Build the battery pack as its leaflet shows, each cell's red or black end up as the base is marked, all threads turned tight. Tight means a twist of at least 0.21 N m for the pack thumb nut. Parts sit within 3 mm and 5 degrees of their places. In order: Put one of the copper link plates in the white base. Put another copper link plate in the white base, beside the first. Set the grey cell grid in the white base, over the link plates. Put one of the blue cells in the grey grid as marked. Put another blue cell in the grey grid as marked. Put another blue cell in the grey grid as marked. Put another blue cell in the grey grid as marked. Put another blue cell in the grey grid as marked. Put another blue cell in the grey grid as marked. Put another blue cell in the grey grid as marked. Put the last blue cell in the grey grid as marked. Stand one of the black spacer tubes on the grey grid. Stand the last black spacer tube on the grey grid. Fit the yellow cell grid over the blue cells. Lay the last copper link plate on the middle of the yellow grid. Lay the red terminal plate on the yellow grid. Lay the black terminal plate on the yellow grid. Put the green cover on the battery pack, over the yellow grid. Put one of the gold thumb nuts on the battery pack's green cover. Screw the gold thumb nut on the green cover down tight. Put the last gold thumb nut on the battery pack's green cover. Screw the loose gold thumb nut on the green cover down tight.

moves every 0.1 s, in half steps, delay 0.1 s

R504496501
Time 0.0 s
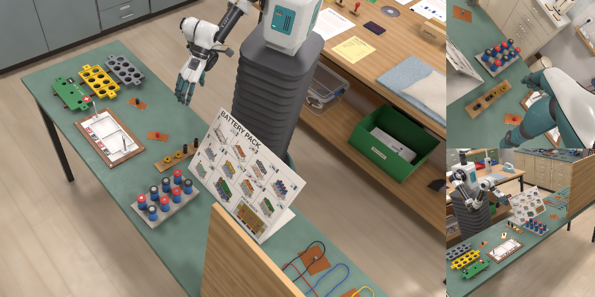C551 R499751513500600500453500412096t515488623i521606624m504606625r487607622l472604602e508764583

hold
Ri501500500r500489501l500498501
Ri502500500m501500500r500458494l502476507
Rm502500500r502437467l506446496
Rm502500500r503452448l507440467
Ri501500500l505464455
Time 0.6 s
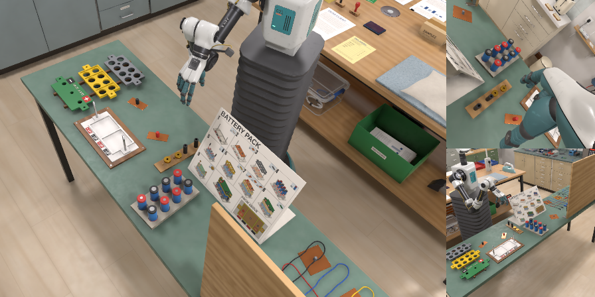C551 R499751513501600500453500412096t515488623i523606624m506606625r489542588l477547595e508764583

Rl501491467
Rl500501486
Rr500500498l500501496
R503498500r500500496l500501497
R501498498r500500498
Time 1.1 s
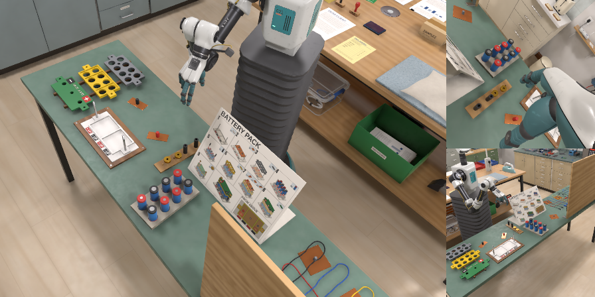C551 R499751513501600500453500412096t515488623i524605624m506606625r490540569l479539561e508764583

R502496494496502499500r500500498
R500494490494504498500
R500494487493504496500
R500494482489504494500
R499492476485506493500
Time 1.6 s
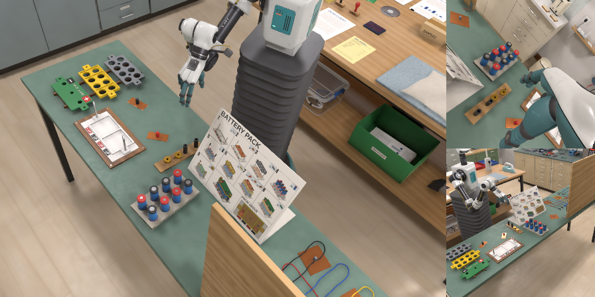C551 R499751510503600495450497413096t515488623i524605624m506606625r490540567l478539560e508764583

R497490472484508492500
R497490469482508490500
R497488466479508488500
R496486463477510484500
R496482461474512481500
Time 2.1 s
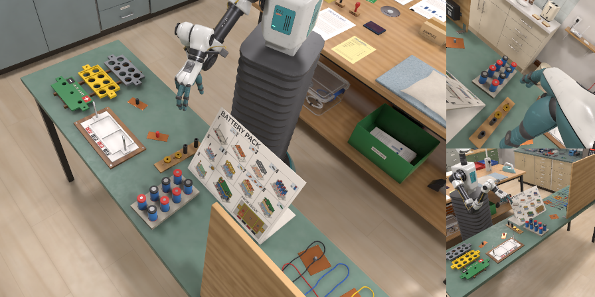C551 R498749500513596477443488419096t515488623i524605624m506606625r490540567l478539560e507764584

R495480459472512480500
R493478458471514479500
R492476457469514475500
R489472457467514471500
R486468457464516468500
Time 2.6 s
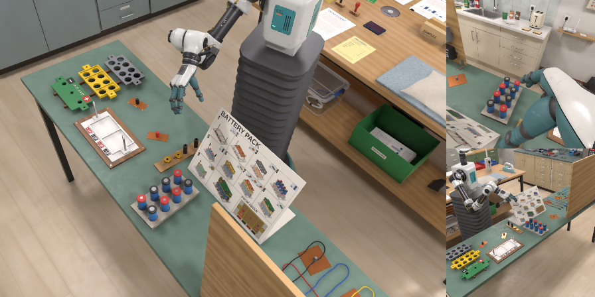C551 R495743487529582450430482431096t515488623i524605624m506606625r490540567l478539560e505764585

R482464459463516467500
R479460462461516463500
R475456464459516459500
R469454469457518454500
R462452474457518452500
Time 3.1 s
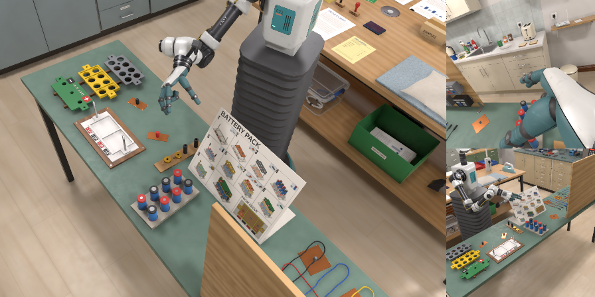C551 R488730475543540419414491450096t515488623i524605624m506606625r490540567l478539560e503763587

R456452482455518450500
R446450490454518449500
R437450498452518445500
R429450504449516442500
R423454515446516443500
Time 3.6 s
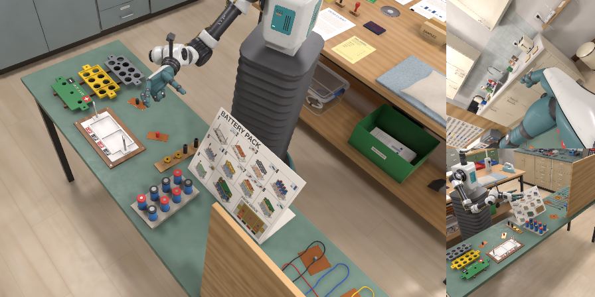C551 R472716473537488408409514461096t515488623i524605624m506606625r490540567l478539560e501762589

R417458522446518443500
R418460524440516438500
R429458514432510429500
R443464497425504418500
R455472486420500408500
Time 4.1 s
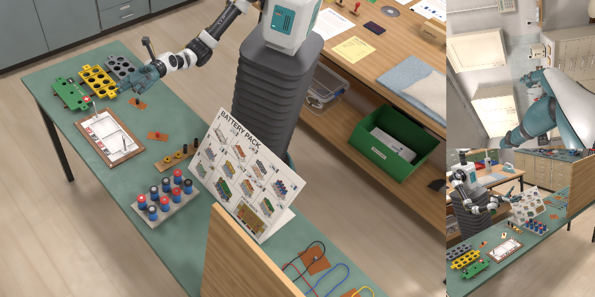C551 R449703477494423437428547450096t515488623i524605624m506606625r490540567l478539560e504761583

R462480487416498410500
R459478503412500412500
R454470524408500419500
R454472540408502427500
R458478545405504430500
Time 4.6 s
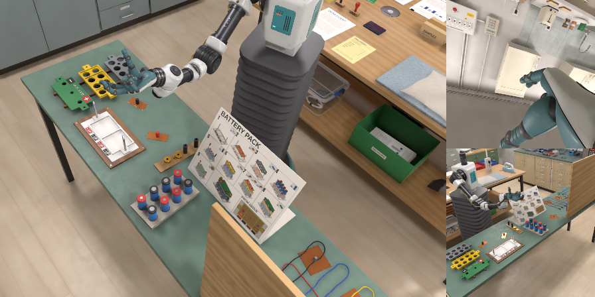C551 R433698485433426505461530413096t515488623i524605624m506606625r490540567l478539560e512754567

R466492542405504433500
R471504536406506435500
R472514534409510438500
R474518535409512441500
R475522534409514441500
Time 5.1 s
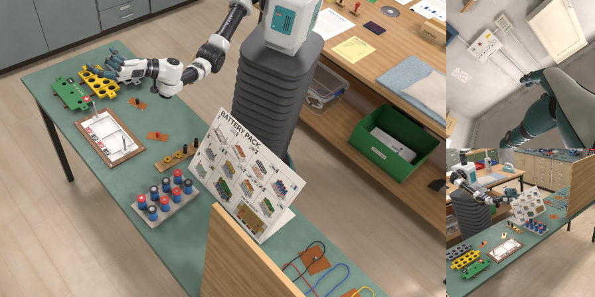C551 R424704495411490545458481411096t515488623i524605624m506606625r490540567l478539560e514743557

R483526524412516443500
R494526516418518446500
R506526508424520448500
R516524500430524450500
R522524495437526451500
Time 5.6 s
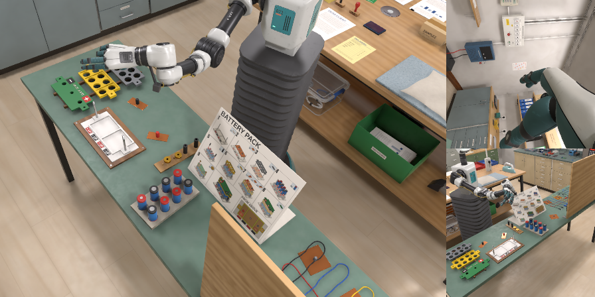C551 R423716499433563539427455448096t515488623i524605624m506606625r490540567l478539560e512731551

R528526492444526454500
R532528490452524458500
R532534490460524464500
R530540491467524468500
R530544491474524471500
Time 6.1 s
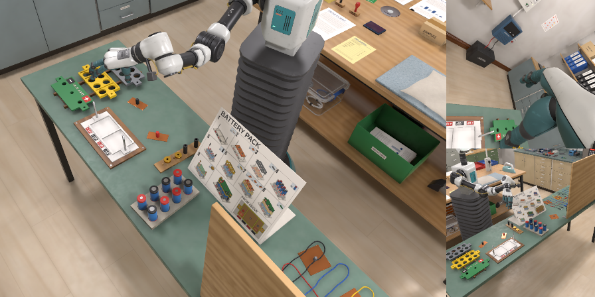C551 R432728495472595515404474487096t515488623i524605624m506606625r490540567l478539560e512724549

R528544494481524476500
R527542496484522479500
R525538498487520481500
R524534499488518483500
R521530499489516485500
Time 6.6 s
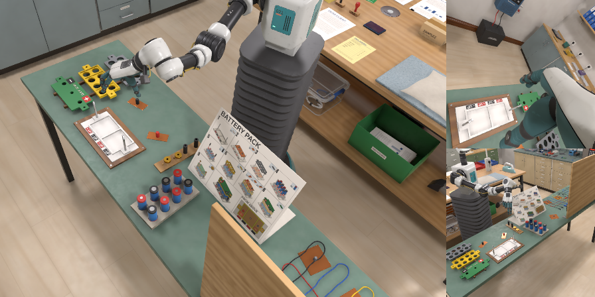C551 R438739494490599506401490506096t515488623i524605624m506606625r490540567l478539560e513724549

R518524500492516488500
R517518501495514491500
R514514501496510492500
R512510502497508495500
R509506502498506496500
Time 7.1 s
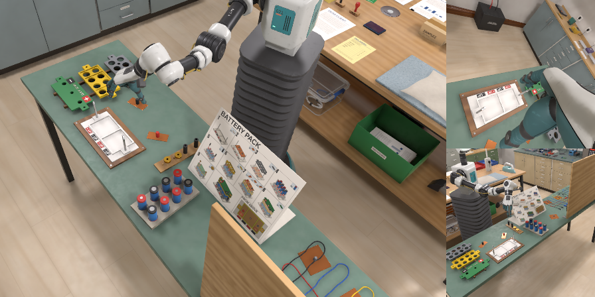C551 R441745493499600501402499518096t515488623i524605624m506606625r490540567l478539560e513725548

hold
R504498501498500499500
hold
hold
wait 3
R506492502
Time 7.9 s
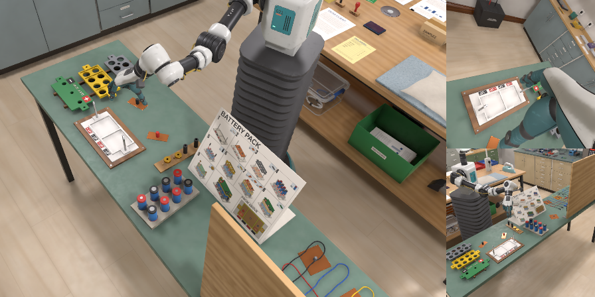C551 R442745493500600500402500519096t515488623i524605624m506606625r490540567l478539560e513725549

R506490502
hold
hold
hold
B501500501
B503502505
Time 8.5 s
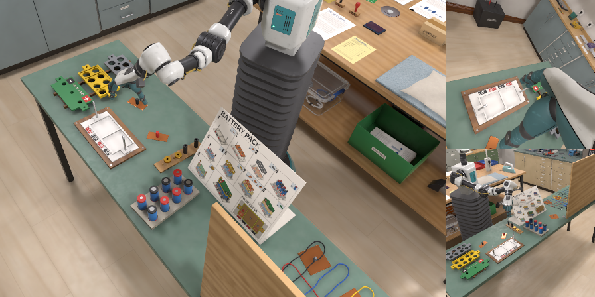C551 R442745493500600500402500519096t515488623i524605624m506606625r490540567l478539560e513725548

B508505512
B513508520
B518511528
B523515536
B527518542
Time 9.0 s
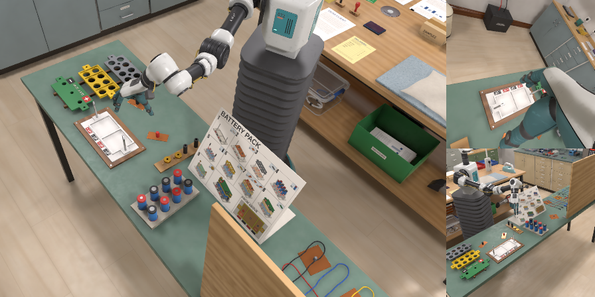C551 R455745468500600500400500509096t515488623i524605624m506606625r490540567l478539560e519724532

B530520548
B534523554
B537525559
B540527564
B542529568
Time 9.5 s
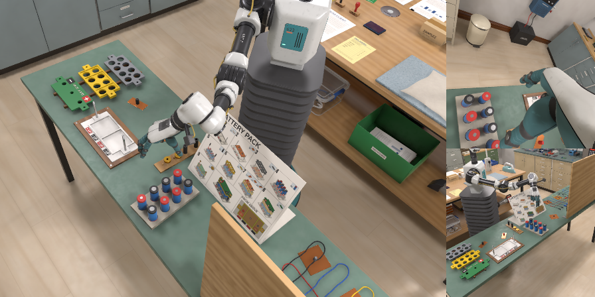C551 R485745424500600500401500490096t515488623i524605624m506606625r490540567l478539560e538724497

B543530570
B545531572
B545531572
B545532572
B544531571
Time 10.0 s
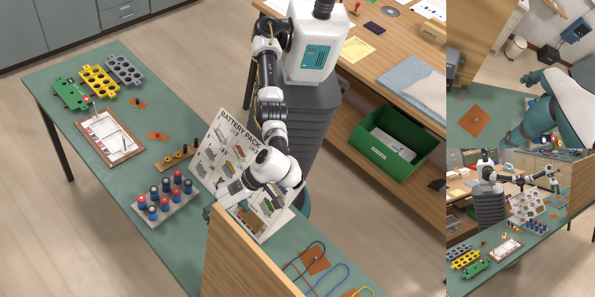C551 R541745374500600500407500464096t515488623i524605624m506606625r490540567l478539560e572725458

R501494508 B544530571
B542528567
B539527563
B537525559
B533523553
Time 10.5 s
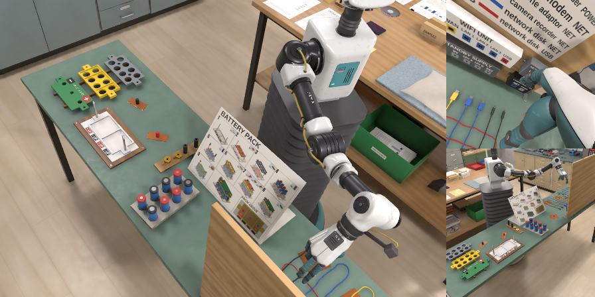C551 R602745342500600500418500442096t515488623i524605624m506606625r490540567l478539560e611725432

B530520548
B526517542
B522514534
B518511527
B512508519
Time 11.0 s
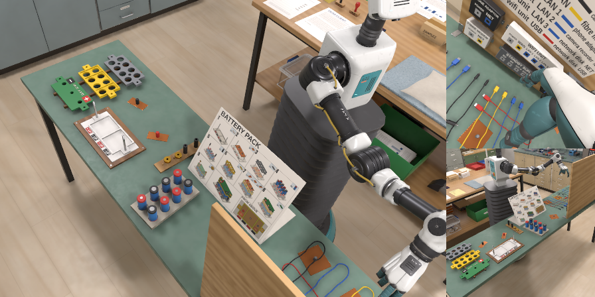C551 R641745331500600500427500431096t515488623i524605624m506606625r490540567l478539560e637725420

B507505512
hold
hold
hold
hold
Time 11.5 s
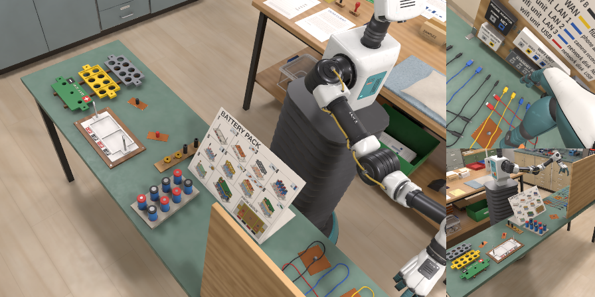C551 R646745330500600500429500430096t515488623i524605624m506606625r490540567l478539560e641725419

hold
hold
hold
hold
hold
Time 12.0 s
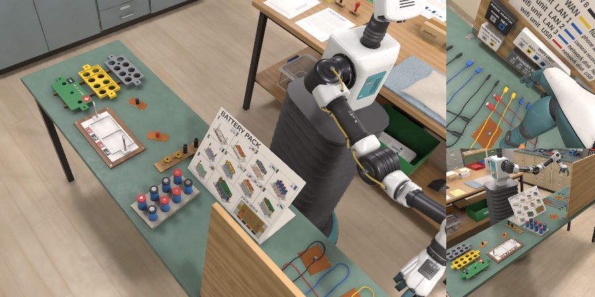C551 R647745330500600500429500430096t515488623i524605624m506606625r490540567l478539560e641725419

hold
R498508509500496500500t500502501i500497501m500498500
R496522515500490500500t500512501i500485501m500488500
R492546522500480500500t500511501m500488500
R487566531500472500500t500513500i500490499m500488500
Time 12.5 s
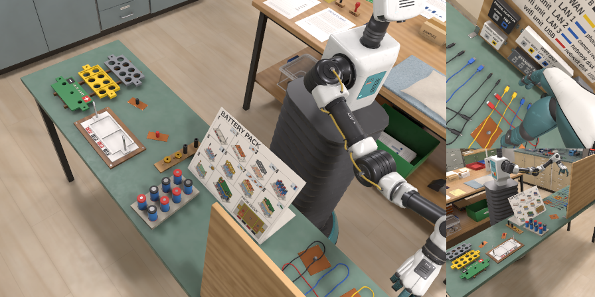C551 R646750332500600500434500425081t515498624i524592626m506596625r490540567l478539560e640733422

R482584537500468500500t500512500i500490500m500488500
R481586539499466502500t500513500i500488500m500488500
R484590539499466502500t500513500i500488500m500488500
R485586534500470500500t500511500i500488500m500488500
R486588530500474500500t500510500i500489500m500488500
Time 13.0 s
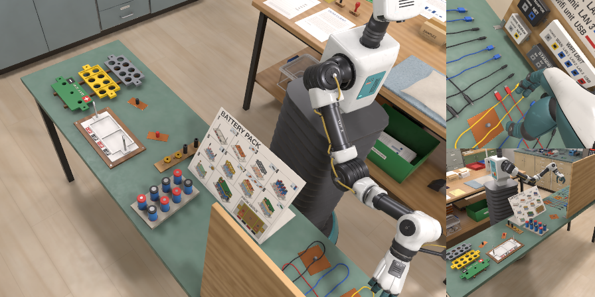C551 R641774341500600500460500409044t515517624i524575625m506577625r490540567l478539560e630758434

R490590525500478500500t500509500i500495500m500493500
R495592519500484500500t500502500i500496500m500495500
R495588512500490500500t500503500m500497500
R496584507t500503499m500498499r500500499
R499576504t501515496i499493498m500493497r500500497l501500498
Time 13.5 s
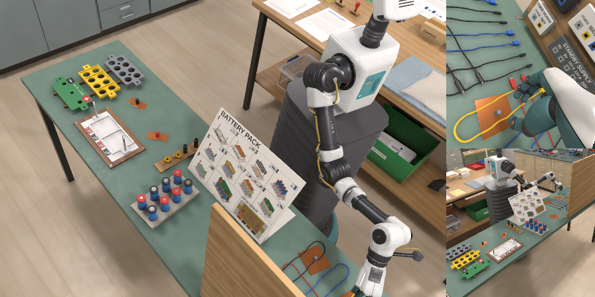C551 R639798345500600500472500404028t515525624i524567626m506568625r490540566l478539560e624768443

R500556503t500504499i500498499m500498499r500500499l501500500
R502534504t501509498i499495499m500495499r500501498l500500498
R502512501498500499500t499494502i501504501m500503502r500500501l500500501
hold
Rt499493502
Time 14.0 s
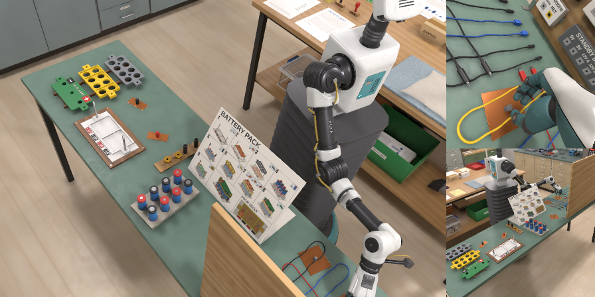C551 R639807345500600500472500404022t515529624i524566625m506566625r490540565l479539559e623770445

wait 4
R502496501
hold
hold
hold
R502510501
R501524498500502500500
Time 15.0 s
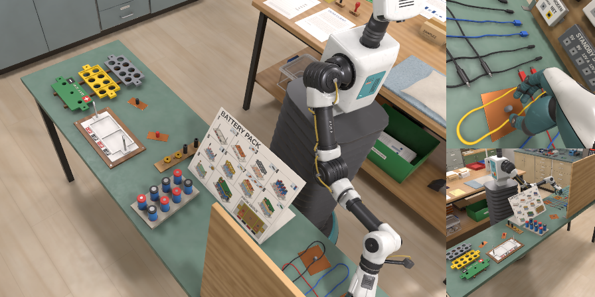C551 R639808344500600500472500404026t515526624i524567625m506567625r490540566l479539559e623770445

R501530498
R501526498
R500520503
R500512503
R500504503
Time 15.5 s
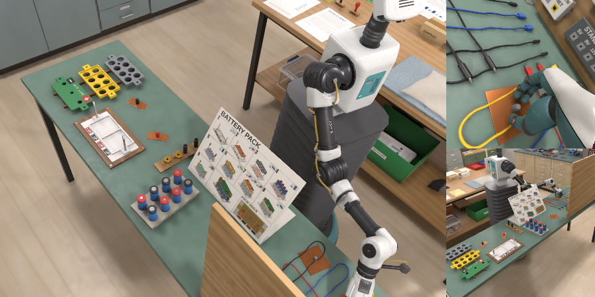C551 R639815344500600500471500404026t515526624i524567625m506567625r490540566l479539559e623770445

hold
Rt500506500i500496500m500495500
hold
Rt500506500i500495500m500495500
Rt500506500i500495500m500495500
Rt500506500i500495500m500495500
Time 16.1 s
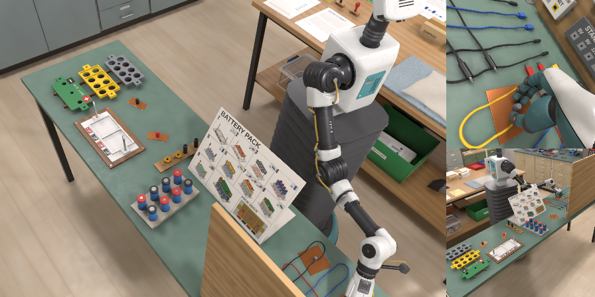C551 R639815344500600500471500404015t514531625i524561625m506561626r490540566l479539559e623770444

Rt501506500i499495500m500495500
Rt501507499i499495500m500495500
Rt500503499i500495500m500495500
Rm500495500
Rt501508498i500498499m500499499
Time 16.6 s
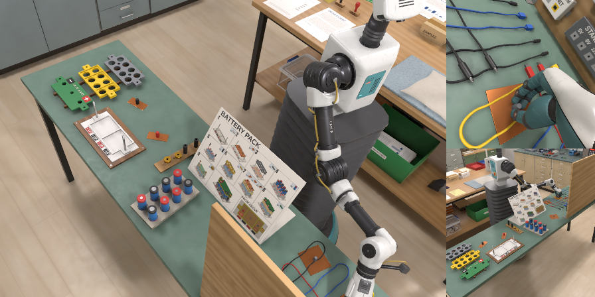C551 R639815344500600500471500404005t515534625i524555626m506554626r490540566l479539559e623770444

Rt501512497i499498498m500499498r500500497l500500497
R500494503t501511497
R500488503t501510497i499496498m500497498r500500497
R500482503t501508498i498494499r500500497l501501498
R500480503r500500497l501501498
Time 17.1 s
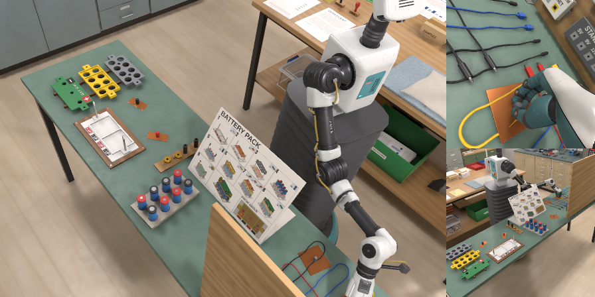C551 R639814344500600500471500404003t515537624i524557626m506554625r490540562l479540556e623770445

R500484503r500500497l500501498
R502488501
R502492501m500497499r500501498l500500498
hold
R500494503
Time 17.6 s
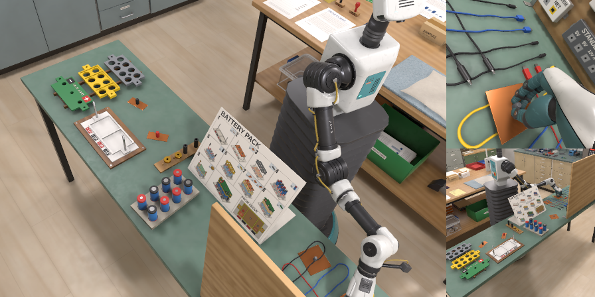C551 R639813344500600500471500404003t515537625i524557626m506554625r491540558l479540553e623770444

R500480503r499501499l500501499
R502462504
R502434504
R503410503
R502394501
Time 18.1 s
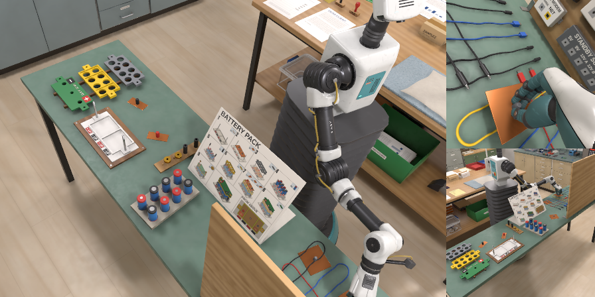C551 R639801344500600500471500404003t515537625i524557626m506554625r490541557l478541552e624769443

R502390501
R506392499
R515396494500502500500
R527404486500506500500
R538410479499508502500
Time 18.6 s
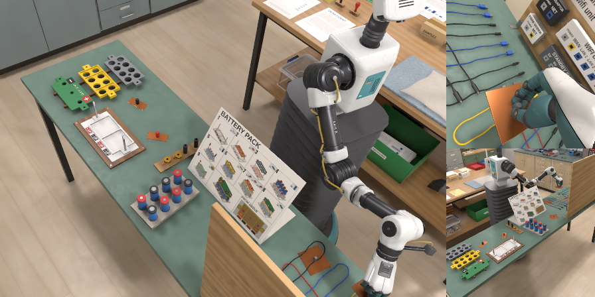C551 R642774342500600500469500405003t515537625i524556626m506554625r490541557l478541552e629760435

R550420471500510500500
R559428466500510500500
R566436461500512500500
R567444459499512502500
R551458469499510502500i499493497r500501500
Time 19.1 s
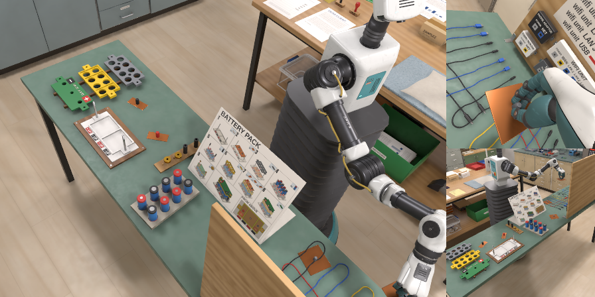C551 R657757332500600500460500408003t515537625i524556626m506554625r490541557l478541552e642738425

R531472484498506499500
R515484494498504499500
hold
hold
hold
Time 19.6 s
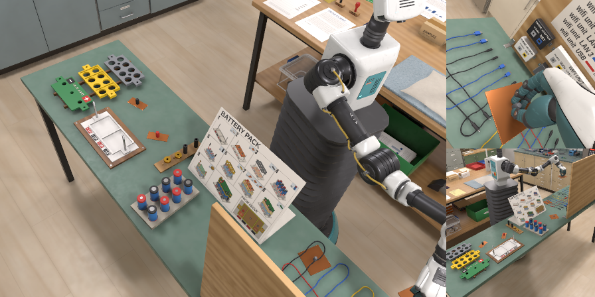C551 R661754329500600500457500410003t515537625i524556626m507554625r490542557l478541552e645731423

hold
hold
R502496504
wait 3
B498500499
B494498496
B487496492
B480493488
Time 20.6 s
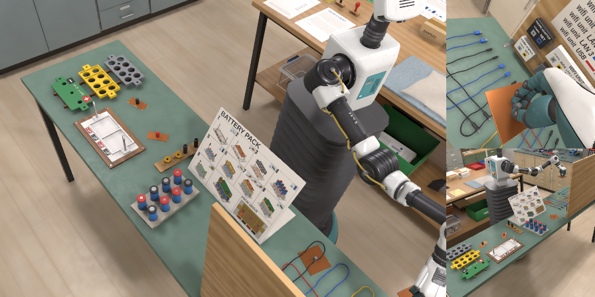C551 R660755330500600500456500410003t515537625i524556626m507554625r490542557l478541552e642731426

B472491484
B466489480
B460488476
B454486473
B449485470
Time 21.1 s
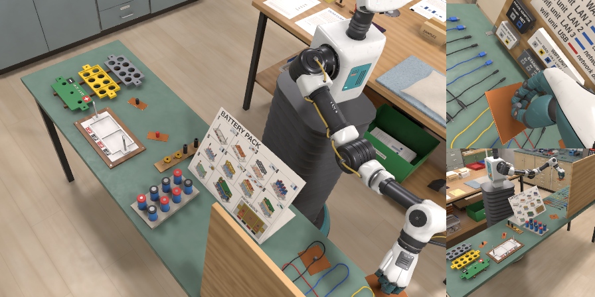C551 R633755343500600500450500414003t515537625i524556626m507554625r490542557l478541552e621731440

B445484467
B442483465
B439482464
B436481462
Rt503508498m500498500 B435481461
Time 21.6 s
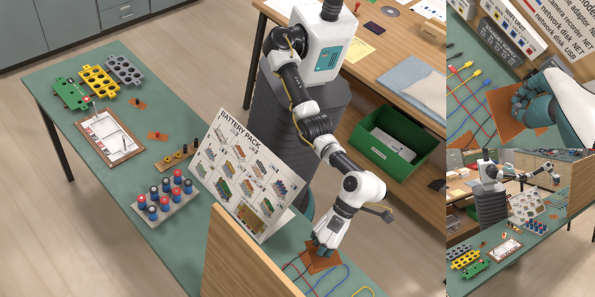C551 R590755369500600500439500421003t515537625i524556626m507554625r490542557l478541552e590731468

B434481461
B436481462
B435481461
B437482462
B440482464
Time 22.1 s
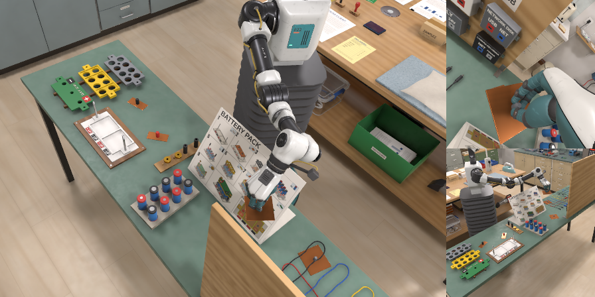C551 R546755405500600500428500430003t516537625i524556626m507554626r490542557l478541552e560731503

B445483467
B448485469
R504496498 B453486472
B459487476
B464489479
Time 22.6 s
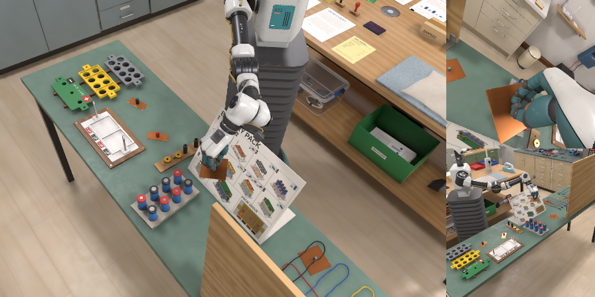C551 R514754439500600500421500439003t516537625i524556626m507554626r490542557l478541552e541730533

B470491482
B477493486
B484495490
B492497495
B499498496
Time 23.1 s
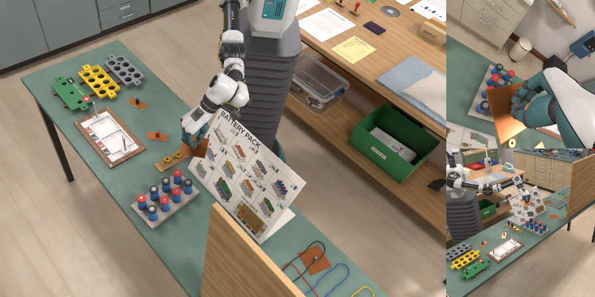C551 R501754457500600500417500444003t516537625i524556626m507554626r490542557l478541552e534730546

Rt501509498m499498499 B505497488
B510494474
B516491459
B521488447
B525485437
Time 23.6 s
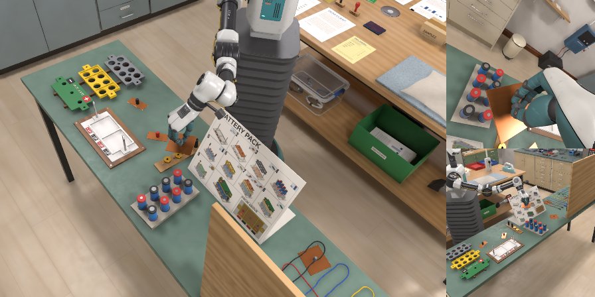C551 R483754459499600500413499451003t515537625i524556626m506554626r490542557l478541552e521730546

B526482431
B528481427
B528482426
B527483429
B525484435
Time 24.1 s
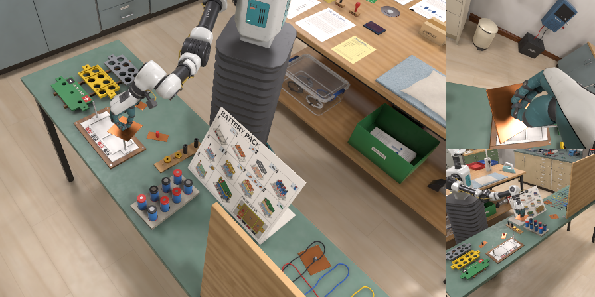C551 R431755476500600500403500476003t515537625i524556626m506554626r490542557l478541552e491731550

B521486444
B517490456
B511493471
B506497486
hold
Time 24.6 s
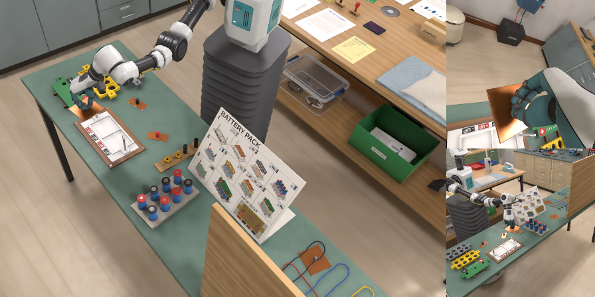C551 R402755493500600500400500492003t515537625i524556626m506554626r490542557l478541552e476731555

hold
hold
hold
hold
hold
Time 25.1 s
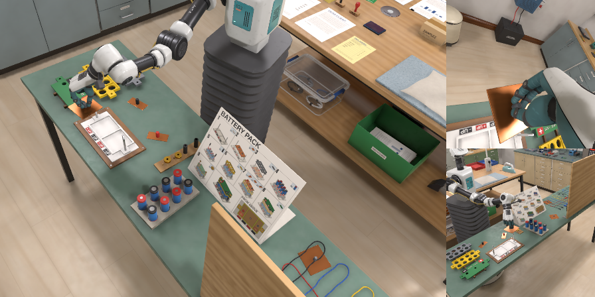C551 R403754493500600500400500492003t515537625i524556626m506554626r490542557l478541552e476731555

hold
hold
hold
hold
R505502512500502500500
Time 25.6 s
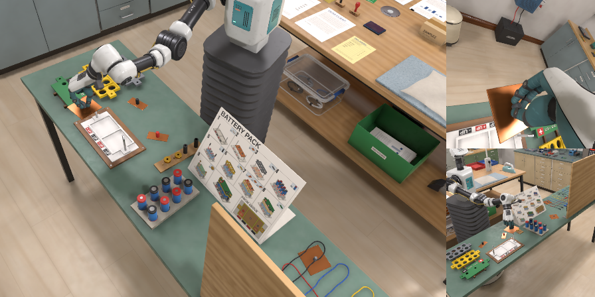C551 R403754493500600500400500492003t515537625i524556626m506554626r490542557l478541552e476731555

R507512526499504502500
R510530547499506502500
R514544565500508503500
R517554576500510503500
R517556574500510503500
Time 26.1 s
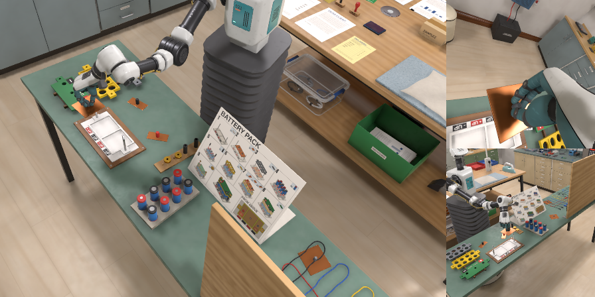C551 R404763504498600499400498497003t515537625i524556626m506554626r490542557l478541552e479748563

R515564567500510500500
R512568554500508500500
R511574543500508503500t501508497m501498498
R509576533
R508580522500504500500
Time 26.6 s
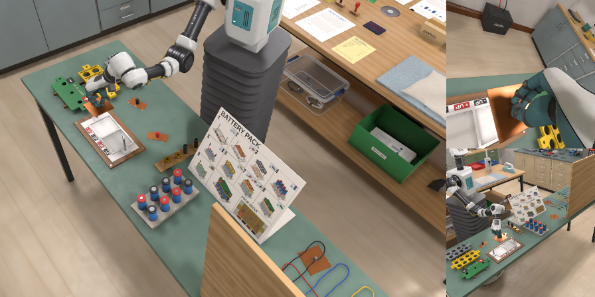C551 R407782519496600499400496505003t515537625i524556625m506554625r490542557l478541552e484764576

R505584512
R503586505
R503578503
R503556503
R502532501
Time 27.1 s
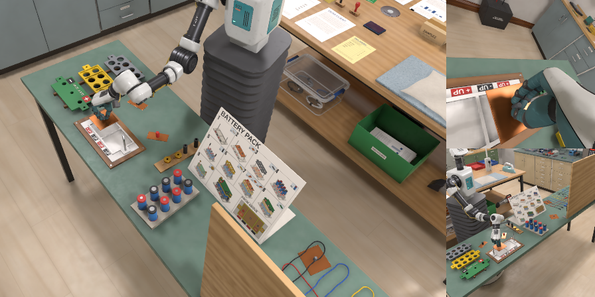C551 R408804522497600499400497506003t515537625i524556625m507554625r490542557l478541552e487769581

R502512501
hold
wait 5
R502494501
hold
hold
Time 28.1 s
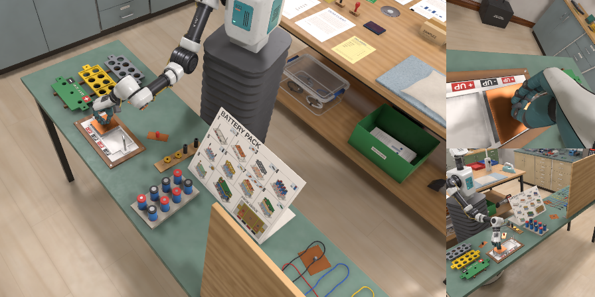C551 R407807522497600499400497506003t515537625i524556625m507554625r490542557l478541552e487769581

R503494500
R503496500496500502500
R503502500489502504500
R503506500485504503500
R501506498482504503500
R502504501485504503500
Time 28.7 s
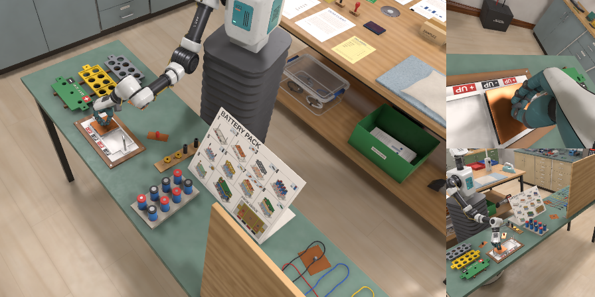C551 R407809521494599488401495509003t515537625i524556625m507554625r490542557l478541552e488771584

R502500504
R504498508
R504496508
hold
R503496503503500500500
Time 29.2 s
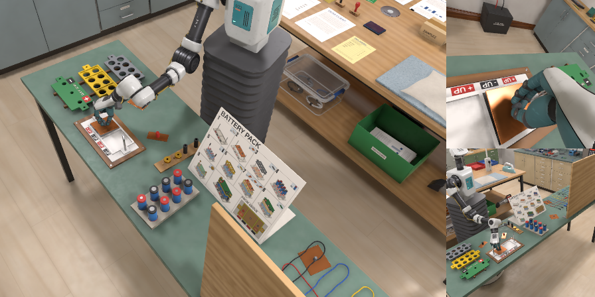C551 R407810522494599486401495510003t515537625i524556625m507554625r490542557l478541552e489773586

R503500500506500499500
R503500497510500500500
R502502494513500500500
R502504494511500499500
R503502497511500499500
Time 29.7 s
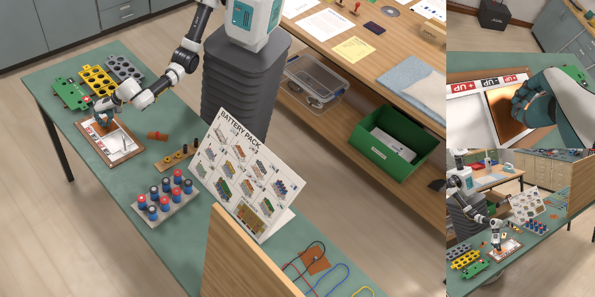C551 R407812521494600495401495509003t515537625i524556625m507554625r490542557l478541552e488770583

R503500497
R501498498503500500500
hold
hold
hold
R504496501t501504499i499497499m500499500
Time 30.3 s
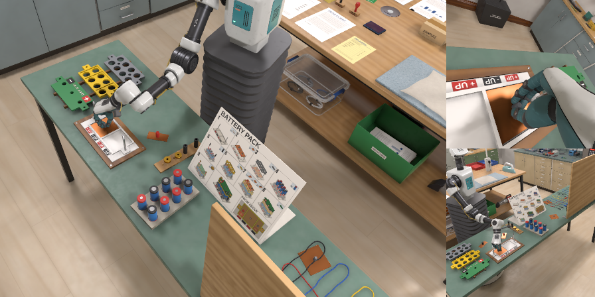C551 R407812521495600498401495509003t515537625i524556625m507554625r490542557l478541552e487769581

Rt499500500i500499500m500499500
Rt500498500i500502500m500502500
Rt500496500i500504500m500504500
Rt500491499i500510499m500511499r500500502l500500502
Ri499509499m500512499r500500503l500499504
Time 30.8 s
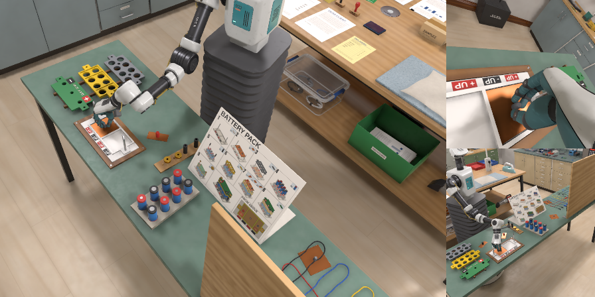C551 R407812521495600498401495509013t515532625i524561625m507560625r490542558l478541553e487769581

Rt500496500i499505500m500506500r500499504
Ri500500501r500500504l501498503
R502492501i500499500r500500502l501499503
R502484501i500499500r500500502l501499503
R503464500r500500502l500500502
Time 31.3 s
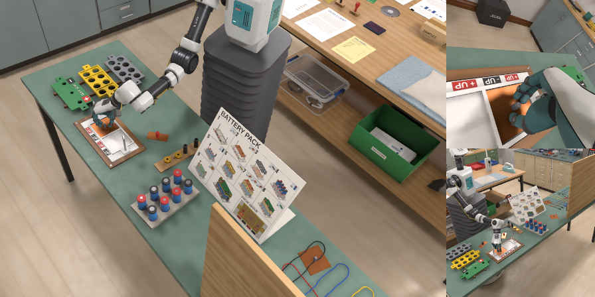C551 R407811521495600498401495509022t515528625i524565625m507566625r490542563l479539558e487769581

R503442500
R503418500r500499501
R504402501r500499501
R503392500
R503390500
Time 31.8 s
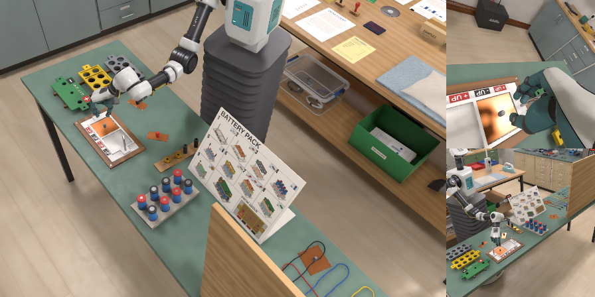C551 R407790521495600498401495509022t515528625i524565626m507566625r490541565l478539559e486766578

R503390500r500500501
R503390500
R504394495
R501400486501498498500
R499406473501496498500t500498500i500502500m500502500
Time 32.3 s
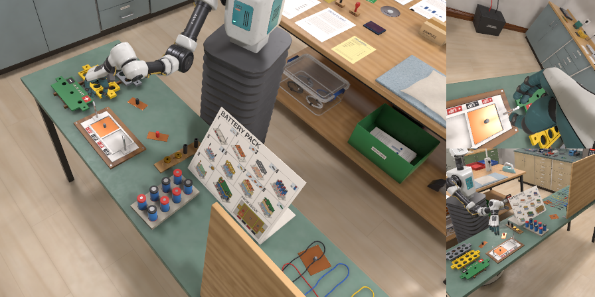C551 R407763520495600498401495509022t515528625i524565626m507566625r490541566l478539559e481756569

R496414461501494498500
R493422448501492498500
R491430436503490497500
R490440424503488497500
R488446420500488497500
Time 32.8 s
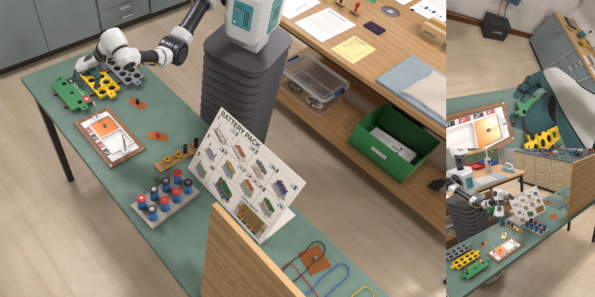C551 R404744505498600500400498501026t515526625i524567626m507568625r490541566l478539559e476735557

R492456431500490497500
R495468452
R499482473500496500500
hold
hold
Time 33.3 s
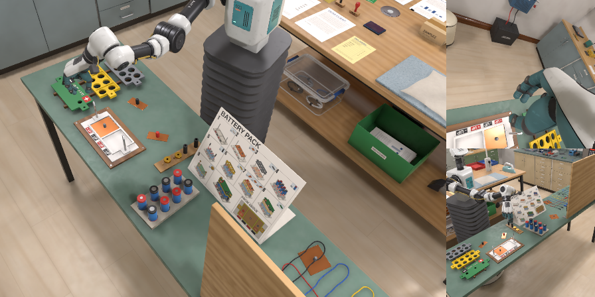C551 R403737493500600501400500495026t515526625i524567626m507568625r490541566l478539559e474719552

hold
hold
B501502502
B502507507
B504515514
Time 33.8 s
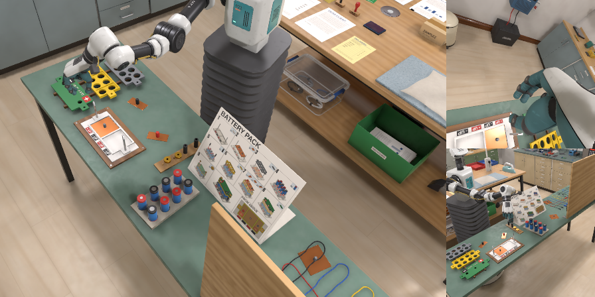C551 R404738492500600500400500494026t515526625i524567626m507568625r490541566l478539559e476720551

B506524522
B509533530
B511541537
B512547543
B512552548
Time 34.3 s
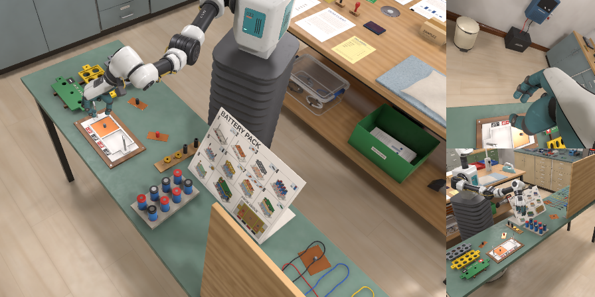C551 R432738460500600500402500483026t515526625i524567626m507568625r490541566l478539559e496719528

B513558553
B514562557
B515566561
B516568563
B516570564
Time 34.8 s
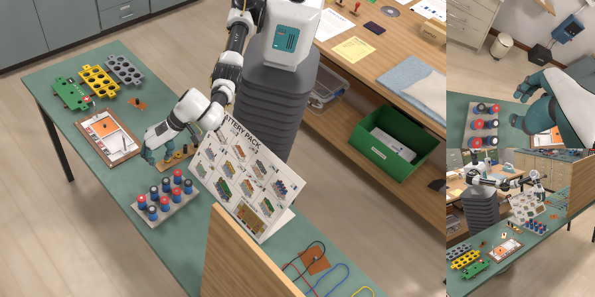C551 R490738415500600500408500462026t515526625i524567626m507568625r490541566l478539559e538720495

B516570564
B516570564
B515567562
B514564559
B514559555
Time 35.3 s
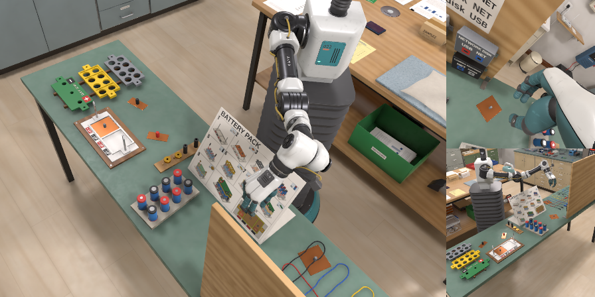C551 R563738381499600500419500442026t515526625i524567626m507568625r490541566l478539559e591720470

B513555551
B512548545
B511543540
B509535532
B507527525
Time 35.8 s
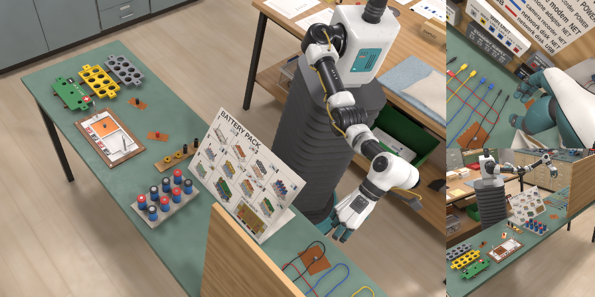C551 R617738367499600500429499429026t515526625i524567626m507568625r490541566l478539559e630720460

B505519517
B503510509
hold
hold
hold
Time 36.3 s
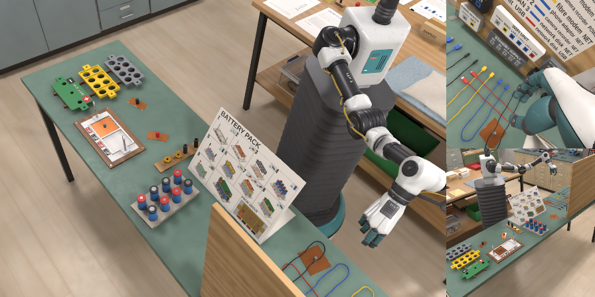C551 R628738366499600500432500427026t515526625i524567626m507568625r490541566l478539559e638720458

hold
hold
hold
hold
hold
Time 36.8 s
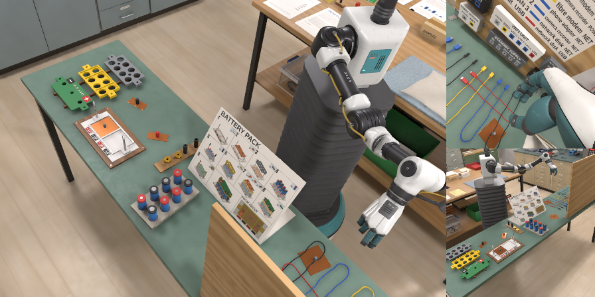C551 R628738366499600500432500427026t515526625i524567626m507568625r490541566l478539559e639720458

hold
R493504512500498500500
R484512526500496500500
R469528541500492500500
R456540554500488500500
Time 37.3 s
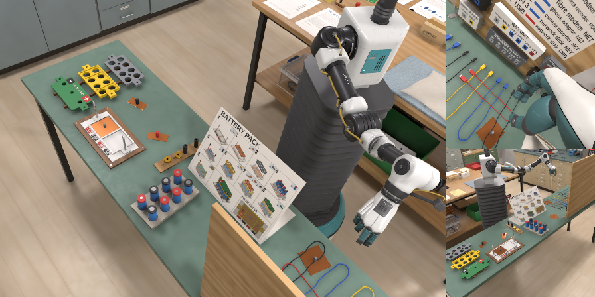C551 R624741370500600500434500425026t515526625i524567626m507568625r490541566l478539559e636729460

R450552557500488500500
R453560554500488500500
R464570543500492500500
R476576532500494500500
R488586518
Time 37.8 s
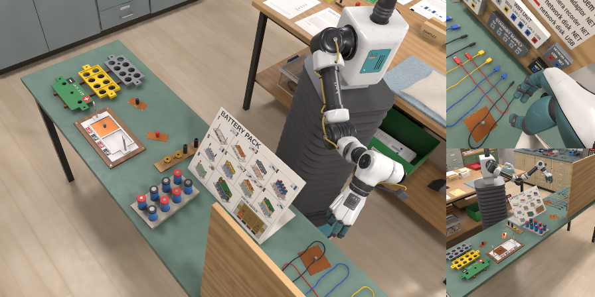C551 R613761383500600499441499419026t515526625i524567626m507568625r490541566l478539559e628752471

R495592509
R501596506
R502596504
R502598501
R502598501
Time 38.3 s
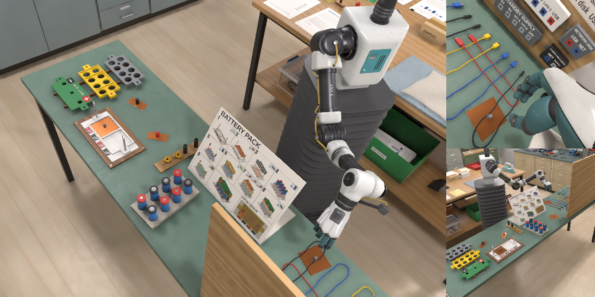C551 R612785383500600500441500419026t515526625i524567626m507568625r490541566l478539559e625762479

R503592503
R502586504
R502566504
R502540501
R502518501
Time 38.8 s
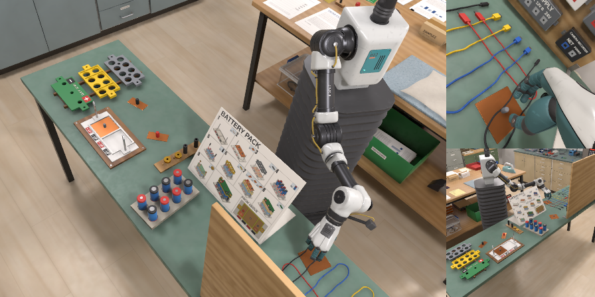C551 R612805383500600500441500419026t515526625i524567626m507568625r490541566l478539559e625766483

hold
hold
hold
R502510501
R503524500
R503530500
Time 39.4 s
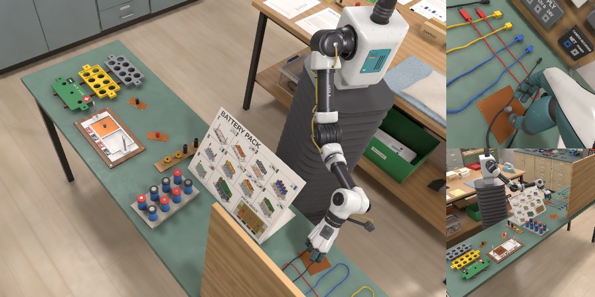C551 R612808383500600500441500419026t515526625i524567626m507568625r490541566l478539559e625766483

R503526500501500498500
R502520501
R502510501500502500500
R503504503
R503498503
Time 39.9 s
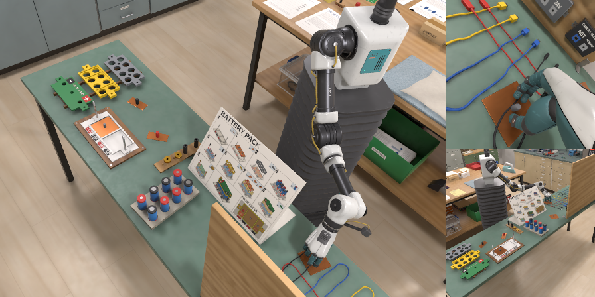C551 R613814382500600500441501419026t515526625i524567626m507568625r490541566l478539559e625766483

hold
Rt500507500i500494500m500495500
hold
Rt500507500i500494500m500495500
Rt500506500i500494500m500495500
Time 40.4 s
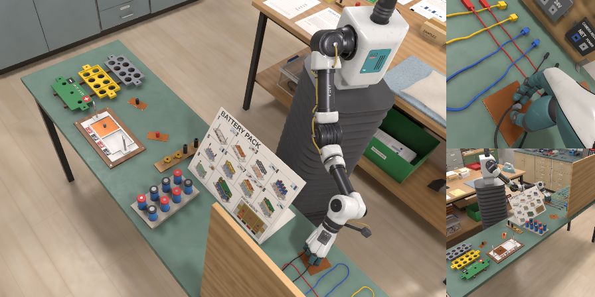C551 R613815382500600500441501419014t515533625i524561626m507563625r490541566l478539559e625766483

Rt500506500i500494500m500495500
Ri500494500m500495500
Rt500500499i500494499m500495500
Rt500504499i500498499m499499500
Rt501509497i499497498m499498498r500500499l500500499
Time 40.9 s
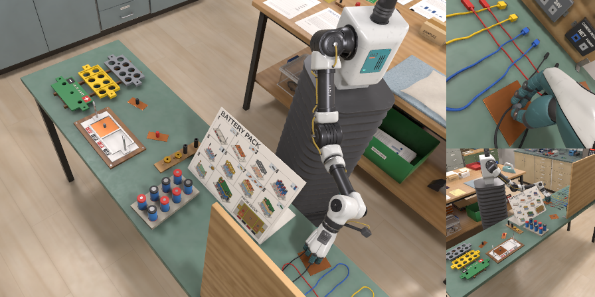C551 R613814382500600500441501419005t515535625i524554626m507557626r490541566l478539559e625766483

Rt501512497r500500497l501500497
Rt501510497i499497499m500497498
R502490501t501506498m500497499r500500497l501500497
R502484501t501505499r500500497
R502480501l500501498
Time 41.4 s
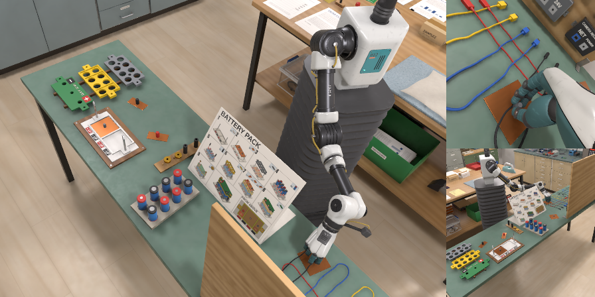C551 R613814383500600501441501419003t515538624i524555625m506558625r490540562l479539556e625766483

R500480503i499497499r500501498
R500484503
Rt501506498r500501499
Rt501507498m500496498r500501499l500500499
Rt501508497i499496499m500495498r500501498
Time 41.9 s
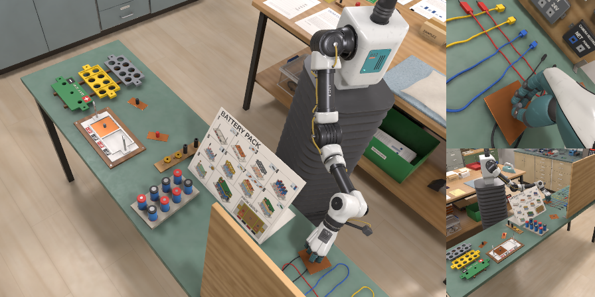C551 R613812383500600500441501419003t515538625i524555625m506558625r490542560l479540554e625766483

R503492503l500501499
R503484503l500501499
R502472501500496500500r499500499
R499448494500488500500
R499428486499480502500
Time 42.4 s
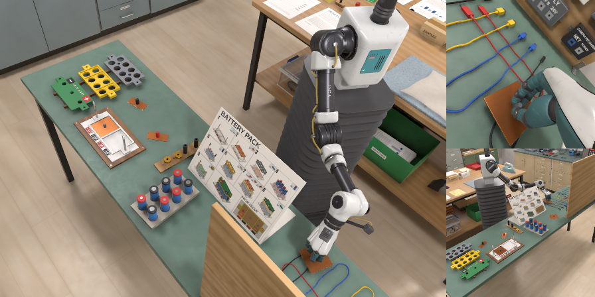C551 R613806382500600501444501417003t515538624i524555626m506558625r490542558l478541553e624765483

R499410479499472502500
R499402476500466500500
R498394475500462500500
R499396476500460500500
R499396476500462500500
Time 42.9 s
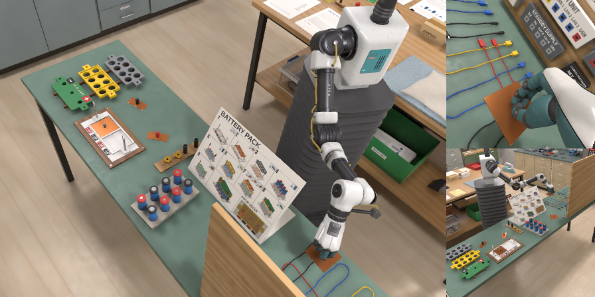C551 R612782375500600500472500404003t515538624i524555626m506558625r489542558l478541553e620758475

R499396476500462500500
R498394475500462500500
R499396476500462500500
R500398474500464500500
R499396476498464499500
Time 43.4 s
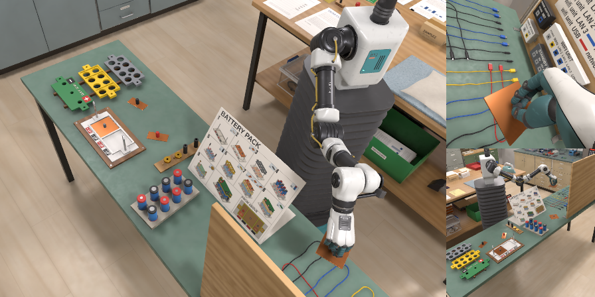C551 R611756368499600501506501400003t515538624i524555626m506558625r489542558l478541553e616742463

R498402477498464499500
R499406479498466499500
R501430486500476500500
R502454491500484500500
R501476498
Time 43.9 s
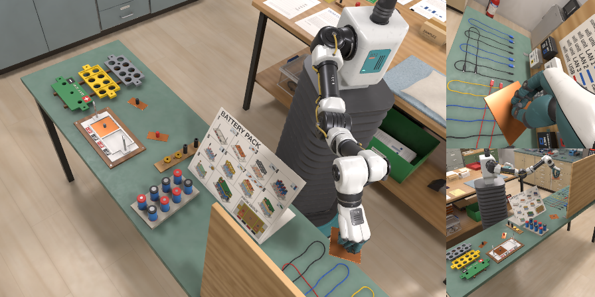C551 R611737362500600501531501405003t515538624i524555626m506558625r489542558l478541553e614721456

R502486501497498500500
Rt500507498i499495498
hold
hold
hold
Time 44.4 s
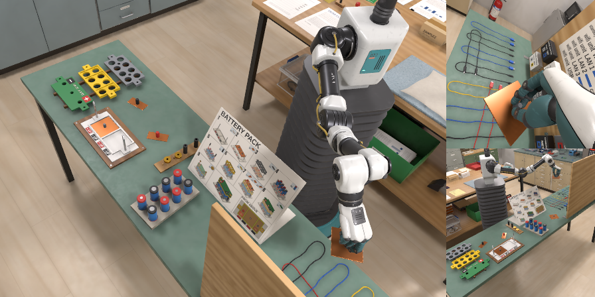C551 R611736362500600500532500405003t514538625i524554625m506558625r489542558l478541553e613721455

R503496505
hold
hold
hold
hold
B499499500
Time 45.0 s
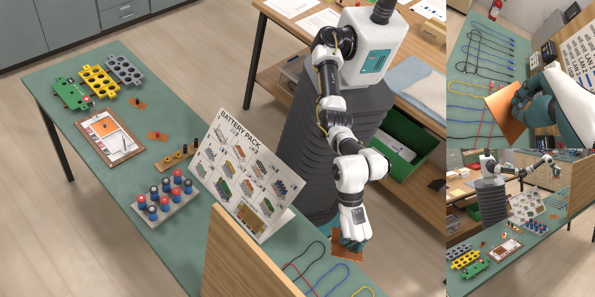C551 R611736362500600500532500405003t514538625i524554625m506558625r489542558l478541553e613721455

B497497499
R501494506 B495494498
B493491497
B491489497
B489487496
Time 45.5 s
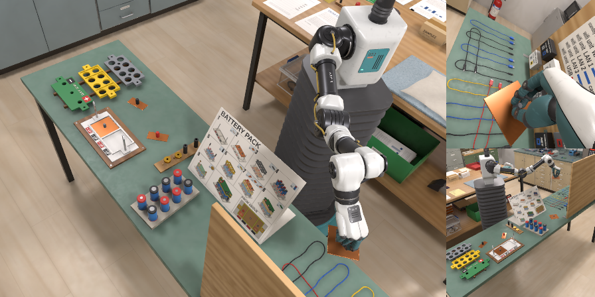C551 R606736364500600500532500405003t514538625i524554625m506558625r489542558l478541553e608721458

B487484496
B486482495
B484480494
B482478493
B480475493
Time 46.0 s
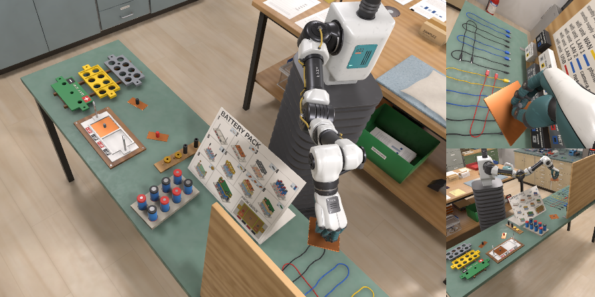C551 R592736371500600500530500405003t514538625i524554625m506558625r489542558l478541553e595721465

B478473493
B477472492
B475470491
B475469491
B473467490
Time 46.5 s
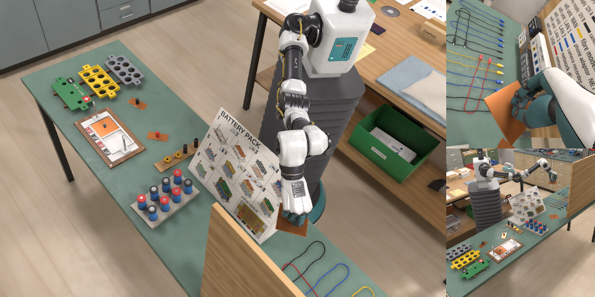C551 R570736382500600500527500404003t514538625i524554625m506558625r489542558l478541553e575721476

B472466490
B470464490
B470463490
B469462489
B468462488
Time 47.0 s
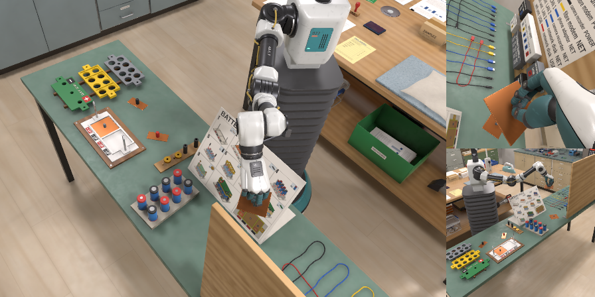C551 R542736397500600500523500403003t514538625i524554625m506558625r489542558l478541553e550721492

B468462488
B468461489
B467460489
B467459488
B467459488
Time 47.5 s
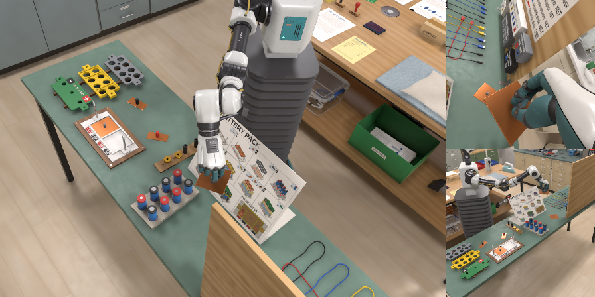C551 R509736417500600500519500402003t514538625i524554625m506558625r489542558l478541553e524721510

B467460488
B467461489
B468461489
B468461489
B469462489
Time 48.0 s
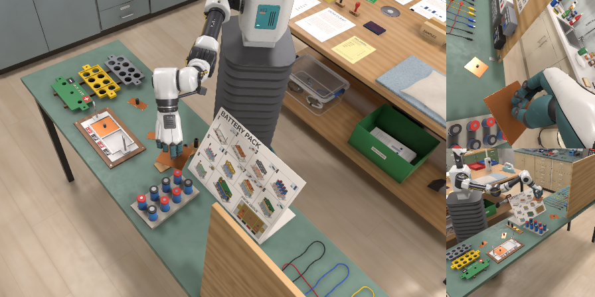C551 R482736435500600500515500401003t514538625i524554625m506558625r489542558l478541553e499721528

B469463489
B471465489
B472465490
B473466490
B473467491
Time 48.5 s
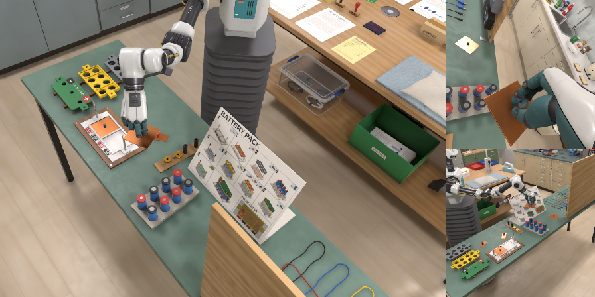C551 R456736454500600500511500401003t514538625i524554625m506558625r489542558l478541553e476721547

B475470491
B476472492
B478473492
B480474493
B481477493
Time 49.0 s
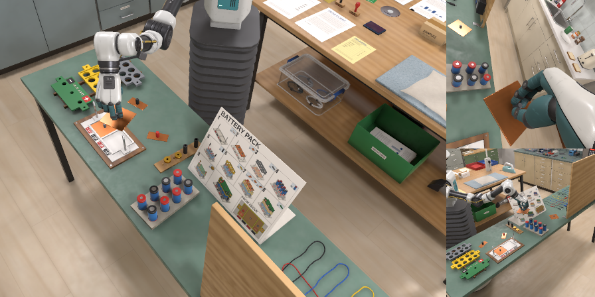C551 R435736471500600500508500400003t514538625i524554625m506558625r489542558l478541553e459721561

B482479494
B484481494
B487483495
B489486496
B490488497
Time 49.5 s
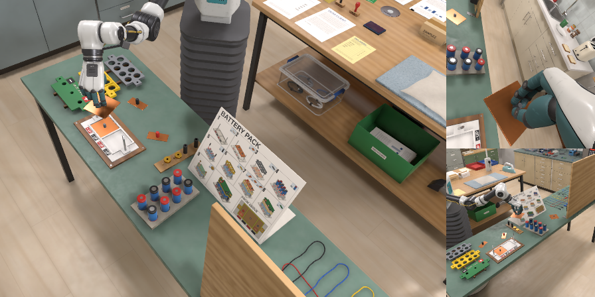C551 R421736482500600500506500400003t514538625i524554625m506558625r489542558l478541553e448721571

B492490497
B494492498
B497496499
B499498499
hold
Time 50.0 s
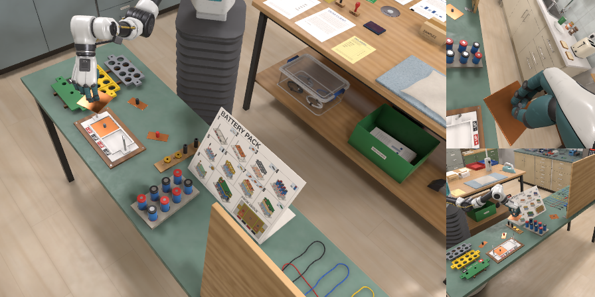C551 R416736486500600500505500400003t514538625i524554625m506558625r489542558l478541553e444721575

hold
hold
hold
R504504511500504500500t502508498i499497499m500495497
R509520520499510502500
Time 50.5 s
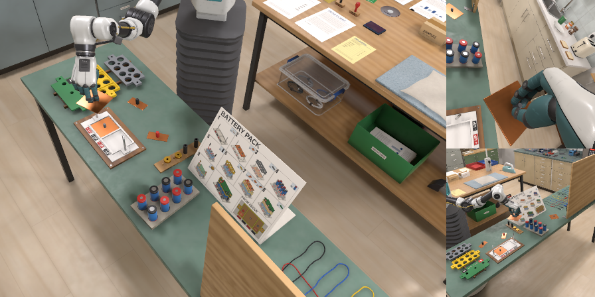C551 R416736486500600500505500400003t514538625i524554625m506558625r489542558l478541553e444722575

R515544533499518502500
R520562542497526500500
R522576549497530500500
R521580551499528502500
R517584545500526500500
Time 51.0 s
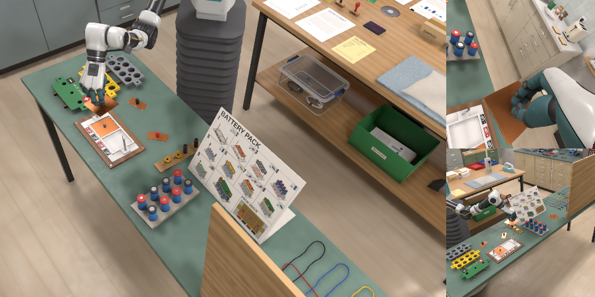C551 R419752495499600498484497401003t515538625i524554625m506558625r489542558l478541553e448748585

R515584535500522500500
R513586529500518500500
R511586522499514502500
R507588516500508500500
R507590511500504500500
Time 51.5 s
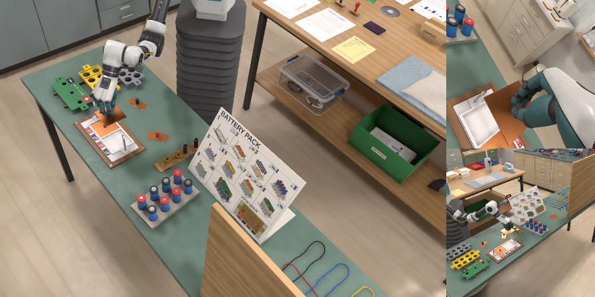C551 R422776503498600497467497406003t515538625i524554625m506558625r489542558l478541553e452763597

R503588505
R503590503t500508498m500495498
R502584501
R502576501
R502554501
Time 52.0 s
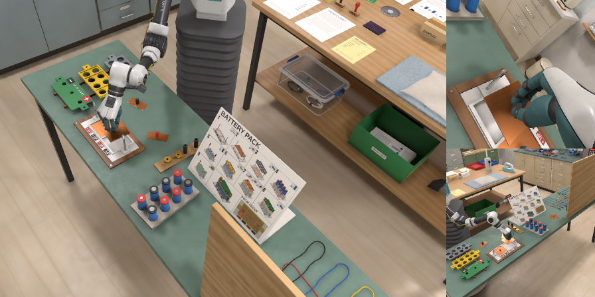C551 R423800504498600498466497406003t515538625i524554625m507558625r489542558l478541553e454768603

R502534504
R503512503
hold
hold
hold
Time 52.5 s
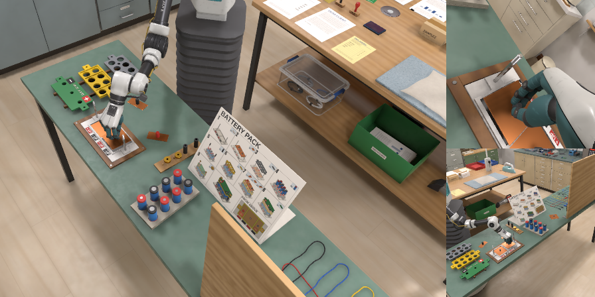C551 R423808504498600497466497406003t515538625i524554625m507558625r489542558l478541553e455769604

R502494501
hold
R500492500
hold
R500494500
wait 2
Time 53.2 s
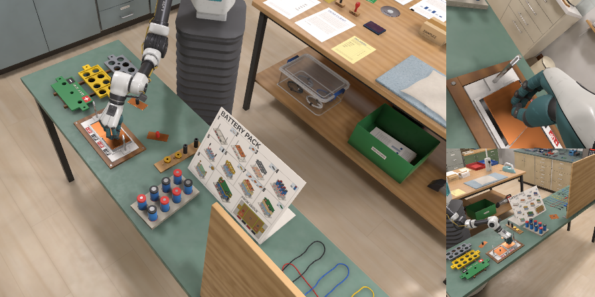C551 R422808504498600497466497406003t515538625i524554625m507558625r489542558l478541553e454769604

R503498503493500502500
R503504503487500503500
R505508504486500501500
R503506503486500501500
R502502507490500502500
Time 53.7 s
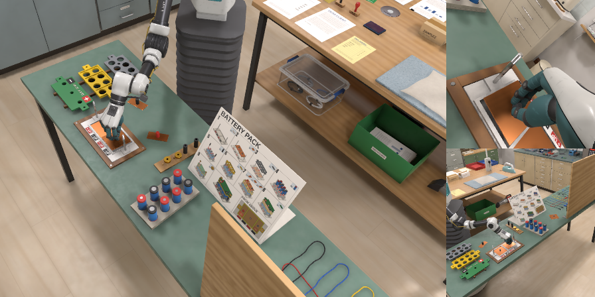C551 R422809503497599489466489406003t515538625i524554625m507558625r489542558l478541553e455772608

R502498510
R502494510
R504496508
R503498505503500500500
R502500501506500499500
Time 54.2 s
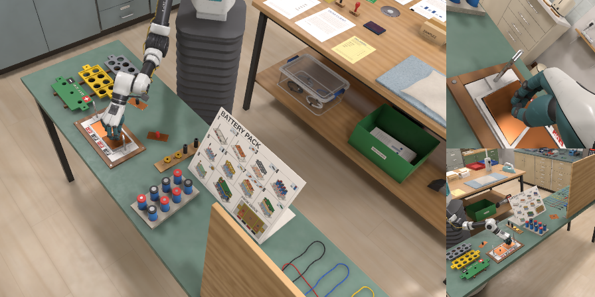C551 R423810505496599487467486407003t515538625i524554625m507558625r489542558l478541553e455773610

R500502497511500499500
R501506496517500498500
R501504496516500500500
R501502498510500500500
hold
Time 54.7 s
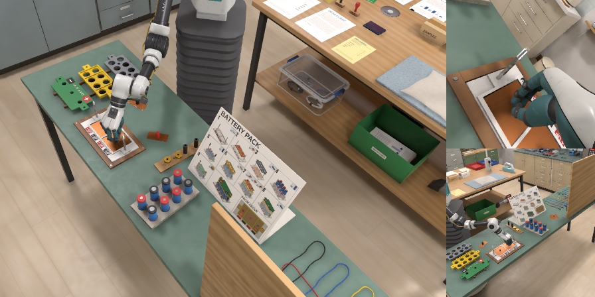C551 R422812504497600498467497406003t515538625i524554625m507558625r489542558l478541553e455769604

hold
Rt500505498i499498499m500496498
Rt500502500i500499500m500499500
Rt500499500i500501500m500501500
Rt500497500i500503500m500503500
Rt500495500i500505500m500505500
R502498501t500490500i500511500m500510500r500498503l501498502
Ri499510500r500499505l500498503
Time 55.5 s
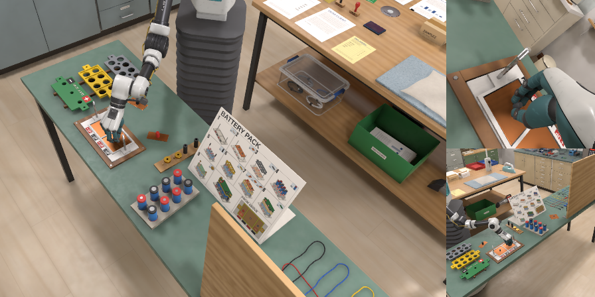C551 R422812504497600499466498406012t515534625i524559625m507563626r489542558l478541553e455769604

Rt500495499i499505500m500501500l500499502
Rt500498499r500501503l500500502
Ri500499500r500500502
Rr500500502l501500502
R502488501r500500502
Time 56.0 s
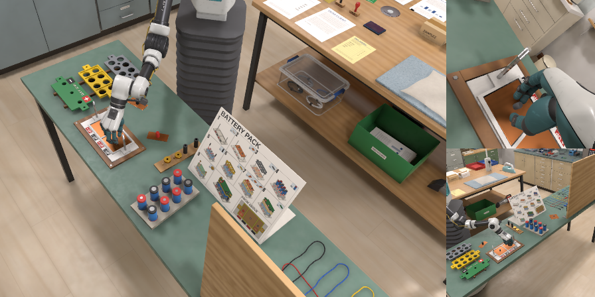C551 R422812504497600499466498406023t515528624i524566625m507566625r490541564l478539557e455769604

R503476503t500494500i500506500m500506500l500500502
R505456507500506500500t500486500i500514500m500514500r500499501l500500502
R508438512501512498500
R513420521500520497500
R516408528500526497500
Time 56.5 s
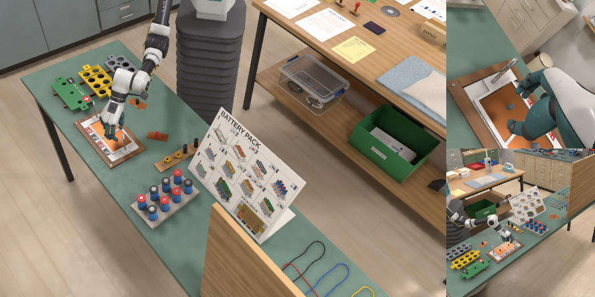C551 R424798507498600498456498410050t515514624i524579625m507580626r490540566l478539559e456770604

R516408531501528498500
R516414528503526497500
R513436521503520497500
R510456513501514498500
R505478507
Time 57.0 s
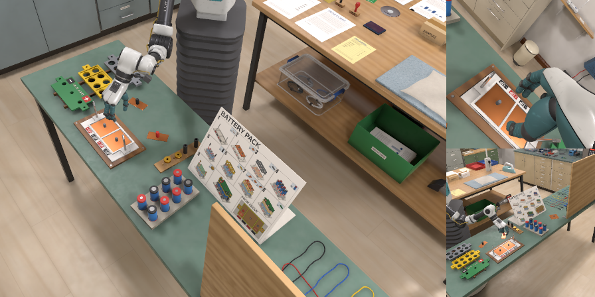C551 R427782512500600499441499419051t515514624i524580625m507580626r490540566l478539559e460768602

R503490503
hold
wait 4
R503498503
hold
hold
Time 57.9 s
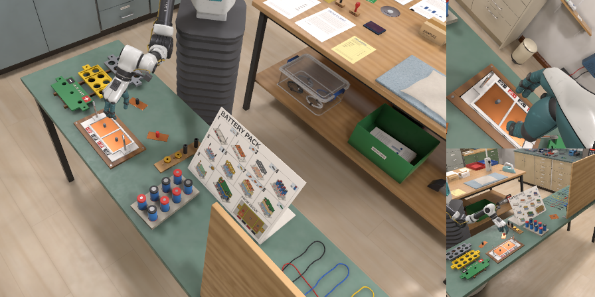C551 R427782512500600500441500420051t515514624i524580625m507580626r490540566l478539559e461768601

hold
B499499501
B495498503
B490496506
B485493509
B480490512
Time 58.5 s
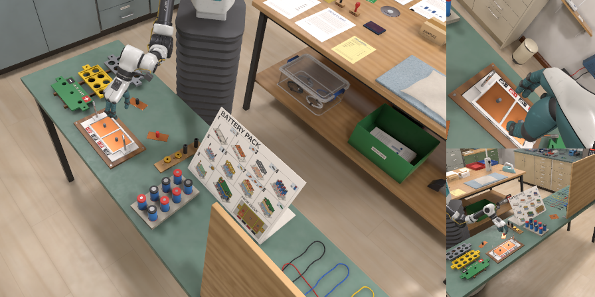C551 R428782514500600500442500419051t515514624i524580625m507580626r490540566l478539559e460768605

B475488514
B471486517
B467484520
B463482523
R503496503 B459481525
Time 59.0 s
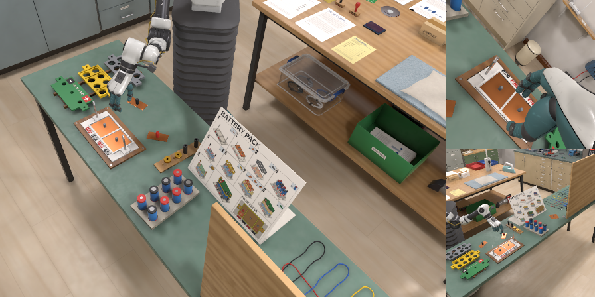C551 R430782526500600500448500415051t515514624i524580625m507580626r490540566l478539559e456768618

B455479527
B452477529
B451476530
B448474531
B447473532
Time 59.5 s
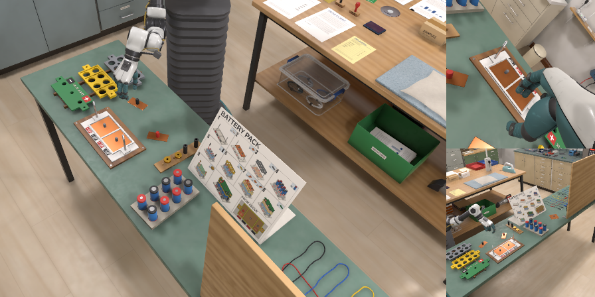C551 R433782544500600500457500410051t515514624i524580625m507580626r490540566l478539559e449768638

B445473534
B444473534
B444473533
B445473533
B446473533
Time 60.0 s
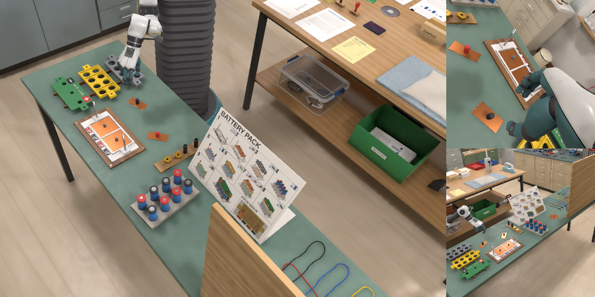C551 R434782565500600500469500405051t515514624i524580625m507580626r490540566l478539559e438768660

B447473532
B448474532
B451476530
B454478528
B456479527
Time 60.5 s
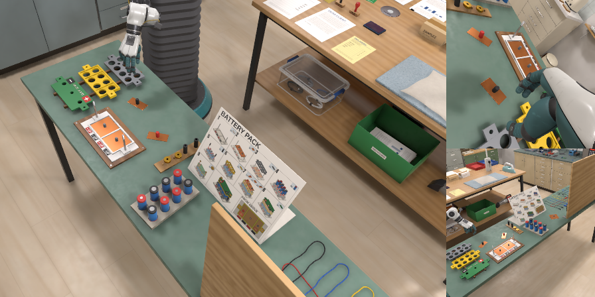C551 R433782584500600500480500402051t515514624i524580625m507580626r490540566l478539559e426768679

B460480525
B464482521
B467484519
B472487517
B477489514
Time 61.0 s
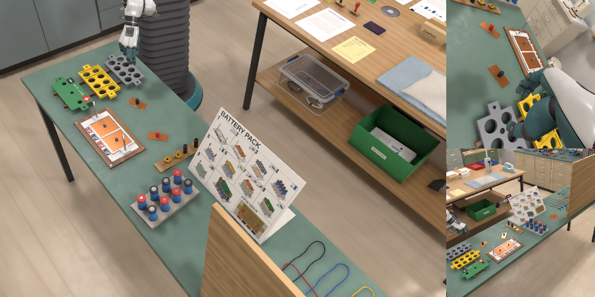C551 R430781597500600500488500401051t515514624i524580625m507580626r490540566l478539559e416768691

B482492511
B487494508
B492496505
hold
B497497503
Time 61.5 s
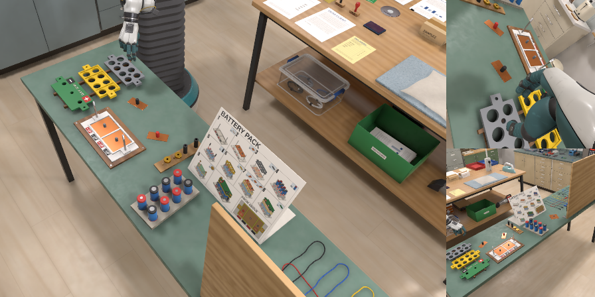C551 R429781601500600500490500400051t515514624i524580625m507580626r490540566l478539559e413768695

B494491507
B489485513
B485479518
B481473522
B478468525
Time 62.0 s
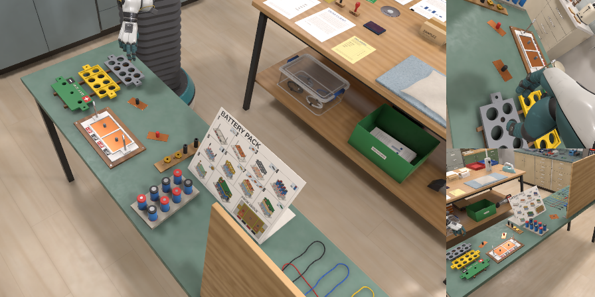C551 R427781603500600500496500400051t515514624i524580625m507580626r490540566l478539559e405769695

B477465528
B476464530
B475462531
B475463530
B476465529
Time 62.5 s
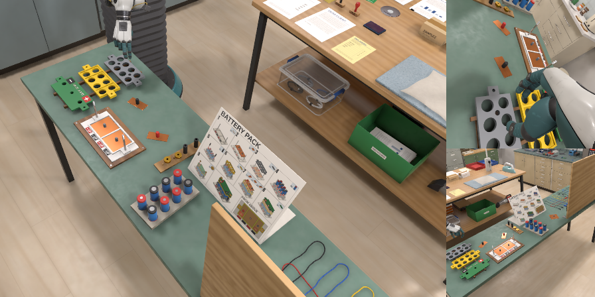C551 R422782605500600500507500400051t515514624i524580625m507580626r490540566l478539559e390768695

B478468527
B480471523
B483476519
B487482515
B492488510
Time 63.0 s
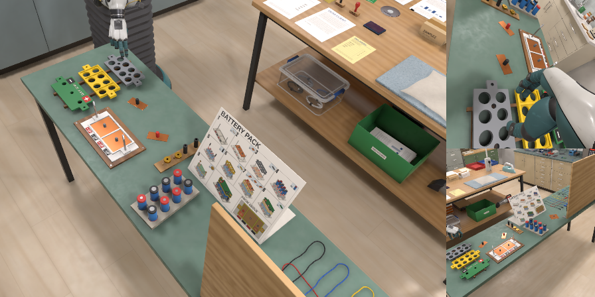C551 R417781607500600500515500401051t515514624i524580625m507580626r490540566l478539559e379768694

B496494505
hold
hold
hold
hold
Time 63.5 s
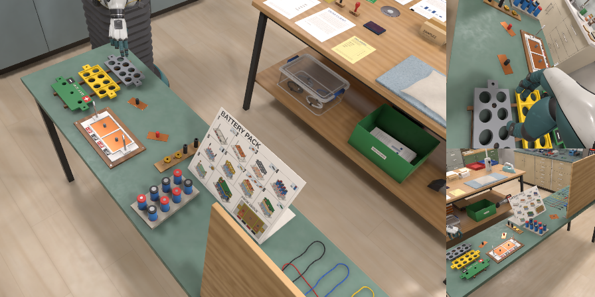C551 R418782608500600500516500401051t515514624i524580625m507580626r490540566l478539559e378768694

hold
hold
hold
hold
R499508504500504500500
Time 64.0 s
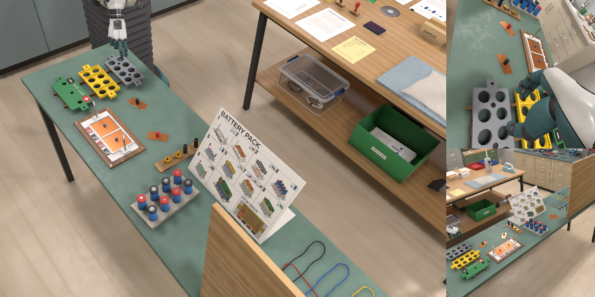C551 R417782607500600500515500401051t515514624i524580625m507580626r490540566l478539559e377768694

R496522507500508500500
R491548514497514500500
R487568515497520500500
R486578517497522500500
R489576517497522500500
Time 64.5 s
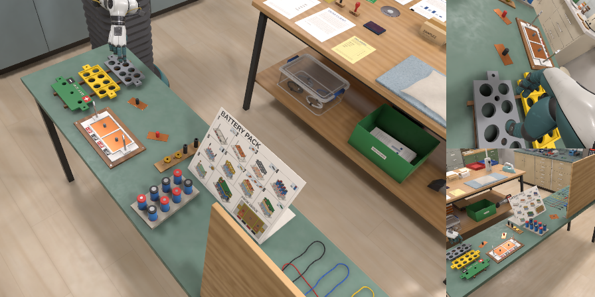C551 R415796610500600499501499400051t515514624i524580625m507580626r490540566l478539559e375773700

R491556514497516500500
R495534509497510500500
R498514506
R499504504500502500500
hold
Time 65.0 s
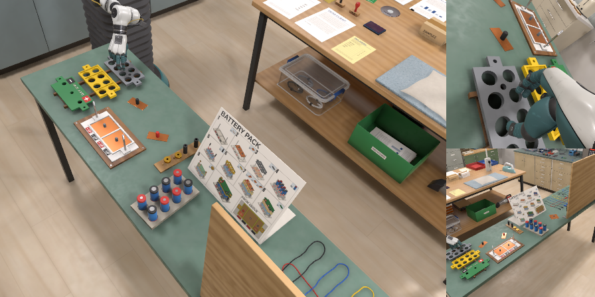C551 R413805611500600497493497400051t515514624i524580625m507580626r490540566l478539559e374775704

hold
R500508500
R500522500
R499530502
R500528503
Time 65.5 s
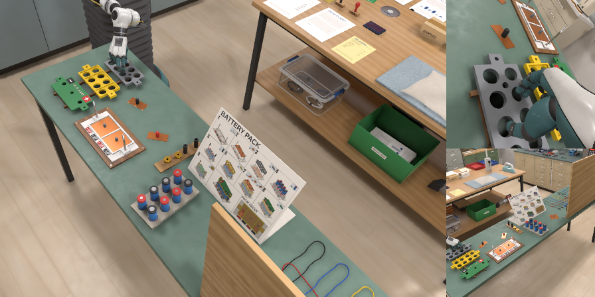C551 R413810611500600498493498400051t515514624i524580625m507580626r490540566l478539559e374775704

R500520503
R500510503
R500502503
hold
hold
Rt500506500i500495500m499495500
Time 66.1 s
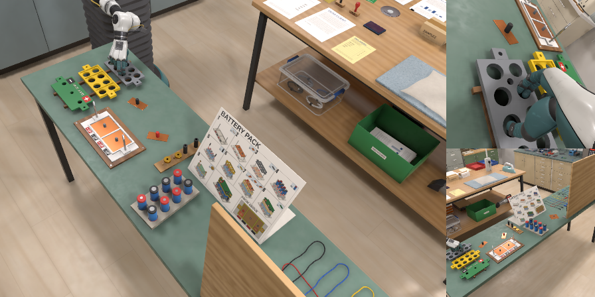C551 R413813611500600497493497400051t515514624i524580625m507580625r490540566l478539559e373776705

hold
Ri500495500m500495500
R500498503t500504500i500495500m500499500
Ri500499500
Rt500503500i500501500m500501500
Rt500503500
Rt500503500
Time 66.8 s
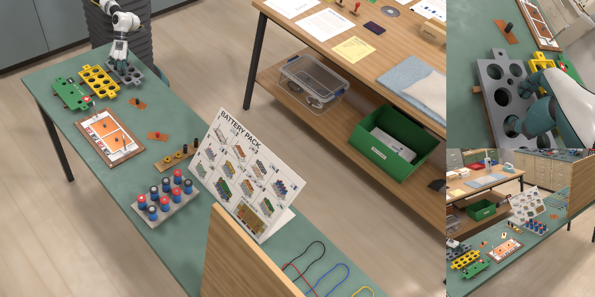C551 R413813611500600497493497400036t515524624i524574625m507574625r490540566l478539559e373776705

Rt500503500
Rt500499500i500499500m500499500
Rt501507499i500495499m500495499r500500499l501500499
Rt501516496i499490498m500491497r500500497l501500497
Rt502518495i499490498m499491497
Rt501514497i499493499m499494499r500500497l501500497
Rt501514497i500493499m499493499r500500497
Rl500501498
Rr500501497l500500498
hold
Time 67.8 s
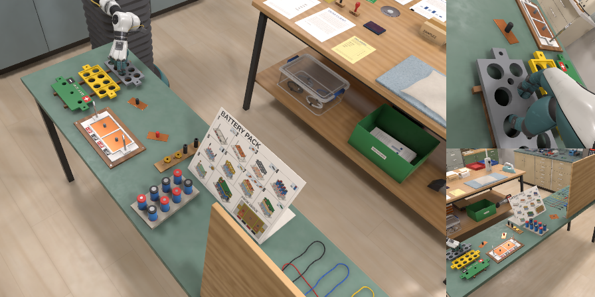C551 R413813611500600497493497400033t515525624i523573625m506573625r490540560l479540554e373776705

R500490503r500501497l500501498
R500484503
R500472503
R502462504498496499500r500501499l500501499
R504458508500486500500t501516496i500492499m500492498r500501499
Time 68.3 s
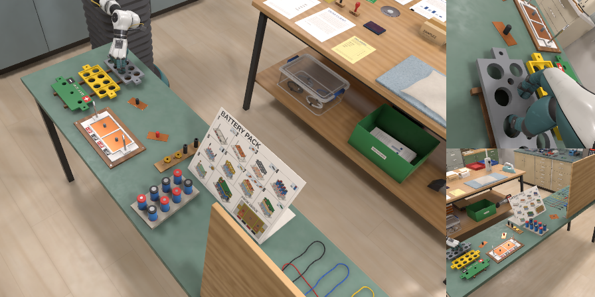C551 R413809611500600497494497400033t515525624i523573625m506573625r490541557l478541552e373776705

R504458514500474500500t501518495i500491498m500491497r500501499l500501499
R506460518502466501500t502520494i499490498m499490497r500501499
R506462521502464501500t502521494i499490498
R508460519500464500500
R508460519500462500500
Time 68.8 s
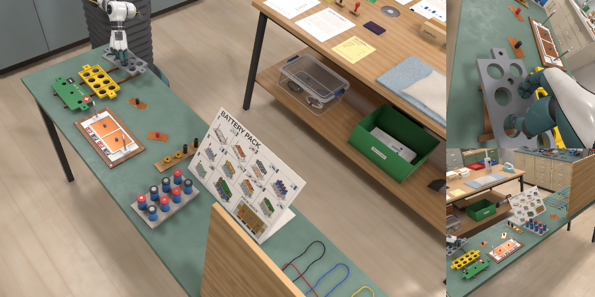C551 R415798616500600498526498403032t515525624i523572625m506573625r490543556l478542551e370777705

R508460519500460500500
R506462521502462501500
R506462521502462501500
R508462519503462500500
R508462519501464498500
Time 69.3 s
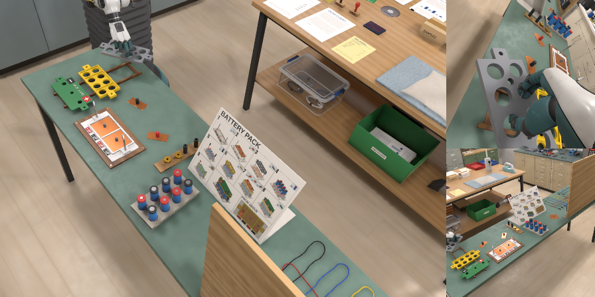C551 R417791620500600499555499416032t515525624i523572625m506573625r490543556l478542551e366776702

R506460521500462500500
R506462521500464500500
R506464518502468501500
R504472514502474501500
R504482508500484500500
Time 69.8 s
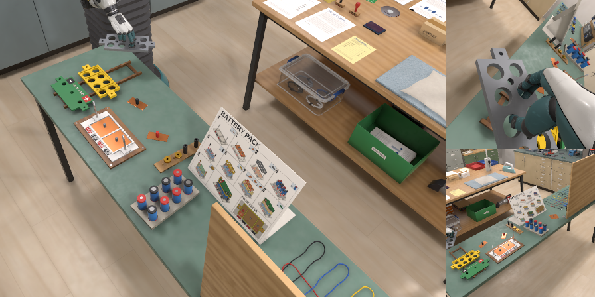C551 R418782624499600499578500437032t515525624i523572625m506573625r490543556l478542551e364774696

R503488505501492498500
hold
hold
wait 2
B499498501
B498497502
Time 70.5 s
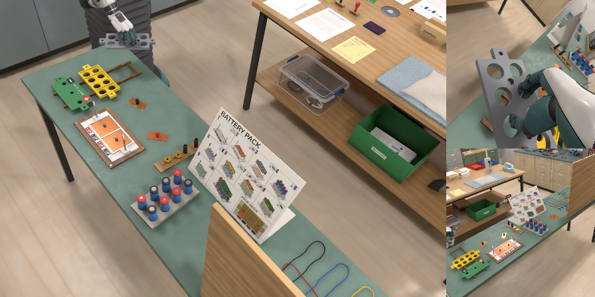C551 R419781624500600500580500440032t515525624i523572625m506573625r490543556l478542551e363774695

R497496503 B497495504
B497493505
B496491506
B495490507
B494489508
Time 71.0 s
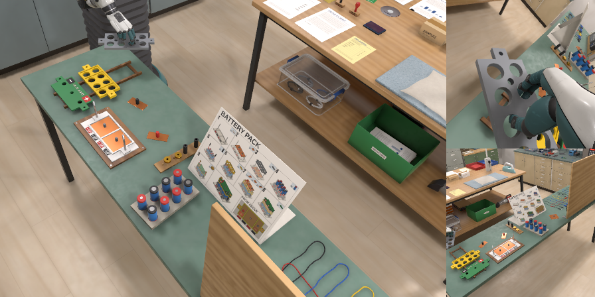C551 R417782624500600500581500441032t515525624i523572625m506573625r490543556l478542551e360774694

B493487509
B492485510
B491483512
B490481513
B490480513
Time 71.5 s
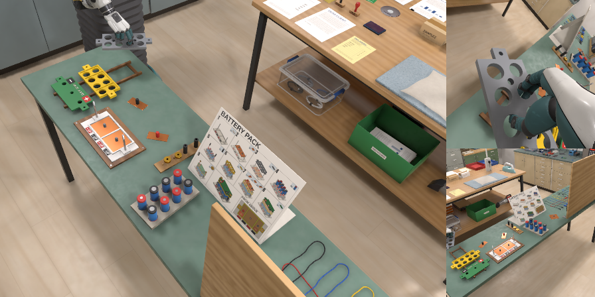C551 R414781624500600500583500444032t515525624i523572625m506573625r490543556l478542551e354774691

B489478515
B488477516
B488476517
B487474518
B486472519
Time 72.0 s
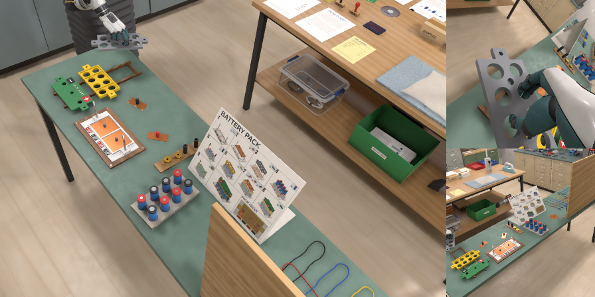C551 R409781622500600500586500449032t515525624i523572625m506573625r490543556l478542551e345774686

B485471520
B485470521
B484468522
B484467522
B483466523
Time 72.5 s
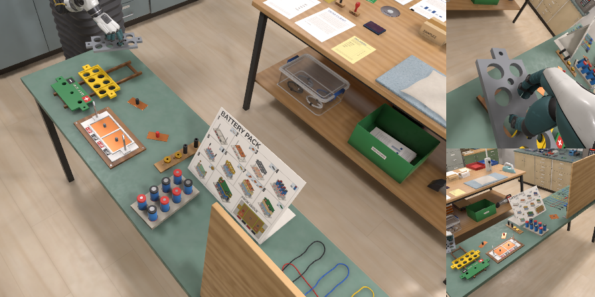C551 R403782620500600500590500456032t515525624i523572625m506573625r490543556l478542551e334774678

B482464525
B482463525
B482462526
B481462527
Rt501521494i500490498 B480461527
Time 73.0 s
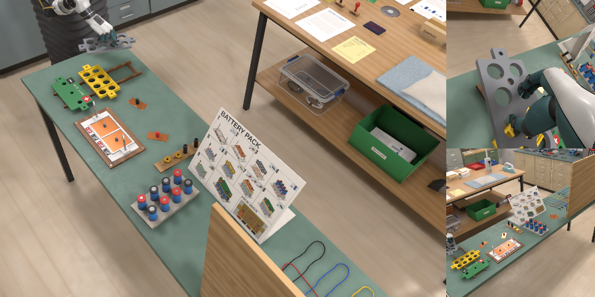C551 R395781617500600500593500464032t515525624i523572625m506573625r490543556l478542551e321774668

B480459527
B479458528
B479458529
B479458529
B479456530
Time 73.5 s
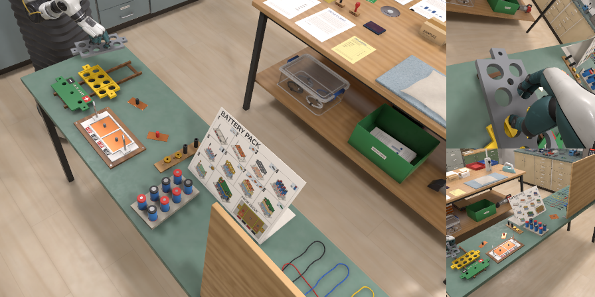C551 R387781613500600500597500474032t514525624i523572625m506573625r490543556l478542551e308774656

B478455531
B478456531
B478455531
B477454532
B477454532
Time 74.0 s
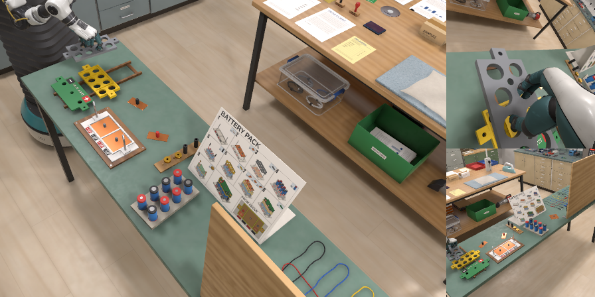C551 R379781607500600500599500486032t514525624i523572625m506573625r490543556l478542551e296774641

B477453532
B478453532
B478453532
B477453532
B476453532
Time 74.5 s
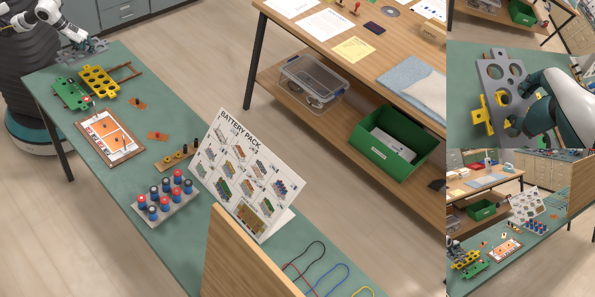C551 R372781600500600500600500498032t514525624i523572625m506573625r490543556l478542551e285774624

B477453532
B477453532
B477453532
B477453532
B477453532
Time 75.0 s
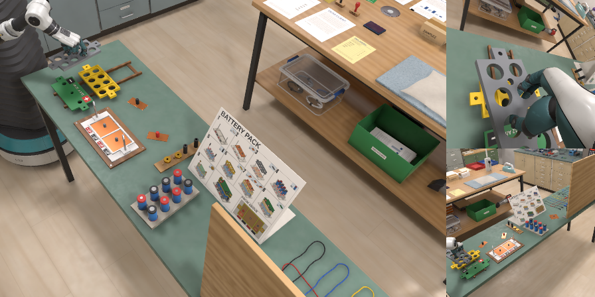C551 R364781592500600500599500511032t514525624i523572625m506573625r490543556l478542551e276774605

B478454532
B478454531
B478455531
B478455531
B478457530
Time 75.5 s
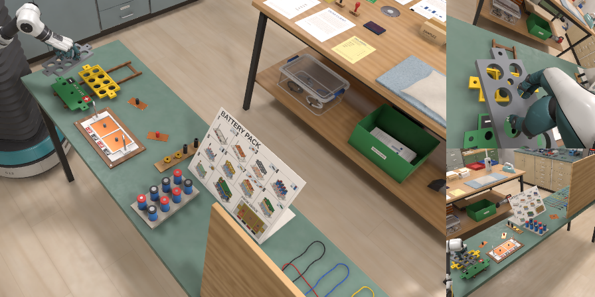C551 R359781584500600500598500521032t514525624i523572625m506573625r490543556l478542551e269774586

B479457529
B479458529
B480459528
B480459528
B480460528
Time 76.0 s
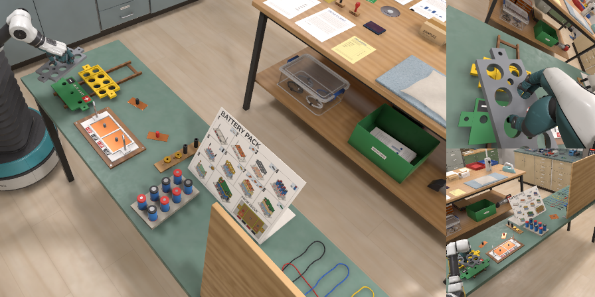C551 R355781575500600500594500533032t514525624i523572625m506573625r490543556l478542551e265774569

Rt503521494m499489496 B480461527
B481462526
B482463525
B482464524
B483465524
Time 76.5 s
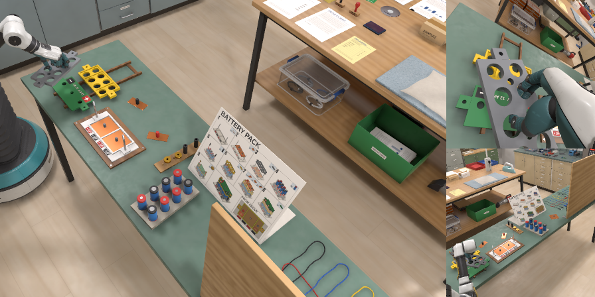C551 R352781568500600500591500541032t515525624i523572625m506572625r490543556l478542551e263774552

B483466524
B484468522
B484469521
B485471520
B486472520
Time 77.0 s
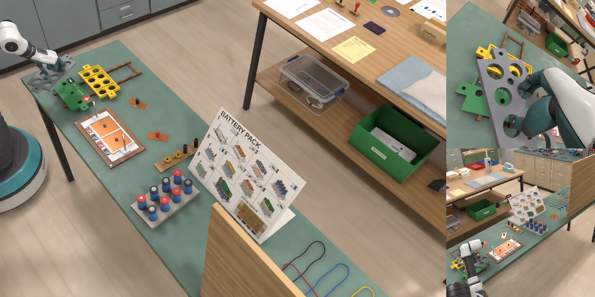C551 R350781561500600500588500548032t515525624i523572625m506572625r490543556l478542551e263774538

B487473519
B488475517
B488476516
B488478515
B489479515
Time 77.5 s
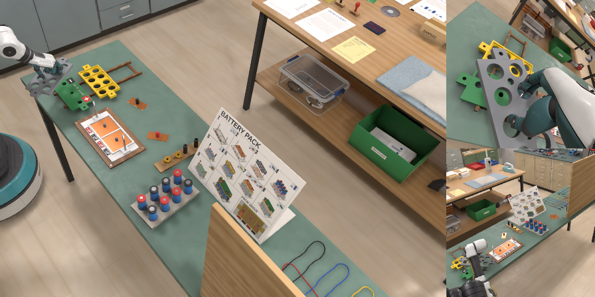C551 R349782556500600500584500554032t515525624i523572625m506572625r490543556l478542551e263774528

B490481513
B491482512
B492484511
B493486510
B494488509
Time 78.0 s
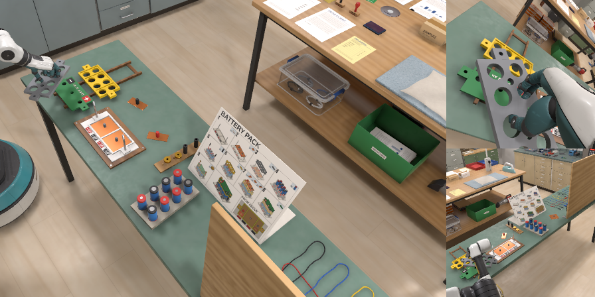C551 R348781552500600500582500558032t515525624i523572625m506572625r490543556l478542551e264774520

R497496503 B494489508
B495491506
B496492505
B497494504
B498496503
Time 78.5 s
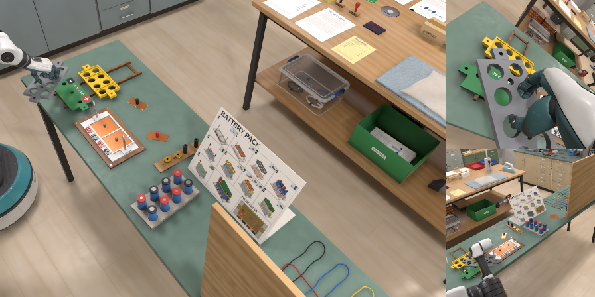C551 R348782550500600500580500560032t515525624i523572625m506572625r490543556l478542551e264774516

hold
B500498501
Rt501521493m499490497 B502495502
B504488503
B506480505
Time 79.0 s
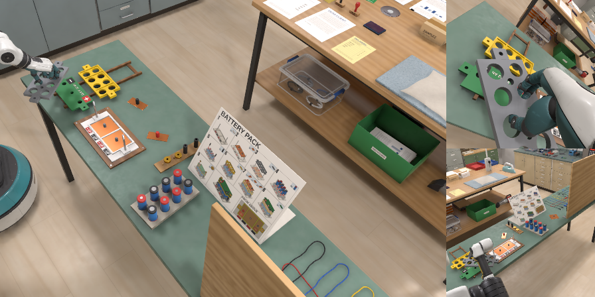C551 R348781550500600500580500561032t515525624i523572625m506572625r490543556l478542551e266774514

B508472508
B510466511
B512459513
B514454514
B516449515
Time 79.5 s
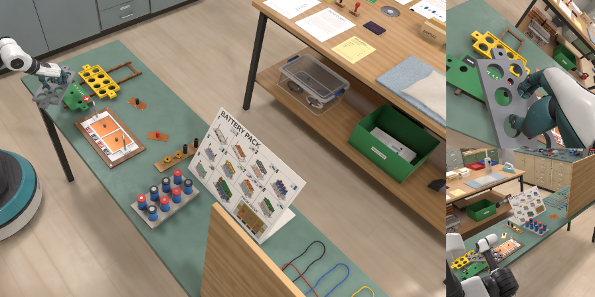C551 R363781540500600500577500564032t515525624i523572625m506573625r490543556l478542551e282774501

B517445517
B519440518
B519438519
B520436520
B521434520
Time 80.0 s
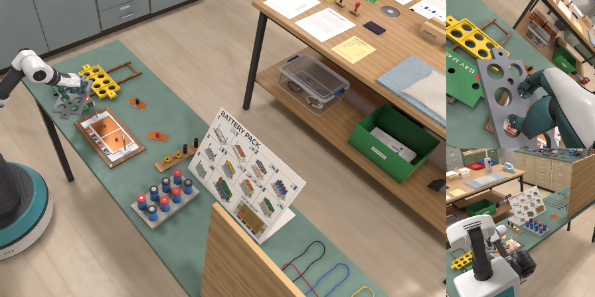C551 R387782526500600500572500569032t515525624i523572625m506573625r490543556l478542551e308774483

B521433520
B521434520
B520436520
B519438519
B518441518
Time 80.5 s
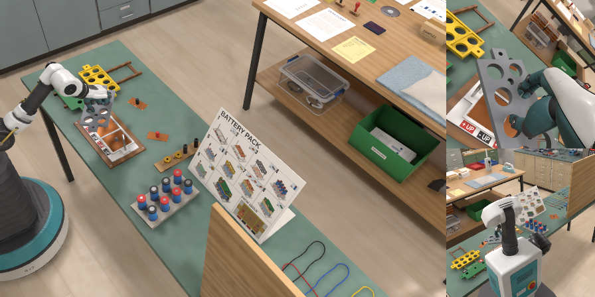C551 R411782515500600500568500574032t515525624i523572625m506573625r490543556l478542551e338774465

B517444517
B516448516
B514454514
B513459512
B510466510
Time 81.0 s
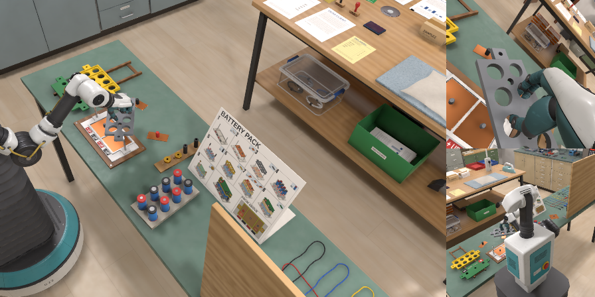C551 R433782506500600500563500578032t515525624i523572625m506573625r490543556l478542551e361774453

B508472508
B506480506
B504487504
hold
hold
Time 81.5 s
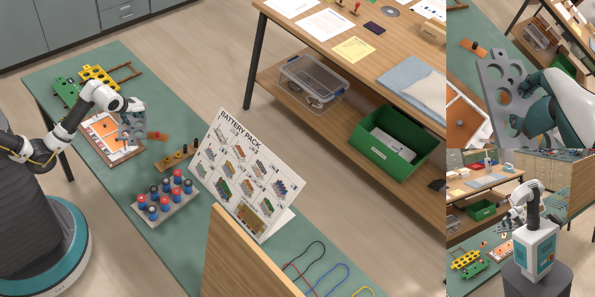C551 R442782502500600500561500579032t515525624i523572625m506573625r490543556l478542551e370774449

hold
hold
hold
hold
hold
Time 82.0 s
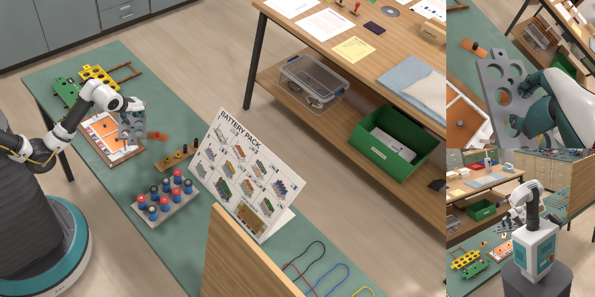C551 R441782503500600500561500579032t515525624i523572625m506573625r490543556l478542551e370774448

hold
hold
hold
hold
R489496504500494500500
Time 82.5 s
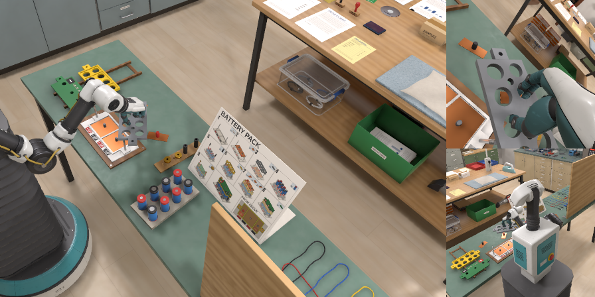C551 R441782503500600500561500579032t515525624i523572625m506573625r490543556l478542551e370774448

R476496507500488500500
R459498513501478498500
R446498518503468500500
R437500520503462500500
R434500521503460500500
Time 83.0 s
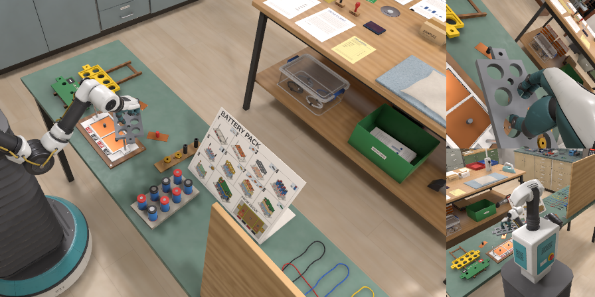C551 R433782505500600501545499589032t515525624i523572625m506573625r490543556l478542551e366776448

R433500522503460500500
R435500522503462500500
R439504520503466500500
R450508516503472500500
R468514510502482501500
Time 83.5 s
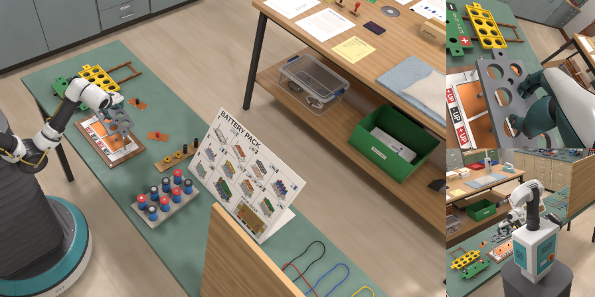C551 R417784511500600504513496599032t515525624i523572625m506573625r490543556l478542551e358779451

R486516504500492500500
R497510500
hold
hold
hold
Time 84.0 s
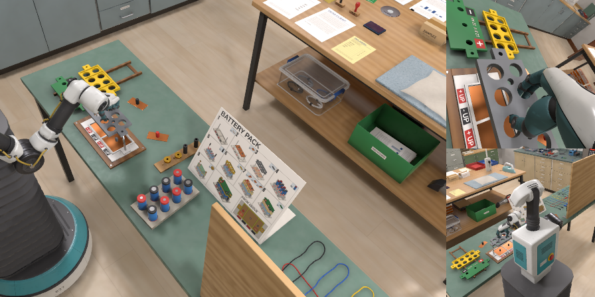C551 R414787512500600504507496600032t515525624i523572625m506573625r490543556l478542551e357779451

R496498502
R497502503
R499506502499500502500
R499510502
R497510500
R497510500
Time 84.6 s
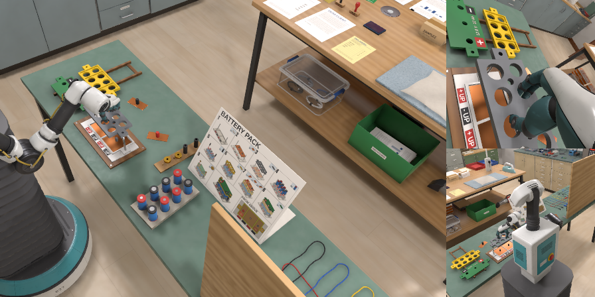C551 R414789512499600503508497600032t515525624i523572625m506573625r490543556l478542551e356780451

R497506500
R497502500
hold
hold
hold
R497502500
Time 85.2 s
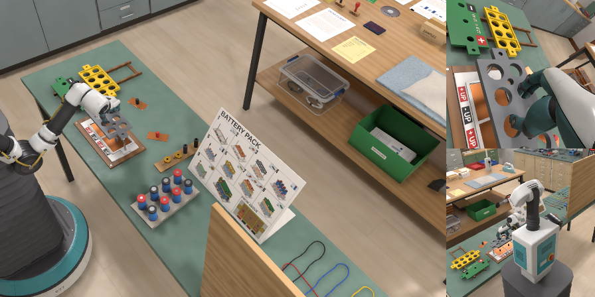C551 R414791512499600503508497600032t515525624i523572625m506573625r490543556l478542551e356780450

R497508500
R497512500
R497512500
R497508500
R499504502
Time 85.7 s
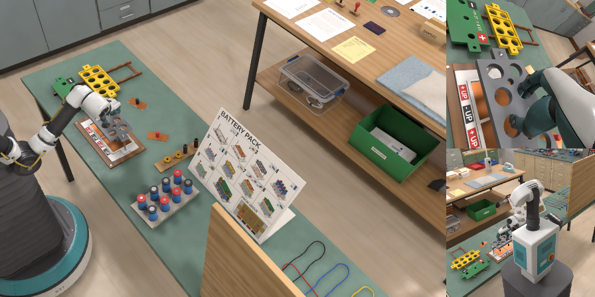C551 R414794512499600503508497600032t515525624i523572625m506573625r490543556l478542551e355780449

R499500504
R499500504
R496498502
R491498498
R495498496
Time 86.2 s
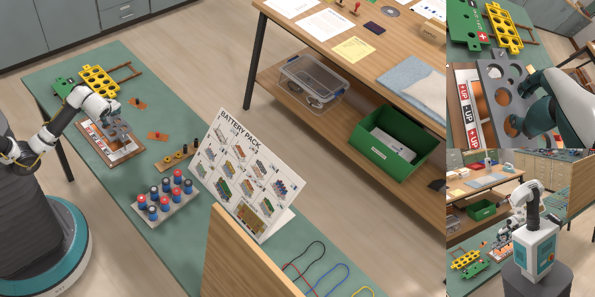C551 R414795512499600503508497600032t514525624i523572625m506572625r490543556l478542551e354781449

R501498496
R501500498
R497500503
hold
hold
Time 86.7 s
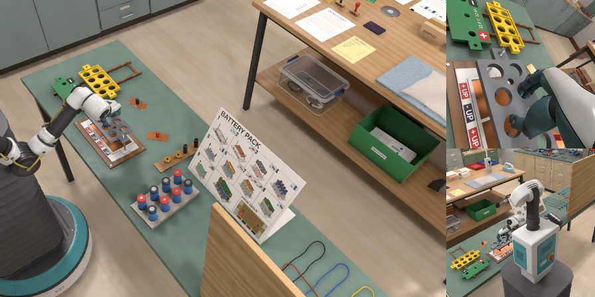C551 R414796512499600503508497600032t514525623i523572625m506573625r490543556l478542551e354781449

hold
R497504500
R497514500
R497528500
R497540500
R497548500
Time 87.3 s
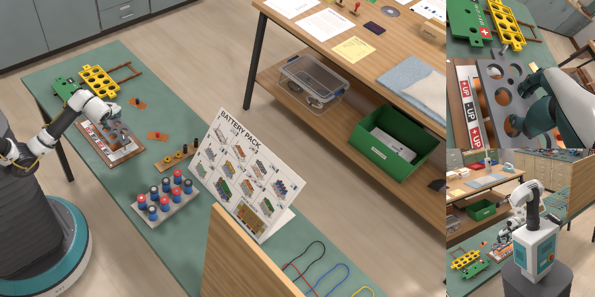C551 R414803512499600503507497600032t514525623i523572625m506573625r490543556l478542551e352781448

R497544500
R497536500
R497526500
R499516502
R499508502
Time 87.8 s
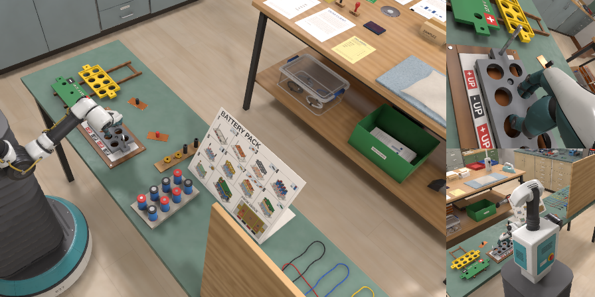C551 R414812512499600503508497600032t514525623i523572625m506573625r490543556l478542551e350782446

hold
hold
Rt501515497i500493499m499492498
Rt500505499i500498499m500497499
Rt500499500i500501500m500501500
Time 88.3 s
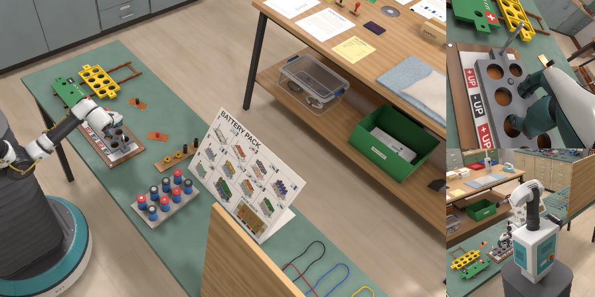C551 R414813512499600503508497600033t514525624i523573625m506573625r490543556l478542551e350782446

R497498500t500497500i500503500m500503500
Rt500496500i500505500m500505500
Rt500491500i500506500m500506500r500500503l501498503
Rt501491500i501504500m500503500r500499504l500499503
Rt501491500i501500500r500498507l500499504
R499496502t501494501l500499502
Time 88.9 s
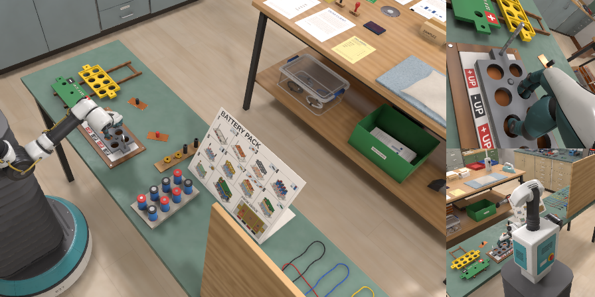C551 R414813512499600503508497600049t515515624i524580625m506579625r490542560l478541554e350782446

R499488502m500499500r500501503l500500502
R499476502t500499500r500500502l501498503
R497464500t500503500r500500502
R498456499t500506500i500497500m500497500r500499502l501499503
R501454496500504500500
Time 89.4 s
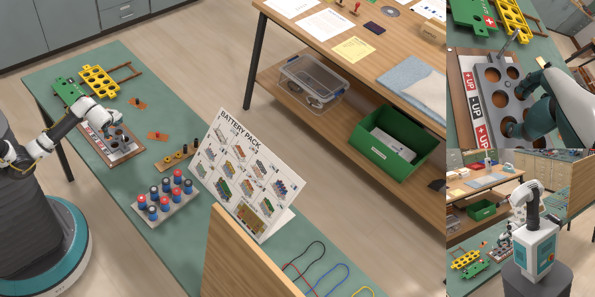C551 R414807512499600504508497600051t515512624i524578625m506578625r490541565l479538558e351782447

R508454491500510500500t500501500i500499500m500499500
R519454477497518500500t500506499i499497499m500497499r500500499l500501500
R528456466497526500500t499502500i500499500m500499500r499500500
R536460457497532500500t500508499i500496500m500496499r500500499l500500499
R541462451497536500500t500499501i500501501m500501501r500500501l500500501
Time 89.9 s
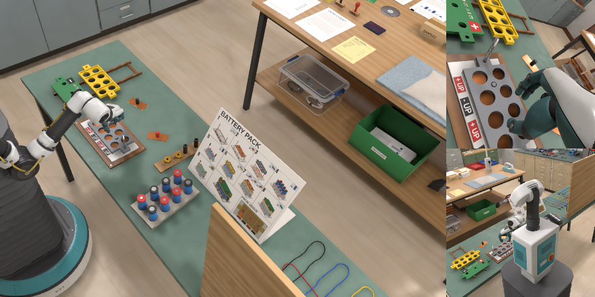C551 R419796506500600502523498597041t515519624i524575625m506574625r490540566l479539559e356781442

R542462449497538500500t500498500
R545464449497538500500i500502500
R546468447497538500500t500499500
R547470446497538500500
R550472443498538499500
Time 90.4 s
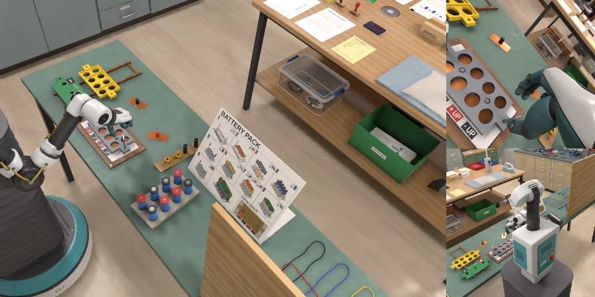C551 R432788492500600500555500584042t515518624i524575625m506575626r490540566l479539560e365778429

R551478444498538499500
R554482444500538500500
R555484442500538500500
R557486440498538499500
R560492440498538499500
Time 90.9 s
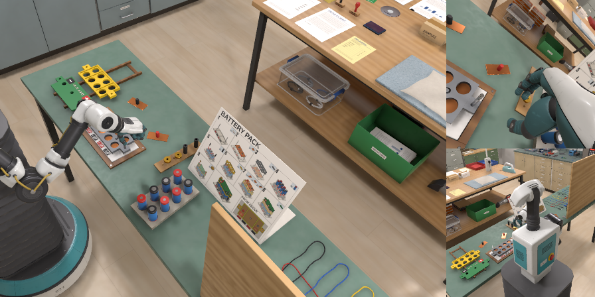C551 R446783476499600500580500560042t515518624i524575625m506575626r490540566l479539560e374771416

R561494441498538499500
R561498441500538500500
R562500440500538500500
R562502440500538497500
R564504441498538499500
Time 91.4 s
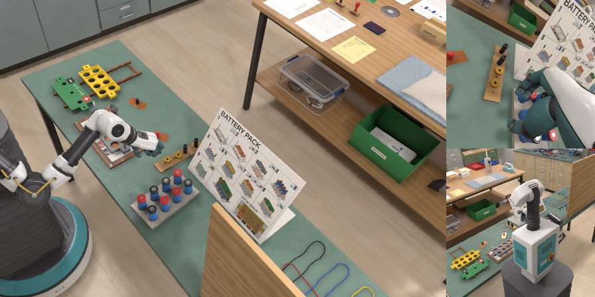C551 R465783459499600500597501525042t515518624i524575625m506575626r490540566l479539560e380765410

R560508443498536499500
R551514451498530499500
R540520461498524499500
R523526478498516499500
R508530491
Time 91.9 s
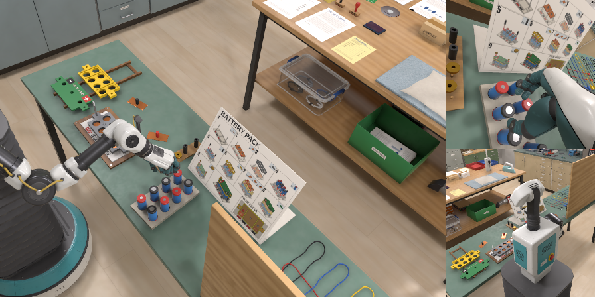C551 R477787447499600500600501502042t515518624i524575625m506575626r490540566l479539560e384762412

R501524498
R497514500
R497506500
hold
hold
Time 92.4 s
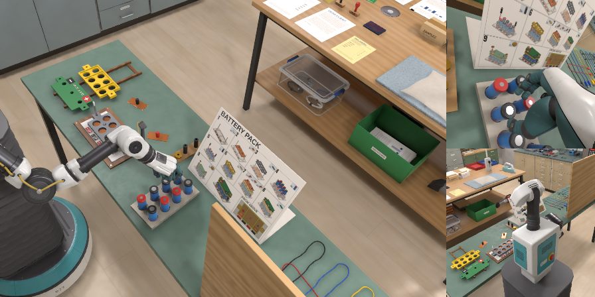C551 R478793446499600500600501500042t515518624i524575625m506575626r490540566l479539560e383764413

hold
R494508501501502498500
R493520502
R493528502
R496526502
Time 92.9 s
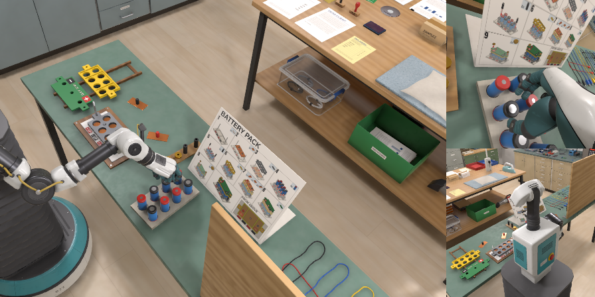C551 R477798447500600500600500499042t515518624i524575625m506575626r490540566l479539560e381765413

R497526500
R497522500
R497514500
R497506500
hold
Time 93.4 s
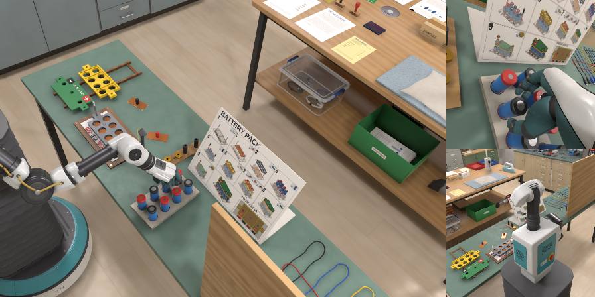C551 R477802446500600500600500499042t515518624i524575625m506575626r490540566l479539560e380767414

hold
Rt500506500i500494500m500493500
Rt500512500i500488500m500487500
Rt500512500i500488500m500487500
Rt500504500i500495500m500497500
Rt500504498i499499499m500498498r500500499l500500499
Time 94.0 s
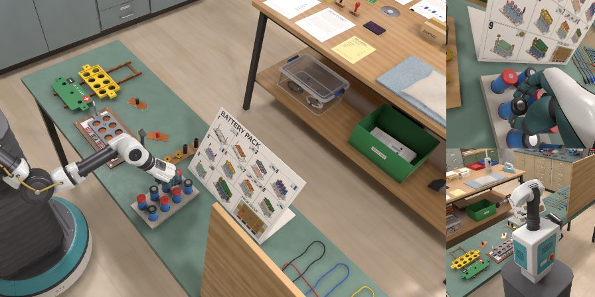C551 R477802446500600500600500499027t515524625i524566626m507566627r490540566l479539560e380767414

Rt501509497i499498498m500496497r500500498l500500498
Rt501513496i499495498m499494497r500500497l501500497
Rt501512497r500500497
Rm500494498r500500497l501501497
Rr500500497
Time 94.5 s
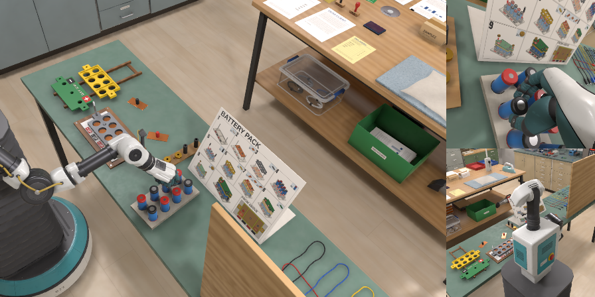C551 R477803446500600500600500499025t515526624i524567625m506566625r490540563l479540557e380767414

Rr500500497l500500498
Rr500500497l500500498
hold
Rr500501497l500501498
hold
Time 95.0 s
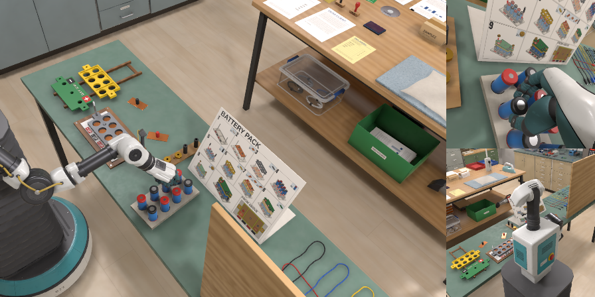C551 R477803446500600500600500499026t515526624i524567625m506566625r490541558l479541553e380767414

hold
R497490500r499501499l500501498
R497484500
R497476500
R493470502500498500500t500511498r500501499
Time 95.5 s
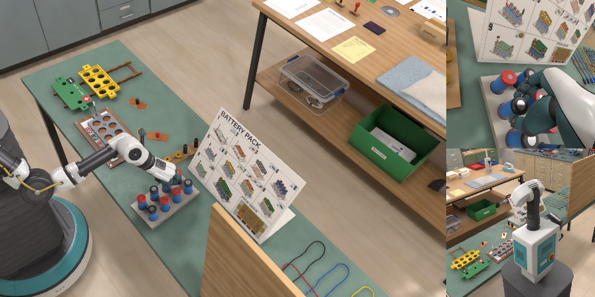C551 R477801447500600500600500499026t515526624i524567625m506566625r490542556l478542551e380766414

R488464505500494500500
R468466510500486500500
R441474521500474500500
R422480529500466500500
R414482533500462500500
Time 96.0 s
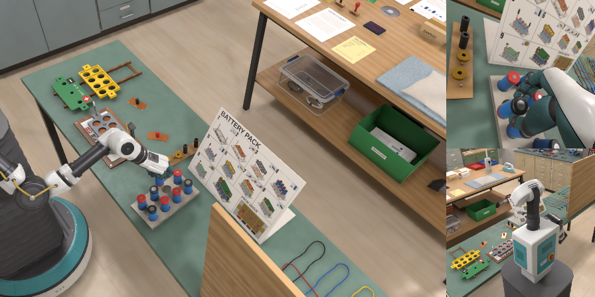C551 R465794451500600500598500519026t515526624i524567625m506566625r490543556l478542551e376765404

R412482534500460500500
R412484534500460500500
R417484535500460503500
R420484538500460503500
R427484541502460501500
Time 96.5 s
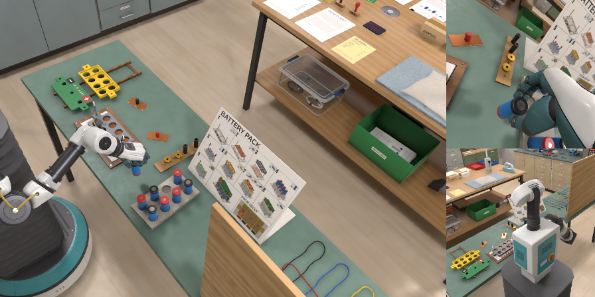C551 R443790460500600500585500553026t515526624i524567625m506566625r490543556l478542551e370762390

R436484543502460501500
R442484545500460500500
R449484546500460500500
R457484550502460501500
R465484552500460503500
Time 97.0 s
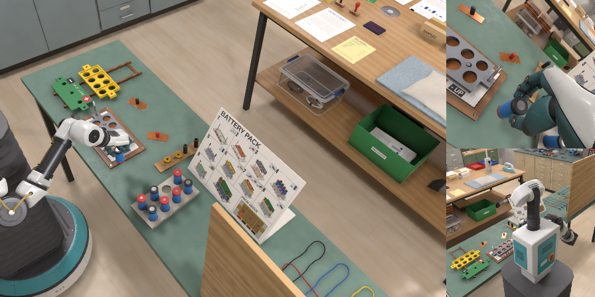C551 R430787470500600500563500577026t515526624i524567625m506566625r490543556l478542551e368764392

R470484556500460500500
R477484556500460500500
R480484556500462500500
R483482556500462500500
R484484554500462500500
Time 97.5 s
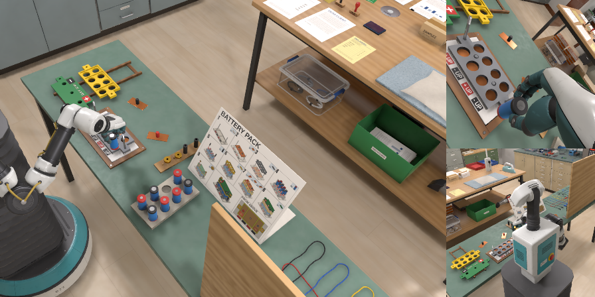C551 R424784485500600500532500595026t515526624i524567625m506566625r490543556l478542551e369773412

R484484551500464500500
R484486544500470500500
R489488532500478500500
R493492518500488500500
R495494506
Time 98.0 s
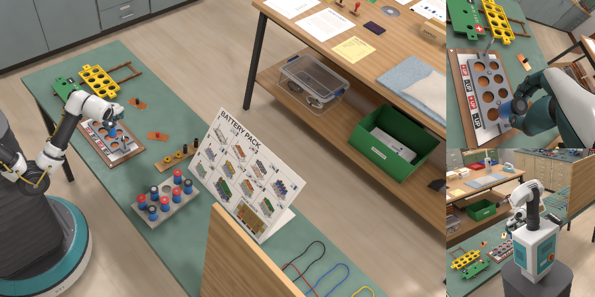C551 R422781494500600500508500600026t515526624i524567625m506566625r490543556l478542551e371775427

hold
hold
hold
R499506502499500502500
R499520502
R499534502
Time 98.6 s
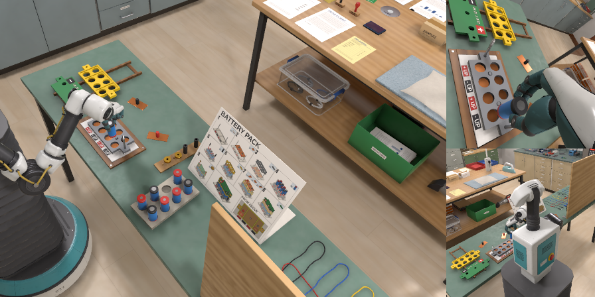C551 R422783494500600499508501600026t515526624i524567625m506566625r490543556l478542551e370775428

R499544502
R499550502497500500500
R497548500
R497538500
R497528500
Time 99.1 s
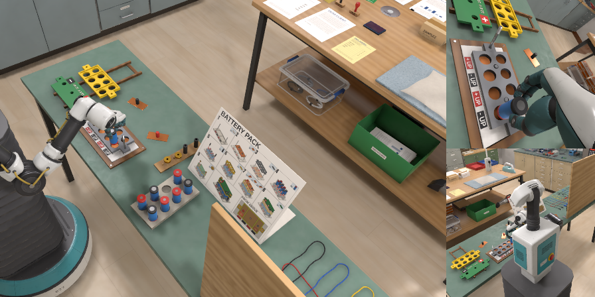C551 R422795494499600498508502600026t515526624i524567625m506566625r490543556l478542551e364778428

R499520502501500498500
R497516500
R496510502
R496504502
hold
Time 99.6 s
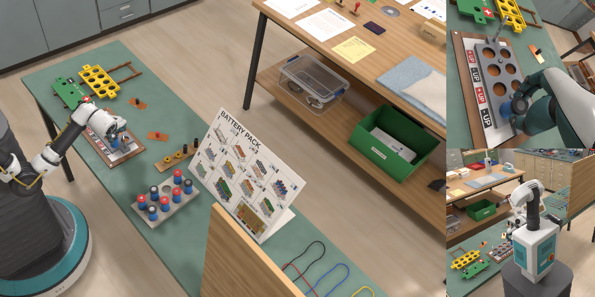C551 R422801495499600499508501600026t515526624i524567625m506566625r490543556l478542551e362779428

hold
Rt501506499i500497500m500497500
Rt501500500i500499500m500499500
Rt500498500i500502500m500502500
Rt500496500i500504500m500504500
Rt500495500i500506500m500507500r500499502l500499501
R499498502i500504500r500497503l501498505
R499498502t500499500r500498506l500499504
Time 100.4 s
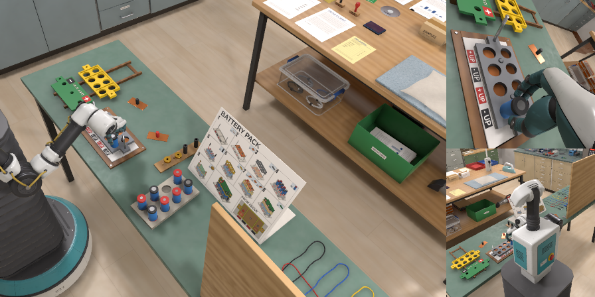C551 R421801494499600499508501600036t515521625i524572625m506572626r490542557l478541551e362779428

Rr500499504l501498504
R499494502l500499504
R497488500m500499500r500500502l501499504
R497476500r500500502l500500502
R497464500r500500502l500500502
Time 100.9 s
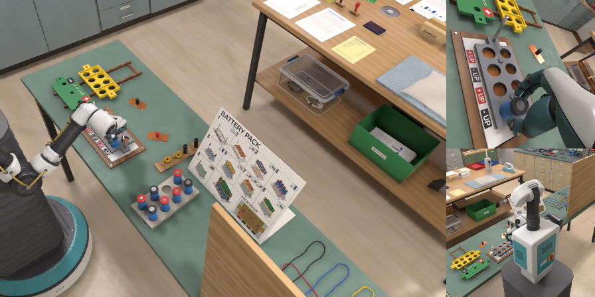C551 R421800494499600499508501600038t515520625i524573625m506573626r490540563l479539558e363779428

R499458502r500500502
R500454500r500500502
R506456492t500498500i500502500m500502500l501500500
R514460480500502500500
R528462463500504500500
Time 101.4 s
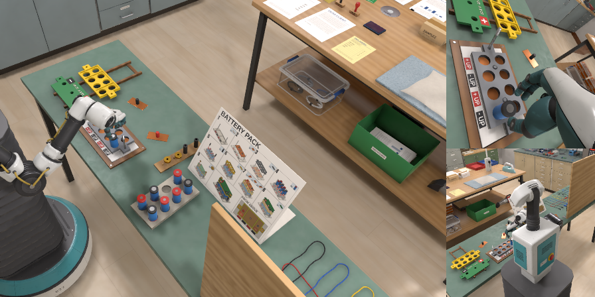C551 R423789493500600499508501600039t515520625i524574625m506574626r490540565l479539560e369776425

R543466445500506500500
R554472431502506501500
R559476425502506501500
R561480423501508498500
R561486423501508498500
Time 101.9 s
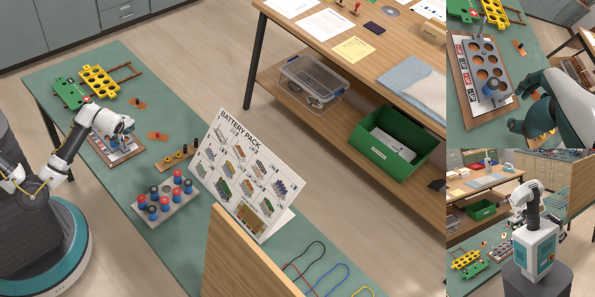C551 R436782477499600499513501599041t515519625i524575625m506575626r490540566l479539560e382758399

R561492423501508498500
R562498424500508500500
R562506424500506500500
R562512424500506500500
R559518425501508498500
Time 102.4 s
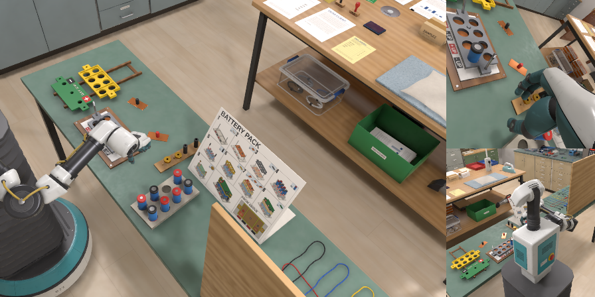C551 R453782456500600500520500598041t515519625i524575625m506575626r490540566l479539560e386741386

R561522423501508498500
R556526429498506499500
R546528444498506499500
R529528462
R512522482
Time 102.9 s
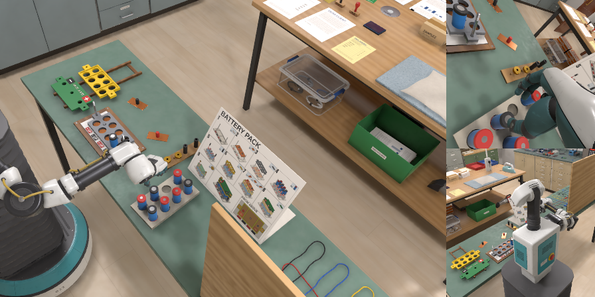C551 R467790438500600500526500597041t515519625i524575625m506575626r490540566l479539560e388741388

R500514497
hold
hold
R499496502
hold
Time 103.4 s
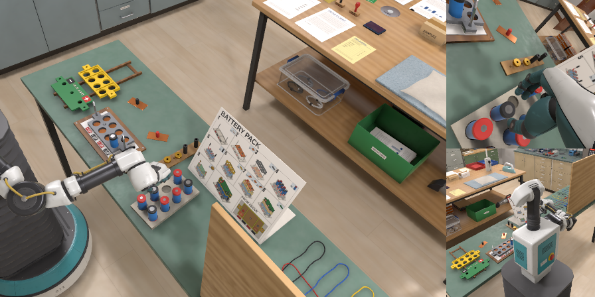C551 R468793437500600500526500597041t515519625i524575625m506575626r490540566l479539560e388742389

hold
R494508501
R494520501
R494528501502502501500
R494528501
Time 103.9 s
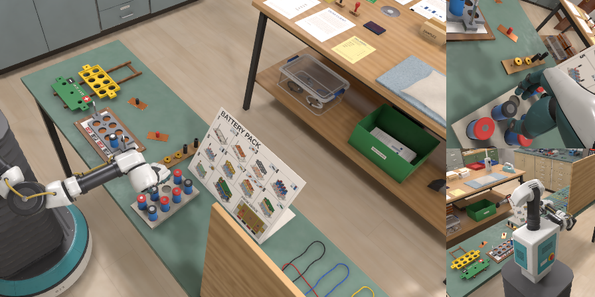C551 R468796437500600500526500597041t515519625i524575625m506575626r490540566l479539560e388744390

R494526501
R496522502
R499514502
R499506502
R497502500
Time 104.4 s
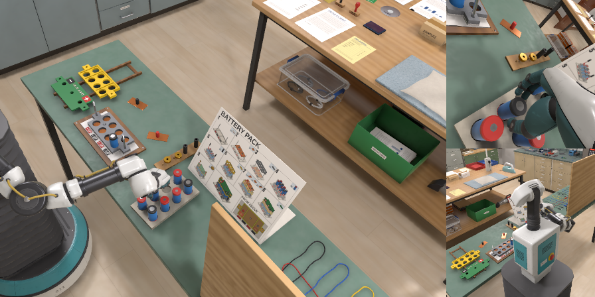C551 R468802437500600501527499596041t515519625i524575625m506575626r490540566l479539560e387747392

R497498500
hold
Rt500507500i500494500m500493500
Rt500513500i500488500m500487500
Rt500513500i500488500m500488499
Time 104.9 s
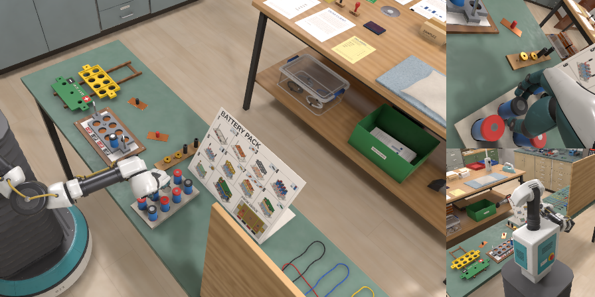C551 R468803437500600501527499596026t515525625i524567626m507567626r490540566l479539560e387747392

Rt500503499i499500500m500499499
Rt501507498i499500499m500499498r500501498l500500498
Rt501512496i499498498m499497497r500500497
Rt501510497i499496498r500500497l501500497
Rt500511497i499493498m500493498r500500497
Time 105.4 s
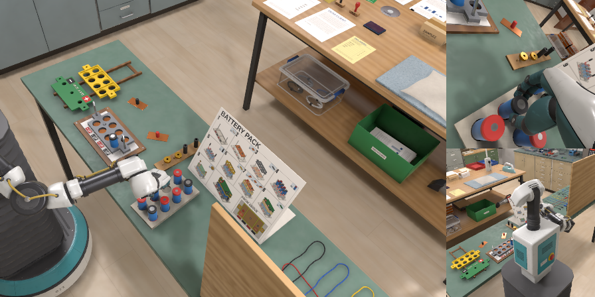C551 R468803437500600501527500596025t515528624i524569625m506568625r490540563l479539557e387747392

Rt500510498r500500497l501501497
Rr500500497
Rr500500497l500500498
Ri500495499r500501497l500500498
R497492500
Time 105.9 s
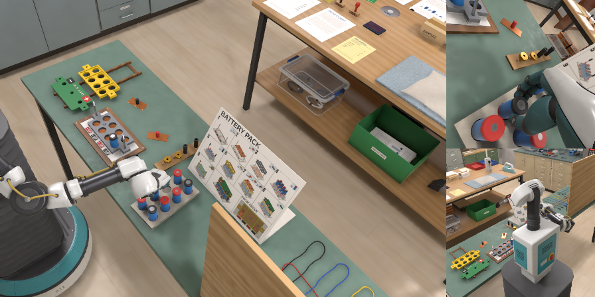C551 R468803437500600501527500596025t515527624i524567625m506566625r490540558l479540554e387747392

R497488500
R497478500498500499500t500512497i499495499r499501499l500501499
R496468502
R496454502
R495444503r500501499l500501499
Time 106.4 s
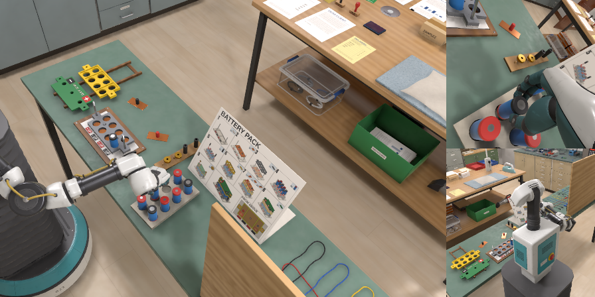C551 R468797437500600500527500596025t515527624i524567625m507567625r490541557l478541552e387744390

R490438515
R480440530
R467450553
R457462571499502502500
R451468584500504500500
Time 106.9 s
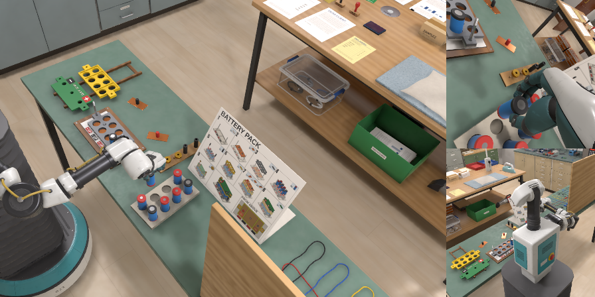C551 R462784447500600499527501596025t515527624i524567625m507567625r490542556l478542551e387740386

R449470590
R446472591500502500500
R449472590500502500500
R448472589502504501500
R448472592
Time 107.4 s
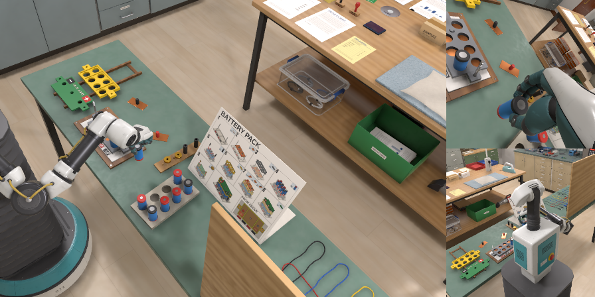C551 R449778470500600500530500595025t515527624i524567625m507567625r490542556l478542551e385754399

R448472592500502500500
R447472593498502499500
R448474589
R450476586500502500500
R456490573500502500500
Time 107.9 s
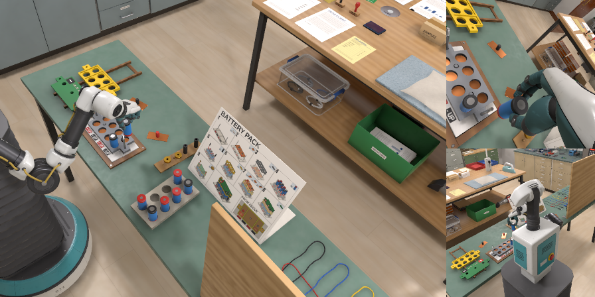C551 R435772494500600500532500595025t515527624i524567625m507567625r490542556l478542551e379770432

R466510555500502500500
R479532532
R489544514
R495538503
R497526500
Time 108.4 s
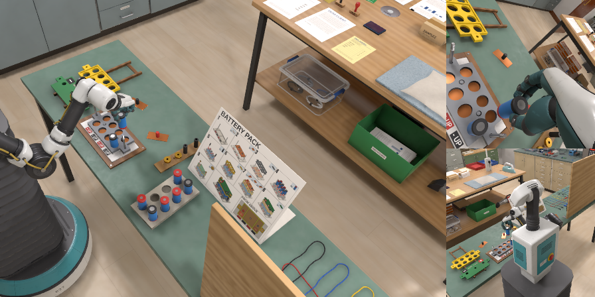C551 R431780502500600500533500594025t515527624i524567625m507567625r490542556l478542551e370775443

hold
R496500502
hold
hold
R497506500
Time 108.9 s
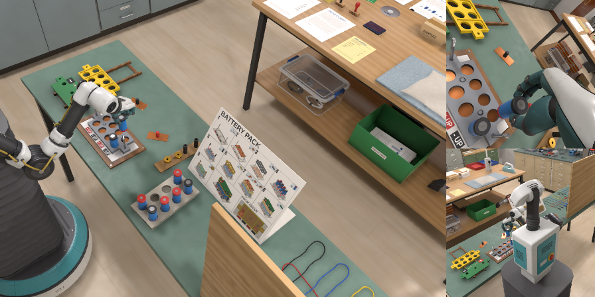C551 R431782502500600500533500594025t515527624i524567625m507567625r490542556l478542551e369775443

R496518499500502500500
R496534499
R497544500
R497548500t502512497m499495499r500501500
R497546500
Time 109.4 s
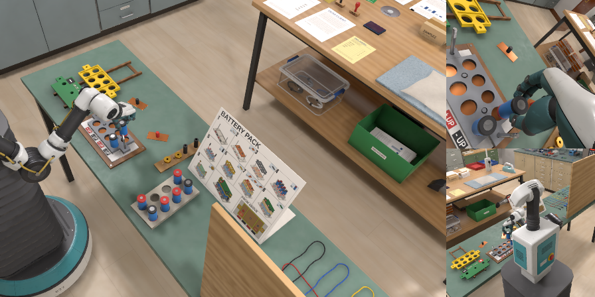C551 R431792502500600500534500594025t515527624i524567625m506567625r490542556l478542551e365778441

R497538500
R497528500
R497520500
R497516500
R497510500
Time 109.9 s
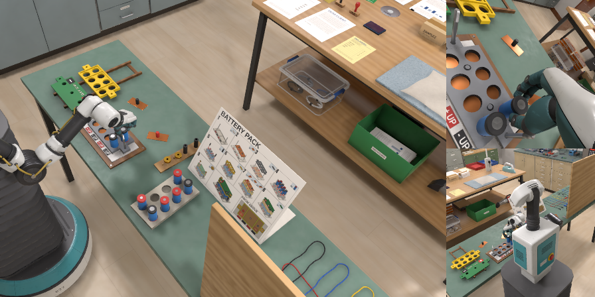C551 R431800502500600500534500594025t515527624i524568625m506567626r490543556l478542551e362779439

R497504500
hold
hold
R497498500t500506499i500497500m500497499
Rt500499500i500499500m500499500
Rt500498500i500502500m500502500
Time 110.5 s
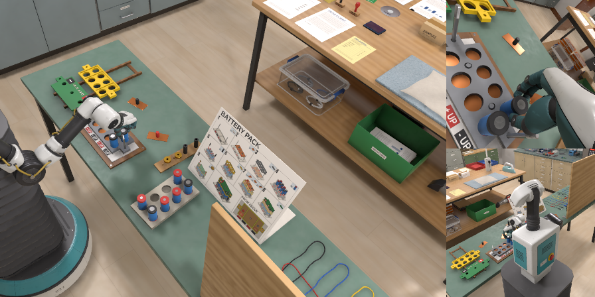C551 R431801502500600500534500594026t515526624i524568625m506567626r490543556l478542551e362779439

Rt500496500i500505500m500505500
Rt500495500i500507500m500507500r500499502l500499501
Ri500503500r500498504l500500503
Rm500502500r500499503l500499504
Rr500499506l501497504
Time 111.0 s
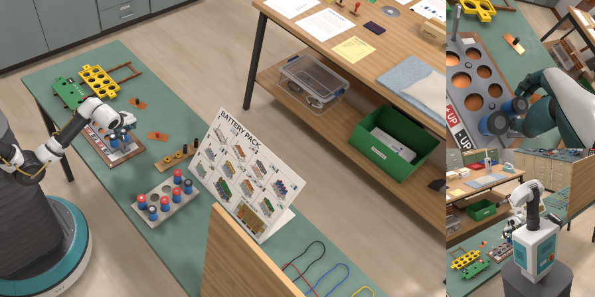C551 R430801502500600500534500594038t515521625i524574625m506574626r490541559l478541553e362779439

R499492502l501498504
R499486502m501500499r500499505l501499504
R497472500r500500502l501500502
R497458500r500500502l500500501
R500444500r500500501
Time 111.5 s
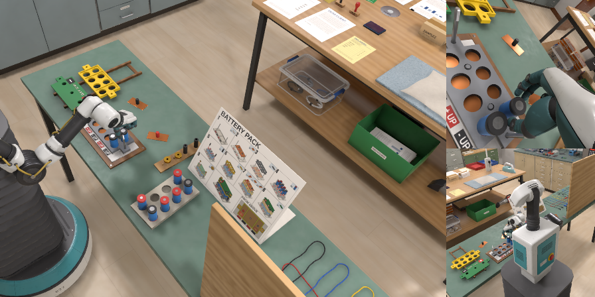C551 R430797502500600500534500594038t515520625i524573625m507574625r490540565l479539559e363779440

R501436498
R510438490500504500500t500498500i500502500m500502500
R527452476500512500500
R549468460500518500500
R566484445500524500500
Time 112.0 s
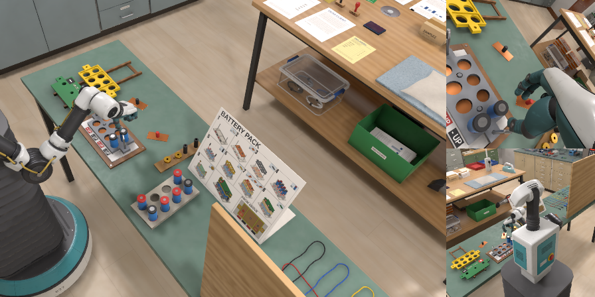C551 R435784498500600500539500592041t515519625i524575625m507575625r490540566l478539559e372774436

R579494435500530500500
R584500432500532500500
R583500434501530498500
R584500432500530497500
R581500432498530499500
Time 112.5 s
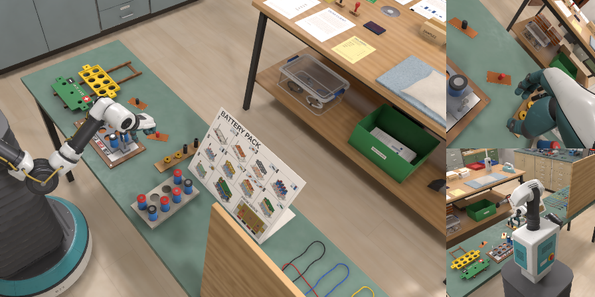C551 R457784481500600500562500579042t515518625i524575625m507576625r490540566l478539559e383766421

R581500432498532499500
R583500434500532497500
R584502432500530497500
R575504437500528500500
R560510449498524499500
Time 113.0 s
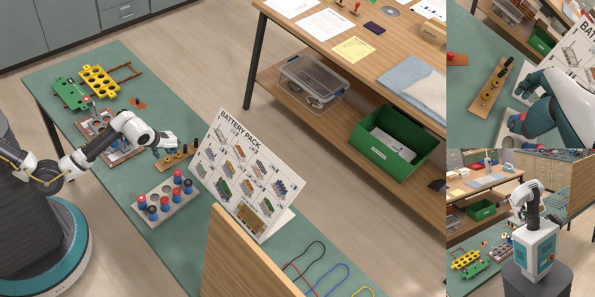C551 R480785463500600500581500559042t515518625i524575625m507576625r490540566l478539559e391758419

R542520465498516499500
R521528481500510497500
R506528492
R498522499
R497510500
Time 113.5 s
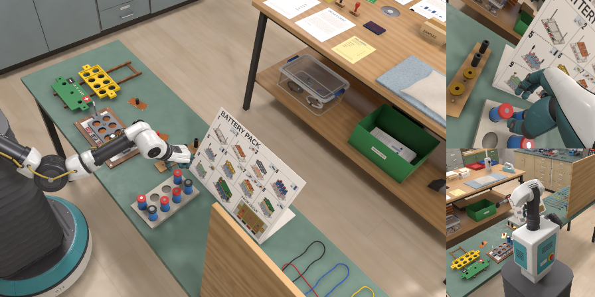C551 R488791456500600500587500549042t515518625i524575625m507576625r490540566l478539559e392757420

hold
hold
hold
R496508502
R493520502
R492528501
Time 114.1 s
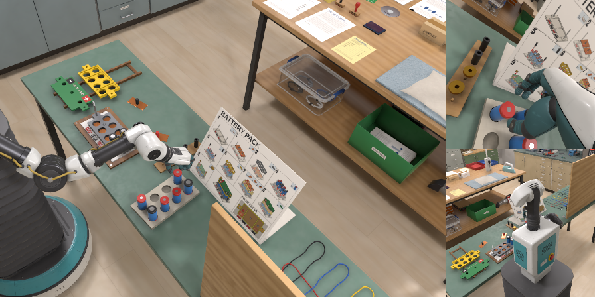C551 R488794456500600500587500549042t515518625i524575625m507576625r490540566l478539559e391758421

R494528501
R494526501
R497520500
R497514500
R497506500
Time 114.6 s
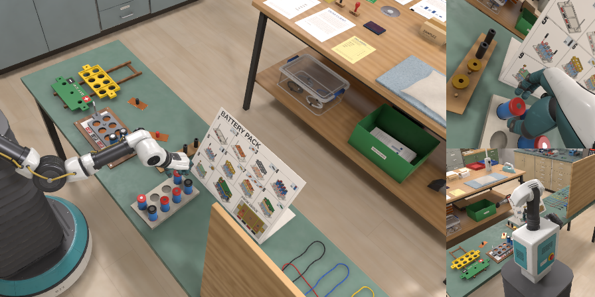C551 R487802456500600500587500549042t515518625i524575625m507576625r490540566l478539559e390759422

R497500500
hold
hold
Rt500507500i500494500m500495500
Rt500513500i500488500m500489500
Rt500512500i500488500m500489500
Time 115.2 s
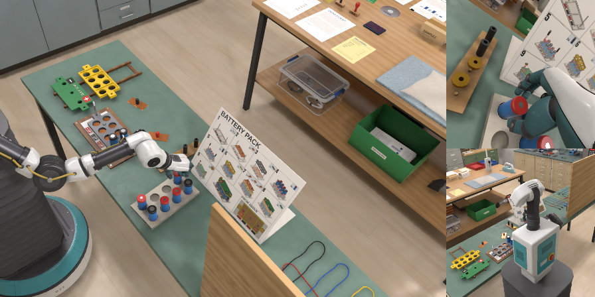C551 R487803456500600500587500549035t515522625i524571625m507573625r490540566l478539559e390759422

Rt500505500i499494500
Rt500503499i499498499m499500500
Rt501509498i499496499m499499499r500500499l501501499
Rt501513496i499494498m500497498r500500497l501501497
Rt501513496i499493498m500495498
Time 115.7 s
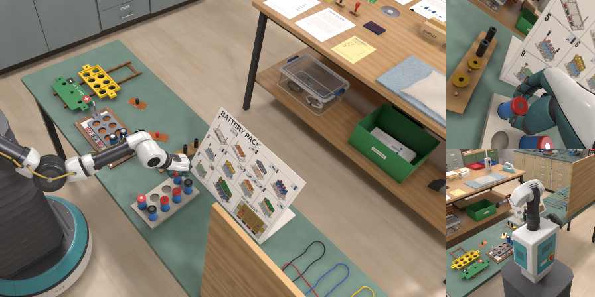C551 R487803456500600500587500549026t515526625i524567626m506567625r490540565l479539558e390759422

Rr500500497l500500497
Rt501512497r500500497
Rr500500497l500501498
Rr500500497l501501498
hold
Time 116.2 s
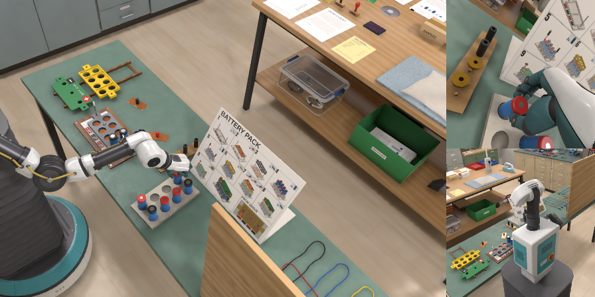C551 R487803456500600500587500549025t515527624i524567626m506567625r490540559l479540553e390759422

Rr500501497l500501498
R497492500
R497488500
R497476500r499501499l500501499
R497466500
R496452502499498502500
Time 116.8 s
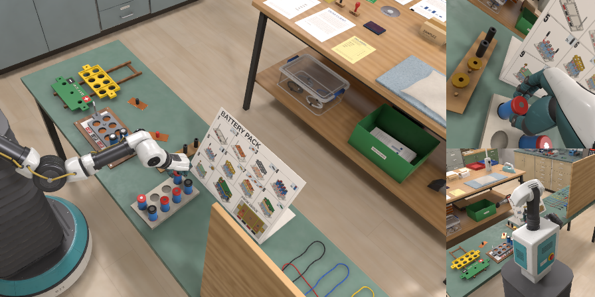C551 R487800456500600500587500549025t515527624i524567626m506567625r490542557l478542551e390759421

R493440502r500501499
R481432510500494500500
R465436520500488500500
R445444532500480500500
R429450545502474501500
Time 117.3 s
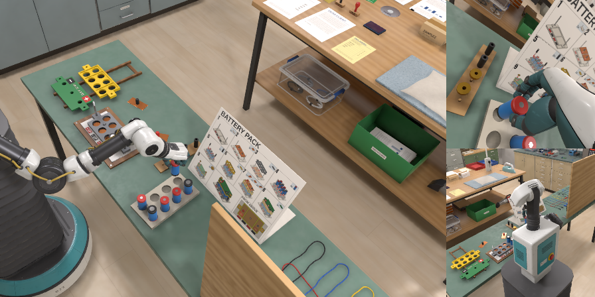C551 R483786459500600499584500555025t515527624i524567626m506567625r490542556l478542551e390757417

R418456552502470501500
R413458555500468500500
R410464556499466502500
R410468556500466503500
R412472557502466501500
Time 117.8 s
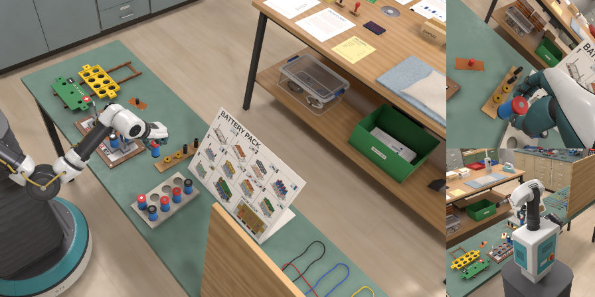C551 R462776473500600499565500576025t515527624i524567626m506567625r490542556l478542551e386761414

R411478558502466501500
R408484559500466503500
R409488557499466502500
R408492559500466500500
R409496560502466501500
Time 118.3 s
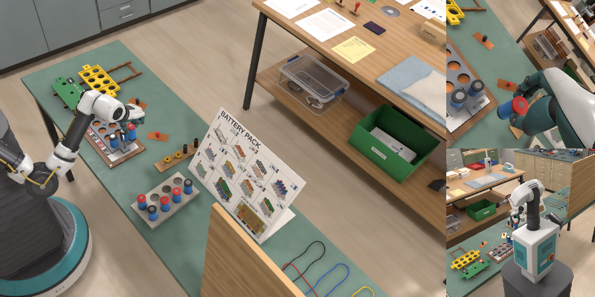C551 R438772487500600499539501592025t515527624i524567626m506567625r490542556l478542551e379769424

R409502560500466503500
R415506557499468502500
R424512549500472500500
R441516537500478500500
R464526522500486500500
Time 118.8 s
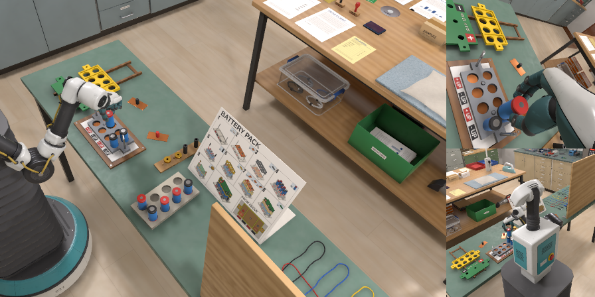C551 R417774501500600499512500599025t515527624i524567626m506567625r490542556l478542551e366777444

R482530509
R493524502
R497514500
hold
hold
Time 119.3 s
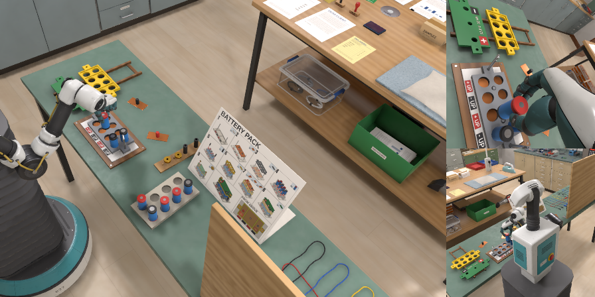C551 R414781503500600499508501600025t515527624i524567626m506567625r490542556l478542551e361779444

R497496503
hold
hold
R497506500502498501500
R498518499504498501500
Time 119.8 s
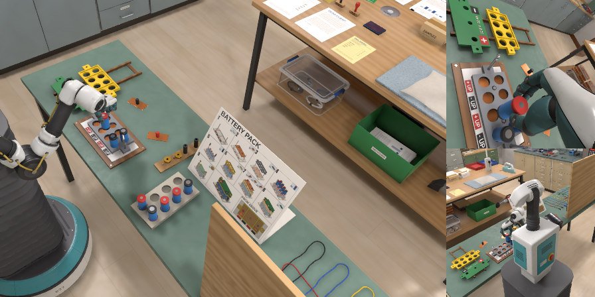C551 R414781503500600500508500600025t515527624i524567626m506567625r490542556l478542551e361779444

R497534497504500501500
R496544499
R497550500
R499548502
R499540502
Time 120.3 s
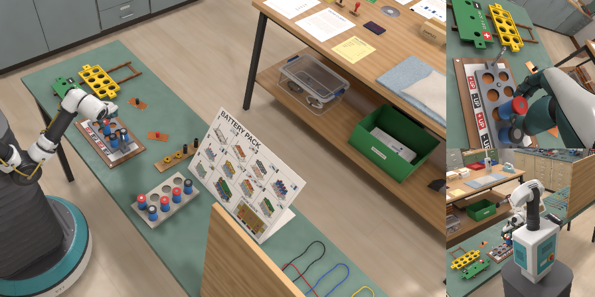C551 R414792503499600502508498600025t515527624i524567626m506567625r490542556l478542551e357781439

R497530500501500498500
R497520500
R497516500
R496510502
R496504502
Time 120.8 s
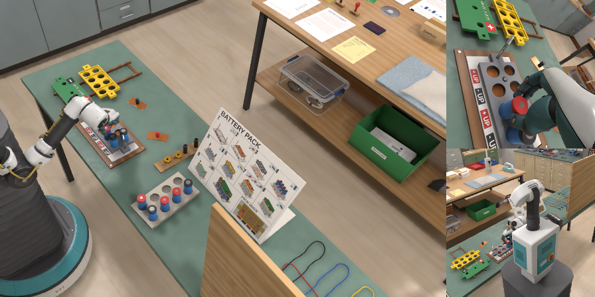C551 R414800503500600502508498600025t515527624i524567626m506567625r490542556l478542551e354782438

R499500502
hold
hold
hold
Rt501505499i499496499m500497499
Rt500499500i500499500m500499500
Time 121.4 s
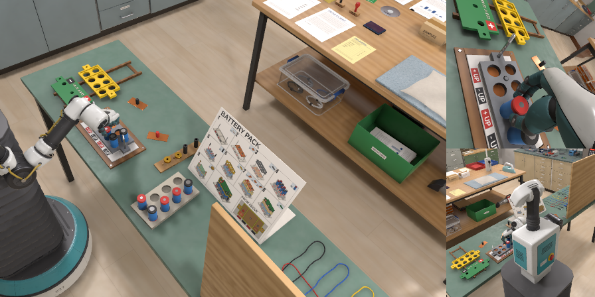C551 R414801503500600502508498600025t515527624i524567626m506567625r490542556l478542551e354782438

Rt500498500i500502500m500502500
Rt500497500i500504500m500505500
Rt500495500i500507500m500507500r500499502l500499501
Rm500504500r500497503l501498505
Ri500502500r500499506l500499503
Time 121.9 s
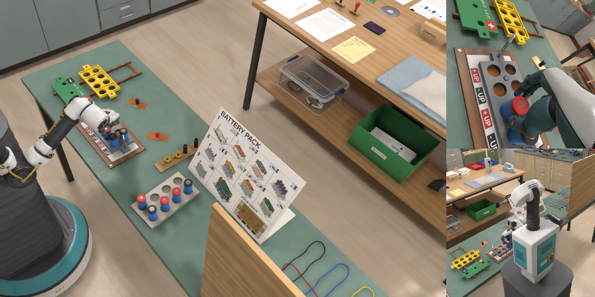C551 R414801503500600502508498600038t515521624i524574626m506574625r490541558l478541553e354782438

Rr500499504l501498503
R497494500l501498503
R497486500r500500502
R499476502r500500502l500500502
R499464502r500500502l500500502
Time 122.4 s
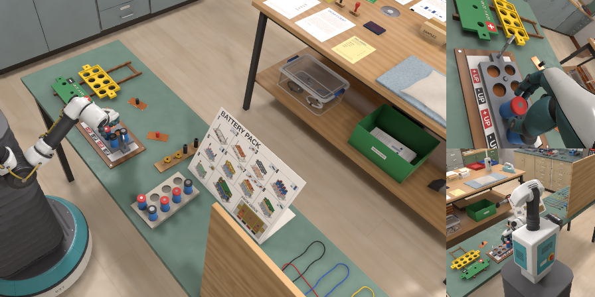C551 R414798503500600502508498600038t515520624i524574626m506574625r490540564l479539558e354782438

R500458497t500498500i500502500m500502500r500500502
R505458488500498500500r500500502
R518460468499496502500
R535466438497492500500
R546470419498490499500
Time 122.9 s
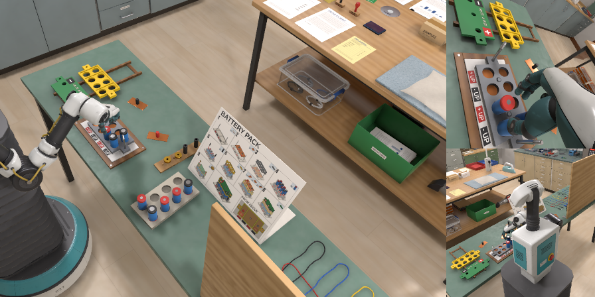C551 R418789496500600501504499600042t514518624i524576626m506575625r490540566l479539559e365778428

R551472410500488500500
R551474410500488500500
R550480411499490502500
R550484414499490502500
R551488413500488500500
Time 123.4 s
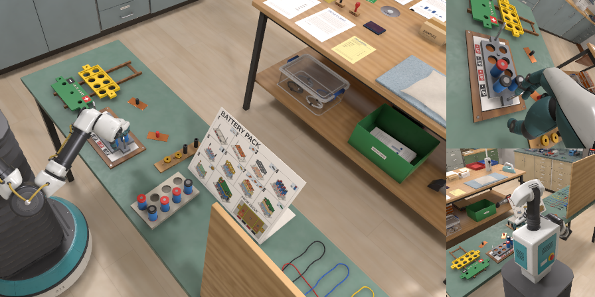C551 R432784472499600500494500600042t514518624i524576626m506576625r490540566l479539559e382754393

R552492411498488499500
R554498409498488499500
R552504411500488500500
R552508411500488500500
R552512411500490500500
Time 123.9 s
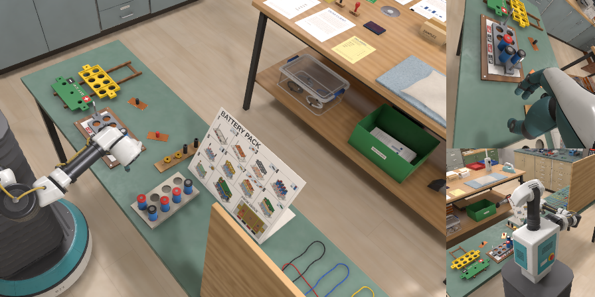C551 R446784448500600500483500599042t514518624i524576626m506576625r490540566l479539559e387735382

R551516410500490500500
R547520417497488500500
R540522429497490500500
R527524452500494500500
R511522478498496499500
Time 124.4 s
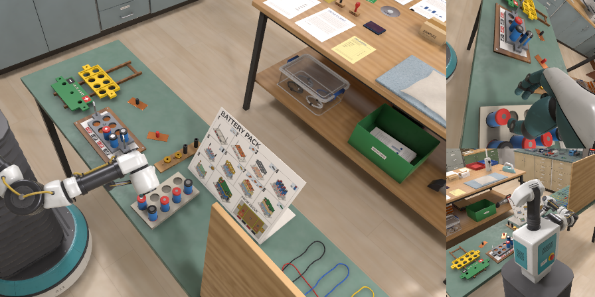C551 R459790428499600501475499597042t514518624i524576626m506575625r490540566l479539559e390738388

R498516496
hold
hold
hold
hold
R496508502
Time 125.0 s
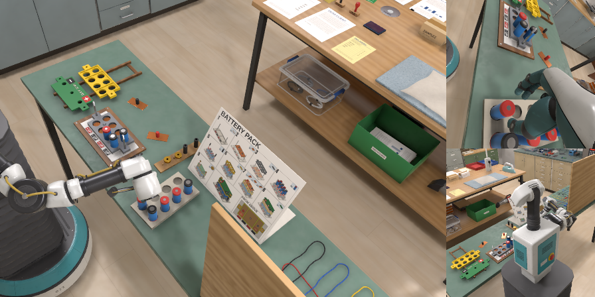C551 R459793427500600500474500597042t514518624i524576626m506576625r490540566l479539559e390739389

R493520502
R493528502
R494528501
R497524500
R496520502
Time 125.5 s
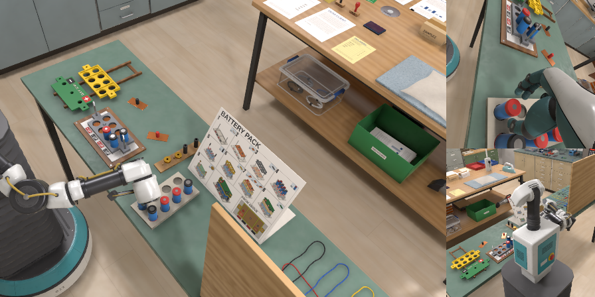C551 R458799427500600500474500597042t514518624i524576626m506576625r490540566l479539559e390743392

R496514502
R497508500
R497502500
hold
hold
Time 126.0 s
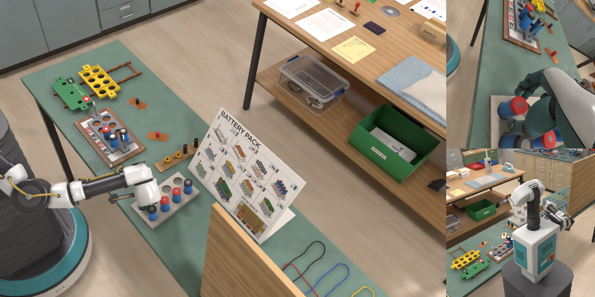C551 R458803427500600500474500597042t514518624i524576626m506576625r490540566l479539559e390744393

Rt501507500i499492500m500494500
Rt501513500i499486500m500488500
Rt500512500i500487499m500488500
Rt500503500i500497499m500495500
R497496500t500503499i499495499m500500499
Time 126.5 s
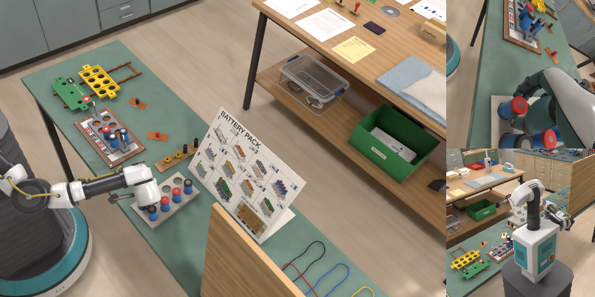C551 R458803427500600500474500597026t515525625i524566626m506566626r490540566l479539559e390744393

Rt501509497i499494498m500499498r500501499l500501499
Rt502513496i499492498m500496498r500500497l501500497
Rt502513497i499492498l501500497
Rm500495499r500500497l501500497
Ri499491498r500500497
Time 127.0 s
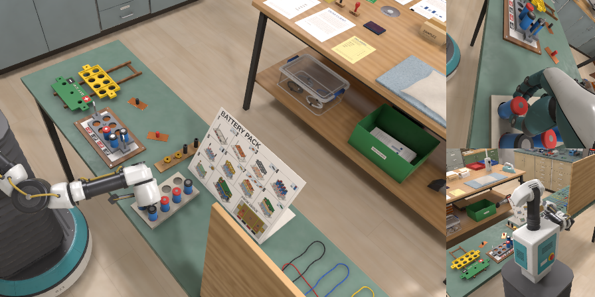C551 R458803427500600500474500597025t515526624i524566626m506566625r490540563l479539556e390744393

Rr500500497l500500498
hold
Ri498492498r500500497l500501498
hold
R497492500
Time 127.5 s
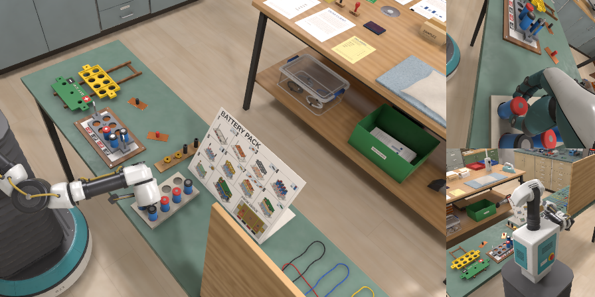C551 R458803427500600500474500597025t515526624i524566626m506565625r490540558l479540553e390744393

R497488500500502500500r500501498l500501499
R496476502
R496466502
R496450502t503513497r499501499l500501499
R495438506
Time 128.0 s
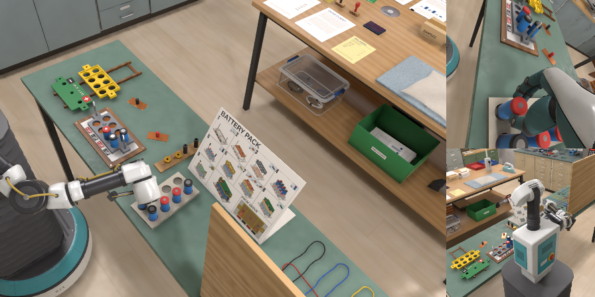C551 R458796427500600500475500597025t515526624i524566626m506565625r490541557l478541552e390741389

R489434520500502500500
R481438539500504500500r500502499
R471444564500508500500
R464452582500510500500
R459456593502510501500
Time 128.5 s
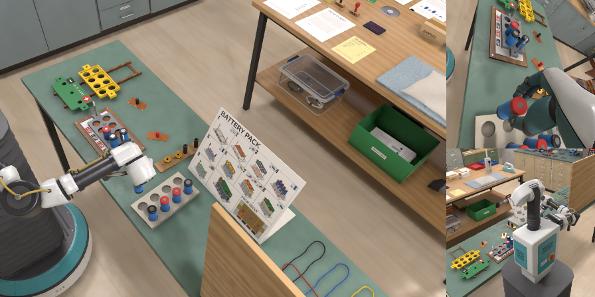C551 R453782439500600499480501598025t516525624i524566626m506565625r490543556l478542551e389734383

R457460597502510501500
R458464598501512498500
R458468598501512498500
R458474598502512501500
R459478601502510501500
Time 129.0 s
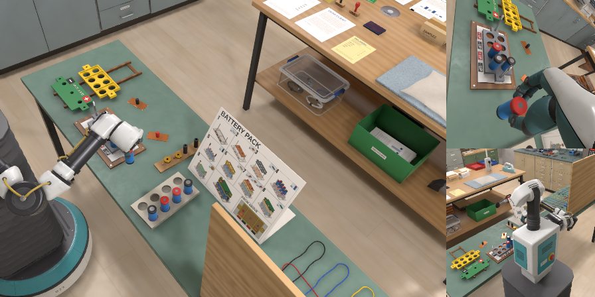C551 R442774465500600500490500599025t516525624i524566626m506565625r490543556l478542551e388744391

R459484601500510500500
R457488602500512500500
R456492601500512500500
R456496601500512500500t501513497m500497499
R457500599498510499500
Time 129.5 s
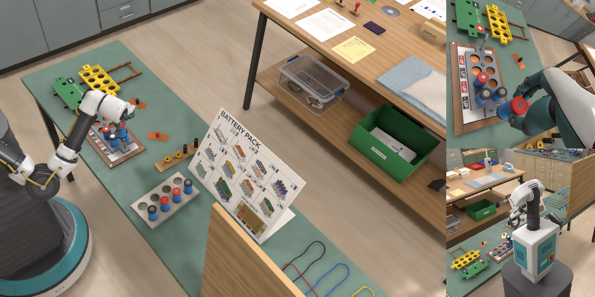C551 R432772491499600500501500600025t516525624i524566626m506565625r490543556l478542551e383766424

R458504598500510497500
R463510583500510497500
R469518566500508500500
R481526539500504500500
R490530518
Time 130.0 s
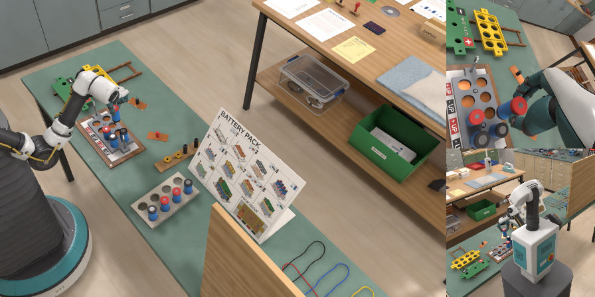C551 R423777511499600500508500600025t515526624i524566626m506565625r490543556l478542551e370773452

R496524505
R497514500
R497506500
hold
hold
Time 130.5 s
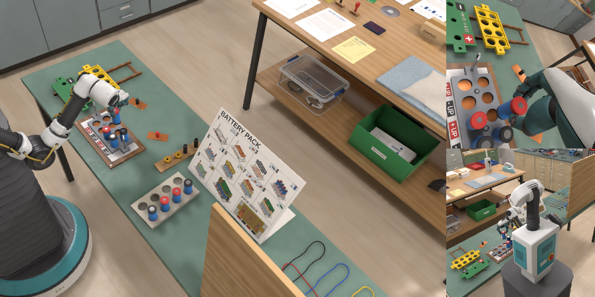C551 R423781511500600500508500600025t515526624i524566626m506565625r490543556l478542551e367774452

hold
R497506500
R497518500503500500500
R497534500
R497542500
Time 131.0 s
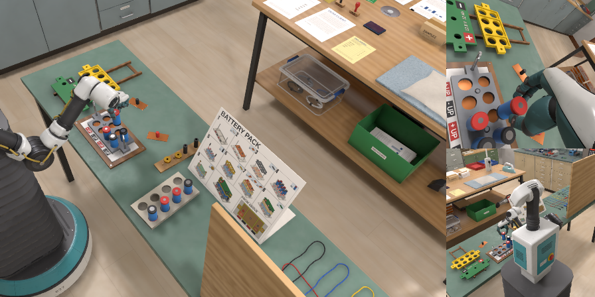C551 R423786511500600501508499600025t515526624i524566626m506565625r490543556l478542551e366776451

R497548500
R497548500
R497538500
R497528500
R497520500
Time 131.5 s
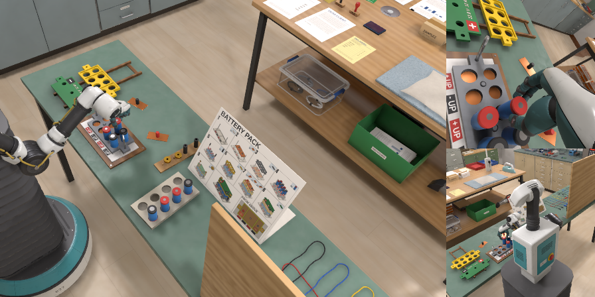C551 R423797511500600501508499600025t515526624i524566626m506565625r490543556l478542551e362778448

R497516500
R497508500
R497504500
hold
hold
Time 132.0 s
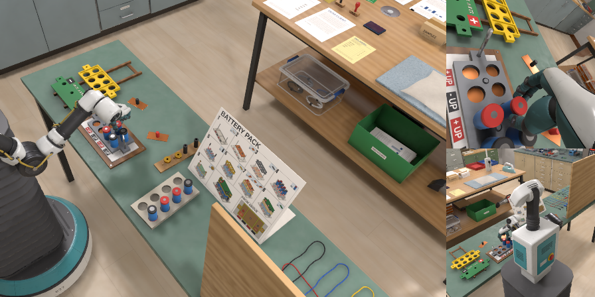C551 R423801511500600501508499600026t515525625i524566626m506566625r490543556l478542551e361778448

hold
Rt501506499i499496499m500498499
Rt501500500i500499500m500499500
Rt500498500i500502500m500502500
Rt500496500i500504500m500504500
Rt500494500i500509499m500508500r500499502l500499501
Rt500496500i500507499r500496503l501497503
Rt500499500i500503500m500503500r500498506l500499504
Ri500499500r500499504l500499503
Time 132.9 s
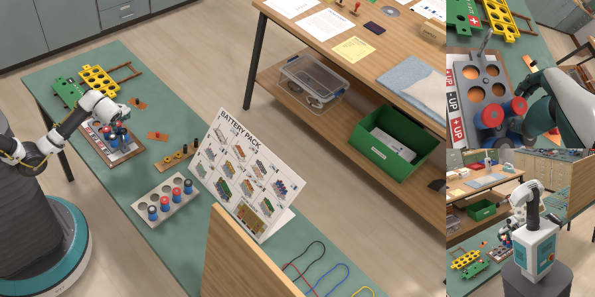C551 R423801511500600501508499600040t515519625i524575625m506573625r490540558l478540553e361778448

R497494500r500500503
R497486500r500500502l500500503
R499474502r500500502
R499462502r500500502l501501503
R501456498500502500500t500498500i500502500m500502500r500500502l501500502
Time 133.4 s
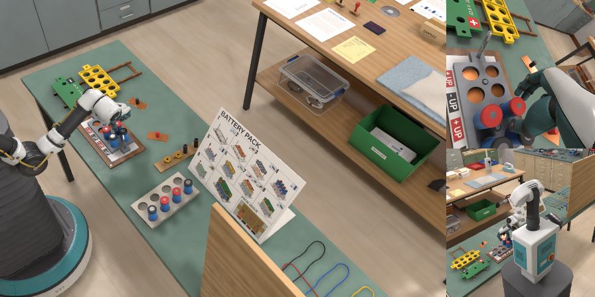C551 R423796511500600501508499600038t515520625i524573626m506573625r490540564l478540558e362778448

R509458492500506500500r500500502
R531458479500514500500r500500502l500499501
R557462462500526500500
R576464449498534499500
R583468444497538500500
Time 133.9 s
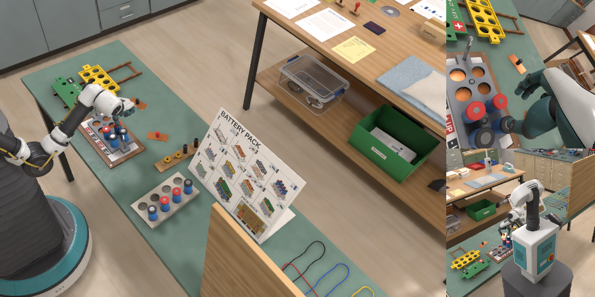C551 R435787504500600501525499597042t515518625i524575626m506575625r490540566l478539560e372774442

R582470441498538499500
R581474440498538499500
R580478437498538499500
R580482434500538500500
R580488431501538498500
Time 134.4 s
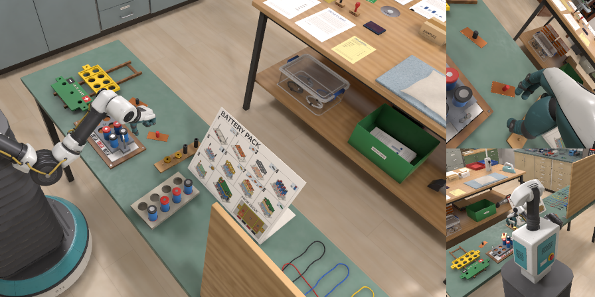C551 R455781489500600500554500584042t515518625i524575626m506575625r490540566l478539560e383766430

R578492430500538497500
R577498429498538499500
R574504429498538499500
R572508425498536499500
R571512423500536497500
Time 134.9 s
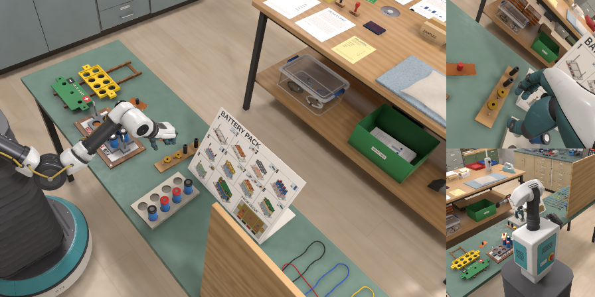C551 R477782470500600500580500561042t515518625i524575626m506575625r490540566l478539560e390759423

R569516422501538498500
R568520421500538500500
R560522427498534499500
R552524437498530499500
R536526457500520497500
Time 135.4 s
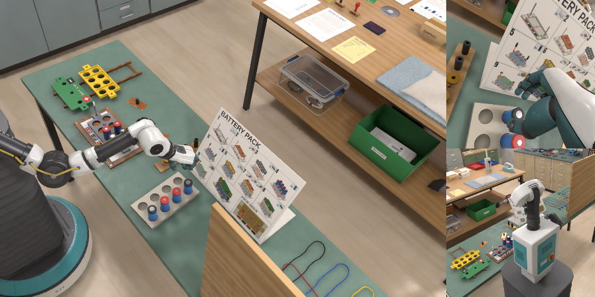C551 R495787450499600500595501532042t515518625i524575626m506575625r490540566l478539560e396752424

R514522480500510497500
R501516496
hold
R496498502498500499500
hold
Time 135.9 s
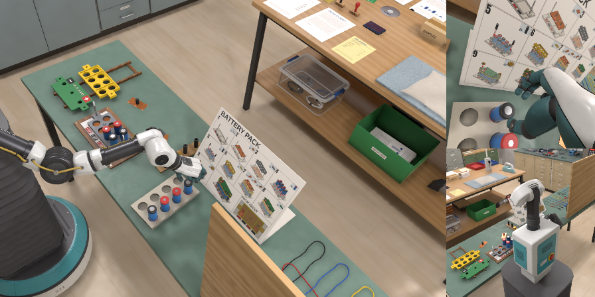C551 R499792445500600500597500525042t515518625i524575626m506575625r490540566l478539560e396752425

hold
R494508501
R492520501
R492526501
R494528501
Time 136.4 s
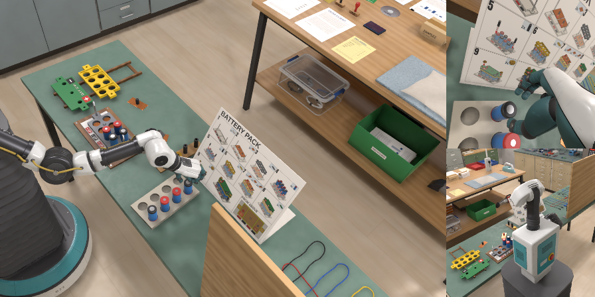C551 R498795445500600500597500525042t515518625i524575626m506575625r490540566l478539560e396753425

R494526501
R496522502
R497514500
R497506500
hold
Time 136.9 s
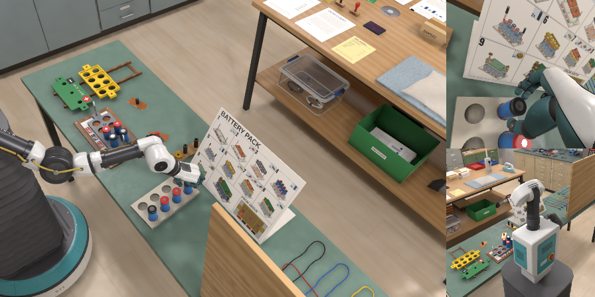C551 R498802445500600500597500525042t515518625i524575626m506575625r490540566l478539560e395754427

hold
Rt500507500i500493500m500494500
Rt500513500i500487500m500488500
Rt500513500i500487500m500488500
Rt500503499i499498499m500499499
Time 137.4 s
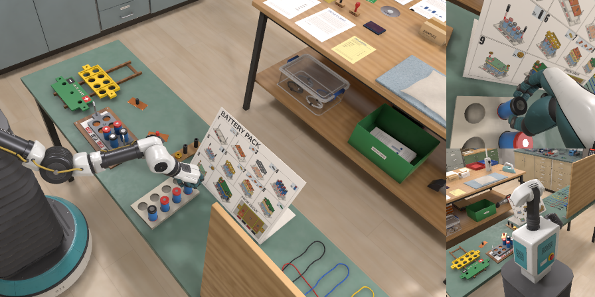C551 R498802445500600500597500525026t515525625i525566626m507566626r490540566l478539560e395754427

Rt501507497i499498498m500500498r500501498l501500498
Rt501511496i499496498m500498498r500500497
Rm500496499r500500497l501500497
Ri499493499m500495499r500500497
Rt501509498r500500497l501500497
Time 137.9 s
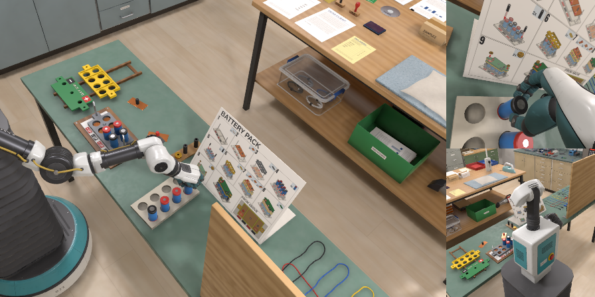C551 R498802445500600500597500525025t515527624i524567626m507567625r490540562l479539556e395754427

Rr500500497
Rr500500497l500500498
Rt501510498i499494498r500500497l500500498
hold
Rr500501498l500501498
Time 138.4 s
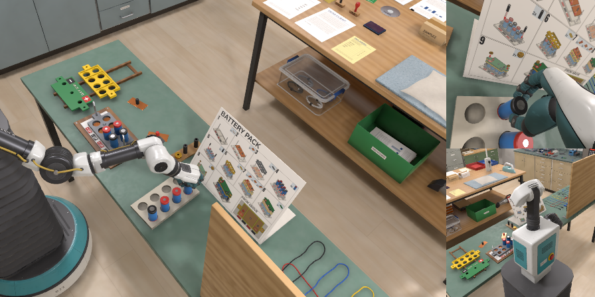C551 R498802445500600500597500525025t515526624i524567625m507567625r491540558l479539553e395754426

R496494499
hold
Rr499501499l500501499
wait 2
R496490502r500502499l500501500
R496486502
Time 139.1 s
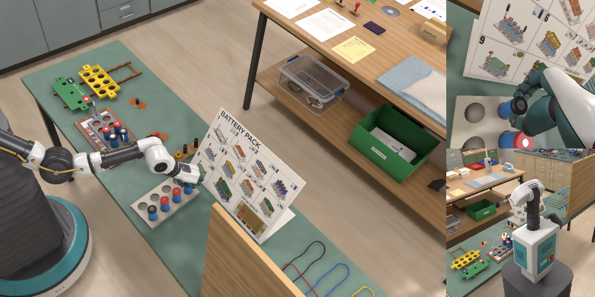C551 R498802445500600500597500525025t515526624i524567625m507567625r490542556l478541551e395754426

R497480500
R496474499
R492464504500498500500
R484460513500496500500
R467460537500492500500
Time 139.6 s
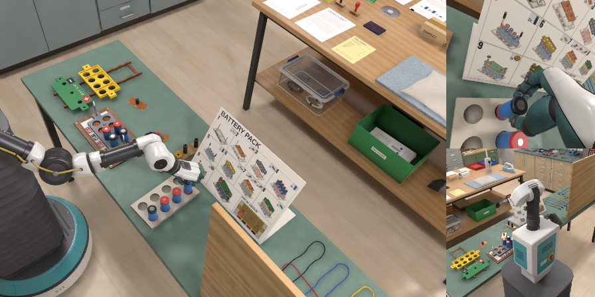C551 R497797446500600500597500526025t515526624i524567625m507567625r490543556l478542551e395754424

R447462558499488502500
R436462572499484502500
R432462576500484500500
R431464578500484500500
R432462576502482501500
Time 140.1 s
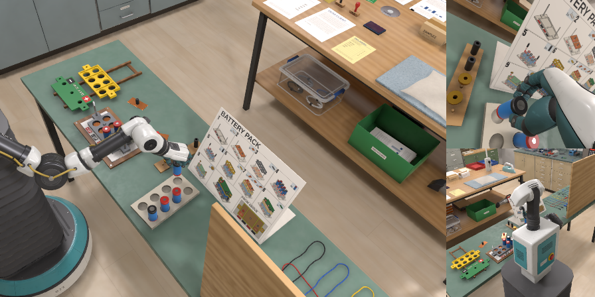C551 R483788462501600499593500537025t515526624i524567625m507567625r490543556l478542551e388761425

R431462578502482501500
R432462576500484500500
R432464576499484502500
R434462578500482503500
R434462578502482501500
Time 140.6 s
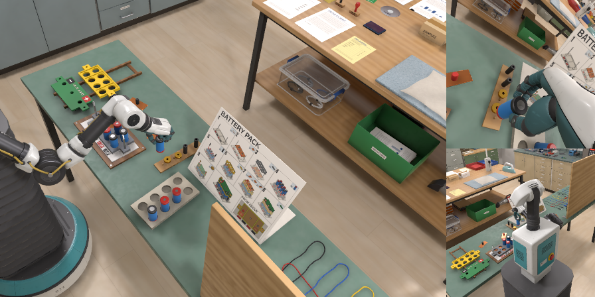C551 R466779482500600499586500551025t515526624i524567625m507567625r490543556l478542551e383767437

R432462576500484500500
R434464570500484500500
R440466567500484500500
R455474548500490500500
R471482533499494502500
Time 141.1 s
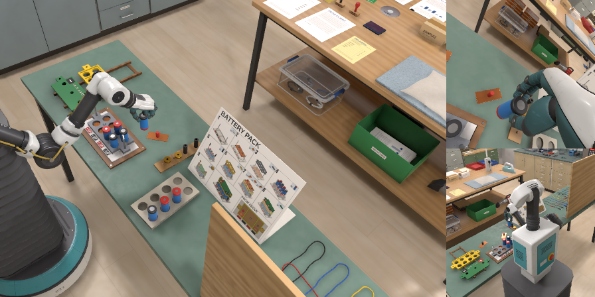C551 R450771501501600500578500563025t515526624i524567625m507567625r490543556l478542551e375769455

R486490514
R495494503502498501500
hold
hold
Rt502510498
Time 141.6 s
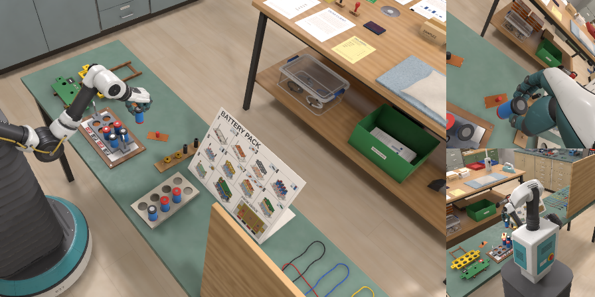C551 R448770504500600500576500564025t515526624i524567625m507567625r490543556l478542551e375768457

hold
R496496502
R497498503
hold
hold
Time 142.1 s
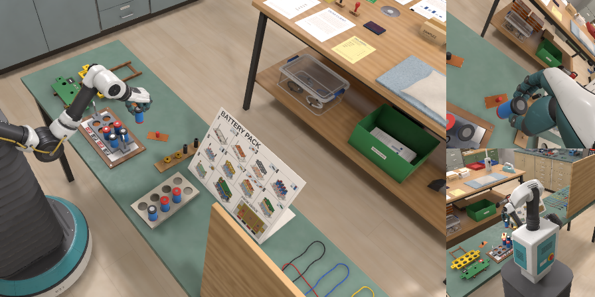C551 R448770504499600500576500564025t516526624i524567625m507567625r490543556l478542551e375768457

hold
B497499503
B487496513
B473492526
B461488537
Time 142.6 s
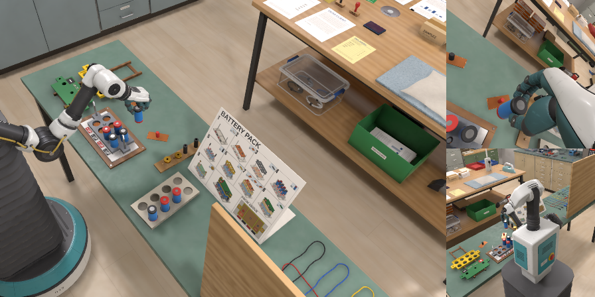C551 R442771506499600500573501568025t516526624i524567625m507567625r490543556l478542551e372769455

R489488488500500497500 B453485545
B448483550
B448483550
B454485545
B462488537
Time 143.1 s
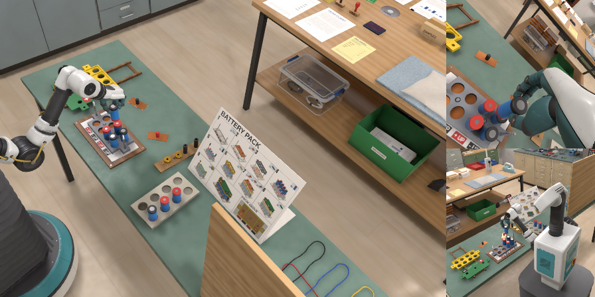C551 R420769505500600500561500579025t516526624i524567625m507567625r490543556l478542551e359768444

B475492525
B489496511
hold
hold
hold
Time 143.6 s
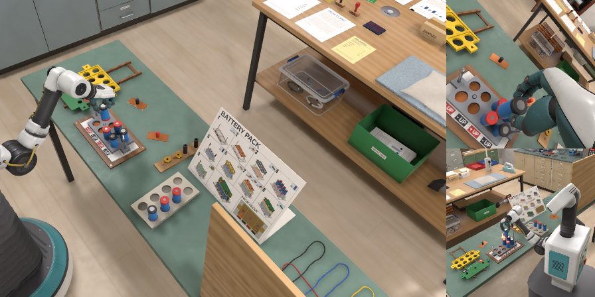C551 R415770506500600499557500582025t516526624i524567625m507567625r490543556l478542551e356768442

hold
hold
hold
hold
hold
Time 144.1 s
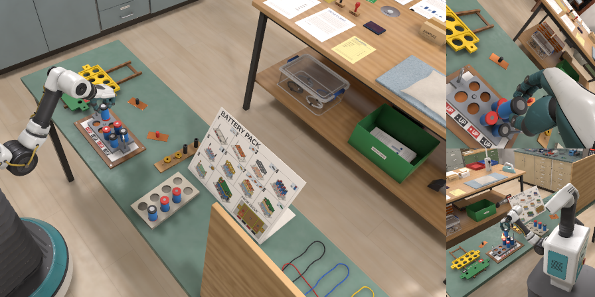C551 R415770505500600500558500582025t516526624i524567625m507567625r490543556l478542551e356768441

R489506507
R479518513
R465536523
R458546533501498498500
R460540529
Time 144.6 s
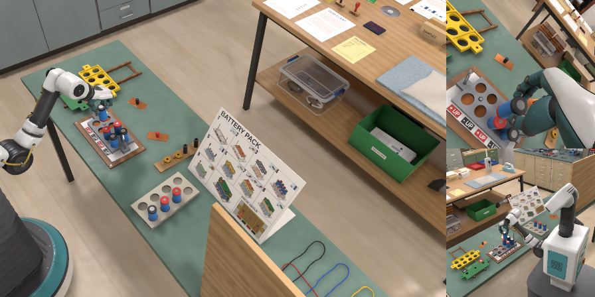C551 R408779511500600500557500582025t516526624i524567625m507567625r490543556l478542551e348771444

R474524520
R485510509
R494502501
hold
hold
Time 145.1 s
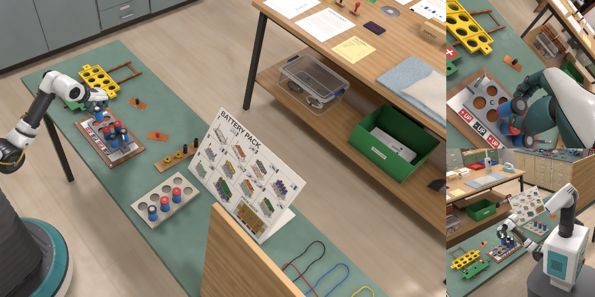C551 R406781512501600500557500582025t516526624i524567625m507567625r490543556l478542551e343772445

R497506500
R497518500
R496534499t500510498i499495499
R497542497
R497550497
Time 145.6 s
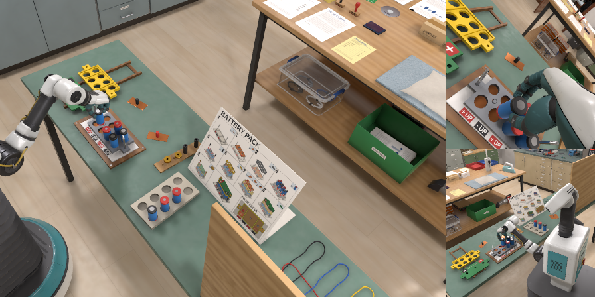C551 R406788512500600500557500582025t515526624i524567625m507567625r490543556l478542551e342774442

R498546499
R497538500
R497528500
R497520500
R496516499
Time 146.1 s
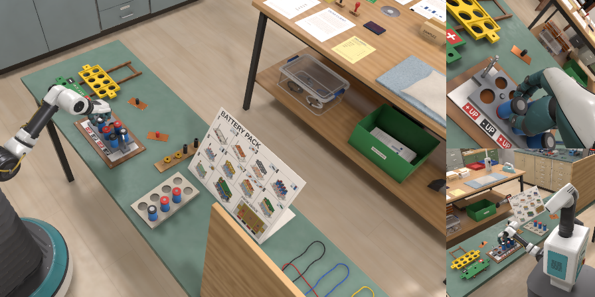C551 R406799512501600500557500582025t515527624i524567625m507567625r490543556l478542551e340776439

R497508500
R498504499
hold
hold
hold
R497498500t500505499i500497499m500498499
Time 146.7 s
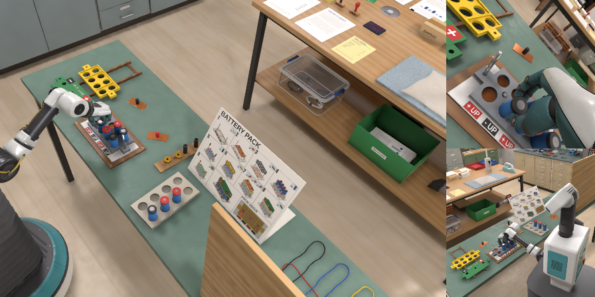C551 R406801512501600500557500582026t515526624i524567625m507567625r490543556l478542551e340777439

Rt499500500i500499500m500499500
Rt500498500i500502500m500502500
Rt500496500i500505500m500504500
Rt500495500i500506500m500506500r500499502l500499501
Rr500497503l500500503
Rt500498500r500499505l500499504
Ri499500500r500499503l501497504
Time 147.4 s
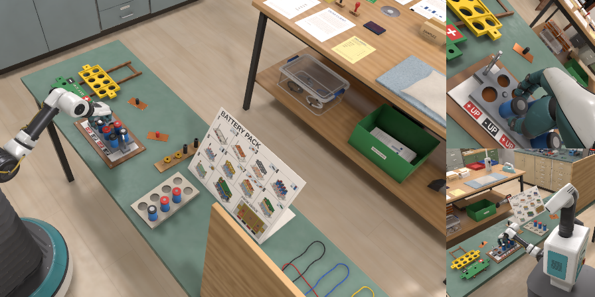C551 R406801512501600500557500582038t515520624i524574625m507573625r490541559l478541554e340777439

R497492500r500500502l501498505
R497484500r500500502
R498472499r500500502
R498462499r500500502l500500501
R499458494t500498500i500502500m500502500r500500502l500500501
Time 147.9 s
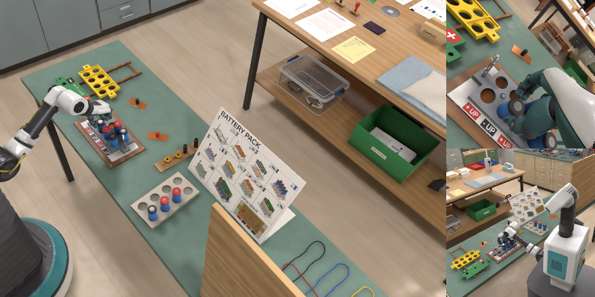C551 R406796512501600500557499582038t515520624i523573625m507573625r490541563l478539559e340776440

R503460484500506500500r500500502
R512472463500518500500r500500502
R524484439500530500500
R529492423500536500500
R533494416500538500500
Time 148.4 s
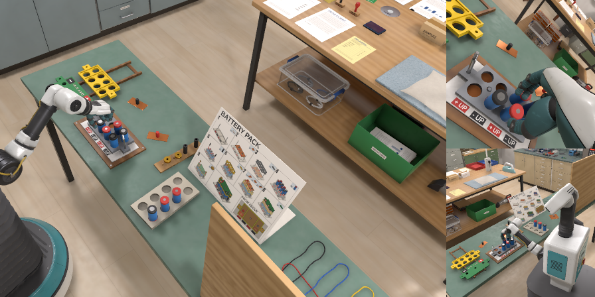C551 R411790501501600500571499570042t515518624i523575625m507575625r490541565l478539559e343778433

R532496417500540500500
R532496417500540500500
R532496420500540500500
R533496419499540502500
R535494420499538502500
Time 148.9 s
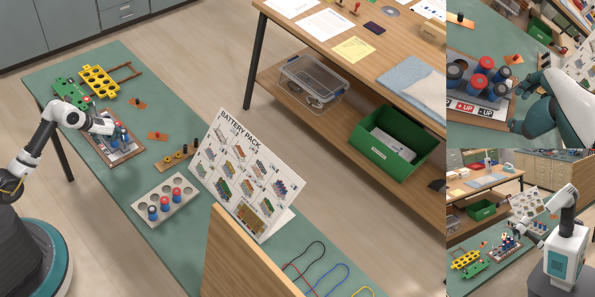C551 R421790477500600501593500537042t515518624i523575625m507575625r490541565l478539559e350779416

R538494422498538499500
R541496422498540499500
R542496423500540500500
R545496426500540500500
R550494427499540502500
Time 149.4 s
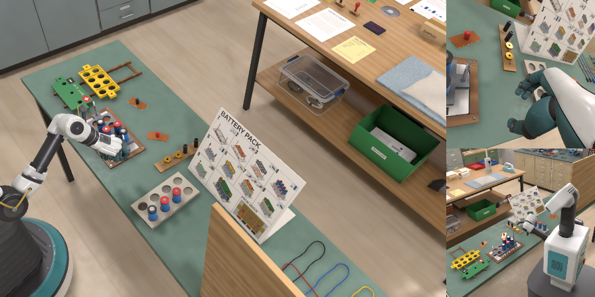C551 R432790458500600501600500504042t515518624i523575625m507575625r490541565l478539559e361774399

R551494428499538502500
R554494431498538499500
R557496430498540499500
R559496432500540500500
R560494433500540500500
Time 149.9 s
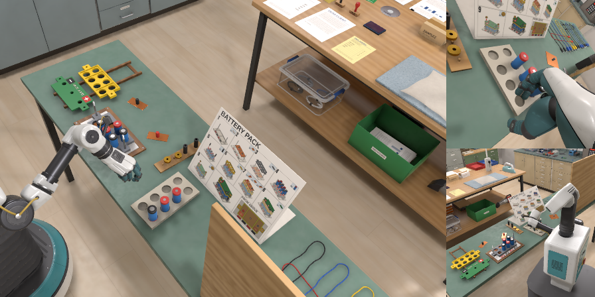C551 R447789439500600501595500469042t515518624i523575625m507575625r490541565l478539560e372765389

R561494431498540499500
R560494433498540499500
R560494433500540500500
R556496438500538500500
R551502444498532499500
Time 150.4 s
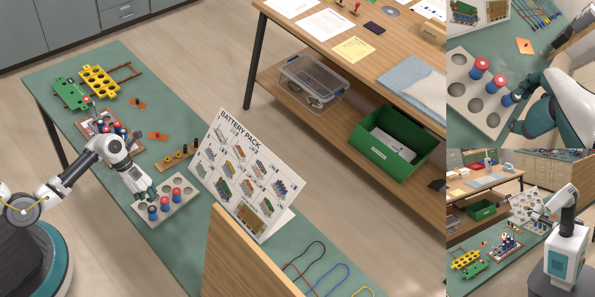C551 R464789421499600501578501437042t515518624i523575625m507575625r490541565l478539560e380756389

R535510461498522499500
R515514481498512499500
R501514496
hold
hold
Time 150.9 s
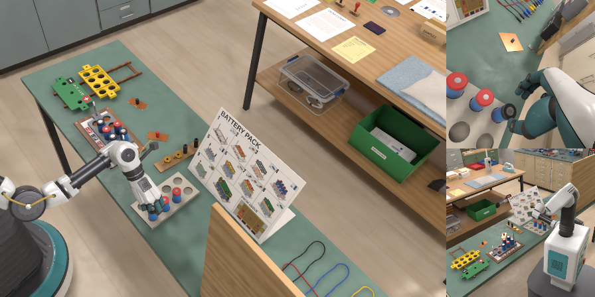C551 R469793416500600500570500429042t515518624i523575625m507575625r490541565l478539560e381756392

hold
R496508502
R493520502
R493528502
R494528501
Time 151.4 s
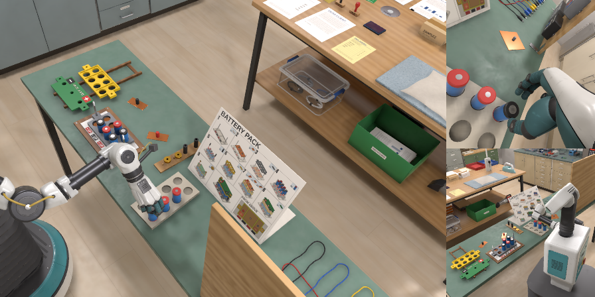C551 R468797416500600500570500429042t515518624i523575625m507575625r490541565l478539560e380758393

R497526500
R497522500
R496514502
R497506500
hold
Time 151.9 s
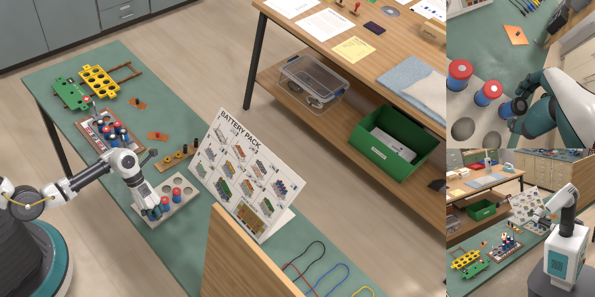C551 R468802416500600500570500429042t515518624i523575625m507575625r490541565l478539560e379759395

hold
R497496500
Rt500512500i500488500m500488500
hold
Rt500512500i500489500m500489500
Rt501504499i500499499m499499499
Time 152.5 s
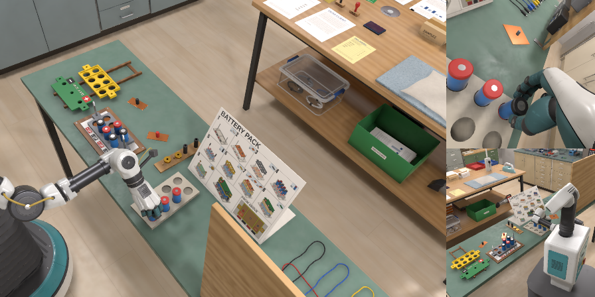C551 R468802416500600500570500429026t514525625i524566626m507567626r490541565l478539560e379759395

Rt501508497i499498498m499498497r500500498l501500498
Rt501512496i499497498m499496497r500500497
Rt501511497i499496499r500500497l501501497
Ri499494499m500494499r500500497
Rr500500497l501500498
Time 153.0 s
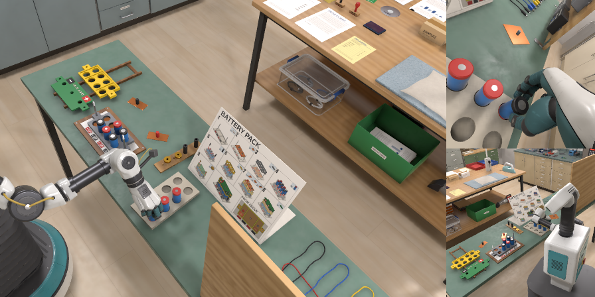C551 R468803416500600500570500429026t515527624i524567625m506568625r490541562l479540556e379760395

Rm500494498r500500497l500500498
hold
Rt500511498r500501497l500500498
hold
R497492500r500501498l500501498
R497488500
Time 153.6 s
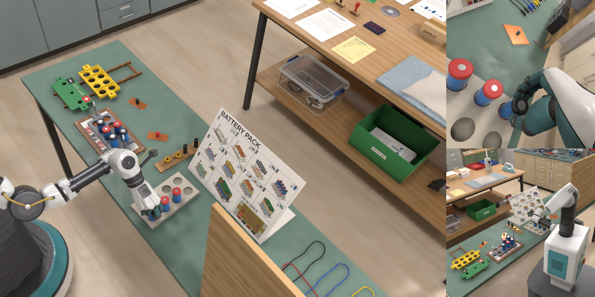C551 R468803416500600500570500429026t515526624i523567625m506567625r490541558l479540553e379759395

R497480500t500511497r499501499l500501499
R496472499
R492466504501496498500
R485464511501492498500
R471464526500480500500
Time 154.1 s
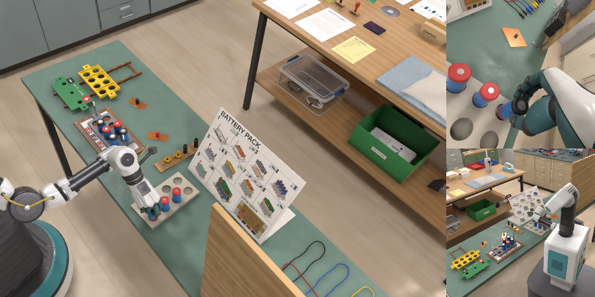C551 R467797417501600500572500430025t515526624i523567625m506567625r490542557l478541552e379758391

R456468541500470500500
R445472548500464500500
R445474551500462500500
R445472551500460500500
R446474554500460500500
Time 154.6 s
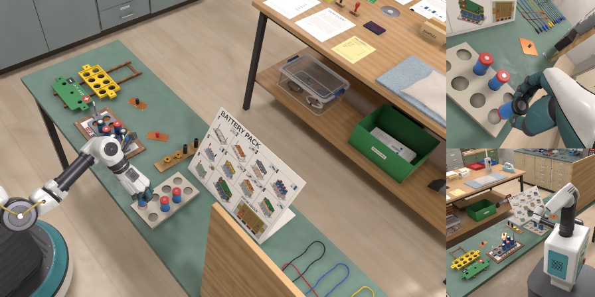C551 R456790428501600500589499454025t514526624i523567625m506567625r490542557l478541552e376759382

R447474552500460500500
R447474552499460502500
R444474552499460502500
R444474552502462501500
R447474552502462501500
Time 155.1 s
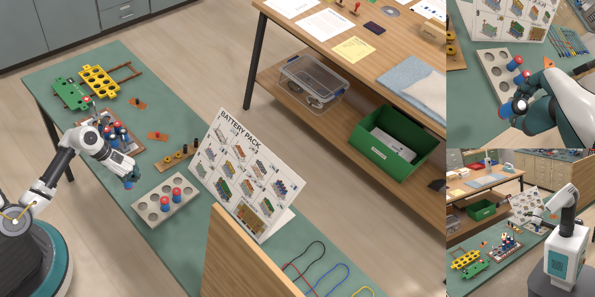C551 R442784441501600500599499489025t514526624i523567625m506567625r490542557l478541552e373761380

R448476553500460500500
R451478556500462500500
R456478557500462500500
R460480561500460500500
R465484562500460500500
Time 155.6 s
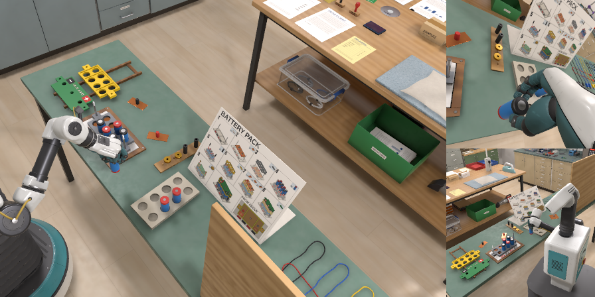C551 R429779455501600500597499524025t514526624i523567625m506567625r490542557l478541552e368768388

R468486564502462501500
R471490567502462501500
R475492568500462500500
R480492569500462500500
R483494571500460500500
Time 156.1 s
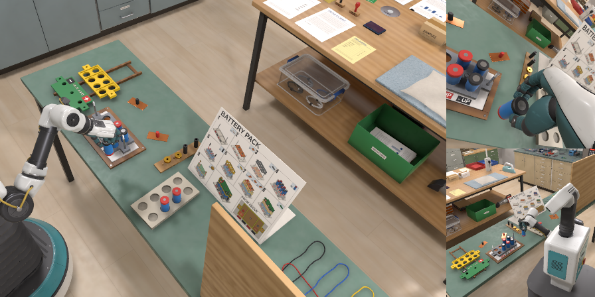C551 R422777473500600500582500557025t514526624i523567625m506567625r490542557l478541552e363773406

R486496571501460498500
R488498571501462498500
R487496572500462500500
R487496572500462500500t499511497m501495498r500501499l500501499
R486496574500460500500
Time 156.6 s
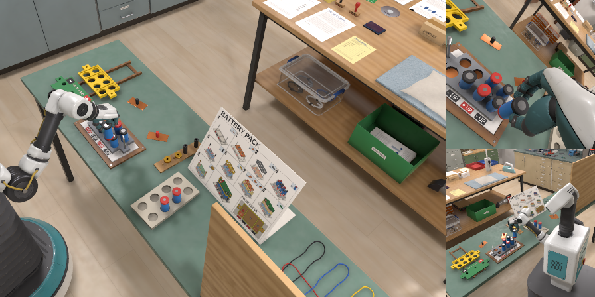C551 R419777492500600500557500582025t514526624i523567625m506567625r490542557l478541552e361772425

R487496572501460498500
R486496571501462498500
R486496571500462500500
R487496569500464500500
R489500564503466500500
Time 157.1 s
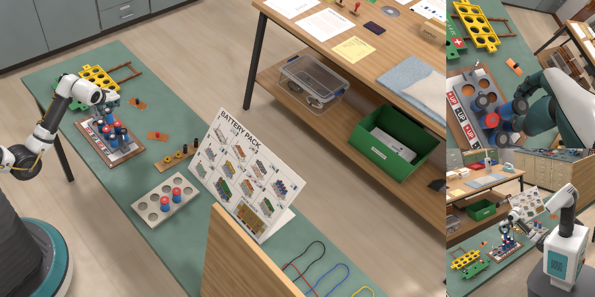C551 R416778513500600499521501598026t513527624i523567625m507568625r490543556l478542551e362765441

R489506551503472500500t502511498
R493512528501484498500
R495514509500494500500
R497508500
hold
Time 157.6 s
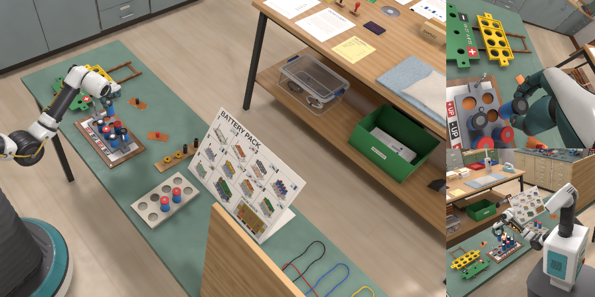C551 R415781520500600500508500600026t514526624i523567625m507568625r490543556l478542551e362762446

hold
hold
R497506500
R496520499500500503500
R496534499
R498542499
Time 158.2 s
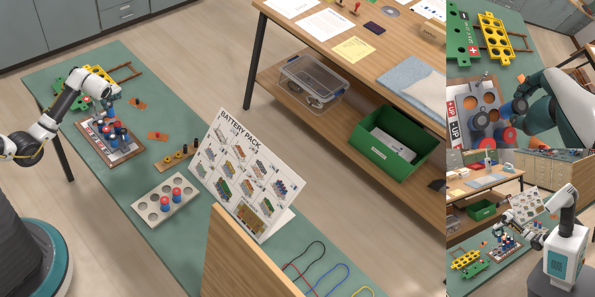C551 R415785520499600500508500600026t514526624i523567625m507568625r490543556l478542551e361763445

R496550499
R496546499
R497538500
R498528499
R498520499
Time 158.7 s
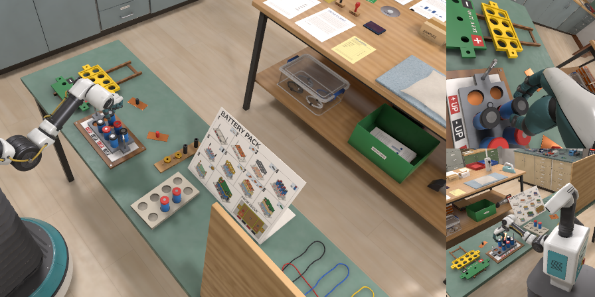C551 R415797520499600500508500600026t514526624i523567625m507568625r490543556l478542551e359765443

R498514499
R497508500t502511497m499494498
R497504500
hold
hold
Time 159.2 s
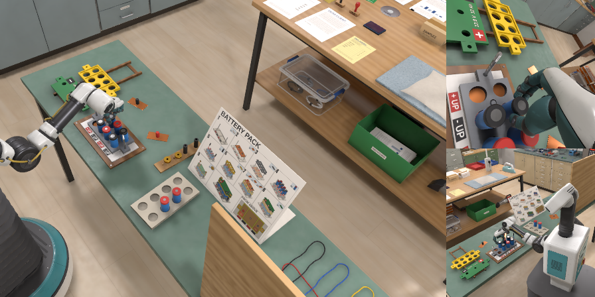C551 R415801520499600500508500600025t515526624i523567625m506567625r490543556l478542551e359766443

Rt501508498i499496499m500496499
Rt500503500i500499500m500499500
Rt500499500i500501500m500501500
Rt500497500i500503500m500503500
Rt500495500i500505500m500505500
hold
Ri500503500r500498502l500499502
Rr500499504l500499503
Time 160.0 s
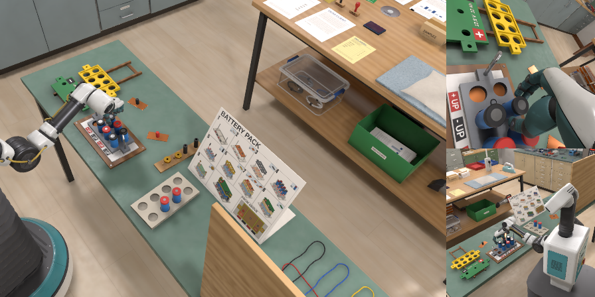C551 R415801520499600500508500600037t514521624i524572626m506573625r490542556l478542551e359766443

Rr500497504l501498505
R496490499r500499506l501499503
R496482499r500500504l501498503
R497468500r500500504l501499503
R498458499t501498500i500502500m500502500
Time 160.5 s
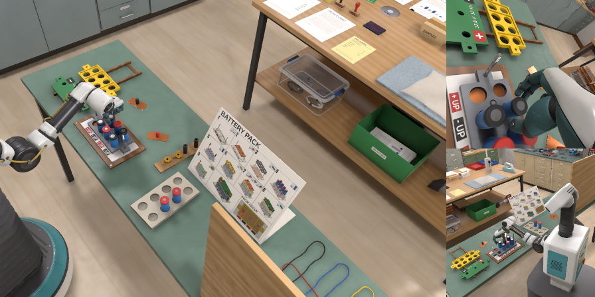C551 R415798520499600500508500600038t514521624i524573626m506573625r490540564l479539557e359766443

R502456494500504500500r500500502l500500502
R510460485500508500500
R530466463500518500500t500499500r500500501
R548474441500530500500
R558476426500536500500
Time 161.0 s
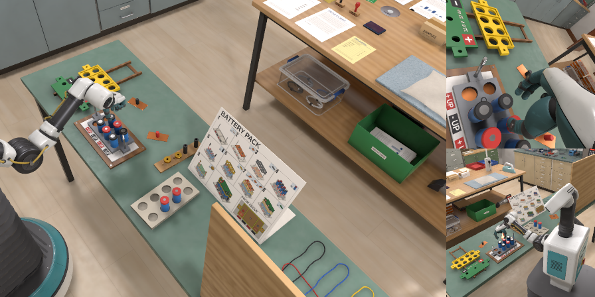C551 R421789513499600500521500598041t515519624i524575626m506575625r490540566l478539559e363766438

R558478426500536500500
R561476426498538499500
R560478427498538499500
R561480426500538497500
R561484426498536499500
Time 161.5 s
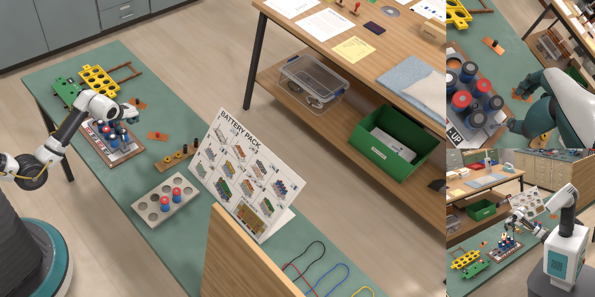C551 R438784493500600501553500585042t515518624i524575626m506575625r490540566l478539559e372765423

R561484426498536499500
R561488426500538500500
R561492426501538498500
R561496426500538497500
R560498427498538499500
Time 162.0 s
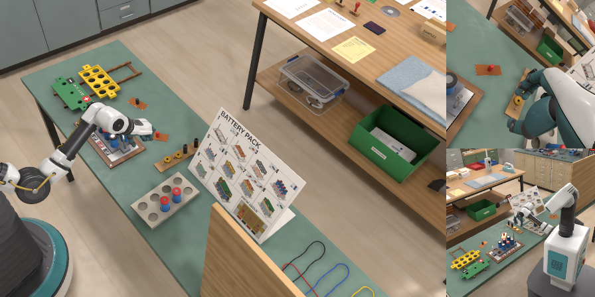C551 R455783474500600501578499562042t515518624i524575626m506575625r490540566l478539559e378761409

R560500427500538500500
R561504426500538500500
R561508426498536499500
R560510427498536499500
R561512426498538499500
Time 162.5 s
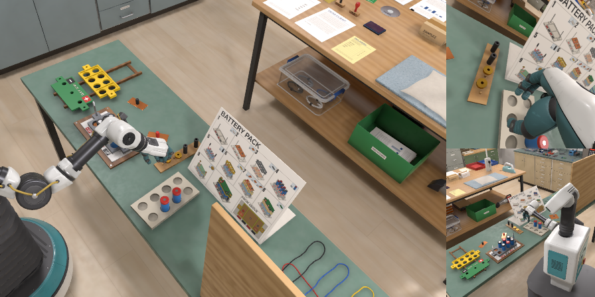C551 R474785452500600500596500529042t515518624i524575626m506575625r490540566l478539559e383755403

R561510429501538498500
R560512427501536498500
R552514437498532499500
R539518449498526499500
R522518474498516499500
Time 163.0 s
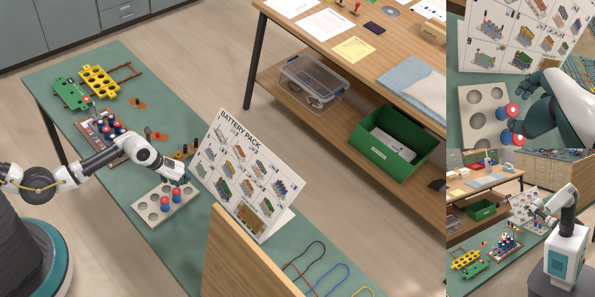C551 R487790437500600501600500502042t515518624i524575626m506575625r490540566l478539559e388750406

R505516491
R497508500
R496502499
hold
hold
R494508501
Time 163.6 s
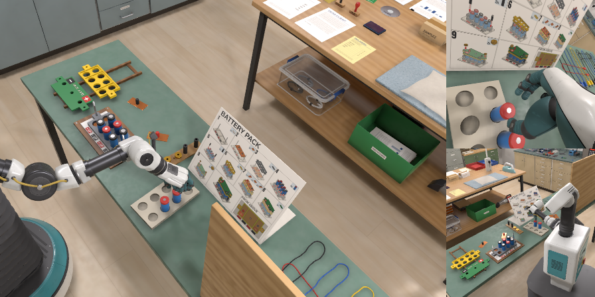C551 R489793435500600500600500499042t515518624i524575626m506575625r490540566l478539559e388750408

R493520502
R493526502
R494526501
R494524501
R496520499
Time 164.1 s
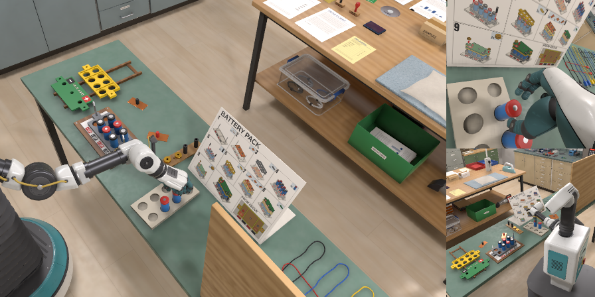C551 R488800436500600500600500499042t515518624i524575626m506575625r490540566l478539559e386752410

R496514499
R497506500
hold
R496496499
hold
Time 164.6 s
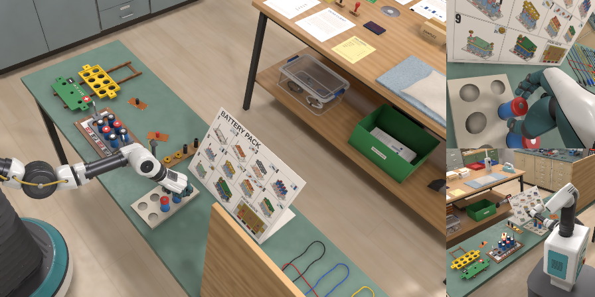C551 R488803436500600500600500499042t515518624i524575626m506575625r490540566l478539559e386752411

R496496499t500512500i500488500m500488500
hold
Rt500512500m500489500
Rt500502499i500498499m500499499
Rt501507498i499496499m500498498r500500499l501500499
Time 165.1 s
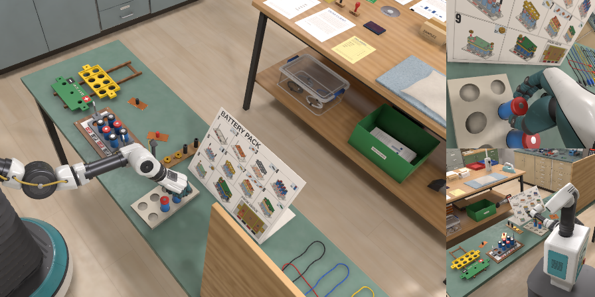C551 R488803436500600500600500499026t515525625i524566626m506566627r490540566l478539559e386752411

Rt501511496i499494498m500496497r500500497l501500497
Rt501513497m500494498
Rt501513497i499493498r500500497l501500497
Rr500500497
Rr500500497l501501498
Rr500500497l500500498
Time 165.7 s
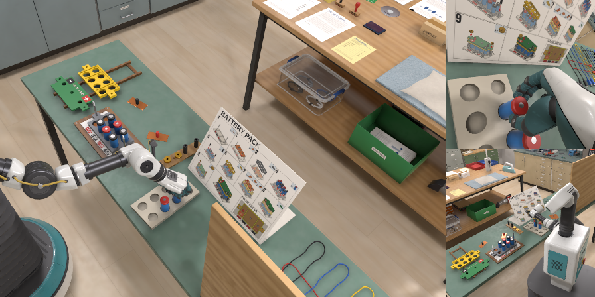C551 R488803436500600500600500499025t515526624i524566626m506566625r490540561l479539555e386752411

hold
Rr500501497l500500498
R497492497
hold
Rr500501499l500501499
hold
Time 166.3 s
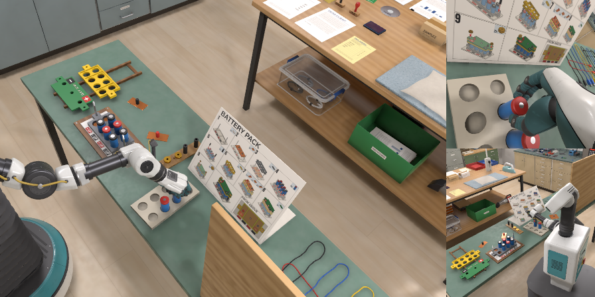C551 R488803436500600500600500499025t515526624i524566626m506566625r490541557l479540552e386752410

hold
R496490499r499501499l500501499
R496486499
R496478499
R494468501
R494450501
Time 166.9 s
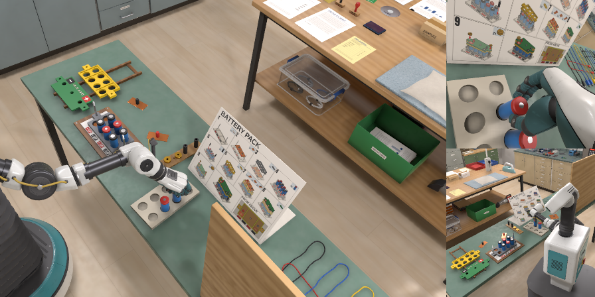C551 R488799436500600500600500499025t515526624i524566626m506566625r490542556l478541551e386752409

R493438502500498500500
R489436514500494500500
R479440532502488501500
R467448556500482500500
R460456574500476500500
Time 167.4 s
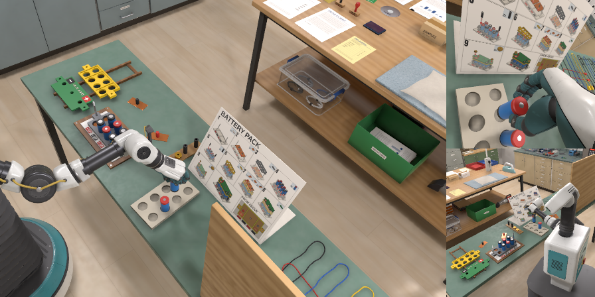C551 R484785442500600500600499507025t515526624i524566626m506566625r490542556l478541551e387751407

R453466586500472500500
R448468589500470500500
R443472588500470500500
R443472585502470501500
R439476584502470501500
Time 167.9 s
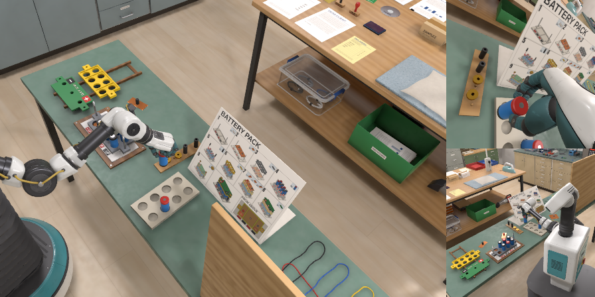C551 R471778465500600500594500533025t515526624i524566626m506566625r490542556l478541551e384755416

R436478582500470500500
R432482579500470500500
R428484578500470500500
R423488574500470500500
R420492569500470500500
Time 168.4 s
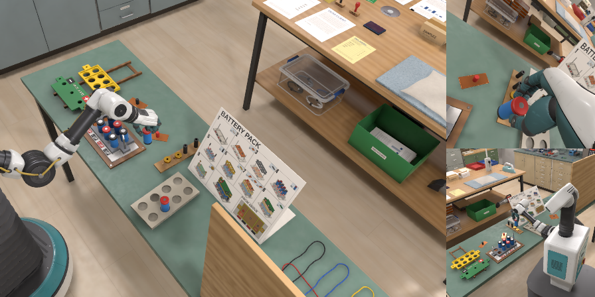C551 R451774489501600500580499560025t515526624i524566626m506566625r490542556l478541551e377759427

R417496566502470501500
R417498564502472501500
R414500561500472500500
R411504558500472500500
R409506554500472500500t502512497r500501500l500501500
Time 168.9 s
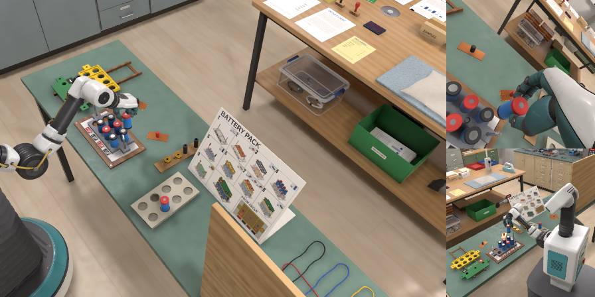C551 R431775504501600500563499577025t515526624i524566626m506566625r490542556l478541551e365765437

R408508552500472500500
R404510551500472500500
R405512546499472502500
R409512544499474502500
R416512540502476501500
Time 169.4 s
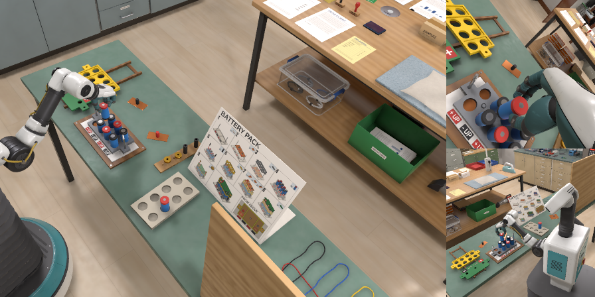C551 R407779517500600500542500591025t516526624i524566626m506566625r490543556l478542551e349769447

R435506529502482501500
R459502518500488500500
R480500509
hold
hold
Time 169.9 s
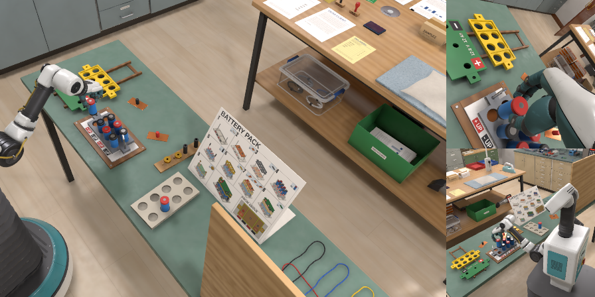C551 R398781521500600500533500594025t516526624i524566626m506566625r490543556l478542551e341770450

hold
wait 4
R498506499
R498520499501500498500
R497536500
R497544500
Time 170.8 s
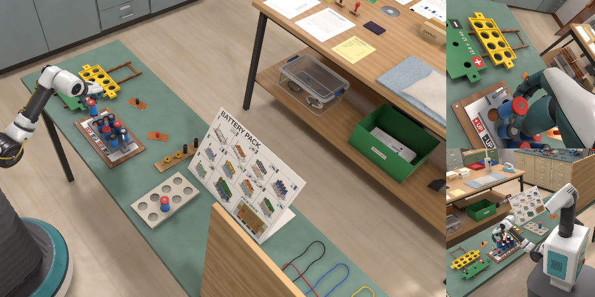C551 R398784521501600500533499594025t516526624i524566626m506566625r490543556l478542551e340771448

R497548500
R497546497
R497536500
R497530500
R497520500
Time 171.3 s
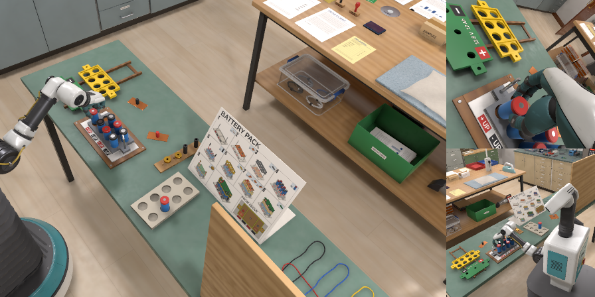C551 R398798521501600501533499594025t516526624i524566626m506566625r490543556l478542551e339774445

R497516497
R496510499
R497504500
hold
hold
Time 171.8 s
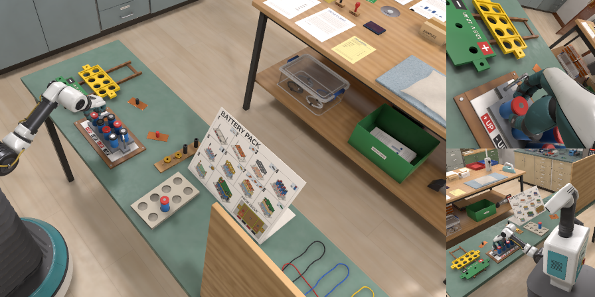C551 R398801521501600501533499594025t516526624i524566626m506566625r490543556l478542551e338774444

hold
Rt500506499i499496499m500497499
Rt500501500i500499500m500499500
Rt500498500i500502500m500502500
Rt500496500i500504500m500504500
R497498497t500495500i500507500m500507500r500499502l500499501
Rt500497500r500500504l501498505
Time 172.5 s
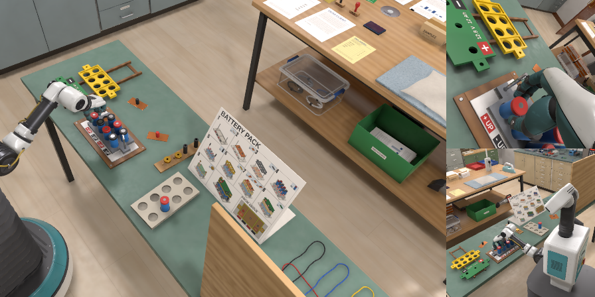C551 R398801521501600501533499594034t515521625i524571626m506571626r490543557l478542551e338774444

Ri500503500m500503500r500499504l500499503
R497496500l501499505
R497492500i500499500r500497504l500500503
R497486500r500498504l500500502
R497476500r500499504l500500502
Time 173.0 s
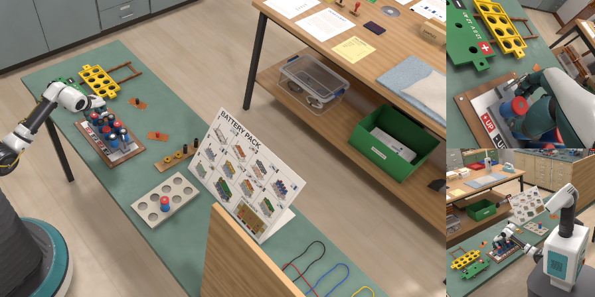C551 R398800521501600501533499594038t515520625i524573626m506574626r490540563l478540557e338774444

R497462500
R501456496t500498500i500502500m500502500
R509458486500502500500l501499501
R525462466500508500500
R544470443500512500500
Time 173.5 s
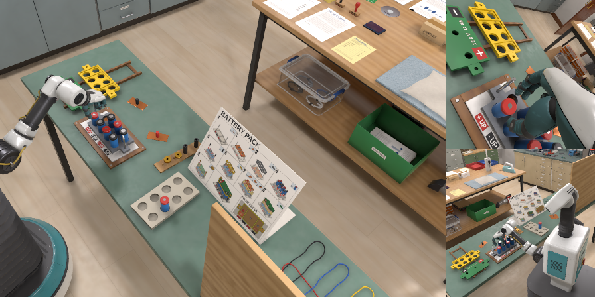C551 R402790517501600501537499593042t515518625i524575626m506576626r490540566l479539559e342773444

R559476425500516500500
R566478417500518500500
R569478417500518500500
R567478418499518502500
R564480418499518502500
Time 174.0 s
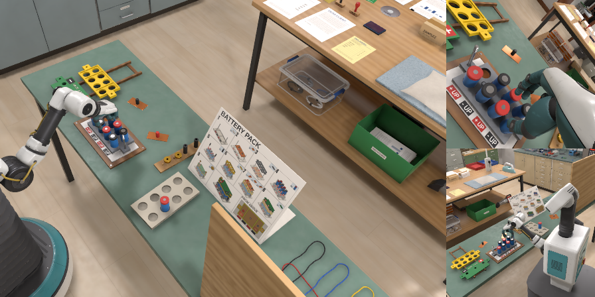C551 R420785495500600500551500586042t515518625i524575626m506576626r490540566l479539559e358774425

R564482418500516500500
R564484418500516500500
R566486417500518500500
R566490417500518500500
R566494420500518500500
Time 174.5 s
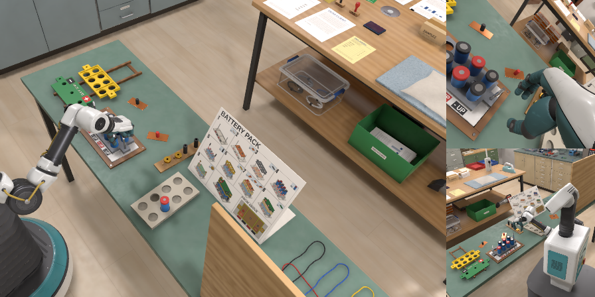C551 R437782475500600500563500578042t515518625i524575626m506576626r490540566l479539559e374765399

R567496418500518500500
R566500420500518500500
R569504417500518500500
R567508418500518500500
R566510417498518499500
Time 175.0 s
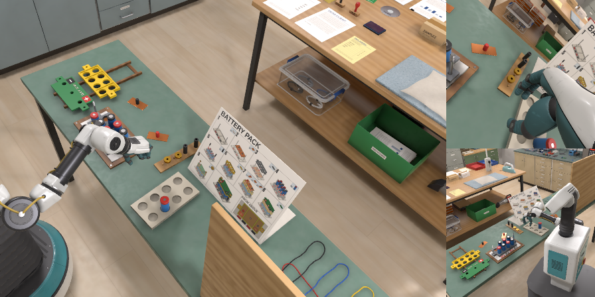C551 R457784451499600500576500565042t515518625i524575626m506576626r490540566l479539559e383749379

R566512417498518499500
R566512420501518498500
R567510418501518498500
R563514423498516499500
R555516434498514499500
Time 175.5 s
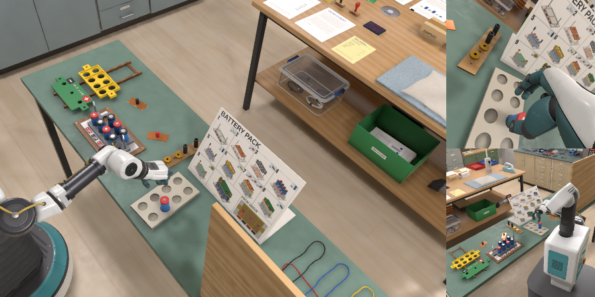C551 R474788431500600500584500554042t515518625i524575626m506576626r490540566l479539559e386740373

R534520455500510500500
R515520479
R501514496498502499500
R497504500
hold
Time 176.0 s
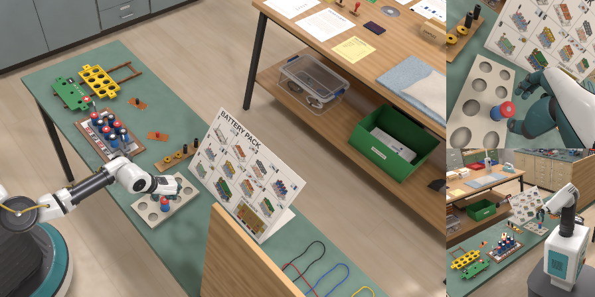C551 R479793425500600500587500549042t515518625i524575626m506576626r490540566l479539559e386742376

hold
R496508502
R495520503
R495528503
R496528502
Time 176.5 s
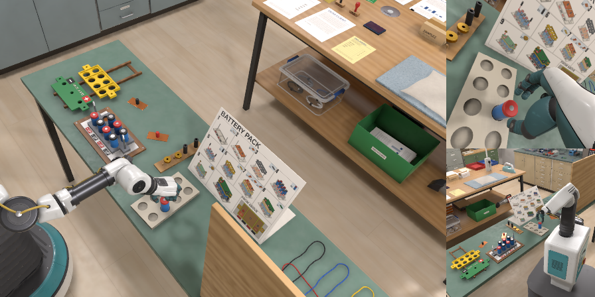C551 R478797426500600500587500549042t515518625i524575626m506576626r490540566l479539559e385745377

R494526501
R496522502
R497514500
R497506500
hold
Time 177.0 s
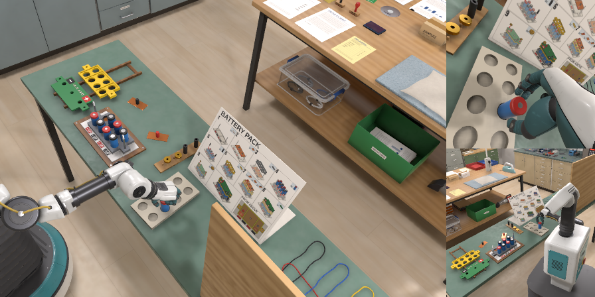C551 R478802426500600500587500549042t515518625i524575626m506576626r490540566l479539559e384748380

hold
Rt500507500i500493500m500493500
Rt500513500i500487500m500487500
Rt500513500i500488500m500487500
Rt500505499i500495499m500494499
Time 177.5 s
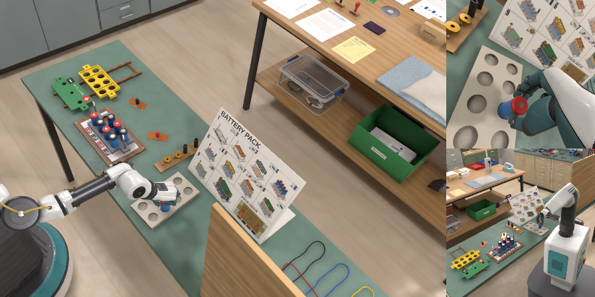C551 R478803426500600500587500549026t515525625i525566627m507566627r490540566l479539559e384748380

Ri499496498m500498498
Rt501509497i498495498m500497497r500501498l500500498
Rt501514496i498493498m500495497r500500497
Rr500500497l501500497
Rt501513497r500500497
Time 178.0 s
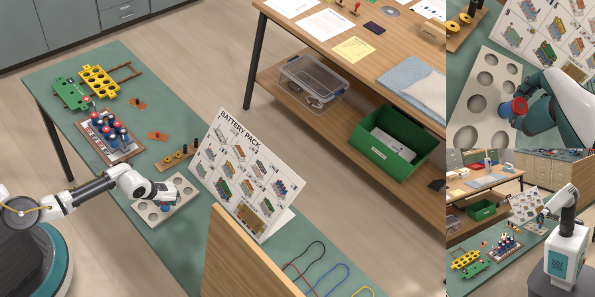C551 R478803426500600500587500549025t515526624i524566626m507566625r490540563l479539557e384748380

Rt501512497r500500497l501501498
Rr500500497l500501498
hold
Rr500501497l500500498
hold
Rm499495499r500501498l500501498
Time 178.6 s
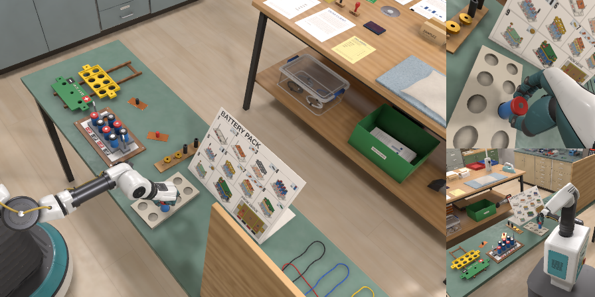C551 R478803426500600500587500549025t515526624i524566626m507566625r490541558l479540553e384748380

hold
R497494500
Rr500501499l500501499
hold
hold
R497490500r499501499
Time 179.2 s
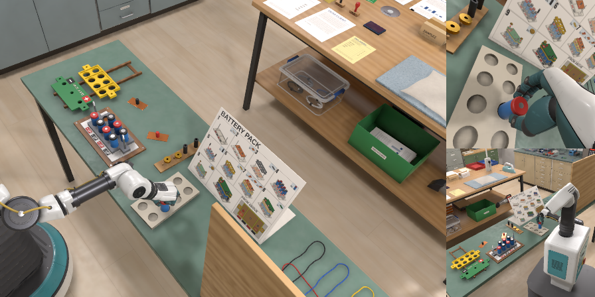C551 R478803426500600500587500549025t515526624i524566626m506566625r490542556l478542551e384748380

R496486502
R496482502
R496476502
R492466504
R484462510501498498500
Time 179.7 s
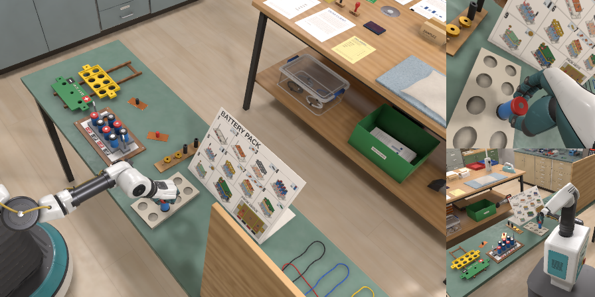C551 R478799426500600500587500549025t515526624i524566626m506566625r490543556l478542551e384746378

R460464529500494500500
R437466549500490500500
R421468562500488500500
R418470565500488500500
R417472569502488501500
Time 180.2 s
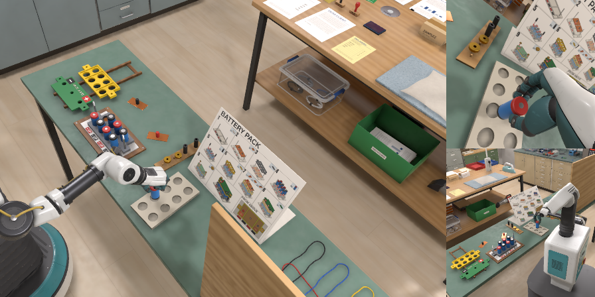C551 R465791437501600500583499556025t515526624i524566626m506566625r490543556l478542551e383741369

R420472569502488501500
R422472570499488502500
R425470573499486502500
R427470577500486500500
R431470578500486500500
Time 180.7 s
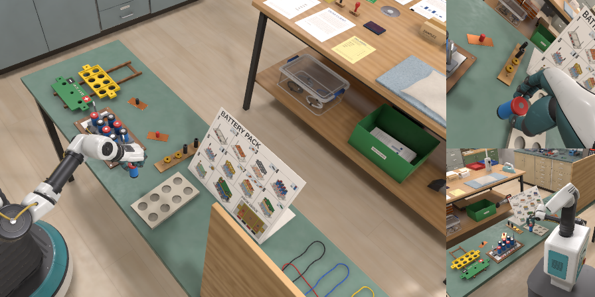C551 R444784455500600500576500565025t515526624i524566626m506566625r490543556l478542551e379752376

R434470580500488500500
R437470583500488500500
R440470585500486500500
R440470588500486500500t500512497i500493498
R445468589500486500500
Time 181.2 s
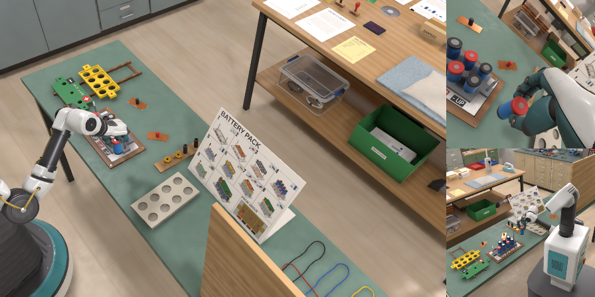C551 R428777477501600500568499573025t515526624i524566626m506566625r490543556l478542551e369769406

R446468591499486502500
R450470586500486500500
R454472578500488500500
R466478557500492500500
R478484536500494500500
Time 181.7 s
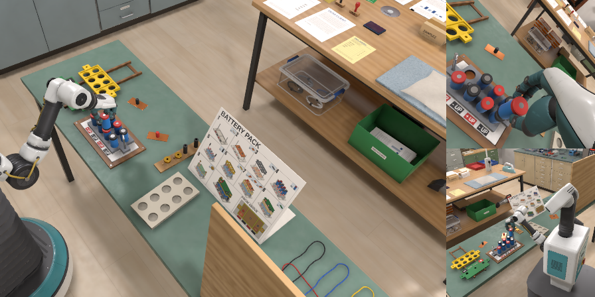C551 R415771499500600500559500581025t514526624i525565625m506566626r490543556l478542551e357770436

R487492515
hold
hold
hold
hold
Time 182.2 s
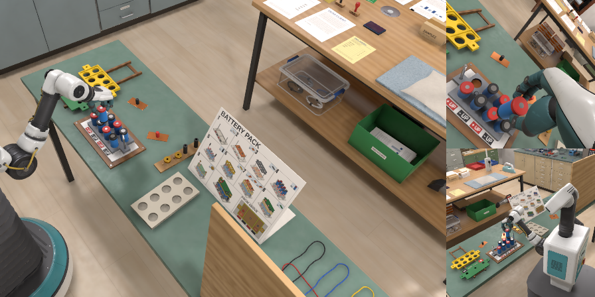C551 R414770502500600500557500582025t514526624i525565625m506566626r490543556l478542551e356770438

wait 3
Rt502512498 B500498502
B499493507
R498498499 B498486516
B497479524
B497472532
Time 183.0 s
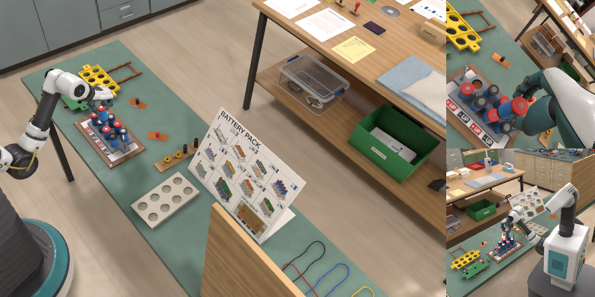C551 R414770504500600500555500584025t515526625i525565625m506566626r490543556l478542551e360770437

B497465539
R501496498 B496460545
B496457550
B496453554
B496451555
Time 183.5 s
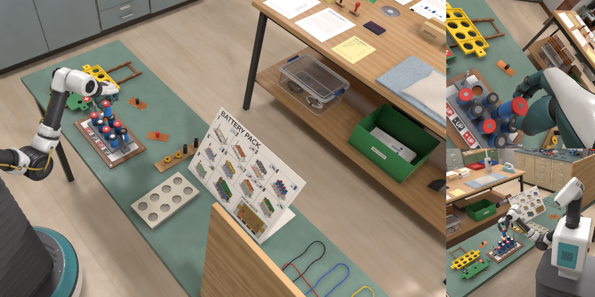C551 R417770511500600500541500591025t515526625i525565625m506566626r490543556l478542551e375770438

Rt502513497i498493499 B496451556
B496451557
B496453554
B496454551
B496458547
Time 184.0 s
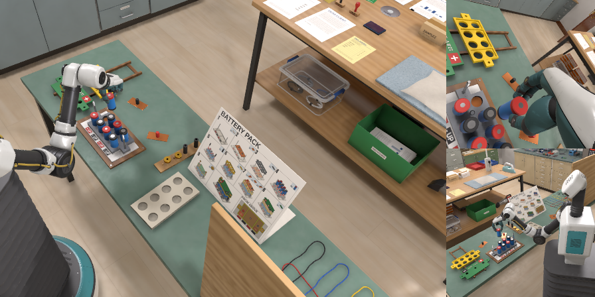C551 R418770522500600500521500598025t515526625i524566626m506566626r490543556l478542551e391770442

B496464541
B496469535
B497476527
B498484519
B499491512
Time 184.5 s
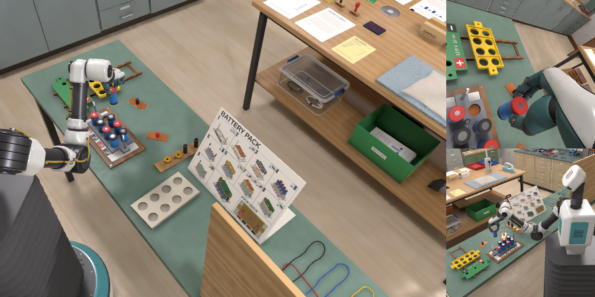C551 R418770529500600500507500600025t515526625i524566626m506566626r490543556l478542551e400770445

hold
hold
hold
hold
hold
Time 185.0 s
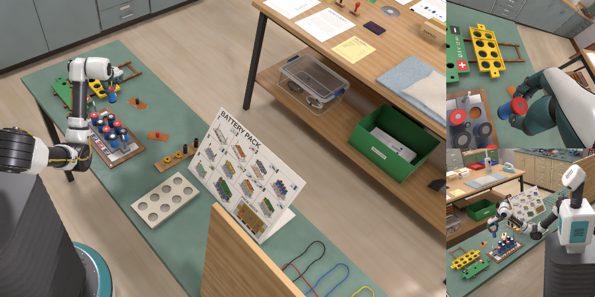C551 R417770530500600500507500600025t515526625i524566626m506566626r490543556l478542551e401770445

hold
hold
hold
R488504498
R478516498502500501500
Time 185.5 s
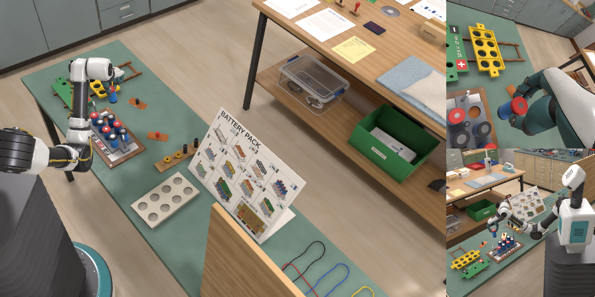C551 R417770530500600500507500600025t515526625i524566626m506566626r490543556l478542551e401770445

R464534496500502503500
R453544498502502504500
R458540497
R471526497502500501500t500513496
R486510499
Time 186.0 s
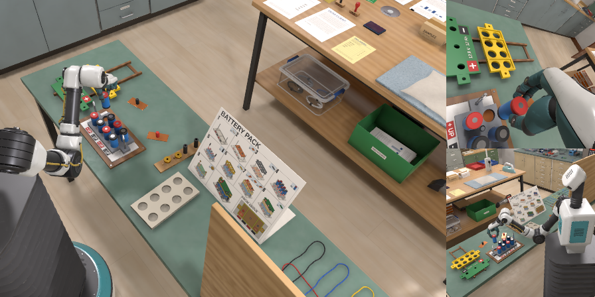C551 R408780529498600501508499600025t515526625i524566626m506566626r490543556l478542551e391775440

R494500498
hold
hold
R497506497502500501500
R497518497504500501500
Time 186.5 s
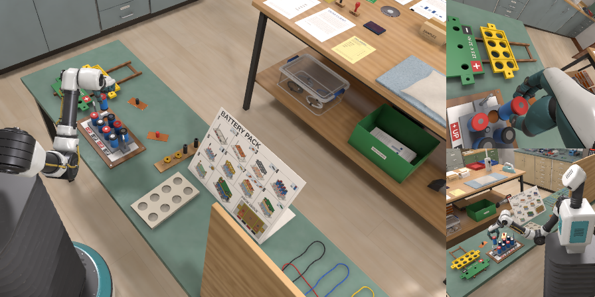C551 R407781529497600501508499600025t514526624i524566626m506566626r490543556l478542551e390775440

R498534496
R497544497503500500500t501512497i499492497m501495498
R497548497
R497546497
R498538499
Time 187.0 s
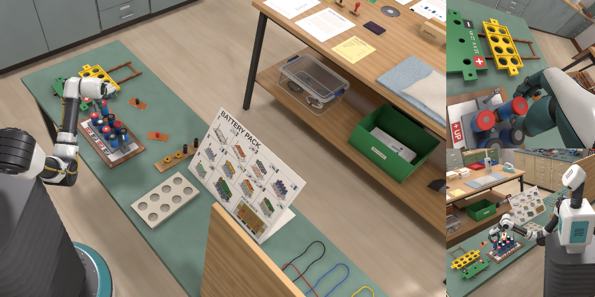C551 R407793529497600503508497600025t514526624i524565625m507566626r490543556l478542551e390778433

R498530499
R498520499
R497516497
R495518496t504512498i498494499
hold
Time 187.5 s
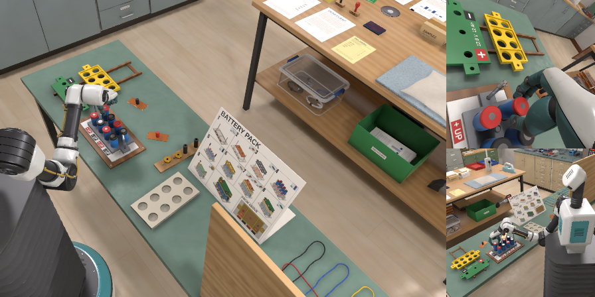C551 R408799529497600504508496600025t513526624i524565625m507566625r490543556l478542551e390779431

R496508499
hold
hold
R494502498
R494500498
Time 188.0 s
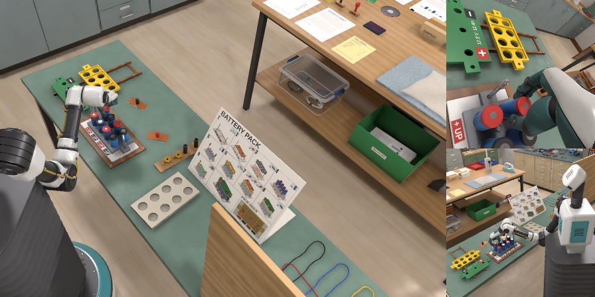C551 R408800529497600504508496600025t514526624i523565626m507566625r490543556l478542551e390779431

R494492498
R497484497
R497474497
R498468499
R498470499
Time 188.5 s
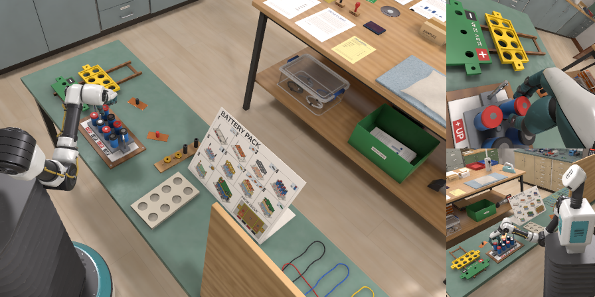C551 R407796529497600503508497600025t516526625i523565626m507566625r490543556l478542551e390779433

R498472499
R498478499
R498486499
R497492497
Rt501513497i500493498m499495498
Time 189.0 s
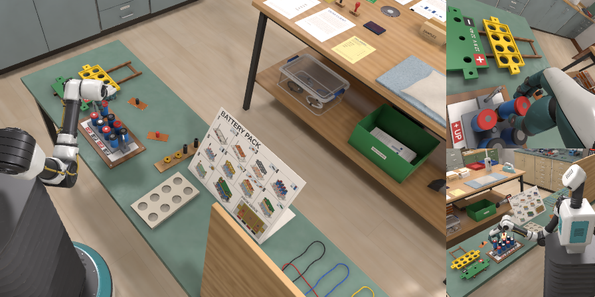C551 R407792529497600503508497600025t516526625i523565626m507566625r490543556l478542551e390778434

hold
hold
R498500499500500497500
R498502499
R496508499499500494500
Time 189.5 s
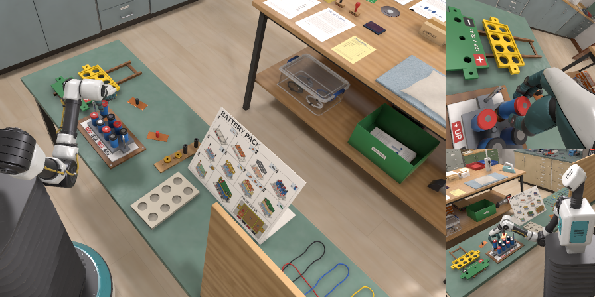C551 R407793529498600503508497600025t516526625i524565626m506566625r490543556l478542551e390778434

R496514499500500490500
R494518498499500489500
R494518498499500489500t500513497
R496518499499500492500
R497518500499500494500
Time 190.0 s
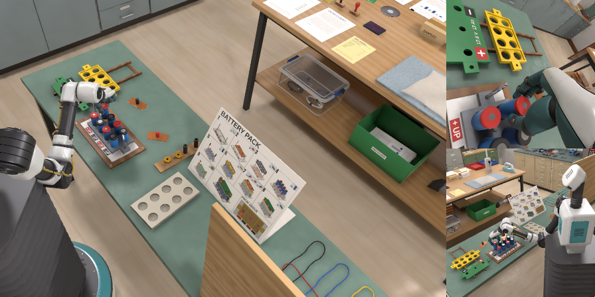C551 R407797529506600502507497600025t515526624i524565626m506566625r490543556l478542551e385779433

R498516499
R498516499
R498510499
R498506499
hold
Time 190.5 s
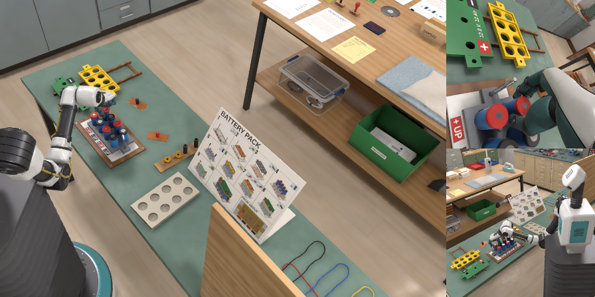C551 R407802530507600502507497600025t515526624i524565626m506566625r490543556l478542551e384779432

hold
Rt500509498i499496499m500496499
Rt500503500i500498500m500499500
Rt500499500i500501500m500501500
Rt500497500i500503500m500503500
Rt500495500i500505500m500505500
Rt500494500i500508500m500506500r500500503l501498503
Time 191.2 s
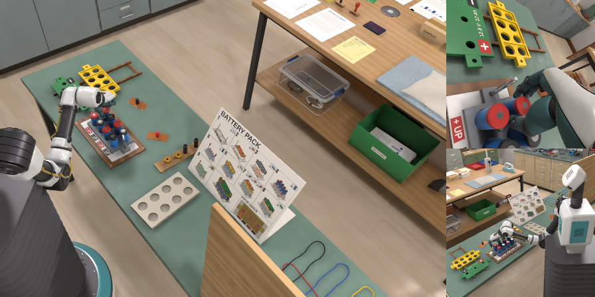C551 R407802530507600502507497600032t515522625i524569626m506570626r490543556l478542551e384779432

Rt500498500i499505500m500504500r500499504l500499503
Rr500498507l500498505
R497496497r500500504l500499503
R497490497r500500503l500500503
R497482497r500500502l501500502
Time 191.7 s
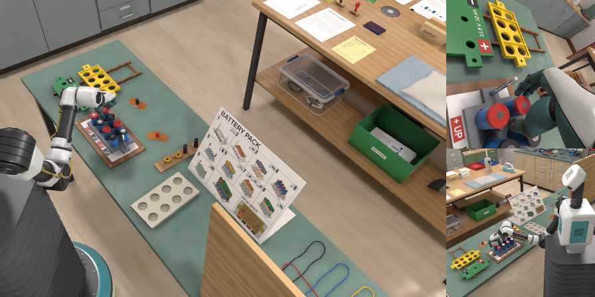C551 R407802529507600502507497600038t515520625i523574626m506574626r490541563l478540557e384779432

R498468499r500500502
R500460497t500502500i500498500m500499500r500499503l501499502
R505456497500502500500t500506499i500495499m500497499r500499501l501499501
R518460491500508500500t500501500i500498500m500499500r500499501l500500501
R545466480500518503500t500505499i500497499m500497499
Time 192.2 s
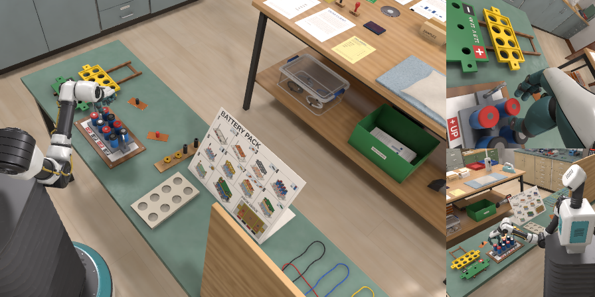C551 R409793529507600502510497599032t515524624i523570625m506572625r490540566l479539559e386778434

R569474469499528504500t500499500i501500500m500499500
R584476460501534506500m500499500
R588478459502536504500i500501500
R590480460500538503500
R590482460499538504500
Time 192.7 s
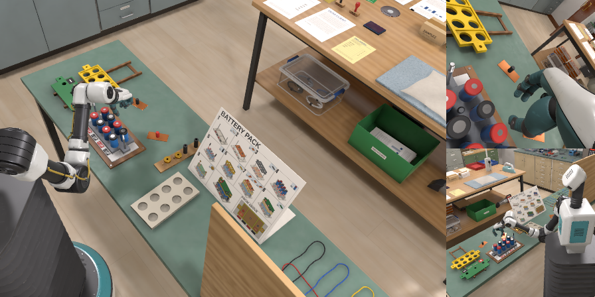C551 R431788519504600501539498592032t515523624i524570625m506571625r490540566l478539560e405778428

R590486460499538504500
R590492460500536503500
R591496458499536502500
R590498457499538502500
R587502460502538501500
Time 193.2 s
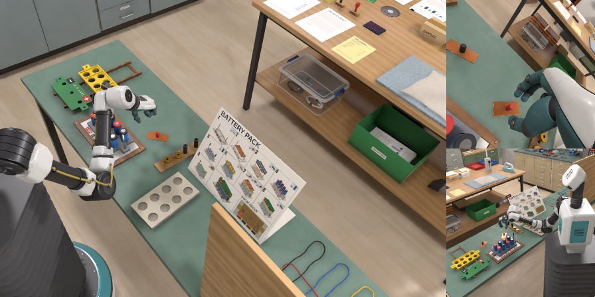C551 R457787508500600500570500571032t515523624i524570625m506571625r490540566l478539560e428772418

R590506460500538500500
R590510460500536500500
R590516460500536500500
R590518460500538500500
R587518460500538500500
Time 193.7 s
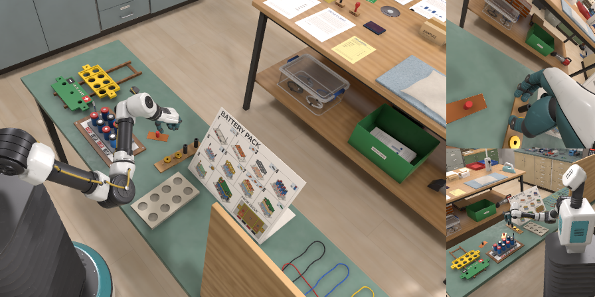C551 R480791498499600500589500546032t515523624i524570625m506571625r490540566l478539560e443762409

R576522467501532498500
R560524474500524497500
R534522484498514499500
R511518493
hold
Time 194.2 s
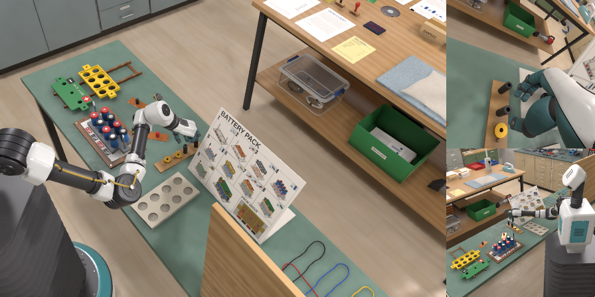C551 R493797493500600500596500529032t515523624i524570625m506571625r490540566l478539560e446759407

hold
hold
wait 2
R499498502
hold
hold
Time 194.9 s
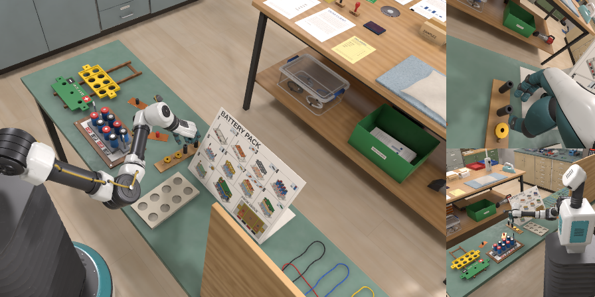C551 R493798493500600500596500529032t515523624i524570625m506571625r490540566l478539560e446760408

hold
R497508500500502500500
R494520501
R496528502
R497528500
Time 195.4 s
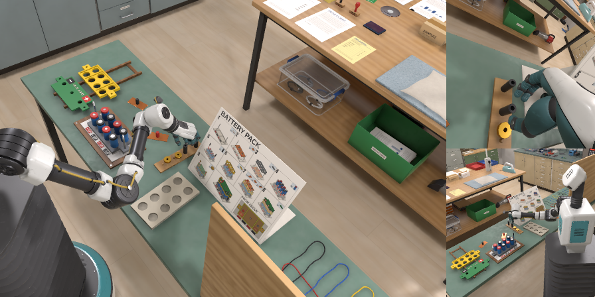C551 R493802493500600500596500528032t515523624i524570625m506571625r490540566l478539560e443762409

R497524500
R498522499
R498514499
R498508499
hold
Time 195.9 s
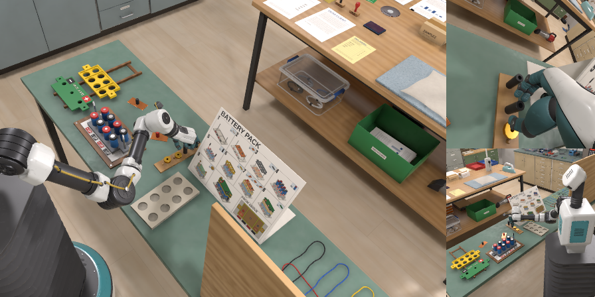C551 R493808493500600500596500528032t515523624i524570625m506571625r490540566l478539560e441764409

R497498500
hold
Rt500505500i500496500m500495500
hold
Ri500496500m500495500
Rt500504500i500496500m500495500
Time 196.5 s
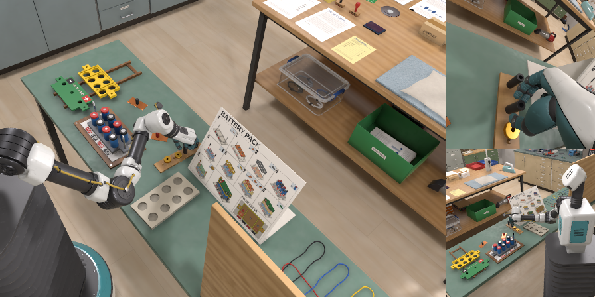C551 R493808493500600500596500528023t515527624i524566625m506566625r490540566l478539560e441764409

Ri500496500m500495500
Rt500504500i500496500m500495500
Rt500504500i500496500m500495500
Rt500504500i500496500m500495500
Rt500504500i500495500m500495500
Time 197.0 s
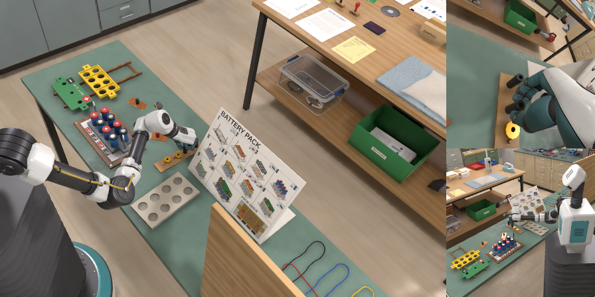C551 R493808493500600500596500528012t515532625i524560625m506558626r490540566l478539560e441764409

Rt500499500i500495500m500500499
Rt500503499i500499500m500498499
Rt500509497i499499499m500496498r500501499l501500499
Rt501511497r500500497l501500497
Rt501509498i499497499
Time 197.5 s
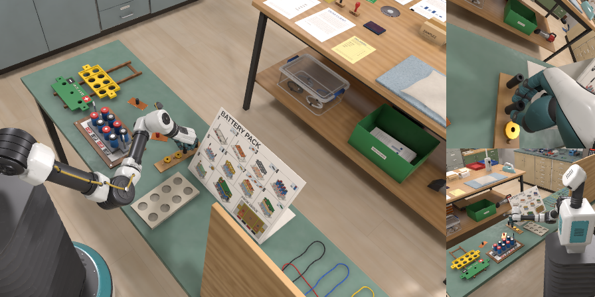C551 R493808493500600500596500528010t515533624i524559626m506557625r490540565l479539558e441764409

Ri499496498m500495498r500500497l501500497
Ri499495498r500500497
Rr500500497l500500498
hold
Ri499496499r500501497l500500498
R498494499
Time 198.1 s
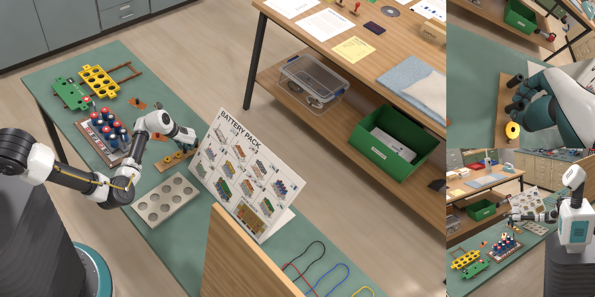C551 R493808493500600500596500528010t516533624i523559625m507557625r490540560l479539554e441764409

R498490499t500509497r500501498l500501498
R497484500
R497476500r500501498l500501499
R490466500500498500500
R478456498500496500500
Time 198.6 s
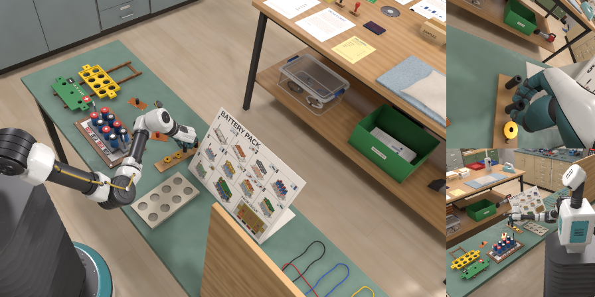C551 R493804493500600500596500529009t516533624i523559625m507557625r490541557l478541552e443763408

R456448497500492500500i500496499r499502499l500501499
R429440496500486500500
R410436496500482500500
R403438495498480499500t500510497i499495498m499495498
R400446496497480500500t500511497m499494498
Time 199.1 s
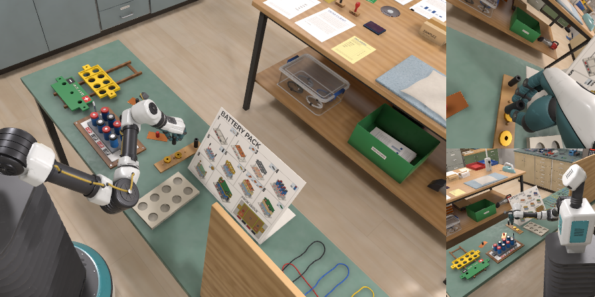C551 R477790492501600501592499539009t516534624i524559625m507557625r489543556l478542551e444762404

R399454497499480502500
R396464497499480502500
R390474498499478502500m500494497
R392484499499478502500
R392490499500478500500
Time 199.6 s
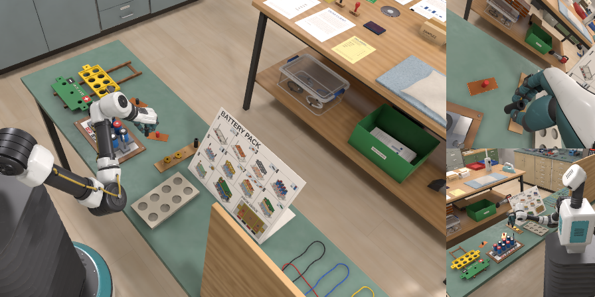C551 R450781491500600500583500556009t515534624i524558625m506557626r489543556l478542551e426775409

R409496498500482500500
R434498498500488500500
R464498499499492502500
R486498499
hold
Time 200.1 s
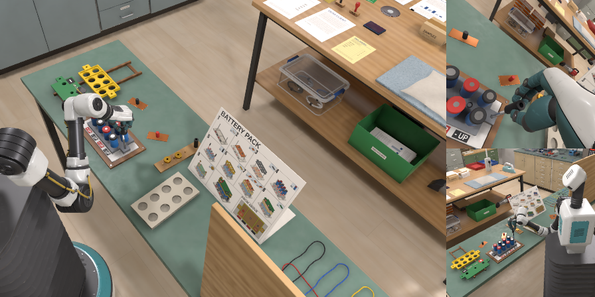C551 R433780491500600500576500565009t515534624i524558625m506557625r489543556l478542551e406782413

hold
hold
R494498501500500497500
R494502501498502496500
R496506499498502496500
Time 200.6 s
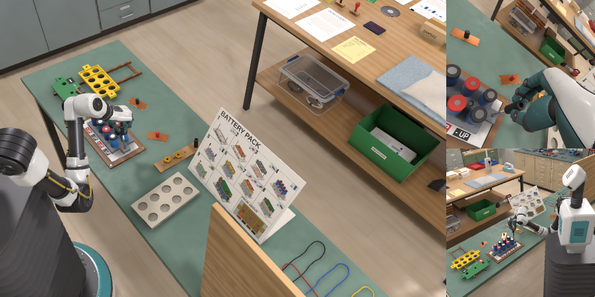C551 R433781491501600500576500565009t515534624i524558625m506557625r489543556l478542551e404783414

R498508499498500496500
R498510499500500497500
R497510500
R497508500
R497504500
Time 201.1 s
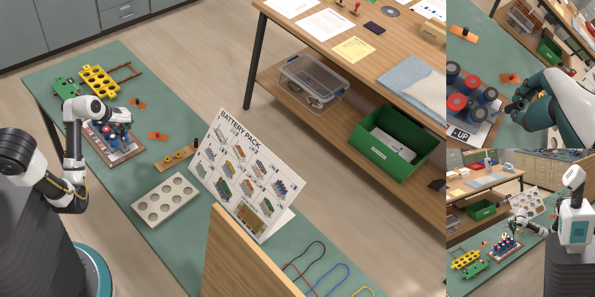C551 R433784490503600499576498565009t515534624i524558625m506557625r489543556l478542551e402783412

hold
R497498500
hold
hold
R497502500
R497508500
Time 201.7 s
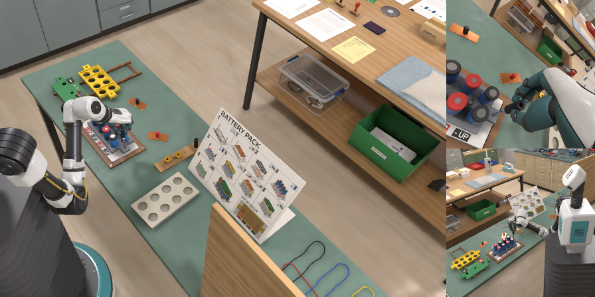C551 R433785491503600499576498565009t515534624i524558625m506557625r489543556l478542551e402783412

R498512499
R498514499
R497510500
R497506500
R500502503
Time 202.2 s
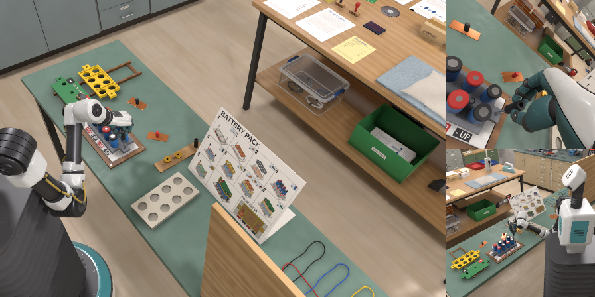C551 R433788491503600499576499565009t515534624i524558625m506557625r489543556l478542551e401784409

R502500504
R496498502
R491498498
R495500496
R502500494
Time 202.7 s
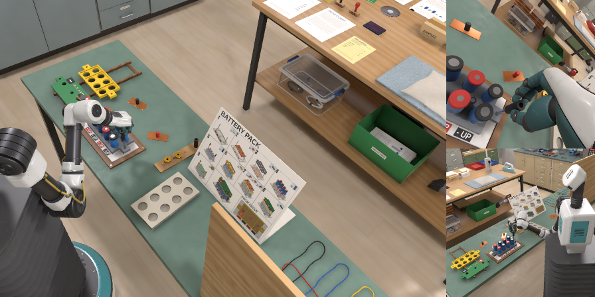C551 R432789490503600499576498565009t515534624i524558625m506557625r489543556l478542551e401784409

R501504498
R497508503
hold
R497500500t500509497i499496499m500496498
hold
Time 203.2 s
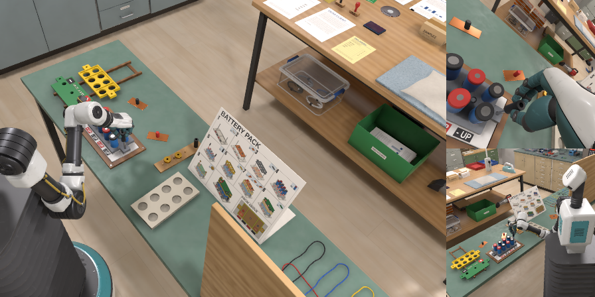C551 R433790491503600499576498565009t515534624i524559625m506557625r489543556l478542551e401784408

hold
R497504500m500495498
R497514500
R497530500
R498540499
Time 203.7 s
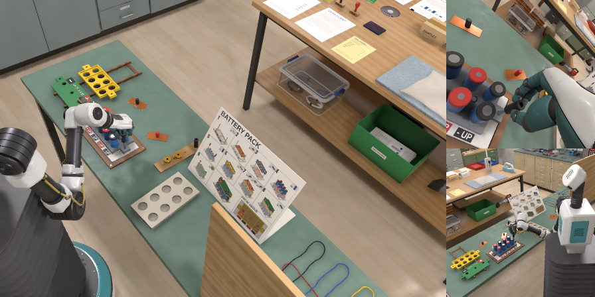C551 R433794491503600499576499565009t516534624i524559625m507557626r489543556l478542551e400784406

R498542499
R497538500
R497526500
R497514500
hold
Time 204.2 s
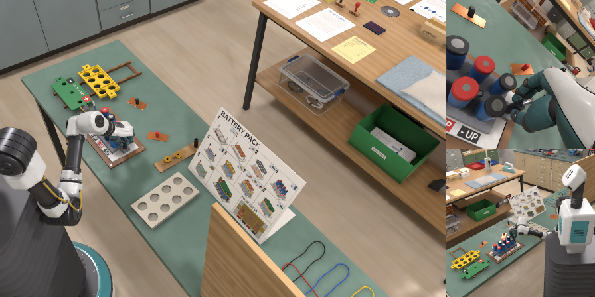C551 R433803490503600499576498565009t516534624i524559625m507557626r489543556l478542551e399785402

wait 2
Rt500505499i499498499m500497499
Rt500499500i500499500m500499500
Rt500498500i500502500m500502500
Rt500496500i500504500m500504500
Rt500493500i500509500m500512500r500499502l500499501
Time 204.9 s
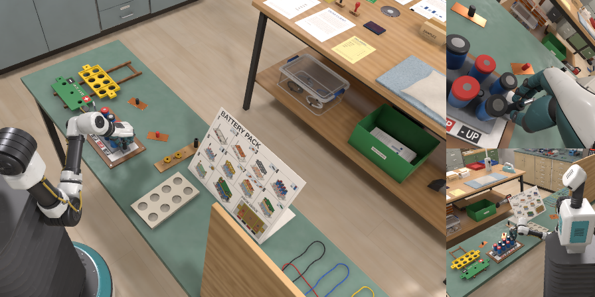C551 R433803490503600499576498565013t516531624i524560625m507558626r489543556l478542551e399785402

Rr501497503l500500503
Rt500497500i500504500m500506500r500499505l500499504
Rr500499503l502497504
R499496502m500499499r500500502l501498505
R499488502r500499505
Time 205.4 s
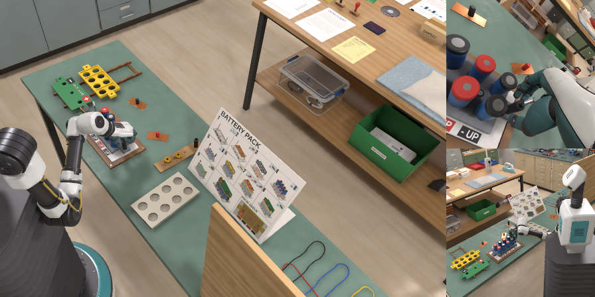C551 R433803490503600499576498565028t515526624i524568625m507569626r490541561l479539556e399785402

R498476499
R498462499l500500501
R497450500
R499438502r500500501
R509436502500504500500t500498500i500503500m500503500
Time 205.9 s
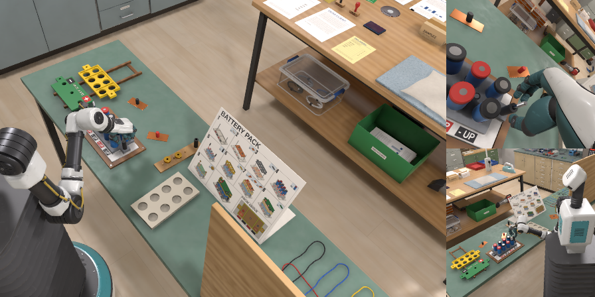C551 R433794491503600499576498565027t515526624i524568625m507568625r490540565l478539559e401784407

R523442503500510500500
R543456507499518502500
R566468511499526502500
R585476513502532501500
R592482514502536501500
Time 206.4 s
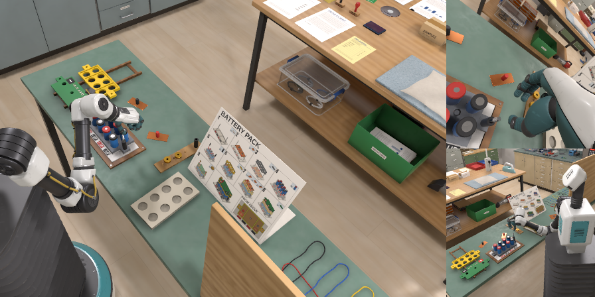C551 R444783492502600499585499552032t515524624i524571625m507571625r490540566l478539559e419778414

R591490512502536501500
R592496514503536500500
R592502514503536500500
R591508515501536498500
R594514515500536500500
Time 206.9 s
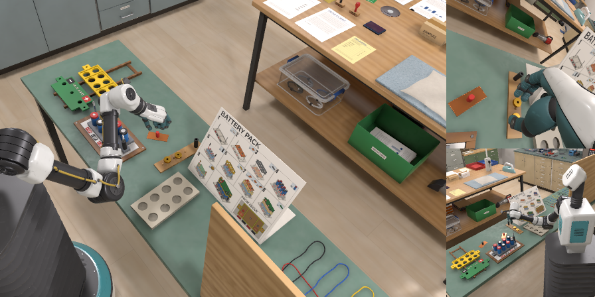C551 R470782496500600500598500522032t515524624i524571625m507571625r490540566l478539559e434768420

R592522514500536500500
R592528514501536498500
R592534514501536498500
R585536513500534497500
R569536510500528497500
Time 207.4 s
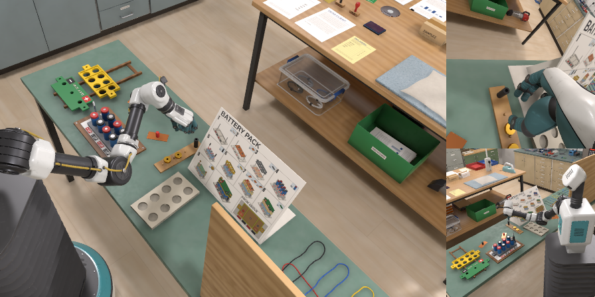C551 R497791500499600500599501485032t515524624i524571625m507571625r490540566l478539559e436760433

R545532508500518497500
R519524502501508498500
R501516498
hold
R496498499500500497500
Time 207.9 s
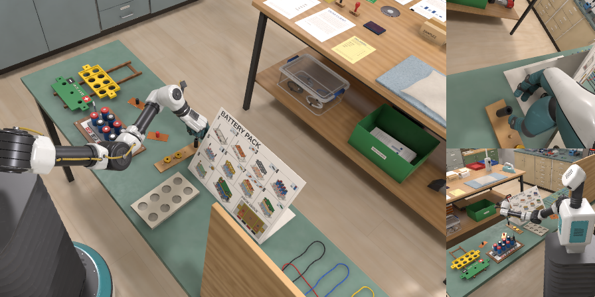C551 R504798501499600500597501477032t515524624i524571625m507571625r490540566l478539559e435757439

hold
hold
R497508500
R496520499
R496526499
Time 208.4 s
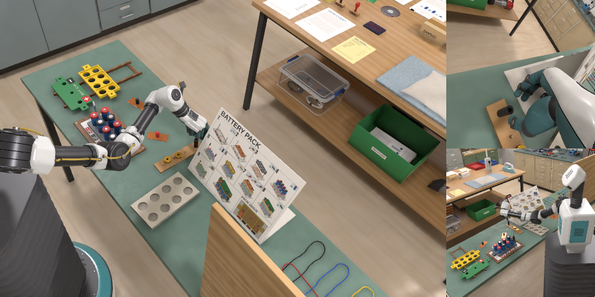C551 R503799502500600500597500477032t515524624i524571625m507571625r490540566l478539559e434757440

R496526499
R497526500
R496522499
R497512497
R498506496
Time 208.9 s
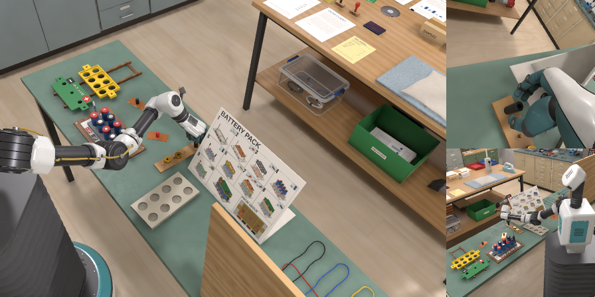C551 R503807502500600500597500477032t515524624i524571625m507571625r490540566l478539559e432758441

hold
R498498499
Rt500505500i500495500m500496500
hold
Rt500505500i500495500m500496500
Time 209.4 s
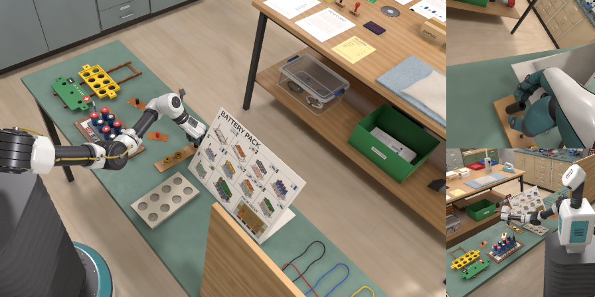C551 R503808502500600500597500477025t515527624i524567625m507568625r490540566l478539559e432758441

Rt500504500i500495500m500496500
Rt500504500i500495500m500496500
Rt500504500i500495500m500496500
Rt500504500i499495500m500496500
Rt499504500i499495500m500496500
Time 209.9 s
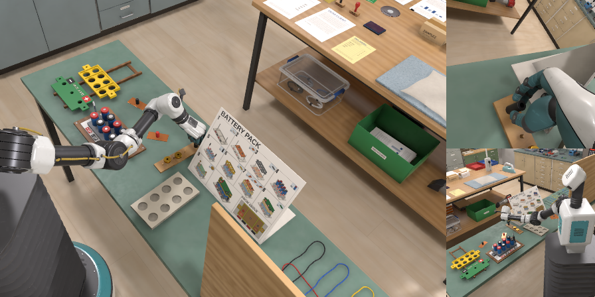C551 R503808502500600500597500477013t516533624i524560626m507562625r490540566l478539559e432758441

Rt499500500i500494500m500495500
Rt500504499i500498499m500499500l501500500
R497496497t501509497i499498498m499498498r500501498l501500499
Rt502514496i499497498m499497498r500500497l501501497
Rt502512496r500500497
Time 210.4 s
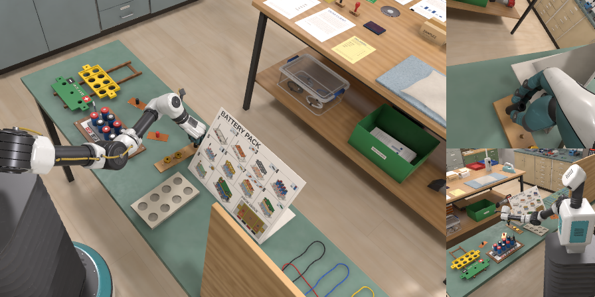C551 R503808502500600500597500477010t515534624i524558625m506561625r490540565l479539558e432758441

Ri499494498m500495498r500500497l501500497
Rt501510497m500494498r500500497l500500498
Rr500500497l500500498
hold
Rr500501497l500501498
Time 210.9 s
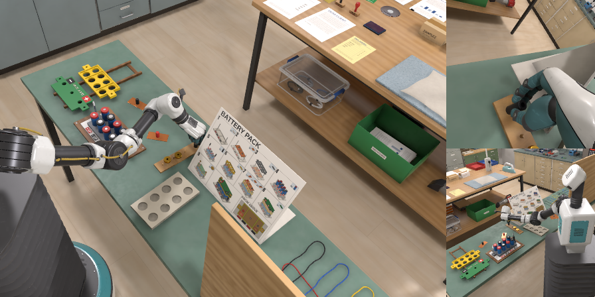C551 R503808502500600500597500477009t516535624i524558625m506561625r490540560l479540554e432758441

hold
hold
R498494496r500501498l500501498
hold
hold
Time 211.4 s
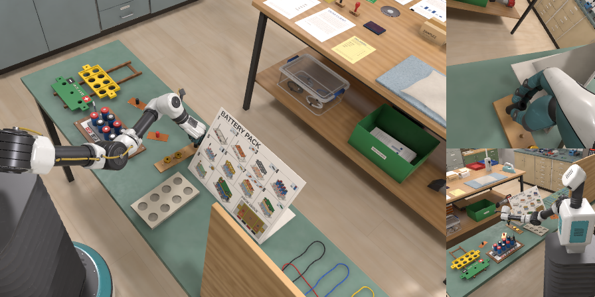C551 R503808502500600500597500477009t516535624i524558625m506561625r490542556l478542551e432758440

Rt500510497r499501499
hold
R497494497
R497490497
R497484497
R497476497502498501500
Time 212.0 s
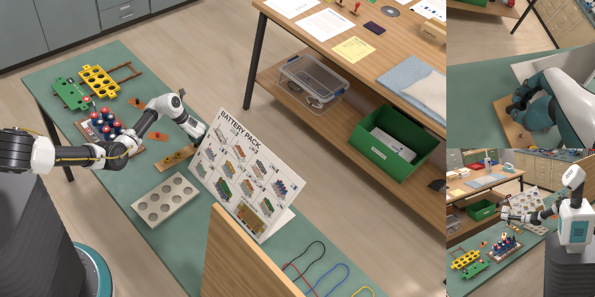C551 R503807502500600500597500477009t515535624i524557625m506561625r490542556l478542551e432758440

R494470498502496501500
R488466498500494500500
R476466501500486500500
R461470504500474500500
R449476505500466500500
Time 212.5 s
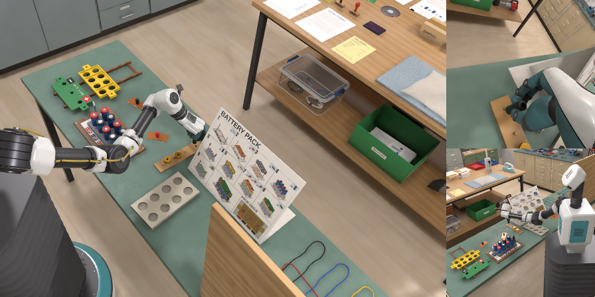C551 R500800502500600501599500485009t515535624i524557625m506561625r490542556l478542551e434761435

R445478507500462500500
R445476507499462502500
R447476505499462502500
R445476507500462500500
R445478507500462500500
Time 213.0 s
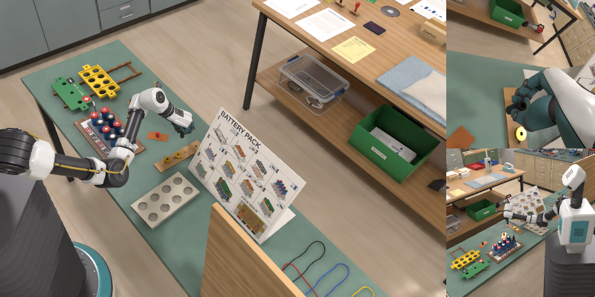C551 R486795504500600500598500519009t515535624i524557625m506561625r490542556l478542551e434766425

R445478507502462501500
R445478507502462501500
R445478507500462500500
R445478507500462500500
R445478507499462502500
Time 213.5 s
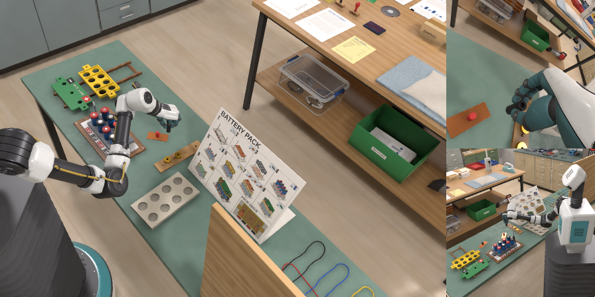C551 R472790506501600500586499552009t515535624i524557625m506561625r490542556l478542551e434768418

R447478508500462503500
R444478508502462501500i499495499m500494497r500501500
R445478507500462500500
R445478507500462500500
R447478508500464500500
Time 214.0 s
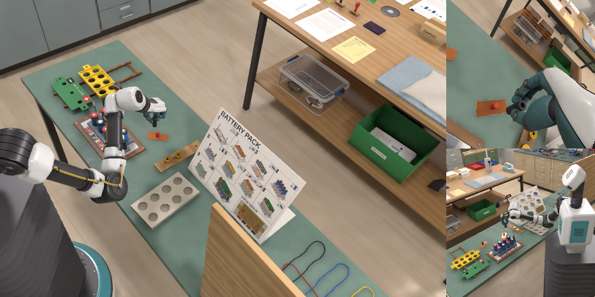C551 R458784508500600500563500578009t515535624i524557626m506560625r490543556l478542551e434769416

R444478508500464500500
R444478508500462500500
R447478508502462501500
R447476508502462501500
R447476508500464500500
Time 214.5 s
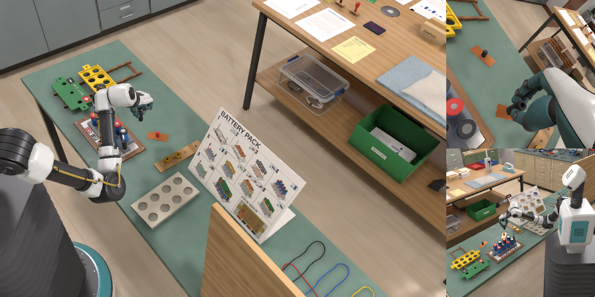C551 R444780510500600501533499594009t515535624i524557626m506560625r490543556l478542551e432769417

R447478508499464502500
R457482506499470502500
R471486504500480500500
R482492500500488500500
hold
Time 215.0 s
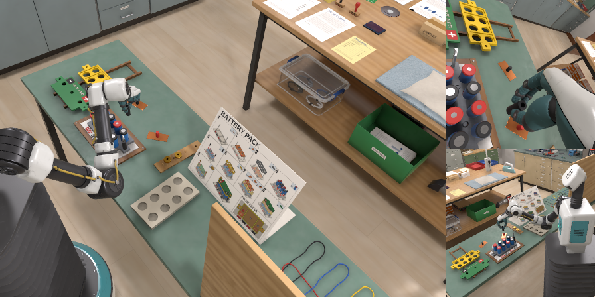C551 R434776512500600500507500600009t515535624i524557626m506560625r490543556l478542551e430770421

hold
hold
R497496500
hold
B501501499
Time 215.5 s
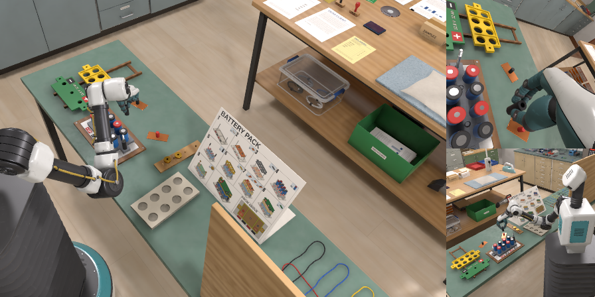C551 R433775512500600500506500600009t515535624i524557626m506560625r490543556l478542551e430770421

B503506496
B506512491
B509519485
B512525480
B515531476
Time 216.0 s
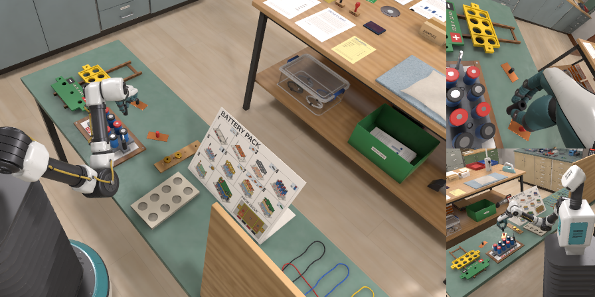C551 R431775512500600500510500599009t515535624i524557626m506560625r490543556l478542551e423770422

B519537471
B521541467
B524546463
B526551460
B528554458
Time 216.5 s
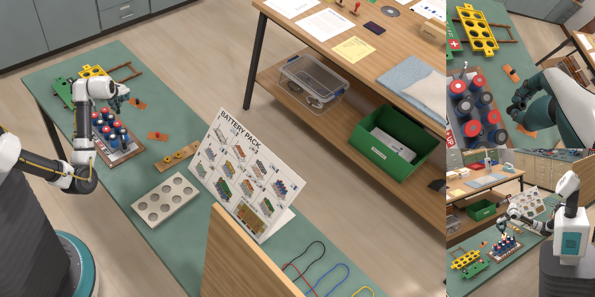C551 R423775514500600500523500597009t515535624i524557626m506560625r490543556l478542551e404770425

B531558454
B532560452
B534564450
B534564450
B535565448
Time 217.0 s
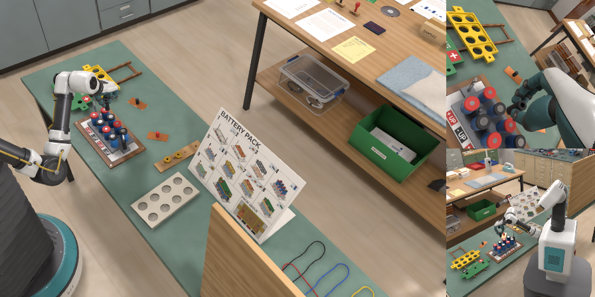C551 R411775518500600500540500592009t515535624i524557626m506560625r490543556l478542551e377770434

B535564448
B534563449
B533563450
B532561452
B531559453
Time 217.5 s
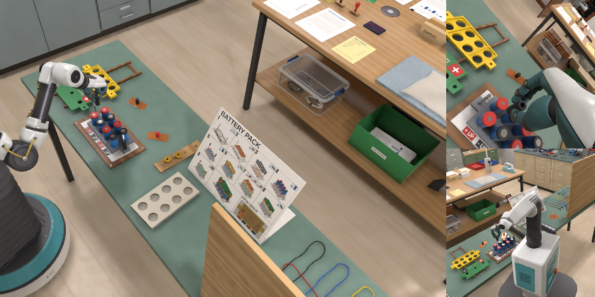C551 R400775525500600500558500581009t515535624i524557626m506560625r490543556l478542551e352770448

B530557455
B528553459
B526549462
B523544465
B519538469
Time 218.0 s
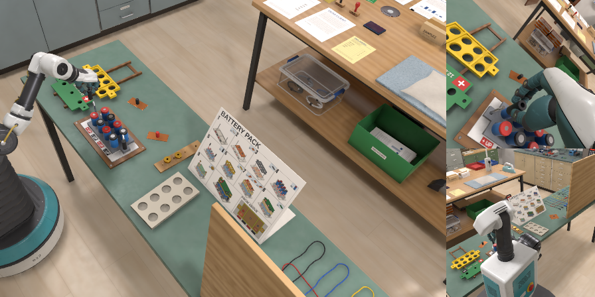C551 R394775532500600500568500573009t515535624i524557626m506560625r490543556l478542551e333770463

B517533473
Rt501509497i498494497 B514528478
B511523482
B508516488
Rt502511497i499496499 B505509493
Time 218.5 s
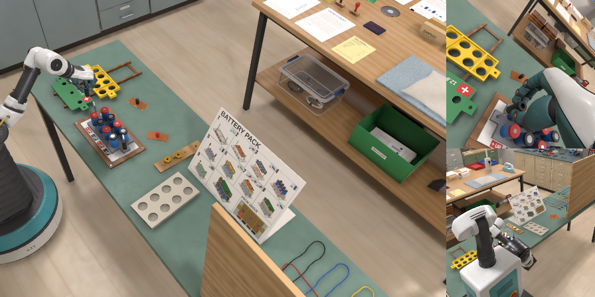C551 R390775536500600500574500567009t515534624i523557625m506560624r490543556l478542551e325770471

hold
hold
hold
Rt500510497i499494498
hold
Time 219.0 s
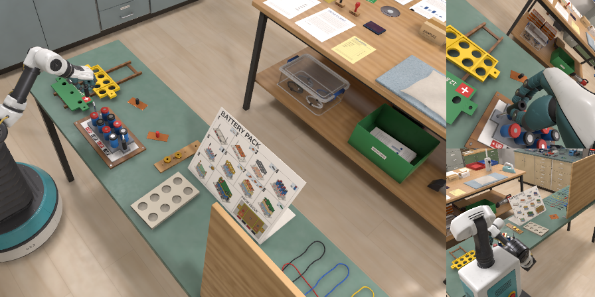C551 R391776535500600500574500567009t516535624i523558625m506560624r490543556l478542551e324770472

hold
hold
hold
hold
hold
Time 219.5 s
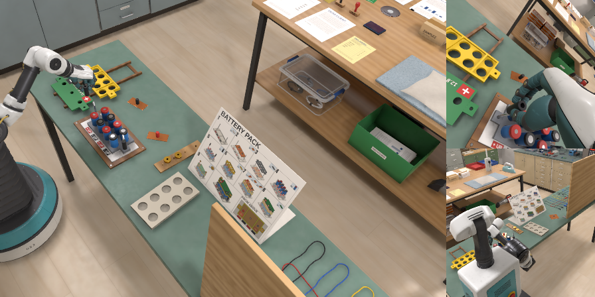C551 R390775535500600500574500567009t516535624i523557625m506560624r490543556l478542551e324770473

R508506496502502501500
R516516493503504500500
R522520489503504500500
R520520491504504501500
R512510495
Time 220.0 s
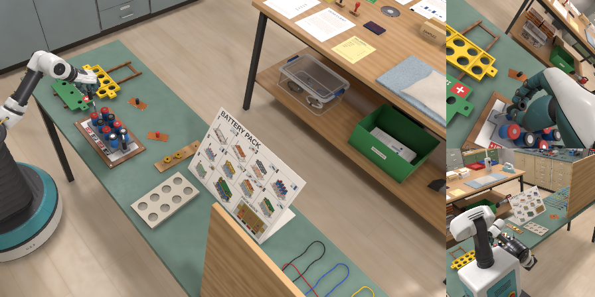C551 R395780534499600502576499565009t516535624i523557625m506560624r490543556l478542551e325769469

hold
hold
hold
Rt499510497
R499498502
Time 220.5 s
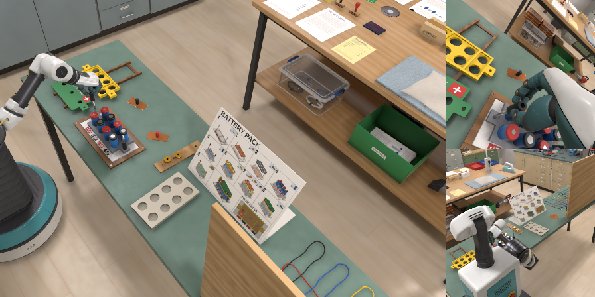C551 R395780533499600503576499565009t516534624i523557625m506560624r490543556l478542551e325768468

hold
hold
R497498503
hold
hold
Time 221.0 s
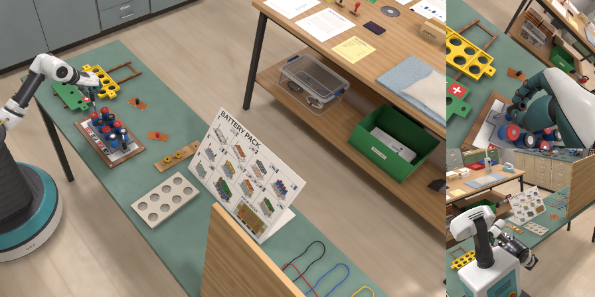C551 R395781533499600503576499565009t515534624i523557625m506560624r490543556l478542551e325769468

R499498502498500499500
R499502502
R497506500
R497508500
R497508500
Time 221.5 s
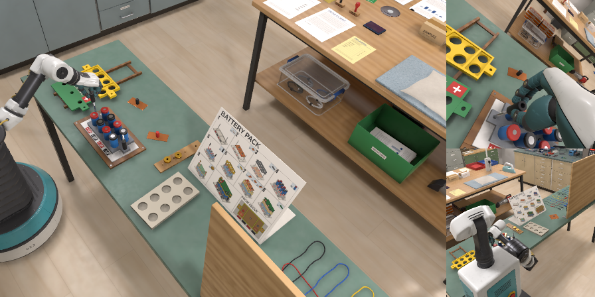C551 R396782533500600502576499565009t515534624i523557625m506560624r490543556l478542551e324769469

R497508500
R499506502
hold
R497498503
hold
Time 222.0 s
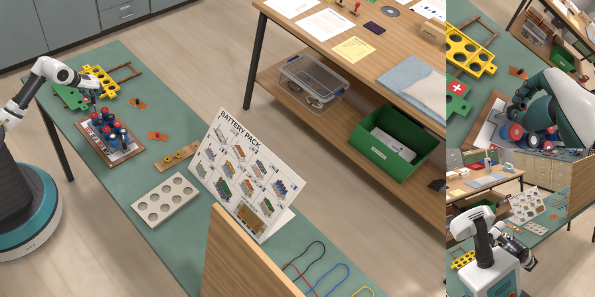C551 R396784534499600502576499565009t515534624i523557625m506560624r490543556l478542551e323770469

hold
R497496500
hold
R497502500
R499508502
R499512502
R499514502
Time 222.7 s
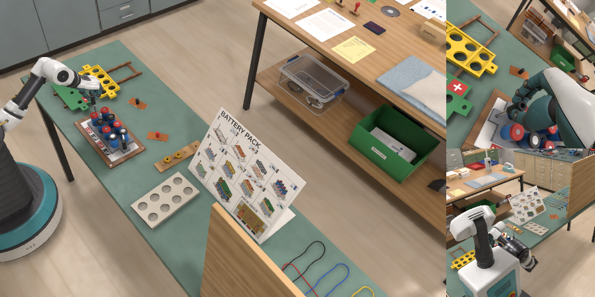C551 R396786534499600503576499565009t515534624i523557625m506560625r490543556l478542551e322771469

R497510500
R497506500
R500502503
R501500506
R495498503
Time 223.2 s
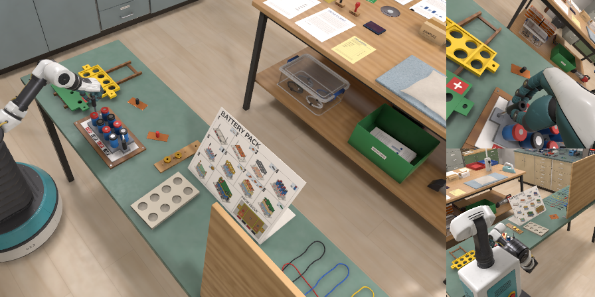C551 R396788534499600502576499565009t515534624i523557625m506560624r490543556l478542551e321771470

R490498500
R497498495
R504500495
R503504500
R497508503
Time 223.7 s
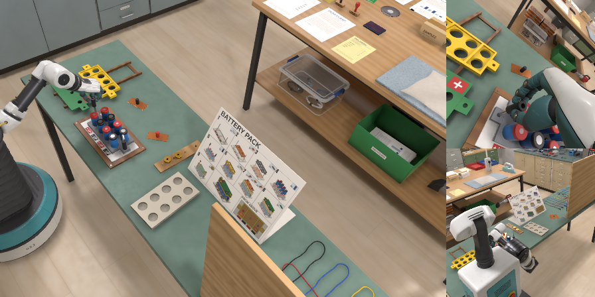C551 R396789533499600503576499565009t514534624i523557625m506560625r490543556l478542551e321771469

hold
hold
Rt502510497i499496498m500495498
hold
R499498502
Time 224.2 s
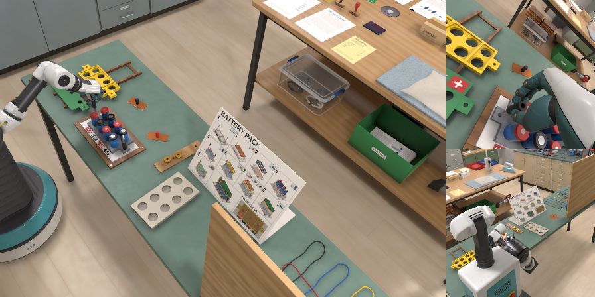C551 R396790533499600502576499565009t515534624i523557625m506560625r490543556l478542551e320772469

R499504502
R497514503
R497528500
R497540500
R499542502
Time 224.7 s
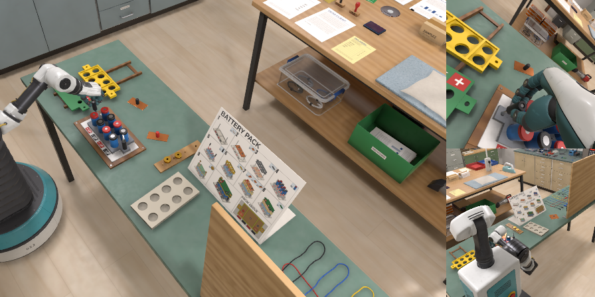C551 R396796533499600502576499565009t515534624i523557625m506560625r490543556l478542551e318773470

R499538502
R499524502
R497514500
hold
hold
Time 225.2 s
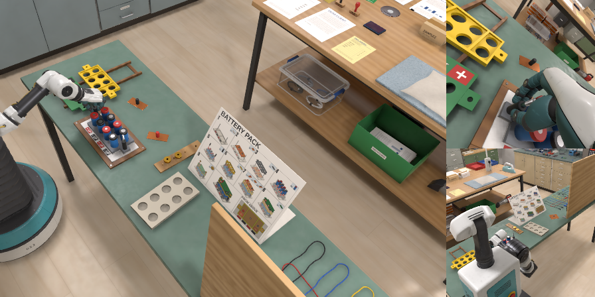C551 R395803533499600502576499565009t515534624i523557625m506560625r490543556l478542551e315775471

R499498502
hold
Rt500508497i500497499m500496498
Rt500503500i500499500m500499500
Rt500499500i500501500m500501500
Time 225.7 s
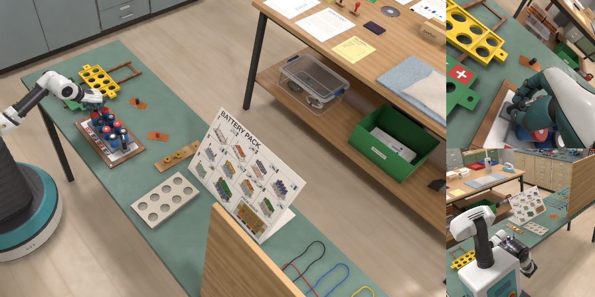C551 R396803533500600502576499565011t515534625i524558625m507561625r490543556l478542551e315775471

Rt500497500i500503500m500503500
Rt500495500i500505500m500505500
Rt500492500i500509500m500507500r500498503l500499504
Rt500495500i500507500m500504500r500497504l500499503
Rr500498506l501498506
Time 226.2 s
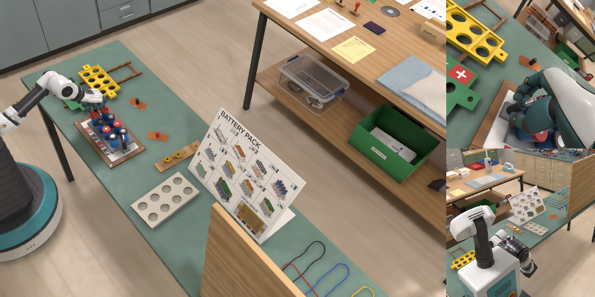C551 R396803533499600502576499565026t515526624i524567625m507568625r490540560l478540554e315775471

R497494500r500500503l501500503
R499490502r500500502l500500503
R499482502r500500502l500500502
R499470502
R496460502500498500500t500494500i500507500m500506500r500500502
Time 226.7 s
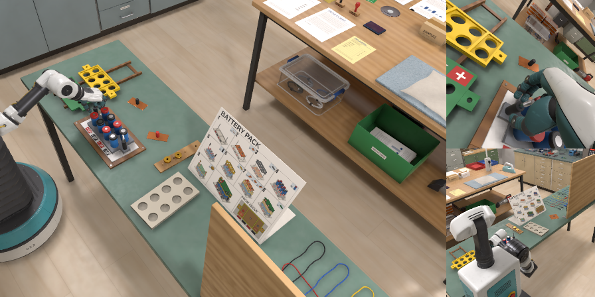C551 R396800534499600502576499565027t515526624i524567625m507568625r490540564l478540558e316774471

R495458506498496499500t500488500i500512500m500512500r500500502l501500501
R490466515498492499500r500500502
R477484538498482499500l501499501
R467498559498472499500
R463506573497464500500
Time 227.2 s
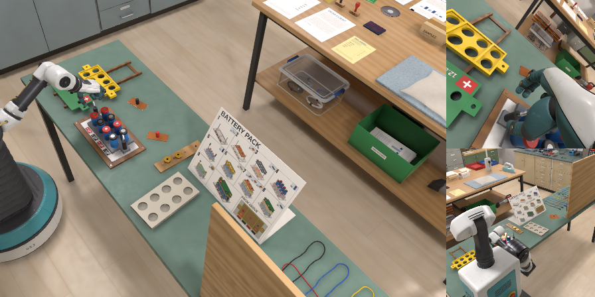C551 R392794541500600501567499574050t515514624i524579625m507580625r490540566l479539560e317775477

R465510577497462500500
R472512581500462500500
R480510584501464498500
R489508589501464498500
R495510594501464498500
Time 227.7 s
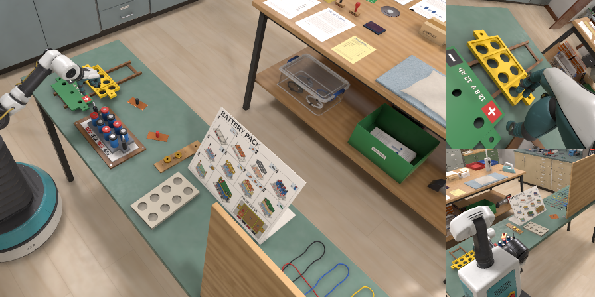C551 R386798565500600501535499594051t515514624i524579625m507580625r490540566l479539560e315776499

R502510598501464498500
R508510597501466498500
R510510589503470500500
R507514570503476500500
R502516538501486498500
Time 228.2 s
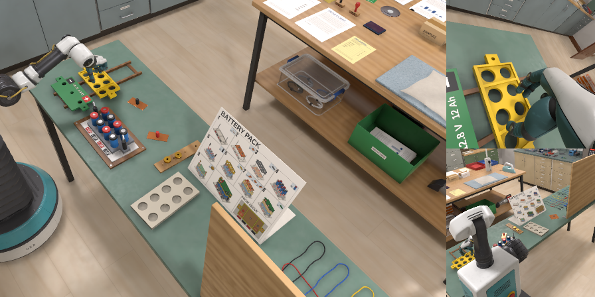C551 R388802586500600502510498600051t515514624i524579625m507580625r490540566l479539560e322765520

R499516514
R497510500
hold
hold
hold
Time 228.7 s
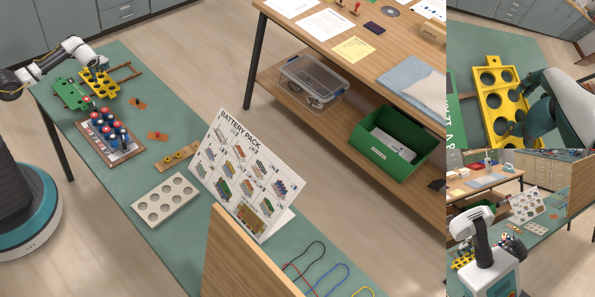C551 R388805588500600502508498600051t515514624i524579625m507580625r490540566l479539560e322764521

R496510502
R496524502
R496532502
R499530502503500500500
R499522502
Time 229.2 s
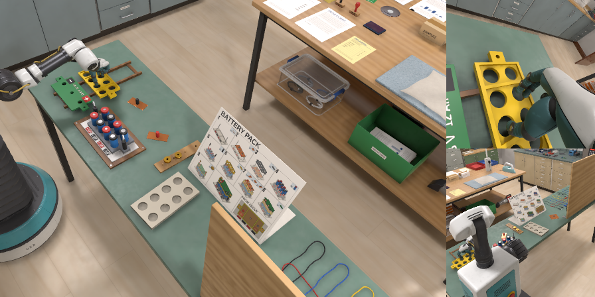C551 R388811589500600503508497600051t515514624i524579625m507580625r490540566l479539560e321764521

R498512499
R497502500
hold
hold
Rt500506500i500495500m500496500
hold
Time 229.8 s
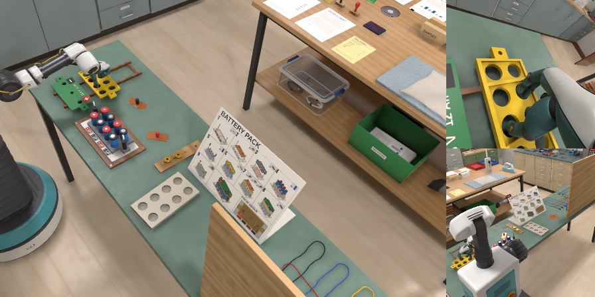C551 R388813589500600503508497600050t515514624i524579625m507580625r490540566l479539560e321765521

Rt500505500i500495500m500496500
Rt500504500i500496500m500496500
Rt500504500i500496500m500496500
Rt500504500i500496500m500496500
Rt500499500i500499500m500501500
Rt500508498i500497499m500497499r500500499l500500499
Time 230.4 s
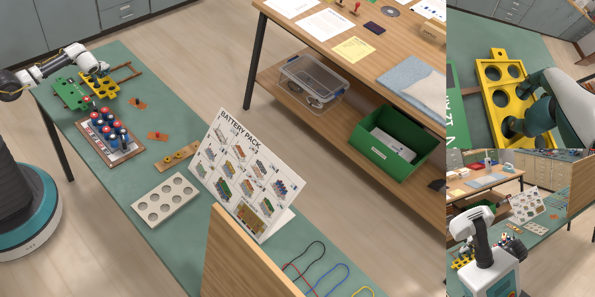C551 R388813589500600503508497600035t515523624i524571625m507573625r490540565l479539559e321765521

Rt501517496i499494499m499493498r500500497l500500497
Rt502520495i499492498m499491497l501500497
Rt502518496m499491498r500500497
Rt502518495i500490498m500490497r500500497l501501497
hold
Rt501519495r500500497l500500498
Ri499490498m499490497r500501497l500500498
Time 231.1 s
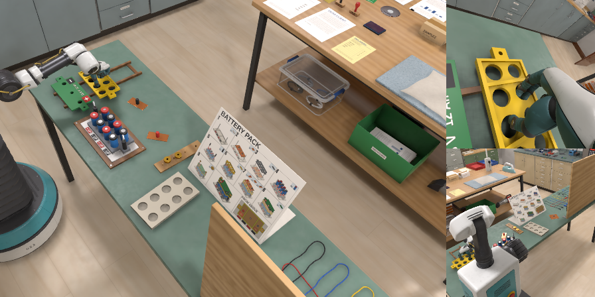C551 R388813589500600503508497600032t516524624i524571625m507572625r490540561l479540555e321765521

Rt501520495l500500498
Rr500501498l500501498
R497496497t502521494i499490498m499489497r500501498
hold
hold
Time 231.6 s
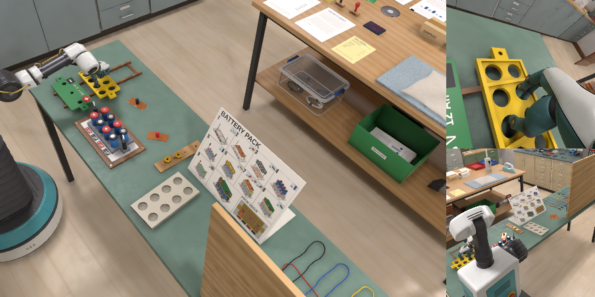C551 R388813588500600503508497600032t515524624i523570625m507572625r490542556l478541551e321765521

Rm499490497r499501499l500501499
hold
R497494500
R497490500
R497482500498500499500
R500472497
R504460493
R518452468
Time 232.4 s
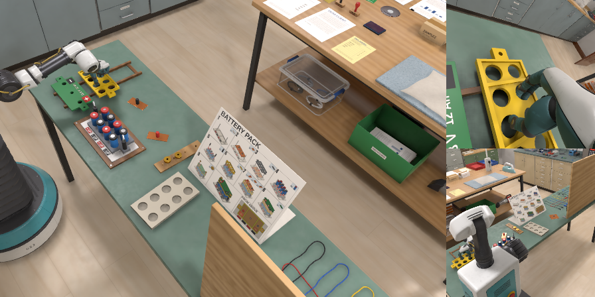C551 R388809587501600502508497600032t515524624i523570625m507572625r490542556l478541551e322765521

R534444445499500502500
R545444426497500500500
R549444421
R546446419
R544448417499500502500
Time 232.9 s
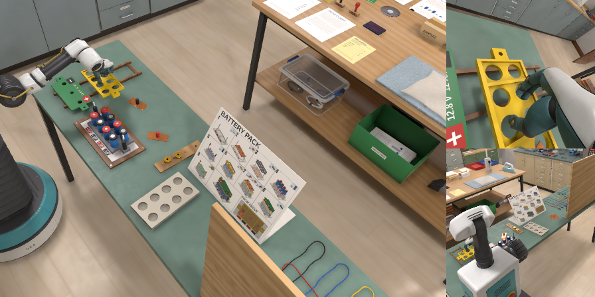C551 R399797571501600501508499600032t515524624i523570625m507572625r490542556l478541551e332762508

R538452412
R534460411t501521494r500501500
R529466405
R526470402
R521474398
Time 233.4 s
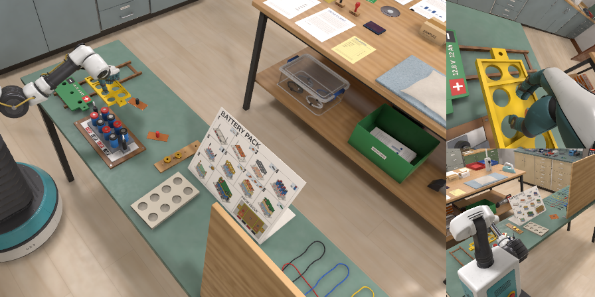C551 R410786545500600501508499600032t515524624i523570625m507572625r490543556l478541551e340757489

R517480397
R512484394501500498500
R508490395503500500500
R506496404
R505502421
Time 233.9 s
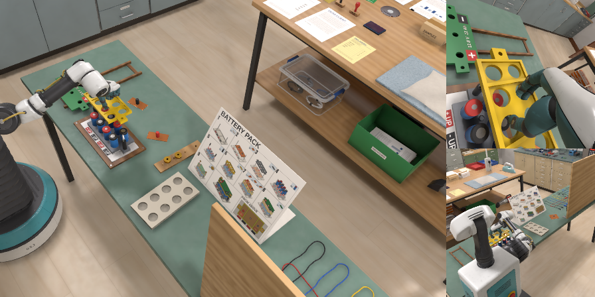C551 R414783520500600502508498600032t515524624i523570625m507572625r490543556l478541551e342749463

R501508454
R499514486
R497510500
hold
hold
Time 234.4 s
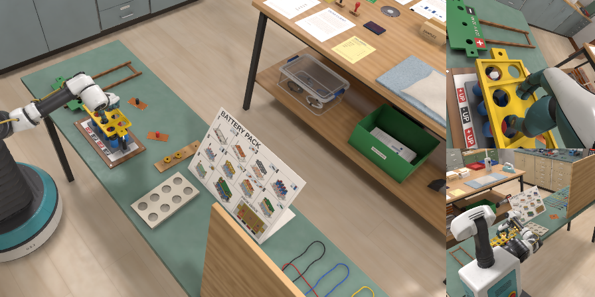C551 R414787512500600502508498600032t515524624i523570625m507572625r490543556l478541551e341748459

hold
R497498500
R499500502502498501500
R499504502
R499508502503498500500
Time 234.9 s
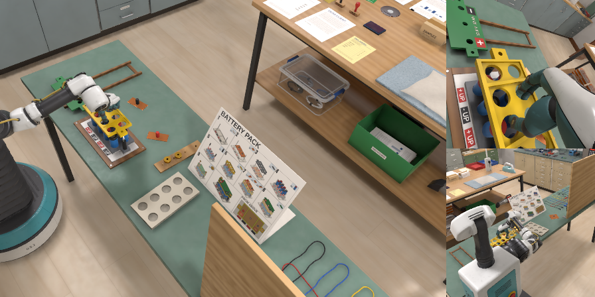C551 R415787512499600503507497600032t515524624i523570625m507572625r490543556l478541551e341748460

R497510500
R497508500
R497506500
R497502500
R497498500
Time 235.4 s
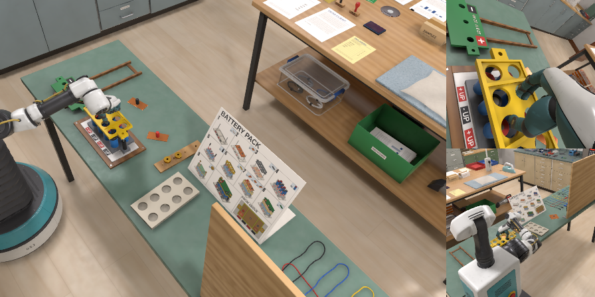C551 R415790512500600504506496600032t515524624i523570625m507572625r490543556l478541551e341749461

Rt500520494i500489497
hold
hold
R497498500
R497500500
R497504500
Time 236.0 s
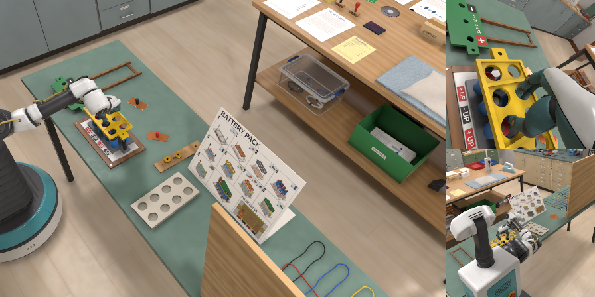C551 R415791512500600504506496600032t515524624i523570625m507572625r490543556l478541551e341749461

R497508500
R497510500
R497510500
R497506500
R497502500
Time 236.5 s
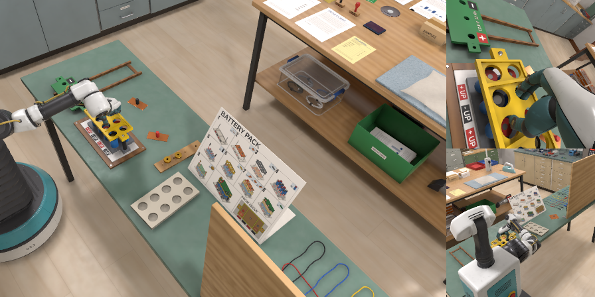C551 R415794512500600504506496600032t515524624i523570625m507572625r490543556l478541551e341750462

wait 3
Rt500511498i500495499m499495499
Rt500501500i500499500m500499500
Rt500498500i500502500m500502500
Rt500496500i500504500m500504500
Rt500493500i500507500m500507500r500499502l500499501
Ri500507500r500500504l501497503
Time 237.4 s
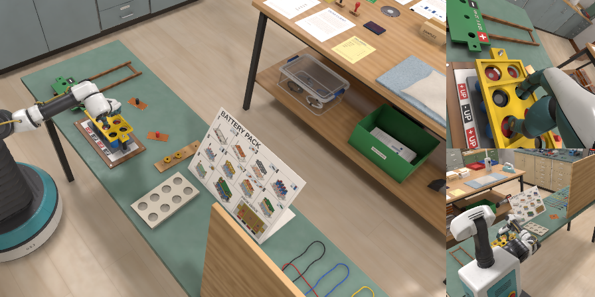C551 R415795512500600504506496600042t515519624i523575625m507577625r490543557l478541551e341751462

Ri500503500m500502500r500499504l501498505
Rm499499500
R497492500r500497504l500500502
R496484502r500499505l500500502
R496476502r500499504
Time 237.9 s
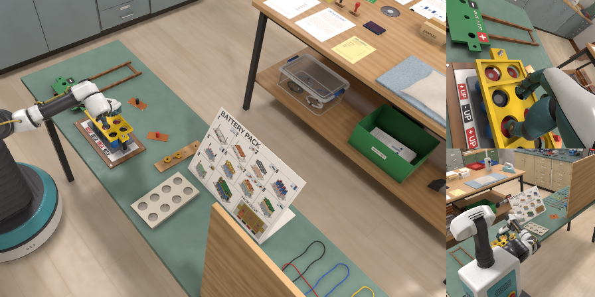C551 R415793512500600504506496600048t515515624i523578625m506579625r490540564l478539556e341750462

R496474499l501500502
R496480499r500500501l501500502
R497488500
hold
hold
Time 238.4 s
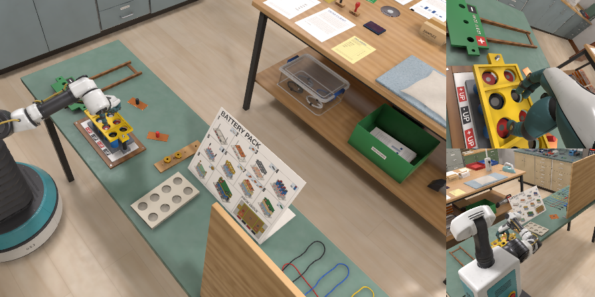C551 R415790512500600504506496600048t515515624i523578625m506578625r490540566l479539559e341749460

hold
Rt500512500i500488500m500488500
hold
Rt500511500i500488500m500488500
Rt500510500i500495500m500495500
Rt500503500i500495500m500495500
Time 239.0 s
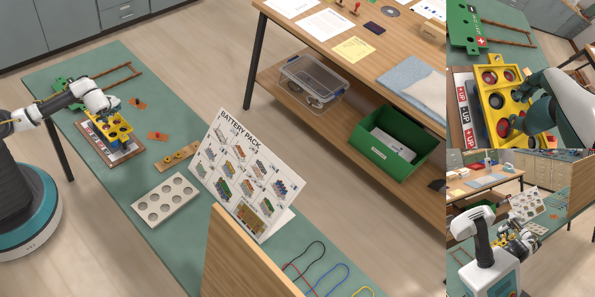C551 R415790512500600504506496600022t515528624i523565625m506565625r490540566l479539559e341749461

Rt500503500i500496500m500496500
Rt500502499i500498499m500498499
Rt501510497i500495499m500495498r500500498l500501499
Rt500503499i500498500m500498499r501500500l500500501
R497498500t501509498i499495499m500495499r500500498l500500499
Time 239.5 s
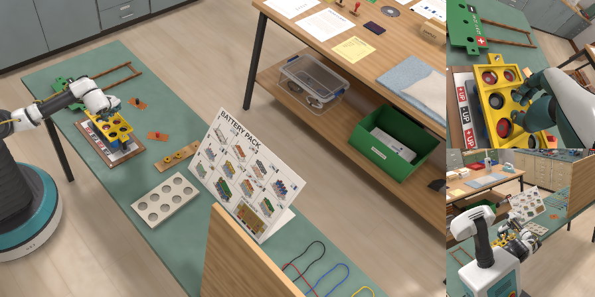C551 R415790512500600504506496600007t516537623i523559625m506559624r490540565l479539558e341749461

R497502500t501514495i499493497m500493497r500500497l501500497
R496506502499500502500t500498501i500501500m500501501r500500501l500500501
R496508502497500500500t499490503i501505502m500505502r500500502l500500502
R496508502i501505502l500500502
R496508499498500499500
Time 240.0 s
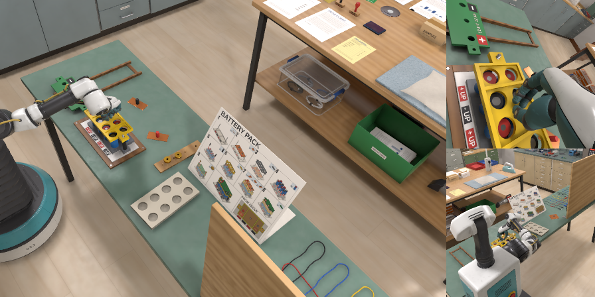C551 R415792512499600503506497600007t515536623i523559625m506559625r490540565l479539559e341750462

R496510499497500500500
R496516499497500500500t499496501
R496520499497500500500i500502501m500501501
R496524499497500500500t499495502
R496524499496500502500
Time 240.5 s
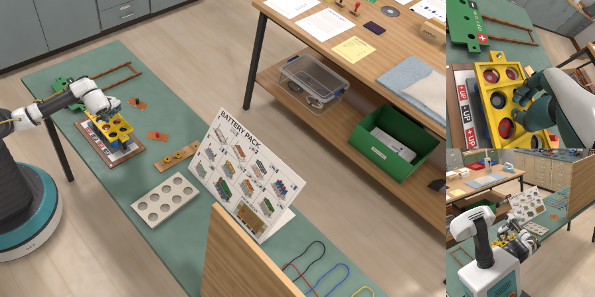C551 R415792512501600502506498600008t515536623i523559625m506559625r490540566l479539559e341750463

Rt500495502i501503501m501502501
R497520497t500494502i501504501
R497512497
R496502499t499493502m500502501
R496494499t499492502
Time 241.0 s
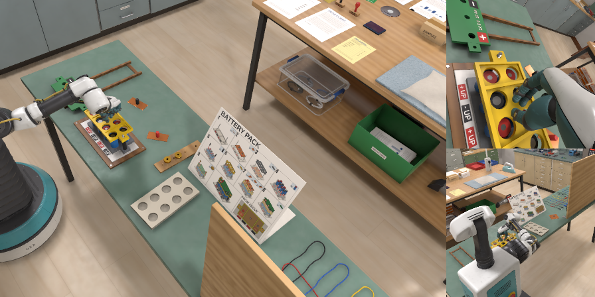C551 R415792512500600500506500600008t515536624i524559625m507560625r490540566l479539559e341750463

R496490499t499492501
R496490502t500497500m500501500
R496490502t501503499i500499499m500499499
Rt501505499i500498499
hold
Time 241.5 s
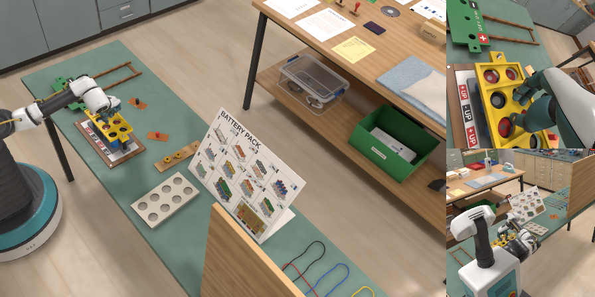C551 R414791512500600500506500600014t515531625i524561625m507561625r490540566l479539559e341750462

hold
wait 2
R497498500
R497500500
R497504500
R497508500
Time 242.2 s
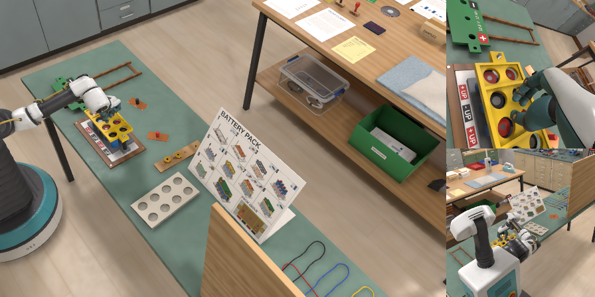C551 R414791512500600500506500600012t515533625i524561625m507561625r490540566l479539559e341750462

R496510502
R496512502
R497518500
R497522500i500500501m500501501
R497526500
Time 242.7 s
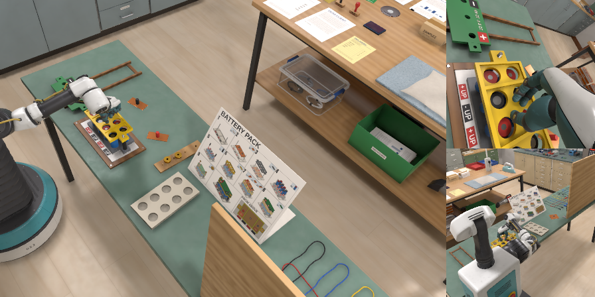C551 R414792512501600500506500600012t515532625i524560625m506560625r490540566l479539559e341750463

hold
R496524499t500502499
R497518497i500502500
R497508500499500502500m500502501
R497498500t500502500i500501501
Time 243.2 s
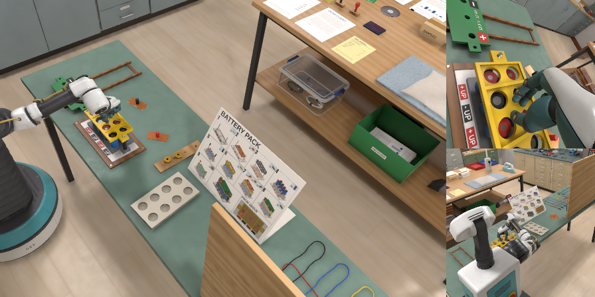C551 R414792512500600500506500600012t515533624i524561625m506561625r490540566l479539559e341750463

R496492502m500500501
R496490502t501506499i499497499m500496499r500500499l500500499
R496490502t500499500i500499499m500499499r500500501l500500501
Rr500500501l500500501
hold
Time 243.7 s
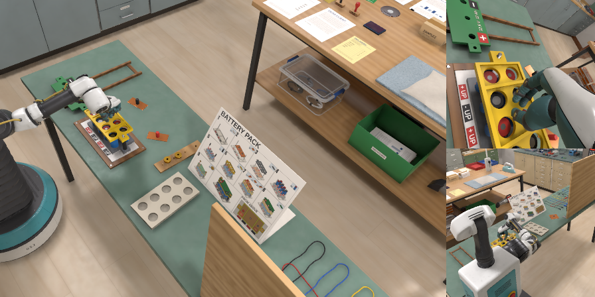C551 R414791512500600500506500600009t515535624i523559625m506559625r490540566l478539560e341750462

hold
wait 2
R497498500
R497500500
R497504500
R497508500
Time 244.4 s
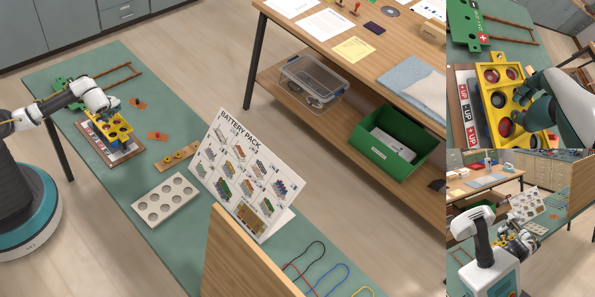C551 R414792512500600500506500600012t515533624i524560625m506560625r490540566l478539560e341750462

R496510502
R496512502
R497518500i500501501m500501501
R497522500i500502501
R497524500t500501500
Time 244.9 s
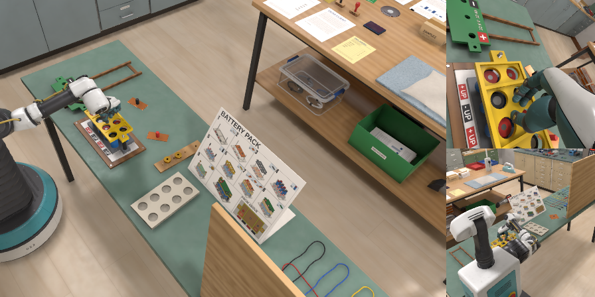C551 R414792512501600501506499600012t515532624i523559625m506559625r490540566l478539560e341750463

R497526500t500502500
R498522499i500503501m500502501
R497518500
R497508500i501503501
R497498500m500502501
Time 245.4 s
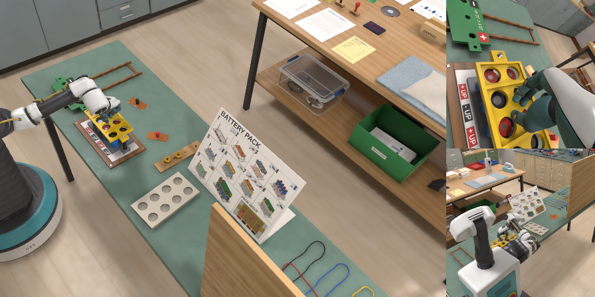C551 R414792512500600500506500600012t515534624i524560625m506561625r490540566l478539560e341750462

R497492500t501501501i501503501
R496490502m500501501
R495490503i500501500m500499500
Rt500499499i500498499
Rm500499499
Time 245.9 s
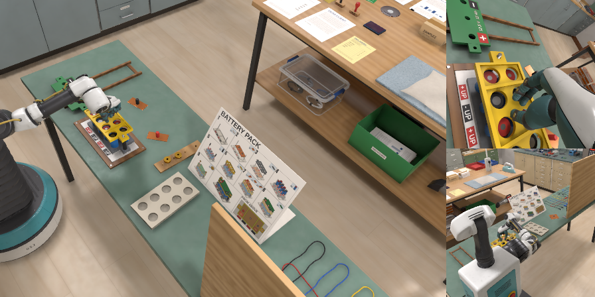C551 R414791512500600500506500600012t515534625i524562626m506561626r490540566l478539560e341750462

hold
hold
Ri499500500
R497498500
R497502500
R497504500
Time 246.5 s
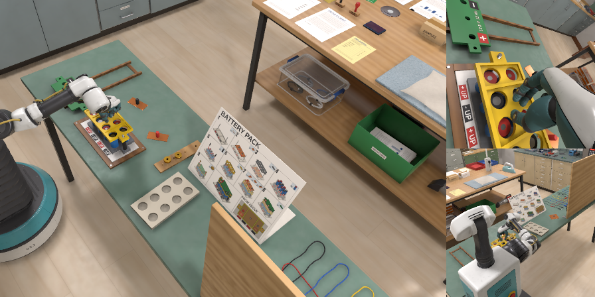C551 R414792512500600500506500600012t515533624i523561625m506561625r490540566l478539560e341750462

R497504500
R498504499
R498506499
hold
Rt499500501
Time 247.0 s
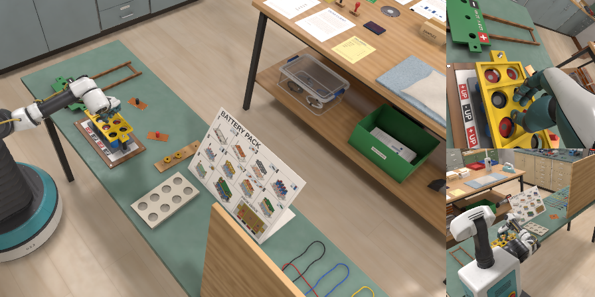C551 R414792512500600500506500600012t515533624i523561625m506560625r490540566l478539560e341750462

R497508500i501499501
hold
R494508501
hold
R494510501i500501500
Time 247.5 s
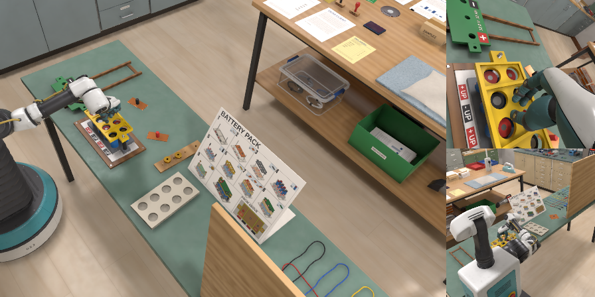C551 R414792512500600501506499600011t515533625i524559626m506560625r490540566l478539560e341750462

R492510501i500502500
hold
hold
R497498503
hold
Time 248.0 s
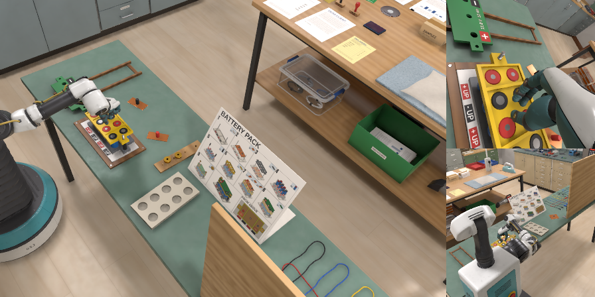C551 R414794512500600500506500600012t515533625i524560626m506560625r490540566l478539560e340751462

hold
hold
hold
R497484500
R497472500t500495500i500505500m500505501
R498464499500504500500t500493500i500507500m500507501
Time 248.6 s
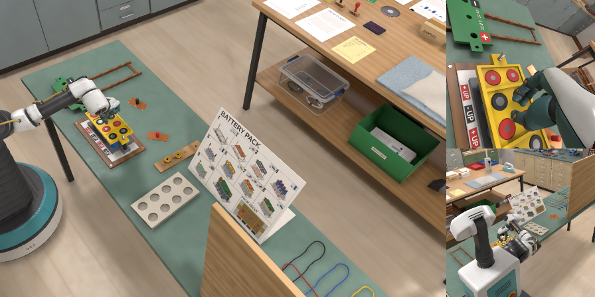C551 R413792512500600500506500600013t515533625i524561626m506561625r490540566l478539560e340750461

R497466497500508500500m500506500
R498474496500518500500
R499482492500530500500
R499488492500536500500
R499490492500536500500
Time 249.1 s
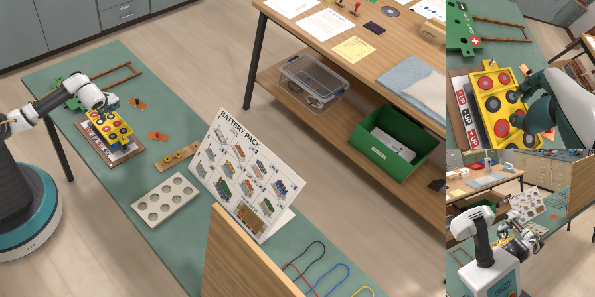C551 R414786511500600500523500597026t514527625i524567626m506568625r490540566l478539560e338748453

R501490493500536500500
R501490493501538498500
R501490493501538498500
R499490492500538500500
R501490493500536500500
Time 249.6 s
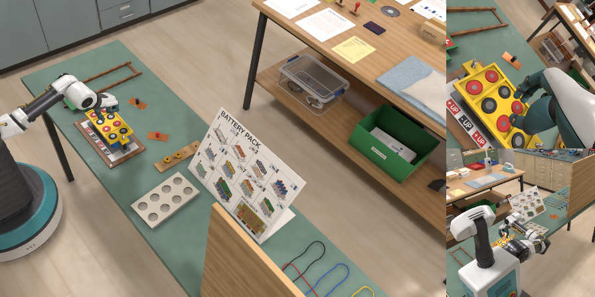C551 R415784509500600501554500584026t514526625i524567626m506568625r490540566l478539560e335746445

R501490493500536500500
R501490493500538500500
R501490493500536500500
R499492494500534500500
R499492494500532500500
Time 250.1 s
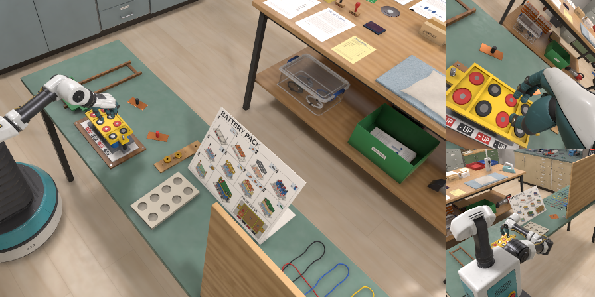C551 R415782506500600501579500562026t514526625i524567626m506568625r490540566l478539560e333747443

R498492496498524499500
R498494496498516499500
hold
R499498502499502502500
hold
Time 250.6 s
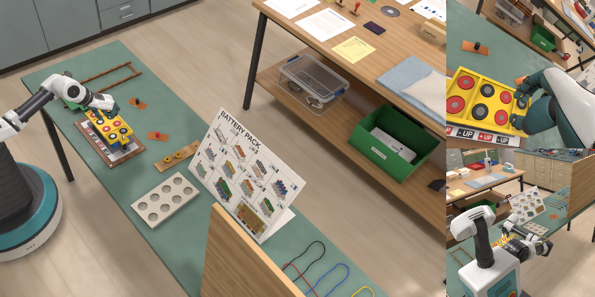C551 R415782505501600500588499548026t514526625i524567626m506568625r490540566l478539560e332749444

R499496502500500500500
hold
hold
hold
hold
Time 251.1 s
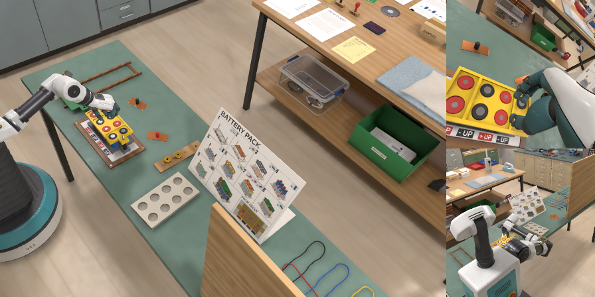C551 R416781505500600500588500548026t514526625i524567626m506568625r490540566l478539560e332748444

R497498503
hold
hold
R499498502
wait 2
B500499500
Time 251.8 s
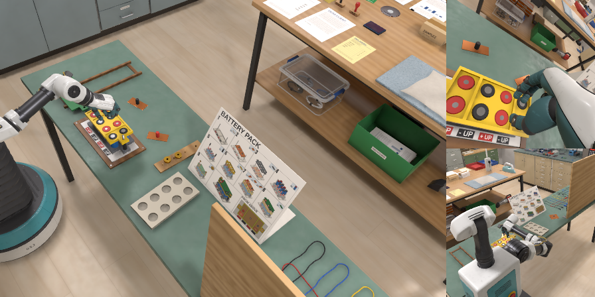C551 R416782505500600500588500548026t514526625i524567626m506568625r490540566l478539560e332749444

B500497500
B501493500
B501488500
B501484500
B501480500
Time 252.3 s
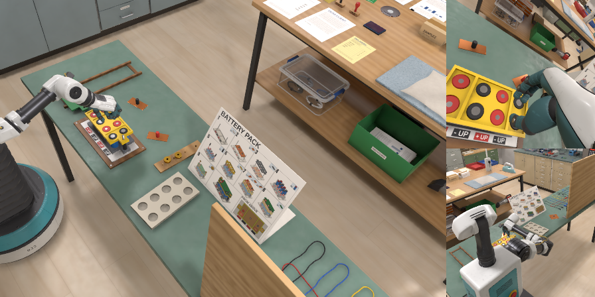C551 R419782502500600500588500548026t514526625i524567626m506568625r490540566l478539560e335749441

B502476499
B502473499
B502470499
B502467500
B503462500
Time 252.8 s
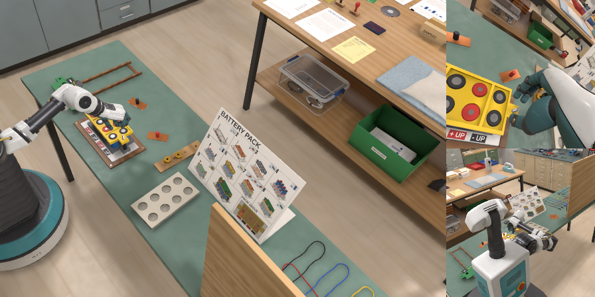C551 R430782491500600500588500548026t514526625i524567626m506568625r490540566l478539560e346749430

B503460499
B503457499
B503455499
B503453499
B503452499
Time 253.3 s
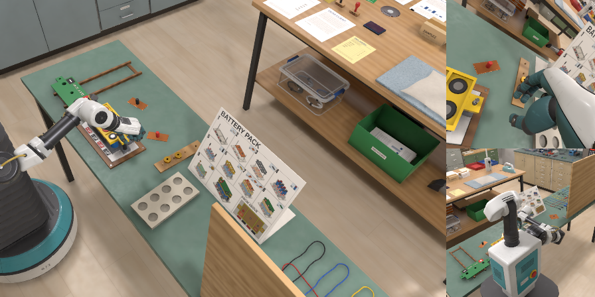C551 R446782474500600500588500547026t514526625i524567626m506568625r490540566l478539560e362749414

B504449500
B504448500
B504447499
B504446499
B504446499
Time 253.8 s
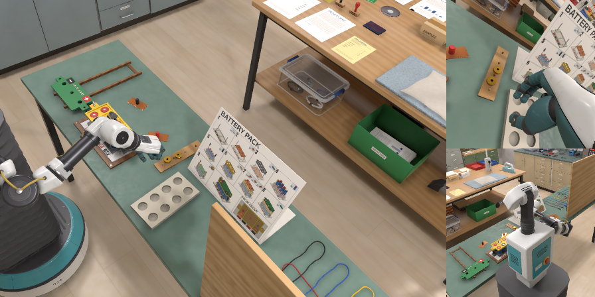C551 R467782454500600500588500547026t514526625i524567626m506568625r490540566l478539560e382749394

B503446499
B503446499
B504447499
B504446499
B504448499
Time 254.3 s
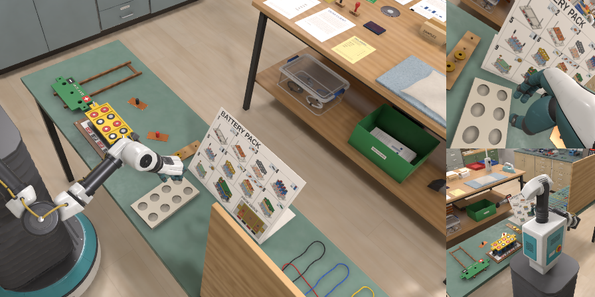C551 R487782433500600500588500547026t514526625i524567626m506568625r490540566l478539560e402749374

B504449499
B503451499
B503453499
B503455500
B503458500
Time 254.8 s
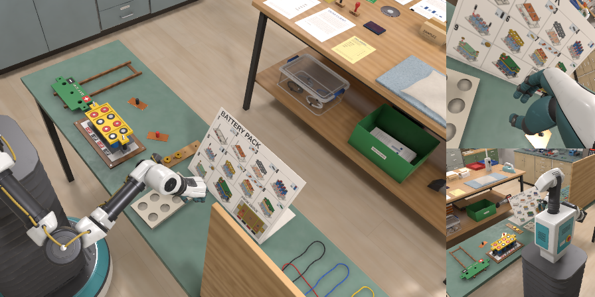C551 R506782414500600500588500547026t514526625i524567626m506568625r490540566l478539560e421749355

B503461499
B503463499
B502466500
B502469500
B502473499
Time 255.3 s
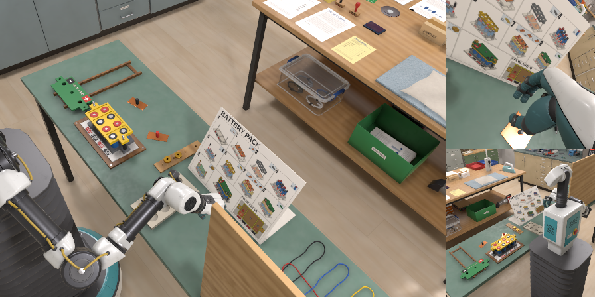C551 R519782401500600500589500547026t514526625i524567626m506568625r490540566l478539560e434749341

B502477499
B501481500
B501485500
B501489500
B501493500
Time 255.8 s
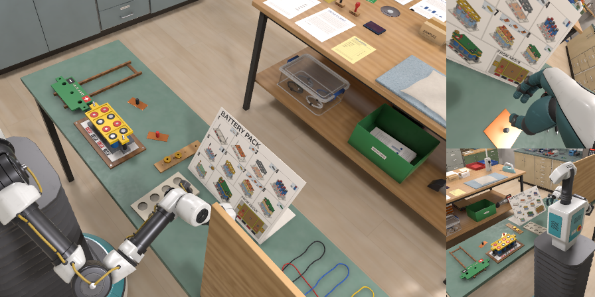C551 R526782394500600500589500546026t514526625i524567626m506568625r490540566l478539560e441749334

hold
hold
hold
R498502499500504500500
R501510493500510500500
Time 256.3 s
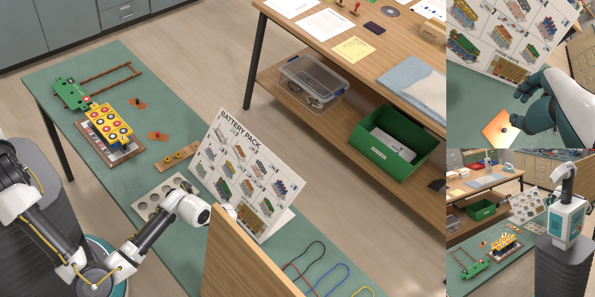C551 R526782393500600500589500546026t514526625i524567626m506568625r490540566l478539560e442749334

R501520486500520500500
R504528480500528500500
R502534478500532500500
R501534477498534499500
R502536476498536499500
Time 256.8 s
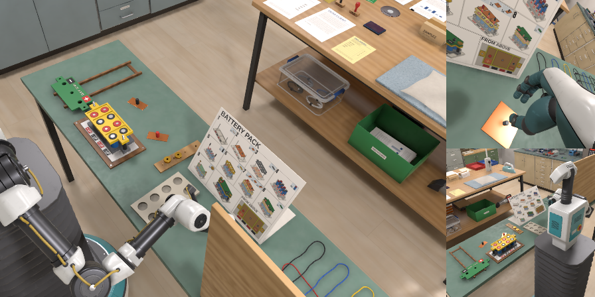C551 R527790388500600500597500522026t514526625i524567626m506568625r490540566l478539560e438755336

R502538476500536500500
R502538476500536500500
R503538477497534500500
R502536481498530499500
R501534486500522500500
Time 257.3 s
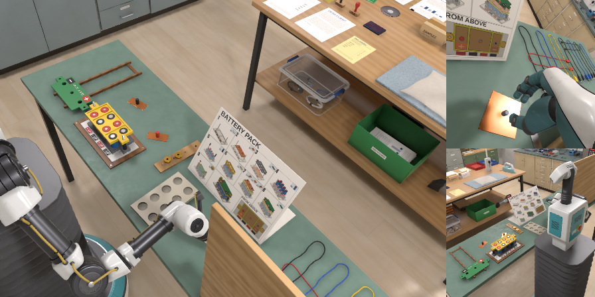C551 R529802381500600500599500489026t514526625i524567626m506568625r490540566l478539560e434763343

R499528492500512500500
R500520497
hold
R499500502
hold
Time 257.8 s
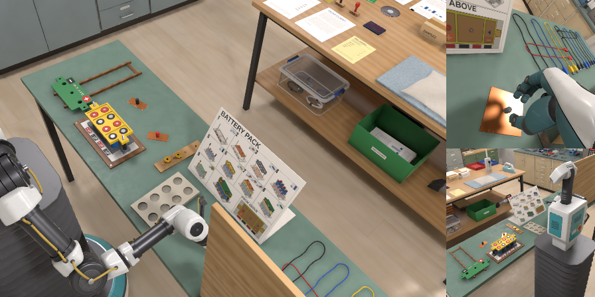C551 R529806380500600500599500486026t514526625i524567626m506568625r490540566l478539560e433765345

hold
R497496500
hold
R497504500
R499518502
R499528502
R497532503
R497526500
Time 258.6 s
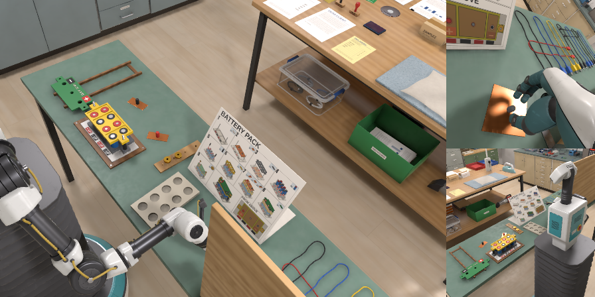C551 R529812380500600500599500486026t514526625i524567626m506568625r490540566l478539560e432767348

R497518500
R497508500
hold
hold
Rt501507500i500494500m500495500
hold
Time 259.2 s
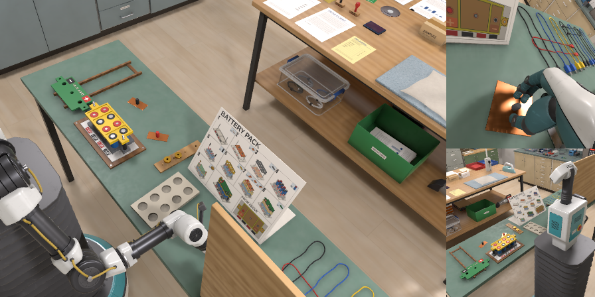C551 R529815380500600500599500486023t515528625i524566626m506566625r490540566l478539560e431768349

Rt500507500i500494500m500495500
Rt500506500i500494500m500495500
Rt500506500i500494500m500495500
Rt500506500i500494500m500495500
Rt500501499i500493500m500495500
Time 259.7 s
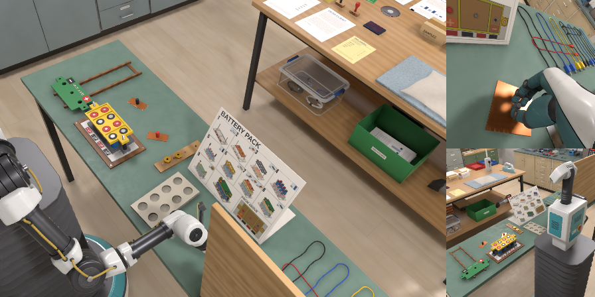C551 R529814380500600500599500486005t515537626i524557626m506557626r490540566l478539560e431768349

Ri499499499m500495500
Rt500507498i499496498m500499499
Rt501513497i499496498m500499498r500500498l501500498
Ri499495499r500500497l501500497
R499490502t501509498m500497499r500500497
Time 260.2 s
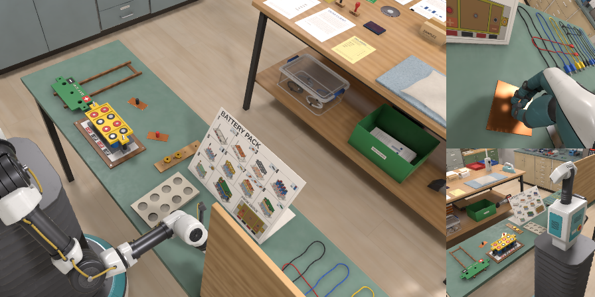C551 R529815380500600500599500486003t515539625i525556626m506557625r490540565l479539558e431768349

R499486502t501507498r500500497l500500497
R499482502498498499500i498494498m500495498r500500497
R499482502m500496498l500501498
R499486502500500500500
R497490503t502509497i499495498r500501499l500501499
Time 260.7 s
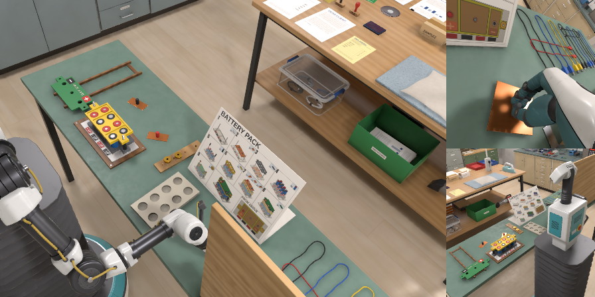C551 R529812380500600500599500486003t514538625i524555626m507557625r490540561l479540555e431767348

hold
R497494500t502510497i499494498m499496498r499501498l500501499
R497494500m499495498l500501498
R497486500r500501498
R493474505500498500500m500496498
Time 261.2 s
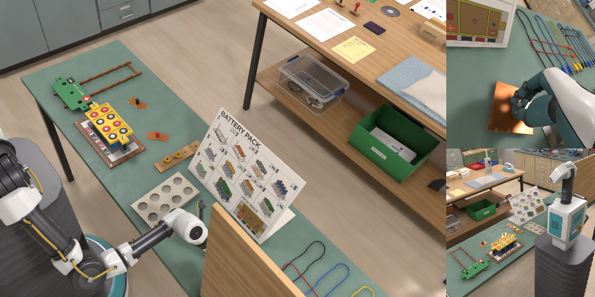C551 R529811380500600500599500486002t515539625i525555626m506556625r490542558l478541553e431767347

R479460522500490500500r500501499
R463450542500482500500
R446444559500476500500
R436442569500472500500
R435442573500468500500
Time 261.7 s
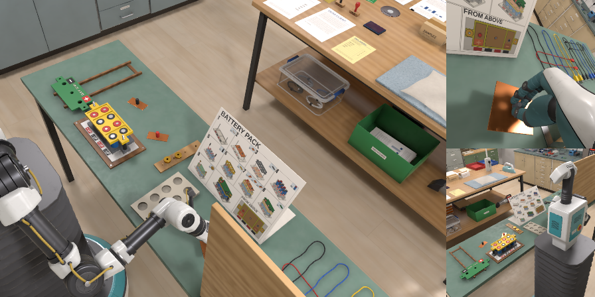C551 R518799392501600500600499503002t515539625i525555626m506556625r490542558l478541552e429767344

R435444573499468502500
R435444573499468502500
R435444573502470501500
R436444572502470501500i498493497
R441448565499472502500
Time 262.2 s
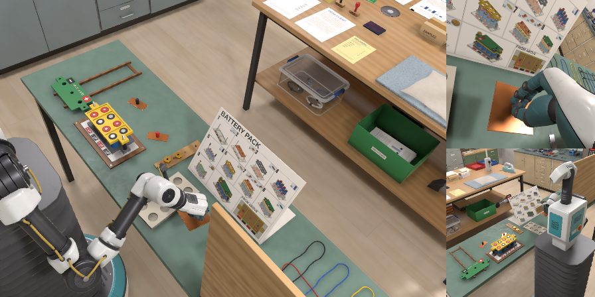C551 R502785410500600500595500530001t515539625i525555626m506556625r490542558l478541552e426773353

R455460551499478502500
R472474534500486500500
R487486515
R496492505502498501500
hold
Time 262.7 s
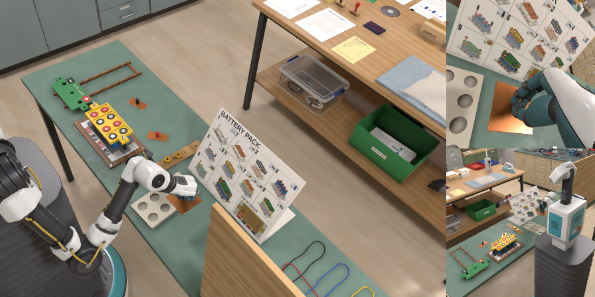C551 R495780418500600500591500541001t515539625i525555626m506556625r490542558l478541552e425776362

hold
hold
B500504500
B500511500
B500520500
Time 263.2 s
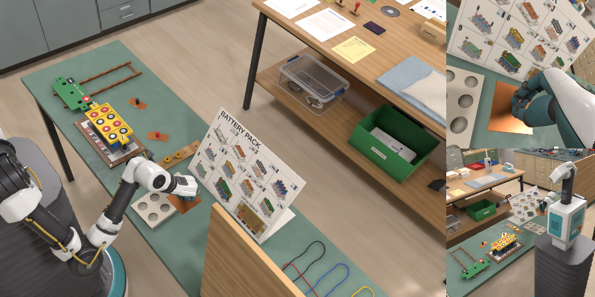C551 R494780419499600500591500541001t515539625i525555626m506556625r490542558l478541552e423776364

B500529500
B500538500
R492494506498500499500 B501544499
B501550499
B501557500
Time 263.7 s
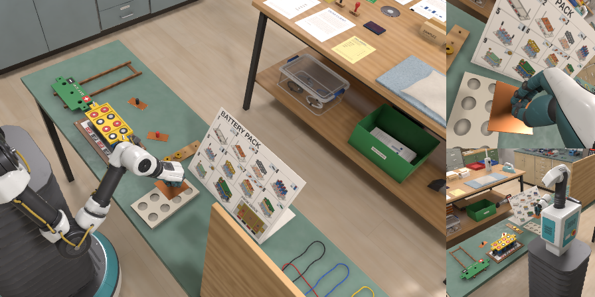C551 R478780437500600500591500541001t515539625i525555626m506556625r490542558l478541552e409776381

B500560500
R499496502 B500564499
B501567499
B501568500
B500568500
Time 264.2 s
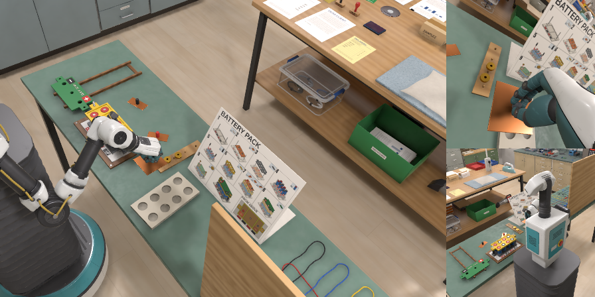C551 R458780461500600499591500541001t515539625i525555626m506556625r490542558l478541552e387776406

B500569499
B501567499
B501563500
B500559500
B500555499
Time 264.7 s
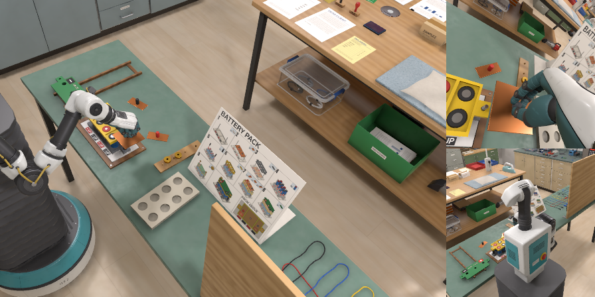C551 R436780487500600499591500541001t515539625i525555626m506556625r490542558l478541552e365776431

B500549499
B501541500
B500533500
B500526500
B500518500
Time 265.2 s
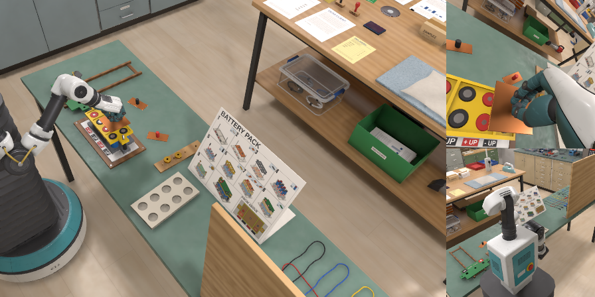C551 R422780503500600499591500541001t515539625i525555626m506556625r490542558l478541552e352776447

B500509500
hold
hold
hold
hold
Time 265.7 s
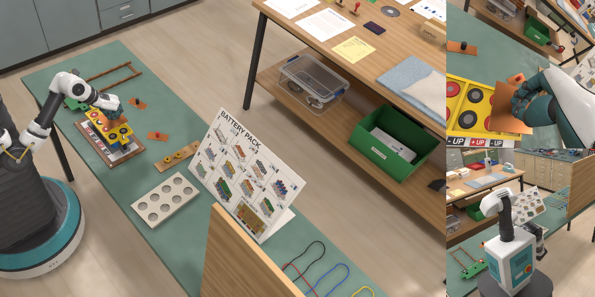C551 R421780504500600500591500540001t515539625i525555626m506556625r490542558l478541552e350776449

hold
R488502511
R483514517501502498500
R473528527503502497500
R465536533504502495500
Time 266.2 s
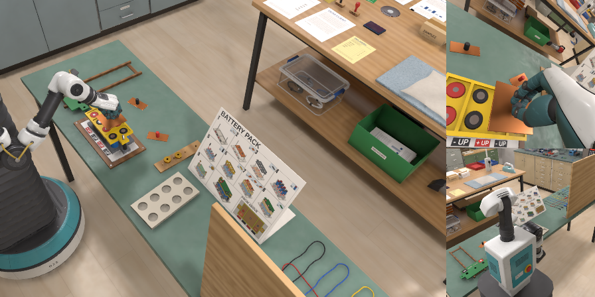C551 R418783507501600501592499540001t515539625i525555626m506556625r490542558l478541552e344779455

R467532530504502495500
R478520521503502497500
R488508511
hold
hold
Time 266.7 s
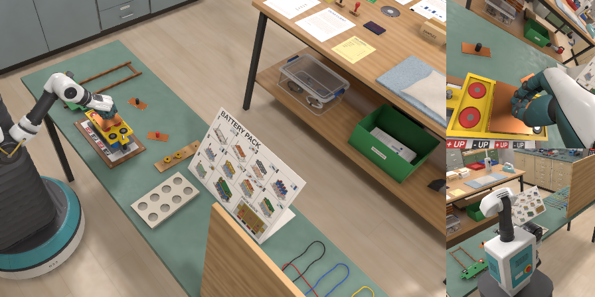C551 R413789512503600503592496539001t515539625i525554626m506556625r490542558l478541552e334783462

hold
R497502500508500499500
R498506499514502499500
R500510497517502498500
R500508497517500498500t503510498i497493498
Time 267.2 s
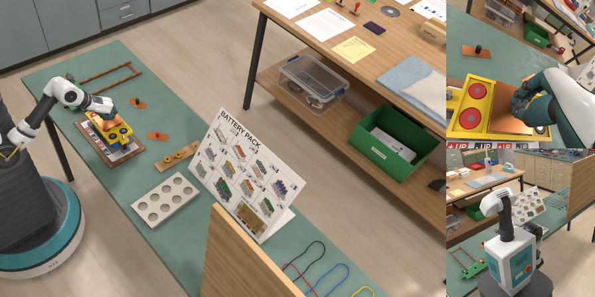C551 R414791512504599512592492537001t515539625i525554626m506556625r490542558l478541552e333783455

R498504496510500500500
R497498495
R498496496t501510497i499494498m500497499
R498498496
R497498497497500500500
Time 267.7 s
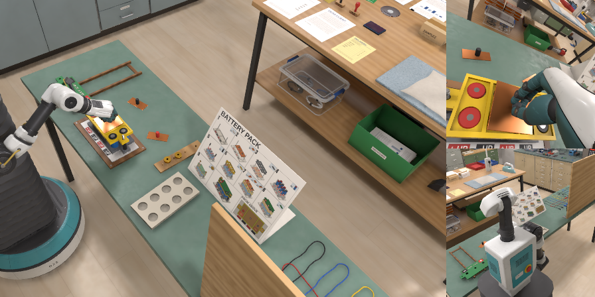C551 R414792510503599515592491537001t515539625i525555626m506557625r490542558l478541552e334782448

R497500500494500501500
R501502506487500500500
R500506510484500500500
R498504509486500501500
R498500506492500501500
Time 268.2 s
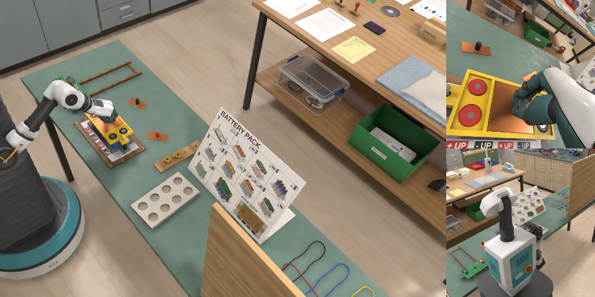C551 R413794511502600505593496538001t515540625i525555626m506557625r490542558l478541552e333783458

R497498503494500501500
hold
R499498502
Rt502509497i497493498m500495498
R499500502t502507498i498495498m500496498
Rt501502499i500498499m500499499
Rt500499500i501501500m500501500
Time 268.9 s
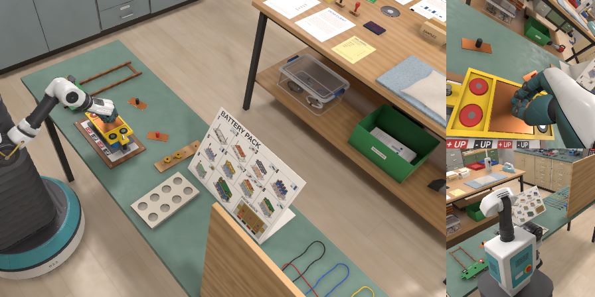C551 R414794511502600503593497538002t515539625i525556626m506557625r490542558l478541552e333784460

Rt500497500i500503500m500504500
Rt500495500i500505500m500506500
Rt500488499i501514500m500513500r500498503l500499502
Rt500491499i499511498m500509500r500498504l501498505
Ri498504499m500502500r500498504
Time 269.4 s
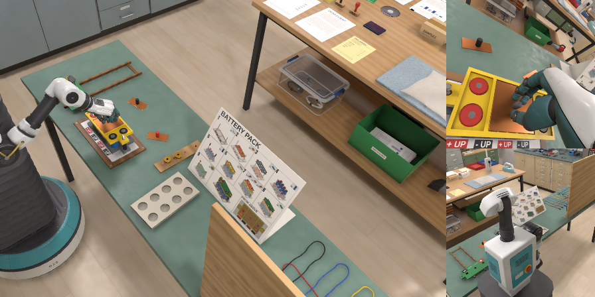C551 R414794511502600503593497538024t514529625i525568626m506569625r490541560l478540555e332784460

Rt501499500i498498500m500497500r500499503l500500503
Rr500500502l500500502
R499494502r500500502l500500502
R499488502t500501500r500500502
R499478502r500500502
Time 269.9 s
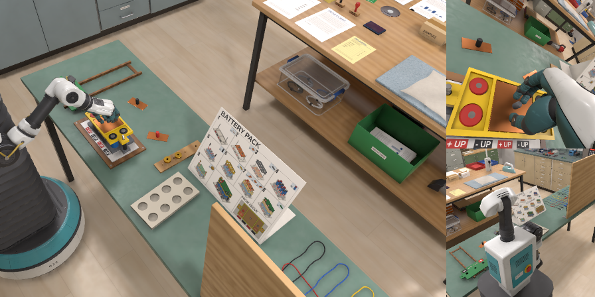C551 R413793511502600503593497538023t515528624i524566626m506566625r490540564l478539559e333783460

R499466502
R503460503t500495500i500505500m501505500
R526468503
R554484503
R581498502499500502500m500501500
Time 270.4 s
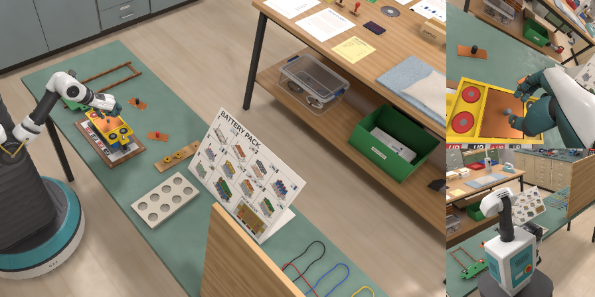C551 R419786512502600503593497538032t515524624i524570626m507570625r490540566l478539559e341781460

R597506505499502502500
R604510505497502500500
R606510507497502500500
R603510507
R600512504500502500500
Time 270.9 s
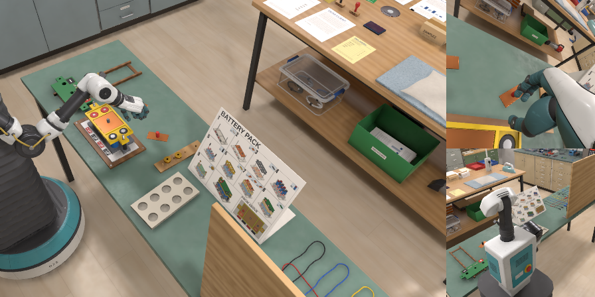C551 R449790513500600501593500537032t515523624i524571626m507570625r490540566l478539559e360772466

R586520503
R566530502498500499500
R539546503
R516552503
R500544503
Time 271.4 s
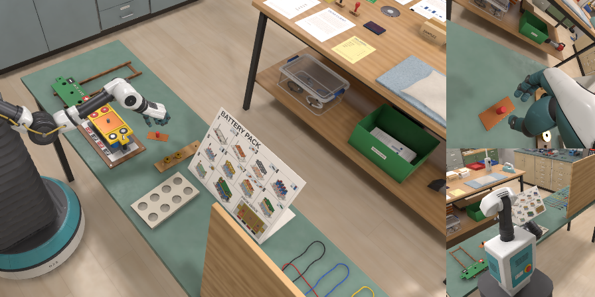C551 R462800513499600500593501537032t515523624i524571626m507570625r490540566l478539559e368765473

R497526500
R497512500
hold
hold
hold
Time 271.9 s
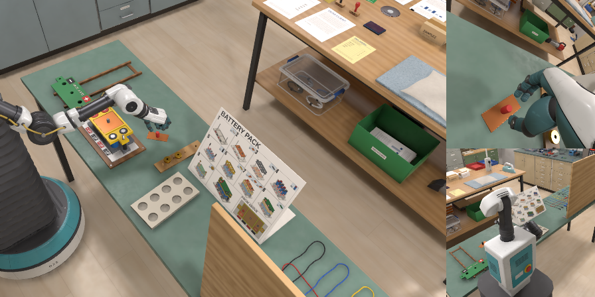C551 R462804513500600500593500536032t515523624i524571626m507570625r490540566l478539559e367766473

hold
hold
R496494499
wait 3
R497506503500502500500
R497518503
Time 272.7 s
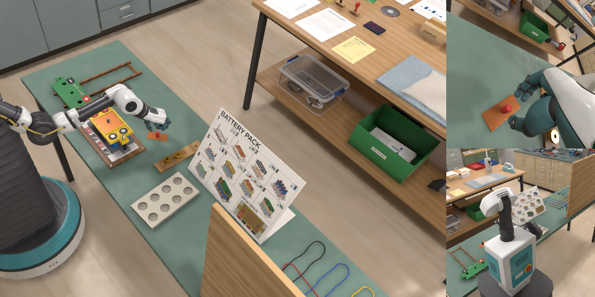C551 R462805513500600500593500536032t515523624i524571626m507570625r490540566l478539559e367766473

R497526503
R497526503
R496524502
R497520500
R497512500498502499500
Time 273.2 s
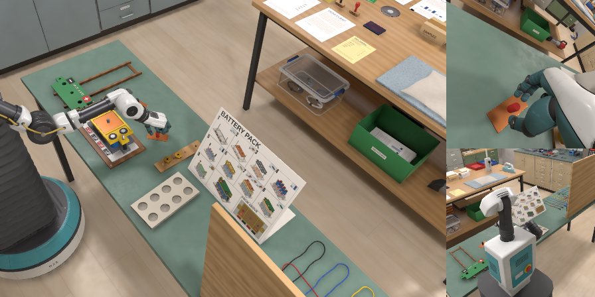C551 R462812513499600500593500536032t515523624i524571626m507570625r490540566l478539559e366767474

R497504500
R497500500
hold
hold
Rt500506500i500493500m500495500
hold
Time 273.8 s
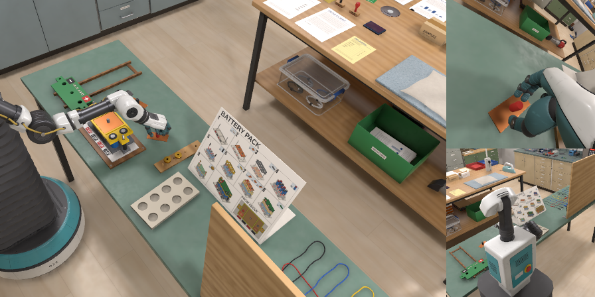C551 R462813513500600500594500535032t515524624i524570626m507570625r490540566l478539559e365767475

Rt500505500i500493499m500495500
Rt500505500i500493499m500495500
Ri500494500m500495500
Rt500504500m500495500
Rt500505500i500501500m500495500
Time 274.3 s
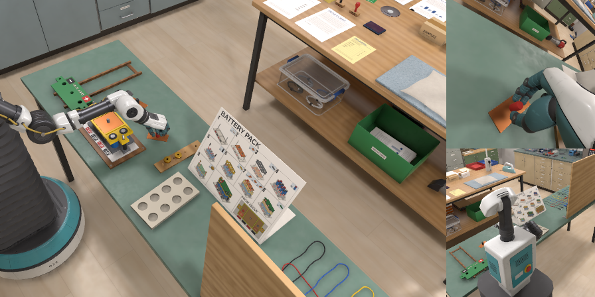C551 R462813513500600500594500535012t515532625i524559626m507561625r490540566l478539559e365767475

Rt500503500m500495500
Rt500500499m500497500
Rt500505498i500496499m500498498
Rt500509498i499494499m499497498r500500498l501500498
Rt500506499i500496500m500499499r500500497
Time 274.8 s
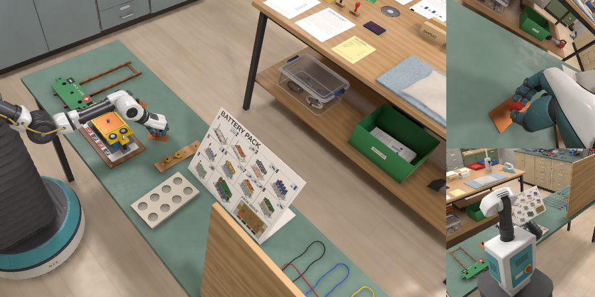C551 R462813513500600500594500535010t515534624i524559625m507558625r490540566l479539559e365767475

R497494500t500506498i499497499m500498499r500500497l500500497
R497490500t501507498i499496499r500500497
R497484500m500497499r500500497l500500498
R497480500l501501498
R497482500r500501498l501501498
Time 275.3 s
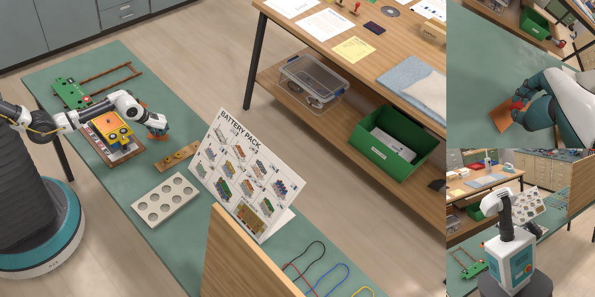C551 R462812514500600500594500535009t515535624i524559626m507558625r490540561l479540555e365767475

R497486500
Rt501508498i499495498m499496498r500501498l500501498
hold
Rt501510497i499494498m500495498r500501498l500501498
R497492500m500496498
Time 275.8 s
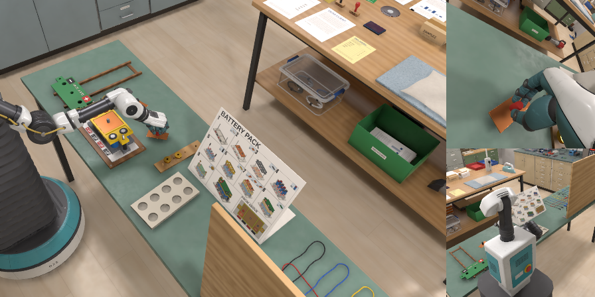C551 R462810514500600500594500535008t515535624i524558626m506558625r490541558l479541552e366767475

R497482500r499501499l500500499
R497466500r499501499
R494440501500498500500
R489418501500496500500
R473414504500490500500
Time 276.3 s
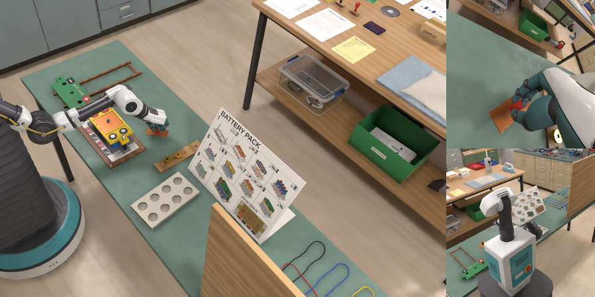C551 R462802514500600500593500536008t515535624i524558626m506558625r490542556l478542551e367766473

R457422508500484500500
R436436512500476500500
R420446515500468500500
R409460516500464503500
R405466518502462501500
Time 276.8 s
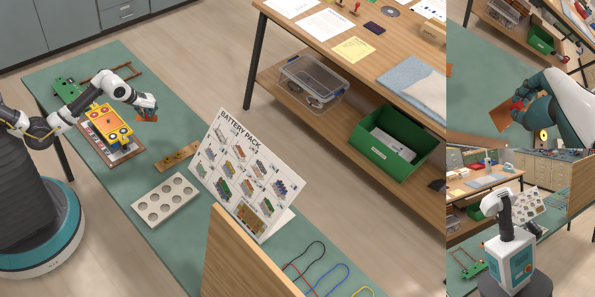C551 R447785516501600500584499554008t515535624i524558626m506558625r490542556l478542551e363769466

R404476519502462501500
R405484518502462501500
R404494519502462501500
R405500518502462501500
R405508521502462501500
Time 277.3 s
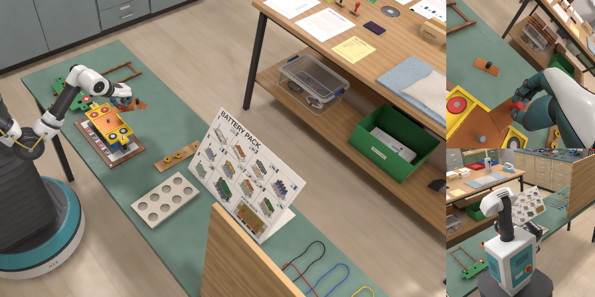C551 R423781521501600501562498579008t515535624i524558626m506558625r490542556l478542551e354775459

R409514519502462501500
R418520518502468501500
R435522514502474501500
R462522508502484501500
R485520503
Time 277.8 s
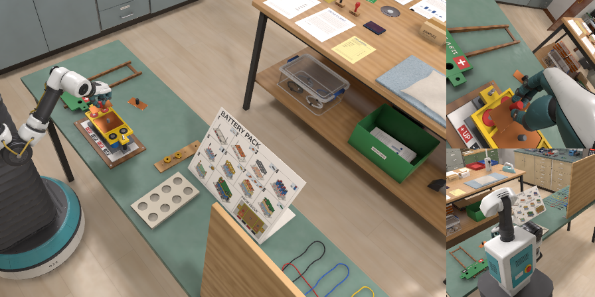C551 R403786525501600503536497593008t515535624i524558626m506558625r490542556l478542551e344780458

R496512502
hold
hold
Rt500509497i498493497m500497499r500501499
hold
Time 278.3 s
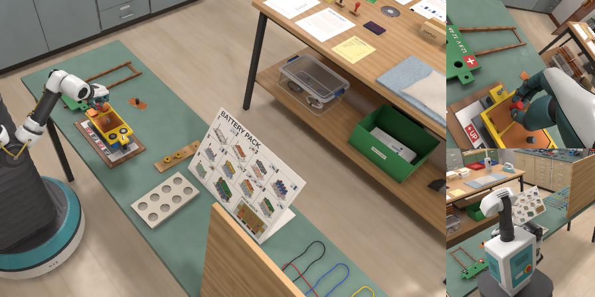C551 R402788525500600503536497593008t515535624i524558626m506558625r490542556l478542551e343780457

hold
hold
R500498503
hold
hold
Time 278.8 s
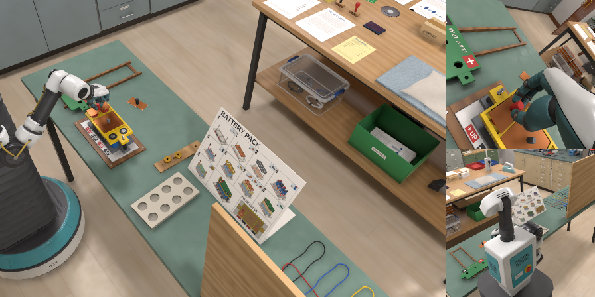C551 R403788525500600503536497593008t514535624i523558625m506558625r490543556l478542551e343780458

hold
R498500499504500508500
R500506497507500516500
R501510496509500520500
R501508498510500519500
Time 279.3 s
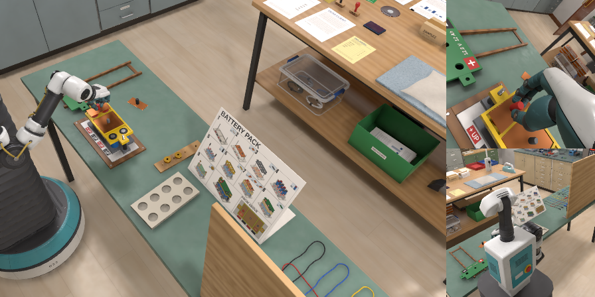C551 R403790525491599507536497593008t514535624i523558625m506558625r490543556l478542551e347778451

R503504500
R504498501502500504500
R505496504t502509498i499494498
R503496503
R502498501498500496500
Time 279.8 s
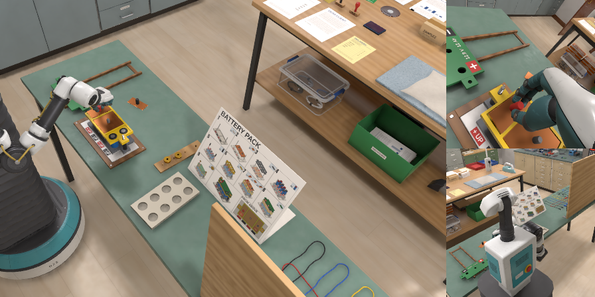C551 R404791525485598509536496593008t515535624i523558625m506558625r490543556l478542551e349776449

R497500500498500490500
R491504505493500484500
R488506505491500480500
R488504505491500482500
R492500504495500488500
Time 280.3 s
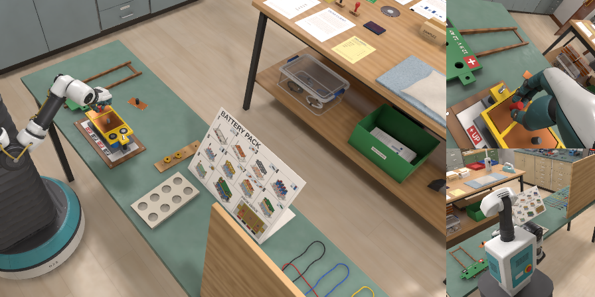C551 R403792525497600505536497593008t515535625i523558625m506558625r490543556l478542551e342780456

R496498502497500495500
hold
R499498502498500499500
R499498502
hold
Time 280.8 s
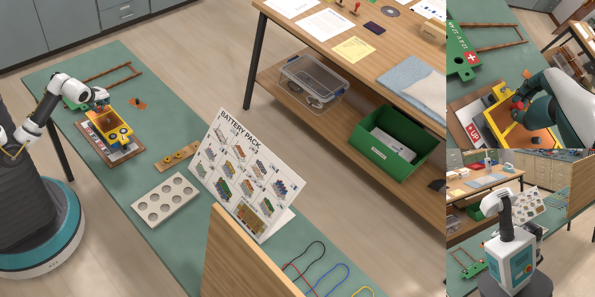C551 R403792525501600502536497593008t515535624i523558625m506558625r490543556l478542551e340781458

Rt501507498i499495498m500497499
Rt500502500i500498500m500499500
Rt500499500i500501500m500501500
Rt500497500i500503500m500503500
Rt500495500i500505500m500505500
Rt500491500i500509500m500510500r500498504l500499502
Rt500494500i500507500m500507500r500499504l501498505
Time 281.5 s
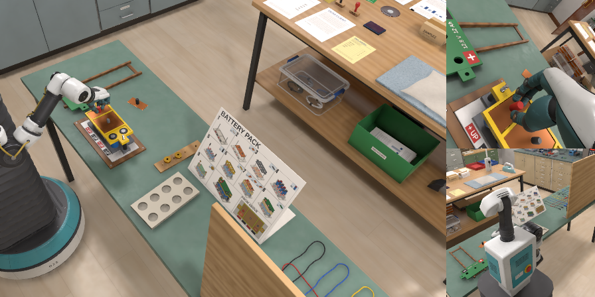C551 R403792525501600502536498593017t515530625i524563626m506562625r490543556l478542551e340781458

Ri500503500r500498507l500499504
hold
Rr500501503l500500502
Rr500500502
R499490502r500500502l500500502
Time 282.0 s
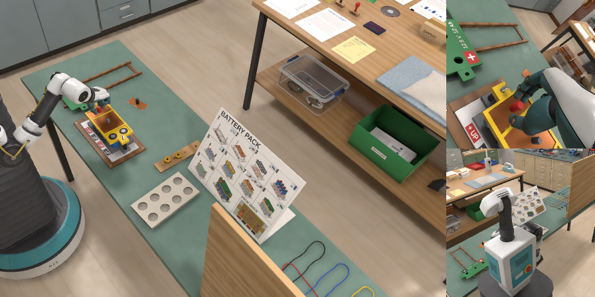C551 R403792525501600502536498593027t515526625i524567626m506568625r490541564l478540557e340781458

R499482502
R499470502r500500501l501500501
R499460504t500498500i500503500m500502500l501500501
R507460511500504500500
R519466524500508500500l500499501
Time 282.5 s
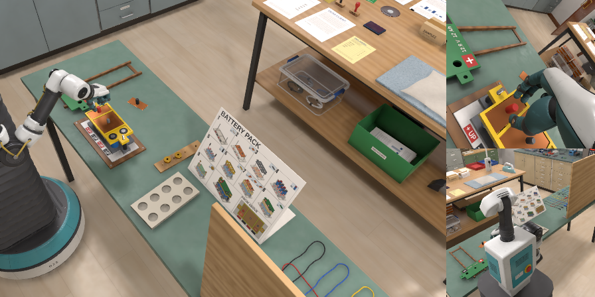C551 R403786525501600502536497593029t514525625i524569626m506569625r490540566l479540559e344780460

R540478546499516502500
R558490565497524500500
R564502576497526500500
R563512575497526500500
R562524569497526500500
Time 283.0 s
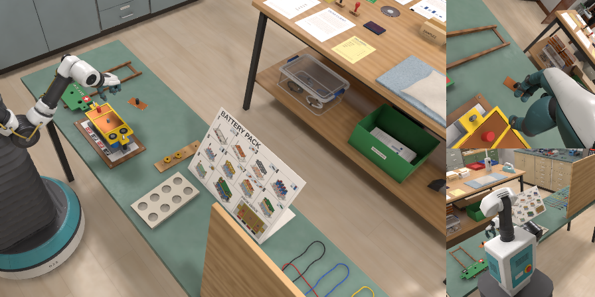C551 R416784540500600501552499585032t514524625i524570626m506570625r490540566l478539559e348776486

R559536564498526499500
R556548561500524497500
R553556559500522497500
R546556551500520497500
R535552542500516497500
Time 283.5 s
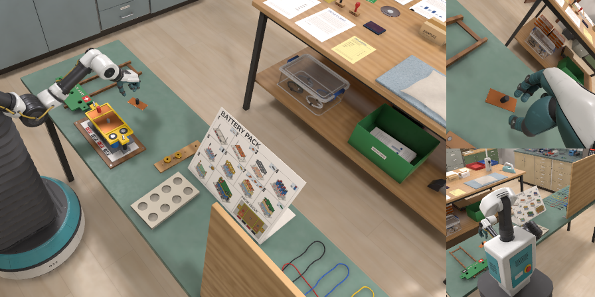C551 R431796556499600499569501573032t514524625i524570626m506570625r490540566l478539559e351768500

R519540524
R505526507503504497500
R498512499
hold
hold
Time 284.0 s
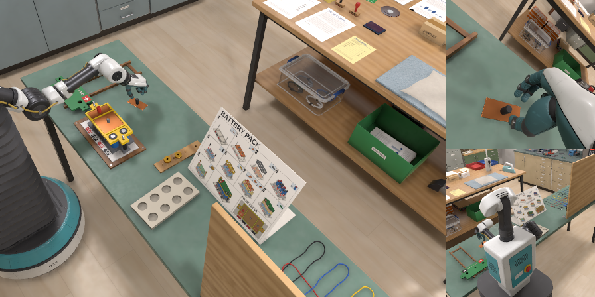C551 R435804560500600500573500568032t514524625i524570626m506570625r490540566l478539559e352767501

hold
R496508502
R496518502
R497526500
R497528500
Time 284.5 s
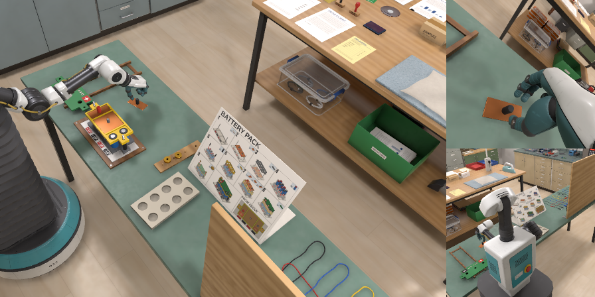C551 R435807560500600500573500568032t514524625i524570626m506570625r490540566l478539559e351767501

R497524500
R497520500
R497512500498498499500
R497506500
R499500502500500500500
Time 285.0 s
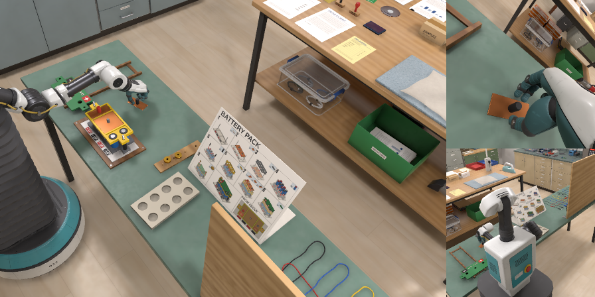C551 R435813560500600499573500569032t514524625i524570626m506570625r490540566l478539559e351767501

hold
hold
Rt501507500i500494500m500495500
hold
Rt500506500i500494500m500495500
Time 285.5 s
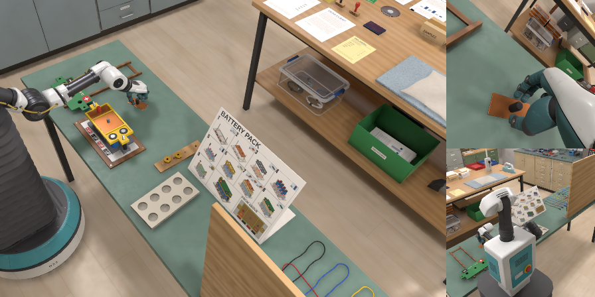C551 R435813560500600500573500569022t515529625i524566626m506566625r490540566l478539559e351767501

Rt500505500i500494500m500495500
Rt500505500i500494500m500495500
Rt500505500i500494500m500495500
Rt500500499i500494500m500495500
Ri500499500m500495500
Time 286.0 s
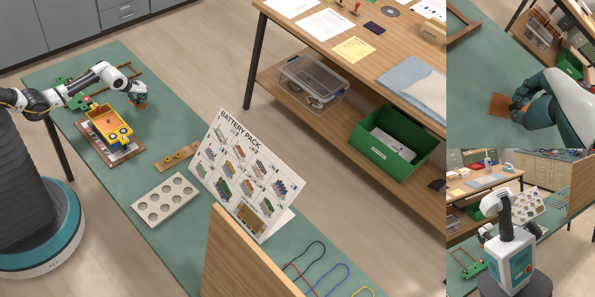C551 R435813560500600500573500569010t515533625i524559626m506559626r490540566l478539559e351767501

R497496500i499500499m500494500
Rt500501500m500494500
Rt500505499i499495499m500499499
Rt501510498i499493499m500499498r500500497l501501498
Rt501511497
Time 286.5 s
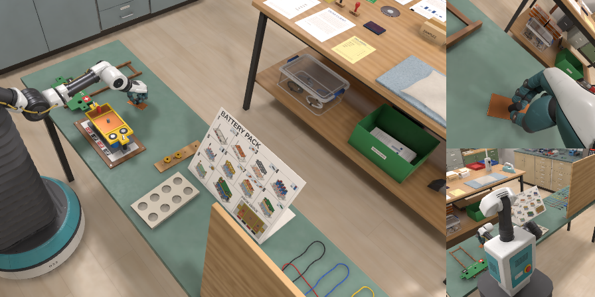C551 R435813560500600500573500569008t515533624i524557626m506555625r490540564l479540558e351767501

R497490500t500508498r500500497l501500497
R497484500r500500497l500500498
R497482500l500500498
R497482500r500500497l500500498
R497486500
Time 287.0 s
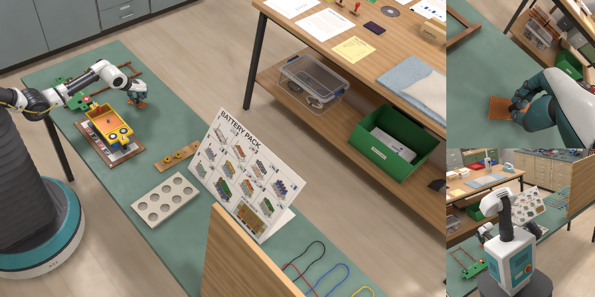C551 R435811560500600500573500569008t514533624i524557626m506555625r490540560l479540555e351767501

Rt502508498i499494498m500498499r500501498l500501498
Rt502509497i499493497m500497498r500501498l501501498
Rt502510497r500501498l500501498
Rr500501498l500501498
hold
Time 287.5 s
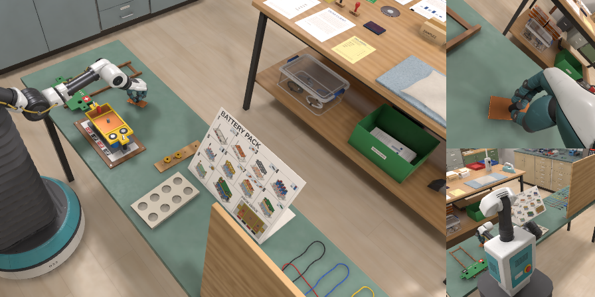C551 R435810560500600500573500569007t514534624i524557626m506555625r490542557l478541552e351767501

Rr499501499
hold
R496496499
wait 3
R498486499
R498474496500498500500
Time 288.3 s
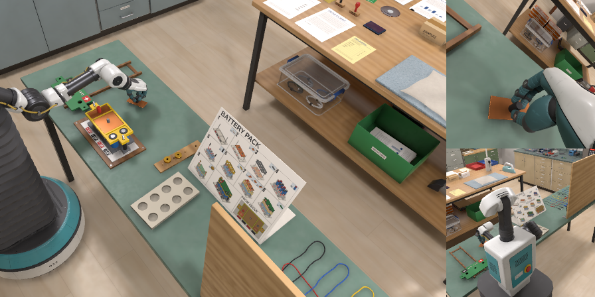C551 R435810560500600500573500569007t515534624i524557626m506555624r490542556l478542551e351767501

R501462483500490500500t503510497i498492497m500498499r500501499
R503456468500480500500
R505450453500470500500
R506448445500464500500
R507450438500462500500
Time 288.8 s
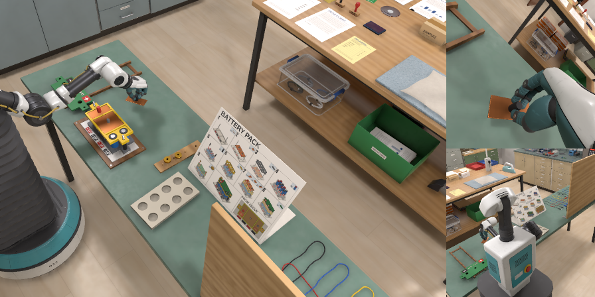C551 R437799551501600500558500582007t515534624i524557626m506555625r490543556l478542551e357768493

R504452439500462500500
R501456436502462501500
R496460435500462503500
R492466431500462503500i498491497m500499500
R489470429502462501500
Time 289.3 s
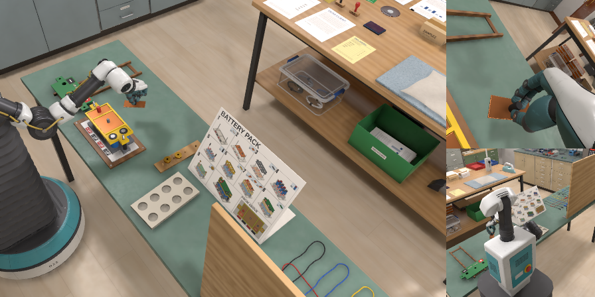C551 R437788532500600500523500597007t515534624i524557626m506555625r490543556l478542551e367766475

R484476428502464501500
R480478427503464503500
R475484423503462503500
R472488420503462503500
R471492419502462504500
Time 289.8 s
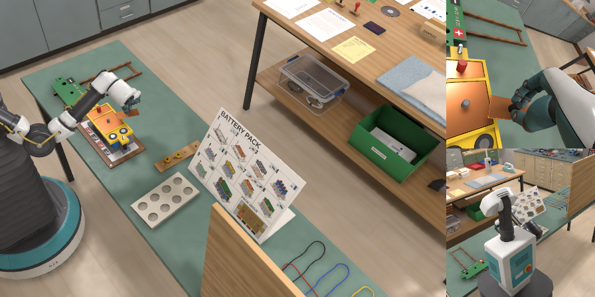C551 R432785514499600502493498600007t515534624i524557626m506555625r490543556l478542551e372760451

R471494422502464504500
R473500429503468503500
R476506444503474503500
R485512467500484503500
R495514488
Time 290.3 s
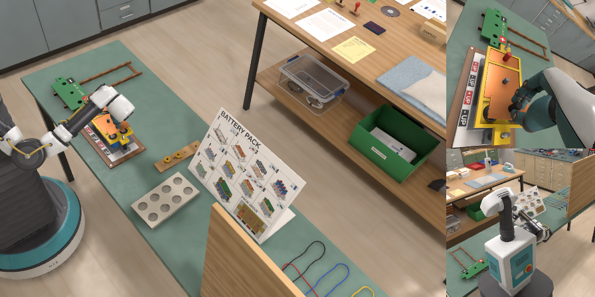C551 R426787498496600503467496594007t515534624i524557626m506555625r490543556l478542551e372753435

R498510499
hold
hold
hold
R496498502498500496500t504509498
R496500502498500490500
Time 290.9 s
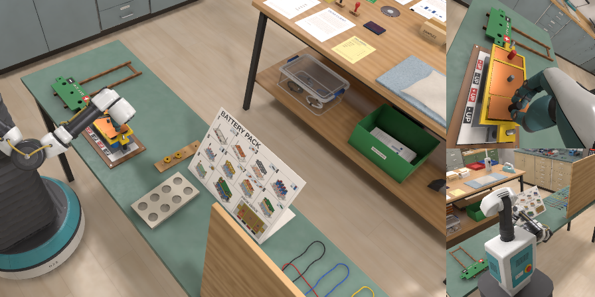C551 R427788498497600503467496594007t515534624i524557626m506555625r490543556l478542551e372754435

R495504503493500484500
R495506503491500480500
R495506506492500481500
R495502503496500486500
R493500502498500493500
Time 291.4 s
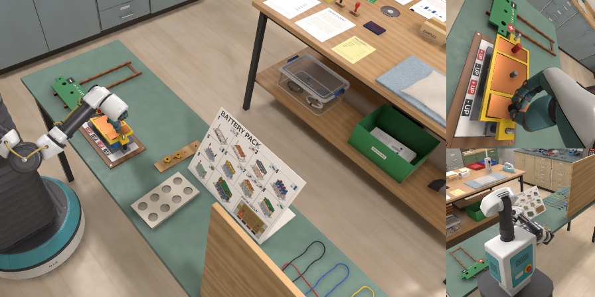C551 R426790499512599497468506594008t516533624i524557626m506555625r490543556l478542551e368757434

R493498499t502510497
R492498501
R490496502
R493498502502500504500
R500500500504500508500
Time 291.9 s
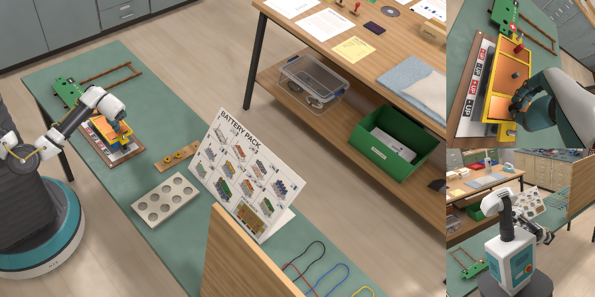C551 R425791499511599498467506594007t515534624i524557626m506555625r490543556l478542551e368757432

R504502498506500515500
R507504498509498520500
R507504498509498518500
R504500498507500511500
R500496500503502505500
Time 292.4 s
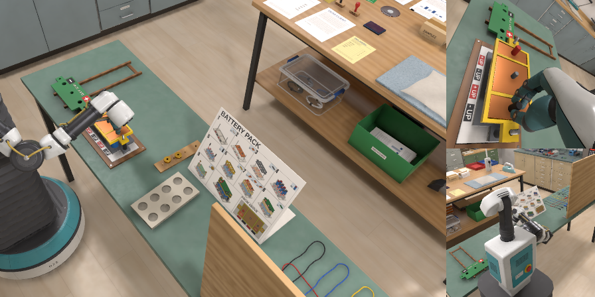C551 R426792498498600504467496594007t516534624i524557626m506555625r490543556l478542551e371755436

hold
R497496500500500500500
hold
R497498500t502507498i499493498m500499500
Rt501502499i499498499m500499500
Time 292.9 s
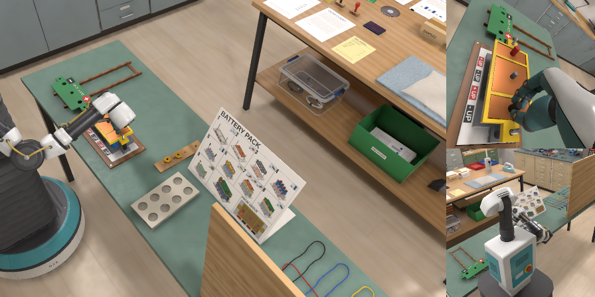C551 R427792498497600504467495594008t516533624i524557626m506555625r490543556l478542551e371755436

Rt500499500i500501500m500501500
Rt500497500i500503500m500504500
Rt500495500i500505500m500506500
Rt500491500i500511499m500513500r500498504l500500503
Rt500495500i499508499m500509500r500499504l500499503
Rt500498500r500498507l501498506
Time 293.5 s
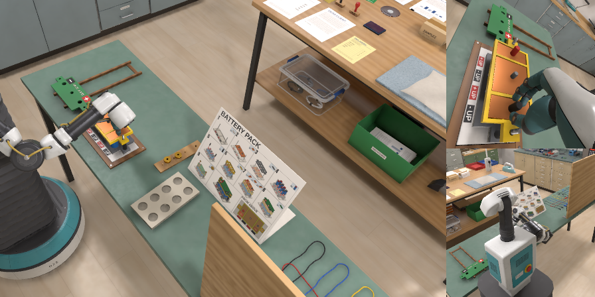C551 R426792498497600504467495594025t515526624i524566625m506565625r490542558l478541553e371755436

R497494500l500499503
R497488500r500500503l500500503
R499480502t500494500i500505500m500506500r500500502l500500502
R502470501498504499500t500482500i500517500m500518500r500500502
R504464501498512499500t500472500i500528500m500528500r500500502
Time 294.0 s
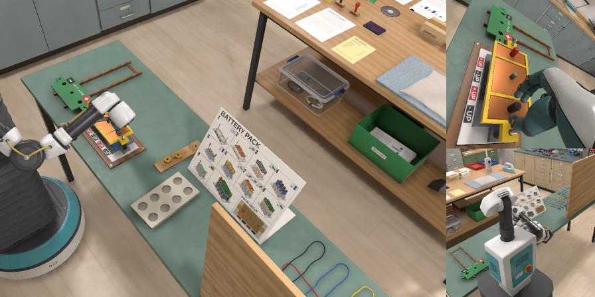C551 R427790498497600504467495594035t515522624i523572625m506572625r490540564l478540558e371754435

R509466502498522499500t500470499i500530499m500531500l501500501
R512472502496530499500t500480498r500500501
R514476501494534498500l501499501
R514478501495534496500
R510484503498526496500
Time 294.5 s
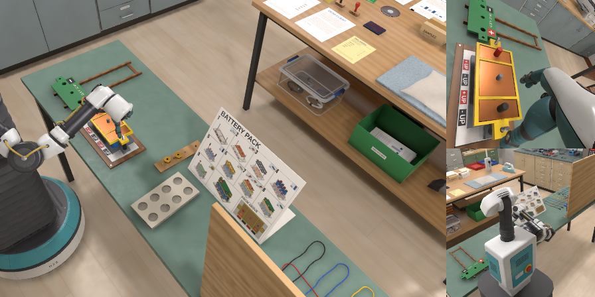C551 R430783498499600501490499600096t515489623i524606624m507606626r490540566l479539560e371751430

R506490502498516499500
R502492501
R499494502500502500500
hold
hold
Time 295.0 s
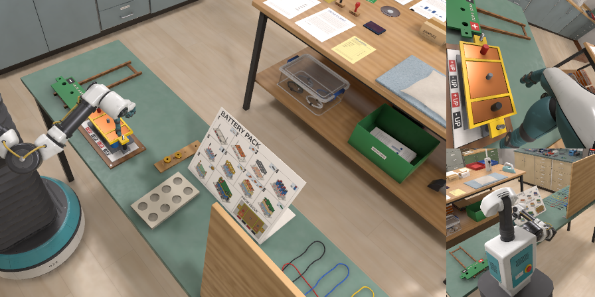C551 R432781498500600500501500600096t515488623i523606624m507606626r490540566l479539560e371751429

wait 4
B499503499
B497508497
B494515495
B492522493
R492494504 B490529491
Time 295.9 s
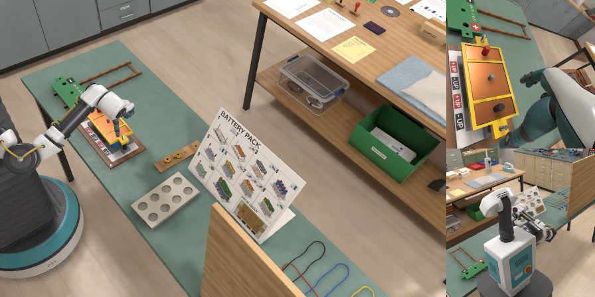C551 R428782499500600500502500600096t515488623i523606624m507606626r490540566l479539560e365751431

B488536489
B486541487
B484546485
B482549484
B481553483
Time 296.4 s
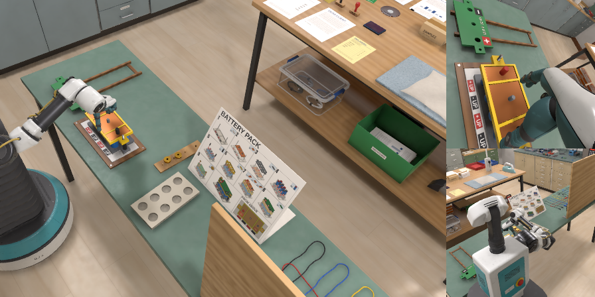C551 R408782504500600500507500600096t515488623i523606624m507606626r490540566l479539560e341751439

B480556482
B480558482
B480559482
B480559481
B480559481
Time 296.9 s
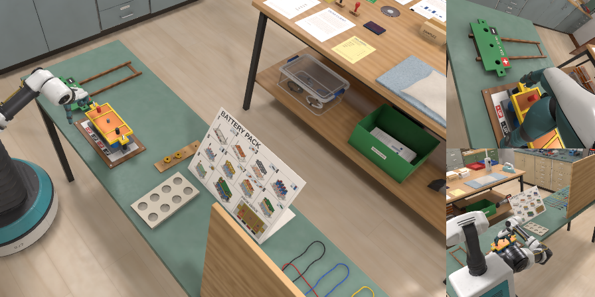C551 R380781512500600500513500599096t515488623i523606624m507606626r490540566l479539560e309751452

B480557482
B481555483
B482551484
B483547485
B485543486
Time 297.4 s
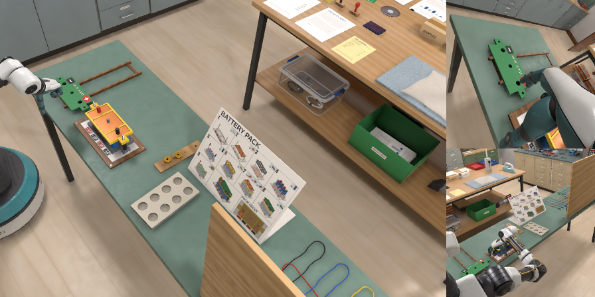C551 R355781522500600500520500598096t515488623i524606624m507606626r490540566l479539560e280751466

B487537488
B489531490
B491524492
B494518494
B496511496
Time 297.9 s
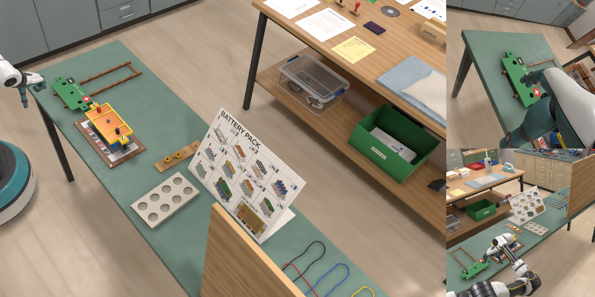C551 R340781528500600500524500597096t515488623i523606624m507606626r490540566l479539560e265751474

hold
B504505497
B510513493
B517522488
B524530484
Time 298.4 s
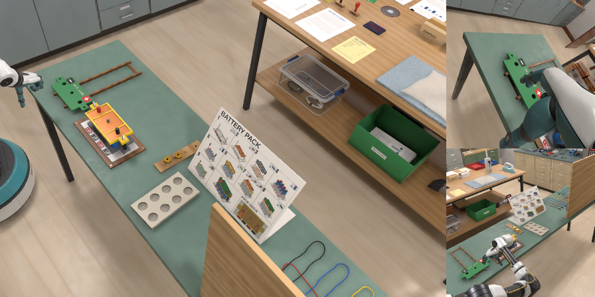C551 R339782529500600501525499597096t515488623i523606624m507606626r490540566l479539560e263751480

B530538480
B534544476
B538548474
B541551472
B542552471
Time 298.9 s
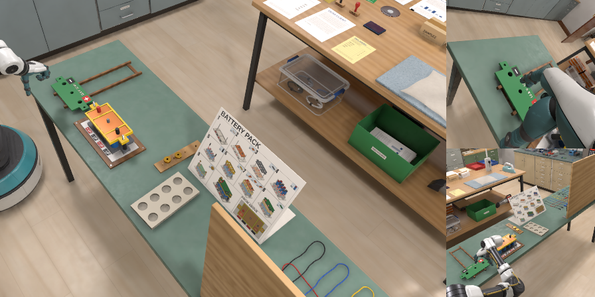C551 R341781547500600500533500594096t515488623i523606624m507606626r490540566l479539560e262751504

B542552470
B541551471
B539549473
B534544476
B530539479
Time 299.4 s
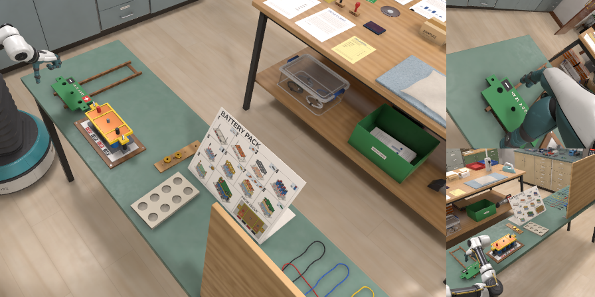C551 R347781565500600500543500590096t515488623i524606624m507606626r490540566l479539560e263751530

B525532483
B519523487
B512515491
hold
hold
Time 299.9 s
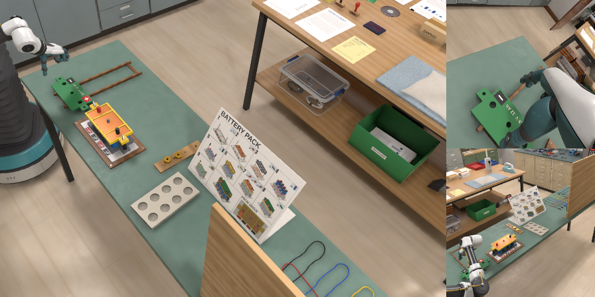C551 R351782573500600500548500588096t515488623i523606624m507606626r490540566l479539560e264750540

hold
hold
hold
hold
hold
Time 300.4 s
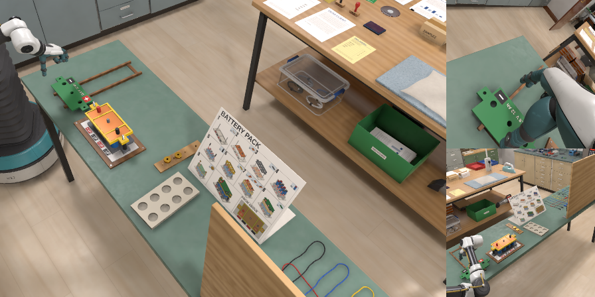C551 R350781573500600500548500588096t515488623i523606624m507606626r490540566l479539560e264751540

hold
hold
hold
hold
hold
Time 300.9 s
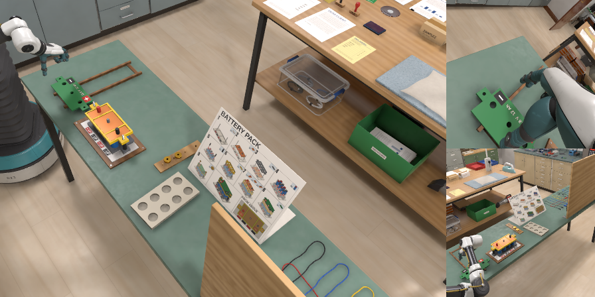C551 R350781573500600500548500588096t515488623i523606624m507606626r490540566l479539560e264751540

hold
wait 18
R504510501500506500500
R513526497501512498500
R523550491501522498500
R533570485501532498500
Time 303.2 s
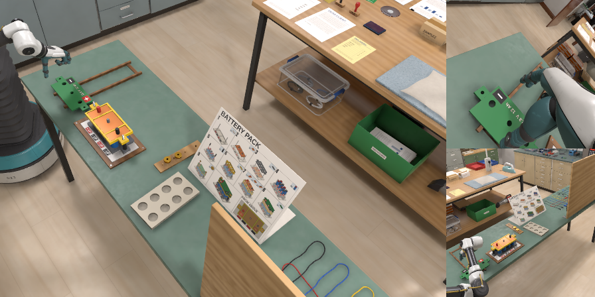C551 R354789571501600501558499582096t515488623i523606624m507606626r490540566l479539560e264754543

R538582482503536497500
R537580484503534497500
R527560489501526498500
R518538494500518497500
R508516496500510497500
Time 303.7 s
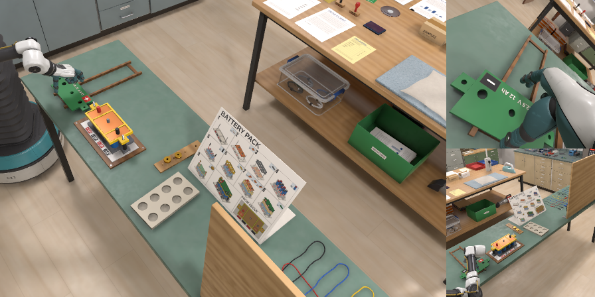C551 R361806568502600503575496566096t515488623i523606624m507606626r490540566l479539560e264762552

R500504500498504499500
hold
hold
R499496502
hold
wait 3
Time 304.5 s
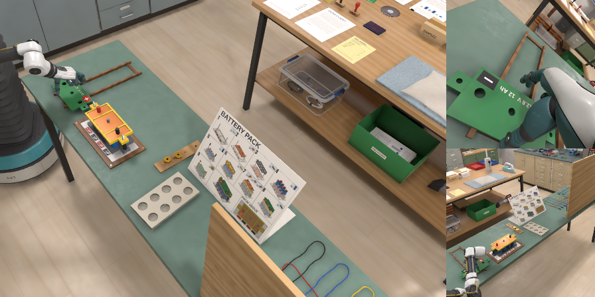C551 R362806568503600502576497565096t515488623i523606624m507606626r490540566l479539560e264763553

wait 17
R499508502
R499518502
R499526502
R497526500
R497524500
R497522503
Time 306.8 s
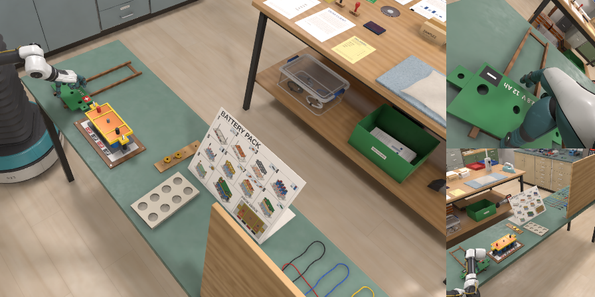C551 R362812568502600502576497565096t515488623i523606624m507606626r490540566l479539560e264765555

R499514504
R499508502
hold
Rt500503501
Rt500508503i500495502m500495500
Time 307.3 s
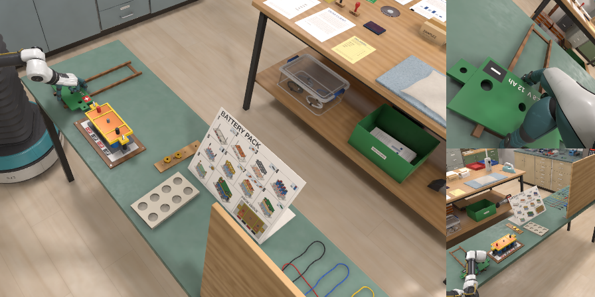C551 R362815568503600502576497565096t515486622i524607624m507605625r490540566l479539560e264765556

Rt500507502
Rm499500500
Rt500512503i500493502m500499500r500500499l500500499
Rt500517504i500491503m500496501r500500497l500500498
Rt500520504i500489503m500493501l501500497
Ri499489503r500500497
Rr500500497l501500497
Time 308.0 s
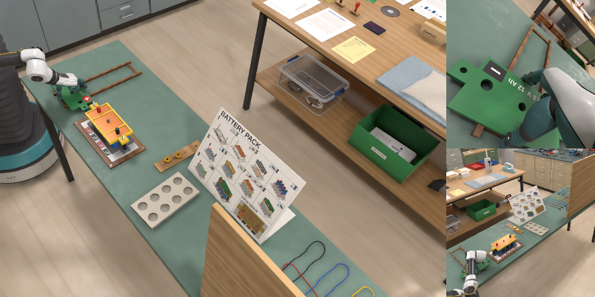C551 R361815568503600502576496565096t515488623i524607624m506605626r490540564l479539557e264765556

Rr500500497
hold
Rr500500497l500500498
hold
R500494503
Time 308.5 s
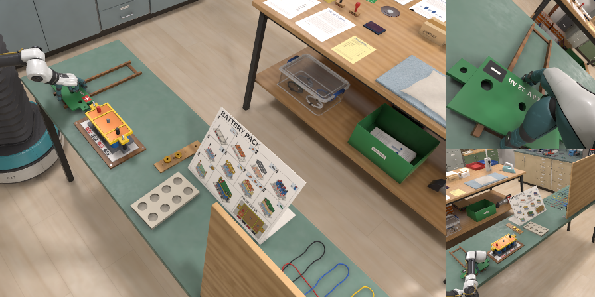C551 R361815567503600502576497565096t515488623i524607624m506605626r490540559l479539553e264765556

R500486503r500501498l500501498
R499472502500502500500
R500460497498506499500
R500450484498516499500r500501499l500501499
R502446473500526500500
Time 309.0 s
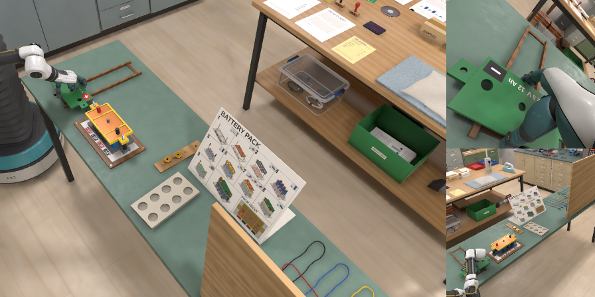C551 R362808566503600502579497561096t515489623i524607624m506605626r490541557l479540551e263764553

R504444464502534501500
R505444463500538503500t501517504m500492501r499501499l500501500
R505444463499538502500
R504444464499536502500
R505444463499538502500
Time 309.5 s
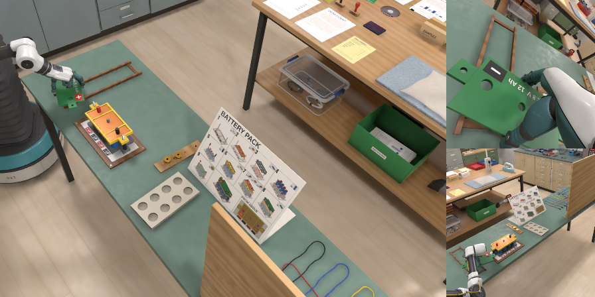C551 R363795556502600501595498532096t515488623i524606624m506605626r490542556l478542551e261758545

R505444463499538502500
R505446465499536502500
R504450467499532502500
R502462476499524502500
R501474486499514502500
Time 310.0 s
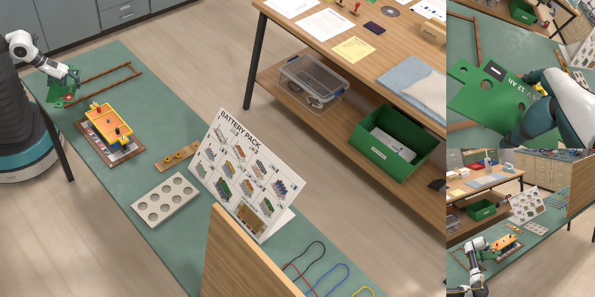C551 R365783547500600500600500502096t515488623i524606624m506605626r490542556l478542551e262753542

R499486494500506500500
hold
hold
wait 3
R499496504
hold
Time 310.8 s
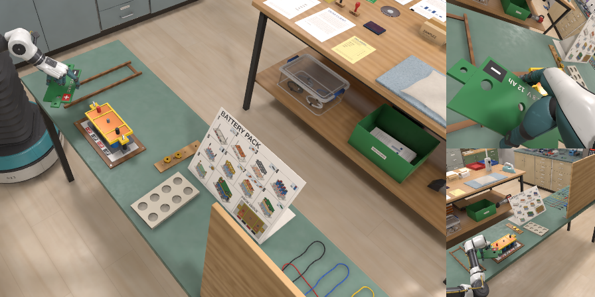C551 R365782546500600500600500499096t515488623i524606624m506605626r490542556l478542551e263753541

hold
hold
B501501499
B503504497
B507508494
B510513491
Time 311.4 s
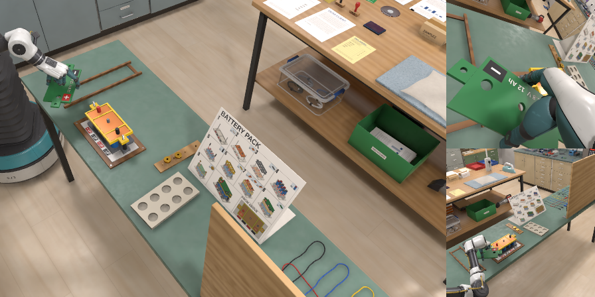C551 R365782546500600500600500499096t515488623i524606624m506605626r490542556l478542551e263753543

B514517488
B518521485
Rt499518504m500493501r500501500 B522525482
B524529480
B528533477
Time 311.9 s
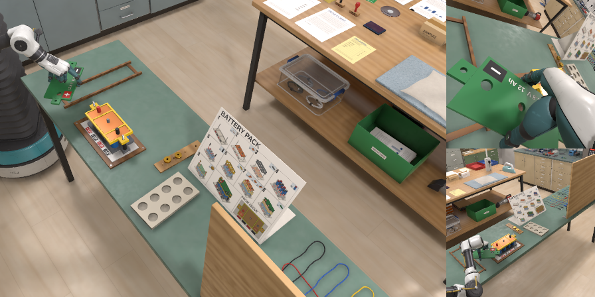C551 R366782551500600500600500494096t515488623i524606624m506605626r490543556l478542551e264753554

B530536474
B533539471
Rt501517504 B536542469
B539546467
B542548466
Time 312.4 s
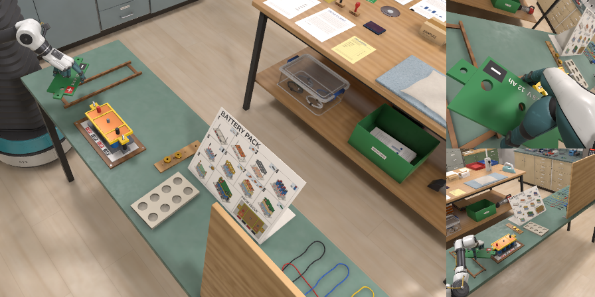C551 R369782559501600500599500483096t514488623i524606624m506605626r490543556l478542551e268753574

B544550464
B545552462
B546553461
B548555460
B549556459
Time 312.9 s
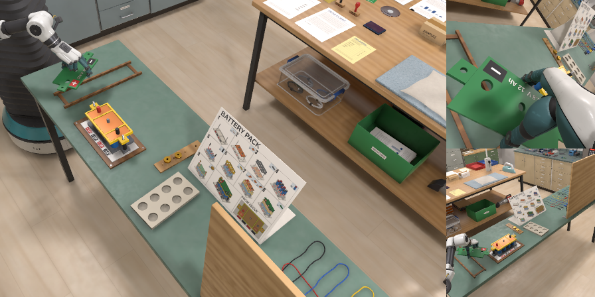C551 R374782570500600500595500470096t514488623i524606624m506605626r490543556l478542551e277753599

B550557458
B550556459
R502498501t502517504 B549556459
B549556459
B548555459
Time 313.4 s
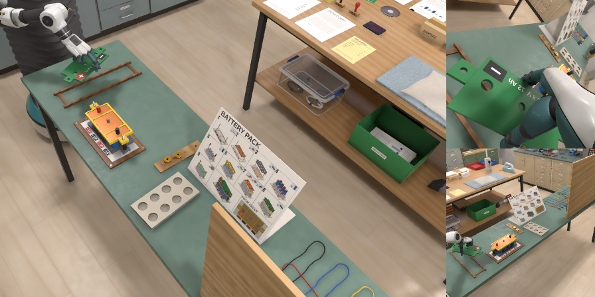C551 R382782581500600500589500455096t515488623i524606624m506605626r490543556l478542551e290753625

B548555460
B548555460
B546553462
B545551463
B542548465
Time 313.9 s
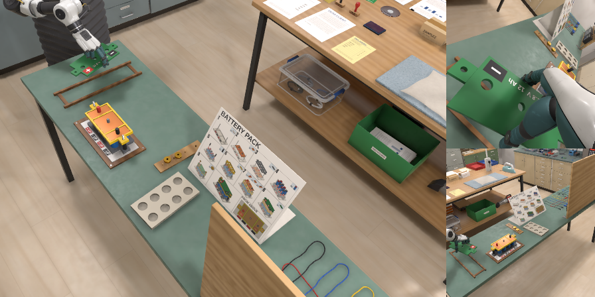C551 R391782591500600500582500443096t516488623i524606624m506605626r490543556l478542551e306753648

B539546467
B538544468
Rt499517503i499488503 B535540470
B532537473
B529534475
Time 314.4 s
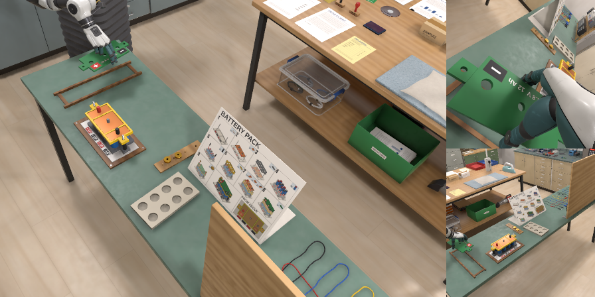C551 R399782597500600500574500433096t515488623i523606624m506604626r490543556l478542551e321753663

B525530478
B522527481
B519523484
B516518487
B512514490
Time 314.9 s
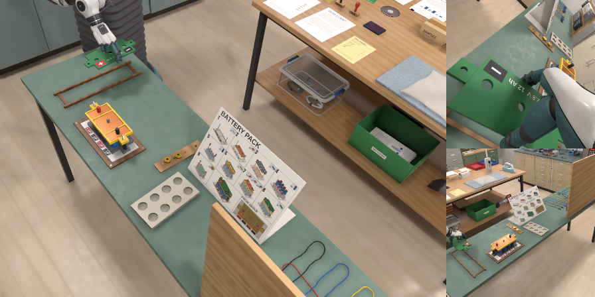C551 R405782601500600500569500428096t515488623i523606624m506604626r490543556l478542551e330753672

B508510493
B505506495
hold
B502501498
B504503497
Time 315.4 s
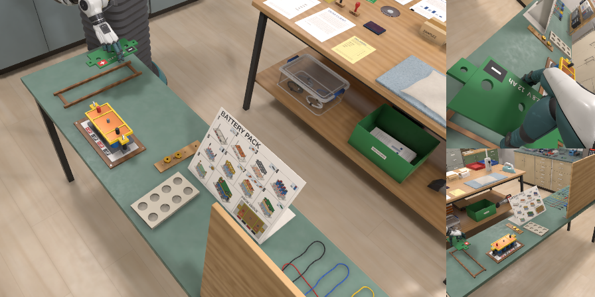C551 R406782602500600500568500427096t515488623i523606624m506604626r490543556l478542551e333753673

B507505494
B510506491
B513508489
B516510487
B519511484
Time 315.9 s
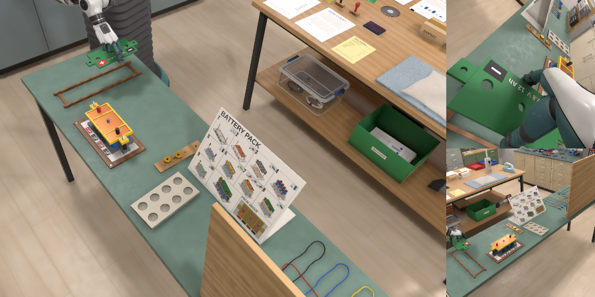C551 R407782601500600500566500425096t515488623i523606624m506604626r490543556l478542551e336753675

Rt501517504 B521512482
B524514479
B526516477
B529517476
B531518474
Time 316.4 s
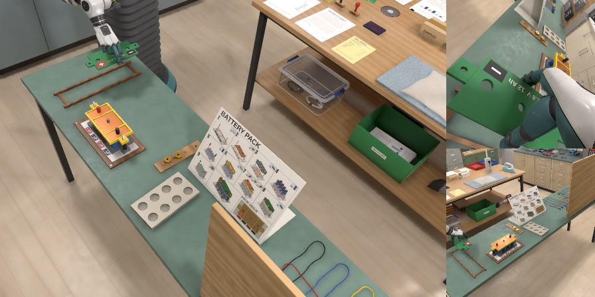C551 R408782598500600500560500420096t515488623i523605624m506604626r490543556l478542551e344753677

B534520471
B536521469
B538522468
B540523466
B542524464
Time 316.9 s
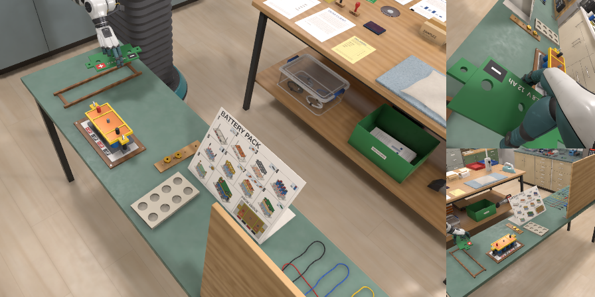C551 R410782592500600500549500413096t515488623i523605624m506604626r490543556l478542551e355753679

B544526462
B546527461
B548527460
B549527459
B550528458
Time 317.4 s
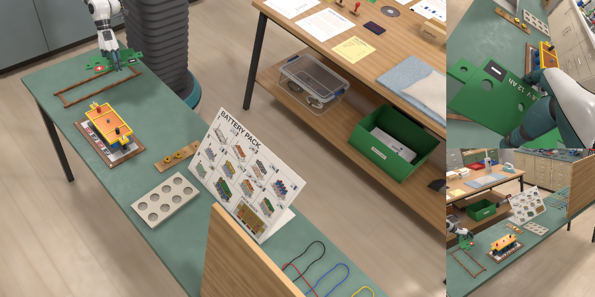C551 R411782587500600500537500407096t515488623i523605624m506604626r490543556l478542551e369753680

B551529457
B553530455
B554531454
B554531455
B555531454
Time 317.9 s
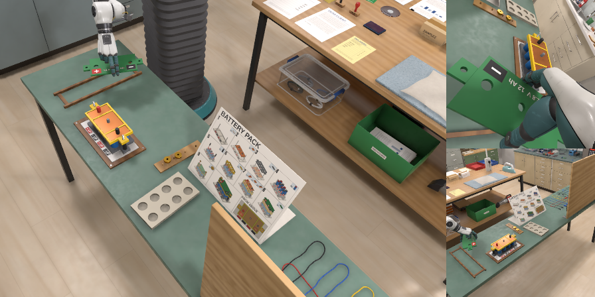C551 R411782579500600500522500402096t515488623i523605624m506604626r490543556l478542551e386753678

B555531453
B556531452
B556531453
B556531453
B556532453
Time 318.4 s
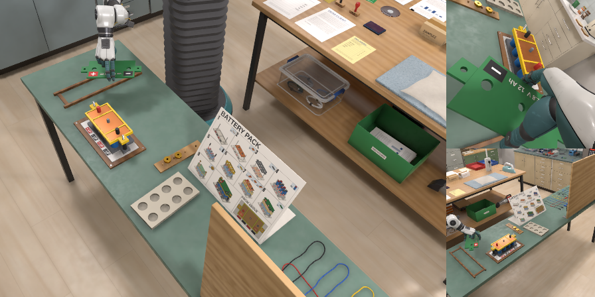C551 R410782572500600500504500400096t515488623i523605624m506604626r490543556l478542551e402753673

B557532452
B556532452
B554531454
B555531454
B554530455
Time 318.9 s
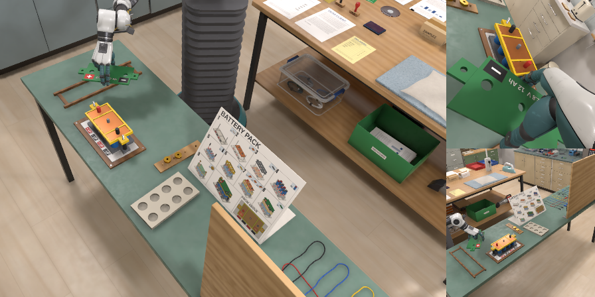C551 R408782564500600500487500401096t515488623i523605624m506604626r490543556l478542551e418753666

B553530455
B551529457
B550528458
B548527459
B548527459
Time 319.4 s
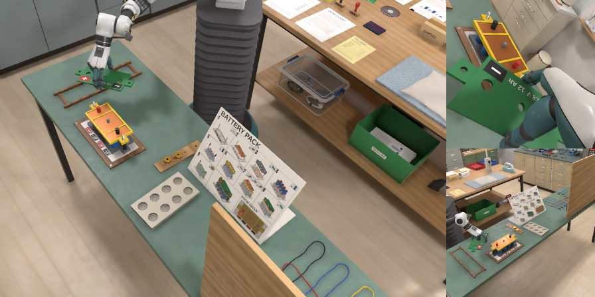C551 R404782558500600500471500404096t515488623i523605624m506604626r490543556l478542551e431753656

B546527461
B544526463
B542524464
B541523465
B539522467
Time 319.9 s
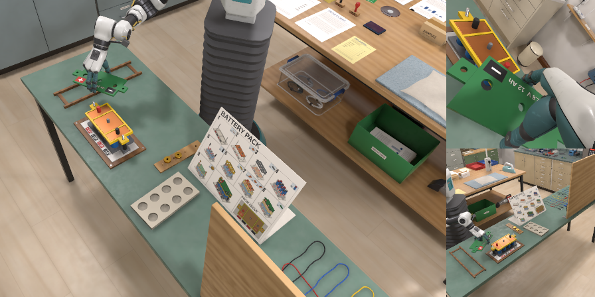C551 R401782553500600500458500409096t515488623i523605624m506604626r490543556l478542551e440753647

B537521469
B534520471
B532519473
B529517475
B527516477
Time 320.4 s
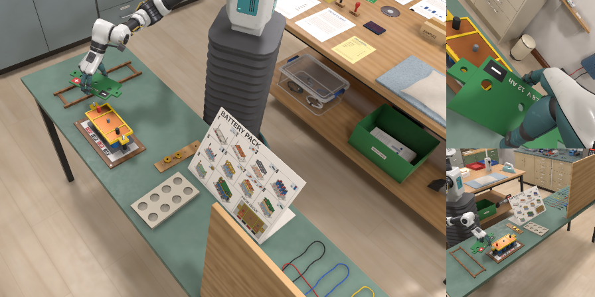C551 R397782549500600500448500415096t515488623i523605624m506604626r490543556l478542551e447753639

B524515479
B521513482
B519511484
B516510486
B513508489
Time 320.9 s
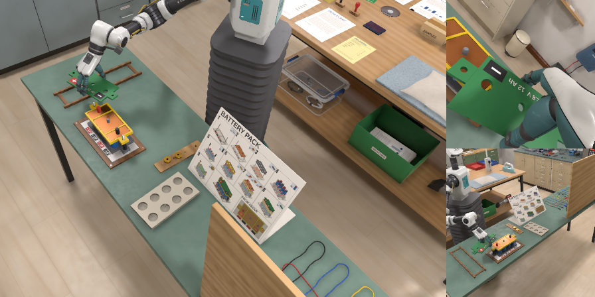C551 R395782547500600500442500419096t515488623i523605624m506604626r490543556l478542551e450753633

B511506491
B508504493
B505503495
hold
hold
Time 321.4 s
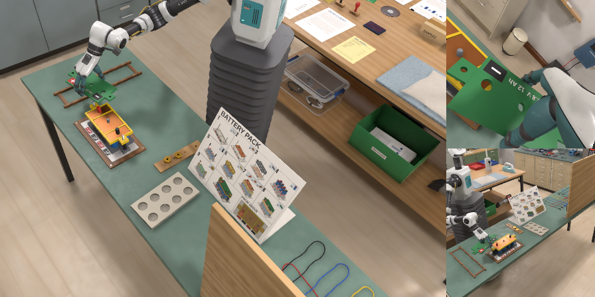C551 R394782546500600500440500420096t515488623i523605624m506604626r490543556l478542551e452753631

hold
hold
hold
R510496488500502500500
R519496474500504500500
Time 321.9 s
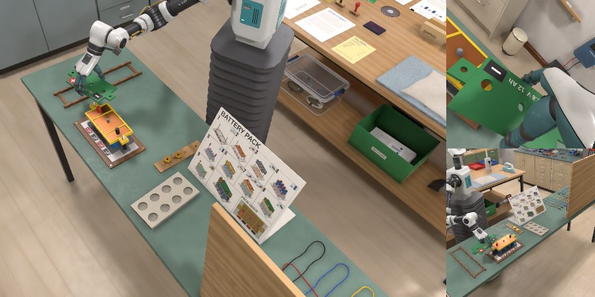C551 R394782547500600500440500420096t515488623i523605624m506604626r490543556l478542551e452754630

R532498451500508503500
R542500433502512504500
R552500418500514503500
R555500414500516503500
R557502412501516506500
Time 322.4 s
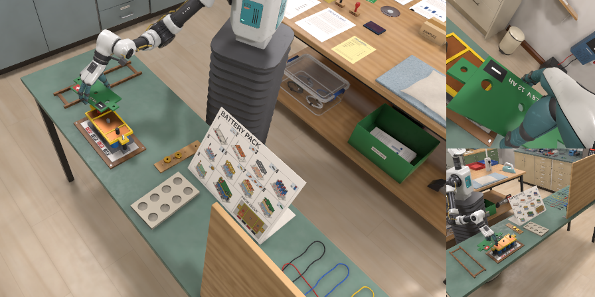C551 R403783530499600500432499427096t515488623i523605624m506604626r490543556l478542551e466766606

R554502415501514506500
R548506428500512503500
R537510445500510503500
R521514471
R509514489499502502500i500489503m499493500
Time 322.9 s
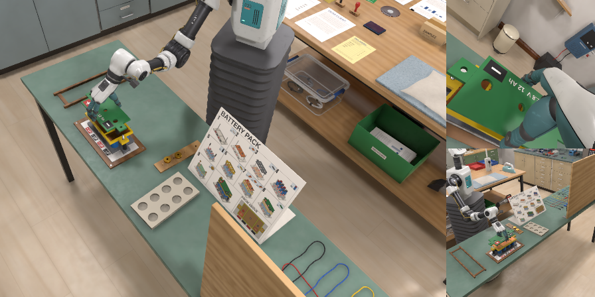C551 R415786512496600501424497435096t515488623i523605624m506604626r490543556l478542551e480767587

R502508501
hold
hold
hold
hold
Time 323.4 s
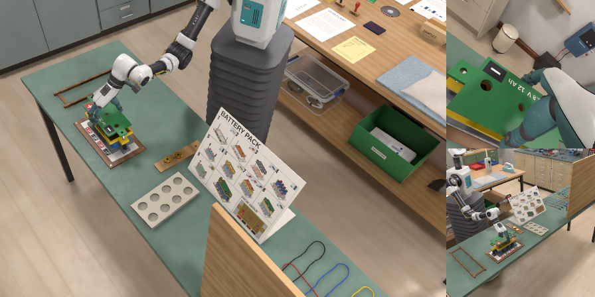C551 R415788511496600500424497435096t515488623i524606624m506604626r490543556l478542551e481768587

hold
hold
R503494503
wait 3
R502496501
R502498501498500499500
R502502501
R503504503497502497500
R503506503497502497500
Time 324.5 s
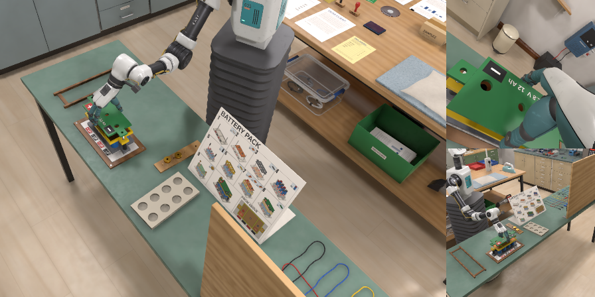C551 R415789511497600499424497435096t515488623i524606624m506604625r490543556l478542551e480768588

R503508503497500497500
R504510501
R503508500
R503504500t500517504m501493501
hold
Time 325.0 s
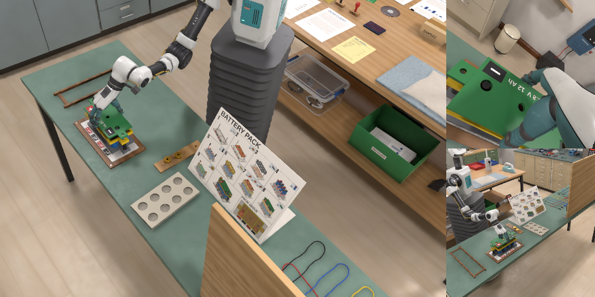C551 R415792511498600498424497435096t515488623i524606624m506604625r490543556l478542551e481769589

R503498503
hold
hold
hold
R503496500
R503498500
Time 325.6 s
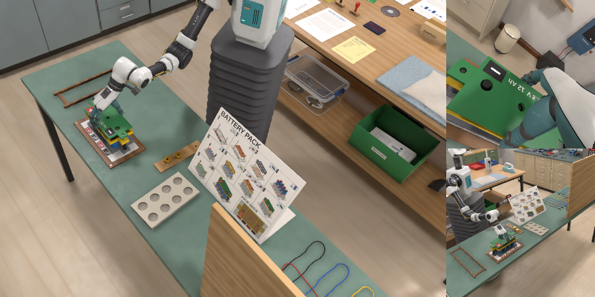C551 R415793511498600498424497436096t515487623i524606624m507604626r490543556l478542551e481769589

R503502500
R503506503
R503508503
R503508503
R503504500
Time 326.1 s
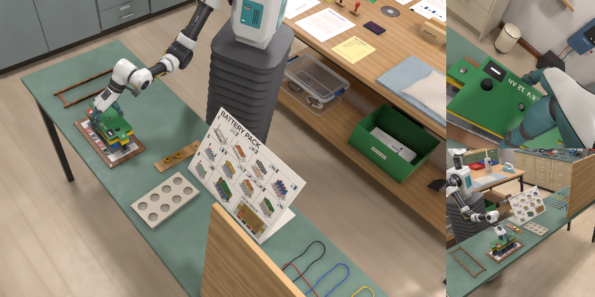C551 R415795511498600498424497435096t515487623i524606624m507604626r490543556l478542551e481770590

R503502500
hold
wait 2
Rt500508503i499495502m500496501
Rt501500500i500499500m500499500
Rt500501500i500501500m500501500
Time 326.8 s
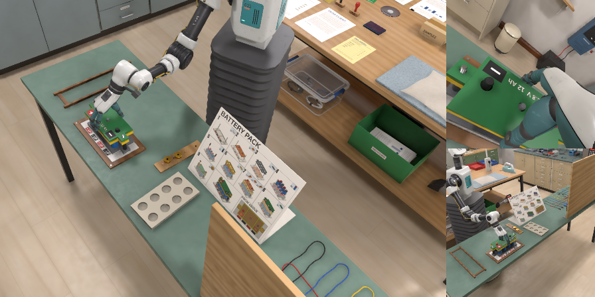C551 R415796511498600498424497435096t515486622i524607624m507605626r490543556l478542551e481770590

R503492503
R503488503
R502480501
R503476500
R503476500
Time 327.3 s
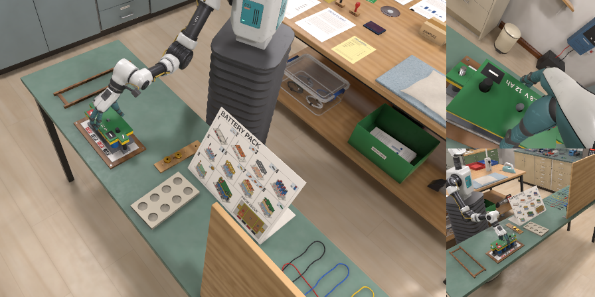C551 R415794511498600498424497436096t515487622i524606624m507606626r490543556l478542551e481769589

R503480500r500498504l500499501
R502484501r500499504l501498505
R503490503i499500500r500499507l500499504
Ri500499500r500499505l501498503
Rm499501499r500499504l501499504
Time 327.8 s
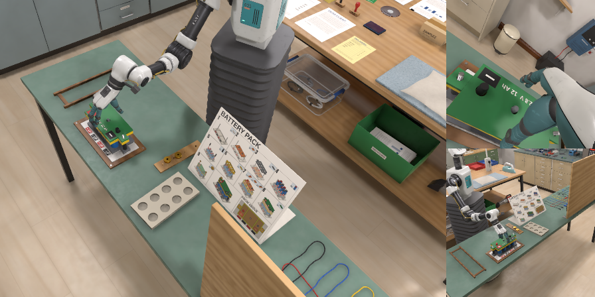C551 R415790511498600498424497436096t515487622i523605624m507606626r490541563l478540555e480769589

R503496500r500500502
Ri500503499r500500502
R503492500l500500501
R503488503l500500501
R504478501
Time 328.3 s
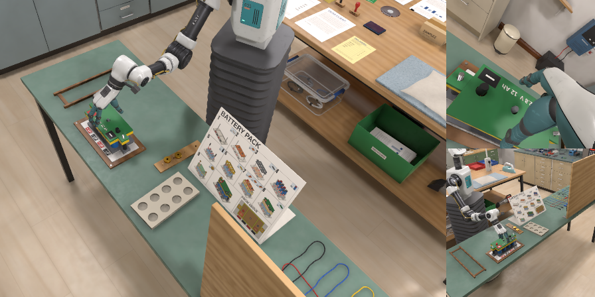C551 R415790511498600498424497436096t515488623i523603625m506607625r490540566l479539559e480768589

R507468501500498500500
R520464501500492500500t500516502i500489501m500487501
R539470503502486501500
R559480504503478500500i500490499m500488500
R577488504501468498500i500492499m500489499
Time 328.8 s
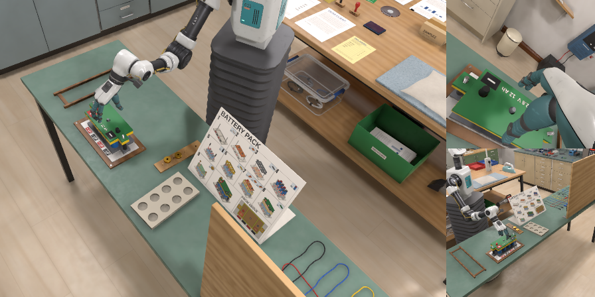C551 R422783512498600498430498428074t515504626i523592626m506594626r490540566l479539559e482769589

R587494501501464498500t500503499i500490500m500488500
R590498501501462498500t500509499i500487500m500488500
R588502494501462498500t500510500i500488500m500489500
R583506488503462500500t500509500i500495500m500495500
R577510478503462500500t500499500m501500500
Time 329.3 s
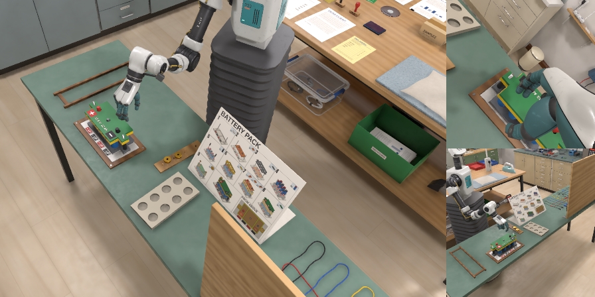C551 R442783511499600499455499411049t515513625i523576625m506577625r490540566l479539559e493775590

R574514470501462498500t501503500i500497500m500498500r500500499l500500499
R569520463501462498500t500503500i500498500r500499500l501500500
R564524457500462500500t500505500r500499500
R559528447500462500500i500499500m500499500r500500501
R555532439500462500500t500507499i500496499m500496499r500501498l500501499
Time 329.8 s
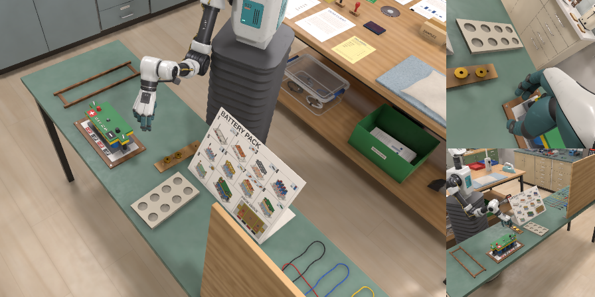C551 R460789502499600500488500401042t515517625i523574626m506575625r490540566l479539559e503774583

R552536434498462499500t500501500i501500500m501500500r500501500l499500500
R550540430498462499500m500501500l500500501
R545538433500466500500t500498500r500500501l500500501
R538538441500470500500i500501500
R527534460499480502500
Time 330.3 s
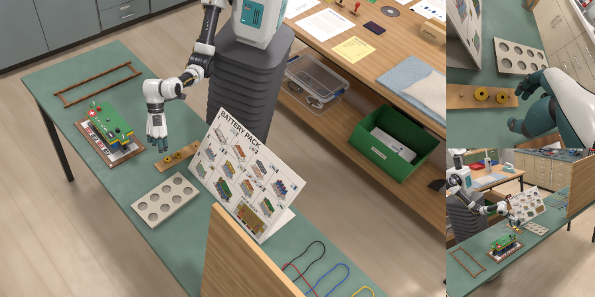C551 R473801482500600501524501403040t515519624i524574625m506574625r490541566l479539560e505766571

R514526483497490500500
R505516497
hold
hold
hold
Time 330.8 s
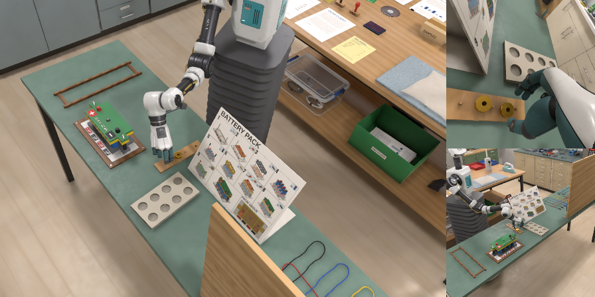C551 R475805480500600500529500404040t515519624i524574625m506574625r490540566l479539560e505765570

R503510503
R506522505
R506530505
R505528504
R503522503
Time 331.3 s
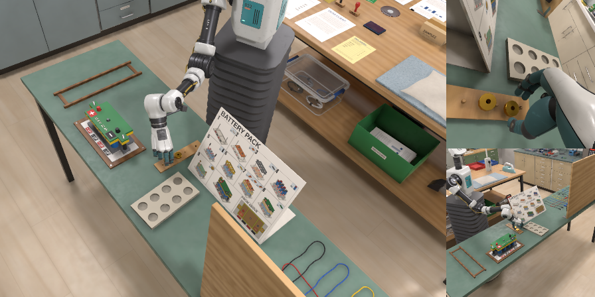C551 R475811481500600500529500404040t515519624i524574625m506574625r490540566l479539560e505766571

R503512503
hold
hold
hold
R503498500t500512500i500488500m500489500
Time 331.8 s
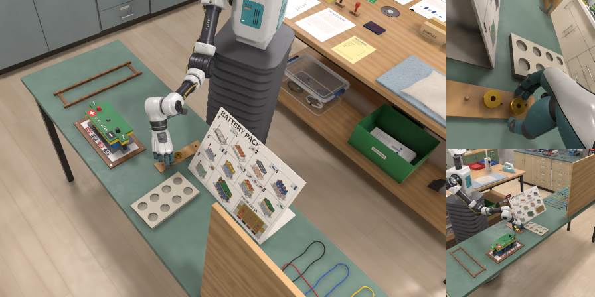C551 R476814481500600500529500404040t515519624i524574625m506574625r490540566l479539560e505767572

hold
Rt500511500i500492500m500489500
Rt500503499i499499499m500501499r500500499l500500499
Rt501504498i499499499m500502499r500500497l501500497
Ri499498499
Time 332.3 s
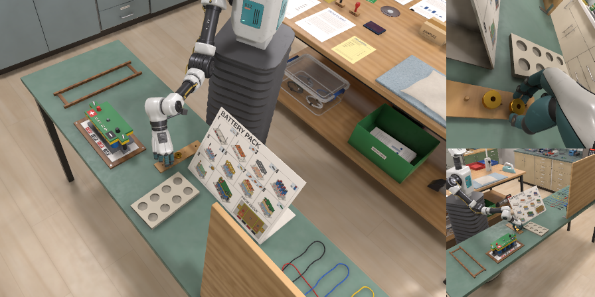C551 R476814481500600500529500404024t515527624i524567626m506567625r490540565l479539558e505767572

Rt501506499i499494499m500496500r500500497l501500497
Rr500500497
hold
Rm500498499r500501498l500501499
hold
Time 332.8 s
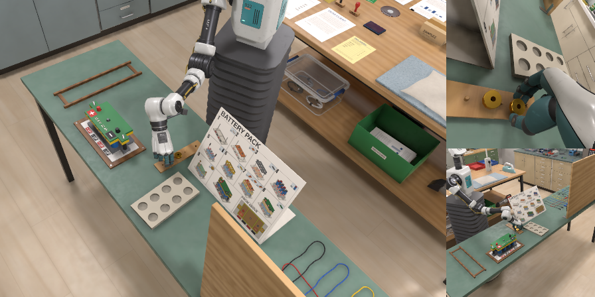C551 R476814481500600500529500404023t515527624i524565626m506565625r490541561l479540555e505767572

R502494501l500501499
R502490501r500501499
R502482501
R502472501t501507498l500500499
R502458501
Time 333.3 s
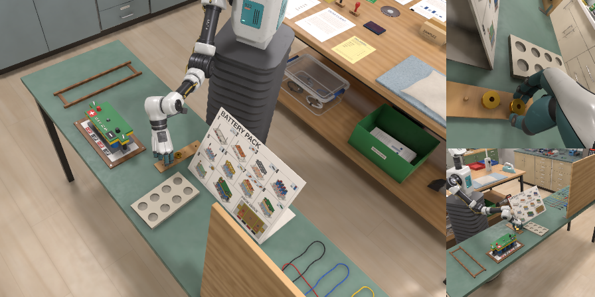C551 R475811481500600500529500404023t515527624i524565626m506565625r490542560l479541554e505767572

R502442501
R489436504
R471436507502498501500
R447444514502494501500
R425452519500492500500
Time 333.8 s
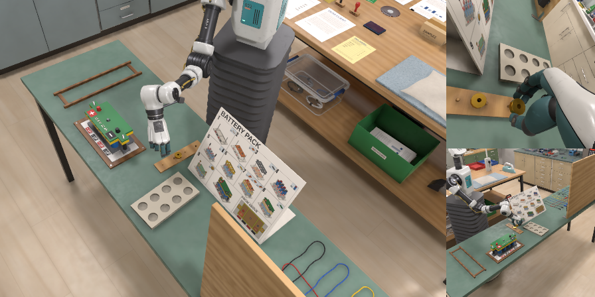C551 R469797482499600500530500405023t515527624i524565626m506565625r490542560l478541553e500764570

R410458522500492500500
R407460522501492498500
R406460523500490500500
R406458523500490500500
R414466523500490500500
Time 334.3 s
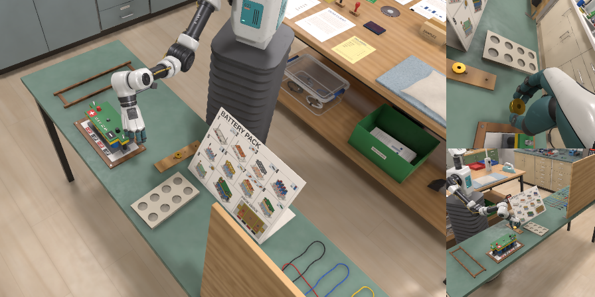C551 R444787488500600501538501408023t515527624i524565626m506565625r490542560l478541553e480754570

R425476519500492500500
R449490515
R476504507499498502500
R497510503
hold
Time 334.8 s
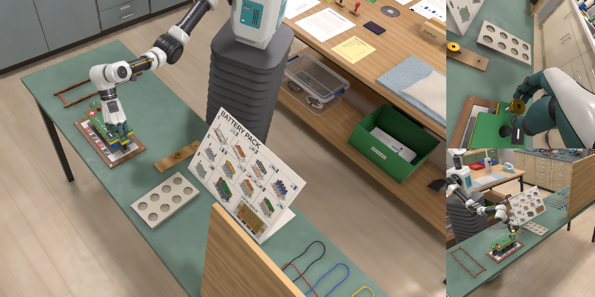C551 R432786491500600500542500409023t515527624i524565626m506565625r490542560l478541553e472747570

hold
hold
R504498501
R504500501
R504504501
R506506502500498500500
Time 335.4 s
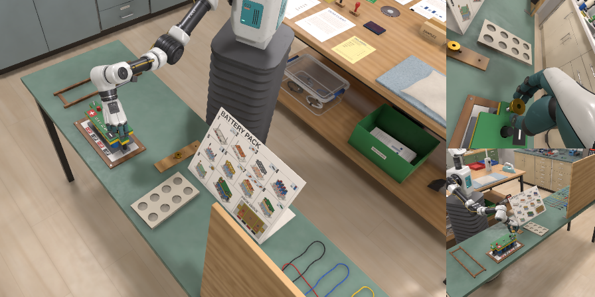C551 R432787491500600500542500409023t515527624i524565626m506565625r490542560l478541553e472748570

R506508502t500506499r499500499
R503508503
R502504501
R502500501
hold
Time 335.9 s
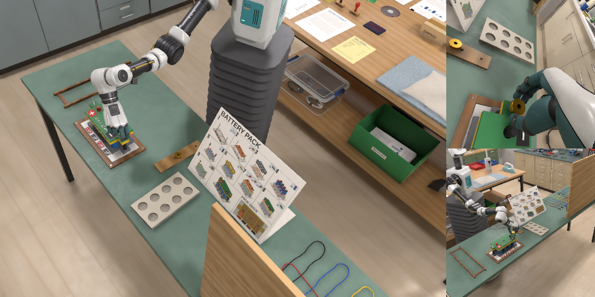C551 R433789491500600500543500410023t514527624i524565626m506565625r490542559l478541553e472748570

hold
R504498501
hold
R503502503
R503502503
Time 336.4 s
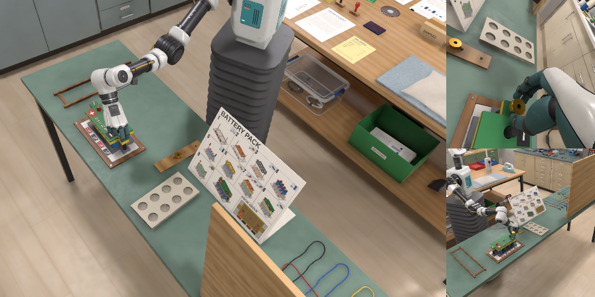C551 R433790491500600500543500410023t514527624i524565626m506565625r490542559l478541553e472748570

R503502503
hold
R502498501
hold
hold
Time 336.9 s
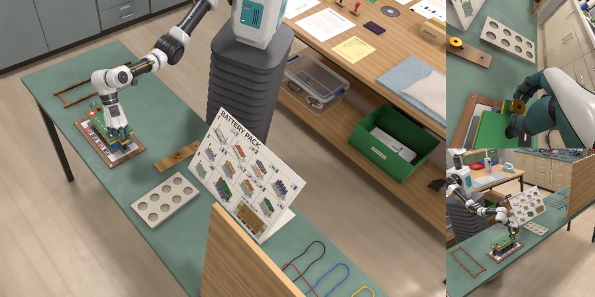C551 R433791491500600500543500410023t514527624i524565626m506565625r490542559l478541553e472748570

R503496503500510500500t501509498m500497499
R503496503500524500500t502515496i499492498m500494498
R502498501500550500500t503519494i499489497m500492497r500500499l500501499
R503498500500576500500r500501498
R504496501500596500500l500501498
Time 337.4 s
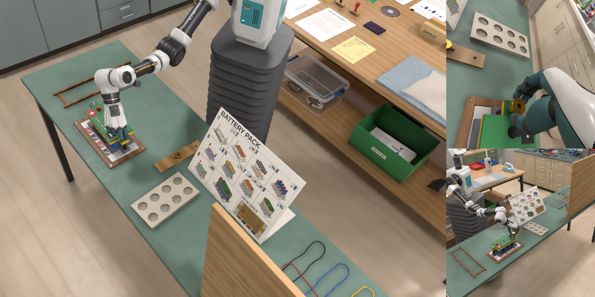C551 R432791491500600500518500402021t514529624i525565626m506564625r490542558l478541553e477757575

R504496501500606500500r500501498
R504496501502608501500t504518495
R504496501502610501500
R503498500502610501500
R503496500502610501500
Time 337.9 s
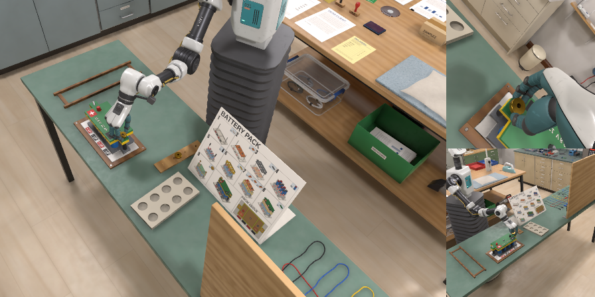C551 R433791491501600500430501428021t514529624i525565626m506564625r490543556l478542551e494763571

R503496500502608501500
R503498500502600501500t504517495i498490497m500494498
R504496501503580503500t502508498i499496499m500497499
R503496503503554503500t500499500i500501500m500501500
R502496501502530501500t500498500i500503500m500503500
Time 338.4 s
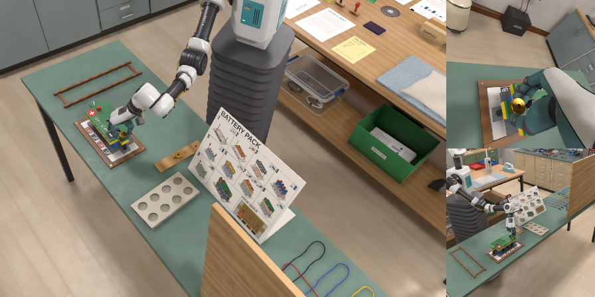C551 R433791491500600500400500508023t513527624i525565626m506565625r490543556l478542551e497751559

Rt500496500i500505500m500505500
Rt501496500i500506500m500505500r500499502l500499501
Rt502496500i499504500r500500504l501498505
R504496501t501499500i499501500r500499504l501499503
Rt501500500r500497504l501498503
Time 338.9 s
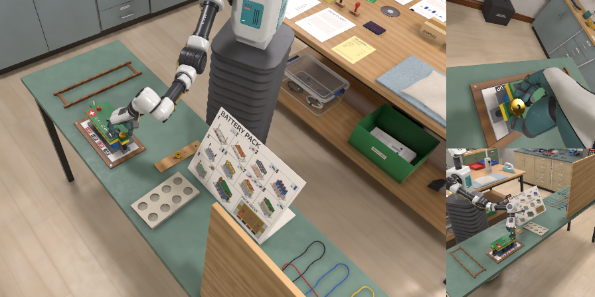C551 R432791491500600500401500513034t514522624i524572626m506570625r490542559l478540554e497749558

Rr500498504l501498503
R504498501r500499505
Rr500501503
Rr500500502l500500501
hold
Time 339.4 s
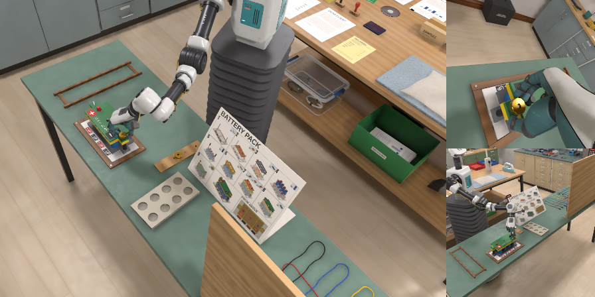C551 R433791491500600500401500513033t515522624i524571626m506570625r490540566l479538558e497750558

Rm500501501l500501501
R504496501500498500500
R504496501500488500500l500501501
R504496501500472500500
R502496501500444500500
R502496501500420500500
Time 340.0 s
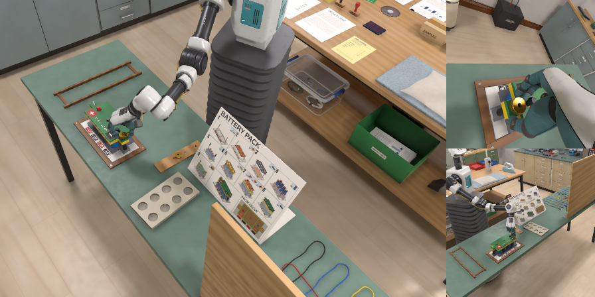C551 R433791491501600501400501491034t515522624i524571626m506571626r490540566l478539559e498755562

R502496501499404502500
R502496501497394500500
R502496501498390499500
R502496501500390500500
R502494501500390500500
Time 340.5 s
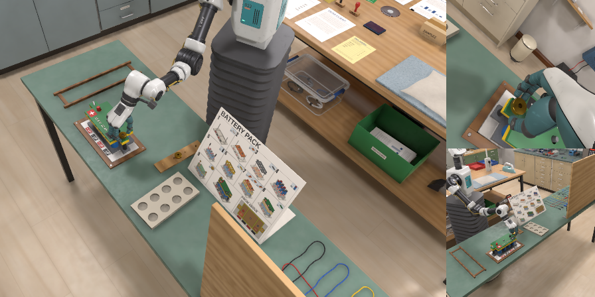C551 R433791491500600501449501414034t515522624i524571626m506571626r490540566l478539559e489763574

R502494501498388499500
R503494500498394499500
R502494501498402499500t500506500i500494500m500494500
R503494503498428499500t500510500
R503494503500456497500t500504500i500493499m500494499
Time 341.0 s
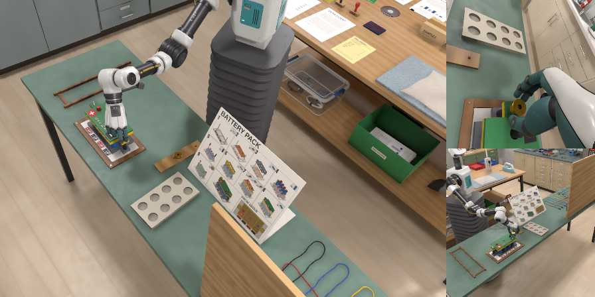C551 R433791491499600500534500406025t515526625i524566626m506567626r490540566l478539559e474751572

R504494501500488497500t500501500i500498500m500499500
R503494500500516500500t500507498i499497499m500497499r500500499
R502496501500550500500t501515495i499494498m500494497r500500497l501500497
R504496501500578500500t501519494i499491497m500491496
R504496501500596500500r500500497
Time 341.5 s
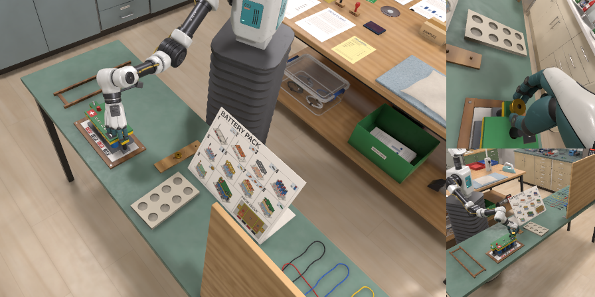C551 R433791491500600500509500400021t515528624i524563625m506565625r490540563l479539557e477757575

R504496501500604500500r500500497l501501498
R503496500500608500500i498492498m499491497l501501498
R504496501502610501500t503517495r500500497l500500498
R504496501502610501500l500500498
R504496501502610501500r500501497l500500498
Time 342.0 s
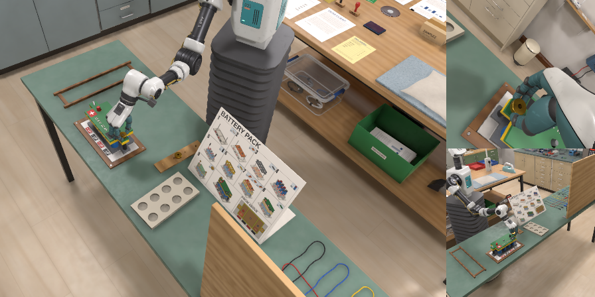C551 R433791491501600499417500444021t515529624i524564625m506565625r490540559l479540553e494763571

R504496501502606501500
R504496501503600500500t502515496m500491497l500500499
R503494503503578500500t501507499i499496499m500496499
R503494503503554500500t500499500i500501500m500501500r500499501l500500501
R506496502502522501500t500498500i500503500m500503500
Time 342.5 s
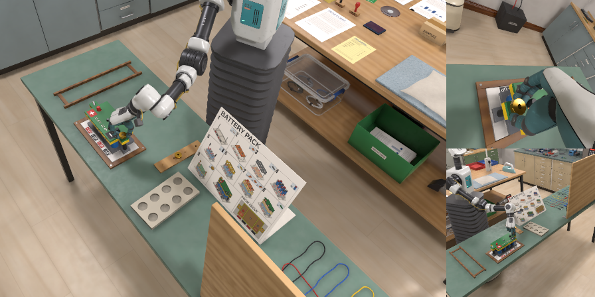C551 R433791490500600499401500510024t515527624i524565625m506567625r490540558l478540553e497751559

R506496502502494501500t500496500i500505500m500504500
R503496503503460500500m500503500
R502496501501430498500t500498500
R502498504500408500500i500502500r500500502l500500502
R502496504499398502500t500499500r500500503l501499504
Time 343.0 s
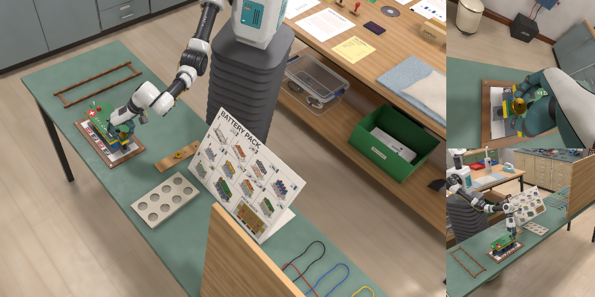C551 R433791491501600500406501466031t515524624i524570625m506570626r490540559l478540554e497759566

R502496501499392502500r500500503
R500496500500390500500l500499504
R502496501500390500500r500500502l500500502
R503496500498388499500r500500502l500500502
R503496500498390499500r500500502
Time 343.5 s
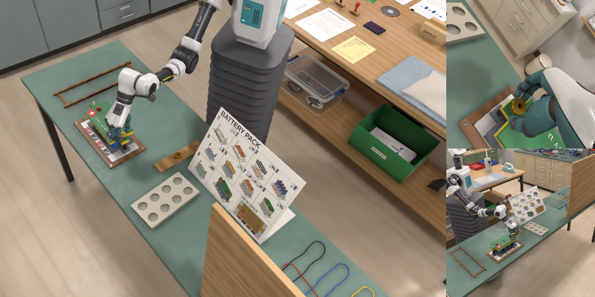C551 R433791491499600501477501403032t514523624i524571625m506570626r490540563l479539559e484762575

R502494501498396499500r500500502
R502494501500416497500t501505500i500495500m500495500r500501502
R502494501500442497500
Rt500504500i500495500m500494500
R505496504500502500500t500499500i500495500m500495500
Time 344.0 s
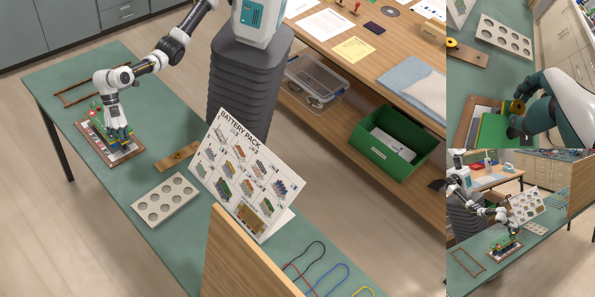C551 R433791490500600500540500408025t515526625i524566626m506565626r490540566l479539560e473749571

R503496503500532500500t500505499i500498499m500498499
R503496503500564500500t501512497i499495498m500496497r500500497l500501498
R503496503500588500500t502519494i499493497m500493496l501500497
R504496501500602500500t503518495i498492498r500500497l501501497
R506496499500608500500i498491498m500491497r500500497l501501498
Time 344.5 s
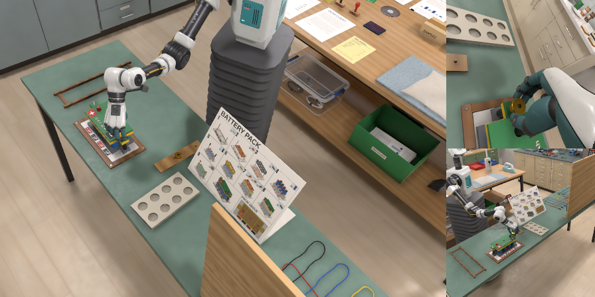C551 R433791491501600500482500402021t514529624i524565625m506564625r491540563l479539557e482761576

R506496499500610500500l500500498
R506496499502610501500r500500497l500500498
R506496499502610501500t504516495l500500498
R506496499502608501500r499500497l500501498
R506496499502602501500
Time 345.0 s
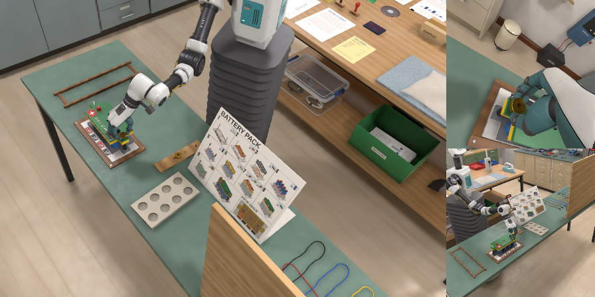C551 R433791491501600500408501461021t515529624i523565625m506564625r490540559l479540554e497760567

R504494498502590501500t502511497i499494498m500495498r500500499
R504494498502566501500t500503500i500498500m500499500r501500501l500499501
R506494499502542501500t500499500i500502500m500502500
R504494501502520501500t500497500i500504500m500504500r500500501
Rt501496500i500504500m500504500
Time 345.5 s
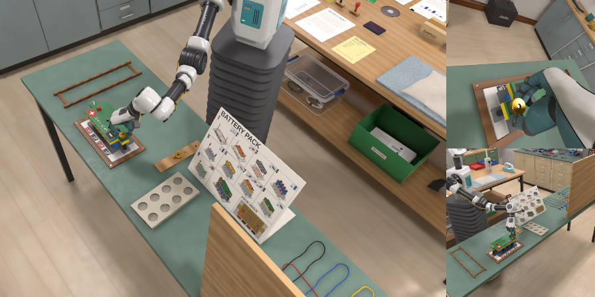C551 R433791491500600500401500513026t514526624i524567626m506567625r491540559l478540554e497750558

hold
Ri500502500m500502500r500500502l501500502
Rr500500503l500500502
Rm500501500r500500504
R502498501r499501503l500500502
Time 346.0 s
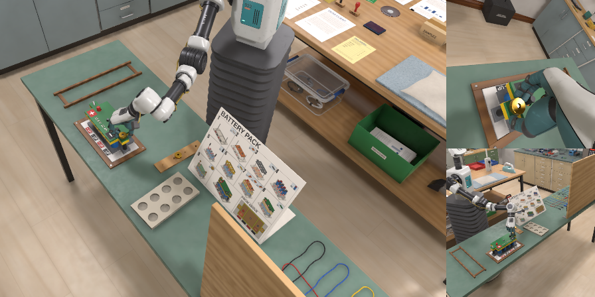C551 R433791491500600500401500513032t514523624i524571626m506570625r491540562l478540556e497750558

Rr500500502
Rt501500500r500500502l500500502
Rl500500502
hold
Rr500500501
R502496501500494500500
R502496501500484500500l501499501
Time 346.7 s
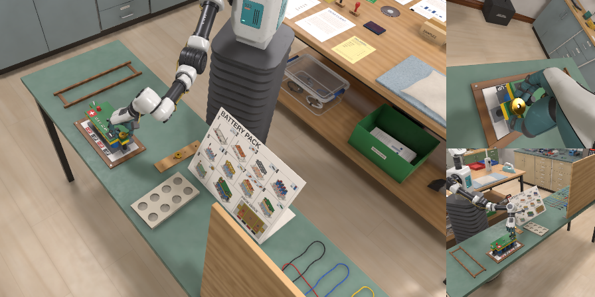C551 R433791491500600500401500512032t515523624i524571626m506571625r490540566l478540559e497750558

R503496503500458500500
R504496501500430500500
R503496503500410500500
R500496503498398499500
R502496501498392499500
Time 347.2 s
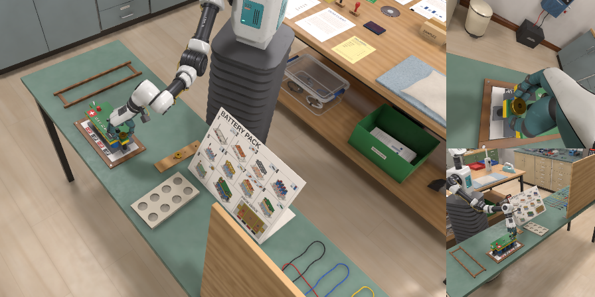C551 R433791491500600501409501458032t515523624i524571626m506571625r490540566l479539560e496761569

R502496501499390502500
R503496500499390502500
R502496501498390499500
R502494501498392499500
R502494501498400499500
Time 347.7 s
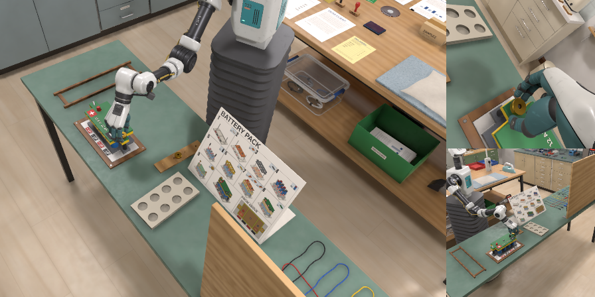C551 R433791491499600501496501400032t515523624i524571626m506571625r490540566l479539560e480759575

R503494500498416499500t500504500i500494500m500495500
R503494500500438497500
R504496501500468497500t500504500i500494500m500495500
R503496503500498500500t500499500i500495500m500495500
R502496504500530500500t500504499i500498499m500498499r500500499l500500499
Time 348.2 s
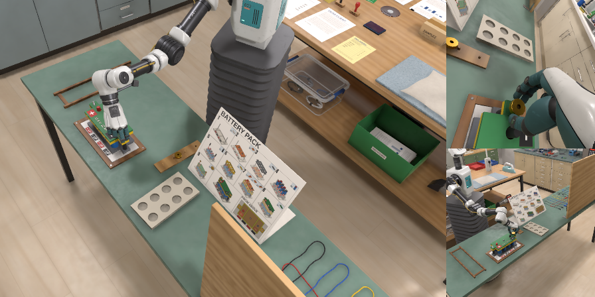C551 R433791490500600500540500408024t516525624i524565626m506565626r490540566l479539560e473749571

R503496503500562500500t500510498i499496498m500497498r500500497l500500498
R502498504500586500500t501514497i499495498m500495497l501500497
R503496503500600500500t501513497i499494498m499493497r500500497
R503496500500606500500t502515496i499492498m499491497r500500497l501500497
R503496500502610501500i498491497m499490496
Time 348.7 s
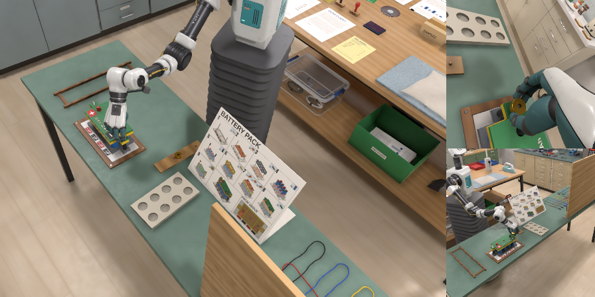C551 R433791491501600500474500403022t515528624i524564625m506566625r491540563l480539557e486763575

R503496500502610501500t502516495i498490497m500489496r500500497l500500498
R502496501502608501500l500500498
R503496503502606501500r499500497l500500498
R504496501502604501500
R504496501502594501500t501512497i499493498m500493498l500501499
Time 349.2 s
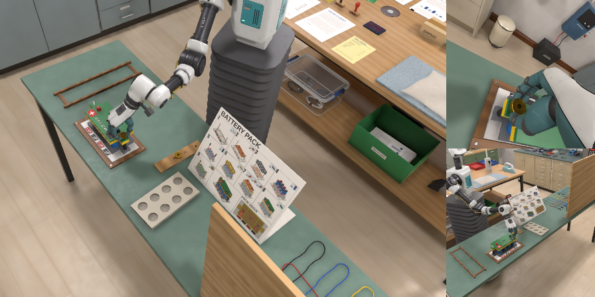C551 R433791491501600500405501468021t516528624i524564625m506565625r490540558l479539553e497758565

R504494501502570501500t500503499i500498499m500498499r500500501l500500501
R503494503502542501500t500499500i500501500m500501500r501500501
R504496501500510500500t500497500i500504500m500503500
R504496501500480500500t500497500i500504500m500504500
R503496503500446500500
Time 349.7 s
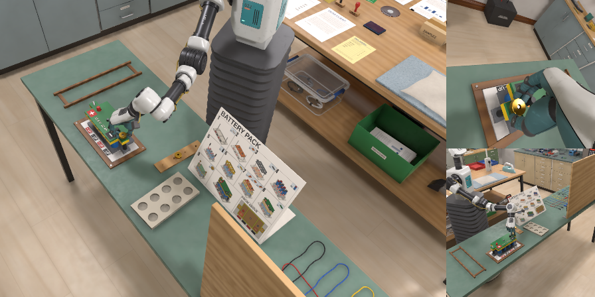C551 R433791490500600500400500508027t515525624i524567625m506568625r491540559l479539554e497752560

R503496503500422500500i500502500r500500501l500500501
R500498503500404500500i500502500m500501500r499500503l500500502
R500496503500394500500t500499500r499500503
R502496501500390500500l500500502
R503496500498390499500r500500502
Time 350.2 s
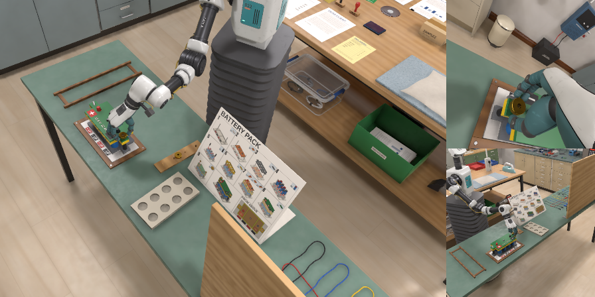C551 R433791491500600501425501434032t515524624i524570625m506570625r490540562l479539556e493763572

R503496500498392499500r500500502l500500502
R502494501498390499500r500500502
R502494501498396499500r500500502l501500502
R502494501498402499500t500502500i500497500m500496500r500501502
R504496501498424499500t500509500i500496500m500495500l500500501
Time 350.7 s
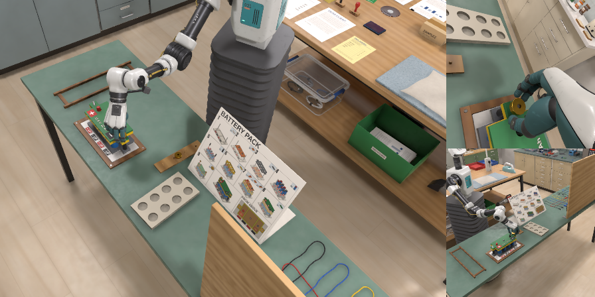C551 R433792491499600501520501402031t515524624i524569625m506570625r490540565l479539559e476755574

R504494501498450499500i500496500m500495500
R504496501500482497500t500498500i500496500m500495500
R504496501501510498500i500496500m500495500
R503496503500544500500t500504499i499500500m500499499
R503496503500572500500t501512498i499498499m500496498r500500499l501501499
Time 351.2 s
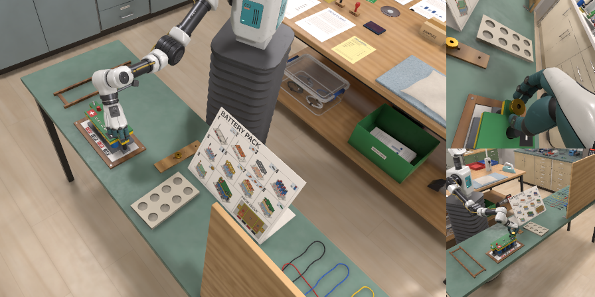C551 R433791490500600500533500406025t515524624i524564625m506564626r490541566l478539559e475753573

R503498503500592500500t502519496i499494498m499493497r500500497l501500497
R504496501500604500500t503519495i499491497m499490496l501500497
R506496499500610500500r500500497
R504496498502608501500i498490497m500490496r500500497l501500498
R504496498502608501500l500500498
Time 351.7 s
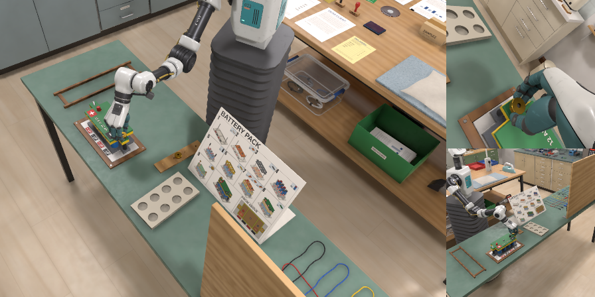C551 R433791491501600500441501420021t514528624i524565625m506564625r490540562l479539556e490763574

R504496498502610501500r500500497l500500498
R504496498502608501500t502518495l500500498
R504496498500602503500r500501497l500501498
R503496500500584503500t501509498i500495499m500495498r500500499l500500499
R503496500502558501500t501500500i500501500m500499500r500500502l500500501
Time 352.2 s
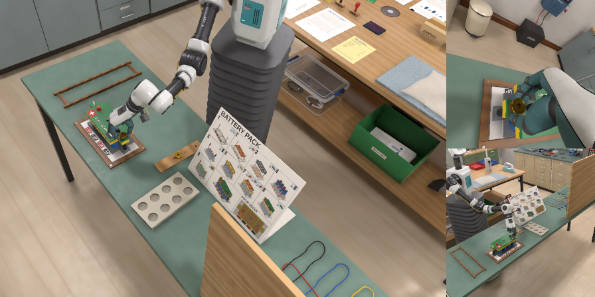C551 R433791491500600499400500492021t514528624i523565625m506564625r490541558l479540553e497754561

R503494500502532501500t501498500i500503500m500502500r500500502
R504496501502514501500t501497500i500505500m500504500r500500501
R504496501t501497500m500504500
Ri500501500m500503500
Rt501499500i500501500m500503500r500500502l500500502
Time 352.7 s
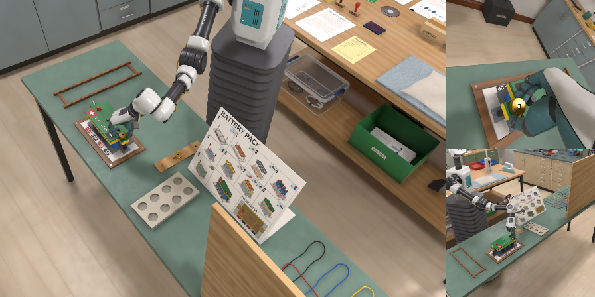C551 R433791491500600500401500513030t514524624i524569625m506569626r491540560l479539554e497750558

R503496503500494500500l500500504
R502496501500486500500
R502498501500464500500r500500502l501499502
R503496500500436500500l500500502
R503498503500412500500r500500502l500500502
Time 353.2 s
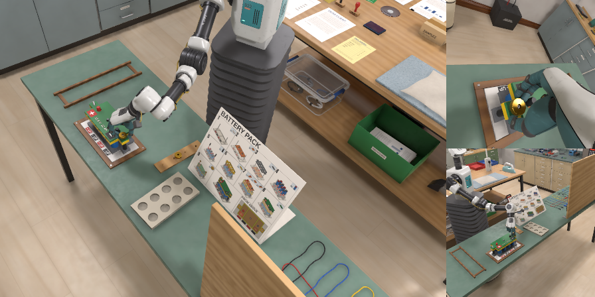C551 R433791490500600500400500494032t515523624i524570625m506571625r491540563l479539558e498756563

R502494504500400500500r499500502
R502496504500392500500r499500502
R502496501498392499500r500500502
R501496498498390499500
R503494500498392499500
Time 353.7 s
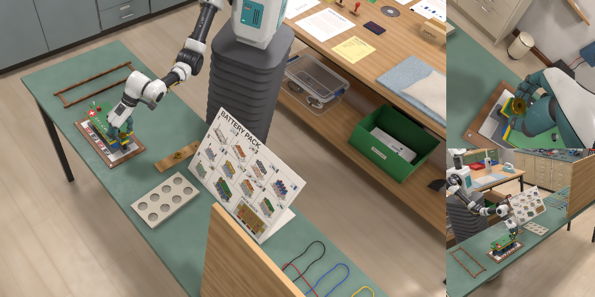C551 R433792491500600501445501417032t515523624i524570625m506571625r490540566l478539560e488763574

R502494501498392499500
R502496501498398499500
R502494501498408499500t500505500i500493501m500495500
R504494501498434499500i500491501
R503494503498464499500t500505500i500495500m500494500
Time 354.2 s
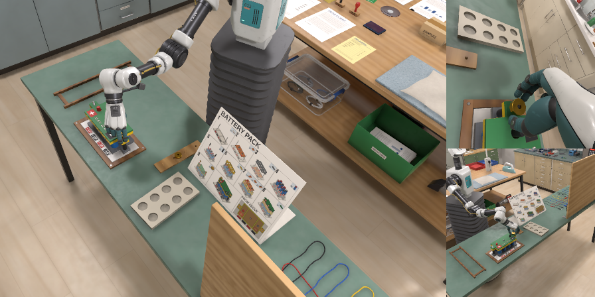C551 R433791490500600500535500406025t515526625i524565626m506567626r490540566l478539560e474751572

R503496503500494500500t500500499i500499499m500494500
R502496501501522498500t500506499i499495499m500498499r500500499
R502498501501554498500t501513497i499491498m500496497r500500497l501500498
R503498503500582500500t501515497i499491498m500495497
R503496503499598502500t502515496i499491497m500494497r500500497l501500497
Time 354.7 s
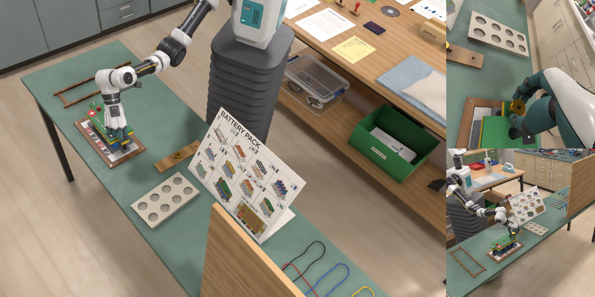C551 R433791491501600500515500401022t515527624i524563626m506565625r490540564l479539559e478757575

R503496503500606500500t503517495i498490497m499492497r500500497
R502498501502610501500t503518495i498489497m499491497r500500497l501500497
R503496500502610501500t503517495r500500497
R504496501502610501500i498488496r500500497l500500498
R504496501502610501500l500500498
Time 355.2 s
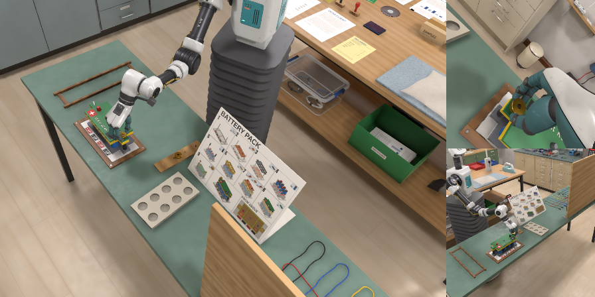C551 R433791491501600500427501432021t514528624i525563626m506565625r491540560l480539555e494763571

R504496501502604501500r499501498l500500498
R504496501502598501500t503514496i497491497m500494497
R504496501502574501500t501506499i499497499m500498499r500500501l500500501
R504496501502548501500t500499500i500501500m500501500
R504496501502516501500t500497500i501503500m500503500
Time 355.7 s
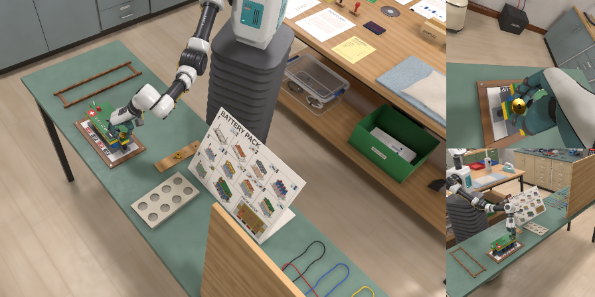C551 R433792491500600499400500506022t514528624i525564626m506565625r490540559l479539553e497751559

R504496501502488501500t501495500i500505500m500505500
R503496503501454498500t501495500i499508500m500506500r500500502l500500502
R502496501501426498500t501498500i499506499m500504500r500500504l500500504
R500496503500406500500i499502499m501500500r500500504
R500496503499396502500i499499500r500501503l500500503
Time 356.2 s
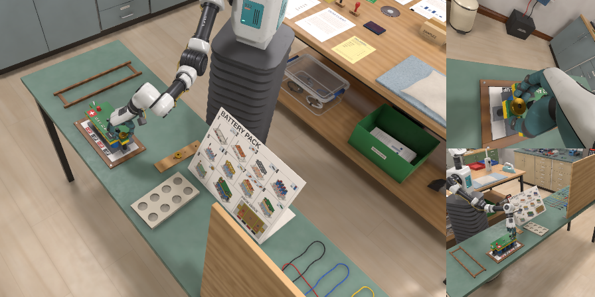C551 R433792490501600501404501472035t514522624i525572625m506572625r491540562l478539557e497760566

R503496503499392502500r500500502
R503496500498390499500r500500502
R503496500498390499500l501500501
R502494501498390499500
R502494501498394499500
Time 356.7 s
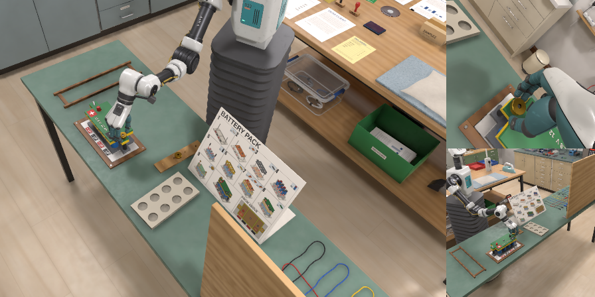C551 R433792491500600501470500405033t515523624i524571626m507571625r491540565l479539559e483761576

R502494501498400499500t500501500i500498500m500499500
R503496500498418499500t500505500i500494500m500496500
R503494500498444499500m500496500
Rt500505500i500494500m500496500
R503494503501504498500t500499500i500495500m500496500
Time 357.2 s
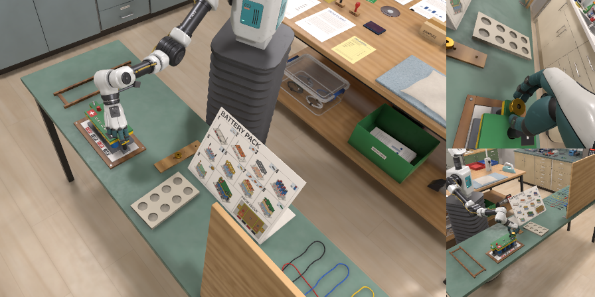C551 R433792490500600500540500408026t515525625i524565626m507567625r491540566l479539560e473749571

R503496503501536498500i500499500m500496501
R503498503500568500500t501506499i499497499m500499500
R505498504500590500500t502515497i499494498m499497498r499500498l500500498
R503498503500602500500t502520495i499490497m499493496r500500497
R502496501502606501500i499489497m499491496r500500497l501500497
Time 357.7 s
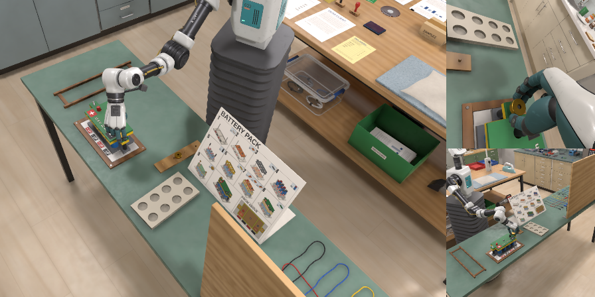C551 R433792491501600500489500401022t515528624i524564626m506566625r490540564l479539558e483761576

R503496500502610501500t502518495i498488497m500489496r500500497
R503496500502610501500r500500497l501500497
R503496503502610501500r500500497
R503496503502606501500i498490496m499490496r500500497l500500498
R503496503503602503500r500501497l500500498
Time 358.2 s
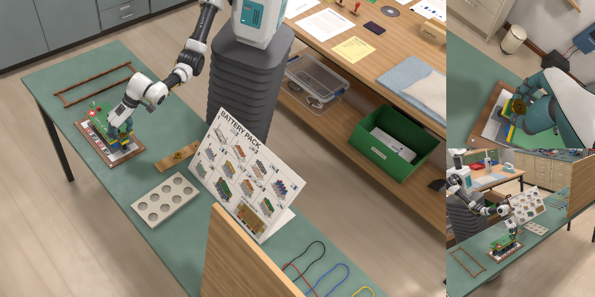C551 R433792490501600499411501454021t514528624i524563626m507565625r491540560l480539554e497760567

R503496503503588503500t501511497i499494498m500494498r500500499l500500499
R504496501502566501500t500502500i500499500m500499500r500500501l500500501
R503494503502538501500t500498500i500502500m500502500
R503496503502516501500t500496500i500504500m500504500
Rt501494500i500509500m500506500r500500502l501500501
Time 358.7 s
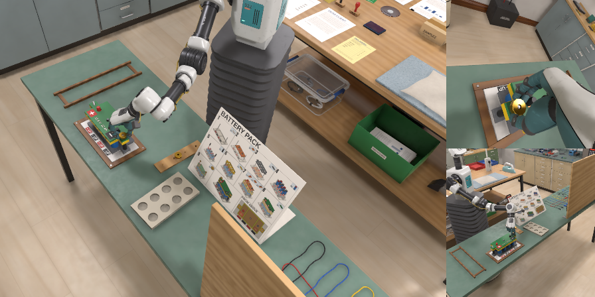C551 R433791491500600500401500512025t514526625i525565626m507567626r491540559l479539554e497750558

R504496501i499508500m500504500r500500503l500500502
Rt501499500i499504500m500501500r500500504
Ri499500500r499501503l500500502
Rr499500502l500500502
R503496503498492499500i500499500r500500502
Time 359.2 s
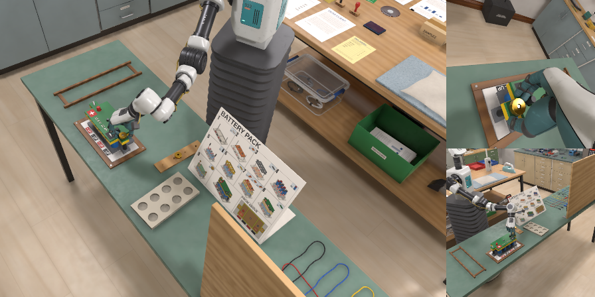C551 R433791491500600500401500513034t515522625i524572626m507571626r490540564l479539557e497749558

R503496503498482499500r500500502l500500502
R503498503500456500500
R502496501500428500500
R500498503500406500500
R500496503500396500500
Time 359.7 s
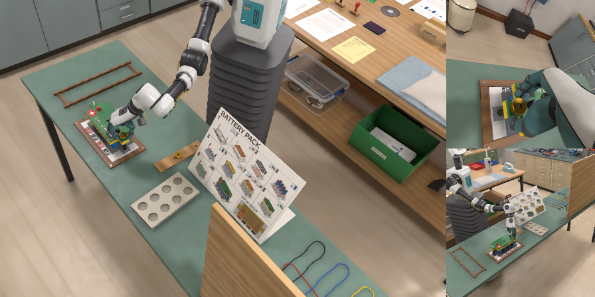C551 R433792491501600500404501473034t515522625i524571626m507571626r490540566l478539559e497760566

R502496501500392500500
R503494500499392502500
R503496500497392500500
R503496500498390499500
R502494501500392497500
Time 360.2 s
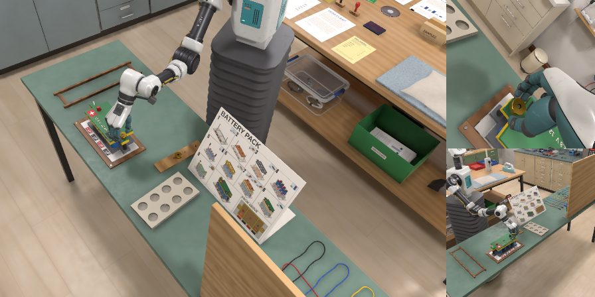C551 R433792491499600501468500405034t515522625i524571626m507571626r490540566l478539559e483761575

R502494501498400499500
R502494501498416499500t500506500i500494500m500494500
R504494501498442499500
R504494501500472497500t500505500i500493500m500494500
R503496503501500498500t500502499i500498499m500499499
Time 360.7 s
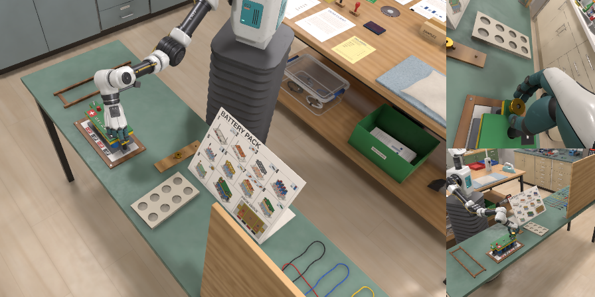C551 R433792490500600500539500408025t515526625i524566626m507566626r490540566l478539559e473749571

R503496503500532500500t500508498i500497499m500498499r500500499
R503498503500564500500t501514496i499494498m499494497r500500497l501500498
R504496501500588500500t502519495i499491498m499492497
R504496501500602500500i498491497r500500497l501501497
R504496501500608500500t503518495i498490497m500491497r500500497
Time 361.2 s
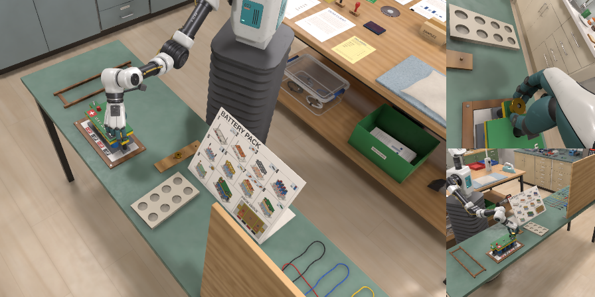C551 R433792491501600500492500400021t514528624i524565625m506564625r490540563l479539557e482761576

R504496498502610501500t504517495r500500497l501500498
R504496498502610501500r500500497l500500498
R503496500502610501500l500500498
R503496500502608501500t504518495r500501497l500500498
R504496498502604501500
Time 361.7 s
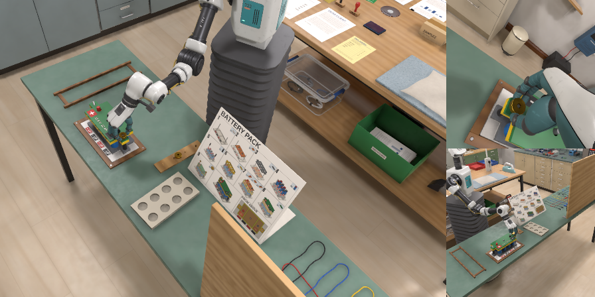C551 R433792491501600500412501452021t515528624i524565625m506564625r490540559l479540554e496760567

R504496498500592503500t502512497i499493498m500495498r500500499
R504494498503568503500t500503500i500499500m500499500r500499501l500500501
R503494500502536501500t500499500i500502500m500502500
R503496500502506501500t501497500i500504500m500503500r500500501
R504496501500478500500t502496500i500505500m500504500
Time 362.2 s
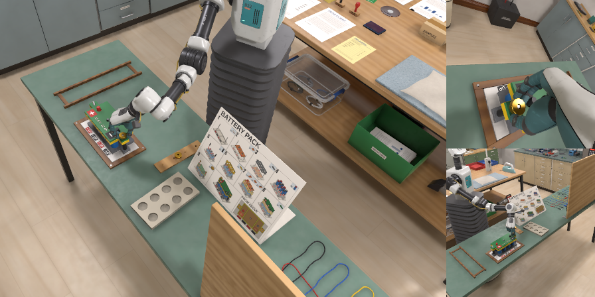C551 R433792491500600500401500510025t513526625i524566625m506566625r490540559l478540554e497751559

R504496501500446500500
R502498504500420500500m500502500
R502496504500402500500
R500496503500394500500m500501500r500500501l500500501
R502496501500390500500r500500502l501499502
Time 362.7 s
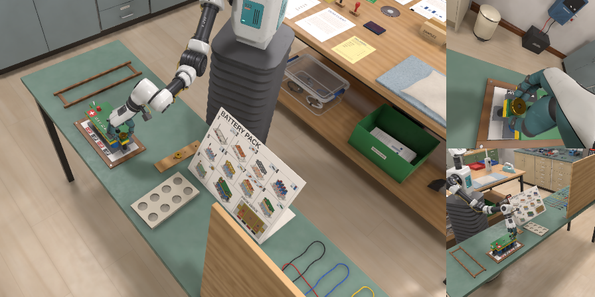C551 R433792491500600500414500449032t515523625i524570626m506570625r490540559l478540554e495762570

R502496501500390500500m500501500l501499503
R503494500500392500500r500500502
R503496500498392499500r500500502l500500502
R502496501498394499500r500500502l500500502
R502494501498404499500t500506500i500495500m500495500r499500504l500500503
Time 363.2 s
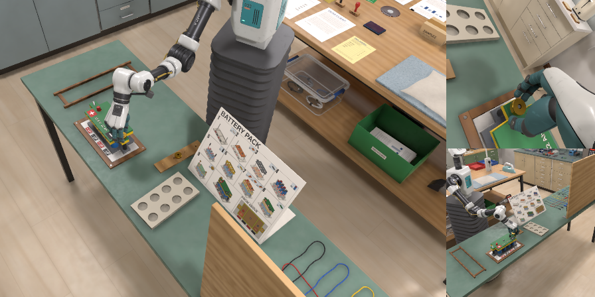C551 R433792491499600501496501400033t515523625i524570626m506571625r491540563l479539557e479758575

R502494501500428497500
R503494503500454497500t500506500i500494500m500495500r500500502
R504496501498484499500t500501500i500497500m500495500
R503496503500512500500t500507498i499497499m500498499r500500499l500500499
R503498503500546500500t501515495i499495498m500495497r500500497l500500497
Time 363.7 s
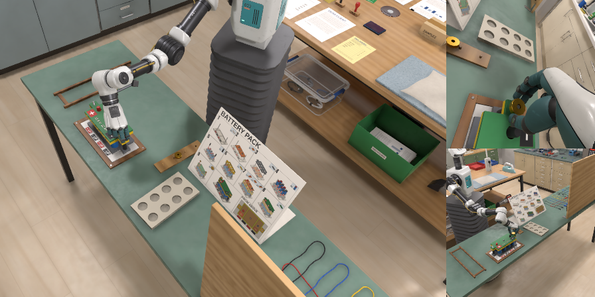C551 R433792490500600500539500408024t515526625i524565626m506565626r490540566l479539560e473750571

R503498503500576500500t502521493i499492497m500492496l501500497
R504496501500594500500t502519494r500500497l501501497
R503496500500606500500m499491497r500500497l501501497
R503496500500610500500r500500497
R503496500502610501500t502518495i498492498r500500497l500500498
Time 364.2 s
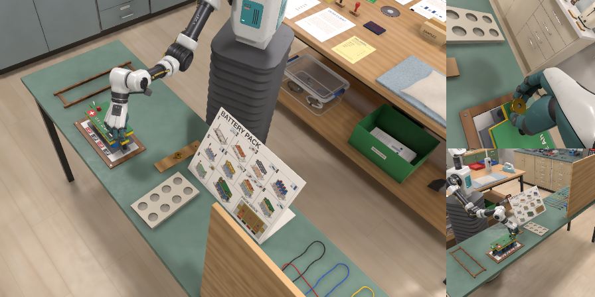C551 R433792491501600500464500407021t515529624i524564625m506566625r490540561l479540555e488763575

R503496500502608501500
R503496500502610501500r500501497l500500498
R503496500502608501500
R503496500502602501500t502517495
R503494500502582501500t501508498i500496499m500496499r499500500
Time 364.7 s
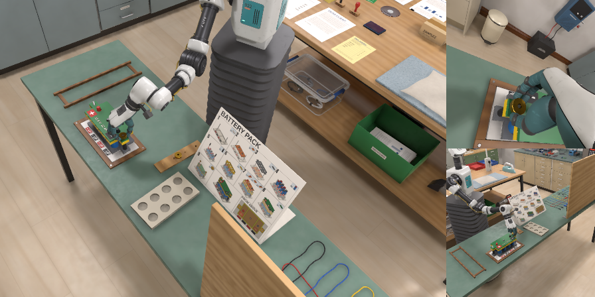C551 R433792491501600499403501477021t515529624i523564625m506565625r490541557l479540552e497756563

R503494503502556501500t501500500i500501500m500501500r500499501l500500501
R503494503502530501500t501498500i500503500m500502500
R503494503502512501500t501496500i500505500m500504500
Rm500504500
Rt500497500m500502500r500500501
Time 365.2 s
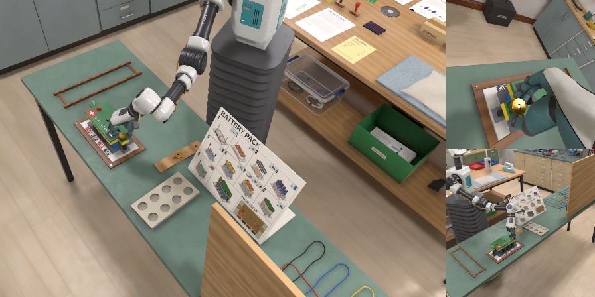C551 R433792491500600500401500513029t515525624i524569625m506569625r490540558l478540553e497750558

R504498501i500501500m500501500r500500503l500500503
R503498500501494498500r500500503
R503498500501484498500i500501500l500500503
R503496503500462500500r500500502l500500503
R503496503500434500500r500500502l500500502
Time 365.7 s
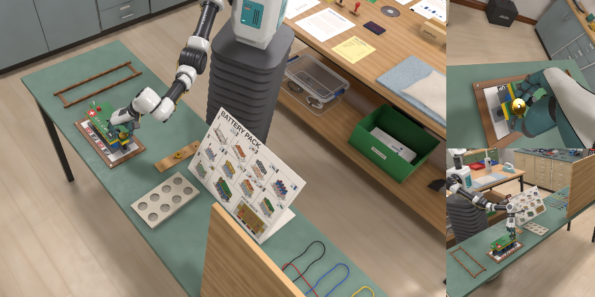C551 R433792490500600500400500499033t515523624i524571625m506571625r490540562l478540557e497753560

R502496504500410500500r500500502l500500502
R500496503499398502500r500500502l501500501
R502496501497392500500r500500502
R502496501498392499500l501500501
R502496501500390500500r500500501
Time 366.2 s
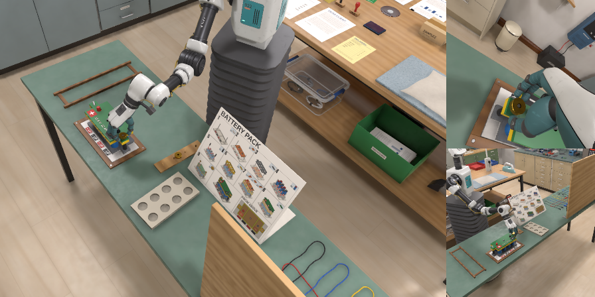C551 R433792491500600500431501428033t515523624i524571625m506571625r490540565l479540559e491764573

R502496501500390500500
R503494500498392499500
R503494500498398499500
R502494501498412499500t500505500i500495500m500495500
R502494501500436497500
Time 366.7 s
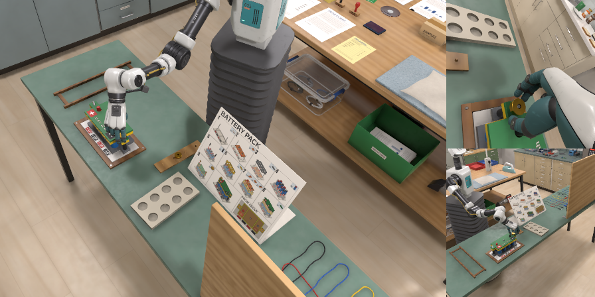C551 R433792491499600500519501402033t515523624i524571625m506571625r491540566l479539560e475753573

R503494503500466497500t500505500i500495500m501495500
R504496501498496499500t500499500i500495500m501495500
R503496503500526500500t500502500i500499500m500499500
R503498503500558500500t501510498i499497499m499497498r500501499l500500498
R503498503500584500500t502518495i499494498m499494497r500500497
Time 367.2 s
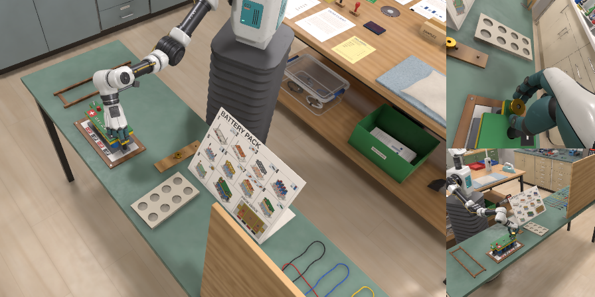C551 R432792491500600500521500402023t514527625i524565626m506565625r491540565l479540559e475754574

R504498501500600500500t503519494i498492497m500492496l500500497
R504496501500606500500t503518495i498490497m500491497r500500497
R506496499500608500500r500500497l501500498
R506496499502610501500l501501498
R504496498502610501500r499500497l500501498
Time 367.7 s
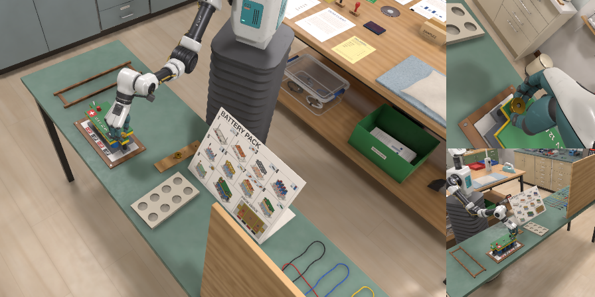C551 R433792491501600500433501426021t514529624i523565625m506564625r491540561l479540555e492764573

R504496498502610501500
R504496498502604501500t504518495r500501497l500500498
R504496498502594501500t503514496i499493498m500494498r500501498
R503496500500572503500t501505499i500498499m500498499r500500501l501500500
R503494500500544503500t500499500i500501500m500501500l500500501
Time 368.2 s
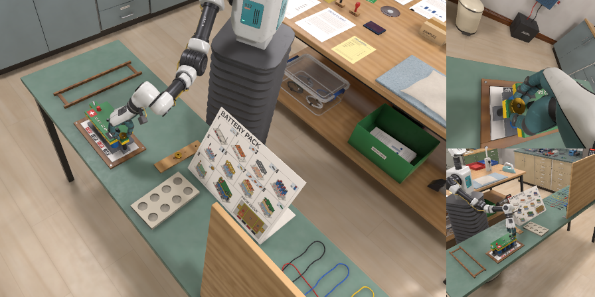C551 R433792491501600500400501498021t514528624i523565625m506564625r490541558l479540553e497753560

R503494500502514501500t500497500i500504500m500503500
R503496500501486498500t501496500i500505500m500505500
R504496501501452498500
R503496503500424500500m500503500r500500501l501500501
R502496504499404502500m500502500r500500503l500500502
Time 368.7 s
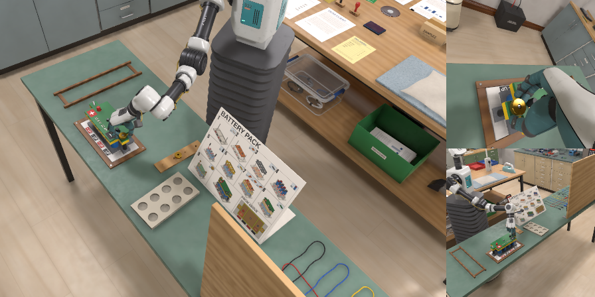C551 R433792490501600500401501487031t514523624i524570625m506569625r490540559l478540554e497757564

R500496503499394502500t501500500r500500504
R502496501500390500500r500500504l500500502
R503496500500390500500
R503496500498390499500r500500502l500500502
R503496500498390499500r500500502
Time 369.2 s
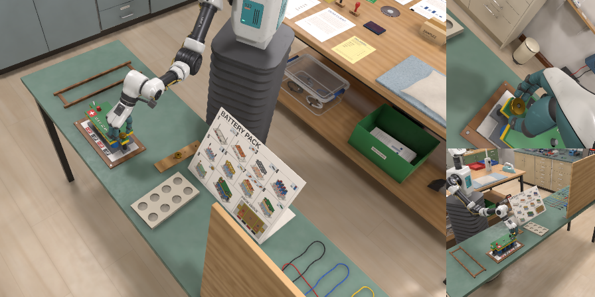C551 R433792491500600501463501407032t515523624i524570625m506571625r490540565l478540557e486763575

R502494501498396499500
R502494501498400499500t500502500i500499500m500498500l501499502
R502494501498420499500t500505500i500491500m500495500
R503494503500446497500
R506496502500480497500t500504500i500496500m500495500
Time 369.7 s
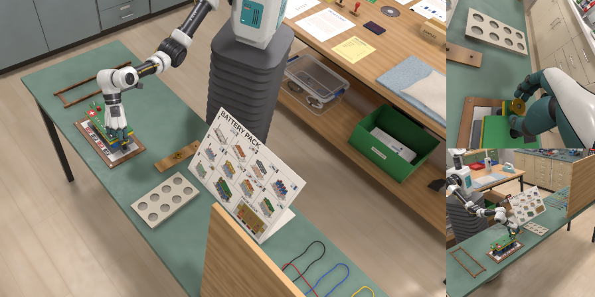C551 R433792491499600500536500407026t515526624i524566625m506567625r490540566l479539560e473750571

R503496503500508500500t500499500i500502500m500495500
R503498503500540500500t500503499i500498499m500499499
R503498503500570500500t501510497i499493498m500497498r500500498l500500498
R503498503500592500500t502515496i499491498m500495497r500500497
R503496503500602500500t502515497i498490498m500493498r500500497l501500497
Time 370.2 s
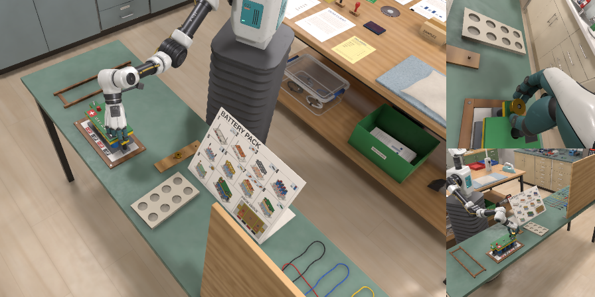C551 R433792491500600500506500400022t514528624i524565625m506565625r490540565l479539559e480759576

R503496500500606500500t503516496i498489497m500492497r500500497
R503496500502610501500t503516496r500500497l501500498
R503498500502610501500t503517495r500500497l500500498
R503498500502608501500r500500497l500500498
R504496501502606501500r500500497l500500498
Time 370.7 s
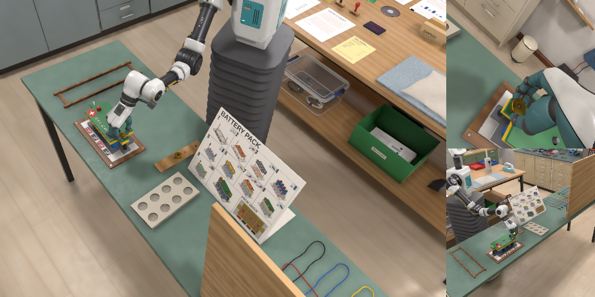C551 R433792491501600499420500439021t514528624i525564625m506565625r491540561l479540555e495762570

R503496503502602501500
R503496503502586501500t502509498i499494499m500496499
R504496501502560501500t500501500i500499500m500499500r500500501l500500501
R503496503502536501500t500498500i500502500m500502500
R503496503t500496500i500504500m500504500
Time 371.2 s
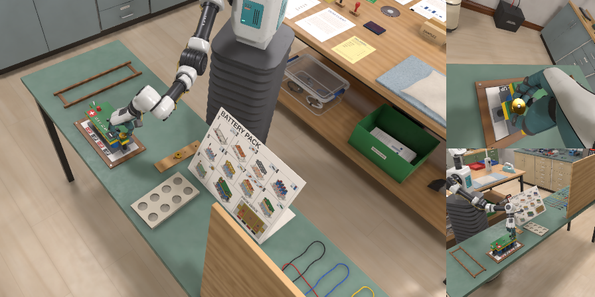C551 R433792491500600499400500509023t514527624i525565626m506566625r491539559l479540554e497751559

Rt500496500i500504500m500505500
Rm500503500
Rt501499500i499503500r500500502l500500502
R503496500500496500500
R503496500500486500500r500500502
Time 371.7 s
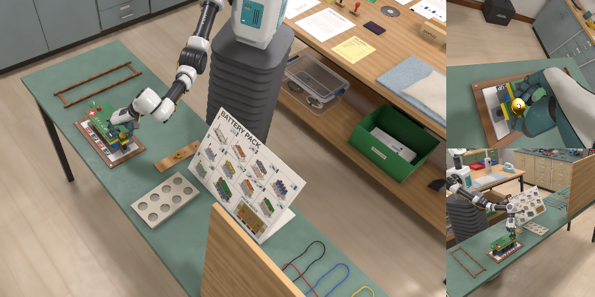C551 R433792491500600500401500512032t514523624i524571626m506570625r491539561l478540556e497750558

R502496501500468500500m500501500r500500502l500500502
R502496501500440500500
R503498503500414500500r500500502l500500502
R503496503500398500500
R500494503500394500500r499500502l500500501
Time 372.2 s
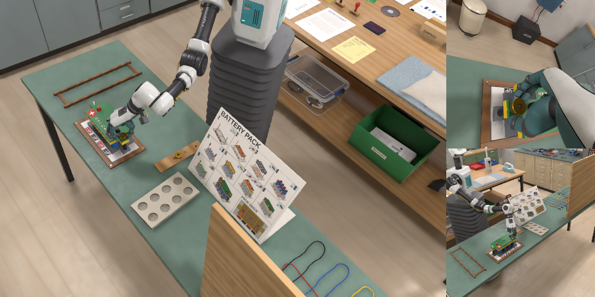C551 R433792491500600501411501454033t514523624i524571626m506571625r491539564l478539558e496761568

R502496501500392500500r499501502l501500501
R502496501498392499500
R503496500498390499500
R503494500498392499500
R502494501498396499500
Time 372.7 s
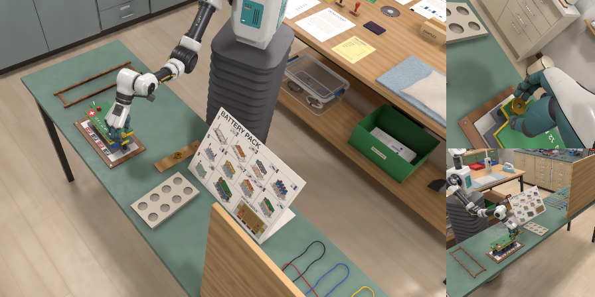C551 R433792491500600501480501402033t515523624i524571626m506571625r490540566l479540559e481760575

R502494501498406499500t500505500i500493499m500493500
R502494501498432499500m500490500
R503494503498460499500t500505500i500494500m500495500
R503496503498490499500t500499500i500496500m500499500
R503496503501518498500t500506499i499499500m500498499
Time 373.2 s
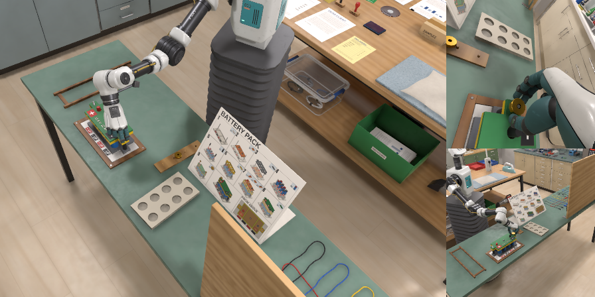C551 R433792491500600500541500409024t515526625i524565626m506565626r490540566l479540559e473749571

R503496503501552498500t501513496i499496498m500494497r500500497l500500498
R503498503500580500500t501517496i498494498m500492497
R504498501499598502500t501513497i499495499r500500497l501500497
R504496501500606500500t502514496i499494498m499491497r500500497
R503496500500608500500t502516495i499493497m499490496l501500498
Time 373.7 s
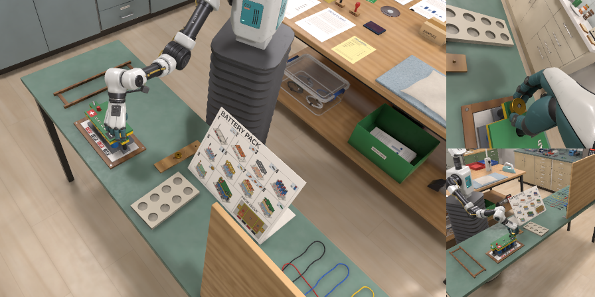C551 R433792491500600500479500402022t514528624i524565625m507565625r490540563l479540557e485763576

R503498500502608501500t502517495i499492497m499489496r500500497l500500498
R503496500502610501500l500500498
R503496500502610501500i499493498r500501497l500500498
R503496500502604501500
R503496500502598501500t502514496i499494499m500492497l500500498
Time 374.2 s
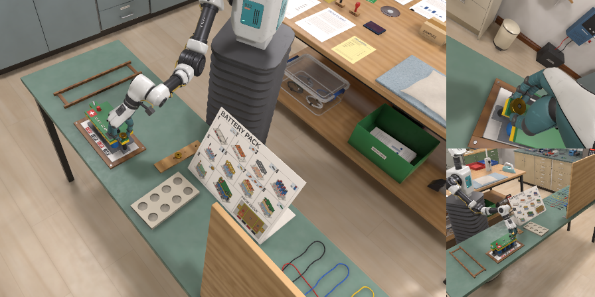C551 R433792491501600499407501463021t515528624i524564625m506565625r490540559l479540553e497759566

R503496503502576501500t501506499i499498500m500496499r500499500l501500500
R503494503502552501500t500499500i500501500m500501500r500499501l500500501
R503496503503520500500t500498500i500503500m500503500
R503496503503490500500t500496500i500504500m500504500
R503496503500456500500
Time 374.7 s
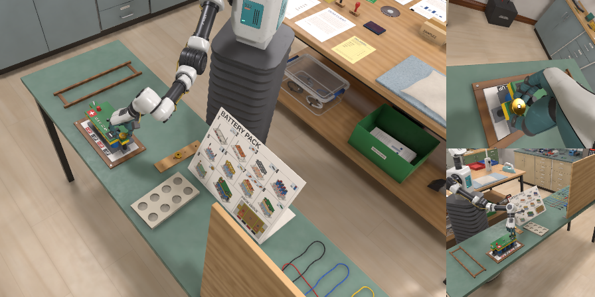C551 R433792491500600500400500509026t514526624i524566625m506567625r490540559l478540554e497751559

R503496503500428500500t500498500m500503500r500500501
R503498503500408500500i500501500r500500503l501499502
R502496501500398500500i500501500r500501503l501499504
R502496501500392500500i500501500r500501503
R500496500498390499500i500501500r500500503l500500503
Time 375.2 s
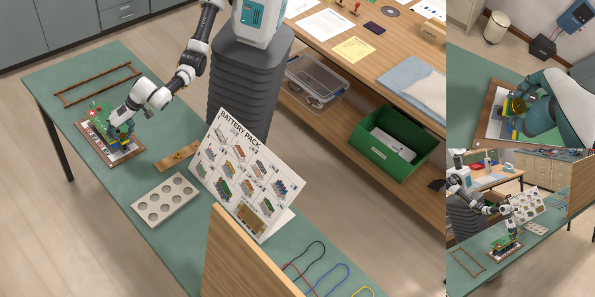C551 R433792491500600501427501432032t514523624i524570625m506571625r490540562l479539557e493763572

R503496500498390499500i500501500
R503496500498390499500r500500502
R503494500498392499500r500500502l500500501
R502494501498398499500
R502494501498418499500t500505500i500496500m500495500
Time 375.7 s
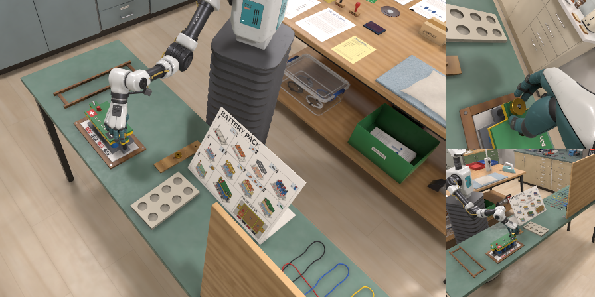C551 R433792491499600501516501401032t515523624i524570625m506571625r490540566l479539559e477756574

R503494503498442499500
R504496501500472497500i500496500m500495500
R504496501500502497500t500499500i500496500m500495500
R503496503500534500500i500495500m500499500
R503498503500564500500t501502500i499500500m500499500
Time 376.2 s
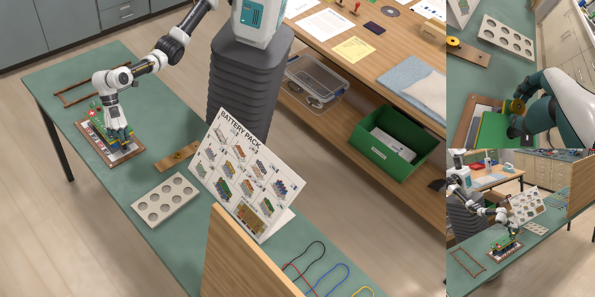C551 R433792491500600500536500407025t515525624i524565625m506565626r490540566l479539559e474752572

R503498503500586500500t501509498i499497499m500496498r500500499l500500499
R503498503500600500500t502516496i499494498m500492497r500500497l501500497
R504496501500608500500t502519494i499491497m500490496
R504496501502610501500t502518495r500500497l501501497
R506496499502610501500i499491497m499490496r500500497l501501497
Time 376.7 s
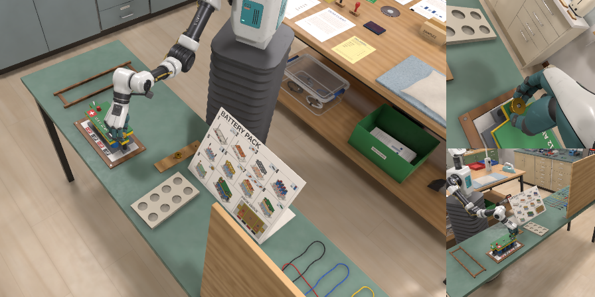C551 R433792491501600500454500411021t514528624i524565625m507565625r490540563l479539557e489764574

R504496498502610501500t503517495r500500497
R503496500502608501500r500500497l500500498
R503496500502602501500
R503496500502592501500t503518495r500501497l500500498
R503494500502566501500
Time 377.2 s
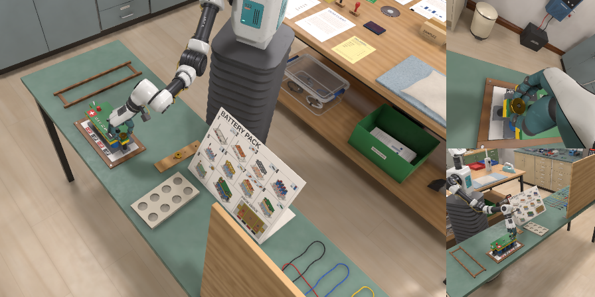C551 R433792491501600499401501487021t514528624i524564625m506564625r491540559l479540553e497755562

R503494500502540501500
R503494500502520501500i498492498r499501499l500501499
hold
hold
Rt503517496i499492498m500492497r500501499l500501500
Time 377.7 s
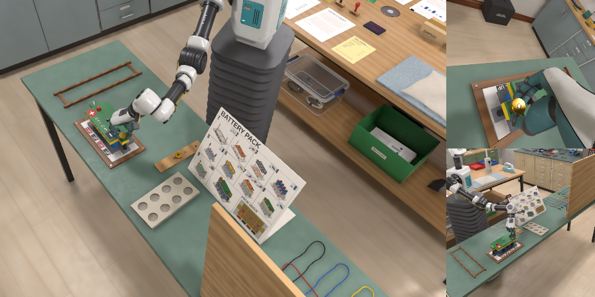C551 R433792491500600500401500513021t514528624i524564625m506564625r490541557l479541551e497750558

Rt502508498i500496499m500496499
Rt500499500i500501500m500501500r500499500l500499500
Rt500497500i500503500m500502500r500499501l500499500
Rt500496500i500504500m500504500
Ri500504500m500504500
Rm500504500r500500501l501500501
Rr500499503l501499503
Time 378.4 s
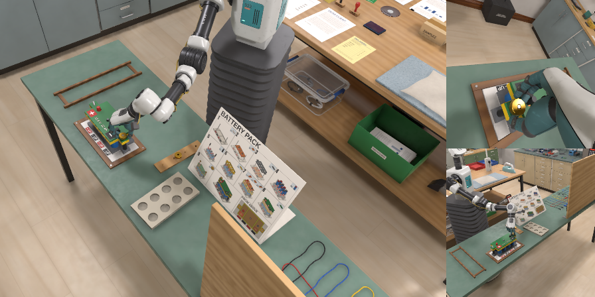C551 R433792491500600500401500513031t514523624i524569625m506569625r490541557l478540551e497749558

Rt501500500i500501500r500499506
R503498503500492500500r500500504l500499506
R503498503500482500500r500499503
R503496503500460500500r500500502
R504496501500434500500r500500502l500500502
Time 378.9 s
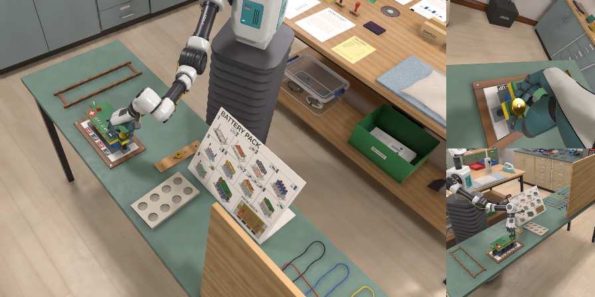C551 R433792491500600500400500504032t515523624i524571625m506570625r490539563l478539558e497753561

R503498503500414500500
R502496501498402499500r500500502
R502496501498400499500
R502496501499404502500t500501500i500499500m501499500
R502496501499422502500t500505500i500495500m500495500r500501500
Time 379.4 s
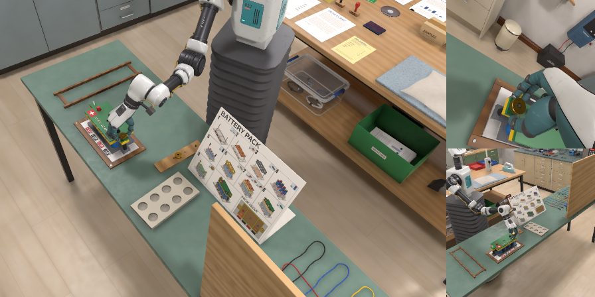C551 R433792491500600501429501430032t515523624i524571625m506570625r490540566l478539560e492764573

R503496500498446499500m500495500
R504496501498470499500t500504500i500495500m500495500
Rt500501500i500495500m500500499
R503496503500504500500t501504499i500498500m500497499
R503496503500516500500t501512497i499496498m500493497r500500498l501501498
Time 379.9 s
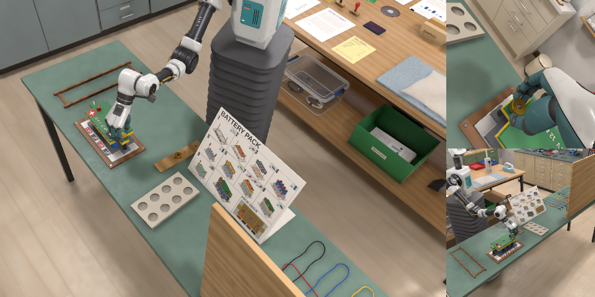C551 R433792491500600500457500410024t515527624i524565626m506567625r490540566l478539560e488764575

R503496503500538500500t501515496i499494498m500491497r500500497
R502496501500564500500l501501497
R503496500500586500500i499493498m499490497r500500497
R503496500502598501500r500500497l500500498
R503496500502600501500t502514496r500500497l500500498
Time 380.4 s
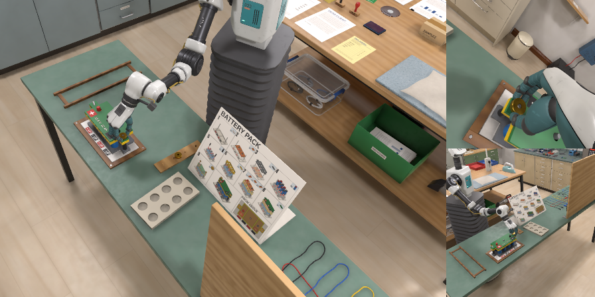C551 R433792491501600500417500444021t515529624i524564625m506566625r490541562l479540556e496762569

R503496503502596501500t503517495i498493498m500489496r500500497l500500498
R503496503500582500500t503519494i498492497m500488495l500501498
R503496503500556500500i498491497r500501497l500501498
R503494503500532500500t503520494l500501498
R503494503500514500500t502514496i499495499m499491497l500501498
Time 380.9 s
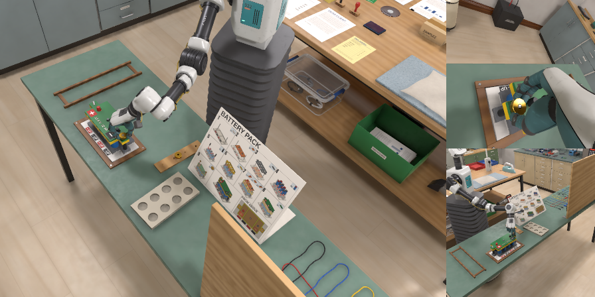C551 R433792491500600500401500511021t515529624i524564625m506566625r491541557l478541552e497750559

Rt502515496i499494499r499501499
Rt502517495i499493498m500490496
Rt502519494i499491497m500489496r499501499
Rt501510498i499496499m500494498
Rt500499500i500501500m499500500r501500500
Rt500498500i500503500m499502500
Rt500496500i500504500m500504500
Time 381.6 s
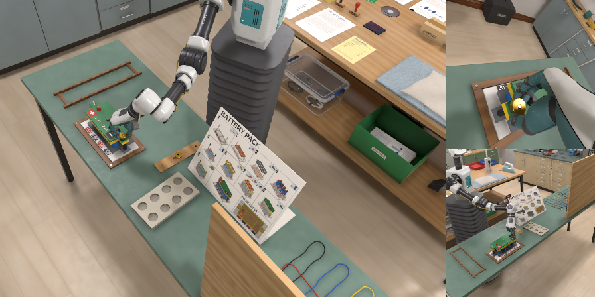C551 R433792491500600500401500513025t515526624i524566625m505568626r491542556l478542551e497750558

Rt500496500i500504500m500504500
Rt500497500i500503500r500499501l500499501
Ri500502500m500501500r499499504l500498504
Rl500499503
R502498501500494500500r500499506l501498503
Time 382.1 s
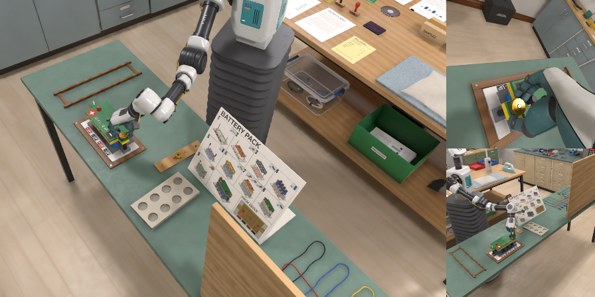C551 R433792491500600500401500513032t515523624i524570625m506571626r490541560l478540554e497750558

R503498500500486500500m501500500l501498503
R504498501500466500500r500500504l501499503
R504496501500438500500r500500502
R502496504500416500500r500500502l500500502
R500496503499404502500
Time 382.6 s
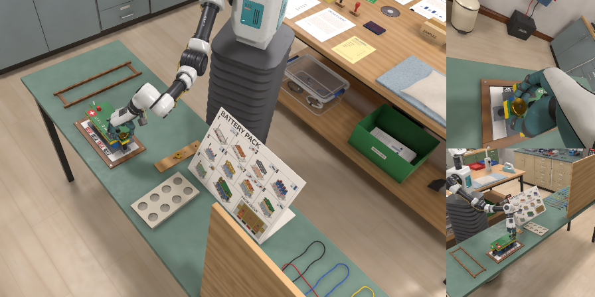C551 R433792491501600501404501472032t515523624i524570625m506571626r490540565l479539558e497759565

R502496501499398502500l500500501
R502496501500402500500
R502496501498418499500t500505500i500495500m500494500
R502496501498442499500l500500501
R504496501498468499500i499495500m500494499
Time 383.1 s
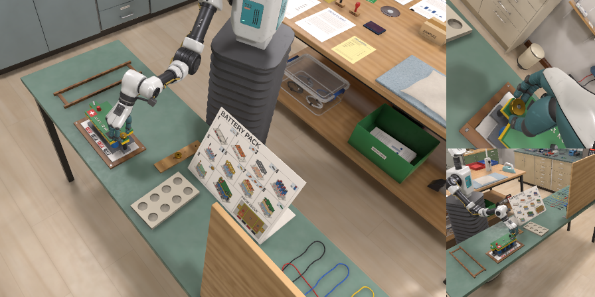C551 R433792491500600500451500413026t515526624i524566625m507566626r490540566l479539559e489764575

R504494501500486500500t500499500i500495500m500495500
R503496500500500500500t501506499i499498500m500497499l500500499
R503496500500512500500t501513496i499495498m500494497r500500498l501501498
R503496503500532500500t502521494i499493497m499492496r500500497l501501497
R503496503500560500500t503522493i499492497m499491496
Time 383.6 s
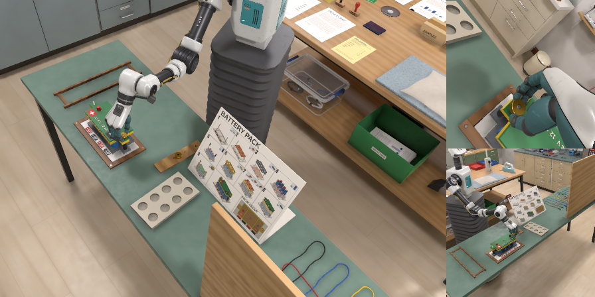C551 R433792491500600500448501415022t514528624i524564625m506564625r490540564l479539558e489764574

R503496500500584500500i499491497m499490496r500500497l500500498
R503496500500598500500i498490497r500500497l500500498
R503496500502602501500m500489496l500500498
R503496500502598501500r500500497l501501498
R503494500500586503500
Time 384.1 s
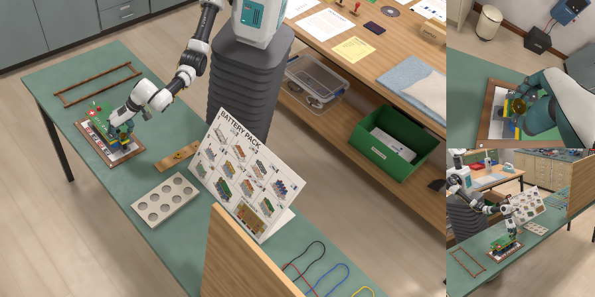C551 R433792491501600500401501489021t511528624i524563625m506565625r491540559l479540554e497757564

R502494501500562503500t508520494r499501497l500501498
R503494503502538501500
Rt510521494l500500498
R503494503500506500500
Rt511521494i498492498r500501499l500501499
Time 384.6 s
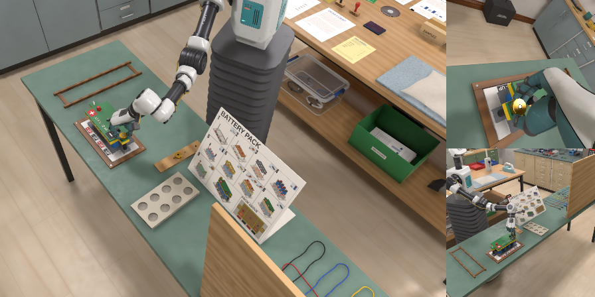C551 R433792490500600500401500513020t514529624i524563625m507565626r490541557l479541552e497750558

hold
R502496504
Rt502512497i499495499m499492497
Rt500502500i500499500m500499500
Rt499498500i500502500m500502500l500499500
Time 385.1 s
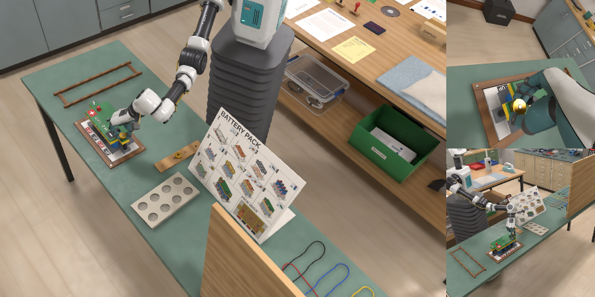C551 R433792490500600500401500513021t516528624i524563625m506566626r490542556l478542551e497750558

Rt500497500i500504500m500504500
Rt500495500i500506500m500506500r500499502l500499501
Ri500505500m500504500r500498503l500500503
Rr500499506l501499503
Rm500500499r500500504l501499506
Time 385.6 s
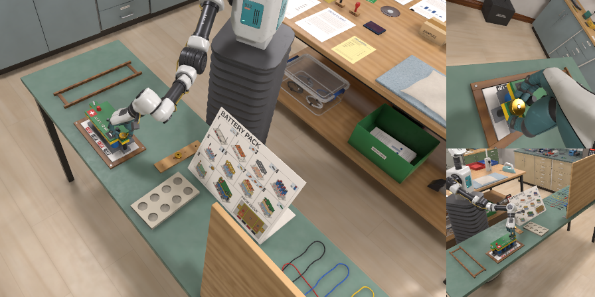C551 R433792491500600500401500513033t515523624i524570625m506571626r490540560l478541554e497750558

R504496501500496500500r500499503
R504496501500488500500r500500502l500499504
R504496501500470500500r500500502
R502496501500444500500t500501500r500500502
R502498501500420500500r500500502
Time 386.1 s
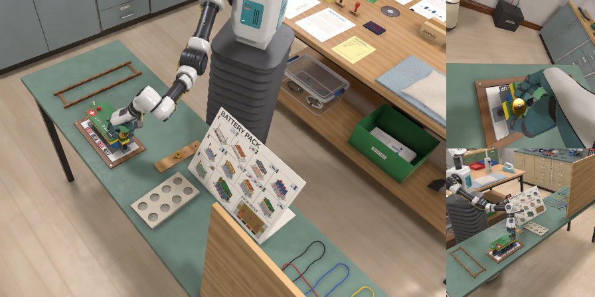C551 R433792491500600500400500491033t515522625i524570625m506571625r490540564l478539559e498755562

R503496503498404499500
R503494503500400500500r500501501
R502496501499400502500
R502496501497412500500t500505500i500495500m500492500
R502496501498436499500m500490500
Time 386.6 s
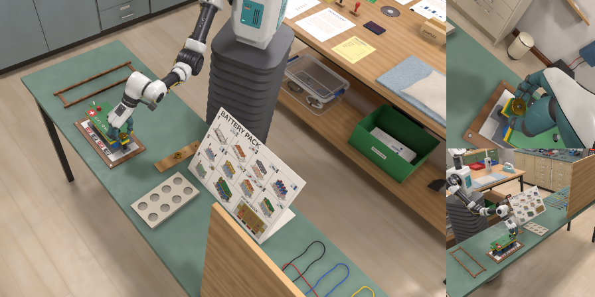C551 R433792491500600500442500419030t516524625i524569625m506569625r490540566l478539559e491764574

R504496501500460500500t499505500i500495500m500495500
Rt499500500i500495500m500501500
R504496501498498499500t500505498i500498499m500497499
R504496501498510499500t501514496i499495498m500493497r500500497l501501498
R503496503500526500500t502517496i499493498m499491497
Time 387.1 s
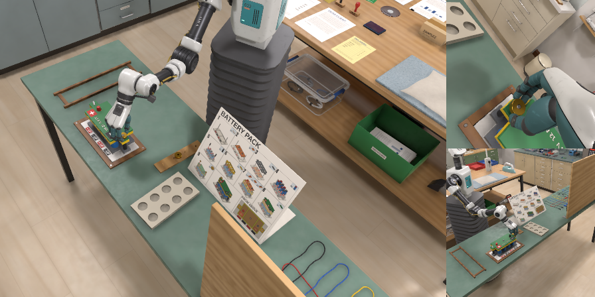C551 R433792491500600500452500412022t515528624i524565625m506565625r490540564l479539558e488764575

R504496501500554500500r500500497l501501497
R503496500500580500500t503517496i499492498m500490497r500500497
R503496500500598500500t505519494i498491497m500489496r500500497l500500498
R503496500502606501500t508520493i498491497r500500497l500500498
R503496500502604501500t510520494m499488495r500500497l500500498
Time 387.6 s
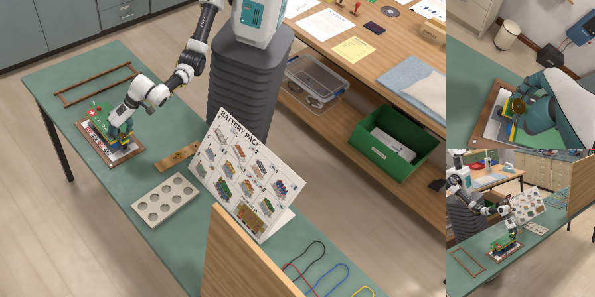C551 R433792491501600500407500463020t508529624i524563625m507565625r490540560l479540555e497760567

R503496500502588501500t513520494l500501498
R503496500500566500500t514520494m499487495r500501497l500501498
R502496504502542501500
R503496505502520501500i498495498m499485494l500501498
Rt510521493r499501499
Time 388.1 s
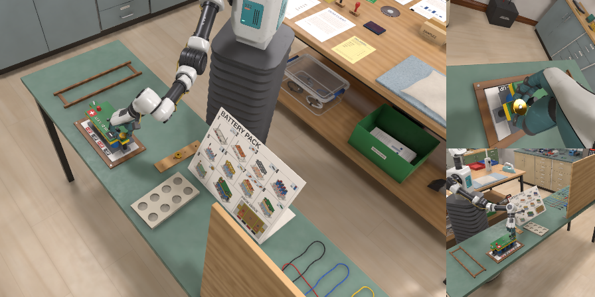C551 R433792490500600500401500512020t512529624i524562624m507566626r490541557l478541552e497750558

hold
hold
Rt507513497i499496499m499490497r500501500
Rt501503500i500499500m500497500r501500500
Rt500498500i500501500m500501500
R502496504t500497500i500503500m500504500r500499500
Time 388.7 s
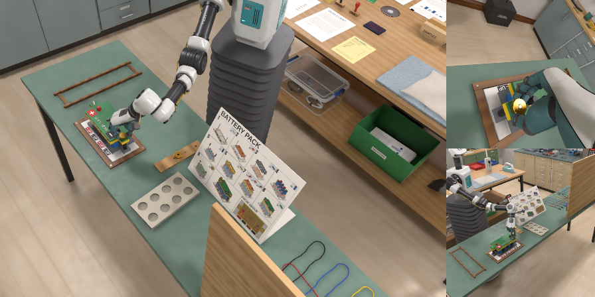C551 R433792490500600500401500512022t512528624i525563625m506567626r490542556l478542551e497750558

Rt501495500i499505500m500505500r499499501l500500501
Rt502495500i499506500m500504499r500499504l500498504
Rt502497500m500502499r500499504l500499503
Rt501500500i500502500m500500499r500500506l501498505
R502496501500498500500t501501500m500499500r500500505l500500503
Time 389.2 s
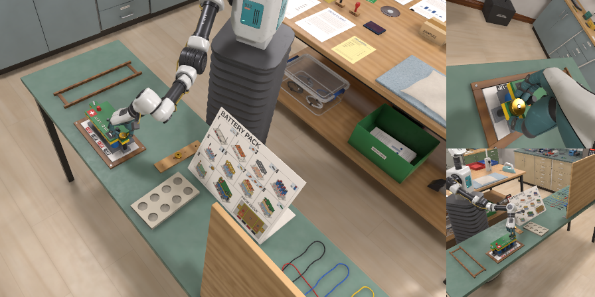C551 R433792491500600500401500513034t514522624i524571625m506572625r490540560l478540554e497750558

R503496503500490500500r500500504l500500503
R504496501500474500500l500500502
R504496501500444500500r500500501
R503496503500422500500r500500501
R502498504500410500500
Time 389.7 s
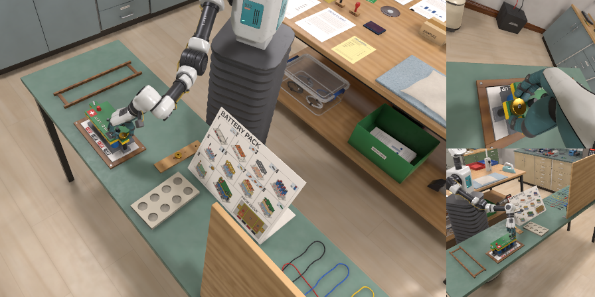C551 R433792491500600501401500484033t515523624i524571625m506571625r490540565l478540559e498758565

R502496501500414500500t500505500i500493500m500495500l501499501
R503496500497434500500i500490500
R503496500497460500500t500504500i500496500m500495500
R504496501500482500500t500499500i499501500m500495500
R504496501500498500500t500506498i499497499m500498499
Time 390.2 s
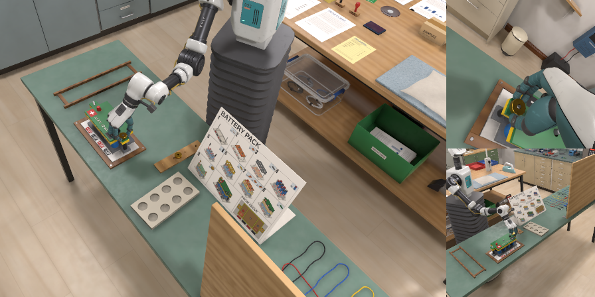C551 R433792491500600500426500433025t515526625i524566625m506566625r490540566l479539560e494764572

R504496501500510500500t501513496i499493498m500495497r500500497l500500498
R504496501500522500500t501515496i499492498m500494497l501500497
R503496500500536500500r500500497
R503496500500548500500t503513497m500493497r500500497l501500497
R502496501500552500500t505516496i499492498m499492497r500500497
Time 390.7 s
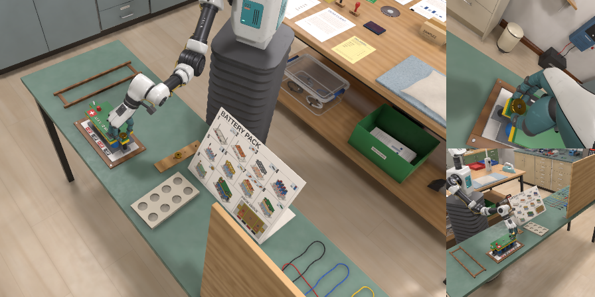C551 R433792491500600500412500452021t512528623i524564625m507565625r490540562l480539556e496762569

R502496501500552500500t506518495i498491498m499491497r500500497l500500498
R503496500500552500500t508519494i498491497r500500497l500500498
R503496500502550501500t510519494l500501498
R502496501502548501500m500490496r499501498l500501498
R502494501500542500500t514519495
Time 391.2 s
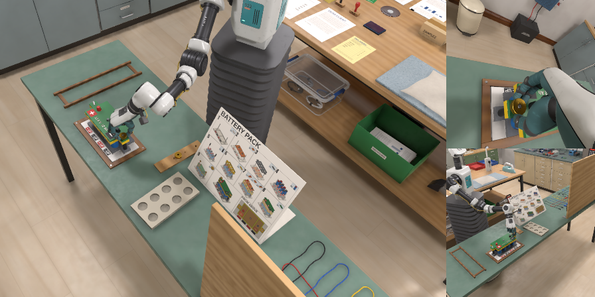C551 R433792491500600500400500492020t508529623i524563625m506566625r491540559l479540553e498754561

R502496504500532500500
R503494505500522500500t508519494i498493498m499488495r500501499l500501499
R503496505500512500500
hold
Rr500501499l500501499
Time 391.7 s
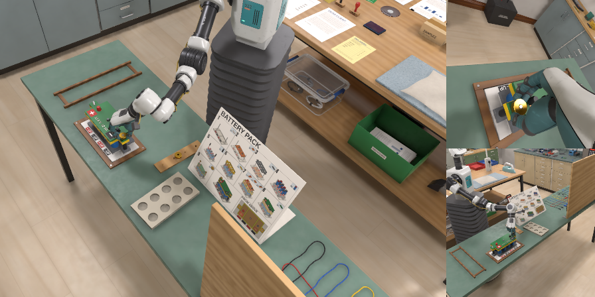C551 R433792490500600499401500512020t513529624i524562624m506567625r490541557l478541551e497750558

hold
Rt506512497i499496499m499491497
Rt501503500i500499500m500498500l500499501
Rt500498500i500502500m500501500r500499501
Rt500497500i500503500m500504500
Rt501494500i499506500m500506500r500499501
Rt501494500i499507500r500500503l501498502
Rt501496500i499506500m500501500r500499504l501499505
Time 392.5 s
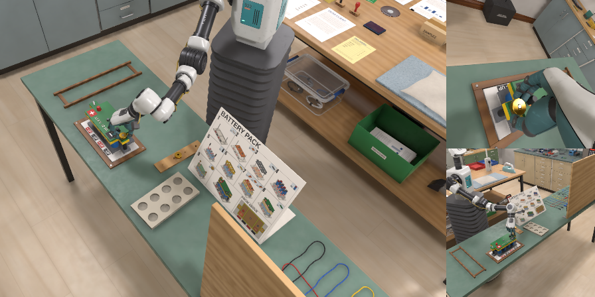C551 R433792491500600500401500513032t514524624i524568625m506573626r490541557l478540552e497750558

Ri500503500
R502492501r500500505l500500503
R502484501t501500500m500499499r500500504l500500502
R504472501r500501503l500500502
R504464501r500500502
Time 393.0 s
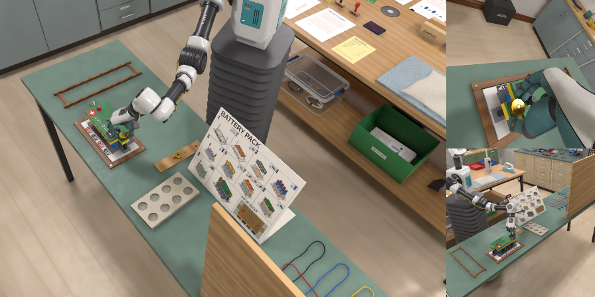C551 R433790491500600500401500513036t515521624i524572625m506572625r490540564l478539558e497750558

R506462499500496500500t500498500i500502500m500502500l501500502
R513470497502484501500
R519480492500474500500
R523492491500466500500
R525494489500462500500
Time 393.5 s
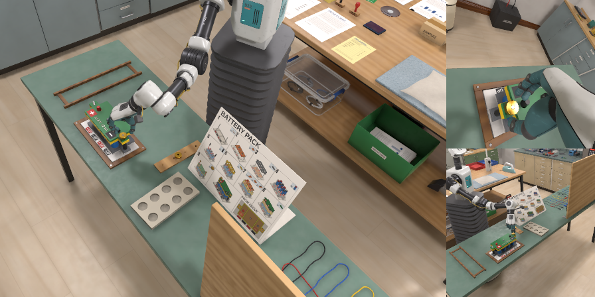C551 R435784489500600500400500499039t515520624i524574625m506574625r490540566l479539560e499752559

R527496489500462500500
R527494489500460500500
R527496489500460500500
R526496490499462502500
R527496489499462502500
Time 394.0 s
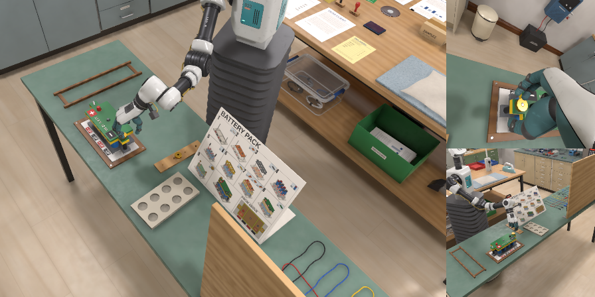C551 R442784486500600500407500464040t515519624i524574625m506574625r490540566l479539560e503758563

R526494490500462500500
R526494488500460500500
R526496490500462500500
R527496489500462500500
R527496489498462499500
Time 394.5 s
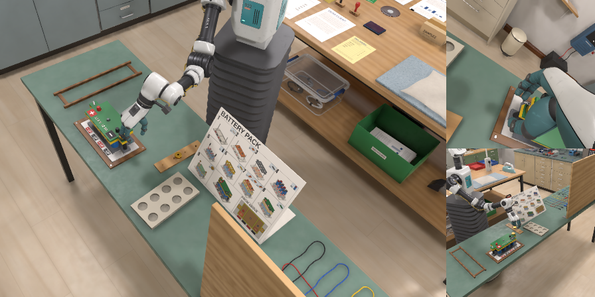C551 R448783483500600501425500434040t515519624i524574625m506574625r490540566l479539560e505760565

R528498492498460499500
R528500494500462500500
R529502496500462500500
R531504497500460500500
R528506500500462500500
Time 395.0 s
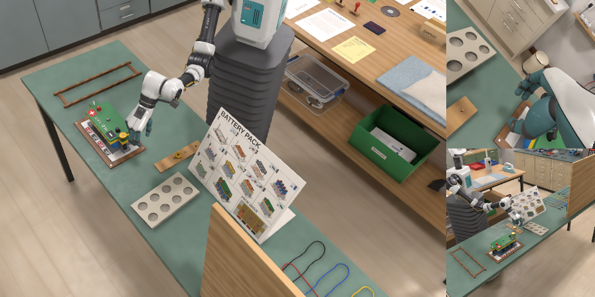C551 R456784481500600500456500410040t515519624i524574625m506574625r490540566l479539560e505762567

R530508501500462500500
R532510503498462499500
R533512504498460499500
R535516508500460500500
R535516508500462500500
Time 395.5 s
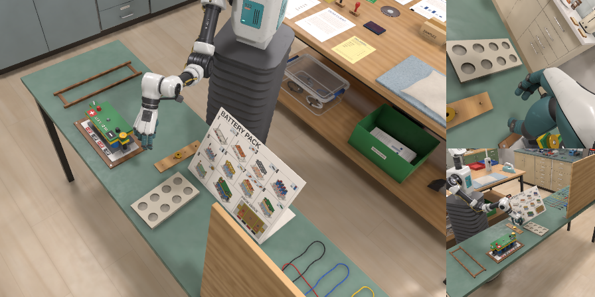C551 R463788481500600500487500401040t515519624i524574625m506574625r490540566l479539560e504764569

R536516506500462500500
R535516508500462500500
R536518509501462498500
R534518509501460498500
R534518509500460500500
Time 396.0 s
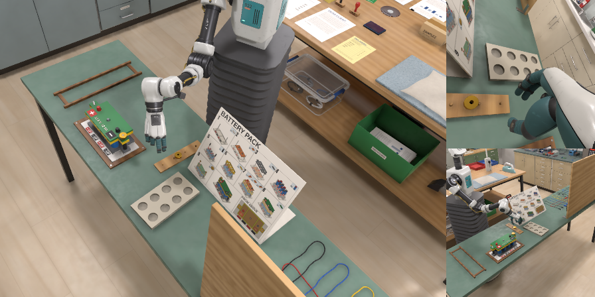C551 R472793483500600500522500403040t515519624i524574625m506574625r490540566l479539560e504765570

R534516509500462500500
R535516508498462499500
R535516508498462499500
R535518508500462500500
R535518508500462500500
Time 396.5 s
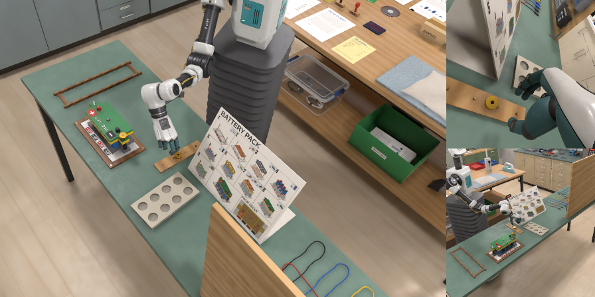C551 R480799485500600500555500416040t515519624i524574625m506574625r490540566l479539560e504765570

R531520507500466500500
R523522506500474500500
R515520504500486500500
R507518504
hold
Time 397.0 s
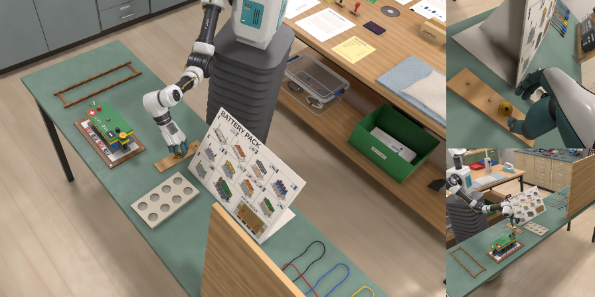C551 R485805487500600500573500431040t515519624i524574625m506574625r490540566l479539560e504764569

hold
hold
R503510503
R505522504
R505530504
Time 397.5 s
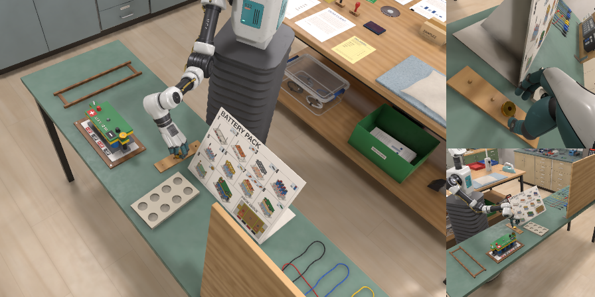C551 R486808487500600500573500431040t515519624i524574625m506574625r490540566l479539560e504765570

R503528503500500500500
R503522503
R502512501
R502504501
hold
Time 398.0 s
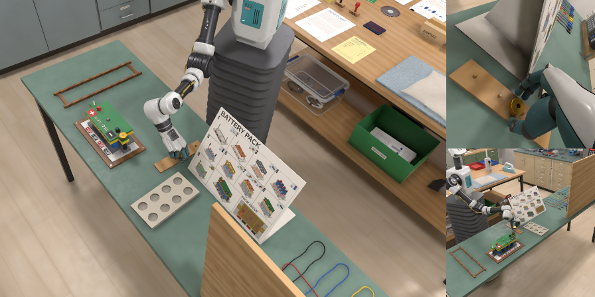C551 R486814487500600500573500431040t515519624i524574625m506574625r490540566l479539560e504765570

hold
Rt500512500i500489500m500489500
hold
Rt500511500i500489500m500490500
Rt501501500i499500500m500500499l500500499
Rt501503499i499500499r500500497l500500497
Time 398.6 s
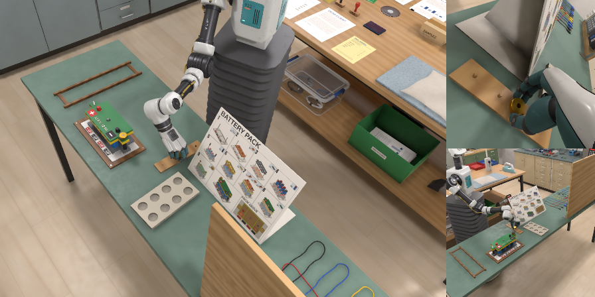C551 R486814487500600500572500431023t514527625i524565626m506565626r490540566l479539560e504765570

Rt501504498
Rt501507499i500495499m500496500r500500497l500500497
Rt500506499r500500497
R504496501l500501498
Rr500501498l500501498
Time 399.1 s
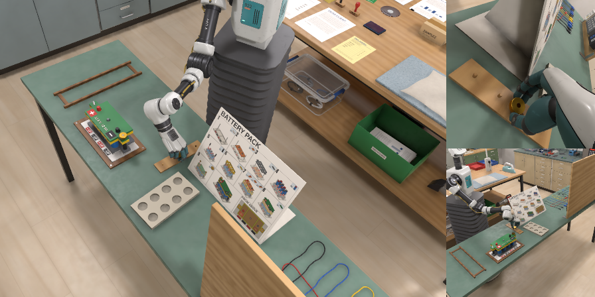C551 R486814487500600500572500431022t515528624i524566625m506565625r491540561l479539556e504765570

hold
R502494501
R502492501r499501499
R502484501
R503476500
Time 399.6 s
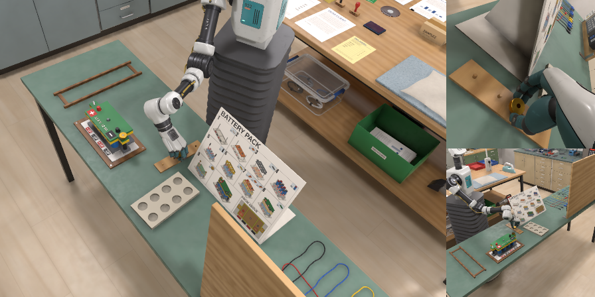C551 R486813487500600500572500431022t515528624i524566625m506565626r490542559l478540554e504765570

R497468503500502500500
R485460509500504500500
R464456522500510500500
R437452536500518500500
R419454545500524500500
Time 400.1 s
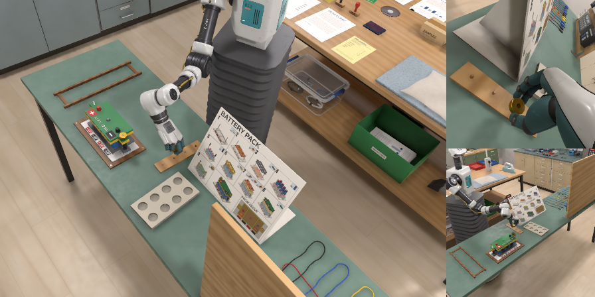C551 R478803491500600500567500426022t515528624i524566625m506565626r490542559l478540554e500767574

R412452547500526500500
R411454549501526498500
R411454549501526498500
R412460547502526501500
R411462549502526501500
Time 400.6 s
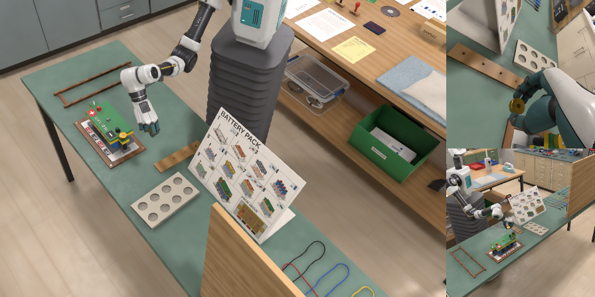C551 R454792504500600500547500412022t515528624i524566625m506565626r490542559l478540554e483768585

R411466549500526500500
R410468550500526500500
R411474549500526500500
R408478549500528500500
R408482549500528500500
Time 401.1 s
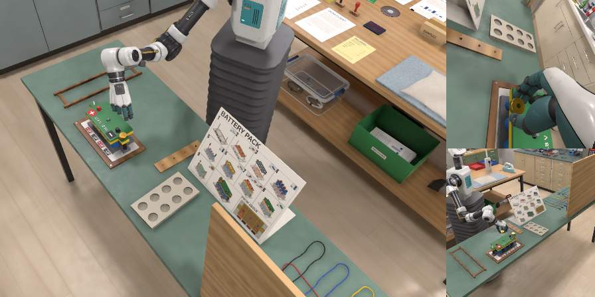C551 R429785516501600500525500403022t515528624i524566625m506565626r490542559l478540554e465763599

R407484550499528502500
R406488552499528502500
R406490552502528501500
R412494547502526501500
R424498541499522502500
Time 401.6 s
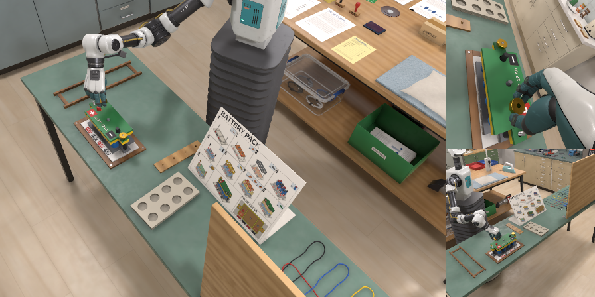C551 R404783529501600501500501400022t515528624i524566625m506565626r490542559l478540554e454755610

R446506531499516502500
R476514517
R497512503
R504506501
hold
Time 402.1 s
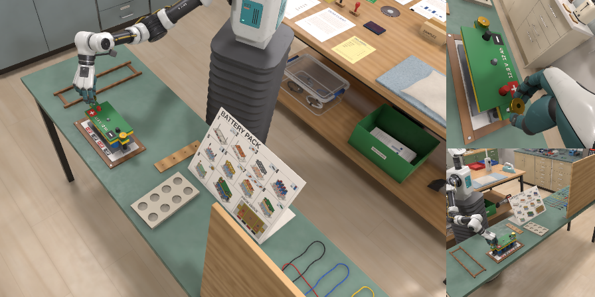C551 R396786533500600500493500400022t515528624i524566625m506565626r490542559l478540554e452753612

hold
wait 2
R502498501
R502500501500502500500
R502502501
R502506501
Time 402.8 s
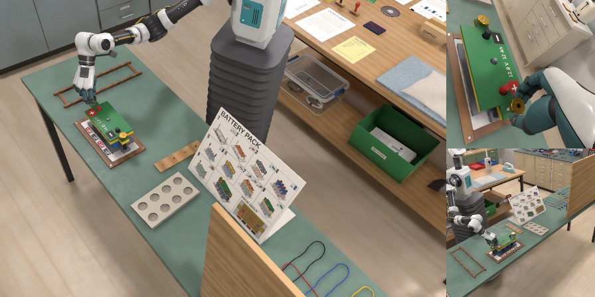C551 R396787534500600500492500400022t515528624i524566625m506565626r490542559l478540554e452753612

R502506501
R503506503
R503504503
hold
R503498500
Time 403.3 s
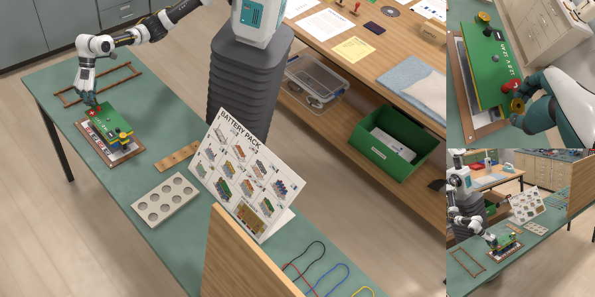C551 R396790534500600500492500400022t515528624i524566625m506565626r490542559l478540554e453754612

hold
hold
hold
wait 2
R503494503
Rt502507499
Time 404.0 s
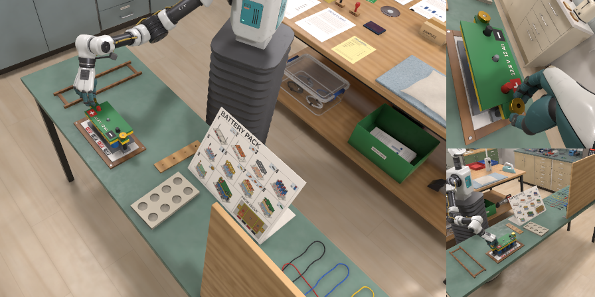C551 R396790534500600500492500400022t515528624i524566625m506565626r490542559l478540554e453754612

hold
hold
hold
hold
R504498501
R504500501
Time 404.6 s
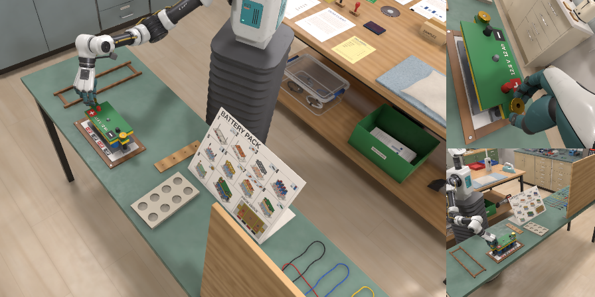C551 R396790534500600500492500400022t516528625i524566625m506565625r490542559l478540554e453754612

R503502500t500507498
R502502501
hold
hold
R504498501500510500500t500511497i499494499m500495498
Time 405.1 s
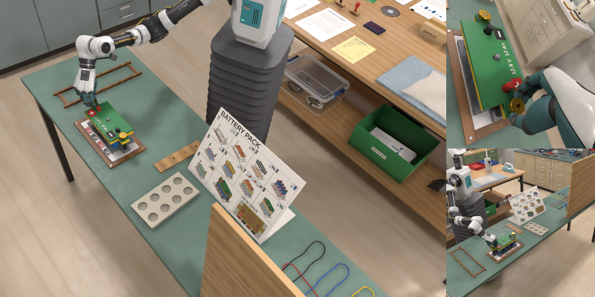C551 R396791534500600500492500400022t516528624i524566625m506564625r490542559l478540554e453754612

R504498501500524500500t501517495i498491498m500492497r500500499l500500499
R503498503500550500500t501519494i498490497m500491496r500501498l500501498
R503498503502576501500t502519494r500501498
R503498503502592501500i499490497r500501498l500501498
R504496501500600500500
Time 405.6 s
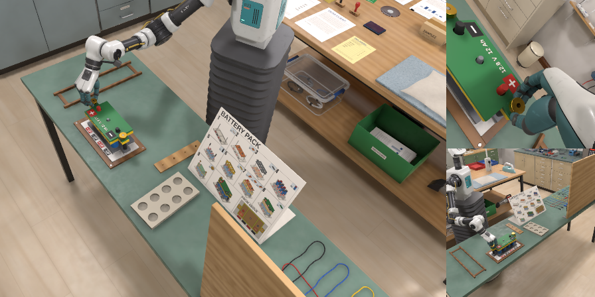C551 R396791534500600500444501417020t514529624i524565625m507564625r490543557l478542552e459761613

R504496501500608500500
R503498500502614501500
R503498500502614501500
R503496500502616501500
R503496500503608500500
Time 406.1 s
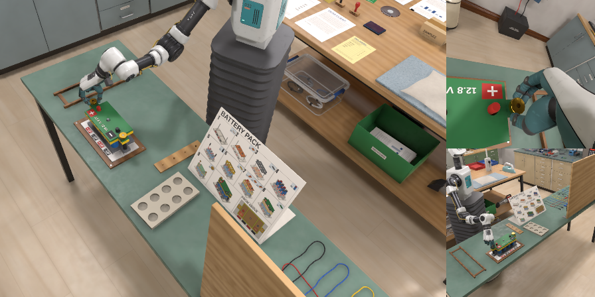C551 R396791534500600499400500505020t514529624i524565625m507564625r490543557l478542551e472765592

R502496501503598500500t503516496i498492498m499493498
R503496503502576501500t502507498i499497499m500497499
R503496503502550501500t501500500i500501500m500501500
R503496503501526498500t500498500i501503500m500503500
R503496503501510498500t500496500i500505500m500505500
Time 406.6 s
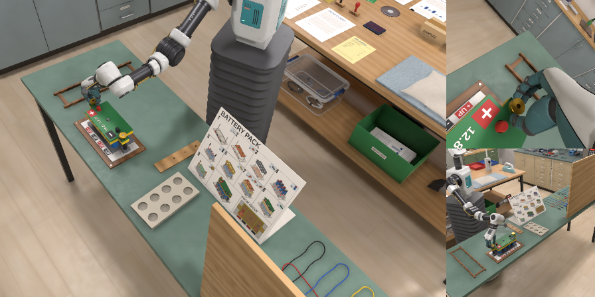C551 R396791534500600500420500560024t513526624i524566625m507565625r490543557l478542551e473755576

Ri500505500
Ri500503500
Rt501499500i500501500m500502500r500498502l500499501
Rr500499504l500500503
R503496500500496500500l501499504
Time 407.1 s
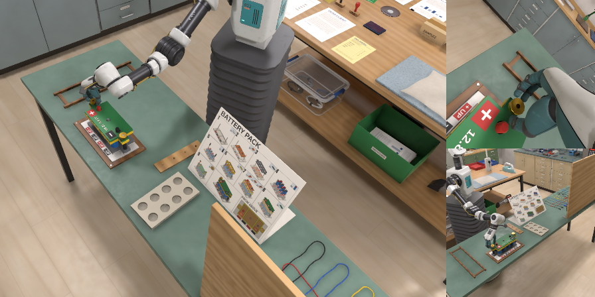C551 R396791534500600500421500561032t514523624i524571625m507570625r490541559l478541552e473754576

R503496497500488500500i499500500r500498504l501498506
R501496498500470500500r500499505
R502496501500442500500t501500500r500499505
R503496503499416502500r500500502l500500502
R503496503499396502500r500500501
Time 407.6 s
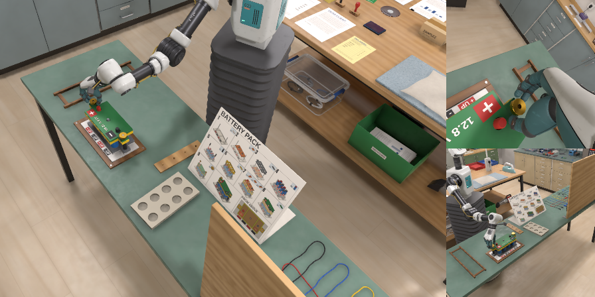C551 R396791533500600500401500516032t515523624i523571625m507571625r490540565l478539559e473762585

R503496503500388500500
R503496503498386499500r500500501
R503496500498386499500l501500500
R503494500498388499500
R503494500498392499500
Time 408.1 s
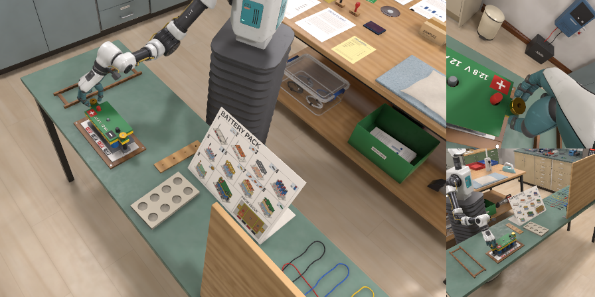C551 R396791534500600502436501423032t515523624i523571625m507571625r490540566l479539559e463764610

R503494500497400500500
R502496501496412499500t500505500i500495500m499495500
R500494500497436497500
R500492500498462499500i500495500m500495500
R503494500498490499500t500499500i500495500m500495500
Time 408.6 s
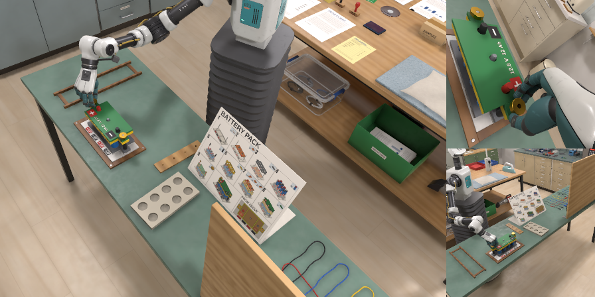C551 R396791533500600500488500401025t515526625i524566625m506566625r490540566l479539559e454755612

R504494501500518500500t500501500i500499500m501500500
R503496503500552500500t500509498i500498499m500498499r500500499l500500499
R503498503500580500500t501516496i499495498m500494497r500500497l500500497
R503498503500594500500t502519494i499492497m499491496
R503496500500602500500t502517495m499490496r500500497l501500497
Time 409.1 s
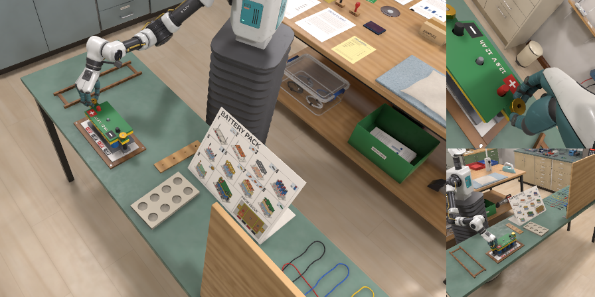C551 R396791534500600500442500418021t515529624i524565625m507566625r490540564l479539557e460762613

R503496500500610500500t502517495i499491497m499489496r500500497
R503496500502612501500i498491498r500500497l501501498
R503496500502614501500r500500497l500500498
R503496500503614500500r500501497l500500498
R502496501503608500500
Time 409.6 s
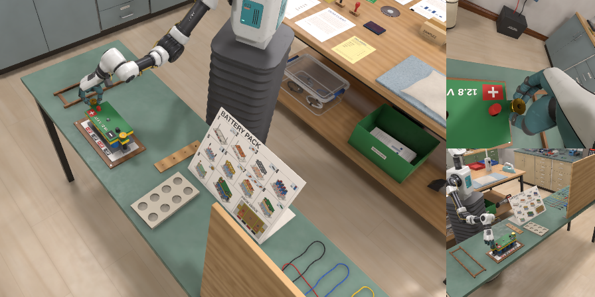C551 R396791533500600499400501507021t516529624i523564625m506565625r490540559l479540554e472765591

R503496503502596501500t501514496i499493498m500492497l500500499
R504494501502574501500t500506499i500498499m500497499r500499500
R504494501500548500500t500499500i500501500m500501500r500499501l500500501
R503496503500516500500t500497500i500503500m500503500
R503496503500488500500t501496500i500504500m500504500
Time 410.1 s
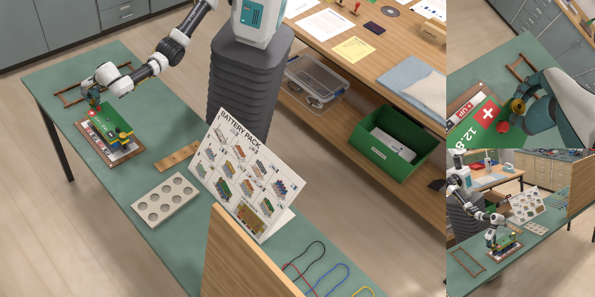C551 R396791533500600500419500558025t515526624i524566625m506567625r490539559l478540554e473755577

R503496503501454498500
R503496503500426500500t500498500i500503500r500500501l500500501
R503496503500404500500r500500502l501499502
R502496501500392500500l501499503
R503496500500386500500r500500502
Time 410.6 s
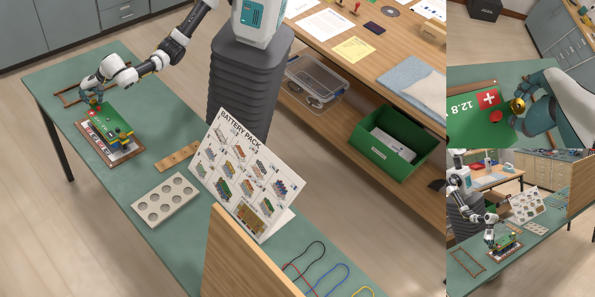C551 R396791534500600501400500494032t516523624i524570625m506570625r490539561l479539556e472765594

R503496500498384499500r500500502l500500502
R503496500498386499500r500500502l500500502
R503494500497388500500r500500502
R503494500497396500500r500500502l500500502
R502494501498406499500t499502500i500498500m500497500r500501502
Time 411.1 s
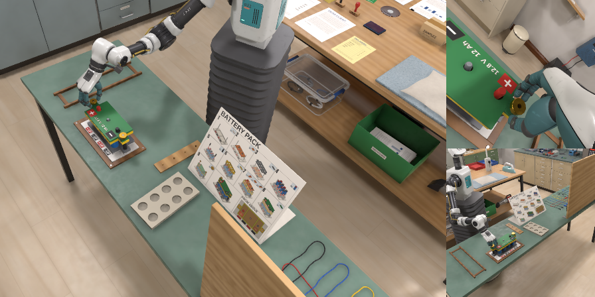C551 R396791534499600501453501412032t516523624i524570625m506570625r491539564l479539559e458761613

R503494500497426497500t499505500i500495500m500495500
R503494500497448497500m500495500
R503496500498478499500t500501500i500495500m500495500
R502496501500506500500t500499500i500495500m501498500
R503496503500540500500t501505499i500499500m500498499
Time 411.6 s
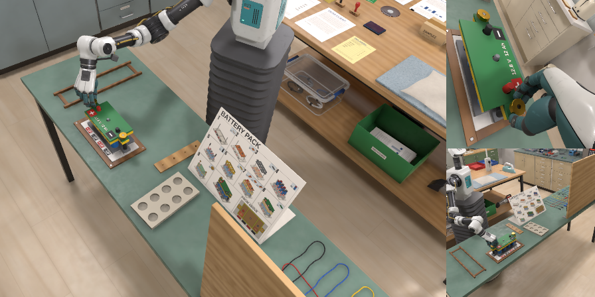C551 R396791533500600500487500401025t515525625i524565626m506565626r491540566l479539560e454755612

R503496503500570500500t501514497i499497499m500496498r499500498l500501498
R504498501500590500500t502519495i499494498m500493497r500500497l501500497
R503496500500600500500t502518495i498492497m500491496r500500497l501501497
R504496498500608500500t503517495i498491497r500500497l501501497
R504496498502612501500r500500497
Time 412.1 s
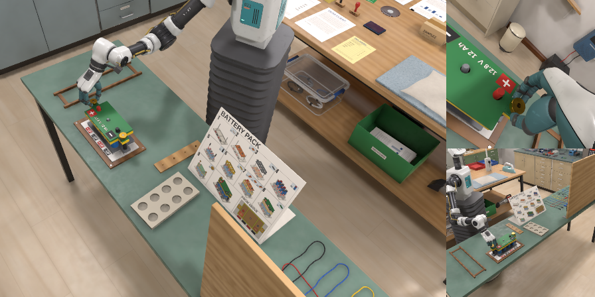C551 R396791534501600500420501440021t514529624i524565625m506565625r490540562l479540556e464765608

R503496500502614501500r500500497l500500498
R503496500502616501500r500500497l500500498
R503496500502612501500
R503496500502604501500r500501498l500501498
R503494500502584501500t501509498i500496499m500496499r500500499l500500499
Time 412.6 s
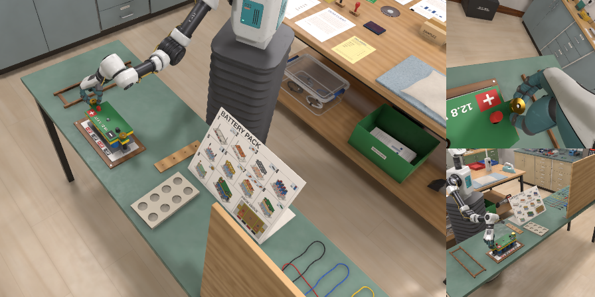C551 R396791534500600499406501535021t515528624i523565625m506564625r490540558l479540553e473761583

R503494500502560501500t501500500i500501500m500499500r500500501l500500501
R503494500503534500500t500498500i500502500m500502500
Rt501496500i500504500m500504500
R503496500500504500500i500504500
hold
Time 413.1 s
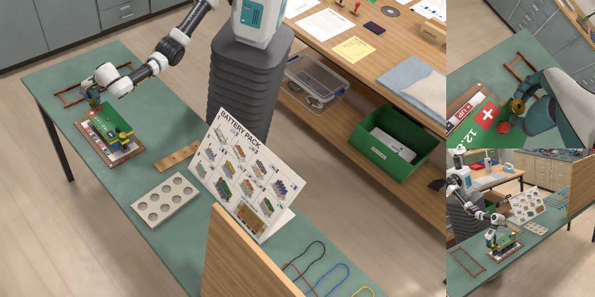C551 R396791533500600500421500561029t515524624i524569625m506568625r491540559l478540554e473754575

Rt500499500m500502500r500500502l500499502
R504496501500494500500r500498503l501498503
R504496501500484500500r500498503
R503496503500464500500m500501500r500500502l501499502
R502496501500436500500r500500502l500500502
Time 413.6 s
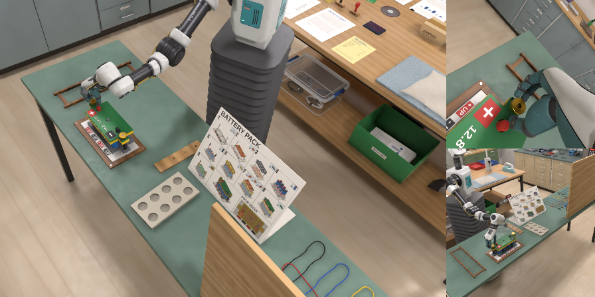C551 R397791533500600500413500550032t515523624i524570625m507570625r491539563l479538557e473757579

R500496503500412500500
R503496503500396500500r500500502
R503496503500388500500l500501501
R502496501499384502500r499501501
R503494500497386500500
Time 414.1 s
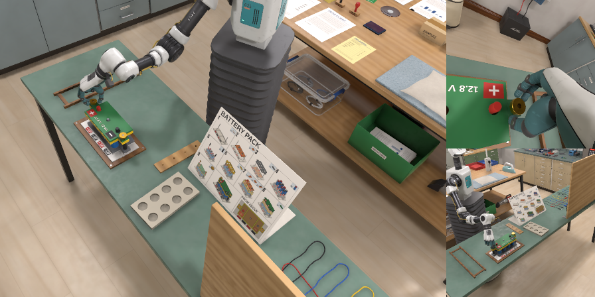C551 R396791534500600501408500460032t515523624i524570625m507571625r490539565l479539559e468766602

R503494500498390499500r500501501l500500501
R503494500498394499500
R502496501498400499500
R502496501497416497500t500505500i500496500m500495500
R500494500497438497500
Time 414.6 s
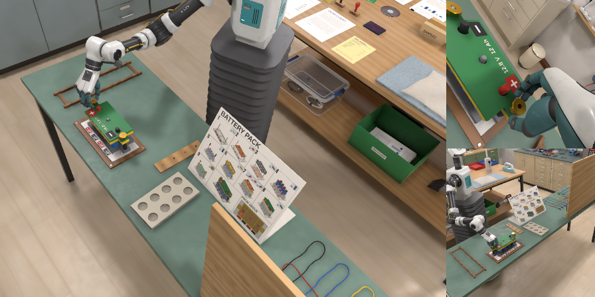C551 R396791533499600501475501403030t515524624i524569625m507570625r490540566l479539560e455757613

R503494500498466499500t500505500i500495500m500495500
R503496500500496500500t500499500i500495500m500495500
R502496501500526500500i500495500m500495500
R503498503500560500500t500507499i500499500m500498499l500500499
R503498503500584500500t501515496i499497498m499495497r500500497l500500497
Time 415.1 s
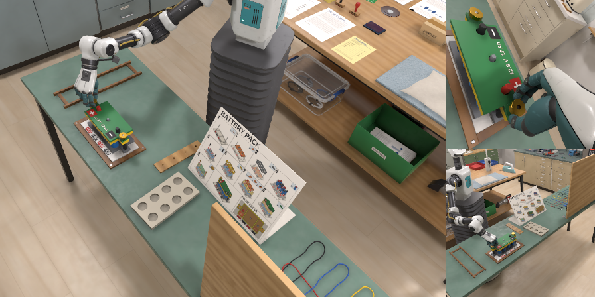C551 R396791533500600500469500405024t515526625i524564626m507565626r490540566l479539560e456758614

R503498503500596500500t502521494i499494497m499492496l501500497
R503496500500604500500i499493497m499490496r500500497
R503496500500610500500i499492498r500500497l501501498
R503496500502612501500l501500498
R503496500502614501500t501517495r500500497l500500498
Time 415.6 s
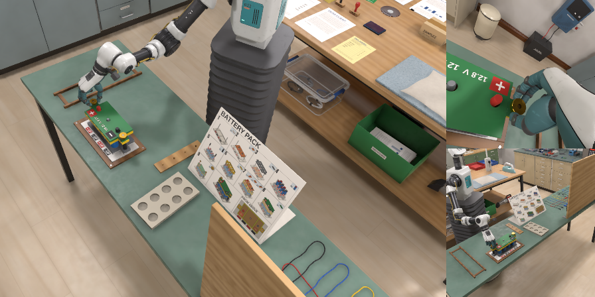C551 R396791533501600499405501469021t515529624i524564625m506565625r491540561l479540555e469766600

R503496500502614501500r500500497l500500498
R503496500503608500500
R504496501503594500500t501513497i499495499m500493498l500500499
R504494501502570501500t500504499i500499499m500498499r500500501l500500501
R504494501502542501500t500499500i500501500m500501500
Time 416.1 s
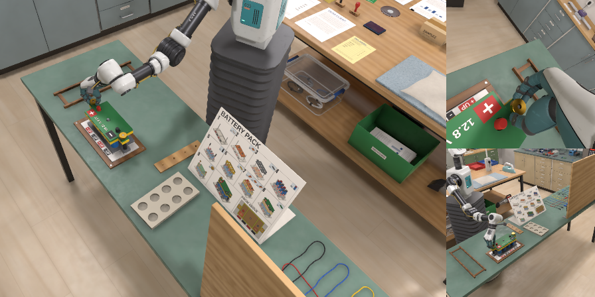C551 R396791533500600500415500553022t515528624i524564625m506566626r491540559l479540554e473756578

R504494501501510498500t500497500i500503500m500503500
R503496503501480498500t501496500i500504500m500504500
R503496503500448500500
R503496503500422500500i500502500r500500501l500500501
R503496503500402500500t500499500i500502500r500500502l500499502
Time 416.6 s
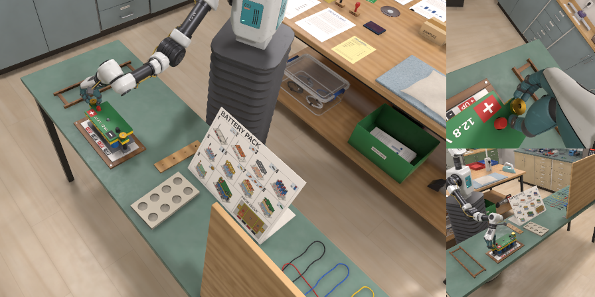C551 R396791533500600500404500528031t515524624i524569625m506571626r491540560l479540555e473761584

R503496503500390500500l501499503
R502496501497386500500t500499500r500500502
R502496501497386500500r499500502l500500502
R503496500498388499500r499500502
R503494500498388499500r500500502l500500502
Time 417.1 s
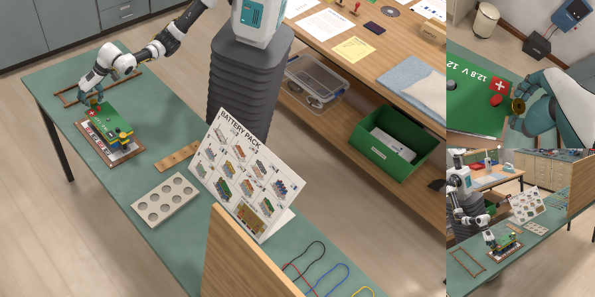C551 R396791534500600501425501433032t515523624i524570625m506571626r490540564l479539558e464765609

R503494500498398499500r500500502
R502494501498408499500t500504500i499497500m500495499
R501494498496430499500i499491500
R501494498496454499500t500504500i500497500m500495500
R503496500498486499500t500499500i500496500m500496500
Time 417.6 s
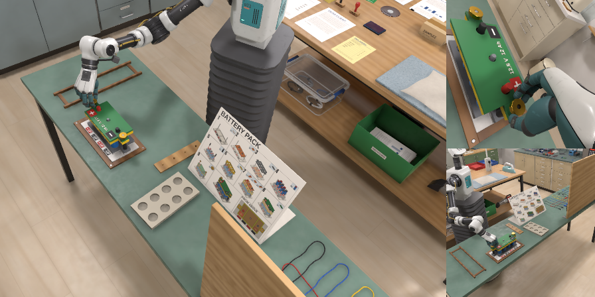C551 R396791533500600500488500401025t515525624i524565625m506566625r490540566l479539560e454755612

R502496501500512500500i500501500m500496500
R503496503500546500500t500506499i500498500m500499499
R503496503500574500500t501511498i499496499m500497498r500500498l500500498
R504498501500594500500r500500497l501500497
R504496498500602500500t502510497i499495498m500495498r500500497
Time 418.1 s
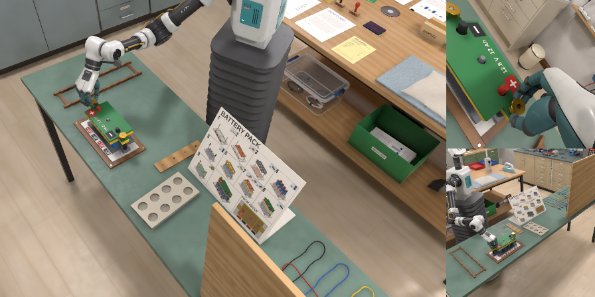C551 R396791534500600500437500422023t514527624i524565625m506565625r490540563l479539557e459762613

R504496498500606500500t502512497i499494498m500494498r500500497l501501497
R503496500502612501500t502514497i499493498m500493498r500500497
R503496500502616501500t503515496i499492498m500493497r500500497l500500498
R504496498502616501500t503517495m500492497r500501497l500500498
R504496498502610501500l500500498
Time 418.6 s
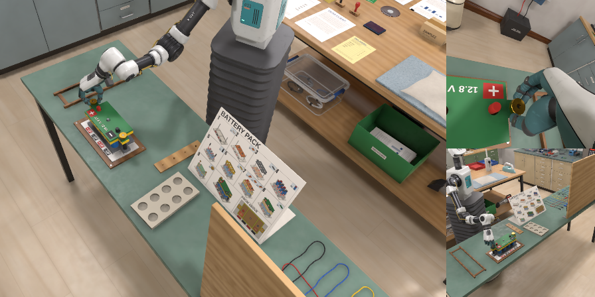C551 R396791534501600499400501502022t514527624i524564625m506564625r490540559l479539554e472765592

R504496498502600501500t503515496i499493498m500493498
R503496500502580501500t501507499i499497499m500497499
R503494500502556501500t500499500i500501500m500500499r500499501l500500501
R503494500501528498500t500497500i500503500m500502500
R503496500501510498500t501496500i500504500m500503500
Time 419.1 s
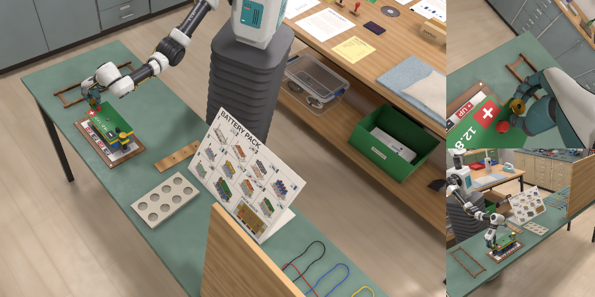C551 R396791533500600500420500560026t514525624i524566625m507566625r490540559l478539554e473754576

R504496501
Rt500499500
Ri500501500m500502500r500500502l500500502
R504496501500494500500i500501500
R502496501500484500500t501500500i500501500m500502500r500500502
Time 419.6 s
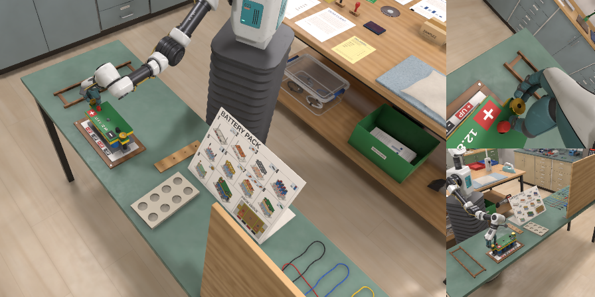C551 R397791533500600501419500559031t514523624i524569625m507569625r490540561l478539555e473754576

R502496501500458500500i500501500r500500502l501500502
R503496503500430500500r500500502
R503496505499408502500r500500502l500500502
R503496503497394500500r500500502l500500502
R502496501498388499500
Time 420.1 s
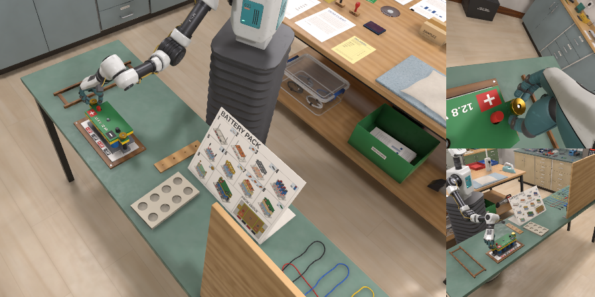C551 R396791533500600500400500498032t515523624i524570625m507570625r490539564l478539558e472765593

R502496501500384500500r500500502
R503496500500388500500l500500501
R503494500498388499500r500501501
R503494500497394497500
R502494501497402497500
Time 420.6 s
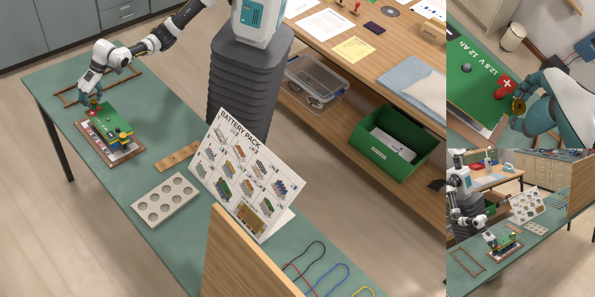C551 R396791533500600501449501414032t515523624i524570625m507570625r491540566l478539560e459761613

R502494501497420500500t500504500i500491500m500496500
R501494498497446500500
R503496500498474499500t500504500i500495500m500496500
R502496501498502499500t500499500i500501500m500496500
R502496504500532500500m500496500
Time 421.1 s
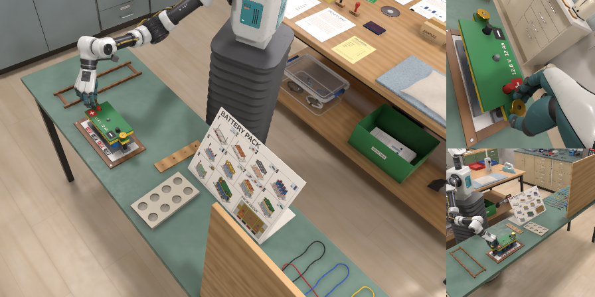C551 R396791533500600500487500401025t515525624i524564626m507566625r491540566l478539560e454755612

R503496503500564500500t500501500i500498500m499500500
R504498501500586500500t501509499i499494499m499497499r500500499l501500499
R504498501500598500500t501516496i498491497m500494497r500500497l501500497
R503498500500606500500t502519495i498490497m500492497
R503496500500610500500t503517495m500492497r499500497l500500497
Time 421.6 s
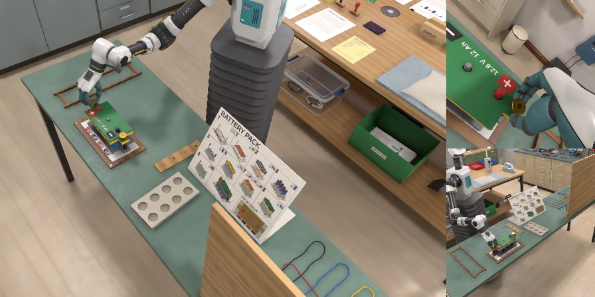C551 R396791533501600500417500445022t514528624i524564625m506565625r491540563l479539557e464765609

R503496500502614501500r499500497
R503496500502616501500r500500497l501500498
R503496500502612501500r500500497l501501498
R503496500503604500500
R503496500503590500500t502510497i499494498m500496498l500500499
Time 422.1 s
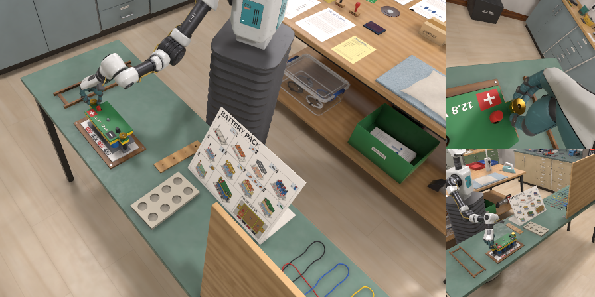C551 R396791533500600499405501532021t514528624i524564626m506564625r490540559l479540554e473761584

R503496500503564500500t500502500i500499500m500499500r500500501l500499501
R504494501502536501500t500499500i500502500m500502500
R504494501500504500500t501497500i500504500m500504500
R504496501500474500500t501496500i500505500m500504500
R503496503500442500500
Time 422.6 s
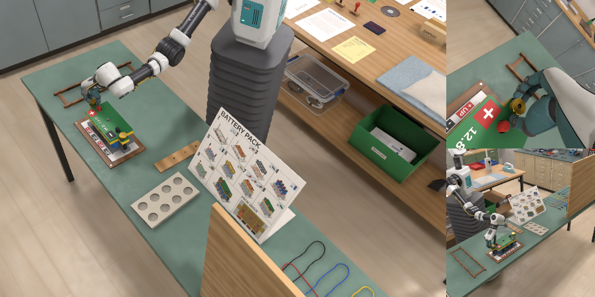C551 R396791533500600500414500551029t514524624i524568626m506569625r490540560l479539555e473757578

R503496503500418500500t500499500i500503500r500500502l500500502
R503496503500400500500t501500500m500501500
R502496501500390500500r500500502
R502496501500386500500r500500502l500500502
R502496501500384500500r500500502
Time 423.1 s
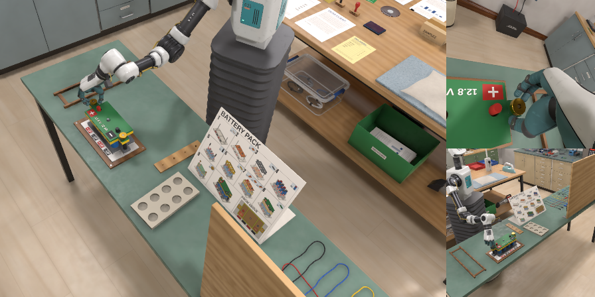C551 R396791533500600501406500465033t515523624i524571626m506570625r490540563l478539557e469766601

R504496501498388499500r500500502l500500502
R503494500498392499500r500500502
R503494500497398497500
R502494501497410497500t500505500i500494500m500495500
R502494501496436499500
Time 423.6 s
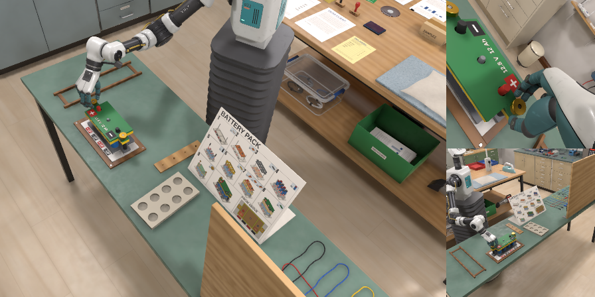C551 R396791533500600501473501404030t515524624i524569626m506569625r490540566l478539559e456758613

R503496500498462499500t500504500i500494500m500495500
R503496500500490500500t500499500m500499500
R503496500500518500500t500506499i499496499m500497499
R503498503500552500500t501514496i499494498m500495498r500500497l501500497
R503496503500580500500i499495498
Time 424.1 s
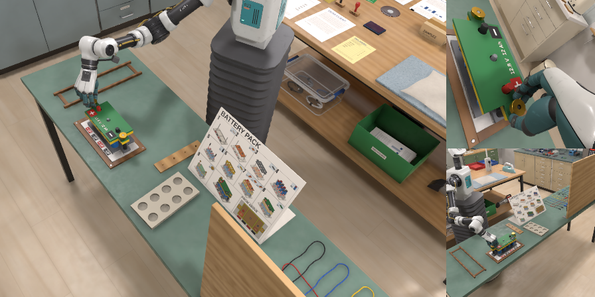C551 R396791533500600501465501406022t515528624i524564625m506566625r490540564l479539557e456758614

R502496501500596500500t501513497i499494498m500493498r500500497
R503496500500602500500t502514497i498491498m499491497r500500497l501501498
R503496500500608500500t502516496m499490497l501501498
R503496500502614501500t502517495i498490497r500500497l500500498
R503496500502614501500r500500497l500500498
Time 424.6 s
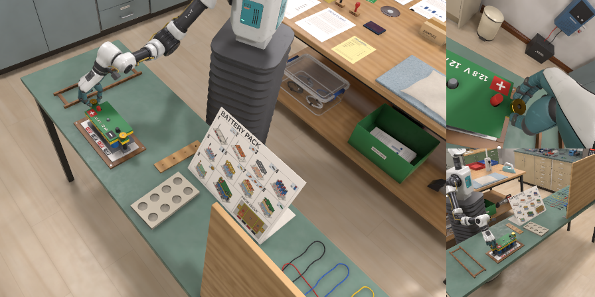C551 R396791533501600499406501466021t515528624i524564626m506565625r491540560l479540554e469766601

R504496501502614501500l500500498
R504496501503608500500
R504496501503596500500t502514496i499493498m500493497r500501499
R504496501503574500500t501505499i500497499m500497499
R504496501502548501500t500499500i500501500m500501500r500500501l500500501
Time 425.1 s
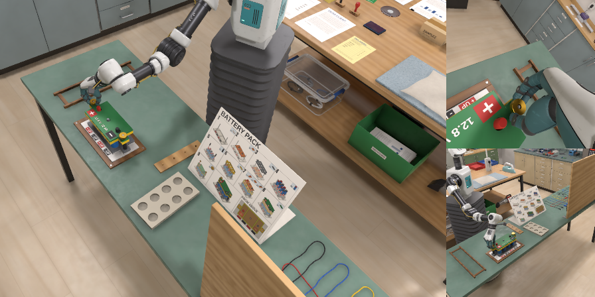C551 R396791533500600500414500551022t515528624i524564625m506566625r491540558l479540552e473757578

R504494501500526500500t500497500i500503500m500503500
Rt500495500i499505500m500504500
Rt500495500i499506500m500504500r500500502l500500502
Rt500498500r500500504
Ri500502500m500501500r500499503
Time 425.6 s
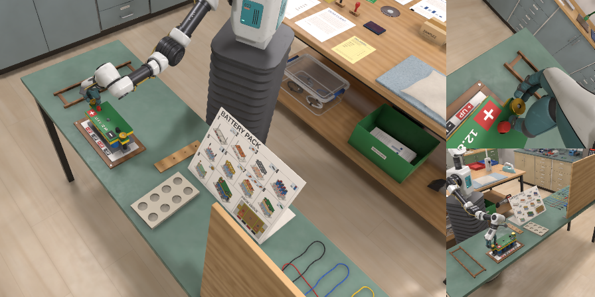C551 R396791533500600500421500561033t514523624i523571626m506571626r491540561l479540555e473754575

R503498503500490500500l500500502
R503498503500478500500i500499500r499500502
R503498503500454500500m501499500l500500502
R502494501500426500500r500500502l500500502
R503496503500404500500r500500502
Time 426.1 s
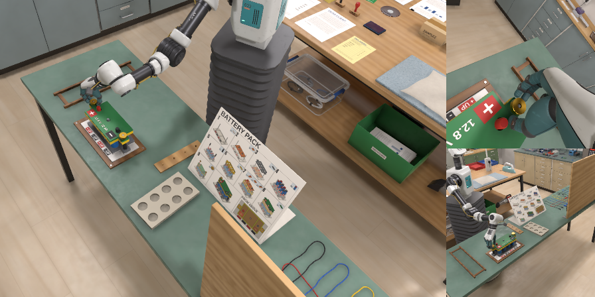C551 R396792533501600500405500532033t514523624i524571626m506571626r490539564l478540558e473761584

R502496501500392500500l500500501
R502496501499386502500r500501501l500500501
R502494501497386500500
R503494500498388499500l501499501
R503494500498390499500
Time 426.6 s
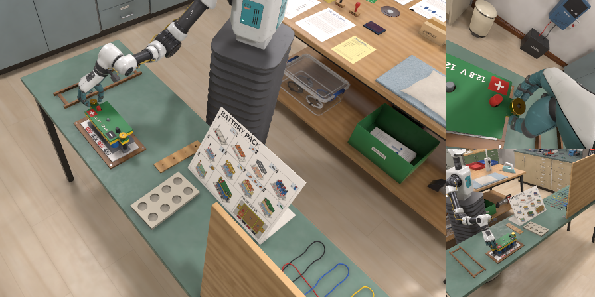C551 R396792534500600501423501436032t514523624i524570626m507571626r490540566l478540559e464765608

R503494500498398499500
R502494501498404499500t501502500i500497500m500497500
R503494500496426499500t501504500i500494500m500494500
R503494500496448499500t500504501i500494500m500494500
R502496501498478499500t500499500i500494499m500494499
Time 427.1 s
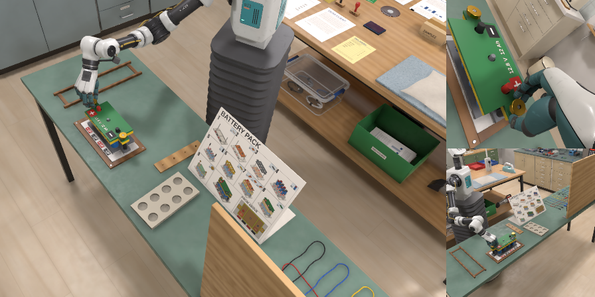C551 R396791533500600500487500401025t515525625i524565626m507566626r490540566l479539560e454756613

R502496501500506500500t500504499i500498499m500498499
R502498501500540500500t501512497i499496499m499495498r500500498l500500498
R503496503500570500500t502519495i499493498m499493497r500500497
R504496501500590500500r500500497l501500497
R503496500500600500500t502518495i499490497m500491496r500500497
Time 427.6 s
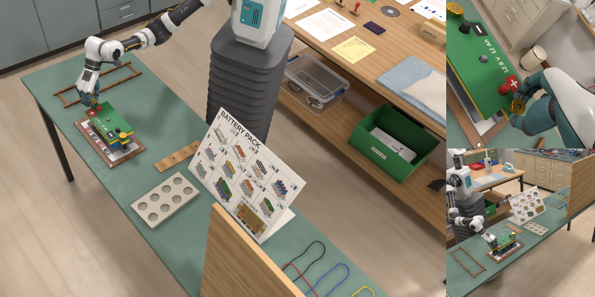C551 R396792534500600500449500414022t515527624i524564625m506564625r490540563l479539557e459761613

R503496500500608500500r500500497l501501497
R503496500500612500500r500500497
R503496500502614501500t503518495r500500497l500500498
R503496500503616500500r500501497l500500498
R504496498503612500500
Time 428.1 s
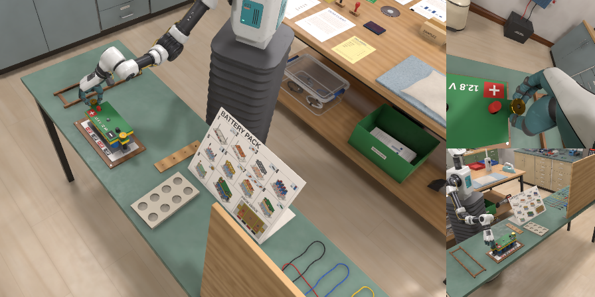C551 R396792533501600499400501498021t514527624i524563625m507564625r491540559l479540553e472765593

R504496498502604501500
R506494499502586501500t502509498i499496499m500495499
R504494501503560500500t501500500i500501500m500499500r500499501l500500501
R504494501503528500500t500498500i500502500m500502500
R504496501500498500500t500496500i500504500m500504499
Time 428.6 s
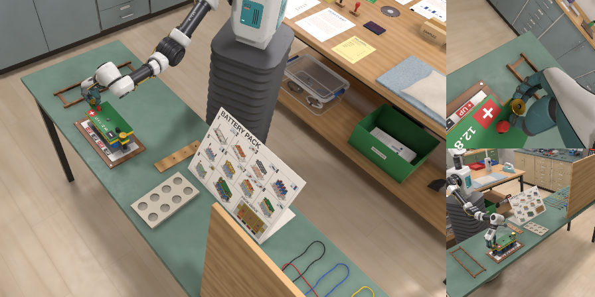C551 R396791533500600500419500558025t514525624i524565625m507566626r491540559l479540553e473755576

R504496501500468500500t500496500i500504500m500504499
R503496503500436500500t500498500
R503496503500412500500t501499500i500502500m500502500r500500501l500500501
R503496503500396500500t501500500i500502500r500500502l500500502
R502496501500388500500
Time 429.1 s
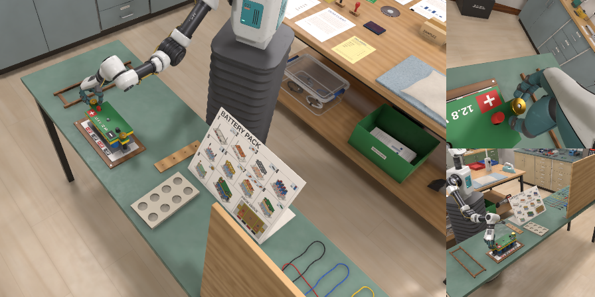C551 R397792533500600500400500502032t515522624i524570625m507570625r491540560l478540555e472765592

R502496501500384500500i499501500r499501504l500500502
R503496500498386499500
R503496500498388499500r500501503l500500502
R502494501498392499500r500500502
R502494501498400499500r500500502l500500502
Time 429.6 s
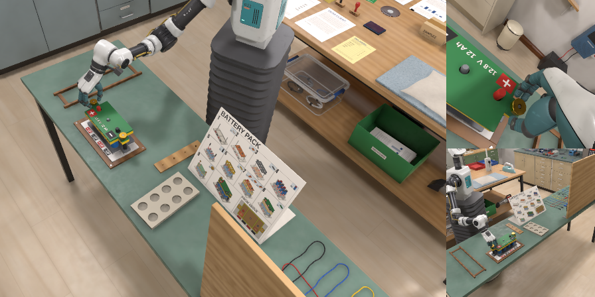C551 R396792534500600501454501411033t515522624i523571625m507570625r490540565l478540558e460762612

R502494501498416499500t500505500i500495500m500496500l501499502
R503494500496440499500t500510500
R503496500498466499500t500505500i500495500m500496500
R503496500498496499500t500499500i500495500m500496500
R503496500498526499500t500503499i500499500m500499500
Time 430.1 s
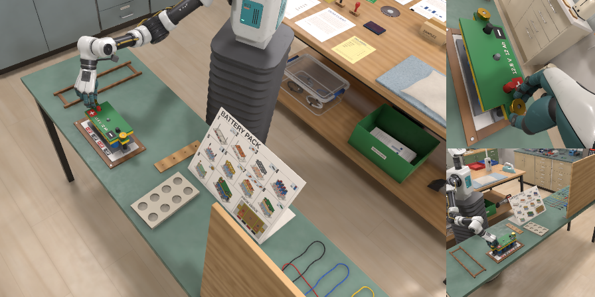C551 R396791533500600500486500401025t515525625i524565626m507566625r490541566l479539559e454755612

R502498501500558500500t501512497i500497499m499498499r500500498l500500499
R503498503500584500500t502519495i499495498m499495498r500500497l500500497
R504496501500598500500t503520494i499492497m500493497r500500497l501500497
R504496498500604500500i498490497r500500497l501501497
R503496497502610501500t504517495i498489497m500493497r500500497
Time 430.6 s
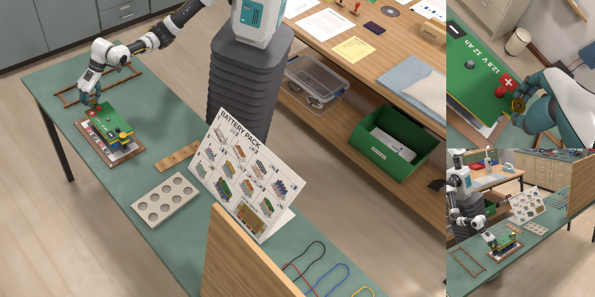C551 R396792534501600500425501434021t513530624i524566625m506565625r490540562l479539556e463765610

R503496497502614501500r500500497l500500498
R503496497502616501500r500500497l500500498
R501496498502614501500
R501494498502608501500t505518495r500501497l500501498
R503494500502596501500t503513497i499493498m500495499r500501499
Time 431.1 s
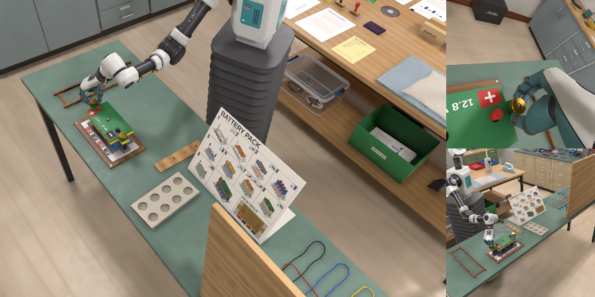C551 R396792533501600499404501529021t513529624i524565625m506565624r490541558l479540553e473762585

R503494500502568501500t501504499i500498499m500499499r500500501l500500501
R503494500502542501500t500499500i500502500m500501500
R503494500502520501500t501497500i500504500m500503500
Rt501496500i500504500m500504500
Ri500503500
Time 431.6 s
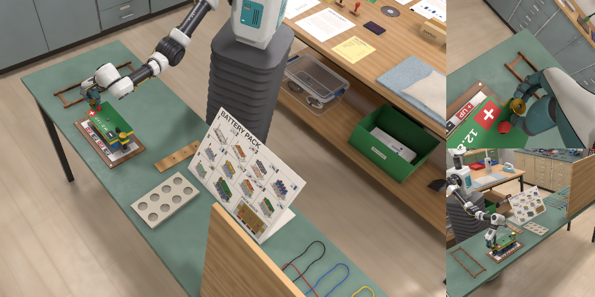C551 R396791533500600500420500560028t513526624i524569625m506569625r490541559l478540554e473754576

Rt501498500m500501500r500500501l500499501
Rt501498500r500500503l500500502
R503496503t501499500m500500501r500500504l500500503
R503496503500496500500t501499500l500500503
R503496503500486500500m500501500r500500502
R502496501500462500500r500500502l500500502
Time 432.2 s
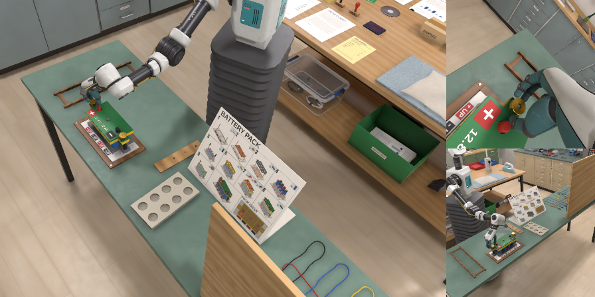C551 R396792533500600500418500557032t514523624i524570625m506570625r490540563l478539557e473755577

R502496501500432500500
R502496504500408500500r500500502l501500501
R503496503500396500500l501500501
R503496503500388500500
R503496500498386499500
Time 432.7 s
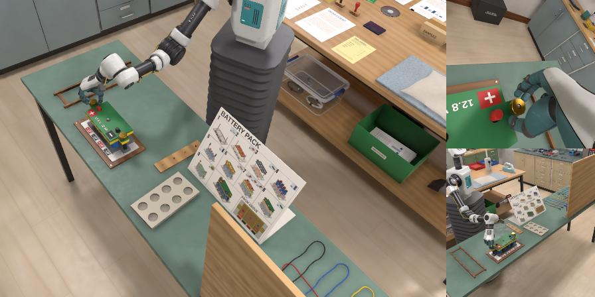C551 R396792533500600501401500489032t515523624i524570625m506571625r490540566l479539559e471766597

R503496500498386499500
R503494500498388499500
R502494501498394499500
R502494501497402497500
R503494500497418497500t500504500i500496500m500491500
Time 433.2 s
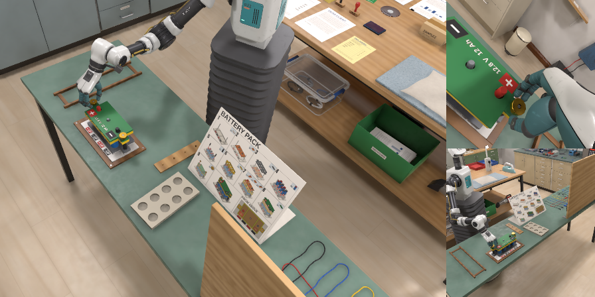C551 R396792534500600502455501411032t515523624i524570625m506571625r490540566l479539559e457759613

R501494498496442499500
R502496501497470500500t500504500i500495500m500496500
R503496503500498500500t500499500i500495500m500501500
R503496503500530500500i500495500
R503498500500562500500t500503499i499500499m500497499
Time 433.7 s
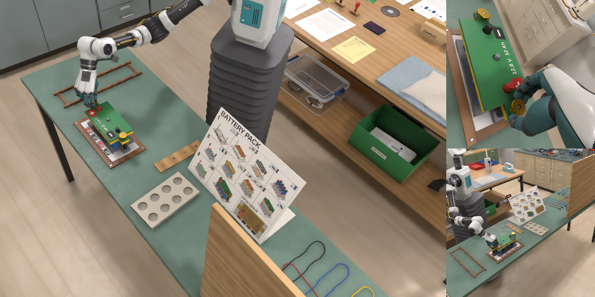C551 R396792533500600500480500402025t515525624i524564626m506566625r490540566l479539559e455756613

R503498503500584500500t501510498i499498499m500494498r500500498l500500498
R503496503500598500500t501515496i499495498m500492497r500500497
R502496501500604500500t501516496i499492498m499490497l501500497
R503496500500610500500t501516496m499489496r500500497
R503496500502614501500l501500498
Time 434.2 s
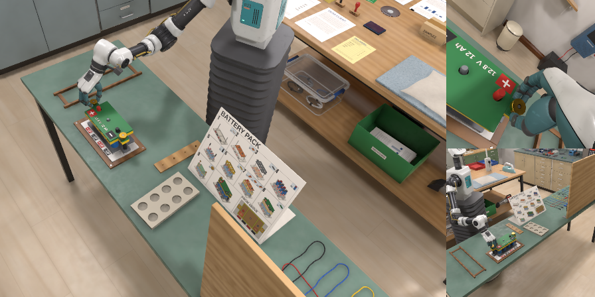C551 R396792533501600499412500452021t515528624i524564625m506565625r491540563l479539556e467766605

R503496500502614501500r499500497l500500498
R504496501503612500500r499500497l500500498
R504496501503606500500l500500498
R504496501502592501500t500510498i499495499m500493498
R504496501502566501500t500502500i500499500m500498500r500500501l500500501
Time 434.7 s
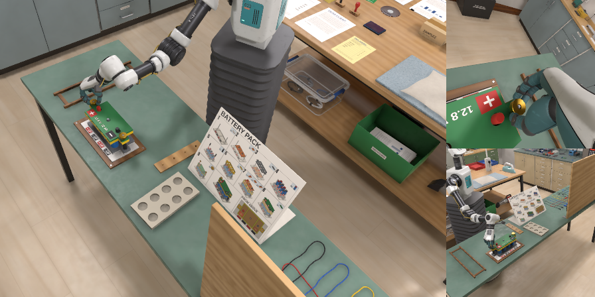C551 R396792533500600500410500545022t515528624i524564625m506565625r490540559l479540553e473759581

R504496501501538498500t500499500i500502500m500501500
R504496501501508498500t500497500i500504500m500503500
R504496501500478500500t501496500i500504500m500504500
R504496501500446500500
R503496503500418500500t500499500m500502500
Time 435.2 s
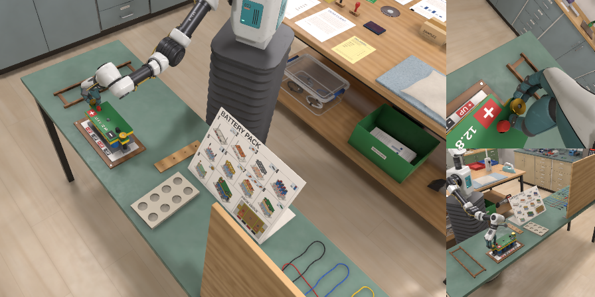C551 R396792533500600500412500548030t515524624i524568625m506570626r490540560l478540555e473759581

R502496504500400500500i500502500m500501499r500500502l500500502
R502496504500390500500r500501504
R502496501498386499500t500499500
R503496500498386499500r500500502l500500502
R503494500498388499500r500500502
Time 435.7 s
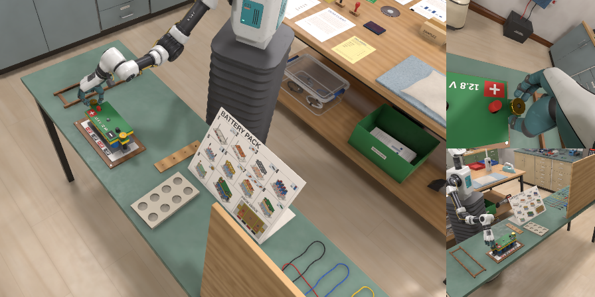C551 R396792534500600501410501457032t515523624i524570625m506571625r490541564l478540557e466766605

R503494500498392499500
R503494500497398500500r500500501l501500501
R503494500497408500500t500505500i500495500m500495500l501499501
R500494500497432497500
R500494500497458497500i499495500m500495500l500500501
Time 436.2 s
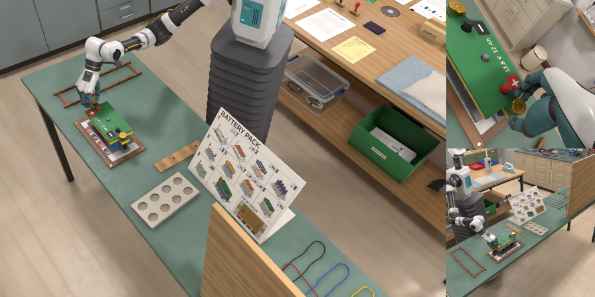C551 R396792533499600501478501402028t515525624i524568625m506568625r490540566l479539559e455756613

R503496500498488499500t500499500i499495500m500495500
R503496500500516500500t500501500i500498500m500498500
R503496503500550500500t500509498i500498499m500498499r500500499l500500499
R503496503500576500500t501517496i499495498m500496498r500500497l501500497
R504498501500592500500t502520494i499492497m500493496
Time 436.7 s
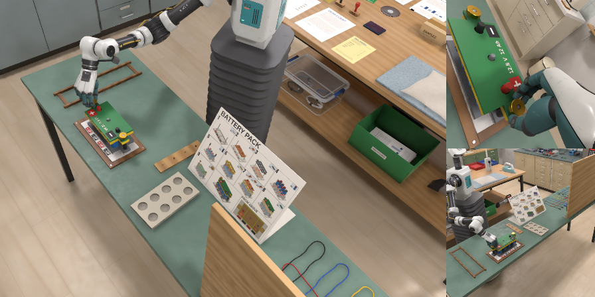C551 R396792534500600500466500406023t514527624i524565625m506565625r490540565l478539559e457760614

R503496500500602500500t503518495m500492497r500500497l501501497
R503496500500610500500t503518495i498491498m500491497r500500497
R501496498502614501500l500500498
R501496498502614501500r500500497l500500498
R503496500502616501500
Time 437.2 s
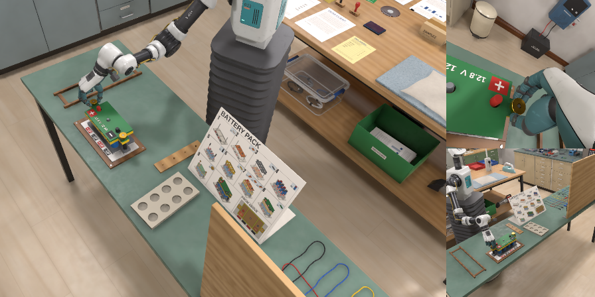C551 R396792533501600499404501473022t514528624i524564625m507565625r490540561l479540555e471766597

R503496500503610500500t503518495i499491497r500501497l500501498
R503496500503600500500t503516496i499492498m499492497r500500498
R504496501503576500500t501507499i499497499m500497499r499500500
R504494501502552501500t500499500i500501500m500501500r500500502l500499501
R504496501502528501500t500497500i500503500m500503500
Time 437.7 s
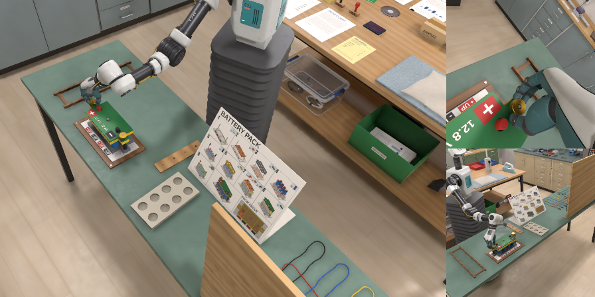C551 R396792533500600500416500554023t514527624i524564625m506565625r490540558l478541553e473755577

Rt500495500i500505500m500504500
hold
Ri500504500m500502500r500499501l501500502
Rt501499500m500501500r500500502
Rr500500502
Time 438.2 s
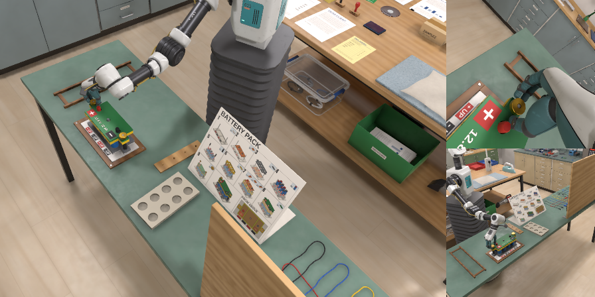C551 R396792533500600500420500561032t514523624i524571625m507570625r490540561l479540555e473754576

Rl500500501
R503498500
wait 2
R503496500500490500500
R503496500500476500500t502499500
R503498503500450500500
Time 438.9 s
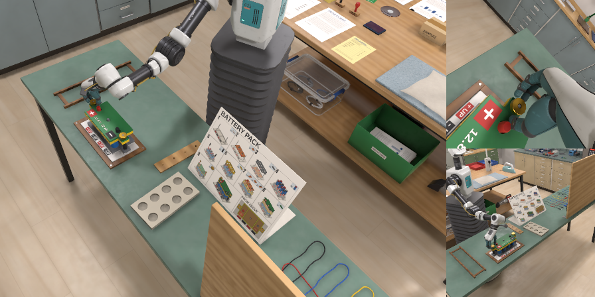C551 R396792533500600500417500556032t514523624i524571625m507570625r490540562l479540556e473756577

R503496503500424500500t501498500
R502496504500404500500t500499500r500500501l500500501
R502496504500392500500
R502496501500386500500t499501500r500500502l500500501
R502496501498384499500
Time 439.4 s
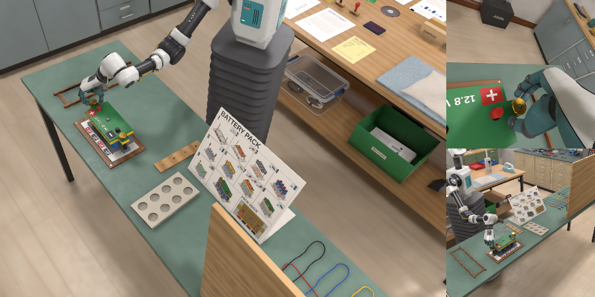C551 R396792533500600501402500481034t516522624i524571625m506570625r490540563l478540557e470766599

R503496500498388499500
R503494500497390500500l500500501
R503494500497398500500r500500501
R506496499497406497500t500503500i501497500m500496500r500500502l501500502
R503496500498428499500t500509500i500495500m500495500
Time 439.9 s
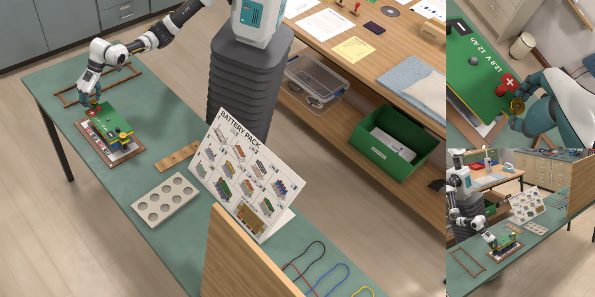C551 R396792533499600501461501408032t515523624i523570625m507570625r490540565l478539558e456758613

R503496500498452499500t500504500m500495500
R503496500498482499500t500499500i500495500m500495500
R502496501498510499500i500495500m500499500
R502498501500542500500t500507499i500498500m500498499
R503498503501572498500t501515497i499497499m500495498r500500497l500500498
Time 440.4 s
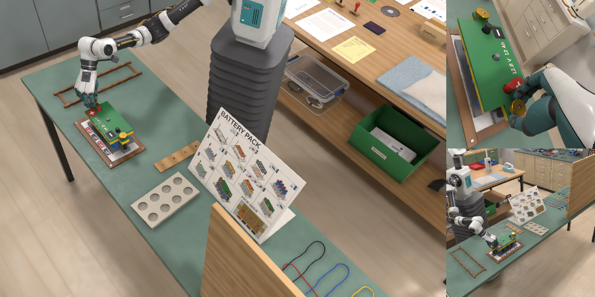C551 R396792533500600500482500402025t515524624i524564626m507565626r490540566l479539559e455757613

R503496503500592500500t502520495i499494498m499493497
R503498500500600500500t504519494i499492497m499492496r500500497l500500497
R503498500502606501500r500500497
R501496498502612501500m500492497l501500498
R503496497502616501500t503517495i498491497r499500497l501501498
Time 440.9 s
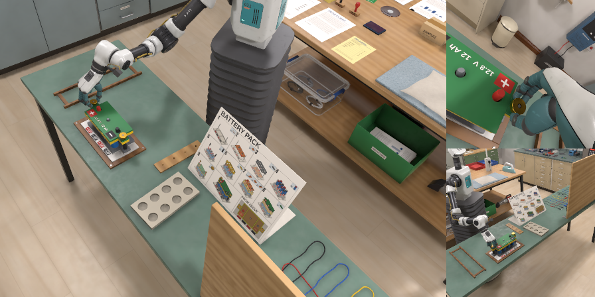C551 R396792534501600500414501449021t515529624i524565625m506564625r491540562l479540556e468766603

R504496498502616501500
R503496500502612501500r500500497l500500498
R503496500502604501500t504516496l500500498
R503496500502584501500t502508498i499496499m500497499r500500499l500500499
R503496500502558501500t501500500i500501500m500501500r500500501l500500501
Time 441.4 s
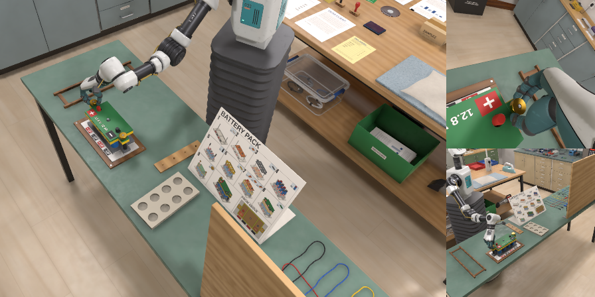C551 R396792533500600499410500543021t514528624i523565625m506564625r490540558l479540553e473758579

Rt501498500i500503500m500502500
R503496500501498498500t501496500i500504500m500504500
R503496500501464498500
R503496503500434500500
R503496505499410502500
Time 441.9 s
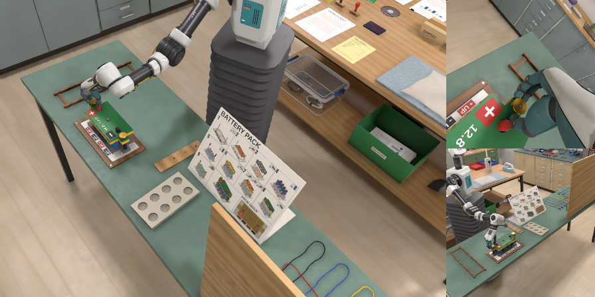C551 R396792533501600500410500543030t514524624i523569625m506569625r490540559l479540554e473760582

R503496503500394500500
R503496503500388500500t500499500r500500501l501500501
R502496501500386500500m500501500r500500502l501500502
R503496500498386499500i500501500l500500502
R503496500498388499500r500500502
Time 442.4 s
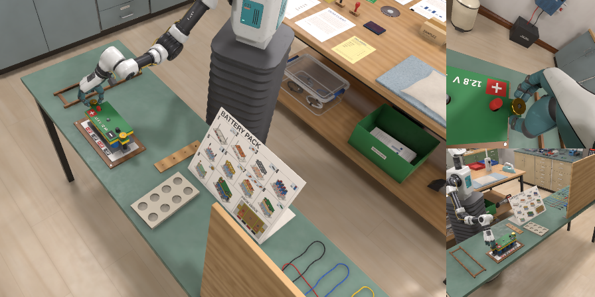C551 R396792533500600501413501450031t514523624i523569625m506570625r491540561l479540555e465765607

R503494500497394500500t501500500r500500502l500499502
R504494498497402497500l500499503
R505496497497416497500t501509500i501492500m500495500r499500504l500499503
R503496500498442499500
R502496501498470499500t500500501i500496500m500495500r500500502
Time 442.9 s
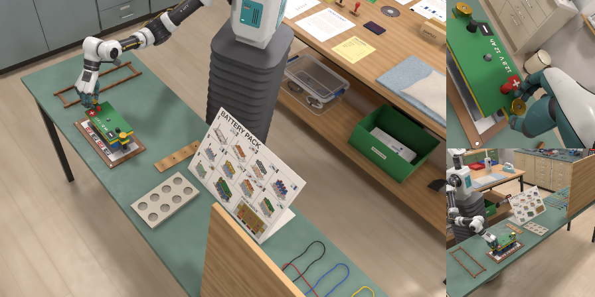C551 R396792533500600500482500402026t515526624i524566625m506568625r490540565l478539559e454756612

R502496501500498500500t499497500m500495500
R499498502500530500500t499505499i500499500m500499500
R502498501500562500500t500513497i499495499m500496498r500501498l501501498
R503498503500584500500t501516496i499493498m500495497r500500497
R504498501500598500500t502516496i499493498m500493497r500500497l501500497
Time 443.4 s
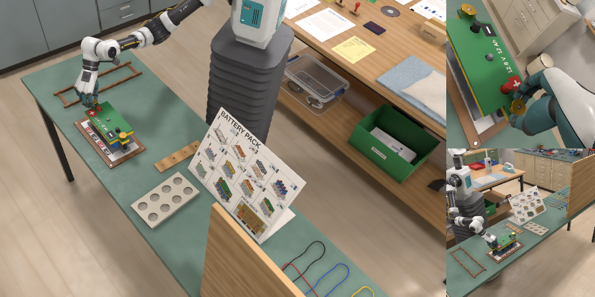C551 R396792533500600500461500408022t514527624i524564625m506565625r490540565l479539558e458760613

R503498500502604501500t503517495i499491497m500492496r500500497l501500498
R503496500502610501500t503518495m500491496r500500497l500500498
R503496500502616501500t504518495i498491497r500500497l500500498
R503496500502616501500r500500497l500500498
R503496500502614501500l500501498
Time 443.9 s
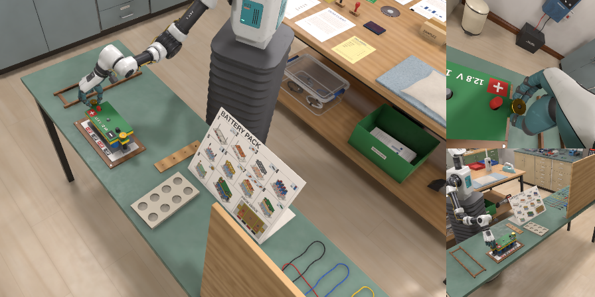C551 R396792533501600499402501481021t514528624i524563625m507565625r490540560l479540555e471766595

R503496500502606501500t506518495r500501497l500501498
R504496501503592500500
R504496501503568500500t508518495l500501498
R504496501502540501500m499491497r499501499
R504496501502520501500
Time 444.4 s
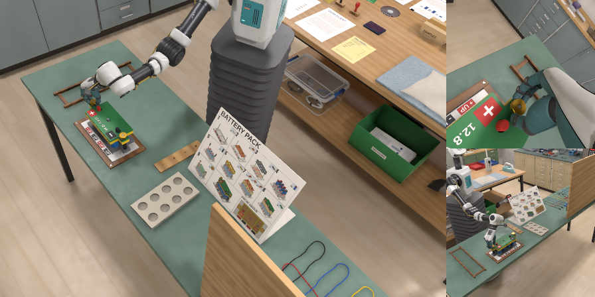C551 R396792533500600500417500556021t513528624i524563625m506565625r490541557l478541552e473755576

hold
Ri498490497r500502499
hold
Rt504512497i499493498m500494498r500501500
Rt501503500i500498500m500499500r500499500
Rt500498500i500502500m500501500
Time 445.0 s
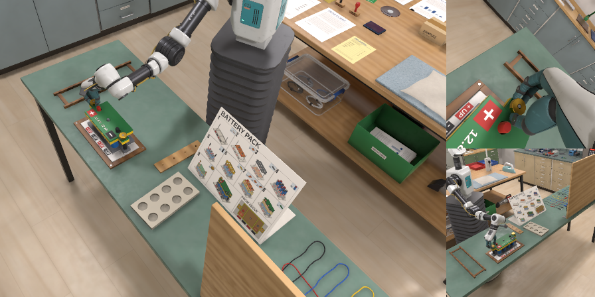C551 R396792533500600500421500561023t514528624i525565626m505566626r490542556l478541551e473754575

Rt500496500i500503500m500503500r500499500
Rt500495500i500504500m500504500
Rt500496500
Rt500497500
hold
R504496501500498500500t500497500
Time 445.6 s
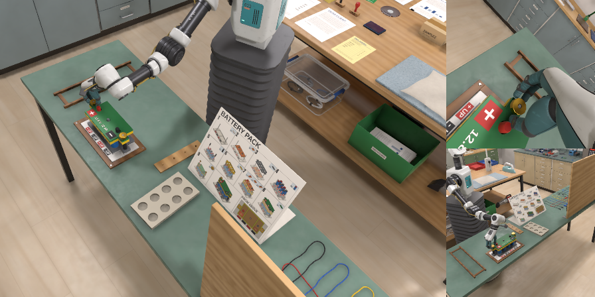C551 R396792533500600500421500561031t514524624i525569626m505570626r490542556l478541551e473754575

R504496501500488500500
R503496500500472500500
R502498501500446500500
R503496503500422500500t501498500
R503496505499406502500t501500500i499501499r500499502l500499501
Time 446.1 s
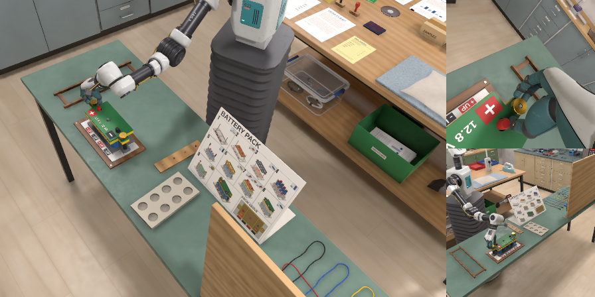C551 R396792533501600501407500536033t514522624i525569626m505570626r490542556l478541551e473761584

R503496503499396502500t500501500
R503496503500398500500i500501500l500500501
R503496500498412499500t500508501i500496501m501494500r500499508l501498508
R503496500498436499500t500510501i500491501
R503496500497462500500t500505500i500495500m501494500r500500506
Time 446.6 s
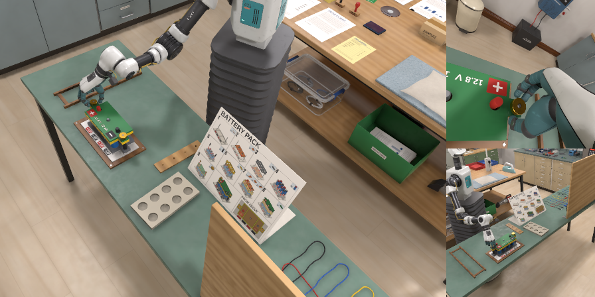C551 R396792533500600501411500454027t515526625i524568626m506568626r490540563l479539557e467766605

R503496500499482502500t500503499m500497499
R503496500500498500500t501512496i499496498m500494497r500501499l500501499
R503496500498510499500t501520494i498492497m499491496r500500497l501500497
R502496501498526499500t500516495i499493498m499492497l501500497
R502496501500554500500t500516495r500500497l501500497
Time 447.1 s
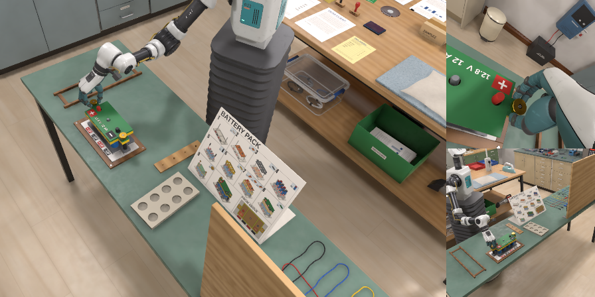C551 R397792533500600500415500448022t515528624i524564625m506566626r490540564l479539558e467766605

R502496501502580501500t502517495m500490496r500500497
R502496501502598501500t503519494i499494498m499487495r500500497l500500498
R500496503501604498500t505521494i498494498m499484494r500500497l500500498
R502496504501602498500t506521494m498483493l500501498
R503496503502588501500i498493498m500487495r500501497l500501498
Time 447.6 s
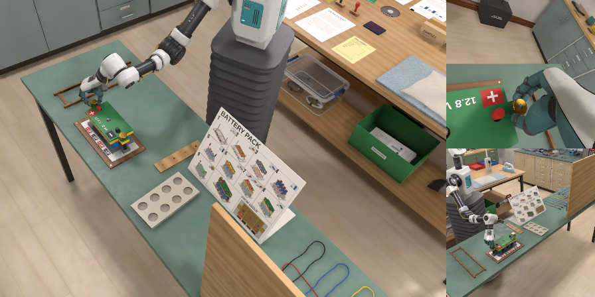C551 R396792533501600500405501531020t514529624i524563625m506566626r490540559l479539554e473761584

R503496503502564501500l500501498
R503496503500540500500
R503496503500518500500i498491498r499501499l500501499
hold
hold
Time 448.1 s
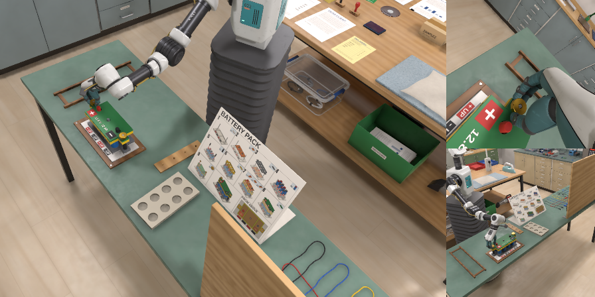C551 R396792533500600500420500561020t514529624i524563625m506566626r490541557l478541551e473754575

Rt504520493r500502499l500501499
R504496501500500500500
Rt504519494i499493497m499490495
Rt501508498i499497499m500495498r500499500
Rt500499500i500501500m500501500l500499501
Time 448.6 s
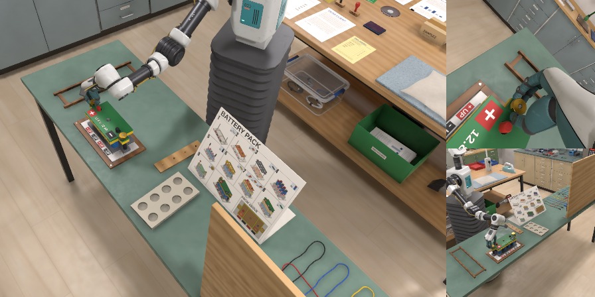C551 R396792533500600500420500561020t515529624i524564625m506566626r490543556l478542551e473754575

Rt500497500i500502500m500502500
Rt500495500i500504500m500504500
Rt500494500i499506500m500505500r500499503l501499502
Rt500495500m500503500r500499504l501498503
Rt500496500r500499507l501499505
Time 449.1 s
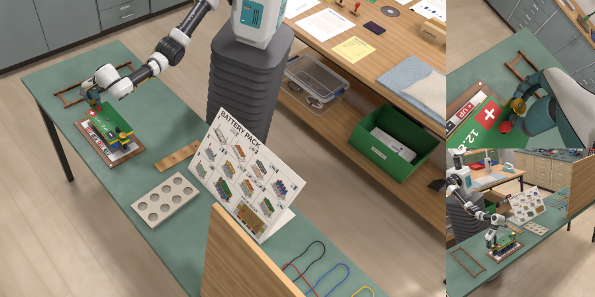C551 R396792533500600500420500561031t515524624i524570625m506571626r490541558l478540552e473754575

Rt501496500m500499499
R503496500500494500500r500499504l500500502
R504496501500484500500t501496501i500499500r500500502l500500502
R504496501500460500500r500500502
R504498501500432500500l500500502
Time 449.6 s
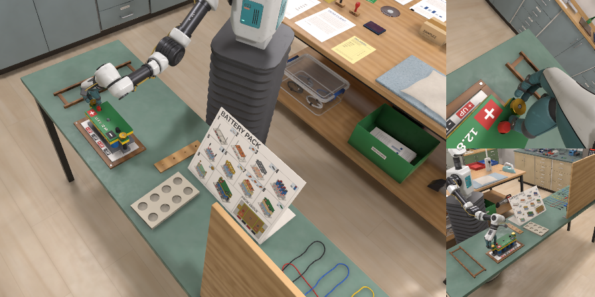C551 R396792533501600500416500554034t515522624i523571625m506571625r490540565l478539558e473757579

R502496504499410502500
R502496504499398502500t500501500
R502496504500398500500t499502500l501500501
R502496501500404500500t499504500i500497500m500498500
R503496500499424502500t499511500i500495500m500491500
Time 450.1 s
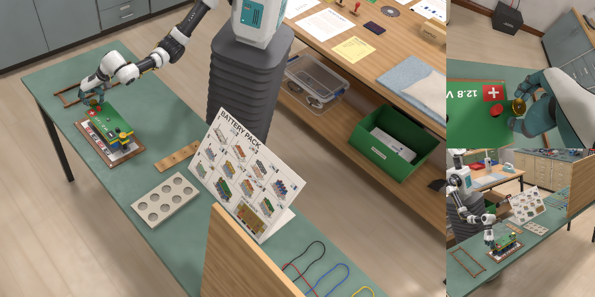C551 R396792533500600501404501473034t515521625i523570625m506571625r490540566l479539559e469767601

R503496500497448500500t500506500i500495500m500496501
R504496501498474499500t500506500i500495500m500495500
Rt500504499i500499500m500498500
R503496500500504500500t500512497i500495499m500494498r500500499l500500498
R503496500500516500500t501519494i499491497m500490496r500500497
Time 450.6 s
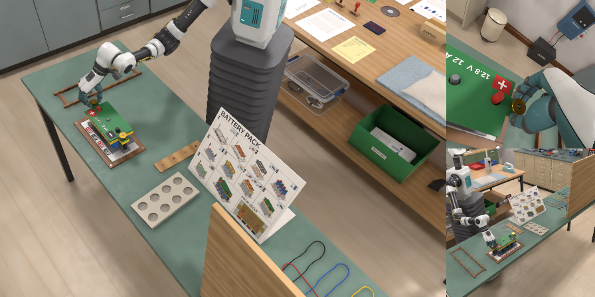C551 R396792533500600500417500444024t515527625i524566626m506566626r490540566l479539560e466766607

R503496500500540500500l500500497
R503498500500568500500t502516495i499493498m500491496r500500497
R503496500500590500500t504518494m499490496r500500497l501501498
R503496500500604500500t506520494i498492498r500500497l501501498
R503496500502606501500t506521493i498491497m499489495r500500497l500501498
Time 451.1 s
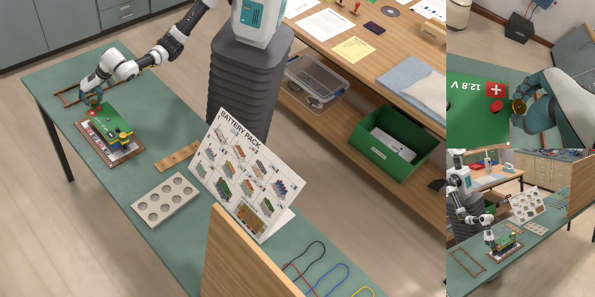C551 R397792533501600499400501504021t512529624i524565625m506566625r490540561l479540555e473765591

R502496501502598501500i498490497r500500497l500500498
R502496501502578501500t508521494l500500498
R503494503502552501500r500501498l500501498
R503494503500528500500
R503496503500512500500t511521493m500488496l500501498
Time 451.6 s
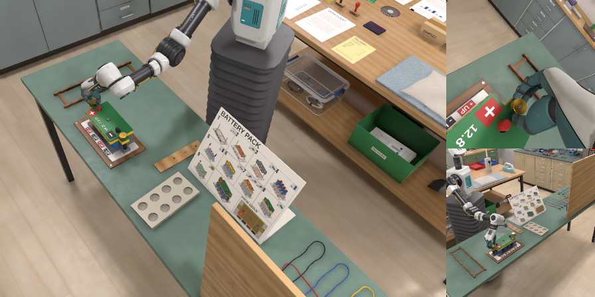C551 R396792533500600500420500559020t510530624i524564625m506566625r490541557l479541552e473755576

Rr499501499
hold
Rt510519494i498491497m499490496
Rt504509498i499496499m499495498
Rt500499500i500501500m500501500r501500500
Rt500497500i500503500m500503500
Rt500496500i500504500m500504500
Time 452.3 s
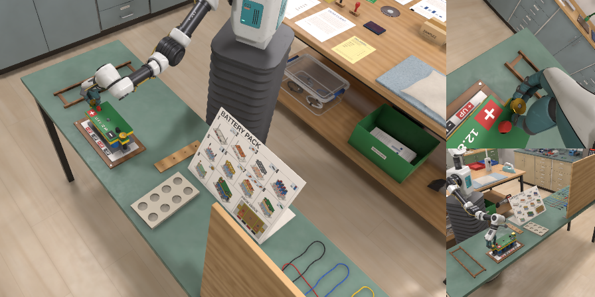C551 R396792533500600500420500560023t510528624i524566625m506567625r490542556l478542551e473754576

Rt502494500i500505500m500505500r500498502l500500502
Rt504495500m500502500r499499506l500499503
Rt505496500l501498506
Rt504498500r500500503l500499504
R503496500500494500500t504498500i499500500r500500502l500500503
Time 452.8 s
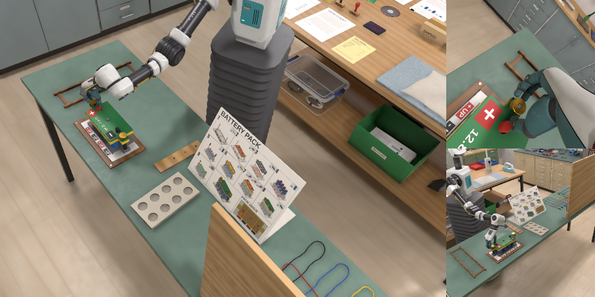C551 R396792533500600500420500561034t513522624i524571625m506571625r490540562l479540556e473754576

R503496500500484500500t504498501r500500502l500500502
R503496500500460500500r500500502
R503496500500432500500t503499501r500500502l500500501
R503496503500414500500r500500502l500500501
R503496503500408500500t500502500i500498500m500498500l501499502
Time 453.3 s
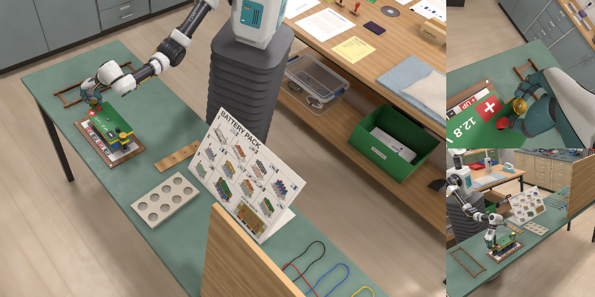C551 R396792533500600500404500528035t518521625i523571625m506571625r490540565l478540558e473763586

R503496503499424502500t498506500i500495500m500495500l501499501
R503496503499448502500t497506500m500495500
R503496500500472500500t498506500i500495500m500495500
Rt499506500i500495500m500499500
R503496500500506500500t499503499i500499500m500498499
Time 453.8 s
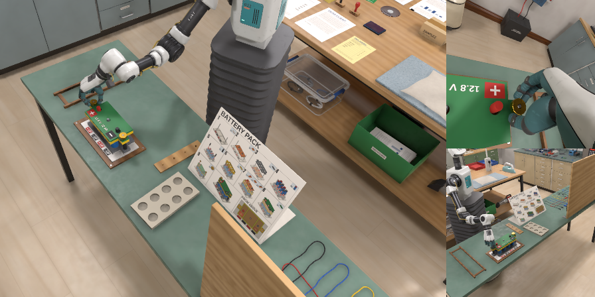C551 R397792533500600501402500478024t516527625i523566626m506566626r490540566l479539559e471766597

R503498500499516502500t500511497i500496499m500494498r500500498l500500499
R502498501499528502500t501516495i499493498m500491497r500500497l500500497
R502496501500542500500t502516495r500500497
R502496501500550500500t502516495i499494498m500491497r500500497l501501497
R503496503500552500500t503516495m499490496r500500497
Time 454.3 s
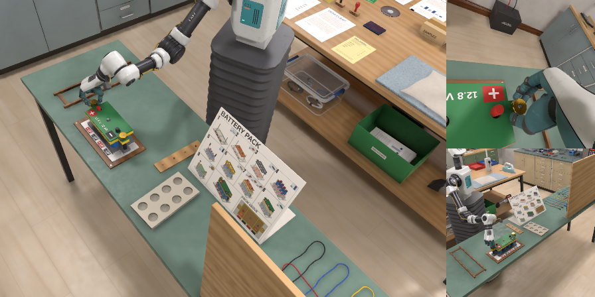C551 R397792533500600500400500502021t514529624i524563625m507566626r490540563l479539557e473765590

R503496503500554500500t505518495i499494498m499489496r500500497l501501498
R502496504500552500500t506520494m499487495r500500497l500500498
R503496505501550498500t507520494l500500498
R503496505503544500500t508520493m499486494r500501497l500500498
R505496504502536501500i498494498l500501498
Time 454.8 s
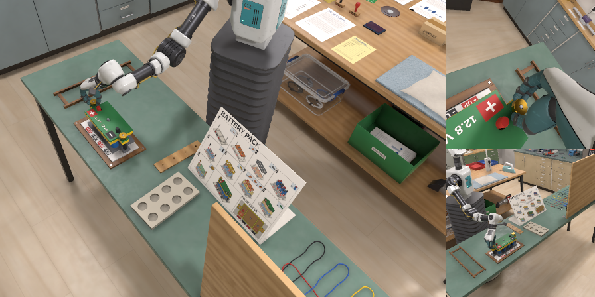C551 R396792532500600500411500546020t514530624i524562625m507567626r490540559l479540553e473757579

R505496504500528500500
R505496507500518500500
Rt508519494r499501499l500501499
hold
R506496505501502498500
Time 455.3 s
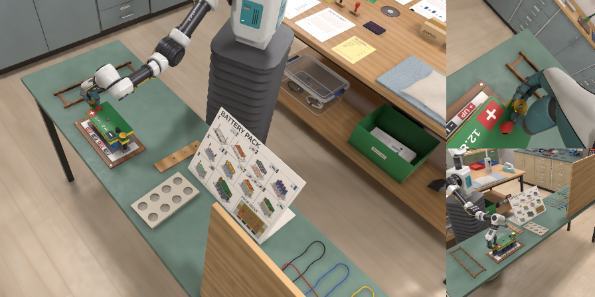C551 R396792532499600500420500560020t513530624i524562625m508567626r490542556l478542551e473754576

Rt509519494m498485494r500502499
hold
Rt508518495m498487495r500501500
Rt503508498i499497499m499494498r500499500
Rt499500500i500501500m501500500
Rt500497500i500503500m501502500
Rt500496500i500504500m500504500
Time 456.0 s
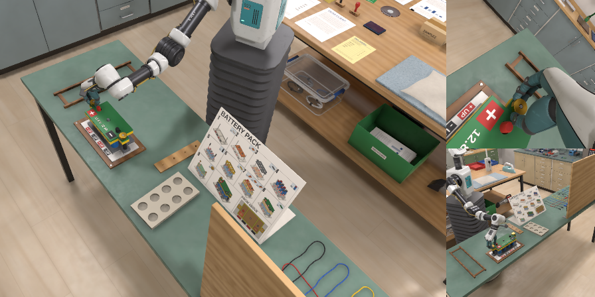C551 R396792533500600500420500560023t514528624i524564625m508569626r490542556l478542551e473754575

Rt500495500i500505500m499504499r500499503l500499501
Rt501496500i499505500m499502499l501498505
Ri499504500m499499500r500499507l500499504
Ri500501500l501498504
R503496500500494500500r500500503l501498503
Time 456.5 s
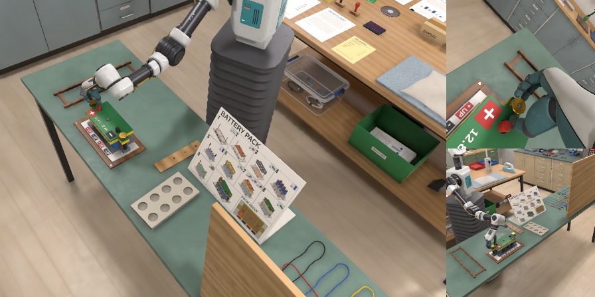C551 R397792533500600501421500561033t514524624i523572625m507572625r490541561l478540555e473754575

R503496500500484500500t502498501r500500502l501499503
R502496501500458500500r500500502
R502498501500432500500r500500502
R503496503499414502500r500500502l500500501
R505496504499408502500t500503500i500499501m500497500l500500501
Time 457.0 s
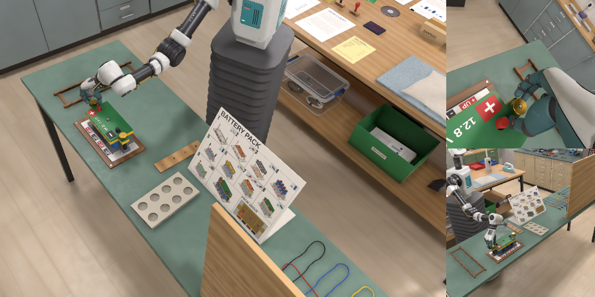C551 R396792533500600501404500528033t516522625i524571625m506571626r490541565l479539558e473763586

R505496504500424500500t499506500i500490501m500494500
R503496500500448500500t499506500i500495500
R501496498498472499500t499506499i500493499m500499499
R504496498t500503499m500498499
R504496501499506502500t501511497i499493499m500493498r500500498l500500499
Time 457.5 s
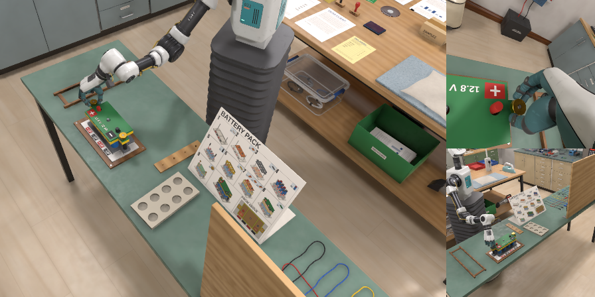C551 R396792533501600500402501478023t515528625i524564626m506568626r490541566l479539559e471766597

R504496501499516502500t502516495i498491498m500490497r500500497l501500497
R502496501500530500500r500500497
R502496501500542500500t503516495m499490496r500500497l501501497
R503496503500550500500t504519495i499491497m499489496r500500497
R503496503500554500500t507521493m499487495r500500497l500500498
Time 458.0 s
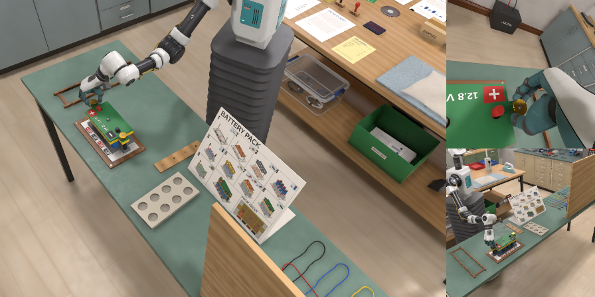C551 R396792533500600500400500502021t512529624i524562626m507567626r490541562l479539556e473765590

R503496503503554500500i498491497r500500497l500500498
R503496503503552500500t510521493l500500498
R503496505500550500500t512520494r500501497l500501498
R504496508500546500500
R505496509501536498500t505518494i497493497m499483493l500501499
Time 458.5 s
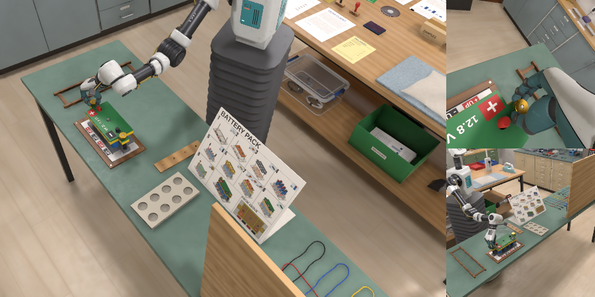C551 R396792532500600499413500549016t516532623i525559625m507568626r490541557l479540552e473757579

R507496511503528500500r499501499l500501499
R507496511503520500500
Rt497514495i498493498m499487496l500501499
Rr500501499
hold
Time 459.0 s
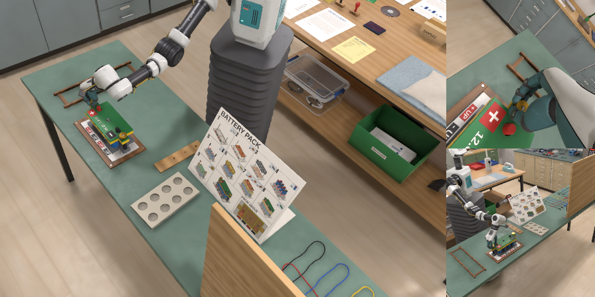C551 R395792532499600500420500560010t521537622i523557624m507567626r490542557l478542551e473754575

hold
hold
Rt497511496i499495498m499489496
Rt498505498i500498499m500495498
Rt500499500i500501500m500501500
Rt500498500i500503500m500502500
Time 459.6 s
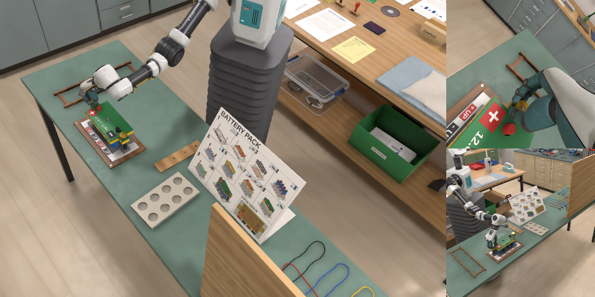C551 R396792532499600500421500561013t523535623i524559625m507568626r490543556l478542551e473754575

Rt498496500i499503500m500504500
Rt494491501i500509500m500506500r500498502l500499501
Rt491490501i499509499m499503499r500498506l501498505
Rt490490501i499508499m499499499r500500505l500499504
Rt493492500i499503500r500500503l501498504
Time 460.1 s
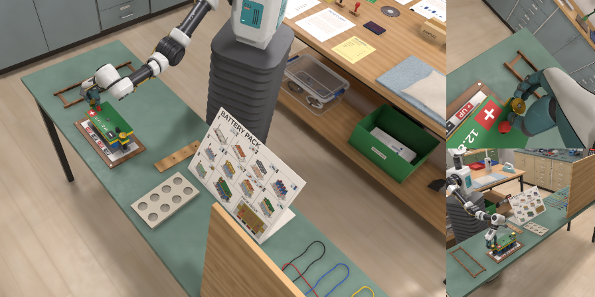C551 R396792533500600501421500561033t515524624i524571625m506573625r490541561l478540555e473754575

R503498500500494500500t496493500i500500501r500500502l501498503
R503496500500486500500r500500502l501499503
R503496500500464500500r500500502
R504496501498442499500t501499501i500499500r500500502
R503496503499428502500t503502501r500500502l500500501
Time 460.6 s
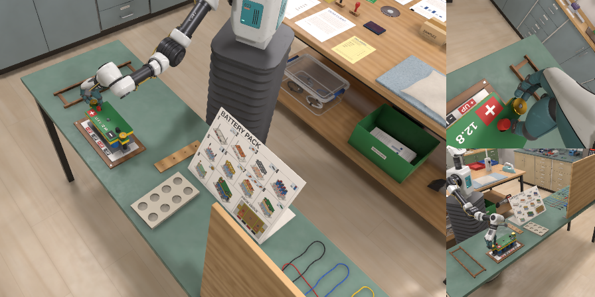C551 R397792533501600501408500540039t511518624i524571626m506571625r490541564l479539558e474759581

R502496504499424502500i500497500m500498500r500499502l500500501
R503496503500438500500t503514500i500495500m500490500l500500501
R503496503500456500500i500495500m500495500
R503496500500476500500t501507500i500495500m500498500
Ri500499499m500498499
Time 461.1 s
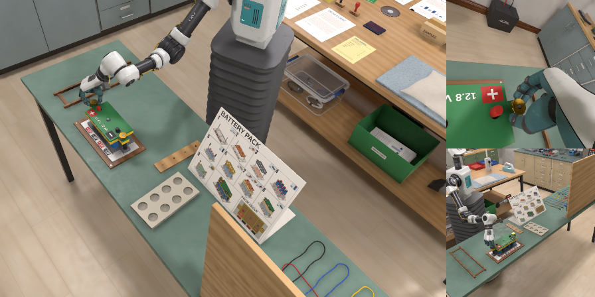C551 R396792533500600501400500492024t515528625i524566626m506567626r490540566l479539559e472766594

R503498500500506500500t500510497i499496499m500494498r500500499l500501499
R503498500500518500500t501517495i499493498m500490497r500500497l501500497
R503496500499532502500t502521493i499491498m500488496l501500497
R503496500499546502500t502515495i499493498m500491496r500500497l501501497
R502496501500554500500t504516495m500490496r500500497l501500498
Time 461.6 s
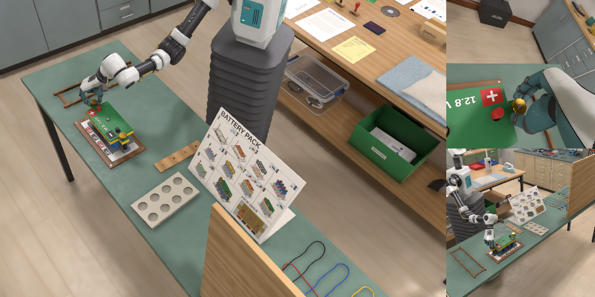C551 R397792533500600500401500513021t512529624i524565625m506566626r490540563l479539556e473764588

R502496501500556500500t506518494i498492498m499489496r500500497l500500498
R503496500500552500500t508521494i498491498m499488496r500500497l500500498
R503496500500546500500t510521494r500500497l500500498
R503496500500538500500t512521493l500501498
R502496501500530500500t513521493i498491497r500501498
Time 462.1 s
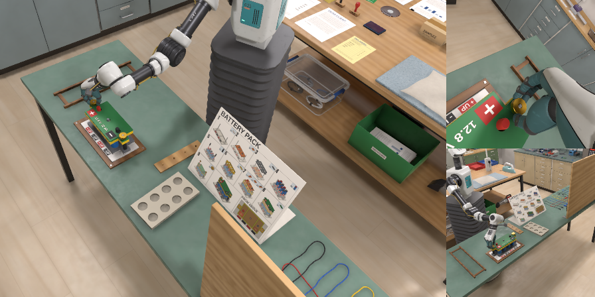C551 R396792533500600500416500554020t508530624i524564625m506566626r490540558l479540553e473756577

R503496503500518500500
R504496501500508500500
Rt513521493r499501499l500501499
R503496500500502500500
Rt514521493r500501499l500501499
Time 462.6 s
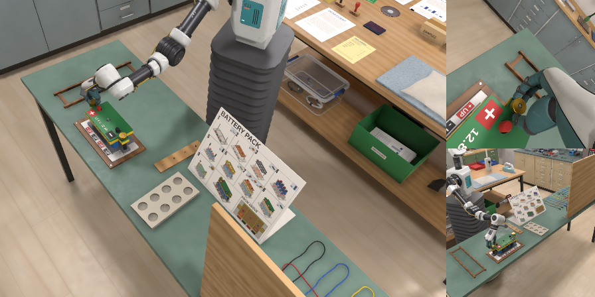C551 R396792533500600500420500560021t510529624i524564625m506566626r490541557l478541551e473754575

hold
Rt512520494i498491497m500489496r500501499
Rt505509498i499496499m500495498
Rt499500500i500501500m500501500r500499500
Rt500497500i500502500m500502500r500499501
Rt501496500i500504500m500504500
Rt503493500i500507500m500506500r500500503l500499503
Rt504493500i500505500r500499504
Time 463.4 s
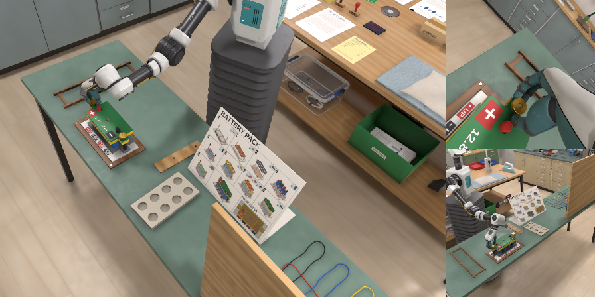C551 R396792533500600500420500561028t511526624i524568625m506570626r490541557l478542551e473754575

Rt504494500m500502500r499501505l501498506
Rt505495501r500499505l500499503
R503490500m500499500r500499504l500500503
R503480500t505493501i500502500m500501500r500499503l500500502
R504460498t505480500i500514500m500514500r500500502
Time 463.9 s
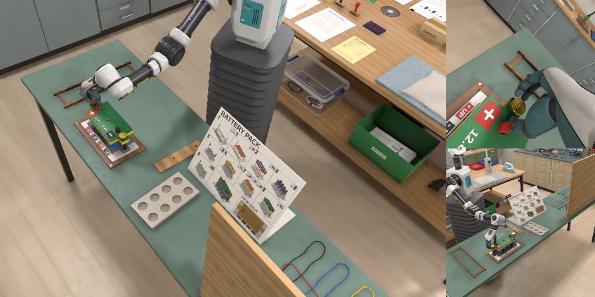C551 R396792533500600500420500561036t514522624i524572625m506573626r490540564l478540557e473754575

R504440498t504474499i500516500m500516500
R503420500t505476498i500512500l501500501
R502406501t500493499
R500402503t497505501
R503406503t497508501l500499501
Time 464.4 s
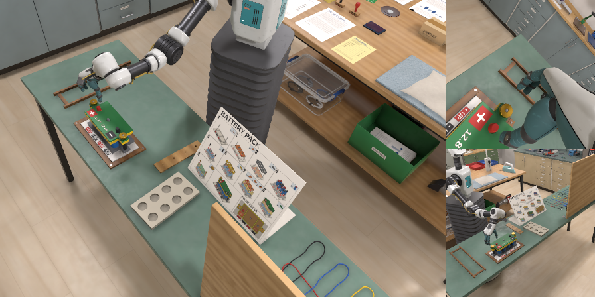C551 R396774532500600500420500561077t518497623i524589626m506589626r490540566l479540559e470748572

R503426503
R504452501t499503500
R503474503
hold
hold
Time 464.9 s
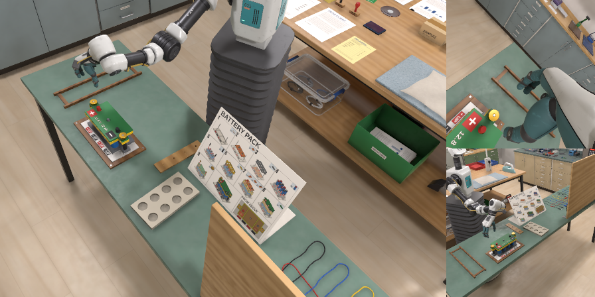C551 R396760533500600500421500561070t515504624i524589626m506589626r490540566l479539560e468744570

R503496500
hold
hold
hold
hold
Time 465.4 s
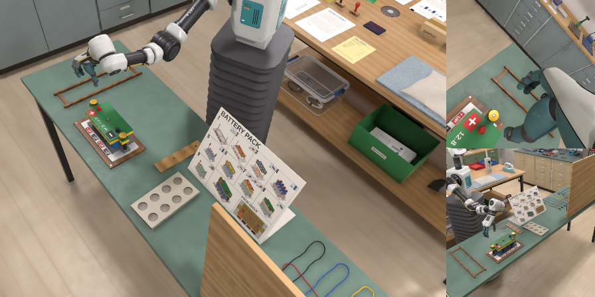C551 R396760533500600500421500561070t515504624i524589626m506589626r490540566l479539560e469744570

hold
hold
hold
hold
hold
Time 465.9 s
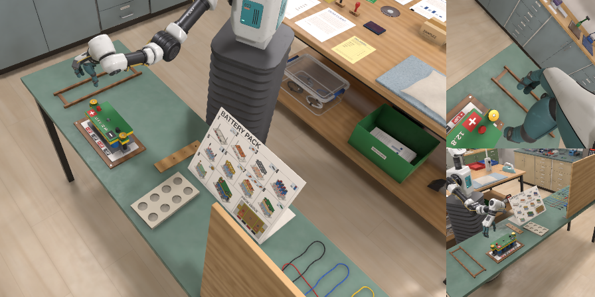C551 R396760533500600500421500561070t515504624i524589626m506589626r490540566l479539560e469744570

done
